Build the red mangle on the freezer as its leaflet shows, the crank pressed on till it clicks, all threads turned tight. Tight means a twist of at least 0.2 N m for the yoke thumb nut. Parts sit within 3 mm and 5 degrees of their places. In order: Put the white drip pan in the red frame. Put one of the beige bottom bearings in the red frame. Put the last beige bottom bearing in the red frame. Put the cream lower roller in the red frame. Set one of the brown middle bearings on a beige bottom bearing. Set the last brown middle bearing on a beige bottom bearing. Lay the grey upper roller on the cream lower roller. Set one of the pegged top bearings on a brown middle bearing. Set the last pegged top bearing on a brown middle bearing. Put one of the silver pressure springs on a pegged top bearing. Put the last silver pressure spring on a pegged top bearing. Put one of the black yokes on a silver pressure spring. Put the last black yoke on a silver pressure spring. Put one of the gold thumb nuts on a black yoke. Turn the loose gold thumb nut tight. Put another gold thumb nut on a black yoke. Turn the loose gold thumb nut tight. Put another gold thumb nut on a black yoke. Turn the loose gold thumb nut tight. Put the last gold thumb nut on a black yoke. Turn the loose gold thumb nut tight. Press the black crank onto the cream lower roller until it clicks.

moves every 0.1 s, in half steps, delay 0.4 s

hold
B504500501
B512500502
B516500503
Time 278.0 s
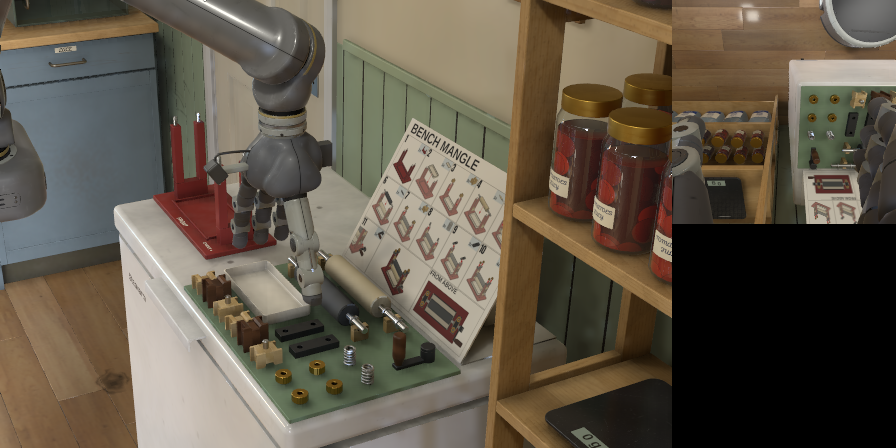C525 R483659562500600500459500591153t500408676i530590678m500590678r470590678e394559590

B512500502
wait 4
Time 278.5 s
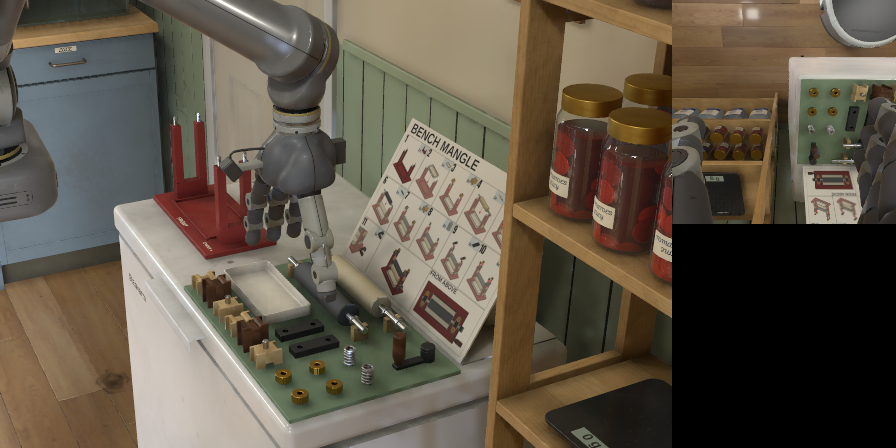C525 R489659565500600500458500591153t500408676i530590678m500590678r470590678e398559592

hold
hold
R498498502t500501500i500499500m500499500r500499500
R497498518t500509500i500491500m500491500r500491500
R493500539t500512500i500488500m500488500r500488500
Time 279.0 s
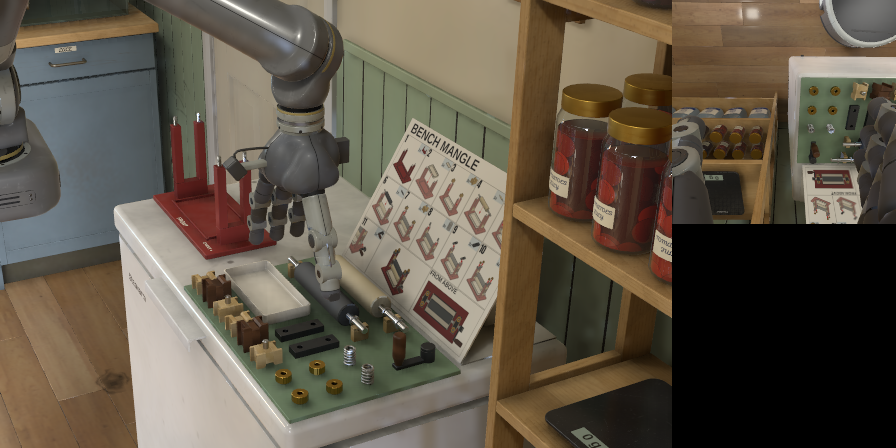C525 R489659565500600500458500591153t500408676i530590678m500590678r470590678e399559593

R489510567t500511499i500489499m500489499r500489499
R483522586t500507499i500500499m500500499r500500499
R482530596500498500500t500503501i500499500m500499500r500499500
R481534598t500498500i500497500m500497500r500497500
R481538598t500501500
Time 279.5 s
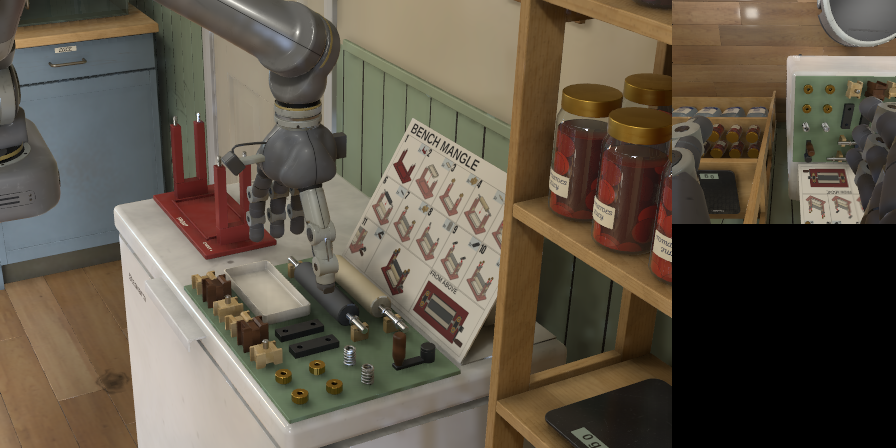C525 R487660571500600500459500591140t500417677i530580679m500580679r470580679e398557595

R481540598502498500500t500503499
R482540596t500509501i500496501m500496501r500496501e507494519
R482540596500498500500t500501500i500499500m500499500r500499500e511496518
R482542596500498500500t500504501i500497500m500497500r500497500
R482542596t500510502i500494501m500494501r500494501
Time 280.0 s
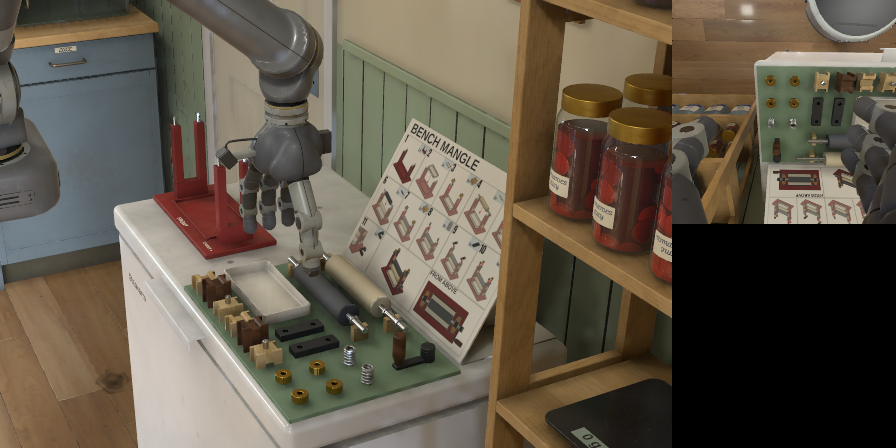C525 R482669597500600500458500591132t500420676i530575678m500575678r470575678e397551604

R482544594502498500500t500499499i500502500m500502500r500502500
R482544594
R480546594502498500500i500504499m500504499r500504499
R480548594
R482548594500498500500
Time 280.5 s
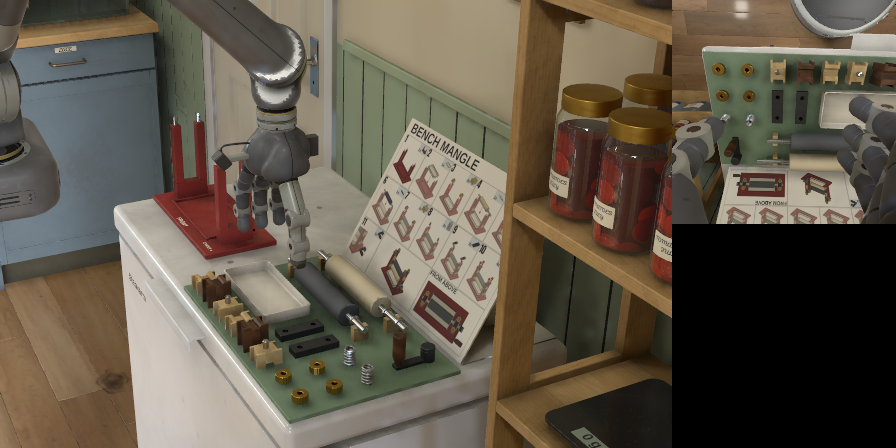C525 R477681624500600499456501590119t500428678i530570679m500570679r470570679e401550610

R484548593
R483550590
R484550583500498498500
R487544563
R491536541
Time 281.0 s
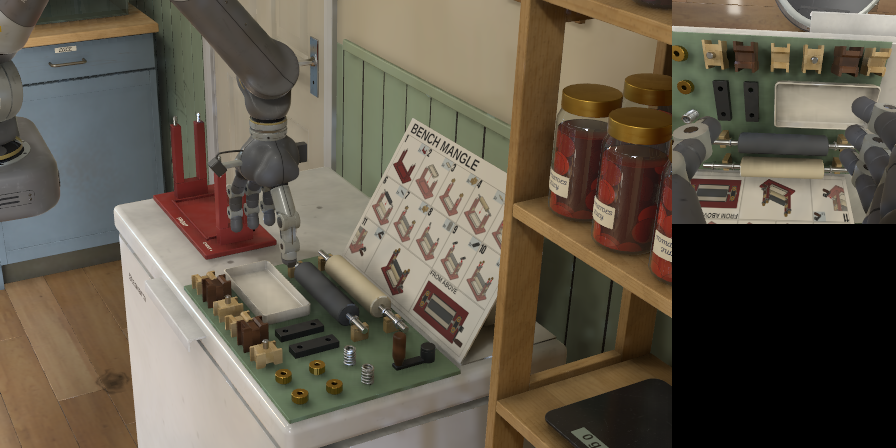C525 R472694650500600500455500589127t500424676i530574678m500574678r470574678e411552619

R495520519
hold
hold
hold
R500520500
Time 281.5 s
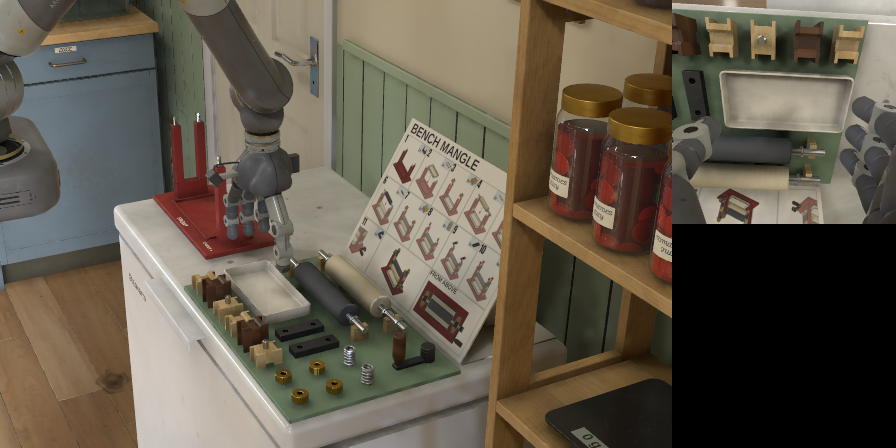C525 R469706668500600499455501589127t500424676i530574678m500574678r470574678e423558630

R500542500e529528497
R502554500e536536500
R502556500e535534510
R498554502e532532516
R498550500e528530517
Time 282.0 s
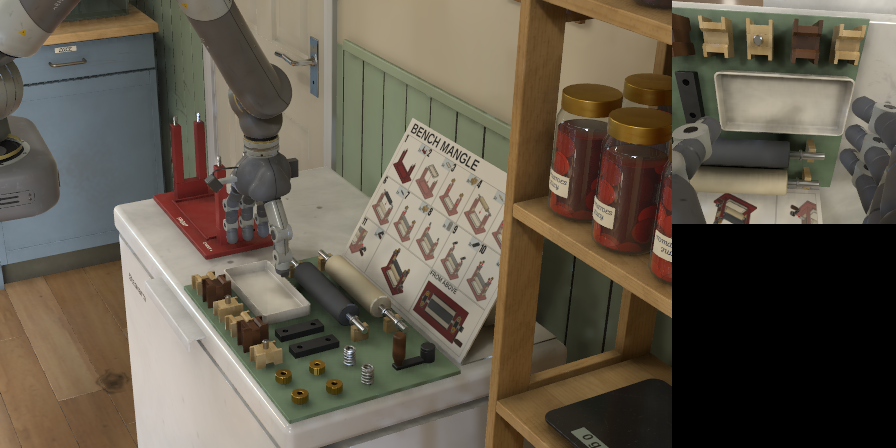C525 R469709668500600500455500589128t500424676i530574678m500574678r470574678e424559630

R500538500e522522514
R500526500e514516511
R498514500e507508505
Re502502502
hold
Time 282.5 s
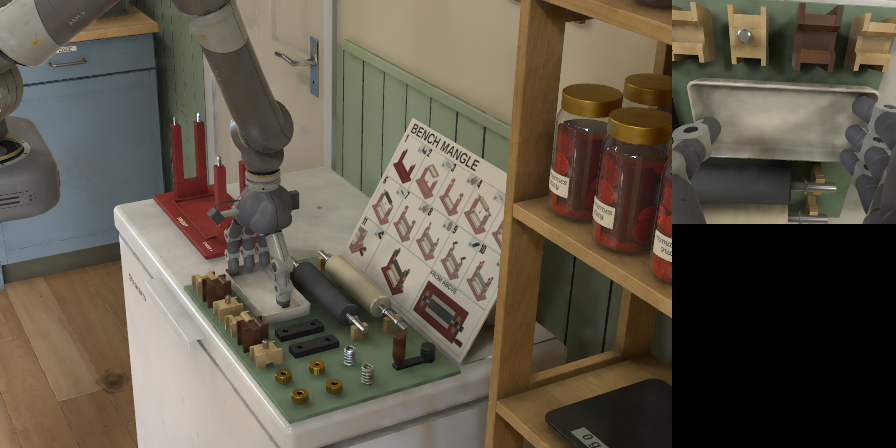C525 R469724668500600500455500589128t500424676i530574678m500574678r470574678e434569632

hold
Rt500492500i500508500m500508500r500508500
Rt500488500i500509500m500509500r500509500
Ri500509500m500509500r500509500
Rt500492500i500506500m500506500r500506500
Rt500490498i500508499m500508499r500508499
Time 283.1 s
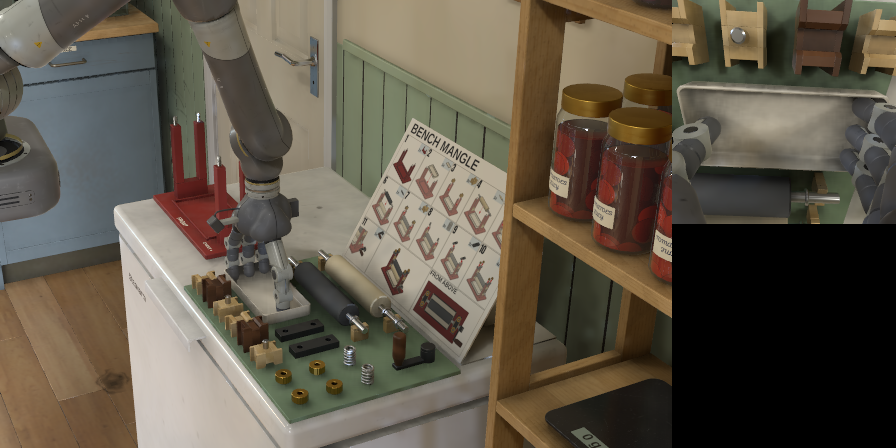C525 R469727668500600500455500589128t500424676i530574678m500574678r470574678e436571634

Rt500488496i500509498m500509498r500509498
Ri500509498m500509498r500510498
Rt500485494i500510497m500510497r500510497
R500500500t500483494i500510497m500510497r500510497
Rt500481492i500511496m500511496r500510496
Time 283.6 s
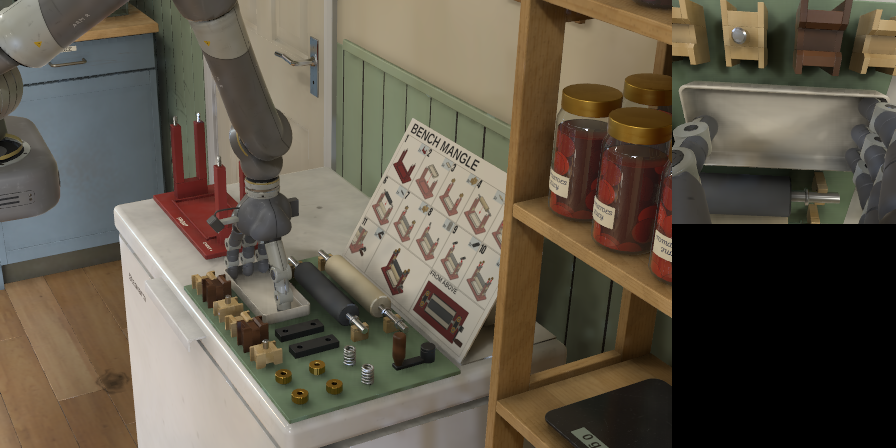C525 R469727668500600500455501589138t500420679i530581680m500581680r470581680e436571634

R500488500t500480492r500511496
R500466500i500512495m500512495r500512495
R500448500t500479492
R496444501t500478491i500513494m500513494r500513494
R482448511i500514494m500514494r500514494
R459454526t500477491
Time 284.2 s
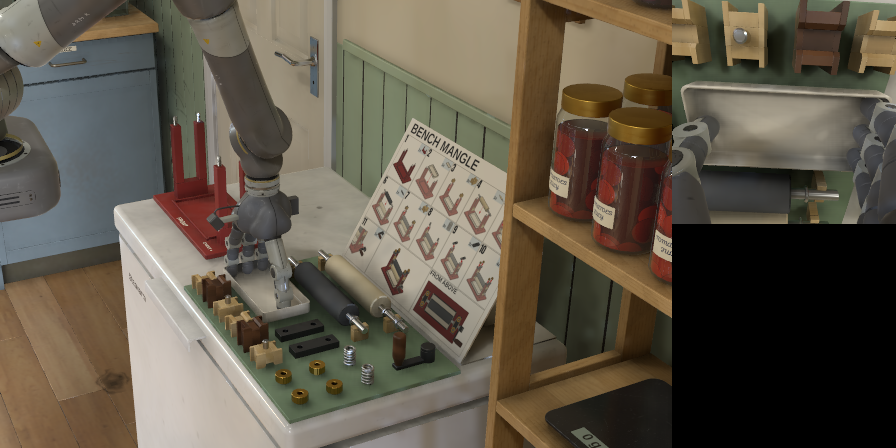C525 R469725668501600499454501589139t500421679i530583680m500583680r470583680e435570634

R436462540i500514494m500514494r500514494
R423472550t500476490i500515494m500515494r500515494
R418480555t500475490
R417484559i500515494m500515494r500515494
R419486561t500474490i500515494m500515494r500515494
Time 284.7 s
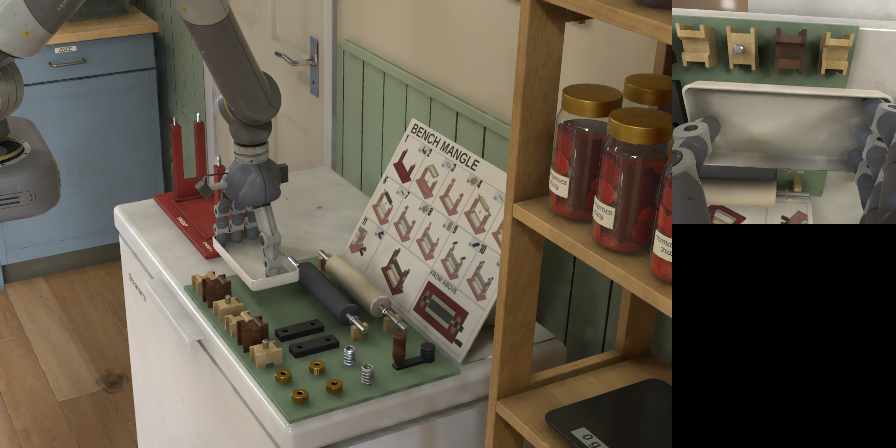C525 R462711672501600500455500589139t500422679i530584679m500584679r470584679e425560632

R419490561i500516494m500516494r500516494
R420494564t500473489r500516493
R424498566r500516493
R427498571t500472488i500516493m500516493r500516493
R429502573t500471488
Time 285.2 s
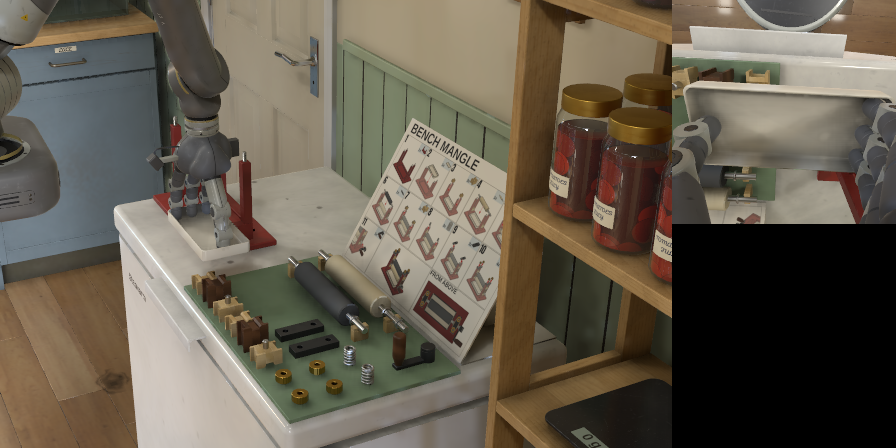C525 R440706688501600499455501589139t500423678i530585679m500585679r470585679e416551645

R436504578i500516493m500516493r500516493
R443508584t500470488
R457514588
R476518593500500500500
R503522592t500469488r500517493
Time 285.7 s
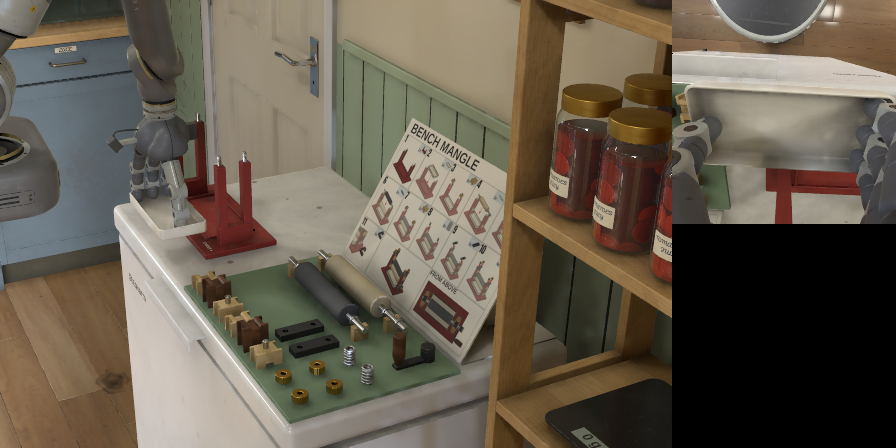C525 R419706707501600499455501589139t500424678i530586679m500586679r470586678e410549661

R532524587i500517493m500517493
R555524572e548552528
R568522554i500517492m500517492
R570520540t500468487
R565518533r500517492
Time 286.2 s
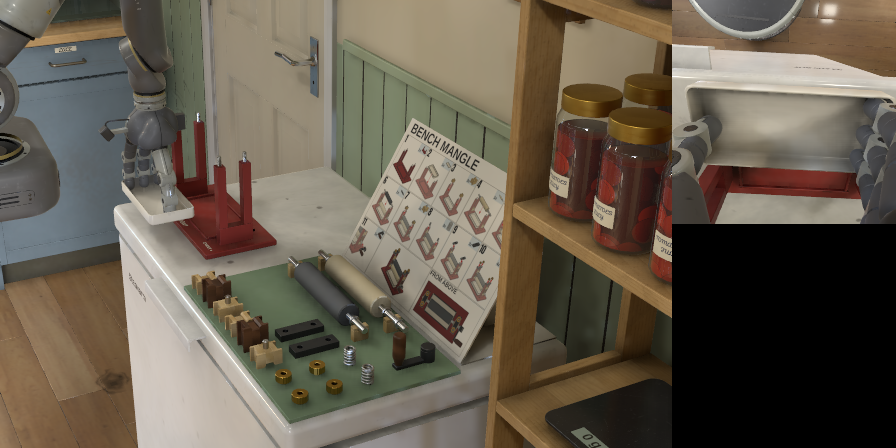C525 R413710732501600498455502589139t500424678i530586679m500586679r470586678e412556679

R556516528
R547512524t500467487
R532506516
Ri500518492m500518492r500518492
Rt500467487
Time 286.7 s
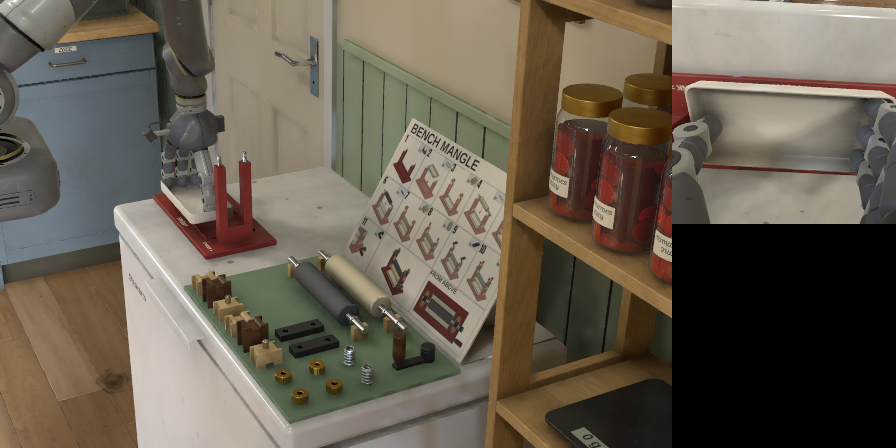C525 R431717746500600499455501589139t500424678i530586678m500586678r470586678e424569685

hold
Rt500466486
R500502500
R500518500498500500500t500465486m500519492r500519492
R500532502496500499500t500465485i500519492
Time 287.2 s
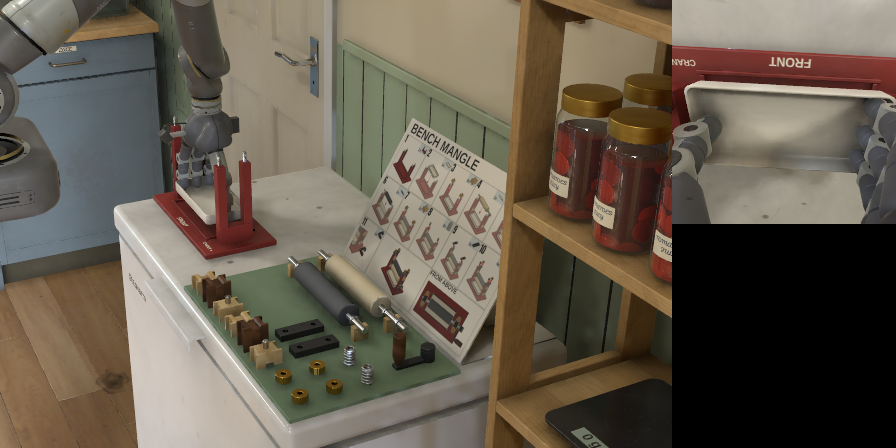C525 R436718748500600499455501589139t500424678i530586678m500586678r470586678e427574686

R500532502
R500520502t500464484
R498510498t500463484r500519492
Rm500519492
Rt500461483i500519492
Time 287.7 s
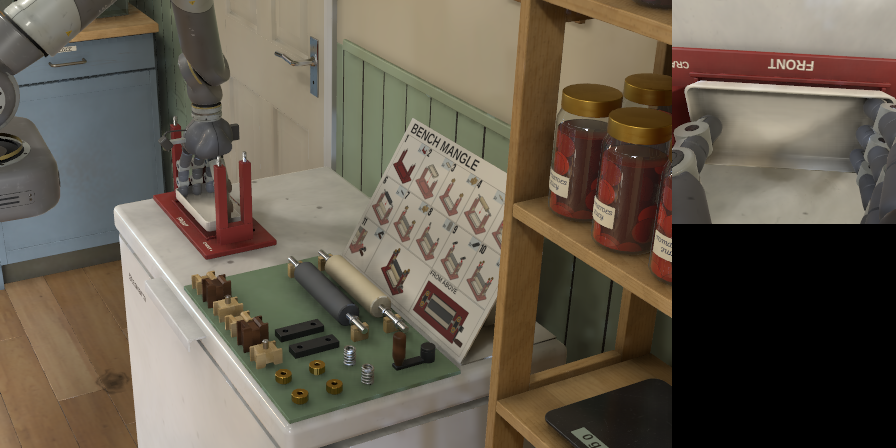C525 R436723749501600497455503589139t500424679i530586678m500586678r470586678e428576688

hold
R500504498t500460482
R500492500t500459481r500519491
R498482500t500458480i500519491m500519491
R498484500t500458479
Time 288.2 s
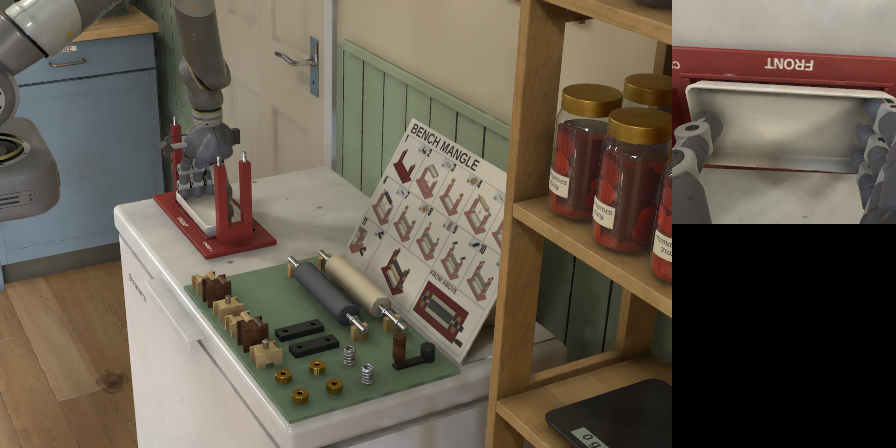C525 R436724749500600500455500589139t500424679i530586678m500586678r470586678e429578689

Rt500457479
R502498500t500457478i500521490m500521490r500521490
Rr500522490
Ri500523490m500523490
Ri500523489m500523489r500523489
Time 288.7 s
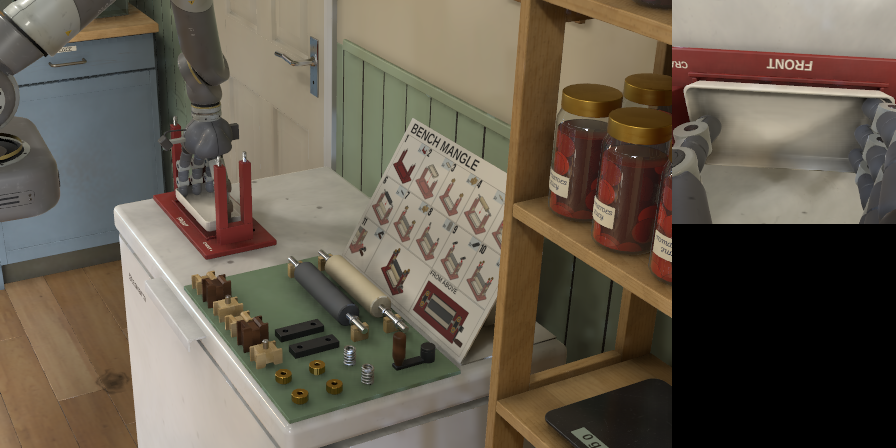C525 R436722749501600498455502589139t500423679i530584679m500584679r470584679e427576688

Ri500524489m500524489r500524489
R500504500t500457478
R498510500i500525489m500525489r500525489
R498514500
R500514500i500525488m500525488r500525488
R500508500i500525488m500525488r500525488
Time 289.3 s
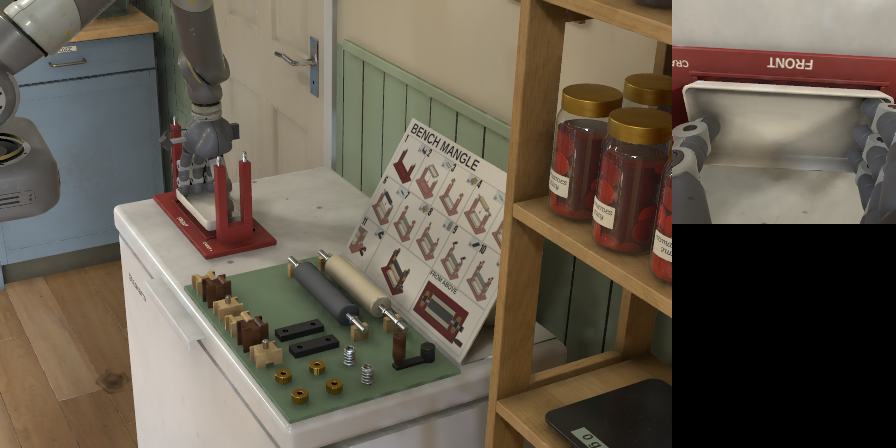C525 R436722749501600498455503589139t500422679i530584679m500584679r470584679e427576689

Rt500456477i500526488m500526488r500526488
hold
Ri500526487m500526487
Rt500455477i500526487m500526487r500526487
Rt500485494i500504497m500504497r500504497
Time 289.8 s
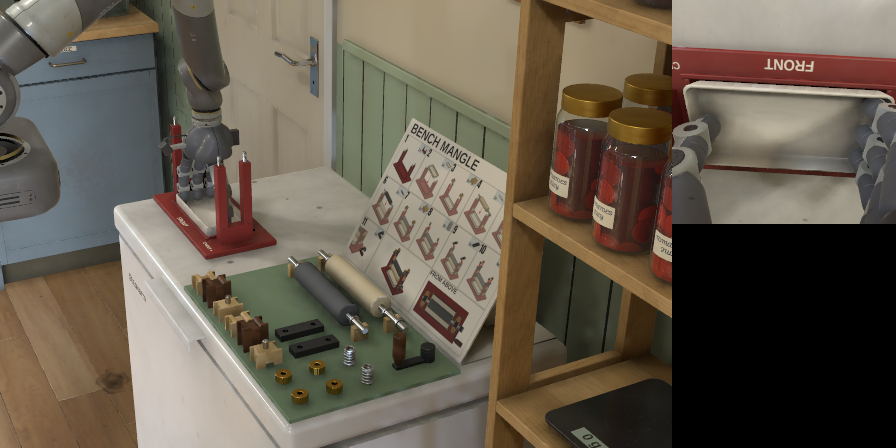C525 R436725749501600497455503589139t500423679i530585679m500585679r470585679e428578690

Rt500492496i500498499m500498499r500498499
Rt500494497i500496500m500496500r500496500
Rt500497499i500499500m500499500r500499500
Rt500509502i500494502m500494502r500494502
Rt500519503i500489502m500489502r500489502
R500492500t500518503i500490502m500490502r500490502
R500476498t500510501i500494501r500493501
R500464500t500485497i500507498m500507498r500507498
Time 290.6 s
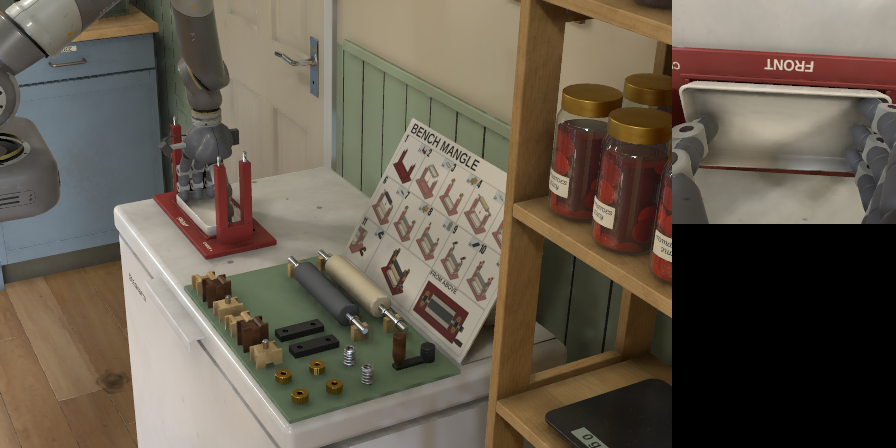C525 R436725749501600498455503589137t500420677i530581678m500581678r470581678e428578690

R498464500t500482496
R500478500
hold
hold
R500500500
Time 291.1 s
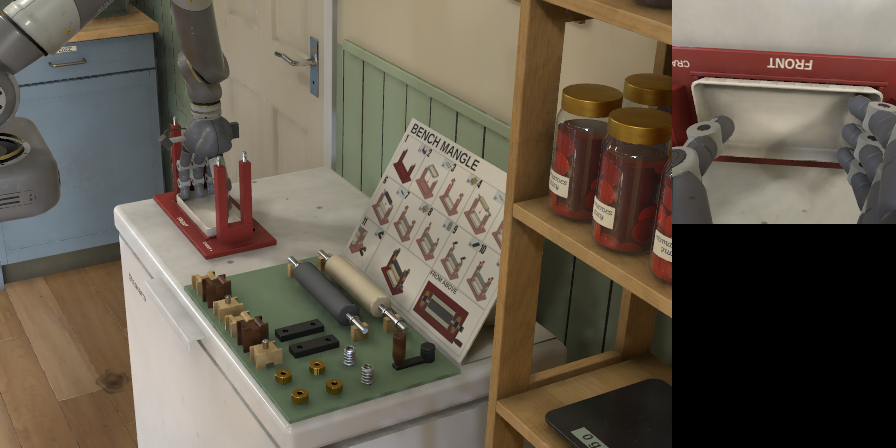C525 R436720749501600498455503589115t500434680i530572680m500572680r470572680e427575688

R500484500
R500458500
R500430500
R498410500
R500400498
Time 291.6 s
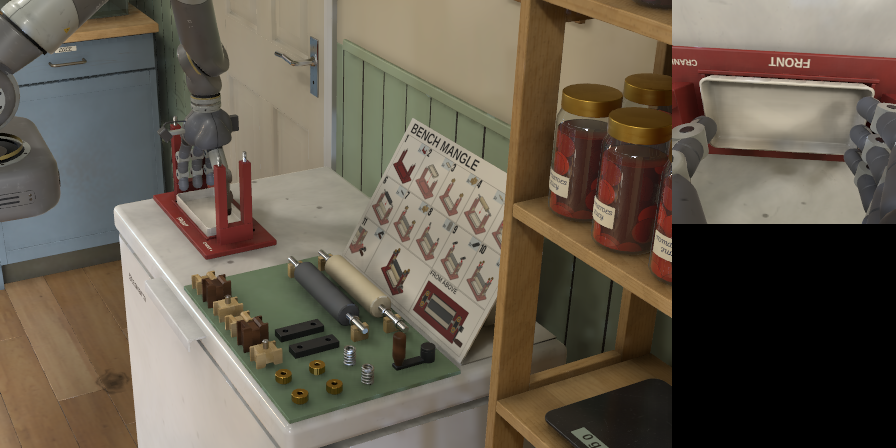C525 R436717749501600498455503589137t500419676i530579678m500579678r470579678e426573687

R500396498
R500404500
R500418502
R500444502
R500476500
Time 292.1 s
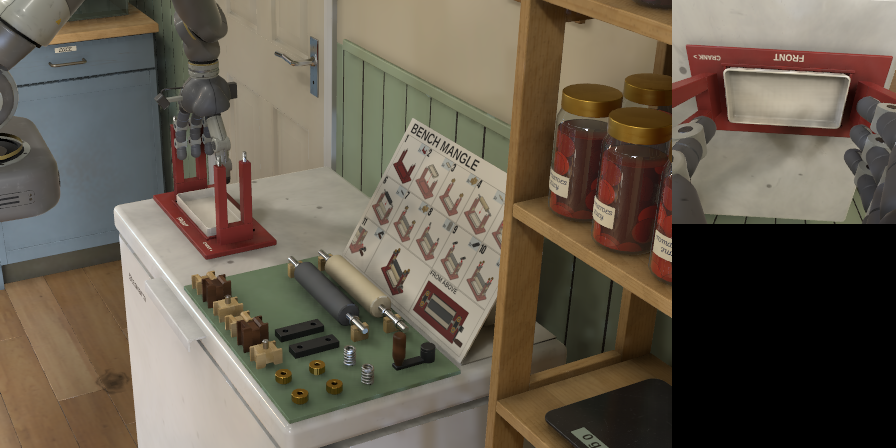C525 R436697749501600498455502589138t500419676i530579678m500579678r470579678e419562679

hold
hold
hold
Rt500499500i500503499m500501500r500503499
Rt500496500i500512497m500504500r500515496
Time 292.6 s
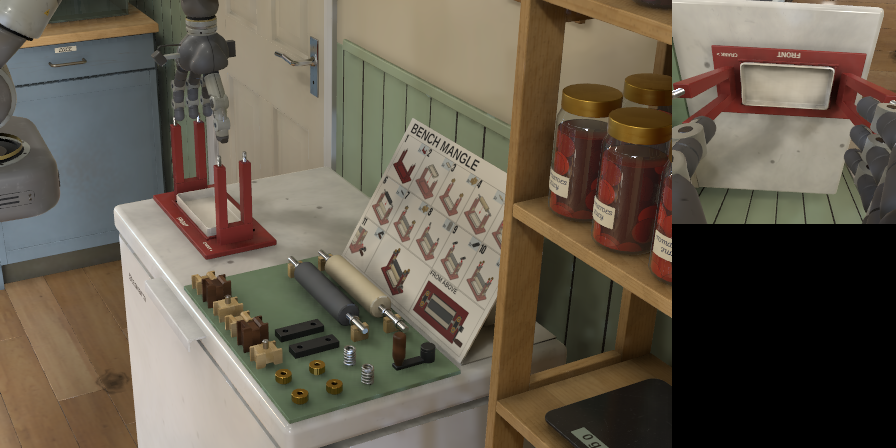C525 R436679749501600498455503589138t500419676i530579678m500579678r470579678e412554673

Rt500494501i500531489m500507500r500525491
Rt500492501i500533486m500509500r500536484
Rt500496501i500532483m500507500r500528485
Rt500495500i500519487
Rt500497499i500511492r500508494
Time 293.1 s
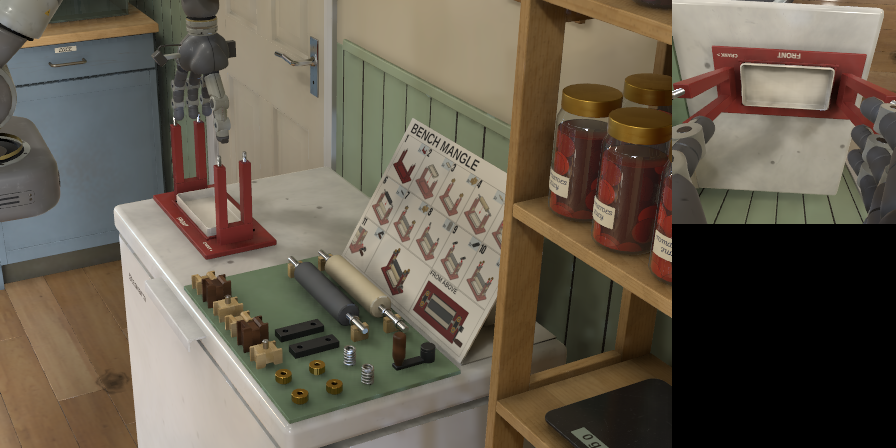C525 R436679749501600497455503589142t500416676i530586677m500582678r470587676e413554673

Rr500505496
Ri500504496r500504497
R502494490t500508500i500502498m500491500r500503498
R506486475500502500500t500512500m500488500
R511480449500508500500t500512500i500502498m500489500
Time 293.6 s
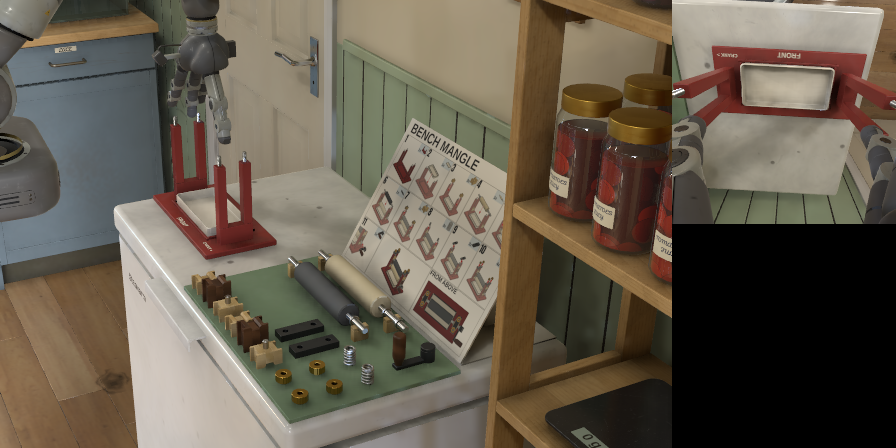C525 R436679749501600498455503589153t500408676i530622660m500590678r470621660e413554673

R517480424502518500500t500509499m500489499
R522486408502528500500t500507500m500489500
R523492400500536500500t500507500m500489500e467470446
R521496400500538500500t500507500m500488500
R521498400500540500500t500507500m500488500
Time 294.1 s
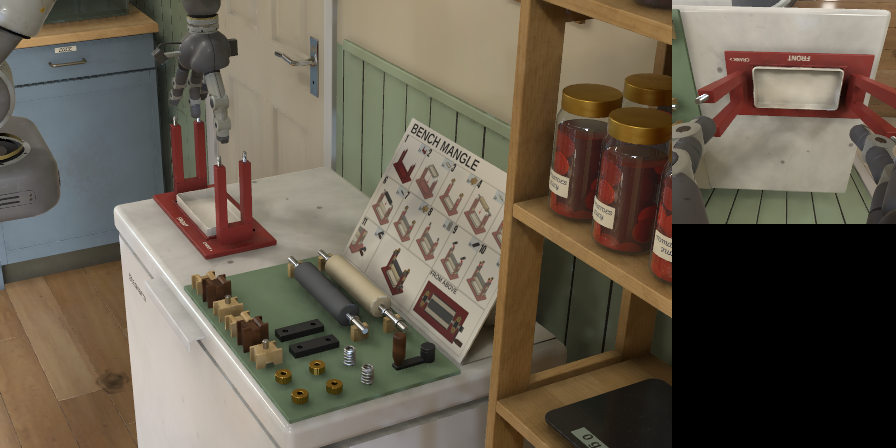C525 R438676741501600498459502591136t500420676i530622660m500578678r470625657e410551668

R521500400500540500500t500507500m500489500
R523504400500540500500t500508499m500488500
R523508400500540500500t500508499m500488500
R521512400500538500500t500509500m500488500
R521514400500538500500t500509500m500488500
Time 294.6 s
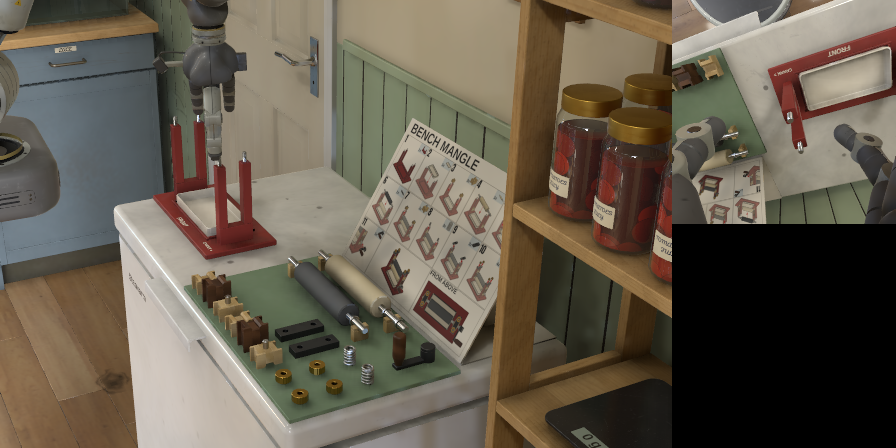C525 R444674714501600499493501600108t500429676i530622660m500560678r470625657e399542654

R523516402502540500500t500510500m500488500
R522520404500540498500t500510500m500488500
R520526404500540498500t500509500m500495500
R520530404500540500500t500511500m500495500
R520536406500538500500t500512500
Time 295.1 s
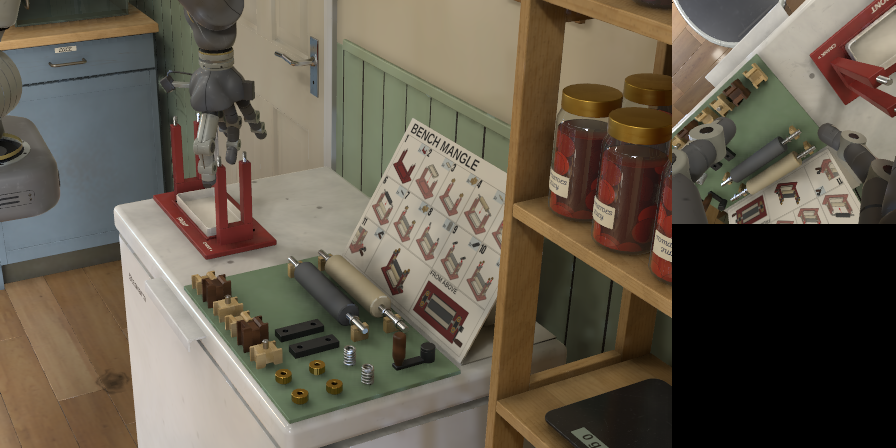C525 R450677686501600500531499595080t500440676i530622660m500543678r470625657e392539647

R519542410500538498500t500512500
R518550416500540498500t500507500
R517560422500540498500t500505499i500502498m500490498r500499501
R516570432500538498500t500503500i500503497m500500499r500500499e558534467
R513576445500532500500t500505499m500495499r500499500
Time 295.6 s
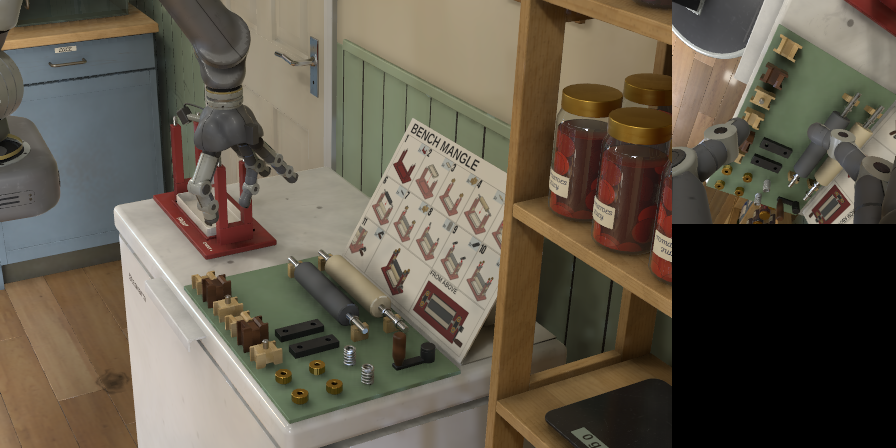C525 R456686659502600502564498576056t500455676i530622660m500534678r470625657e394540640

R508580463500524500500t500504500i500505496m500505501r500501499
R505568481498514498500r500505496
R501546494r500505496
R500524500498500498500i500501499
R500510502
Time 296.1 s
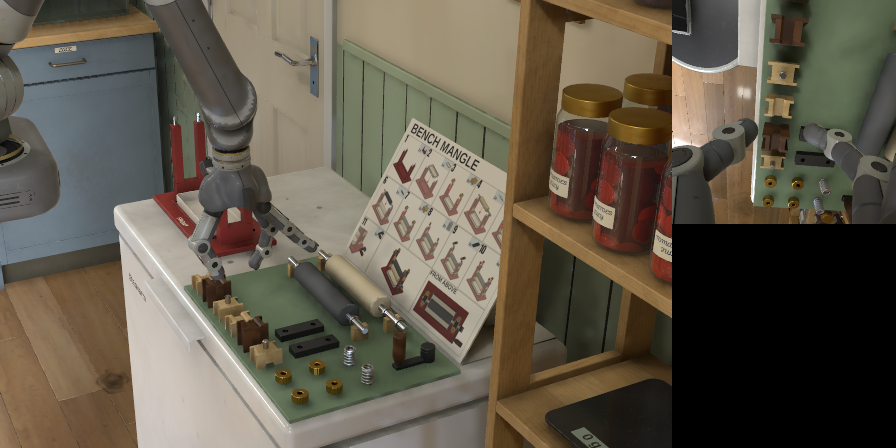C525 R460705640502600502587497549044t500462676i530621660m500530677r470621661e409548631

hold
R500500500500500500500
hold
hold
R498518502
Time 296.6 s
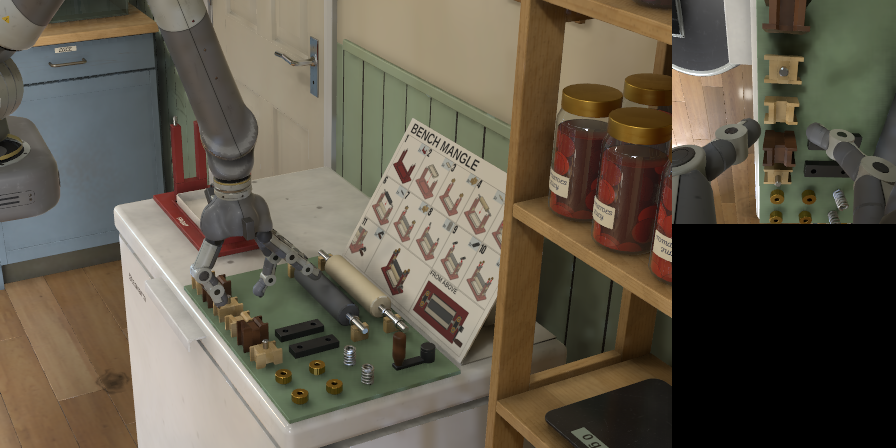C525 R460714639503600502589497546046t500464676i530625657m500533678r470624658e419555631

R498538502
R500546500
R500544498
R500534500
R500522500
R500512500
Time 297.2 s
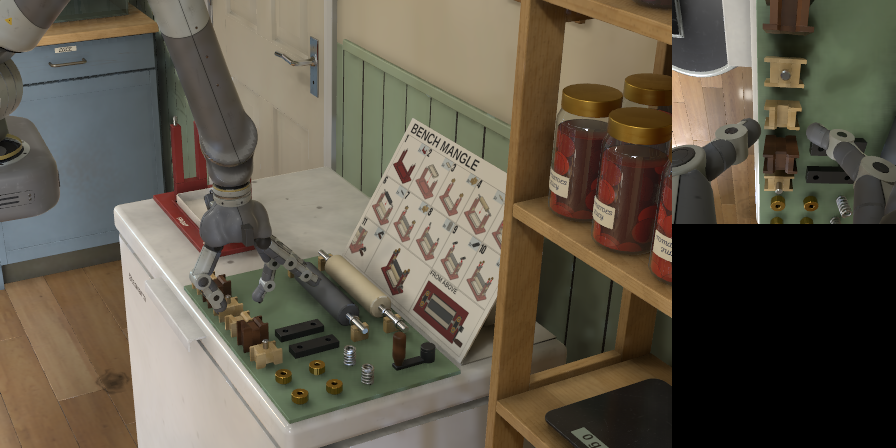C525 R460718639503600502589497546046t500464676i530625657m500533678r470623658e422557632

hold
hold
hold
Rt500508500m500492500
Rt500511500m500488500
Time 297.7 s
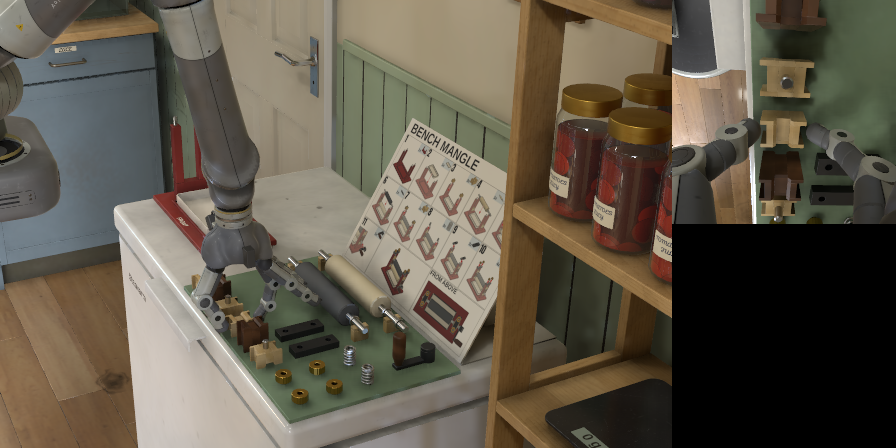C525 R460726639503600502589497546046t500464676i530625657m500533678r470623658e429563633

Rt500501500m500499500r500501499
Rt500505499i500497502m500493498r500499500
Rt500509497i500494505m500486495r500497503
Rt500516495i500493506m500476492r500494505
Ri500492506m500480493r500493506
Ri500492506r500492506
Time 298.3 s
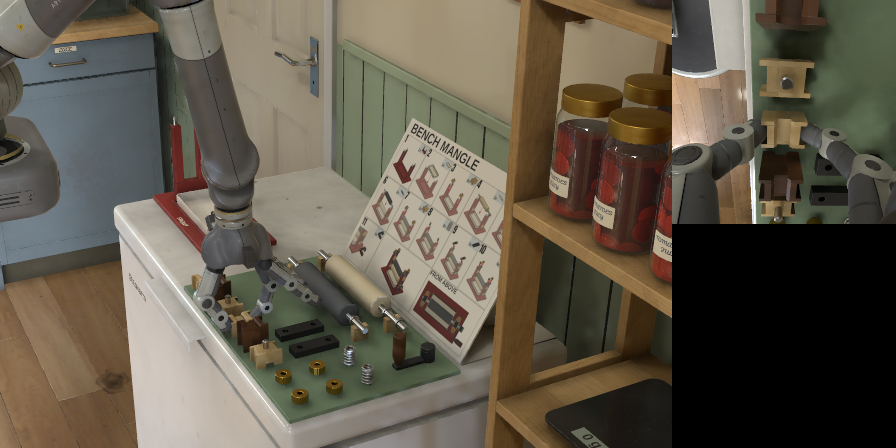C525 R460726639503600502589497546031t500471676i530625657m500526678r470623658e429563633

R499486504i500492506r500492505
R501460508i500492505r500495504
R504438523i500492505
R508430546i500492505r500501499
R515436569i500492505
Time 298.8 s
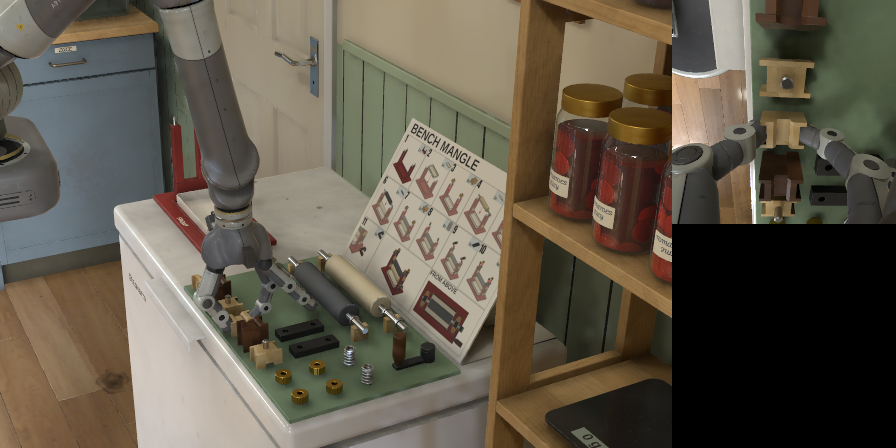C525 R460726639503600502589497546027t500473675i530615665m500523677r470614666e429563633

R518450584i500492505r500499501
R521464593r500496502
R520474597
R520484599r500498501
R522492601r500497502
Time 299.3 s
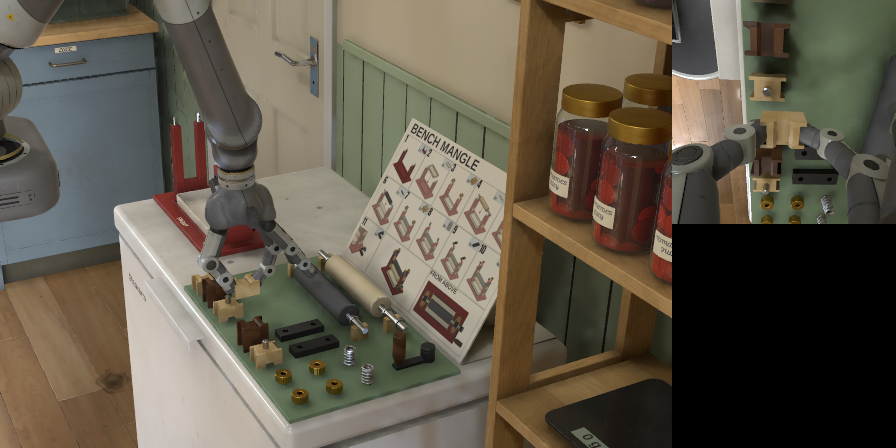C525 R462711649503600501589496546026t500473675i530604672m500523677r470607671e418553637

R522502601r500496502
R522510601r500497501
R520518597
R519526594r500498501
R517538590r500496502
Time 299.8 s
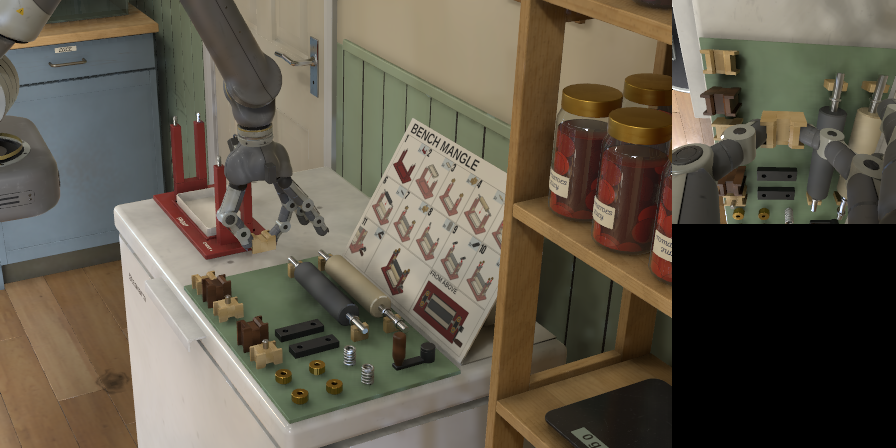C525 R468705675503600501589497545026t500473675i530598676m500523677r470604672e417553652

R518552584
R515564569
R510572548
R506564527
R502544511r500498500
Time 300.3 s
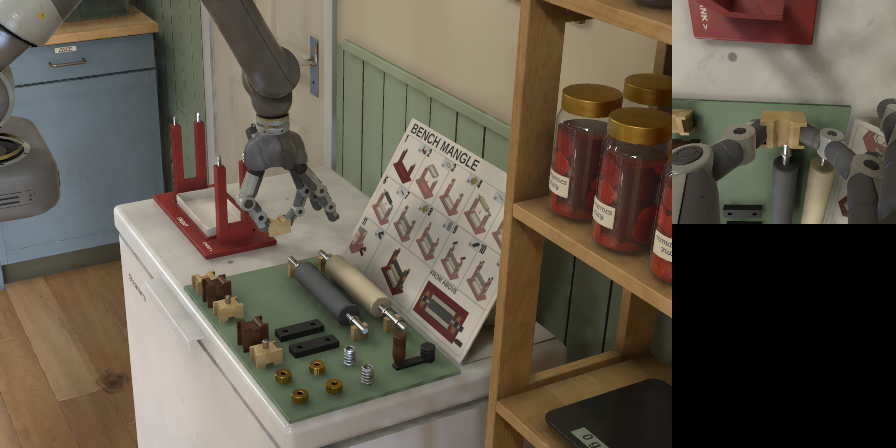C525 R473711702502600501589497546026t500473675i530598676m500523677r470599675e425562668

R500524500
hold
R500502498
hold
hold
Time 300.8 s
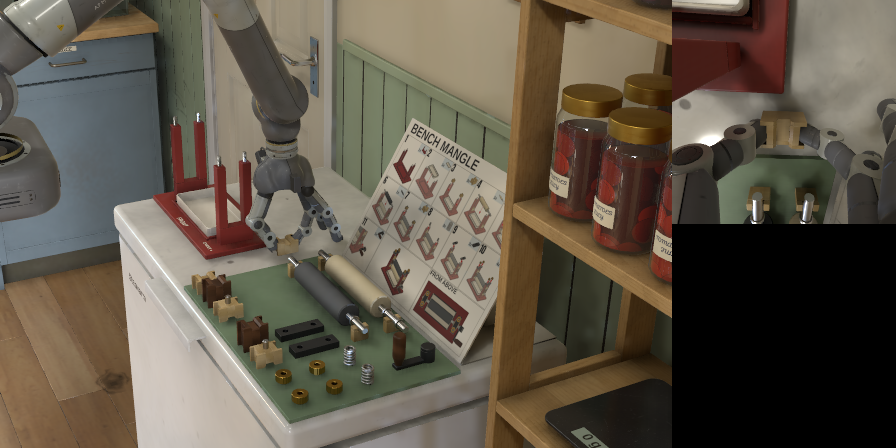C525 R476727714502600501589498546026t500473675i530598676m500523677r470596676e432576679

Rt500507498m500490497
Rt500499500m500499500
Rt500498500m500501500
Rt500497500m500503500
Rt500497500m500504500
Rt500494500i500508496m500507500r500509496
Rt500494501i500515491m500507501r500516492
Rt500496501i500515491r500521488
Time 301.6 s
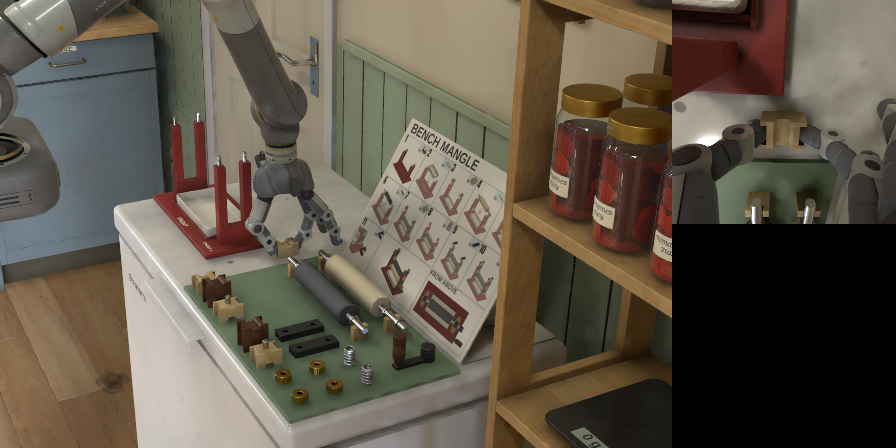C525 R476729714503600502589497546030t500471675i530598676m500524677r470595676e433576679

Ri500511492m500503501r500519488
Rt500499500i500510492r500514489
R500486500i500508493m500501500r500509493
R500464500500498500500i500509492r500505495
R500458500501486504500i500507495m500501500
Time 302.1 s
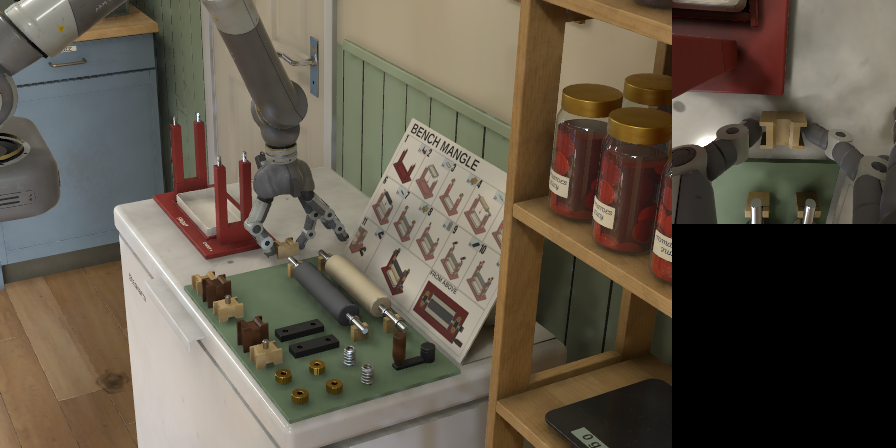C525 R476729714503600502589497546044t500465676i530612667m500532678r470612667e433576679

R502470498504468513500e521500447
R506484501505454519500r500505496e539520440
R508488501504448523500r500505496
R506486503504446523500
R506488503506446523500
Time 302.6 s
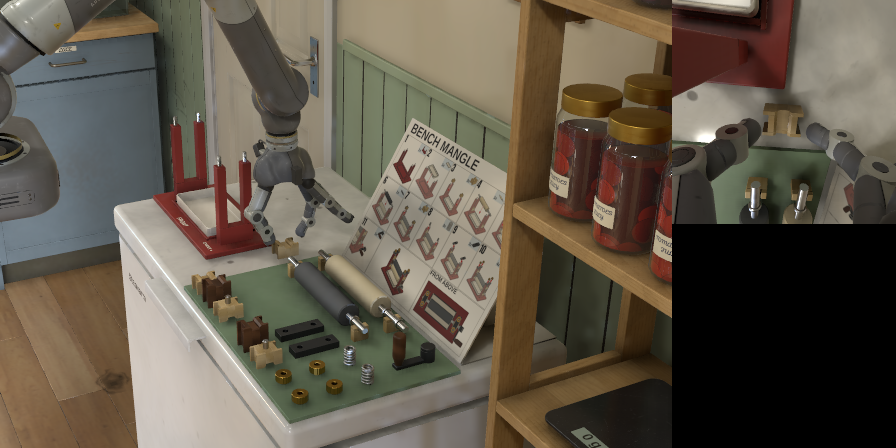C525 R475722714501600503585498553045t500465676i530623658m500533678r470621661e431573676

R508488503507446521500
R508488503505448521500
R505488505505448521500
R505488505504446523500
R507488505504446523500
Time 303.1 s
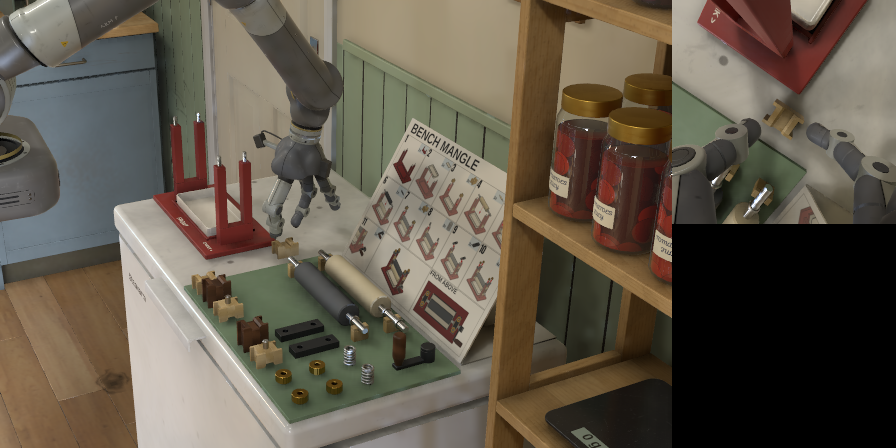C525 R477718715479598502548509588046t500465676i530624657m500533678r470624657e441580664

R507490507505446521500
R505492507505448521500
R505494507503448521500
R505502505503454517500
R503510505502466512500
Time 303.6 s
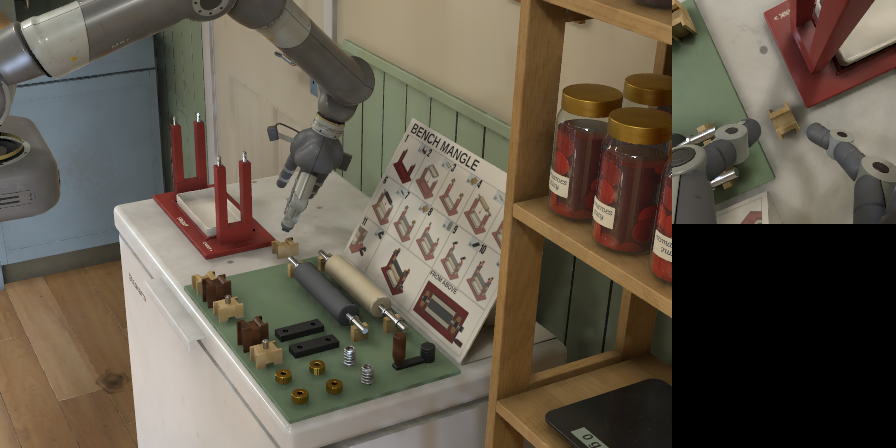C525 R478714716461592491496508600046t500465676i530624657m500533678r470625657e447592666

R500512502501478508500
hold
hold
hold
R500520498t500501500m500498500
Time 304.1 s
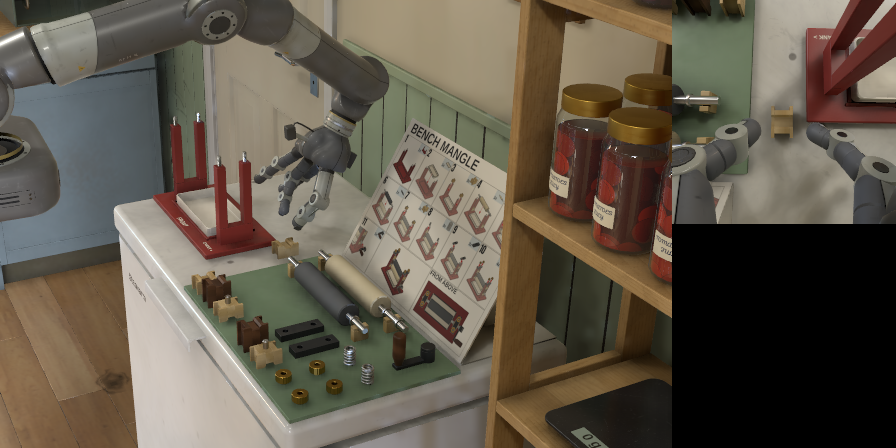C525 R479714717453585477455500590046t500465676i530624657m500533678r470625657e448604675

R500542498t500506499i500497503m500491498r500498502
R500552498t500501500i500500501m500497500r500500499
R500548500t500507499i500496503m500490498r500498502
R500538500t500501501i500501499m500501501r500501499
R500526500t500504500i500500499m500494499r500501499
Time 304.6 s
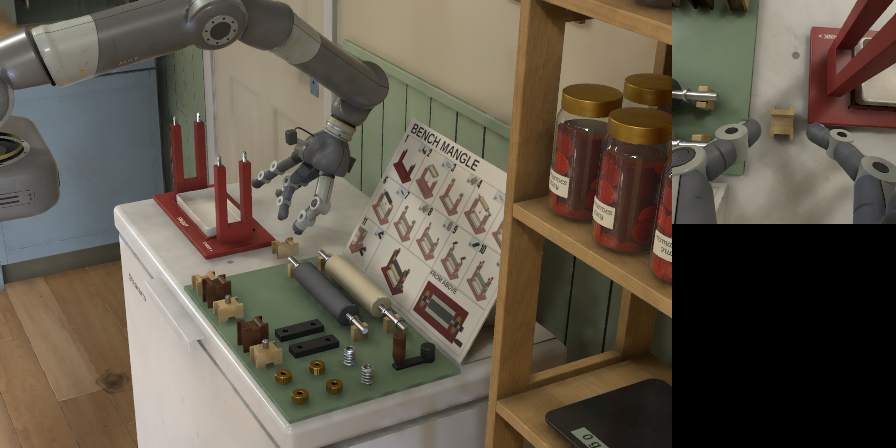C525 R479718717453585476454500589045t500465676i530624657m500533678r470625657e449607677

R500514500t500499501i500503497m500504501r500503497
Rt500499500i500505496r500503497
Ri500503497r500504496
hold
Rt500504500i500505496m500496500r500503497
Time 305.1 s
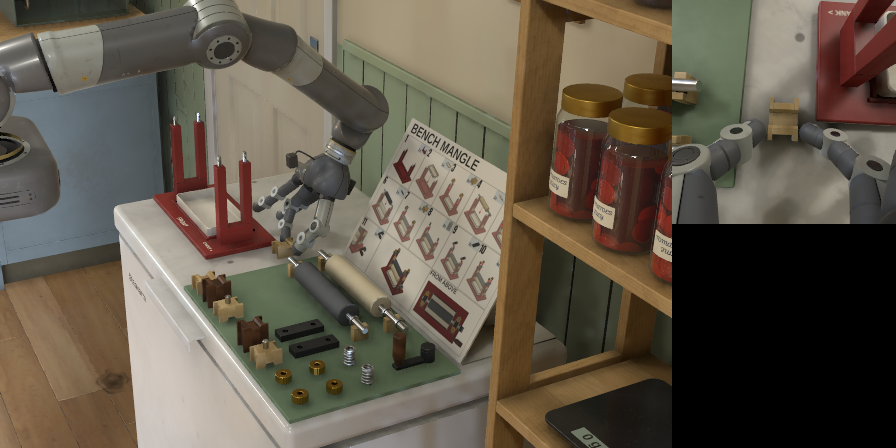C525 R479728717453585476454500589033t500470676i530620661m500525677r470622660e450616679

Rt500508500m500493500
Rt500506499i500505496m500491498r500502498
Rt500502500i500504496m500498500r500504496
Rt500504499i500502498m500494498r500504497
Rt500513496i500498501m500481494r500501499
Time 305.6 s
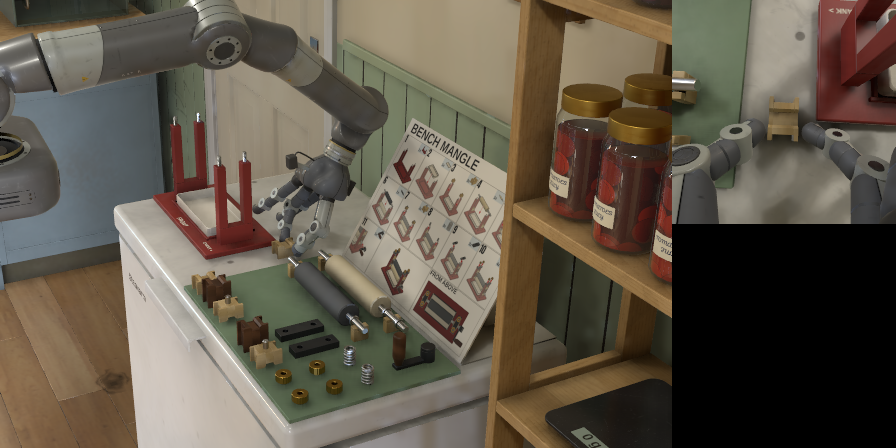C525 R479728717453585476454500589034t500470676i530619662m500527678r470621660e450616678

Rt500522492i500493506m500468486r500497503
Rt500523490m500466484r500492506
R500496500t500524490i500492506m500466484r500492506
R500476500t500523491i500492506r500492506
R500452500i500492506r500492505
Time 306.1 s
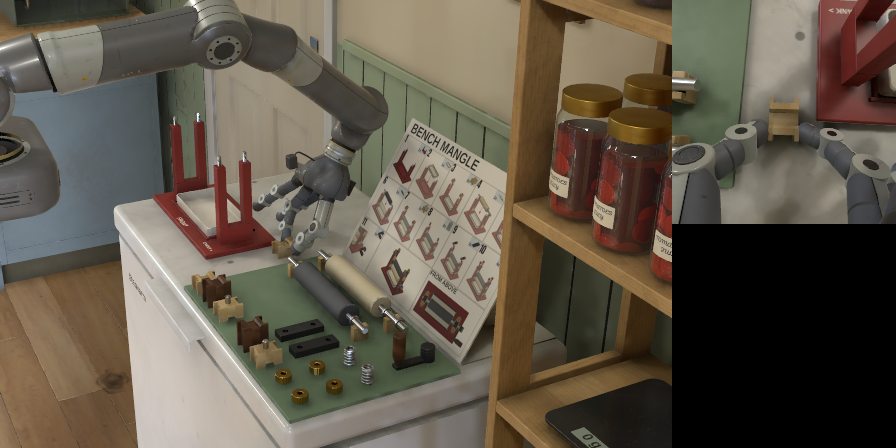C525 R479728717453585476454500589025t500474676i530622659m500522677r470622660e450616678

R500426500i500492505r500492505e496454487
R498410500i500492505r500492505
R500402502i500493504r500492505
R497398504i500493504r500492505
R492398509499502504500
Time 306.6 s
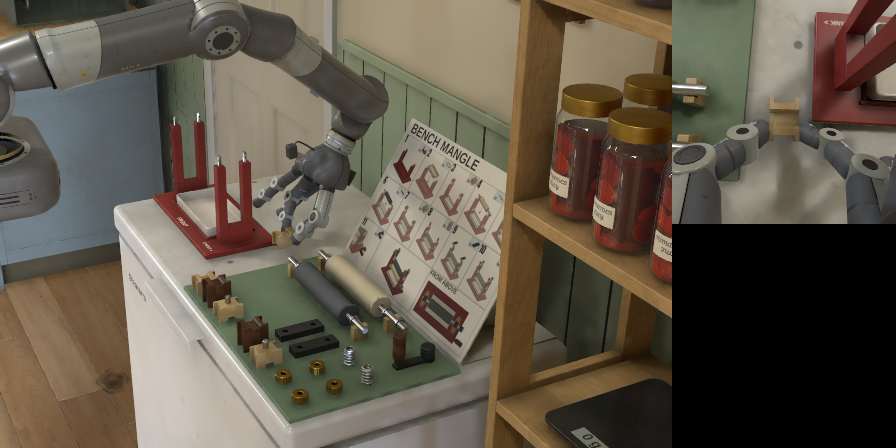C525 R479721717454585476454500589023t500476675i530611668m500522677r470610668e449612678

R487400514i500495503
R477406527
R467412539
R455426553500502502500
R445444562
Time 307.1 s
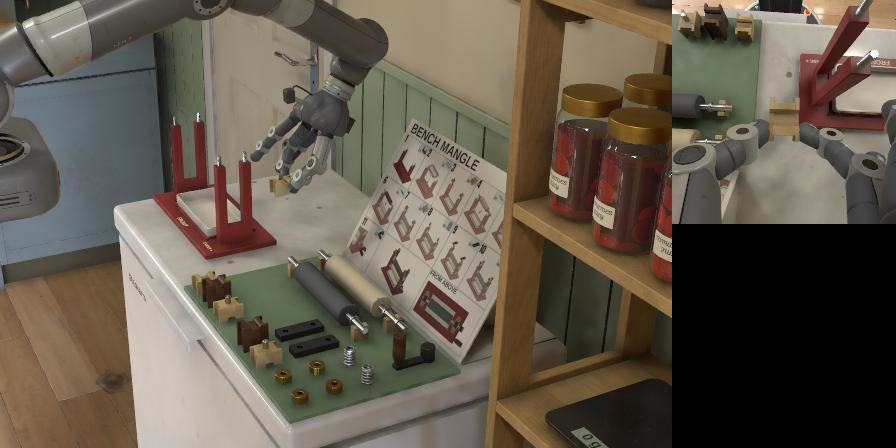C525 R478693718453585477454499589023t500476675i530601674m500522677r470599675e445594675

R440460569
R437472575
R434480576499502504500e484500532
R434486576e486504532
R434494576e484506536
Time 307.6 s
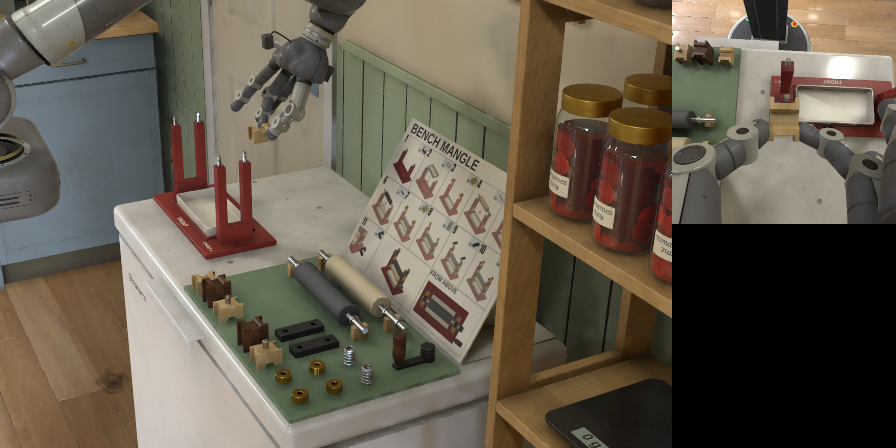C525 R467673731453585477455499589023t500476675i530598675m500522677r470599675e437582678

R432498578502502500500
R432500580
R434502578
R434508576
R435512574502502502500
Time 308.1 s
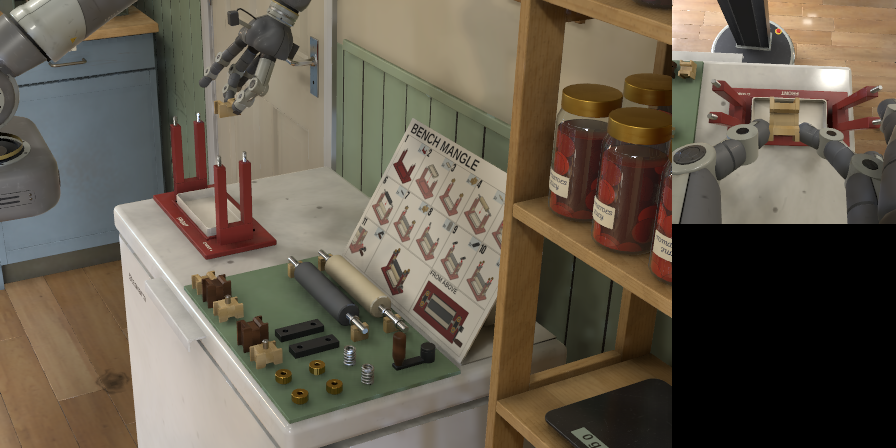C525 R448669753451584477456499590023t500476675i530598675m500522677r470599675e432581688

R445518562
R462526546
R479534527
R492534509
R500522500
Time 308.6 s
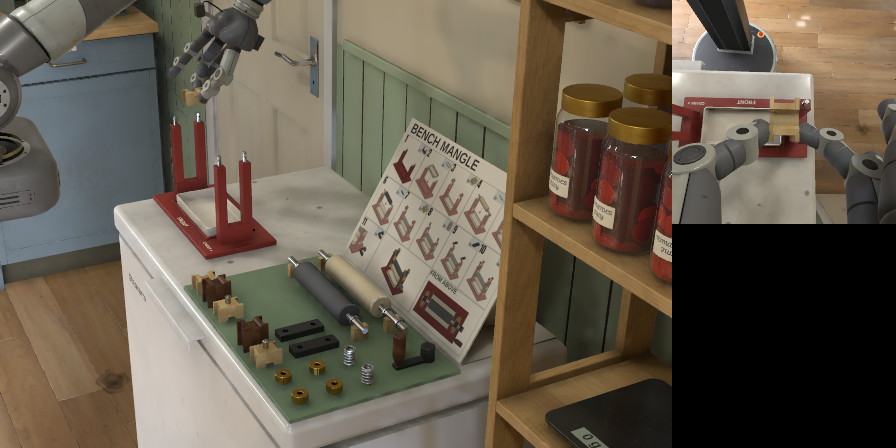C525 R430671774450584478457498590023t500476675i530598675m500522677r470599675e426587701

hold
hold
hold
R500518500
R500534500498498500500
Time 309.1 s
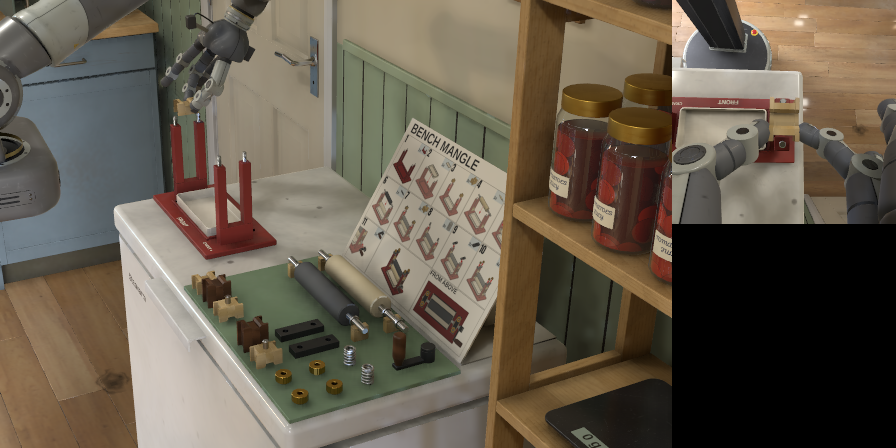C525 R426678779450584478457498590023t500476675i530598675m500522677r470599675e424592707

R500534500
R502524500
R500526498
R500534500
R500552502
R500568500
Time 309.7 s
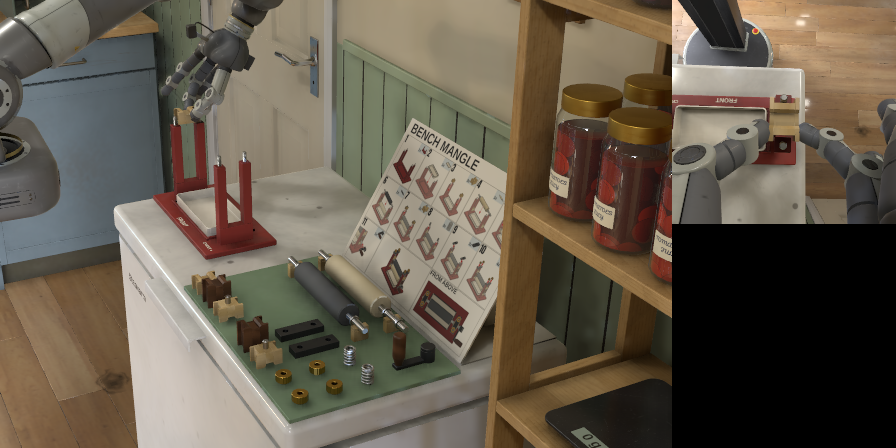C525 R426684779450583477457499590023t500476675i530598675m500522677r470599675e425595708

R500574498
R500574500
R500570500
R500564500
R500548498
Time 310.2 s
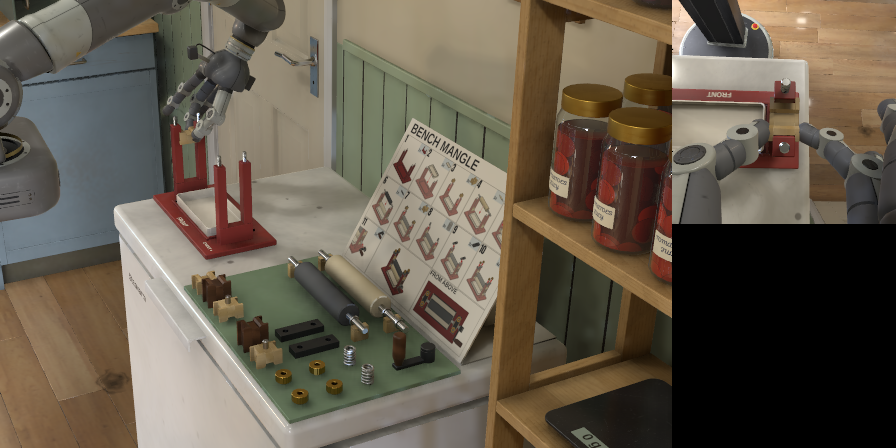C525 R426696779450583477456499590023t500476675i530598675m500522677r470599675e426602710

R500532498
R500516500
R500504500
hold
hold
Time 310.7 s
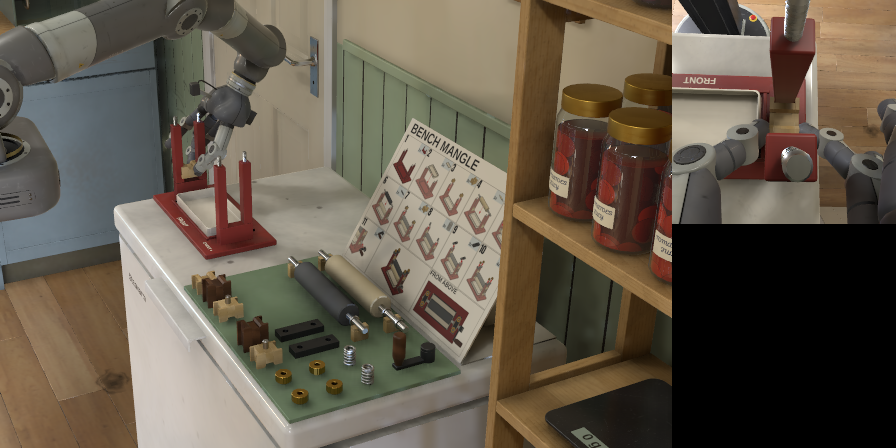C525 R426714779450583477457499590023t500476675i530598675m500522677r470599675e427613713

Rt500512496m500482493
Rt500501500m500499500
Rt500498500m500501500
Rt500497500m500502500
Rt500496500m500503500
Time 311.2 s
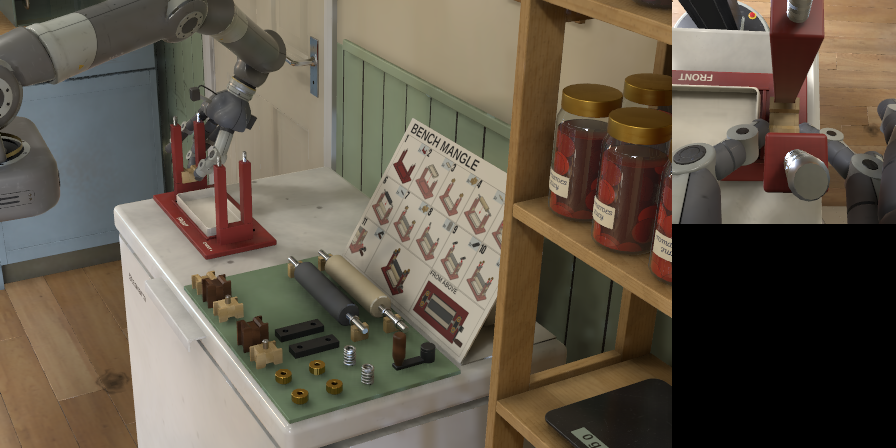C525 R426716779450584477457499590023t500476675i530598675m500522677r470599675e427614713

Rm500503500
hold
Rt500498500i500512493m500502500r500512493
Ri500515491m500502500r500515491
Ri500515491r500515491
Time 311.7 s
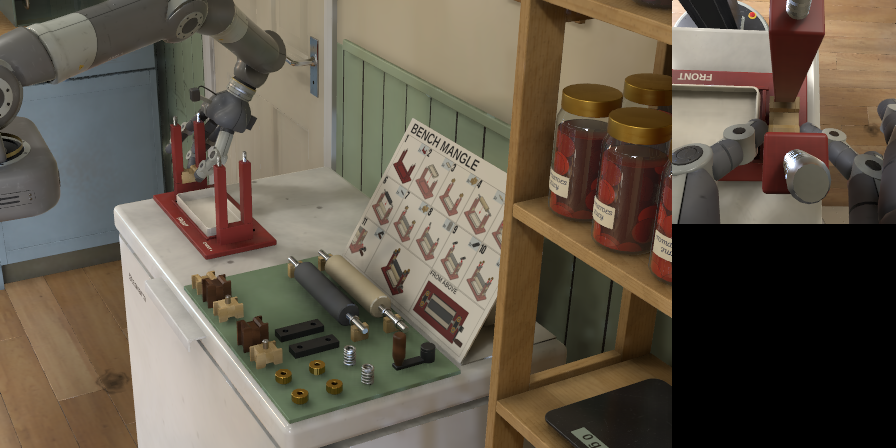C525 R426716779450584477457499590031t500472675i530598675m500526678r470599675e427614713

R502486500t500499500i500512491r500511492
R504464503i500509493m500501500r500508494e503484492
R508444503r500506495
R510434504i500506495
R512420504498504498500i500505496r500505496
R512408504499510496500i500505496r500505496
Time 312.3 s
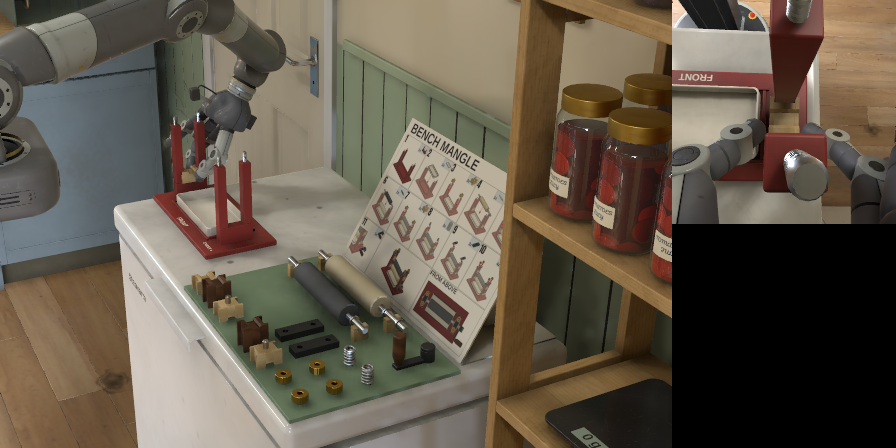C525 R426716779450584477457499590036t500469676i530614666m500529678r470614666e427614713

R514398502497518493500r500505496
R514394498495524491500i500503497r500505496
R514396490496528489500i500503497
R514400480496530489500
R515410460496530489500i500504496
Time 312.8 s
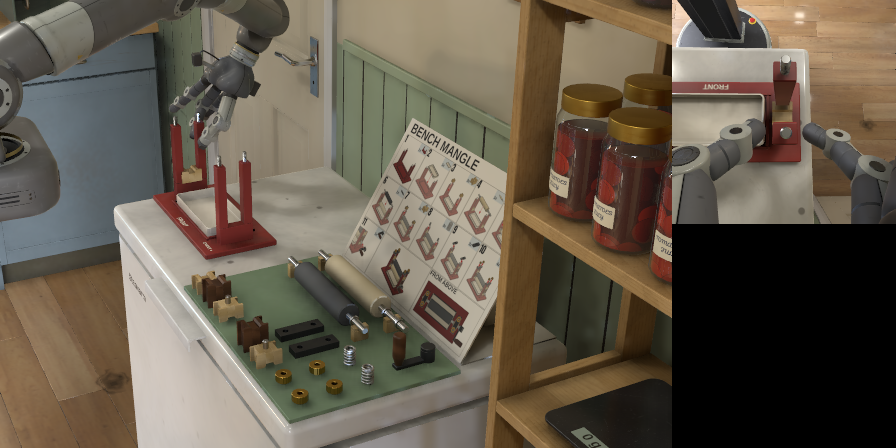C525 R429695781451585479460500592037t500469676i530621660m500529678r470620661e427602710

R517428438496530489500
R516450419498530489500
R514474405496530489500i500503497
R511494396496530489500
R509508396496530489500e467436419
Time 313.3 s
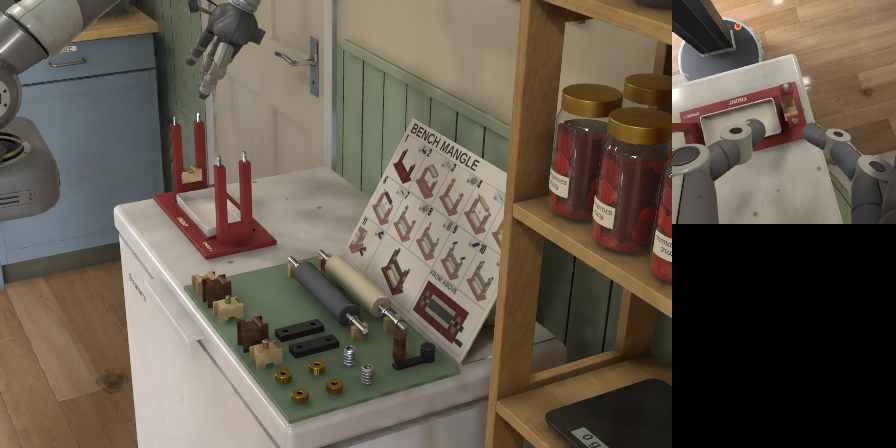C525 R433668776456589488486506599037t500469676i530622660m500529678r470624657e423579698

R509516396496530487500
R507522398496530487500
R505526399494530489500i500503497
R506530402494530489500
R508534402496528487500
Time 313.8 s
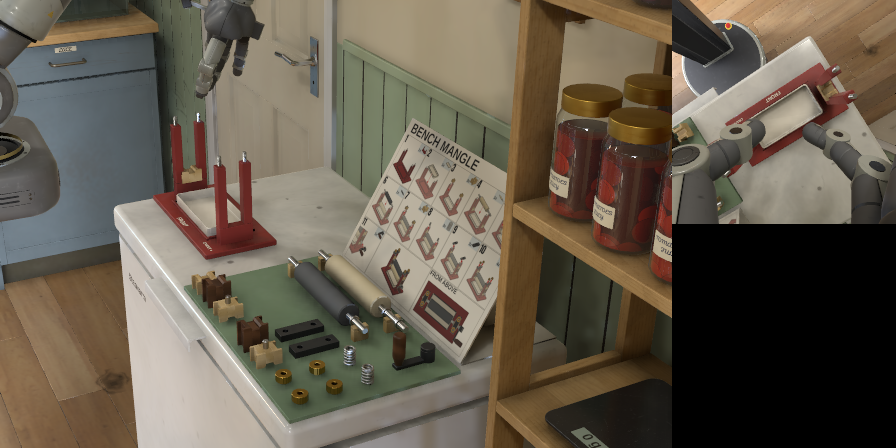C525 R437662750465594498517509598037t500469676i530621660m500529678r470625657e415556675

R506536402496530487500i500503497
R504538403496530487500
R504540405494530487500
R503542407494530489500i500503497
R503546409496530487500
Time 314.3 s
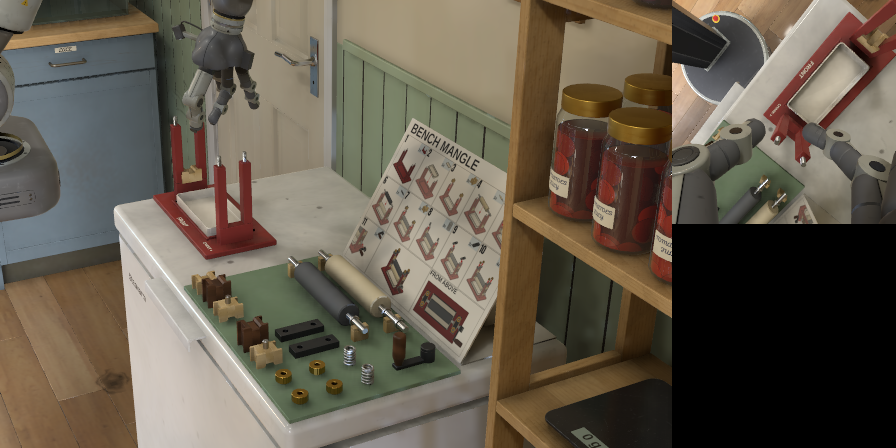C525 R439670722476597503546508589037t500469676i530620661m500529678r470625657e403545660

R505552412496530487500i500503497
R504556414496530487500i500503497
R503564421494528487500i500503497
R501576433494528487500
R502584452496524489500i500505496
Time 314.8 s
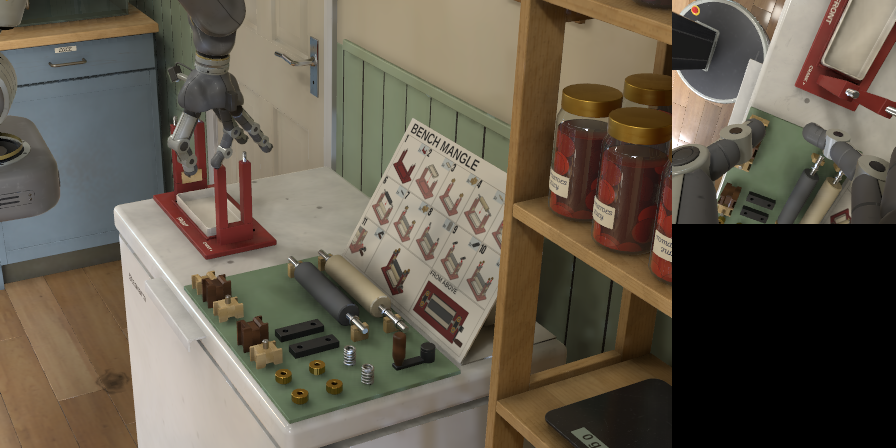C525 R440682696489599505571504571037t500469676i530618663m500529678r470625657e395540654

R503586472497516491500i500506495
R500572488499508496500
R498550498498502498500i500505496
R500528502i500505496
Ri500505496
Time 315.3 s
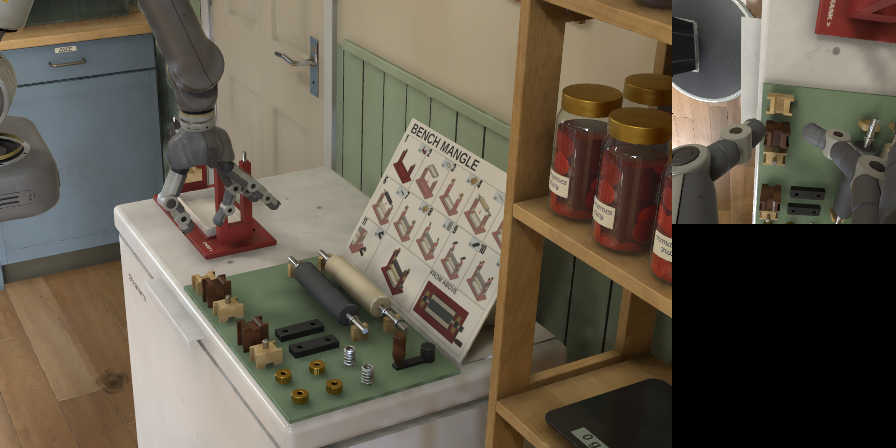C525 R441699677500600503586499550037t500469676i530615665m500529678r470625657e403544654

Ri500504496
hold
Ri500502498
R500512500t500495500m500504500
R500530498
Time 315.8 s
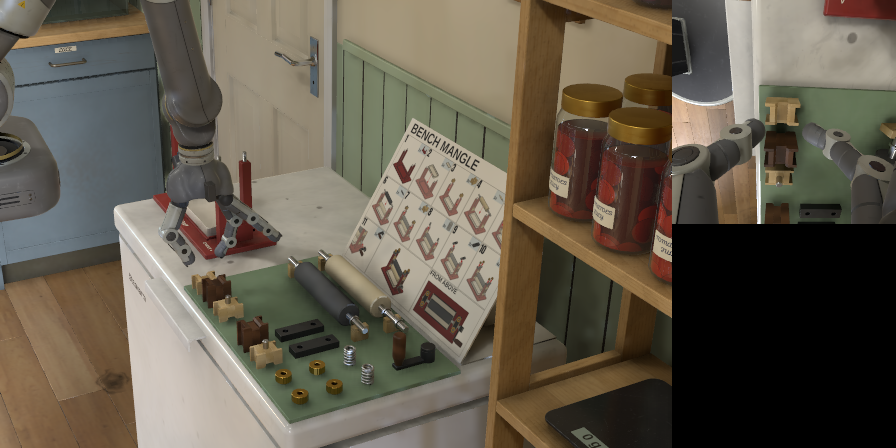C525 R442714675503600502589497545037t500469676i530622659m500529678r470625657e413551660

R502542498
R500546500t500498500
R498540500
R500528500
R500516500
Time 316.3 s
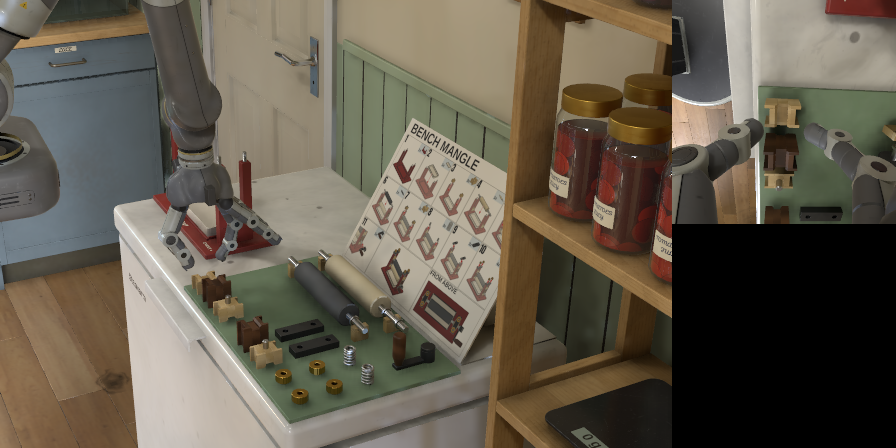C525 R442717675503600502589497545043t500466676i530625657m500532678r470625657e416553661

R500506500
hold
hold
hold
Rt500508500m500492500
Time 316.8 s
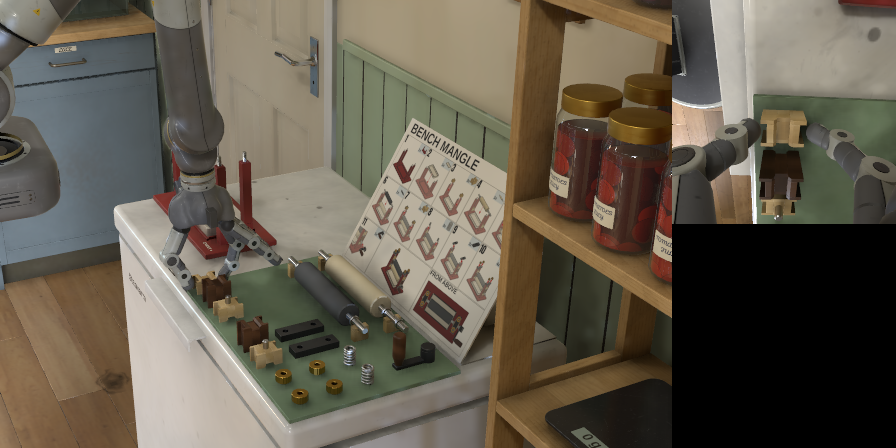C525 R442726675503600502589497546046t500464676i530625657m500533678r470625657e423560666

Rt500511500m500489500
Rt500505500m500497500
Rt500504499i500498502m500494498r500498502
Rt500509498i500493506m500487496r500494505
Rt500514496m500478493r500493506
R500496500500494500500i500493506r500493506
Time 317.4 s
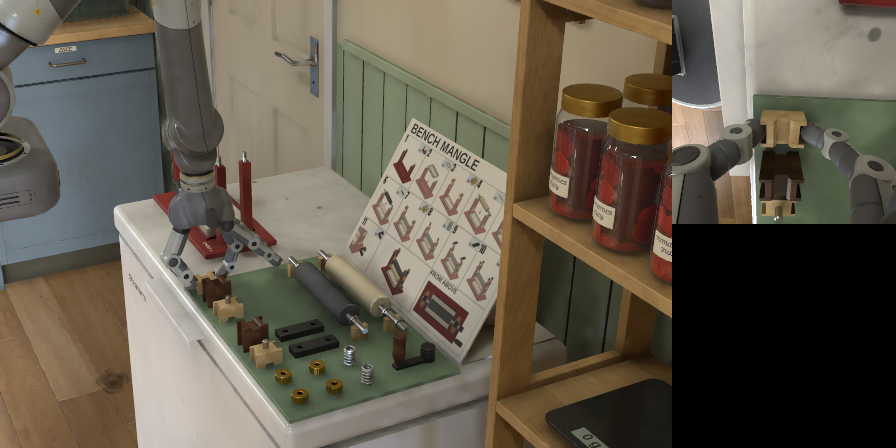C525 R442726675503600502589497546032t500471676i530625657m500526678r470625657e423560666

R500486502500484500500t500514495i500492506m500480493r500492506
R499486506500474500500i500492506r500492506
R499500508500466500500i500492506r500492506
R501510506500472500500i500492505r500492505
R502514502500484500500i500492505
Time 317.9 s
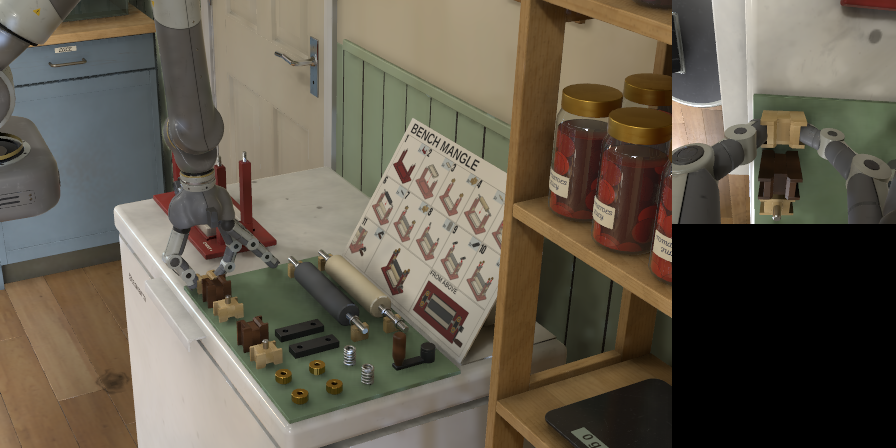C525 R442726675503600502587497549027t500473675i530618663m500523677r470618663e423560666

R500512500500492500500i500495503r500497502
Ri500494503r500496502
hold
hold
Rt500507498i500501500m500490497r500501499
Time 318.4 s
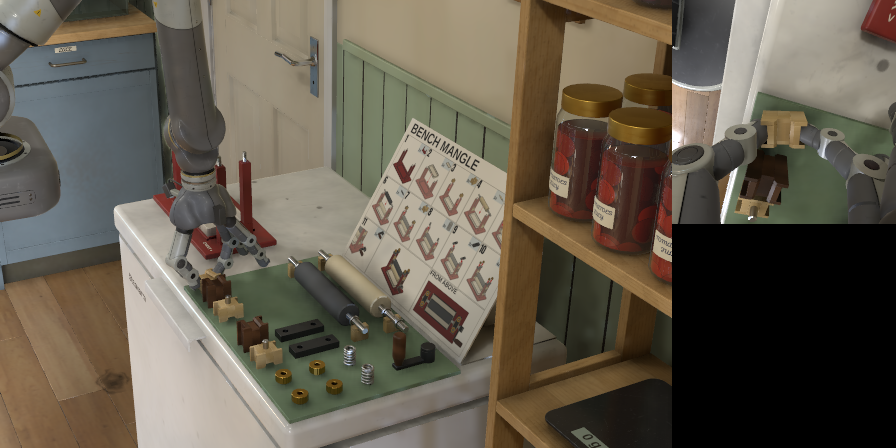C525 R442727676502600502574497567026t500474675i530605671m500523677r470606671e424560665

Rt500499500i500503498m500499500r500504498
Rt500498500m500501500
Rt500497500m500502500r500502499
Rt500497500m500503500
Rt500493500i500507496m500507500r500505497
Rt500493500i500512493m500507500r500512492
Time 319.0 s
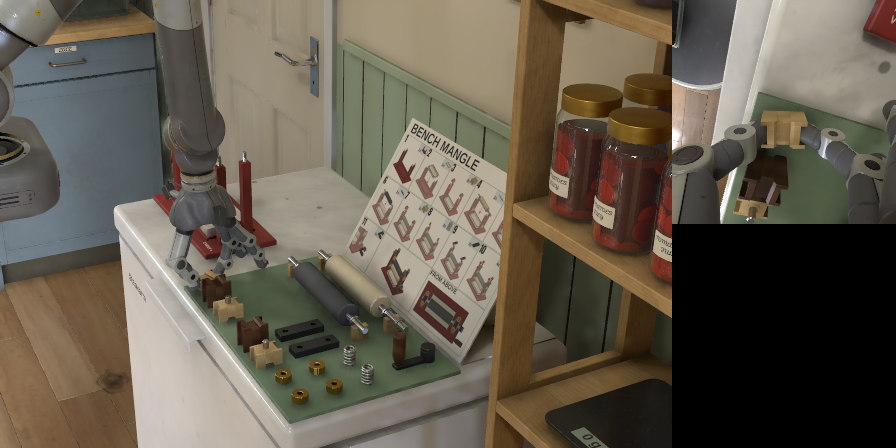C525 R442727676503600502574497568028t500473675i530602673m500524677r470605672e424560665

Rt500495501i500514490m500506501r500513491
Ri500514490r500512490
Ri500510492r500506495
R500488500i500507494r500505496
R500464500500498500500r500505496
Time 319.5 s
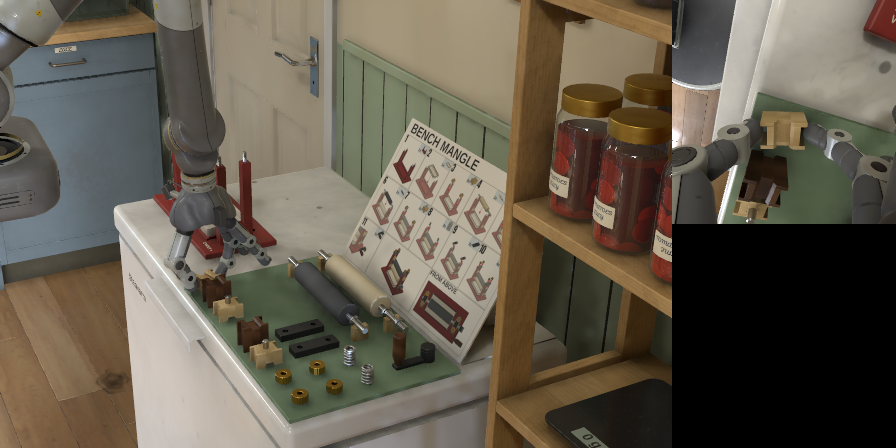C525 R442727676503600502574497567042t500466675i530611667m500531677r470613667e424561666

R500454500499486504500i500503497r500505496
R500464500500466514500r500503497
R504476501501452520500e513500433
R506480499500448522500i500505496
R504480503500446524500
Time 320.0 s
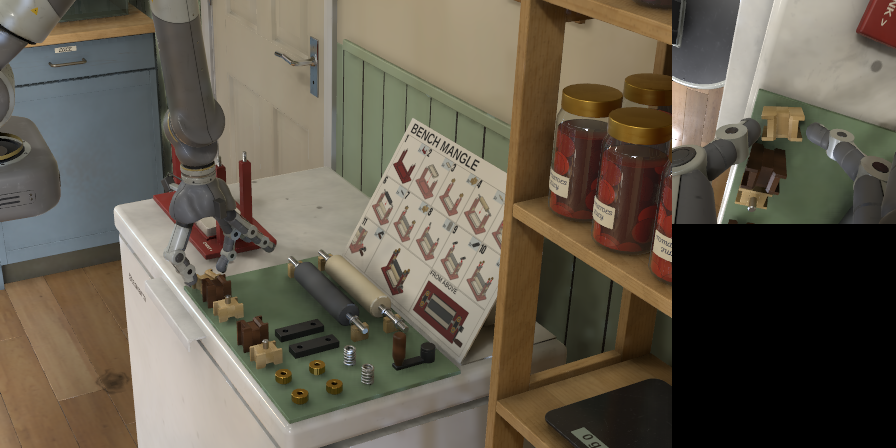C525 R442722676502600502572497569046t500464676i530620661m500533678r470622659e421558664

R504480503500446524500
R504482501498448522500i500501499
R504482503498448522500
R503482505498446524500
R505482505498446522500
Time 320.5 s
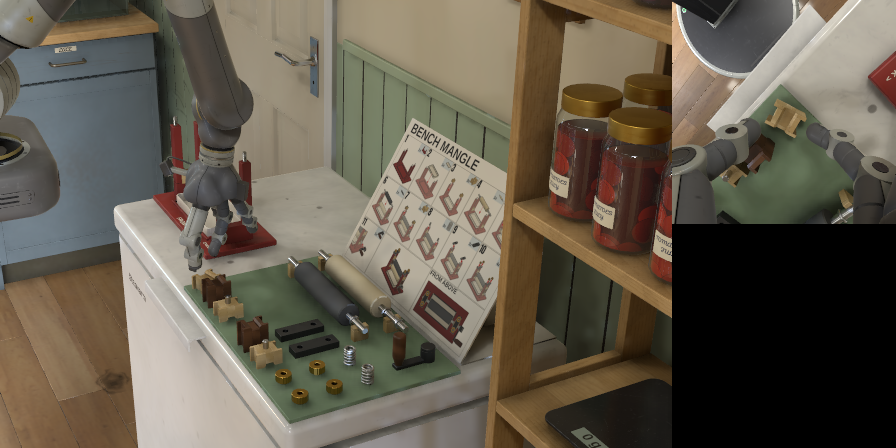C525 R442715676483599498533507594046t500464676i530624657m500533678r470624657e423557649

R509486510500446522500
R510492514498446522500
R510502514498448522500
R510512512498450522500
R507518507497456518500
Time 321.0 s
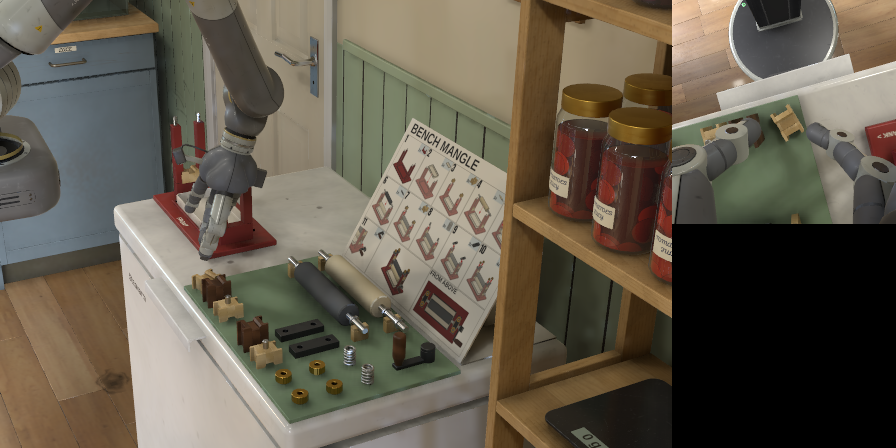C525 R443709677467593484479509597046t500464676i530625657m500533678r470625657e428562647

R503522505498466514500
R499516504499480508500
R500506500500492502500
hold
hold
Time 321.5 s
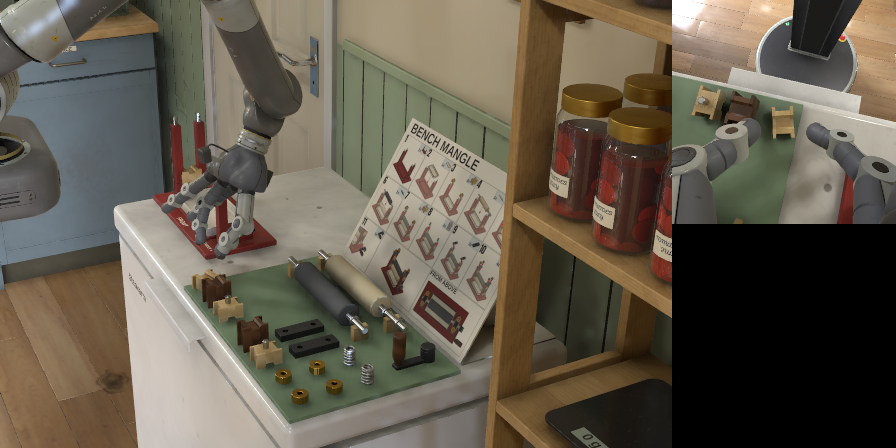C525 R445711679461586466437501577046t500464676i530625657m500533678r470625657e437572654

hold
R498522500t500502499m500497499
R498542500t500507498i500497503m500490497r500496503
R500550502t500503499i500499500m500496499r500500501
R500548502t500507499i500497503m500490498r500496503
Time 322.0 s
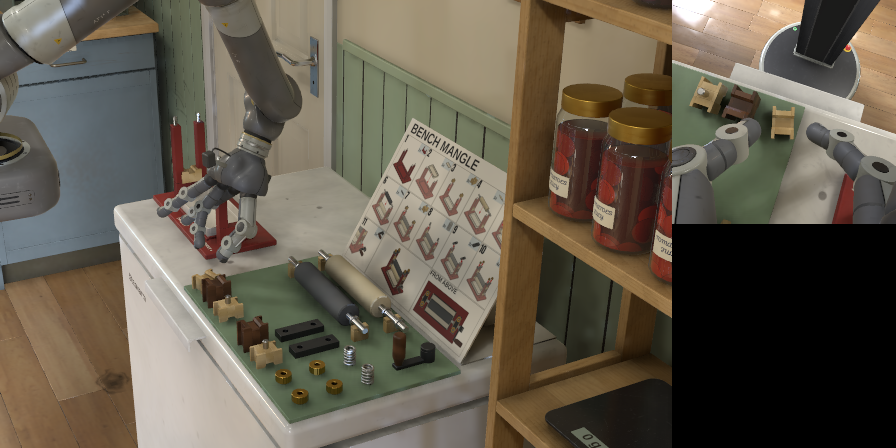C525 R445713680461585464432500573046t500464676i530625657m500533678r470625657e438574656

R498540500t500500501i500501499m500500501r500502498
R500526500t500505499i500501499m500493499r500498502
R500512500t500498501i500504496m500505502r500503498
hold
R500500500i500505496r500502498
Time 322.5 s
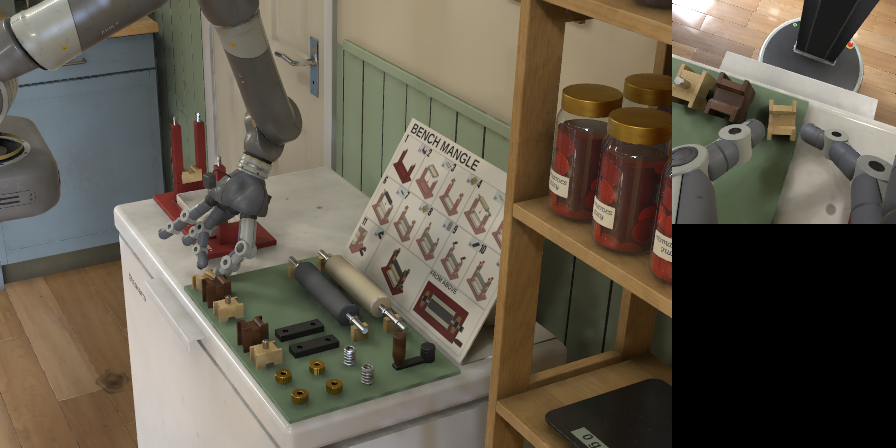C525 R445724680461585464432500573033t500469675i530621661m500525676r470622659e443582659

hold
Rt500504500i500503497m500496500
Rt500511500i500501499m500495500
Rm500495500
Rt500505500m500495500
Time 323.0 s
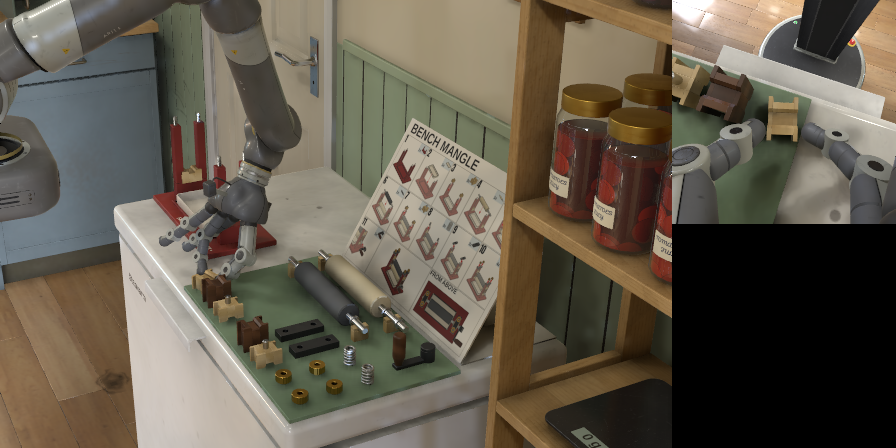C525 R445726680461585464432500573037t500469676i530623659m500528678r470624658e444584659

Rt500502499i500499501m500492498r500500501
Rt500510496i500495504m500478492r500495504
Rt500520491i500493506m500467484r500493506
Rt500523490i500493506m500465483r500493506
R500496500t500524490i500492506m500465484r500492506
R500476500i500492506m500465484r500492506
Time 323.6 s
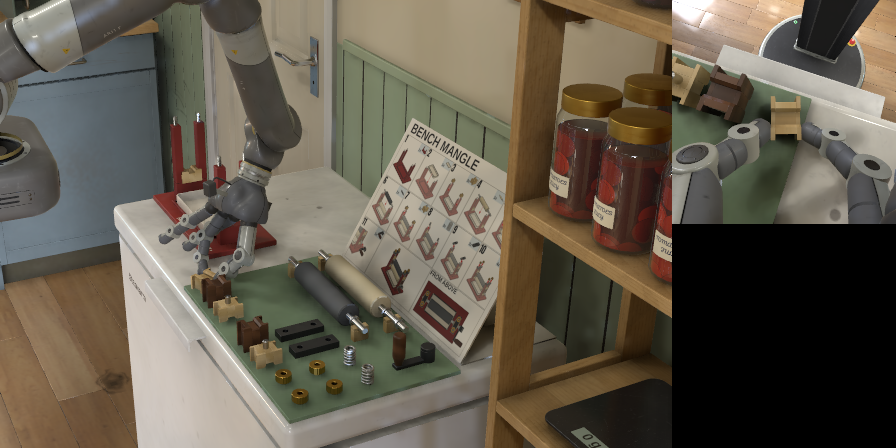C525 R445726680461585464432500573027t500476676i530625657m500526679r470624657e444584659

R500450500i500492506r500492506
R500426502i500492505r500492505
R501410504i500492505r500492505
R504400513i500493504r500492505e458442485
R505398521i500493504r500492505
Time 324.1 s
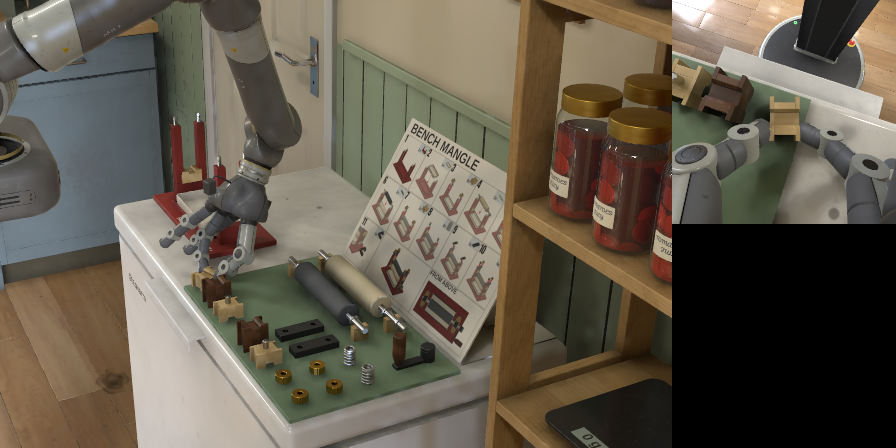C525 R445724680461585464432500573023t500476675i530614666m500523677r470614665e443583659

R507400530500504502500i500494503r500492504
R509404540499510504500
R512410551499514504500i500496502
R514418561499518504500i500496502r500497501
R518428574499520504500
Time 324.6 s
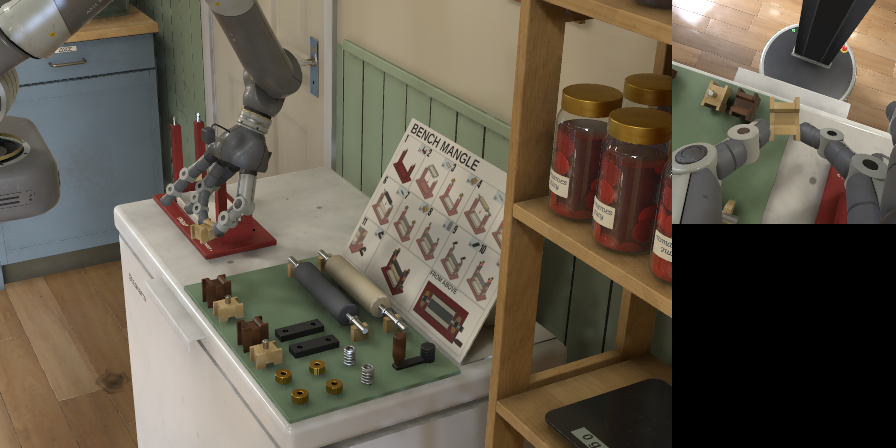C525 R445700683462585464432500573023t500476675i530603672m500523677r470603673e432567655

R520440585499518504500
R521460593500518502500
R522480597500520502500
R520506588499518504500
R516530572500514502500
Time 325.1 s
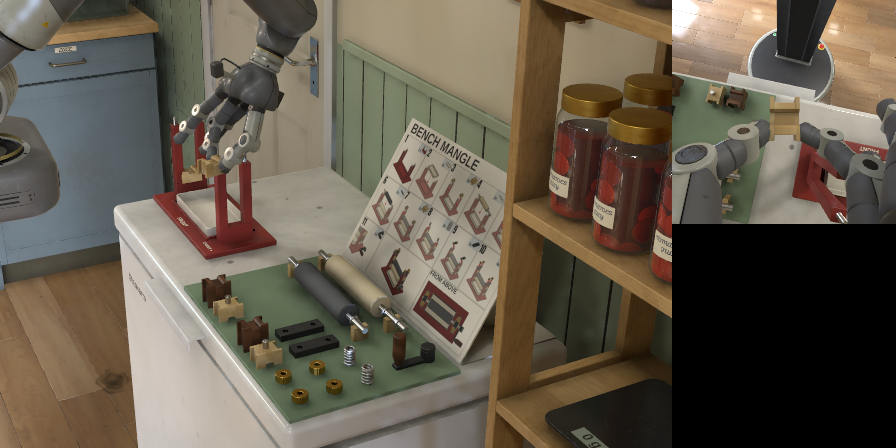C525 R449675698456585470442499582023t500476675i530597676m500523677r470595676e425560658

R511544542502508500500
R505544517
R502528502
hold
hold
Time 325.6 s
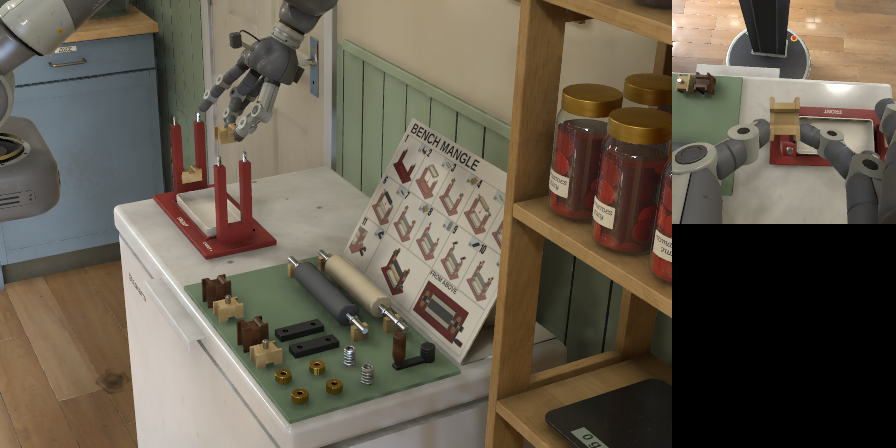C525 R454672721450584477456498590023t500476675i530596676m500523677r470595676e432570670

hold
R500518500496502497500
R500534500494504497500
R498532500496502497500
R500524500
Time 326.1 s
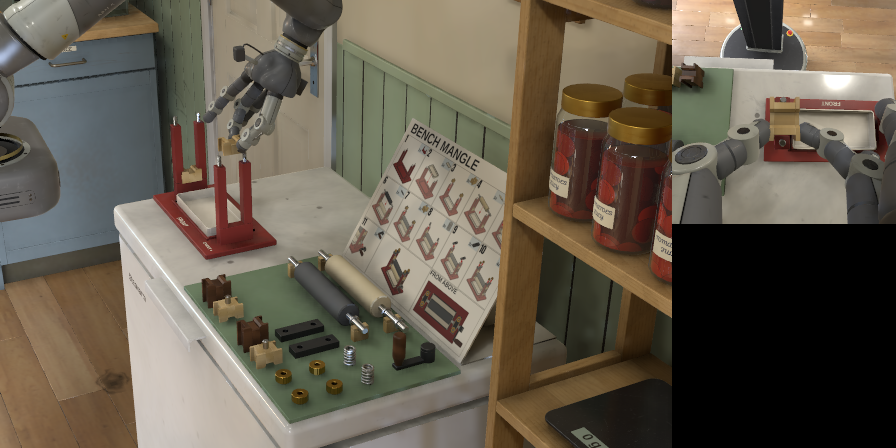C525 R455678724450584479457497590023t500476675i530596676m500523677r470595676e434574671

R500526498
R500536500
R500554500e520532501
R500568500
R500574500
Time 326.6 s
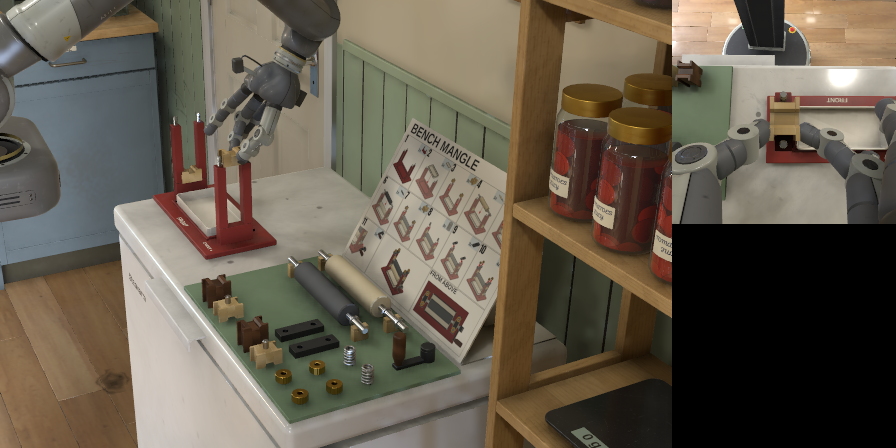C525 R455685724451584477458501591023t500476675i530596676m500523677r470595676e435576673

R500572500
R500570500
R500564500
R500548500
R500530500
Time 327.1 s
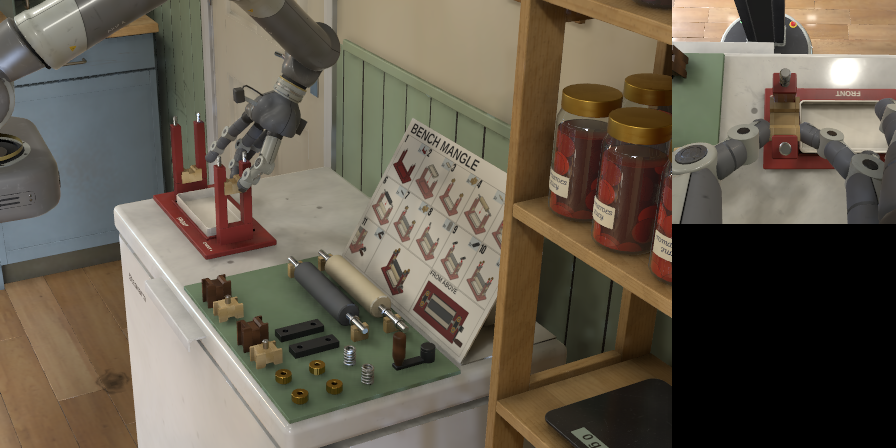C525 R455700724451584477458501591023t500476675i530596676m500523677r470595676e441586675

R500514500
hold
R500500500
hold
Rt500518493i500499500m500473489
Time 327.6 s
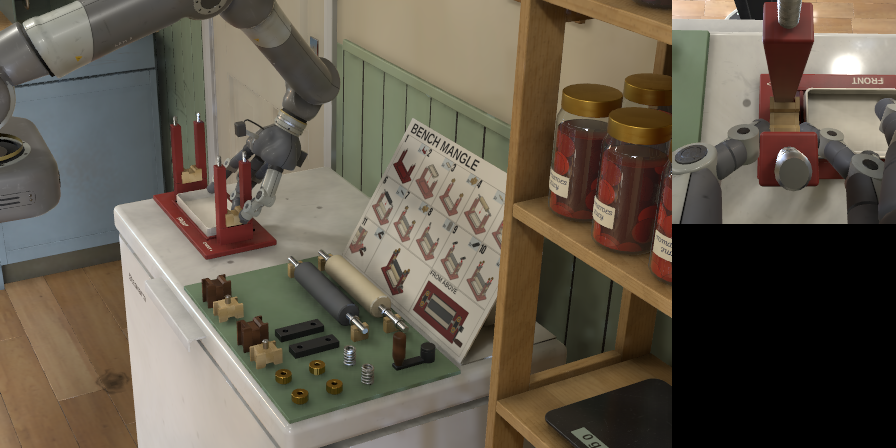C525 R455716724451584477458501591023t500476675i530596676m500523677r470595676e444595677

Rt500506498m500490497
Rt500499500i500501500m500501500
Rt500498500i500501500m500502500
Rt500497500m500503500
Rt500496500m500503500
Rt500495500i500514492m500504500r500514493
Ri500520487r500520489
Ri500520487r500522486
Ri500516489r500515489
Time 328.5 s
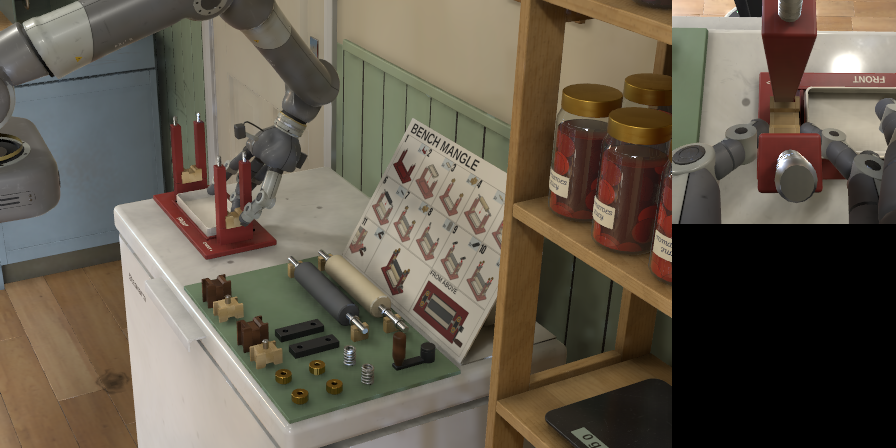C525 R455716724451584477458501591029t500474676i530596676m500526678r470595676e444595677

R500496498i500510492r500511491
R502482500i500507494r500507494
R506464503r500505496
R506454503
R504458503
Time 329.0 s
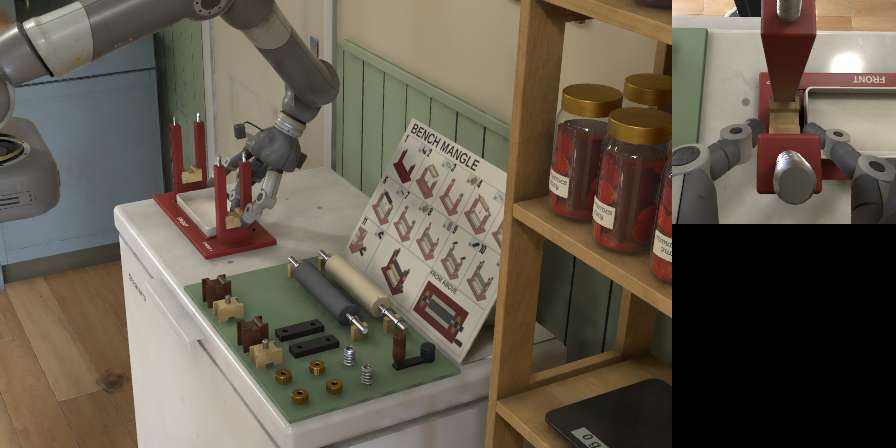C525 R455716724451584477458501591037t500469676i530617663m500529678r470617663e444595677

R504474503
hold
R500500500
hold
Rt500499500
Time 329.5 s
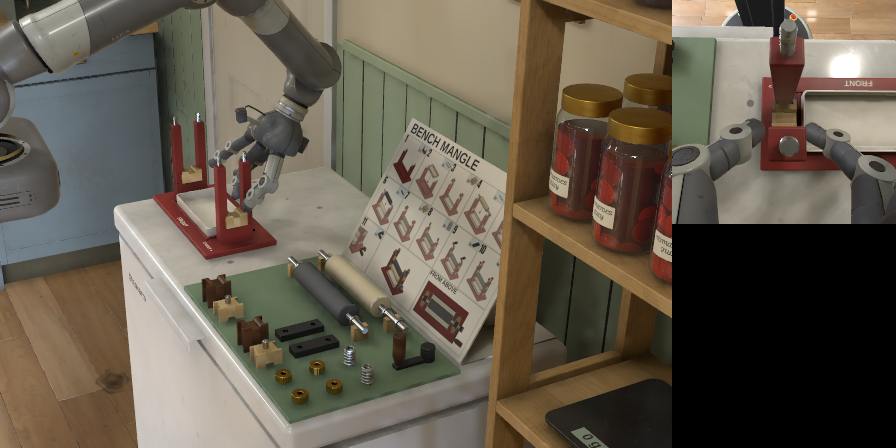C525 R456707724452585477458501591038t500469676i530624657m500529678r470625657e442590676

Rt500491504i500496504m500509503r500495504
Rt500473506i500485511m500528505r500485511
Rt500452504i500474518m500542504r500474518
Rt500447497i500471517m500551497r500472516
Rt500462495i500479511m500537495r500479511
Rt500480495
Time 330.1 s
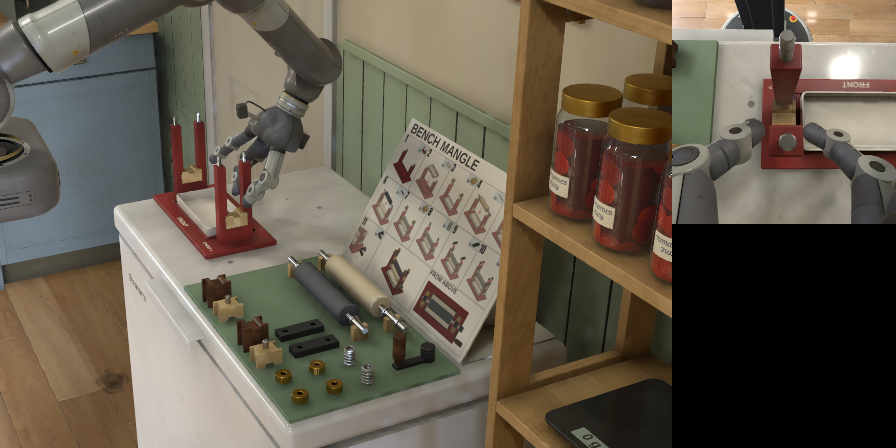C525 R456706724451584477458501591040t500467676i530624657m500531678r470624657e442589676

Rt500489496
Rt500493497r500498501
R500496500t500500499i500495501m500497500r500494501
R500476500500502500500t500510499i500487500m500489499r500486500
R500452500498506498500t500512500m500489500
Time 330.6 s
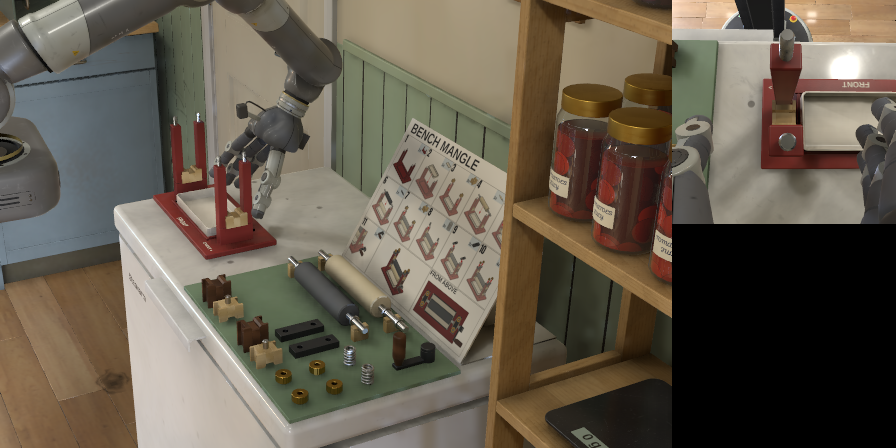C525 R456706724451584477458501591152t500413678i530592677m500588679r470592677e442590676

R500426498495516493500t500510499i500490499m500490499r500489499
R503406494491528490500t500508500i500489500m500489500r500488500
R511396486490536488500t500507500i500488500m500489500r500487501
R520402477488540488500t500506500i500488500m500488500r500487501
R537430462488538488500t500507499i500489500m500489500r500488500
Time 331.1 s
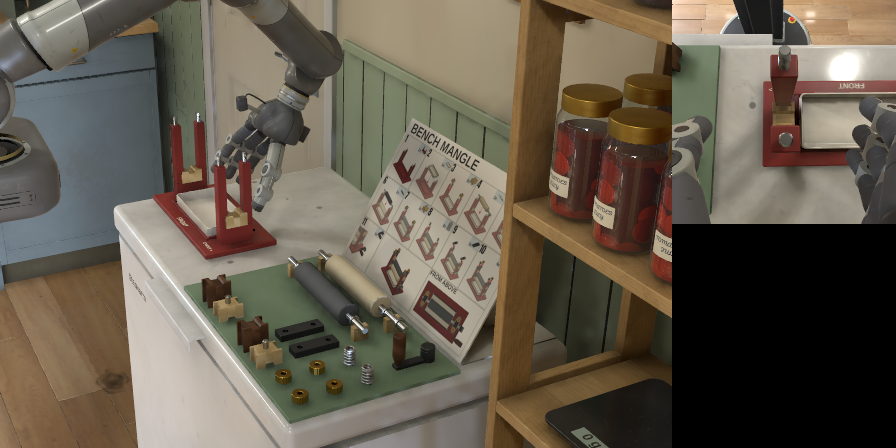C525 R456701724452585478460501592140t500417676i530580679m500580678r470579678e440586675

R552462446490536488500t500507500i500488500m500489500r500489500
R564492434490540486500t500508500i500488500m500488500r500489500e500486464
R570516424488542486500t500509500i500488500m500488500r500488500e510500465
R572532423486542486500t500510500i500488500m500488500r500488500
R571540427487542484500t500511500i500488500m500488500r500488500
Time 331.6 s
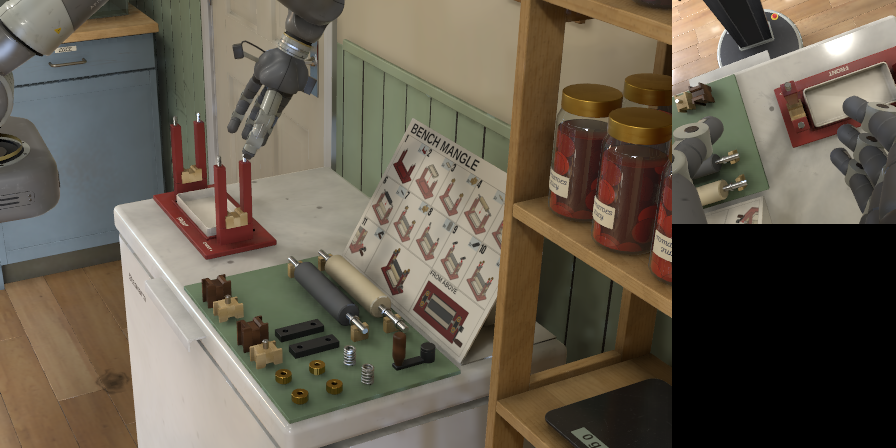C525 R461676719456589485493513599114t500427676i530564678m500564678r470562678e430568668

R569544430489542484500t500511500i500488500m500488500r500488500
R567548428489542484500t500511500i500488500m500488500r500489500
R567552430489542482500t500510500i500495500m500495500r500495500
R566554434487542482500t500511500i500495500m500495500r500496500
R564554434487542482500t500511500i500497500m500496500
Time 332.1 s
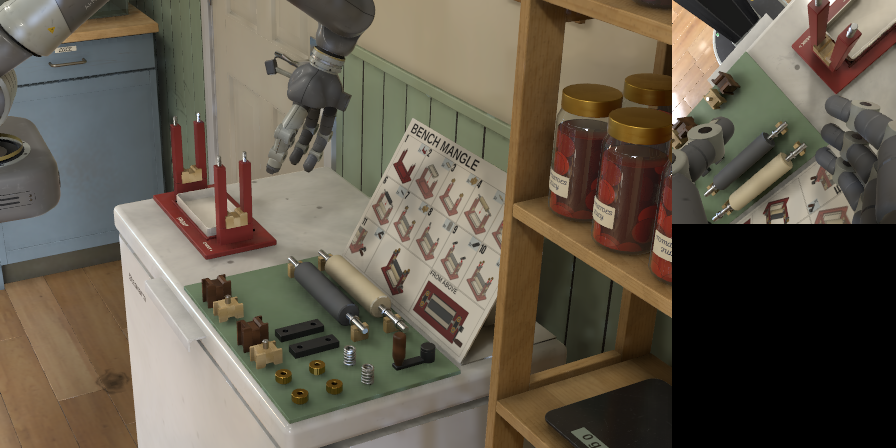C525 R480681700464593491535523591085t500438676i530546678m500547678r470545678e432568660

R564556436489542482500t500512500
R561560437490538484500t500502500r500498500
R554562444490530486500t500509498i500494499m500494499r500494499
R537556464493518491500t500502500i500499500m500499500r500499500
R517546483497508493500t500510498i500496499m500496499r500496499
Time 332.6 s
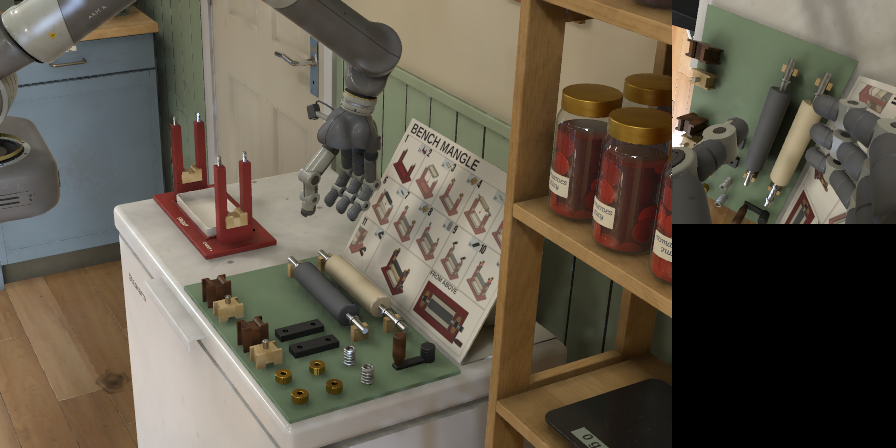C525 R497694682474596492568524569062t500452676i530536678m500537678r470536678e439575656

R505526495t500503500i500503500m500503500r500503500
Rt500502500
hold
R500500500
R500504500
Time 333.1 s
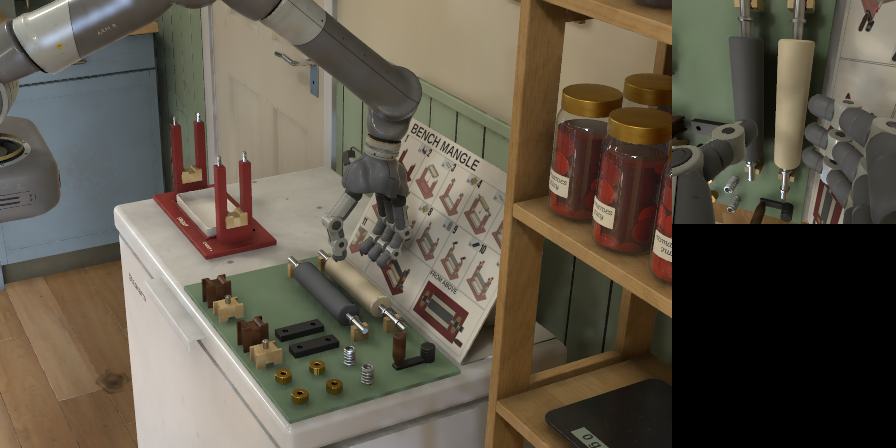C525 R511711668482598491587521544047t500462676i530532678m500532678r470532678e445586655

R500520500
R500536500
R502544500
R502544500
R498536500
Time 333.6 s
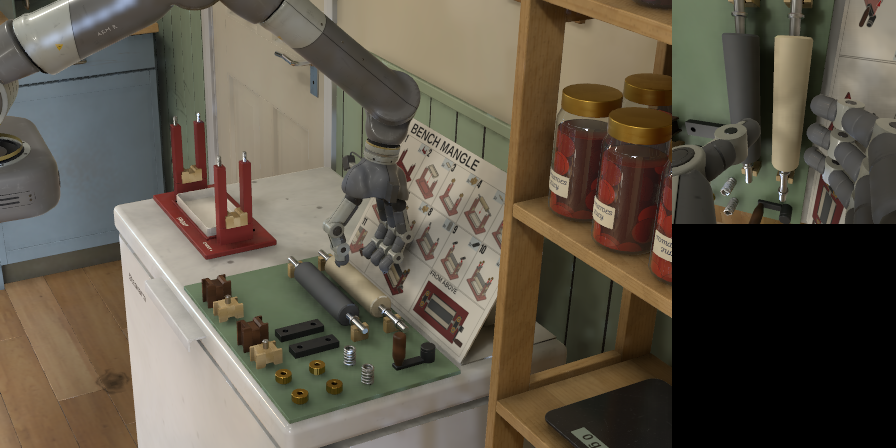C525 R511712668483598491587520545047t500464676i530534678m500534678r470534678e445586655

R498524500
R500510500
hold
hold
Rt500499500i500496500m500496500r500495500
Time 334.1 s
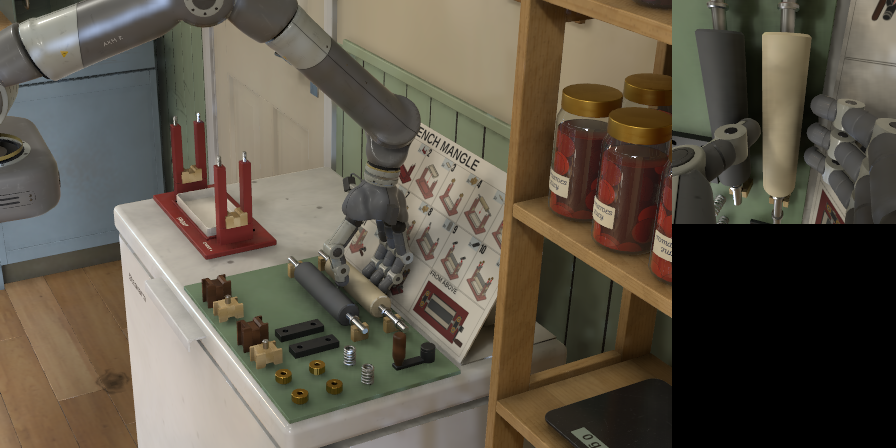C525 R511723668482598491587520545047t500464676i530534678m500534678r470534678e449593655

hold
Ri500496500m500496500
Ri500496500m500496500r500496500
Ri500496500m500496500r500496500
Ri500496500m500496500
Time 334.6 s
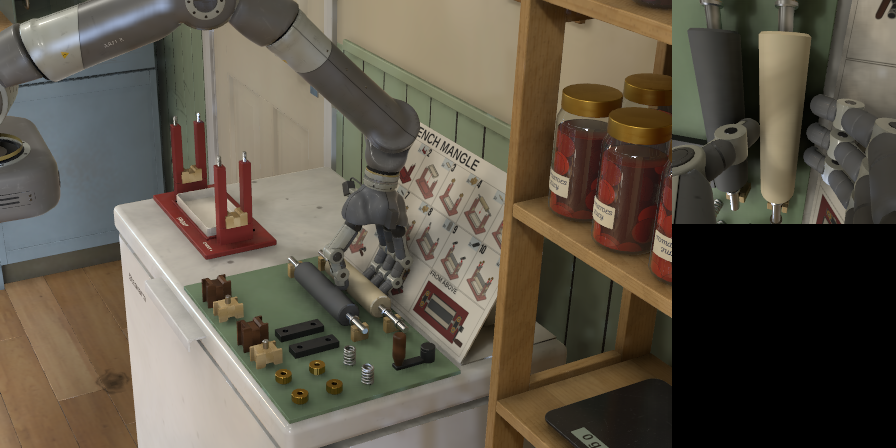C525 R511724668483598491587520545046t500464676i530533678m500533678r470532678e449594656

Rt500505499i500499500m500499500r500499500
Rt500514497i500496499m500496499r500496499
Rt500522493i500492497m500492497r500491497
Rt500522493i500490497m500490497r500489497
R502486500t500523493i500488497m500487497r500487496
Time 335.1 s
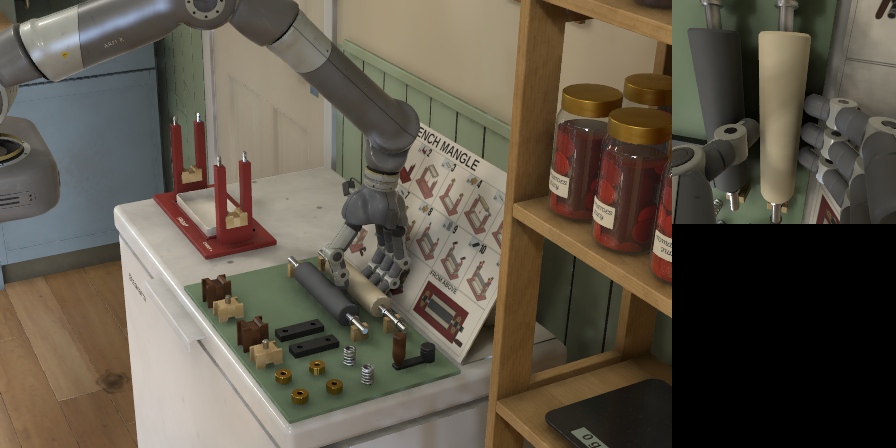C525 R511724668483598491587520545040t500464676i530527678m500527678r470527678e449594656

R502462500t500522493m500488497r500487496
R497432504m500487496r500486496
R490406511i500487496e473442493
R480398523
R468402535
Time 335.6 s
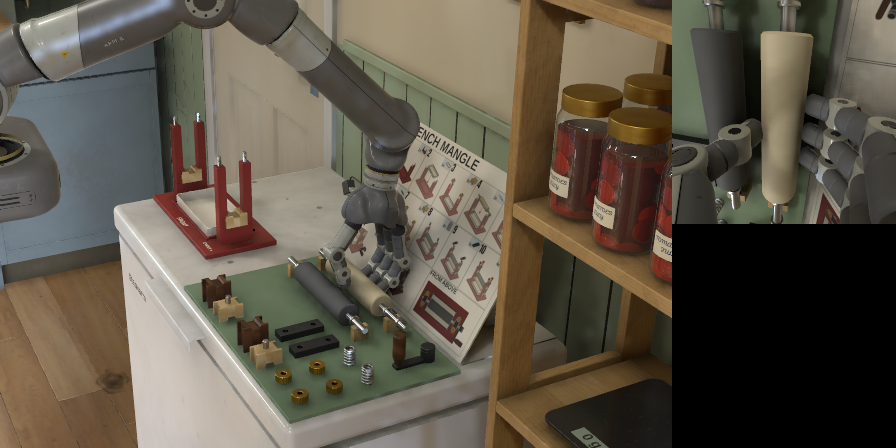C525 R511722668483598491587520545035t500468675i530527678m500527678r470527678e449593655

R458410548
R450418556
R445428564
R440436567
R437442571
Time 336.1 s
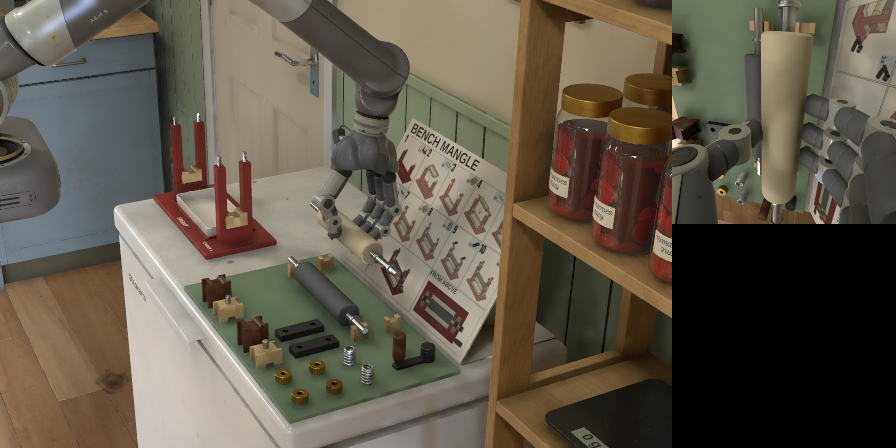C525 R506698674483598491587519545035t500468675i530527678m500526678r470526678e440577655

R435448572
R433454574
R430460576
R430464577
R430470577
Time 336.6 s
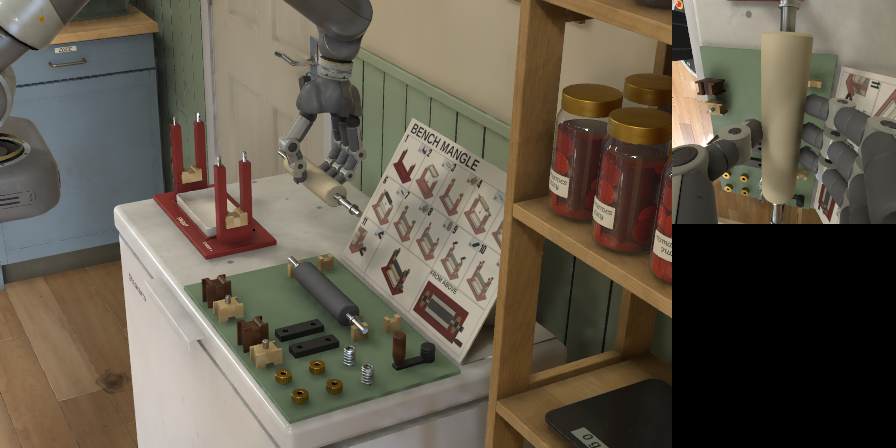C525 R489681692483598491587519545035t500468675i530527678m500526678r470526678e426562661

R430474577t500520494i500488496m500488496r500487496
R430478579
R428484579
R428490579
R428498579
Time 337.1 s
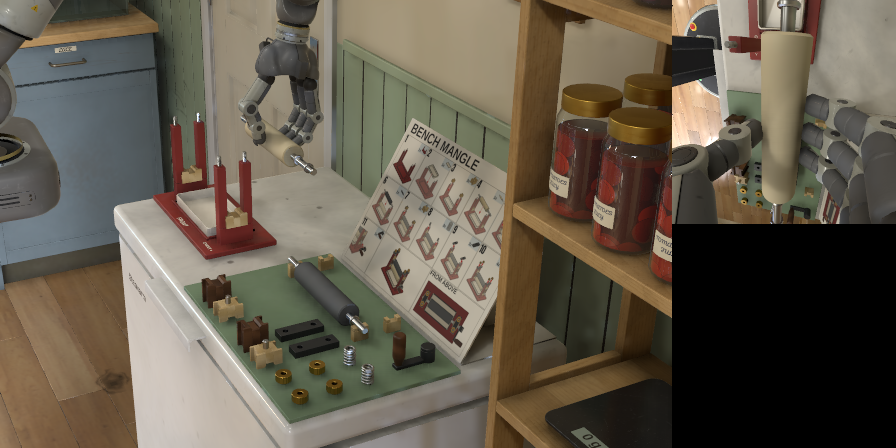C525 R470672713483598490587519545035t500468675i530527678m500526678r470526678e415554668

R428506579502500502500
R432520576e499512532
R438536569e504518535
R453552551e510522538
R473564530e517526533
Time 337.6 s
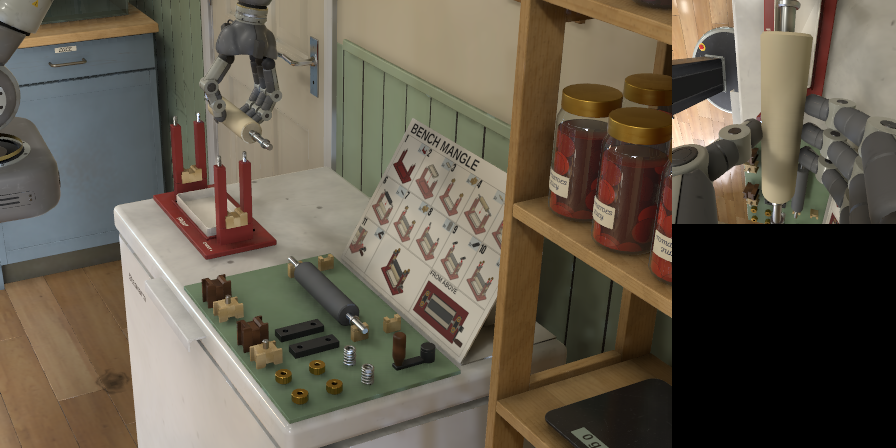C525 R450670735483598490587520545035t500468675i530526678m500526678r470526678e407552676

R490572512e522530526
R498572502e525532522
R500570498e525532520
R500570498e523532520
R500564498e521532520
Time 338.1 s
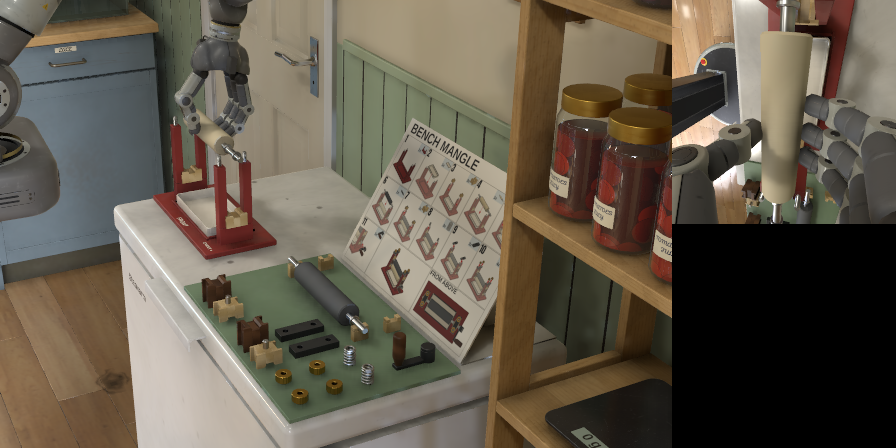C525 R437684750482598490587521545035t500468675i530526678m500526678r470526678e409557686

R502554498e517528517
R502534498e511518510
R500512498e504506503
Re500498500
hold
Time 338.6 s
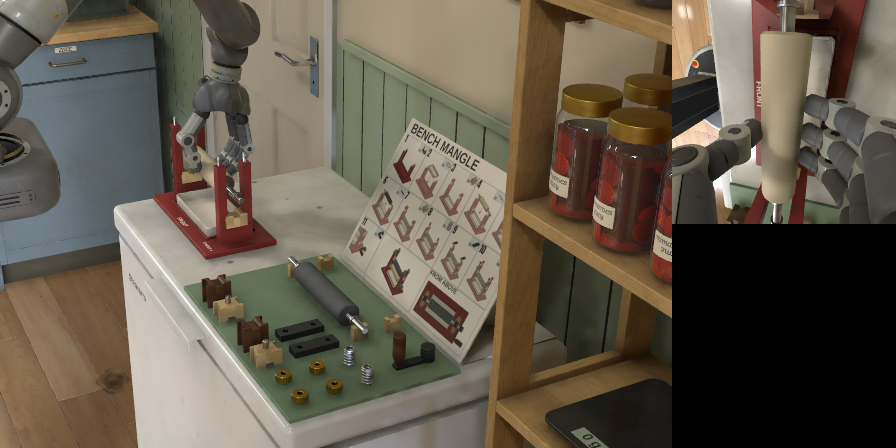C525 R437704750482598491587521545035t500468675i530526678m500526678r470526678e416567693

hold
R498506500
R498516500498498498500
R500518500
R500512502500500500500
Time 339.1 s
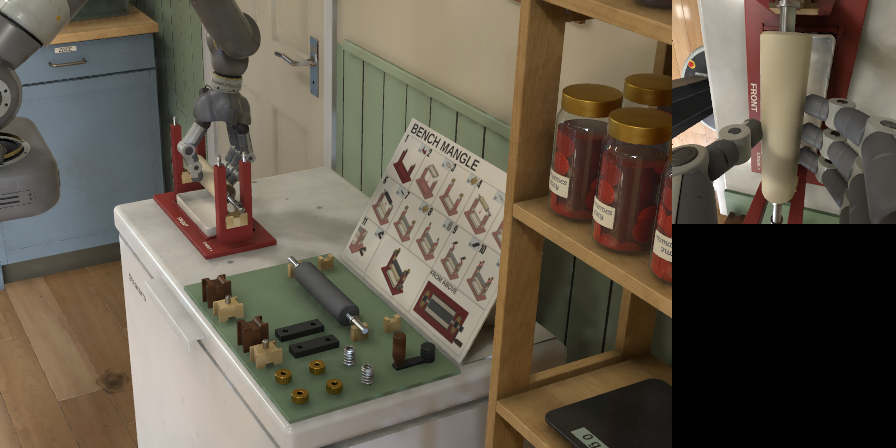C525 R437708750482598491587520545035t500468675i530526678m500526678r470526678e418570694

R500508498
R500508498
R500504500
R500500500
hold
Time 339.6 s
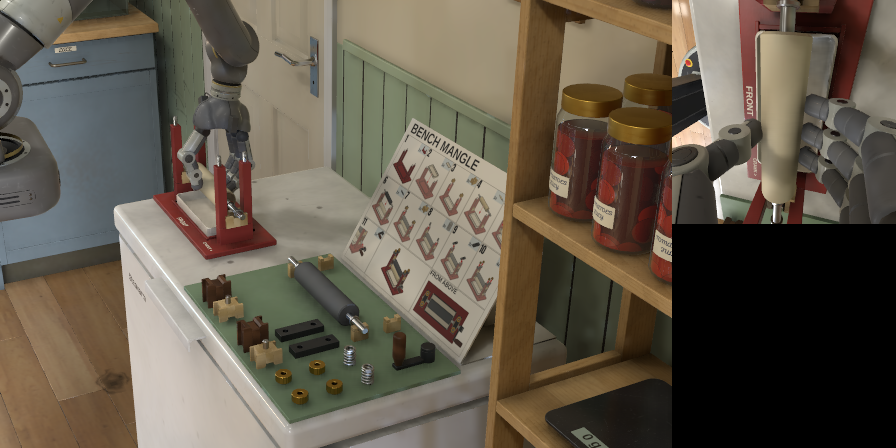C525 R437712750483598490587520545035t500468675i530526678m500526678r470526678e418572696

hold
hold
R500500500t500515496i500492498m500491498r500491498
Rt500505499i500497499m500497499r500497499
Rt500499500i500501500m500501500r500501500
Rt500498500i500502500m500502500r500502500
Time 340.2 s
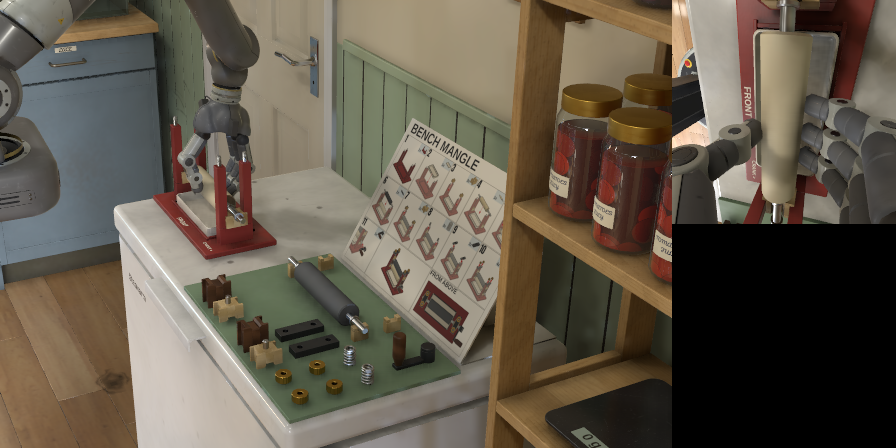C525 R437713750483598490587520545035t500468675i530526677m500526678r470526678e419573697

Rt500497500i500503500m500503500r500503500
Rt500496500i500504500m500504500r500504500
Rt500495500i500507500m500507500r500507500
Rt500497500
Rt500499500
Rt500501500r500502500
R500496500
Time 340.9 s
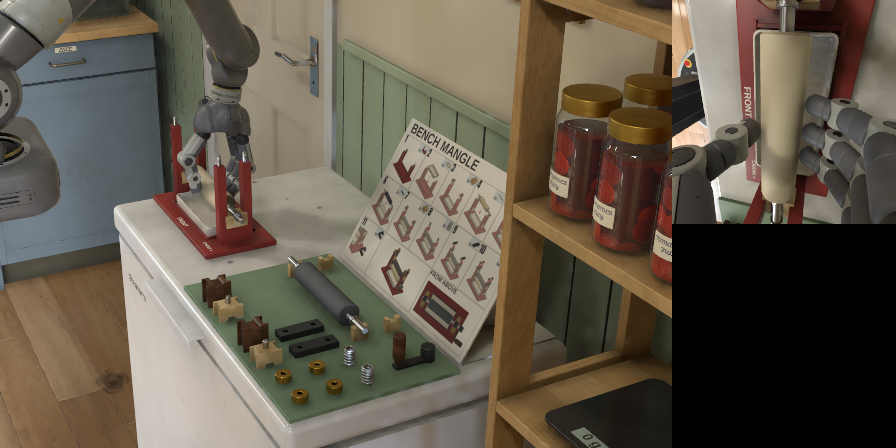C525 R437713750483598490587520545042t500464676i530529678m500529678r470529678e419573697

R500486500
R500474498
R498468498
R498470500
R500482502
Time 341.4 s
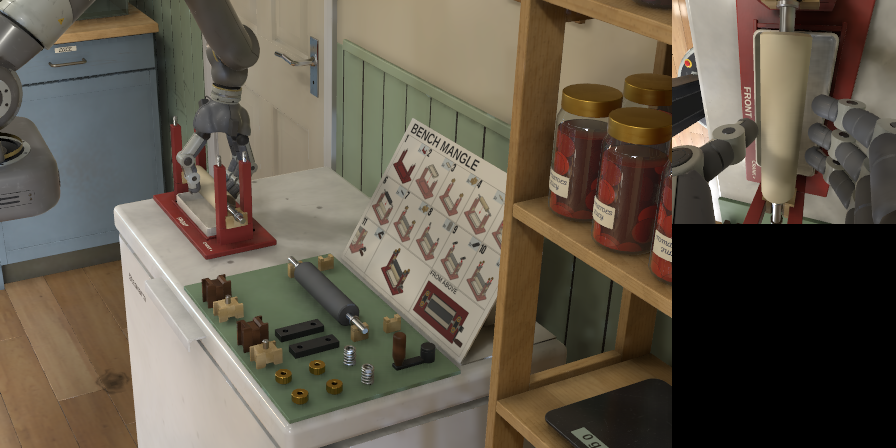C525 R437713750483598490587520545050t500462676i530535678m500535678r470535678e419573697

hold
hold
hold
Ri500501501m500501500r500501500
Rt500492503i500514503m500508502r500512502
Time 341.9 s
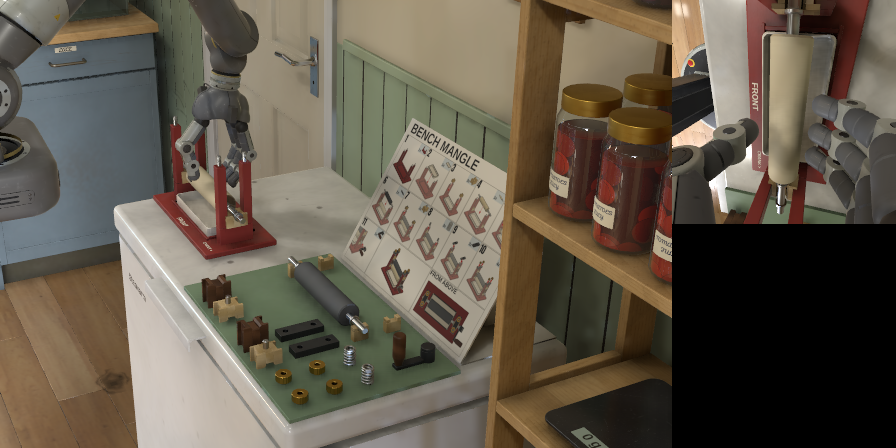C525 R437706750483598490587520545050t500462676i530535678m500535678r470535678e417569694

Rt500476506i500541502m500526505r500537503
Rt500457503i500564494m500538503r500561496
Rt500453498i500570481m500546498r500572481
Rt500467496i500544483m500533495r500555476
Rm500519496
Rt500490497i500511491r500513489
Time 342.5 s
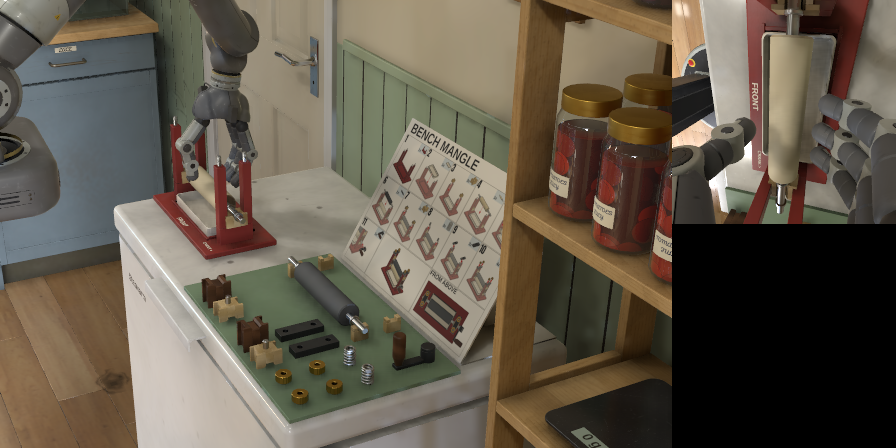C525 R437706750483598490587520545057t500459677i530542680m500539679r470541679e417569695

Ri500511491
R500496498t500500499m500496500r500503498
R500474498500498500500t500511499m500488500
R501448494502494502500m500488500
R503424482505484505500t500510499m500489499
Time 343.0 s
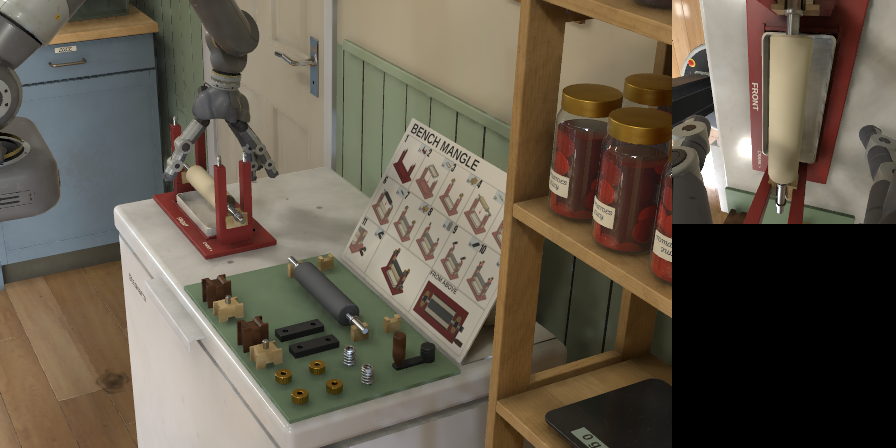C525 R437706750483598490587520545153t500411677i530616664m500590678r470622659e417569695

R505408468507474509500t500508499m500489499
R508406451508466513500t500507500m500489500
R511414437510462516500t500507500m500488500
R513426423510460516500t500507500m500487500
R515438411509460518500t500507500m500488500
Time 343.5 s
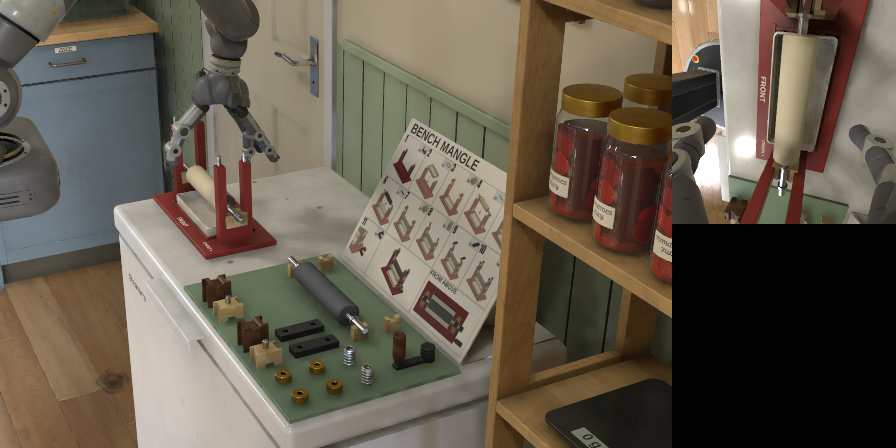C525 R437696748482598491584520551135t500419676i530625657m500577678r470625657e414563689

R515454401507460517500t500508499m500488500
R518468395508460515500t500508499m500488500
R516484393510460516500t500509500m500488500
R517496389509460518500t500509500m500488500e511498447
R518508392507460517500t500510500m500488500
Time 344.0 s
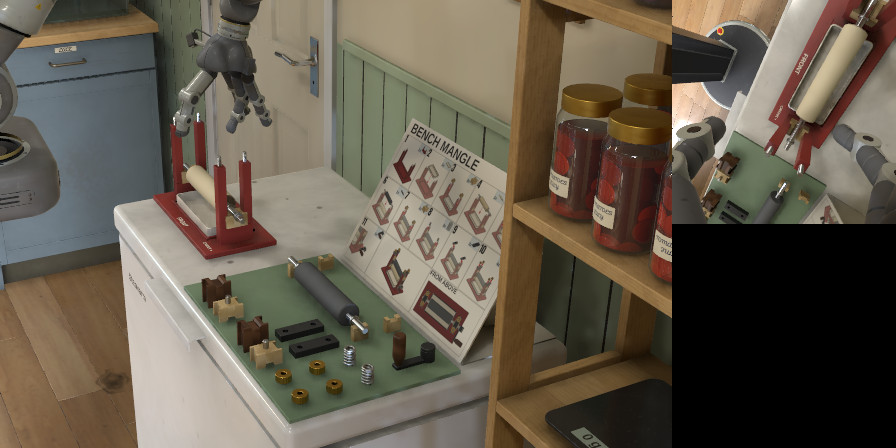C525 R440674730473596493557522579107t500429676i530625657m500559678r470625657e410551670

R518520394508460515500t500510500m500488500
R515534397508458515500t500510500m500488500
R515544401510458516500t500511500m500495500
R516558407510460516500t500512500m500495500
R514570417508460513500t500512500m500497500
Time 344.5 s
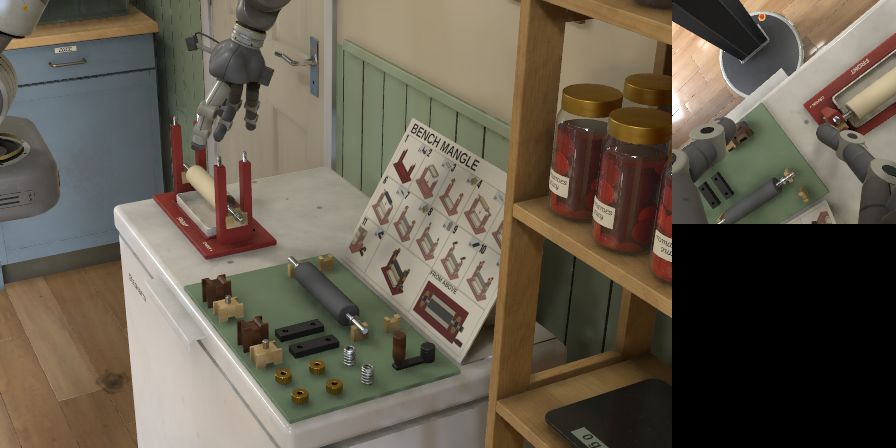C525 R444670700463592489520519596078t500441676i530625657m500542678r470625657e410548655

R509584433508460513500t500512500
R509592447508462513500t500512500
R506594463507470509500t500503499i500499501m500494499r500499501
R504588476505478505500t500509498i500494505m500484496r500497503
R500564490504488503500t500502500i500499500m500498500r500499500
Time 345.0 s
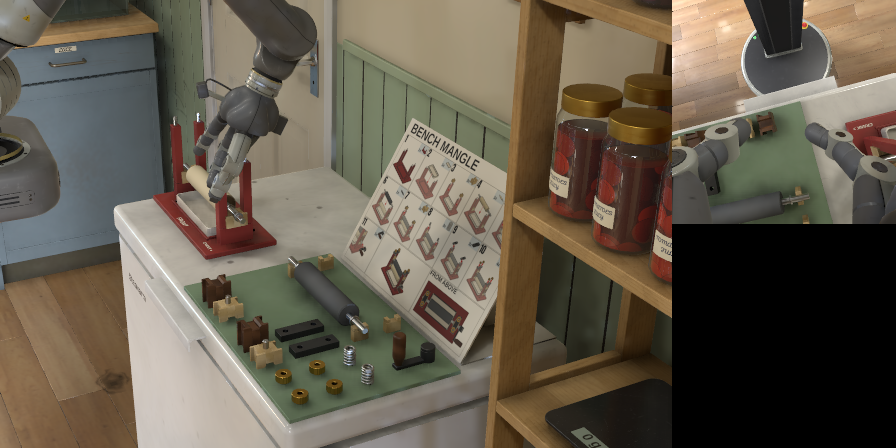C525 R448681676456588483483510598054t500454676i530625657m500532678r470625657e420555646

R500538498t500509499i500497503m500492498r500498502
R500518500500498498500t500501501i500504497m500510502r500502498
hold
hold
Rr500503498
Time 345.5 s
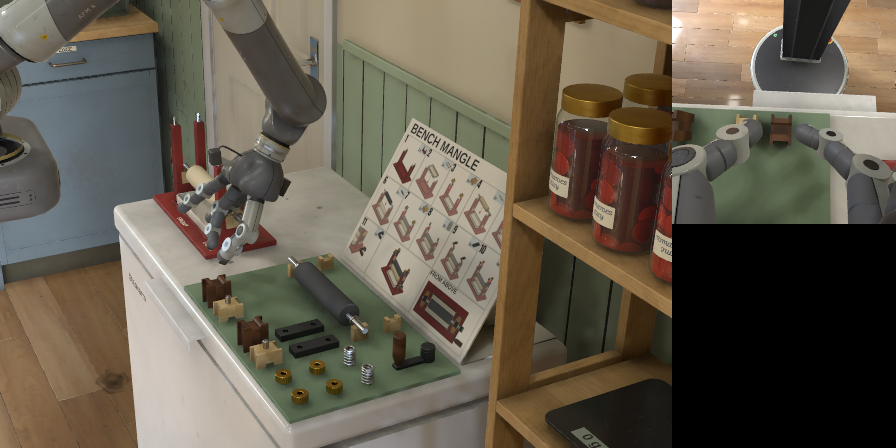C525 R450707664452585476455500589030t500467675i530621660m500520676r470623659e435570644

R502502500
R502520500500502500500r500502498
R500540500r500501499
R498550500e525536498
R500548500e523534498
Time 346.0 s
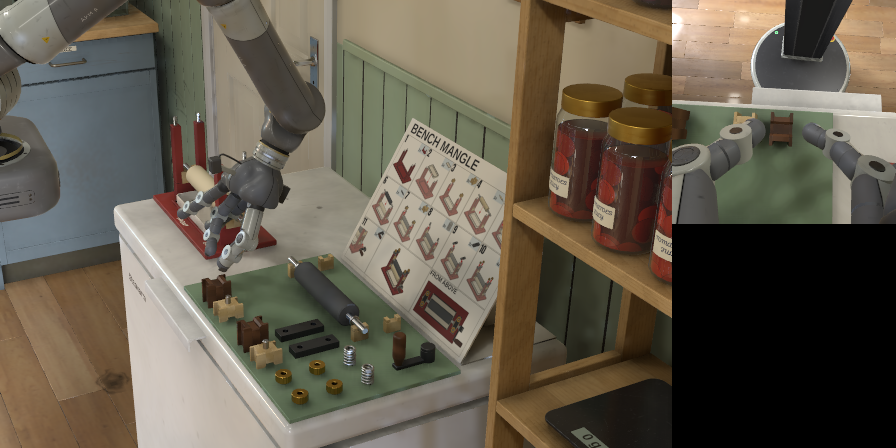C525 R450709664453585476454500589037t500469676i530625657m500529678r470622659e436571645

R500538500e518526501
R500526500e512518502
R500512500
hold
hold
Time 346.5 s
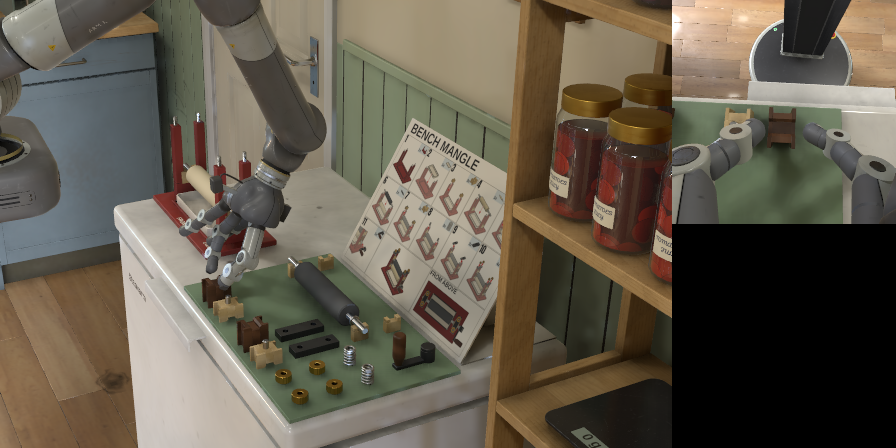C525 R450719664452585476455500589038t500469676i530625657m500530678r470625657e442579645

hold
Rt500504500m500497500
Rt500511500m500489500
Rt500506498i500499501m500492498r500498502
Rt500514495i500496504m500480493r500493506
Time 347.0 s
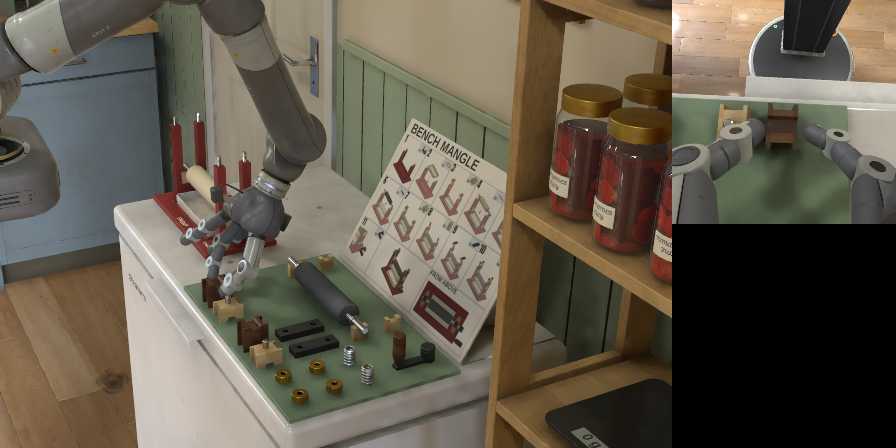C525 R450723664453585476455500589038t500469676i530625657m500530678r470625657e443581645

Rt500520492i500492507m500469486
Rt500522491i500491507m500467485r500492506
R500496500t500522492i500492507r500492506
R500476500i500492506r500492506
R500452500i500492505r500492505
R497428504i500492505r500492505
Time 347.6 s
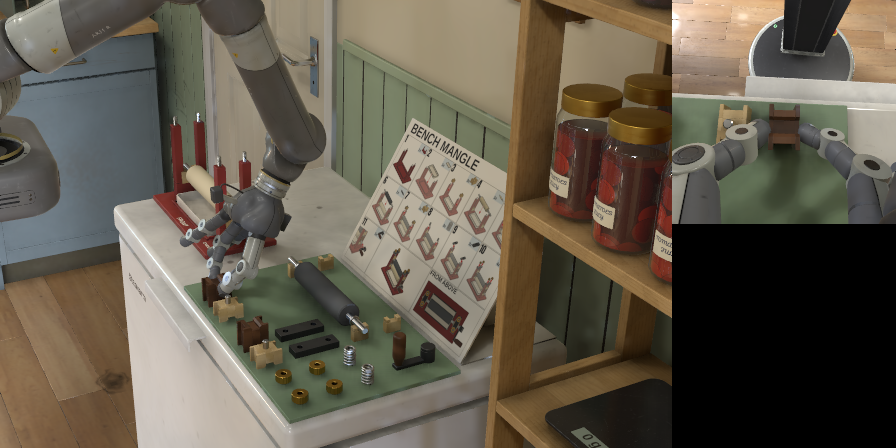C525 R450723664453585476455500589024t500475675i530621660m500523677r470620661e443581645

R497412508i500493504r500492505
R495404515i500492504r500492505
R494402525500502502500i500493504r500492505
R491406539i500493503r500494503
R490410549i500494503
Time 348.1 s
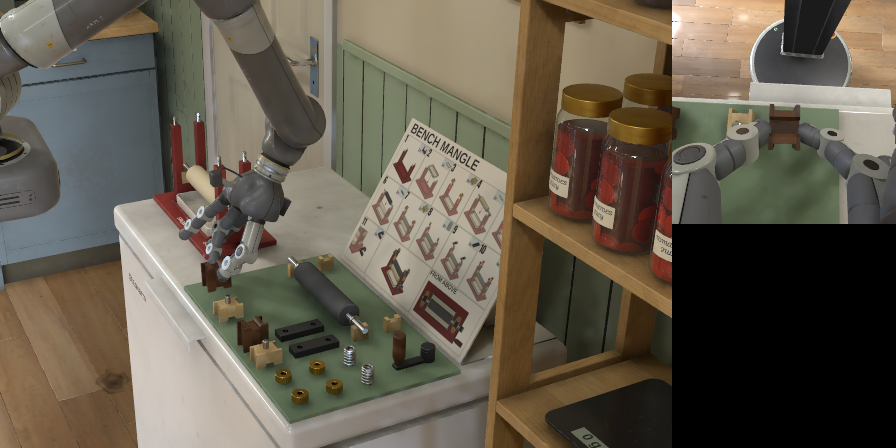C525 R450713665453585476454500589024t500476675i530608670m500522677r470608669e438573644

R485418562
R484426572i500497501r500497501
R482436582
R481446586499502504500
R478456592
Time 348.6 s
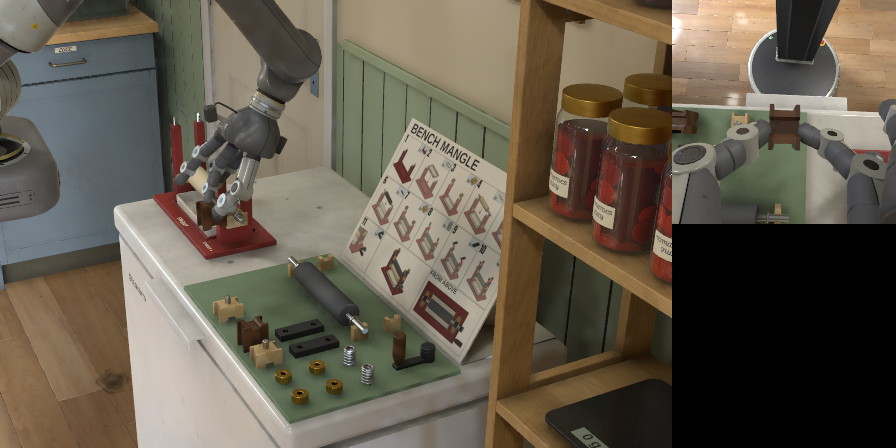C525 R448687673453585477455500589024t500476675i530598675m500522677r470598675e425558646

R478464596
R477470598
R477476600502502502500e512518535
R477484600
R479490600
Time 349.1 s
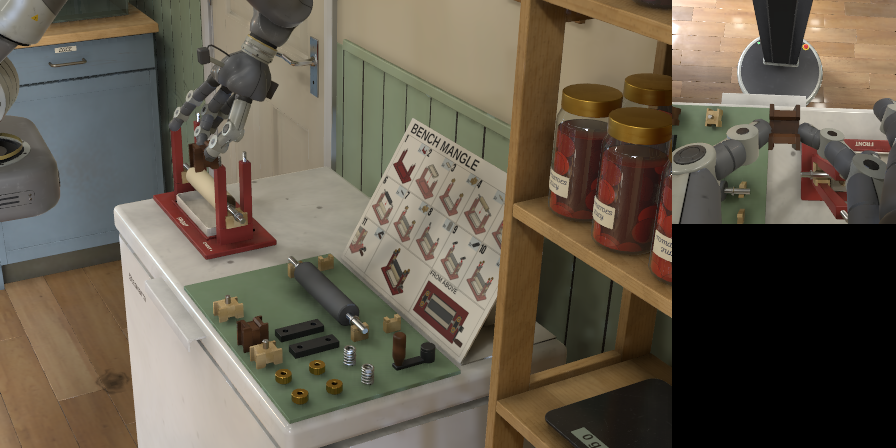C525 R443670695452585477456499590024t500476675i530595676m500522677r470595676e419554655

R477494602
R477498602
R477502600
R477506600502502500500
R477510600
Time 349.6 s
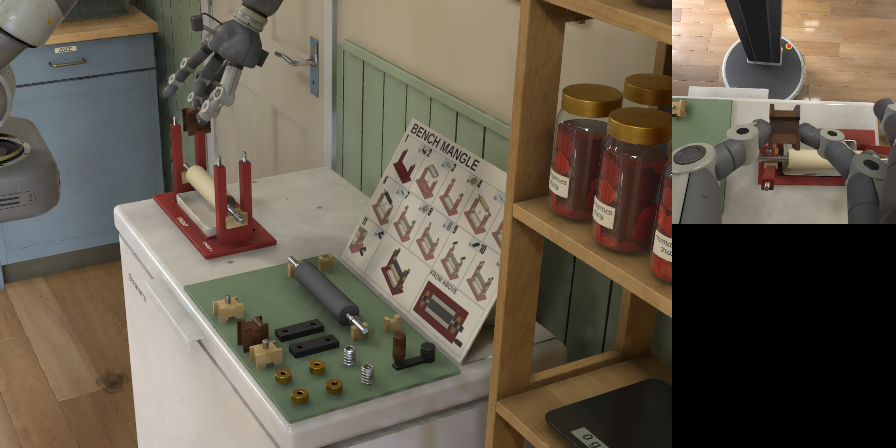C525 R437663723451584477456499590024t500476675i530595676m500522677r470595676e422559667

R477514600
R477518600
R480524596
R481528586502502500500
R486530571
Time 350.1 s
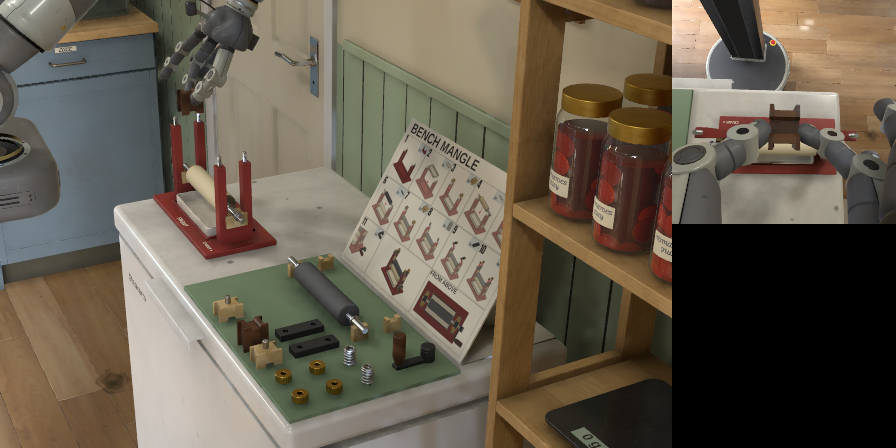C525 R430664751451584477457499590024t500476675i530595676m500522677r470595676e425570684

R493530541
R497528518
R502518502
hold
R500500500502500500500
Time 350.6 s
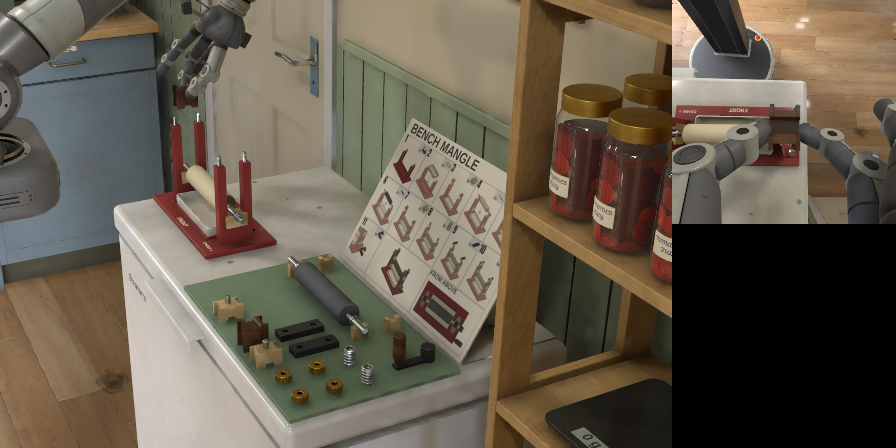C525 R424671776450584477457499590024t500476675i530595676m500522677r470595676e423586703

R500498500
R502502498
R502516498500500498500
R502532500499498496500
R500532500
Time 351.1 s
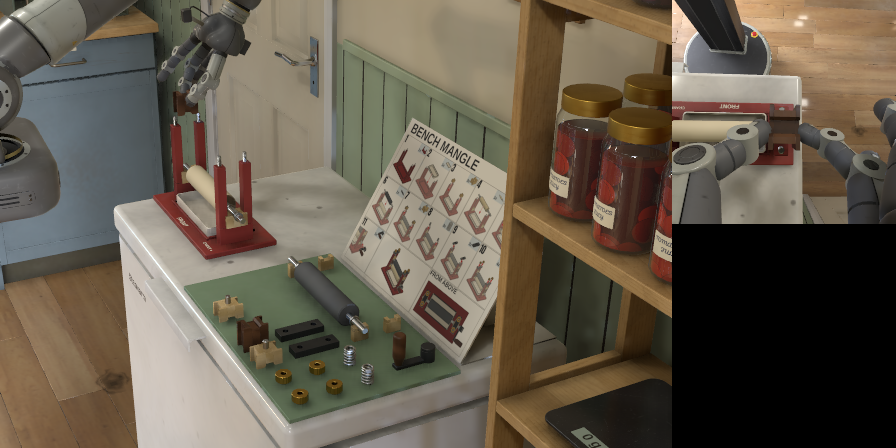C525 R424675778450584478457498590024t500476675i530595676m500522677r470595676e424589705

R500526500
R500530498
R500540498
R500558500
R500572500
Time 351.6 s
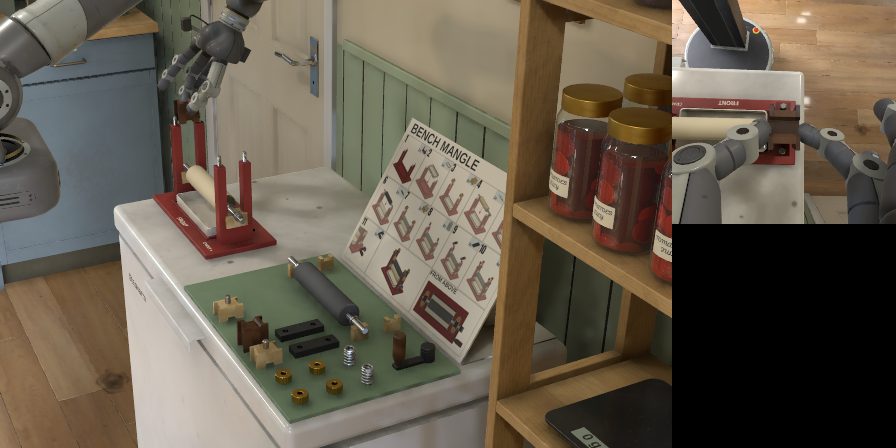C525 R424680778452585477456499590024t500476675i530595676m500522677r470595676e424591706

R500574500
R500566500
R500550500
R500532500
R500514500
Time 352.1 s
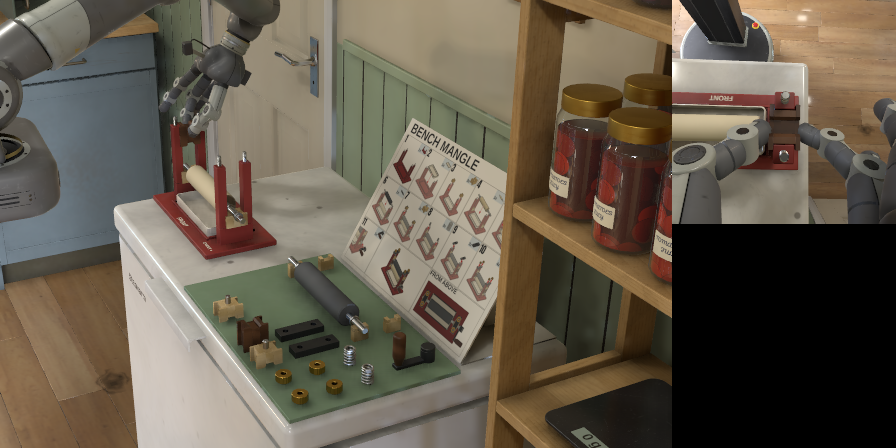C525 R424694778451584477456499590024t500476675i530595676m500522677r470595676e426598709

hold
hold
Rt500511496m500483494
Rt500499500m500499500
Rt500498500m500501500
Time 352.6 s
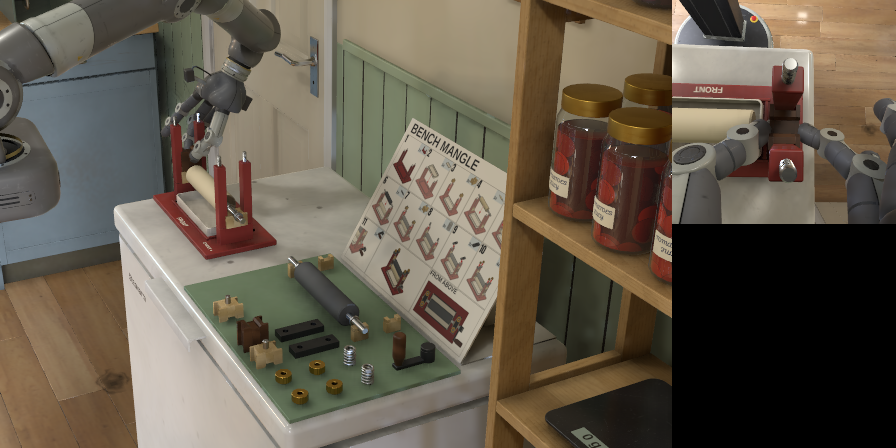C525 R424706778451584477456499590024t500476675i530595676m500522677r470595676e427605711

Rt500497500m500502500
Rt500497500m500503500
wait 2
Rt500498500i500513493m500502500r500513493
R502488500t500498500i500520489r500517491
R506464503t500498501i500518490m500502501r500517490e501486492
R508442503i500515490r500516489
R510432504i500512491r500513490
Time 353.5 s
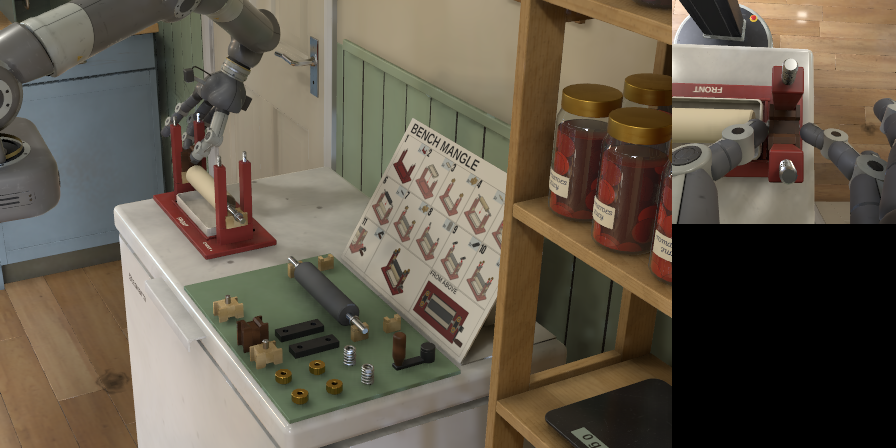C525 R424706778452585478456499590033t500471675i530595676m500527677r470595676e427605710

R512420502t500499500i500510492r500511492
R514408498
R519404483
R523414459
R527432436498500502500r500501499
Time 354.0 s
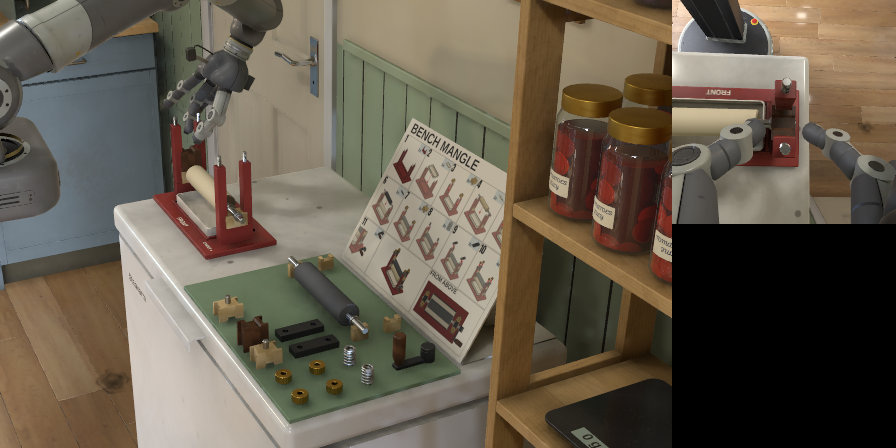C525 R426693779452585478456499590037t500469676i530620661m500529678r470620661e426600709

R528454416r500502498
R530474404
R529486399
R527494397
R527500397498498500500e507462432
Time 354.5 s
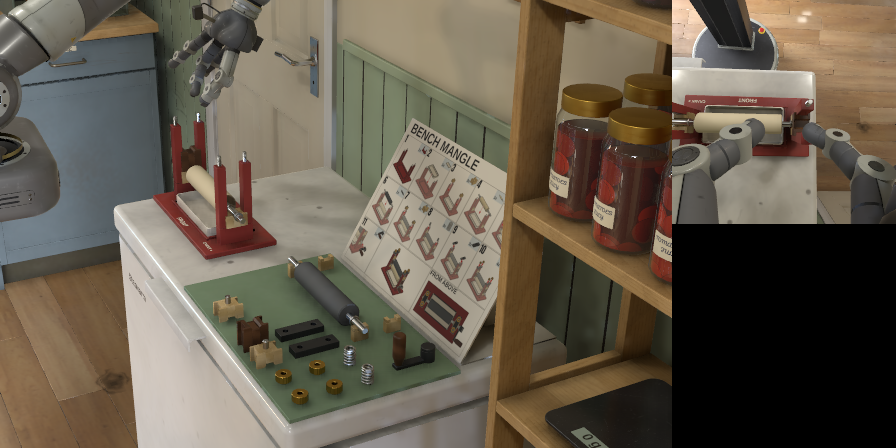C525 R432670769452585478457499590038t500468676i530624657m500529678r470623659e425585700

R527504397
R527506397
R525508397
R525510397
R525512399
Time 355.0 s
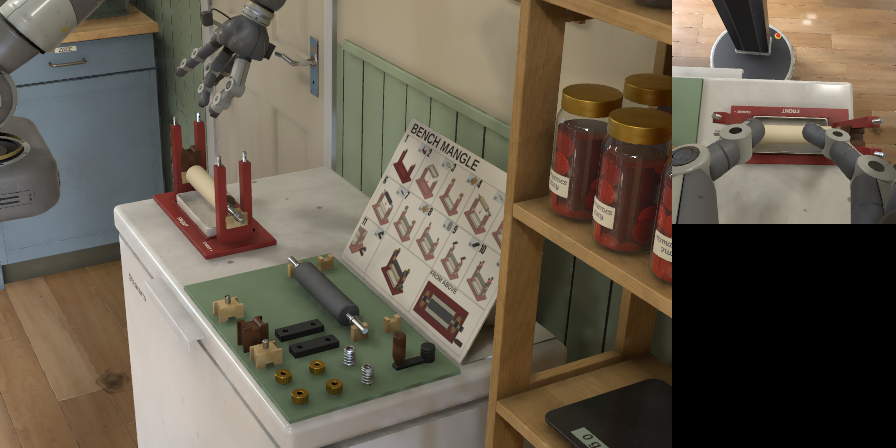C525 R440668741452585478456499590038t500468676i530624657m500529678r470623659e427570680

R525512399
R525514399498498500500
R525514399
R525516399
R525518399
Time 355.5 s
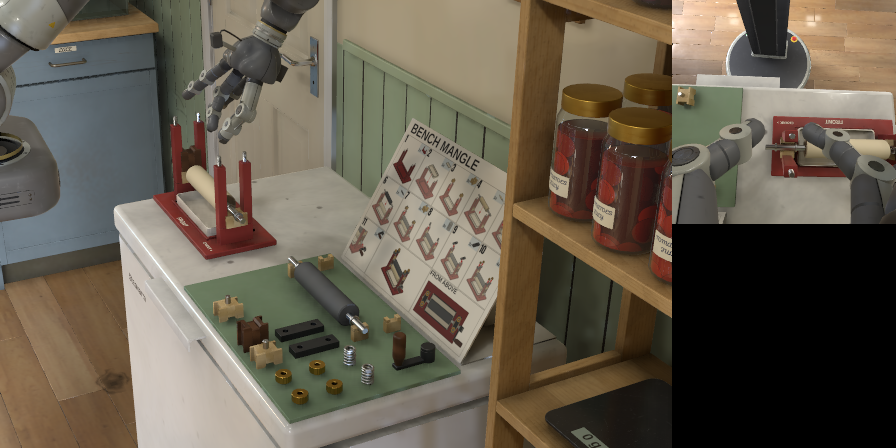C525 R447670713452585478456499590038t500468676i530624657m500529678r470623659e426562664

R525518399
R525520401
R525522401
R525522401
R525524401498498500500e507510459
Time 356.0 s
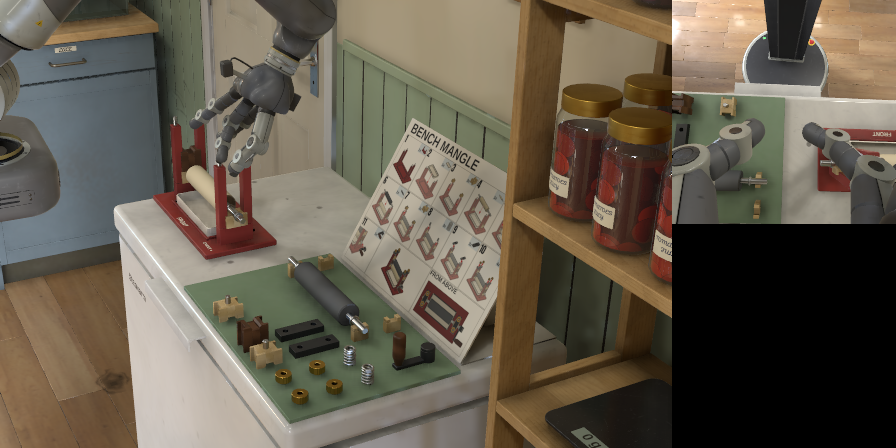C525 R454675684452585477455499590038t500468676i530624657m500529678r470623659e425558652

R523528402
R524532403
R524536405
R521548410
R520560420
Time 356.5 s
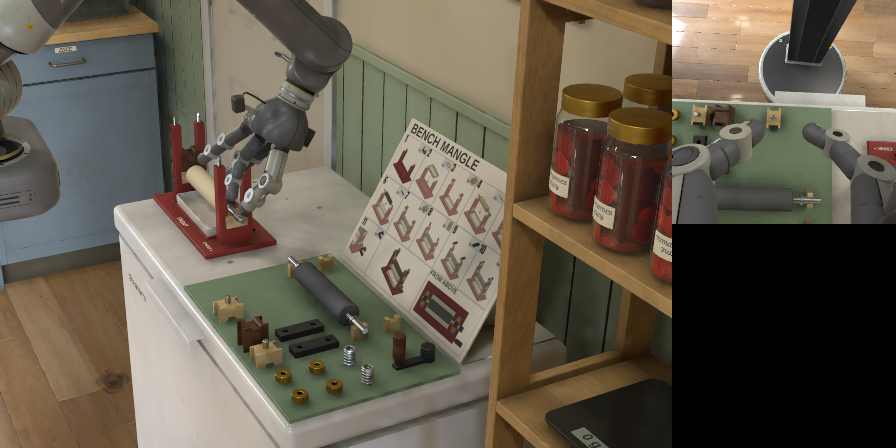C525 R461681656452585476455499589038t500468676i530624657m500529678r470623659e426559641

R515570438
R511578461
R505572483r500503497
R501550496
R500526502
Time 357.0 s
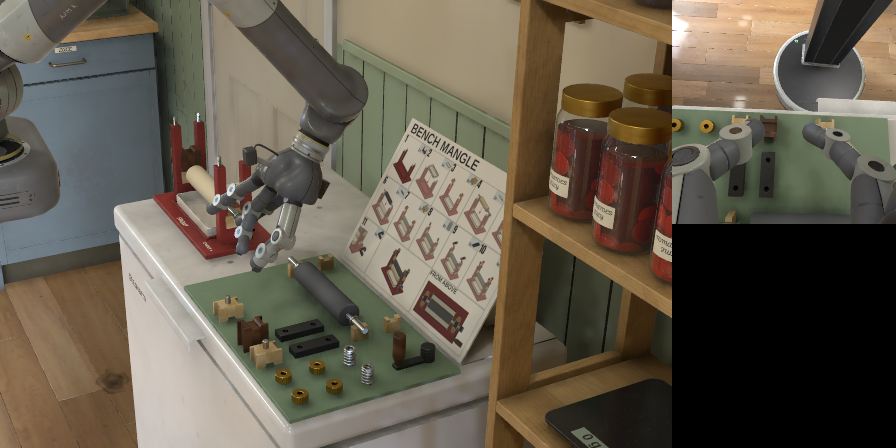C525 R467695632452584476455499589038t500468676i530624657m500529678r470623659e431566631

R500510502
R500502500500498498500
hold
hold
R500520500
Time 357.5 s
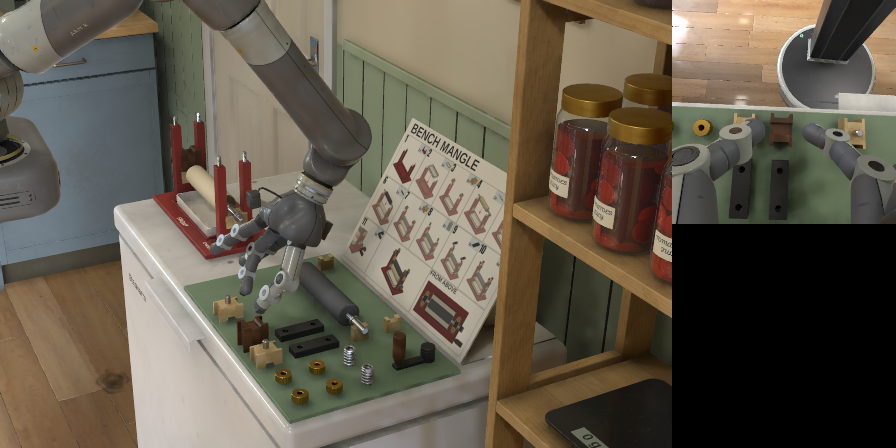C525 R468709628452584476455500589038t500468676i530624657m500529678r470622659e438576628

R500542500
R502550500
R502548502
R498540502
R500526500
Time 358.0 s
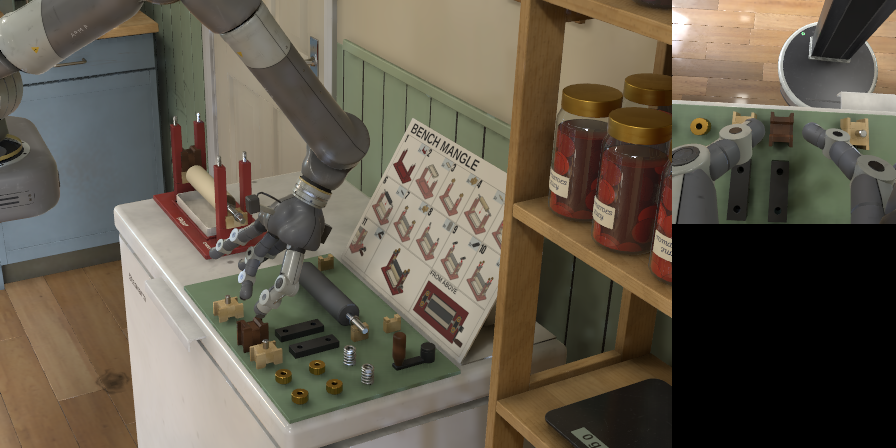C525 R468711628453585476454500589038t500468676i530624657m500529678r470622659e439577628

R500512498
hold
hold
hold
Rt500504500m500495500r500502498
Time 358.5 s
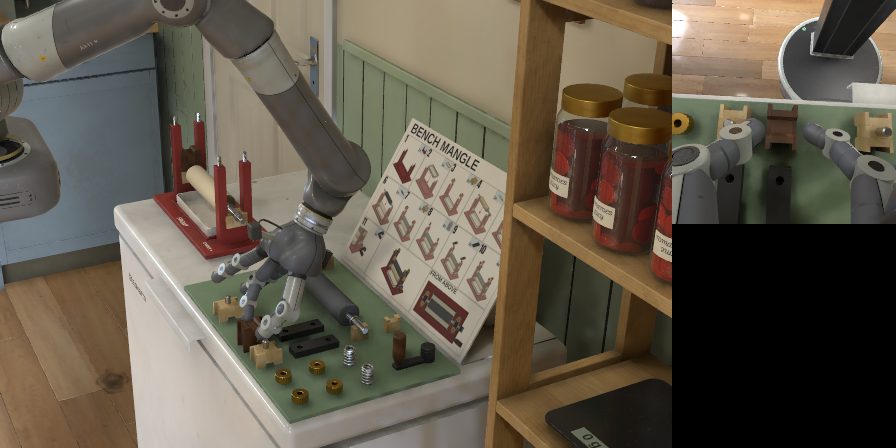C525 R468723628453585476454500589038t500468676i530624657m500529678r470622659e444585628

Rt500508500m500493500
Rt500506498i500498502m500490497r500501499
Rt500502500i500501500m500497500r500503497
Rt500504499i500499500m500493498r500503497
Rt500513496i500497502m500481493r500500499
Rt500522492i500493506m500468486r500496503
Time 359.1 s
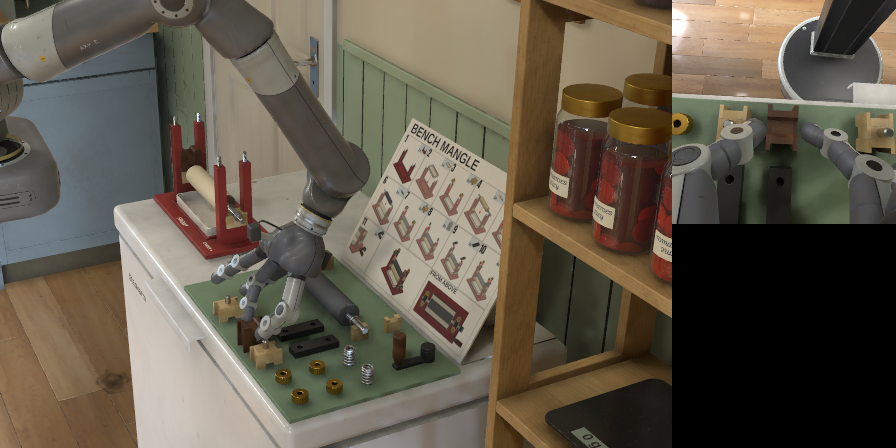C525 R468723628453585476454500589032t500471676i530624657m500526678r470622660e444585628

R500500500500502500500t500523491i500493505m500466484r500493505
R500496502t500523491i500494504r500494504
R500476500i500495503m500466484r500496503e491484492
R500452502i500498501
R498432514r500501499
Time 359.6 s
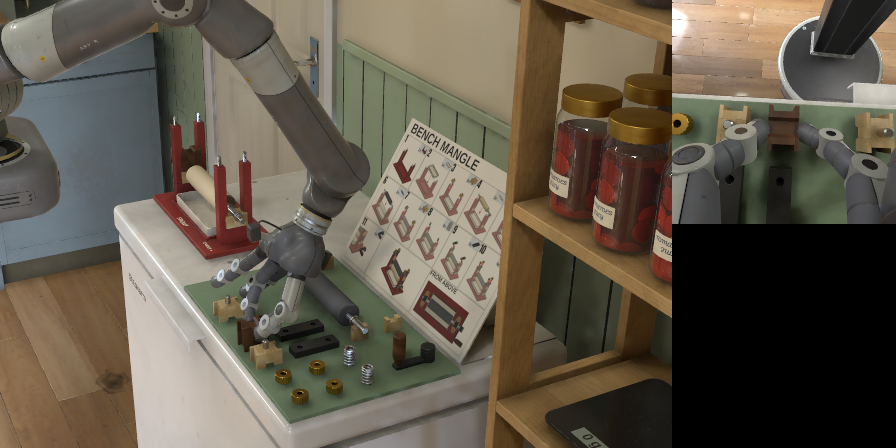C525 R468723628453585476454500589024t500474675i530617663m500522677r470617663e444585628

R495422532
R491424551
R489428567
R487436579
R488444585502502502500
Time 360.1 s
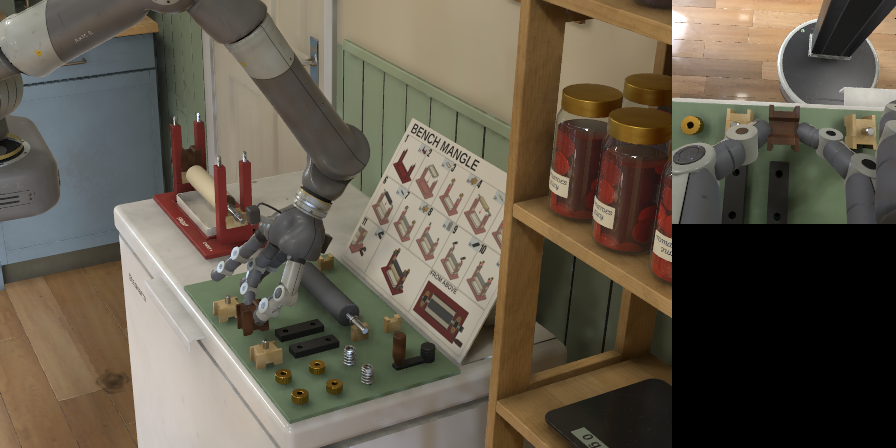C525 R468713630453585476455500589024t500475675i530604673m500522677r470608670e440578628

R487450591501502504500
R485454591
R484456593
R484460593e493492529
R486462595502502502500
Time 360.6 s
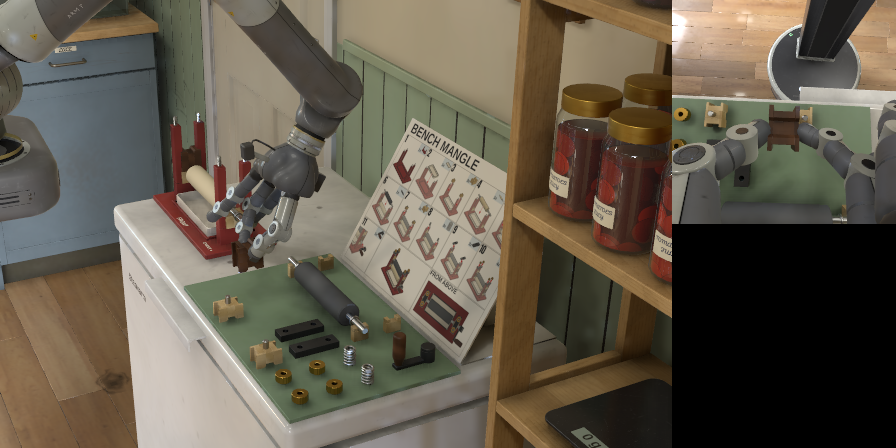C525 R465694649453585477455500589024t500475675i530603673m500522677r470603673e432566637

R486466595
R484468597
R483470599
R484472597502502502500
R486476597
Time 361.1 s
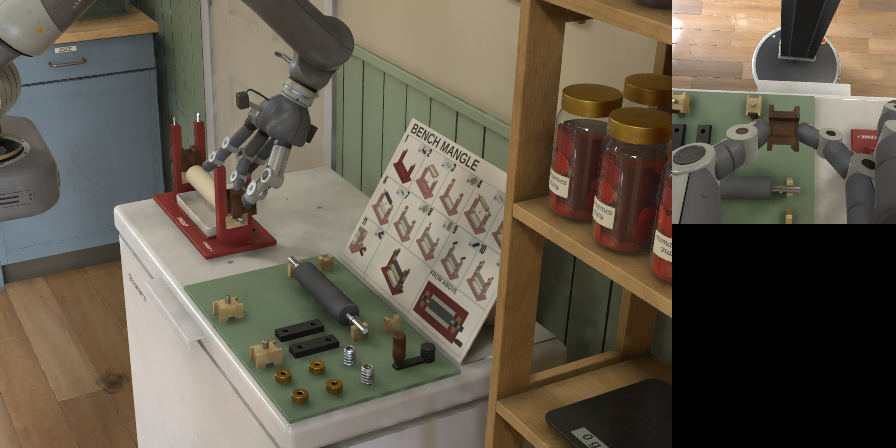C525 R461682674452585477456499590024t500475675i530603673m500522677r470603673e430563646

R485478599
R483482599
R483490586500502500500
R488500569
R493512539
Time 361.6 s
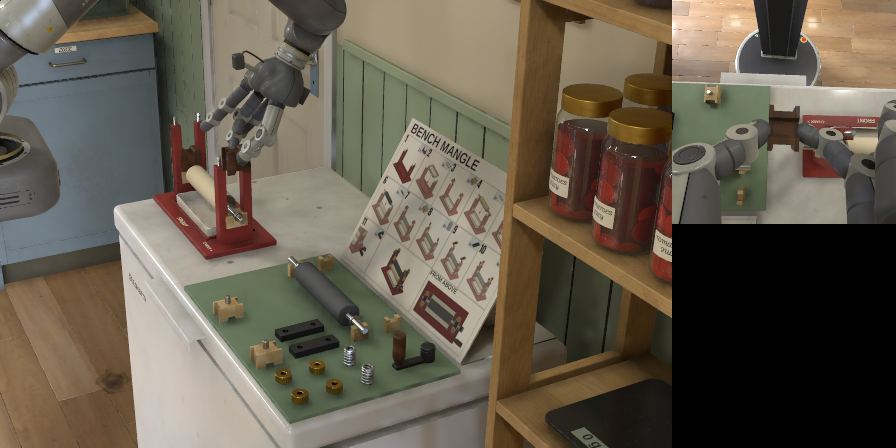C525 R456674702450584478457498590024t500475675i530603673m500522677r470603673e430565658

R497520516
R500514502
R500504500502500500500
hold
hold
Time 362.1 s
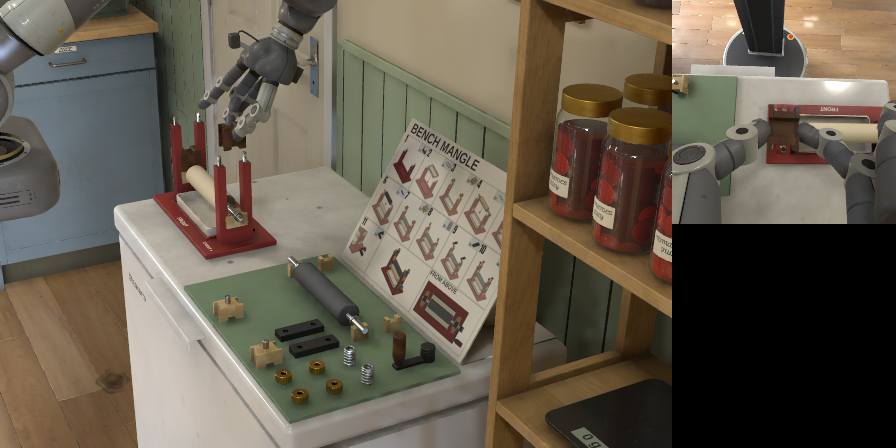C525 R453673723450584478457498590024t500475675i530603673m500522677r470603673e432570670

R500518498498498498500
R499534496496496497500
R498534498
R500528500500498500500
R500530500
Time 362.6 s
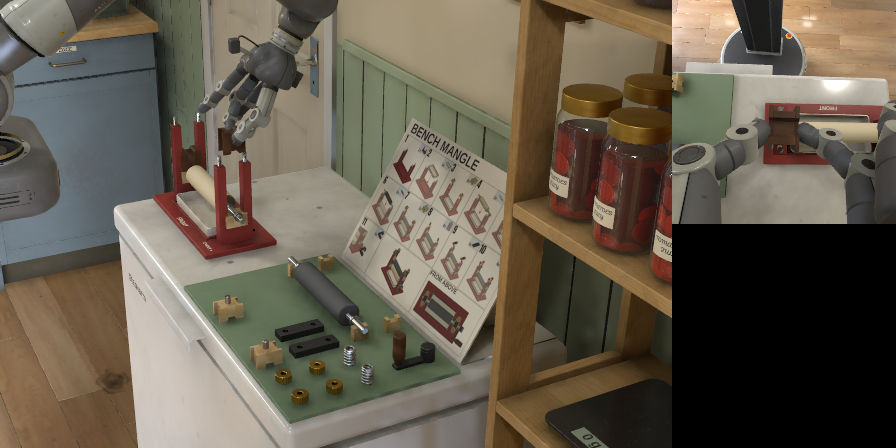C525 R453674723450584479457497590024t500475675i530603673m500522677r470603673e432571670

R500540500
R500556500
R500570500
R500574500
R500568500
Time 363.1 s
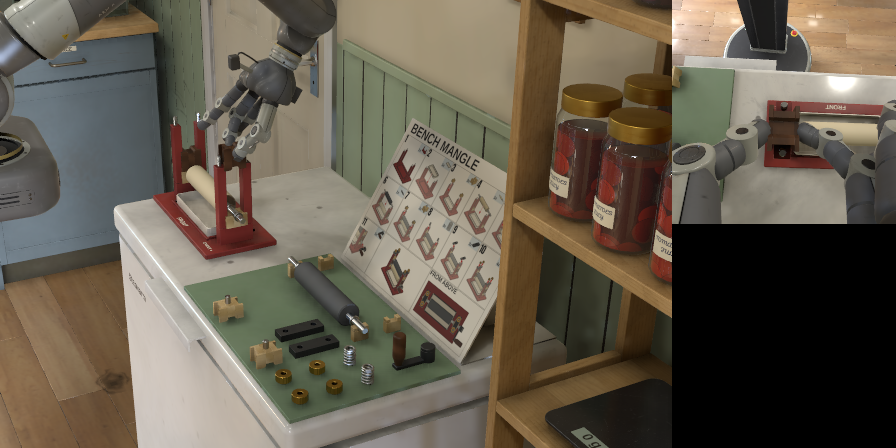C525 R453683723451584476455499589024t500475675i530603673m500522677r470603673e435575672

R500552500e518532501
R500534500
R500516498
hold
hold
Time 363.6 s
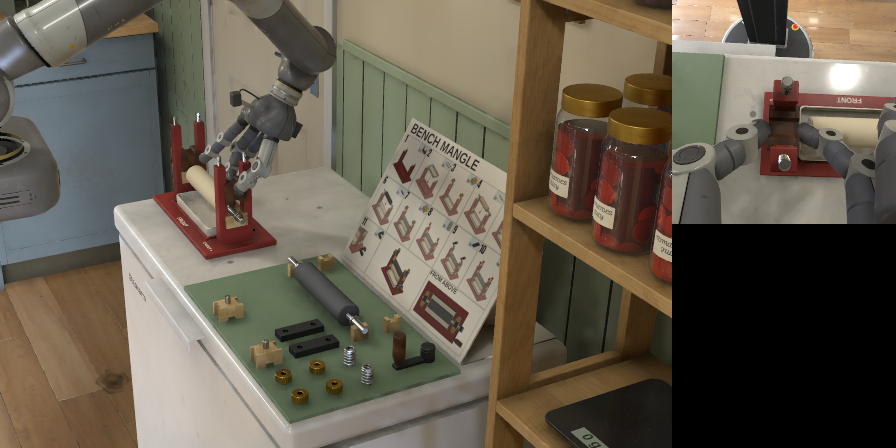C525 R453702723451584476455499589024t500475675i530603673m500522677r470603673e440585675

Rt500517494i500504497m500474490r500504498
Rt500506498i500502499m500491497r500501499
Rt500499500i500501500m500501500r500499500
Rt500498500m500502500r500499501
Rt500497500m500503500
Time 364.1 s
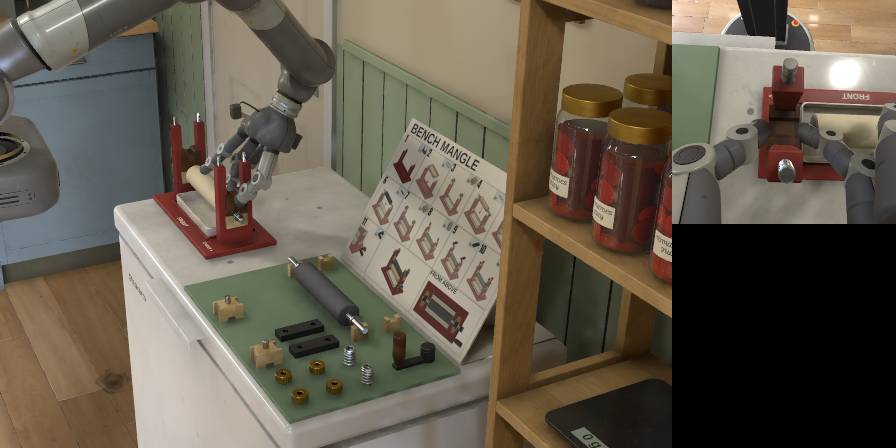C525 R453706723451584476455499589023t500475675i530603673m500522677r470603673e442588675

Rt500496500m500503500
Rt500496500i500504498m500504500r500503498
Rt500498500i500508495r500508495
R500494500t500498500i500512492r500512492
R504476503i500511492r500515489
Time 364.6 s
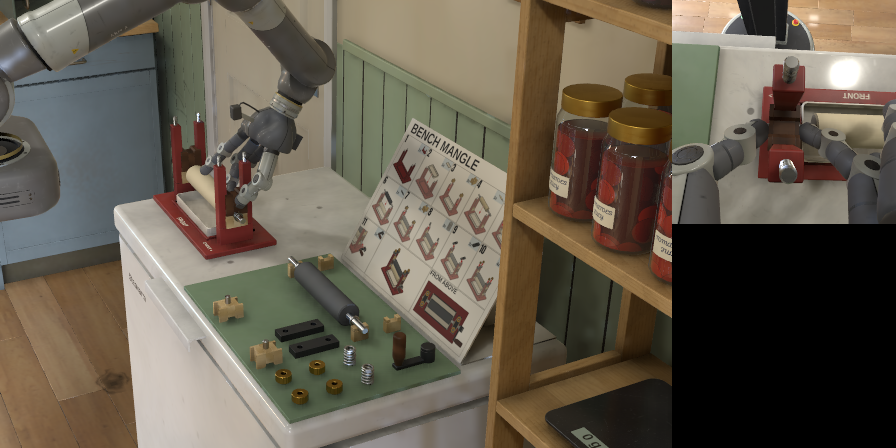C525 R453706723451584476455499589029t500473675i530603673m500525678r470604673e442588675

R506454503i500507495m500501500r500512490
R508440503i500505496r500509492
R510432504498504498500i500505496r500505496
R514420498497516493500i500505496r500505496
R520414491498528489500i500505496
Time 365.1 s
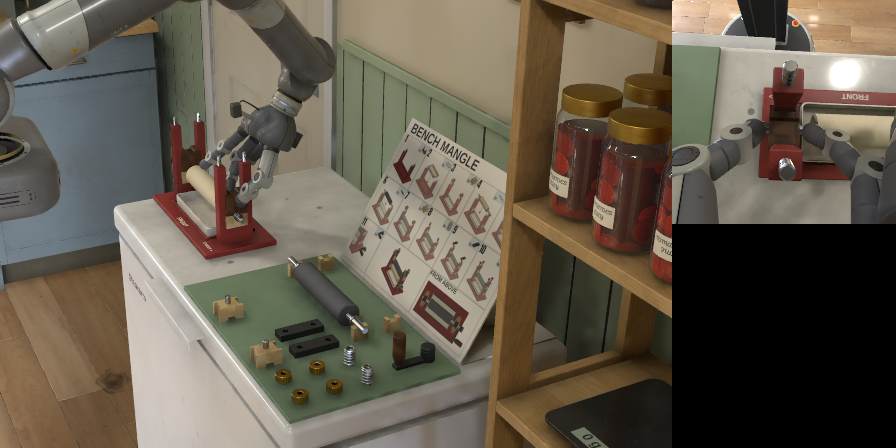C525 R453704723451584476455499589036t500469675i530613667m500529678r470614666e441587675

R529428470498534488500i500505495r500505496
R537452449496538485500i500505495
R546480431497544483500
R552498418497548481500
R553510414497548481500r500502498
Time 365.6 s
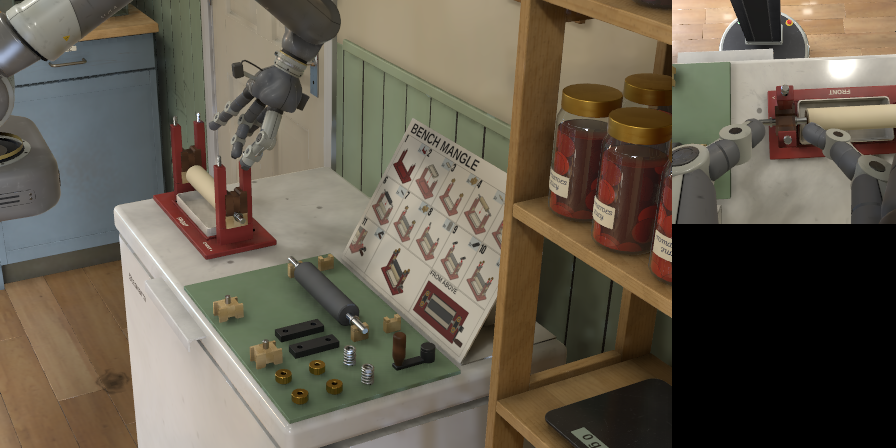C525 R457684723453586481466502594037t500469675i530620661m500529678r470622659e435574670

R551518413497548481500
R549524415497548481500
R549526415495548479500
R549530415495548479500r500503497
R547532417497548479500
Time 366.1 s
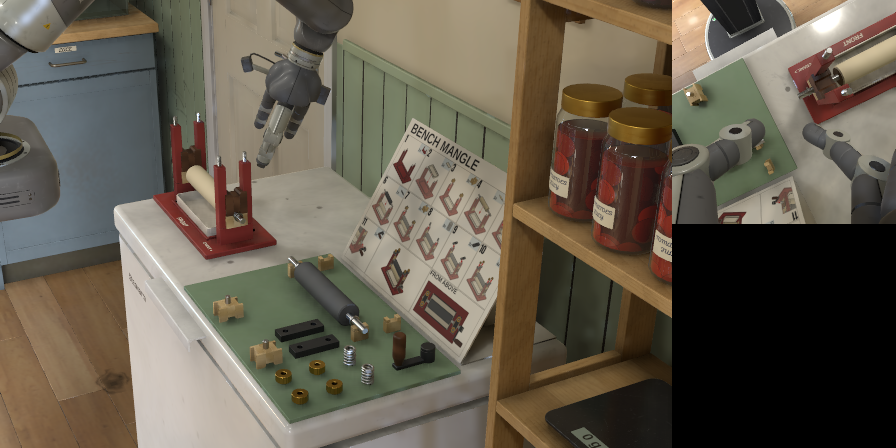C525 R470679704464593496509507599038t500469675i530620661m500529678r470623659e428562656

R546538419498548477500
R544542422496548477500
R541550428495546479500
R538558433495546479500
R528570452497540481500
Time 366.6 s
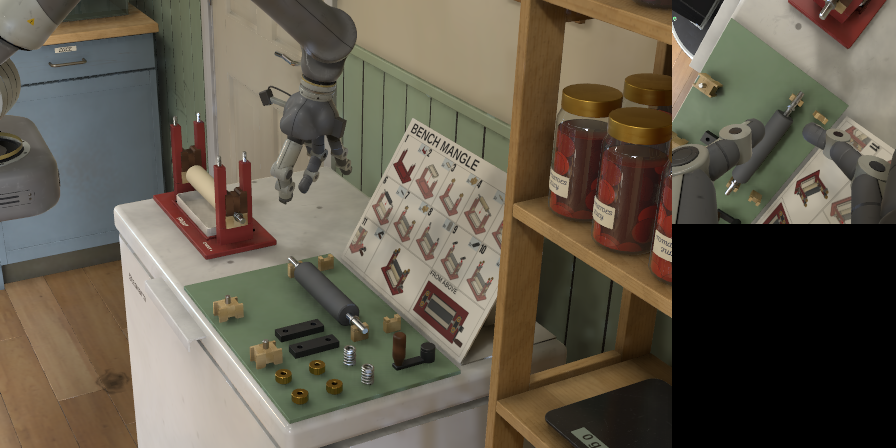C525 R484687681482598506554505584038t500469675i530620661m500529678r470622659e425558646

R515574472496528485500
R506560489497516491500
R500542500499506496500
R498522500
R500506502
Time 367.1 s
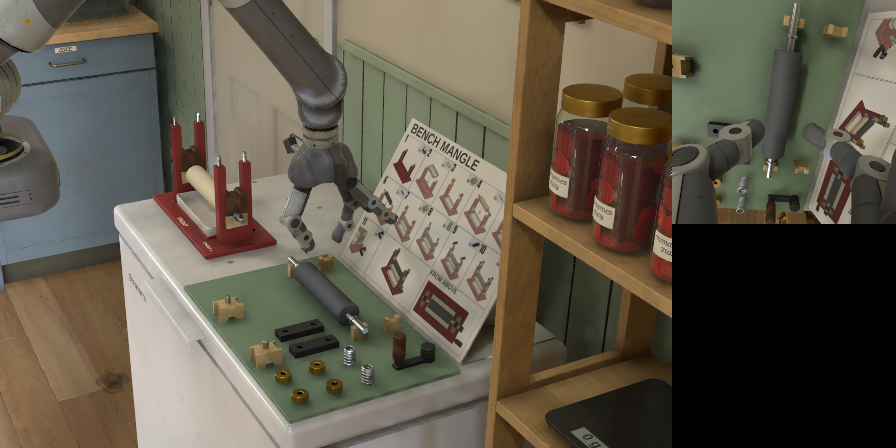C525 R495702662503600506585494552038t500469675i530620661m500529678r470622659e427561643

hold
hold
R500520502t500495500m500505500
R500540502t500493500m500507500
R500548502
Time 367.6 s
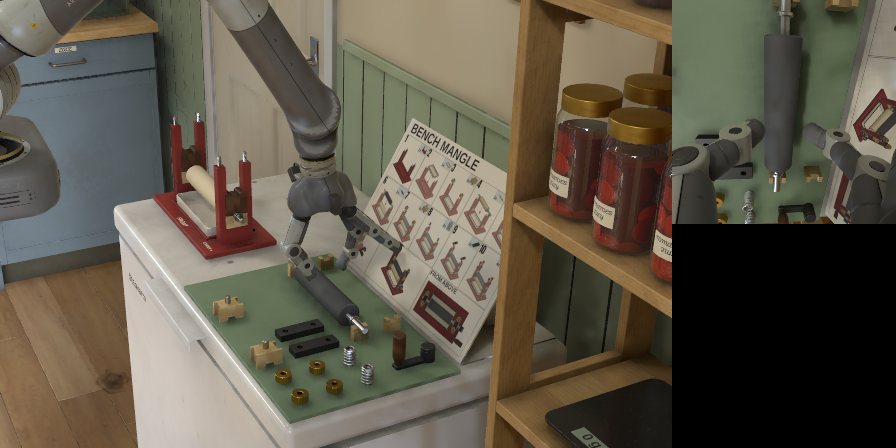C525 R496712660508600504589491545038t500469675i530620661m500529678r470622659e432565645

R500544502
R498534500
R500524500
hold
hold
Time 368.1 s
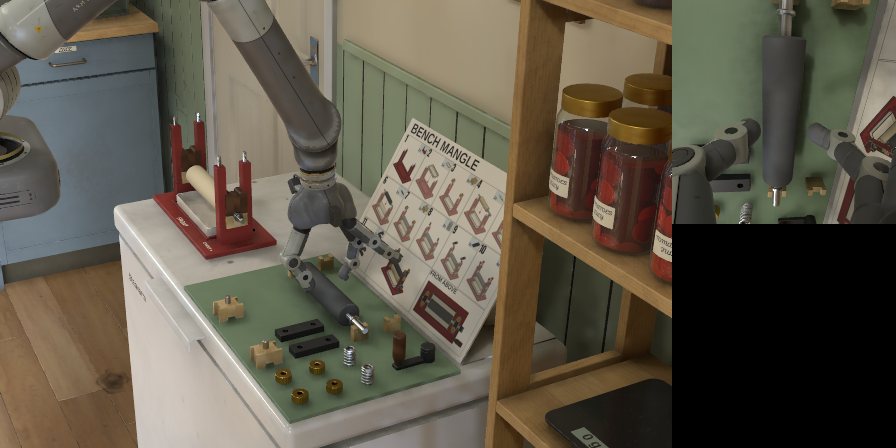C525 R496719661508600504589492546048t500463675i530620661m500535678r470622659e435569646

R500500500
hold
Rt500503500m500496500r500502498
Rt500511500m500488500
hold
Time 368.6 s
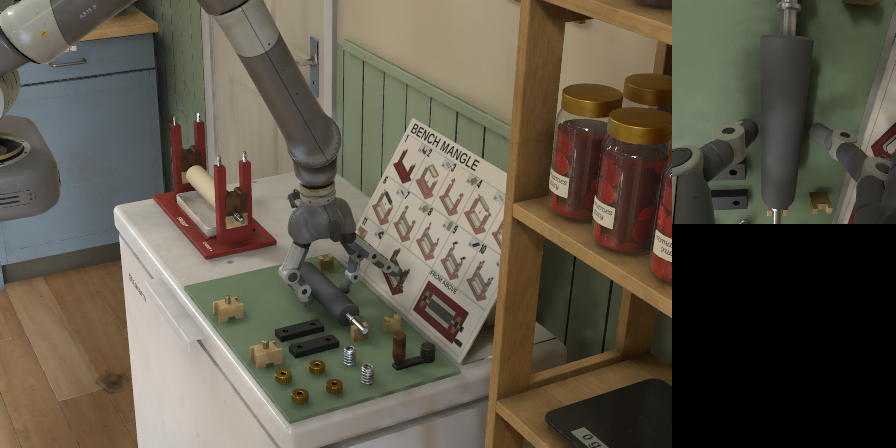C525 R496725661508600504589491546051t500462675i530620661m500536678r470622659e438573647

Rt500505499i500504497m500492498r500502498
Rt500512496i500501499m500483493r500499501
Rt500520493i500497503m500470487r500496503
R500494500t500522492i500492506m500469487r500493506
R500474500t500525492i500492506m500468487r500492506
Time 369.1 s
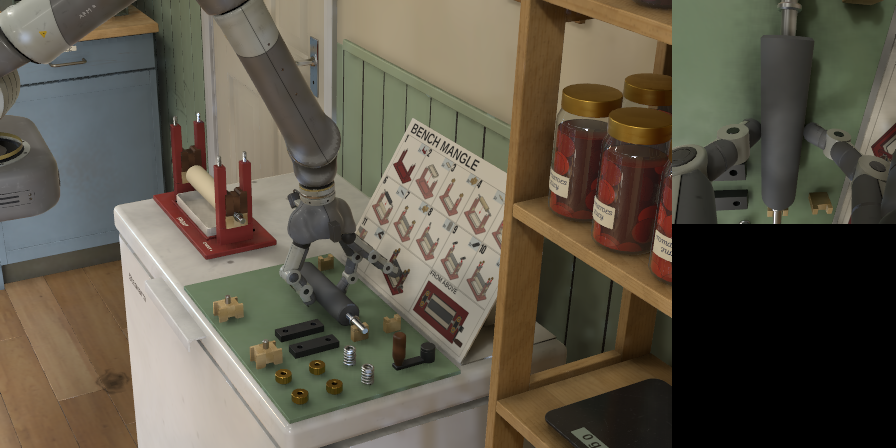C525 R496725661508600504589491545038t500467676i530620661m500528678r470621660e438573647

R500448500i500492506m500468487r500492506
R495422507i500492505r500492505
R487404516i500492505m500467486r500494504e448442495
R479402531i500492505r500495503e441442502
R471408542i500492505m500466486r500495503e438446516
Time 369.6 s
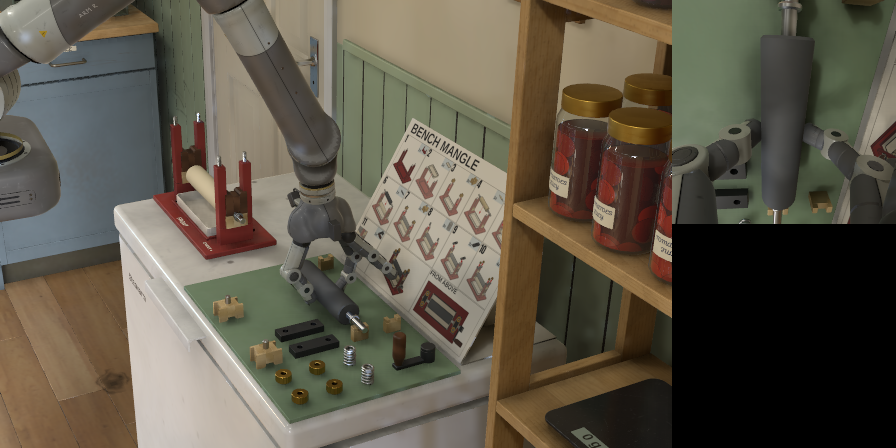C525 R496723661508600504589491546035t500468675i530615665m500526677r470615665e437572647

R464418555
R459424562
R454432569r500497501
R451438573
R449446575r500497501
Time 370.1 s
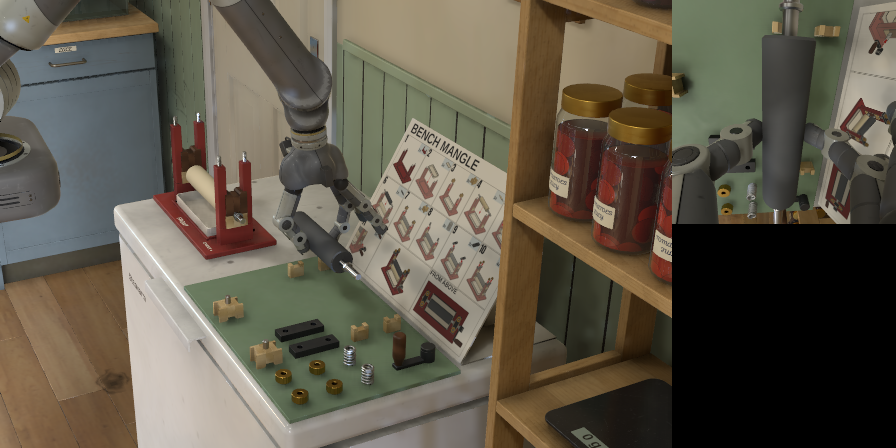C525 R492700667508600504589491545035t500469675i530604672m500527677r470605671e423557647

R449452577r500496502
R446458580r500495502
R446460582
R445466584
R443470584
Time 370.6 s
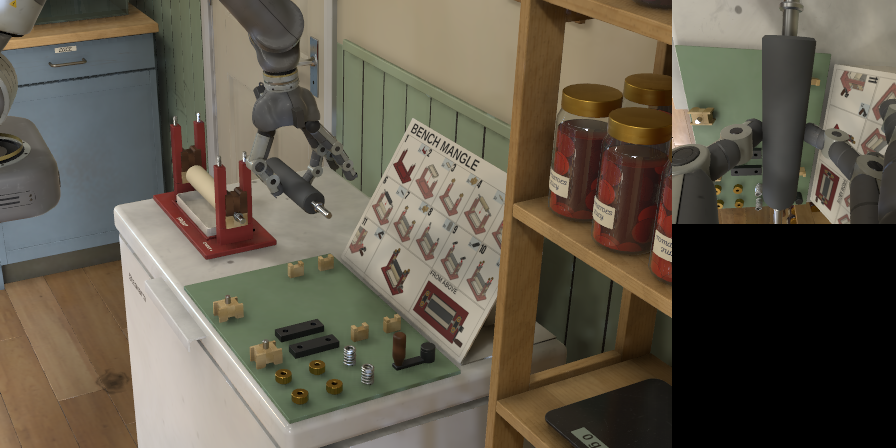C525 R479682686508600504589491545035t500469675i530600675m500527677r470600674e407546655

R443476584
R443480584
R443484586
R443490586
R443500586
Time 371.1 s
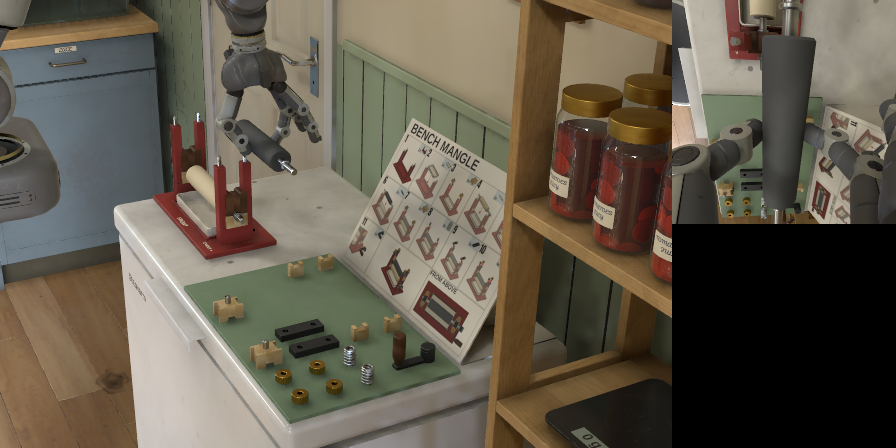C525 R464673709508600504589491546035t500469675i530600675m500527677r470595676e396542661

R443508584
R446522582
R449536575
R463552553
R479564531
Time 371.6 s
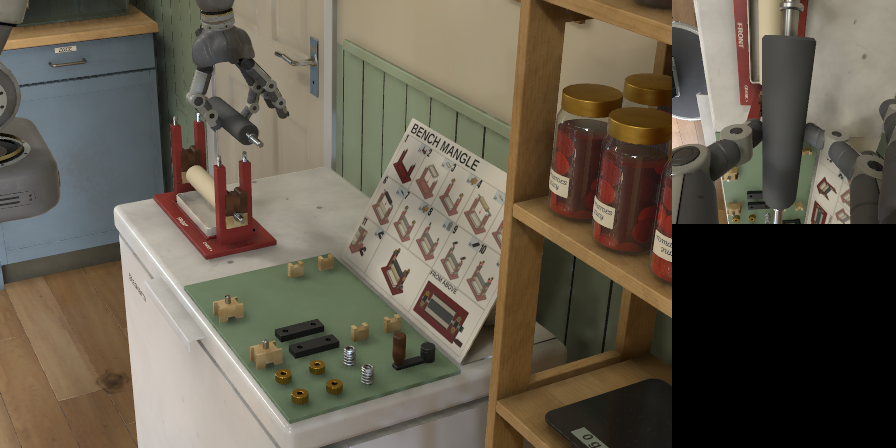C525 R448671732508600503589491545035t500469675i530600675m500527677r470595676e392542669

R492568511
R498566500
R501558496
R500544498
R500520498
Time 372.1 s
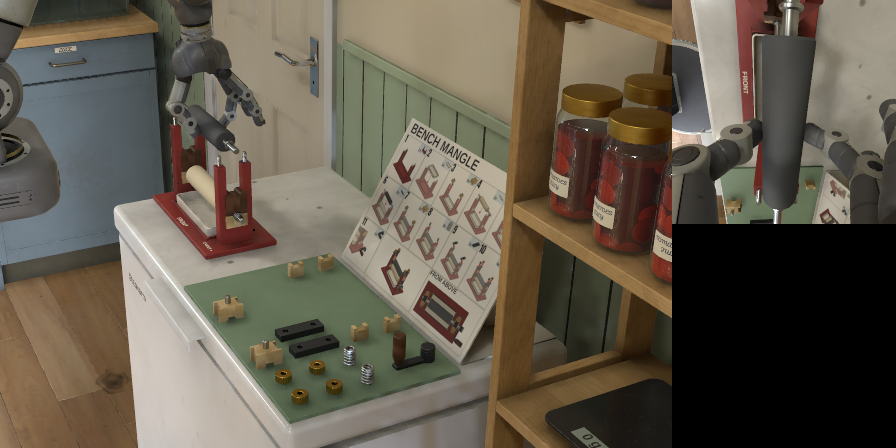C525 R436683750508600503589492545035t500469675i530600675m500527677r470595676e396549682

R500502498
hold
hold
hold
hold
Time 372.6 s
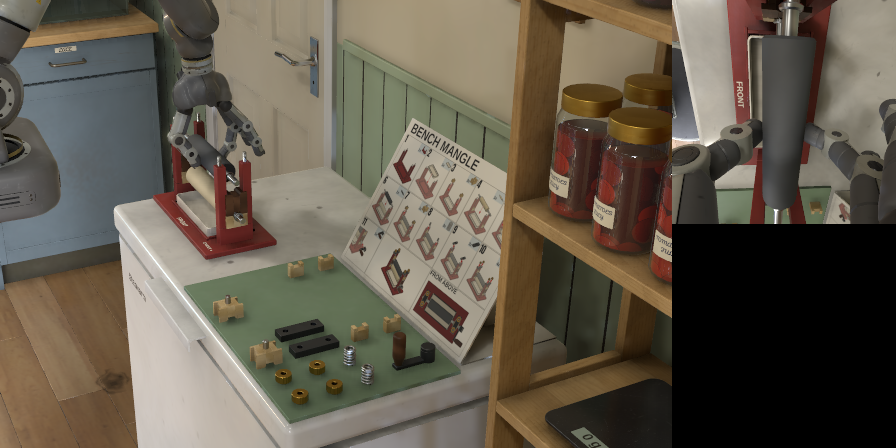C525 R436698750507600504589492546035t500469675i530600675m500527677r470595676e401555689

R498506498500500498500
R498518498
R498518498
R498512498
R498510498
R498510500
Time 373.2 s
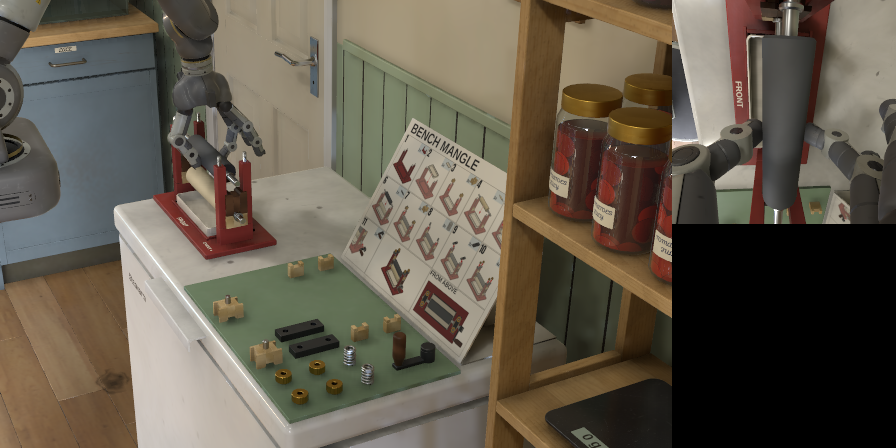C525 R436698750508600504589491546035t500469675i530600675m500527677r470595676e401555690

hold
R500498500
hold
hold
R500500500t500512497m500482495
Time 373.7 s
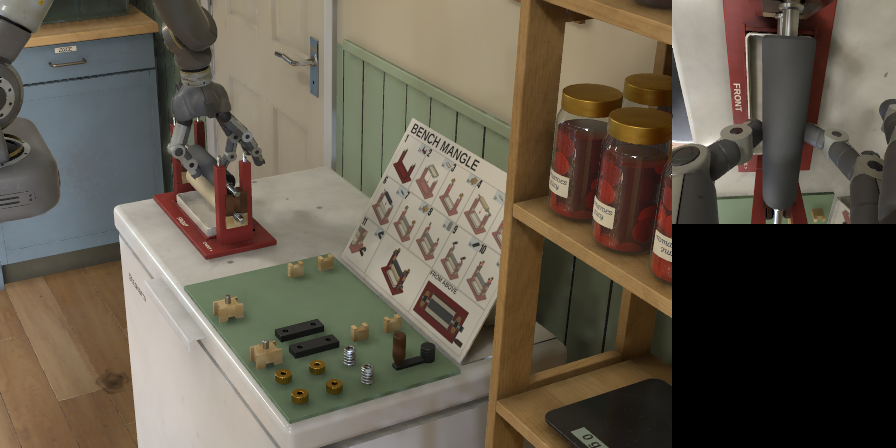C525 R436703750508600504589491546035t500469675i530600675m500527677r470595676e402557692

Rt500501500m500499500
Rt500498500m500501500
Rt500497500m500502500
Rt500497500m500503500
Rt500495500i500507496m500505500r500508496
Ri500514491m500505500r500516491
Rt500497500i500518488r500517490
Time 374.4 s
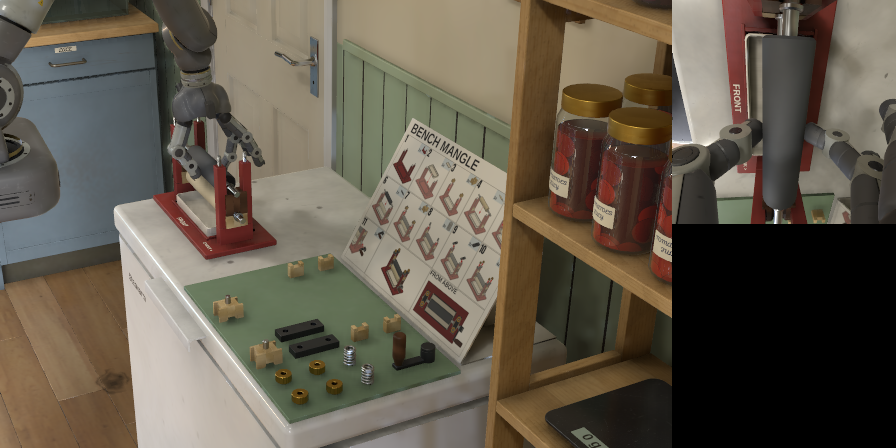C525 R436703750508600504589491546039t500467676i530600675m500529678r470595676e402557692

Ri500517488r500516490
Ri500512490m500501500r500513491
R500486498i500507494r500510492
R500464498i500504496r500508494
R502446490498498500500
R504440476500496502500
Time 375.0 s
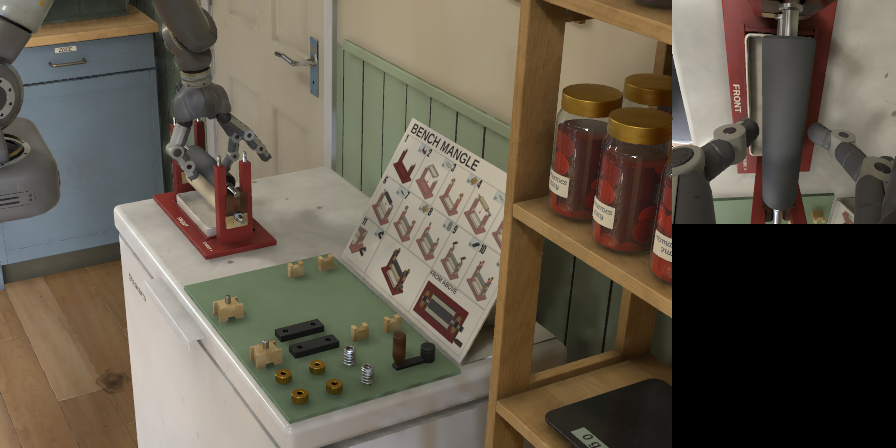C525 R436704750508600504589491546049t500463676i530617664m500535678r470612666e402557692

R512442455501488506500i500501499
R518444430500474512500
R523450413501466516500
R524460407503462517500e517480414
R524468403501460518500
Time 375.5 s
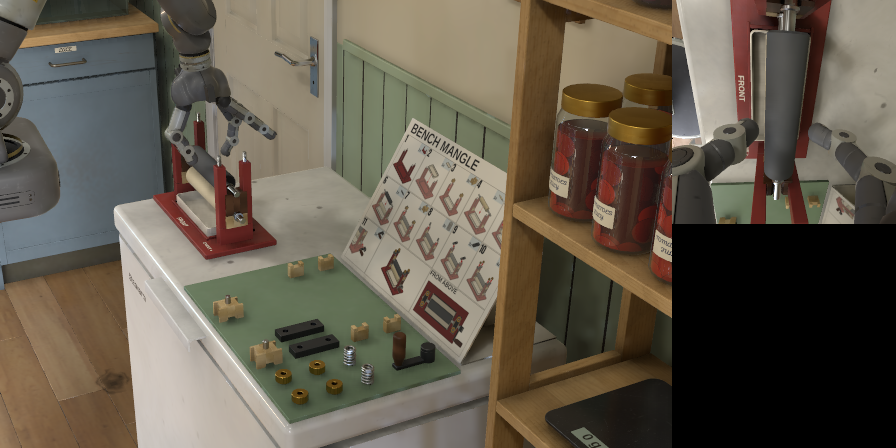C525 R436693747508600504588491547050t500462676i530624657m500535678r470624657e399552686

R527472401501458518500
R525478399501458520500
R525482397501458520500
R527488397503458519500
R527496397501458518500
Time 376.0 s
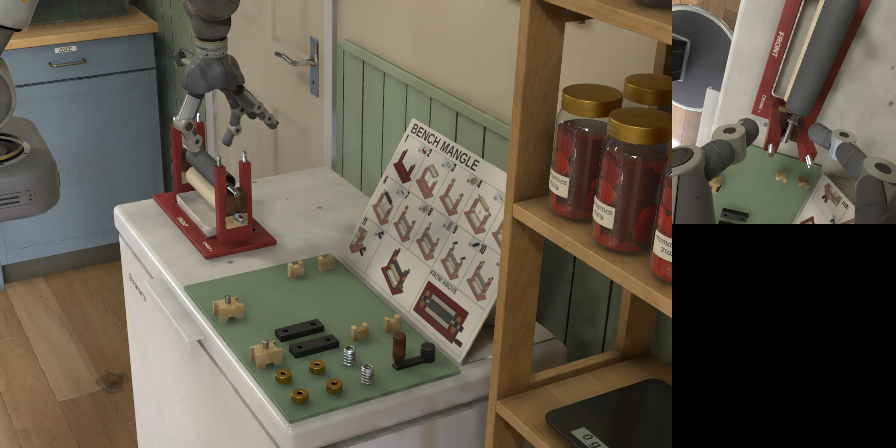C525 R442681724494600506569500572050t500462676i530624657m500535678r470624657e401544663

R527502397501458518500
R527510397501458520500
R525520397501456518500
R525532401501456518500
R524544407499458518500
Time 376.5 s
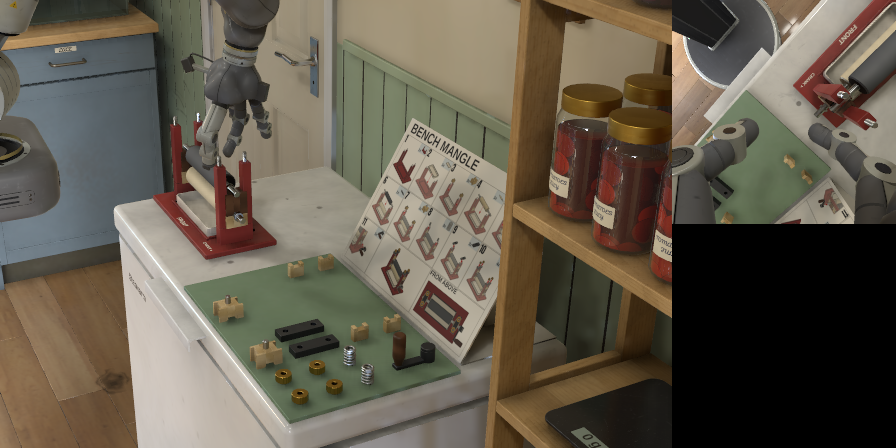C525 R448676696476597503534506594050t500462676i530624657m500535678r470624657e405545650

R523560415499458518500
R519574426501456518500
R516586440501458516500
R511592457500462514500
R506590475500472510500
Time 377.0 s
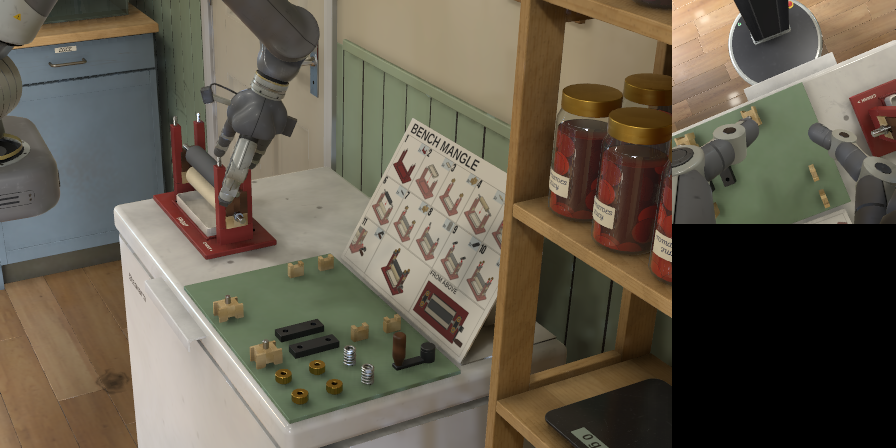C525 R455682669461592492493506600050t500462676i530624657m500535678r470624657e417553641

R504576487499482506500
R501552494e529538499
R500530498e513518494
hold
R500502500
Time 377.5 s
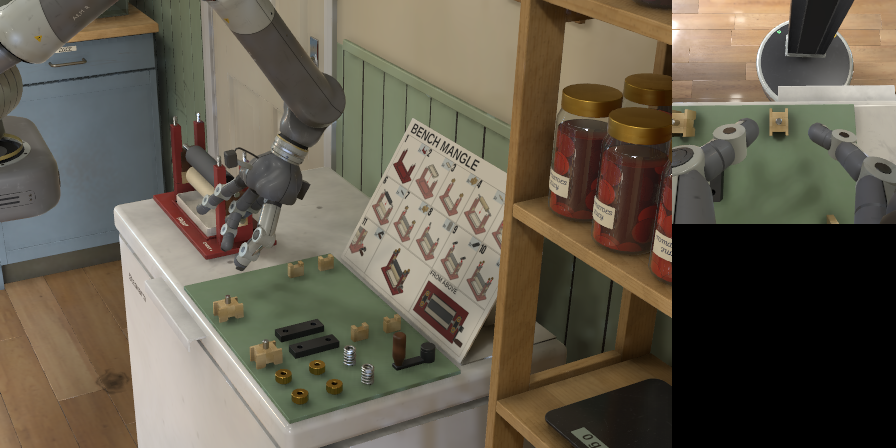C525 R458705654452585478458500591050t500462676i530624657m500535678r470624657e436570639

hold
hold
R500520500502498500500t500505500m500495500
R500540502
R500550502t500505500
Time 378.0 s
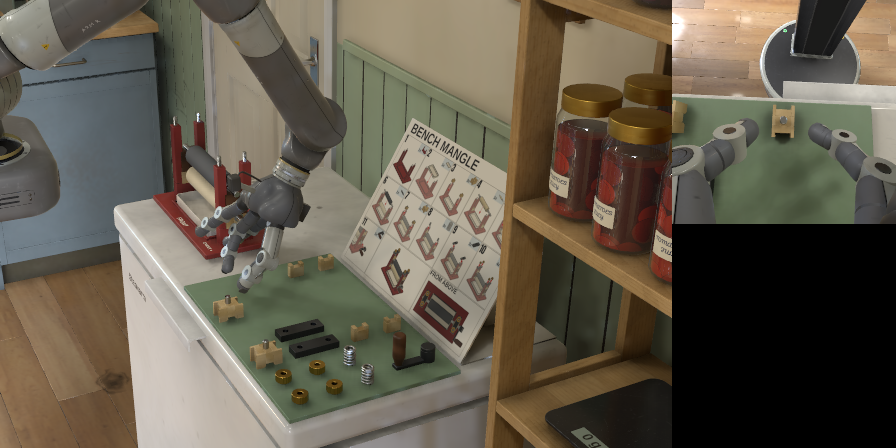C525 R458712653453585476455500589050t500462676i530624657m500535678r470624657e440576639

R500548500m500496499
R498538500t500508498i500496504m500487497r500497502
R500526500500500498500t500502499i500500501m500496499r500500499
R502514500t500507498i500495504m500491498r500497503
Rt500498501i500502498m500506502r500503498
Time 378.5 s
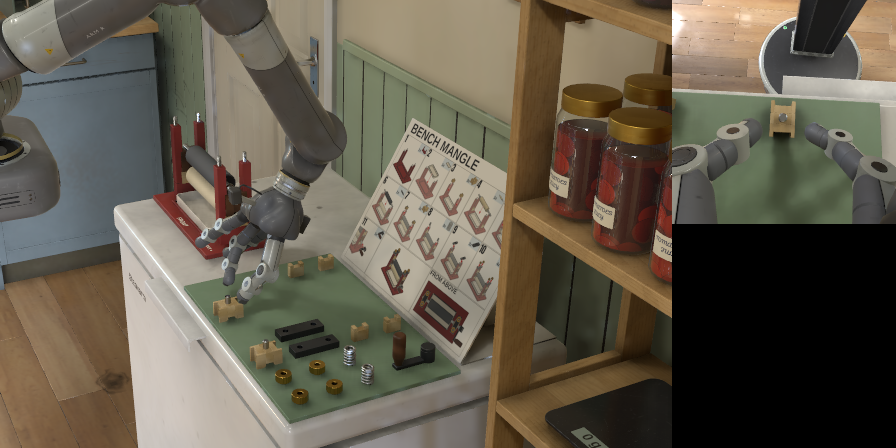C525 R459720654453585476454500589041t500466676i530624657m500531678r470624657e443581639

hold
R498498500t500496501i500503497m500508502
Rt500502501i500505496m500497501
Rt500510500m500492500
Rt500502500m500495499
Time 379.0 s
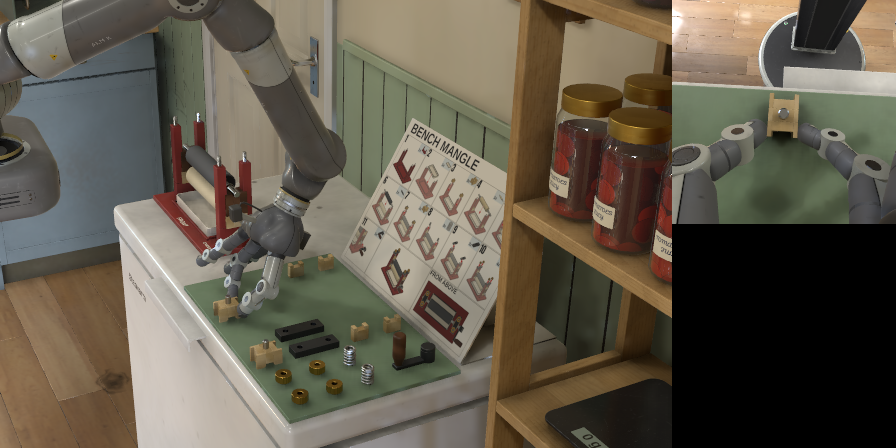C525 R459726654453585476454500589029t500472675i530619662m500523676r470623658e446585640

Rt500511497i500501499m500484495r500498502
Rt500518493i500496503m500472488r500494505
Rt500524490i500492506m500466484r500491508
R500496500i500492506r500491507
R500476500t500523491i500495504m500466484r500492506
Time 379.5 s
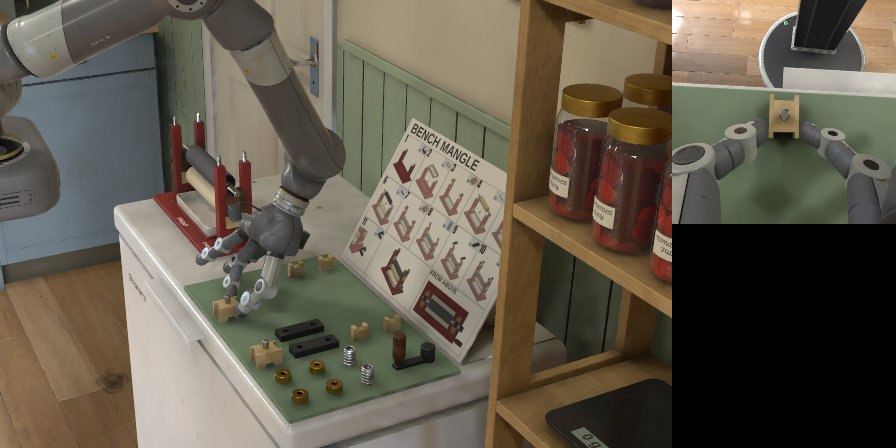C525 R458726654453585476454500589027t500474676i530622659m500524678r470624658e445585639

R500450502i500498501r500492506
R499424504r500492505
R497410508
R495402515i500502499r500497502
R494400525r500495503
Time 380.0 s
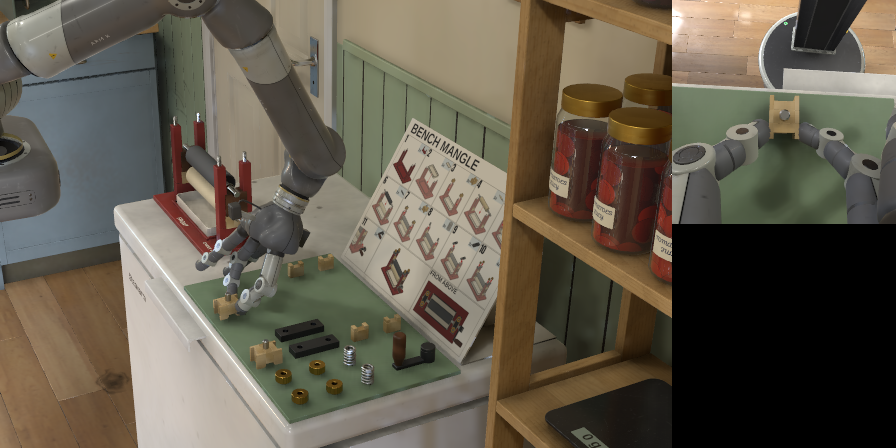C525 R458724654453585476454500589024t500475675i530609670m500522677r470614666e445583639

R492402537
R488408549r500497502
R484416560499502504500r500498501
R482422570
R481432578r500499500
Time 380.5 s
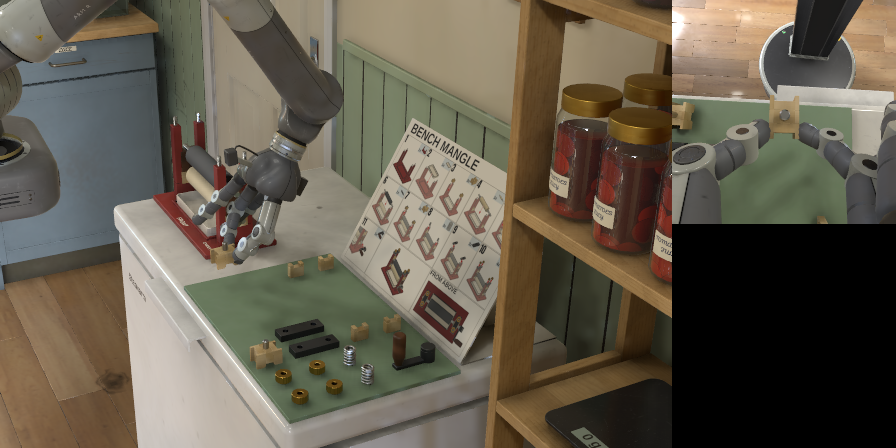C525 R458699657454585476454500589023t500476675i530605672m500522677r470606671e433567640

R477442587e485488526
R476452593r500498501
R478462596
R476470597502502502500r500496502
R473476599
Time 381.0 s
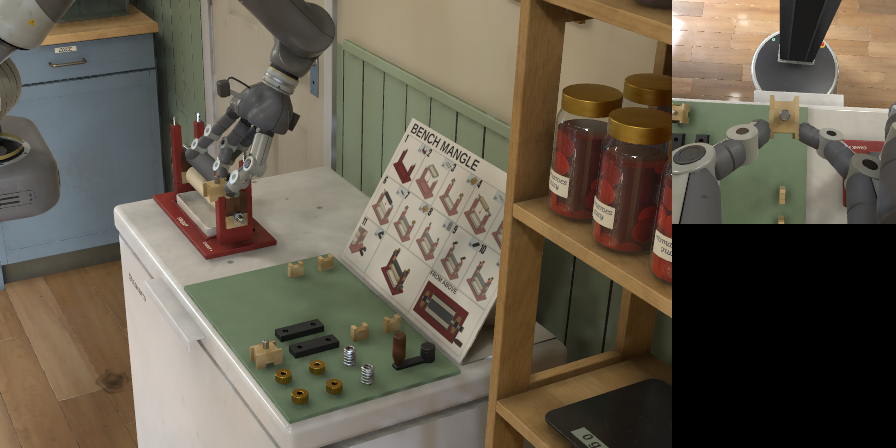C525 R453676674453585476454500589023t500476675i530607671m500522677r470601674e422556647

R473480601
R475486601
R475494603
R475498601502502502500
R475500601
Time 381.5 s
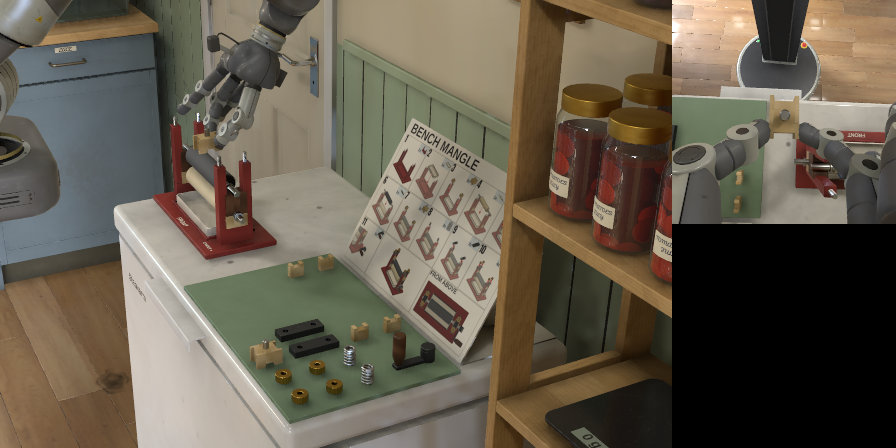C525 R446666701452585477455499589023t500476675i530607671m500522677r470598675e421556656

R473504601
R473508603
R475512601
R475516599
R475520599
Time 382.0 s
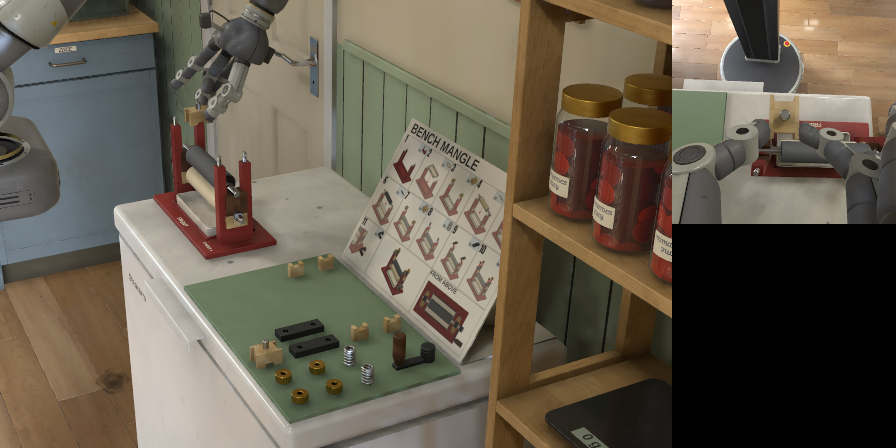C525 R439664729451584477456499590023t500476675i530607671m500522677r470598675e424563671

R475524599502502500500
R476528597
R479530588
R482532572
R491532543
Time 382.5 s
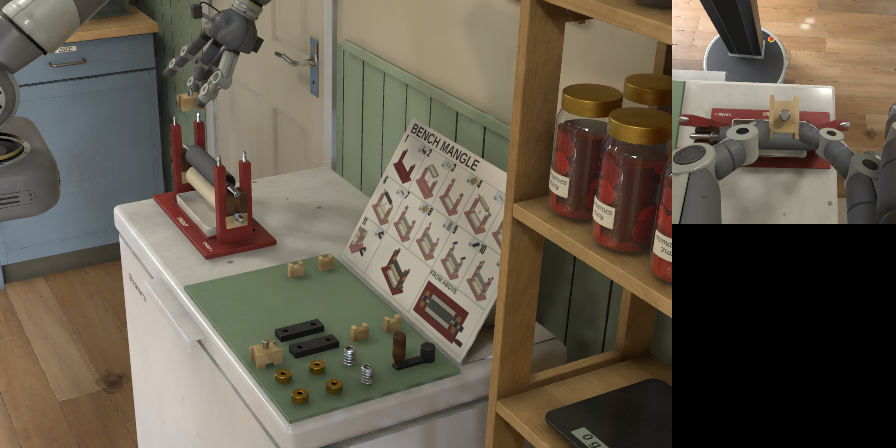C525 R432667758451584477456499590023t500476675i530607671m500522677r470598675e426575690

R499530516
R502518502
hold
R500500500502500500500
hold
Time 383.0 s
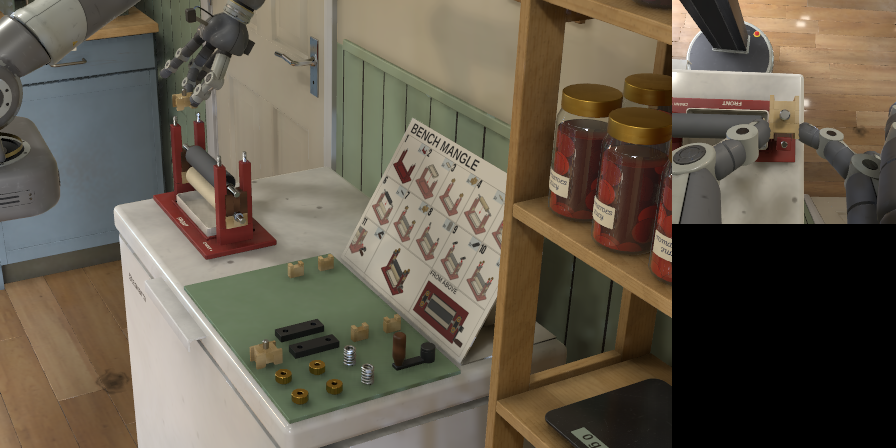C525 R426676779450584477456499590023t500476675i530607671m500522677r470598675e423591707

R502502498
R502516498500500498500
R502530500498500498500
R502532500498500498500
R502526500
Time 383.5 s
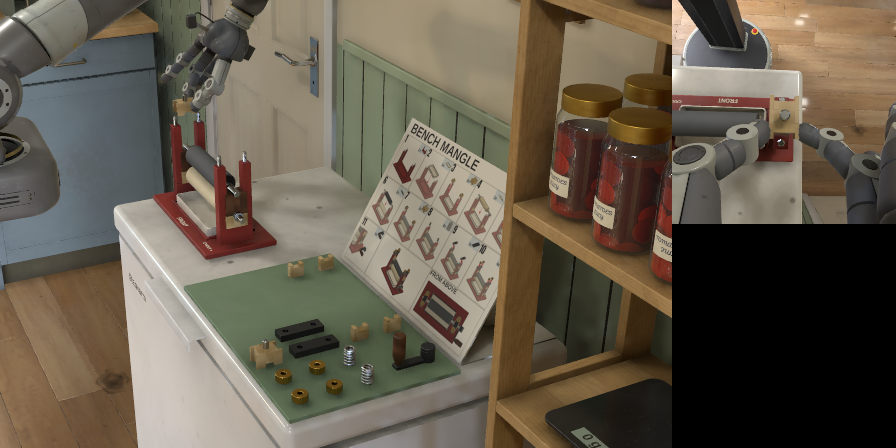C525 R426678780450584478456498590023t500476675i530607671m500522677r470598675e424592707

R500524498
R500532500
R500546500
R500554500
R500546498e512528502
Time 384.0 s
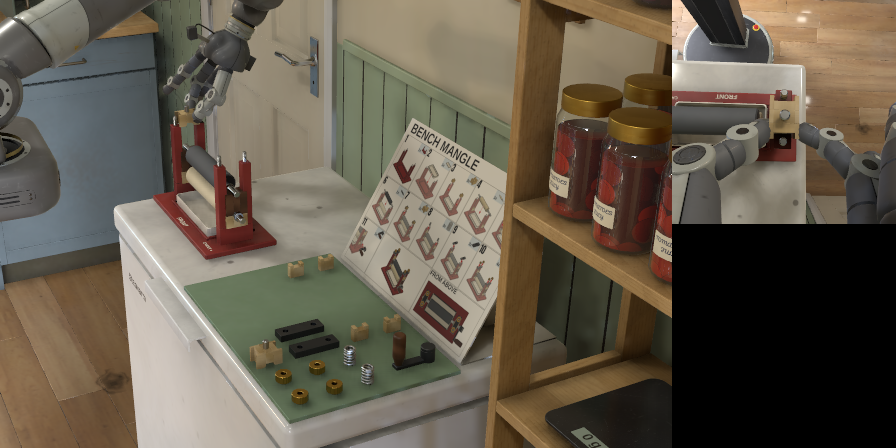C525 R427685780451584477456499590023t500476675i530607671m500522677r470598675e424595709

R500530500
R500514500
hold
hold
Rt500511496m500482493r500499500
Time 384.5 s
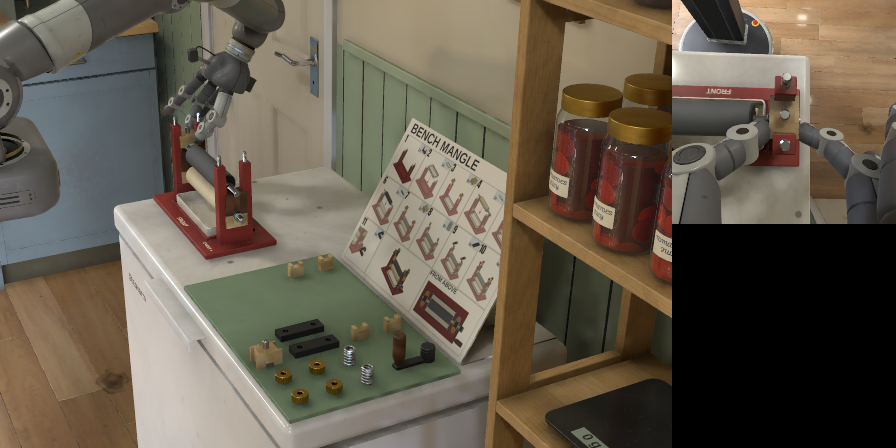C525 R427696779451584477456499590023t500476675i530607671m500522677r470598675e426602710

Rt500499500m500499500r500501500
Rt500498500m500501500r500501500
Rt500497500m500502500
Rm500502500r500499500
hold
Rm500501500
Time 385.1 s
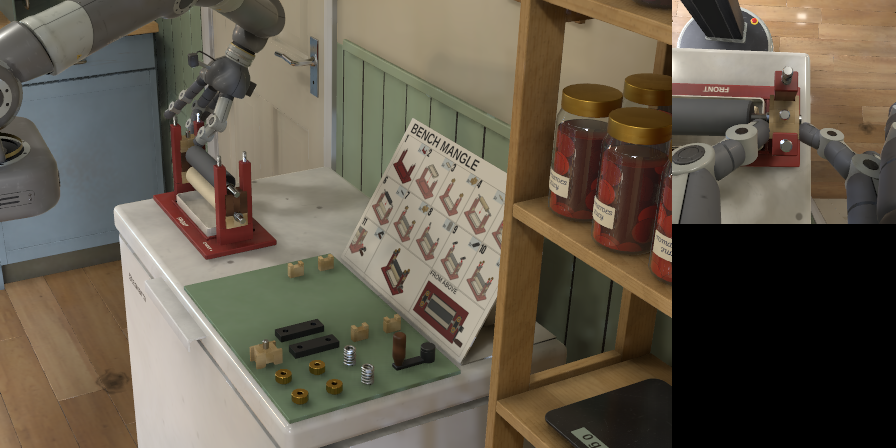C525 R427698779451584478456499590026t500474675i530607671m500523677r470598675e427603710

Rt500498500
R502486500
R506464501
R508442503i500506496m500501500r500509495
R510432504t500499501i500511492m500502500r500517490
R513422496i500509493r500516490
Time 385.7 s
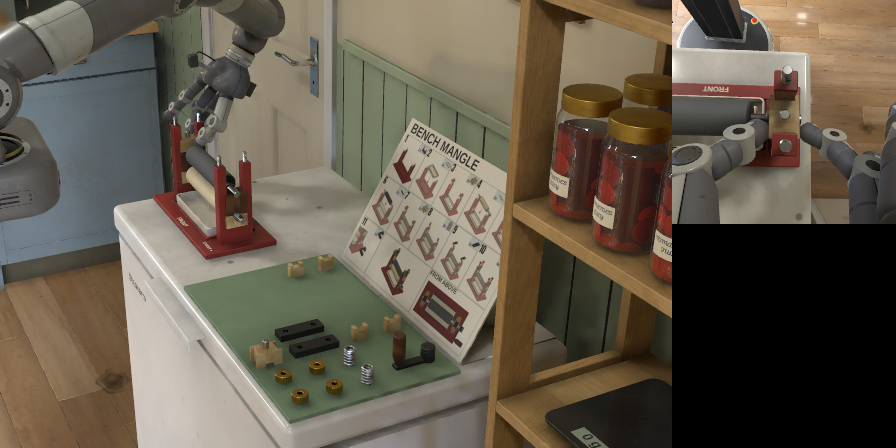C525 R427698780451584478456499590030t500473675i530607671m500526678r470598675e427603710

R517412483r500516489
R524410464i500507494r500512490
R530422442i500509493r500510492
R535440425
R535458411
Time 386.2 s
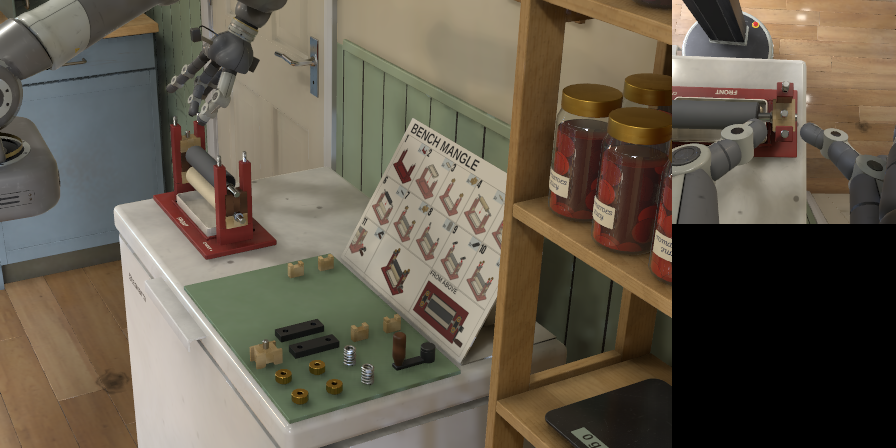C525 R429683780452585478456499590034t500470675i530615665m500527678r470611668e425596708

R532474404i500501499
R533488400i500502498
R533500398
R531506398498498500500e509470437
R529510399i500503497
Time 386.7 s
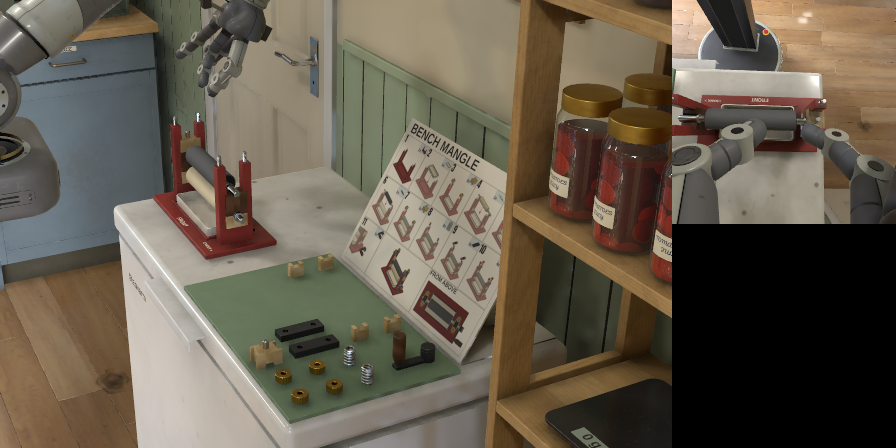C525 R437664763452585478457498590034t500470676i530623659m500528678r470625657e426579694

R529516399
R529520401
R529522401
R529524401
R527528401
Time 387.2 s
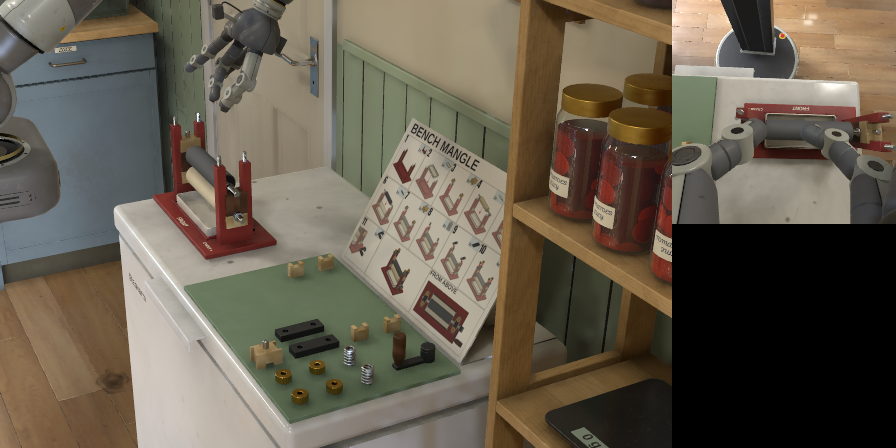C525 R446663735452585478456499590034t500470676i530622659m500528678r470625657e427568675

R526530403498498500500
R526530403
R526532405
R526534405
R526536405
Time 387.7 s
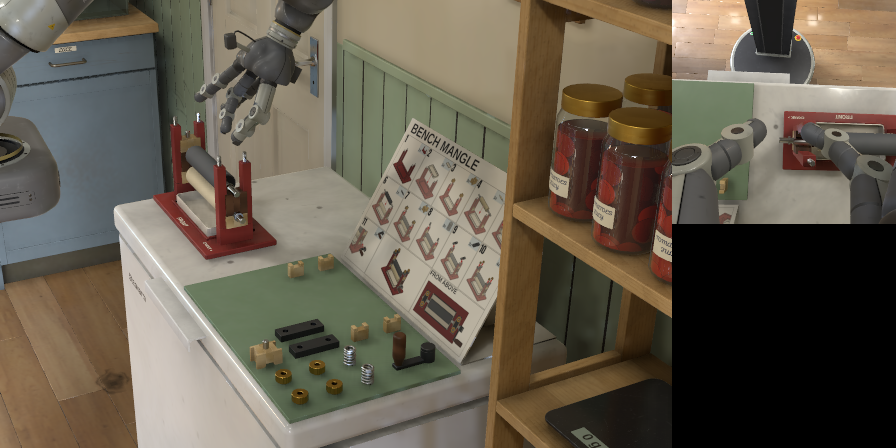C525 R454670708452585478456499590034t500470676i530622659m500528678r470625657e427563661

R524538405
R524538407
R524538407
R524540407e515516458
R524542407e517520458
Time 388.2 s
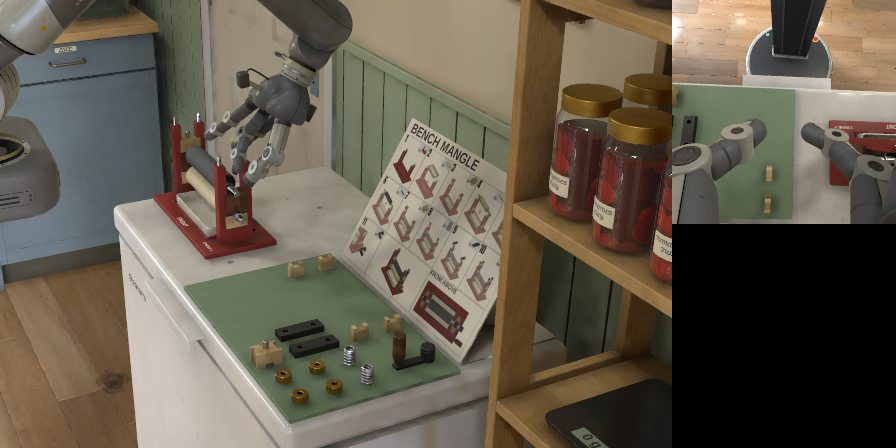C525 R461679681452585477455499589034t500470676i530622659m500528678r470625657e429563650

R524544409e517522462
R524544409498498498500e516524464
R523544411
R523548411
R521550410
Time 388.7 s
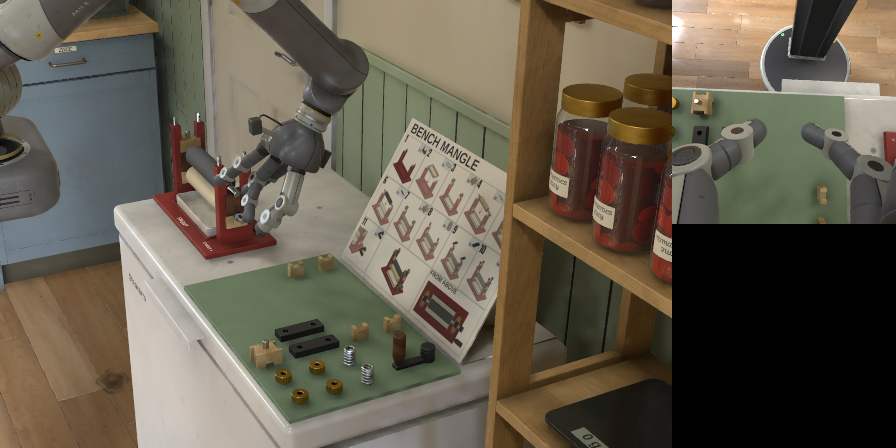C525 R468690655452585477455499589034t500470676i530622659m500528678r470625657e433567640

R521550414
R516546428
R513540449
R507526471
R502510490
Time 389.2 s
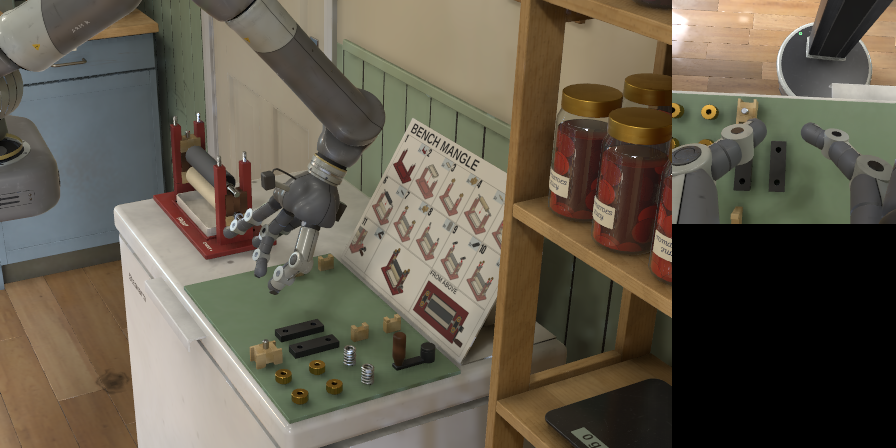C525 R474704630452585476455500589034t500470676i530622659m500528678r470625657e439576629

hold
hold
hold
R500520500t500498500m500502500
R500542500
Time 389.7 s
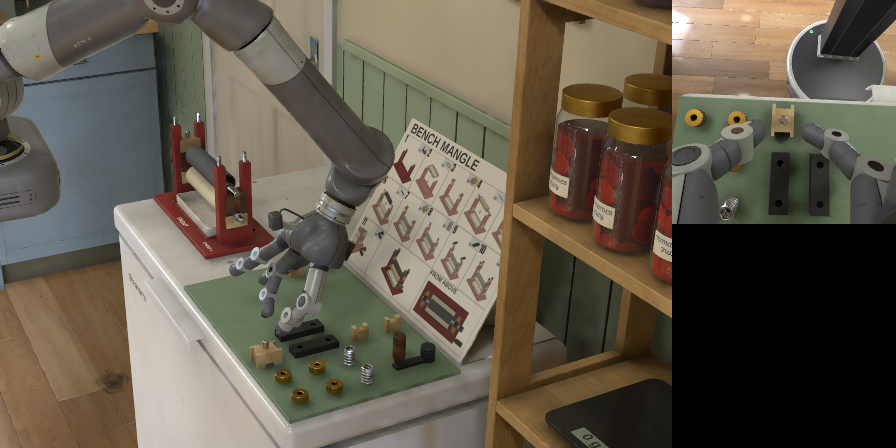C525 R477713617453585476455500589034t500470676i530622659m500528678r470625657e442583624

R500552500
R500548500
R500536500
R500526500
hold
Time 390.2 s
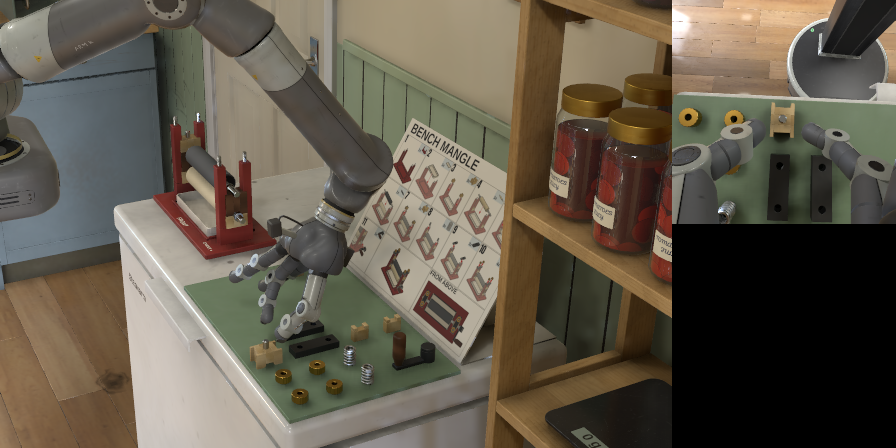C525 R477717617453585476455500589037t500469676i530622659m500529678r470625657e444586624

hold
R500500500
hold
Rt500504500i500502498m500496500
Rt500511500m500489500
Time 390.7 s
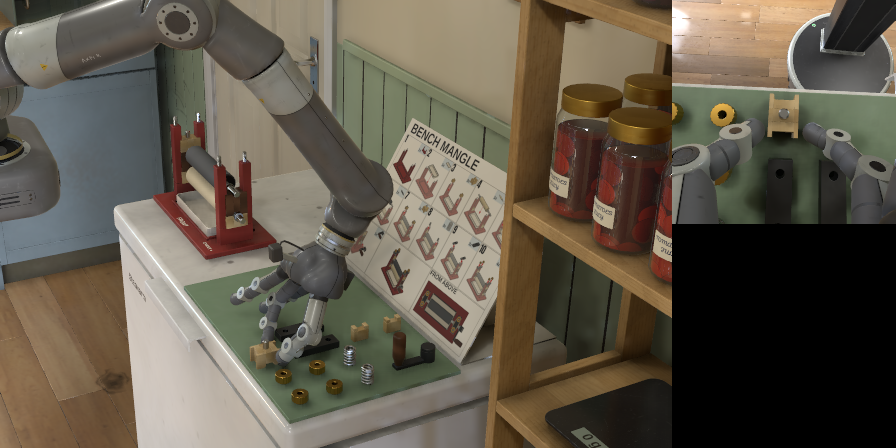C525 R477726617453585476455500589038t500468676i530622659m500530678r470625657e447592624

Rt500506499i500501499m500492498r500498501
Rt500502500i500503497m500498500r500500499
Rt500505498i500503497m500492497r500499500
Rt500514495i500499500m500479492r500496503
Rt500523491i500496503m500467485
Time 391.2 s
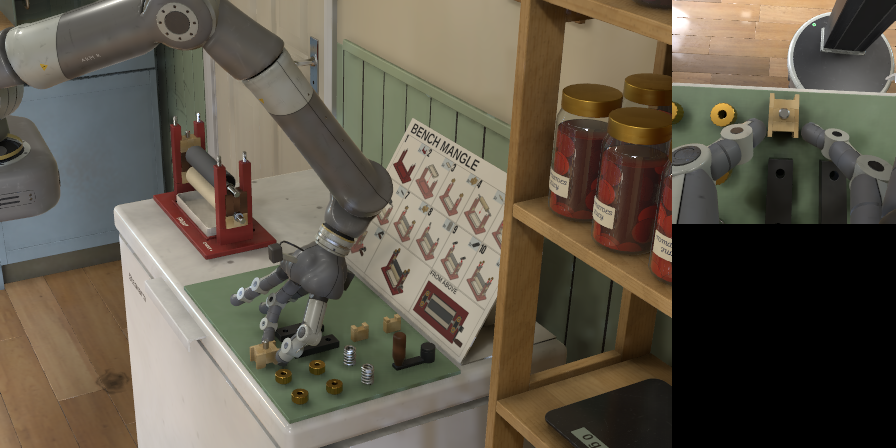C525 R477726617453585476455500589032t500471676i530622660m500526678r470625657e447592624

Rt500524491i500494505m500466485r500493505
R500494500t500523491i500495504r500492506
R500474500t500522491i500496503r500492506
R500450502i500496502m500466484r500493505
R498426510i500497502r500492505e474452500
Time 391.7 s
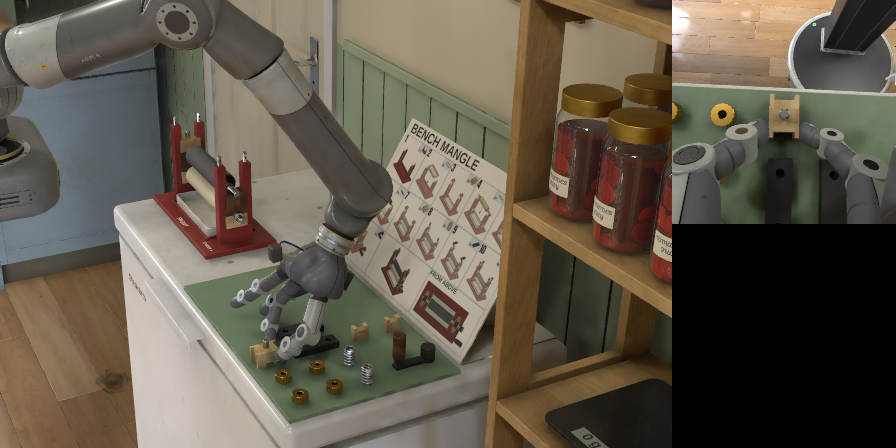C525 R477726617453585476455500589024t500475675i530617664m500522677r470621660e447592624

R495410519i500498501r500492505
R492406535i500495503r500493504
R489410553i500495503r500494504
R486420569501500504500i500495503r500494503
R485430579i500496502r500495503
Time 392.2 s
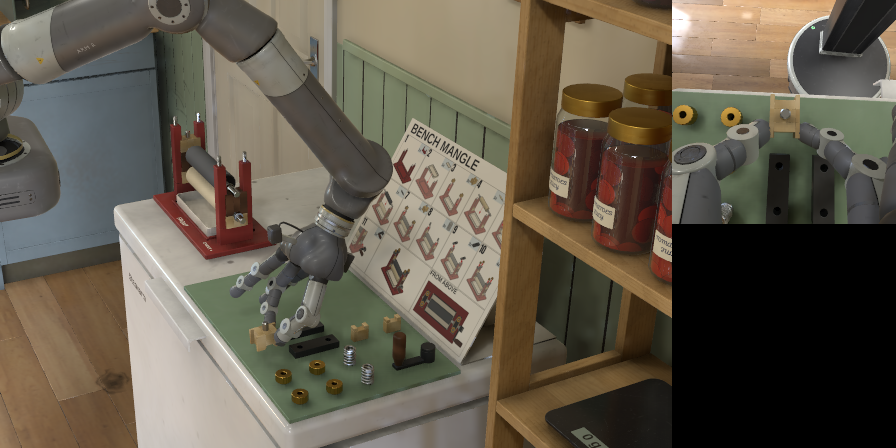C525 R477716618453585476455500589024t500476675i530609670m500522677r470610667e443585624

R481440586499502504500r500494503
R480448592
R482456596i500497501r500495503
R479460598502502502500
R479466600i500497501r500498501
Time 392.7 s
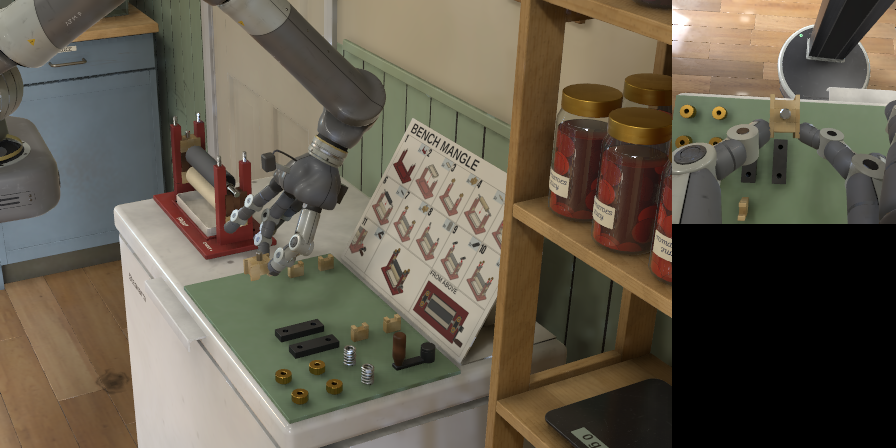C525 R474692634453585476454499589024t500476675i530603673m500522677r470600673e434569632

R479470600i500496502e497494532
R479474602
R479478602
R478482604502502502500
R480486604
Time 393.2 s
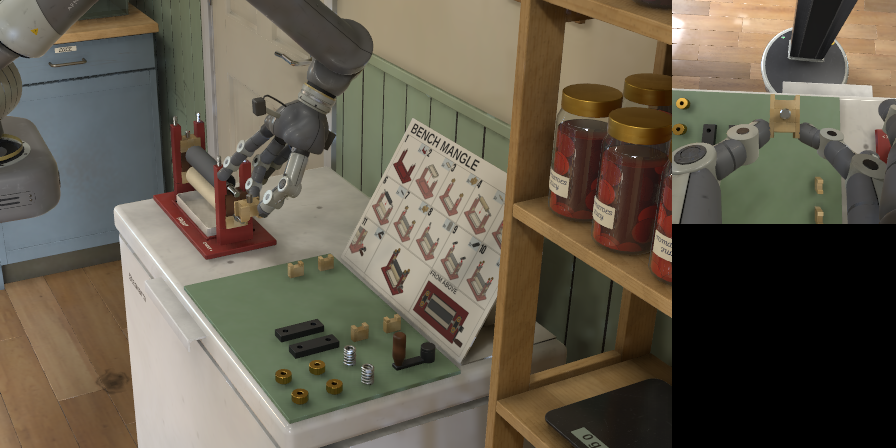C525 R468680660452585477455499589024t500476675i530598675m500522677r470595676e429563643

R480488604
R478490604
R478496606502502500500
R478500604
R480506592
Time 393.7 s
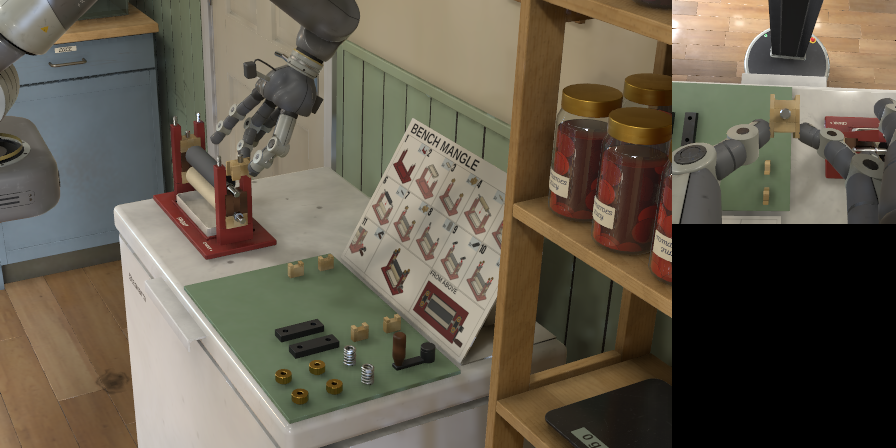C525 R462674689451584477456498590024t500476675i530595676m500522677r470594676e430564654

R483514576
R490520547
R497524518
R500516502
hold
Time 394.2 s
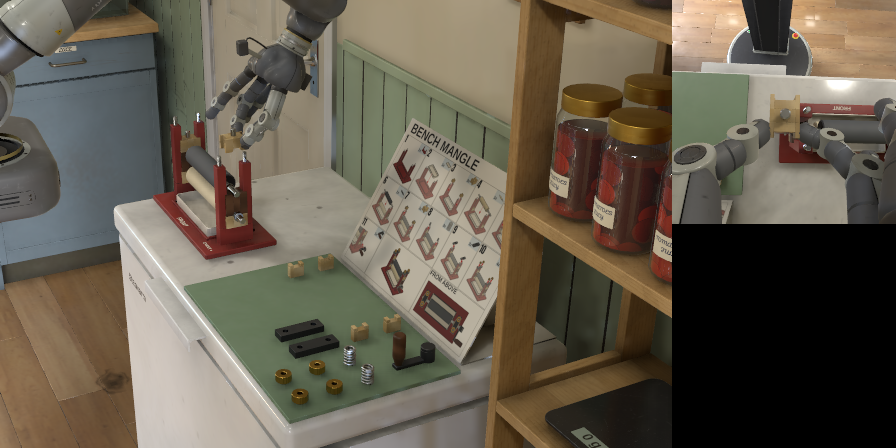C525 R457674718450584478456498590024t500476675i530595676m500522677r470594676e432570668

hold
R500516498498500498500
R500534498
R500534500498498498500
R500524500
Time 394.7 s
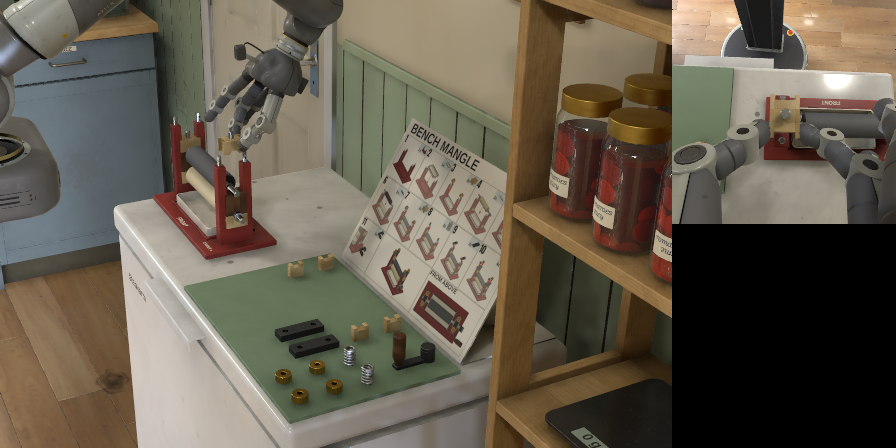C525 R455678724450584478457498590024t500476675i530595676m500522677r470594676e433574672

R500524500
R500532500
R500546500
R500556500
R500546500e518528499
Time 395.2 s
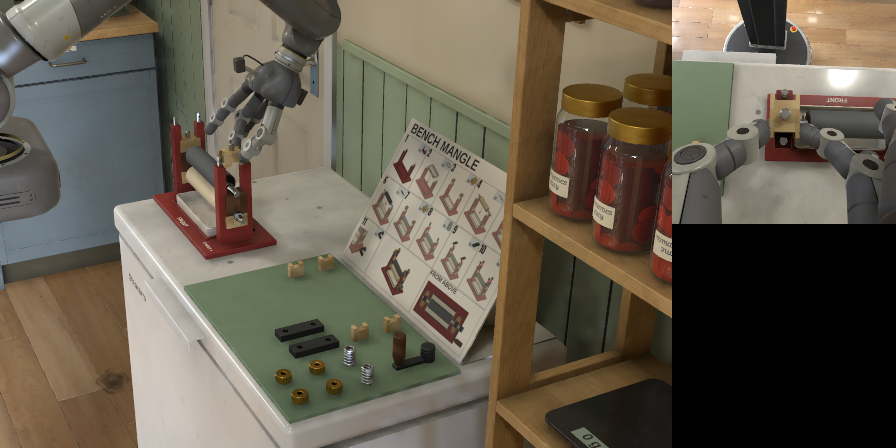C525 R455684724452585477456500590024t500476675i530595676m500522677r470594676e435576674

R500530500e513518496
R500514500
hold
hold
hold
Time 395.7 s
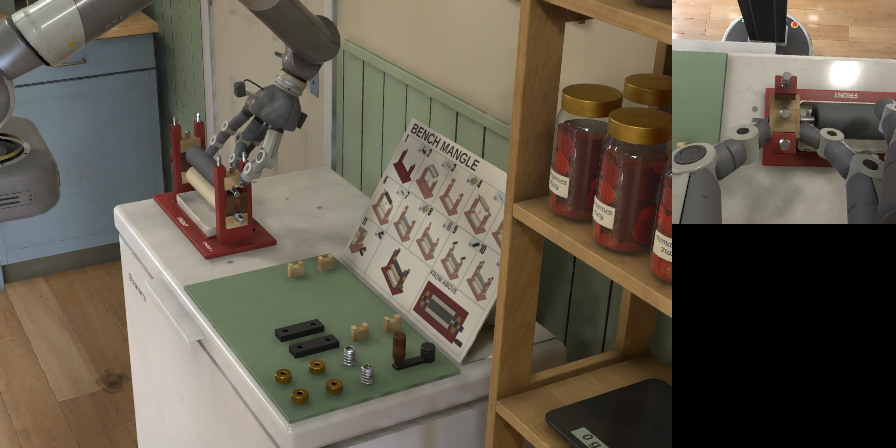C525 R455696724452584477456500590024t500476675i530595676m500522677r470594676e439583675

Rt500516494m500474489
Rt500506498m500491497
Rt500499500m500501500
Rt500498500m500502500
Rt500497500m500502500
hold
Rm500501500
hold
R500496498t500499500i500510495m500501500r500510495
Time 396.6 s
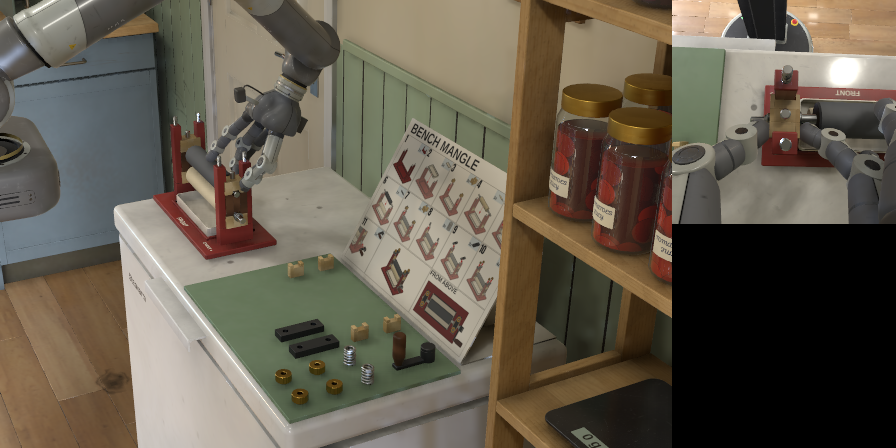C525 R455698724452585477456499590028t500474675i530595676m500525677r470594676e440584675

R504476501t500498500i500517491m500501500r500517491
R508452503i500521487m500502500r500517491
R510434504i500518487r500516490
R511426498i500513490r500514490
R521420481i500509493r500512491
R533420461500500500500i500505496
R542438434500500498500i500502498
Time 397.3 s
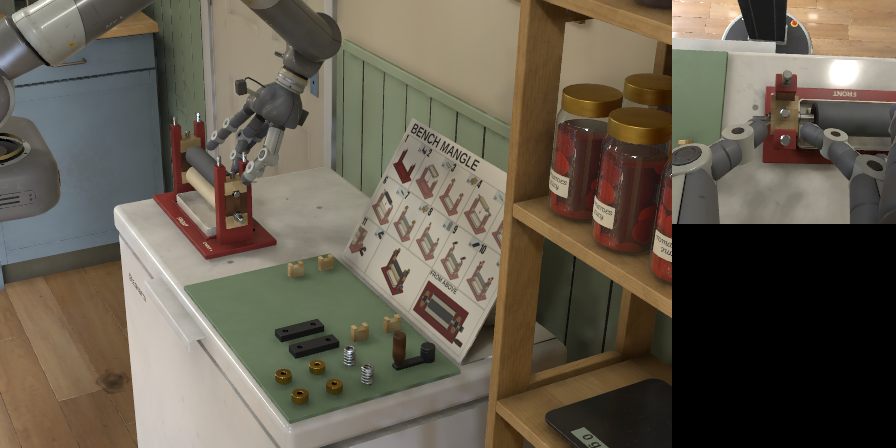C525 R456693724452585477456499590033t500471675i530610669m500527678r470608669e438581674

R547462415500500498500r500501499
R548486405
R547502402500500498500i500503497r500502498
R545514402
R543520404500498498500
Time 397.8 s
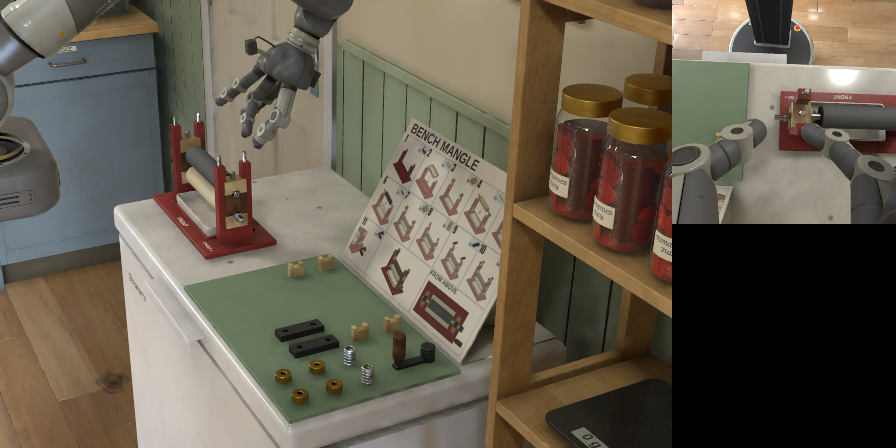C525 R463673716453586478456499590035t500470675i530624658m500528678r470623658e433571668

R543526404501498496500
R540530405
R538532405499500496500e515514458
R540536405501500496500
R538540407
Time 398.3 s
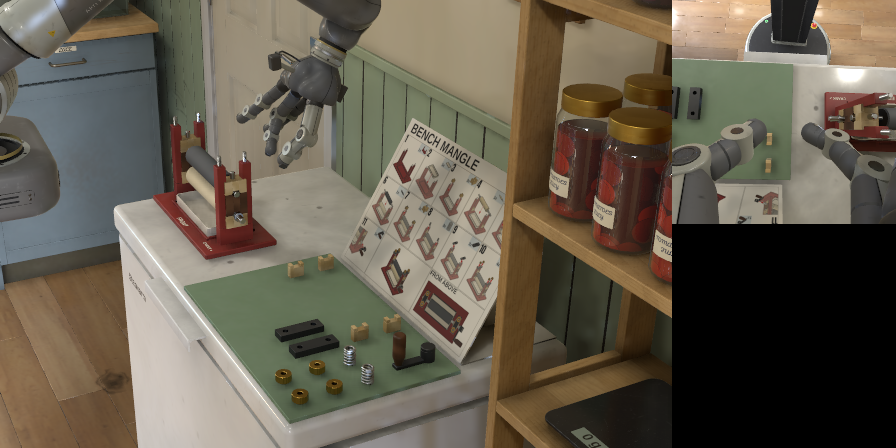C525 R476673690455587479455498590035t500470675i530622659m500528678r470623659e434569656

R538542409501498496500
R537544411
R536544409501500496500
R536548409501500494500
R535550411
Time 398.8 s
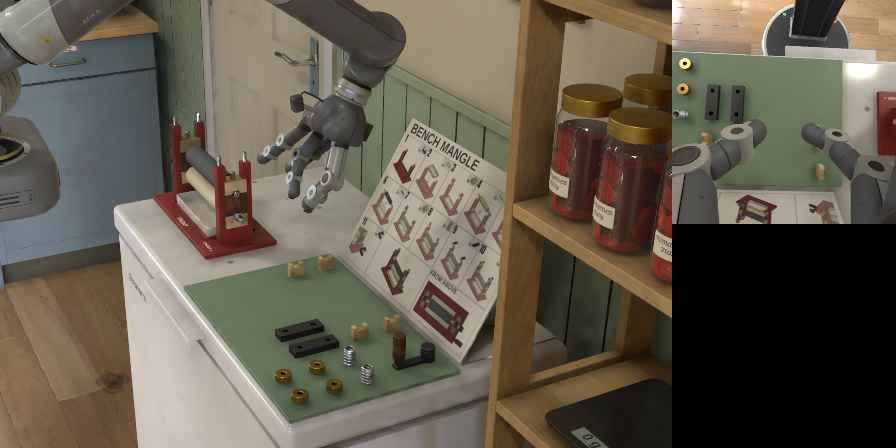C525 R487683663457588480455499590035t500470675i530622659m500528678r470623659e438573644

R535550413501498496500
R535552415501498496500
R532556416501500496500
R529556422501500496500e517552462
R522548441e513546470
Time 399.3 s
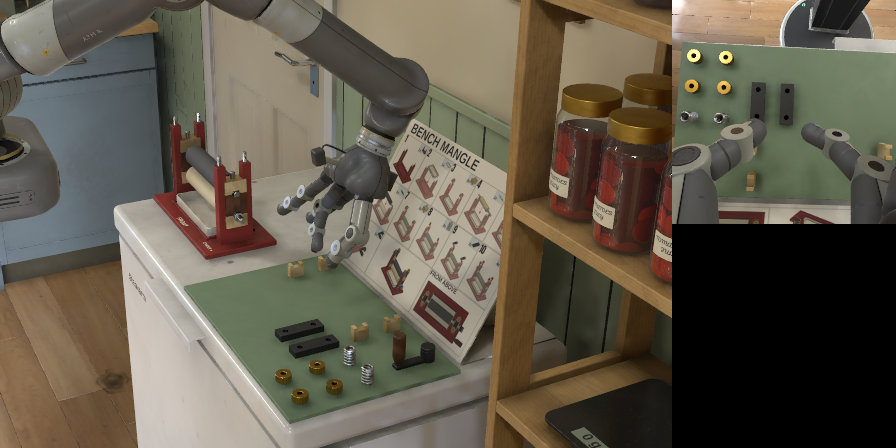C525 R497696638460589480455499589035t500470675i530622659m500528678r470623659e443582634

R515538462
R507520483
hold
hold
R500500502
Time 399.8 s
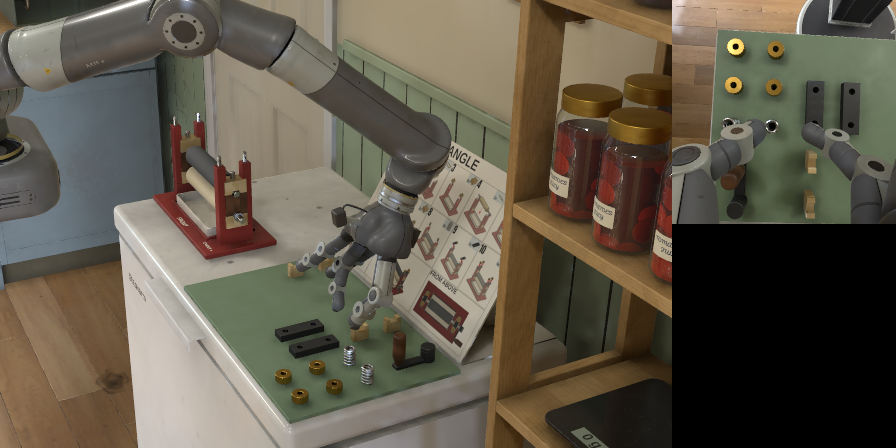C525 R506711617461590481455499589035t500470675i530622659m500528678r470623659e448596625

hold
hold
R500518500t500501500i500502498m500498500r500502498
R500538500t500507498i500500499m500488497r500499500
R500548500t500502500i500502498m500496500r500502498
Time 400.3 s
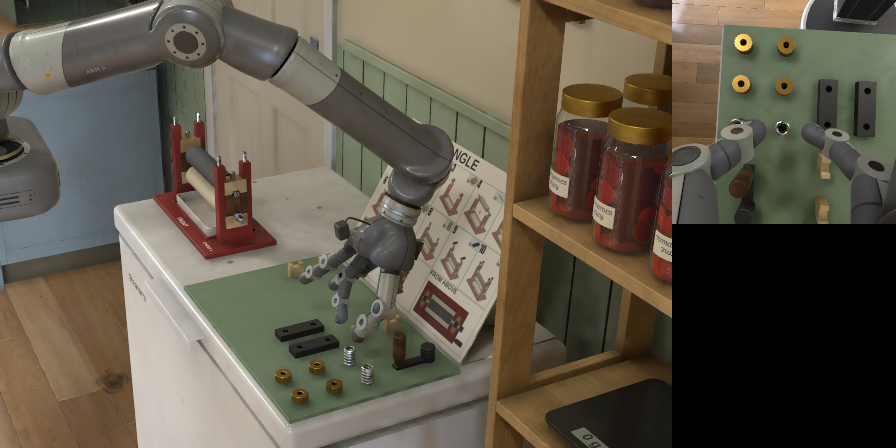C525 R507713614462591481454500589035t500470675i530622659m500528678r470623659e449599624

R500544500t500509498i500500499m500487496r500500499
R498534502t500499501i500503497m500505502r500503497
R500524502r500503497
R500512500t500496502i500503497m500508503r500507494
Rr500507494
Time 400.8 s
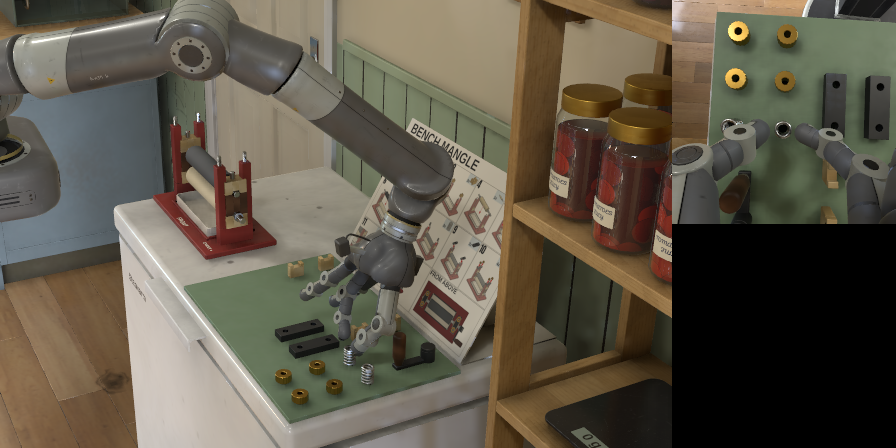C525 R507722614462590481455500589025t500474675i530619662m500521676r470620661e451603624

Rm500501500
Ri500505496
Rt500505500i500509492m500495500
Rt500506500m500492500
R500500500m500495500
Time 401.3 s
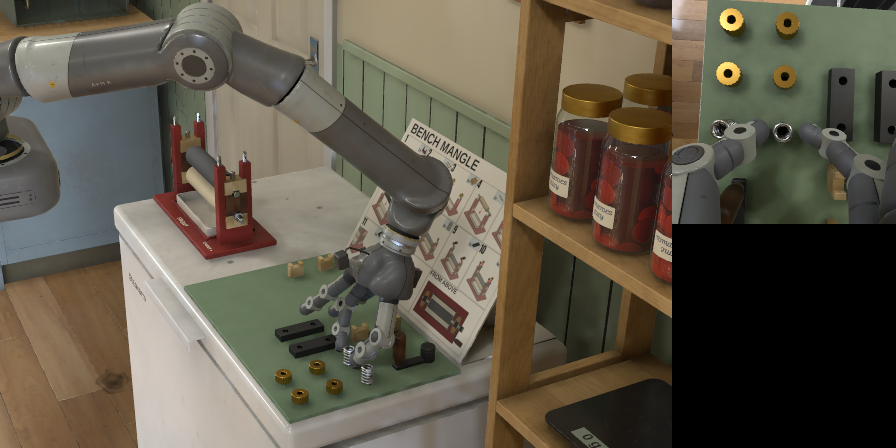C525 R507726614462591481454500589030t500473676i530616664m500526678r470622660e452607624

Rt500506500m500495500
Rt500501500m500499500
Rt500504498i500504496m500494498r500499501
Rt500506497i500500499m500490496r500495504
Rt500508497i500496503m500488495r500491508
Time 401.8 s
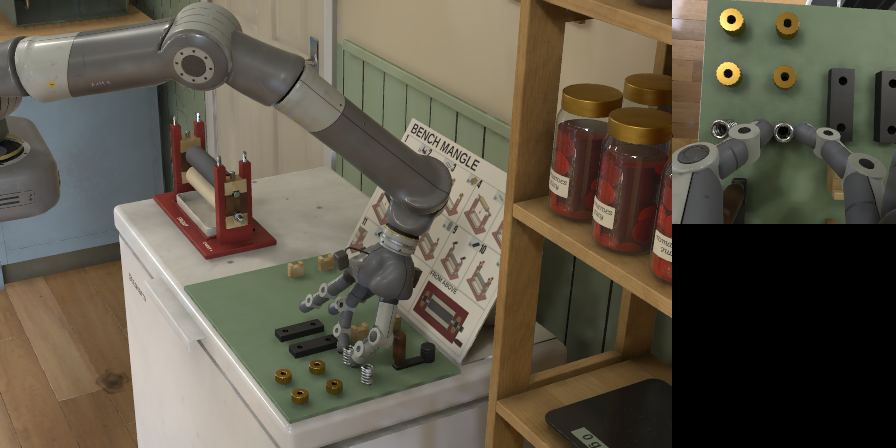C525 R507726614462591481454500589020t500477676i530620661m500520678r470625657e452607624

R500496500i500494505
R500474500i500495504r500492506
R500450502i500497502r500492506
R494426513i500497502r500492506
R485414528500500500500r500492505
R476414545i500497502r500495503
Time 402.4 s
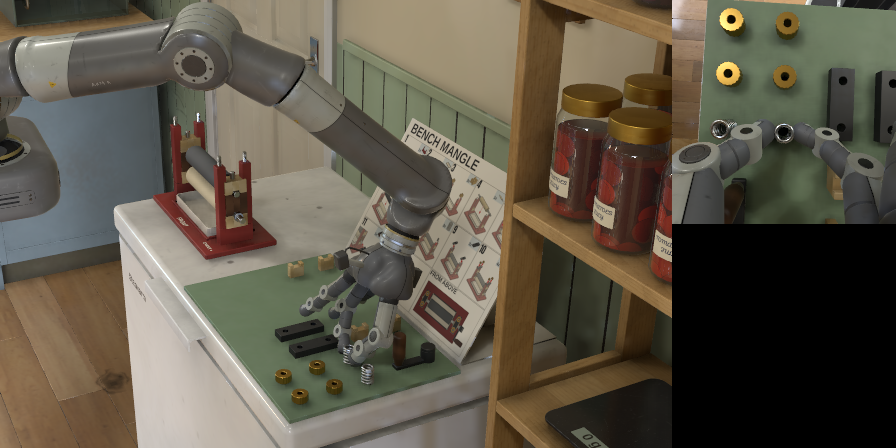C525 R507726614462591481454500589016t500479675i530613667m500518677r470618663e452607624

R468422559e471430515
R464432571r500497502
R461440577
R458446582
R457452586
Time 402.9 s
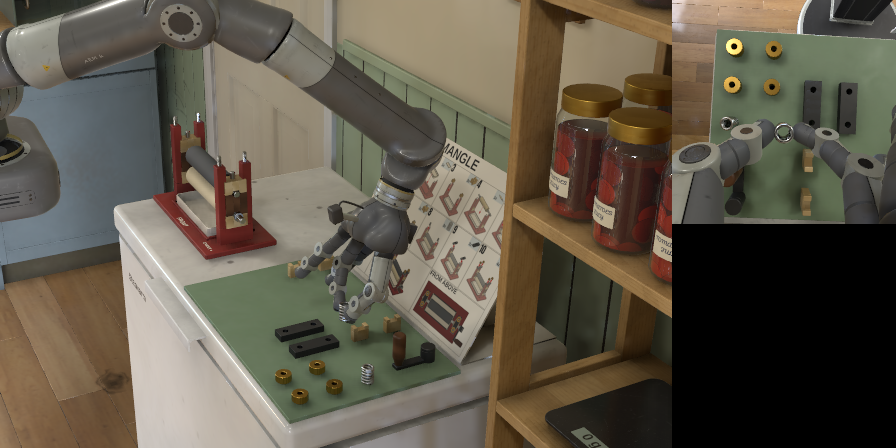C525 R504706620463591481454500589016t500479675i530609670m500518677r470606671e446590627

R455458586
R455462588502500502500r500501499
R454466590
R454468590
R454470592r500498501
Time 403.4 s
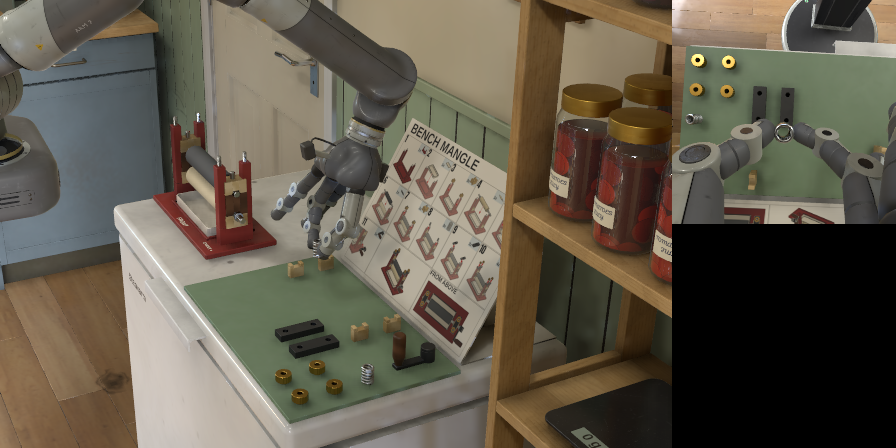C525 R493690642463591481454500589016t500479675i530607671m500518677r470603673e438574634

R454472592e481480527
R452474591e485484526
R452476589r500497501
R454480592
R452482593
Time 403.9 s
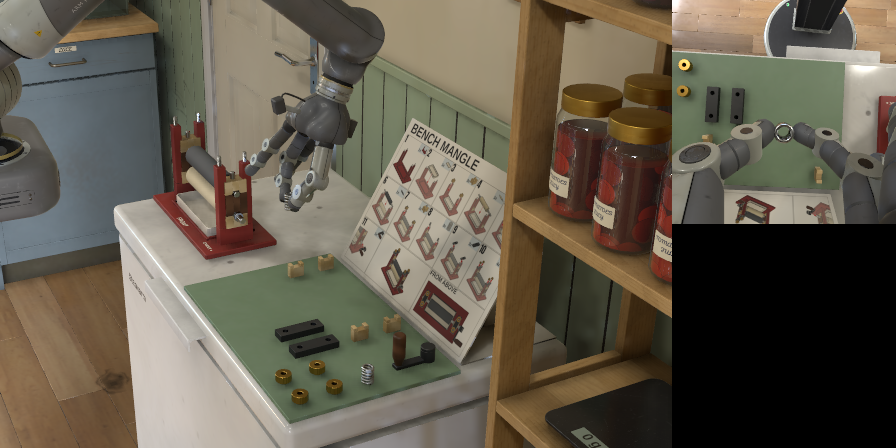C525 R480681666463591481454500589016t500479675i530607671m500518677r470604673e431564643

R452482591r500496501
R452482591
R452484593r500496502
R452488593
R452490593
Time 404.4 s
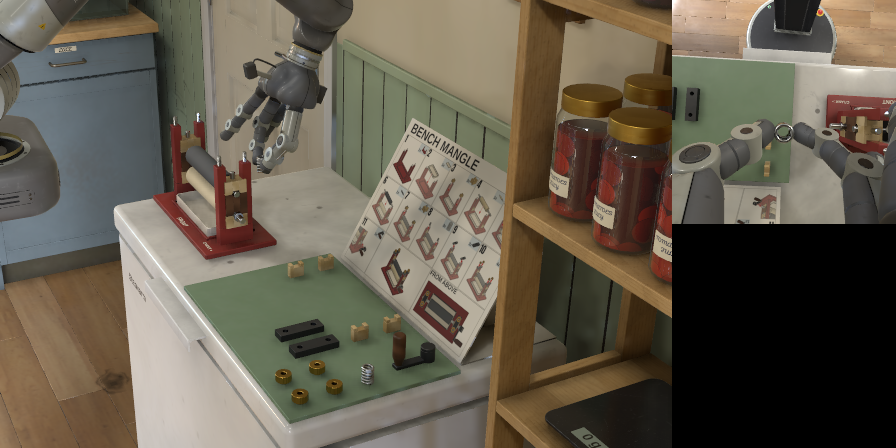C525 R467674692463591481454500589016t500479675i530607671m500518677r470599674e427560653

R452490593
R454492594502500500500
R452494593
R452496593
R452498593
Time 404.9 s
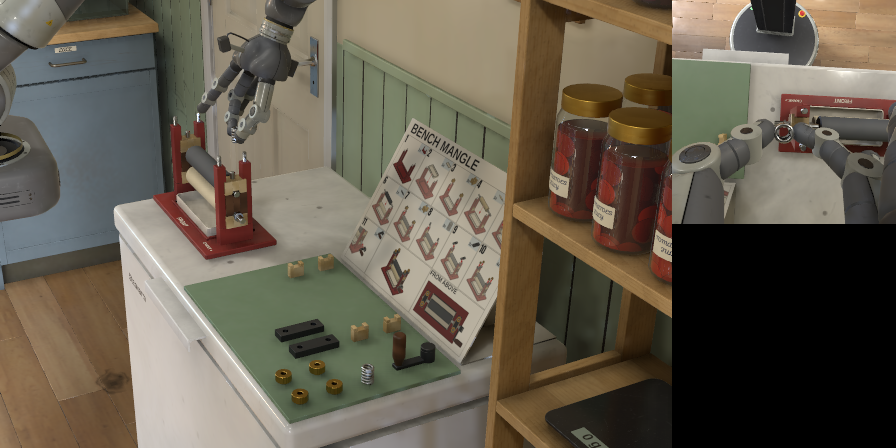C525 R453670718462591481454500589016t500479675i530607671m500518677r470595676e425561664

R452500593
R452504593e502532551
R452510593504500501500e501536553
R454514592
R455522588
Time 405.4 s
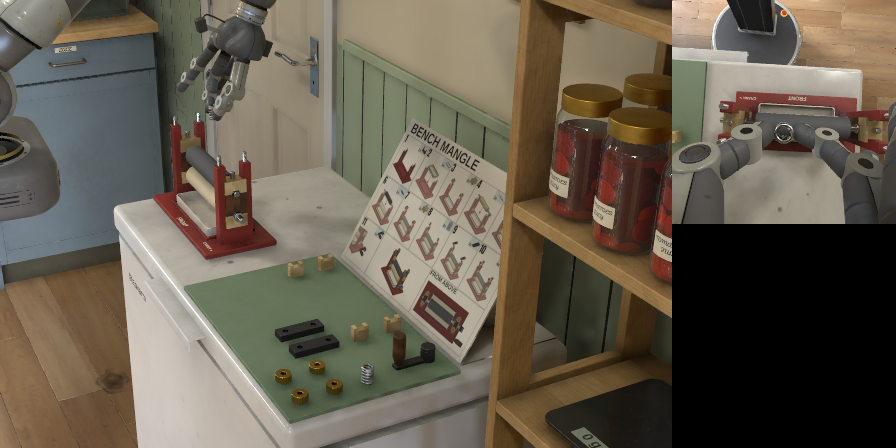C525 R440669744462591481454500589016t500479675i530607671m500518677r470595677e424565678

R458534580
R473546554
R487552526
R497550508
R500544500
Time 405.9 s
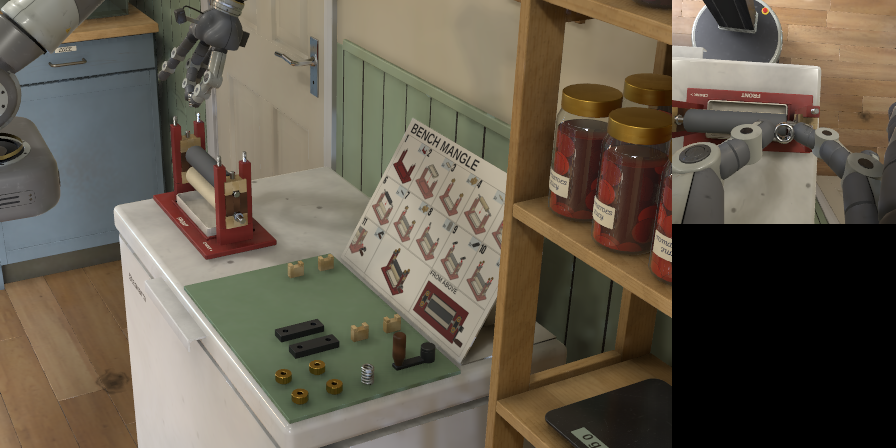C525 R428671767462591482454499589016t500479675i530607671m500518677r470595677e422576695

R500526498
hold
hold
hold
R502510498502500498500
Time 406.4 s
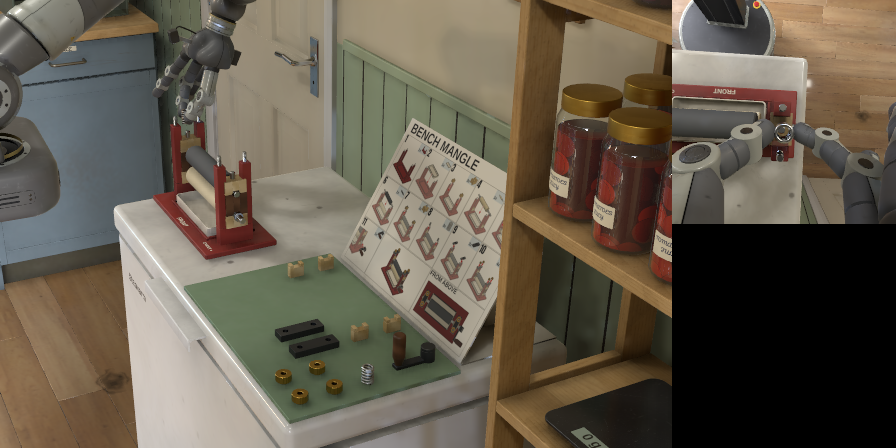C525 R422685778462591482454498589016t500479675i530607671m500518677r470595677e423585703

R504520499
R502524498
R502522500500500498500
R500512500
hold
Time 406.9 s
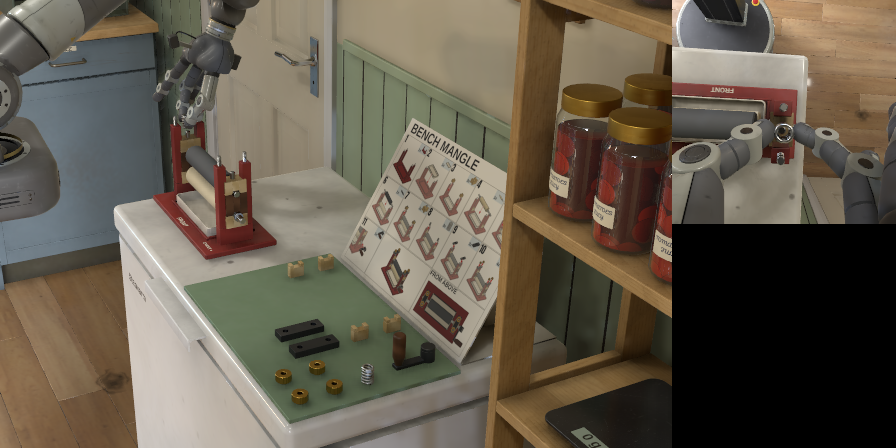C525 R422687778462591483454498589016t500479675i530607671m500518677r470595677e423585703

R500500498
hold
Rt500505498m500492497
Rt500502499m500497499
Rt500499500m500501500
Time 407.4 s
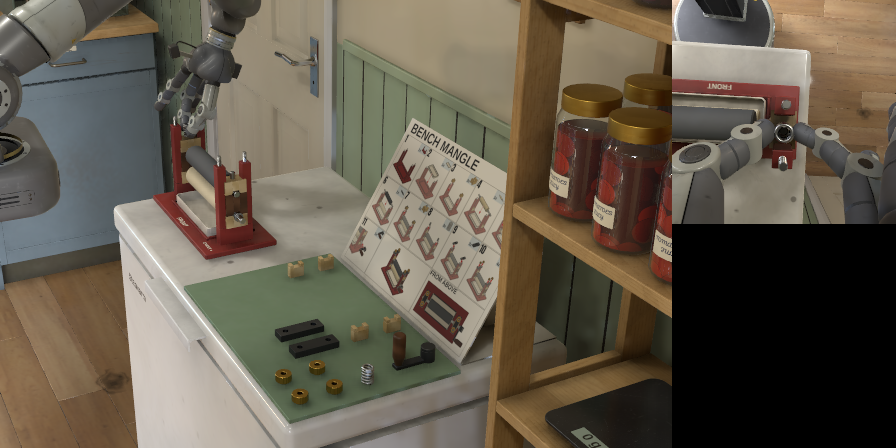C525 R423691778463591483454498589016t500479675i530607671m500518677r470595677e424587703

Rt500498500m500502500
Rt500496500m500503500
Rt500495500m500504500
hold
Ri500509494m500503500r500515492
R500496500i500510493m500502500r500517491
R500476500t500499500m500502500r500517490
R500452498i500508494r500516489
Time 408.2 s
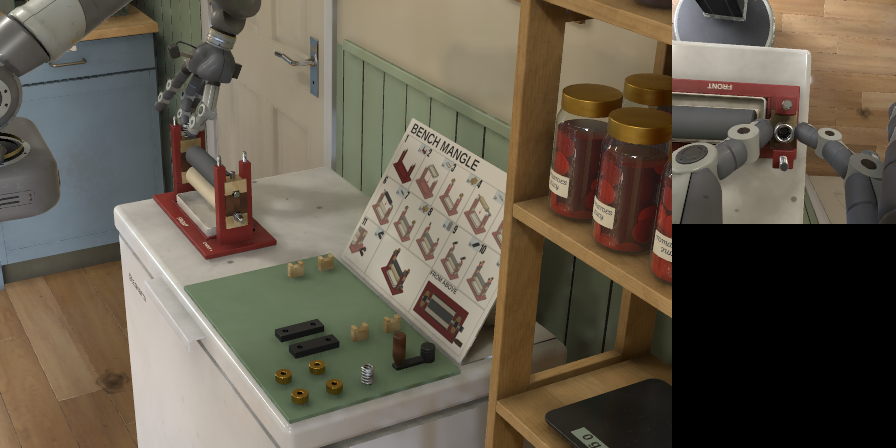C525 R423692778463591483454498589023t500476676i530607671m500521678r470595677e424586703

R504440487i500506495r500513490
R513444472r500510491
R529452446500502502500i500505496
R541462424500504502500i500505496r500505496
R548474409500506500500i500505496r500505496
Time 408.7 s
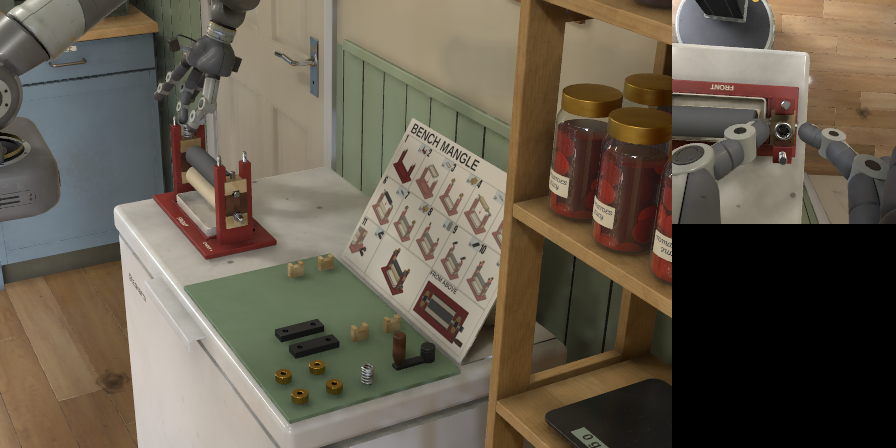C525 R423686778463591483454498589029t500473676i530617664m500525678r470614666e423584702

R548484405498506500500i500503497e512464431
R548490407498506502500
R548494407498506502500
R549498403498508502500r500501499
R549502403498508502500
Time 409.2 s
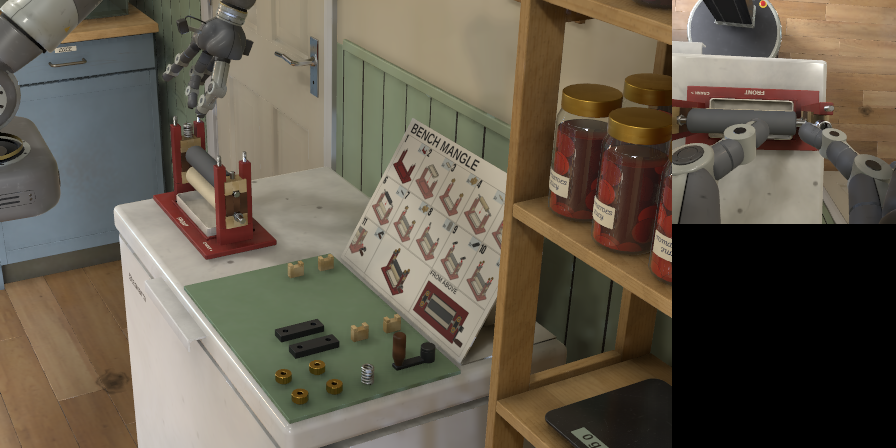C525 R431675761463592485457497590030t500473676i530623659m500525678r470621660e424571688

R550504405498506500500
R550506407498506500500
R548506407498508502500
R548508405498508502500
R548510405498506500500
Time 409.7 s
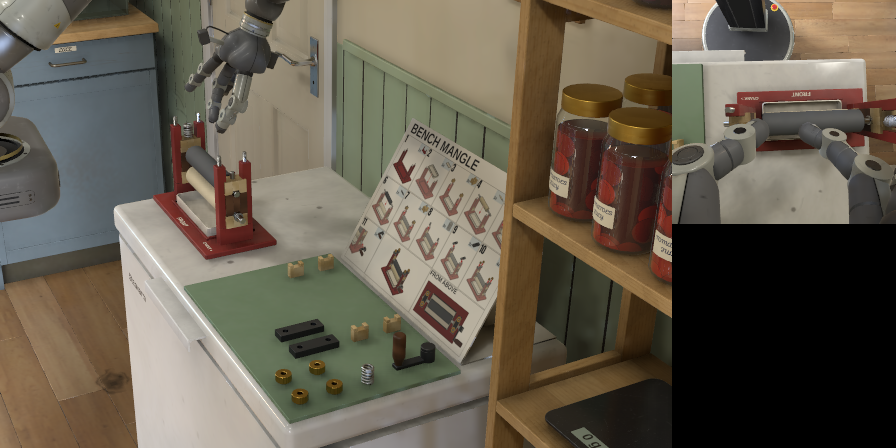C525 R445673735461591487463497593030t500473676i530624657m500525678r470625657e425564670

R548512405498506500500
R548514407498506500500
R548514405498508500500
R548514407498508500500e514510456
R548516407500506500500
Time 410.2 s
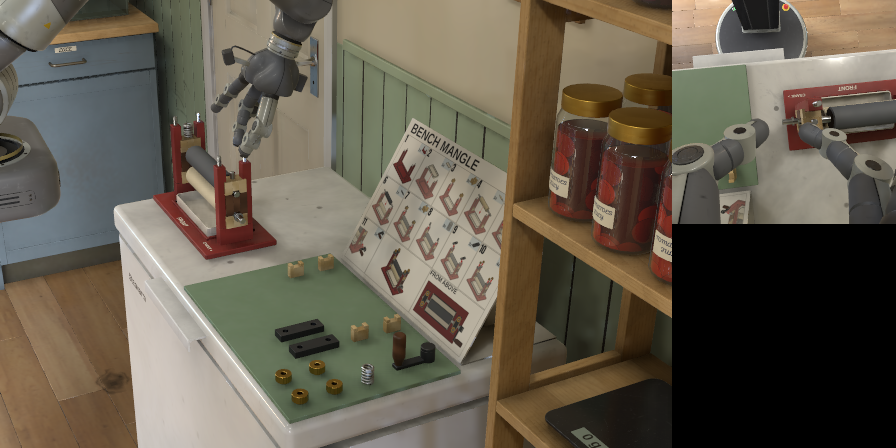C525 R459675708460591489469498595030t500473676i530624657m500525678r470625657e426561657

R548518407500506500500
R546520406498508500500
R548520407498508500500
R548520407498506500500
R548522407498506500500
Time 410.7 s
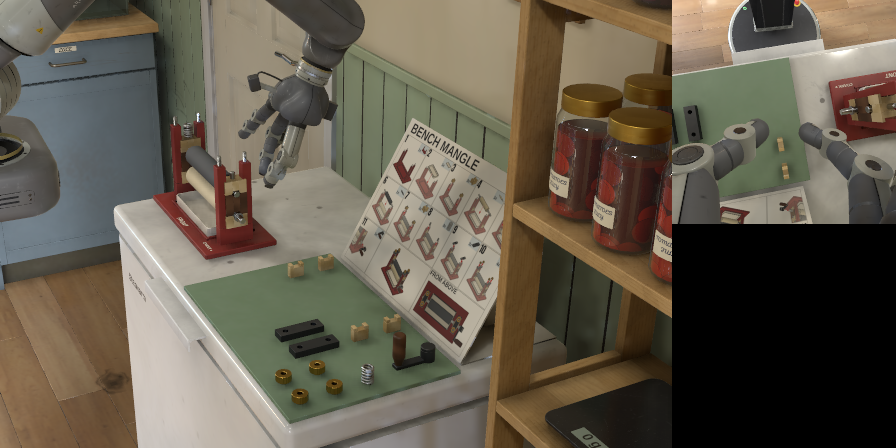C525 R472679682459591492476498597030t500473676i530625657m500525678r470625657e430563645

R546524408498506500500
R546524408498506500500
R546526406498508500500
R546530408500508498500
R548532409500506498500
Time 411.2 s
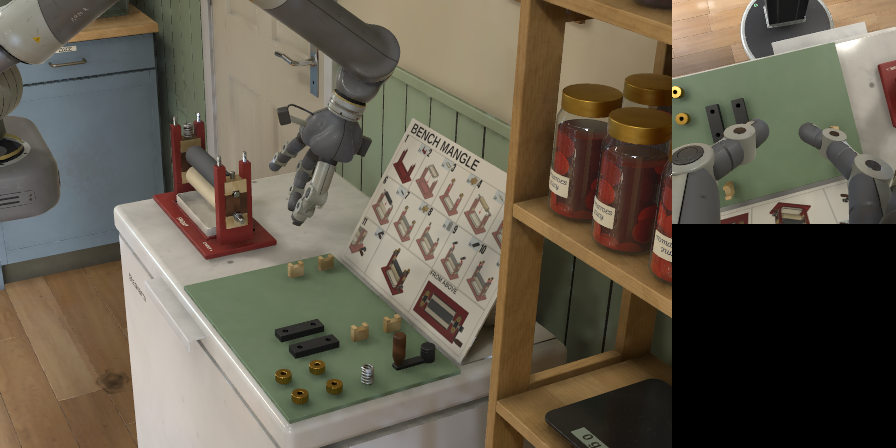C525 R485685656458591494483499598030t500473676i530624657m500525678r470625657e435570635

R546532410498506500500
R545536412498506500500
R545542414498506498500
R543546416498506498500
R539554423498504500500
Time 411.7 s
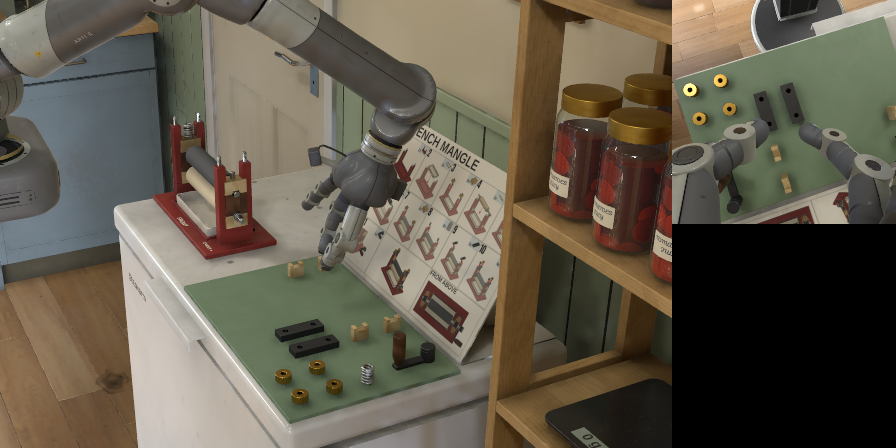C525 R499693630458591497490499599030t500473676i530625657m500525678r470625657e442582626

R535558435498502500500
R523552459
R512540480498500498500
R503522494
hold
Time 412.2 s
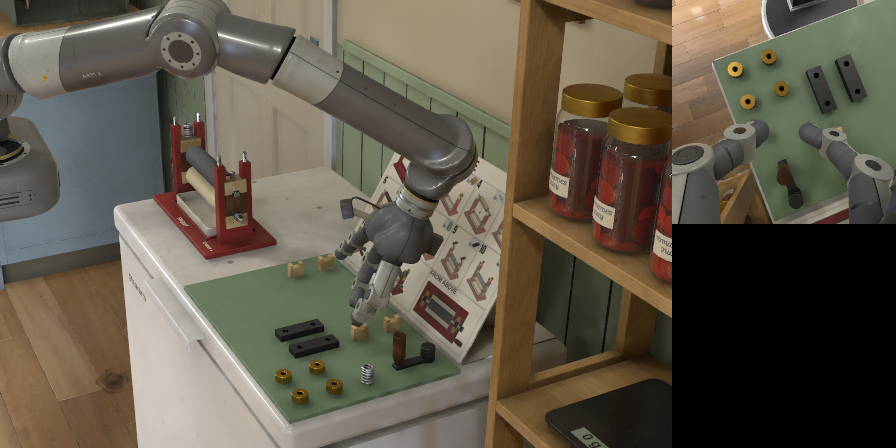C525 R510705607457590499495499600030t500473676i530625657m500525678r470625657e450604620

hold
hold
R502518500
R502536500
R500546500
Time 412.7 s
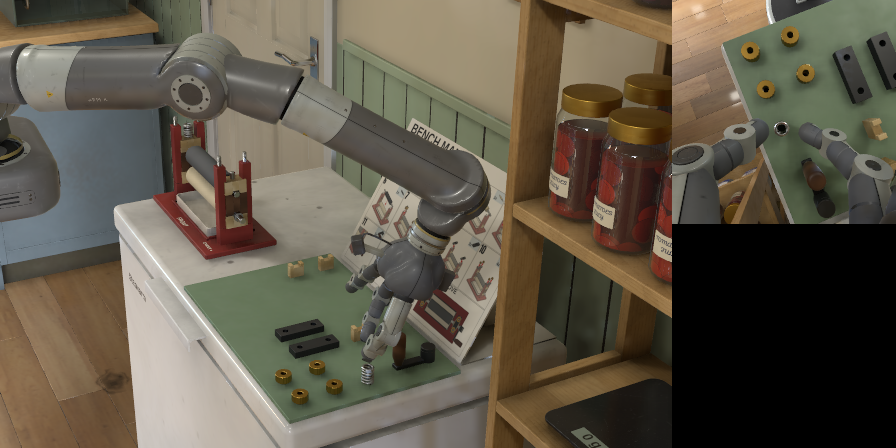C525 R514714601458591498496500600030t500473676i530624657m500525678r470625657e452616618

R500542500
R500534502
R502522502
R500512500
hold
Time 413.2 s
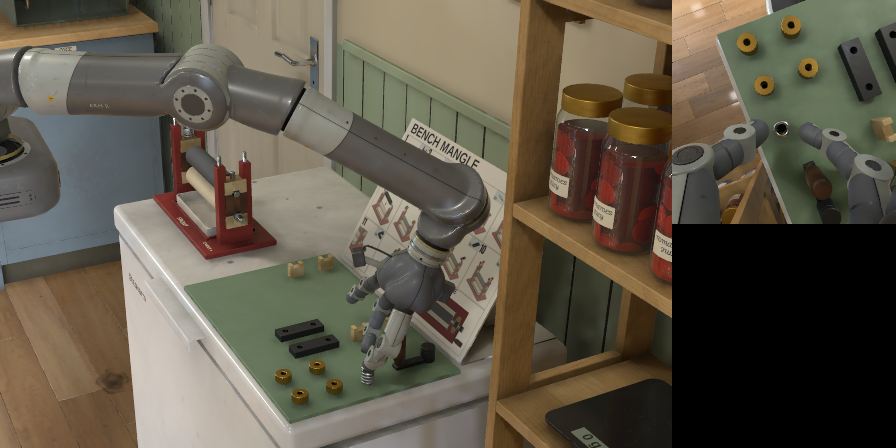C525 R514720601458591498496500600030t500473676i530625657m500525678r470625657e453621619

hold
hold
Rt500504500m500497500
R500500500t500507500m500494500
Rt500503499i500498501m500496499r500498502
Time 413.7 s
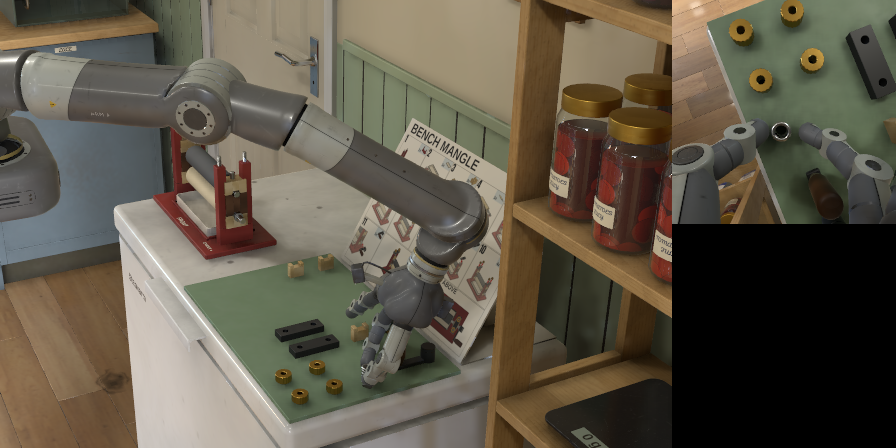C525 R514726601458591498496500600030t500473676i530625657m500525678r470625657e453626619

Rt500502500i500501500m500498500r500499500
Rt500504500m500496500
Rt500503501m500497501r500500499
Rt500504501m500496501
Rt500500499m500499500
Rt500503499i500497503m500495498r500504496
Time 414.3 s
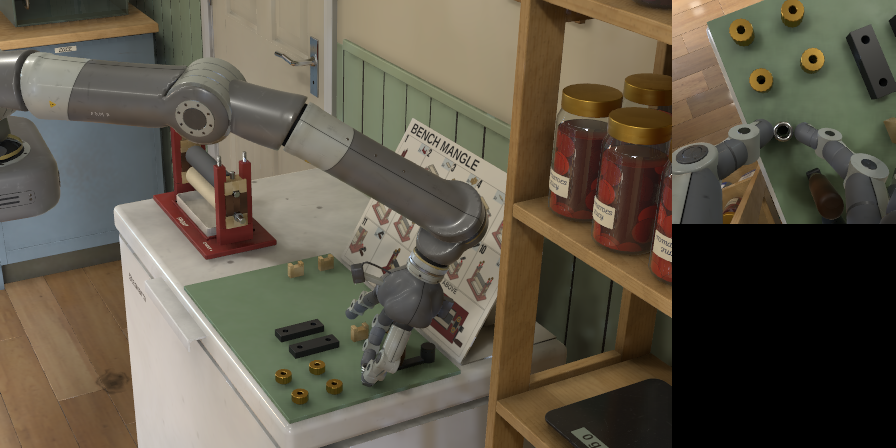C525 R514726601458591498496500600021t500477675i530623658m500521677r470624657e453626619

Rt500505497i500493506m500491496r500501500
R500496500t500507497i500493506m500489495r500496503
R500478500i500492506m500490496r500494505
R500460502t500507498i500492506m500490496r500492506
R491456515i500492506r500492506e493450491
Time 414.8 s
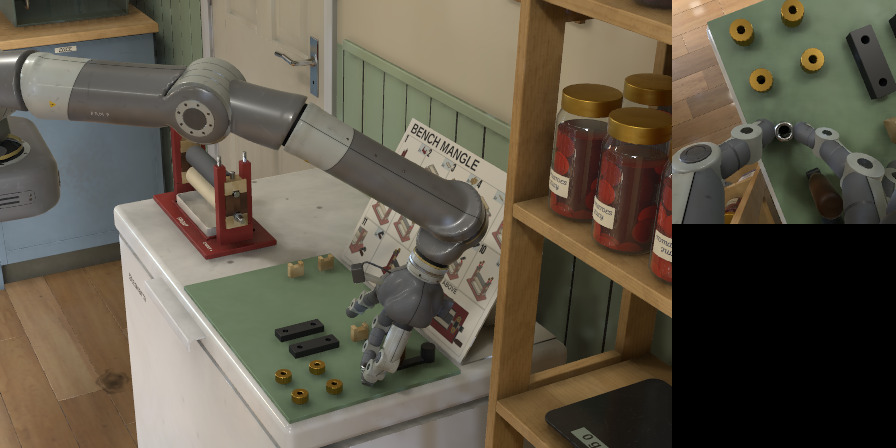C525 R514726601458591498496500600017t500479676i530625657m500519678r470619662e453626619

R483460532i500492505r500493505e488434496
R473456554500498500500i500492505r500495503e487416506
R463448573502494500500i500492505r500498501
R458446582502492500500i500492505r500499500
R456450582500492502500i500492505r500497502
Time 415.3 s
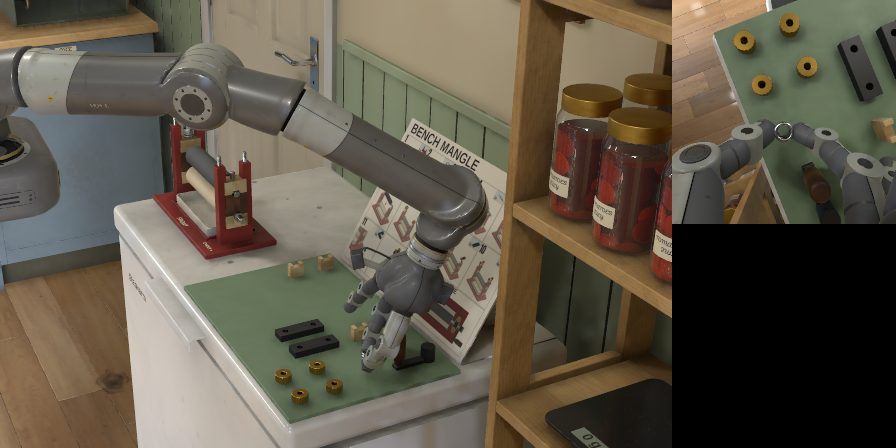C525 R513719602458591498496500600014t500480675i530613666m500517677r470611668e452618618

R455454584502490502500i500493504r500495503
R457454586502490502500
R457454586502490502500
R455456588502490502500
R455458588500492502500
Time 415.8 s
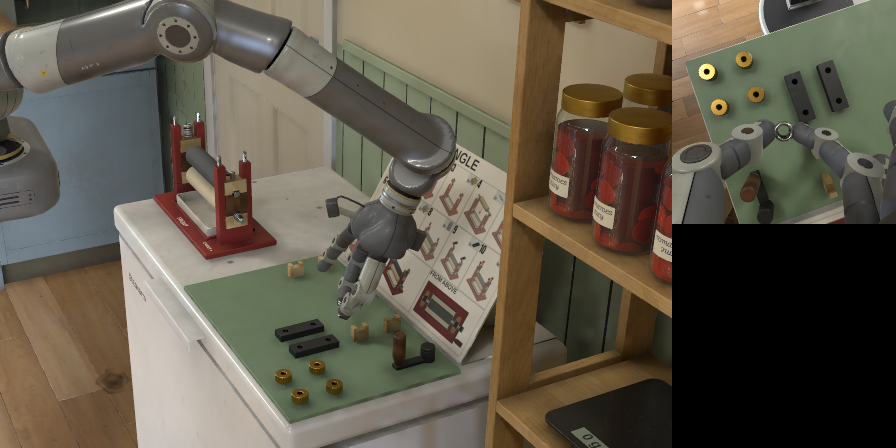C525 R503706621459591496490500600014t500480675i530601673m500517677r470606671e447594622

R457458588500492500500
R457460586502490500500
R455460588502490502500
R455462588502490502500
R454462590502490502500e479474529
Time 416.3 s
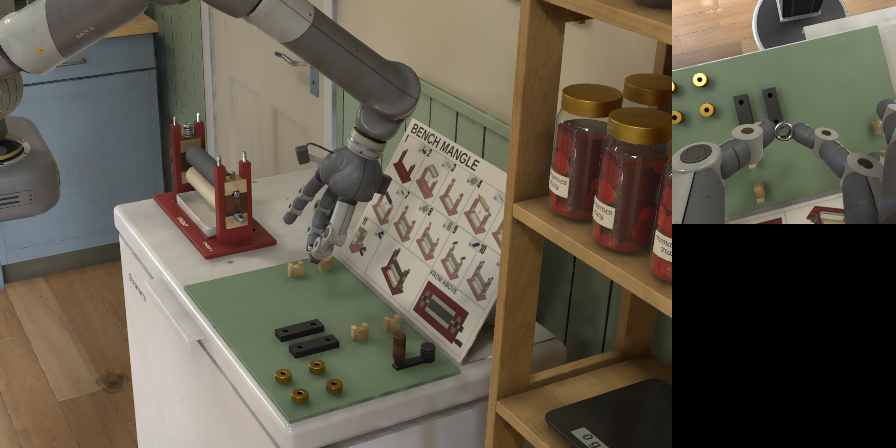C525 R491694645459591492481500598014t500480675i530597676m500517677r470602674e439577632

R455464588500490502500
R455466588500490502500
R454468592502490500500
R452470591502492500500
R452474589502492502500
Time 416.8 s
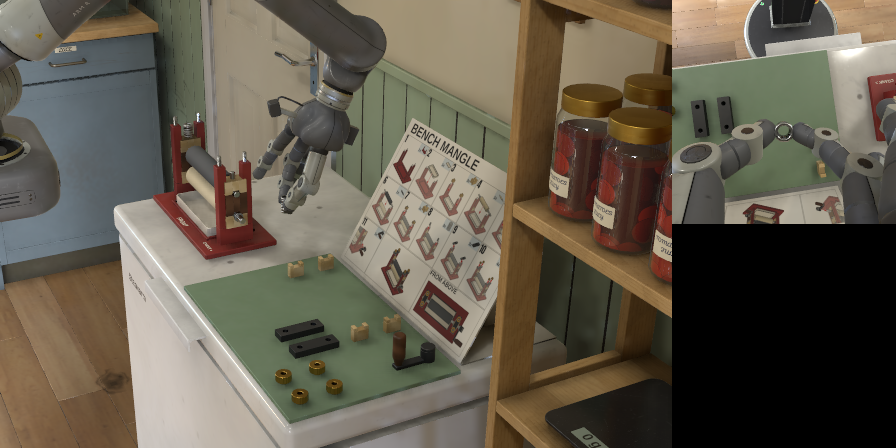C525 R478683670460591489471499596014t500480675i530597676m500517677r470602674e432566641

R454478592502490502500
R454482594500490500500
R452488591500490500500
R453502587502492500500
R461520577502494500500
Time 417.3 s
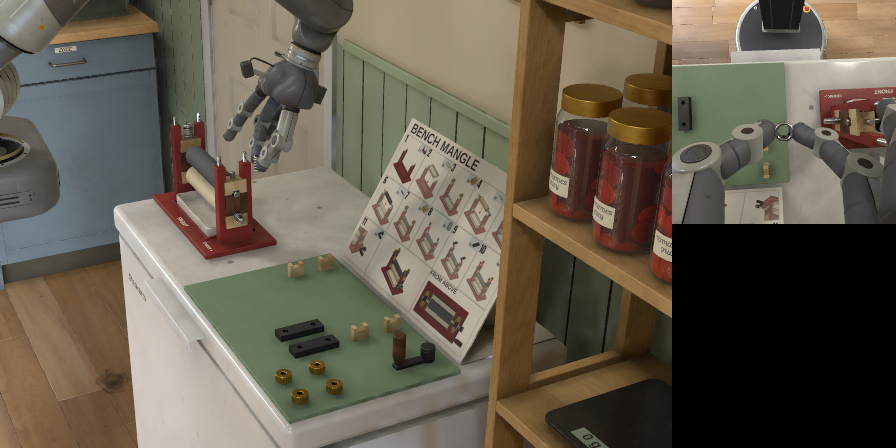C525 R465674694461591485462499593014t500480675i530597676m500517677r470602674e427561652

R475540551
R487552526
R494554509
R500546500e522524502
R500526500
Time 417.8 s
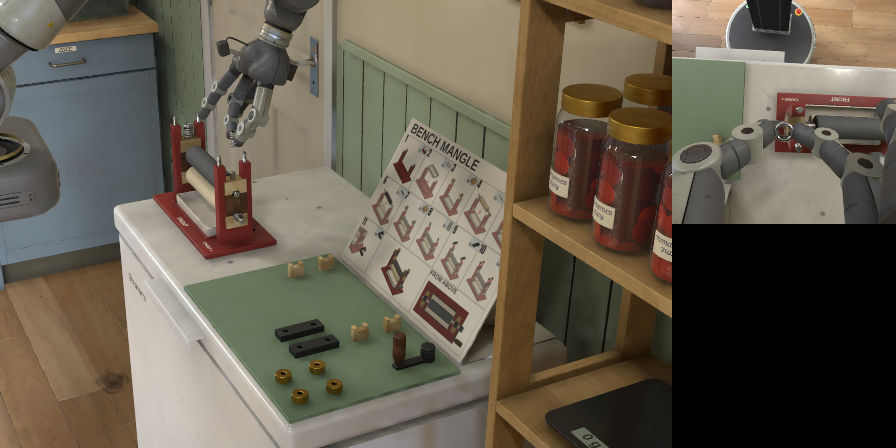C525 R453674719462591482454499589014t500480675i530597676m500517677r470602674e426562664

hold
hold
hold
R503510496
R503520496502500500500
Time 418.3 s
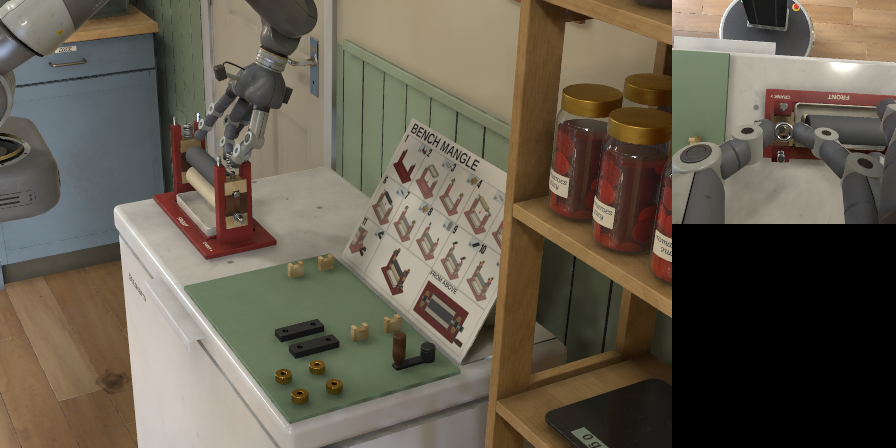C525 R451686722462591482454498589014t500480675i530597676m500517677r470602674e431569667

R503524496
R500522498
R500514500
hold
hold
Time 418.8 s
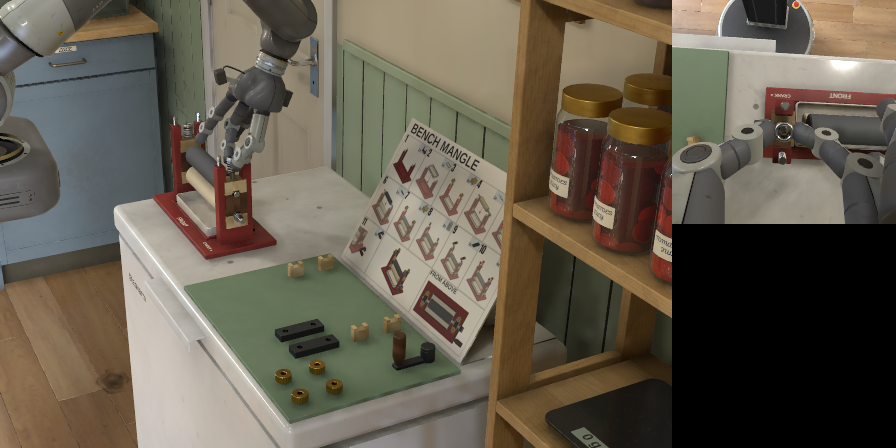C525 R451688722462591483454498589014t500480675i530597676m500517677r470602674e432569667

Rt500505498m500492497r500499500
Rt500502499m500497499
Rt500499500m500501500r500501500
Rt500498500m500502500r500501500
Rt500496500m500503500
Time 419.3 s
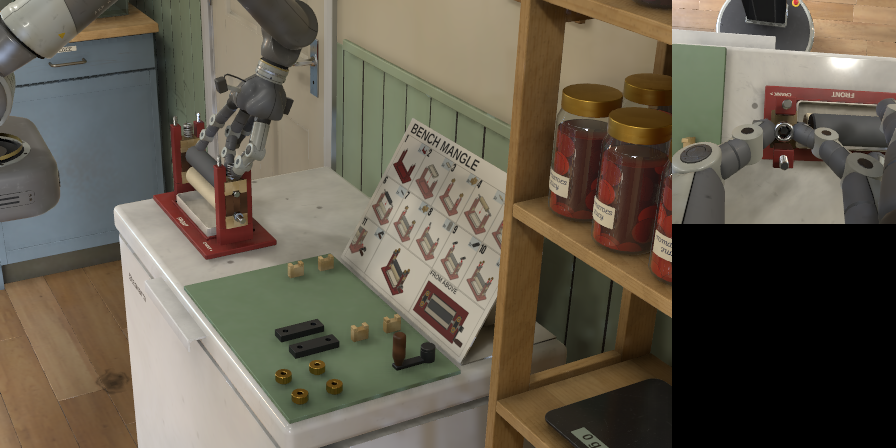C525 R452691722462591483454497589014t500480675i530597676m500518677r470602674e433571667

Rt500495500m500504500
Rt500494500i500513492m500505500r500510494
Ri500517490r500516489
Ri500516490r500513491
Ri500516489r500507494
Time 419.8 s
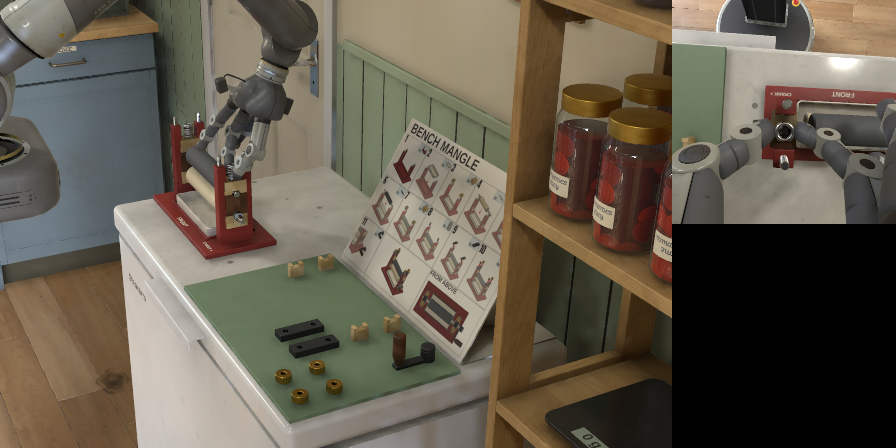C525 R452691722462591483454497589019t500478675i530597676m500520678r470602674e433571667

R500498500i500512491r500506495
R500486500r500512489
R500472500i500504496r500513489
R500466500i500502498
R498468500i500503497r500509492
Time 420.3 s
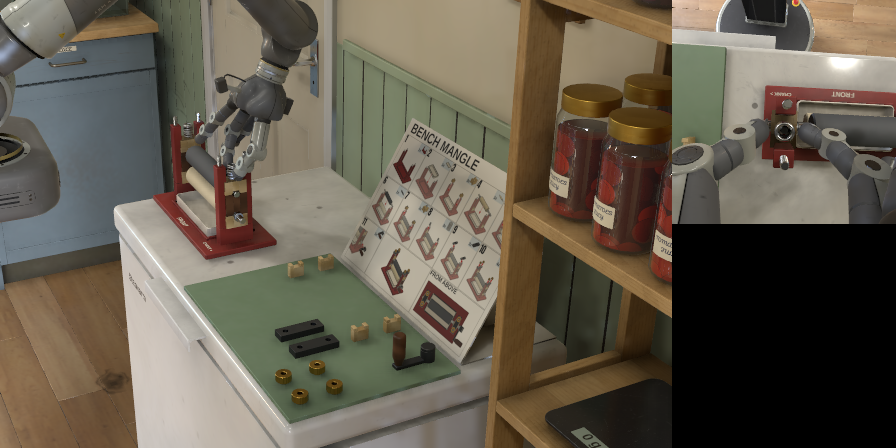C525 R452691722462591483454497589029t500473675i530613666m500525678r470613667e433571667

R500480500i500505496r500505496
hold
Rr500501499
Ri500501499
Rt500499501m500501501
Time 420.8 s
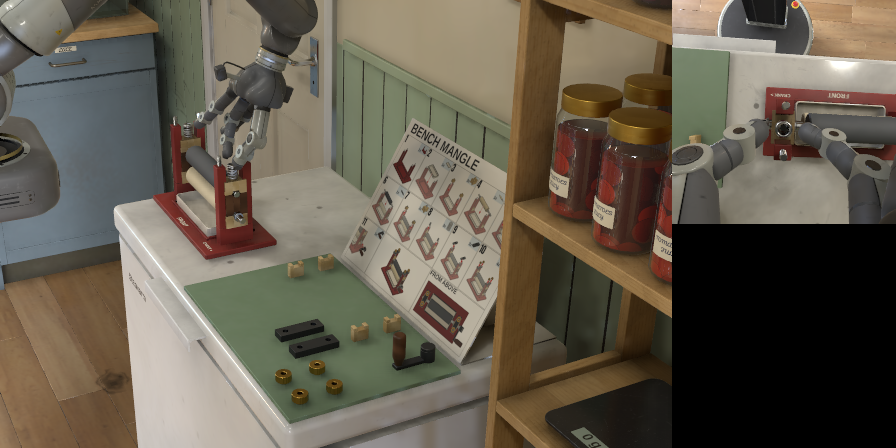C525 R452685722462591483454497589029t500472675i530621660m500525678r470622659e431567666

Rt500490504m500510503
Rt500469507m500531506
Rt500449504m500549503
Rt500445497m500550498
Rt500461494m500539494
Rt500479495
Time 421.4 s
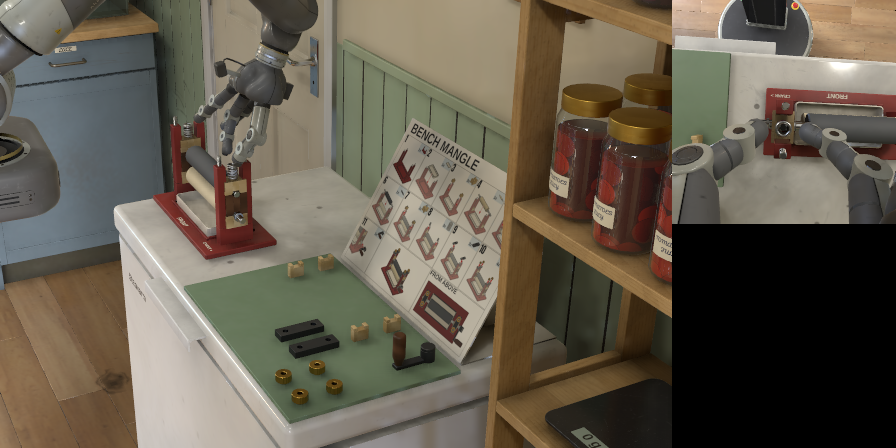C525 R452684722462591483454497589033t500471676i530625656m500527679r470625657e430567666

Rt500489496
Rt500493497
R500496498t500501499m500496500
R502478490t500510499m500488500
R508460479t500512500m500488500
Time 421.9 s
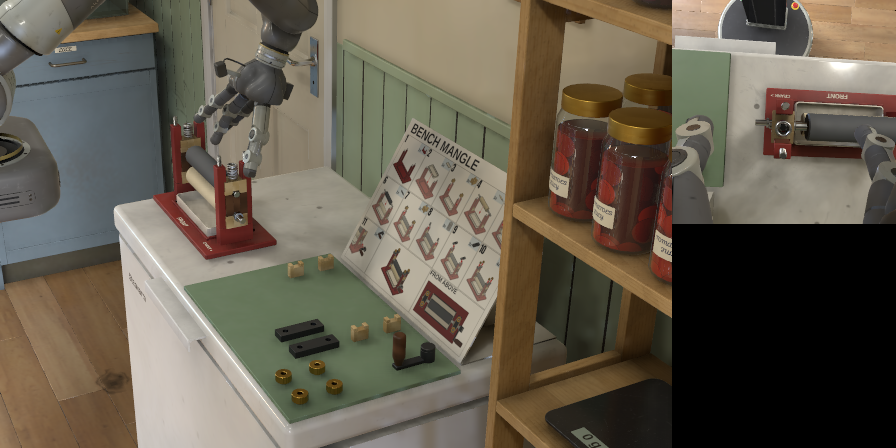C525 R452684722462591483454497589151t500413678i530625656m500587679r470625657e430567666

R516456452503500496500t500511499m500489499
R526464427503500492500t500508500m500489500
R533478410506500491500t500507500m500488500
R536494405506500489500t500506500m500488500
R537508403504500488500t500506500m500488500
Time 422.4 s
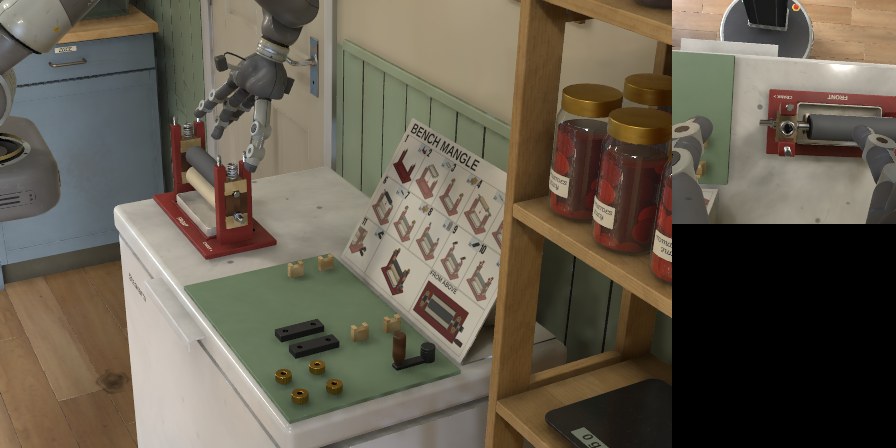C525 R452679720462591483454497589139t500417676i530625656m500580678r470625657e428564664

R536516405504500488500t500507499m500488500
R536522407506500489500t500508499m500488500
R534526406506502489500t500509499m500488500
R534532408506502487500t500509500m500490499e494496452
R533538410506500487500t500509500m500495500e498502451
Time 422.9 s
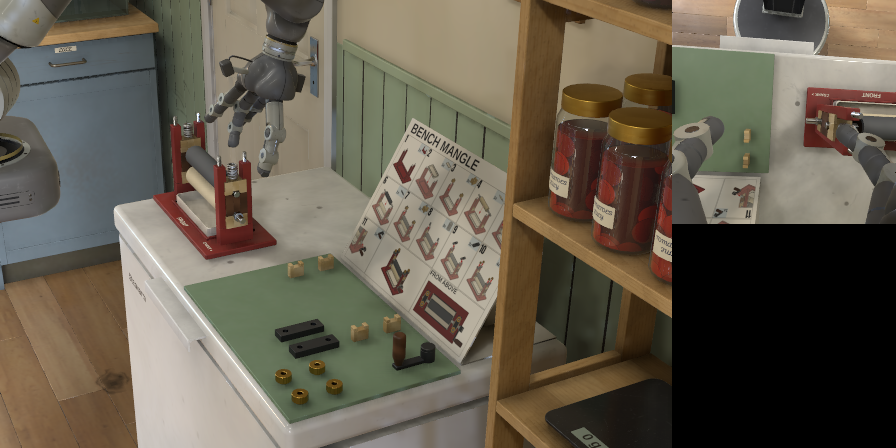C525 R462675696471595488454497589112t500427676i530625657m500563678r470625657e420555650

R531546412504500487500t500510500m500497499
R530550416504500487500t500510500m500498499
R529554422506500489500t500510500
R529562424506500487500t500499500m500498499
R526572429504500487500t500501500i500497503m500494499r500497502
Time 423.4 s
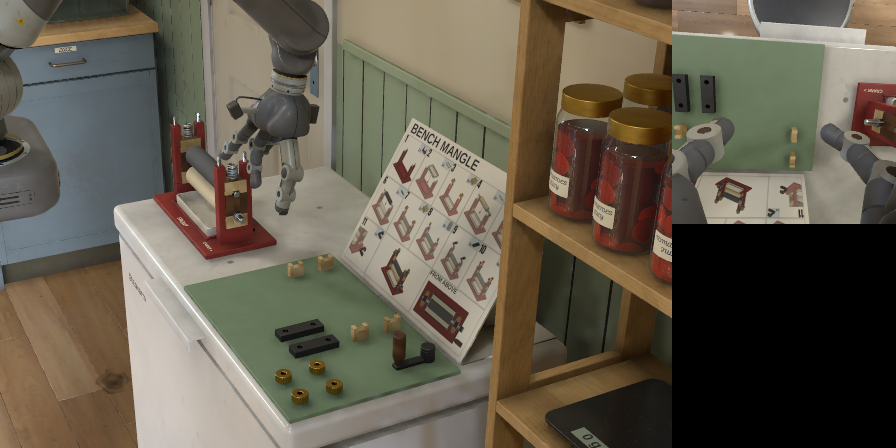C525 R471684670481598494454497589086t500439676i530625657m500547678r470625657e418553637

R520578439504500487500t500501500i500499500m500499500r500499500
R516580456506500489500t500505500i500498501m500496500r500498501
R511578469504500490500t500508499i500496503m500493499r500495504
R505562483501500494500t500509499i500494505m500490498r500494505
R501540496t500501500i500506495m500504500r500503498
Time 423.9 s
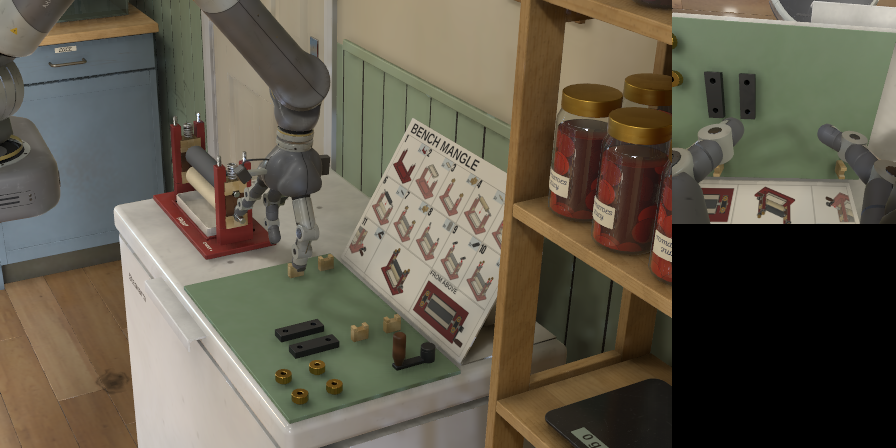C525 R480700649492600499454497589074t500446676i530625657m500544676r470624657e422559625

R500520500t500499499i500506495m500509501r500505496
Ri500506495
Ri500505496
hold
R500502502
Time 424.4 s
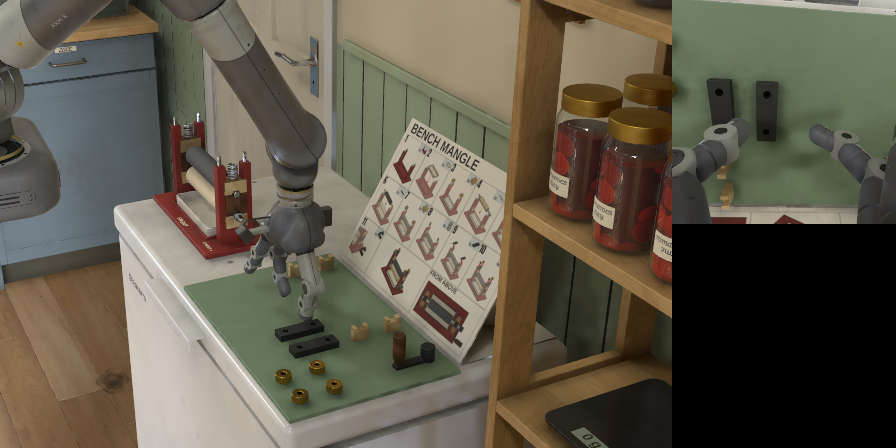C525 R483719641498600502454497589058t500454675i530615665m500536675r470619661e430569620

R500518502
R498536502500502500500i500502498
R497538504
R497530506
R491516519
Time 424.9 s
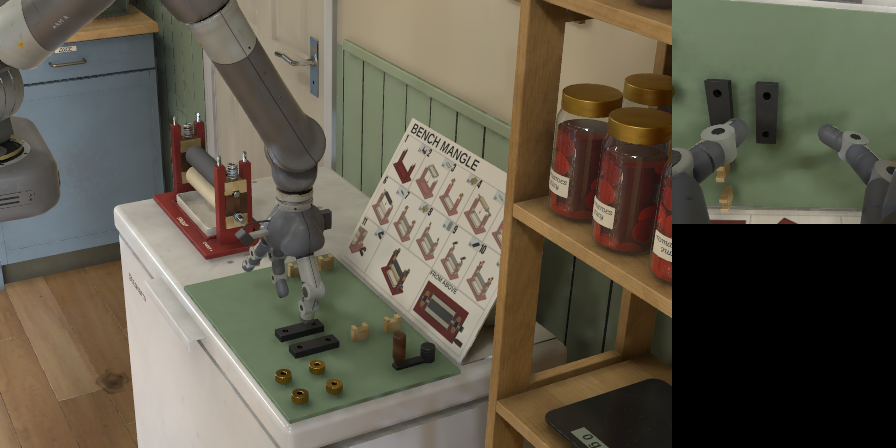C525 R483720641499600502454498589070t500452674i530623658m500545676r470624657e431569620

R485504530
R482500534
R483500530t500501500
R491500517
hold
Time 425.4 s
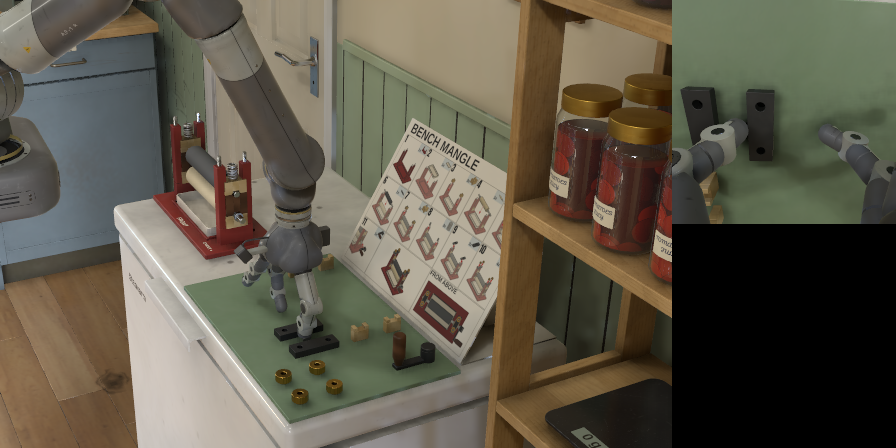C525 R482728643498600502455497589071t500452674i530623659m500545676r470624657e435574622

R500500500
hold
R500500498t500504495i500502498m500496494
R505500493t500509490m500488484
R511500486t500512484m500488485
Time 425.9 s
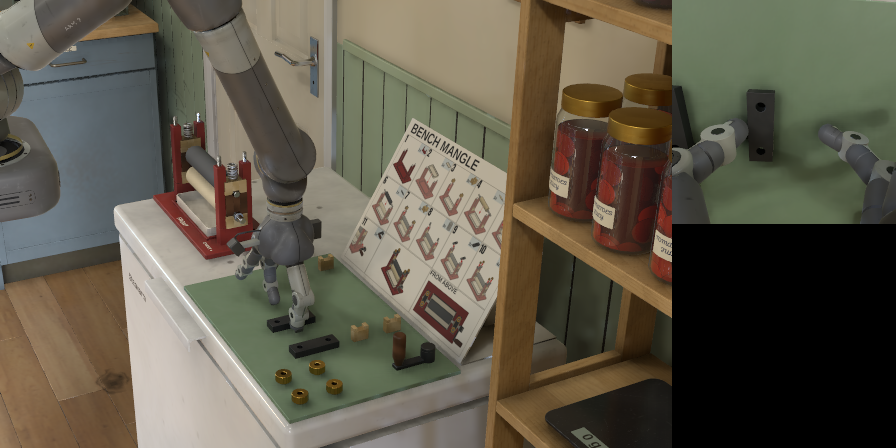C525 R478728649499600502454498589071t500452674i530623659m500545676r470624657e436573627

R512502480t500511487m500490490
R511504482t500508492m500498497
R508510489m500496499
R505514495t500502499
R502516498t500499503m500498499
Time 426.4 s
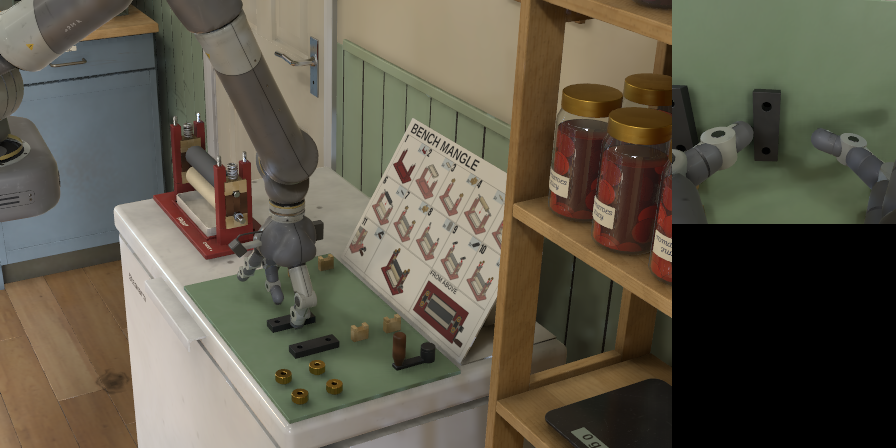C525 R480728648499600502455498589051t500460666i530622660m500534664r470624657e436573625

R500514500t500494506i500501499m500494498r500497503
R500512500t500501501i500503497m500499500r500501500
R500512500i500504496
Rt500504498m500502501r500501499
Rt500503499
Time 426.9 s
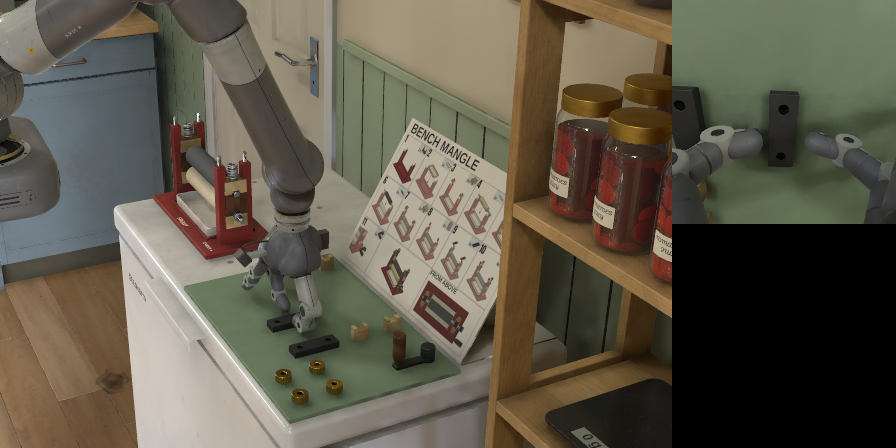C525 R481731645498600502455497589038t500468657i530622660m500529660r470624657e437576624

hold
Ri500503497r500503497
Rt500504500m500496500r500503498
Rt500511500m500488500
hold
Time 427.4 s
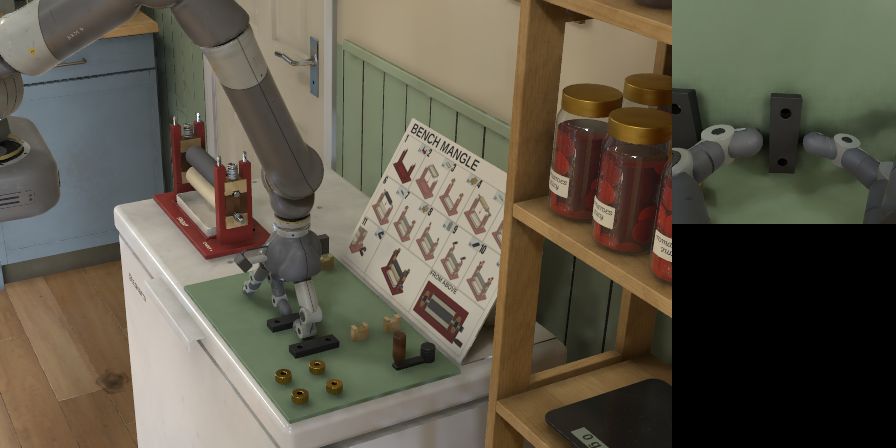C525 R482733645499600502455498589036t500469658i530621660m500528660r470623659e438577624

Rt500510501m500495500
Rt500498499m500496498
Rt500503497i500501499m500487493r500495505
Rt500508494i500497502m500478487r500493506
Rt500511494i500494505m500477487r500493506
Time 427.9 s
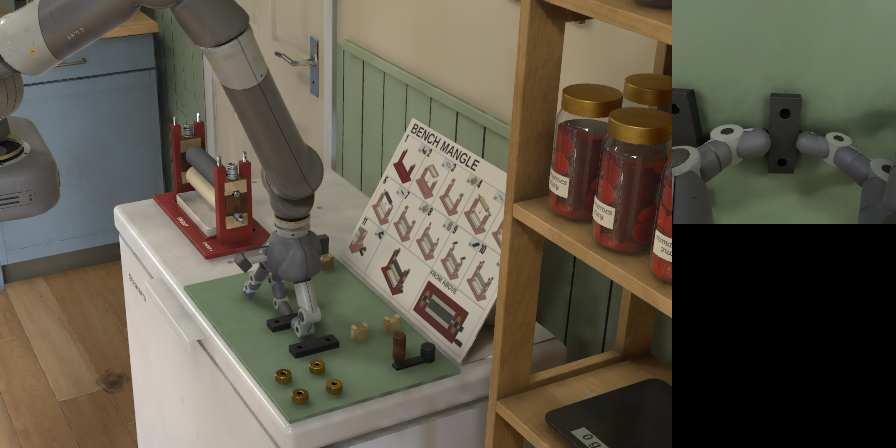C525 R482733645499600502454498589022t500476658i530620661m500521661r470624657e438577624

R498498500t500514494i500493505m500477488r500490508
R500474498i500493505r500493506
R500446500i500493505r500494505
R496416512i500493504r500496503
R488400524
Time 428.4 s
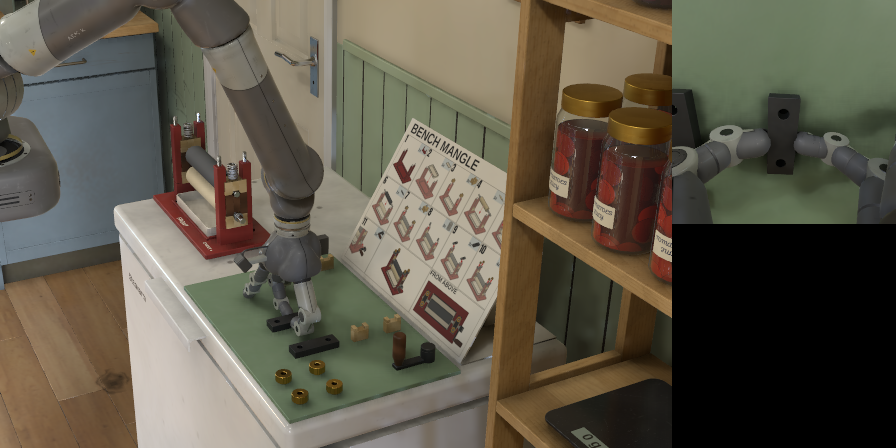C525 R481733645499600502454497589020t500476657i530616664m500518659r470617664e438578624

R483400538
R477408551i500494503m500477487
R473416564i500493504
R470422572
R464432579i500495502
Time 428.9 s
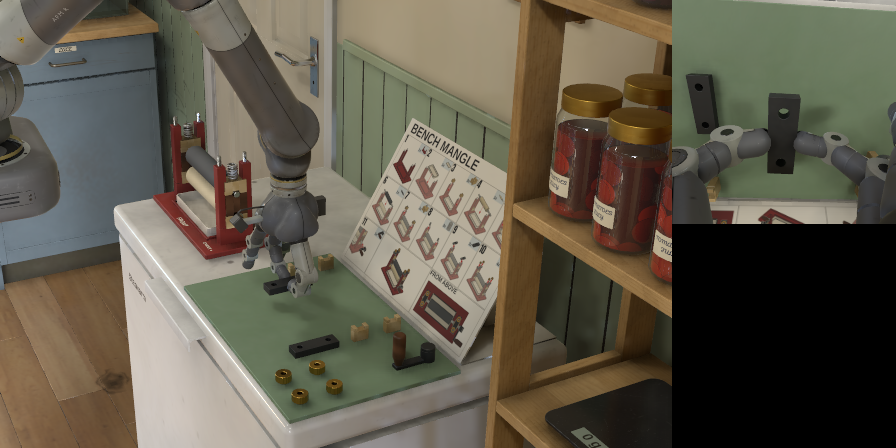C525 R480713648499600502454498589020t500476657i530605671m500519660r470609670e429566624

R461440585
R461448589
R460452591i500498501
R458458592
R458462594
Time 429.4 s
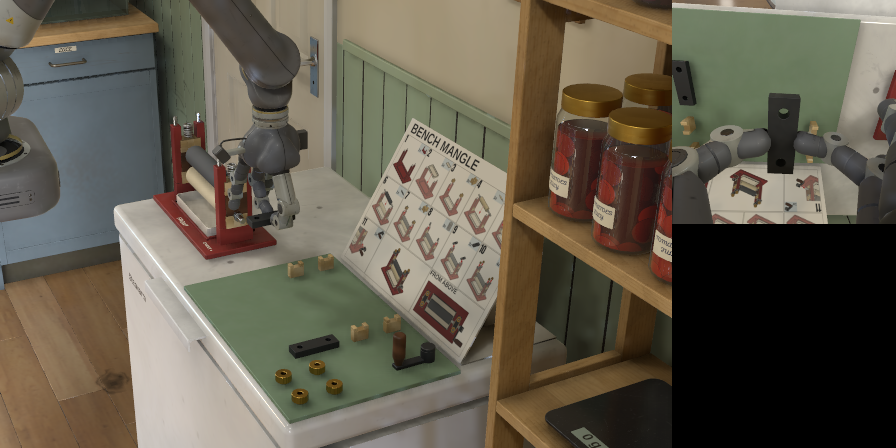C525 R471692667499600502454498589020t500476657i530597675m500518660r470609670e414551633

R458468594
R459470597500500500500
R459474597
R457478598e501502531
R457482598
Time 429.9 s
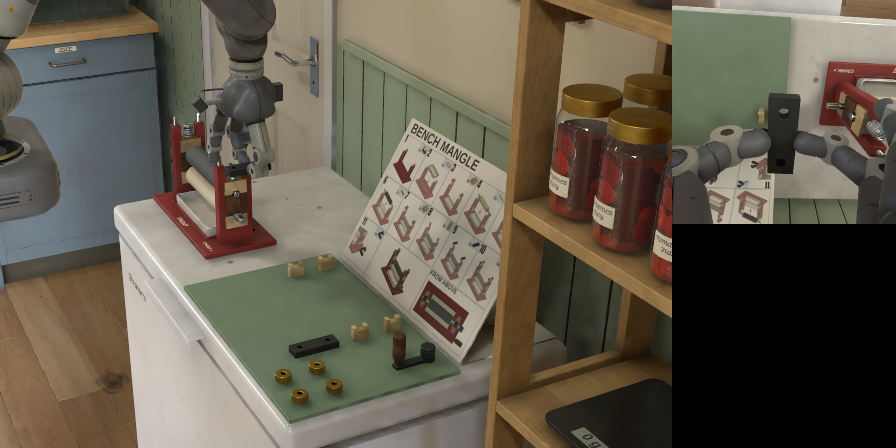C525 R460680693499600502455498589020t500476657i530595676m500518660r470609670e405545644

R455484598
R455486598
R455490598
R457494598
R457496598
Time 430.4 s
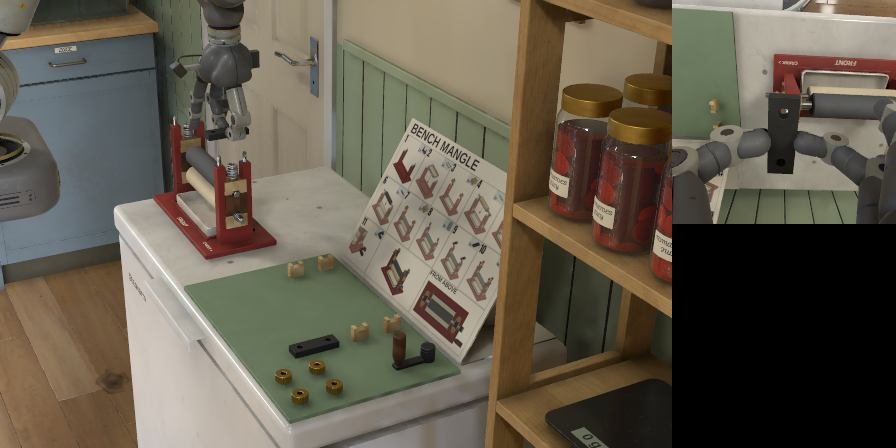C525 R448674720499600501455499589020t500476657i530595676m500518660r470609670e404544654

R457500600
R455504600
R455510598
R457516596
R461528587
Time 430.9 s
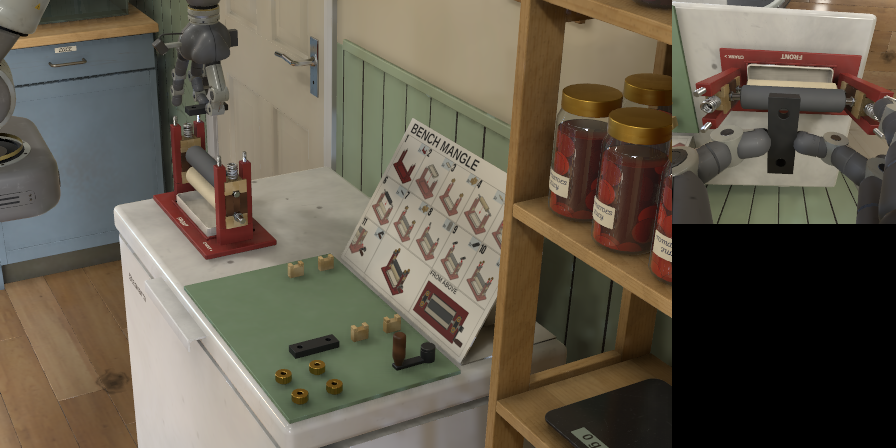C525 R436672748499600501455499589020t500476657i530595676m500518660r470609670e406549668

R467536574
R480540545
R493538517
R500522500
R501506496500500500500
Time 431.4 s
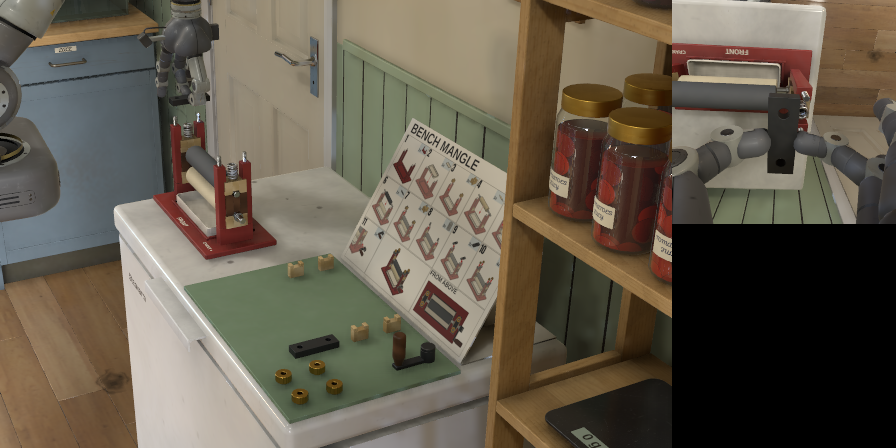C525 R424678774499600501455499589020t500476657i530595676m500518660r470609670e410558687

hold
R500498500
hold
R500502498500498500500
R498508500
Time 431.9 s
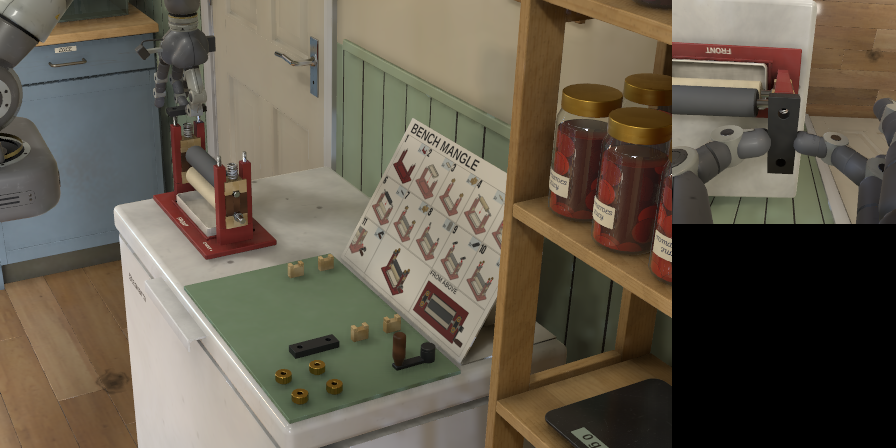C525 R422684778499600501455499589020t500476657i530595676m500518660r470609670e411564694

R498512500
R500510500
hold
hold
hold
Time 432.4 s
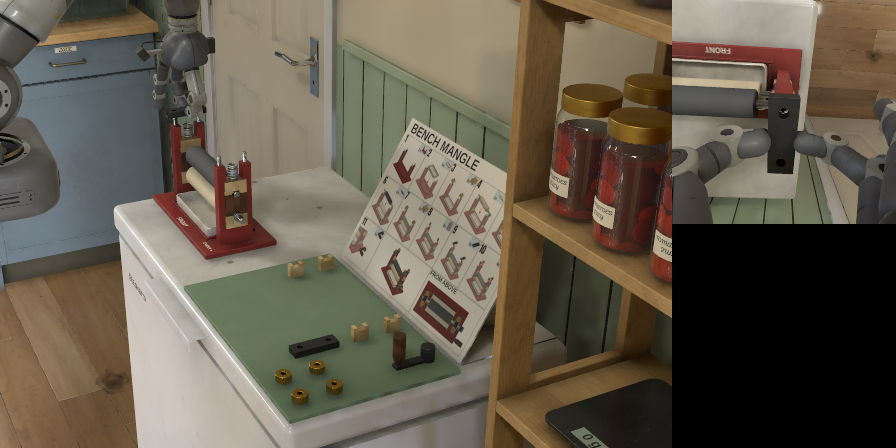C525 R422685778499600501454499589020t500476657i530595676m500518660r470609670e411564694

R498506500
R498514500
R500516498
R500514498
R500508500
hold
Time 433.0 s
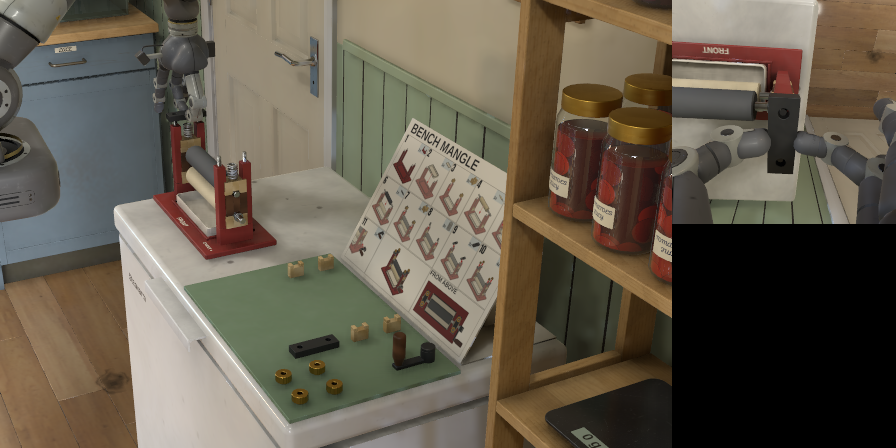C525 R422688778499600501454499589020t500476657i530595676m500518660r470609670e412565695

hold
hold
Rt500507497m500488495
Rt500499500m500499500
Rt500498500m500501500
Rt500497500m500502500
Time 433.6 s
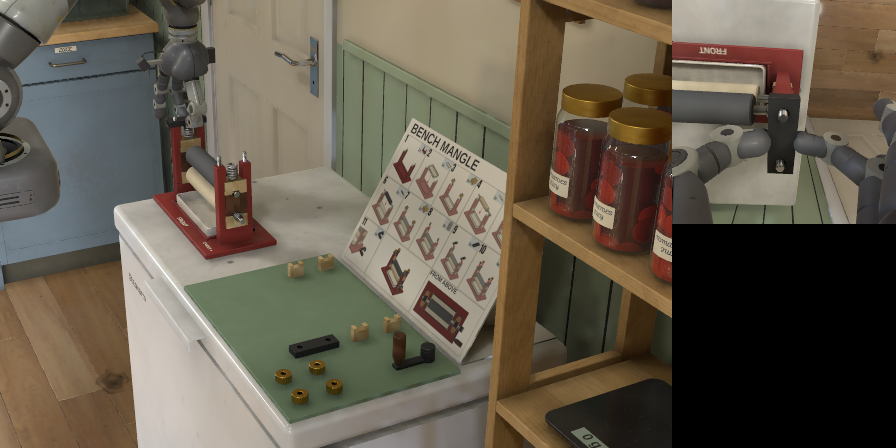C525 R422690778499600501454499589020t500476657i530595676m500519660r470609670e412566696

Rt500497500m500503499
Rt500492501i500509496m500509499r500504497
Rt500493500i500517491m500510499r500508494
Rt500497500i500519489m500507500r500512491
Ri500515490
Ri500512491r500509493
Ri500511491
Rr500504496
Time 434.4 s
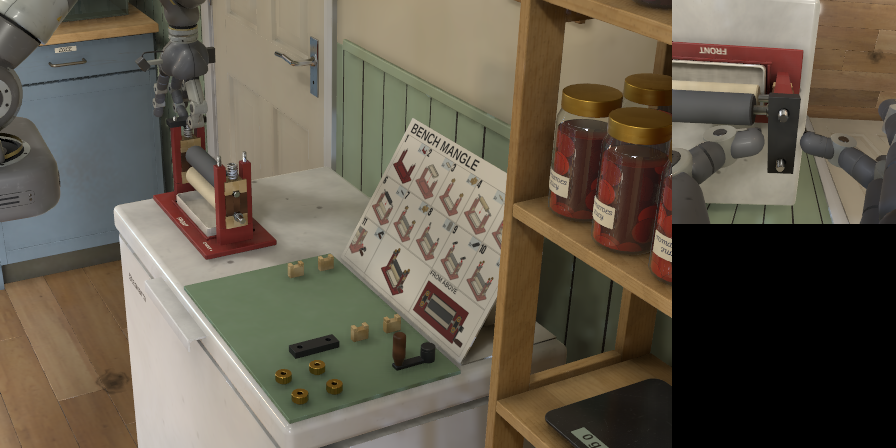C525 R422690778499600501454499589032t500470658i530599675m500525660r470610669e412566696

R500486498
R500464498i500502498r500503497e496486485
R506446489r500505496e494476473
R515440470i500501499e491466460
R525446445r500504497e491458446
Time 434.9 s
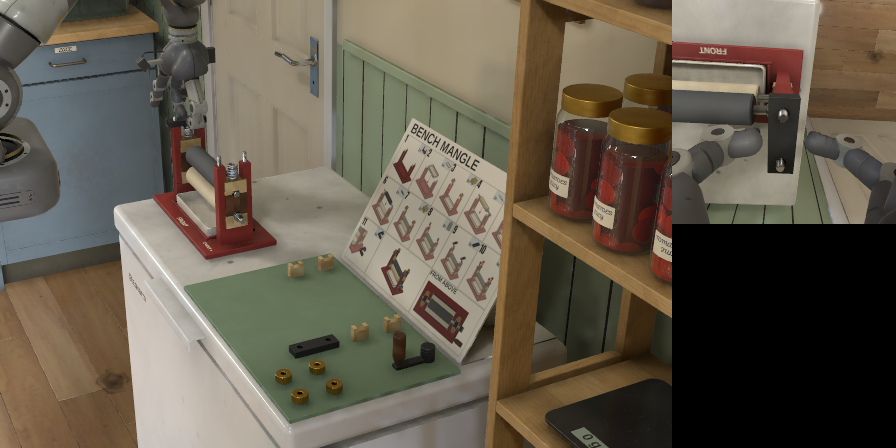C525 R422690778499600501454499589039t500468657i530622659m500530660r470622659e412566696

R534460420r500501499e491458436
R542472410e491460432
R545482404e491466434
R545490404e491470436
R545496404e490476439
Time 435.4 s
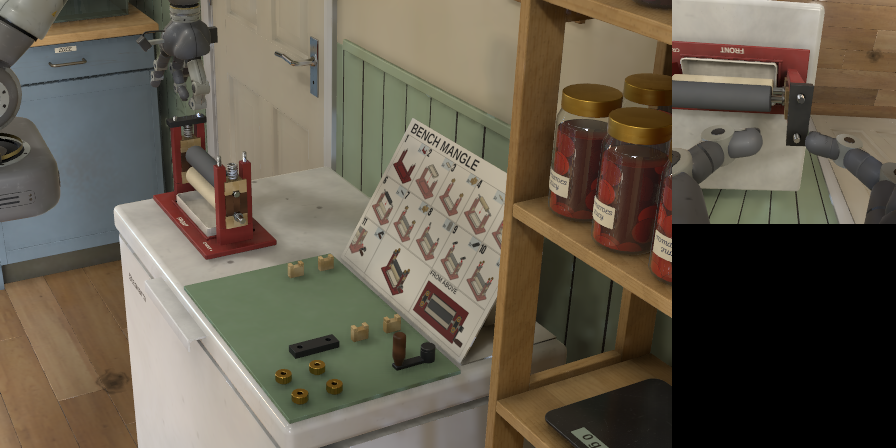C525 R425677771499600501454499589038t500468657i530624657m500530660r470625656e410558686

R545498404e489478445
R545502402e488480449
R545506404e490484452
R545508404
R545508404
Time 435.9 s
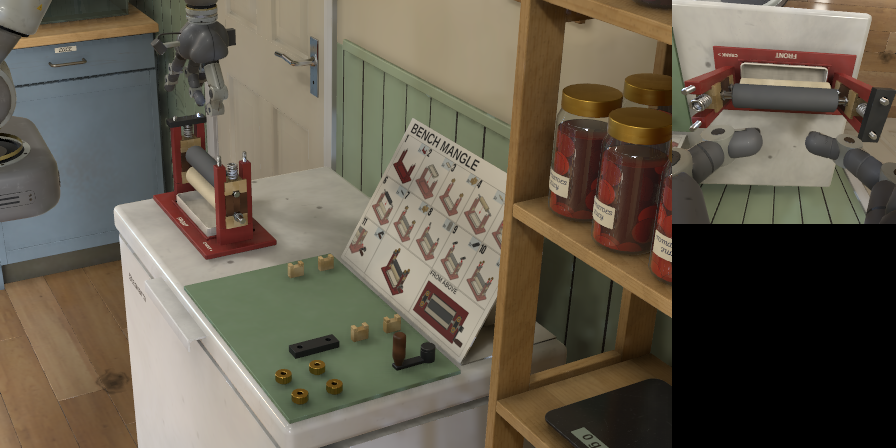C525 R437673745499600502454498589038t500468657i530625657m500530660r470623658e407549668

R545512404500500500500
R544514406
R545516404
R542518406
R542520406
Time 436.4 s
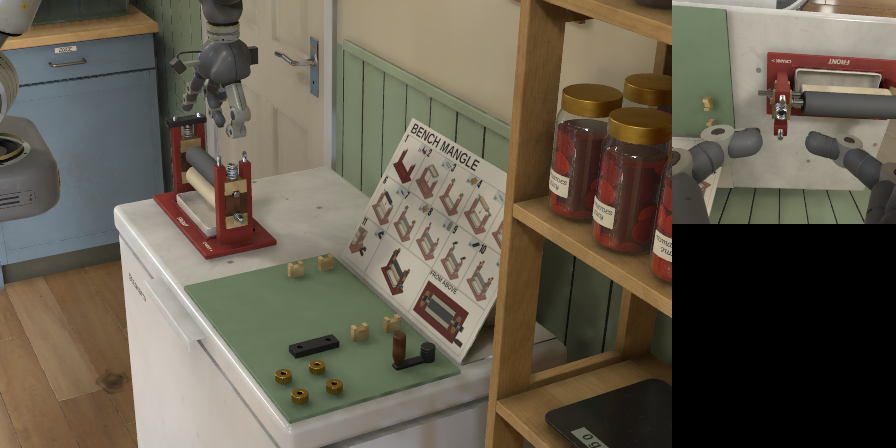C525 R449674718499600501454498589038t500468657i530625657m500530660r470623658e404545654

R544522406
R544524406500502500500
R544526406
R542528408
R542530410
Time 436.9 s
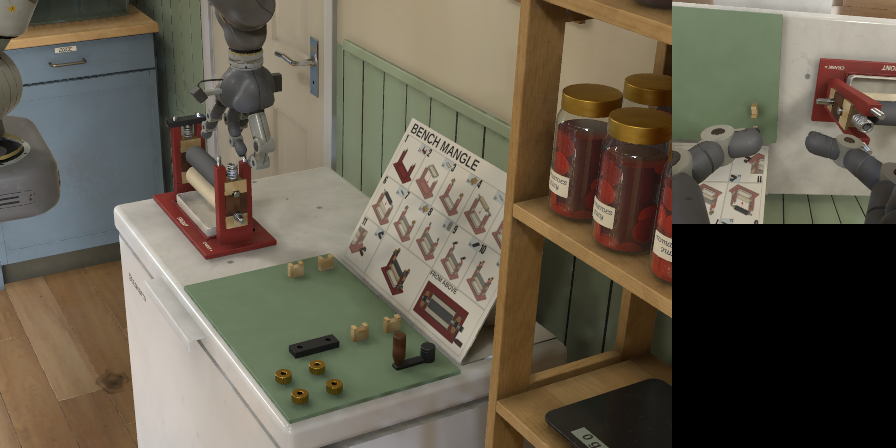C525 R462679692499600502454498589038t500468657i530625657m500530660r470623658e405545644

R542534410
R542538410
R539540411
R539544413
R539550415e535542451
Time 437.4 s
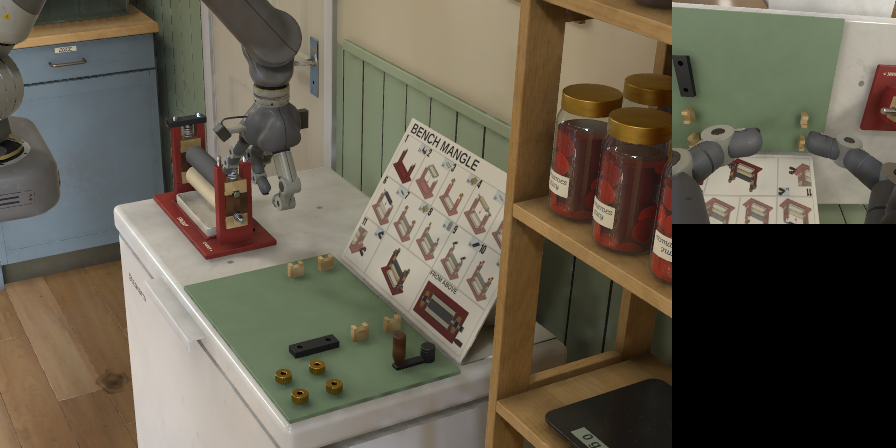C525 R474686666498600502454497589038t500468657i530625657m500530660r470623658e411549633

R538558421
R535564425
R529570436
R522576451500500498500
R516568468
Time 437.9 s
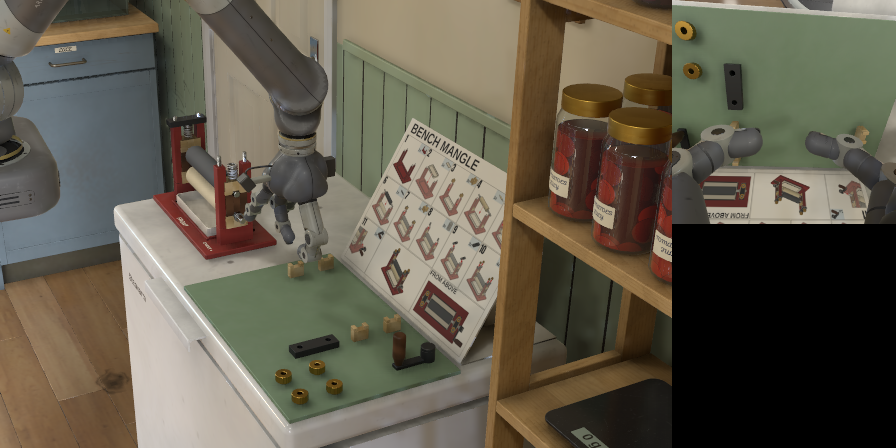C525 R485699641498600502454497589038t500468657i530625657m500530660r470623658e420559620

R506550487
R500528498
hold
hold
hold
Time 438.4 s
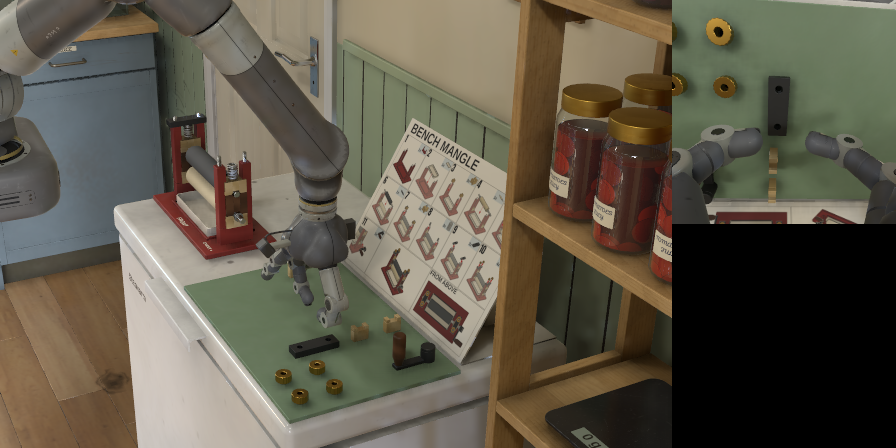C525 R492718626498600503454496589038t500468657i530625657m500530660r470623659e431574611

hold
hold
R502518500
R502536500t500502500i500498502m500497499r500500499
R500544500t500500501i500501500m500500501r500502498
R500542500t500502500i500499501m500497499r500501499
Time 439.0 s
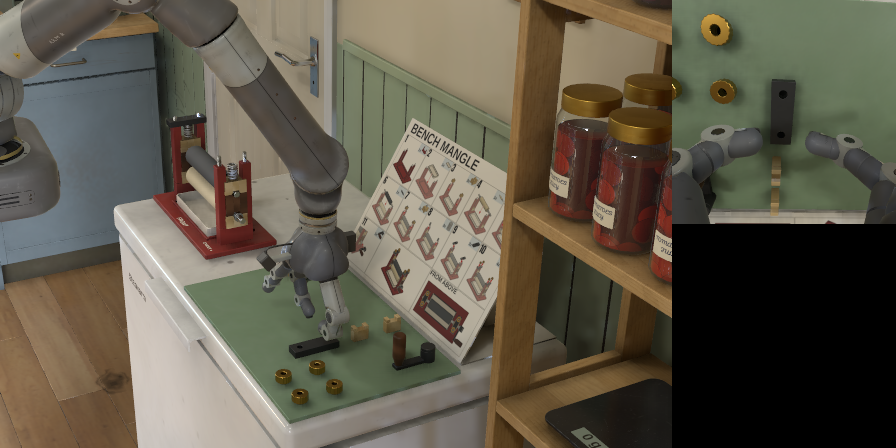C525 R492722625499600503454497589038t500468657i530625657m500530660r470623659e432576611

R498532500t500500501i500500499m500500501r500503497
R500520500r500505496
R500510500i500503497
Ri500503497
Ri500503497r500501499
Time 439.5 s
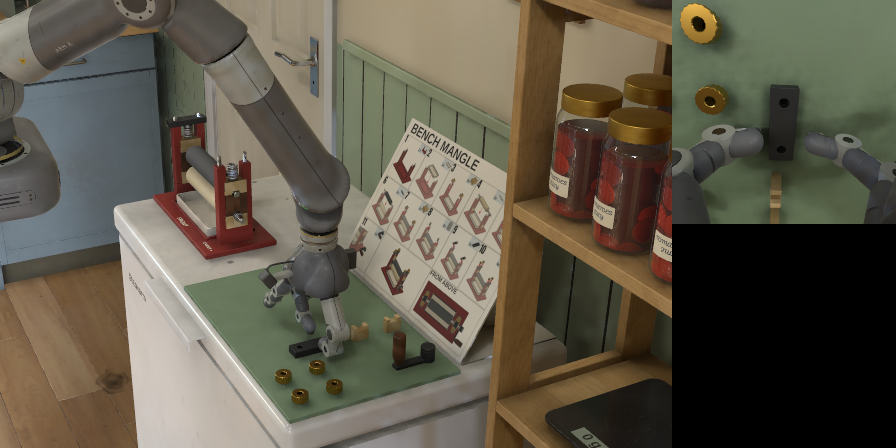C525 R493730625499600503454497589037t500469658i530625657m500529660r470621660e436582611

Ri500503497
Rt500503501i500505496m500495500
Rt500511501m500488500
Rt500511500m500488500
Rt500510500m500495500
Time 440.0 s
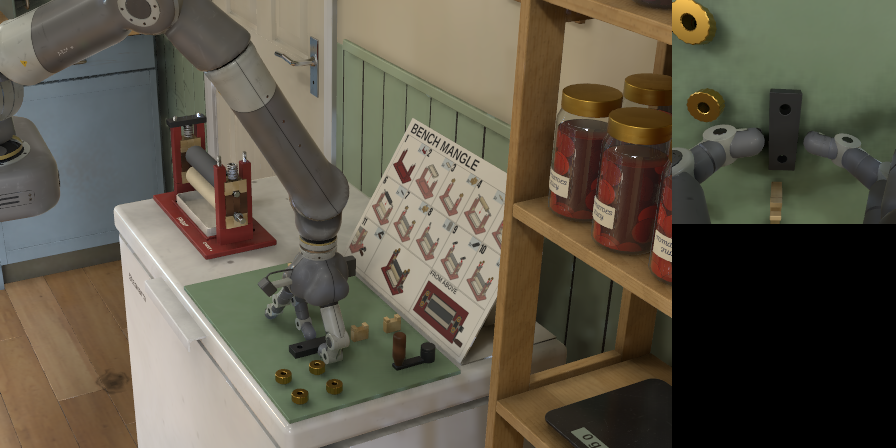C525 R493733625499600502454498589036t500470658i530619662m500528660r470625657e437583611

Rt500498499i500502498m500496498r500499501
Rt500503496i500498501m500487492r500495504
Rt500508494i500495504m500478487r500493506
Rt500511494i500492506m500478487r500493506
R498498502t500514494i500493505m500478488r500492506
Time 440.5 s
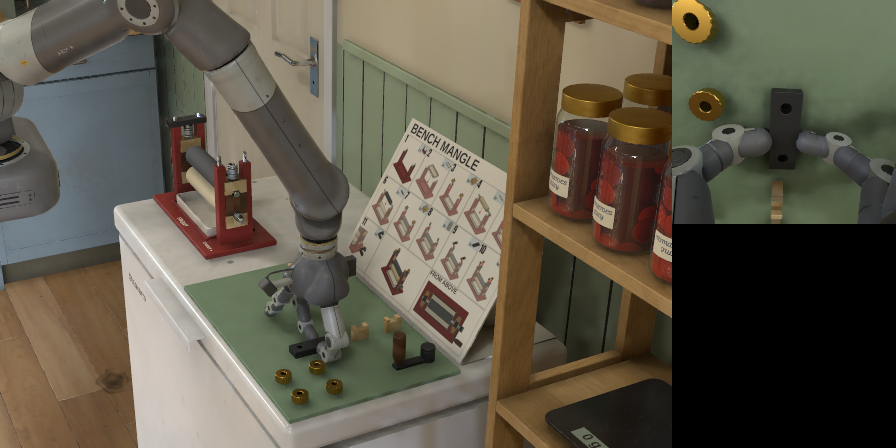C525 R493732625500600502454498589022t500477659i530623659m500522661r470625657e437583611

R500476500i500493505r500492506
R500450500i500494504r500492506
R494422511m500478488r500492505
R490406525i500502499r500492505
R483404540
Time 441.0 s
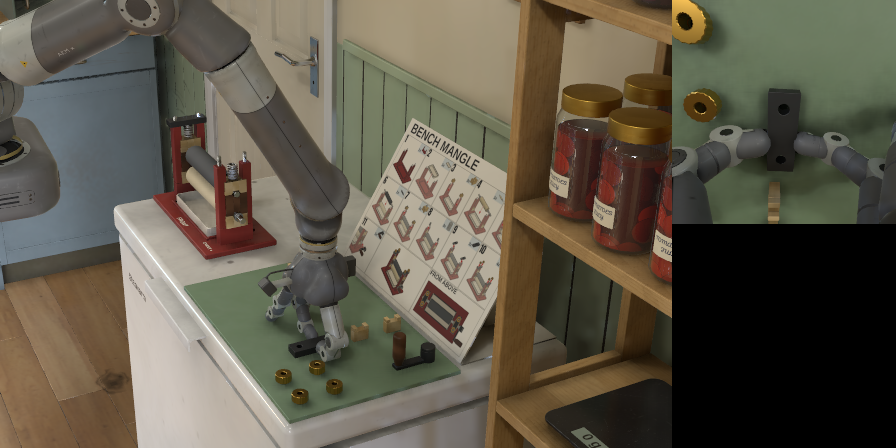C525 R492732626499600503454497589020t500476657i530613667m500519659r470615665e437583611

R479412553r500493504
R473422564
R469428574500500502500
R468436580r500497501
R468444582
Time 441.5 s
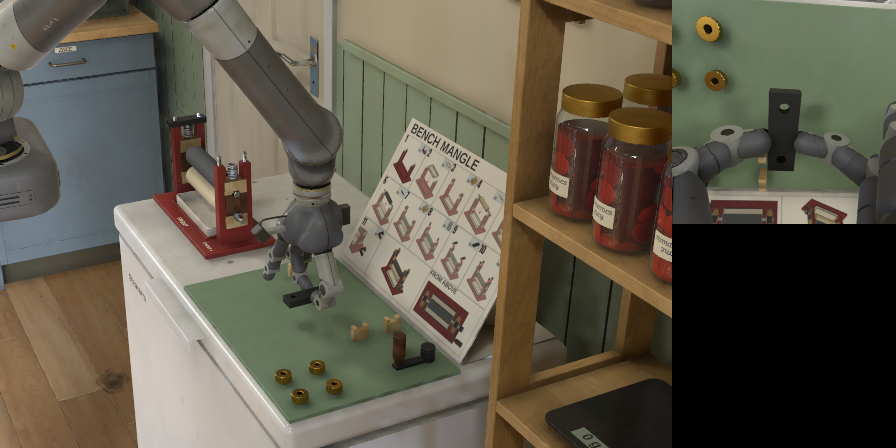C525 R490710632500600502454498589020t500476657i530606671m500519659r470605672e428568614

R465450585r500498501
R463454589r500496501
R462460591
R462464591
R462468591
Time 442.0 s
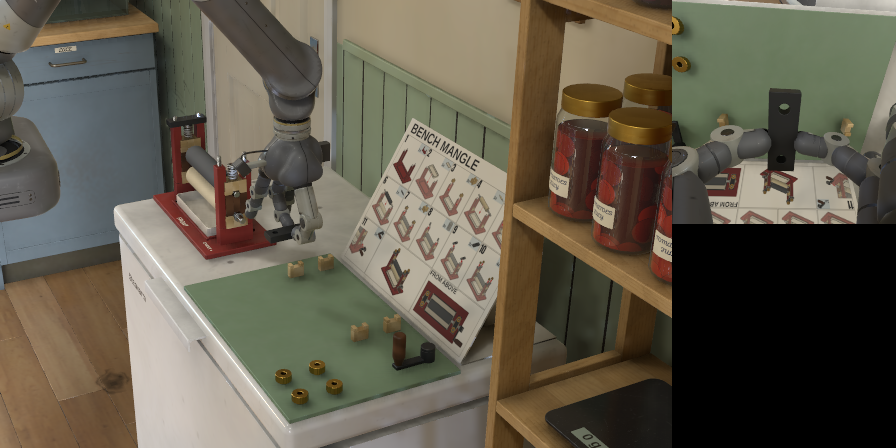C525 R481692653500600502454498589020t500476657i530608671m500519659r470598675e417554626

R460472593500498502500
R460474595
R460478595500500500500
R460482595
R460488595500500500500
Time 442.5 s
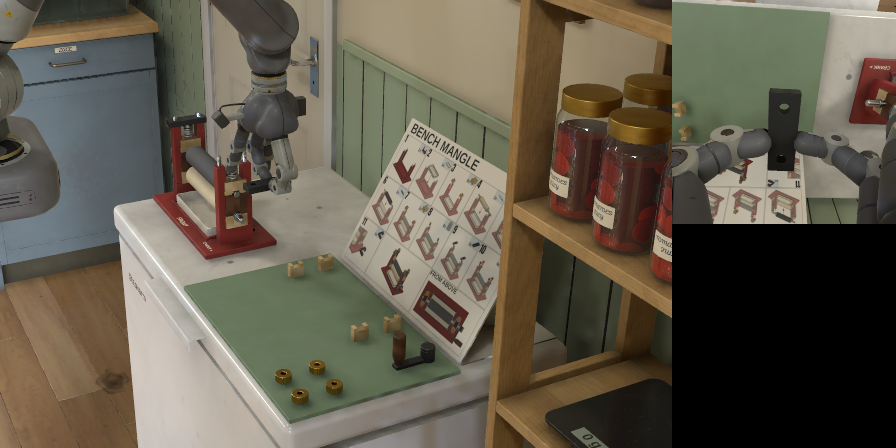C525 R470682678499600502454498589020t500476657i530608671m500519659r470594676e409547637

R461494597
R462500595
R464512583
R470522568e525520531
R483530540
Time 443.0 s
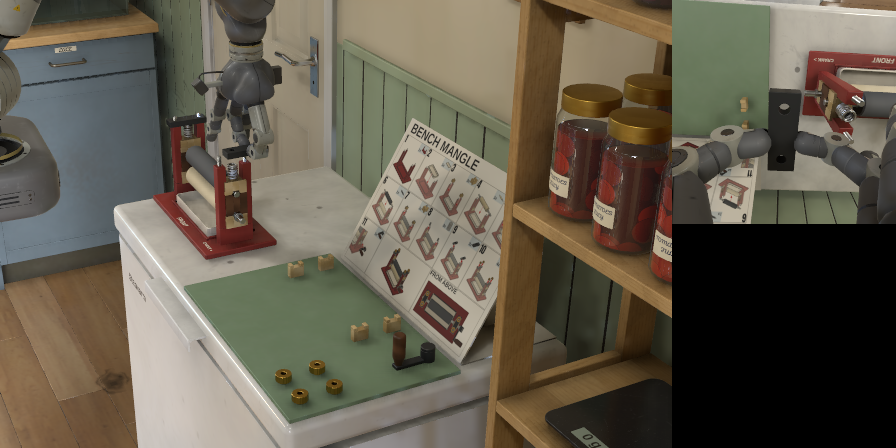C525 R459677705499600501454499589020t500476657i530608671m500519659r470594676e406545649

R493532515
R500520502
hold
hold
hold
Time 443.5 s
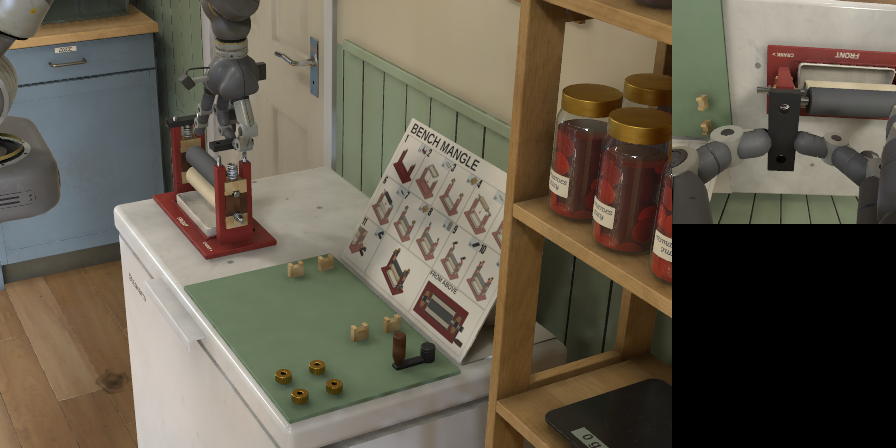C525 R452683723499600501454499589020t500476657i530608671m500519659r470594676e411549658

R498504498
R498508498500500502500
R498510498
R500508500
R500504500
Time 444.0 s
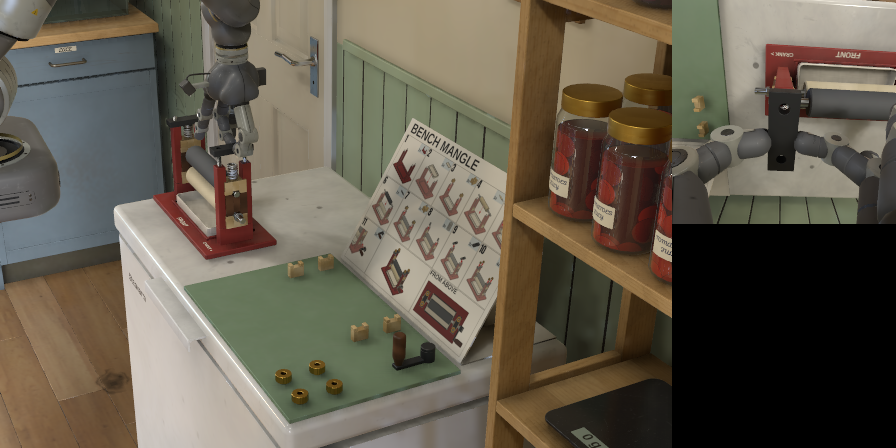C525 R452685723499600501454498589020t500476657i530608671m500519659r470594676e413550659

hold
hold
R500506500
R500514500
R500516500
R500514500
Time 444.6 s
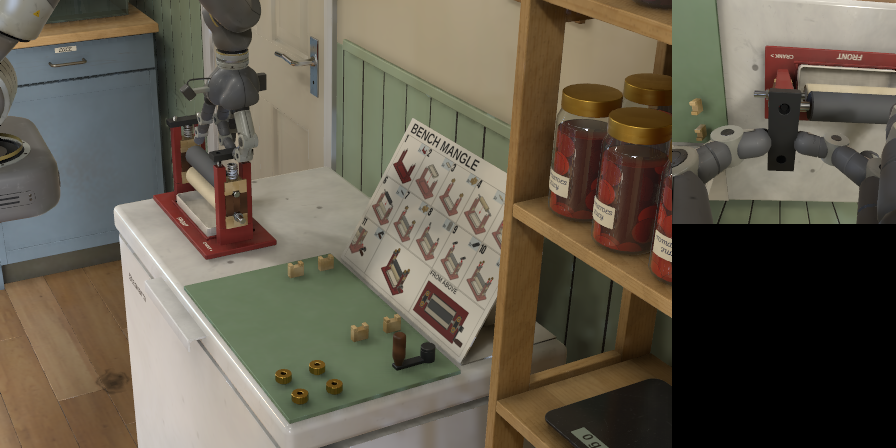C525 R452687722498600501454498589020t500476657i530608671m500519659r470594676e414551659

R498508500
hold
hold
R500500498t500510495m500483491
Rt500504499m500494498
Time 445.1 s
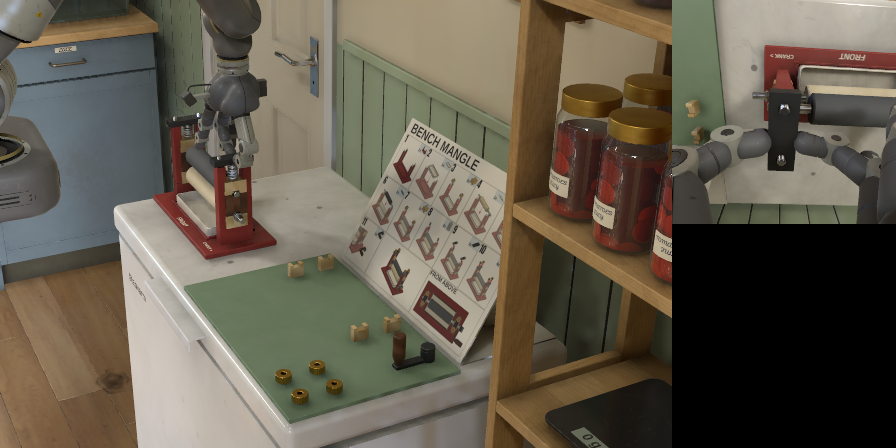C525 R452690722498600501454498589020t500476657i530608671m500519659r470594676e416553660

Rt500499500m500501500
Rt500498500m500502500
Rt500496500m500502500
Rt500495500m500503499
Rt500491501i500508494m500509500r500514493
Rt500495501i500507495r500520489
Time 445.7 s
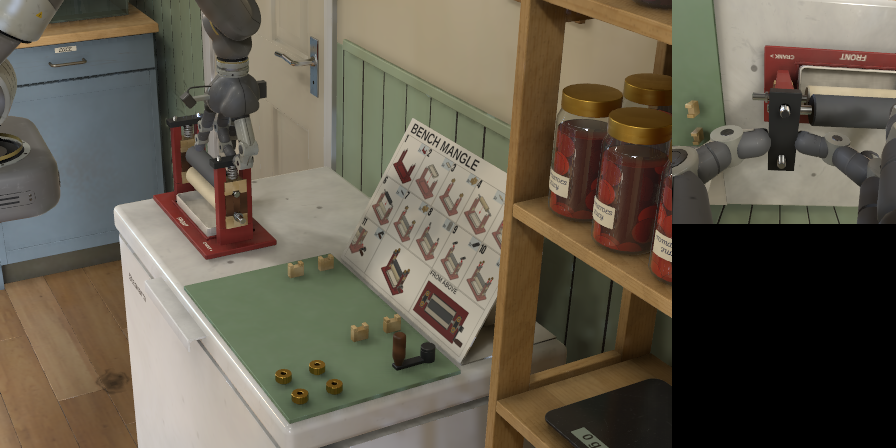C525 R452690722498600501454498589021t500476657i530608671m500520660r470594676e416553660

Ri500513490m500506500
Rm500502500r500517488
Rt500501500i500506495
Ri500505495r500509493
R500496500i500505496r500505496
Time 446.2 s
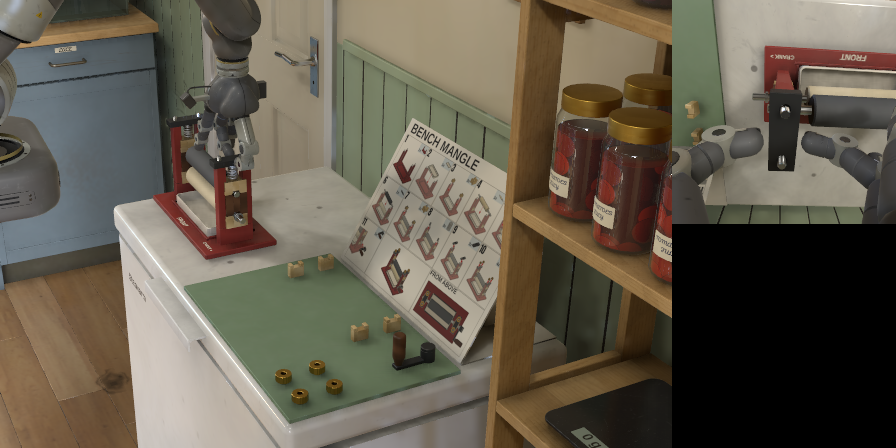C525 R451691722498600501454498589037t500468658i530611668m500528660r470605671e416553660

R500478500i500505496r500503497
R500462500
R498472500i500505496r500501499
hold
hold
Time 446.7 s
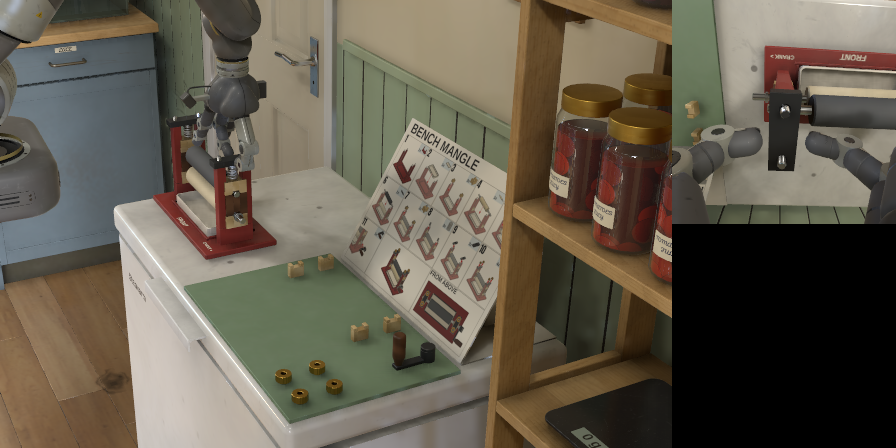C525 R451690722498600501454498589038t500468658i530618662m500530660r470623658e416553660

hold
hold
Rt500498503m500502503
Rt500486512m500515512
Rt500464520m500537519
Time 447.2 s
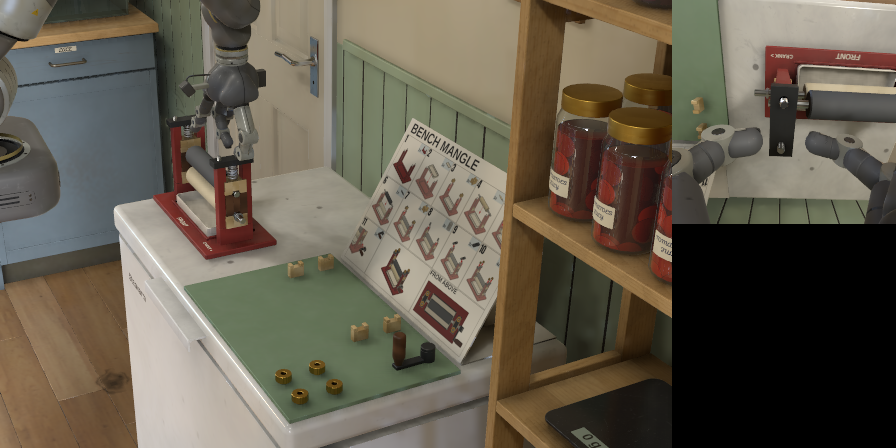C525 R451685722498600501454498589038t500468658i530623658m500530660r470625657e413551659

Rt500452517m500546516
Rt500453507m500541507
hold
Rt500484497m500514498
Rt500493498
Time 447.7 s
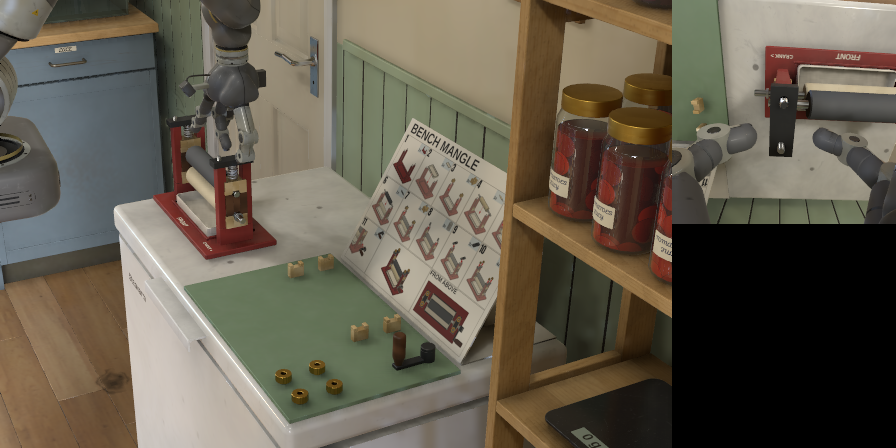C525 R451685722498600501454498589065t500456669i530623658m500545672r470624657e413551659

hold
R503488496t500507500m500491500
R504466488500502500500t500512500m500488500
R511454469500506500500t500511500m500489500
R520458442500512500500t500509499m500490499
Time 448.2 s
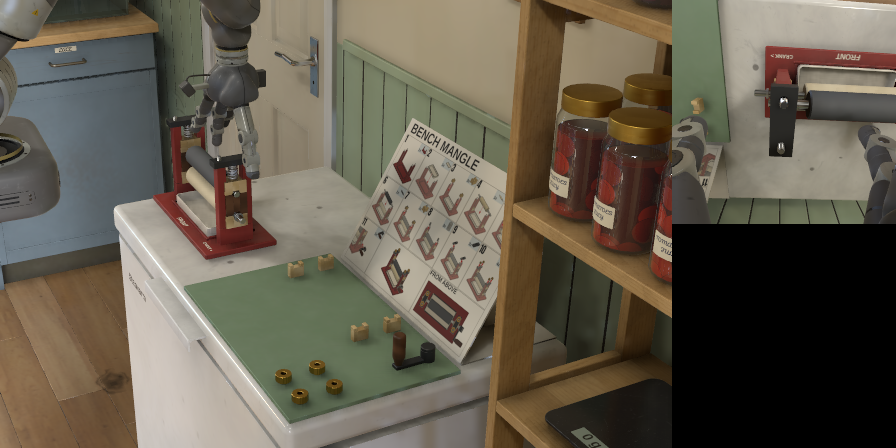C525 R451685722498600501454498589153t500409676i530623658m500589678r470624657e413551659

R529474422500518500500t500507499m500489499
R534490408498522500500t500507500m500489500
R534504404498524502500t500507500m500488500
R534512404500526502500t500507500m500487500
R534518404500526500500t500507500m500488500
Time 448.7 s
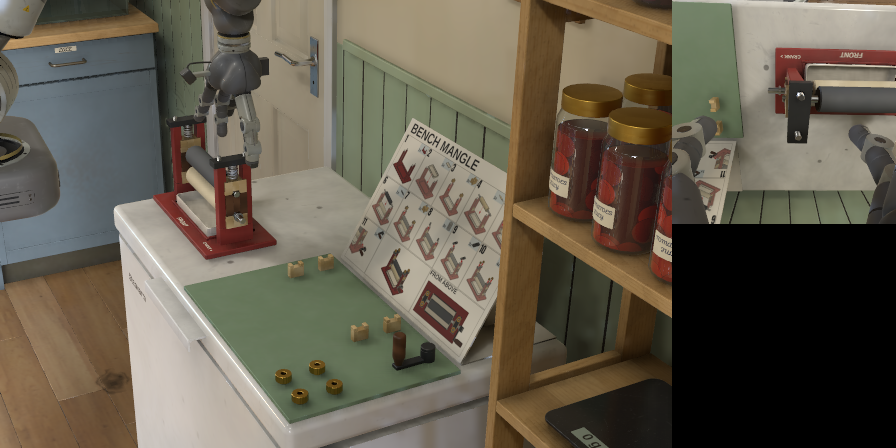C525 R454677715499600501458498591133t500420676i530623658m500577678r470624657e407546654

R532522404498526500500t500508500m500488500
R534526406498526500500t500508499m500488500
R534530406498526500500t500509500m500488500
R534532406498526498500t500509500m500488500
R534530408498526498500t500510500m500488500
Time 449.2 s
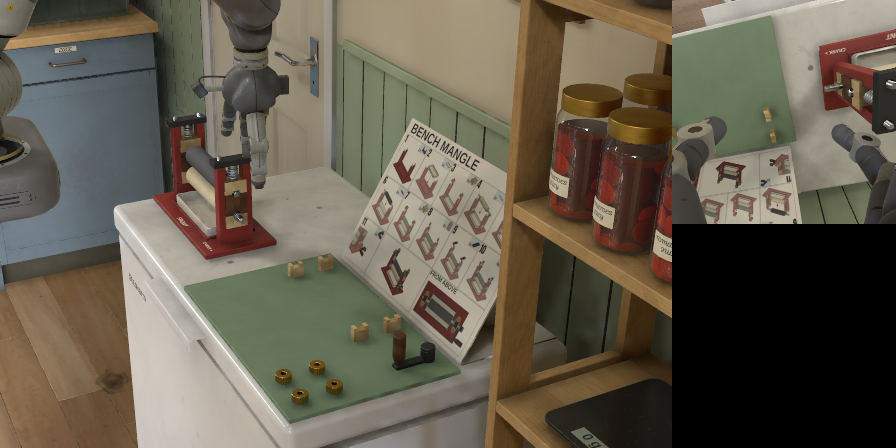C525 R463678689499600502481498598105t500430676i530623658m500558678r470624657e404544645

R531532410498526500500t500510500m500488500
R531536410498526500500t500510500m500488500
R533538410498526498500t500511500m500495500
R532538408498526498500t500512500m500495500e529526460
R531540410498524500500t500512500m500497500
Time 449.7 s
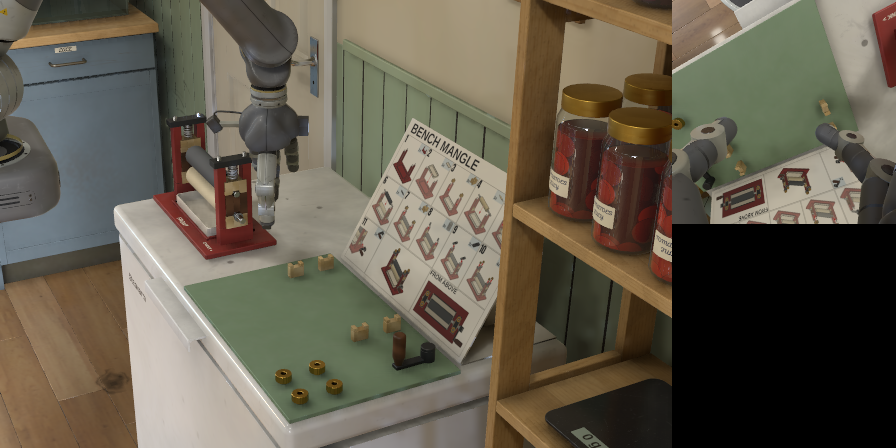C525 R473686663499600501506499600077t500441676i530623658m500541678r470624657e409547637

R531542412500526500500t500512500
R531542412498526498500t500512500
R531542412498526498500t500503499i500501499m500494499r500499501
R530544416498522498500t500509497i500498501m500484495r500496504
R530548418498518498500t500502500i500502498m500498500r500501500
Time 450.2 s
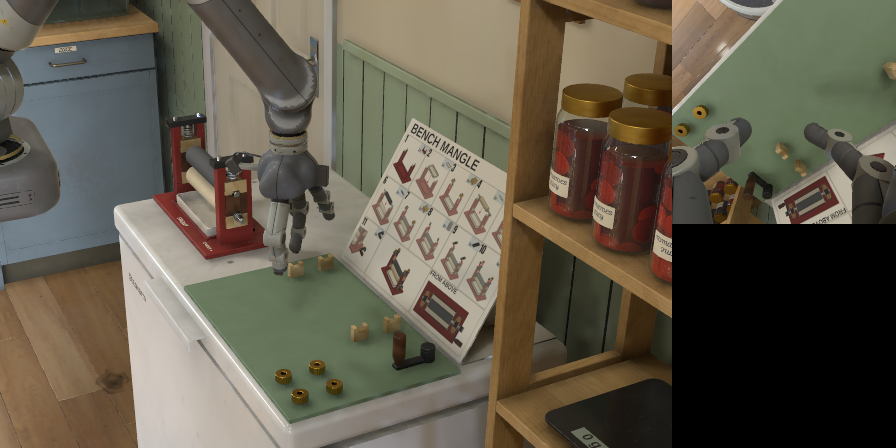C525 R482697638499600501531500595051t500457676i530623658m500530678r470624657e417554627

R526546431498514498500t500509499i500500499m500492498r500497503
R516538452t500501501i500505496m500510503r500502498
R508526475500502500500i500505496
R504510490i500503497
Ri500504496
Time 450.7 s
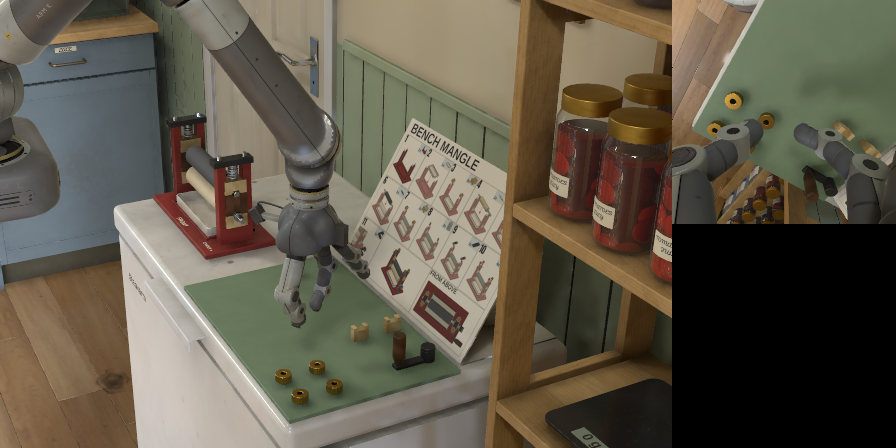C525 R490709614500600500551500586028t500468675i530620662m500519675r470623659e426566617

Ri500502498m500501500
hold
R500510502
R500528502
R502540502
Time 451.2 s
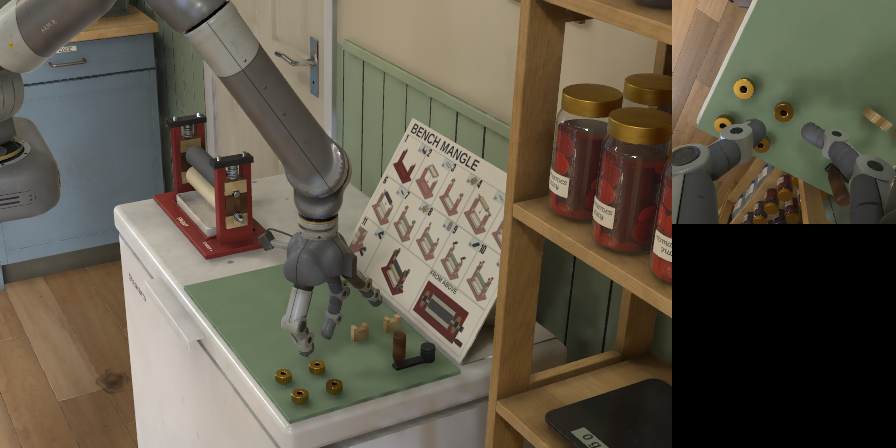C525 R493715607499600500554500584036t500470676i530622659m500528678r470625657e429571613

R502544502
R500538502
R500530502
R500518500
hold
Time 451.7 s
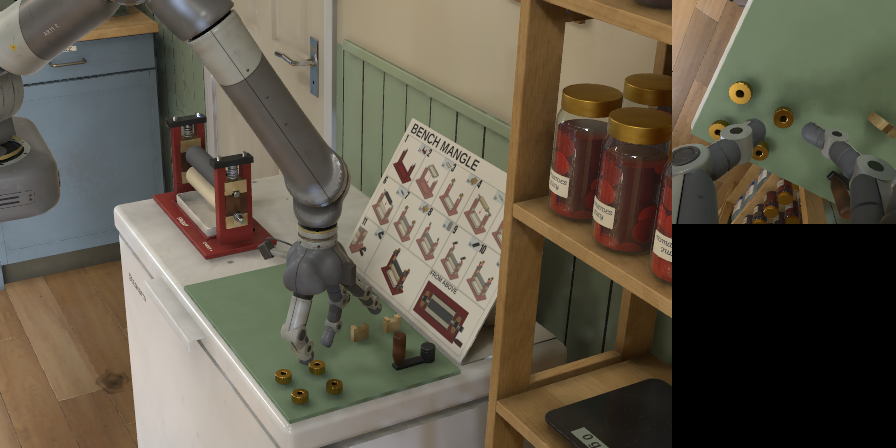C525 R493721607499600500554500584036t500469676i530625657m500528678r470625657e432575612

hold
hold
Rt500503500m500496500
Rt500511500m500489500
Rt500503500i500499501m500495499r500499501
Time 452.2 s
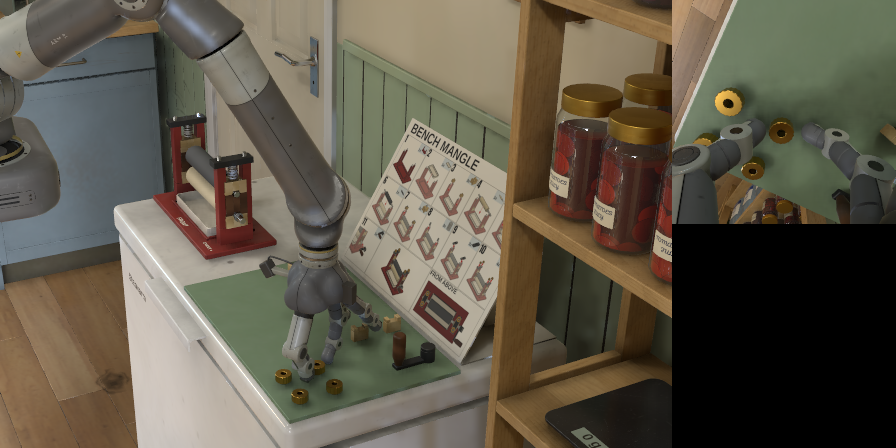C525 R493728608499600500554500584036t500469676i530625657m500528678r470625657e435579612

Rt500502500i500500501m500498500r500500501
Rt500501500m500497499
Rt500507498i500496503m500488497r500495504
Rt500512496i500493506m500481493r500493506
Rt500514495i500491507m500480492r500491507
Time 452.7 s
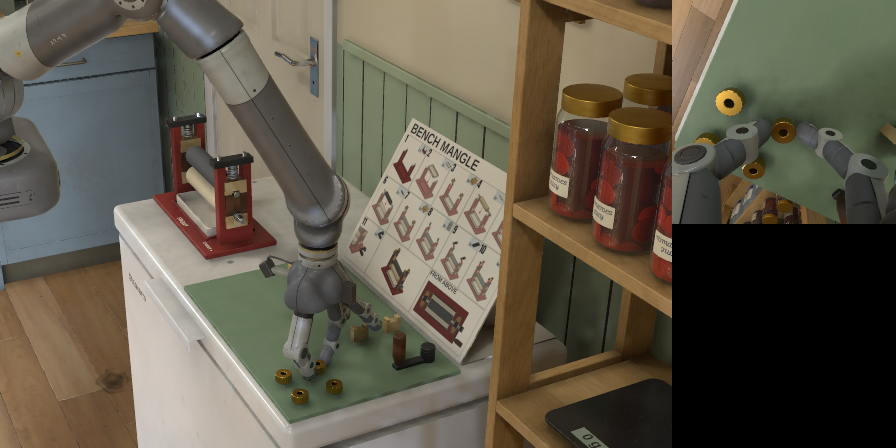C525 R493728607500600500554500584025t500475676i530624657m500522678r470625657e435579612

R500496500i500493505r500493505
R500472502i500495504m500481493r500495504
R497446506500498498500i500498501r500498501
R491424519500492500500t500511497m500483494
R485414538500484500500t500507498i500500499m500489496r500500499
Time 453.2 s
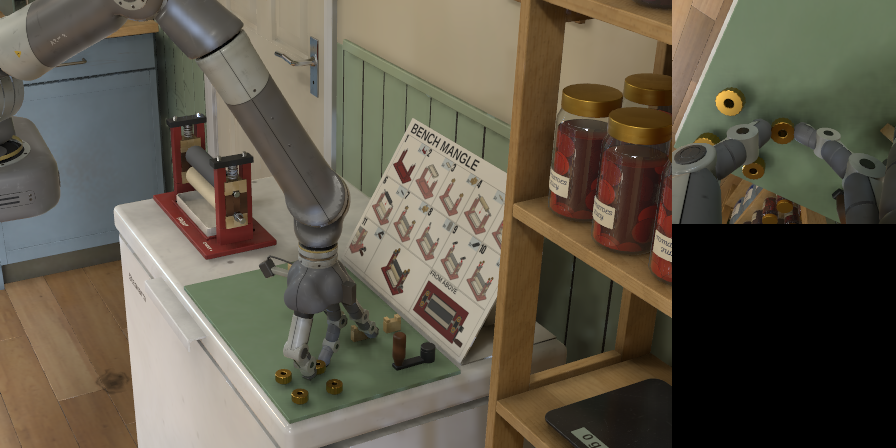C525 R493728607500600500554500584021t500476675i530613667m500519677r470613667e435579612

R480418558500472500500t500506498m500491497
R472426572500460502500t500507498m500489496
R468438582500454502500t500509497m500486495
R467446586500450502500t500510497m500484494
R467454590500450502500t500512496m500482493
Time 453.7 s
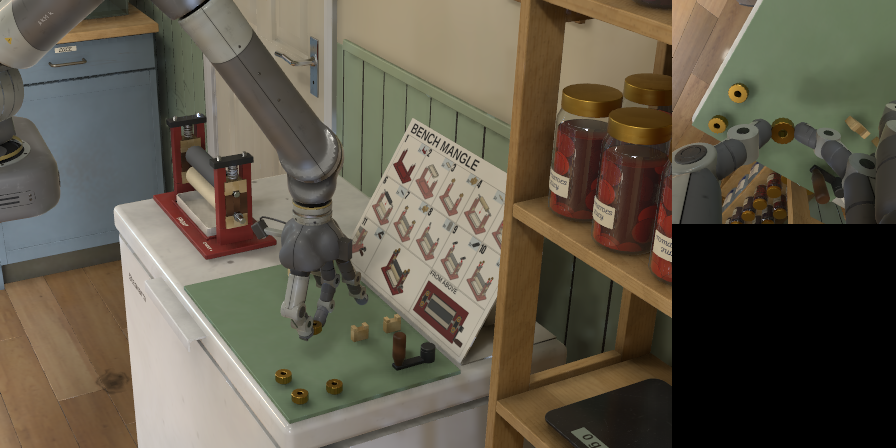C525 R491710613501600500546499589021t500476675i530603673m500520678r470603673e427567615

R466458594500450502500t500513495m500481492
R466464596502448502500
R464466595502448500500t500512496
R464470595500450500500m500480492
R463472597500450502500
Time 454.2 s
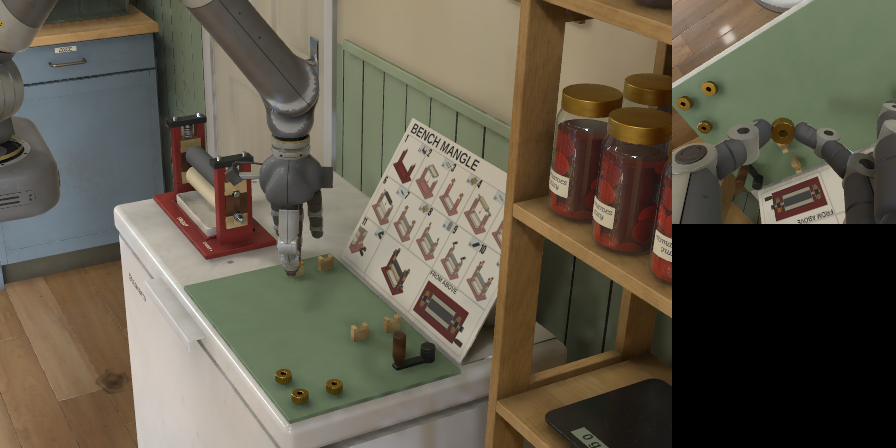C525 R482694636501600499502501600021t500476675i530602674m500520678r470602674e416554624

R463474597502450502500
R463476597502450502500
R463478597500450500500
R463480599500450500500e499498520
R463482599502450502500
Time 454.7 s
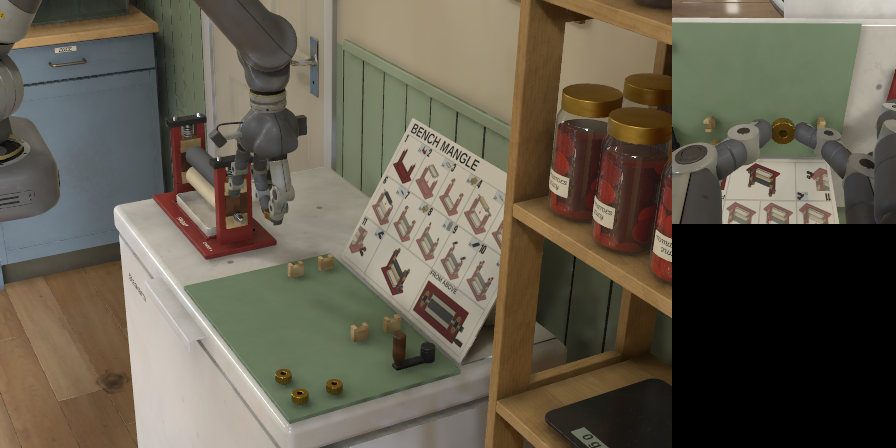C525 R472685663501600499454501589020t500476675i530602674m500520678r470602674e408547633

R463484597502450502500
R463486597500450500500
R461486599500450500500
R461486599502450500500
R463488599502450500500
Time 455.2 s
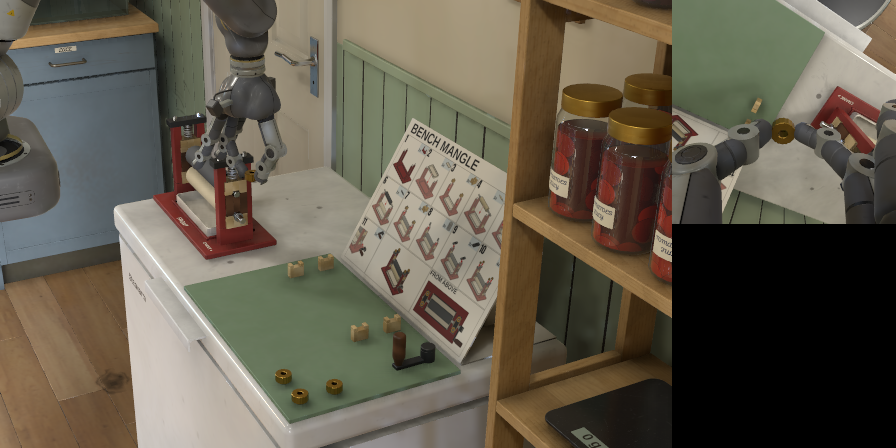C525 R461679691500600500418500557020t500476675i530602674m500520678r470602674e406546640

R463490599502450500500
R463490599502452500500
R461492599500450500500
R463492599500450500500
R463494601502450500500
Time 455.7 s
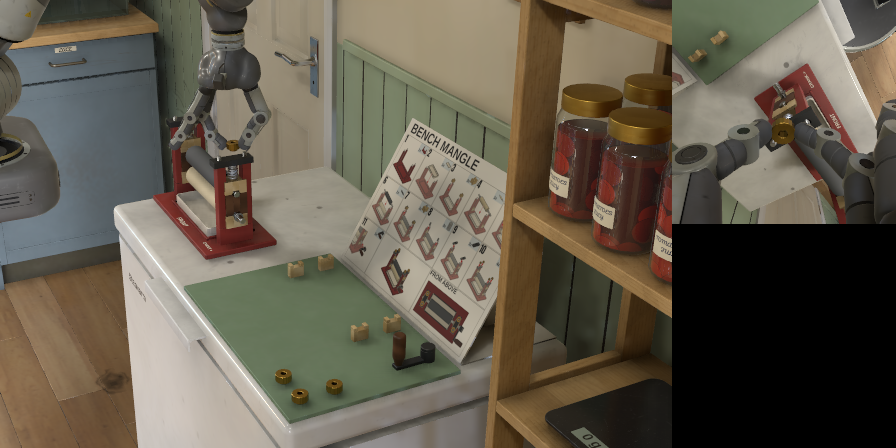C525 R451676718500600500401501511020t500476675i530602674m500520678r470602674e410548648

R461496601502450500500
R461496599500450500500
R463498599500452500500
R463502599502460498500
R464504595502470498500
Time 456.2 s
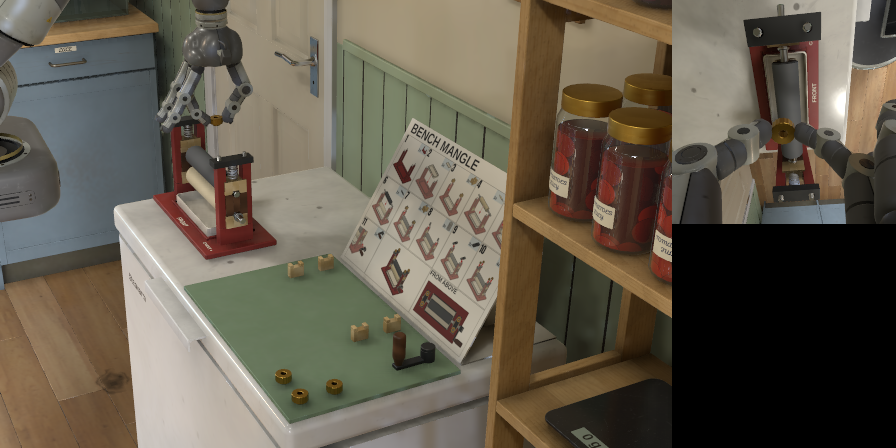C525 R440674746500600500407500463020t500476675i530602674m500520678r470602674e418555662

R468508582502482500500
R475512563502492500500
R488520535
R496526512502498498500t500510497i500506496m500483494r500506496e510520514
R500516502t500509497m500485494
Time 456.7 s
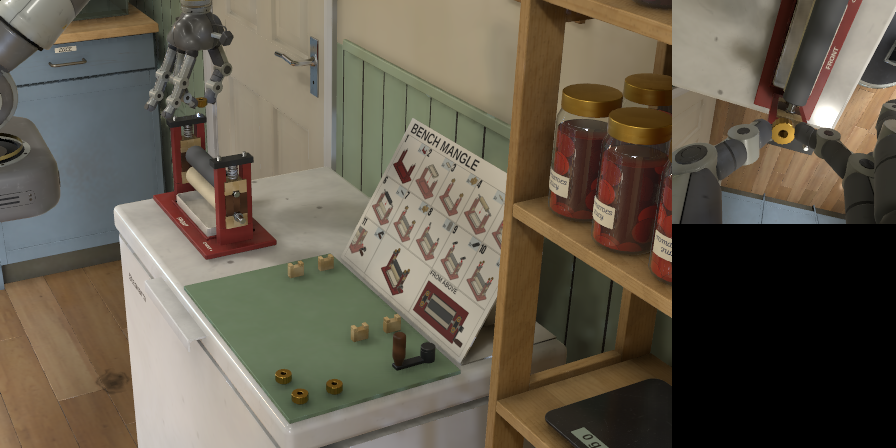C525 R430674773500600500428500431020t500476675i530602674m500520678r470602674e422565681

R500504498t500505499m500492497
hold
Rm500491497
hold
hold
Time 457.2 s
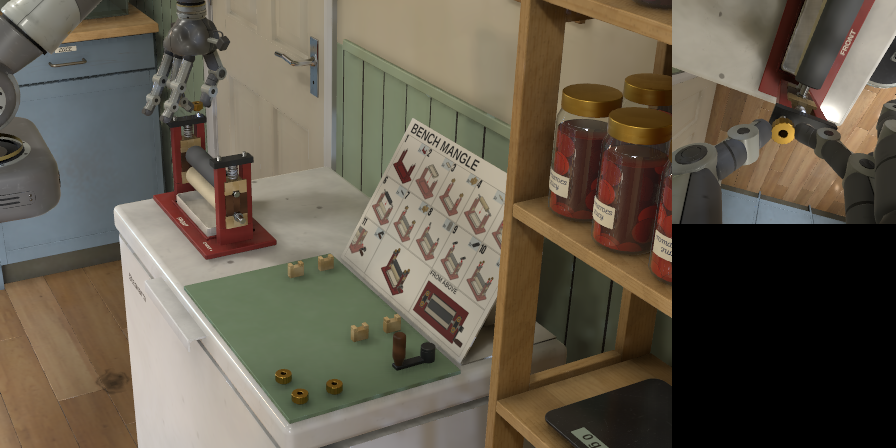C525 R427679780500600500430500429021t500476675i530602674m500520678r470602674e423571689

R502504500
R504510501498500500500
R504512501
R502510500500506500500
R498504500500544500500e467476517
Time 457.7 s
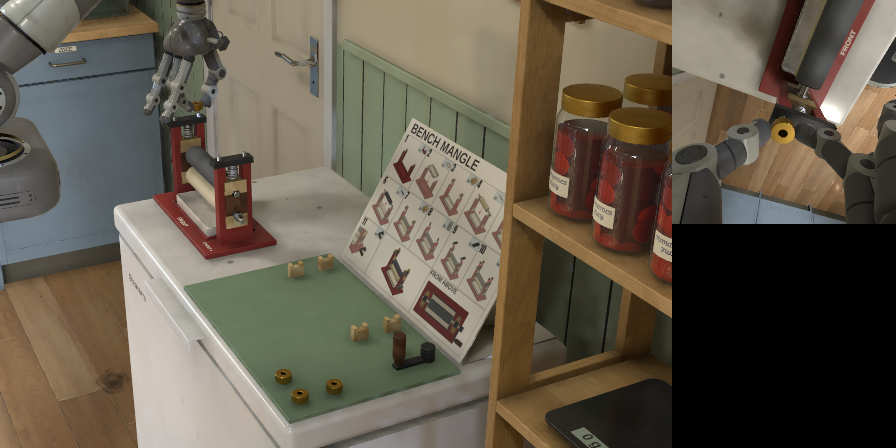C525 R427679780500600501430501429022t500475676i530603674m500520678r470602674e423571689

R500502500500584500500t500507498m500488496e447464524
R499502504500600498500t500509497m500486495
R500500502502600498500t500510496m500484494
R502500500502600500500t500511496m500482494
R500500500500602500500t500512496m500480493
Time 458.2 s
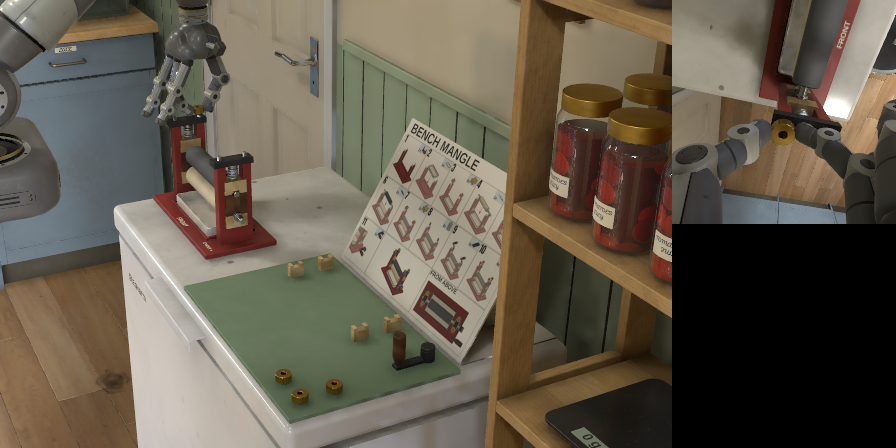C525 R428681780500600499415500447021t500476676i530603674m500520677r470602674e420570691

R500500500500602500500
R502500500500602500500
R502500500500604500500
R502500500500606498500
R502500500500606498500
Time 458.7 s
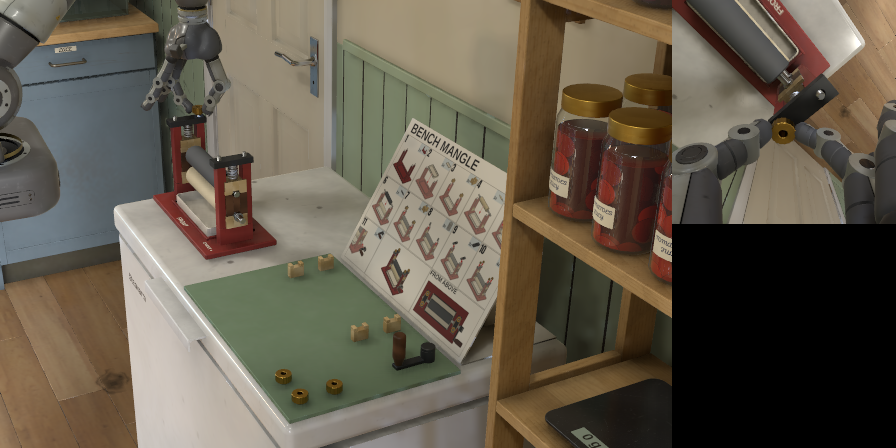C525 R427681780500600500409500542020t500476675i530603674m500519677r470602674e412565695

R502500500500604500500
R502500500500604500500
R502500500500604498500
R500500500500604498500
R500500498500606500500
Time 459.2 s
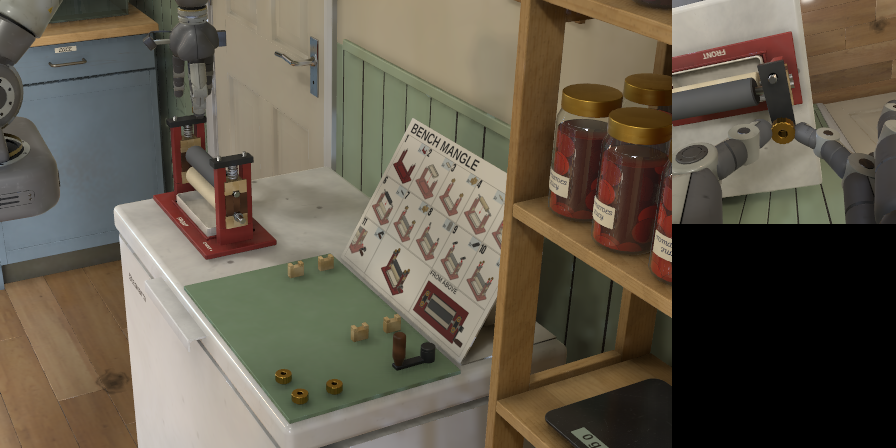C525 R427681780500600500487500599020t500476676i530603674m500519678r470602674e404563698

R502500498500606500500
R500500498500604500500
R500500498500604498500
R500500498500606498500
R500500498502606498500
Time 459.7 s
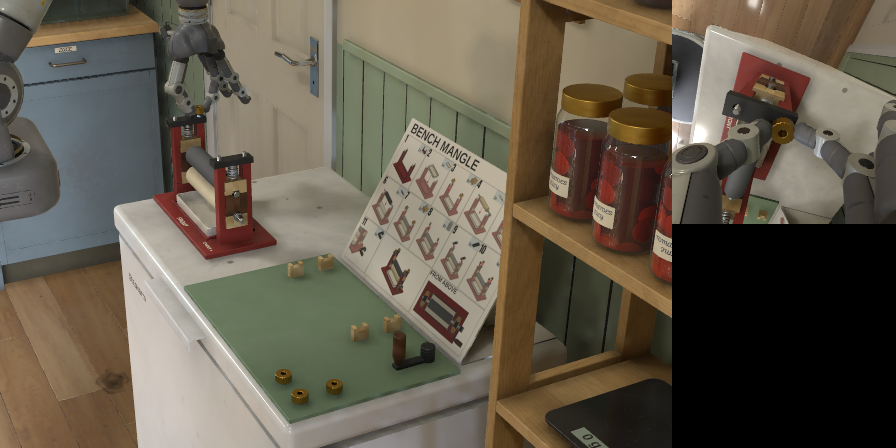C525 R428682780500600500578500563020t500476676i530603674m500519678r470602674e397561702

R500500500502604500500
R500500500500606500500
R500500500500608500500
R500500500500610498500
R500500500500610498500
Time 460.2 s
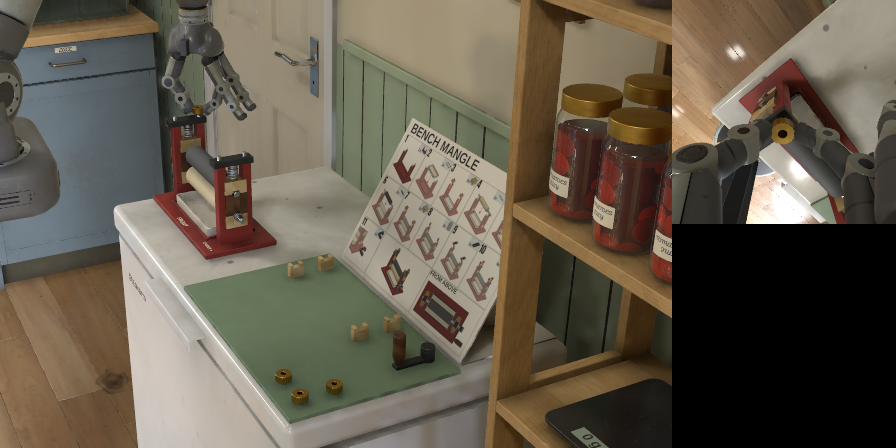C525 R428682780500600500594500466020t500476676i530603674m500519678r470602674e389560706

R500500500500610498500
R500500500500610500500
R500500500500610500500e473508514
R500500500500610498500
R500500500500588498500
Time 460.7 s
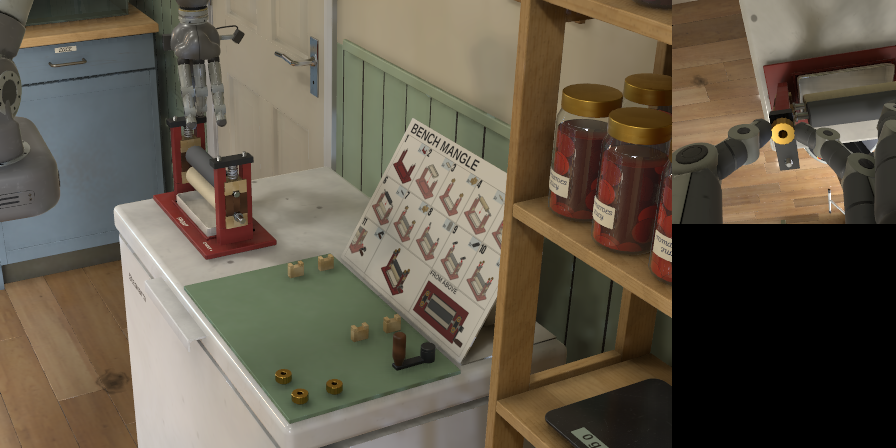C525 R428682780500600500517500401020t500476676i530603674m500519678r470602674e381561710

R500500500500542498500
R502500500500510500500
hold
hold
R500500500t500507498i500503498m500489496r500503498
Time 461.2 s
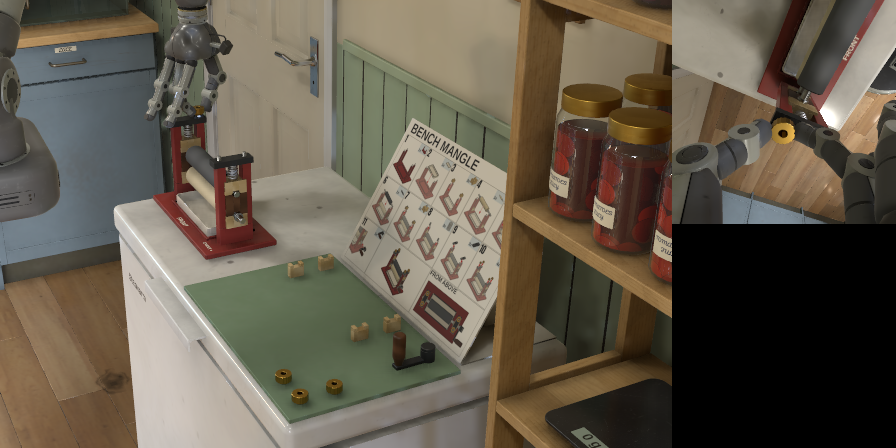C525 R427682780500600500431500428020t500476676i530603674m500519678r470602674e372564714

R500500500500494500500t500501500i500501500m500499500r500501500e491502503
R500500500500486500500t500499500m500501500e489504506
R500498500500472500500t500497500m500502500
R500498500500436500500t500496500m500503500
R502498498500402500500i500499501r500499501
R502498498500390500500t500499500i500503498m500503500r500503498
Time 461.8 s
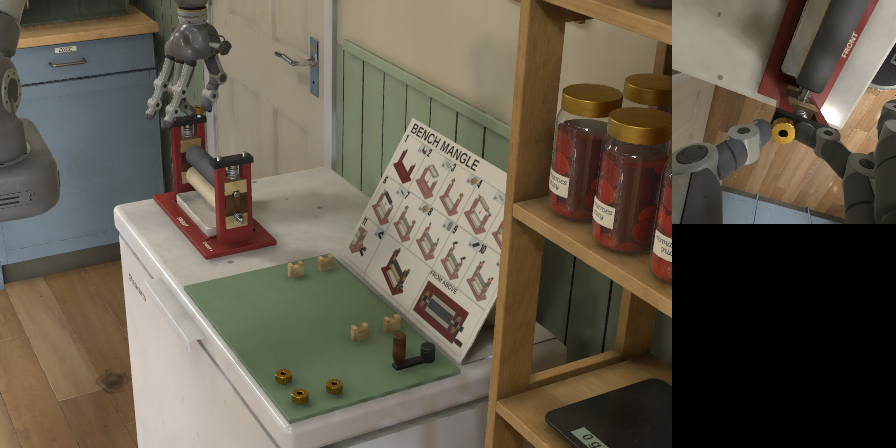C525 R428682780500600500431500428021t500476676i530602674m500520678r470602674e371564715

R500500500500390502500i500511493r500511493
R500500500500392502500i500509494r500509494
R502498500500392500500i500516489r500516489
R500498500500392500500i500510493r500510493
R500500500500394502500
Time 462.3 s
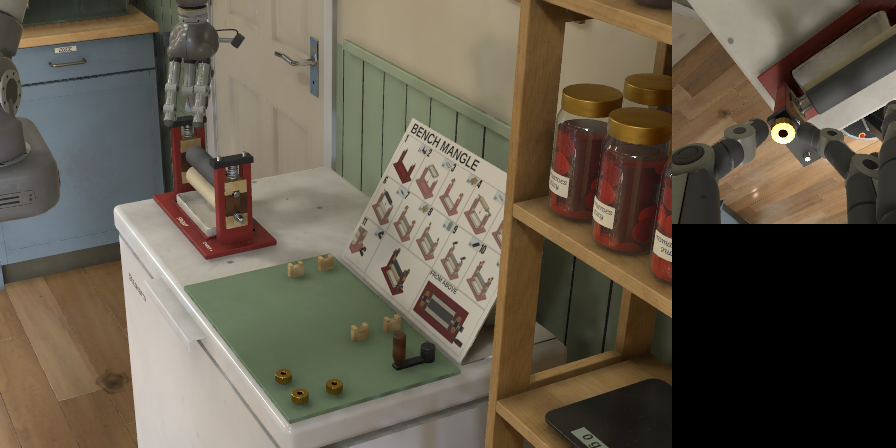C525 R428681780501600500493500400029t500472676i530603673m500524678r470603673e376562712

R502502500500394502500i500505496r500505496
R502500500500392502500i500507494r500507494
R500498500500392500500i500507494r500507494
R500498500500392500500r500505495
R500500500500394502500
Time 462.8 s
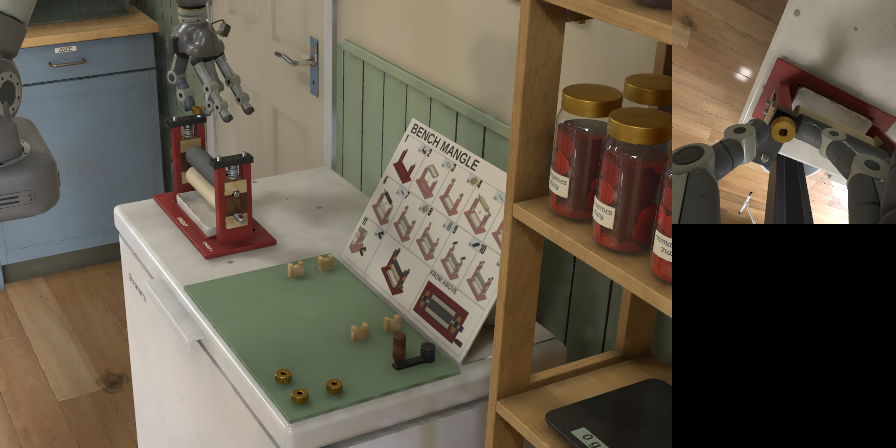C525 R428681780500600500583499444030t500472676i530617664m500525678r470617664e385560708

R500500500500394502500r500502498
R500500500500392500500
R498500500500392500500r500503497
R498500500498394500500r500505496
R500500500498396500500
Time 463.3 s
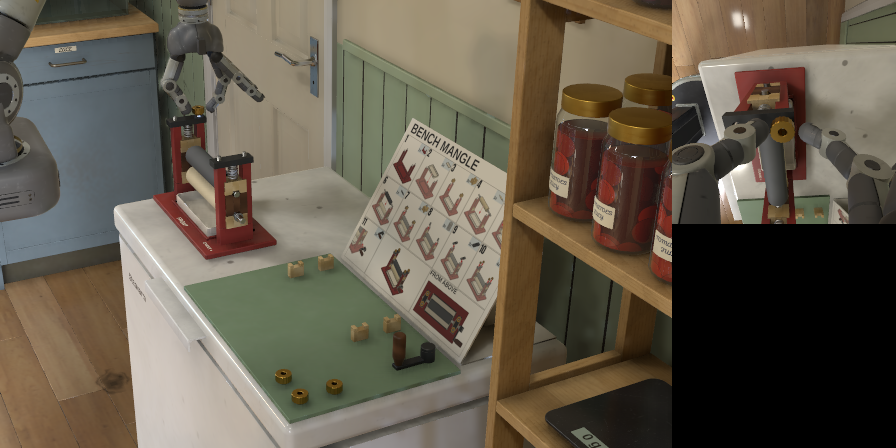C525 R428681780500600500590500544030t500472676i530624657m500525678r470622660e393560704

R500500500500398502500
R498500500500398502500
R500500500500398500500
R500500500500398500500r500502498
R498500498498398500500
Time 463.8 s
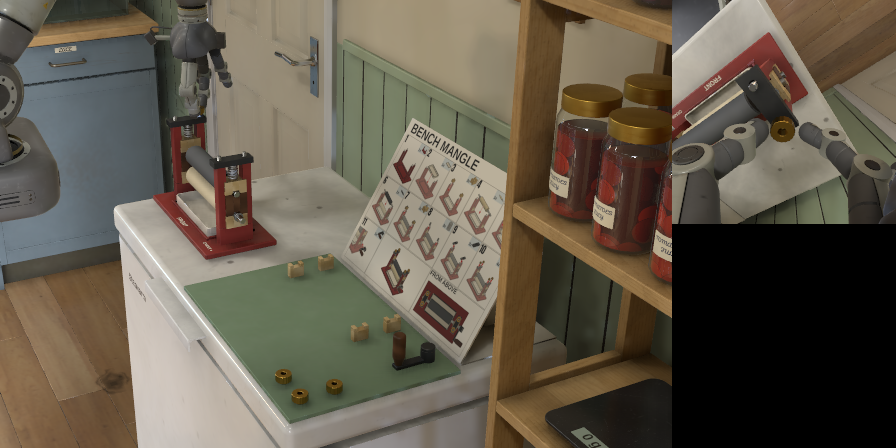C525 R428681780501600500508500600030t500472676i530625657m500525678r470622659e400561700

R500502498498398500500
R500500500500398502500
R500500500500398502500
R500500498500396500500
R500500498500396500500
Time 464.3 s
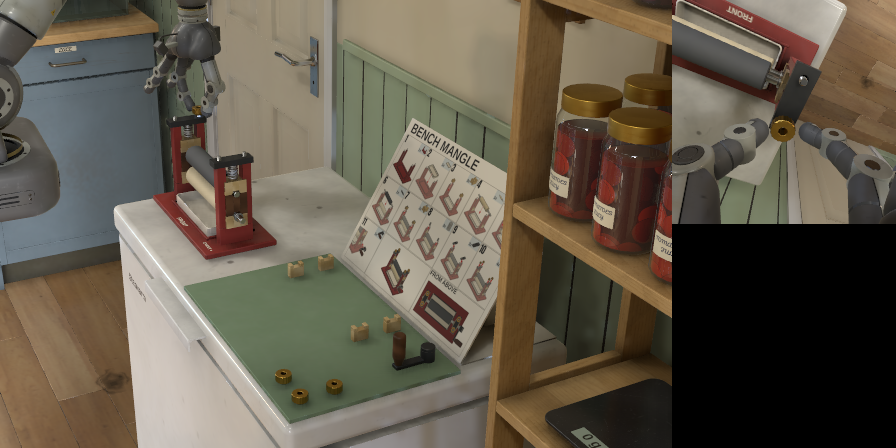C525 R427681780501600500420500561030t500472676i530625657m500525678r470623658e407563697

R500500498500398500500e537520484
R500502498500408500500e555534477
R502500498500446500500
hold
Re506506501
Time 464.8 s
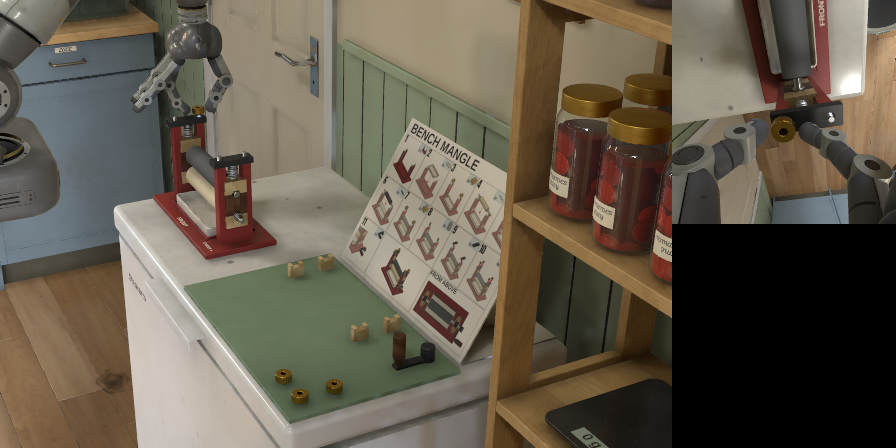C525 R427681780500600500403500475030t500472676i530625657m500525678r470623659e414566694

hold
hold
R500500500
hold
hold
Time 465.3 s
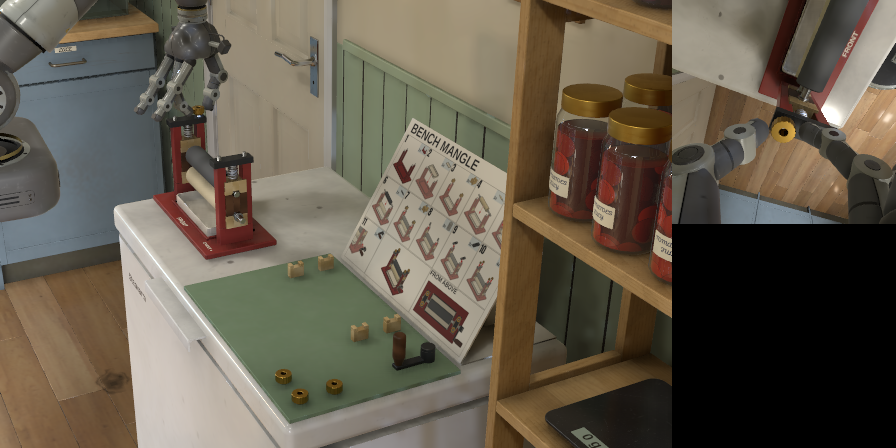C525 R427681780500600500430500429030t500472676i530625657m500525678r470623659e422571690

R498500500
hold
hold
hold
Rt500501500m500499500r500502498
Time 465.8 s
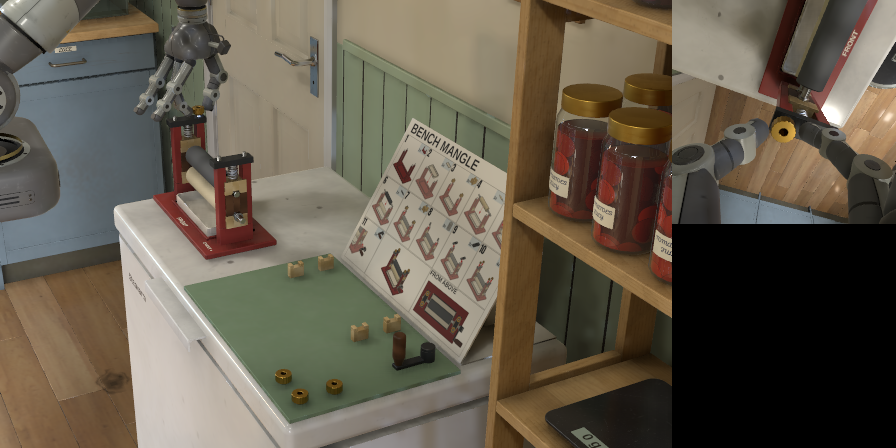C525 R427681780500600500430500429030t500472676i530625657m500525678r470623659e422571690

Rt500506500m500494500
hold
Rm500494500
Rt500502499m500498499r500502498
Rt500506498i500498502m500492497r500500499
Rt500510496i500494505m500485494r500496503
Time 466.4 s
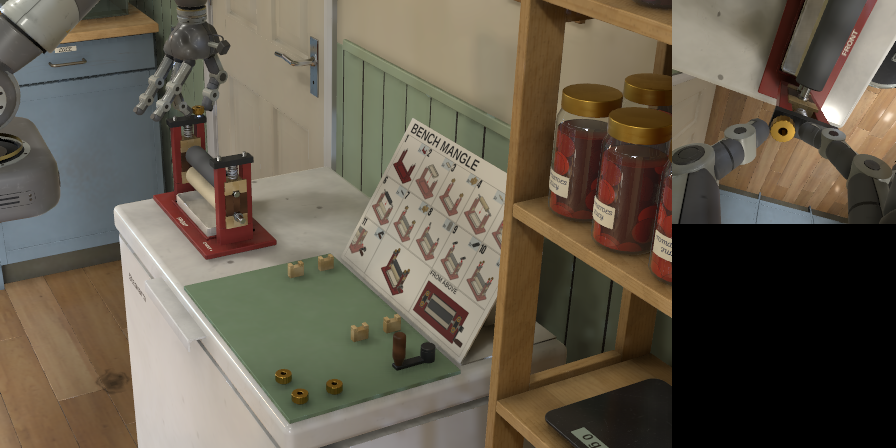C525 R427681780500600500430500429028t500473676i530625657m500524678r470623659e422571690

Rt500512495i500490508m500483493r500493505
Rt500513495m500483493r500493505
R500498500500526500500i500492506r500496503e483488507
R500498500500566500500t500512496i500492505m500483494r500499501
R498498500500592500500i500492505r500501499e469480513
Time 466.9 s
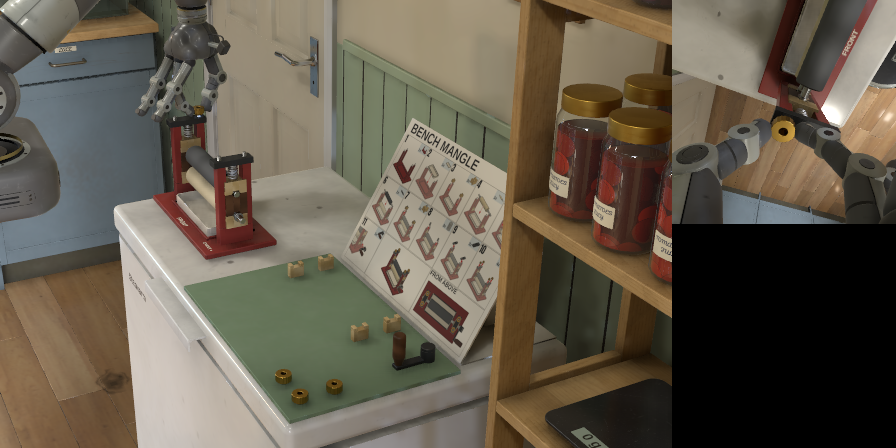C525 R427681780500600500429500429021t500476676i530621660m500520678r470617664e422571690

R498498500500600500500i500492505r500501499
R498498500500600500500i500492505
R498498500500600500500i500492505r500497502
R498498500500600498500i500492504r500495503
R498498500500600498500
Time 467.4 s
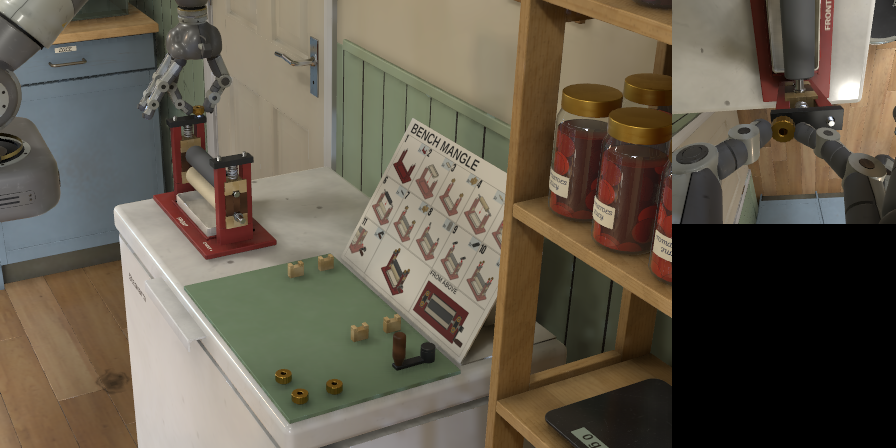C525 R427681780500600500403500475020t500476676i530608669m500519678r470608670e417568693

R498498500500600500500
R498498500500602500500i500496501r500498501
R498498500500604500500
R498498500502604500500i500498501r500498501
R498498500500606498500
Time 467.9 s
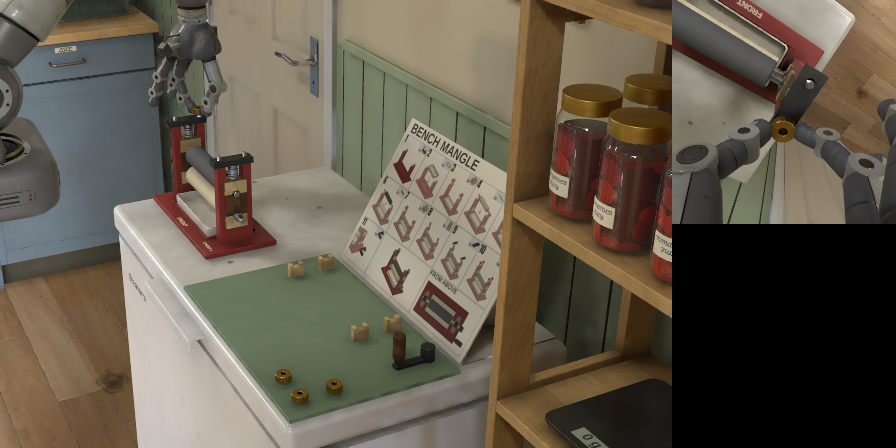C525 R427681780500600500425501566020t500476676i530598675m500519678r470604673e410565696

R498498500500606498500
R498498502500604500500r500498501
R498498502502604500500
R498498502500606500500
R498498502500606500500
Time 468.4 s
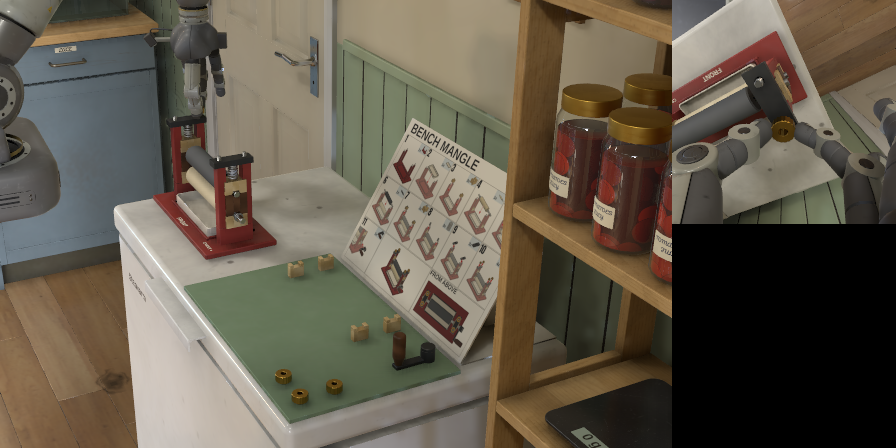C525 R428682780500600499516501599020t500477676i530595676m500519678r470602674e403562699

R498498502500604498500r500498501
R498498502500604498500e478496510
R498498502502604498500
R500498502502604500500
R500498502500606500500
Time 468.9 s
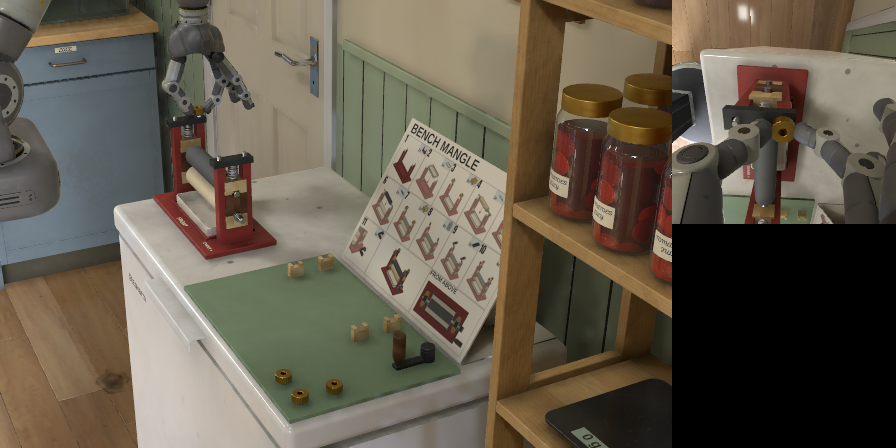C525 R428682780500600499593500538020t500477676i530595676m500519678r470600674e396561703

R500498502500608498500
R500498502500610498500
R500498500500610498500
R500498500500610498500
R500498500500610498500
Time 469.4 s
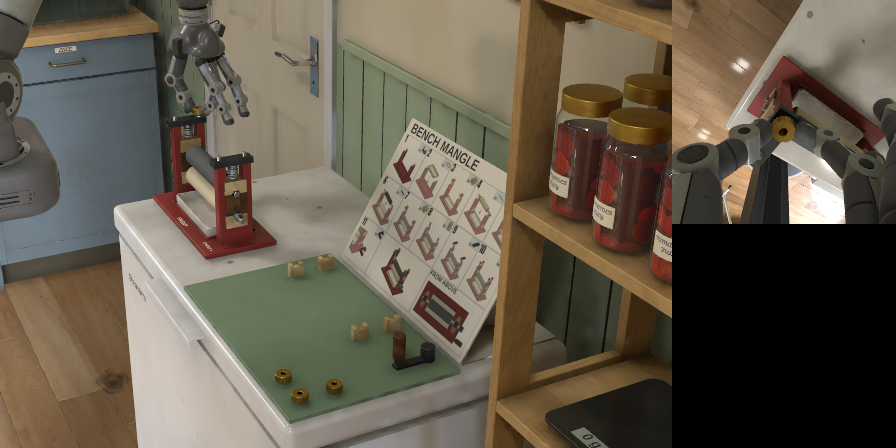C525 R428682780500600499580500440020t500477676i530595676m500520678r470599675e389560706

R500498500502610500500
R500498500502610500500
R498498500500606498500
R500498500498570498500
R500498500500526500500
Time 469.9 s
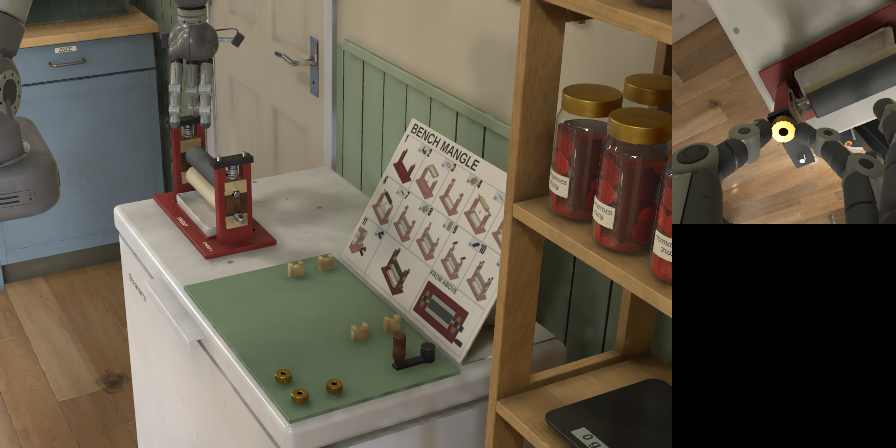C525 R427682780500600500486500401020t500477676i530595676m500520678r470599675e380561710

R500498498
R500498498500500500500
hold
Rt500510496m500485494r500499500
R500498498500498500500t500504499m500494498
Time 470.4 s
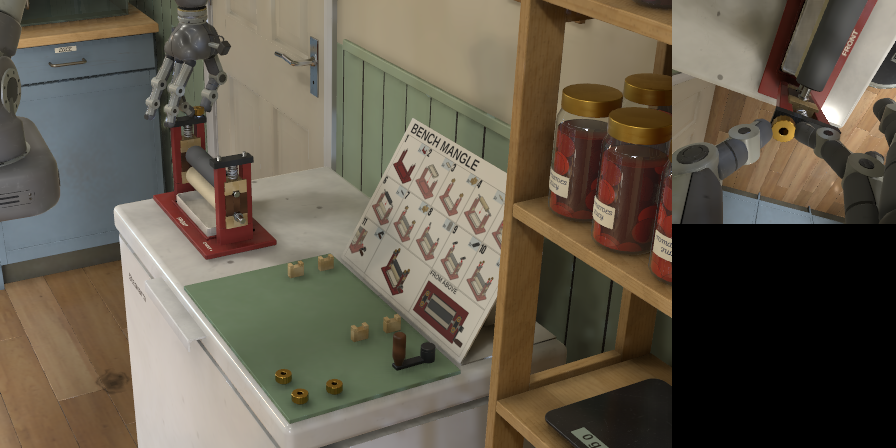C525 R427682780500600500429500429020t500477676i530595676m500520678r470599675e373563714

R500498498500496500500t500499500m500501500r500501500
R500498498500488500500t500498500m500502500r500501500e491502503
R500498498500476500500t500497500m500503500
R498500500500444500500t500497500m500503500
R500500500500408500500
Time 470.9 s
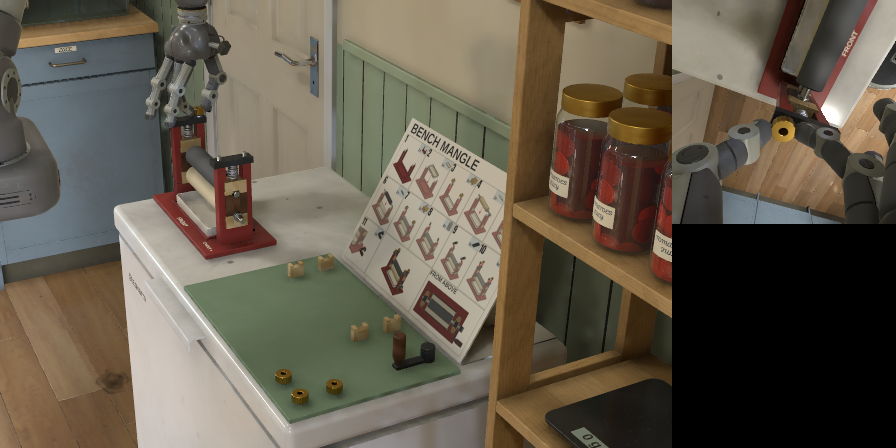C525 R427682780500600500430500428021t500476676i530595676m500520678r470598675e373563714

R502500498500392500500i500505497m500503500r500504497
R502500498500390502500i500516491r500513492
R500498500500392502500i500517491r500519487
R500498500500392500500i500516490
R500500500500392500500i500514490r500514490
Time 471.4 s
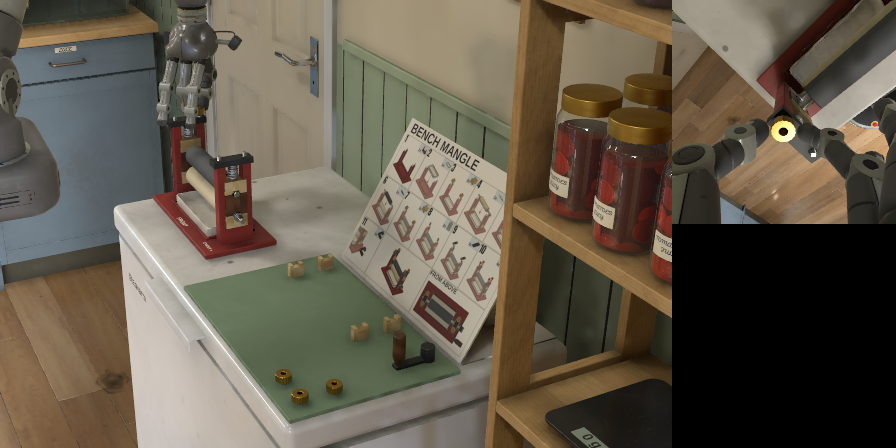C525 R427682780500600500478500402029t500472676i530595676m500524678r470599675e375562713

R500500500500394502500i500513490r500509493
R502500500500394502500
R502500500500392502500r500503497
R500498502500392502500i500502498
R500500502500394500500
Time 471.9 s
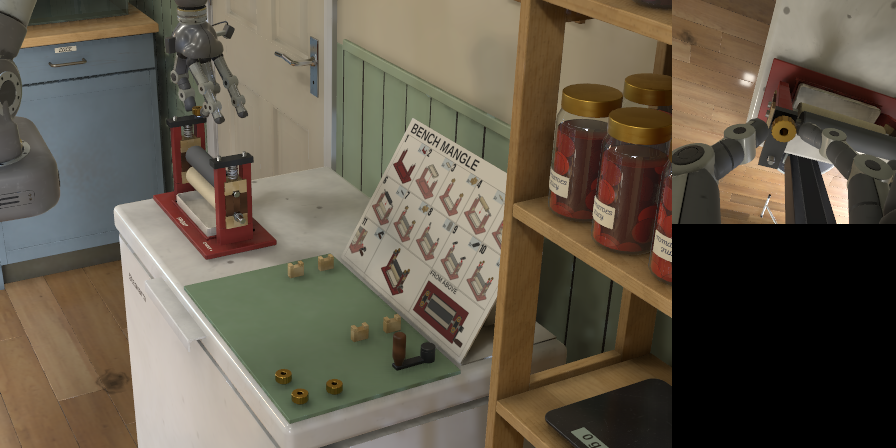C525 R427682780501600500574499433031t500472676i530617663m500526678r470620661e384560708

R500500500500394500500
R500500500500392502500
R500500500500392502500
R500500500500392502500
R498500500500394500500
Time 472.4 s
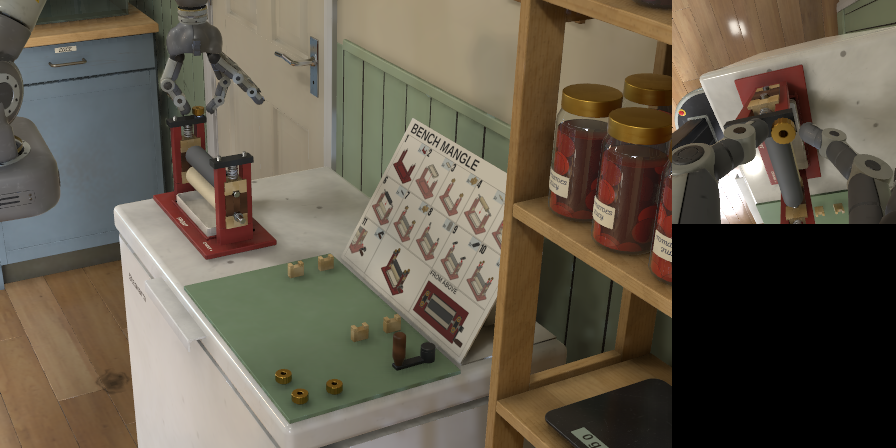C525 R428682780501600500595499530031t500472676i530624657m500526678r470624657e392560704

R500500500500396500500
R500500498500398500500
R500500498500398500500
R498500500498398502500
R498500500498398502500
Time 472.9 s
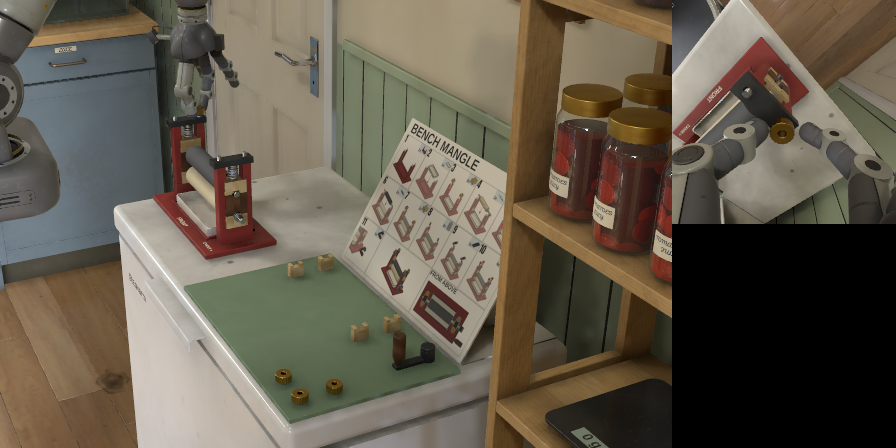C525 R427682781500600500522500598031t500472676i530625657m500526678r470625657e400561700

R500500500500398500500
R500500498500396500500
R500500498500398500500
R500500500500398500500
R498500500500398502500
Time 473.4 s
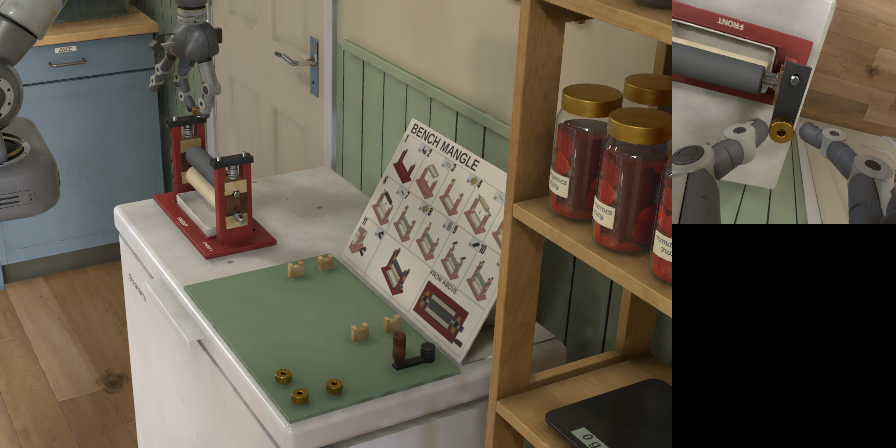C525 R427682780500600500430500571031t500472676i530625657m500526678r470625657e407564697

R498500498500398502500
R500500498500398500500e541524483
R500502498500402500500e563544476
R502500500500438500500e550536482
R502500500500480500500
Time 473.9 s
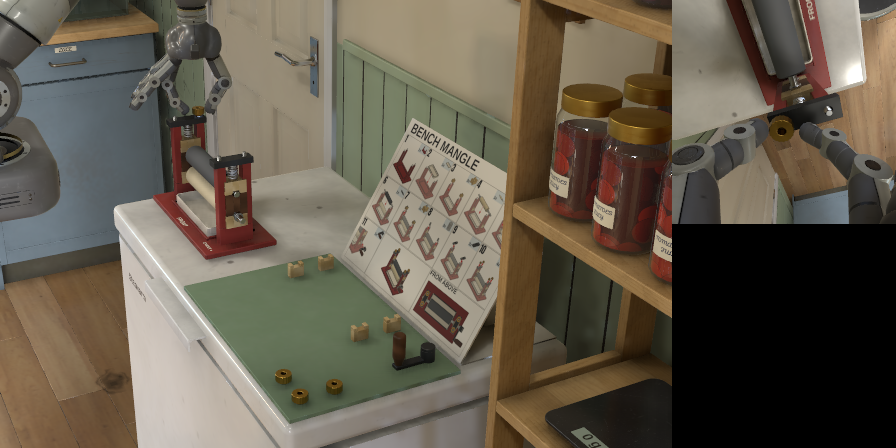C525 R427681780500600500402500479031t500472676i530625657m500526678r470625657e414566694

R498500502500498500500
R498500500
Rt500504500m500496500
Rt500506500m500495500
Rm500495500
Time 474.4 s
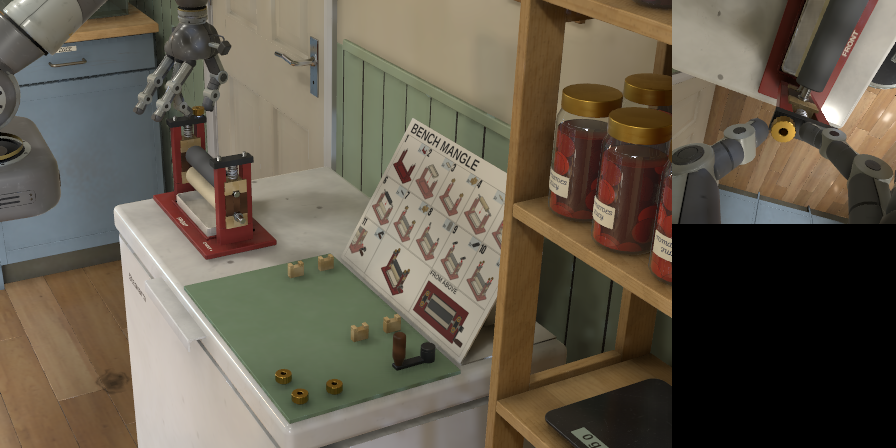C525 R427682780500600500430500429031t500472676i530625657m500526678r470625657e424573690

Rt500501500m500494500
Rt500503499i500499501m500496499r500499501
Rt500508497i500495505m500490496r500495504
Rt500512495i500493506m500485493r500493506
Rt500513495i500493506m500484493r500492506
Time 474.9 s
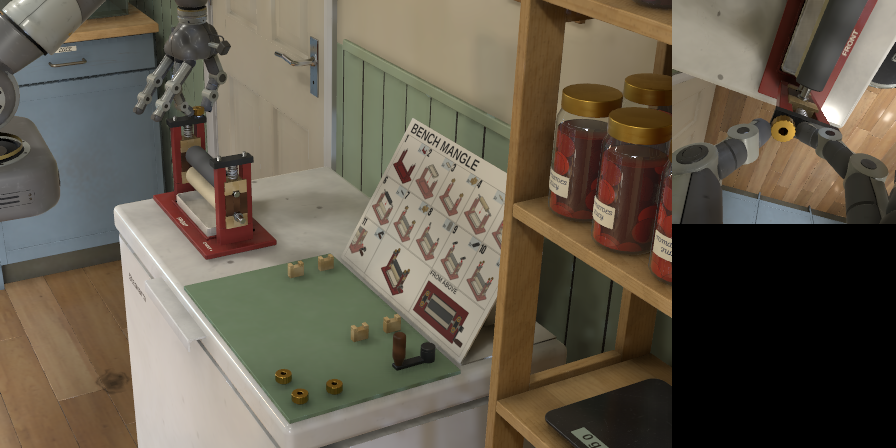C525 R427681780500600500430500429023t500475677i530625657m500521678r470625657e424573690

R500500500500504500500t500513496i500492506m500484494r500492506
R498500500500538500500i500492506r500492506e467478515
R498498500500576500500i500492506r500492505e448464522
R498498500500596500500i500492505r500492505
R498498500500602500500i500492505r500492505
R498498500500602500500i500493504r500492504
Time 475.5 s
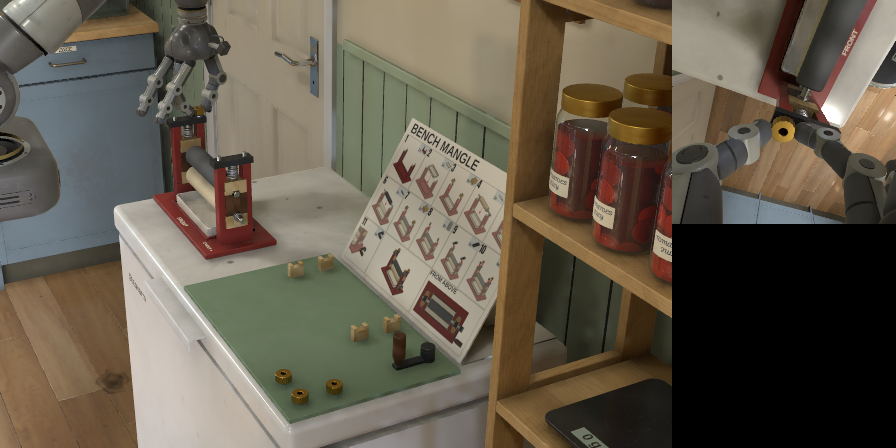C525 R427682780500600500429500429020t500477676i530618663m500519677r470617663e424573690

R498498500500602498500i500493504r500492504
R498498500500602498500i500494503r500493504
R498498500500604500500
R498498500500606500500i500496502r500496503
R498498500500606500500i500496502r500496502
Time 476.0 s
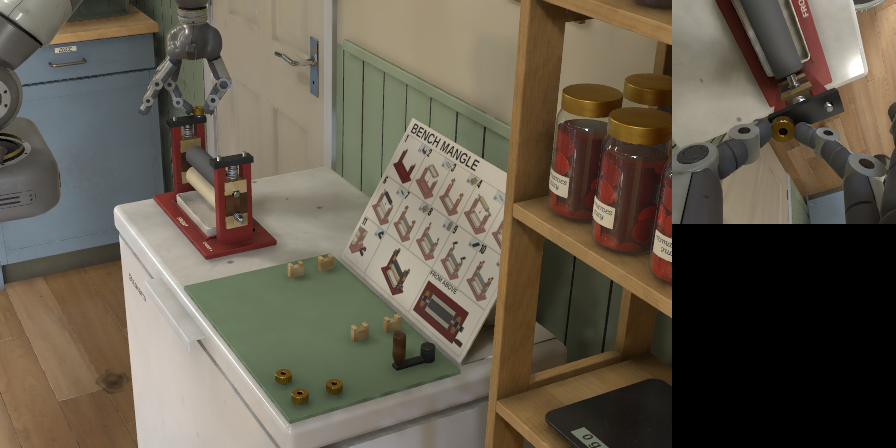C525 R427682780500600500400500509020t500476676i530605671m500519678r470605671e414567694

R498498502502606500500
R498498502502606500500
R496498501500606500500
R496498501500606500500
R498498502500606498500
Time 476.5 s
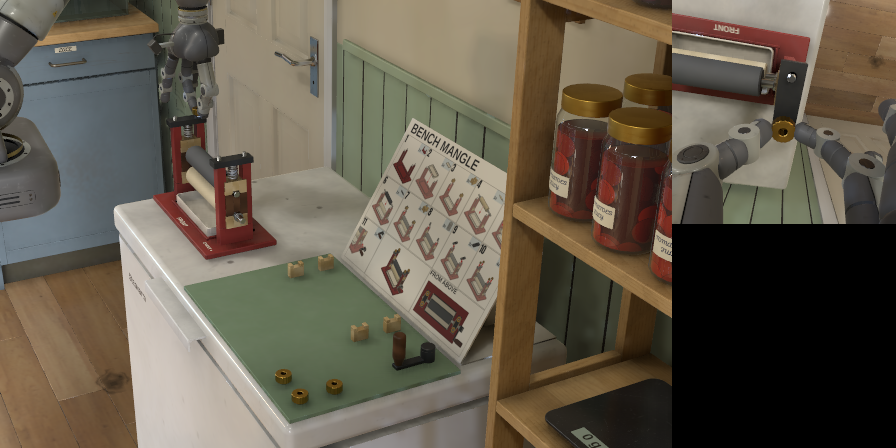C525 R428682780500600499454501589020t500477676i530598675m500519678r470597675e407564697

R498498502500606498500i500498500
R498498502502606500500
R498498502502606500500
R498498502500606500500
R498498502500604498500
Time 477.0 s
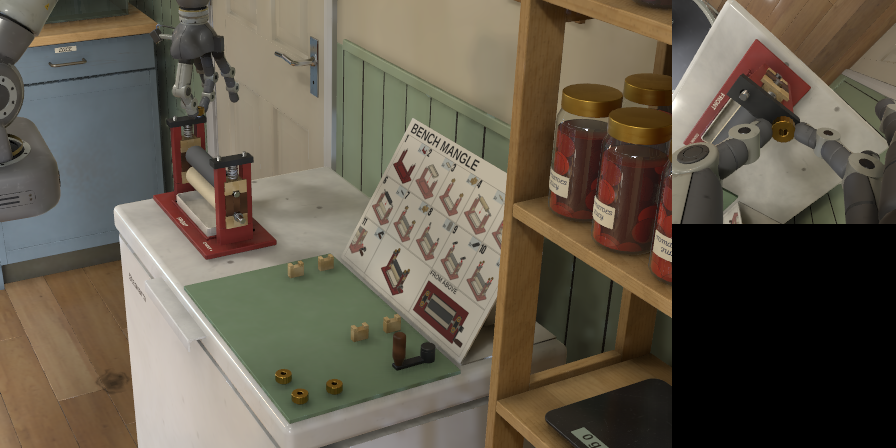C525 R428682780500600499552500586020t500477676i530596676m500520678r470595676e400562701

R498498502500606498500
R498498502500606500500
R500500502502606500500
R500498502500608498500e474500510
R498498500500610498500
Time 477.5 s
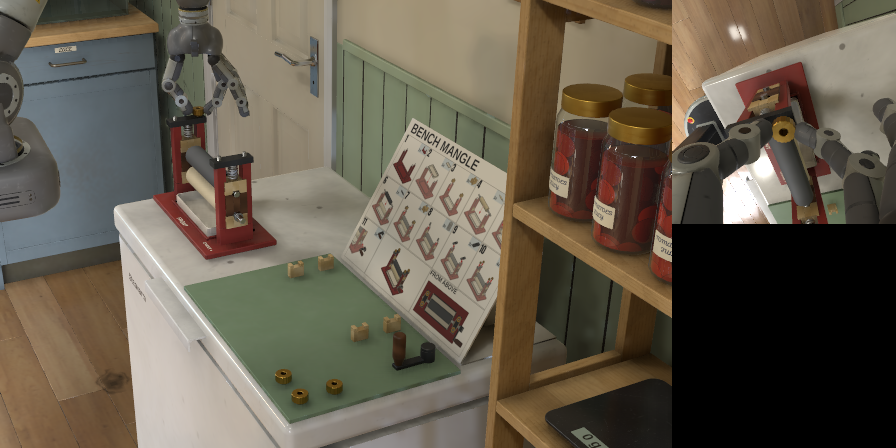C525 R428682780500600499600500501020t500477676i530594676m500520678r470595676e392561704

R500500500500610498500
R498498500500610498500
R498498500500610500500
R498500500500612500500
R498498500500610498500
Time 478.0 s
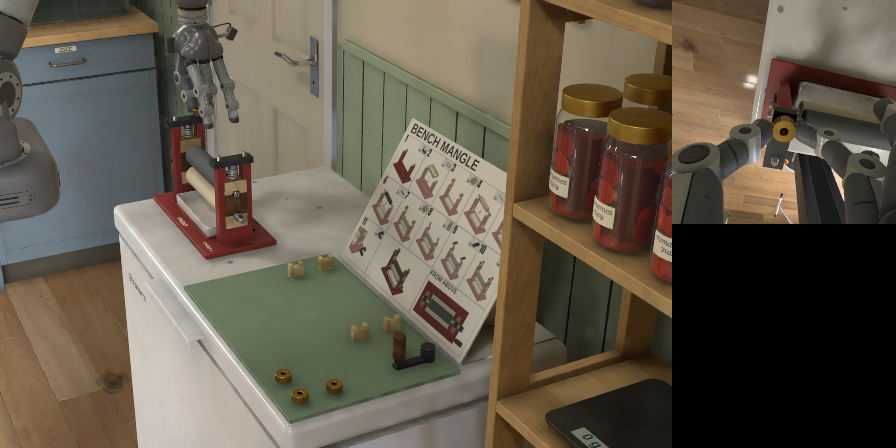C525 R427682780500600500551500414020t500477676i530594676m500520678r470595676e384561708

R498498500500596498500
R498498498500554500500
hold
R498498498500500500500
hold
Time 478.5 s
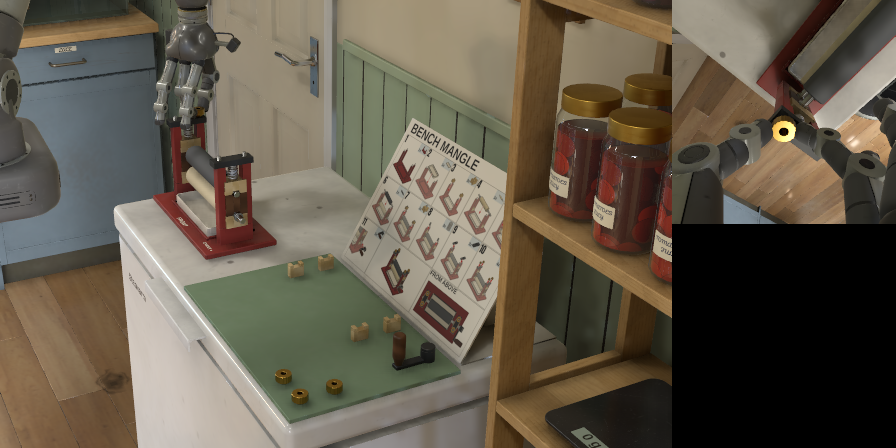C525 R427682780500600500448500414020t500477676i530594676m500520678r470595676e375563713

Rt500508497m500489496
R498498498500496500500t500502499m500497499
R498498498500490500500t500499500m500501500e493500503
R498498498500482500500t500498500m500503500e491502505
R498500500500464500500t500497500m500504500
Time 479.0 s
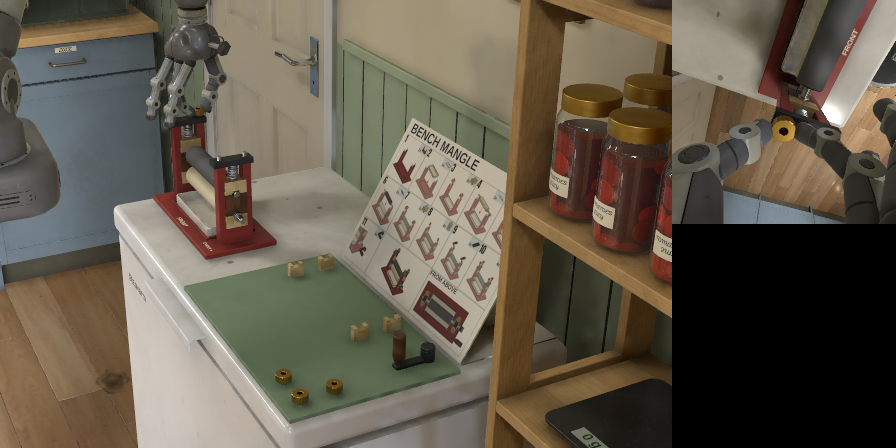C525 R427682780500600500429500430020t500477676i530594676m500520678r470595676e373563714

R500500498500428500500t500497500m500504500
R502498498500400500500i500502499r500502499
R502500498500392500500i500509496r500509496
R502500500500392502500i500516492r500516491
R502500500500392502500i500521488r500517490
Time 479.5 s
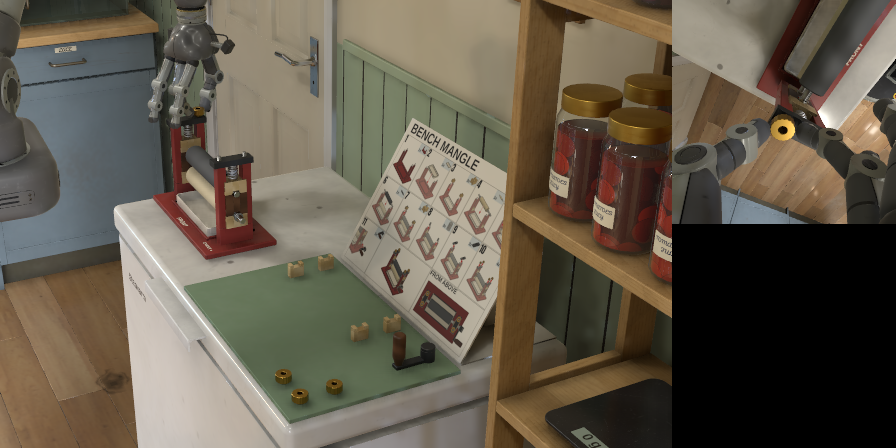C525 R427682780500600500447500415027t500474676i530594676m500523678r470595676e372563714

R502500500500392500500t500500499i500519488r500516489
R500500500500392500500i500514489r500513491
R500498500500392502500i500509493r500510492
R500498500500392502500r500508494
R502500500500392500500i500503497
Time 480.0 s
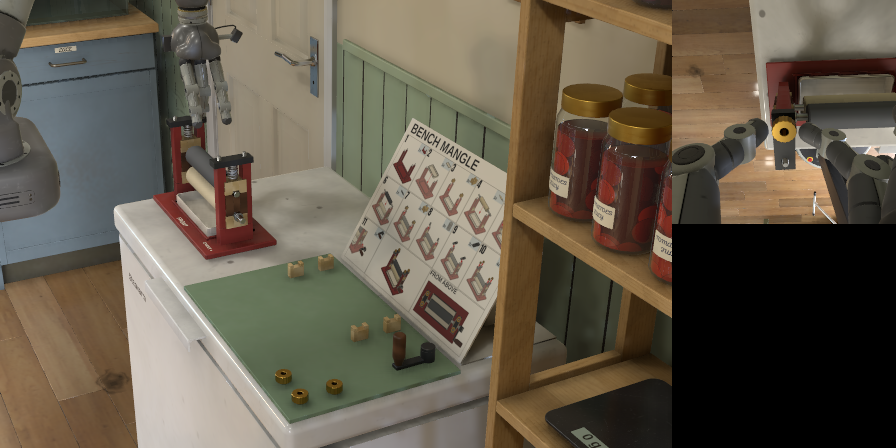C525 R427682780500600500547500412030t500472677i530612667m500525678r470610668e381561710

R500500500500392500500
R500500500500394502500
R500500500500394502500
R500500500500392502500
R500500500500392500500
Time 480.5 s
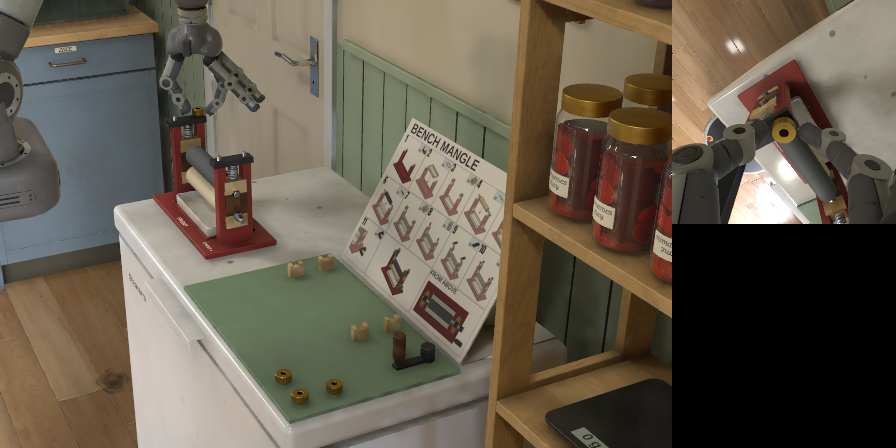C525 R428682780501600500600499498030t500472676i530624658m500525678r470625657e389560706

R500500500500394500500
R498500500500394500500
R500500500500396500500
R500500500498398502500
R500500500498398502500
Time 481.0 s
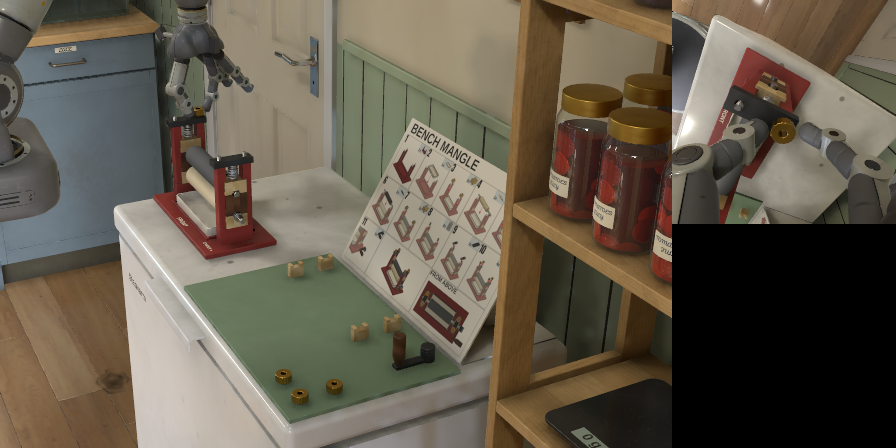C525 R427682780500600500552500585030t500472676i530624657m500525678r470625657e397561702

R500500500500398500500
R498500498500398500500
R498500498500398500500
R500500500500398502500
R500500500500398502500
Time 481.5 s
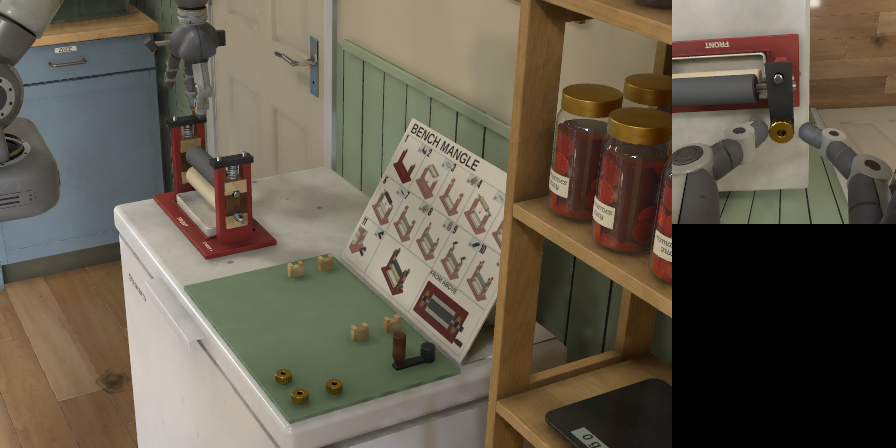C525 R427682781500600500455500590030t500472676i530624657m500525678r470625657e405563699

R500500498500398500500
R498500498500398500500
R498500500500398500500e530516489
R500502498500396500500e552532478
R502502498500414500500e561542476
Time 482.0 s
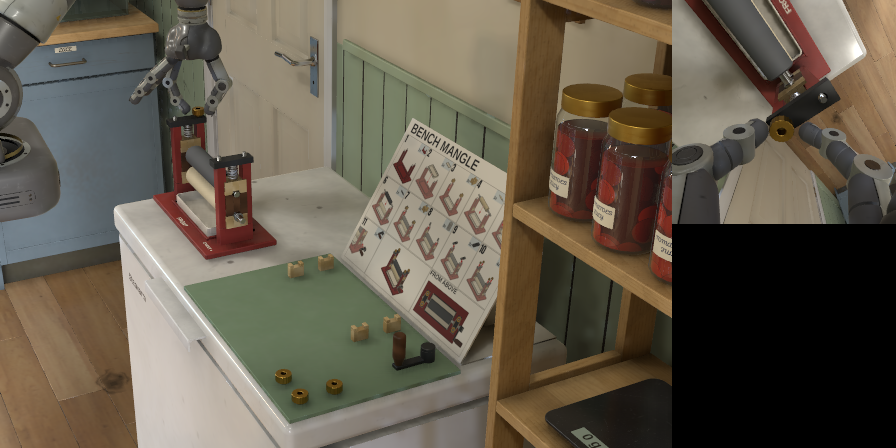C525 R427682780500600500401500511030t500472676i530624657m500525678r470625657e411565695

R502500498500456500500
R500498500
hold
hold
hold
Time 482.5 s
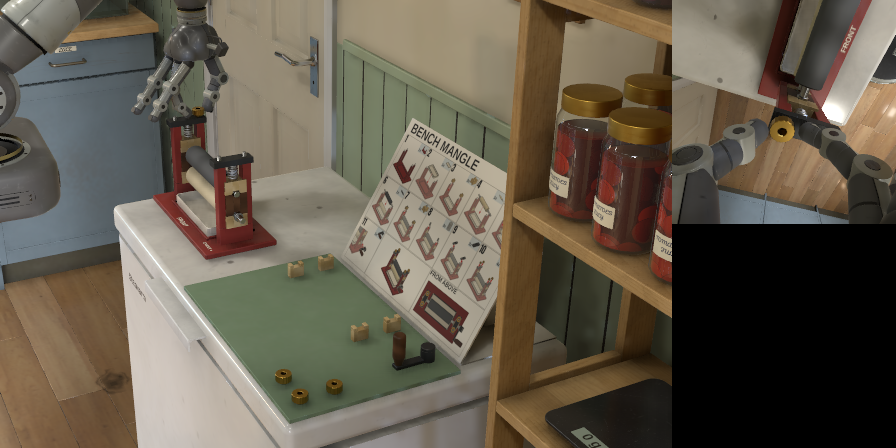C525 R427682780500600500429500430030t500472676i530624657m500525678r470625657e423572690

R500500500
R500500500
R502500498
hold
hold
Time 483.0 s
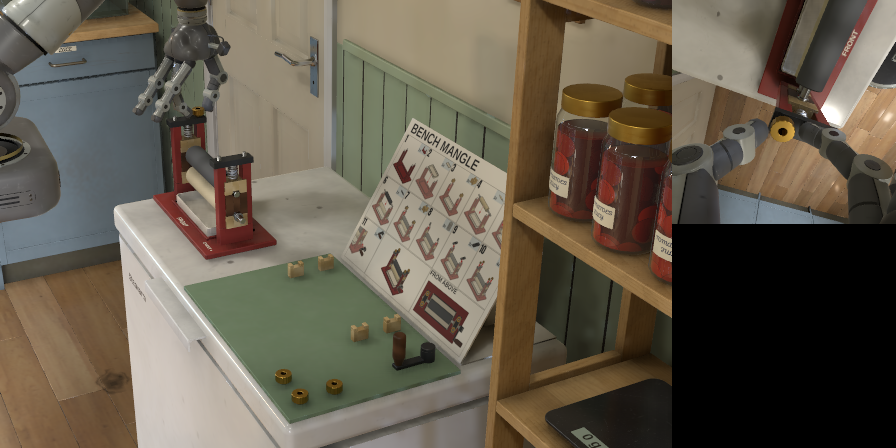C525 R427682780500600500430500429030t500472676i530624657m500525678r470625657e423572690

hold
R500500500t500504500m500495500
hold
Rt500504500m500495500
Rt500504500m500495500
Rt500501500m500497499
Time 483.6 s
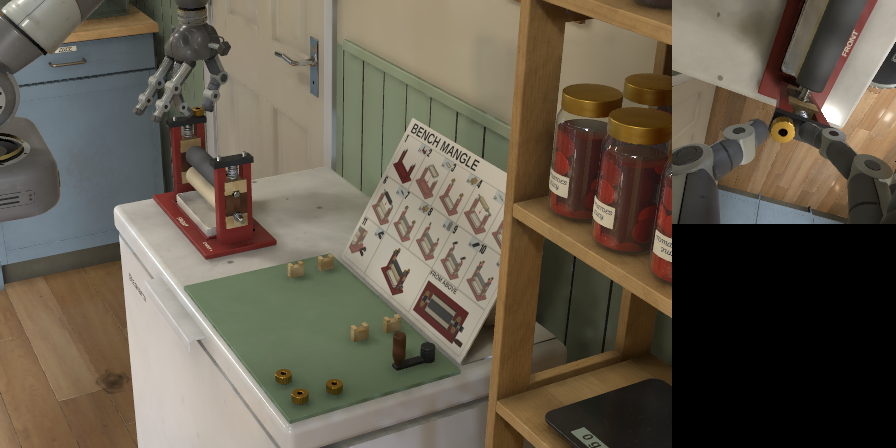C525 R427682780500600500429500429030t500472676i530624657m500525678r470625657e424572690

Rt500505498i500497503m500490496r500497502
Rt500509496i500494505m500484493r500493506
Rt500511496i500493506m500483493r500492507
R500500500500516500500t500511496i500492506m500483493r500492506e491494505
R500500500500556500500i500492506m500483494r500492506e461472518
R500498500500590500500i500492506r500492506
R500498500500600500500i500492505r500492505
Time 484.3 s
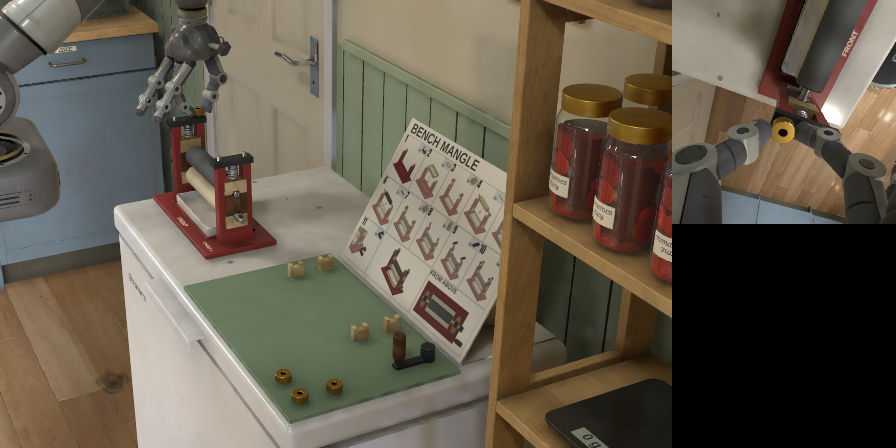C525 R427682780500600500429500429021t500476675i530622659m500520678r470622660e424573690

R502498500500600500500i500492505r500492505
R502498500500602498500i500492505r500495503
R500498500500602498500i500492505r500494503
R502498500500602500500i500492504r500494503
R502498500500602500500i500492504
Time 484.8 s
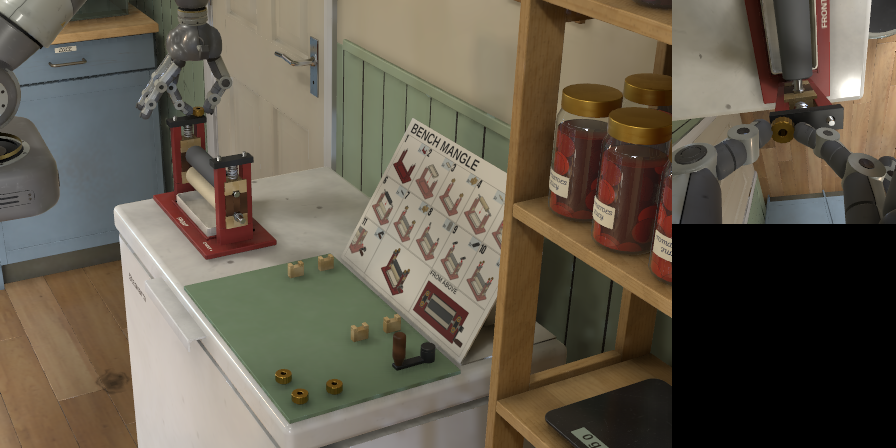C525 R427682780500600500402500480020t500476675i530611668m500519678r470610669e417568693

R502498500500604498500i500493503r500495502
R502498500500606498500r500495502
R502498500500604500500
R502498500500604500500
R502498498500606498500
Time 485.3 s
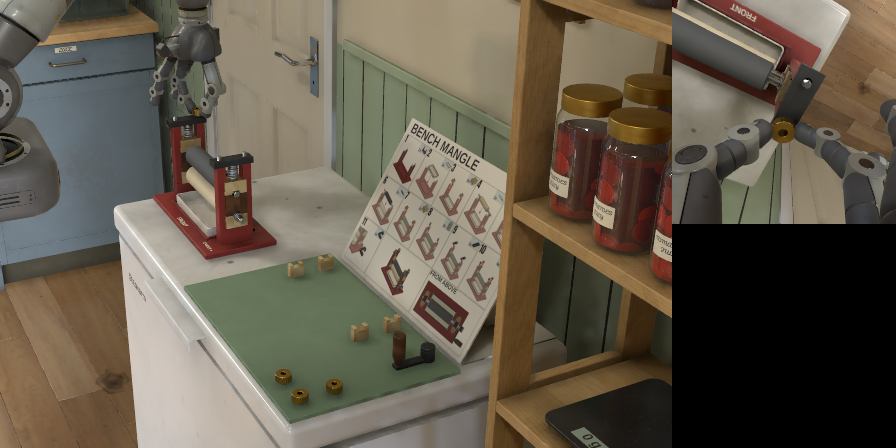C525 R427682780500600500430500571020t500476675i530599674m500519678r470601674e410565696

R502498498500606498500
R502498498500604500500
R502498498500604500500
R502498498500606498500
R500498498500606498500
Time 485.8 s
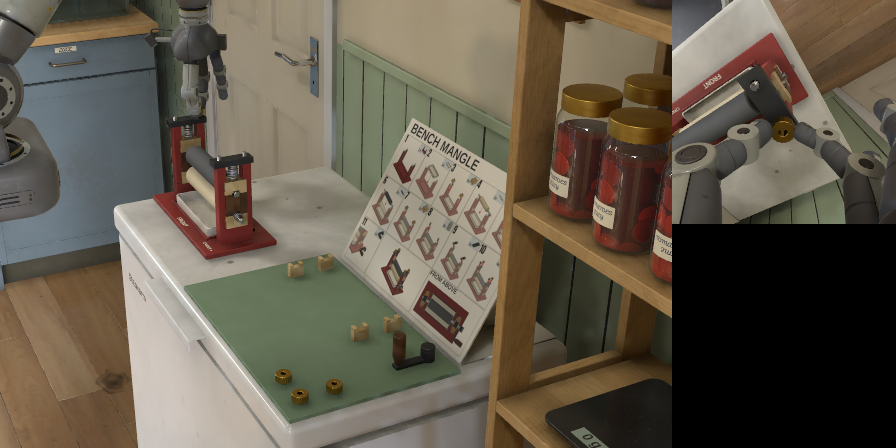C525 R428682780500600500524500597020t500476675i530595676m500519678r470596676e402562700

R500498498500604500500
R500500498500604500500
R500500498500604498500
R500498498500606498500
R500498498500608500500
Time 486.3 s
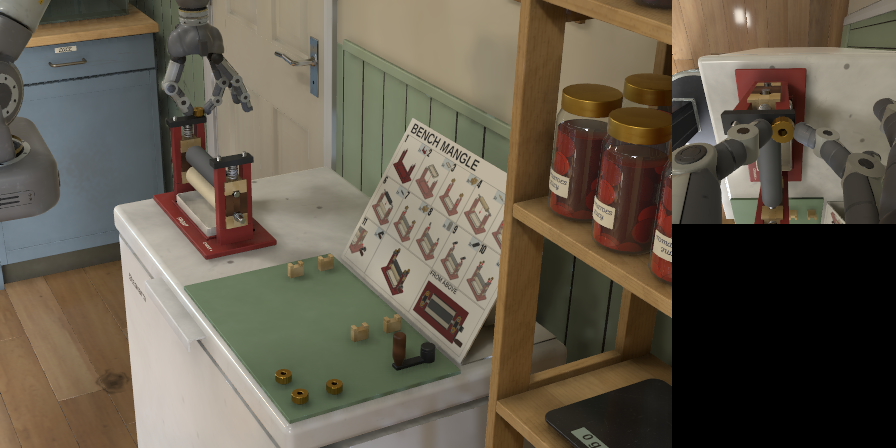C525 R428682780500600499595500530020t500476675i530595676m500519678r470596676e395561703

R500498498500610500500
R500498498500610498500
R500498498500610498500
R500498500500610498500
R500498500500608498500
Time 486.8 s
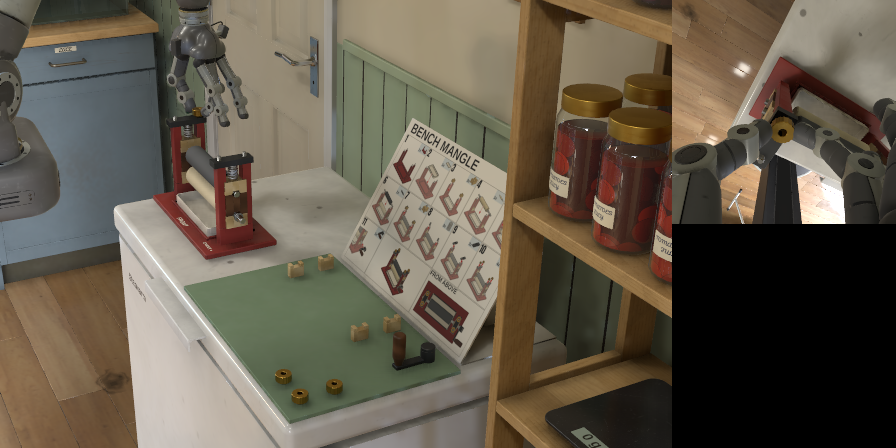C525 R428682780500600499575500434020t500476675i530595676m500519678r470596676e387561707

R500498500500610498500
R500498500500608500500
R500498500500576500500
R500498500500530498500e496500501
hold
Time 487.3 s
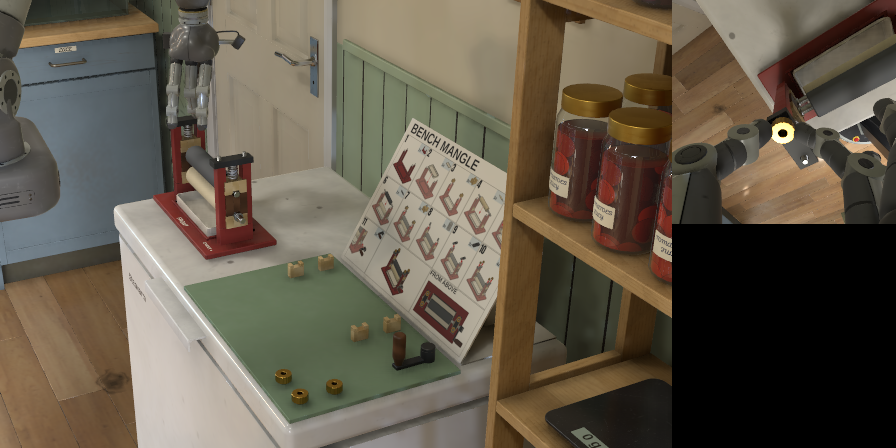C525 R428682780500600500478500402020t500476675i530595676m500519678r470596676e377562712

hold
R502498500500498500500t500510497m500485494r500499501
R502498500500494500500t500504499m500493498r500499500e491504505
R502498498500486500500t500499500m500501500r500500499e487504506
R500496498500472500500t500498500m500501500r500501500
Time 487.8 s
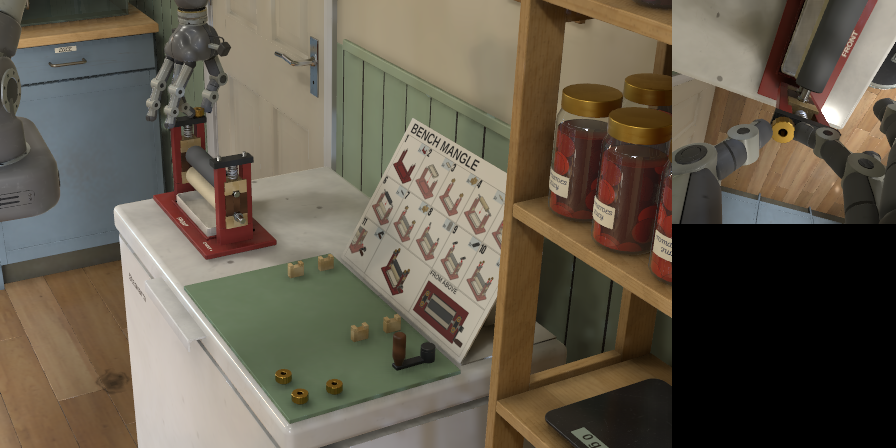C525 R427682780500600500429500429020t500476675i530595676m500519678r470596676e373563714

R500498498500438500500t500497500m500502500r500501500
R500498498500406502500t500497500m500502500
R500500500500394502500
R500500500500394500500
R500500500500394500500t500501500i500513493m500502500r500513493
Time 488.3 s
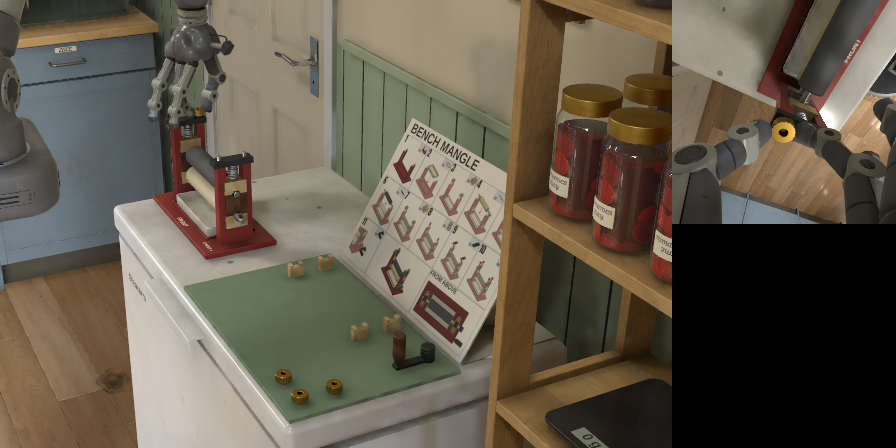C525 R428682780500600499439500421023t500475675i530595676m500521679r470595675e372564715

R500498500500392502500t500501500i500520489r500518489
R502500500500392502500t500500501r500519488
R502502500500394502500t500499500i500515490r500516489
R500502500500394502500i500512491r500512491
R500502500500400500500i500510492r500508494
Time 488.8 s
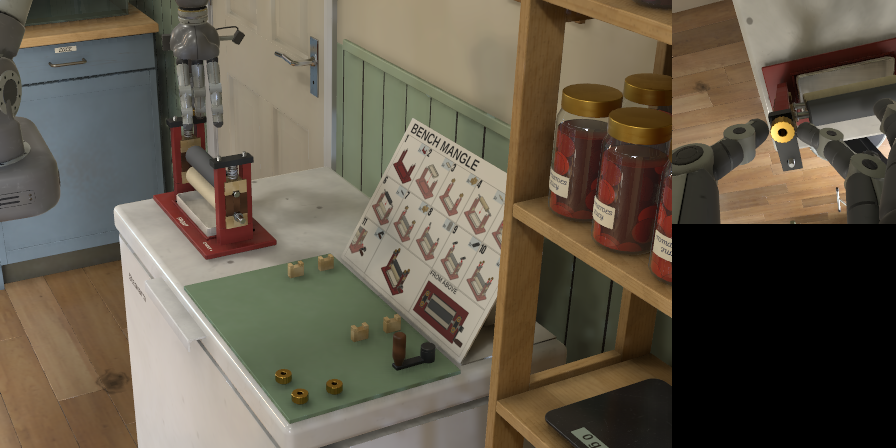C525 R428682780501600500531499405028t500472676i530596675m500524679r470598675e380561710

R500500500500440500500r500505496
R500500500500482502500
R500500500
Ri500501499
Rt500504500m500495499
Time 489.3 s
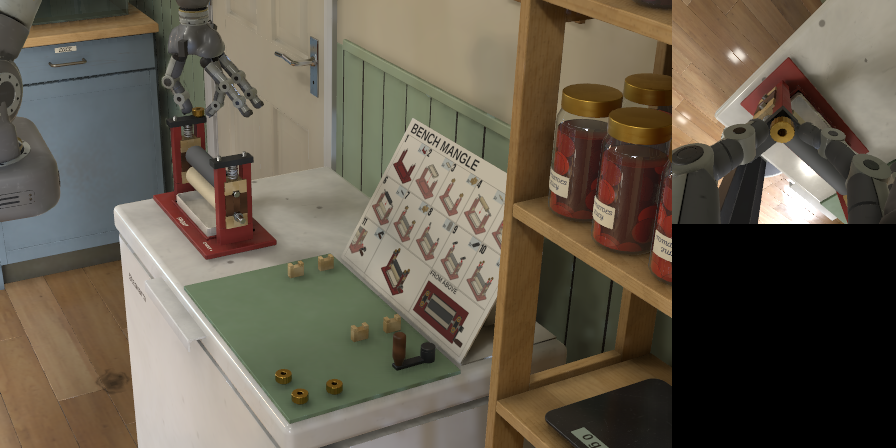C525 R428682780501600500597499477030t500472676i530622660m500525679r470622659e389561706

Rm500494499
Rt500504500
Rt500499500m500495500
Rt500504499i500499501m500495498
Rt500513496i500494505m500482493r500496503
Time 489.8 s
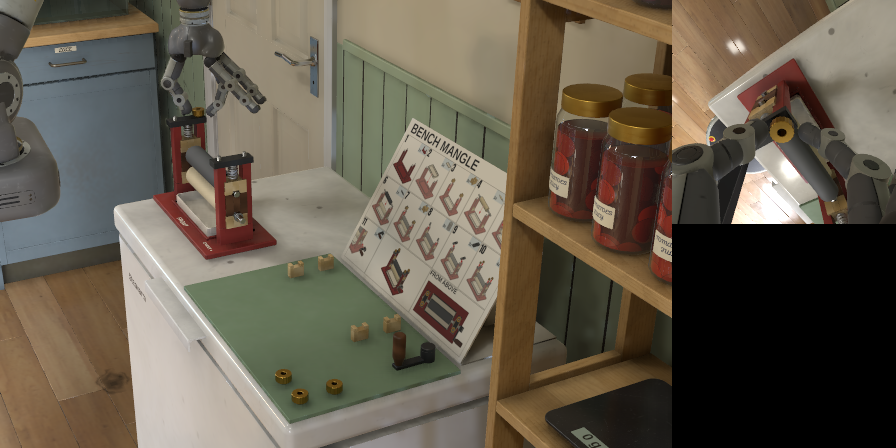C525 R428682780500600499599500485030t500472676i530624657m500525679r470625657e390561706

Rt500522491i500493506m500470485r500493506
Rt500524490i500492506m500467483r500492507
R500498500500506500500t500524490i500492506m500467483r500492506
R500498498500546498500i500492506r500492506
R500498498500588498500t500523491i500492505r500492506
R500498498502606500500i500492505r500492505
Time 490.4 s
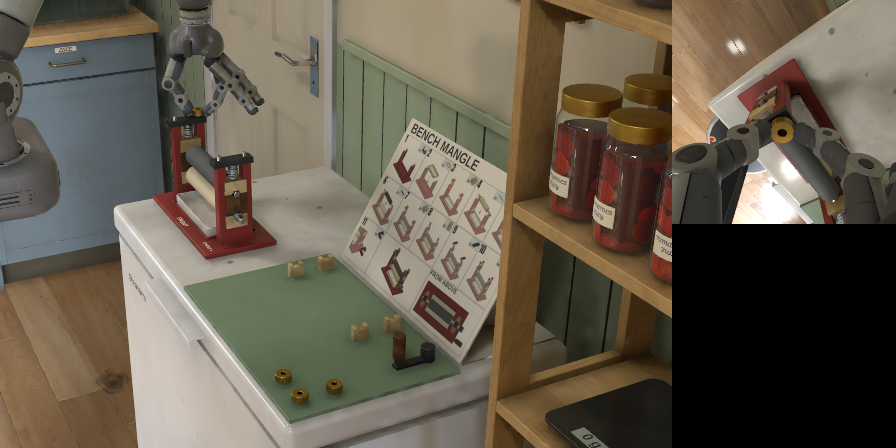C525 R428682780500600499599500485019t500476675i530619661m500518677r470620661e390561706

R500498498502608500500i500492505r500492505
R500498498500608500500i500492505r500496503
R500498500500606500500i500492505r500495503
R500498500500602498500i500491504r500496502
R500498498500596498500i500494503m500466483r500501499
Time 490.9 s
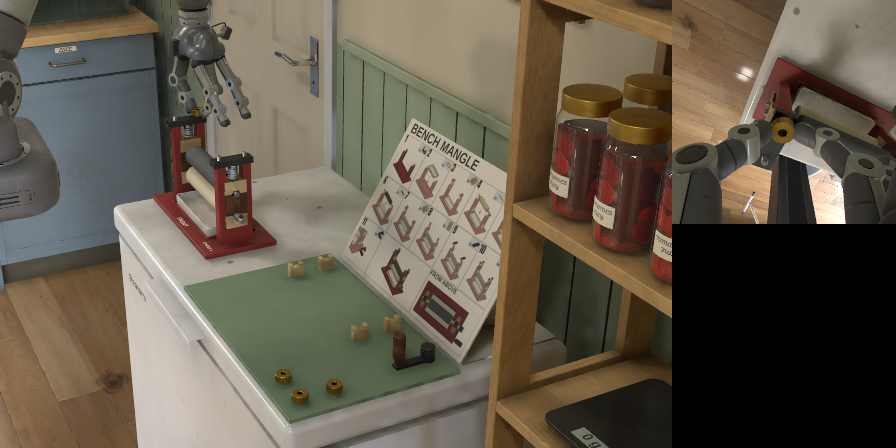C525 R428682780500600500568500427019t500477675i530608669m500518677r470608670e385561708

R500498500500588500500
R500498500500576500500i500498501
R496498499500544500500
R491498503500514500500
hold
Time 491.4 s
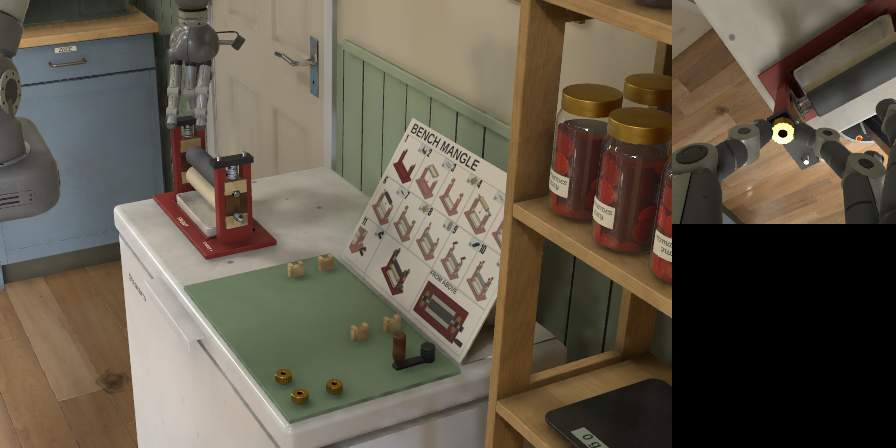C525 R428682780500600500478500402019t500477675i530596675m500519677r470599675e376562712

hold
Rt500511496m500482493r500503498
Rt500500499m500499500r500501500
Rt500498500m500501500
Rt500498500m500502500
R496500501t500497500m500503499
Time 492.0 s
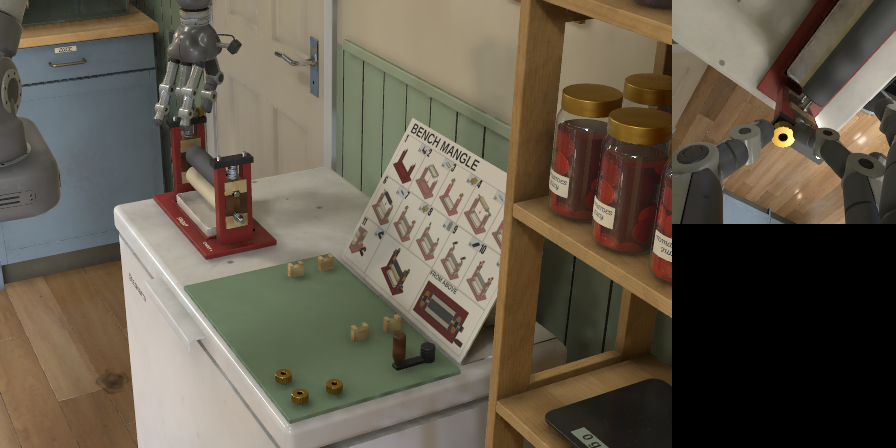C525 R429682779500600500452500412018t500478675i530595676m500519677r470603674e373563714

Rt500494500i500508496m500507500r500506496
Rt500493500i500518490m500507500r500513491
Rt500496500i500520488r500516488
Ri500518488m500502500r500515489
Ri500514490r500510492
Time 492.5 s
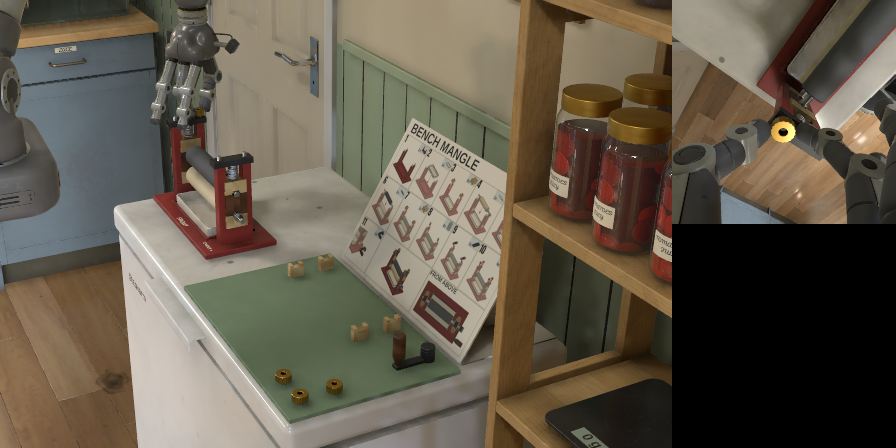C525 R427682780500600500452500412024t500474676i530595676m500522678r470603673e373563714

R500486500i500510492r500506495
R500462500r500503497
R504448488500498500500
R510448467500496500500
R516458440500488500500i500501499r500501499
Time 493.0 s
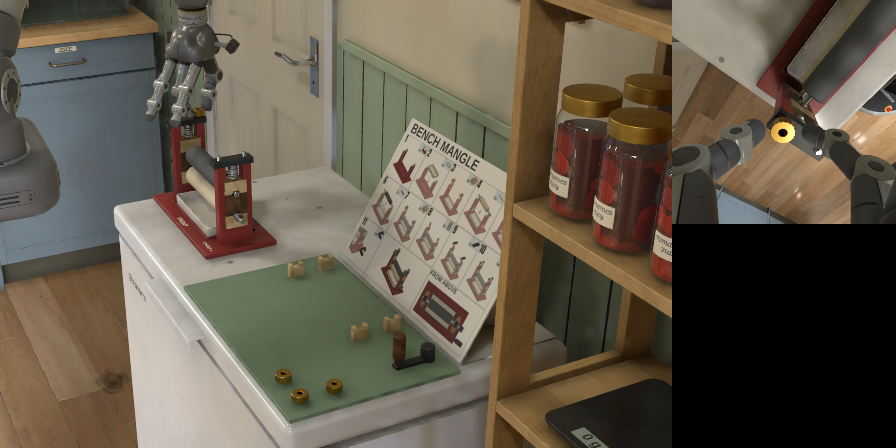C525 R427682780500600500452500412036t500469676i530621660m500528678r470622659e373563714

R524474415500476500500
R531490400498466502500
R532500396498456502500
R530508395498450500500
R530512395498450500500
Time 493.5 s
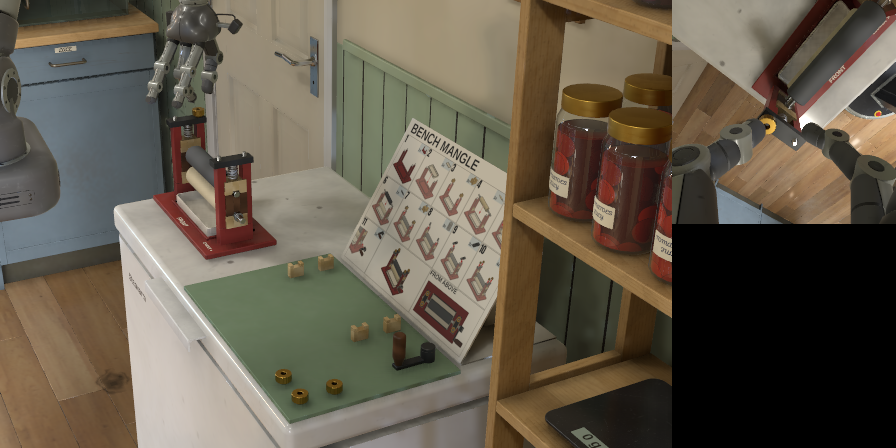C525 R430670770500600501459501409036t500469676i530624657m500528678r470624657e372556706

R530514395498450502500
R532516396500448502500
R532518396500448500500
R530520395498450500500
R529522397498450500500
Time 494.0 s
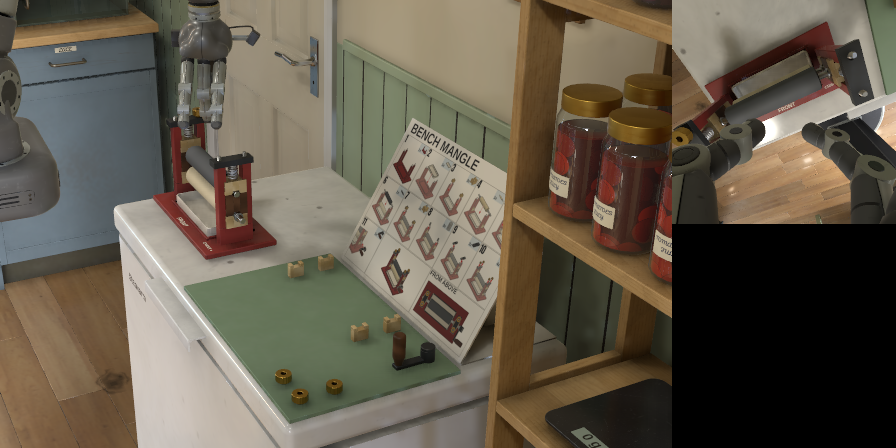C525 R438671744500600500497500400036t500469676i530625657m500528678r470624657e377546689

R529524399498448500500
R529524397498448500500
R529524397500450500500
R529526397500450500500
R529528397498448500500
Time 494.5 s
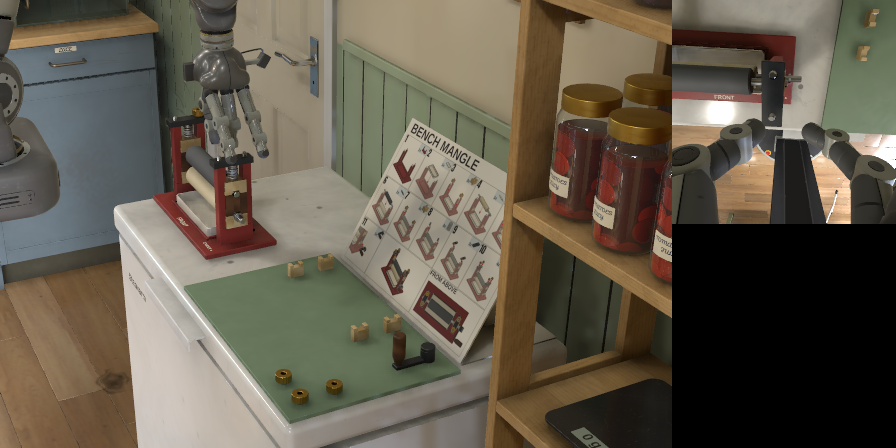C525 R447676715500600500546500411036t500469676i530625657m500528678r470624657e383542677

R529528397498448500500
R529528399498448500500
R531528400500450500500
R529530399500450500500
R529532397498448500500
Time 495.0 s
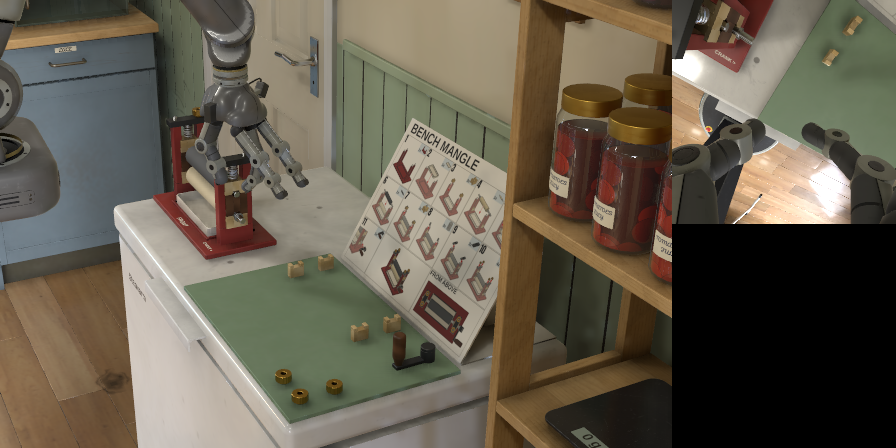C525 R456684684500600500586500448036t500469676i530625657m500528678r470624657e391541668

R529532399498448500500
R529532399500450500500
R529532399500450500500
R529532399500448498500
R529534401500448498500
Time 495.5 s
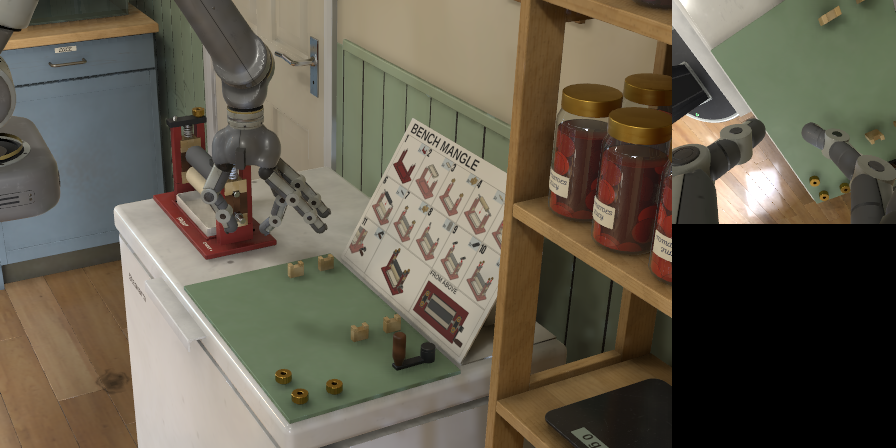C525 R464693656500600500600500496036t500469676i530625657m500528678r470624657e403545658

R529536401498450500500
R529538399498450500500
R528538403500458498500
R526540405500468498500
R522538418500478498500
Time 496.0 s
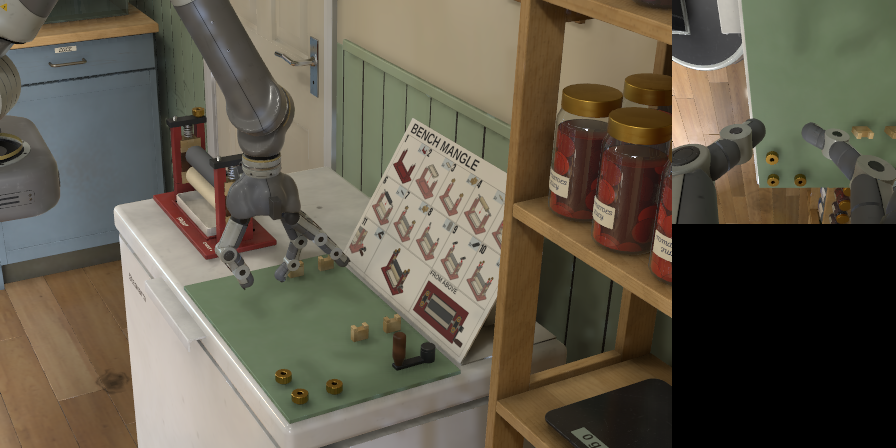C525 R472702628500600500589500545036t500469676i530625657m500528678r470624657e416551642

R518534442
R510522465498498500500
R502510486
hold
hold
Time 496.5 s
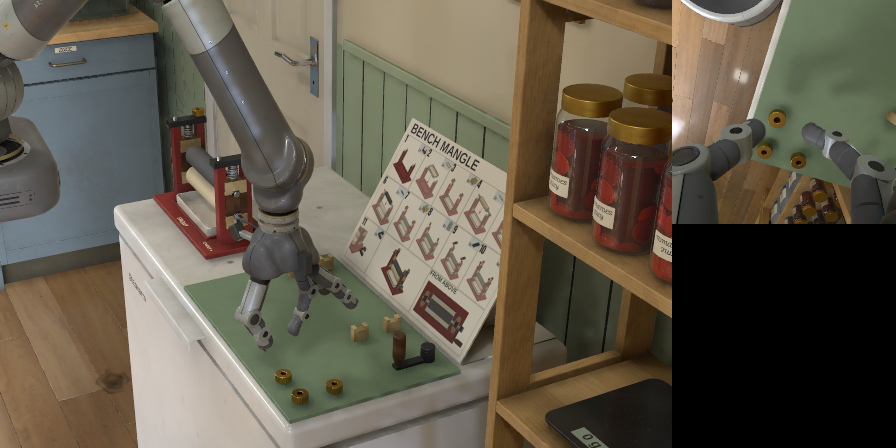C525 R479713603500600501571500571036t500469676i530625657m500528678r470624657e425562623

hold
hold
hold
R500498502
hold
hold
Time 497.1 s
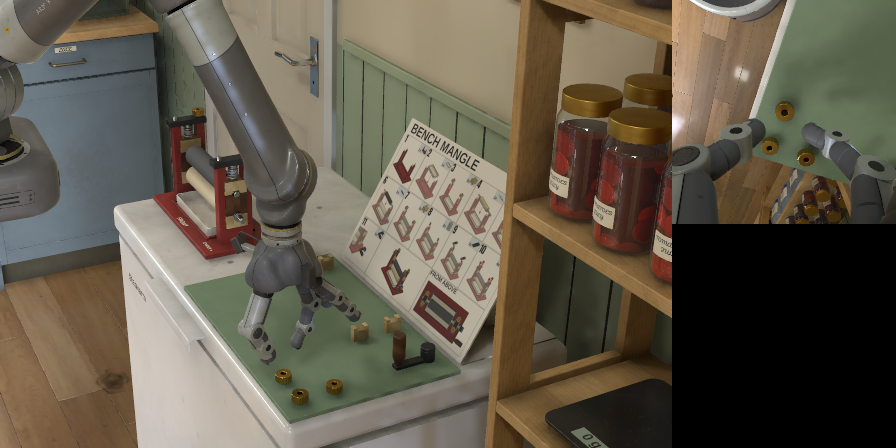C525 R480715600500600500571500571036t500469676i530625657m500528678r470624657e427565620

hold
R500520500
R502538502
R502546502
R502544500
R500534500
R500522500
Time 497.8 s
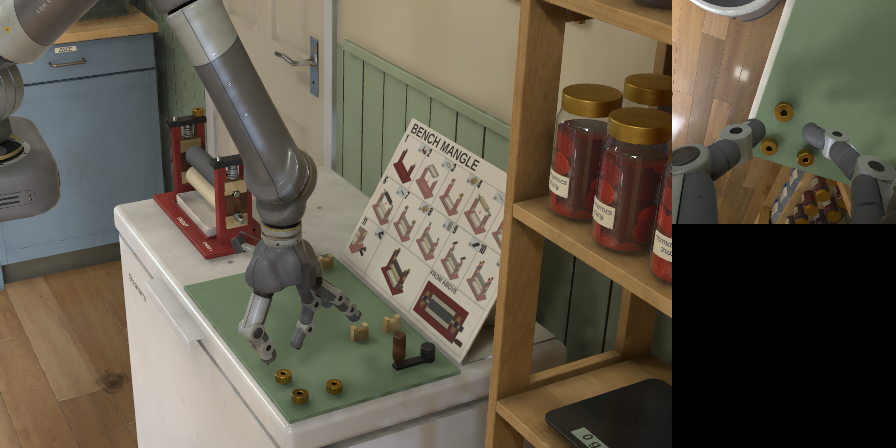C525 R480717600500600500571500571036t500469676i530625657m500528678r470624657e428566620

R500510500500498498500
hold
hold
hold
Rt500504500m500496500
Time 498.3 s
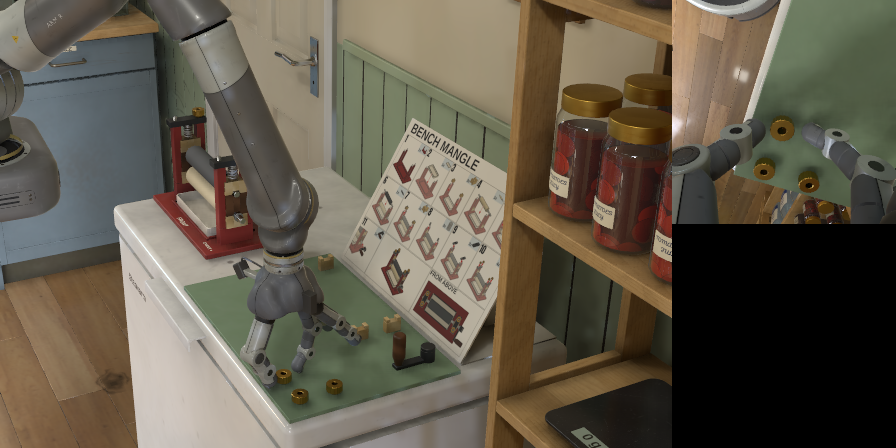C525 R480727601499600500571501571036t500469676i530625657m500528678r470624657e433573618

Rt500511500m500489500
Rt500503500i500499501m500495499r500499501
Rt500502500i500501500m500498500r500501500
Rt500501500m500499500
Rt500506498i500497503m500490497r500497503
Rt500511496i500493506m500483494r500494506
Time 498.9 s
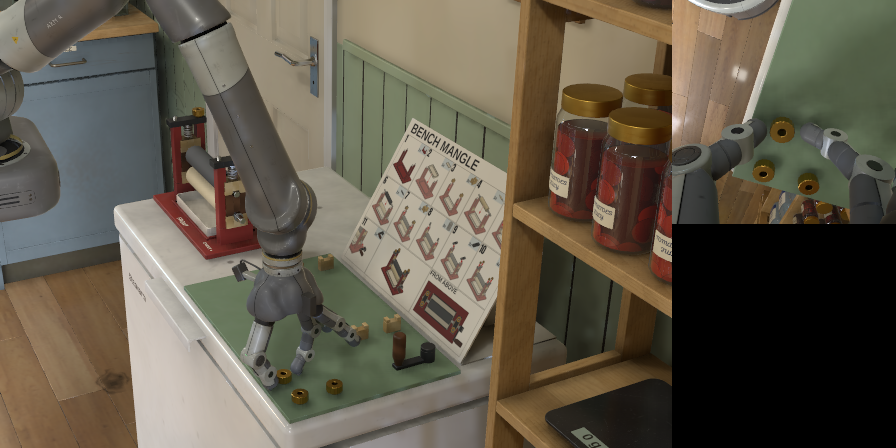C525 R480728601500600500570500571033t500470676i530625657m500527678r470624657e433573618

Rt500514495i500491508m500480492r500491507
R500496500i500491507m500482493r500491507
R500474502t500512496i500492506r500492506
R497446506i500492506r500492505
R492424521500492500500i500492505r500492505
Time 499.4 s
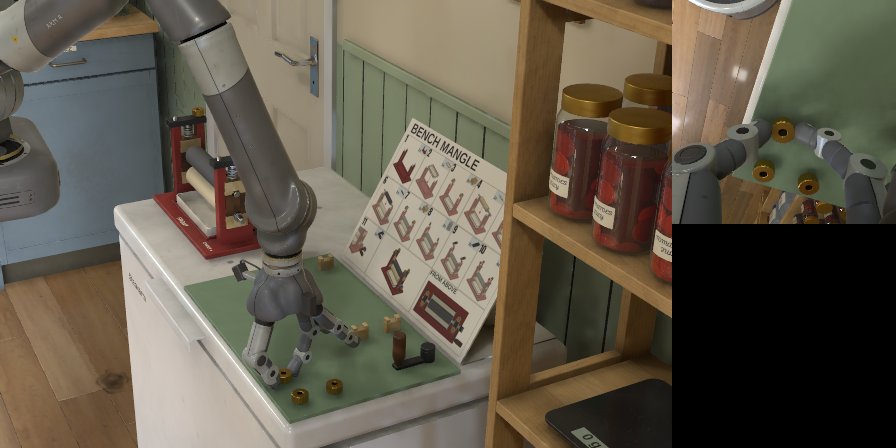C525 R480728601500600500570500571021t500476675i530622659m500520677r470622660e433573618

R485412538500482500500i500493504r500492505
R478416557500470500500i500497502r500492505
R474428571500458502500i500495503r500492505
R470440580500450502500
R469446586500446502500i500497502
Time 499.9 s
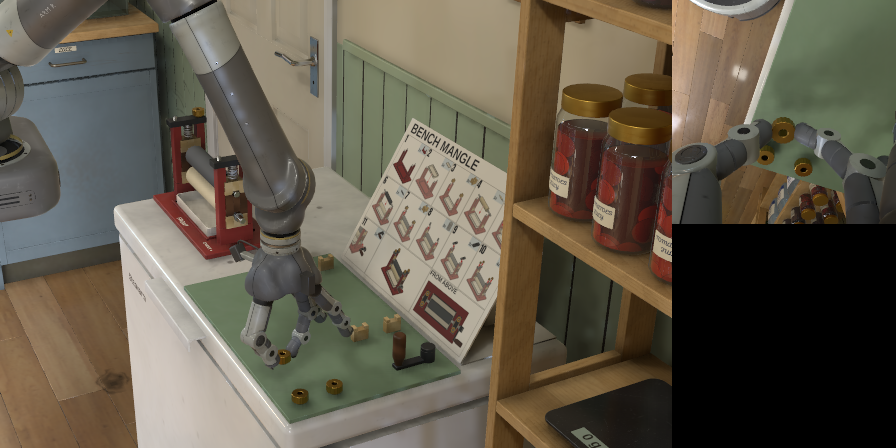C525 R480717603501600500568500573020t500477675i530610669m500520677r470608669e428566620

R466452592500446502500i500498501r500499500
R466458594502446502500
R466464596502446502500i500500499
R466466596500446502500i500499500r500498501
R463470597500446502500i500498501r500497501
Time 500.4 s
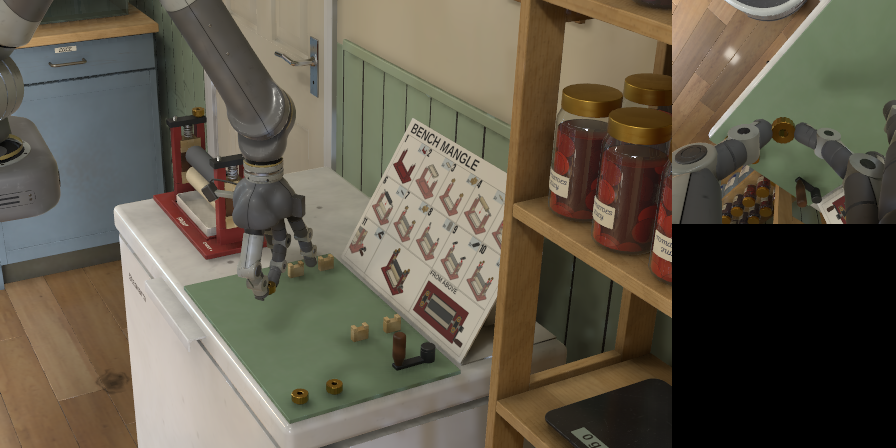C525 R472698622501600499534500594020t500477675i530602673m500520677r470599675e412550630

R463472597502446502500i500495502
R465474598502446500500
R465476598502446500500
R463480599502446502500i500497501r500499500
R463480599500448502500
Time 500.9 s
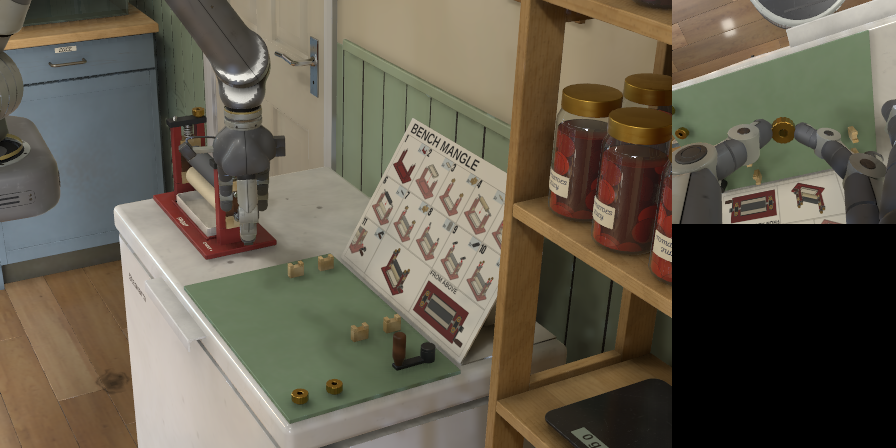C525 R462687649501600499482501598020t500477675i530601674m500520677r470597675e400542639

R465482598500448500500
R465484598502446500500
R465484600502446502500
R463486599502446502500
R463488599502446500500
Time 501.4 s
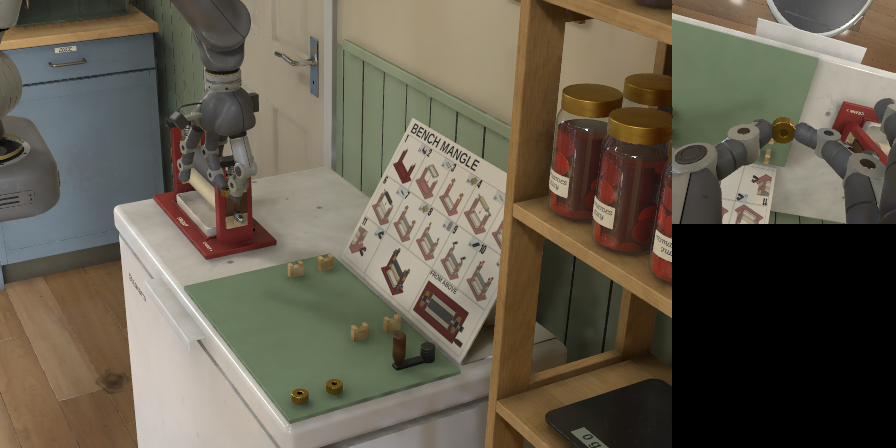C525 R452681676500600499435501576020t500477675i530595676m500520677r470595676e393539646

R463488601502446500500
R463488601502446500500
R465490600500446500500
R465492600500446500500
R463494601502448500500
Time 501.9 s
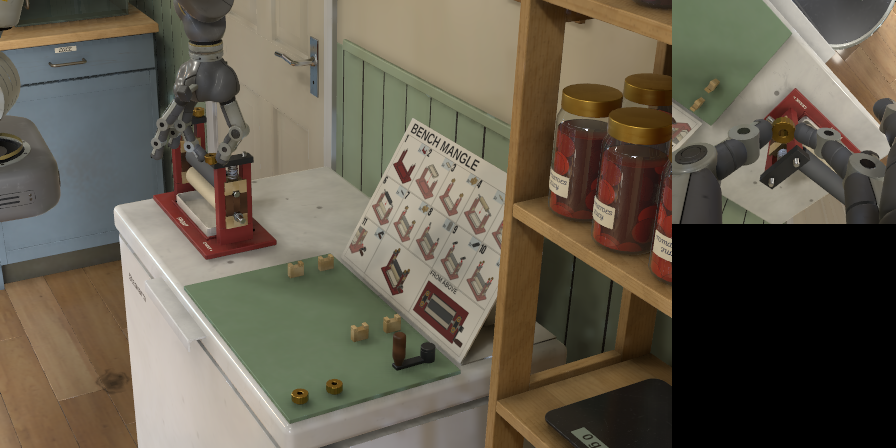C525 R442677704500600499405501532020t500477675i530595676m500520677r470594676e393540652

R463494601502448500500
R463494599502446500500
R463496599502446500500
R463500599500450500500
R463502601500458500500
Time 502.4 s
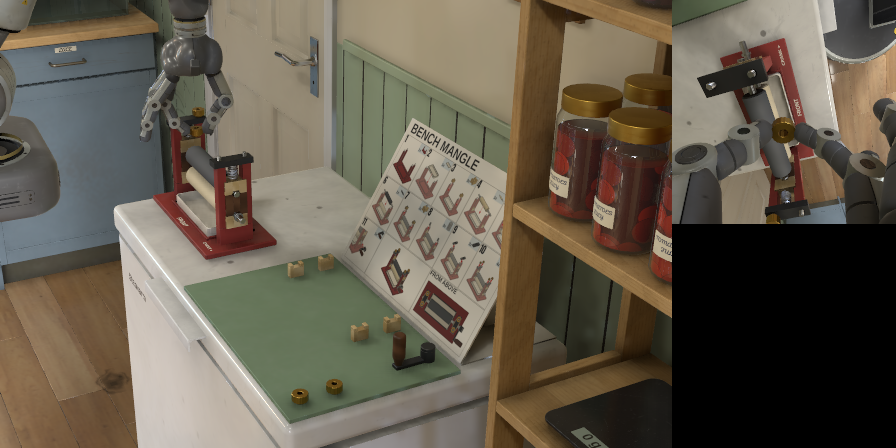C525 R432674732500600499402500481020t500477675i530594676m500520677r470594676e401544661

R465504598502466500500
R470508584502480500500
R475512563502490500500
R486520534
R496526512
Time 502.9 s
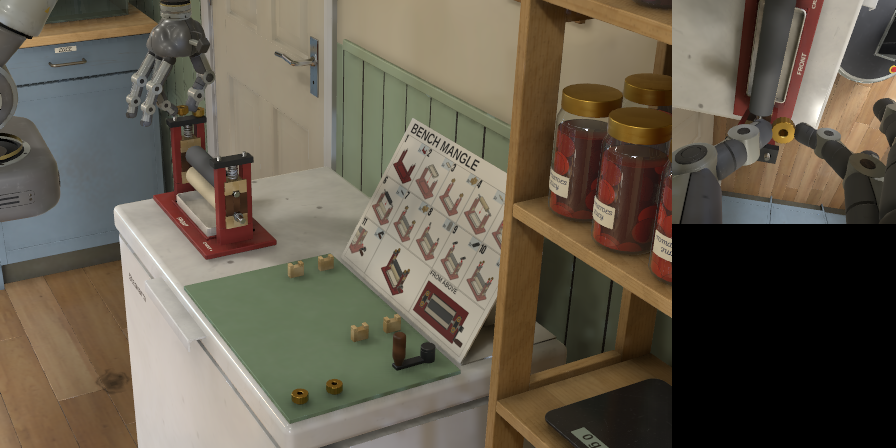C525 R421674760500600499422500437020t500477675i530594676m500520677r470594676e410553677

R500516500
R500504498
hold
R500500500
hold
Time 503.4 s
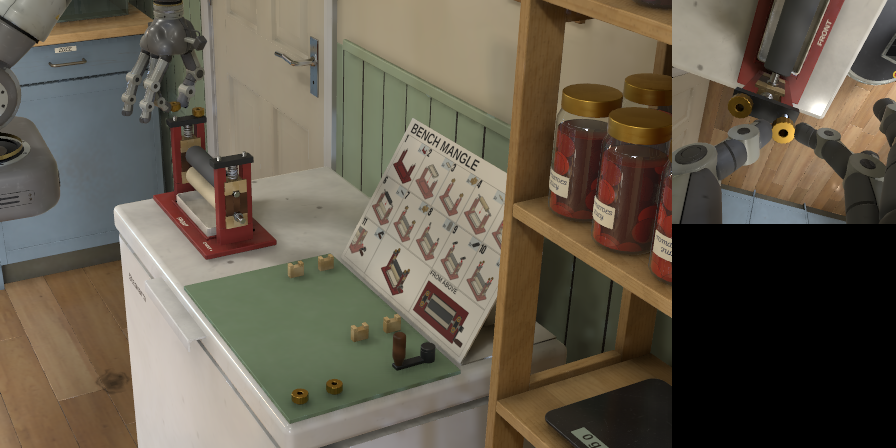C525 R416678775500600500430500429020t500477675i530594676m500520677r470594676e412561688

R500504498
R498510498
R498512498
R500510500500508500500
R500504500500544500500
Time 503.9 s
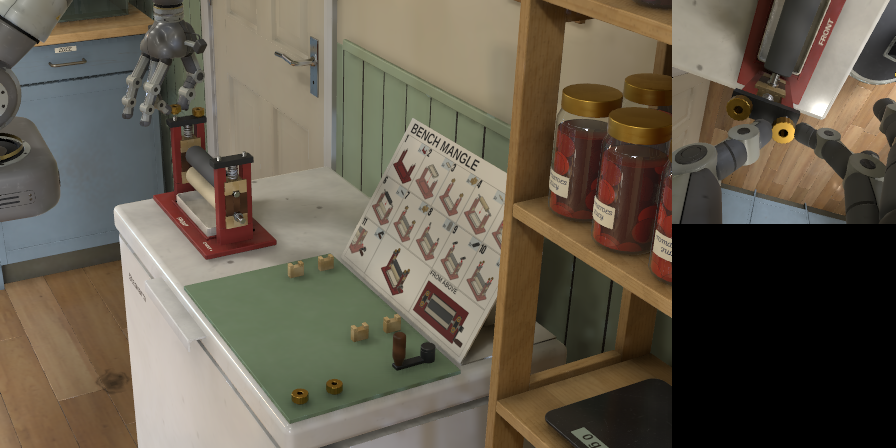C525 R416679774500600500430500429020t500477675i530594676m500520677r470594676e413561688

R500502502500582498500
R500502502500602498500
R500500500500606500500
R500502500500606500500
R500502502500606500500
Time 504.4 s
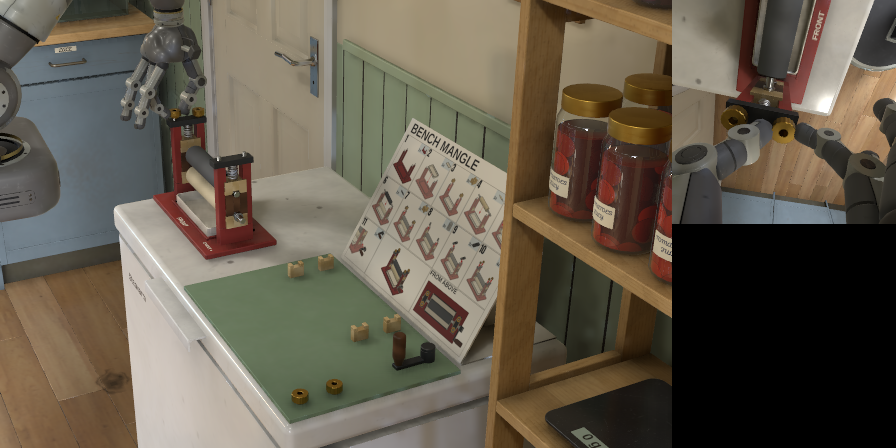C525 R416681774500600500415500447020t500477675i530594676m500520677r470594676e412562689

R500502500500606500500
R502502500500604500500
R502502500500604500500
R502502500500606498500
R500502500500606498500
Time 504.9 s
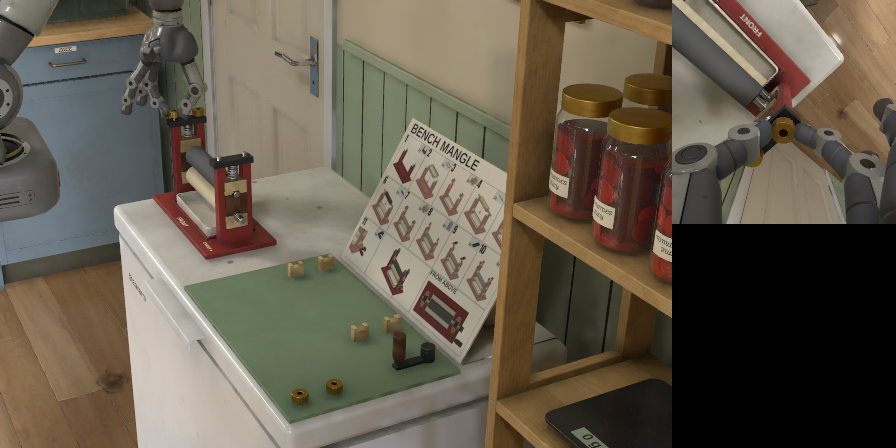C525 R416681774500600500411500545020t500477675i530594676m500520677r470594676e404558693

R500502500500604500500
R502502498500604500500
R500502498500606500500
R500502498500606500500
R500502498500604500500
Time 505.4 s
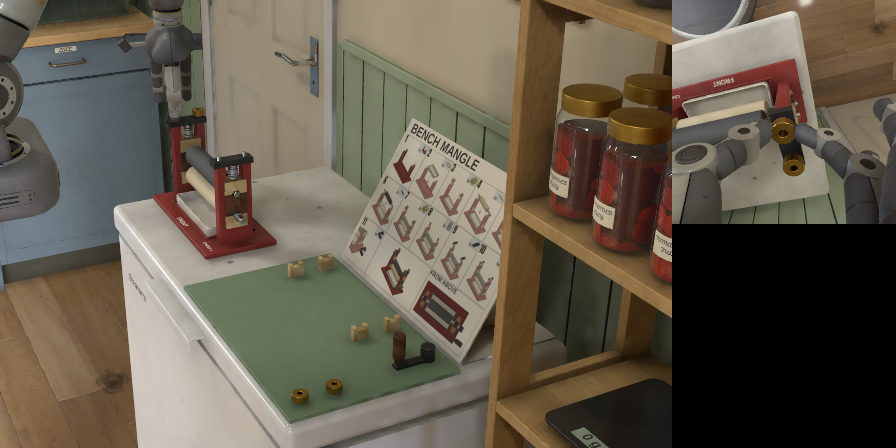C525 R416681774500600500492500600020t500477675i530594676m500520677r470594676e397556696

R500502498500604500500
R500502498500606500500
R500502498500606498500
R500502500500606498500
R498502500500608500500
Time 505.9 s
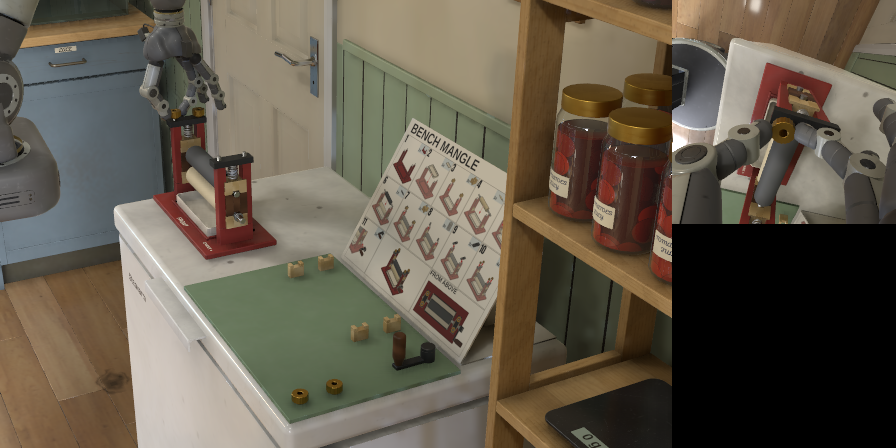C525 R416682774500600500580500559020t500477675i530594676m500520677r470594676e389555699

R498502500500608500500
R498502500500608500500
R498502500500610500500
R498502500500610500500
R500500500500610498500
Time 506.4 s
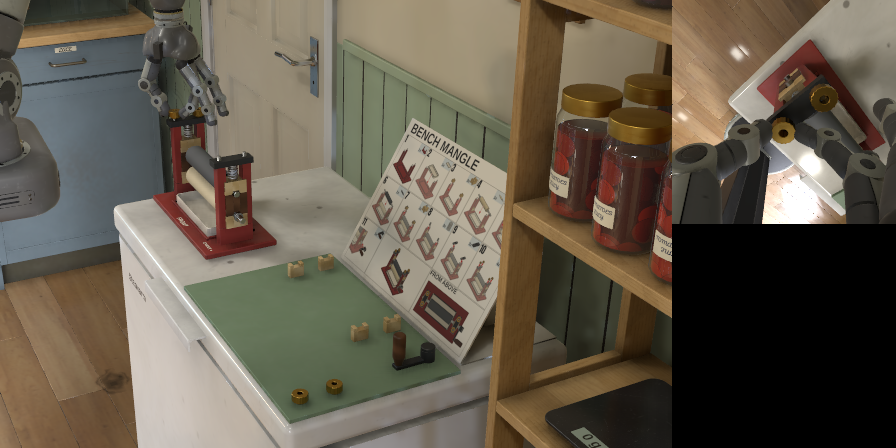C525 R416682774500600500592500461020t500477675i530594676m500520677r470594676e381555702

R498500500500610498500
R498502500500610500500
R500502500500610500500
R500500502500608498500
R500500502500576498500
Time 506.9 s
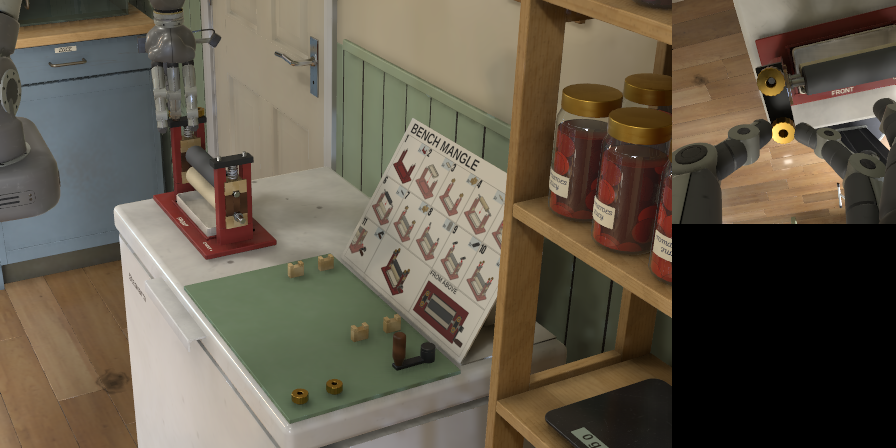C525 R416682774500600500510500400020t500477675i530594676m500520677r470594676e372556706

R500502500500532500500
hold
R500500500
Rt500510497m500483494
R500502500500498500500t500505499m500492498
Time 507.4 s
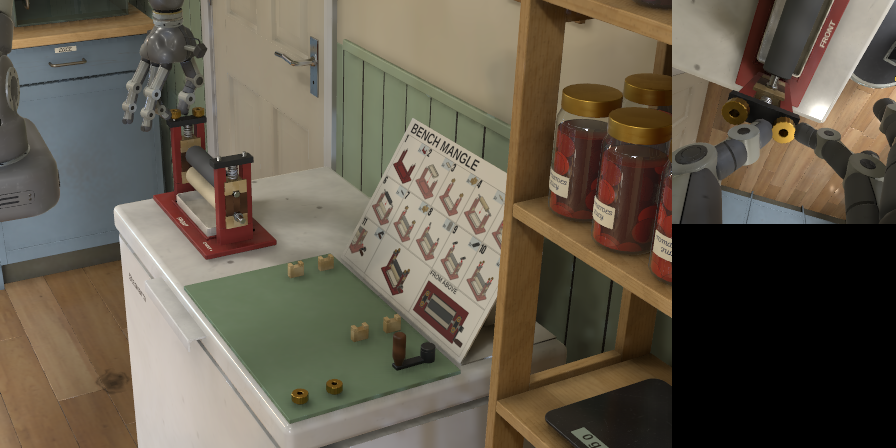C525 R416682774500600500430500429020t500477675i530594676m500520677r470594676e363559710

R500500500500496500500t500499500m500501500
R500500500500488500500t500498500m500502500e491502503
R500500500500478500500t500498500m500502500
R500498498500448500500
R500496498500410500500
R502498498500390500500
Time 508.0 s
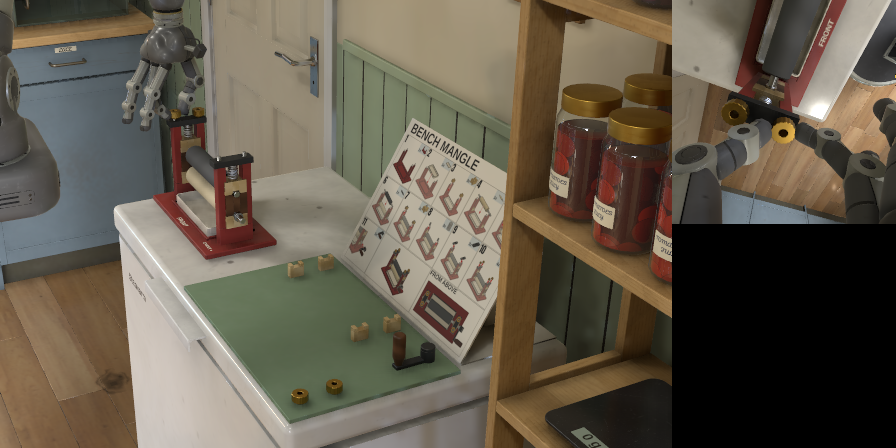C525 R416682774500600500430500428021t500476675i530594676m500520677r470594676e363559710

R502498500500386500500
R500498500500388502500
R500500500500392502500
R502500500500392500500
R502500500500392500500
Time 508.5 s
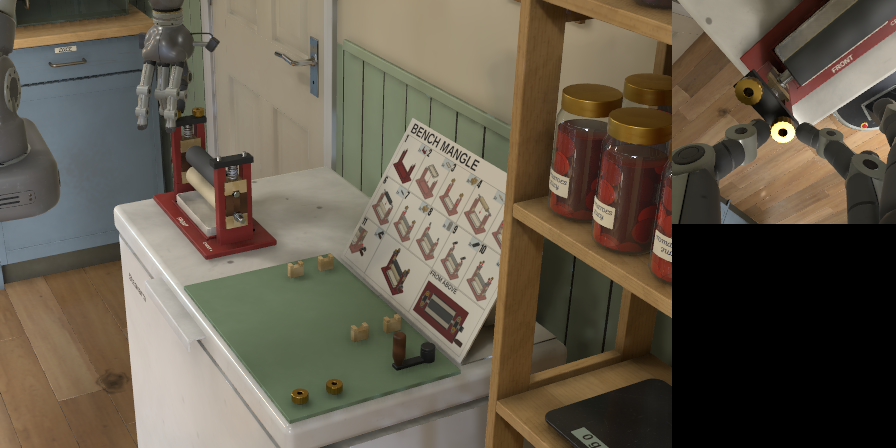C525 R416681774500600500487500401025t500474675i530594676m500522677r470594676e368557708

R500500500500392502500i500502499m500501500r500502499
R500500500500392502500i500507497r500507497
R502500500500394500500m500501500
R500498500500394500500t500499500i500515492m500502500r500514492
R500498500500392502500i500512493m500501500r500512493
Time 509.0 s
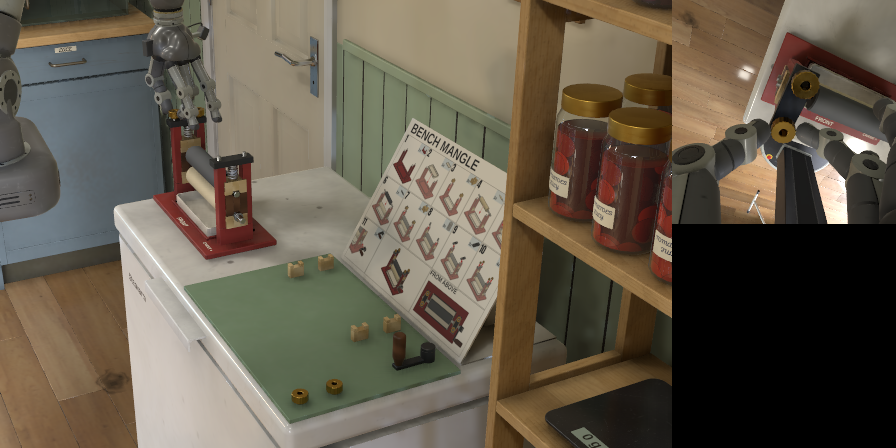C525 R416681774501600500580499440025t500474675i530594676m500522677r470594676e377555704

R500500500500392502500i500512493m500501500r500512493
R500502500500392500500t500499500i500511492m500501500r500511493
R498500500500392500500i500509494r500509494
R498500500498394500500i500508494r500508494
R500500500498394500500i500506495r500506495
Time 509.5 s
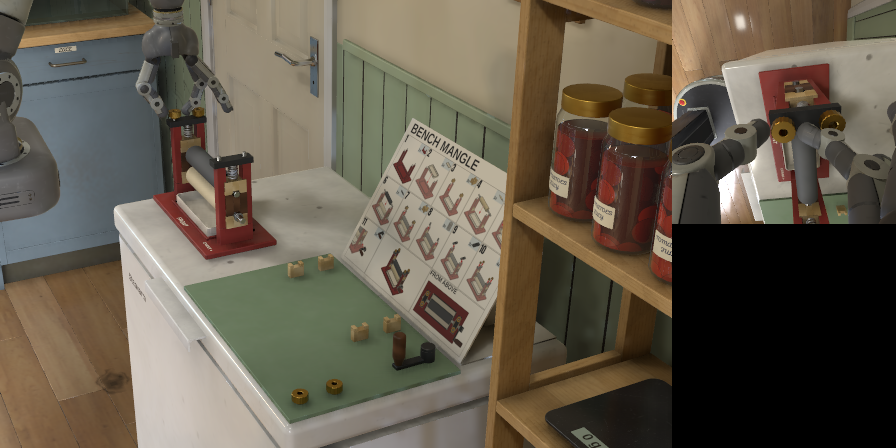C525 R416681774500600500592500540028t500474675i530608670m500524678r470607669e385555700

R500500500500392502500i500504496r500505496
R500500500500392502500i500503497
R500500498500394500500i500505496
R500500500500396500500i500503497r500501499
R498500500500396500500i500504496
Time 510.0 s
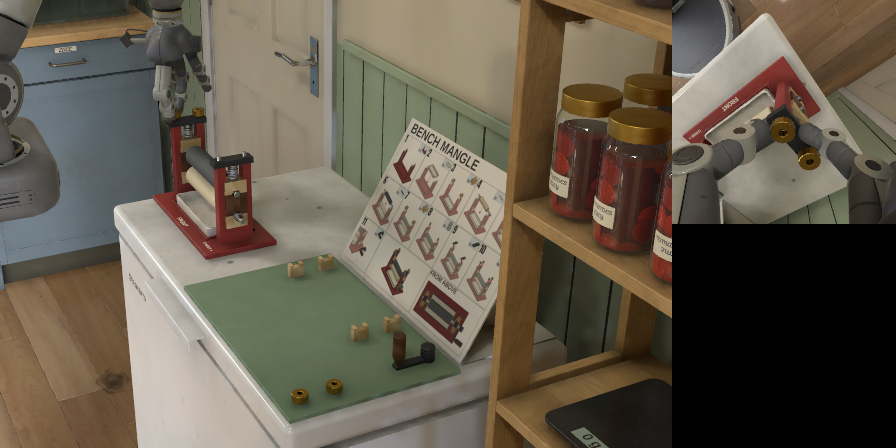C525 R416681774501600500511500599029t500473676i530622660m500525678r470621660e393555697

R500500498500398500500
R500500498498398500500
R500500498498398500500
R500500500500398500500
R500500498500398502500
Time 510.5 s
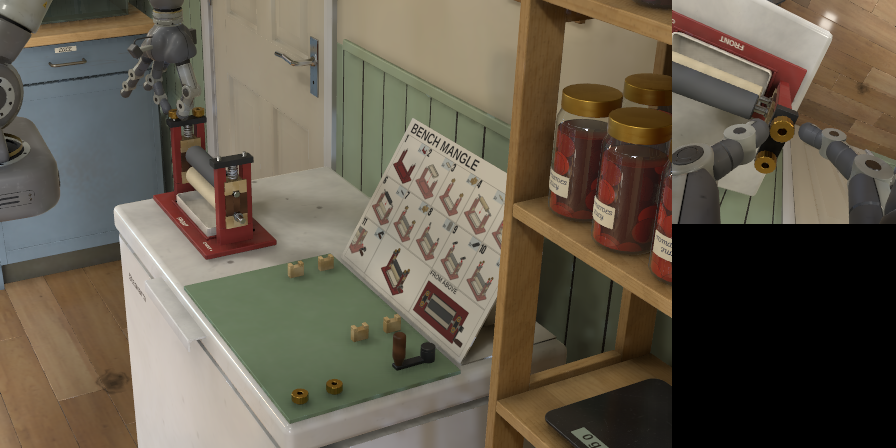C525 R416681774500600500420500560029t500473676i530623658m500525678r470624657e401557694

R500500498500398502500
R500502500500408500500
R500502500500446500500e519510493
R500500500500484500500
hold
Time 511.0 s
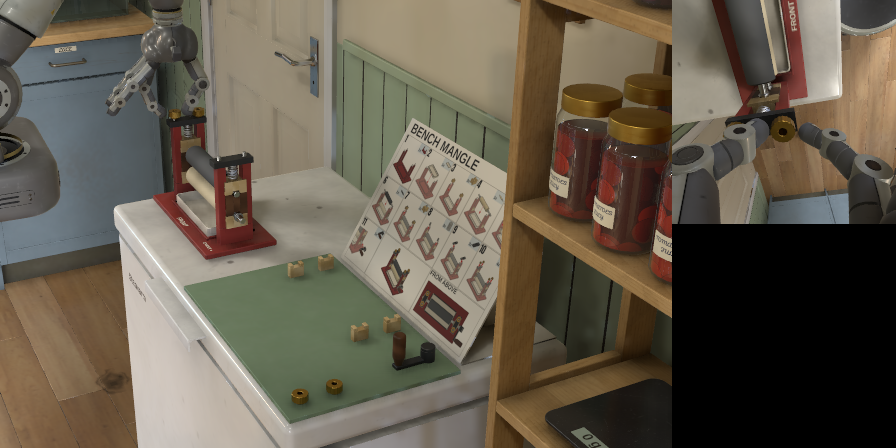C525 R416681774500600500406500466029t500473676i530625656m500525678r470624657e408560691

hold
Rt500504500m500496500
hold
hold
Rt500499500m500496500
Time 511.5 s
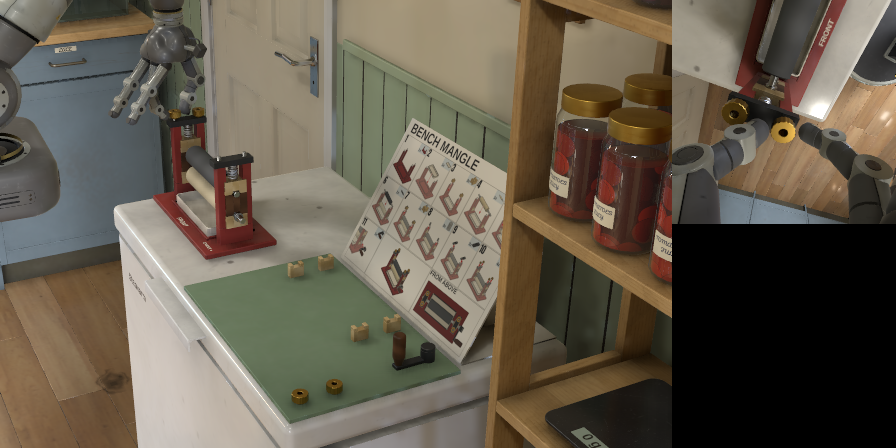C525 R416681774500600500430500429029t500473676i530625656m500525678r470624657e412562689

Rm500496500
Rt500503499i500499501m500497499
Rt500508498i500495505m500491497r500495504
Rt500512497i500493506m500485494r500493506
R500498500500510500500i500493506m500484494r500493506
R500498500500548500500t500511497i500492506m500483494r500492506
R498500500500586500500i500492506r500492506
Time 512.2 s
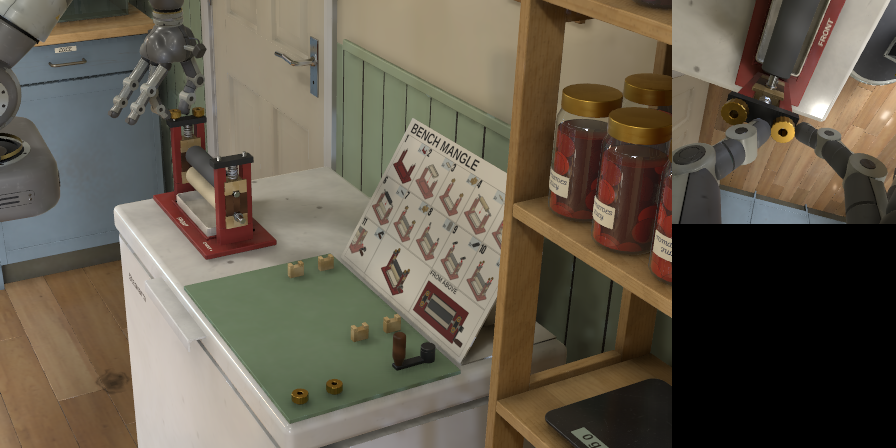C525 R416681774500600500429500429023t500475676i530625657m500521678r470624657e412562689

R498500500500602498500t500511496i500492506r500492506
R500498500500604500500i500492505r500492505
R500500500500604500500i500492505r500492505
R500500500500606500500i500492505r500493504
R500498500500606500500i500492505r500492504
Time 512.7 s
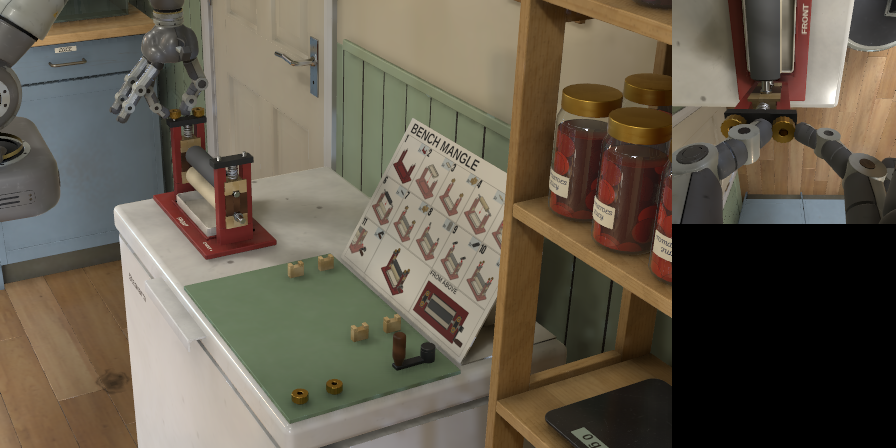C525 R416681774500600500405500468020t500477676i530614666m500520677r470613666e410561690

R500500500500604500500
R500500500500604498500i500496502r500494503
R500498500500606498500r500494503
R500500500500606500500
R500500500500604500500i500498500
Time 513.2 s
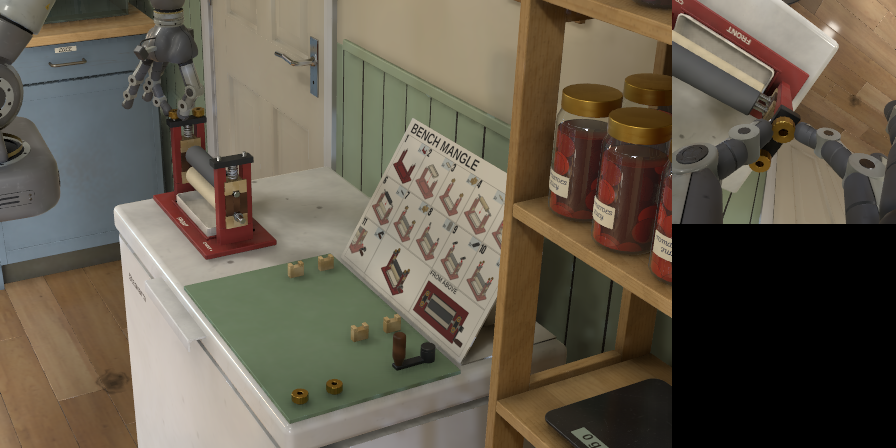C525 R416681774500600500423500564020t500477676i530602673m500520678r470602673e402558693

R500498500500604500500
R500498500500604498500i500497501
R500500500500606498500
R500500500502606500500
R502498500502604500500
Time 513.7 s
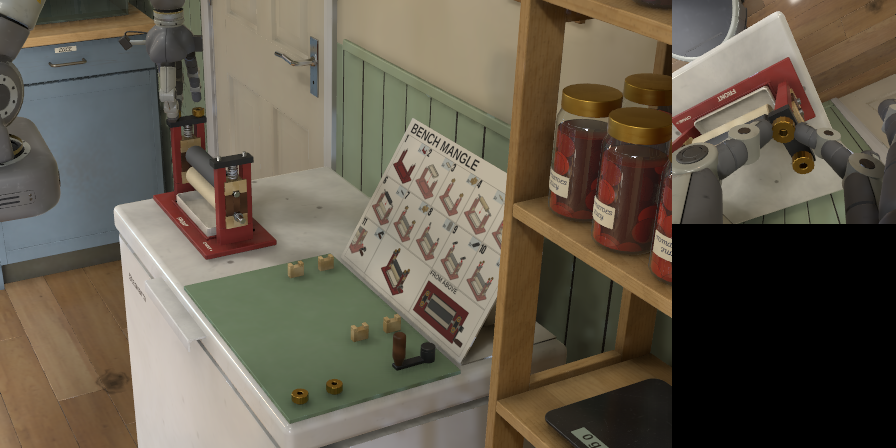C525 R416682774500600500514500599020t500477675i530598675m500520678r470595676e394556697

R500498500500604500500
R500500500500606500500
R500500498500606498500
R500498498500608498500
R500498500500610500500
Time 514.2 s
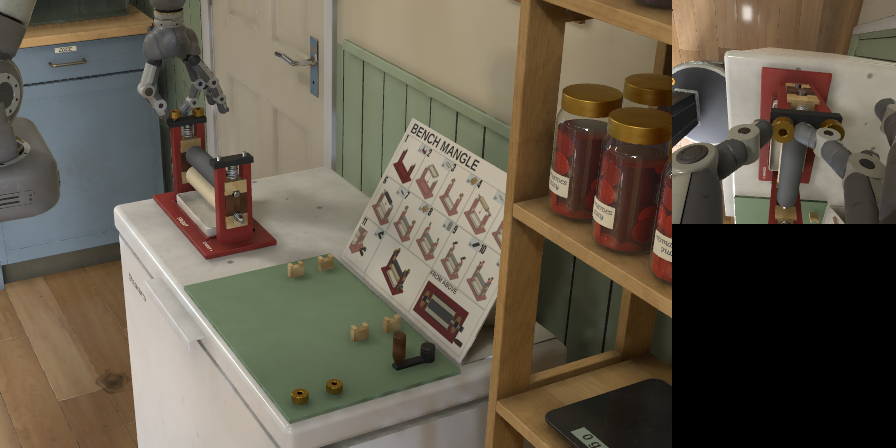C525 R416682774500600500592500540020t500477676i530596676m500520678r470595676e387555700

R500500498500610500500
R500500498500610500500
R500498498500610498500
R500498498500610498500
R500500498500610500500
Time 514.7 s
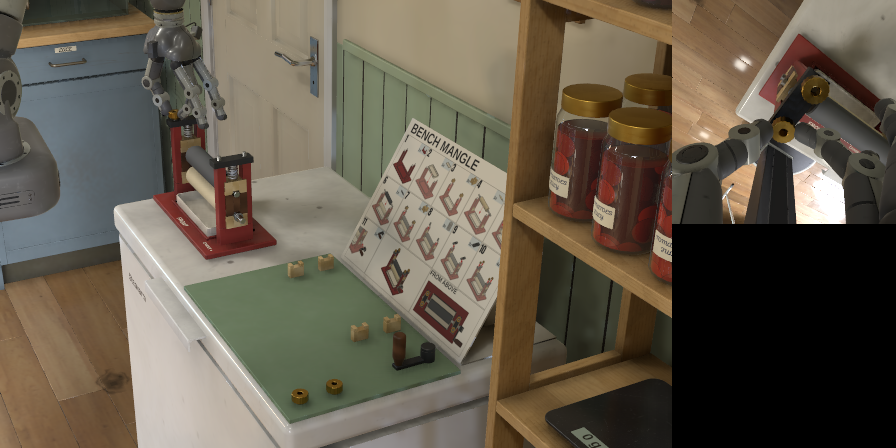C525 R416682774500600500580500440020t500477675i530596676m500520678r470595676e379555703

R500500500500610500500
R498498500500608498500
R498498500500606498500
R500498500500572500500
R500498500500526500500
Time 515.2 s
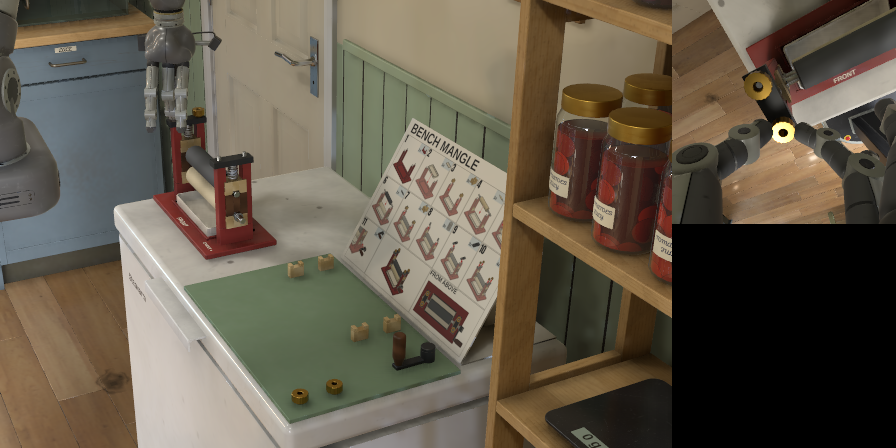C525 R416682774500600500496500400020t500477676i530596676m500520678r470595676e370556707

hold
hold
hold
R500498498500500500500
hold
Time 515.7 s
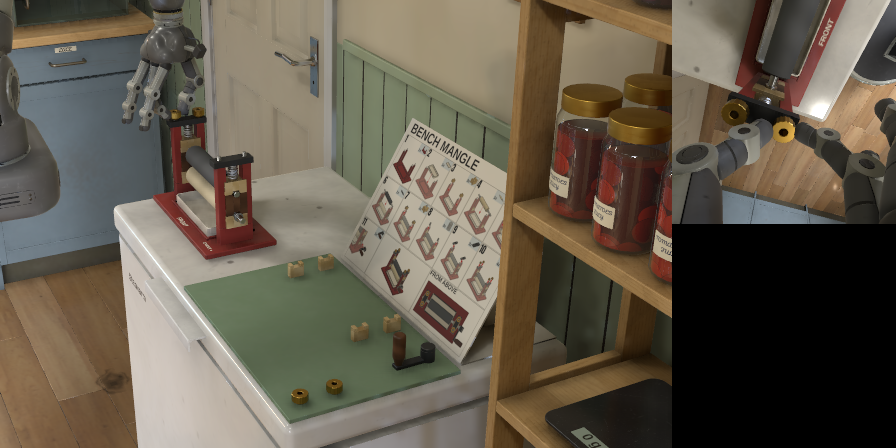C525 R416682774500600500429500429020t500477675i530596676m500520678r470595676e362559711

hold
R498498498500498500500t500507498i500499500m500490497
R498496498500494500500t500501500i500499500m500498500
R500496498500486500500t500499500i500501500m500501500e492502501
R500496498500472500500t500498500i500501500m500502500
R498498498500436500500t500497499m500503499
R500498498500402500500
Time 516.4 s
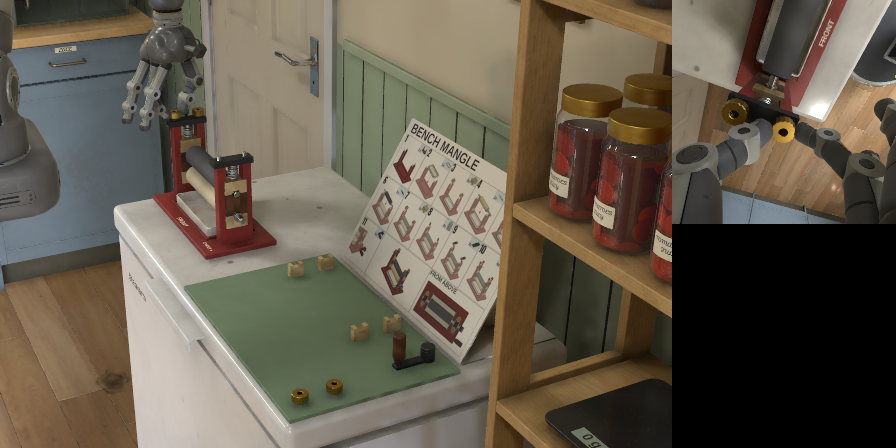C525 R416682774500600500430500428020t500476676i530595676m500520678r470595676e362559711

R502500498500390500500
R502500500500388500500m500501500
R500500500500388502500i500512494m500502500r500512493
R502498500500390502500i500517490r500517491
R502498500500392500500t500500501i500518489r500520488
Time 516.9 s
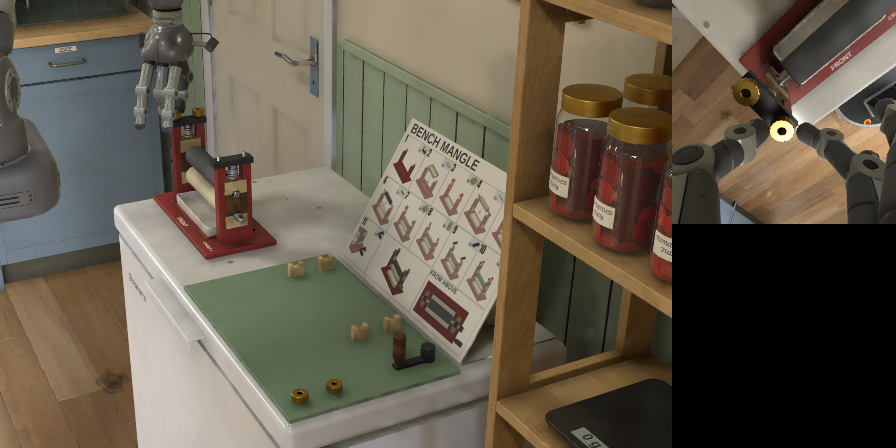C525 R416681774500600500482500402027t500473675i530596676m500523678r470595676e365557709

R500500500500392500500i500515489r500516489
R500500500500394502500i500513490r500513490
R502500500500394502500i500510492r500510492
R500500500500392500500m500500501
R500500500500392500500
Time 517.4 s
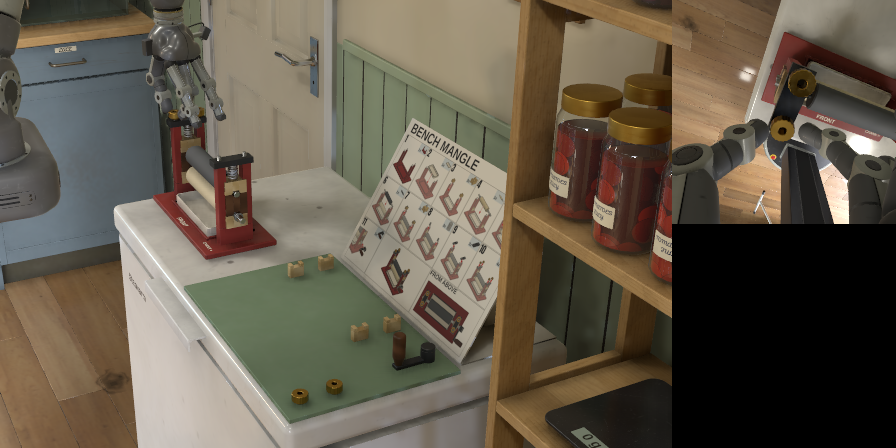C525 R416681774501600500578500437030t500472676i530612666m500525678r470612667e375555704

R500498500500394500500
R500500502500394502500r500501499
R500500502498392502500
R500500500498392500500
R498500500500392500500
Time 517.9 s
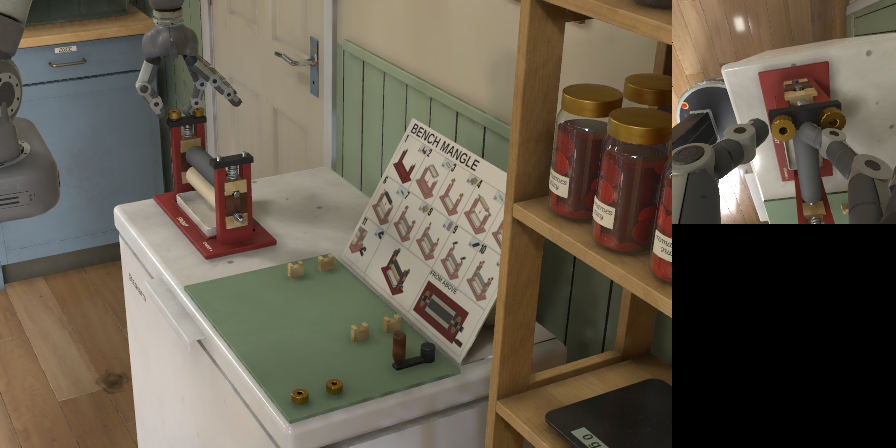C525 R416681774501600500593499536030t500472676i530624657m500525678r470624658e383554701

R498500498500392502500
R500500498500394502500
R500500500500394500500
R500500500500394500500
R500500500500394500500
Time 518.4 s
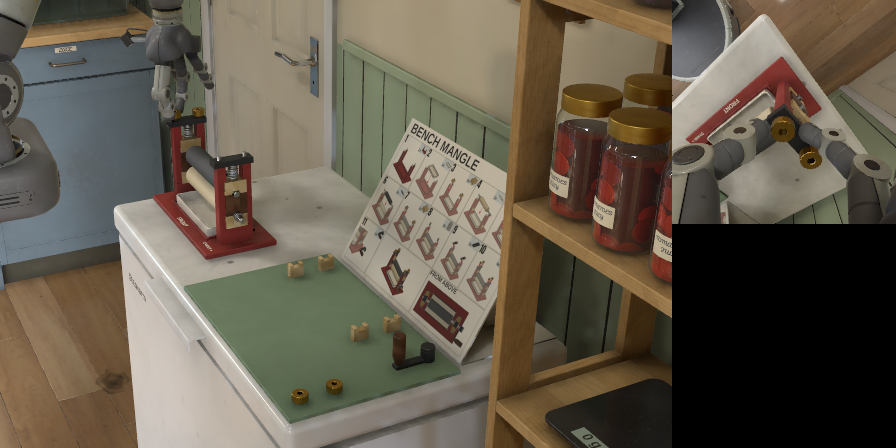C525 R416681774500600500515500599030t500472676i530624657m500525678r470625657e391555697

R500500500500398500500
R498500498498398500500
R498500498498398500500
R500500498500398502500
R500502498500398502500
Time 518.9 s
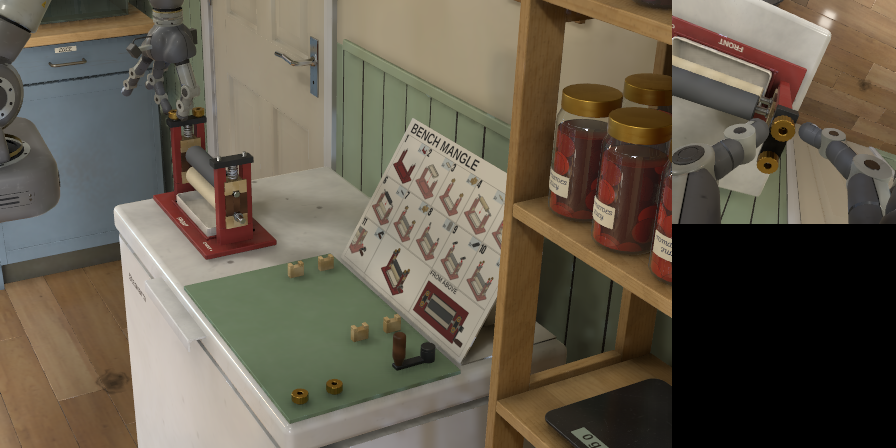C525 R416681774500600500423500564030t500472676i530624657m500525678r470625657e399557694

R500502498500398500500
R500502500500398500500
R500502500500418500500e530514491
R500500500500460500500
R502500500500490500500
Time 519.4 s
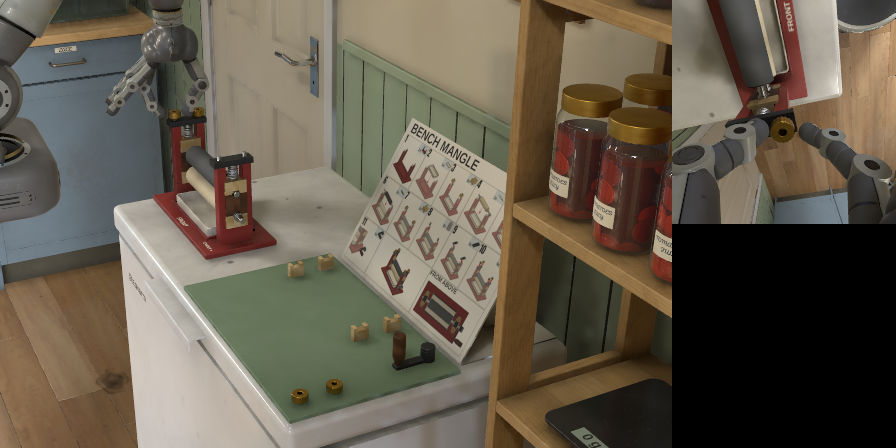C525 R416681774500600500405500470030t500472676i530624657m500525678r470625657e407559691

hold
hold
hold
hold
hold
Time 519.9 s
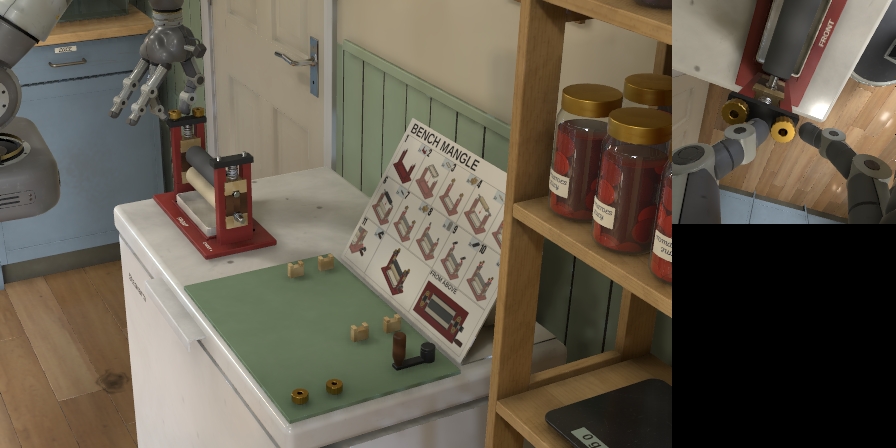C525 R416681774500600500430500429030t500472676i530624657m500525678r470625657e412561689

R500500498
hold
hold
hold
Rt500506500m500494500
R500500500
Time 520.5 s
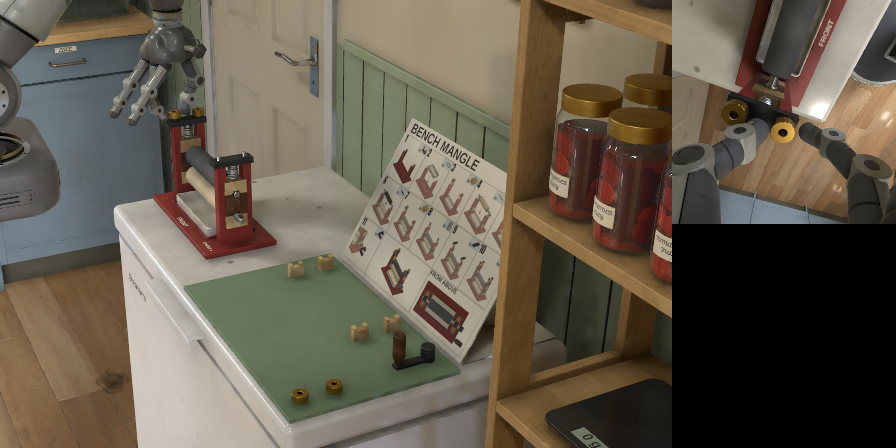C525 R416682774500600500430500429030t500472676i530624657m500525678r470625657e412561689

Rt500506500m500494500
Rt500502499m500497499
Rt500505497i500497503m500492496r500496503
Rt500510496i500493506m500485494r500493506
R500500500500520500500t500512495m500483493r500493506
R500500500500562500500t500512496i500492506r500492506
R500498500500592500500i500492506r500492506
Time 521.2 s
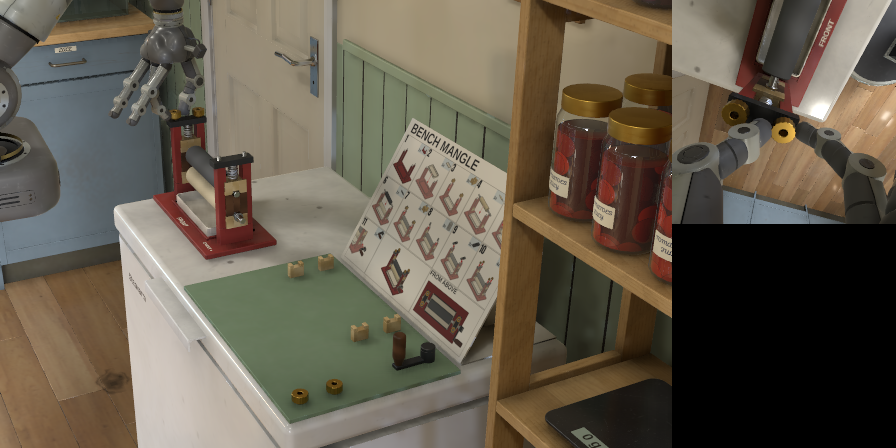C525 R416681774500600500430500429022t500476677i530624657m500521679r470625657e412561689

R500498500500604500500i500492506r500492506
R500498500500606500500i500492505r500492505
R500498500500606498500i500492505r500492505
R500498500500604498500i500492505r500492505
R500498500500604500500i500492505m500483494r500492505
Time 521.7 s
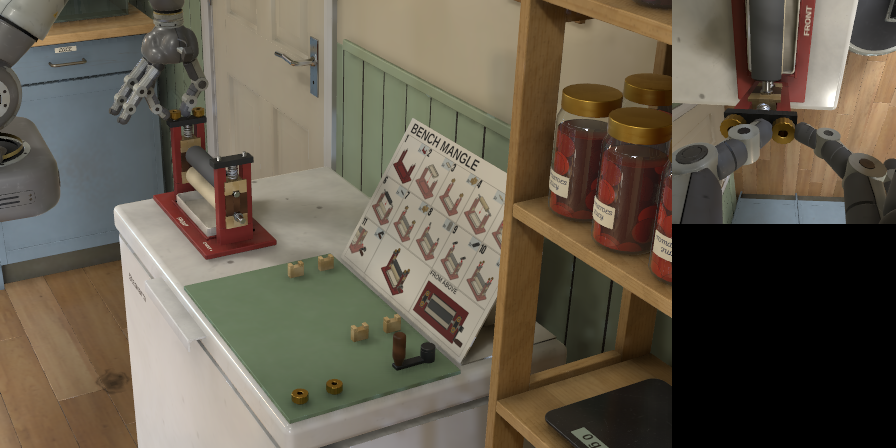C525 R416682774500600500407500464020t500477675i530615665m500520678r470615665e409560691

R502498500500606500500i500493504r500492504
R502498500500606500500
R502498500500604498500
R502498500500604498500r500496501
R502498500500606498500
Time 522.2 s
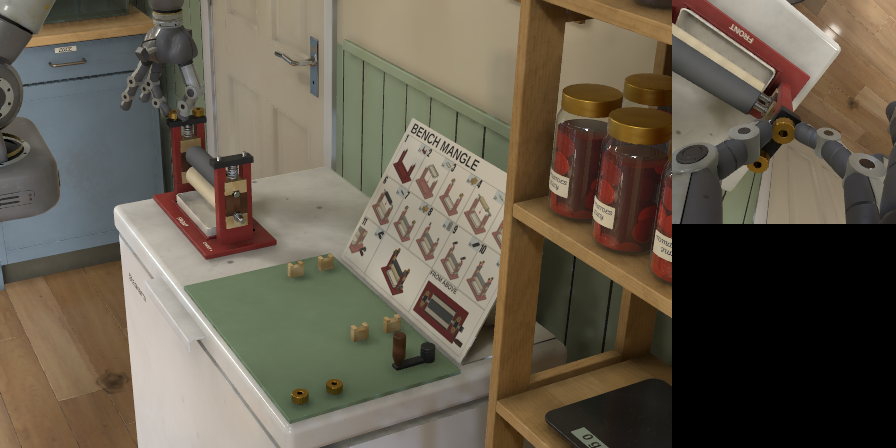C525 R416682774500600500414500552020t500477675i530604672m500520678r470605672e401557694

R502498498500606500500
R502498498502604500500
R502500498500604498500
R502498498500606498500
R502498498500606500500
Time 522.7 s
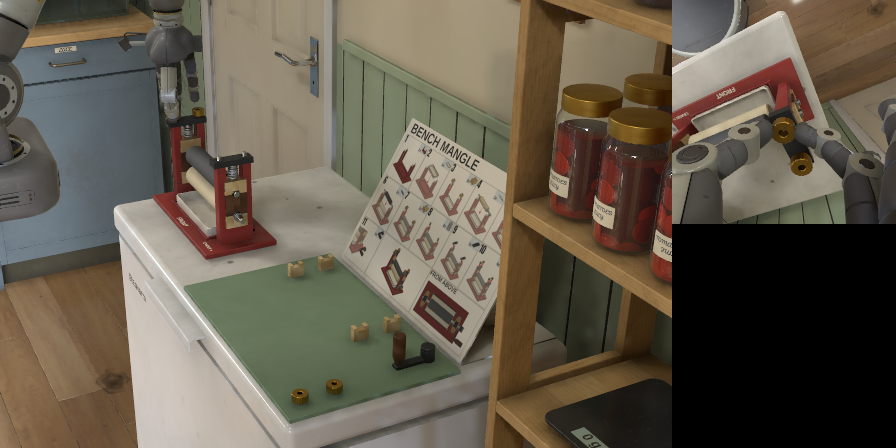C525 R416682774500600499510501599020t500477675i530599675m500520678r470595676e394556697

R503500496500606500500
R503500496500608500500
R501498496500610500500
R501498496500610498500
R501500496500610498500
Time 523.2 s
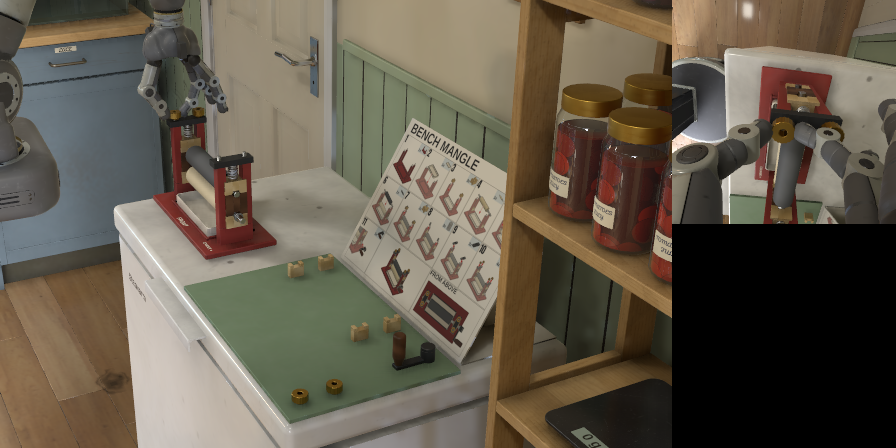C525 R416682774500600500590500543020t500477676i530599675m500520678r470594676e386555700

R501500496500610500500
R501498496500610500500
R498498498500610500500
R498500498500610498500
R498500498500610498500
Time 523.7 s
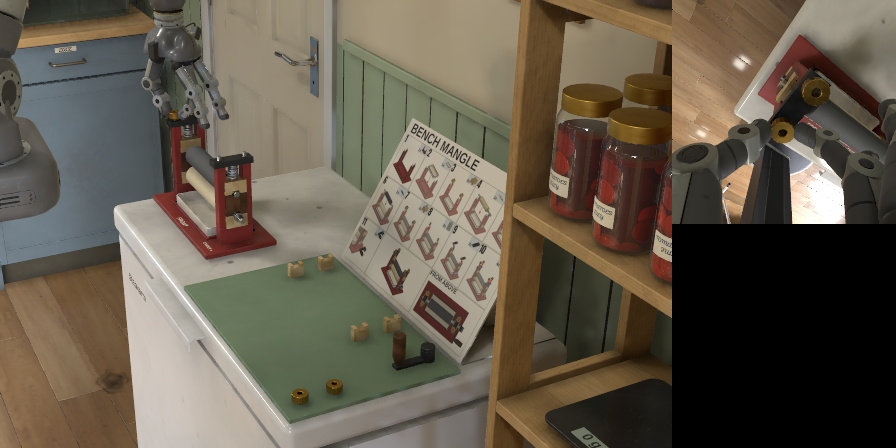C525 R416682774500600500582500442020t500476676i530599675m500519678r470594676e378555704

R498498498500610500500
R498498498500610500500
R498498500500596500500
R500498500500552500500
R500498500500514500500
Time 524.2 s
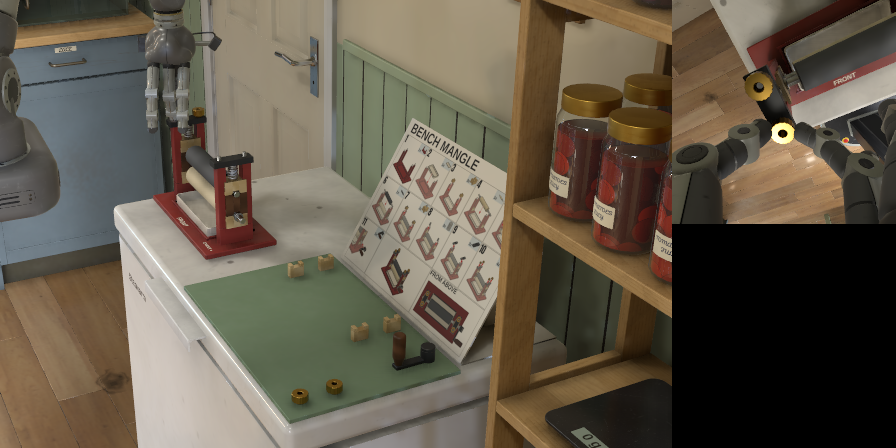C525 R416682774500600500488500401020t500476676i530599675m500519678r470594676e369557708

hold
hold
hold
hold
hold
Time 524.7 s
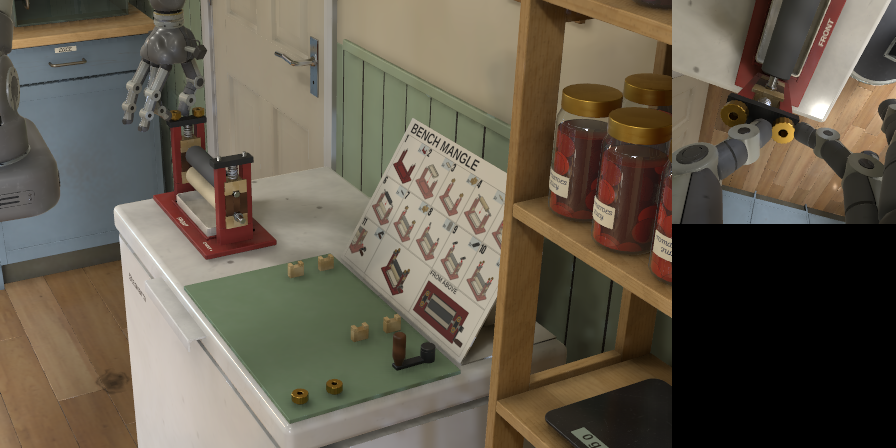C525 R416682774500600500429500429020t500476676i530599675m500519678r470594676e362559711

hold
R498496500500498500500t500508497i500499500m500489496
R498496500500494500500t500502499i500499500m500497499e489502502
R500496500500486500500t500499500i500501500m500501500e487504504
R498494500500472500500t500498500i500501500m500502500
R500494498500436500500t500497500m500503500
R502496498500404500500t500497500m500503500
R502500498500390500500i500503498m500503500r500504498
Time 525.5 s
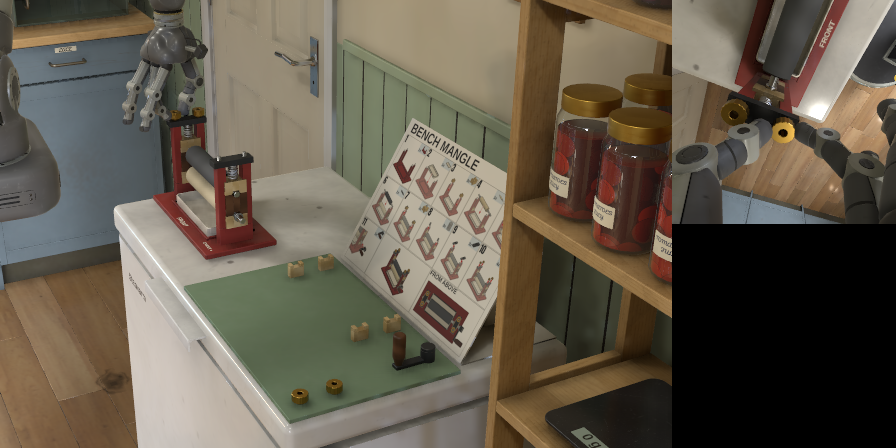C525 R416682774500600500432500426021t500476676i530598675m500520678r470594676e362559711

R500500500500386500500t500499500i500512492r500513493
R500500500500388500500i500518488m500502500r500517491
R502500498500392500500i500519487r500521488
R502500500500394502500i500514490r500514491
R500500500498392502500i500509493r500511492
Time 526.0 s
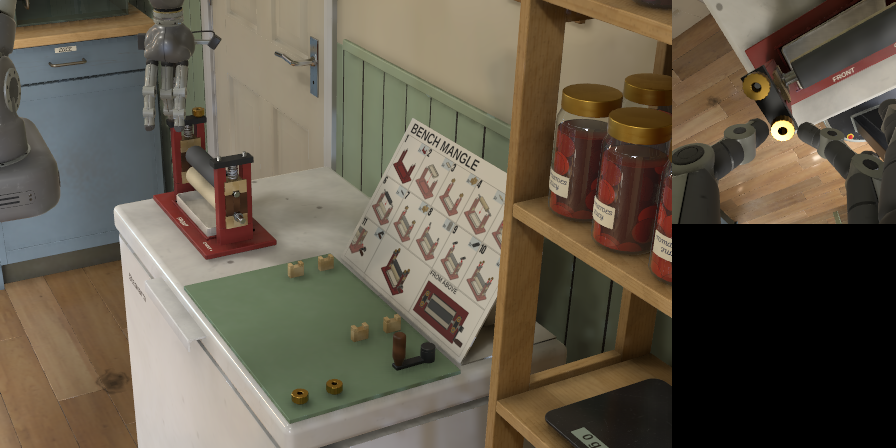C525 R416681774500600500504500400029t500472676i530600674m500524678r470596675e367557708

R500500500500392500500i500505496r500508494
R500498500500394500500r500506495
R500498500500394502500r500504497
R500500500500392502500
R502500500500392500500
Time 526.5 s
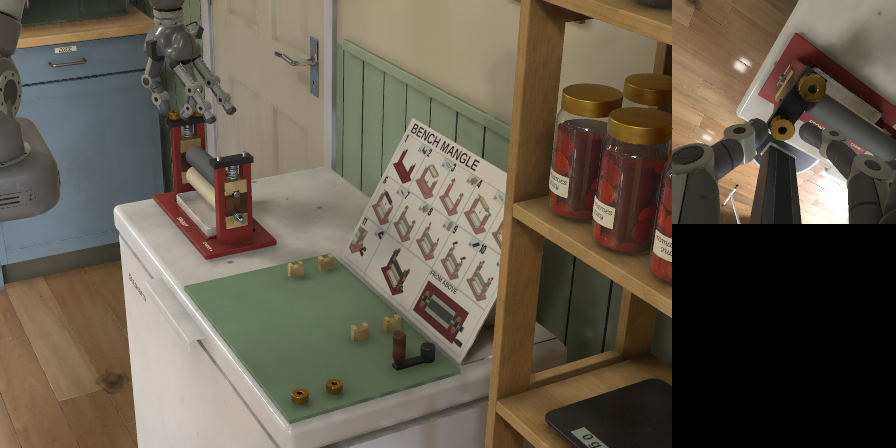C525 R416681774501600500589499455031t500472676i530622659m500526678r470619661e376555704

R500500500500394500500
R500500500500392502500
R500500500498392502500
R500500500500394500500
R498500500500394500500
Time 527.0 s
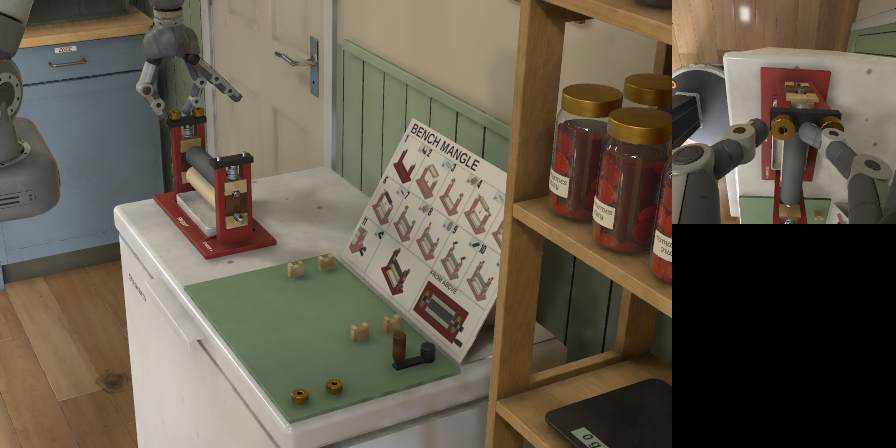C525 R416681774501600500584499555030t500472676i530624657m500525678r470625657e384554700

R498500500500392500500
R500500500498392502500
R500500500498394502500
R500500500500394500500
R500500498500394500500
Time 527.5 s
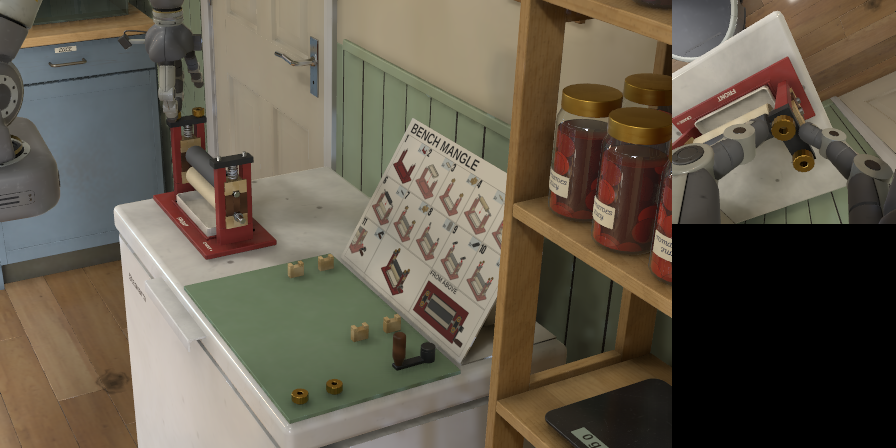C525 R416681774501600500494500600030t500472676i530624657m500525678r470625657e392555697

R498500498500394500500
R500500500500396500500
R500502500500398500500
R500502498500398502500
R500502498498398502500
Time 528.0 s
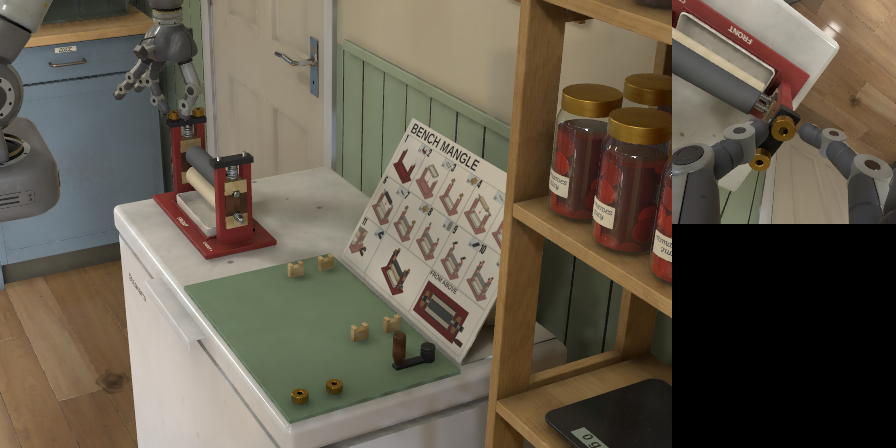C525 R416681774500600500411500546030t500472676i530624657m500525678r470625657e400557694

R500502498500398500500
R500502500500422500500
R500502500500464500500
hold
hold
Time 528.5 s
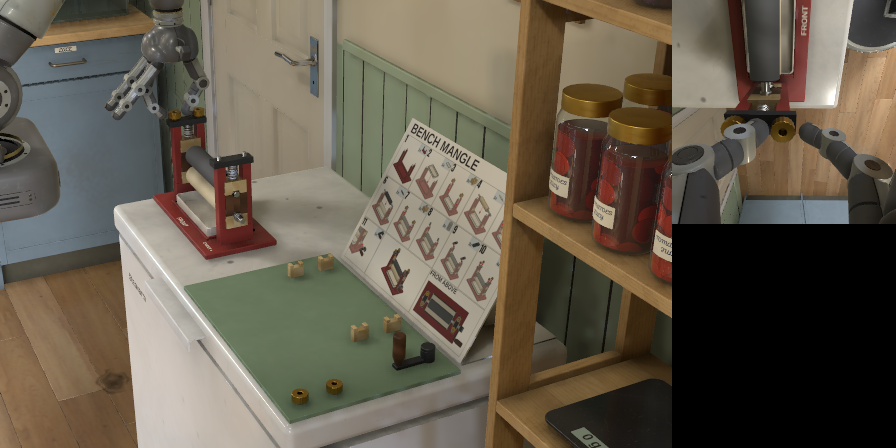C525 R416681774500600499409500458030t500472676i530624657m500525678r470625657e408560691

hold
hold
hold
R500502498
hold
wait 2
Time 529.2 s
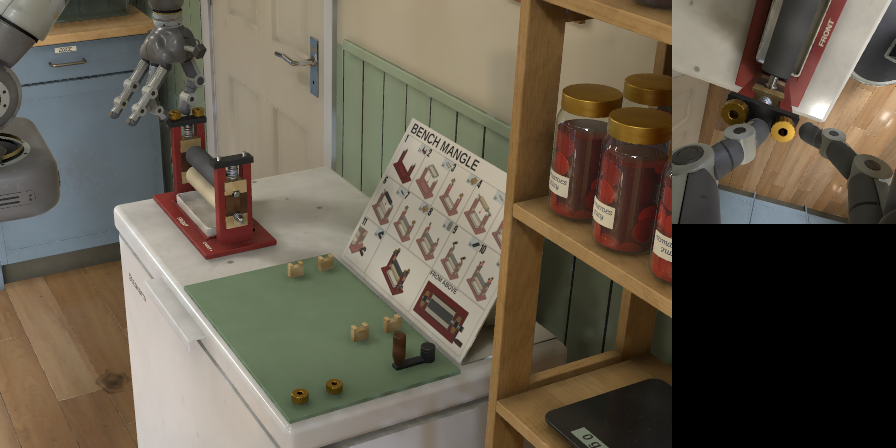C525 R416682774500600500430500429030t500472676i530624657m500525678r470625657e411561690

Rt500505500m500495500
hold
Rt500505500m500495500
Rt500501500m500498500
Rt500504499m500495498r500499501
Rt500508497i500496503m500488495r500496504
Rt500512495i500492507m500483493r500491507
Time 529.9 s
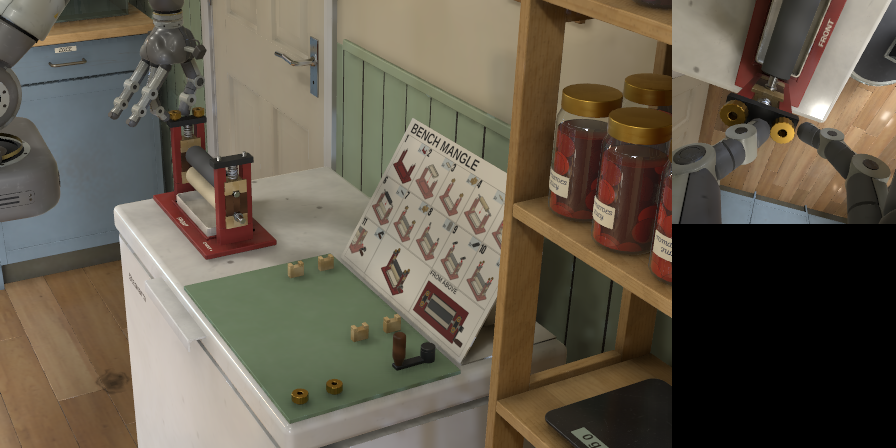C525 R416682774500600500430500429025t500474676i530624657m500523678r470625657e411561690

Ri500492507r500491507
R500498500500524500500t500512496i500492506m500484494r500492506
R498498500500566500500i500492506r500492506
R498498500500594500500i500492505r500492505
R498498500500604500500i500492505r500492505
R500498500500606500500i500493505r500492505
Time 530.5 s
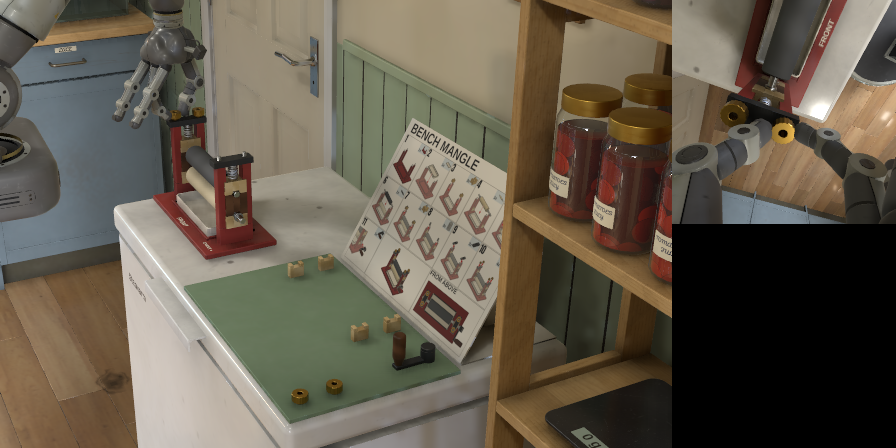C525 R416682774500600500428500431020t500476675i530617663m500519677r470616664e411561690

R500498500500606498500i500492505r500492505
R500498502500604498500i500495503r500492505
R500498500500604500500i500500499r500495503
R502498500500606500500i500500499
R502498500500606498500i500498501
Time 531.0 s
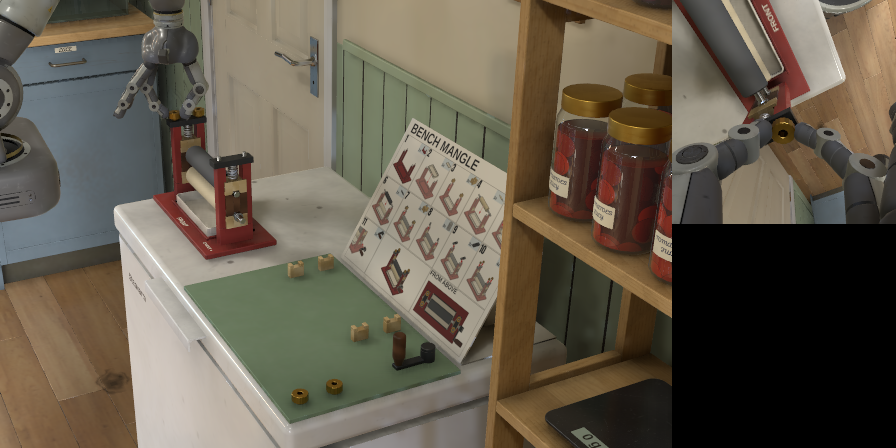C525 R416682774500600500401500516020t500477676i530607671m500520677r470605671e405559693

R502498500500604498500i500494503
R502500500502604500500
R502498500502604500500
R502498498500606500500i500497501
R502500498500606500500
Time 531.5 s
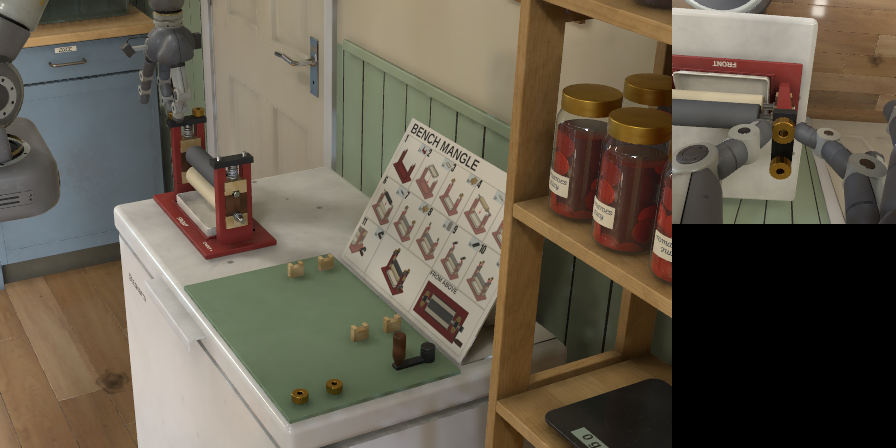C525 R416682774500600499462501593020t500477676i530602673m500520677r470599675e397556696

R502498498500604498500
R500498498500604498500
R500500498500606500500
R502498498500608500500
R501498496500608500500
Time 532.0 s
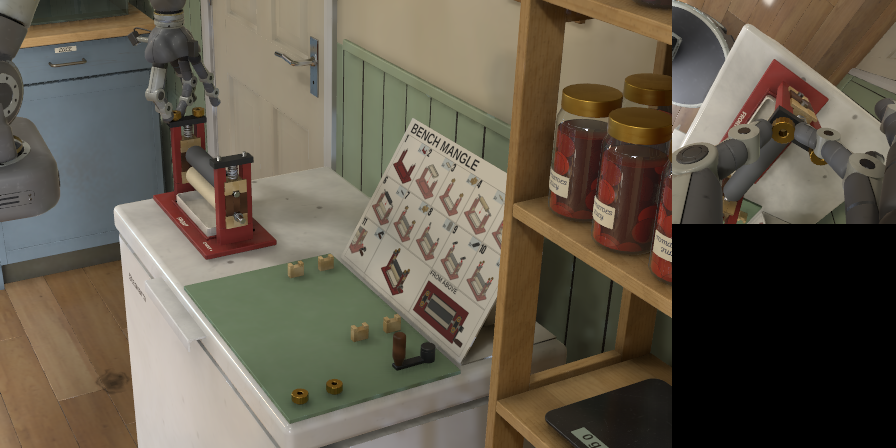C525 R416682774500600500559500581020t500477676i530596676m500520677r470599675e390555699

R501498496500610500500
R500498498500610500500
R500498498500610498500
R499498496500610498500
R499498496500610500500
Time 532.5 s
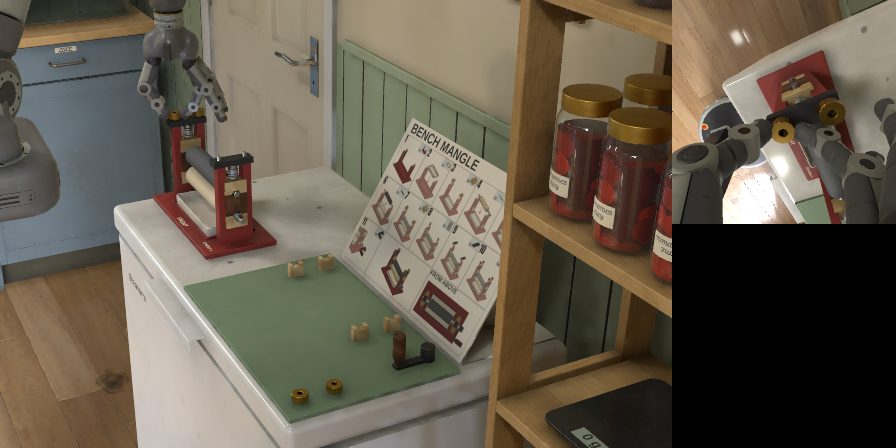C525 R416682774500600500599500490020t500477676i530595676m500520677r470599675e382555702

R498498498500610500500
R498498498500610500500
R498498498500610498500
R498498498500610498500
R498498498500610500500
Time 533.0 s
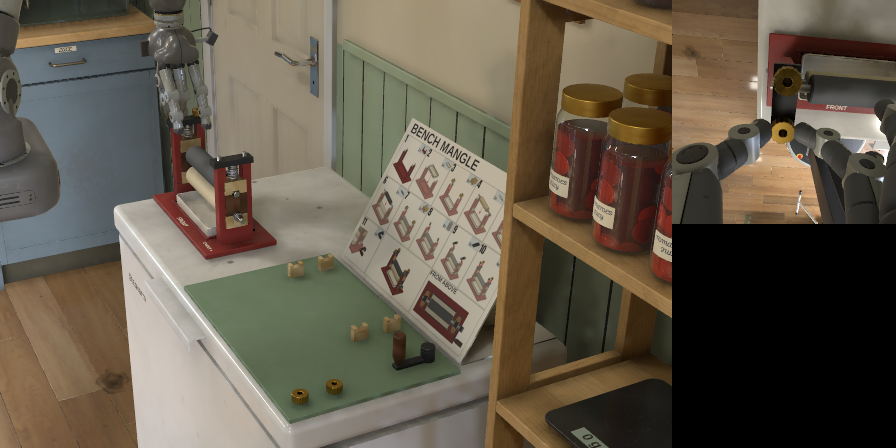C525 R416682774500600500539500408020t500476676i530595676m500519677r470599675e373556706

R498498500500592500500e475510514
R498498500500548500500
R498498500500512500500
hold
hold
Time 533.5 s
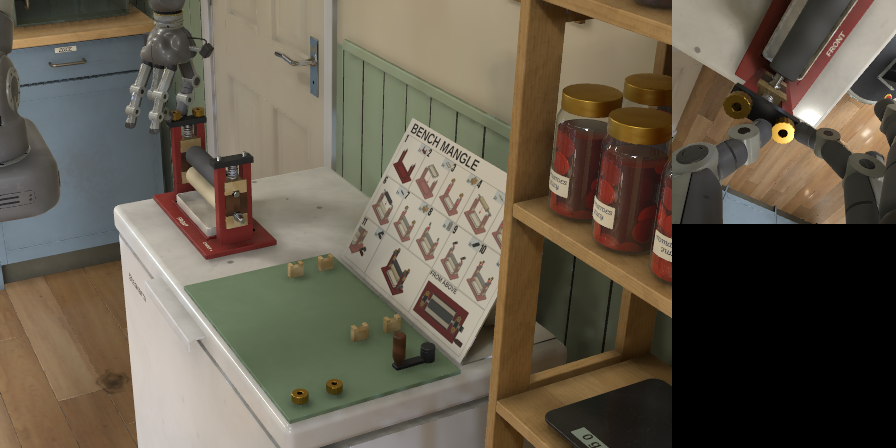C525 R416682774500600500439500421020t500476676i530595676m500519677r470599675e363559711

R500498498500498500500t500507498i500499500m500490497
R500498498500494500500t500501500i500499500m500498500e491504503
R500496500500486500500t500499500i500501500m500501500e487504504
R498494500500472500500t500497500i500501500m500502500
R500494498500438500500t500497499m500503499
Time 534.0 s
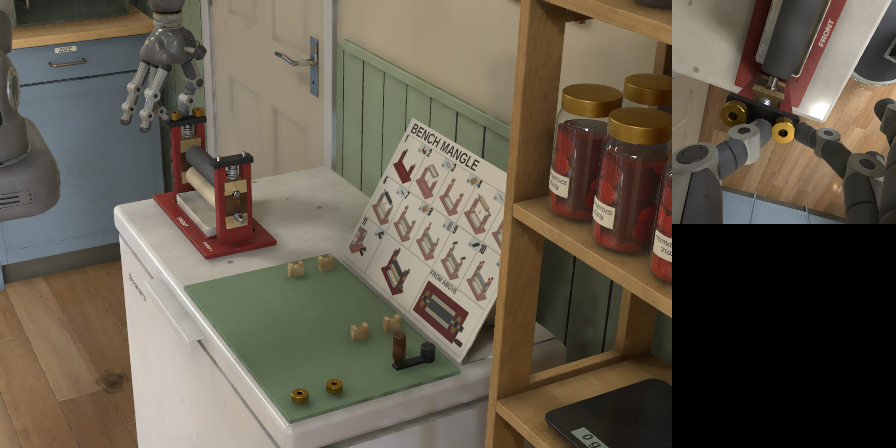C525 R416682774500600500430500429020t500476676i530595676m500519677r470599675e361559711

R503496496500408500500
R502498498500396500500
R500500500500392500500i500508496m500502500r500507496
R500498500500392500500i500517491r500514491
R502500500500394502500i500522486m500502501r500515490
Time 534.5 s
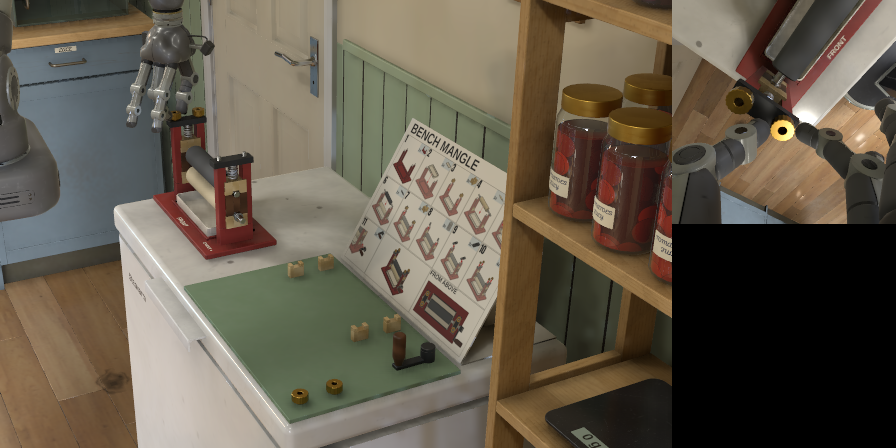C525 R416681774500600500460500408026t500473676i530596676m500522678r470599675e362559711

R502502500500394502500i500519487r500515490
R502504500500394500500r500513490
R500504500500392500500i500508493r500510492
R500504500500400502500
R502502500500440500500i500503497r500505496
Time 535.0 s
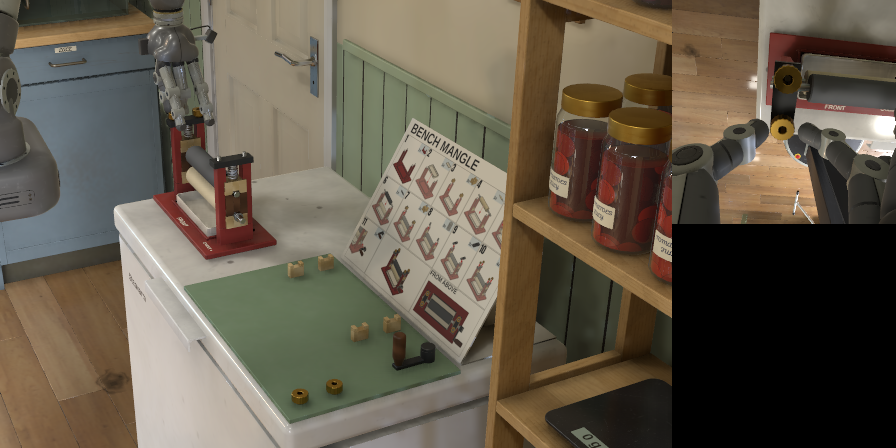C525 R416681774500600500550500413029t500472675i530610668m500524677r470610668e372556706

R500500500500480500500
hold
hold
Rt500503501m500496500
Rt500504501m500495500
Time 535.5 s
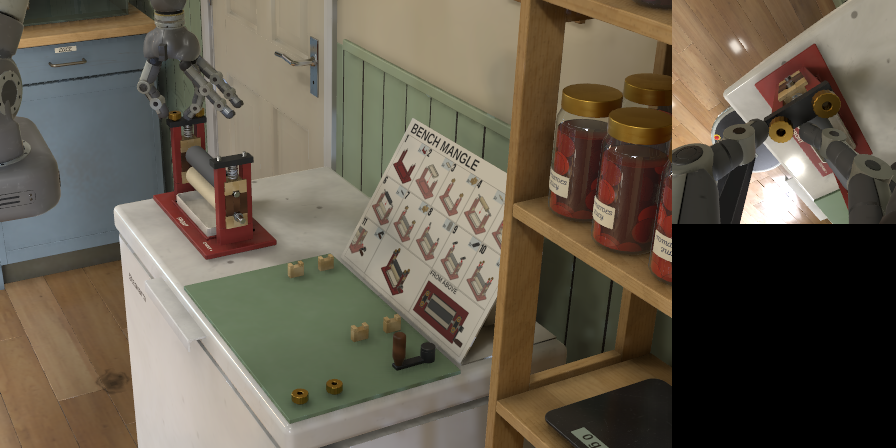C525 R417682774500600500599500484030t500472675i530623658m500526678r470621660e379555703

Rm500495500
Rt500505500m500495500
Rt500500499m500498500
Rt500509497i500497502m500487495r500498502
Rt500518493i500493506m500474488r500494505
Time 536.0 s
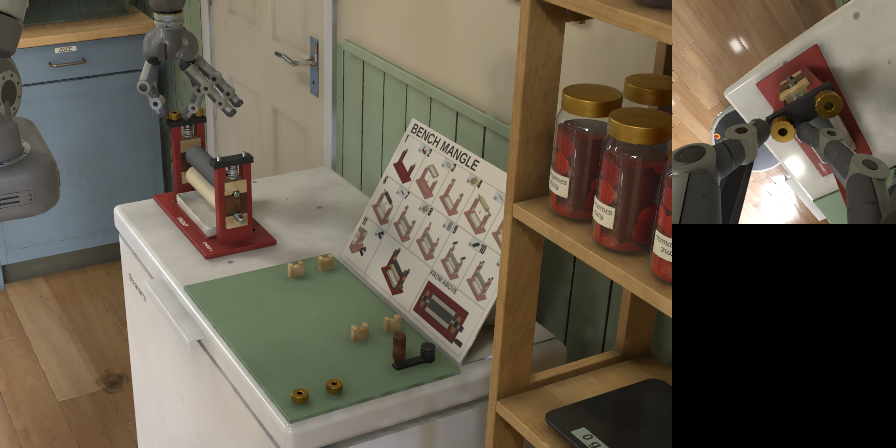C525 R416682774500600500599500485025t500474676i530624657m500522678r470625657e379555703

Rt500525489i500493506m500465482r500493506
R500500500500508500500i500492506r500492506
R500500498500548500500i500492506r500492506
R502498498500588500500t500523490i500492506r500492506
R502498498500604500500i500492505r500492505
R503498496500608498500i500492505r500492505
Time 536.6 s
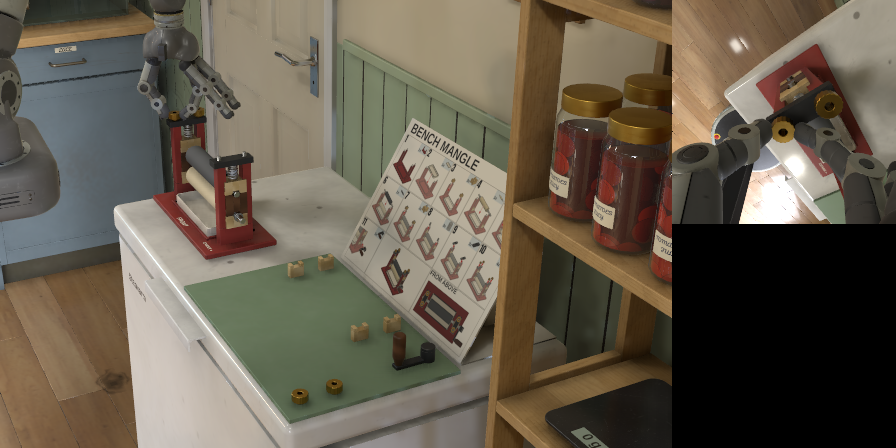C525 R416682774500600500599500484019t500477675i530618662m500519677r470619662e379555703

R501498496500608498500i500492505r500492505
R501498496500608500500i500492505r500492505
R501498496500604500500i500492504r500492505
R503498496500596498500
R501498496500586500500i500495502r500497501
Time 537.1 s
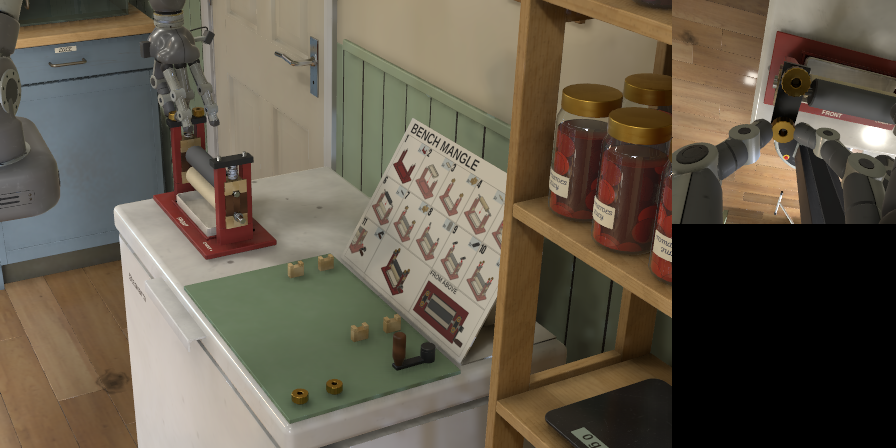C525 R416683774500600500552500414019t500477675i530606670m500519677r470607670e373556706

R501498496500576500500
R496500497500546500500
Ri500498501r500497501
hold
hold
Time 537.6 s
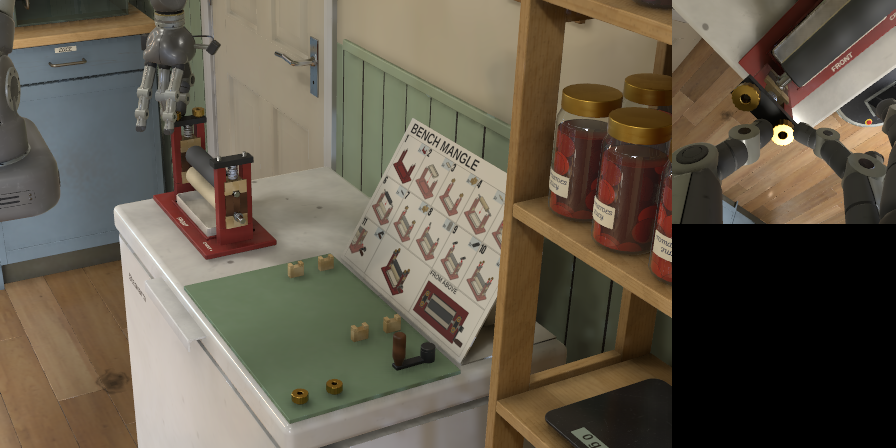C525 R417682774500600500464500407019t500477675i530597675m500519677r470598675e365558710

R494500499t500512496m500482493r500499500
R494500501t500501500i500501500m500499500r500502499
R494500501500494500500t500498500m500501500
R496502501500484500500t500497500m500502500
R498502500500458500500m500502499
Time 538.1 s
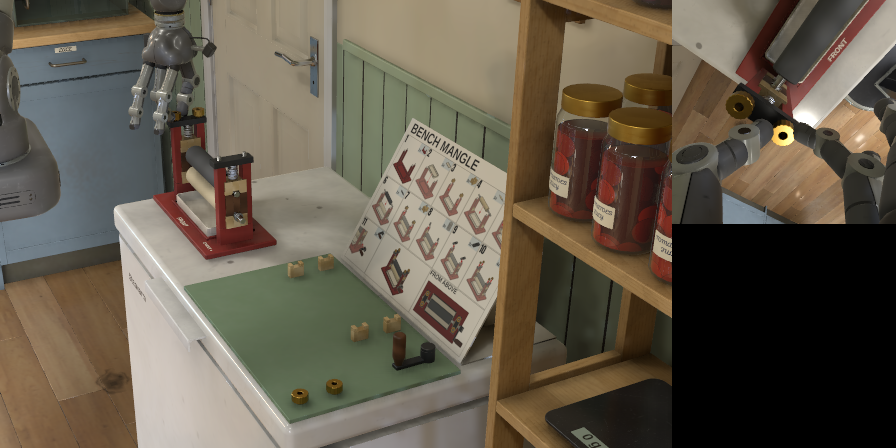C525 R417682774500600500452500412019t500477675i530595676m500519677r470596676e362559711

R500500500500434500500
R500500498500426502500m500501500
R500500498500432502500
R500500500500460500500
R500498500500488500500
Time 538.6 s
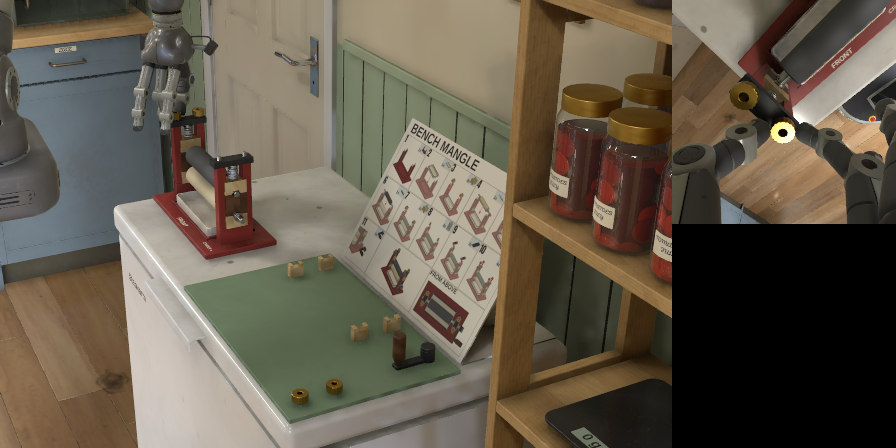C525 R416683774501600500473500404025t500474676i530596676m500522677r470597675e364559710

hold
Ri500505497m500501500r500505498
Ri500515491m500502500r500515492
Ri500520488r500519489
R500498500i500516490r500515490
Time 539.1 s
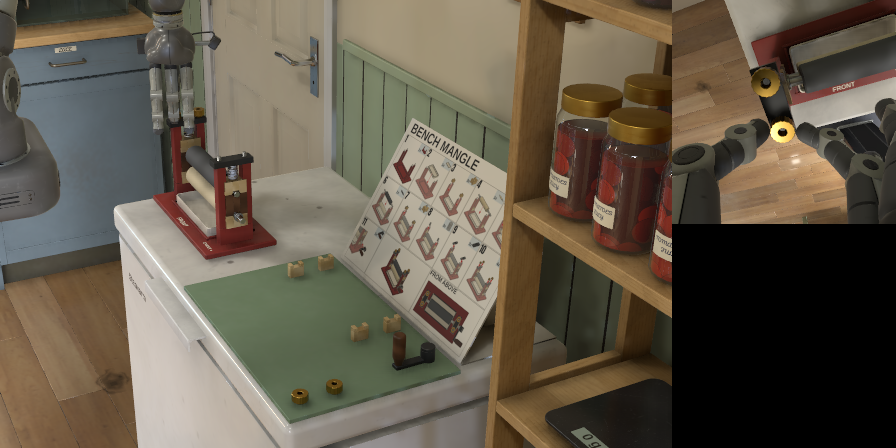C525 R416682774500600500513500401026t500473676i530596676m500523678r470597675e368557708

Ri500510493r500508494
Ri500505496r500505496
Ri500506495r500503497
Ri500506495
Ri500505496r500506495
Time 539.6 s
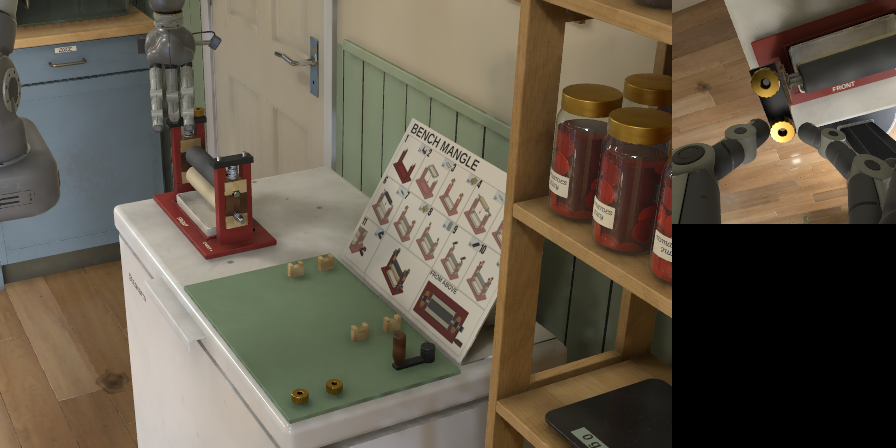C525 R416682774500600500512500401028t500473676i530615665m500524678r470616665e368557708

Rt500504500i500504497m500497500r500508493
Rt500505500m500496500
Rr500502498
Rt500499500m500496500
Rt500501500m500500501
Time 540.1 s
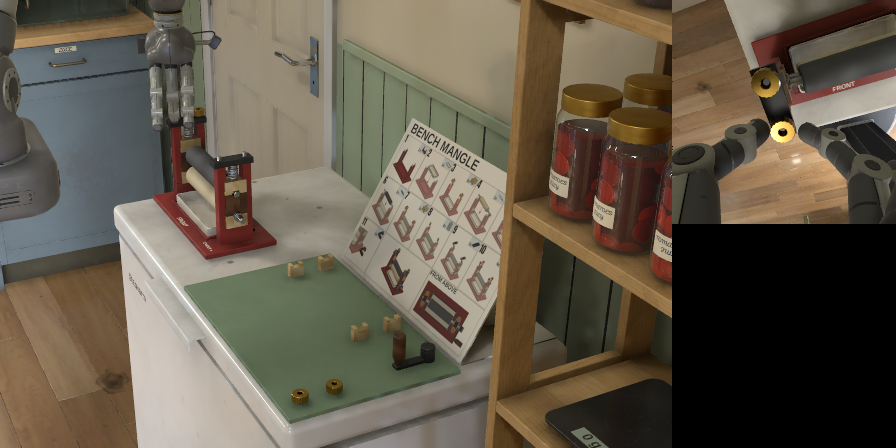C525 R416682774500600500512500401028t500473676i530623658m500525678r470621661e368557708

Rt500510497i500498502m500487496r500501499
Rt500519493i500494505m500475489r500498502
Rt500525489i500491508m500466482r500494505
Ri500491507m500467483r500492506
Rt500524490i500492506r500491506
R500498498500504500500i500492506m500467484r500493505
R500498498500522500500i500492505r500492505
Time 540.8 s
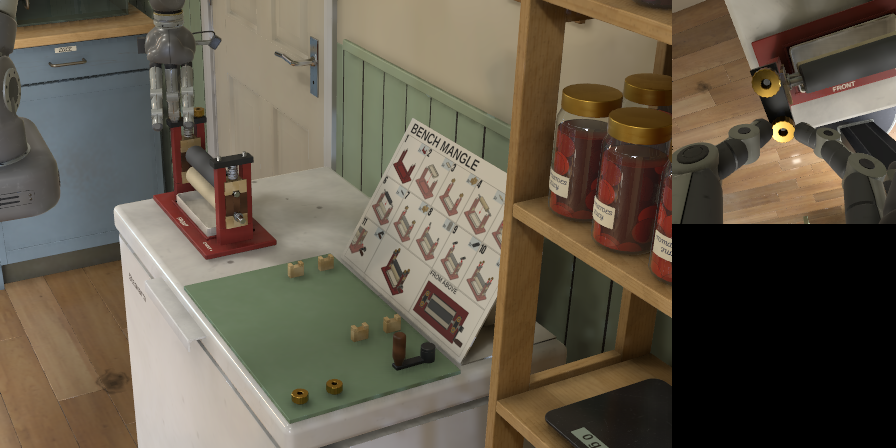C525 R416682774500600500512500401019t500477676i530621660m500519677r470620661e368557708

R500498498500544500500i500492505r500492505
R500498498500556500500
R500498498500558500500i500494504r500494503
R503498496500556498500i500494503r500495503
R507500497500550498500
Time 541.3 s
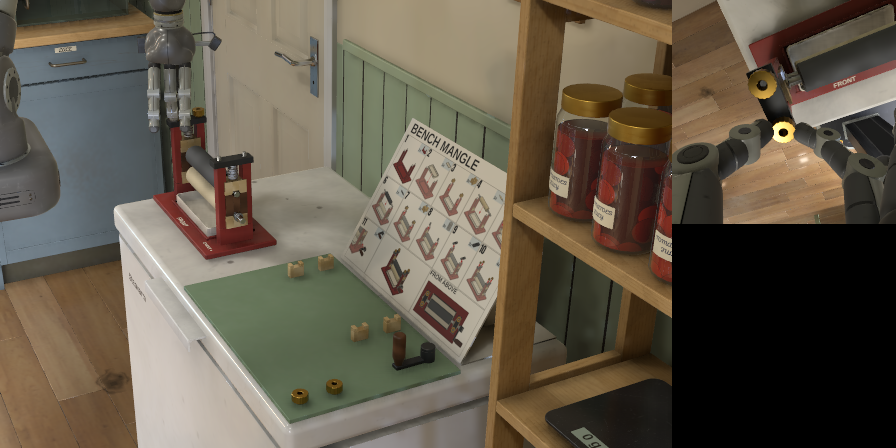C525 R416682774500600500501500400019t500477675i530608670m500519677r470608670e368557709

R507500495500530500500i500498501r500496502
Ri500497501r500498501
hold
Rr500499500
Rt500519493m500475489
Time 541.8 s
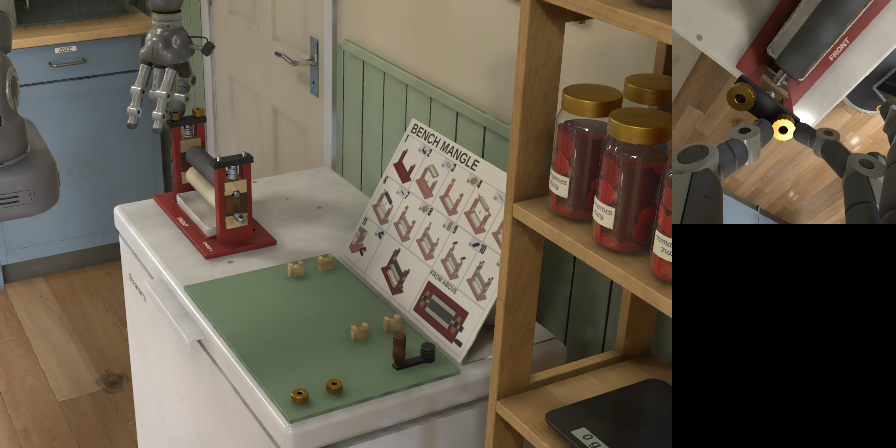C525 R415682774500600500454500411019t500477676i530600674m500519677r470600674e362559711

Rt500506498i500501500m500491497r500499500
Rt500499500m500501500r500501500
Rt500498500m500502500
Rt500497500m500503500
Rt500496500m500504500
Rt500494499i500513492m500507500r500513492
Rt500495500i500516490r500519488
Rt500497500i500516490r500520487
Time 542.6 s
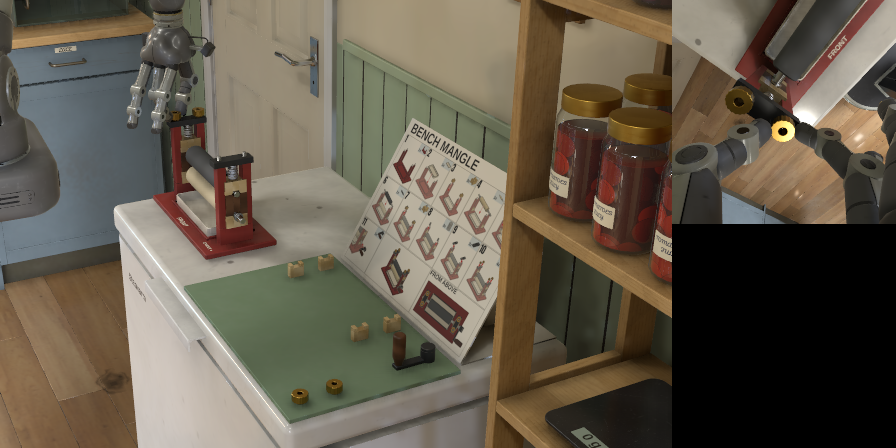C525 R416682774500600500452500412023t500475676i530598675m500521678r470598675e362559711

Rt500499500i500515489r500514490
R500496500i500512491r500509492
R500478500
R500460498r500504496
R507464485i500501499
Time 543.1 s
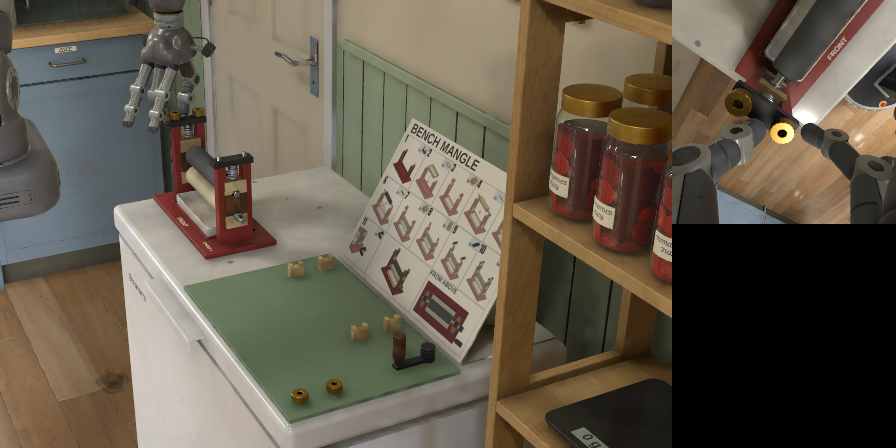C525 R416682774500600500452500412035t500469676i530612667m500528678r470615665e362559711

R514478468500498500500i500501499r500505496
R528490444500490500500r500505496
R538496421500482500500r500505496
R544500408500470500500r500502498
R545502404498458500500
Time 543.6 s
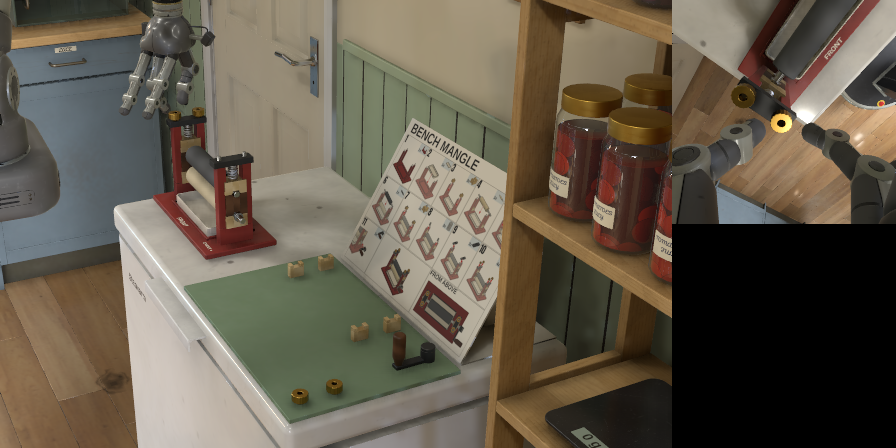C525 R416676772500600500452500412036t500469676i530624658m500528678r470620661e362556708

R545504404498450500500
R543506404500446500500
R545508402498446500500
R545508402498446502500
R544508406498446502500
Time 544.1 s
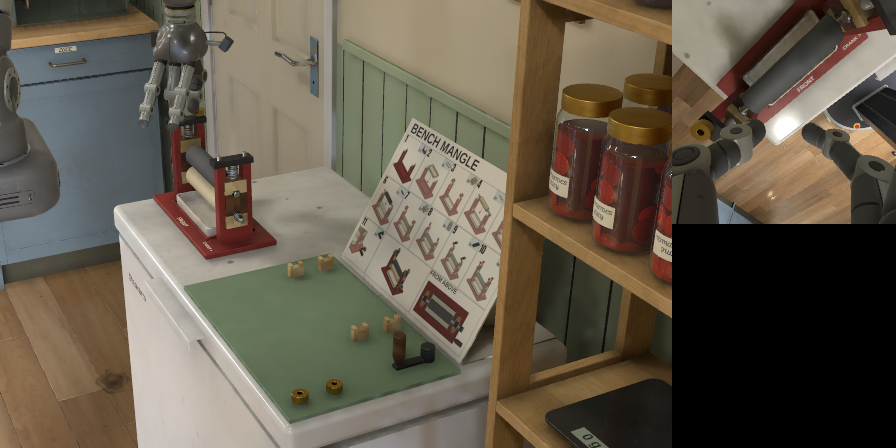C525 R425675754500600501470501405036t500469676i530623658m500528678r470624657e368548696

R544510406500444500500
R543510404500444500500
R543510404498446500500
R545512404498446500500
R545514404500444500500
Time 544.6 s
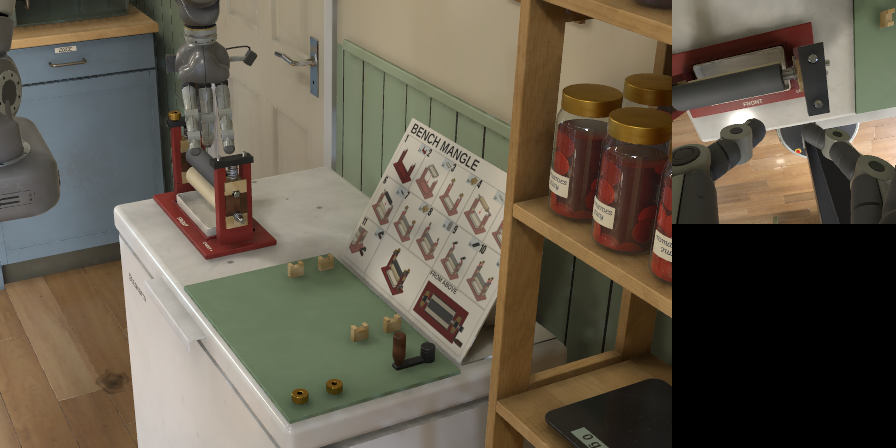C525 R439677725500600500527500404036t500469676i530623658m500528678r470625657e377543683

R545514402500444500500
R545514404498446500500
R542514406498446500500
R542516406500444500500
R545516404500446500500
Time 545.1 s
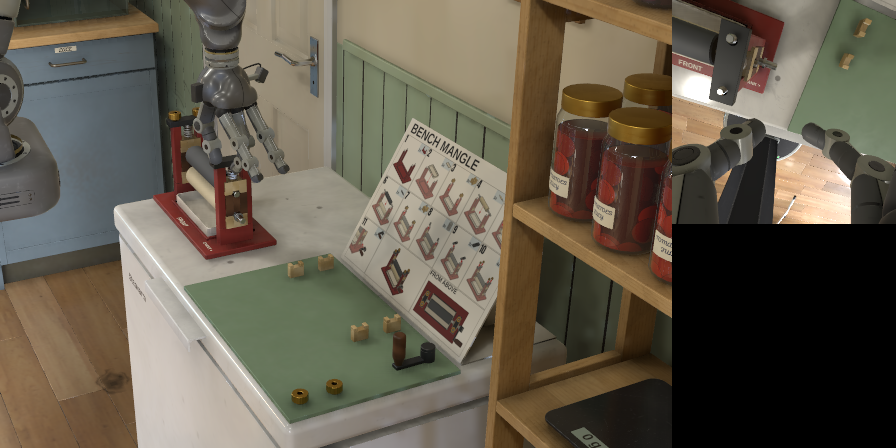C525 R451681698500600500572500431036t500469676i530623658m500528678r470625657e386541673

R545516404498446500500
R544518406498444500500
R542518406500444500500
R542520406500446498500
R545520404500446498500
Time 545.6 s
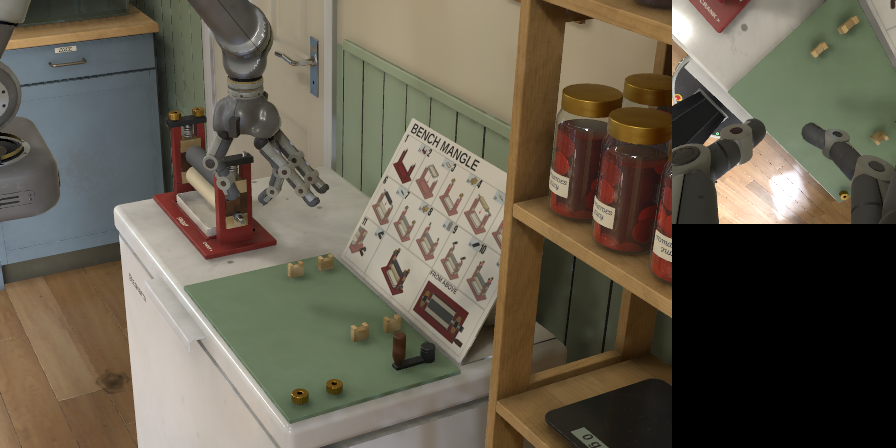C525 R463685671500600500597501478036t500469676i530623658m500528678r470625657e397543665

R542522406500444500500
R544524406500444500500
R542526406500446498500
R542526408498446498500
R542528408498446498500
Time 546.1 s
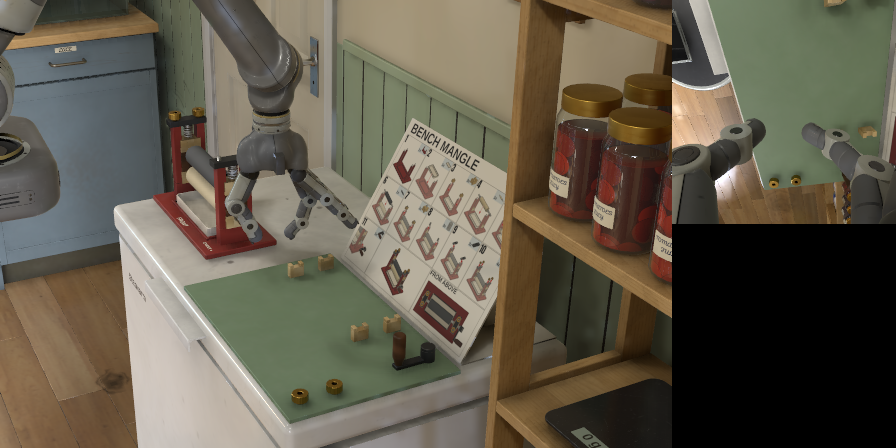C525 R476690645500600500595500531036t500469676i530623658m500528678r470625657e410548653

R542532410500446500500
R542538410500448500500e539546440
R541542412500454498500e536550443
R538548421500466498500e534554445
R530552432498478498500
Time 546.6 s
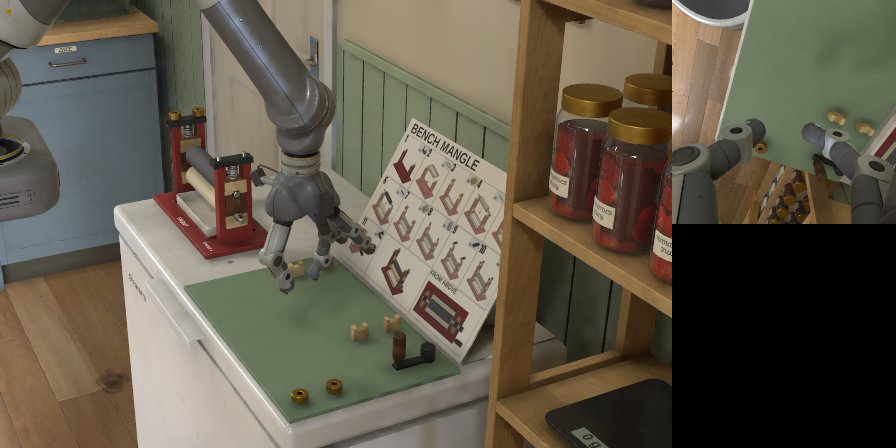C525 R487698619500600500566500575036t500469676i530623658m500528678r470625657e422557637

R520550455498488498500
R509538481
R503520496498498498500
hold
hold
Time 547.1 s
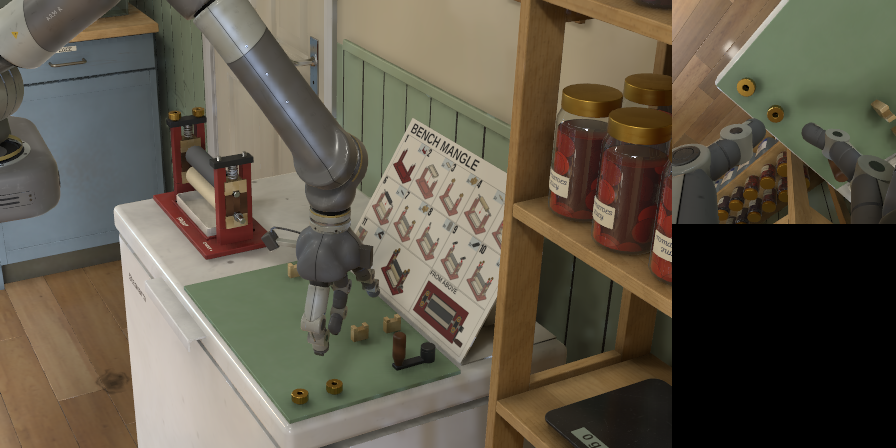C525 R498710596499600500533500594036t500469676i530623658m500528678r470625657e433572621

hold
hold
hold
R500500502
hold
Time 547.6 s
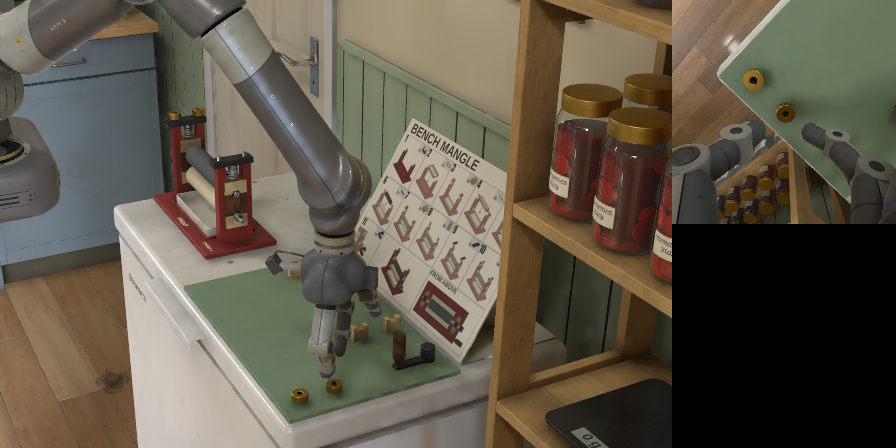C525 R499716593500600500530500595036t500469676i530623658m500528678r470625657e435576618

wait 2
R502518502
R501536504
R504546503
R502542500
R500532500
R500522500
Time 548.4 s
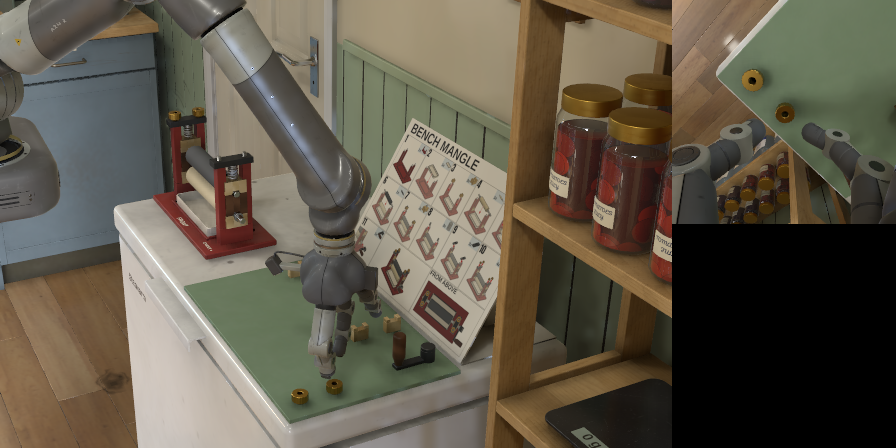C525 R499717594500600500530500595036t500469676i530623658m500528678r470625657e436576618

R500510500
hold
hold
Rt500504500m500497500
Rt500511500m500489500
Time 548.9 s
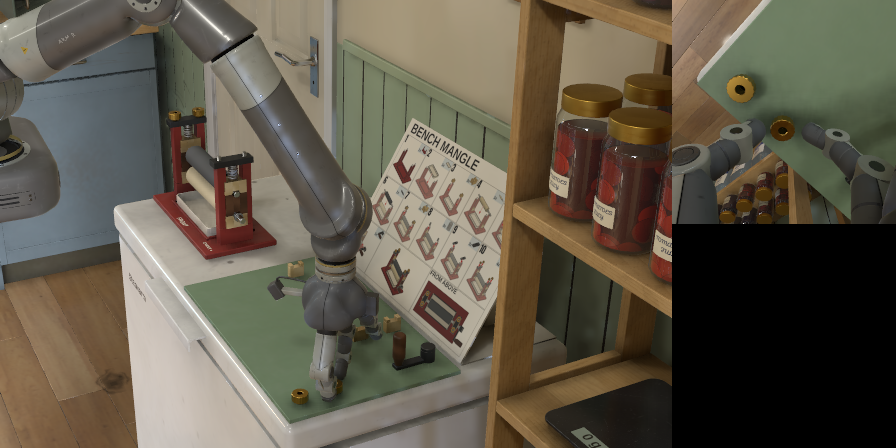C525 R500727594500600500530500595036t500469676i530623658m500528678r470625657e440583617

Rt500503499i500501499m500496499r500499501
Rt500502500m500499500r500500499
Rt500501500m500499500
Rt500506499i500500499m500491498r500498502
Rt500511497i500497503m500483495r500496504
Rt500500501i500503497m500501500r500501500
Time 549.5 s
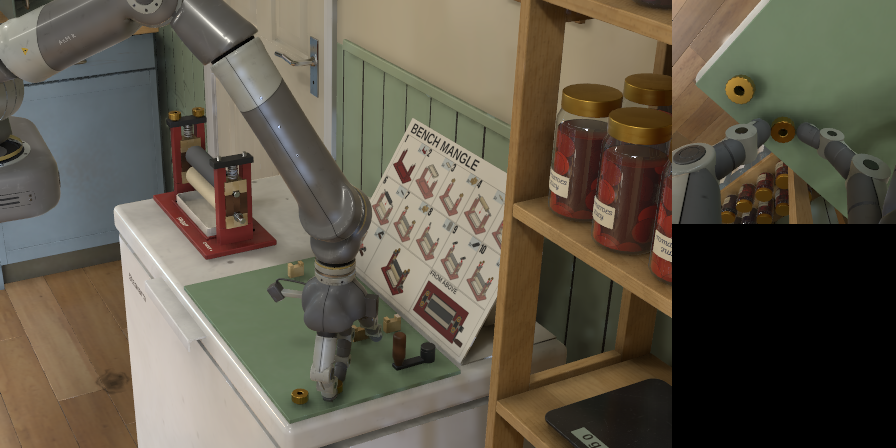C525 R500727594500600500530500595024t500475676i530623659m500522678r470625657e440583617

Rt500504498i500503497m500494498r500498502
Rt500509496i500499501m500487495r500495504
R500498502t500513495i500492506m500481493r500492507
R500484502i500492506r500492507
R499466506i500492506r500492506
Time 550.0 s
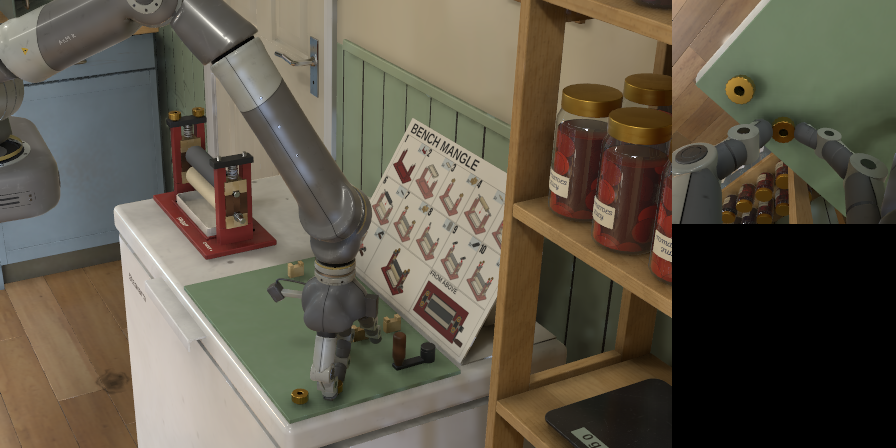C525 R500727594500600500530500595021t500476676i530620661m500520677r470622659e440583617

R492458525500496500500i500492505r500492505
R484458548500490500500i500492505
R476458571500478500500i500492505r500499501
R471456586500464502500i500492505
R470456592502452502500i500492505
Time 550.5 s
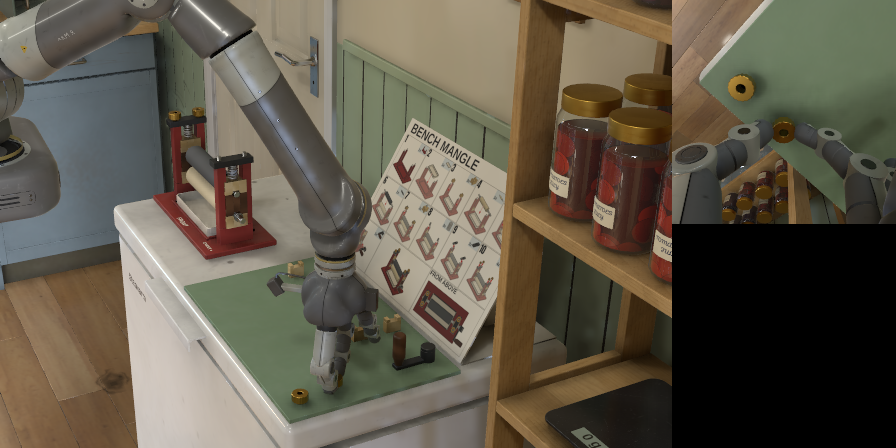C525 R500724595500600500530500595020t500477675i530614665m500520677r470614666e438581618

R470458594502448502500i500492504
R470460594500446502500
R468460596500446500500
R468462596502446500500i500497501
R468462594502446502500
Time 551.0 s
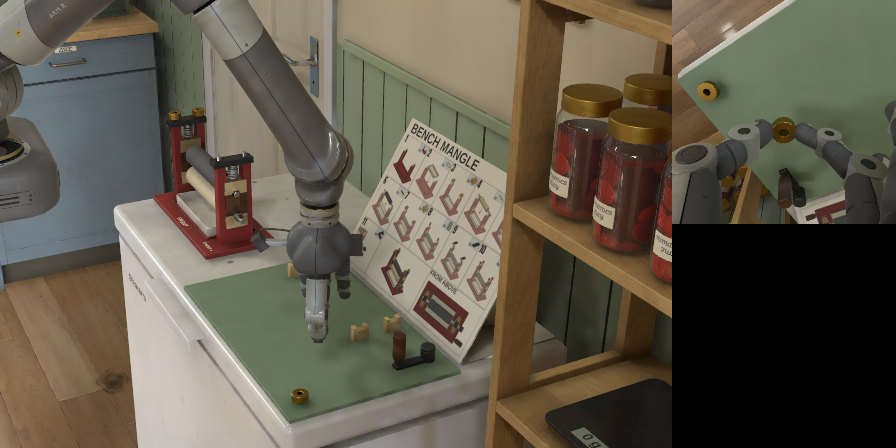C525 R493712614500600500504500600020t500477675i530602673m500520677r470606672e431567626

R470462594500448502500
R470464596500448502500
R468464596500446502500
R468464594502446500500
R470466594502448500500
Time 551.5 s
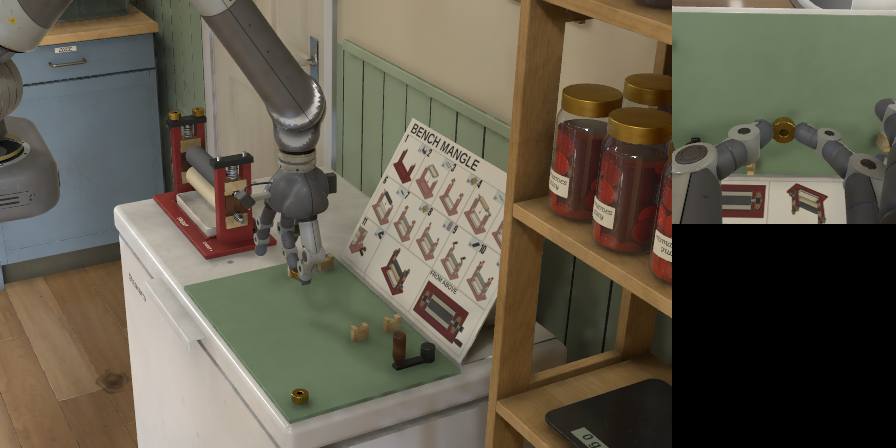C525 R484701640501600500453500588020t500477675i530595676m500520677r470607671e421556635

R470466596500448502500
R467468598500448502500
R469468598502446500500e483488530
R468468596502446500500
R468468596500446502500
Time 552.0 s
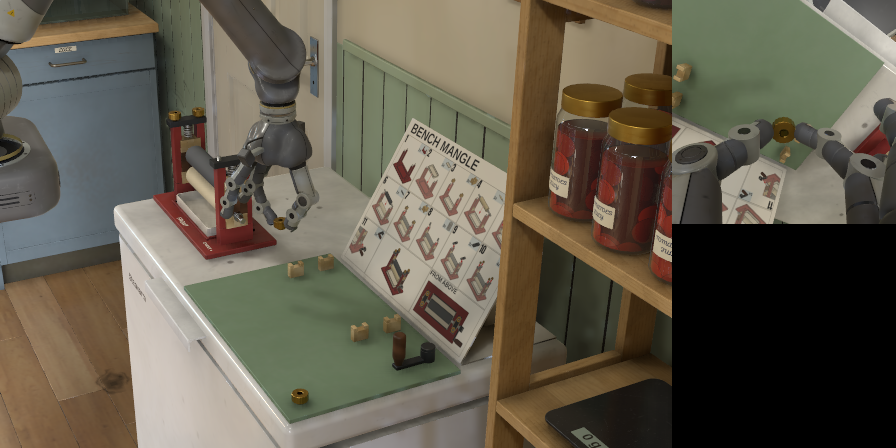C525 R475691667501600500415501553020t500477675i530595676m500520677r470607671e413549642

R469470598500446502500
R469472598502448500500
R467472598502454500500
R468476594500460500500
R474484583500474500500
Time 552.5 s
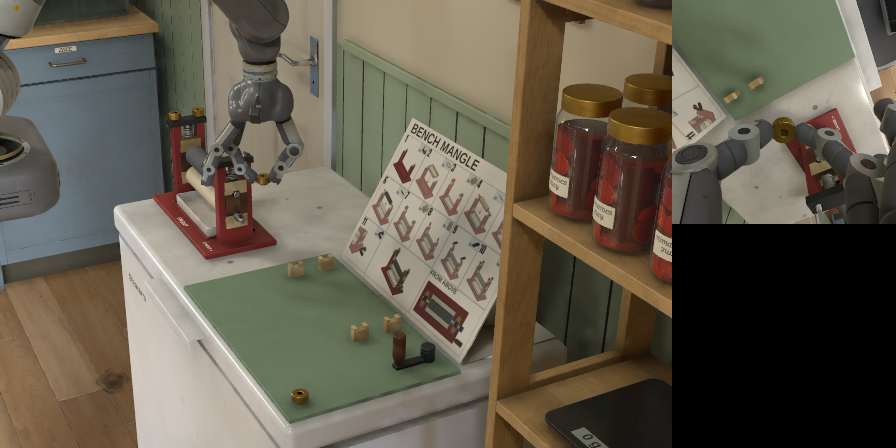C525 R466682694500600499400500503020t500477675i530595676m500520677r470607671e408546650

R479496563502488500500
R488512535502496500500
R496522512
R500518502
hold
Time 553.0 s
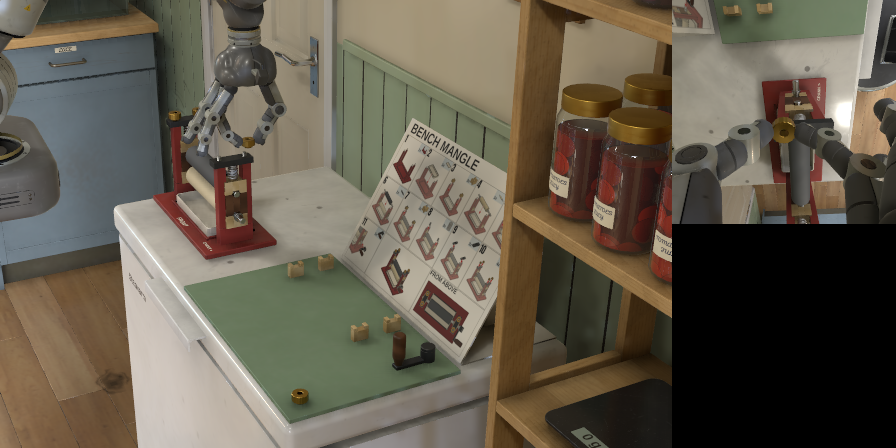C525 R458675720500600499407500464020t500477675i530595676m500520677r470607671e409548658

R500500498500500500500
R500498498
hold
hold
hold
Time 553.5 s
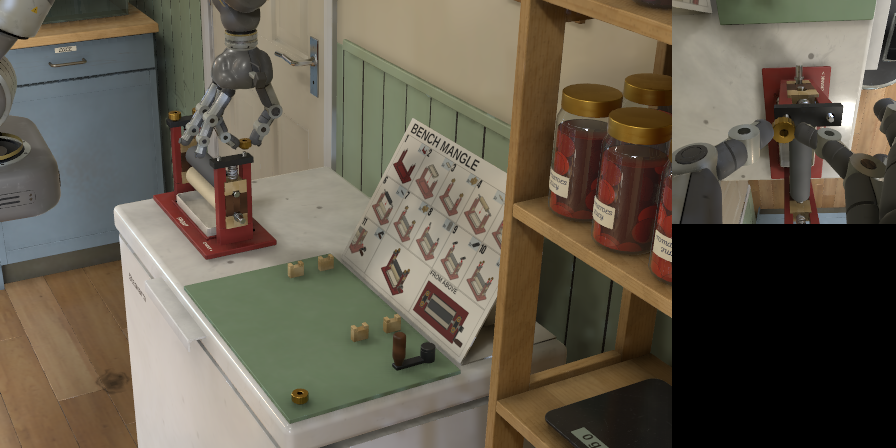C525 R456679725500600500407500462020t500477675i530595676m500520677r470607671e411550661

hold
R500500498
hold
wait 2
R498504500
R498510500
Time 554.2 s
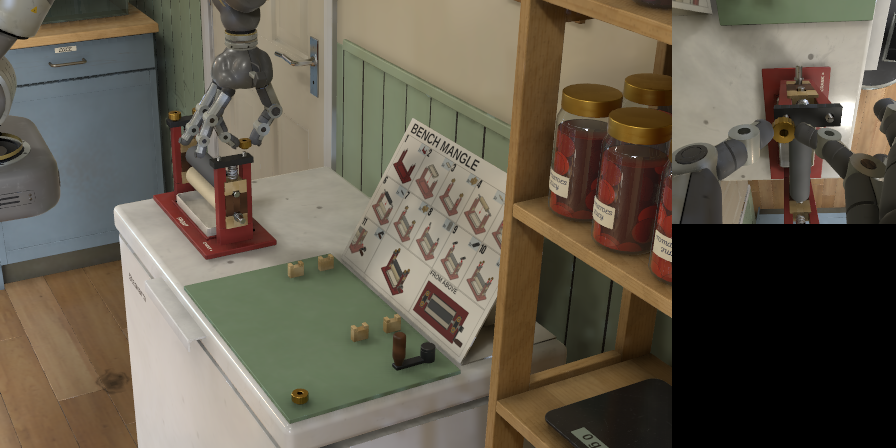C525 R456679725500600500408500462020t500477675i530595676m500520677r470607671e411550660

R498512498
R500512500500508500500
R500506500500546500500
R500502500500586500500
R500502502500604500500
R500500500500606500500
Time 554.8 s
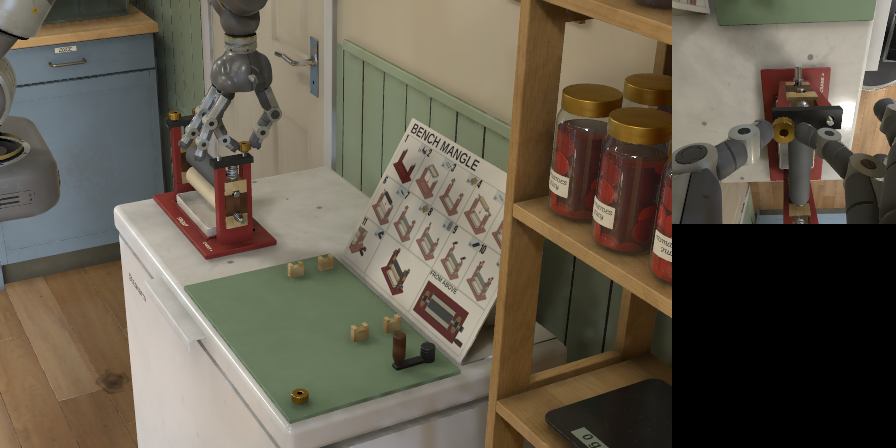C525 R456680724500600500407500462020t500477675i530595676m500520677r470607671e412550661

R500502500500606498500
R500502500500606498500
R500500500500606500500
R500502500500604500500
R500502500500604500500
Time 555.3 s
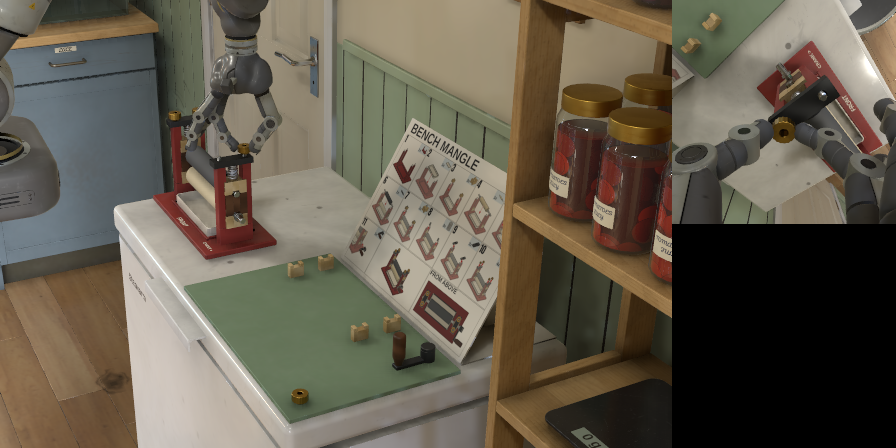C525 R456681724500600500404500526020t500477675i530595676m500520677r470607671e409549665

R500500500500606500500
R500502500500606500500
R500502500500604500500
R500500498500604500500
R500502498500606500500
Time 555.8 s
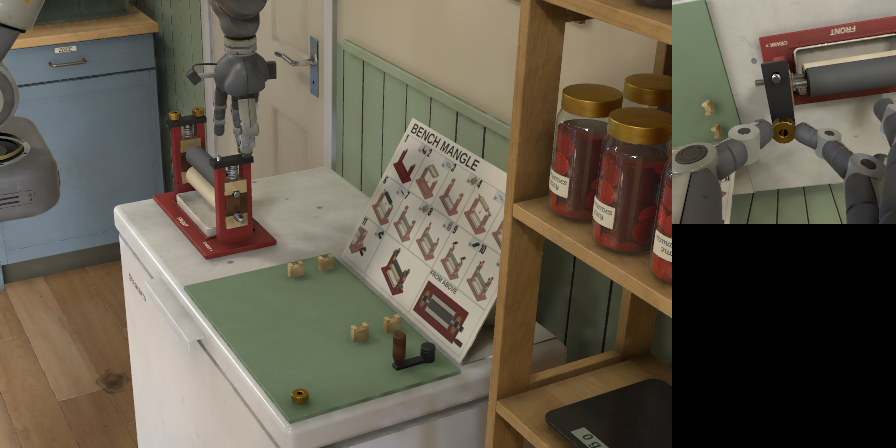C525 R456681724500600500482500598020t500477675i530595676m500520677r470607671e404548671

R500502500500606500500
R500500500500604500500
R500502498500604500500
R500502498500606500500
R498500500500606500500
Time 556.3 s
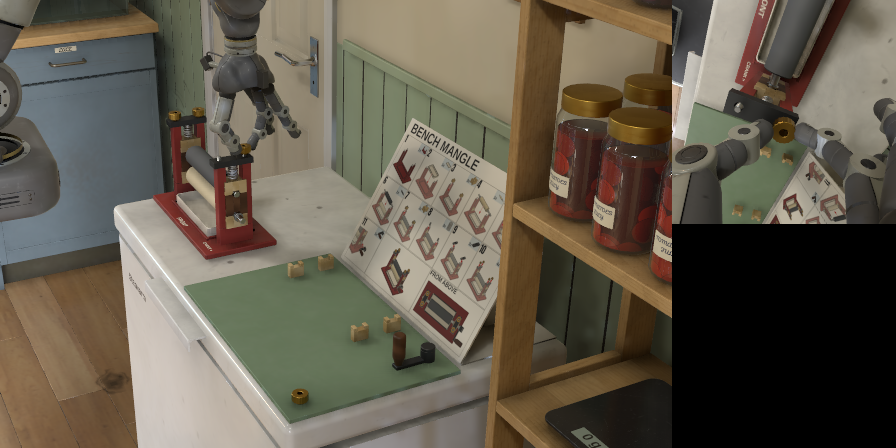C525 R456681724500600500575499566020t500477675i530595676m500520677r470607671e399547676

R498502500500606500500
R498502500500606500500
R498500500500608500500
R498502500500610500500
R498502500500610500500
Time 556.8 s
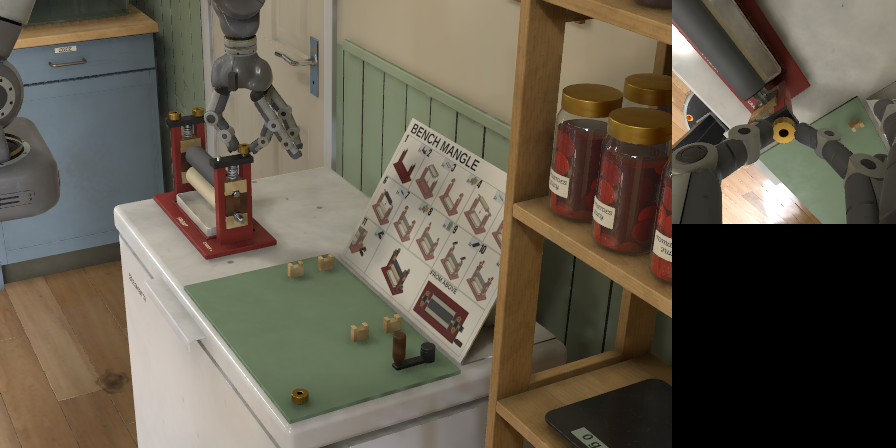C525 R456681724500600500598500480020t500477675i530595676m500520677r470607671e394547682

R498500500500610500500
R500500500500610500500
R500502500500610500500
R498500500500610500500
R498500500500612500500
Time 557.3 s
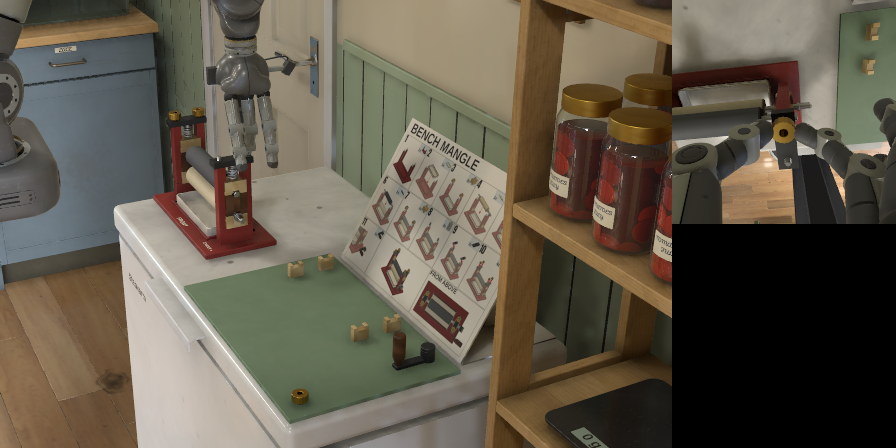C525 R456681724500600500521500402020t500477675i530595676m500520677r470607671e389549689

R500502502500608500500
R500500502500570498500
R500500500498524498500
hold
R500500502500498500500
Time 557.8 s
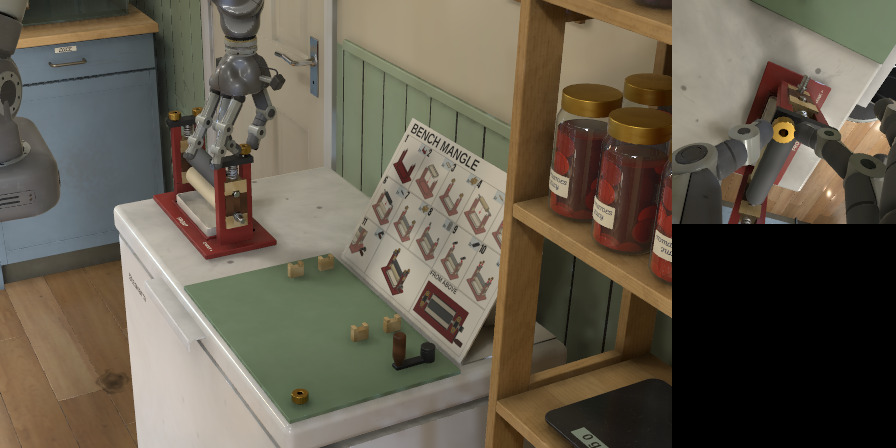C525 R456681724500600500424500435020t500477675i530595676m500520677r470607671e383552697

Rt500509497m500485494r500501499
R500500500500498500500t500503499m500494498r500501500
R498500500500496500500t500499500m500501500
R498500500500486500500t500498500m500502500r500501499
R500500500500472500500t500498500m500502500
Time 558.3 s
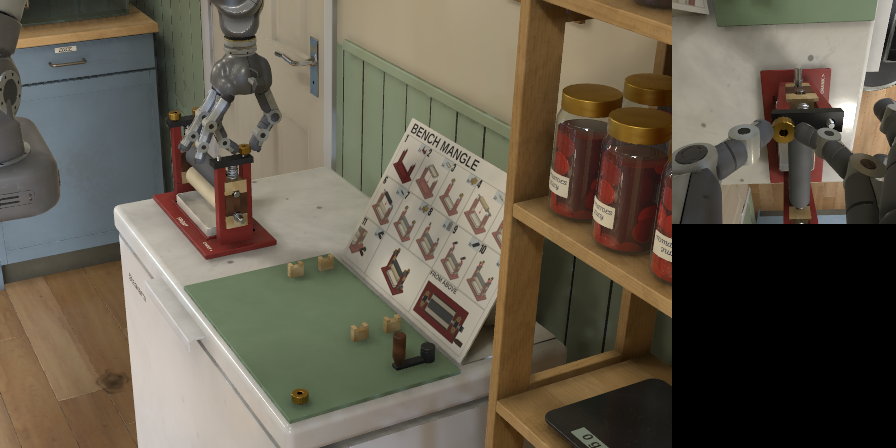C525 R456682724500600500407500462020t500477675i530595676m500520677r470607671e380553700

R500498498500440500500r500499501
R500498498500406500500r500498502
R500498498500390502500r500499501
R502498498500388502500r500501500
R502500500500388500500
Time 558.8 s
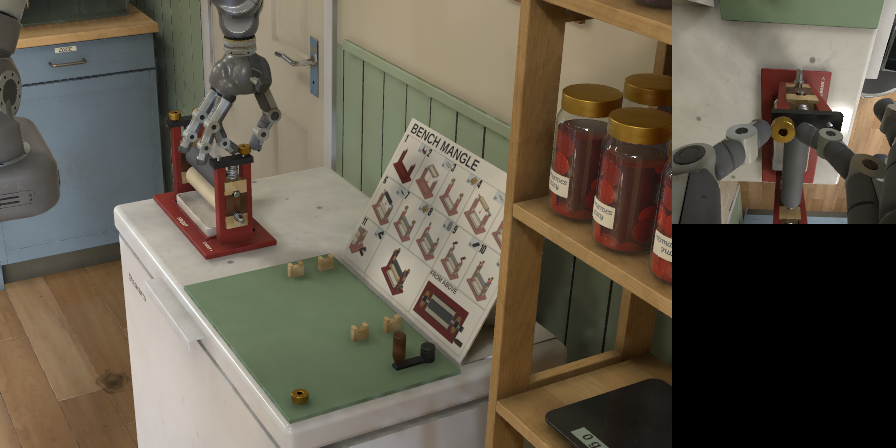C525 R456682724500600500413500451024t500474675i530595676m500522677r470606671e381553699

R500500500502390500500
R500498500500392500500i500511494m500501500r500507495
R500500500500394500500m500501500
R502500500500392502500i500511494r500508495
R502500500500392502500t500499500i500512493m500502500r500510492
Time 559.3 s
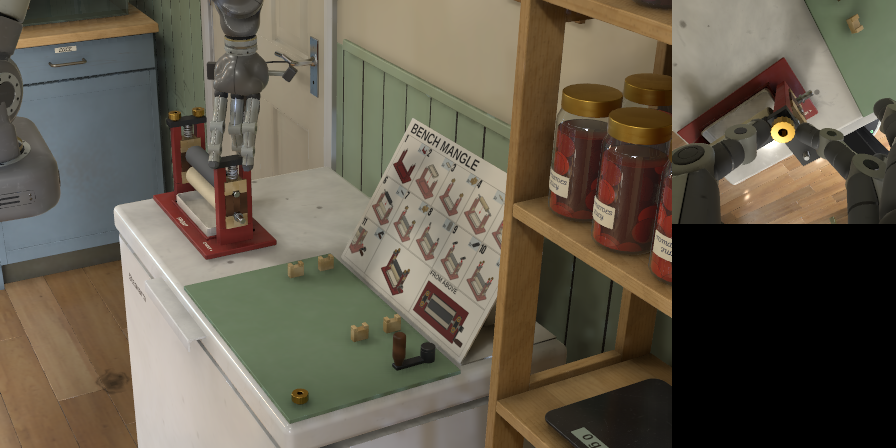C525 R456681724500600500494500400026t500474675i530595676m500522677r470606671e387549691

R502500500500392500500i500513492m500502501r500510492
R500500500500392500500i500514491r500510492
R498500500500394502500i500509493
R500500500500394502500i500506495r500504496
R500498500500392500500i500504497r500502498
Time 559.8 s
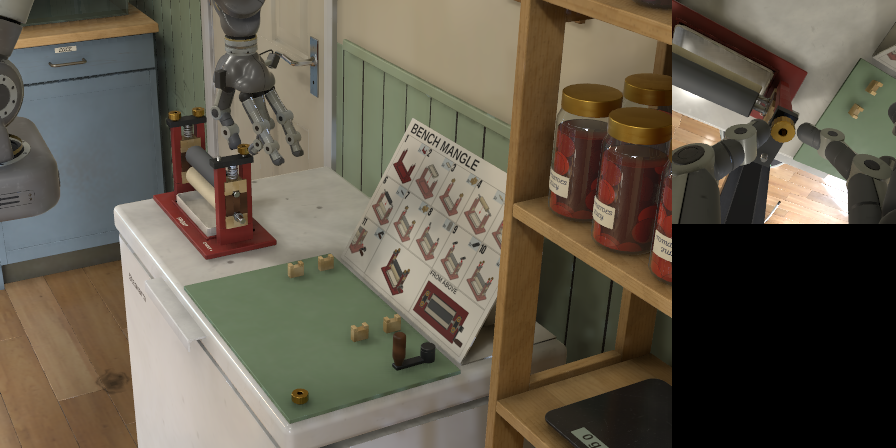C525 R456681724500600500584500446027t500474675i530607669m500524677r470613667e393548684

R500498502500392500500i500504497
R500500500500394502500r500502498
R500500500500394502500
R500500500500392500500
R498500500500392500500
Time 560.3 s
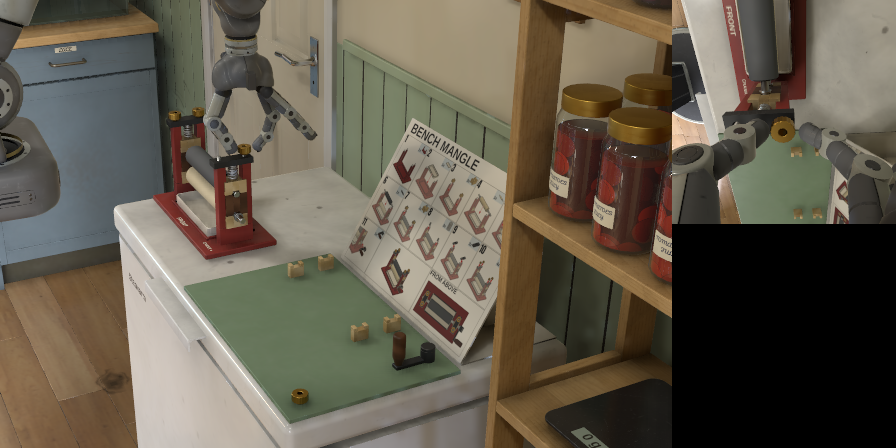C525 R456681725501600500589500546030t500473675i530622659m500525678r470623659e398547678

R498500500500394502500
R500500500500392502500
R500502500500392500500
R498500498500394500500
R498500498500392500500
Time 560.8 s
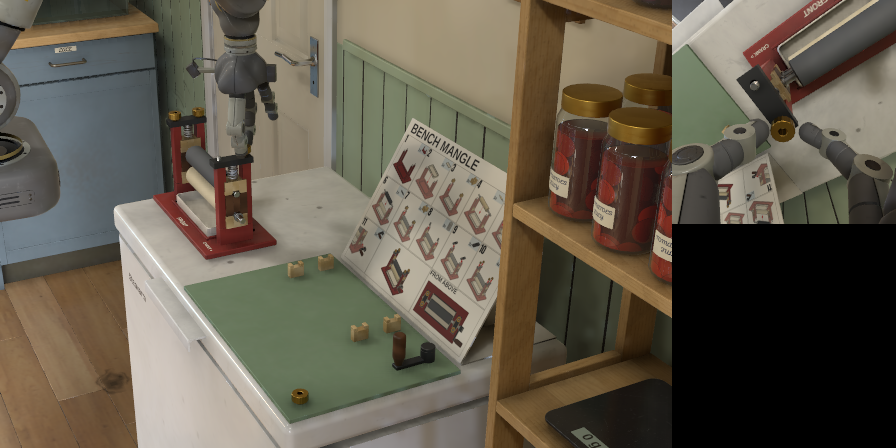C525 R456681725500600500505500600030t500473675i530624657m500525678r470624657e403548672

R500500500500392500500
R500500500500394500500
R500500498500396500500
R500500498500396502500
R500500500500424500500
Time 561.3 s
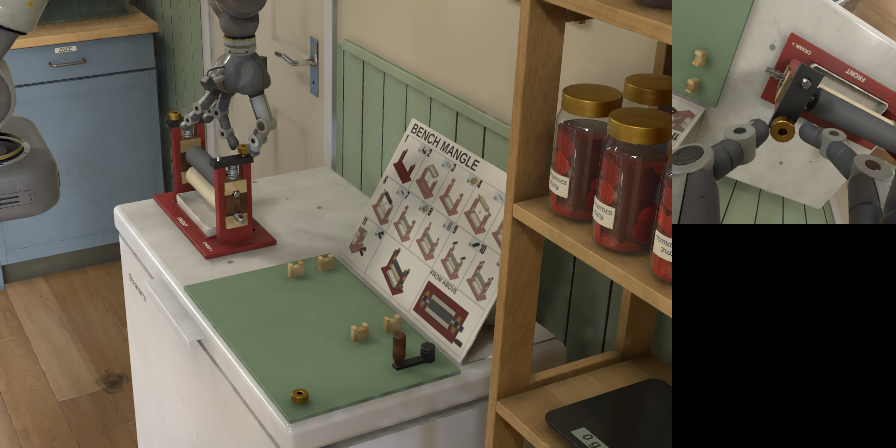C525 R456681725500600500416500554030t500473675i530624657m500525678r470624657e408549666

R500500500500468500500
hold
R500500500
hold
hold
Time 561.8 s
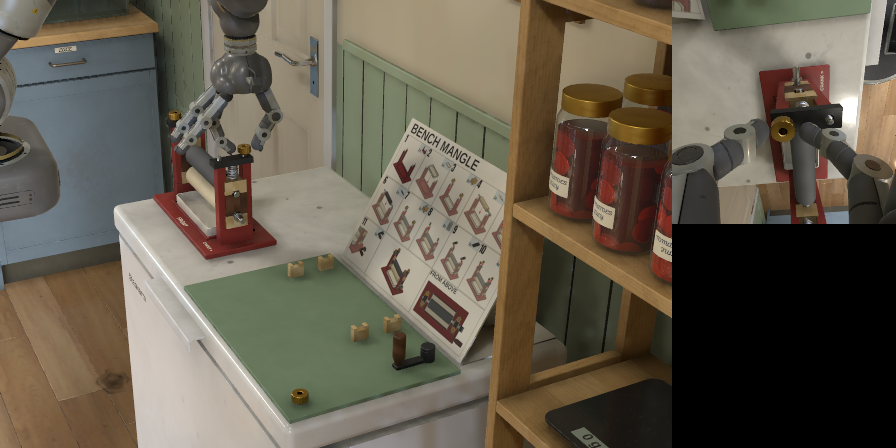C525 R456681724500600500407500464030t500473675i530624657m500525678r470624657e413550660

Rt500504501m500495500
hold
Rm500495500
Rt500501500m500498500
Rt500504498i500499500m500495498r500499501
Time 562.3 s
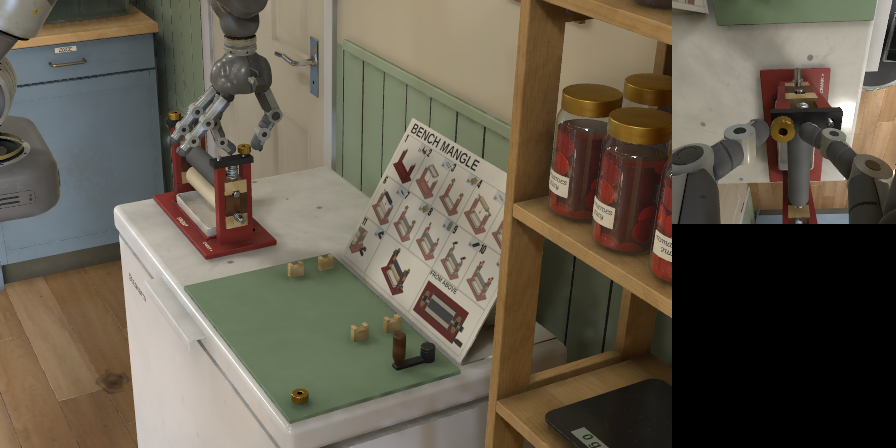C525 R456681724500600500408500462030t500473675i530624657m500525678r470624657e413551660

Rt500508497i500496504m500488496r500494505
Rt500512495i500492507m500483493r500493506
Ri500491507r500492506
R500500500500510500500t500512496i500491507m500483494r500492506e493498507
R500500500500550500500i500492505m500484494r500492506
R500500500500590500500i500494504r500492505
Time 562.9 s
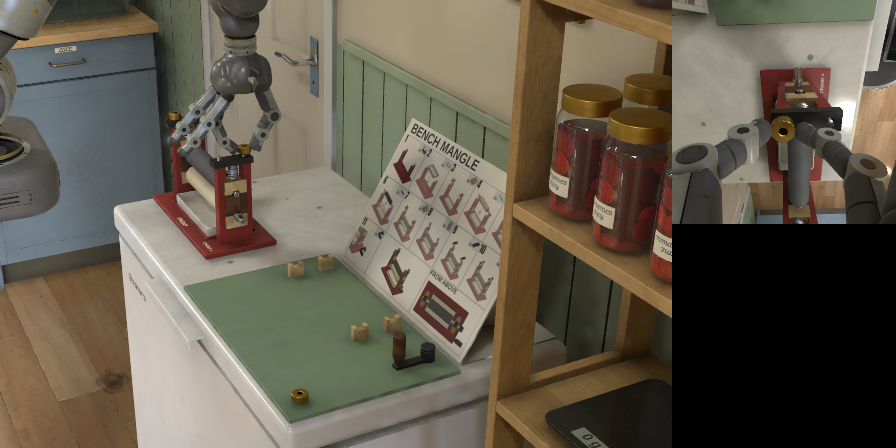C525 R456681724500600500407500462021t500476676i530621660m500520678r470623658e413551660

R500500500500606500500i500495503r500492505
R500500500500606500500i500493504r500492505
R500500500500606498500r500492505
R500500500500606498500i500494503r500492505
R500498500500604500500i500495503r500491504
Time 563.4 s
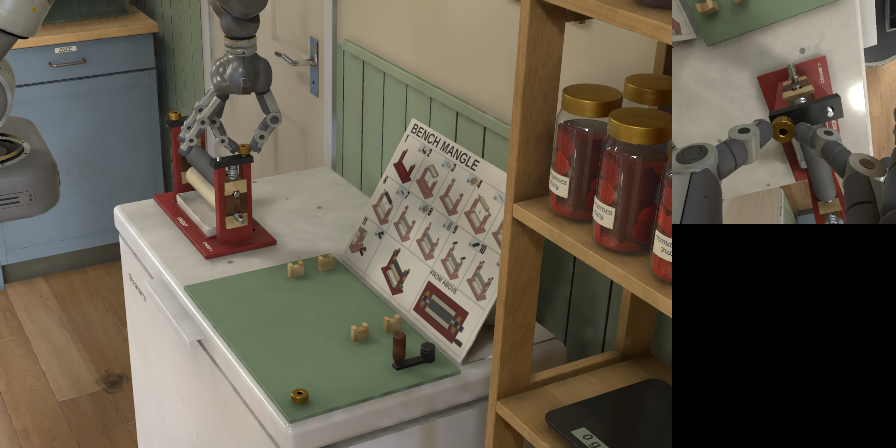C525 R456681724500600500400500498020t500477675i530609669m500520677r470611667e410550663

R500500500500604500500i500495502r500493503
R500500500500604500500
R500498500500606500500
R500500500500606500500i500497501r500499501
R500500500500604500500
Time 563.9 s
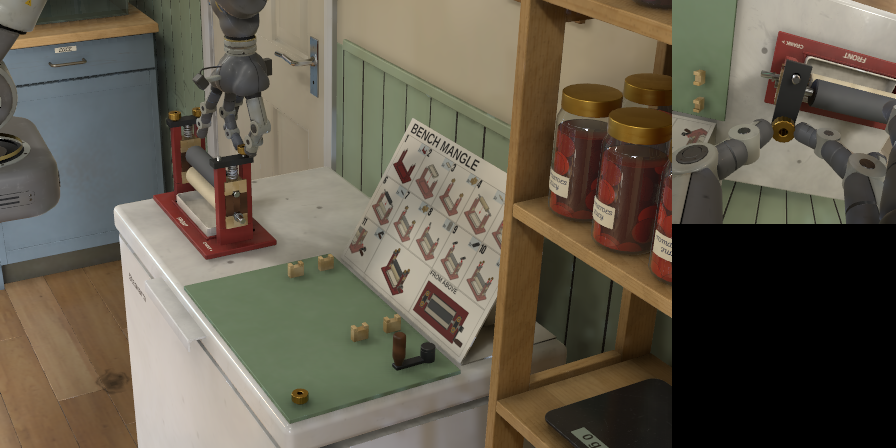C525 R456681725500600500447500585020t500477675i530601673m500520677r470599674e405548669

R500500500500604500500
R502500500500606500500
R500500500500606500500
R500500500500604500500
R500500500500604500500
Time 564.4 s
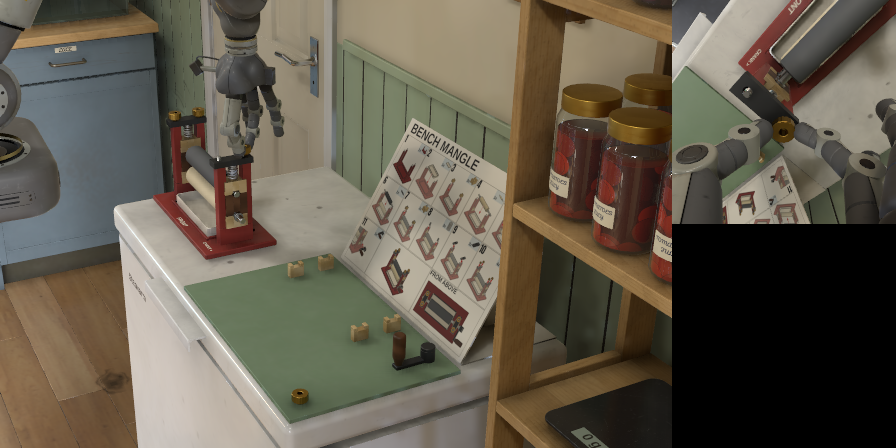C525 R456681725500600500544500590020t500477675i530596675m500520677r470595676e401548674

R500500500500604500500
R500500498500604498500
R500500498498606498500
R500500498500608500500
R500500500500610500500
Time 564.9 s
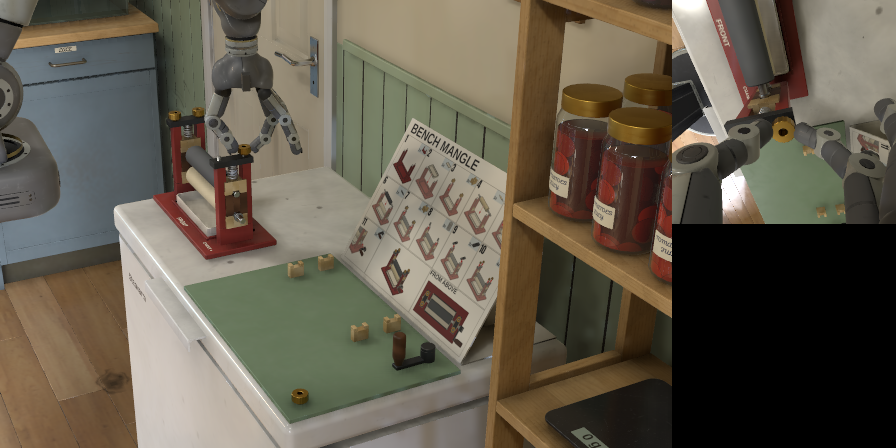C525 R456681724500600500600500509020t500477675i530595676m500520677r470595676e397548680

R500500498500610500500
R500500500500610500500
R500498500500610500500
R500498500500610500500
R498500500500610498500
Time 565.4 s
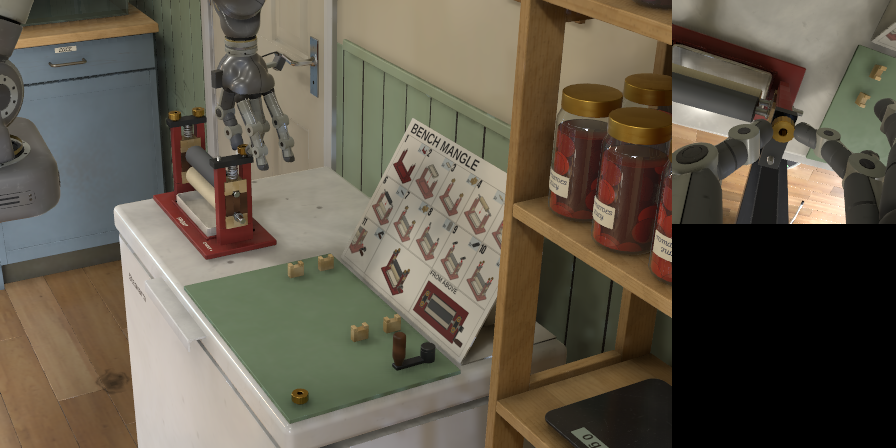C525 R456681724500600500558500419020t500477675i530595676m500520677r470595676e391548686

R498500500498610498500
R500500500498612500500
R500500500500606500500
R500498500500564500500
R500498500500522500500
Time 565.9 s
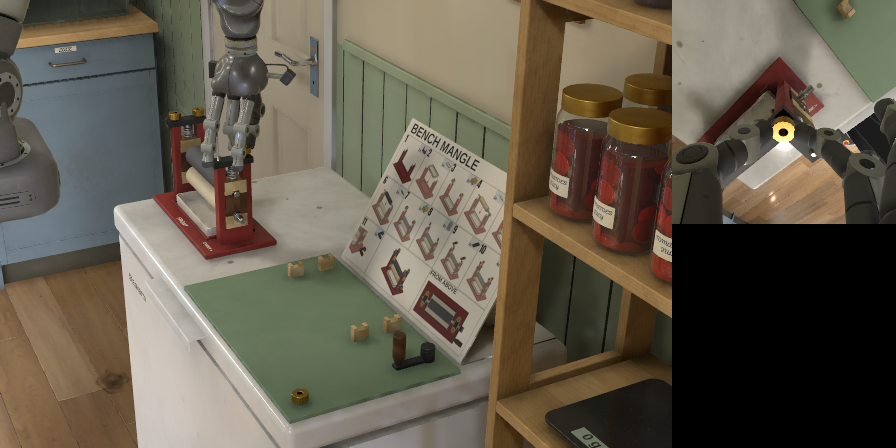C525 R456682724500600500456500410020t500477675i530595676m500520677r470595676e385550693

hold
hold
R500500498500496500500t500508497m500487495
R500500498500494500500t500503499m500496499
R500498500500486500500t500499500m500501500
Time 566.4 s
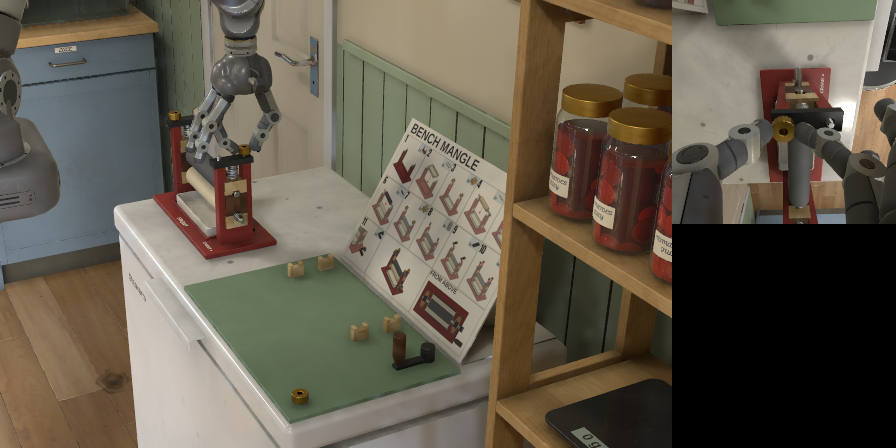C525 R456682724500600500407500463020t500477676i530595676m500520678r470595676e381553700

R500498500500470500500t500498500m500502500
R500500498500436500500t500497500m500503500
R500500498500402500500
R500500498500388500500t500498500
R500500500500388500500i500504498m500501500r500504498
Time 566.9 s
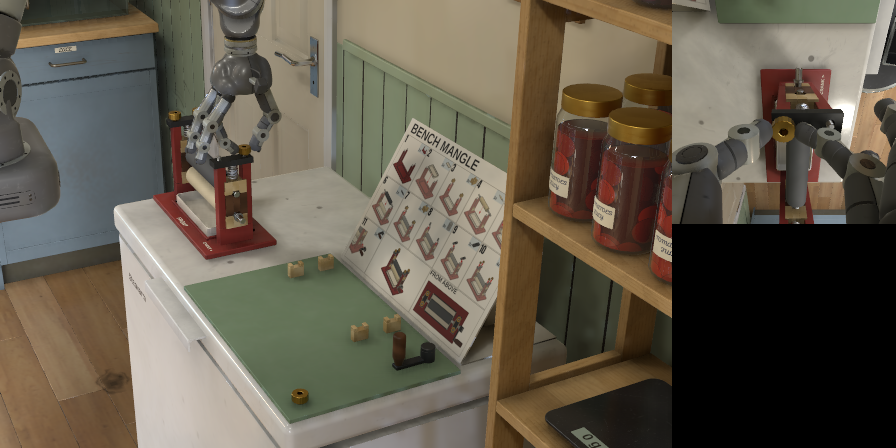C525 R456682724500600500409500459021t500476676i530595676m500520678r470595676e381553700

R500500500500390502500i500515492m500501500r500516491
R500500500500392502500i500520488m500502500r500520488
R502500500500392500500i500519488r500519488
R500500500502392500500i500516489r500514490
R500498500502392502500i500509493r500510492
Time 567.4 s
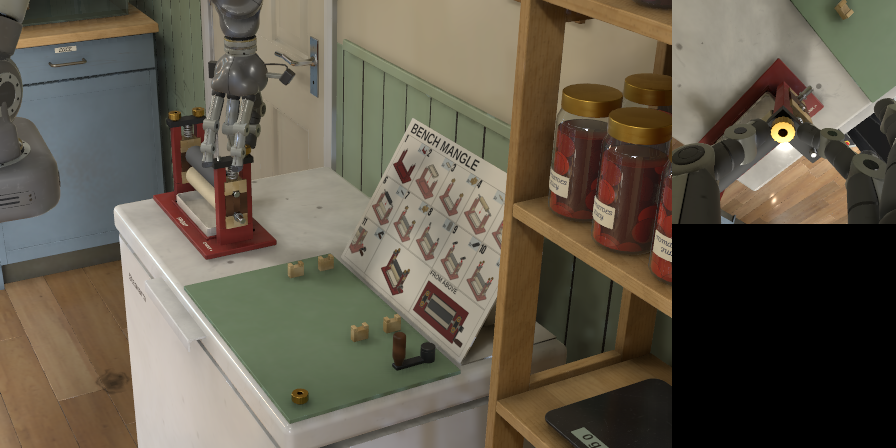C525 R456682724500600500475500403028t500473676i530596676m500524678r470595676e386550692

R502498498500392500500i500506495r500508494
R502500500500394500500i500503497
R500500502500394502500
R500500500500392502500
R500500500500392500500
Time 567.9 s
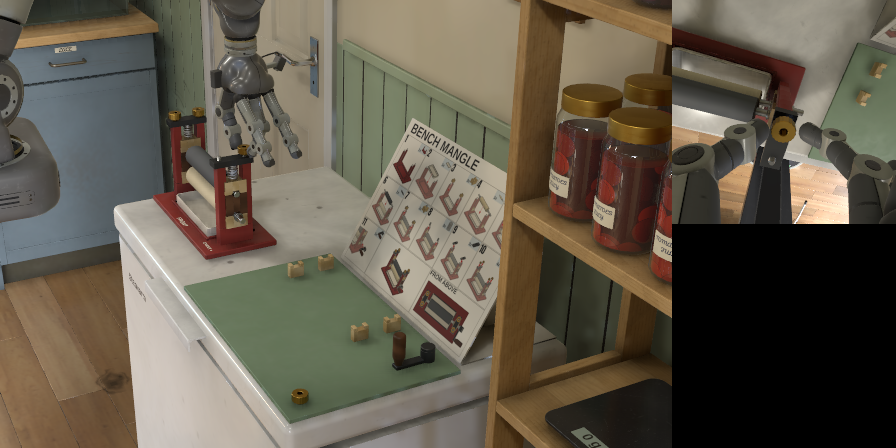C525 R456681724500600500572500431030t500473676i530621660m500526678r470619661e392548685

R500500500500394500500
R498500500500394500500
R500500500500392500500
R500500500500392502500
R498500500500394502500
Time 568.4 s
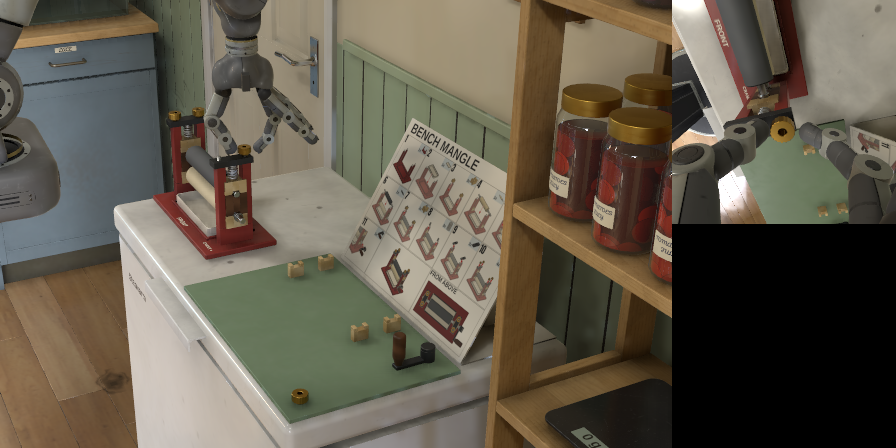C525 R456682724500600500596500528030t500473676i530624657m500526678r470625657e397548679

R500500500500394500500
R500500500500392500500
R498500500500392500500
R498500500500394500500
R500500500500394500500
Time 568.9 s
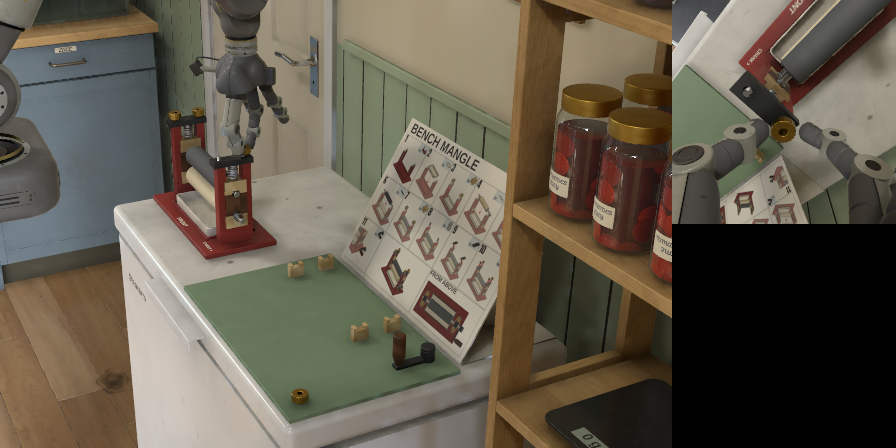C525 R456682725500600500524500597030t500473676i530624657m500526678r470625657e402548673

R500500498500392502500
R500500498500392502500
R500500498500392500500
R500500500500392500500
R500500500500396500500
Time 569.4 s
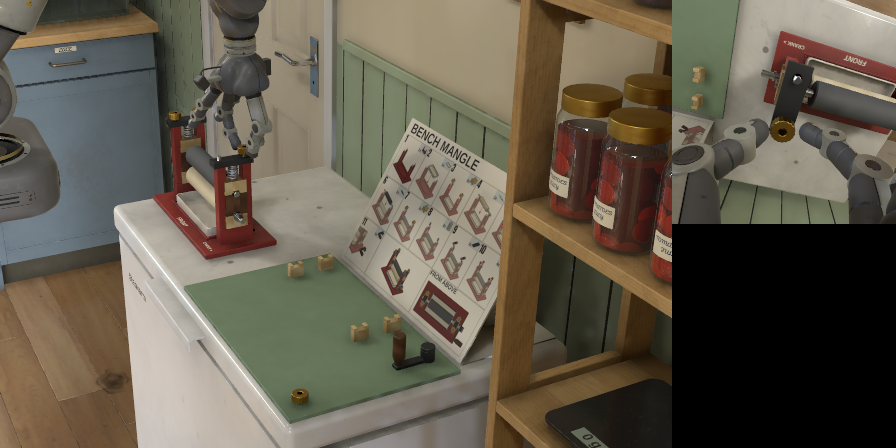C525 R456681725500600500428500569030t500473676i530624657m500526678r470625657e407549667

R500500500500432500500
R500500500500476500500
R498500500500496500500
hold
Rt500502500m500498500
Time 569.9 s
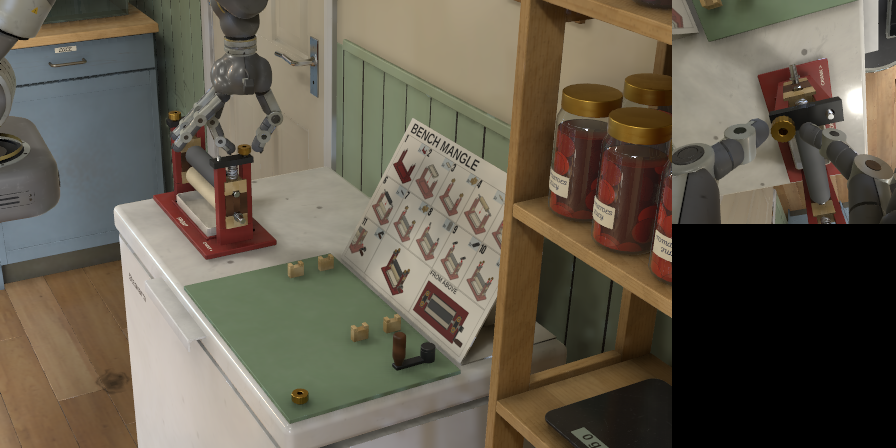C525 R456681724500600500404500472030t500473676i530624657m500526678r470625657e413551661

Rt500505500m500495500
hold
Rt500502500m500495500
R500500500m500499500
Rt500504498i500499501m500494498r500499501
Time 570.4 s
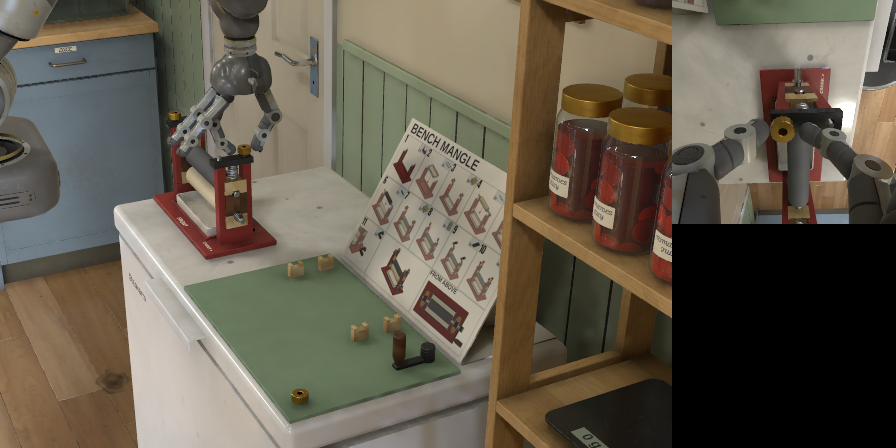C525 R456681724500600500408500462029t500473676i530624657m500525678r470625657e413551660

Rt500509497i500494505m500488495r500495504
Rt500512495i500493506m500483493r500491507
R500500500500504500500t500512496i500492506r500492507
R500500500500538500500i500492506r500492506
R498498500500580500500i500492506r500492506
R498498500500602500500i500492505r500492506
R498500500500606500500i500492505r500492505
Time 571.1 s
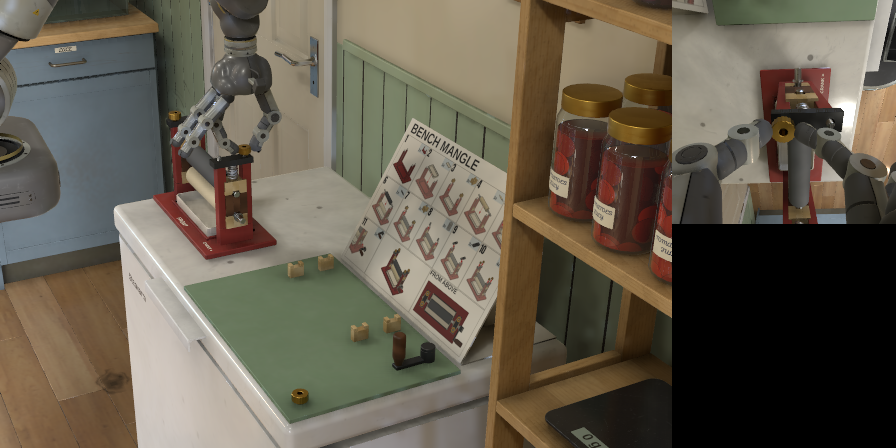C525 R456682724500600500408500462020t500476675i530620661m500520677r470620661e413551660

R498498500500606498500i500492505r500494504
R500498500500606500500i500492505r500498501
R500500502500606500500i500492505r500497502
R500500502500604500500i500492504
R500498500500604500500
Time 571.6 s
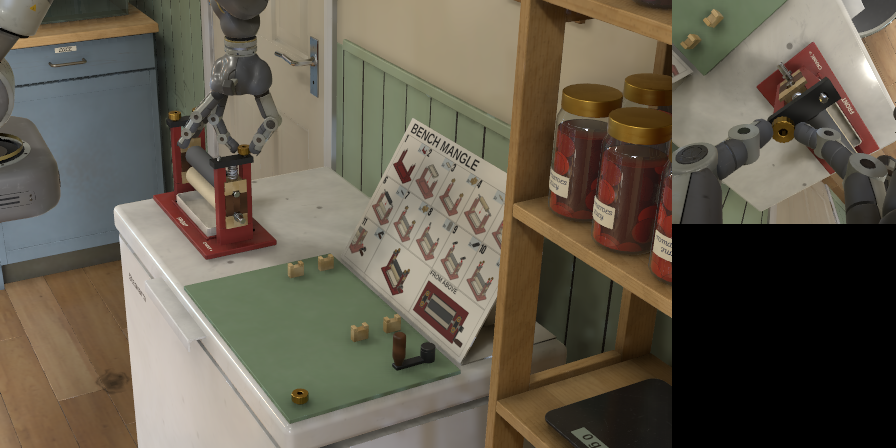C525 R456682724500600500405500533020t500477675i530608669m500520677r470609670e409549664

R500498500500604500500
R500500500500604500500i500497501r500500499e477496527
R500500500500606500500
R500498500500606500500r500500499
R500498500500604500500r500496502
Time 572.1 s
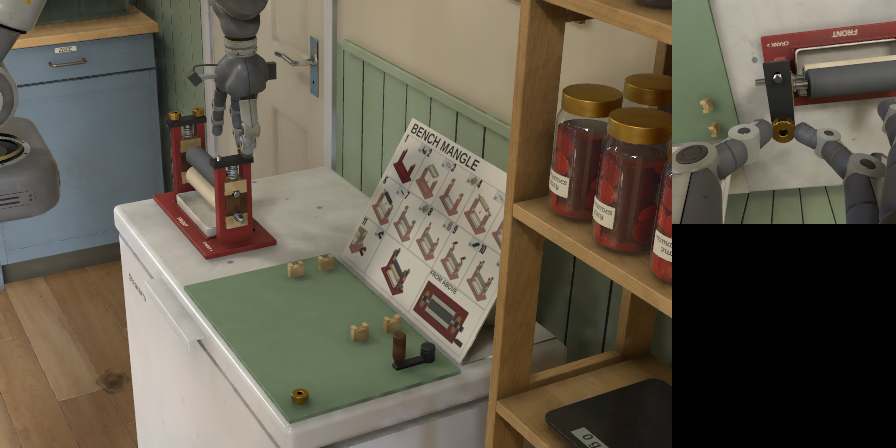C525 R456682725500600500479500598020t500477675i530597675m500520677r470603673e405548670

R500498500500604500500r500493503
R500498500500606498500
R500500498498606498500
R500498498500604500500r500498501
R500498498500604500500
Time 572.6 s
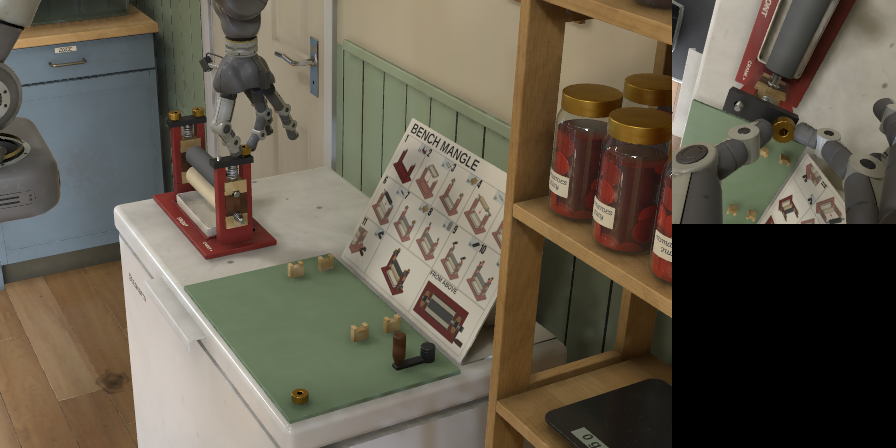C525 R456682724500600500572500569020t500477675i530594676m500520677r470602673e399548677

R500500498500606500500
R500500500500608500500
R500498498500608500500
R498498498500610498500
R498498498500610498500
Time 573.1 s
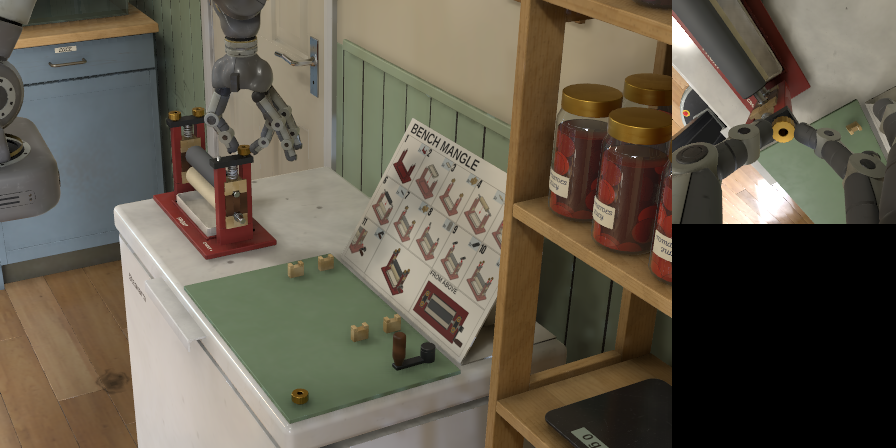C525 R456682724500600500597500475020t500477675i530594676m500520677r470595676e395548682

R498498498500610500500
R498500500500610500500
R498500500500610500500
R498498500500610500500
R498498500498612500500
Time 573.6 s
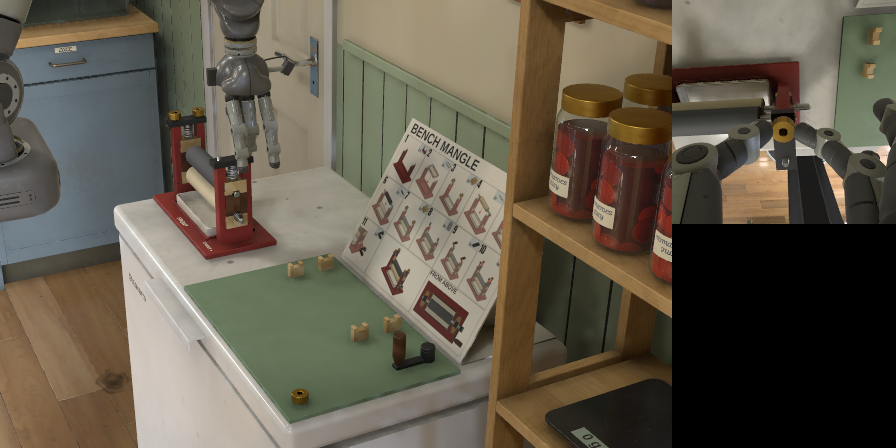C525 R456682724500600500525500403020t500477675i530594676m500520677r470595676e389549689

R498498500498612500500
R498498500500578500500
R498498500500532500500
hold
hold
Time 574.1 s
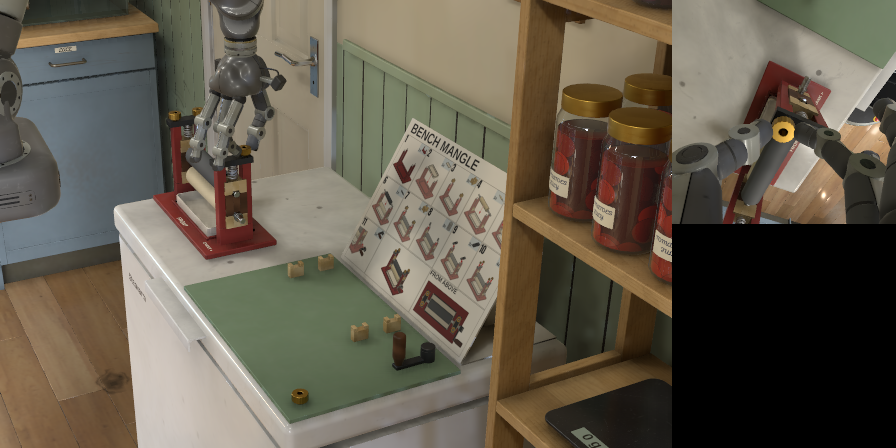C525 R456682724500600500427500432020t500477675i530594676m500520677r470595676e383552697

R498498500500496500500t500508498m500490497
R498498498500494500500t500502499m500498499
R498498498500486500500t500499500m500501500
R500500500500470500500t500498500m500502500
R500500500500436500500t500498500m500503500
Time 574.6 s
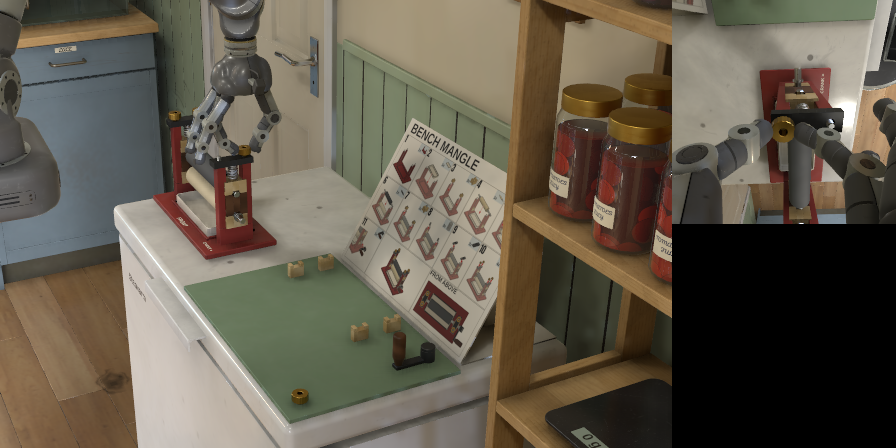C525 R456682724500600500407500462020t500477675i530594676m500520677r470595676e380554701

R500500498500402500500
R500498498500388500500
R500498498500386500500
R500500500500388502500
R502500500500392502500
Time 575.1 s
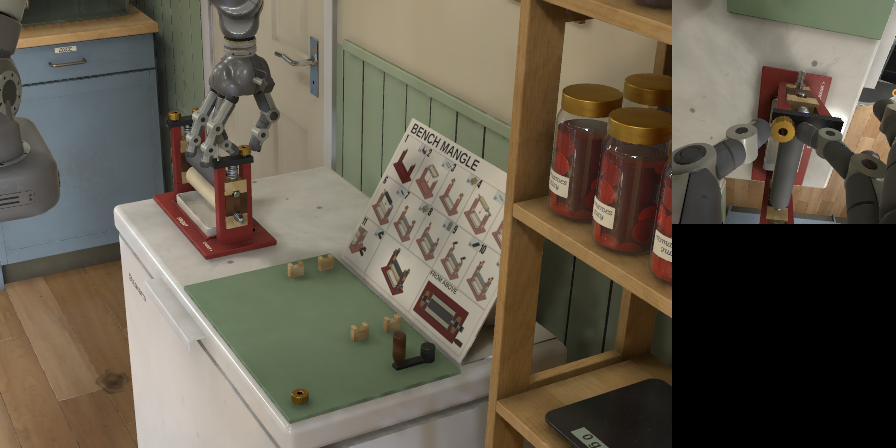C525 R456682724500600500422500438025t500474676i530594676m500522678r470595676e382552698

R502500500500394500500i500511494m500501500r500511494
R500500500502394500500t500499500i500520489r500519489
R500498500502392502500i500520489m500502501r500520488
R502498500500392502500i500515490r500519488
R502500500500392500500i500512491
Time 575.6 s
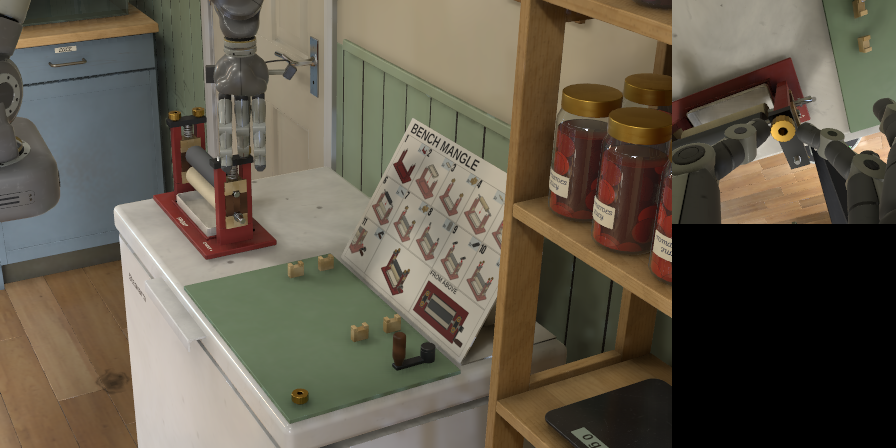C525 R456682724500600499518499402027t500473676i530594676m500523677r470595676e389549690

R500500502500392500500i500509492r500508493
R500500500500394500500i500507494r500505496
R500500500500394502500
R500500500500392502500
R500500500500392500500
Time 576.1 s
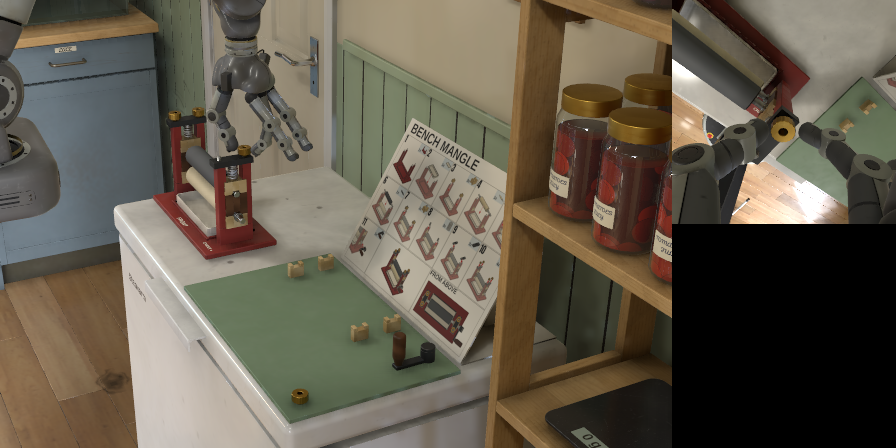C525 R456682724500600500594500466030t500472676i530617663m500525678r470620661e394548683

R498500500500394500500
R498500500500394502500
R500500500500392502500
R500500500500392500500
R498500500500394500500
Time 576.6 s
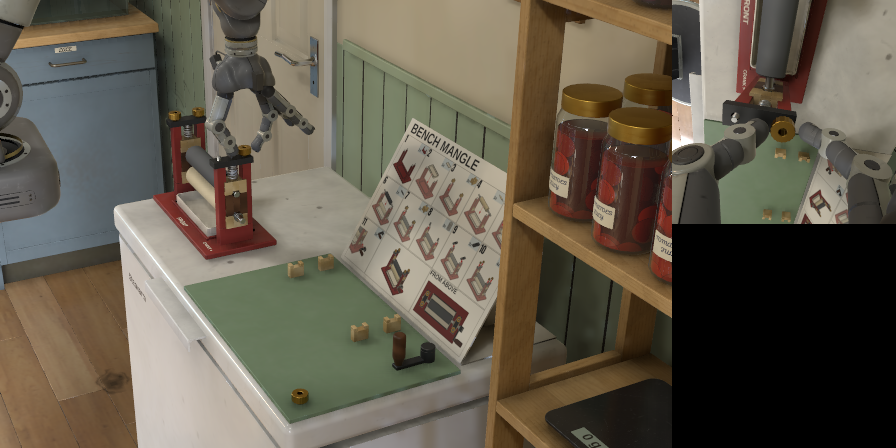C525 R456682725500600500576500565030t500472676i530624657m500525678r470625657e399548677

R498500500500394500500
R500500500500392500500
R500500500500392502500
R500500498500394502500
R500500498500394500500
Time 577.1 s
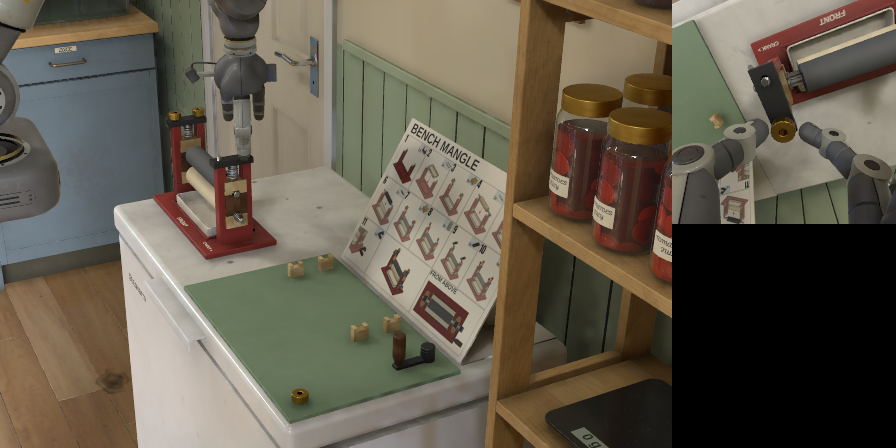C525 R456682725500600500482500598030t500472676i530624657m500525678r470625657e404548671

R500500500500392500500
R500500500500392500500
R500500498500396500500
R500500498500430500500
R500500500500474500500
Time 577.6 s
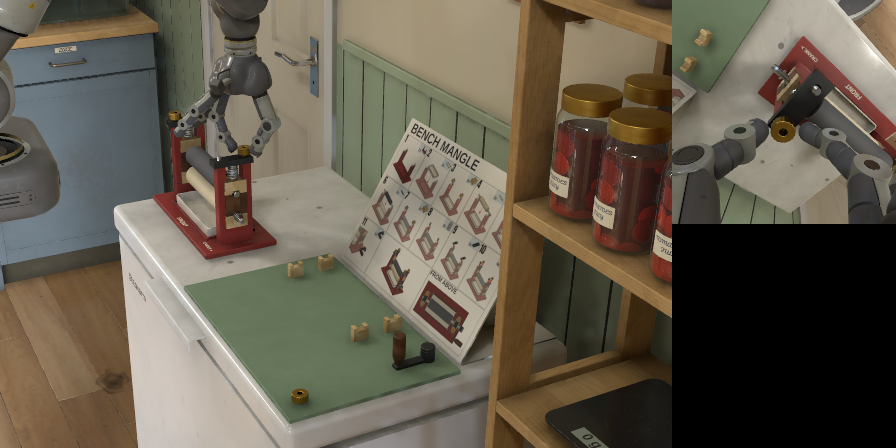C525 R456682724500600500406500534030t500472676i530624657m500525678r470625657e409549665

hold
hold
Rt500503500m500497500
Rt500505500m500494500
Rt500505500
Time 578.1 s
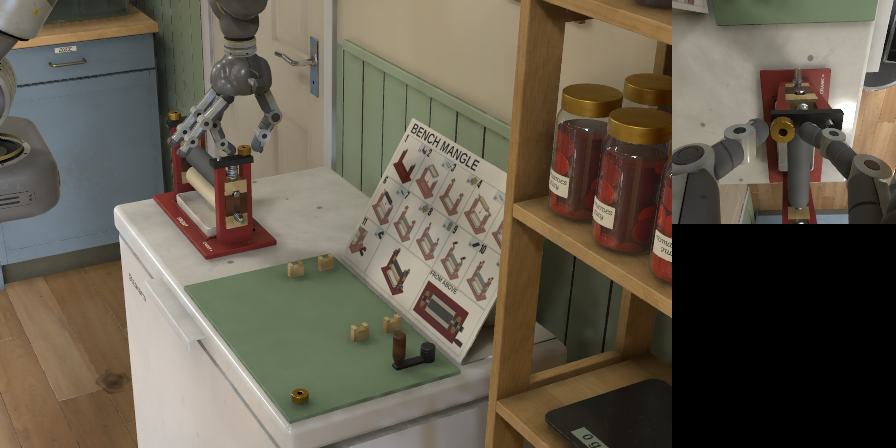C525 R456682724500600500408500461030t500472676i530624657m500525678r470625657e413551660

Rt500505500m500494500
Rt500503499i500500501m500496498
Rt500507497i500496504m500489495r500496503
Rt500511496i500493506m500483493r500492507
Rt500511495i500493506r500492507
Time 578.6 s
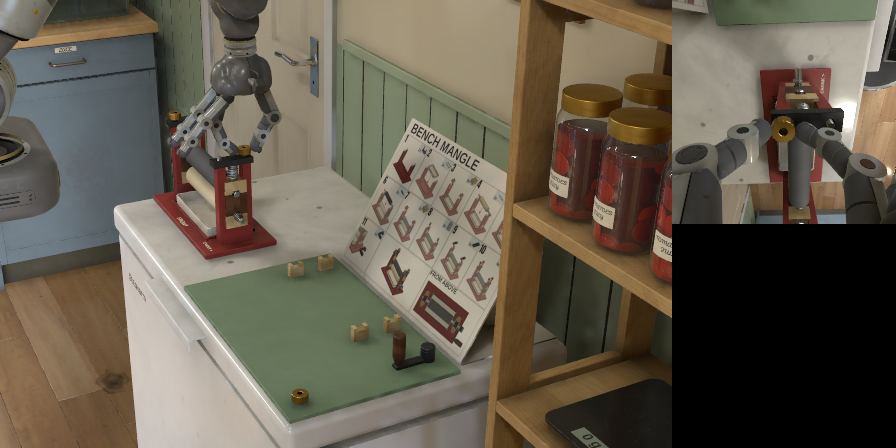C525 R456682724500600500408500462023t500475676i530624657m500521679r470625657e413551660

R498500500500502500500t500512496i500492506m500483494r500492506
R500500500500538500500i500492506r500492506
R500498500500582500500i500492506r500492505
R500498500500602500500i500492505r500492505
R500500502500606500500i500492505r500492505
R500500500500606500500i500492505r500492505
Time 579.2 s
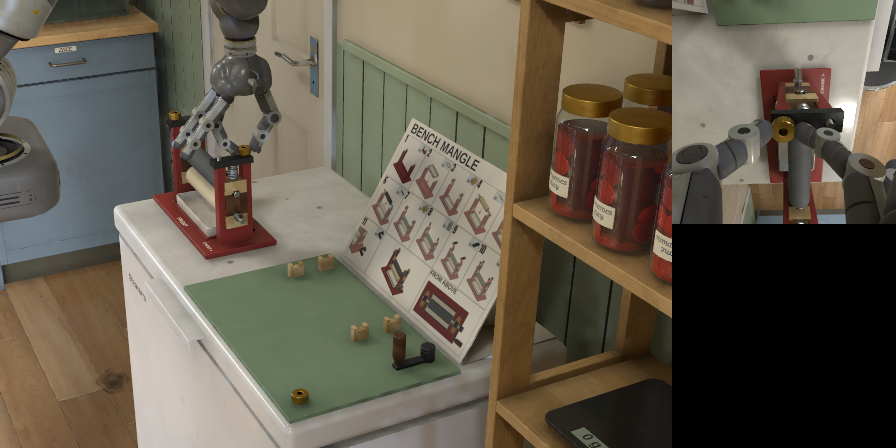C525 R456682724500600500407500463020t500477676i530617663m500520678r470617664e413551660

R500498500500606498500i500492505r500492504
R500500500500604498500
R500500500500604500500
R500498500500606500500i500499500r500496502
R500500500500606500500
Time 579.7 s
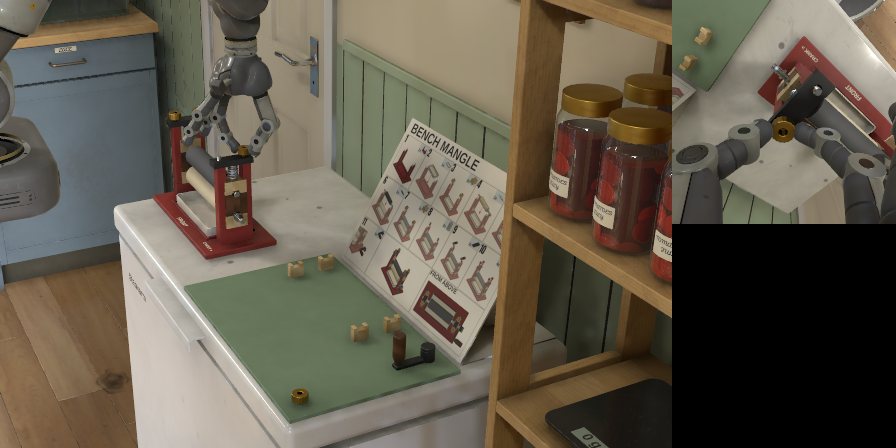C525 R456682725500600500414500551020t500477676i530605671m500520678r470605672e409549666

R500500500500604500500
R500498500500604500500i500497501r500498501
R500500500500606500500
R500500500500606500500
R500498500500604500500i500497501r500499500
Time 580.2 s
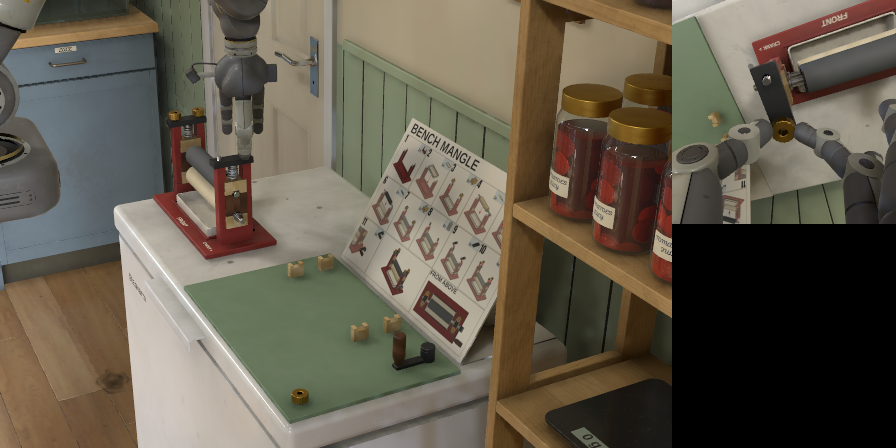C525 R456682725500600500499500600020t500477676i530599675m500520678r470597675e404548672

R500500500500604500500
R500500500500606498500
R500498500500606498500
R500500500500604500500
R500500500500604500500
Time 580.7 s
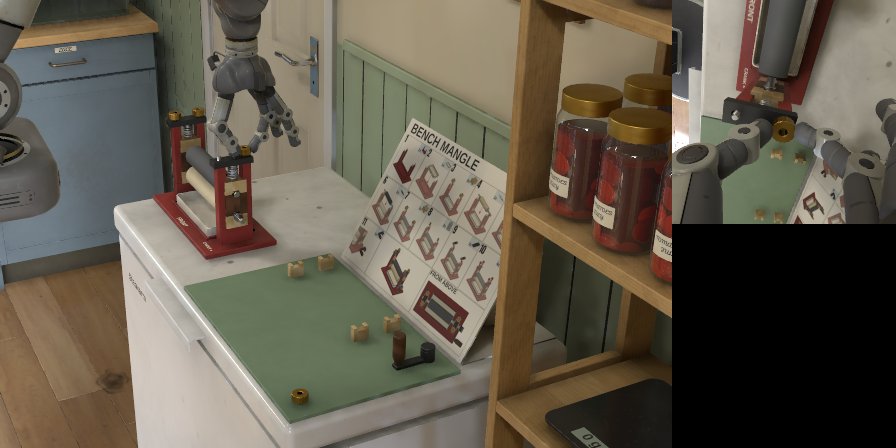C525 R456682724500600500585500553020t500477676i530596676m500520678r470595676e399548677

R500498498500608500500
R500500498500610500500
R500500500500610500500
R500498500500610500500
R500498500500610500500
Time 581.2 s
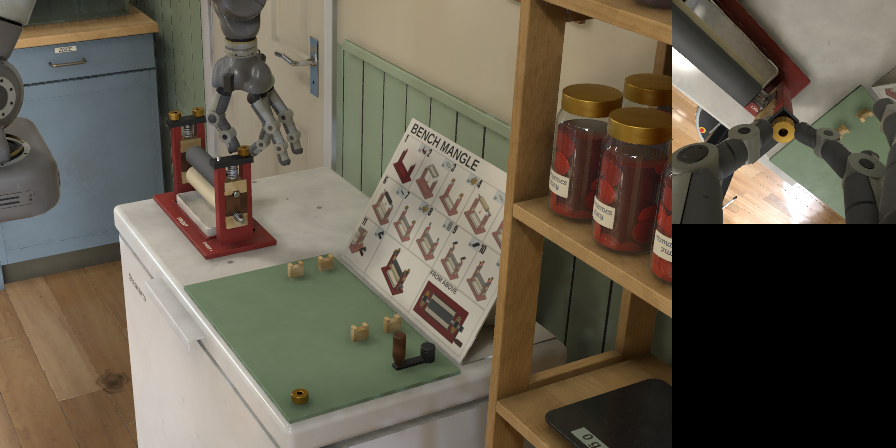C525 R456682724500600500590500456020t500477676i530594676m500520678r470594676e394548683

R498500500500610500500e472508534
R498500500500610498500
R498498500498610498500
R498500500500612500500
R500500500500612500500
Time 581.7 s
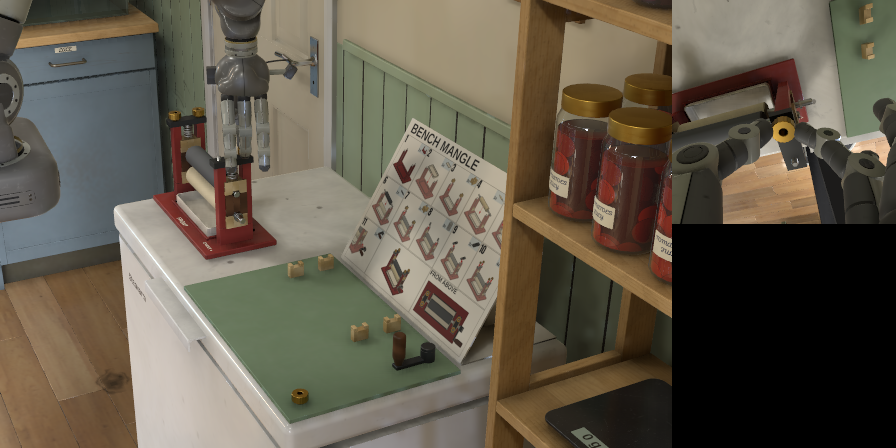C525 R456682724500600500515500401020t500477676i530594676m500520678r470594676e389549690

R500498500500580500500
R500498500500532500500
hold
hold
Rt500508497m500489496
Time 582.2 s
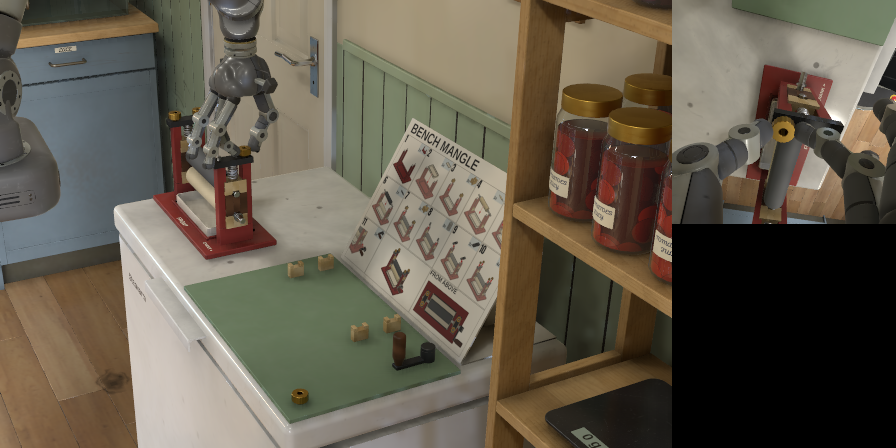C525 R456682724500600500414500449020t500477676i530594676m500520678r470594676e381553700

R500498500500494500500t500502499m500497499
R500498500500484500500t500499500m500501500
R498498500500470500500t500497500m500502500
R500498498500440500500t500496500m500503500
R500498498500410500500m500503500
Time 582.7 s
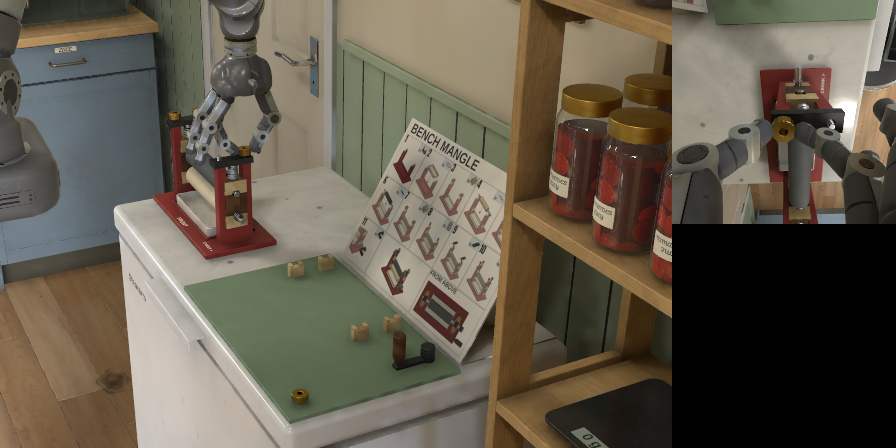C525 R456682724500600500407500462020t500477676i530594676m500520678r470594676e380554701

R500498498500396500500
R500500498500394500500i500513494m500502500r500513494
R500500500500394500500i500517491r500520489
R502500500500394500500i500517490r500520488
R502498500500394502500i500516489r500515490
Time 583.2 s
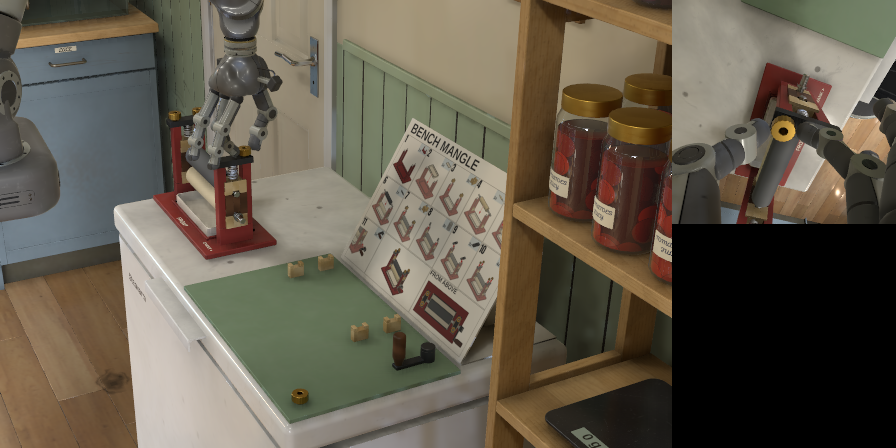C525 R456682724500600500427500431026t500473676i530594676m500523678r470594676e383552697

R500500500500394502500i500514489r500512490
R500502500500394500500i500511491r500509493
R500500500500394500500
R500500500500394500500i500503497r500503497
R502502500500402502500i500502499r500504496
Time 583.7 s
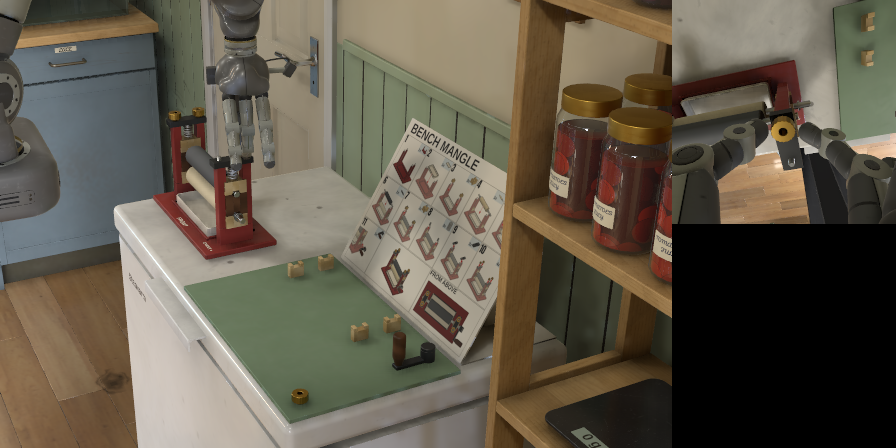C525 R456682724500600500532500405030t500472676i530613666m500525678r470615665e390549689

R500502500500442502500
R500500500500482500500r500503497
hold
hold
Rt500504500m500495500r500505496
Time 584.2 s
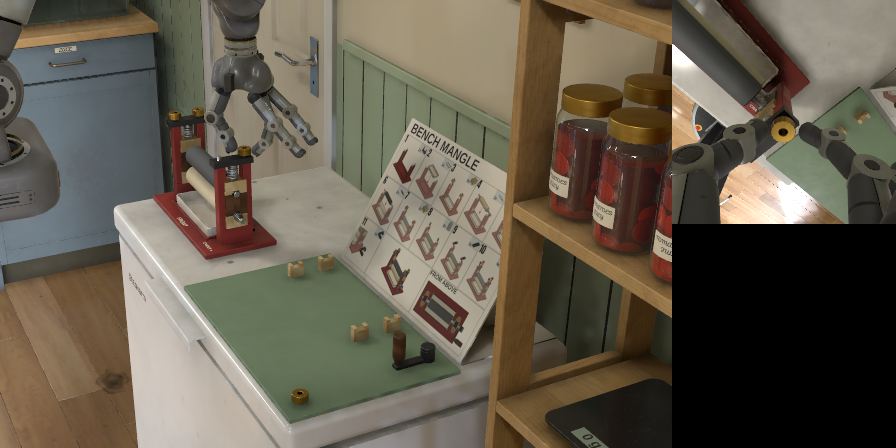C525 R456682724500600500597500476030t500472676i530624657m500525678r470621660e395548682

Rt500505500m500494500
Rt500505500
Rt500501500m500494500
Rt500504498m500493497
Rt500513495i500496503m500479491r500496503
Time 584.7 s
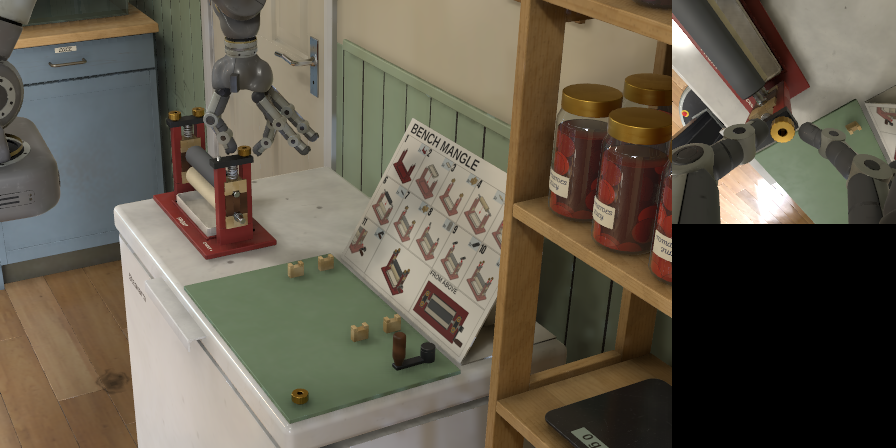C525 R456682724501600500599499484029t500472676i530625657m500525678r470620661e395548682

Rt500522491i500493506m500468484r500493506
Rt500524490i500490508m500466482r500493506
R500500500500506500500i500492506m500466483r500492506
R500498500502544500500i500494504r500492506
R500498498502584500500i500497502r500492506
R500498498500600500500r500492505
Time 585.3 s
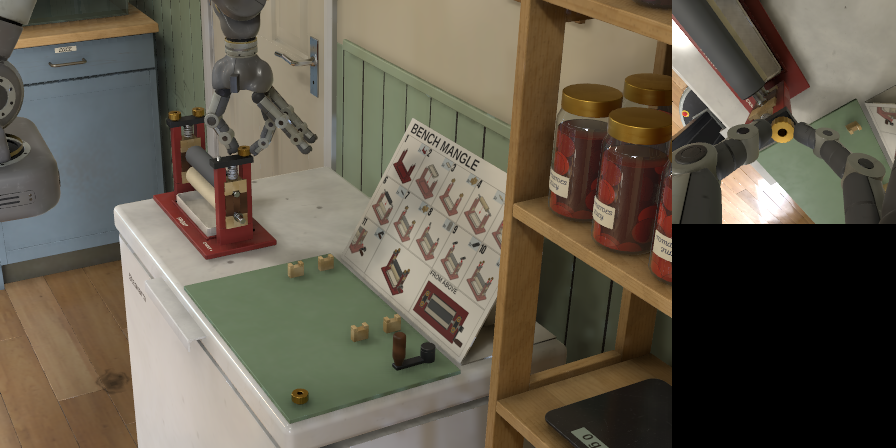C525 R456682724500600500599499484020t500476675i530622660m500519678r470622659e395548682

R498498500500602500500r500492505
R498498500500594500500i500503498r500492505
R500498500500580500500r500492505
R500498500500548500500
hold
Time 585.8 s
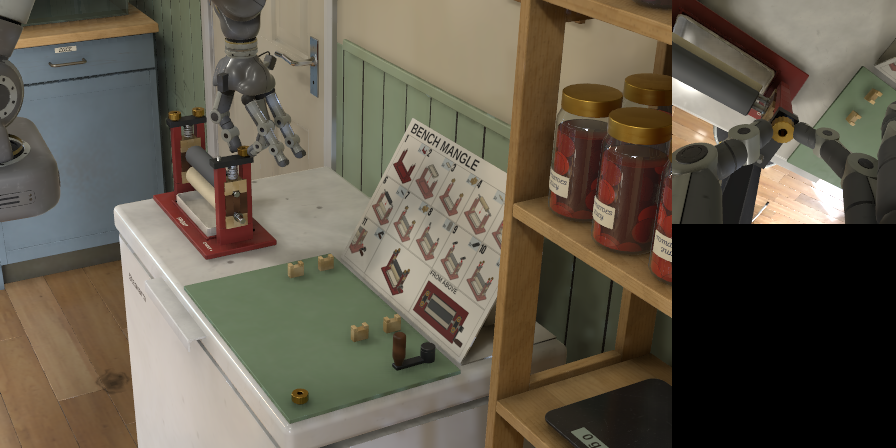C525 R456682724500600500583500444019t500477675i530606672m500519678r470611668e393548685

hold
R500498500500546500500
R498498500500592500500
R498498500500606500500
R494500501500600500500
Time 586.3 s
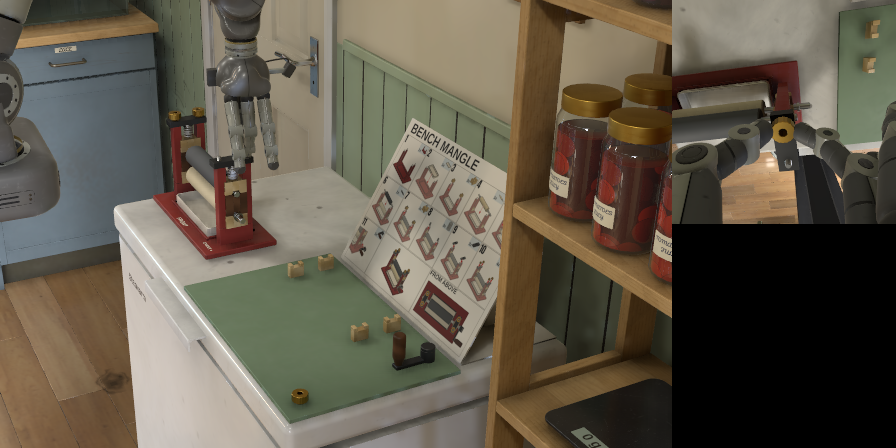C525 R456682724500600500529500404019t500477675i530606672m500519678r470600675e390549689

R496500499500562500500
R496500501500522500500
hold
hold
Rt500516494i500502499m500473488
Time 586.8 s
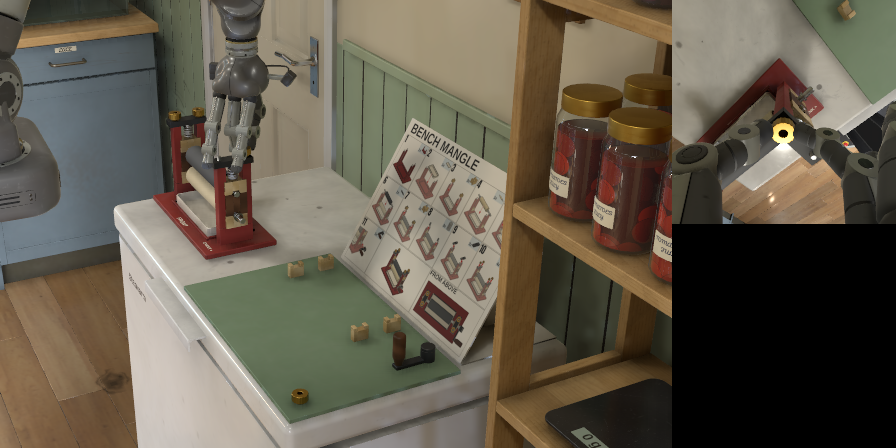C525 R457682724500600500459500409019t500477675i530606672m500519678r470599675e385551694

Rt500506498i500501500m500490497
Rt500499500m500501500
Rt500498500m500502500
Rt500497500m500503500
Rt500496500m500503500
Rt500493500i500509494m500507499r500512492
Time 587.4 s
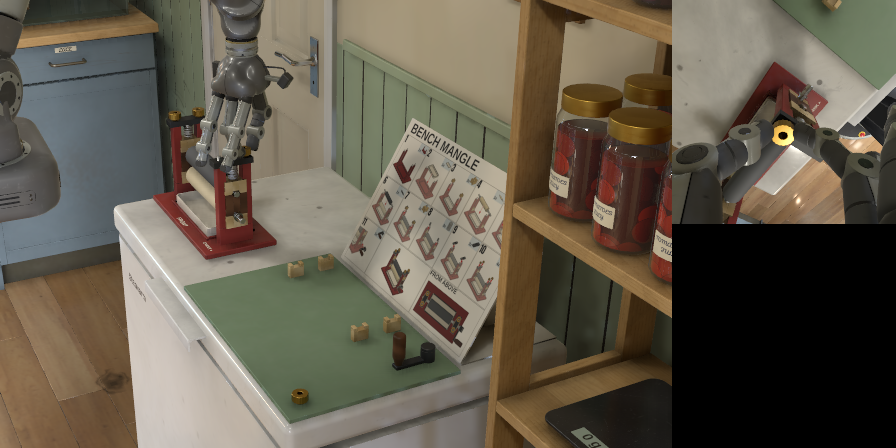C525 R457682724501600500450500414018t500478675i530607671m500519678r470599675e385551695

Rt500493500i500507495r500519488
Rt500497501i500513490m500504500r500519487
Ri500509493r500514490
R500498498
R500480498r500508493
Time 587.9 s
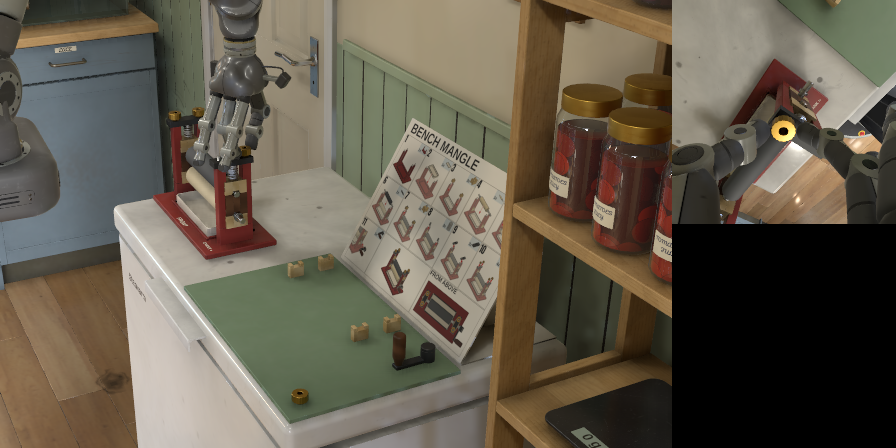C525 R456682724500600500450500413029t500473675i530606671m500524678r470601674e384551695

R501462496i500505496r500505496
R502466486500498500500i500505496r500505496
R507482469500496502500i500505496r500502498
R514498441500486502500i500505496
R520508418500470500500i500505496r500501498
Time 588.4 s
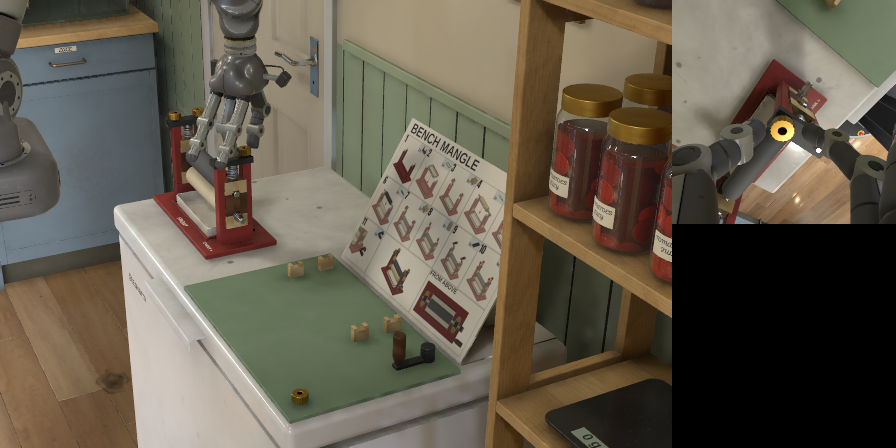C525 R456680724500600500450500413036t500469676i530615665m500528678r470620661e384550694

R522514404500454500500i500505495r500503497
R523518402500442500500i500504496r500504496
R523522400500436500500i500504496r500503497
R521524400500434500500i500503497r500503497
R521524402500434500500i500503497
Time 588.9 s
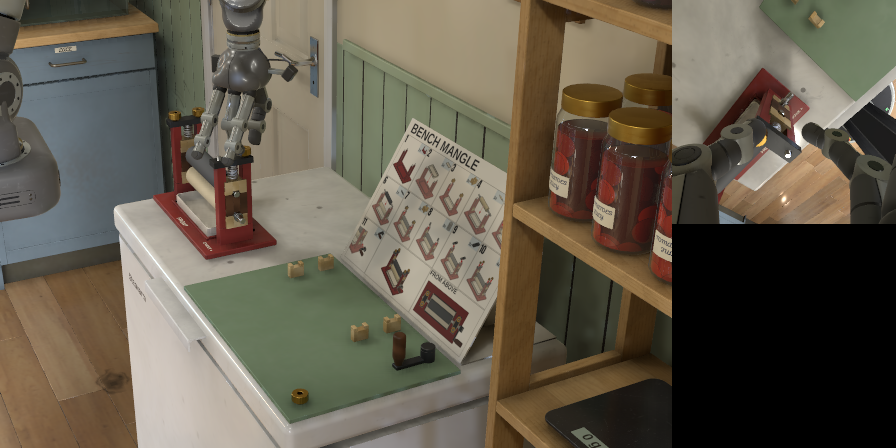C525 R459677712500600500461500408036t500469676i530620661m500528678r470622660e385546687

R521524402500434500500r500503497
R521524402498434500500i500503497
R521526400498434500500i500506495
R521526400500434500500r500503497
R523526400500434500500
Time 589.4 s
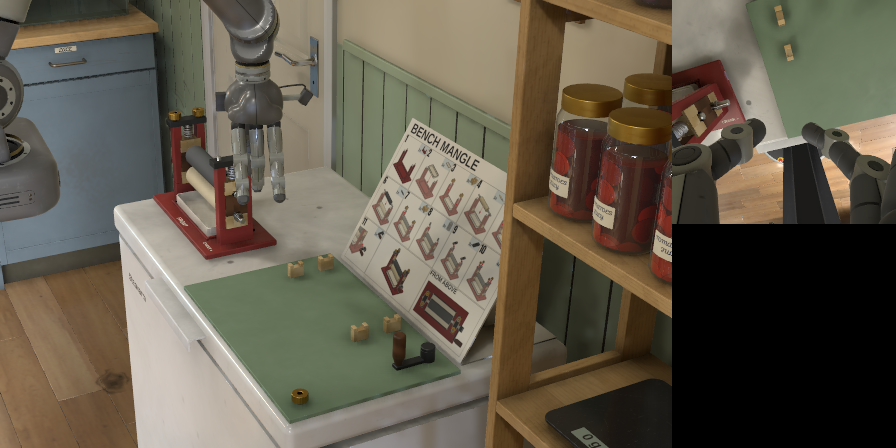C525 R465683684500600501521500402036t500469676i530619662m500528678r470621661e395545675

R523528402500434500500r500503497
R523528402500434500500r500506494
R521528402500434500500
R521530402500434500500r500507494
R521530402500434498500
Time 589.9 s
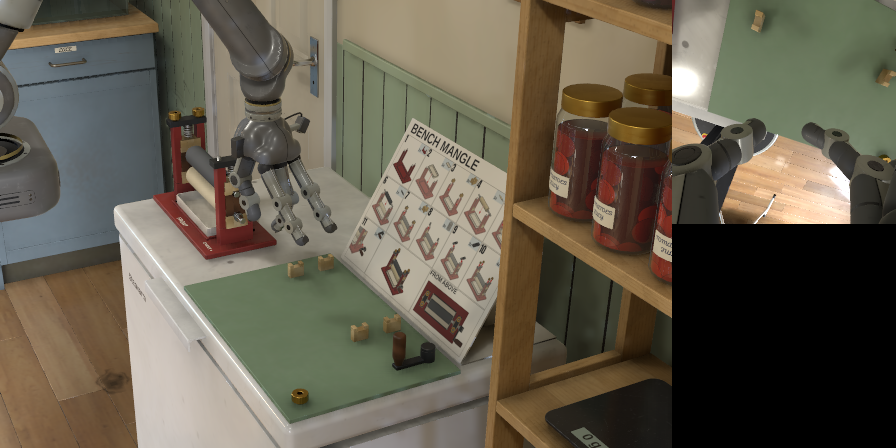C525 R471690657500600500576500435036t500469676i530623658m500528678r470619662e406547662

R521530402500434498500r500503497
R520532404498434500500r500503497
R522532404498434500500
R522532404500434498500r500505496
R520534404500436498500
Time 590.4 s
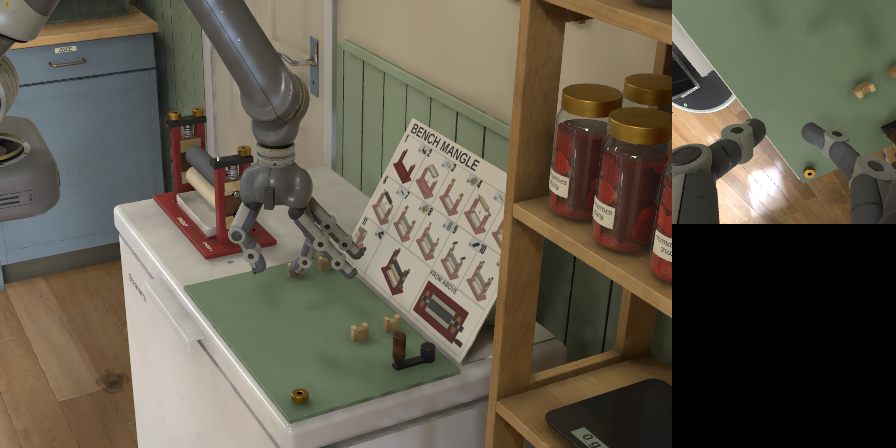C525 R477698630500600501600500493036t500469676i530624657m500528678r470622659e417552645

R520536406500446500500r500503497
R519538414500460500500
R515536436500476498500
R509528457498490498500
R503514480
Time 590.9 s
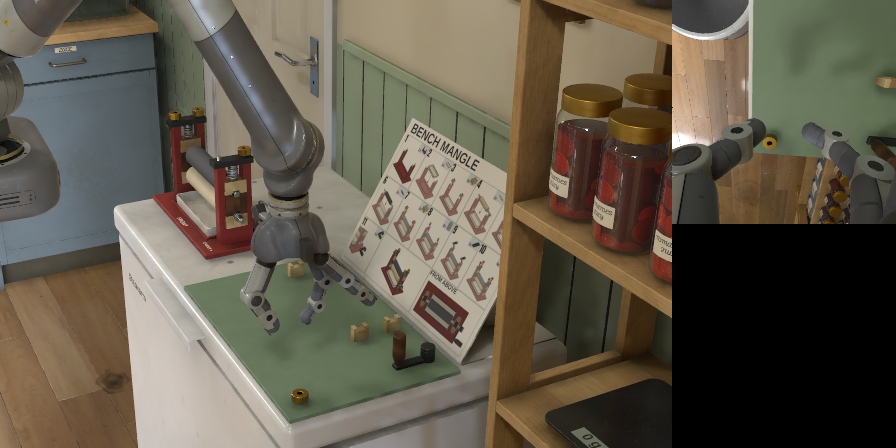C525 R483708603500600500584500554036t500469676i530624657m500528678r470624658e425562623

R501504496
R500500500
hold
R500502500
R502518502
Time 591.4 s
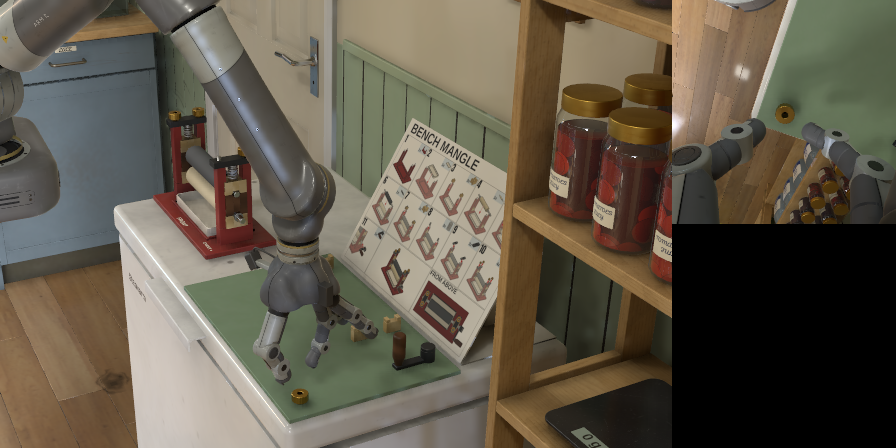C525 R486716587499600500571500571036t500469676i530624657m500528678r470625657e428571612

R504534503
R506542501
R502542500
R500532500
R500522500
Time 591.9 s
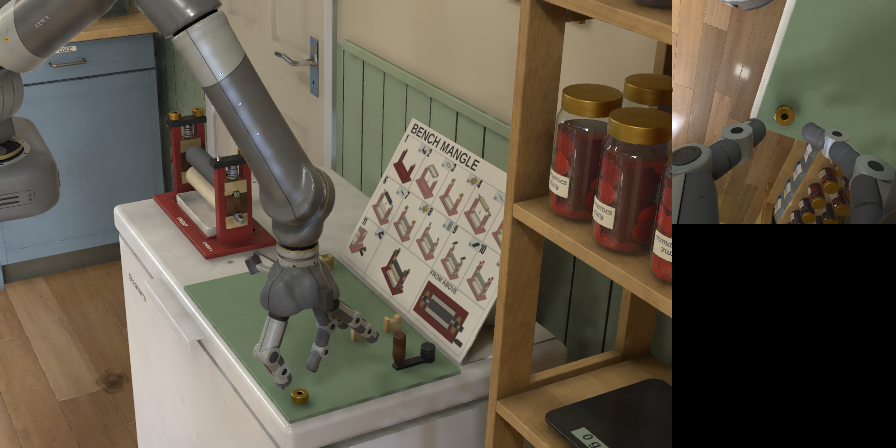C525 R487719587500600500571500571036t500469676i530624657m500528678r470625657e429572611

hold
hold
hold
R500500500t500509500m500491500
Rt500503499m500497499r500499501
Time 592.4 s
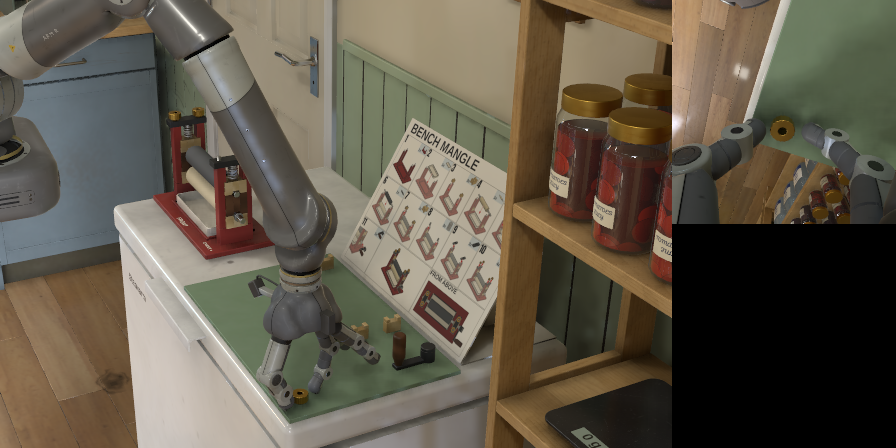C525 R487727587500600500571500571036t500469676i530624657m500528678r470625657e434578610

Rt500507498i500498502m500490497r500496504
Rt500506500i500500499m500495500r500500501
Rt500504500m500497501
Rt500501500i500501499m500499500
Rt500505498i500500499m500490496r500498502
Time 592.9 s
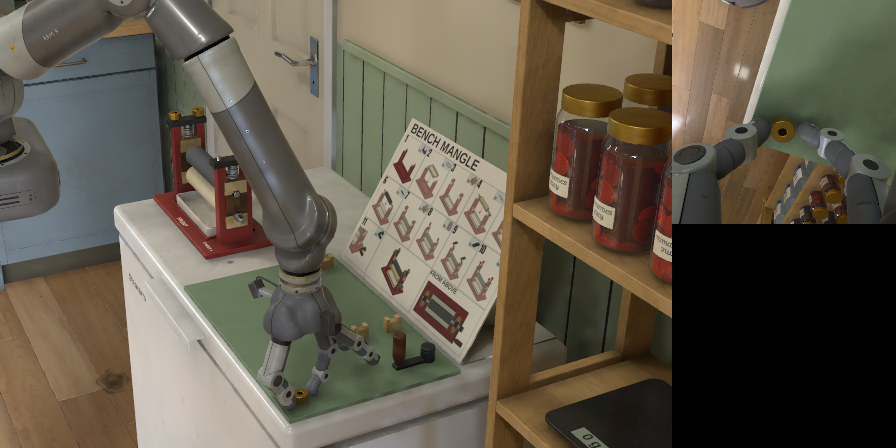C525 R487728587500600500571500571027t500474676i530624657m500523678r470625657e434578610

Rt500510495i500497502m500482492r500494505
R500490502t500511495i500493505r500490508
R500472502t500513496i500494505m500481493r500491507
R495462515500496500500i500496503r500492506
R488460536500492500500r500492505
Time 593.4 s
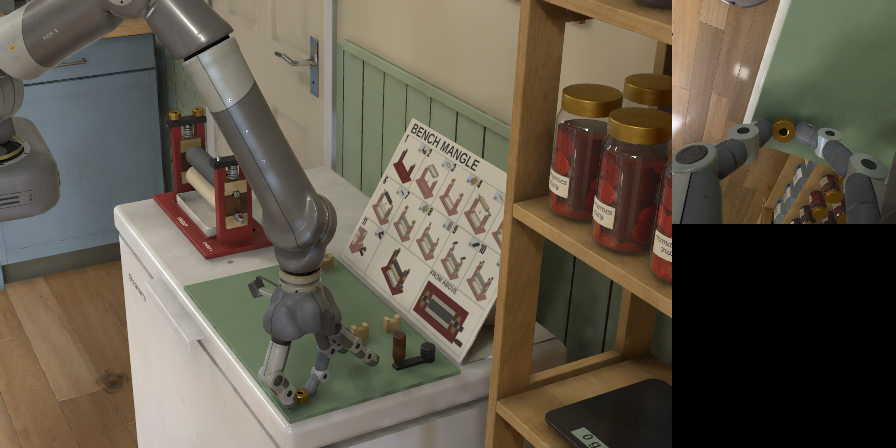C525 R487727587500600500571500571021t500476676i530619662m500520677r470623659e434578610

R480460559500480500500t500512496i500498501r500492505
R475456579500464500500r500493505
R471456590500450502500r500492504
R470456594500440502500i500496502r500495503
R470458594502436502500i500495503r500499500
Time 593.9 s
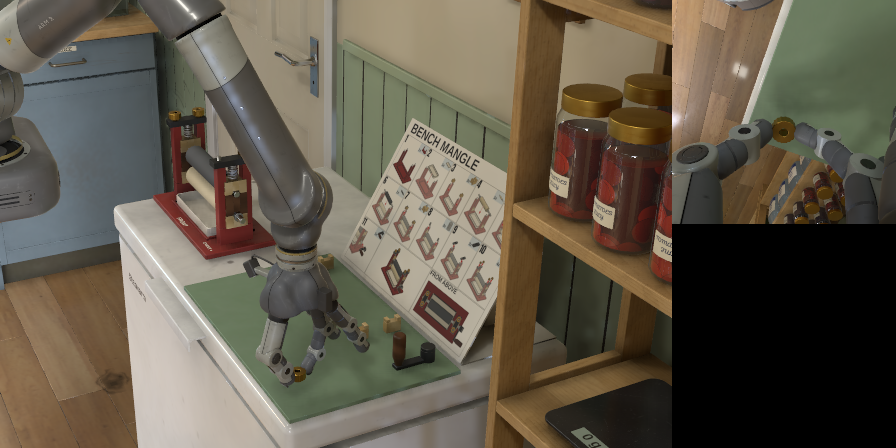C525 R486720591500600500569500573020t500477675i530610669m500520677r470611668e430572613

R470460594502434502500i500495503r500497501
R470462594502436500500i500495503r500497501
R470462596502436500500
R470462596500436502500i500498501r500496502
R470464596500436502500
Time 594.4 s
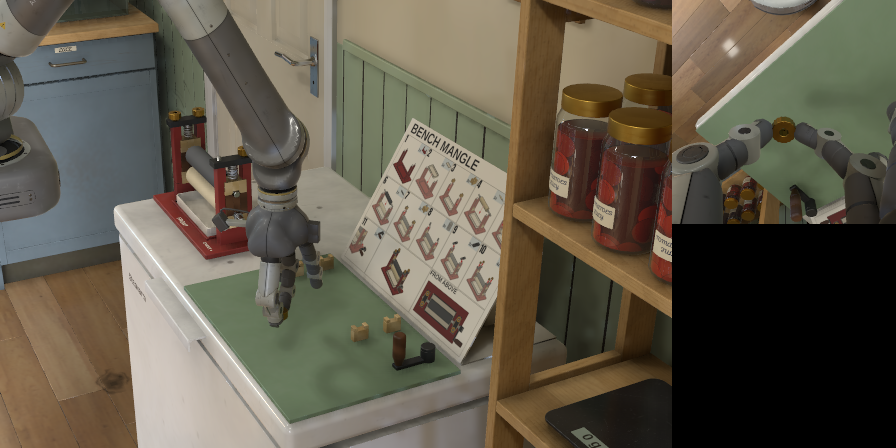C525 R477707618500600500520500598020t500477675i530604672m500520677r470602673e421559622

R470464596502436502500
R470464596502434500500
R470466596500436500500i500499500r500498500
R470466596500436502500
R469466598502436502500
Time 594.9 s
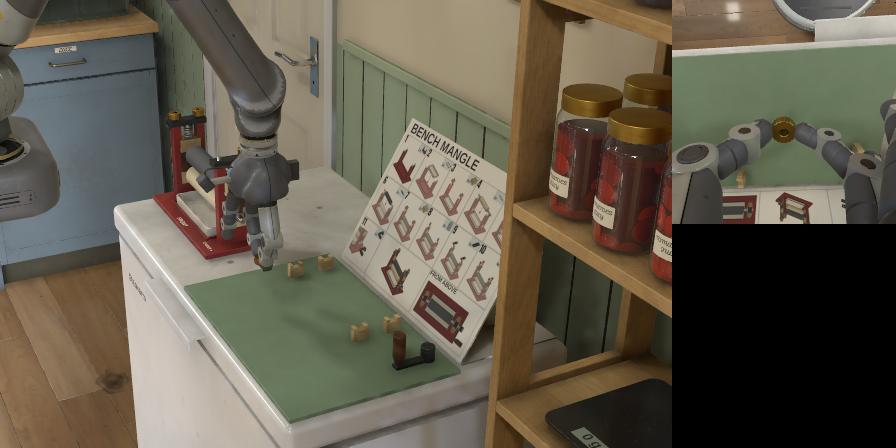C525 R469697645500600500458501591020t500477675i530600674m500520677r470597676e411550631

R470468596502436500500i500497501
R470468596502436500500
R469468598502436502500i500496502
R469470598500436502500
R469470598500436500500
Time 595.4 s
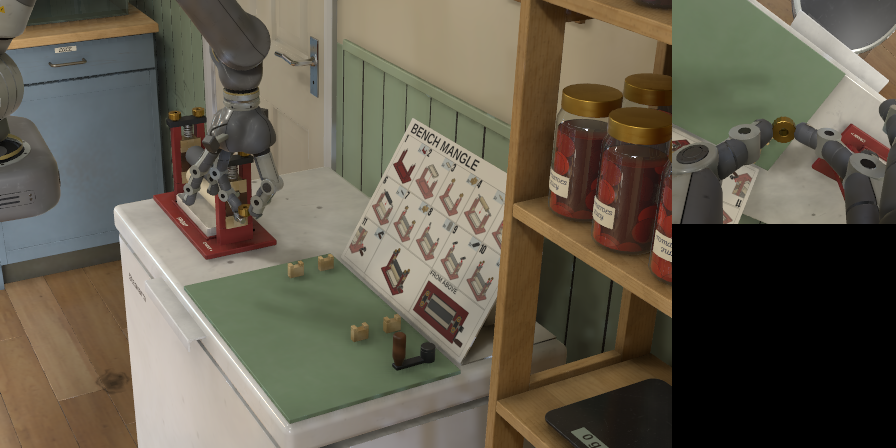C525 R461688669500600499416501554020t500477675i530599674m500520677r470594676e404544638

R469472598502440500500
R469474598502446500500
R471482588502460500500
R476490573502478502500
R483504550500490500500
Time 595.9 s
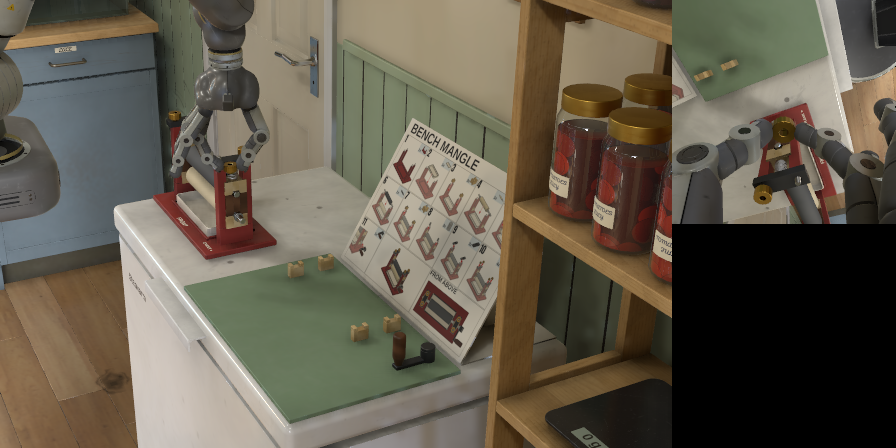C525 R451678699501600499401500488020t500477675i530595676m500520677r470594676e402543645

R492520523500496500500
R499520506
R502510498
R500502498
hold
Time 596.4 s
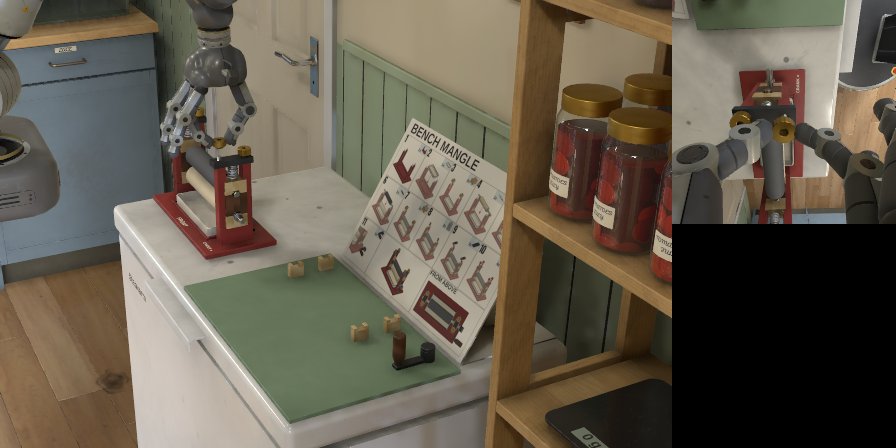C525 R445676719500600499408500462020t500477675i530595677m500520677r470594676e406545651

hold
R498506500
R496510499
R498512500
R500510500500508500500
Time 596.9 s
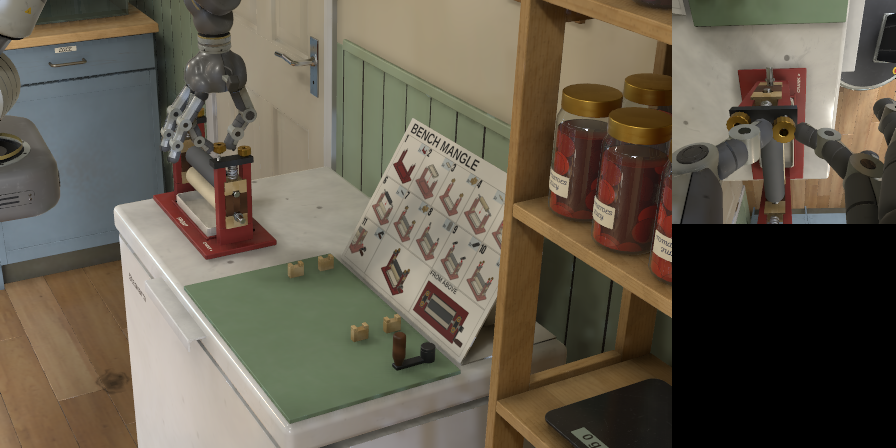C525 R445679719500600500408500462020t500477675i530595677m500520677r470594676e408547652

R500506500500548500500
R500502500500588500500
R500502500500604500500
R500500500500606500500
R500500500500606498500
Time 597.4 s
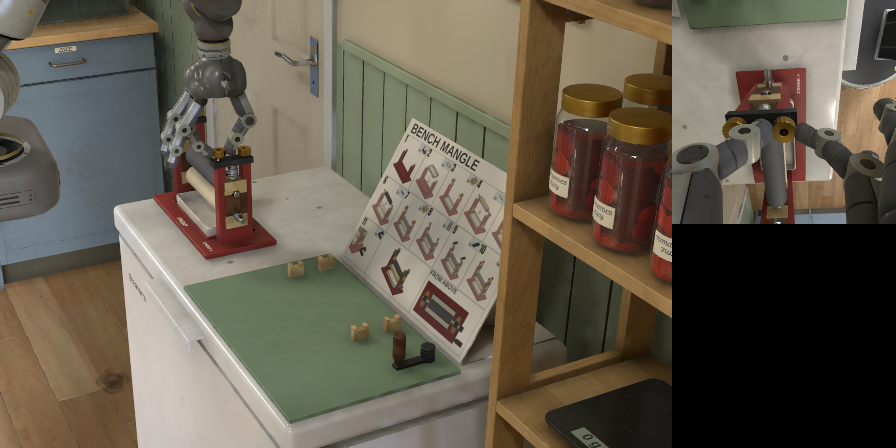C525 R445681719500600500405500469020t500477675i530595677m500520677r470594676e409547653

R500502500500604498500
R500500500500604500500
R500500498500606500500
R500502498500606500500
R500502498500604500500
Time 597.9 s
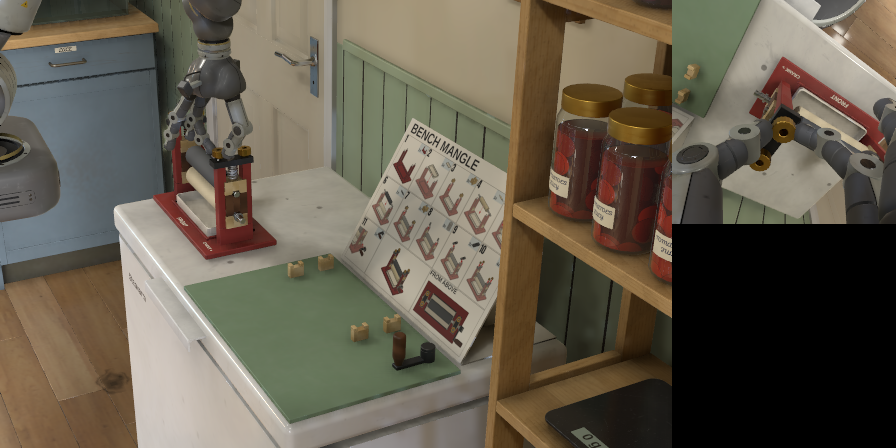C525 R445681719500600500422500563020t500477675i530595677m500520677r470594676e404545659

R500500498500604500500
R500500498500606500500
R498502498500606500500
R498502498500604500500
R498500498500604500500
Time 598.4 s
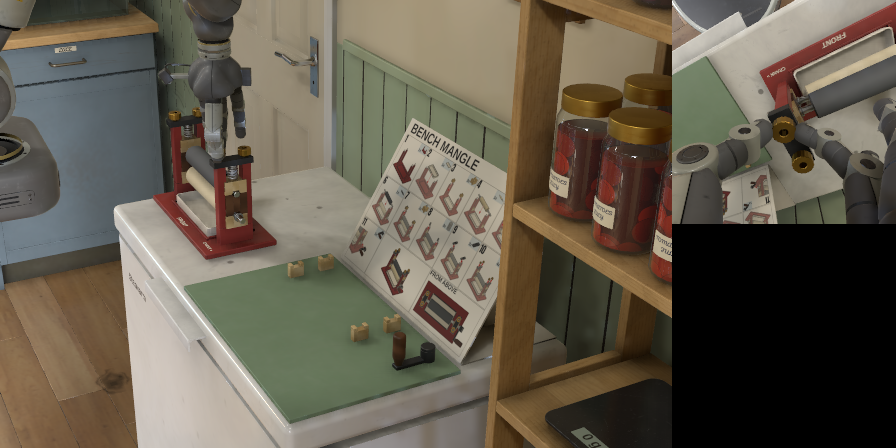C525 R445681719500600500503500600020t500477675i530595677m500520677r470594676e399544664

R498500498500606500500
R498502500500606500500
R498502500500604500500
R498500500500604500500
R498500500500604500500
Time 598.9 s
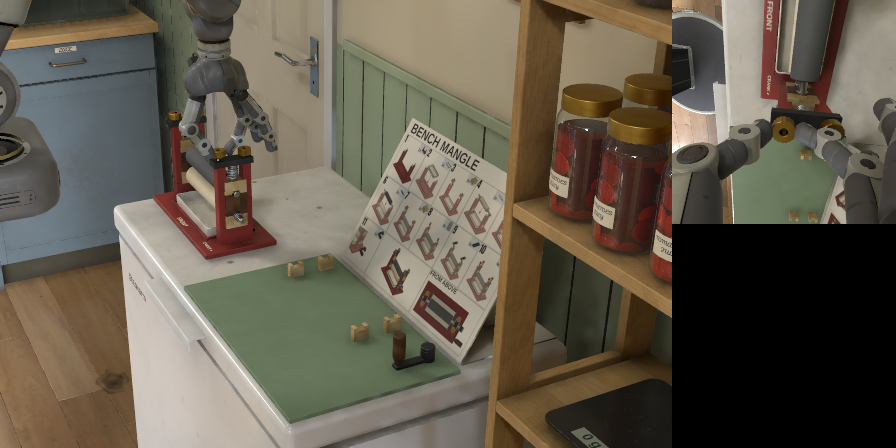C525 R445681718500600500591500541020t500477675i530595677m500520677r470594676e395543668

R498502500500604500500
R498502500500606500500
R498500500500606500500
R498500500500606500500
R498502500500604500500
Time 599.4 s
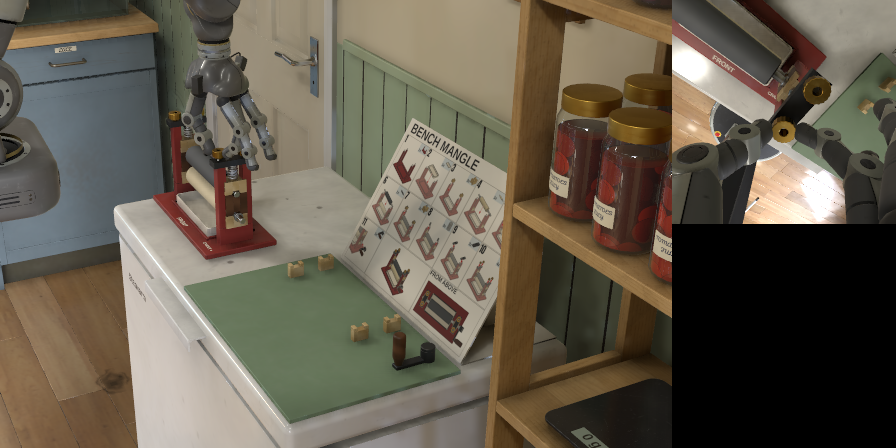C525 R445681718500600500582500443020t500477675i530595677m500520677r470594676e391543673

R498500502500604500500
R498500502500606500500
R500502502500606500500
R500500502500598500500e490502512
R500500500500584498500
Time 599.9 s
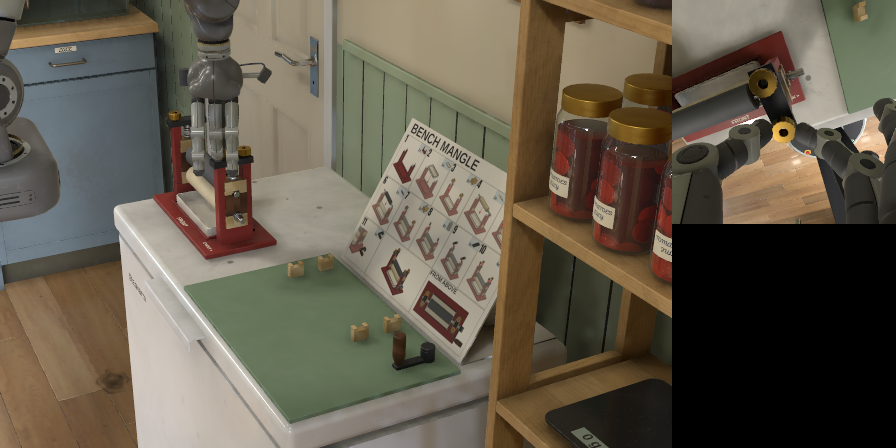C525 R444681718500600500495500400020t500477675i530595677m500520677r470594676e387543677

R500500500500576498500
R500500502500560500500
R500500502500530500500
hold
R500500500
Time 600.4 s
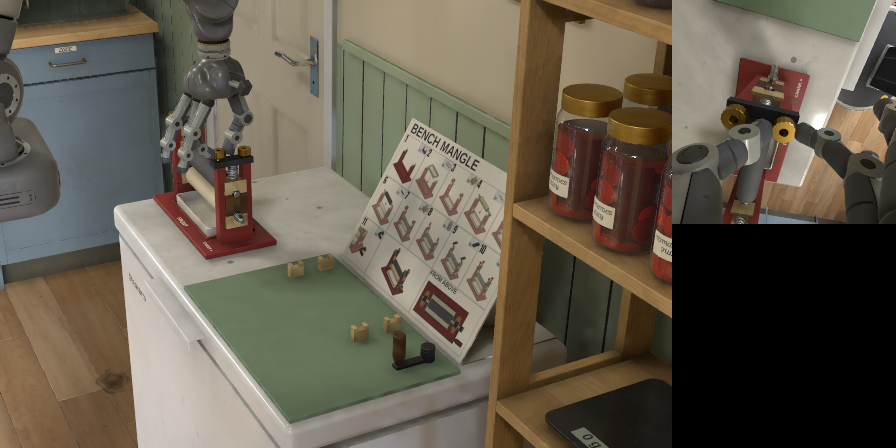C525 R444682719500600500417500444020t500477675i530595677m500520677r470594676e384544681

hold
Rt500507498m500489496e495502507
R498500498500496500500t500501500m500499500
R498500500500490500500t500499500m500501500e493502507
R498500498500482500500t500498500m500503500e495502505
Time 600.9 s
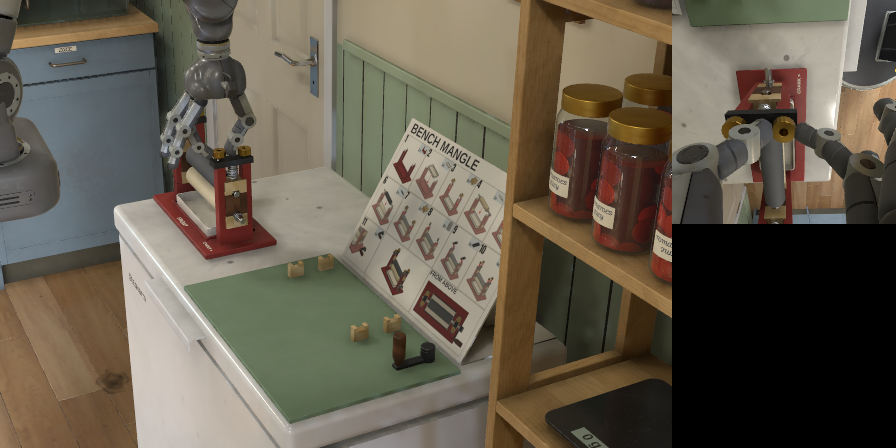C525 R444682719500600500407500462020t500477675i530595677m500520677r470594676e382544683

R498498498500460500500t500498500
R500498498500424500500m500502500
R500498500500400500500t500499499i500502499r500502499
R500498500500394500500
R500498500500392500500
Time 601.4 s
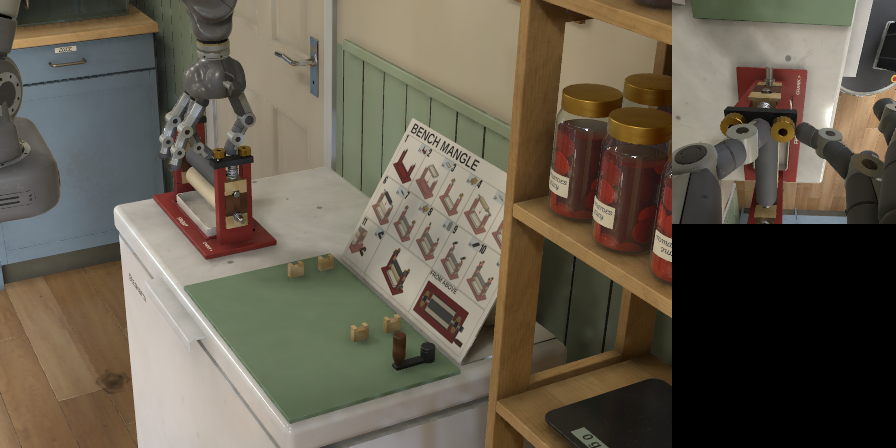C525 R444681718500600500413500451025t500474676i530595677m500522677r470594676e381544684

R502500500500394500500
R502500498500396500500i500514492m500501500r500513494
R502500500500398500500i500518489m500502500r500516491
R500500500500398502500i500519488m500502501r500520488
R500500500500398502500t500499501i500515489r500517488
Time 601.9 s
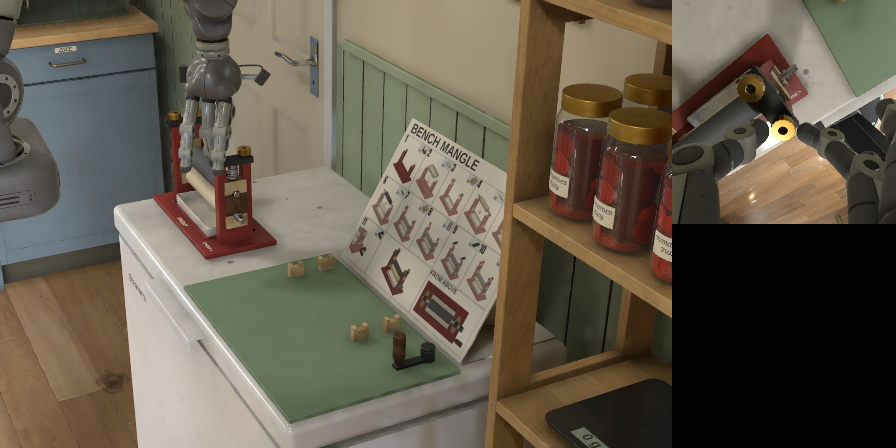C525 R444681718500600500490500401027t500473675i530596676m500523677r470596675e385543679

R500500500500398500500i500511491r500513490
R500498500500398500500i500508494r500508494
R500498500500396500500i500505496
R502500500500398500500r500502498
R500502500500398500500
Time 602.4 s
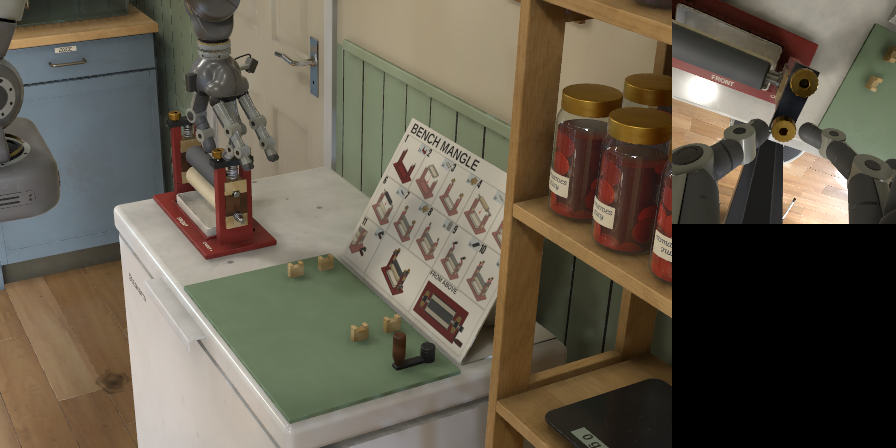C525 R445681718500600500578500438030t500472676i530618662m500525678r470619662e389543675

R500500502500398502500i500502498
R500500500500398502500i500504496r500504496
R500500500500398500500r500505496
R500500500500398500500
R498500500500398500500r500504496
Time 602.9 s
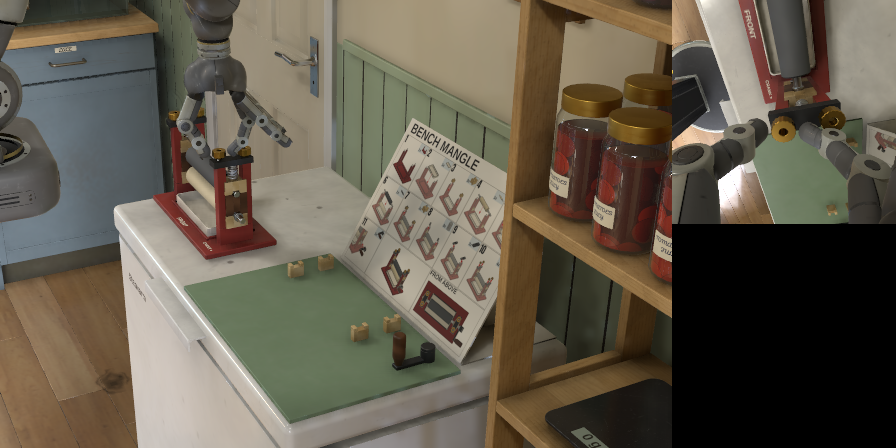C525 R445681719500600500595500532031t500472676i530621660m500525678r470621660e392543671

R500500500500398500500r500501499
R500500500500398500500
R498500500500396500500
R498500500500396500500
R500500500498398500500
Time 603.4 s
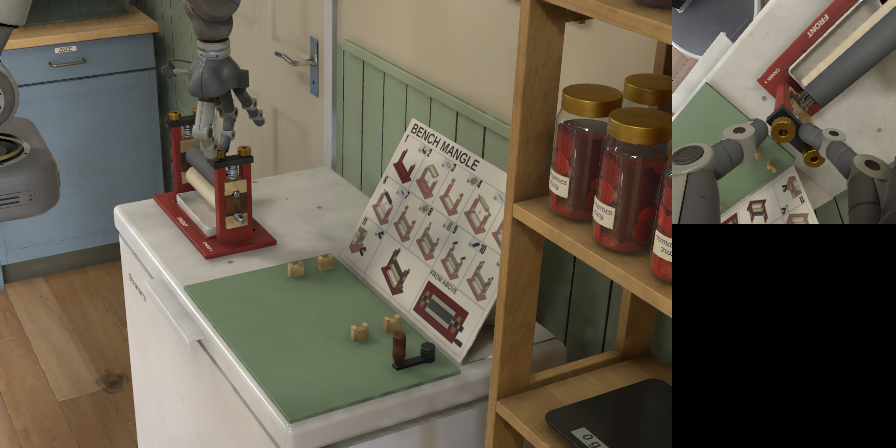C525 R444681719500600500524500597031t500472676i530622660m500525678r470624657e396543667

R500500500498398500500
R500500500500398500500
R498500498500398502500
R500500498500400500500
R500500500500406500500e522508475
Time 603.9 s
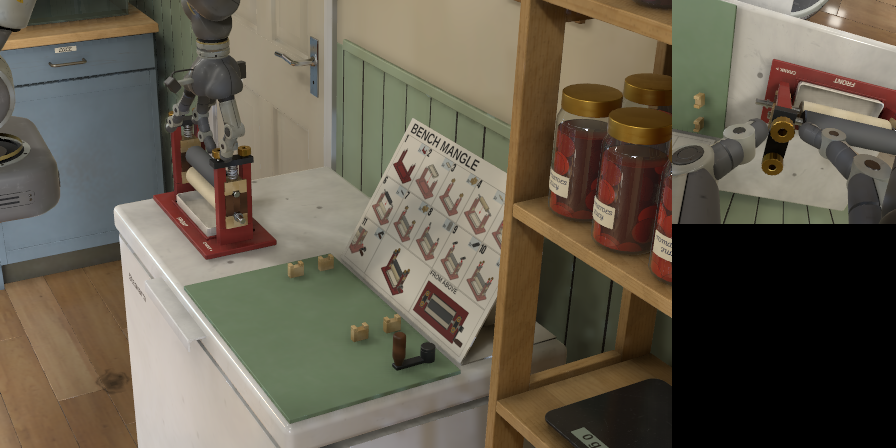C525 R444681719500600500431500572031t500472676i530622660m500525678r470625657e400544663

R500500500500412500500
R502500498500430500500
R500502498500464500500
hold
hold
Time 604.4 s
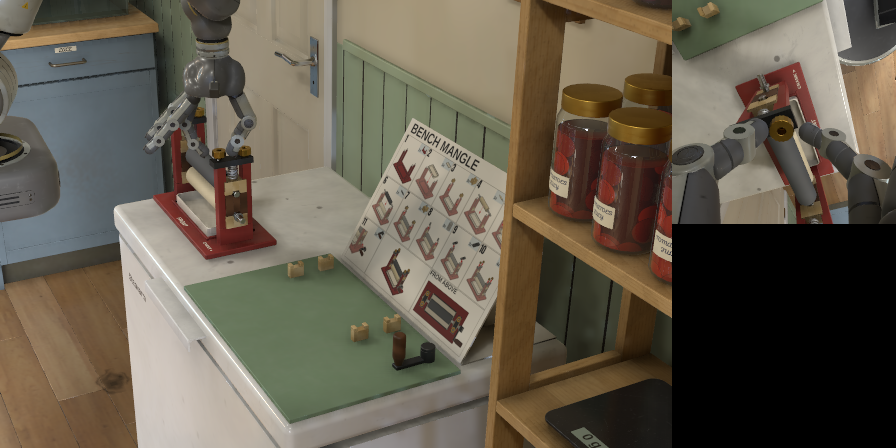C525 R444681719500600500401500485031t500472676i530622660m500525678r470625657e405545657

hold
Rt500506500i500503497m500495500
hold
Rm500494500
Rt500502499m500498499
Rt500505498i500502498m500493497r500498502
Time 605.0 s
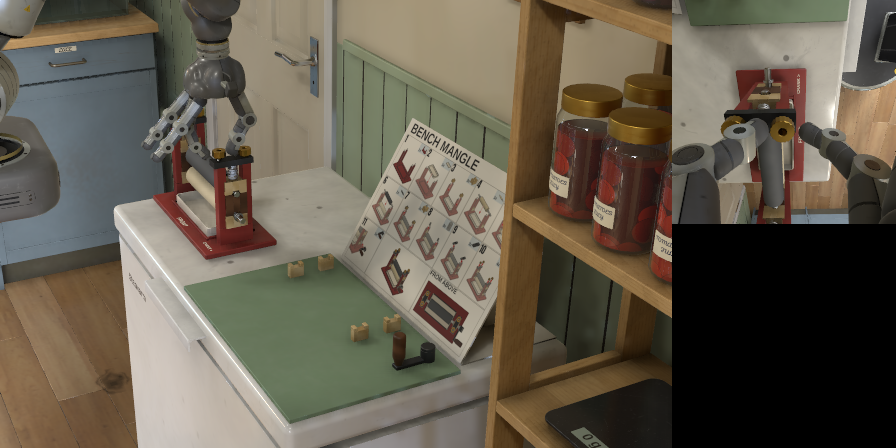C525 R444681718500600500408500462030t500472676i530622660m500525678r470625657e407546655

Rt500509496i500499501m500487495r500494505
Rt500512495i500495504m500483493r500493506
Ri500492506m500484494r500492506
R498498500500518500500t500512496i500492506r500492506
R498498500500560500500i500492506r500492506
R498498500500594500500i500492505r500492505
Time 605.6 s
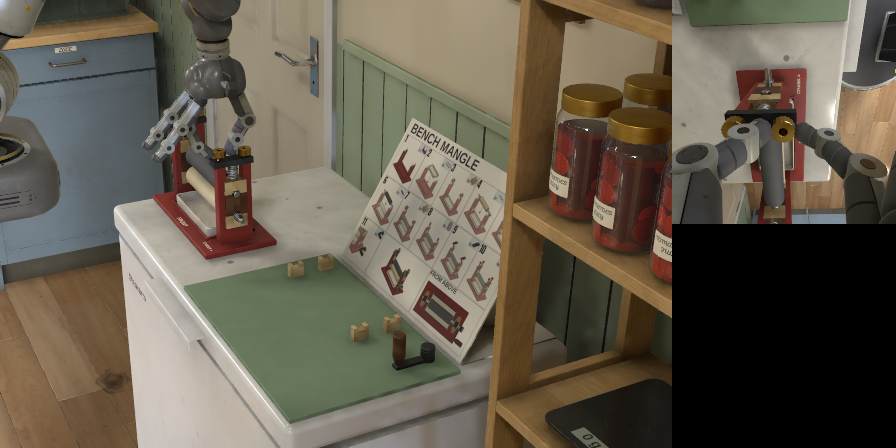C525 R444681718500600500407500462021t500476676i530620661m500520678r470623659e407546655

R500498500500606500500i500495503r500492505
R500498500500608500500i500498501r500492505
R500498500500606500500i500496502r500492505
R500498500500604500500i500495503r500492505
R498498500500606500500
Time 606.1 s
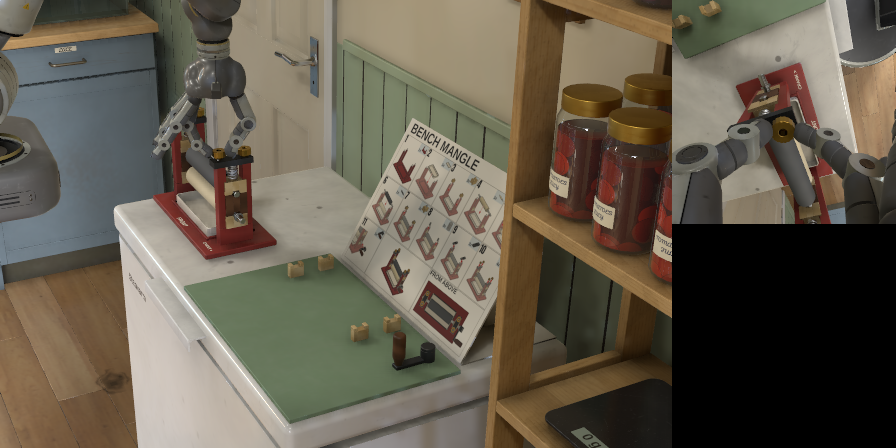C525 R444681718500600500400500492020t500476676i530611668m500519677r470612667e405545657

R500498500500606500500i500496502r500497501
R500498500500604500500
R500498500500604498500
R500498500500606498500i500498501m500484494r500497501
R500498500500606500500
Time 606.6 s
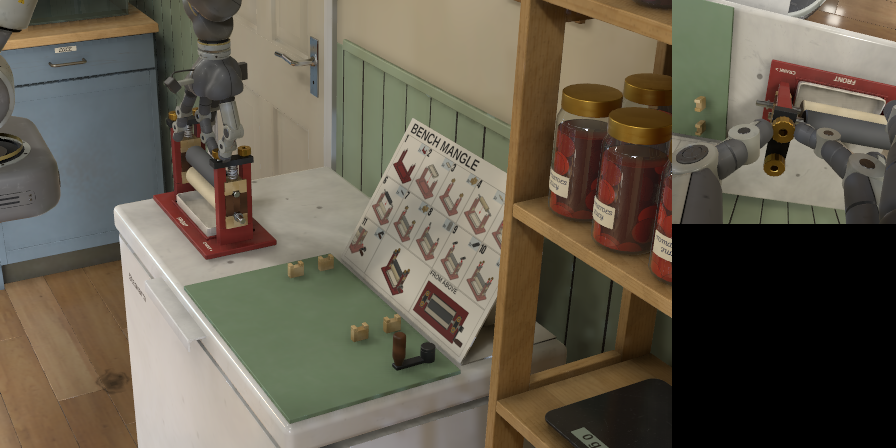C525 R445681719500600500450500587020t500477676i530602673m500520677r470600675e400544663

R500498500500604500500
R500498500500604500500
R500498500500606500500
R500498500500606500500
R500498500500604500500
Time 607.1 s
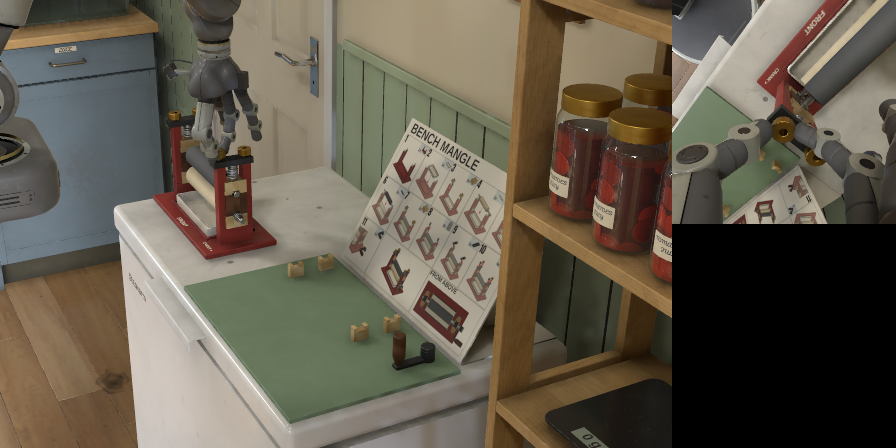C525 R445681719500600500548500588020t500477676i530599675m500520677r470596676e396543667

R500498498500604498500
R500498498500606498500
R498498500500606500500
R498498498500604500500
R498498498500604500500
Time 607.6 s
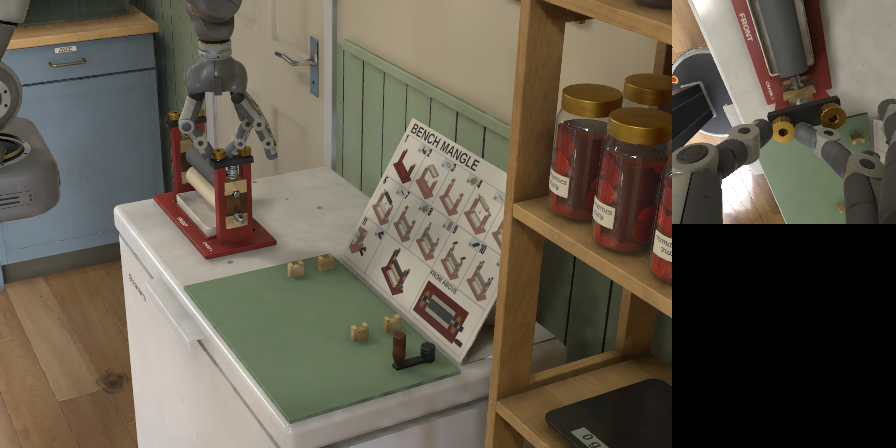C525 R445681719500600500600500505020t500477676i530598675m500520677r470595676e392543672

R498498500500606500500
R498498500500606500500
R498498498500604498500
R498498498500604498500
R498498500500606500500
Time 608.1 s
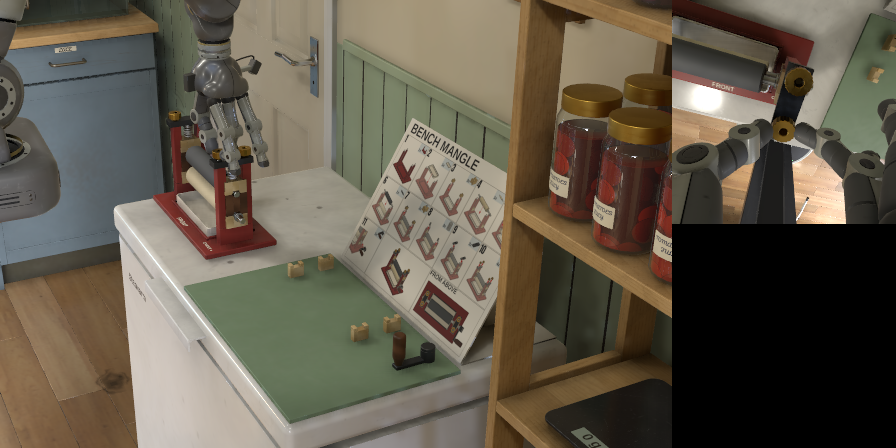C525 R445681718500600500556500417020t500477676i530598675m500520678r470595676e388543676

R498500500500606500500
R498498500500604500500
R498498500500604500500
R498498500500576500500
R498498498500532500500
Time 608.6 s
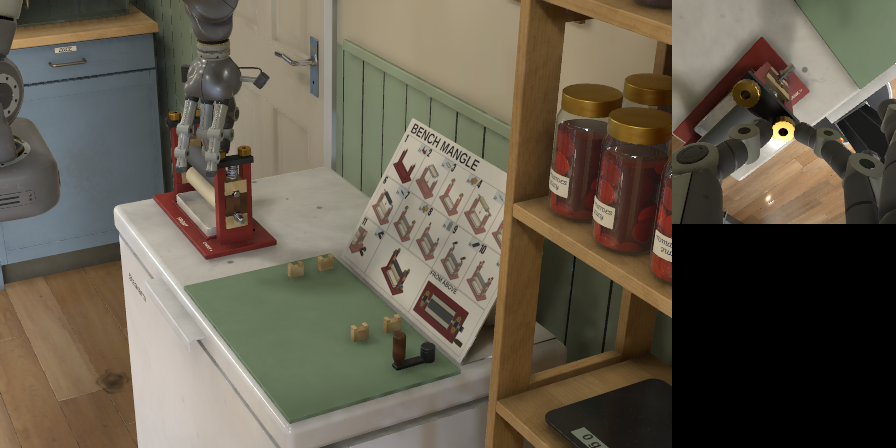C525 R444682718500600500459500409020t500477676i530598675m500520678r470595676e384544681

hold
R498498500500500500500
hold
Rt500511496i500499500m500485494
Rt500505498m500493497
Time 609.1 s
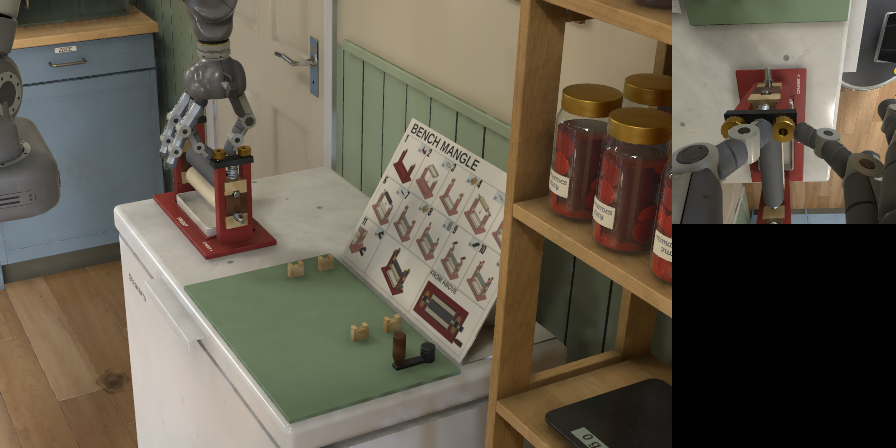C525 R444682718500600500407500462020t500477676i530598675m500520677r470595676e381545685

R498498498500494500500t500499500i500501500m500501500
R498498498500488500500t500498500i500501500m500502500
R500498500500480500500t500498500m500503500e498500502
R500498500500452500500t500498500m500503500
R500498500500416500500
R500498498500396500500t500498500
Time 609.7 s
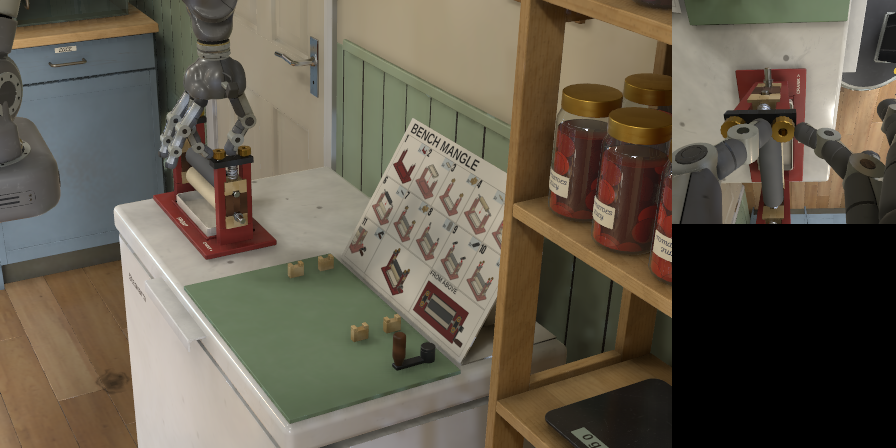C525 R444682718500600500408500460022t500475676i530599675m500520678r470595676e381545685

R502498498500392500500t500499500i500506497m500501500r500507497
R502500500500394500500i500514491m500501500r500516491
R500500500500396500500i500519488m500502500r500519489
R500500498500396500500i500517488r500516490
R500500498500398500500i500513490r500515489
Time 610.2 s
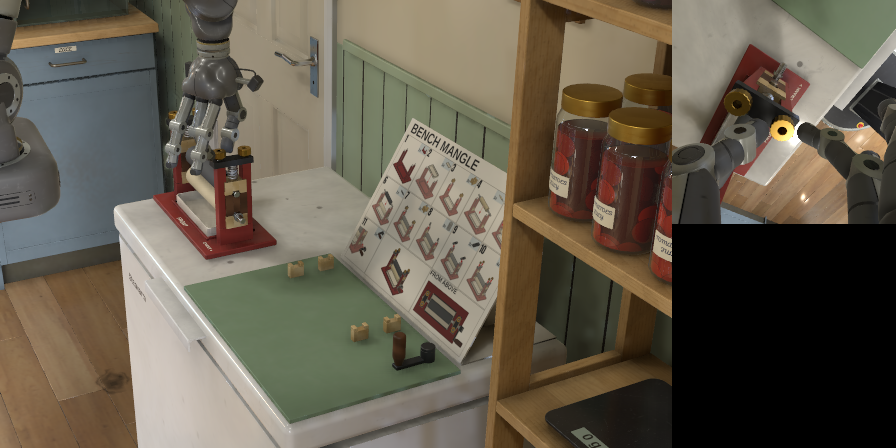C525 R444681718500600500454500411028t500472676i530599675m500524678r470595676e383544682

R502500500500398502500i500508493r500510492
R502498502500398502500r500507494
R500498500500398500500
R500500500500396500500r500502498
R500500500500398500500i500501499
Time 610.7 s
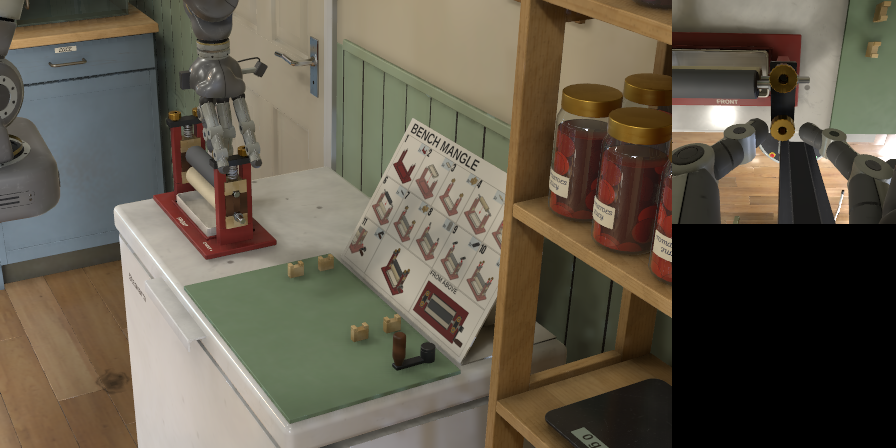C525 R445681718500600500551500414030t500472676i530621661m500526678r470619662e387543677

R502500502500398502500
R500500500500398502500
R500500500500398500500
R500500500500398500500
R498500500500398502500
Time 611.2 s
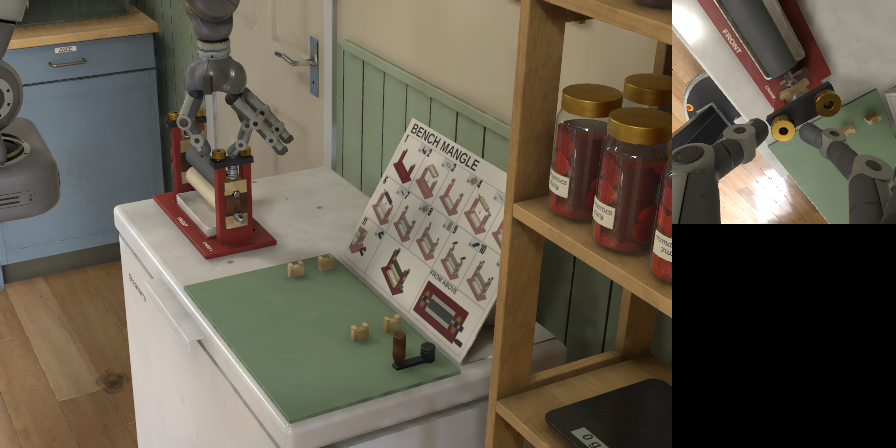C525 R445681719501600500600499497031t500472676i530624657m500526678r470624657e390543673

R500500500500396502500
R500500500500398500500
R498500500500398500500
R498500500500398500500
R500500500500398500500
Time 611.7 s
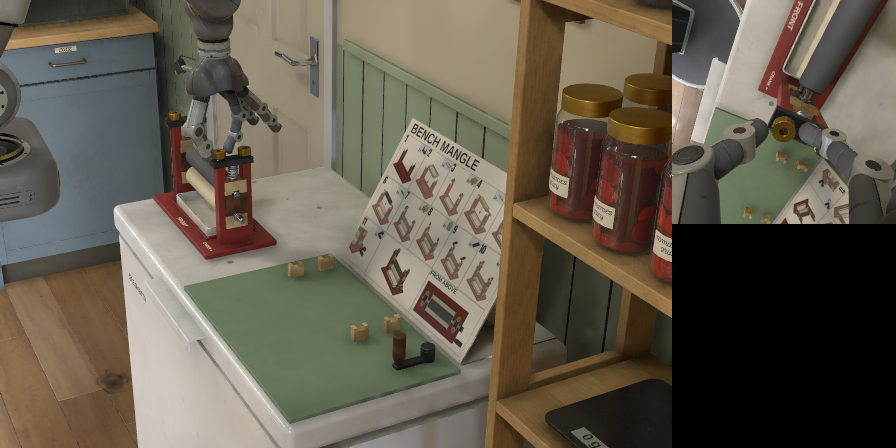C525 R445681719500600500557500582030t500472676i530625657m500525678r470624657e394543669

R500500500500398500500
R498500500500398502500
R498500500500396502500
R502500498500398500500
R500500498500398500500
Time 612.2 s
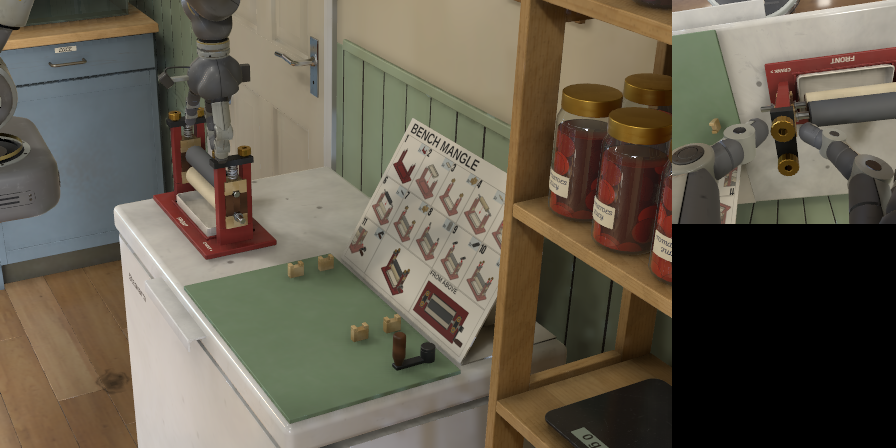C525 R444681719501600500471500596030t500472676i530625657m500525678r470624657e398543665

R498502500500400500500
R500502500500408500500e522508477
R500502498500414500500
R502500498500436500500
R500500500500472500500
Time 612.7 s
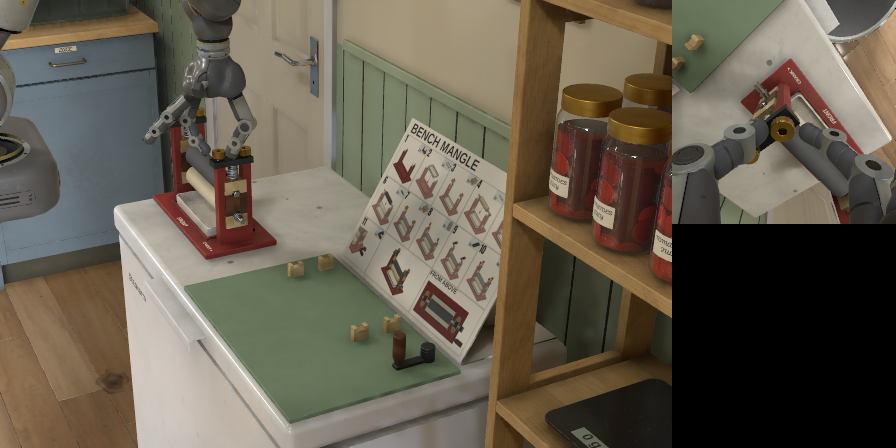C525 R444681718500600500401500517030t500472676i530625657m500525678r470624657e402544660

hold
hold
hold
Rt500505500m500496501
hold
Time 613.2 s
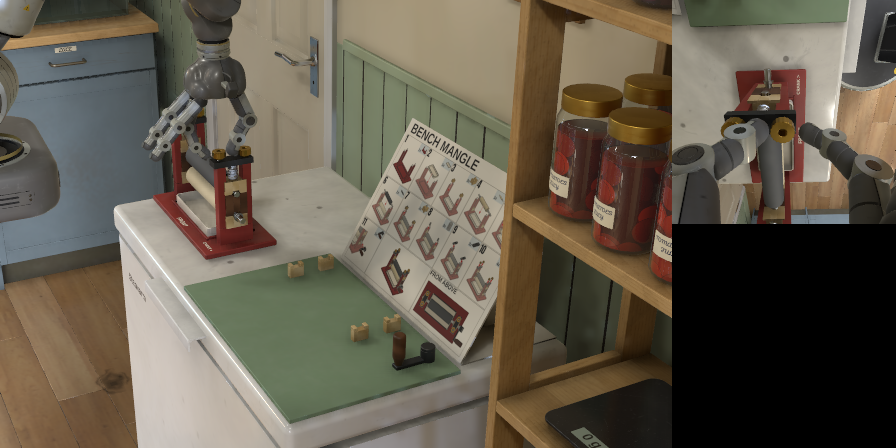C525 R444681718500600500408500462030t500472676i530625657m500525678r470624657e406546656

Rt500505500m500496500
Rt500500499m500494500
R498500500t500503499i500499501m500495498r500499501
Rt500508497i500494505m500489496r500494505
Rt500513496i500493506m500484493r500493506
Ri500492506r500492506
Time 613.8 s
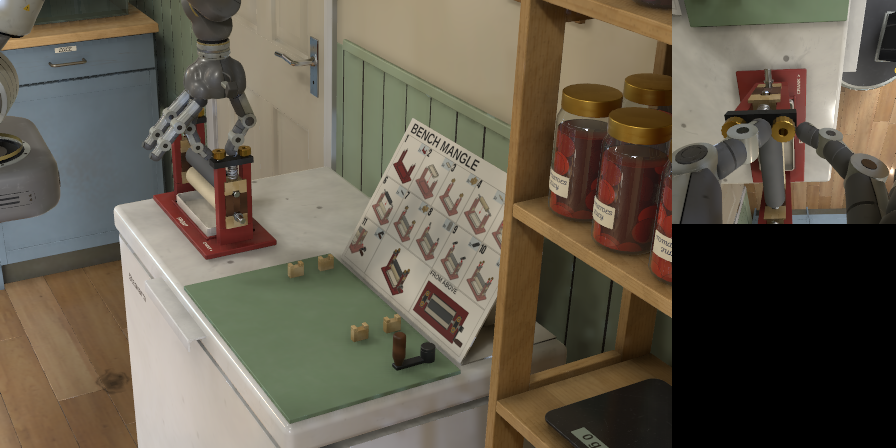C525 R444681718500600500407500462024t500475676i530625657m500522678r470624657e406546656

R500500500500524500500t500513496i500492506m500484494r500492506
R500500500500568500500i500492506r500492506
R498498500500598500500i500492505r500492505
R498498500500606500500i500492505r500492505
R500500500500606500500i500492505r500492505
R500500500500606500500i500492505r500492505
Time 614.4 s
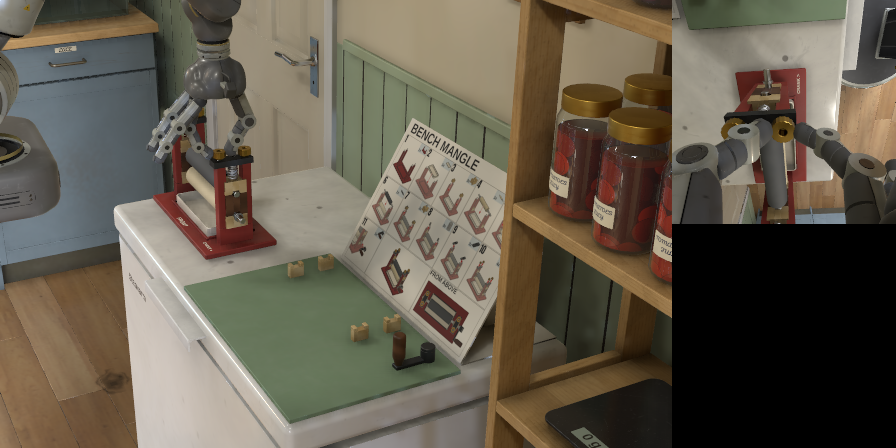C525 R444682718500600500405500470020t500476676i530616664m500519677r470616664e406546656

R500500500500606500500i500492505r500492505
R500500500500604500500i500491504r500492504
R500498500500604500500
R500498500500606500500
R500500500500606500500i500498501r500497501
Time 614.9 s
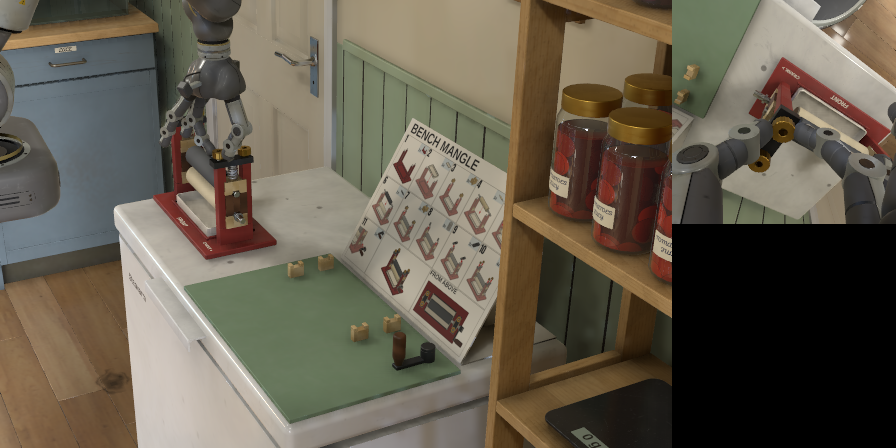C525 R444682719500600500422500563020t500477676i530604671m500520678r470604672e401544662

R500500500500604500500
R500500500500604500500
R500500500500604500500
R500500500500606500500
R500500498500606500500
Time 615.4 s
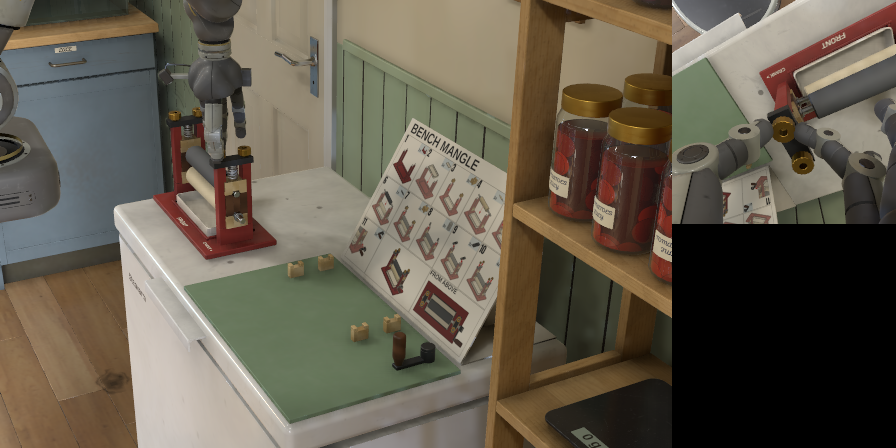C525 R445682719500600500503500600020t500477676i530595676m500520678r470596675e397544666

R500498498500604500500
R500498500498604500500
R500500498498604500500
R500500498500606498500
R498498498500606498500
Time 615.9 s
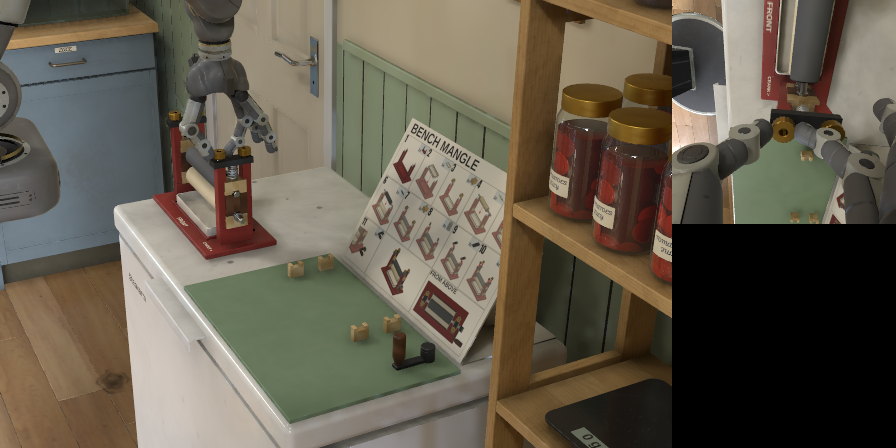C525 R445682719500600500592500540020t500477676i530594676m500520678r470595676e393543671

R498500498500604500500
R500500498500604500500
R498498498500606500500
R498500498500606500500
R498500498500604500500
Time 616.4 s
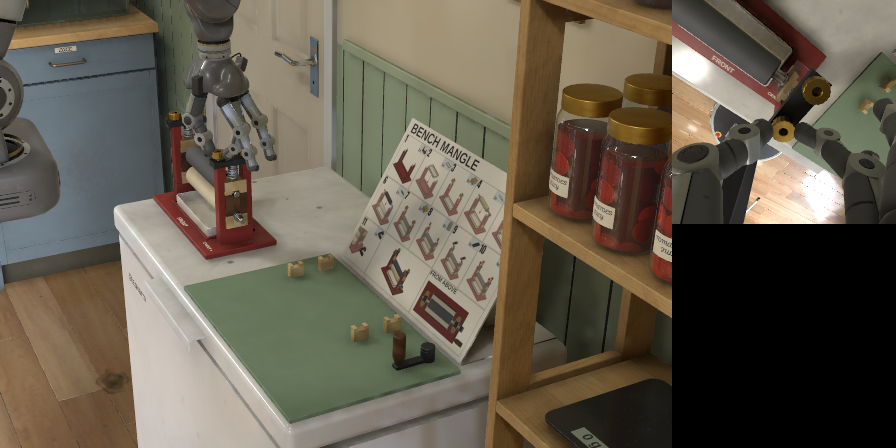C525 R445682718500600500582500443020t500477676i530594676m500520678r470595676e389543675

R498500500500604500500
R498500500500606500500
R498500500498606500500
R498500500498606500500
R498498500500604498500
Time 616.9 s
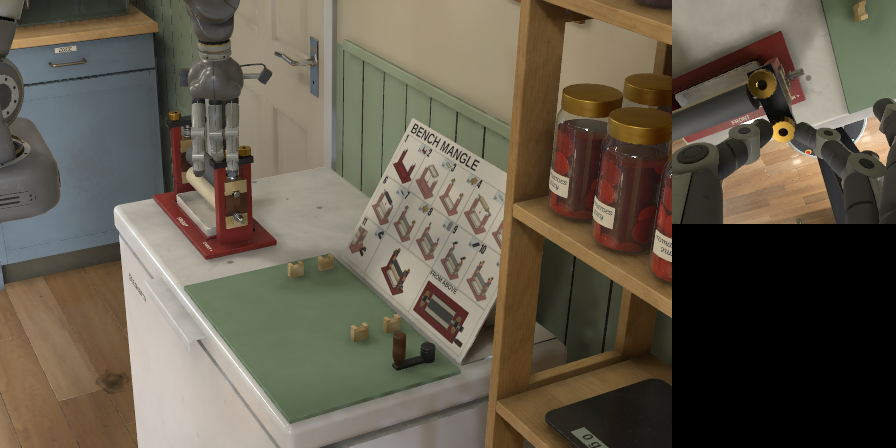C525 R445682718500600500495500400020t500477676i530594676m500520678r470595676e385544680

R498498500500568498500
hold
R498500498500502500500
hold
Rt500510497m500487495
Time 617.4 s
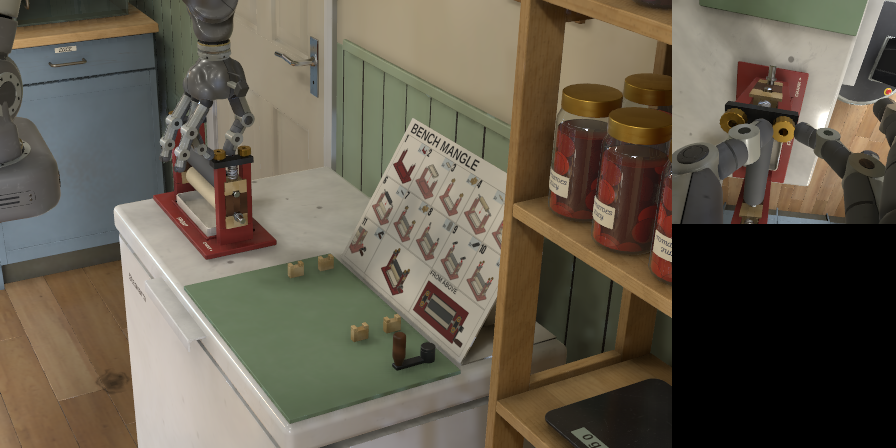C525 R444682718500600500412500453020t500477676i530594676m500520678r470594676e380545685

R498498500500496500500t500504499m500495499
R498498500500494500500t500499500m500501500
R500498500500486500500t500498500m500502500e497500506
R500498500500472500500t500497500m500503500
R500498500500442500500t500497500m500503500
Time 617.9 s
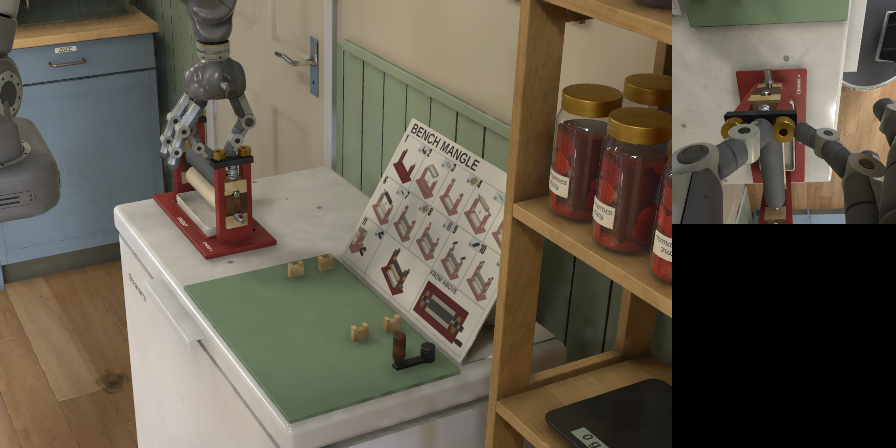C525 R444682718500600500407500462020t500476676i530594676m500520678r470594676e380545686

R500496498500410500500m500503500
R501496496500394500500i500502499r500502499
R502498498500392500500i500515492m500502500r500515492
R502500500500392500500t500500499i500517491r500520489
R502500500500392502500i500517490r500517490
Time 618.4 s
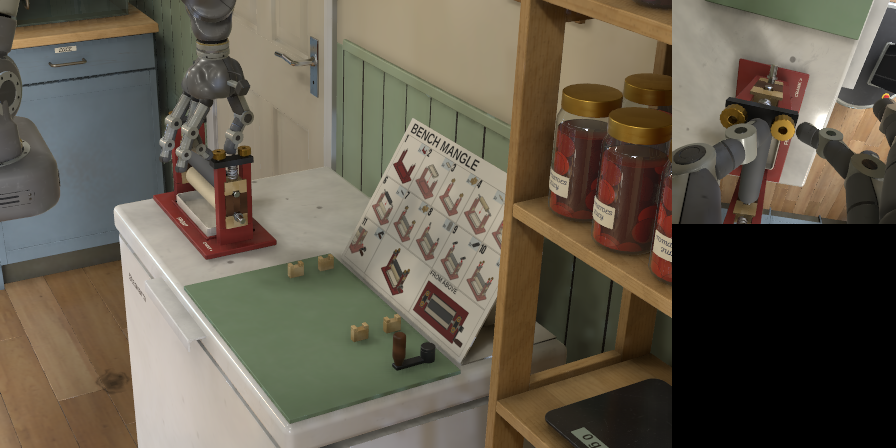C525 R444681718500600500426500433027t500473676i530594676m500523678r470594676e380544685

R500500500500394502500i500515489r500514490
R500500500500396500500i500513490r500512491
R500500500500396500500i500510492
R500500500500396500500r500506495
R502500500500398500500i500503498
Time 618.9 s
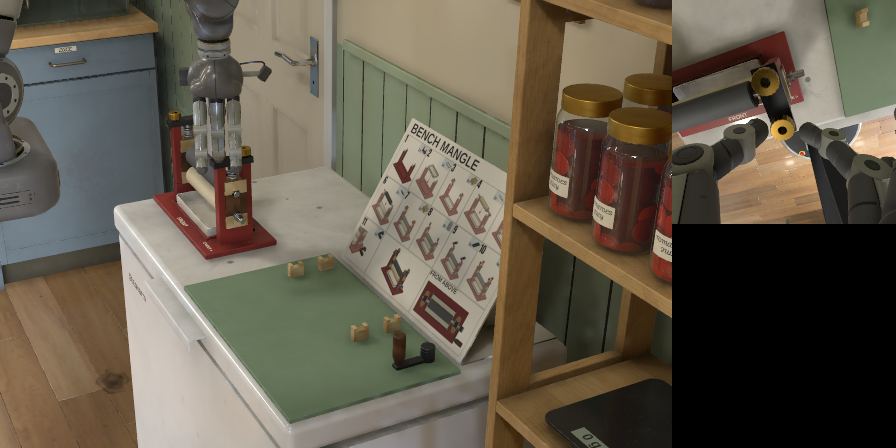C525 R445681718500600500521500402030t500472676i530612667m500525678r470613666e385543680

R500500500500398500500
R500498502500398500500
R500498500500398502500
R500500500500398502500
R500502500500398500500
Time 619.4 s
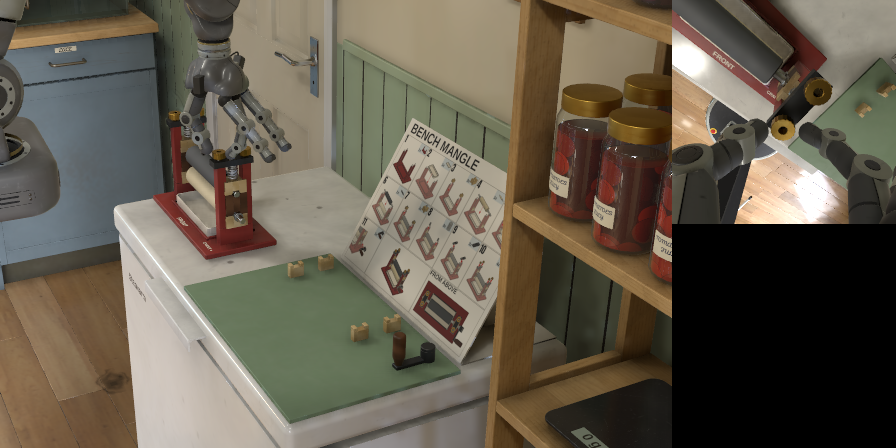C525 R445681718500600500594500466030t500472676i530625657m500525678r470624657e389543675

R500500500500398500500
R500498500500398500500
R500500500500398500500
R498500500500398502500
R498500500500398502500
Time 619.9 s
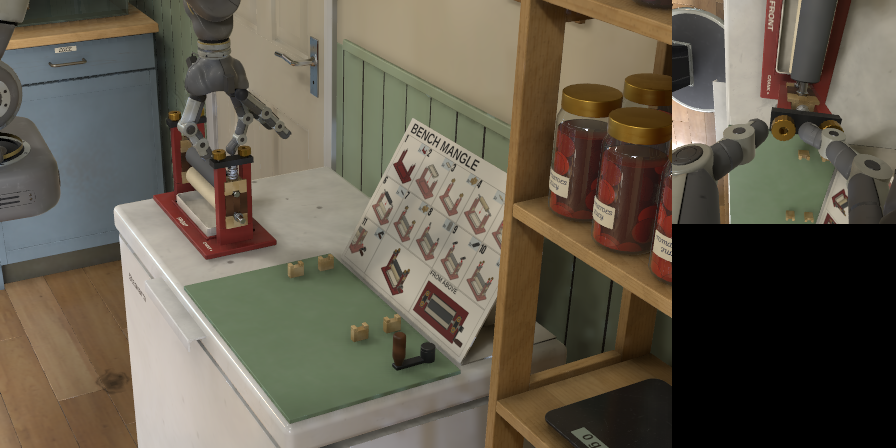C525 R445681719500600500580500560030t500472676i530624657m500525678r470624657e393543671

R500500500500398500500
R500500500500396500500
R498500500500398500500
R500500500500398500500
R500502500500398500500
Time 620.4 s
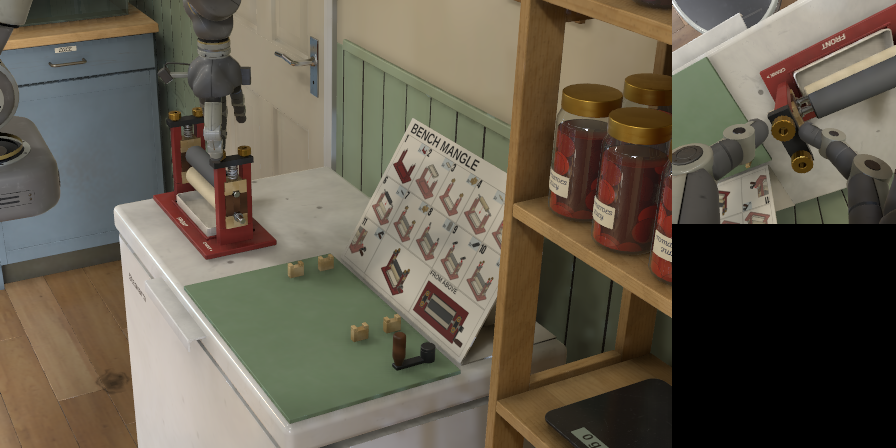C525 R444681719500600500492500600030t500472676i530624657m500525678r470624657e396543667

R500502498500396500500
R500502498500394500500
R500502500500402500500
R500502500500412500500
R500502500500422500500
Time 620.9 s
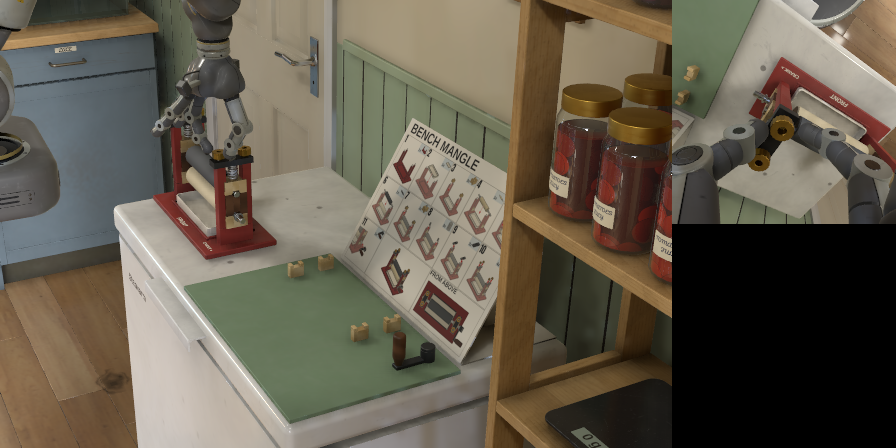C525 R444681719500600500412500547030t500472676i530624657m500525678r470624657e400544662

R500502498500452500500
R500500500500484500500
hold
Rt500500501
Rt500502501m500496500
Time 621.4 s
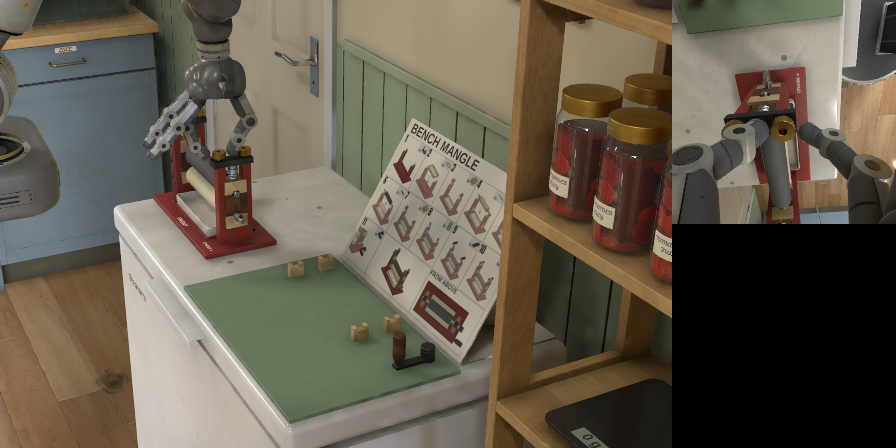C525 R444682718500600500406500465030t500472675i530624657m500525678r470624657e405545658

Rt500504501m500495500
Rt500505500m500495500
Rt500506500m500495500
Rt500503499m500497499
Rt500506497i500497502m500490496r500495504
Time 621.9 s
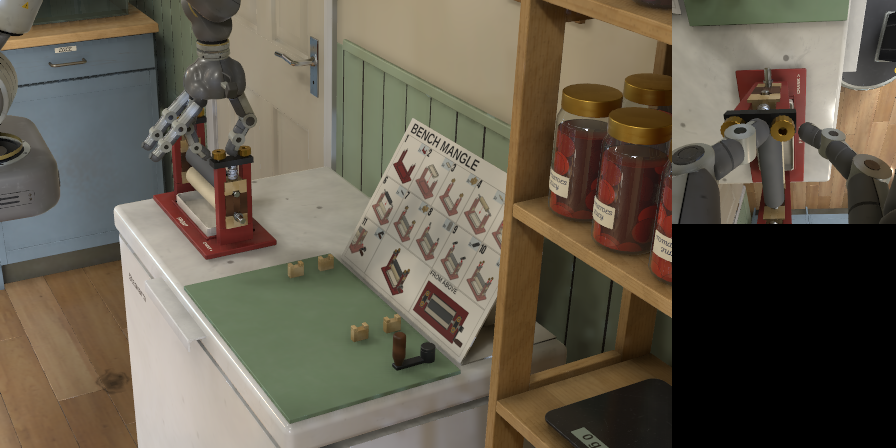C525 R444682718500600500407500462028t500473676i530624657m500524678r470624657e405545657

Rt500510495i500493506m500484493r500493506
Rt500512495i500492506m500483493r500493506
R498500498500504500500t500512496i500492506m500483494r500492506
R498500500500542500500i500492506r500492506
R498500500500584500500i500492505r500492506
R500500500500604500500i500492505m500484494r500492505
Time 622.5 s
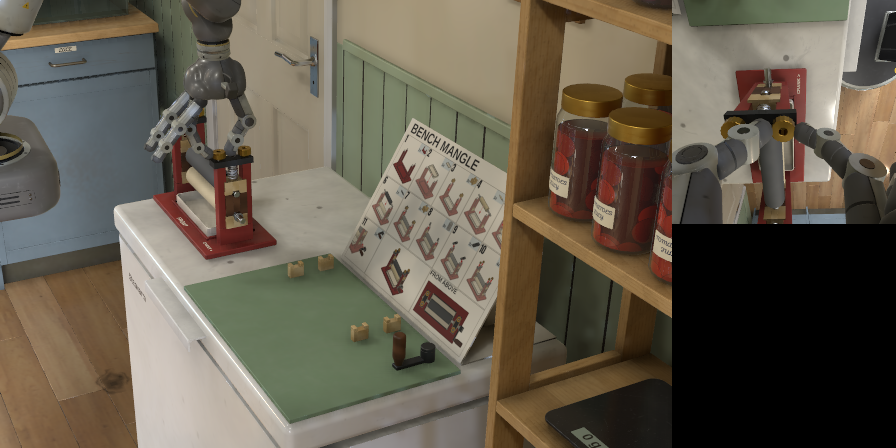C525 R444682718500600500407500462021t500476676i530621660m500520678r470621660e405546657

R500500500500608500500i500492505r500492505
R500498500500606500500i500492505r500492505
R500500500500606500500i500492505r500492505
R500500500500606500500i500492504r500492504
R500498500500604500500
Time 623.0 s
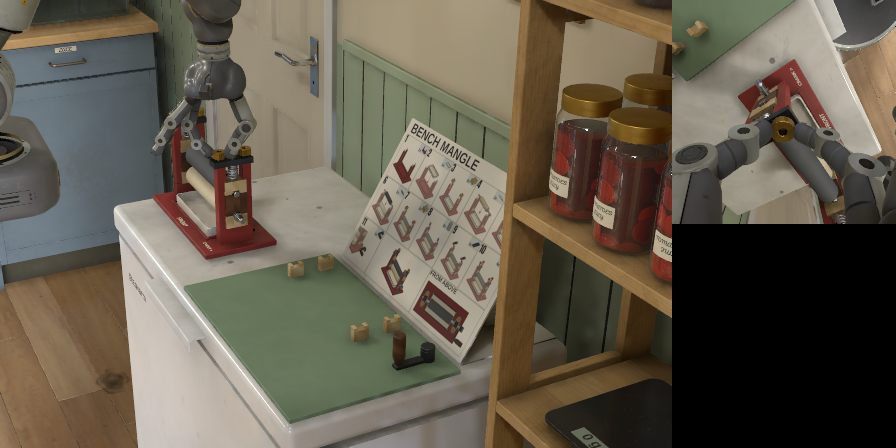C525 R444682719500600500403500525020t500476676i530608669m500519677r470608669e403545660

R500500500500604500500
R500500500500606500500i500497501r500497501
R498498500500606500500
R498500500500604500500
R500500500500604500500
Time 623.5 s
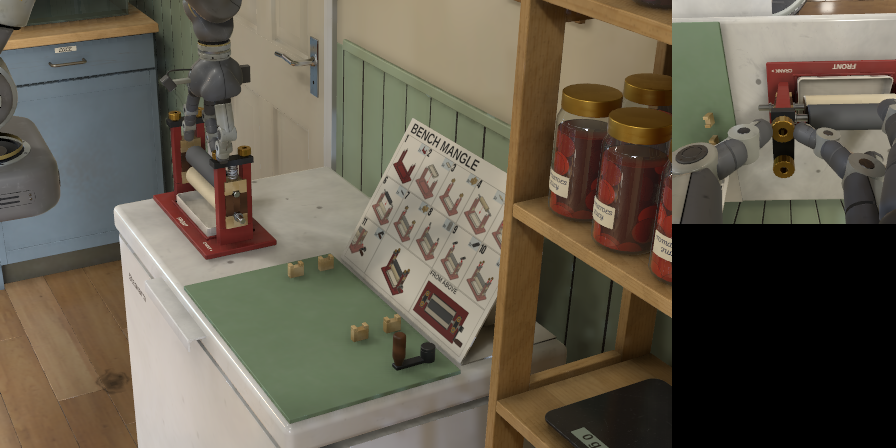C525 R445682719500600500461500592020t500476676i530598675m500519677r470598675e398544665

R500500500500606500500
R500500500500606500500
R500500500500604500500
R498500500500604500500
R498500500500604500500
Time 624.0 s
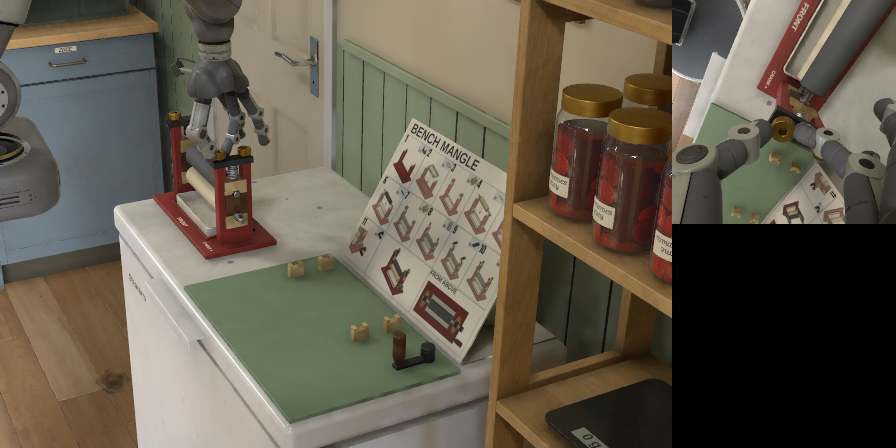C525 R445682719500600500566500575020t500477676i530595676m500519678r470595676e395543670

R500500500500606500500
R500500500500606500500
R498500500500604500500
R498500500500604500500
R498500500498606500500
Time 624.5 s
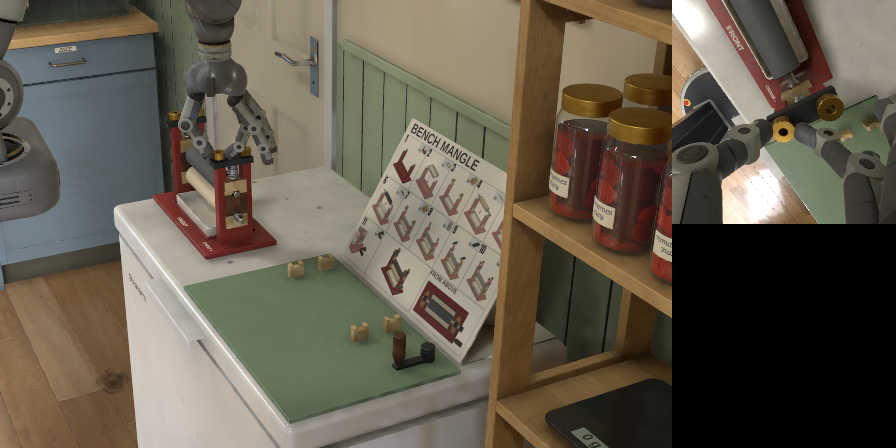C525 R445682718500600500598500483020t500477675i530595676m500520678r470595676e391543674

R498500500498606500500
R500500500500604498500
R498500500500604498500
R498498500500606500500e488502512
R500500500500606500500
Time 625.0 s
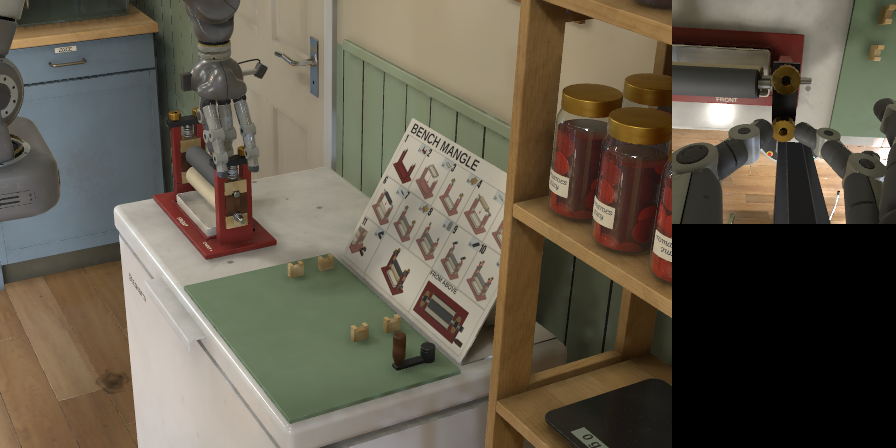C525 R445682718500600500536500407020t500477675i530595676m500520678r470595676e387543679

R498500500500606500500
R498498500500608500500
R500500500500592500500
R498500500500548500500
hold
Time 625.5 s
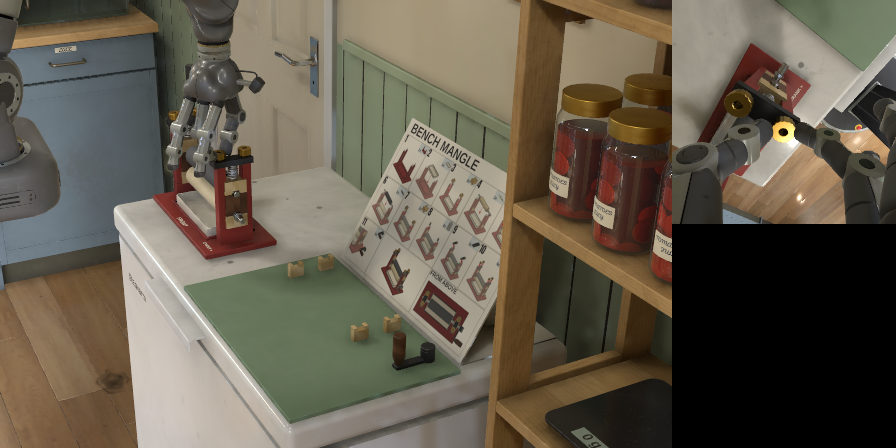C525 R444682718500600500439500421020t500477676i530595676m500520678r470595676e383544683

hold
Rt500510497m500486495
R498498498500494500500t500504499m500494498e493502505
R500496498500484500500t500499500m500501500e491502507
R500496500498470500500t500498500m500502500
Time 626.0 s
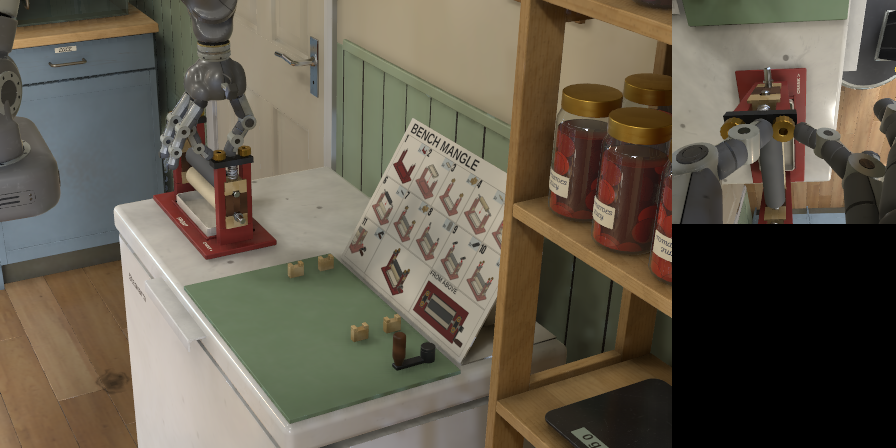C525 R444682719500600500407500463020t500477676i530595676m500519678r470595676e379545687

R500496498500438500500t500497500m500503500
R500494498500408500500m500503500
R500496498500396500500
R500498500500394500500i500507497m500502500r500507497
R502500500500394500500i500518490m500502500r500518490
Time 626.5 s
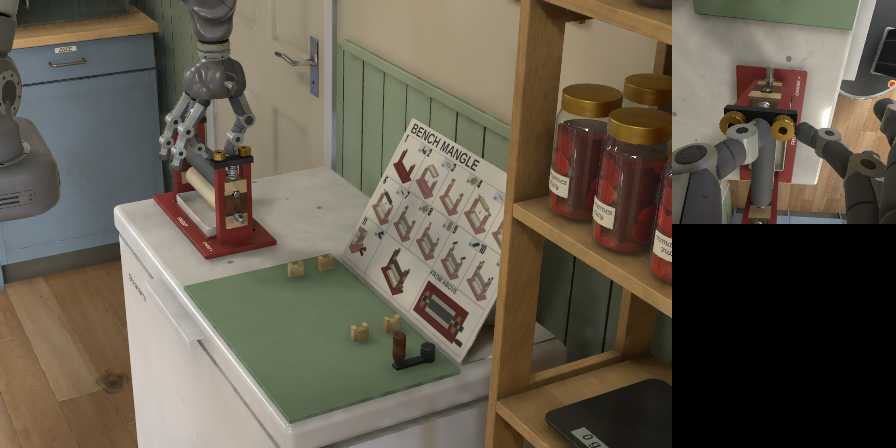C525 R444682719500600500416500446024t500474676i530595676m500521678r470595676e379546688

R502500500500394500500i500520489r500520488
R502500500500394500500i500518488r500518488
R500500500500394502500i500514490r500513490
R500502500500394502500i500509492r500510493
R502504500500396500500i500506495r500506495
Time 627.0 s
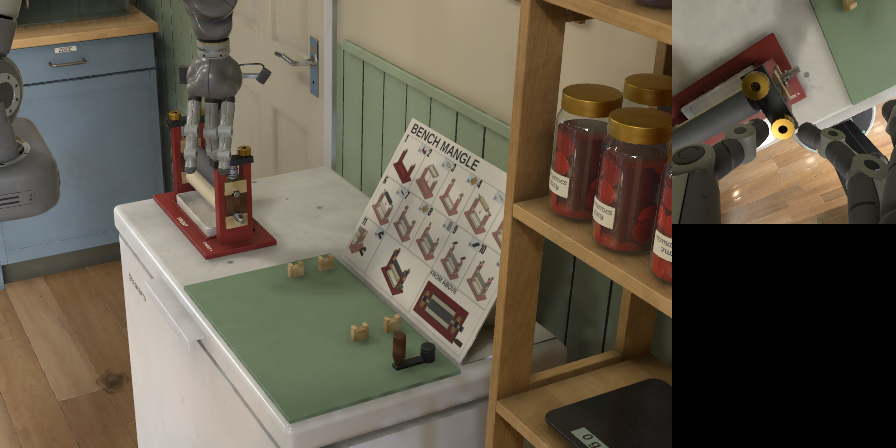C525 R445681718500600500501500400029t500473676i530605671m500525678r470606671e383544682

R500504500500396500500i500503497
R500504500500402502500r500501499
R500502500500440502500i500501499r500501499
R500500500500480500500
R500500500
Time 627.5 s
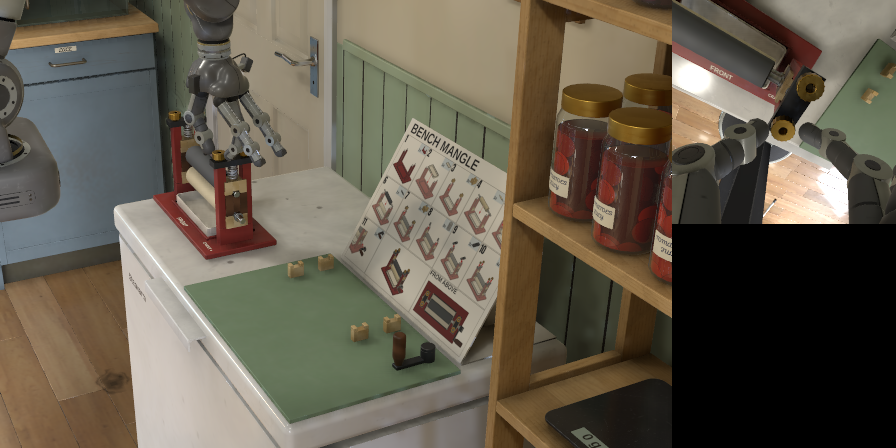C525 R445682718501600500586499449030t500473676i530623658m500525678r470623658e388543677

hold
hold
R500500500
Rt500506500m500495500
hold
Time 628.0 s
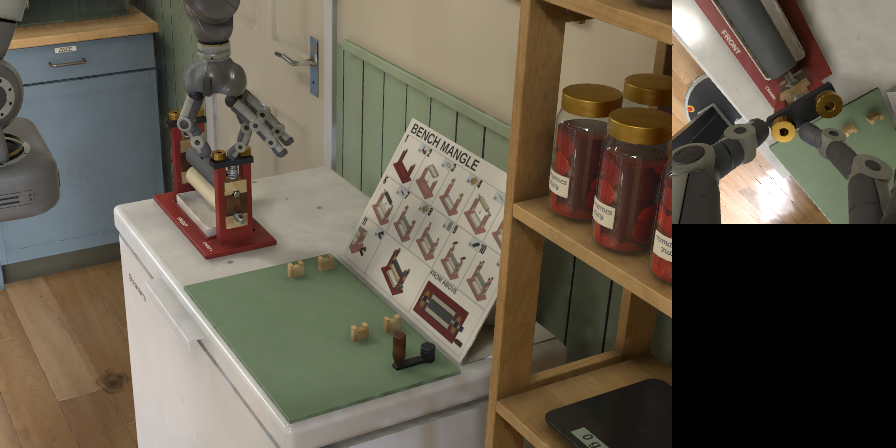C525 R445682718500600500599500485030t500473676i530625657m500525678r470624657e390543675

hold
Rt500501500m500495500
Rt500509497i500497502m500488496r500498502
Rt500518493i500493506m500475489r500494505
Rt500525489i500493506m500465482r500493506
Ri500492506r500492506
R500498500502524500500t500525489i500492506r500492506
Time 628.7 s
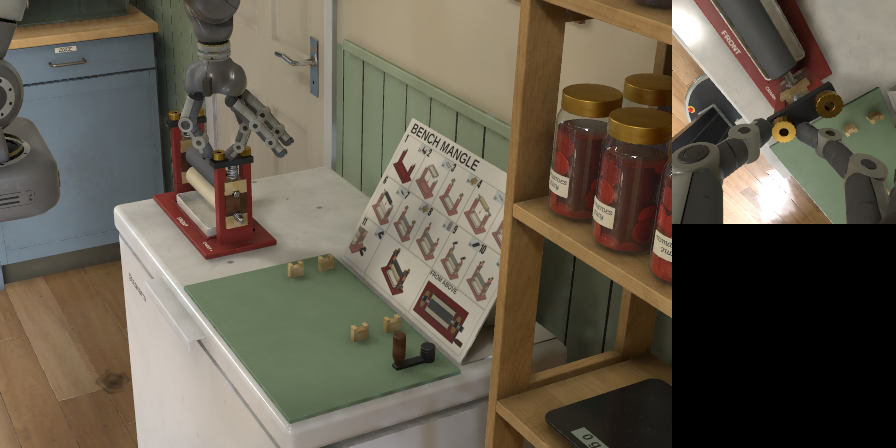C525 R445682719500600500599500484023t500476677i530625657m500522678r470624657e390543675

R500498498502566500500i500492506r500492506
R500498498500596500500i500492505r500492505
R500498500500606500500i500492505m500466483r500492505
R500498498500608500500i500492505r500492505
R500498498500608500500i500492505r500492505
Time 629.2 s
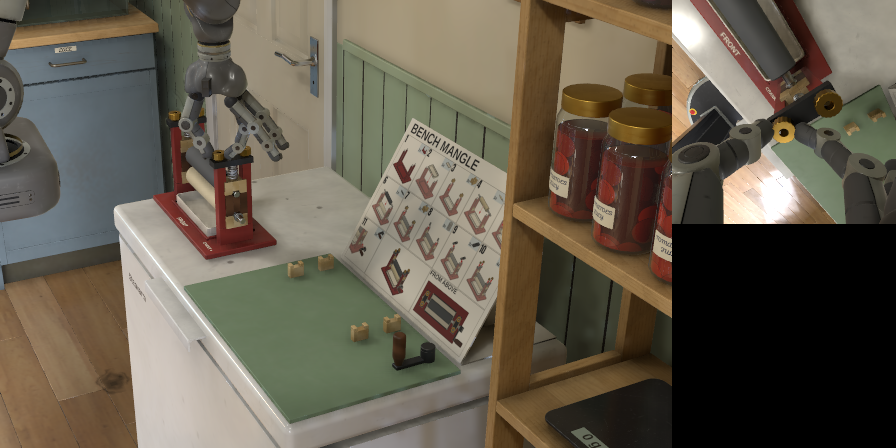C525 R445682719500600500597500477019t500478676i530615665m500520677r470616664e390543676

R500498498500604500500i500492504r500492505
R500498498500600500500i500493503r500492504
R500498498500594500500
R500498498500584500500i500496502
R505498497500564500500r500497501
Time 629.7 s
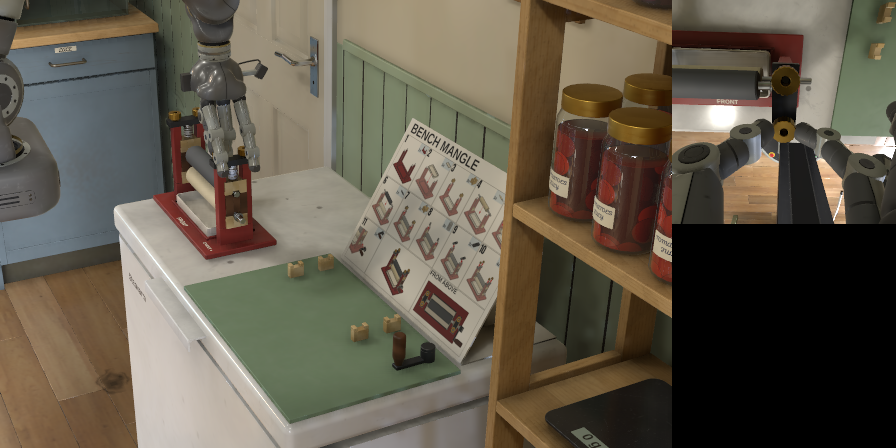C525 R445682719500600500534500406019t500478676i530603672m500520678r470604672e386544680

R502500498500532500500
hold
hold
R503500496
R503500496500508500500
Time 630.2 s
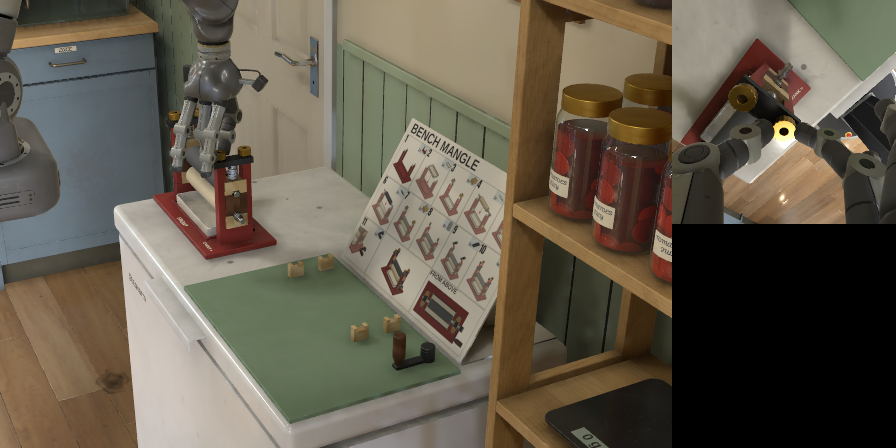C525 R444682719499600500455500411019t500478676i530595676m500520678r470596676e382545685

R503500496500524500500
R503500496500528500500
R505500495498516500500
hold
hold
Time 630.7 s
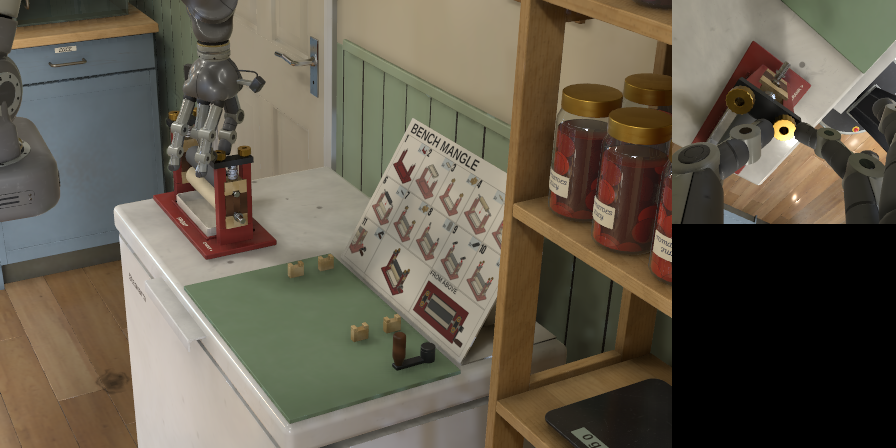C525 R444682719500600500449500414019t500478676i530594676m500520678r470594676e382545685

Rt500519492m500472487
Rt500507497m500489496
Rt500499500m500501500
Rt500498500m500502500
Rt500497500m500503500
Rt500497500m500503500
Rt500494500i500514493m500506500r500514493
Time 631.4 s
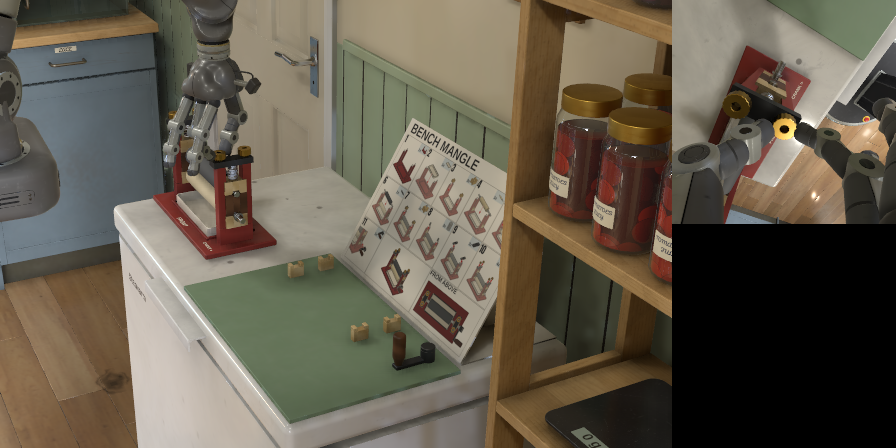C525 R444682719499600500439499421019t500478676i530594676m500520678r470594676e381545686

Ri500520489r500520489
Ri500524485r500522487
Rr500516489
R500496500i500511491r500512491
R500480500i500507494
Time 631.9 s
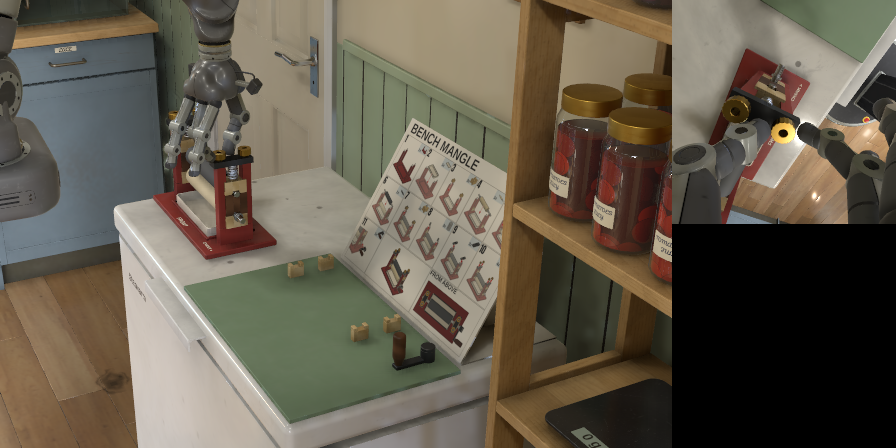C525 R445682718500600500438499421028t500473676i530596676m500525678r470596675e381545686

R500460498r500505496
R510460488500498500500
R523470473500492500500
R544478453500474502500
R559480437501454504500
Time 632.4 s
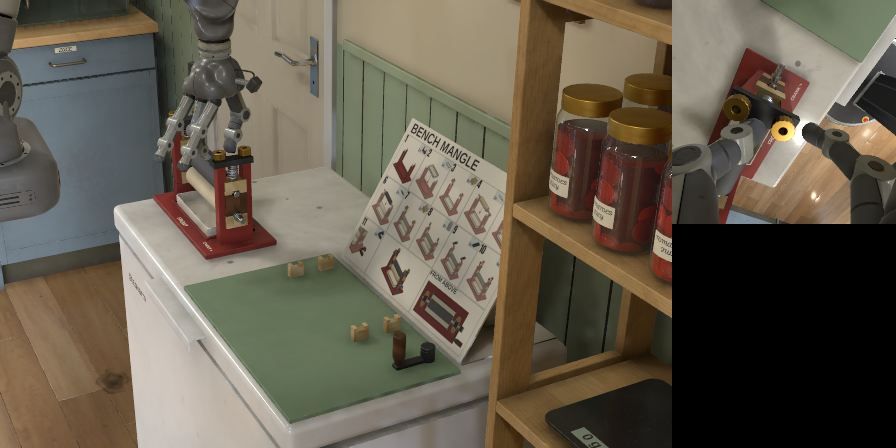C525 R445681718500600499439499421036t500469676i530621660m500528678r470622660e380544685

R560486433501440504500
R555490440499432504500
R550494446497430504500
R549494447499430504500
R550496446499428504500
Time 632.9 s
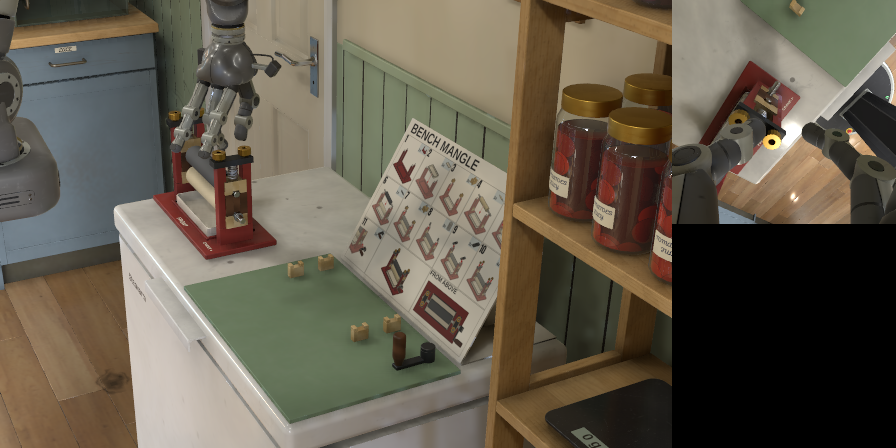C525 R453672709499600500456499410036t500469676i530624657m500528678r470624658e383542678

R550498446497428504500
R547498447495428503500
R547500447496430501500
R547502447496430501500
R550500446496430501500
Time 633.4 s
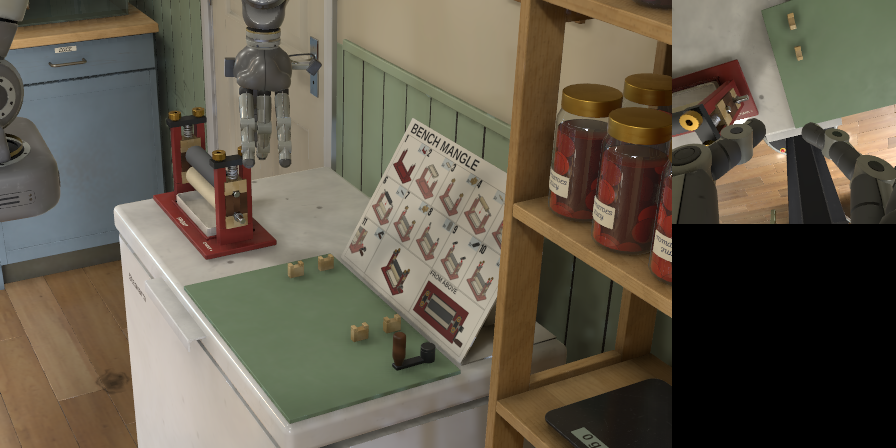C525 R468670693496600498522499402036t500469676i530624657m500528678r470624658e393544674

R550502446496430501500
R547504447496430501500
R547504447496430499500
R545506447496430497500
R545508447496430497500
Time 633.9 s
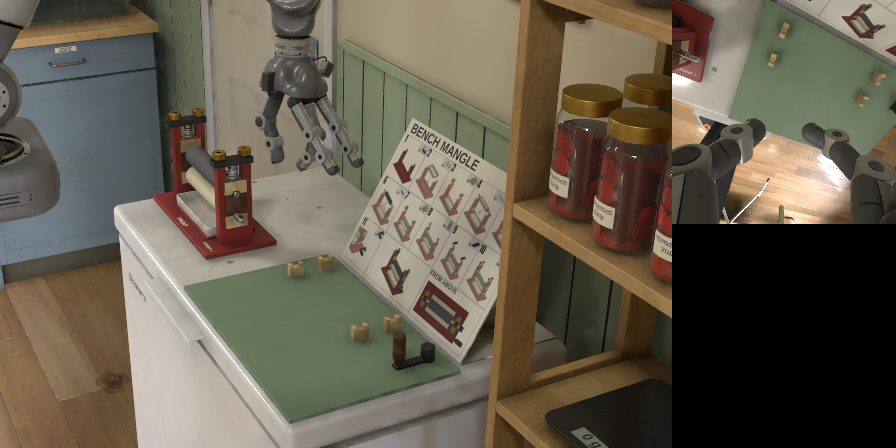C525 R482670678497600491579497439036t500469676i530624657m500528678r470624658e402547670

R545510447496430497500
R545510447496432497500
R545512447497432495500
R545514447497430495500
R545514447497432495500
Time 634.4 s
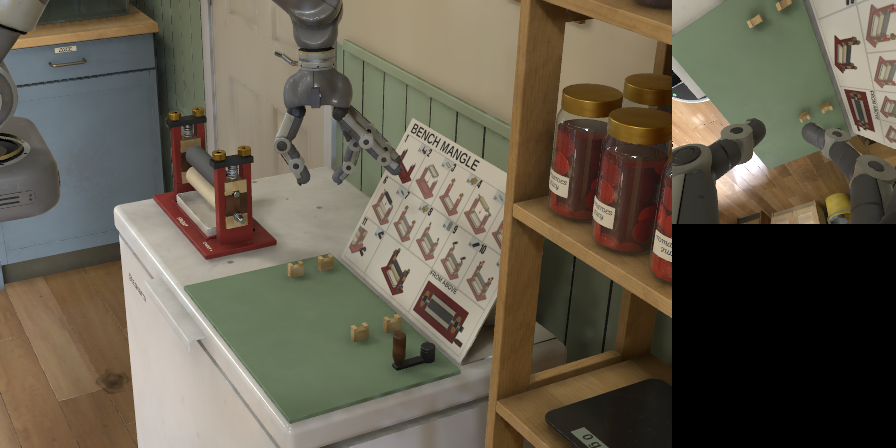C525 R495672663505599488600495503036t500469676i530624657m500528678r470624658e409549663

R545516447499432496500
R543520448499432496500
R543522448499432494500
R543526448501432494500
R543528450503432496500
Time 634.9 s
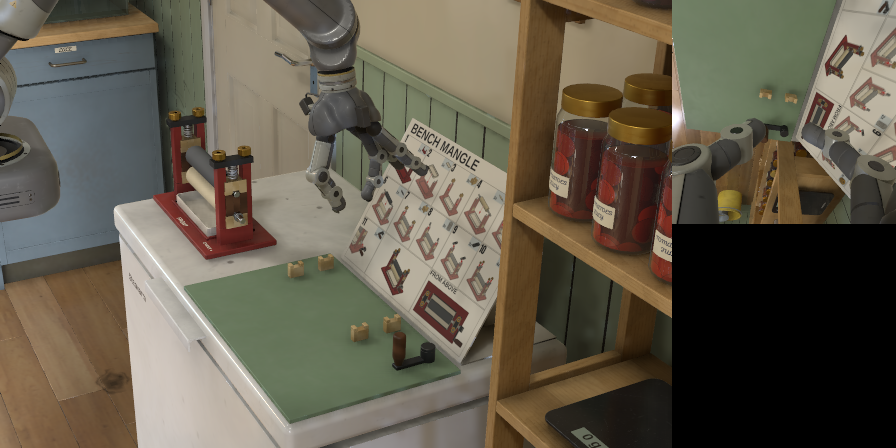C525 R508675648515599491576494564036t500469676i530624657m500528678r470624658e416552652

R543530450503434496500
R540534454503434494500
R538538456503434494500
R536542457503434494500
R535548461503434494500
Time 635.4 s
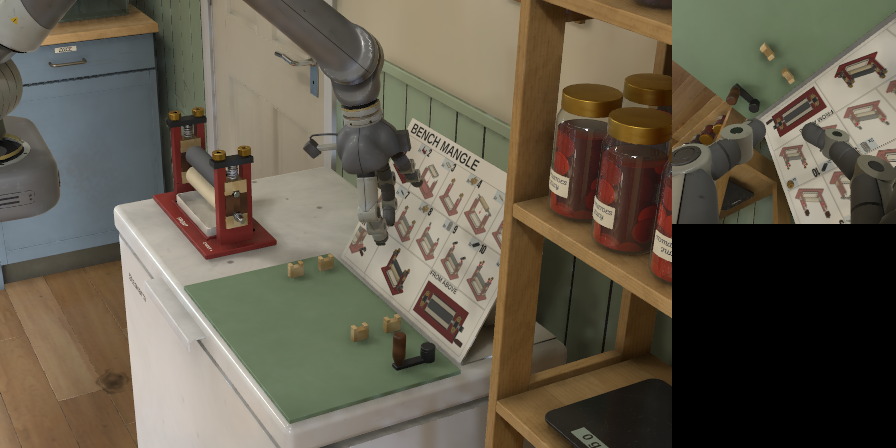C525 R520682634520598503520493598036t500469676i530624657m500528678r470624658e424559633

R532554465505434497500
R528562468505436497500
R523574473503446496500
R517580481502458498500
R512562492502474498500
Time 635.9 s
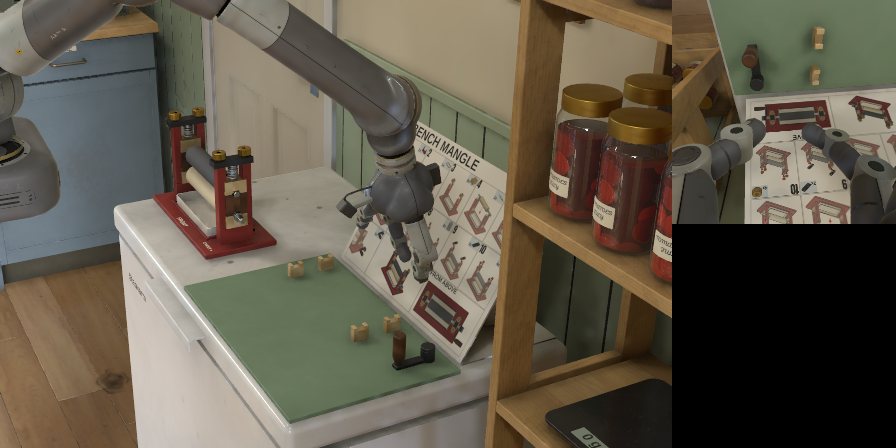C525 R531693623517597518457491590036t500469676i530624657m500528678r470624658e433577612

R505540497500490498500
R500518498
hold
hold
hold
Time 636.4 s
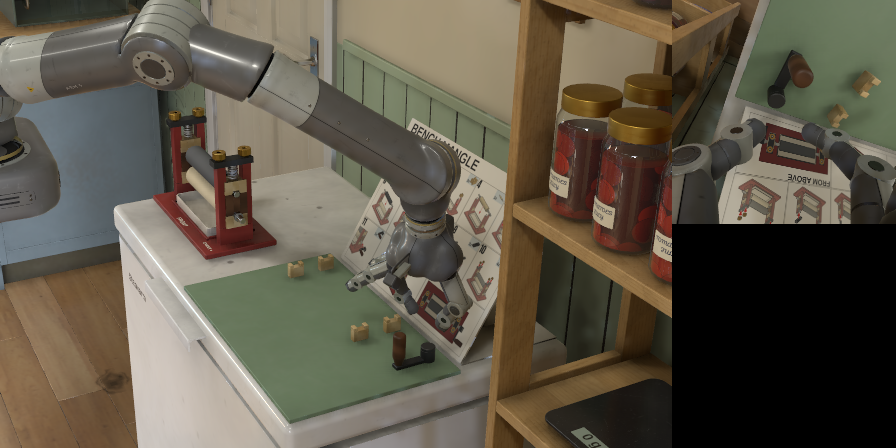C525 R536712617507596527421489561036t500469676i530624657m500528678r470624658e443602604

R500518500t500501500
R502538500500502500500m500499500
R502546502
R500542500
R500532500
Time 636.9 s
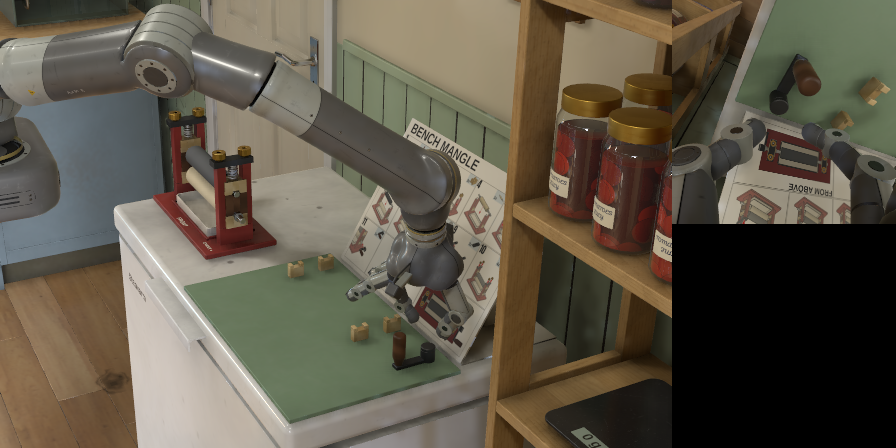C525 R536714616508596527421490560036t500469676i530624657m500528678r470624658e443603604

R500522500
R500512500
hold
hold
hold
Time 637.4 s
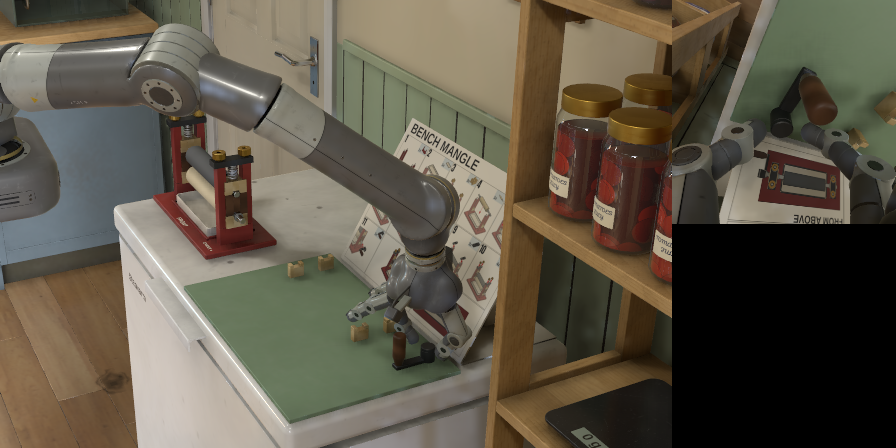C525 R537724616508596527421489561035t500470676i530624657m500528678r470624658e445610604

Rt500505500m500496500
Rt500512500m500488500
Rt500512500
Rt500508500m500492500
Rt500505497i500498501m500492496r500499500
Rt500513493i500493506m500478489r500496503
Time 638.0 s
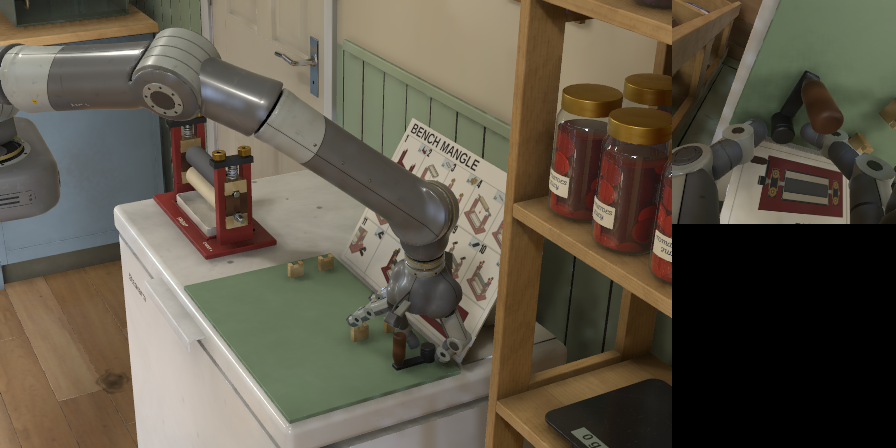C525 R537726616508596527421490561031t500472676i530624657m500526678r470624658e445611604

Rt500521489i500492506m500466482r500493506
Ri500492506m500468483r500493505
R500494500t500522491i500492506m500467484r500494504
R500474500i500492505r500495504
R498448502500502502500i500492505r500492505
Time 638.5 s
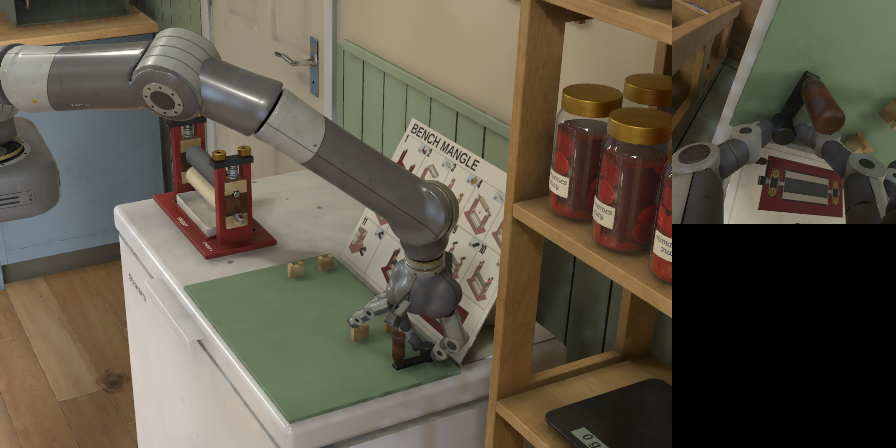C525 R537726616508596527421490561018t500478675i530620660m500519677r470618663e445611604

R492422509503508509500i500492505r500492505
R483408517507514519500i500492505r500495503
R471416530509520530500i500492504r500495503
R461432540512524537500i500492504r500495502
R451448551513528541500i500492504r500496502
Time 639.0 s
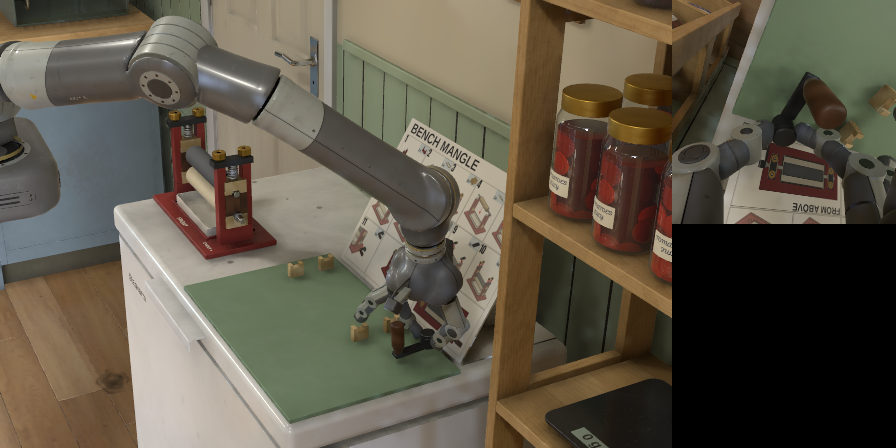C525 R537721616508596527422489562016t500479675i530609668m500519677r470610669e444607604

R444462555513528541500r500497501
R441474561513528541500r500496502
R439484563515528541500
R437492562515528541500r500496502
R437498562515526541500
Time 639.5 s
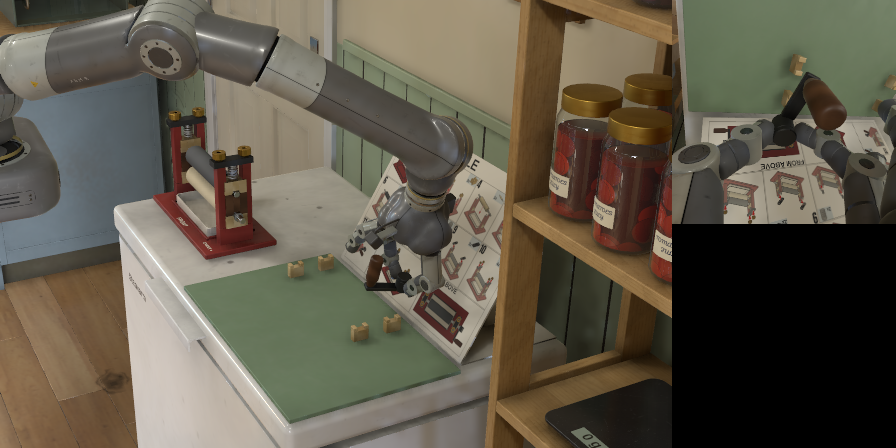C525 R526699627487592537445462575016t500479675i530597675m500519677r470600674e444598609

R437504562515526541500
R436510564513528541500
R437512562513528541500
R437514562515528541500
R436518564515528541500
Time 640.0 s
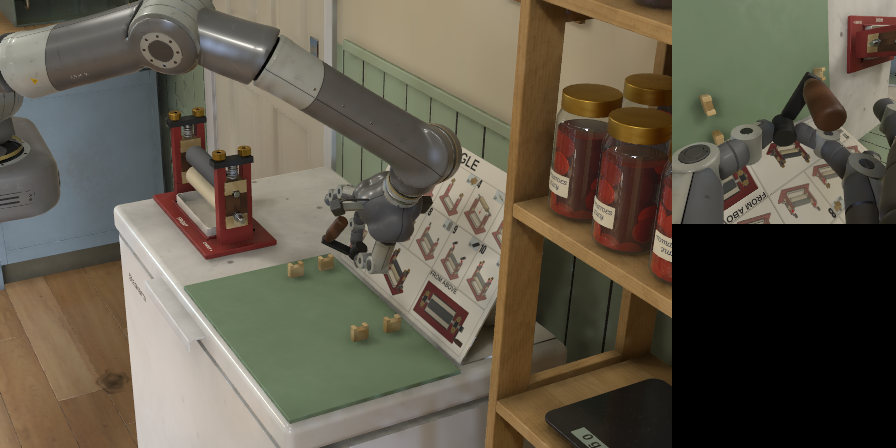C525 R508696644467577555485439577016t500479675i530595676m500519677r470596676e444597610

R438520565516528539500
R438524565514528539500
R439526563514528539500
R440528565514528539500
R440528565514530539500e506528491
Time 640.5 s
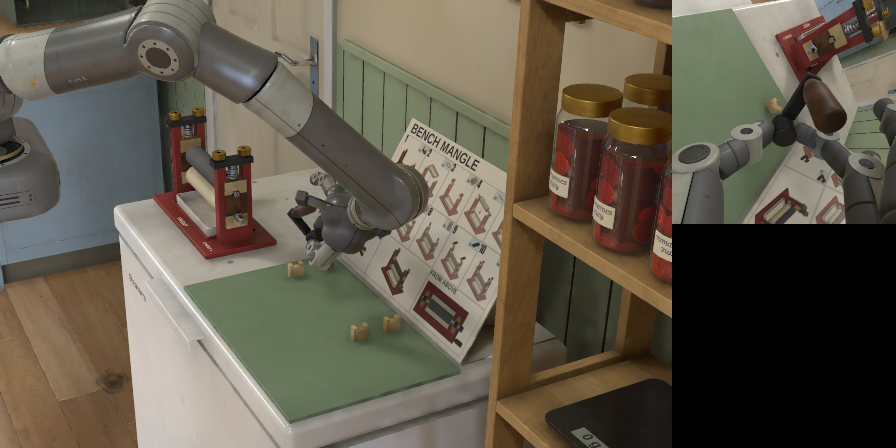C525 R491699662459554573530432567016t500480675i530594676m500519677r470596676e444598608

R440532567514530539500e506532491
R442534569514528537500e508540491
R443538572511522530500
R447540572507514519500
R459532562502508511500
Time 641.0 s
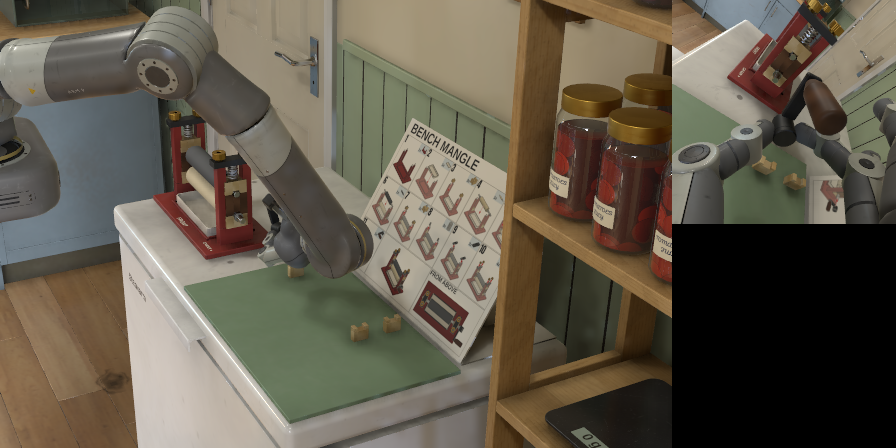C525 R475706681465530589569444546016t500480675i530594676m500519677r470596676e444604605

R474524544
R488512520
R497504506
R500500500
hold
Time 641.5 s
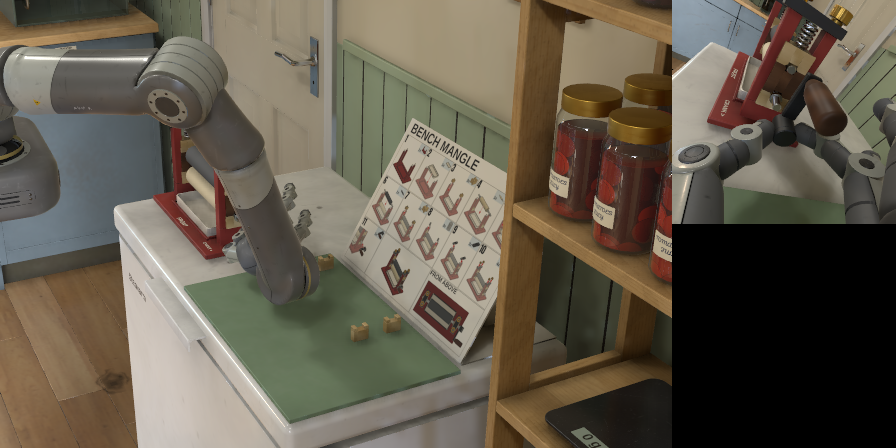C525 R462715699474516595585457531016t500480675i530594676m500519677r470596676e447615605

R500498502
R494498511
R488498520500498500500
R486500520
R489500516
R491500515
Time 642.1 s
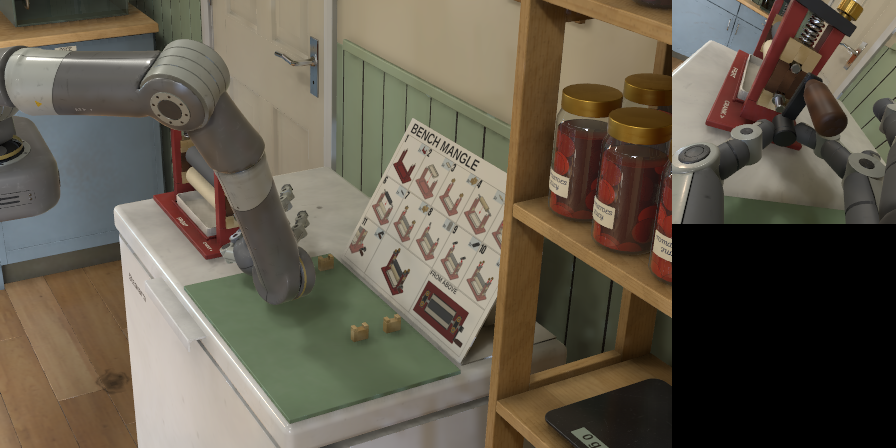C525 R461716701474517595585457531016t500480675i530594676m500519677r470596676e447616606

R494498513
R496500510
hold
hold
hold
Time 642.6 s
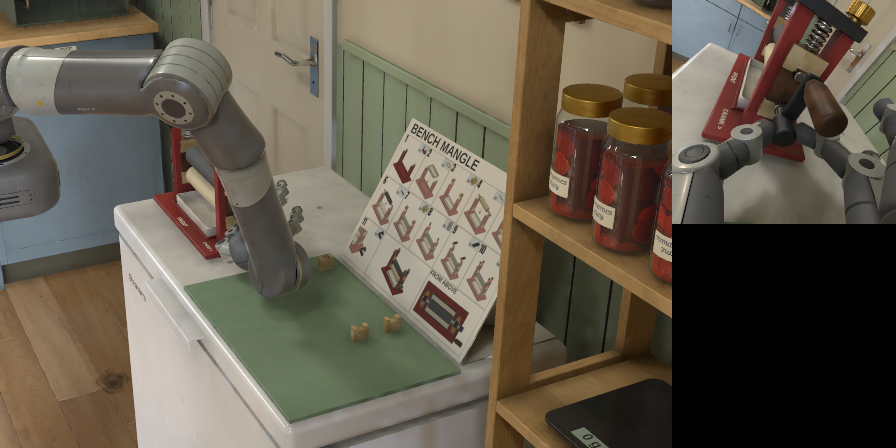C525 R458716706473517595585457531016t500480675i530594676m500519677r470596676e448616608

R495500507498500498500
R489500514
R489498514498500498500
R492500513
R494500511
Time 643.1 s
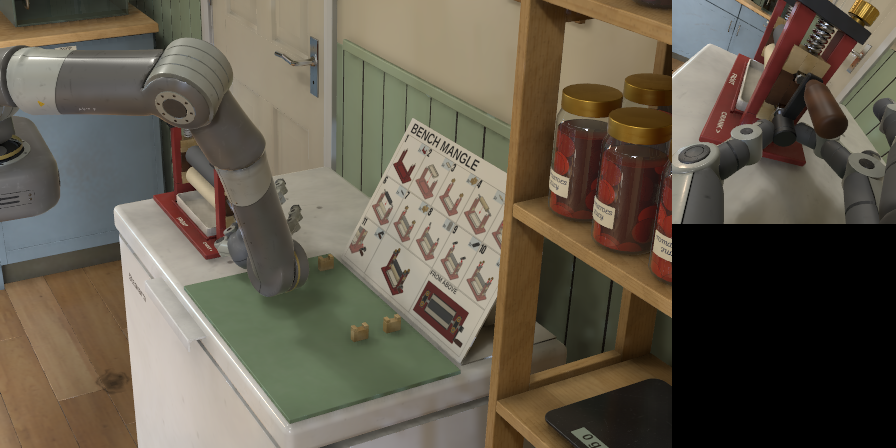C525 R458716707474517595585457531016t500480675i530594676m500519677r470596676e448616608

R494500511
hold
hold
R497500504
R500500500500500500500
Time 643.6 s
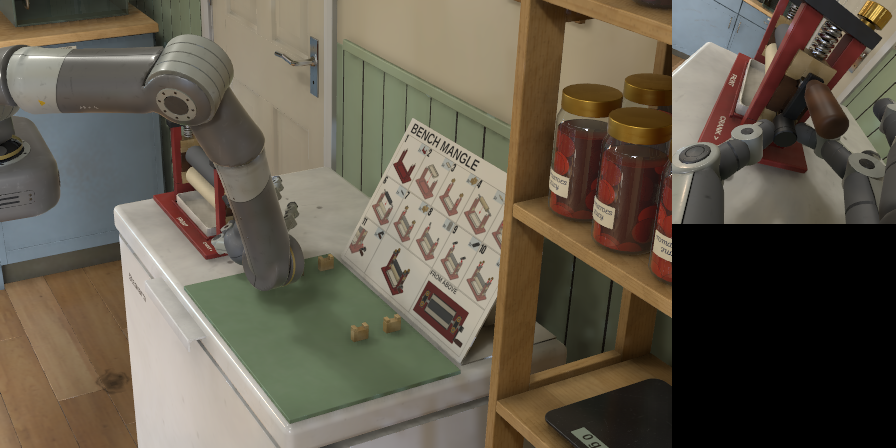C525 R456716710474518595584456532016t500480675i530594676m500519677r470596676e449615609

R503500496
R503500492
hold
Rm500466483r500499500
hold
hold
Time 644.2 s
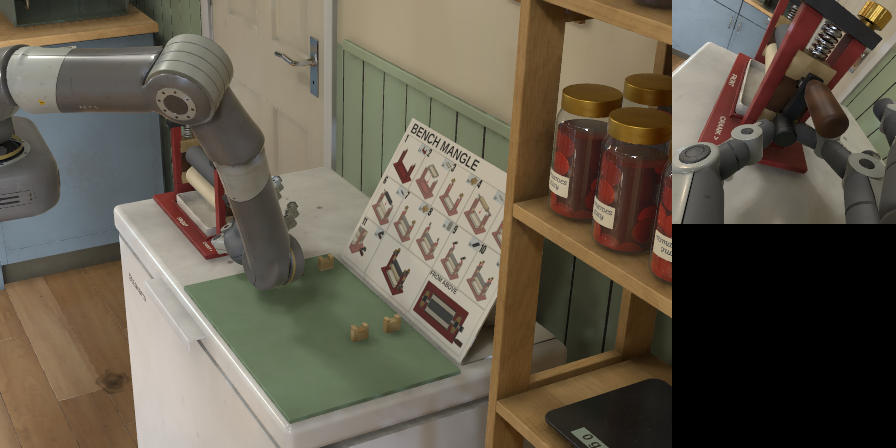C525 R456716710474518595584456532016t500480675i530594676m500519677r470596676e449615609

R500502500
R499502504502500498500
R499500504
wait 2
Rt500511496m500482493
Rt500499500m500499500
Rt500498500m500501500
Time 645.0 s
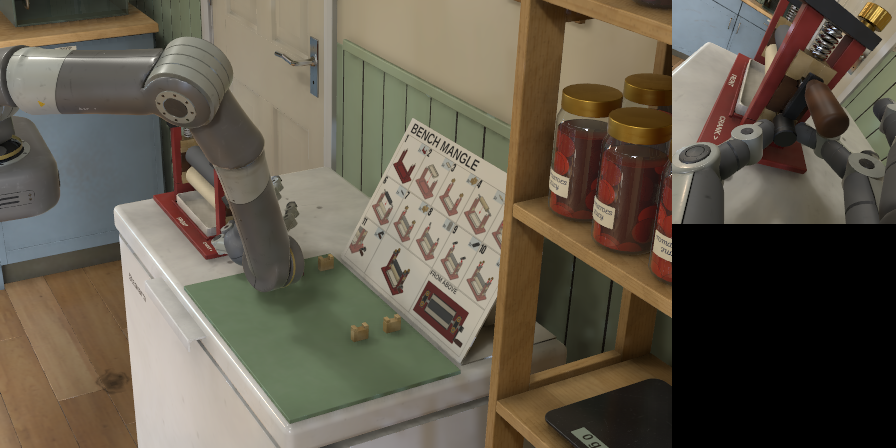C525 R456716709474518595584455531016t500480675i530594676m500519677r470594676e448615609

Rt500497500m500502500
Rt500497500m500503500
Rt500492500i500509496m500508500r500509496
Rt500485500i500517491m500513500r500519490
Rt500488500i500517491r500523486
Ri500516489r500519487
Rt500497500i500514489r500512491
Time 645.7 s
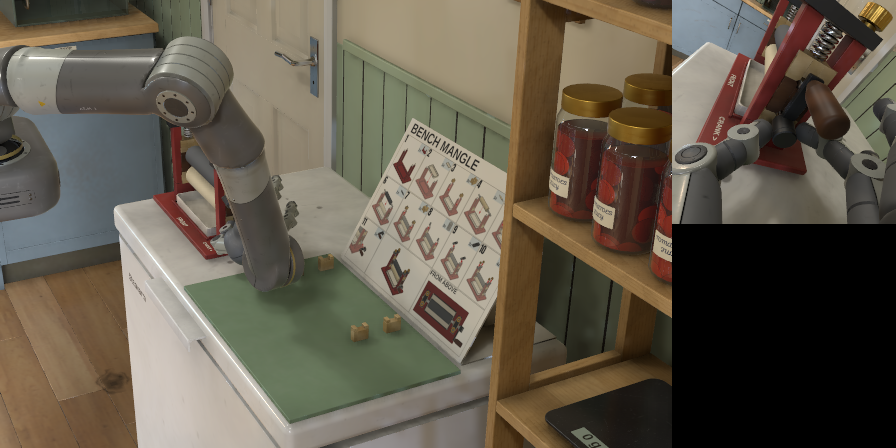C525 R456716710474518595584455531022t500477675i530594676m500522677r470594676e449616609

R506500489i500512491r500508493
R517498468
R524494451i500504497r500502498e495490493
R528490442i500501499e492490487
R528484442r500503497
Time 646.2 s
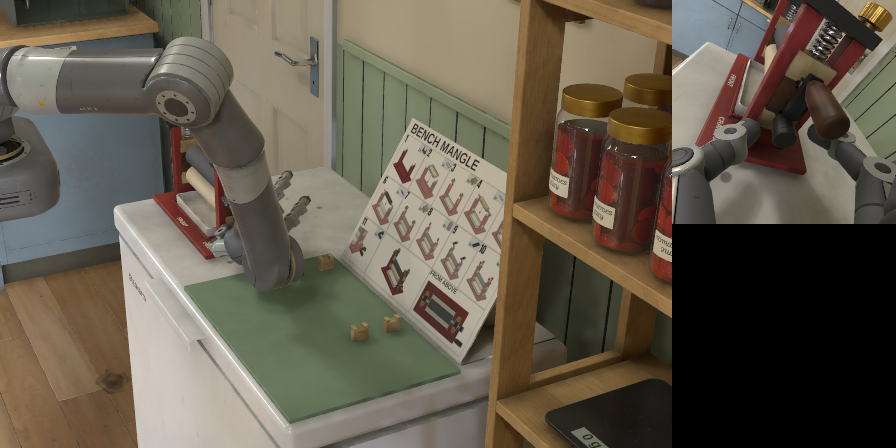C525 R456716710474518595584455531047t500464675i530616664m500534678r470620661e449616609

R524478441r500505496
R522468439
R520458441
R517458448
R513464460
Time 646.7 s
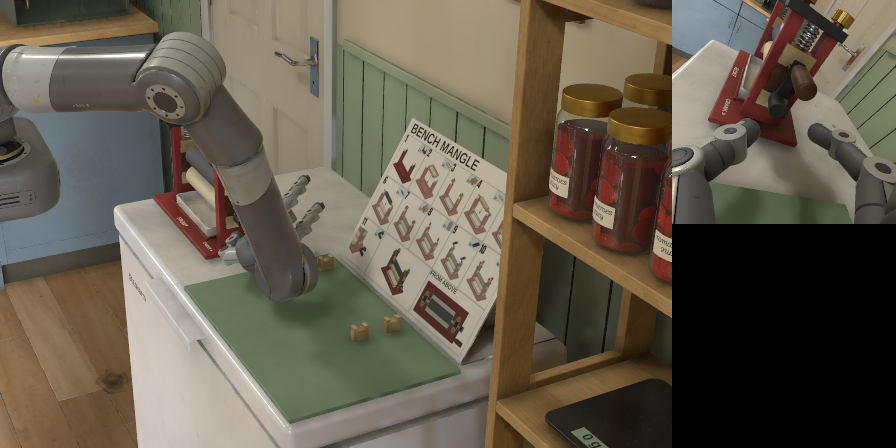C525 R463713695474518595584455531048t500464675i530624657m500535678r470621661e446613605

R508476475
hold
R502498500
hold
hold
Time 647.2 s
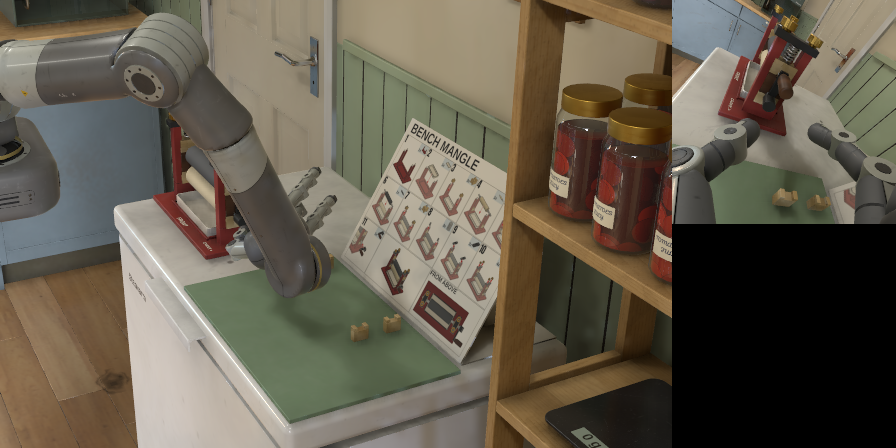C525 R468703681474518595584455531048t500464675i530624657m500535678r470623658e441605599

hold
hold
hold
hold
hold
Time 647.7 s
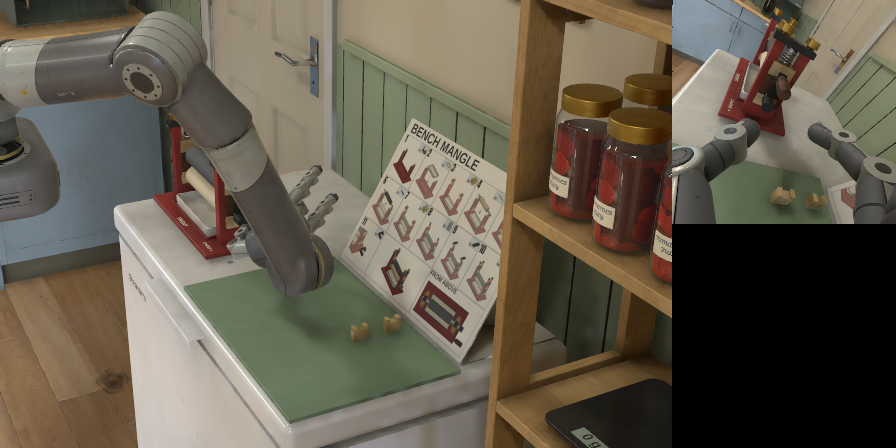C525 R468702681474518595584455531048t500464675i530624657m500535678r470623658e441604598

hold
hold
hold
hold
hold
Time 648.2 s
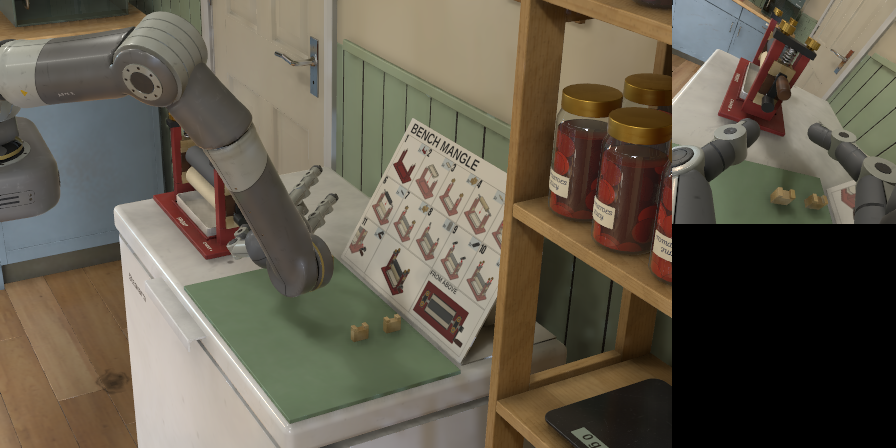C525 R468702681474518595584455531048t500464675i530624657m500535678r470623658e441604598

done
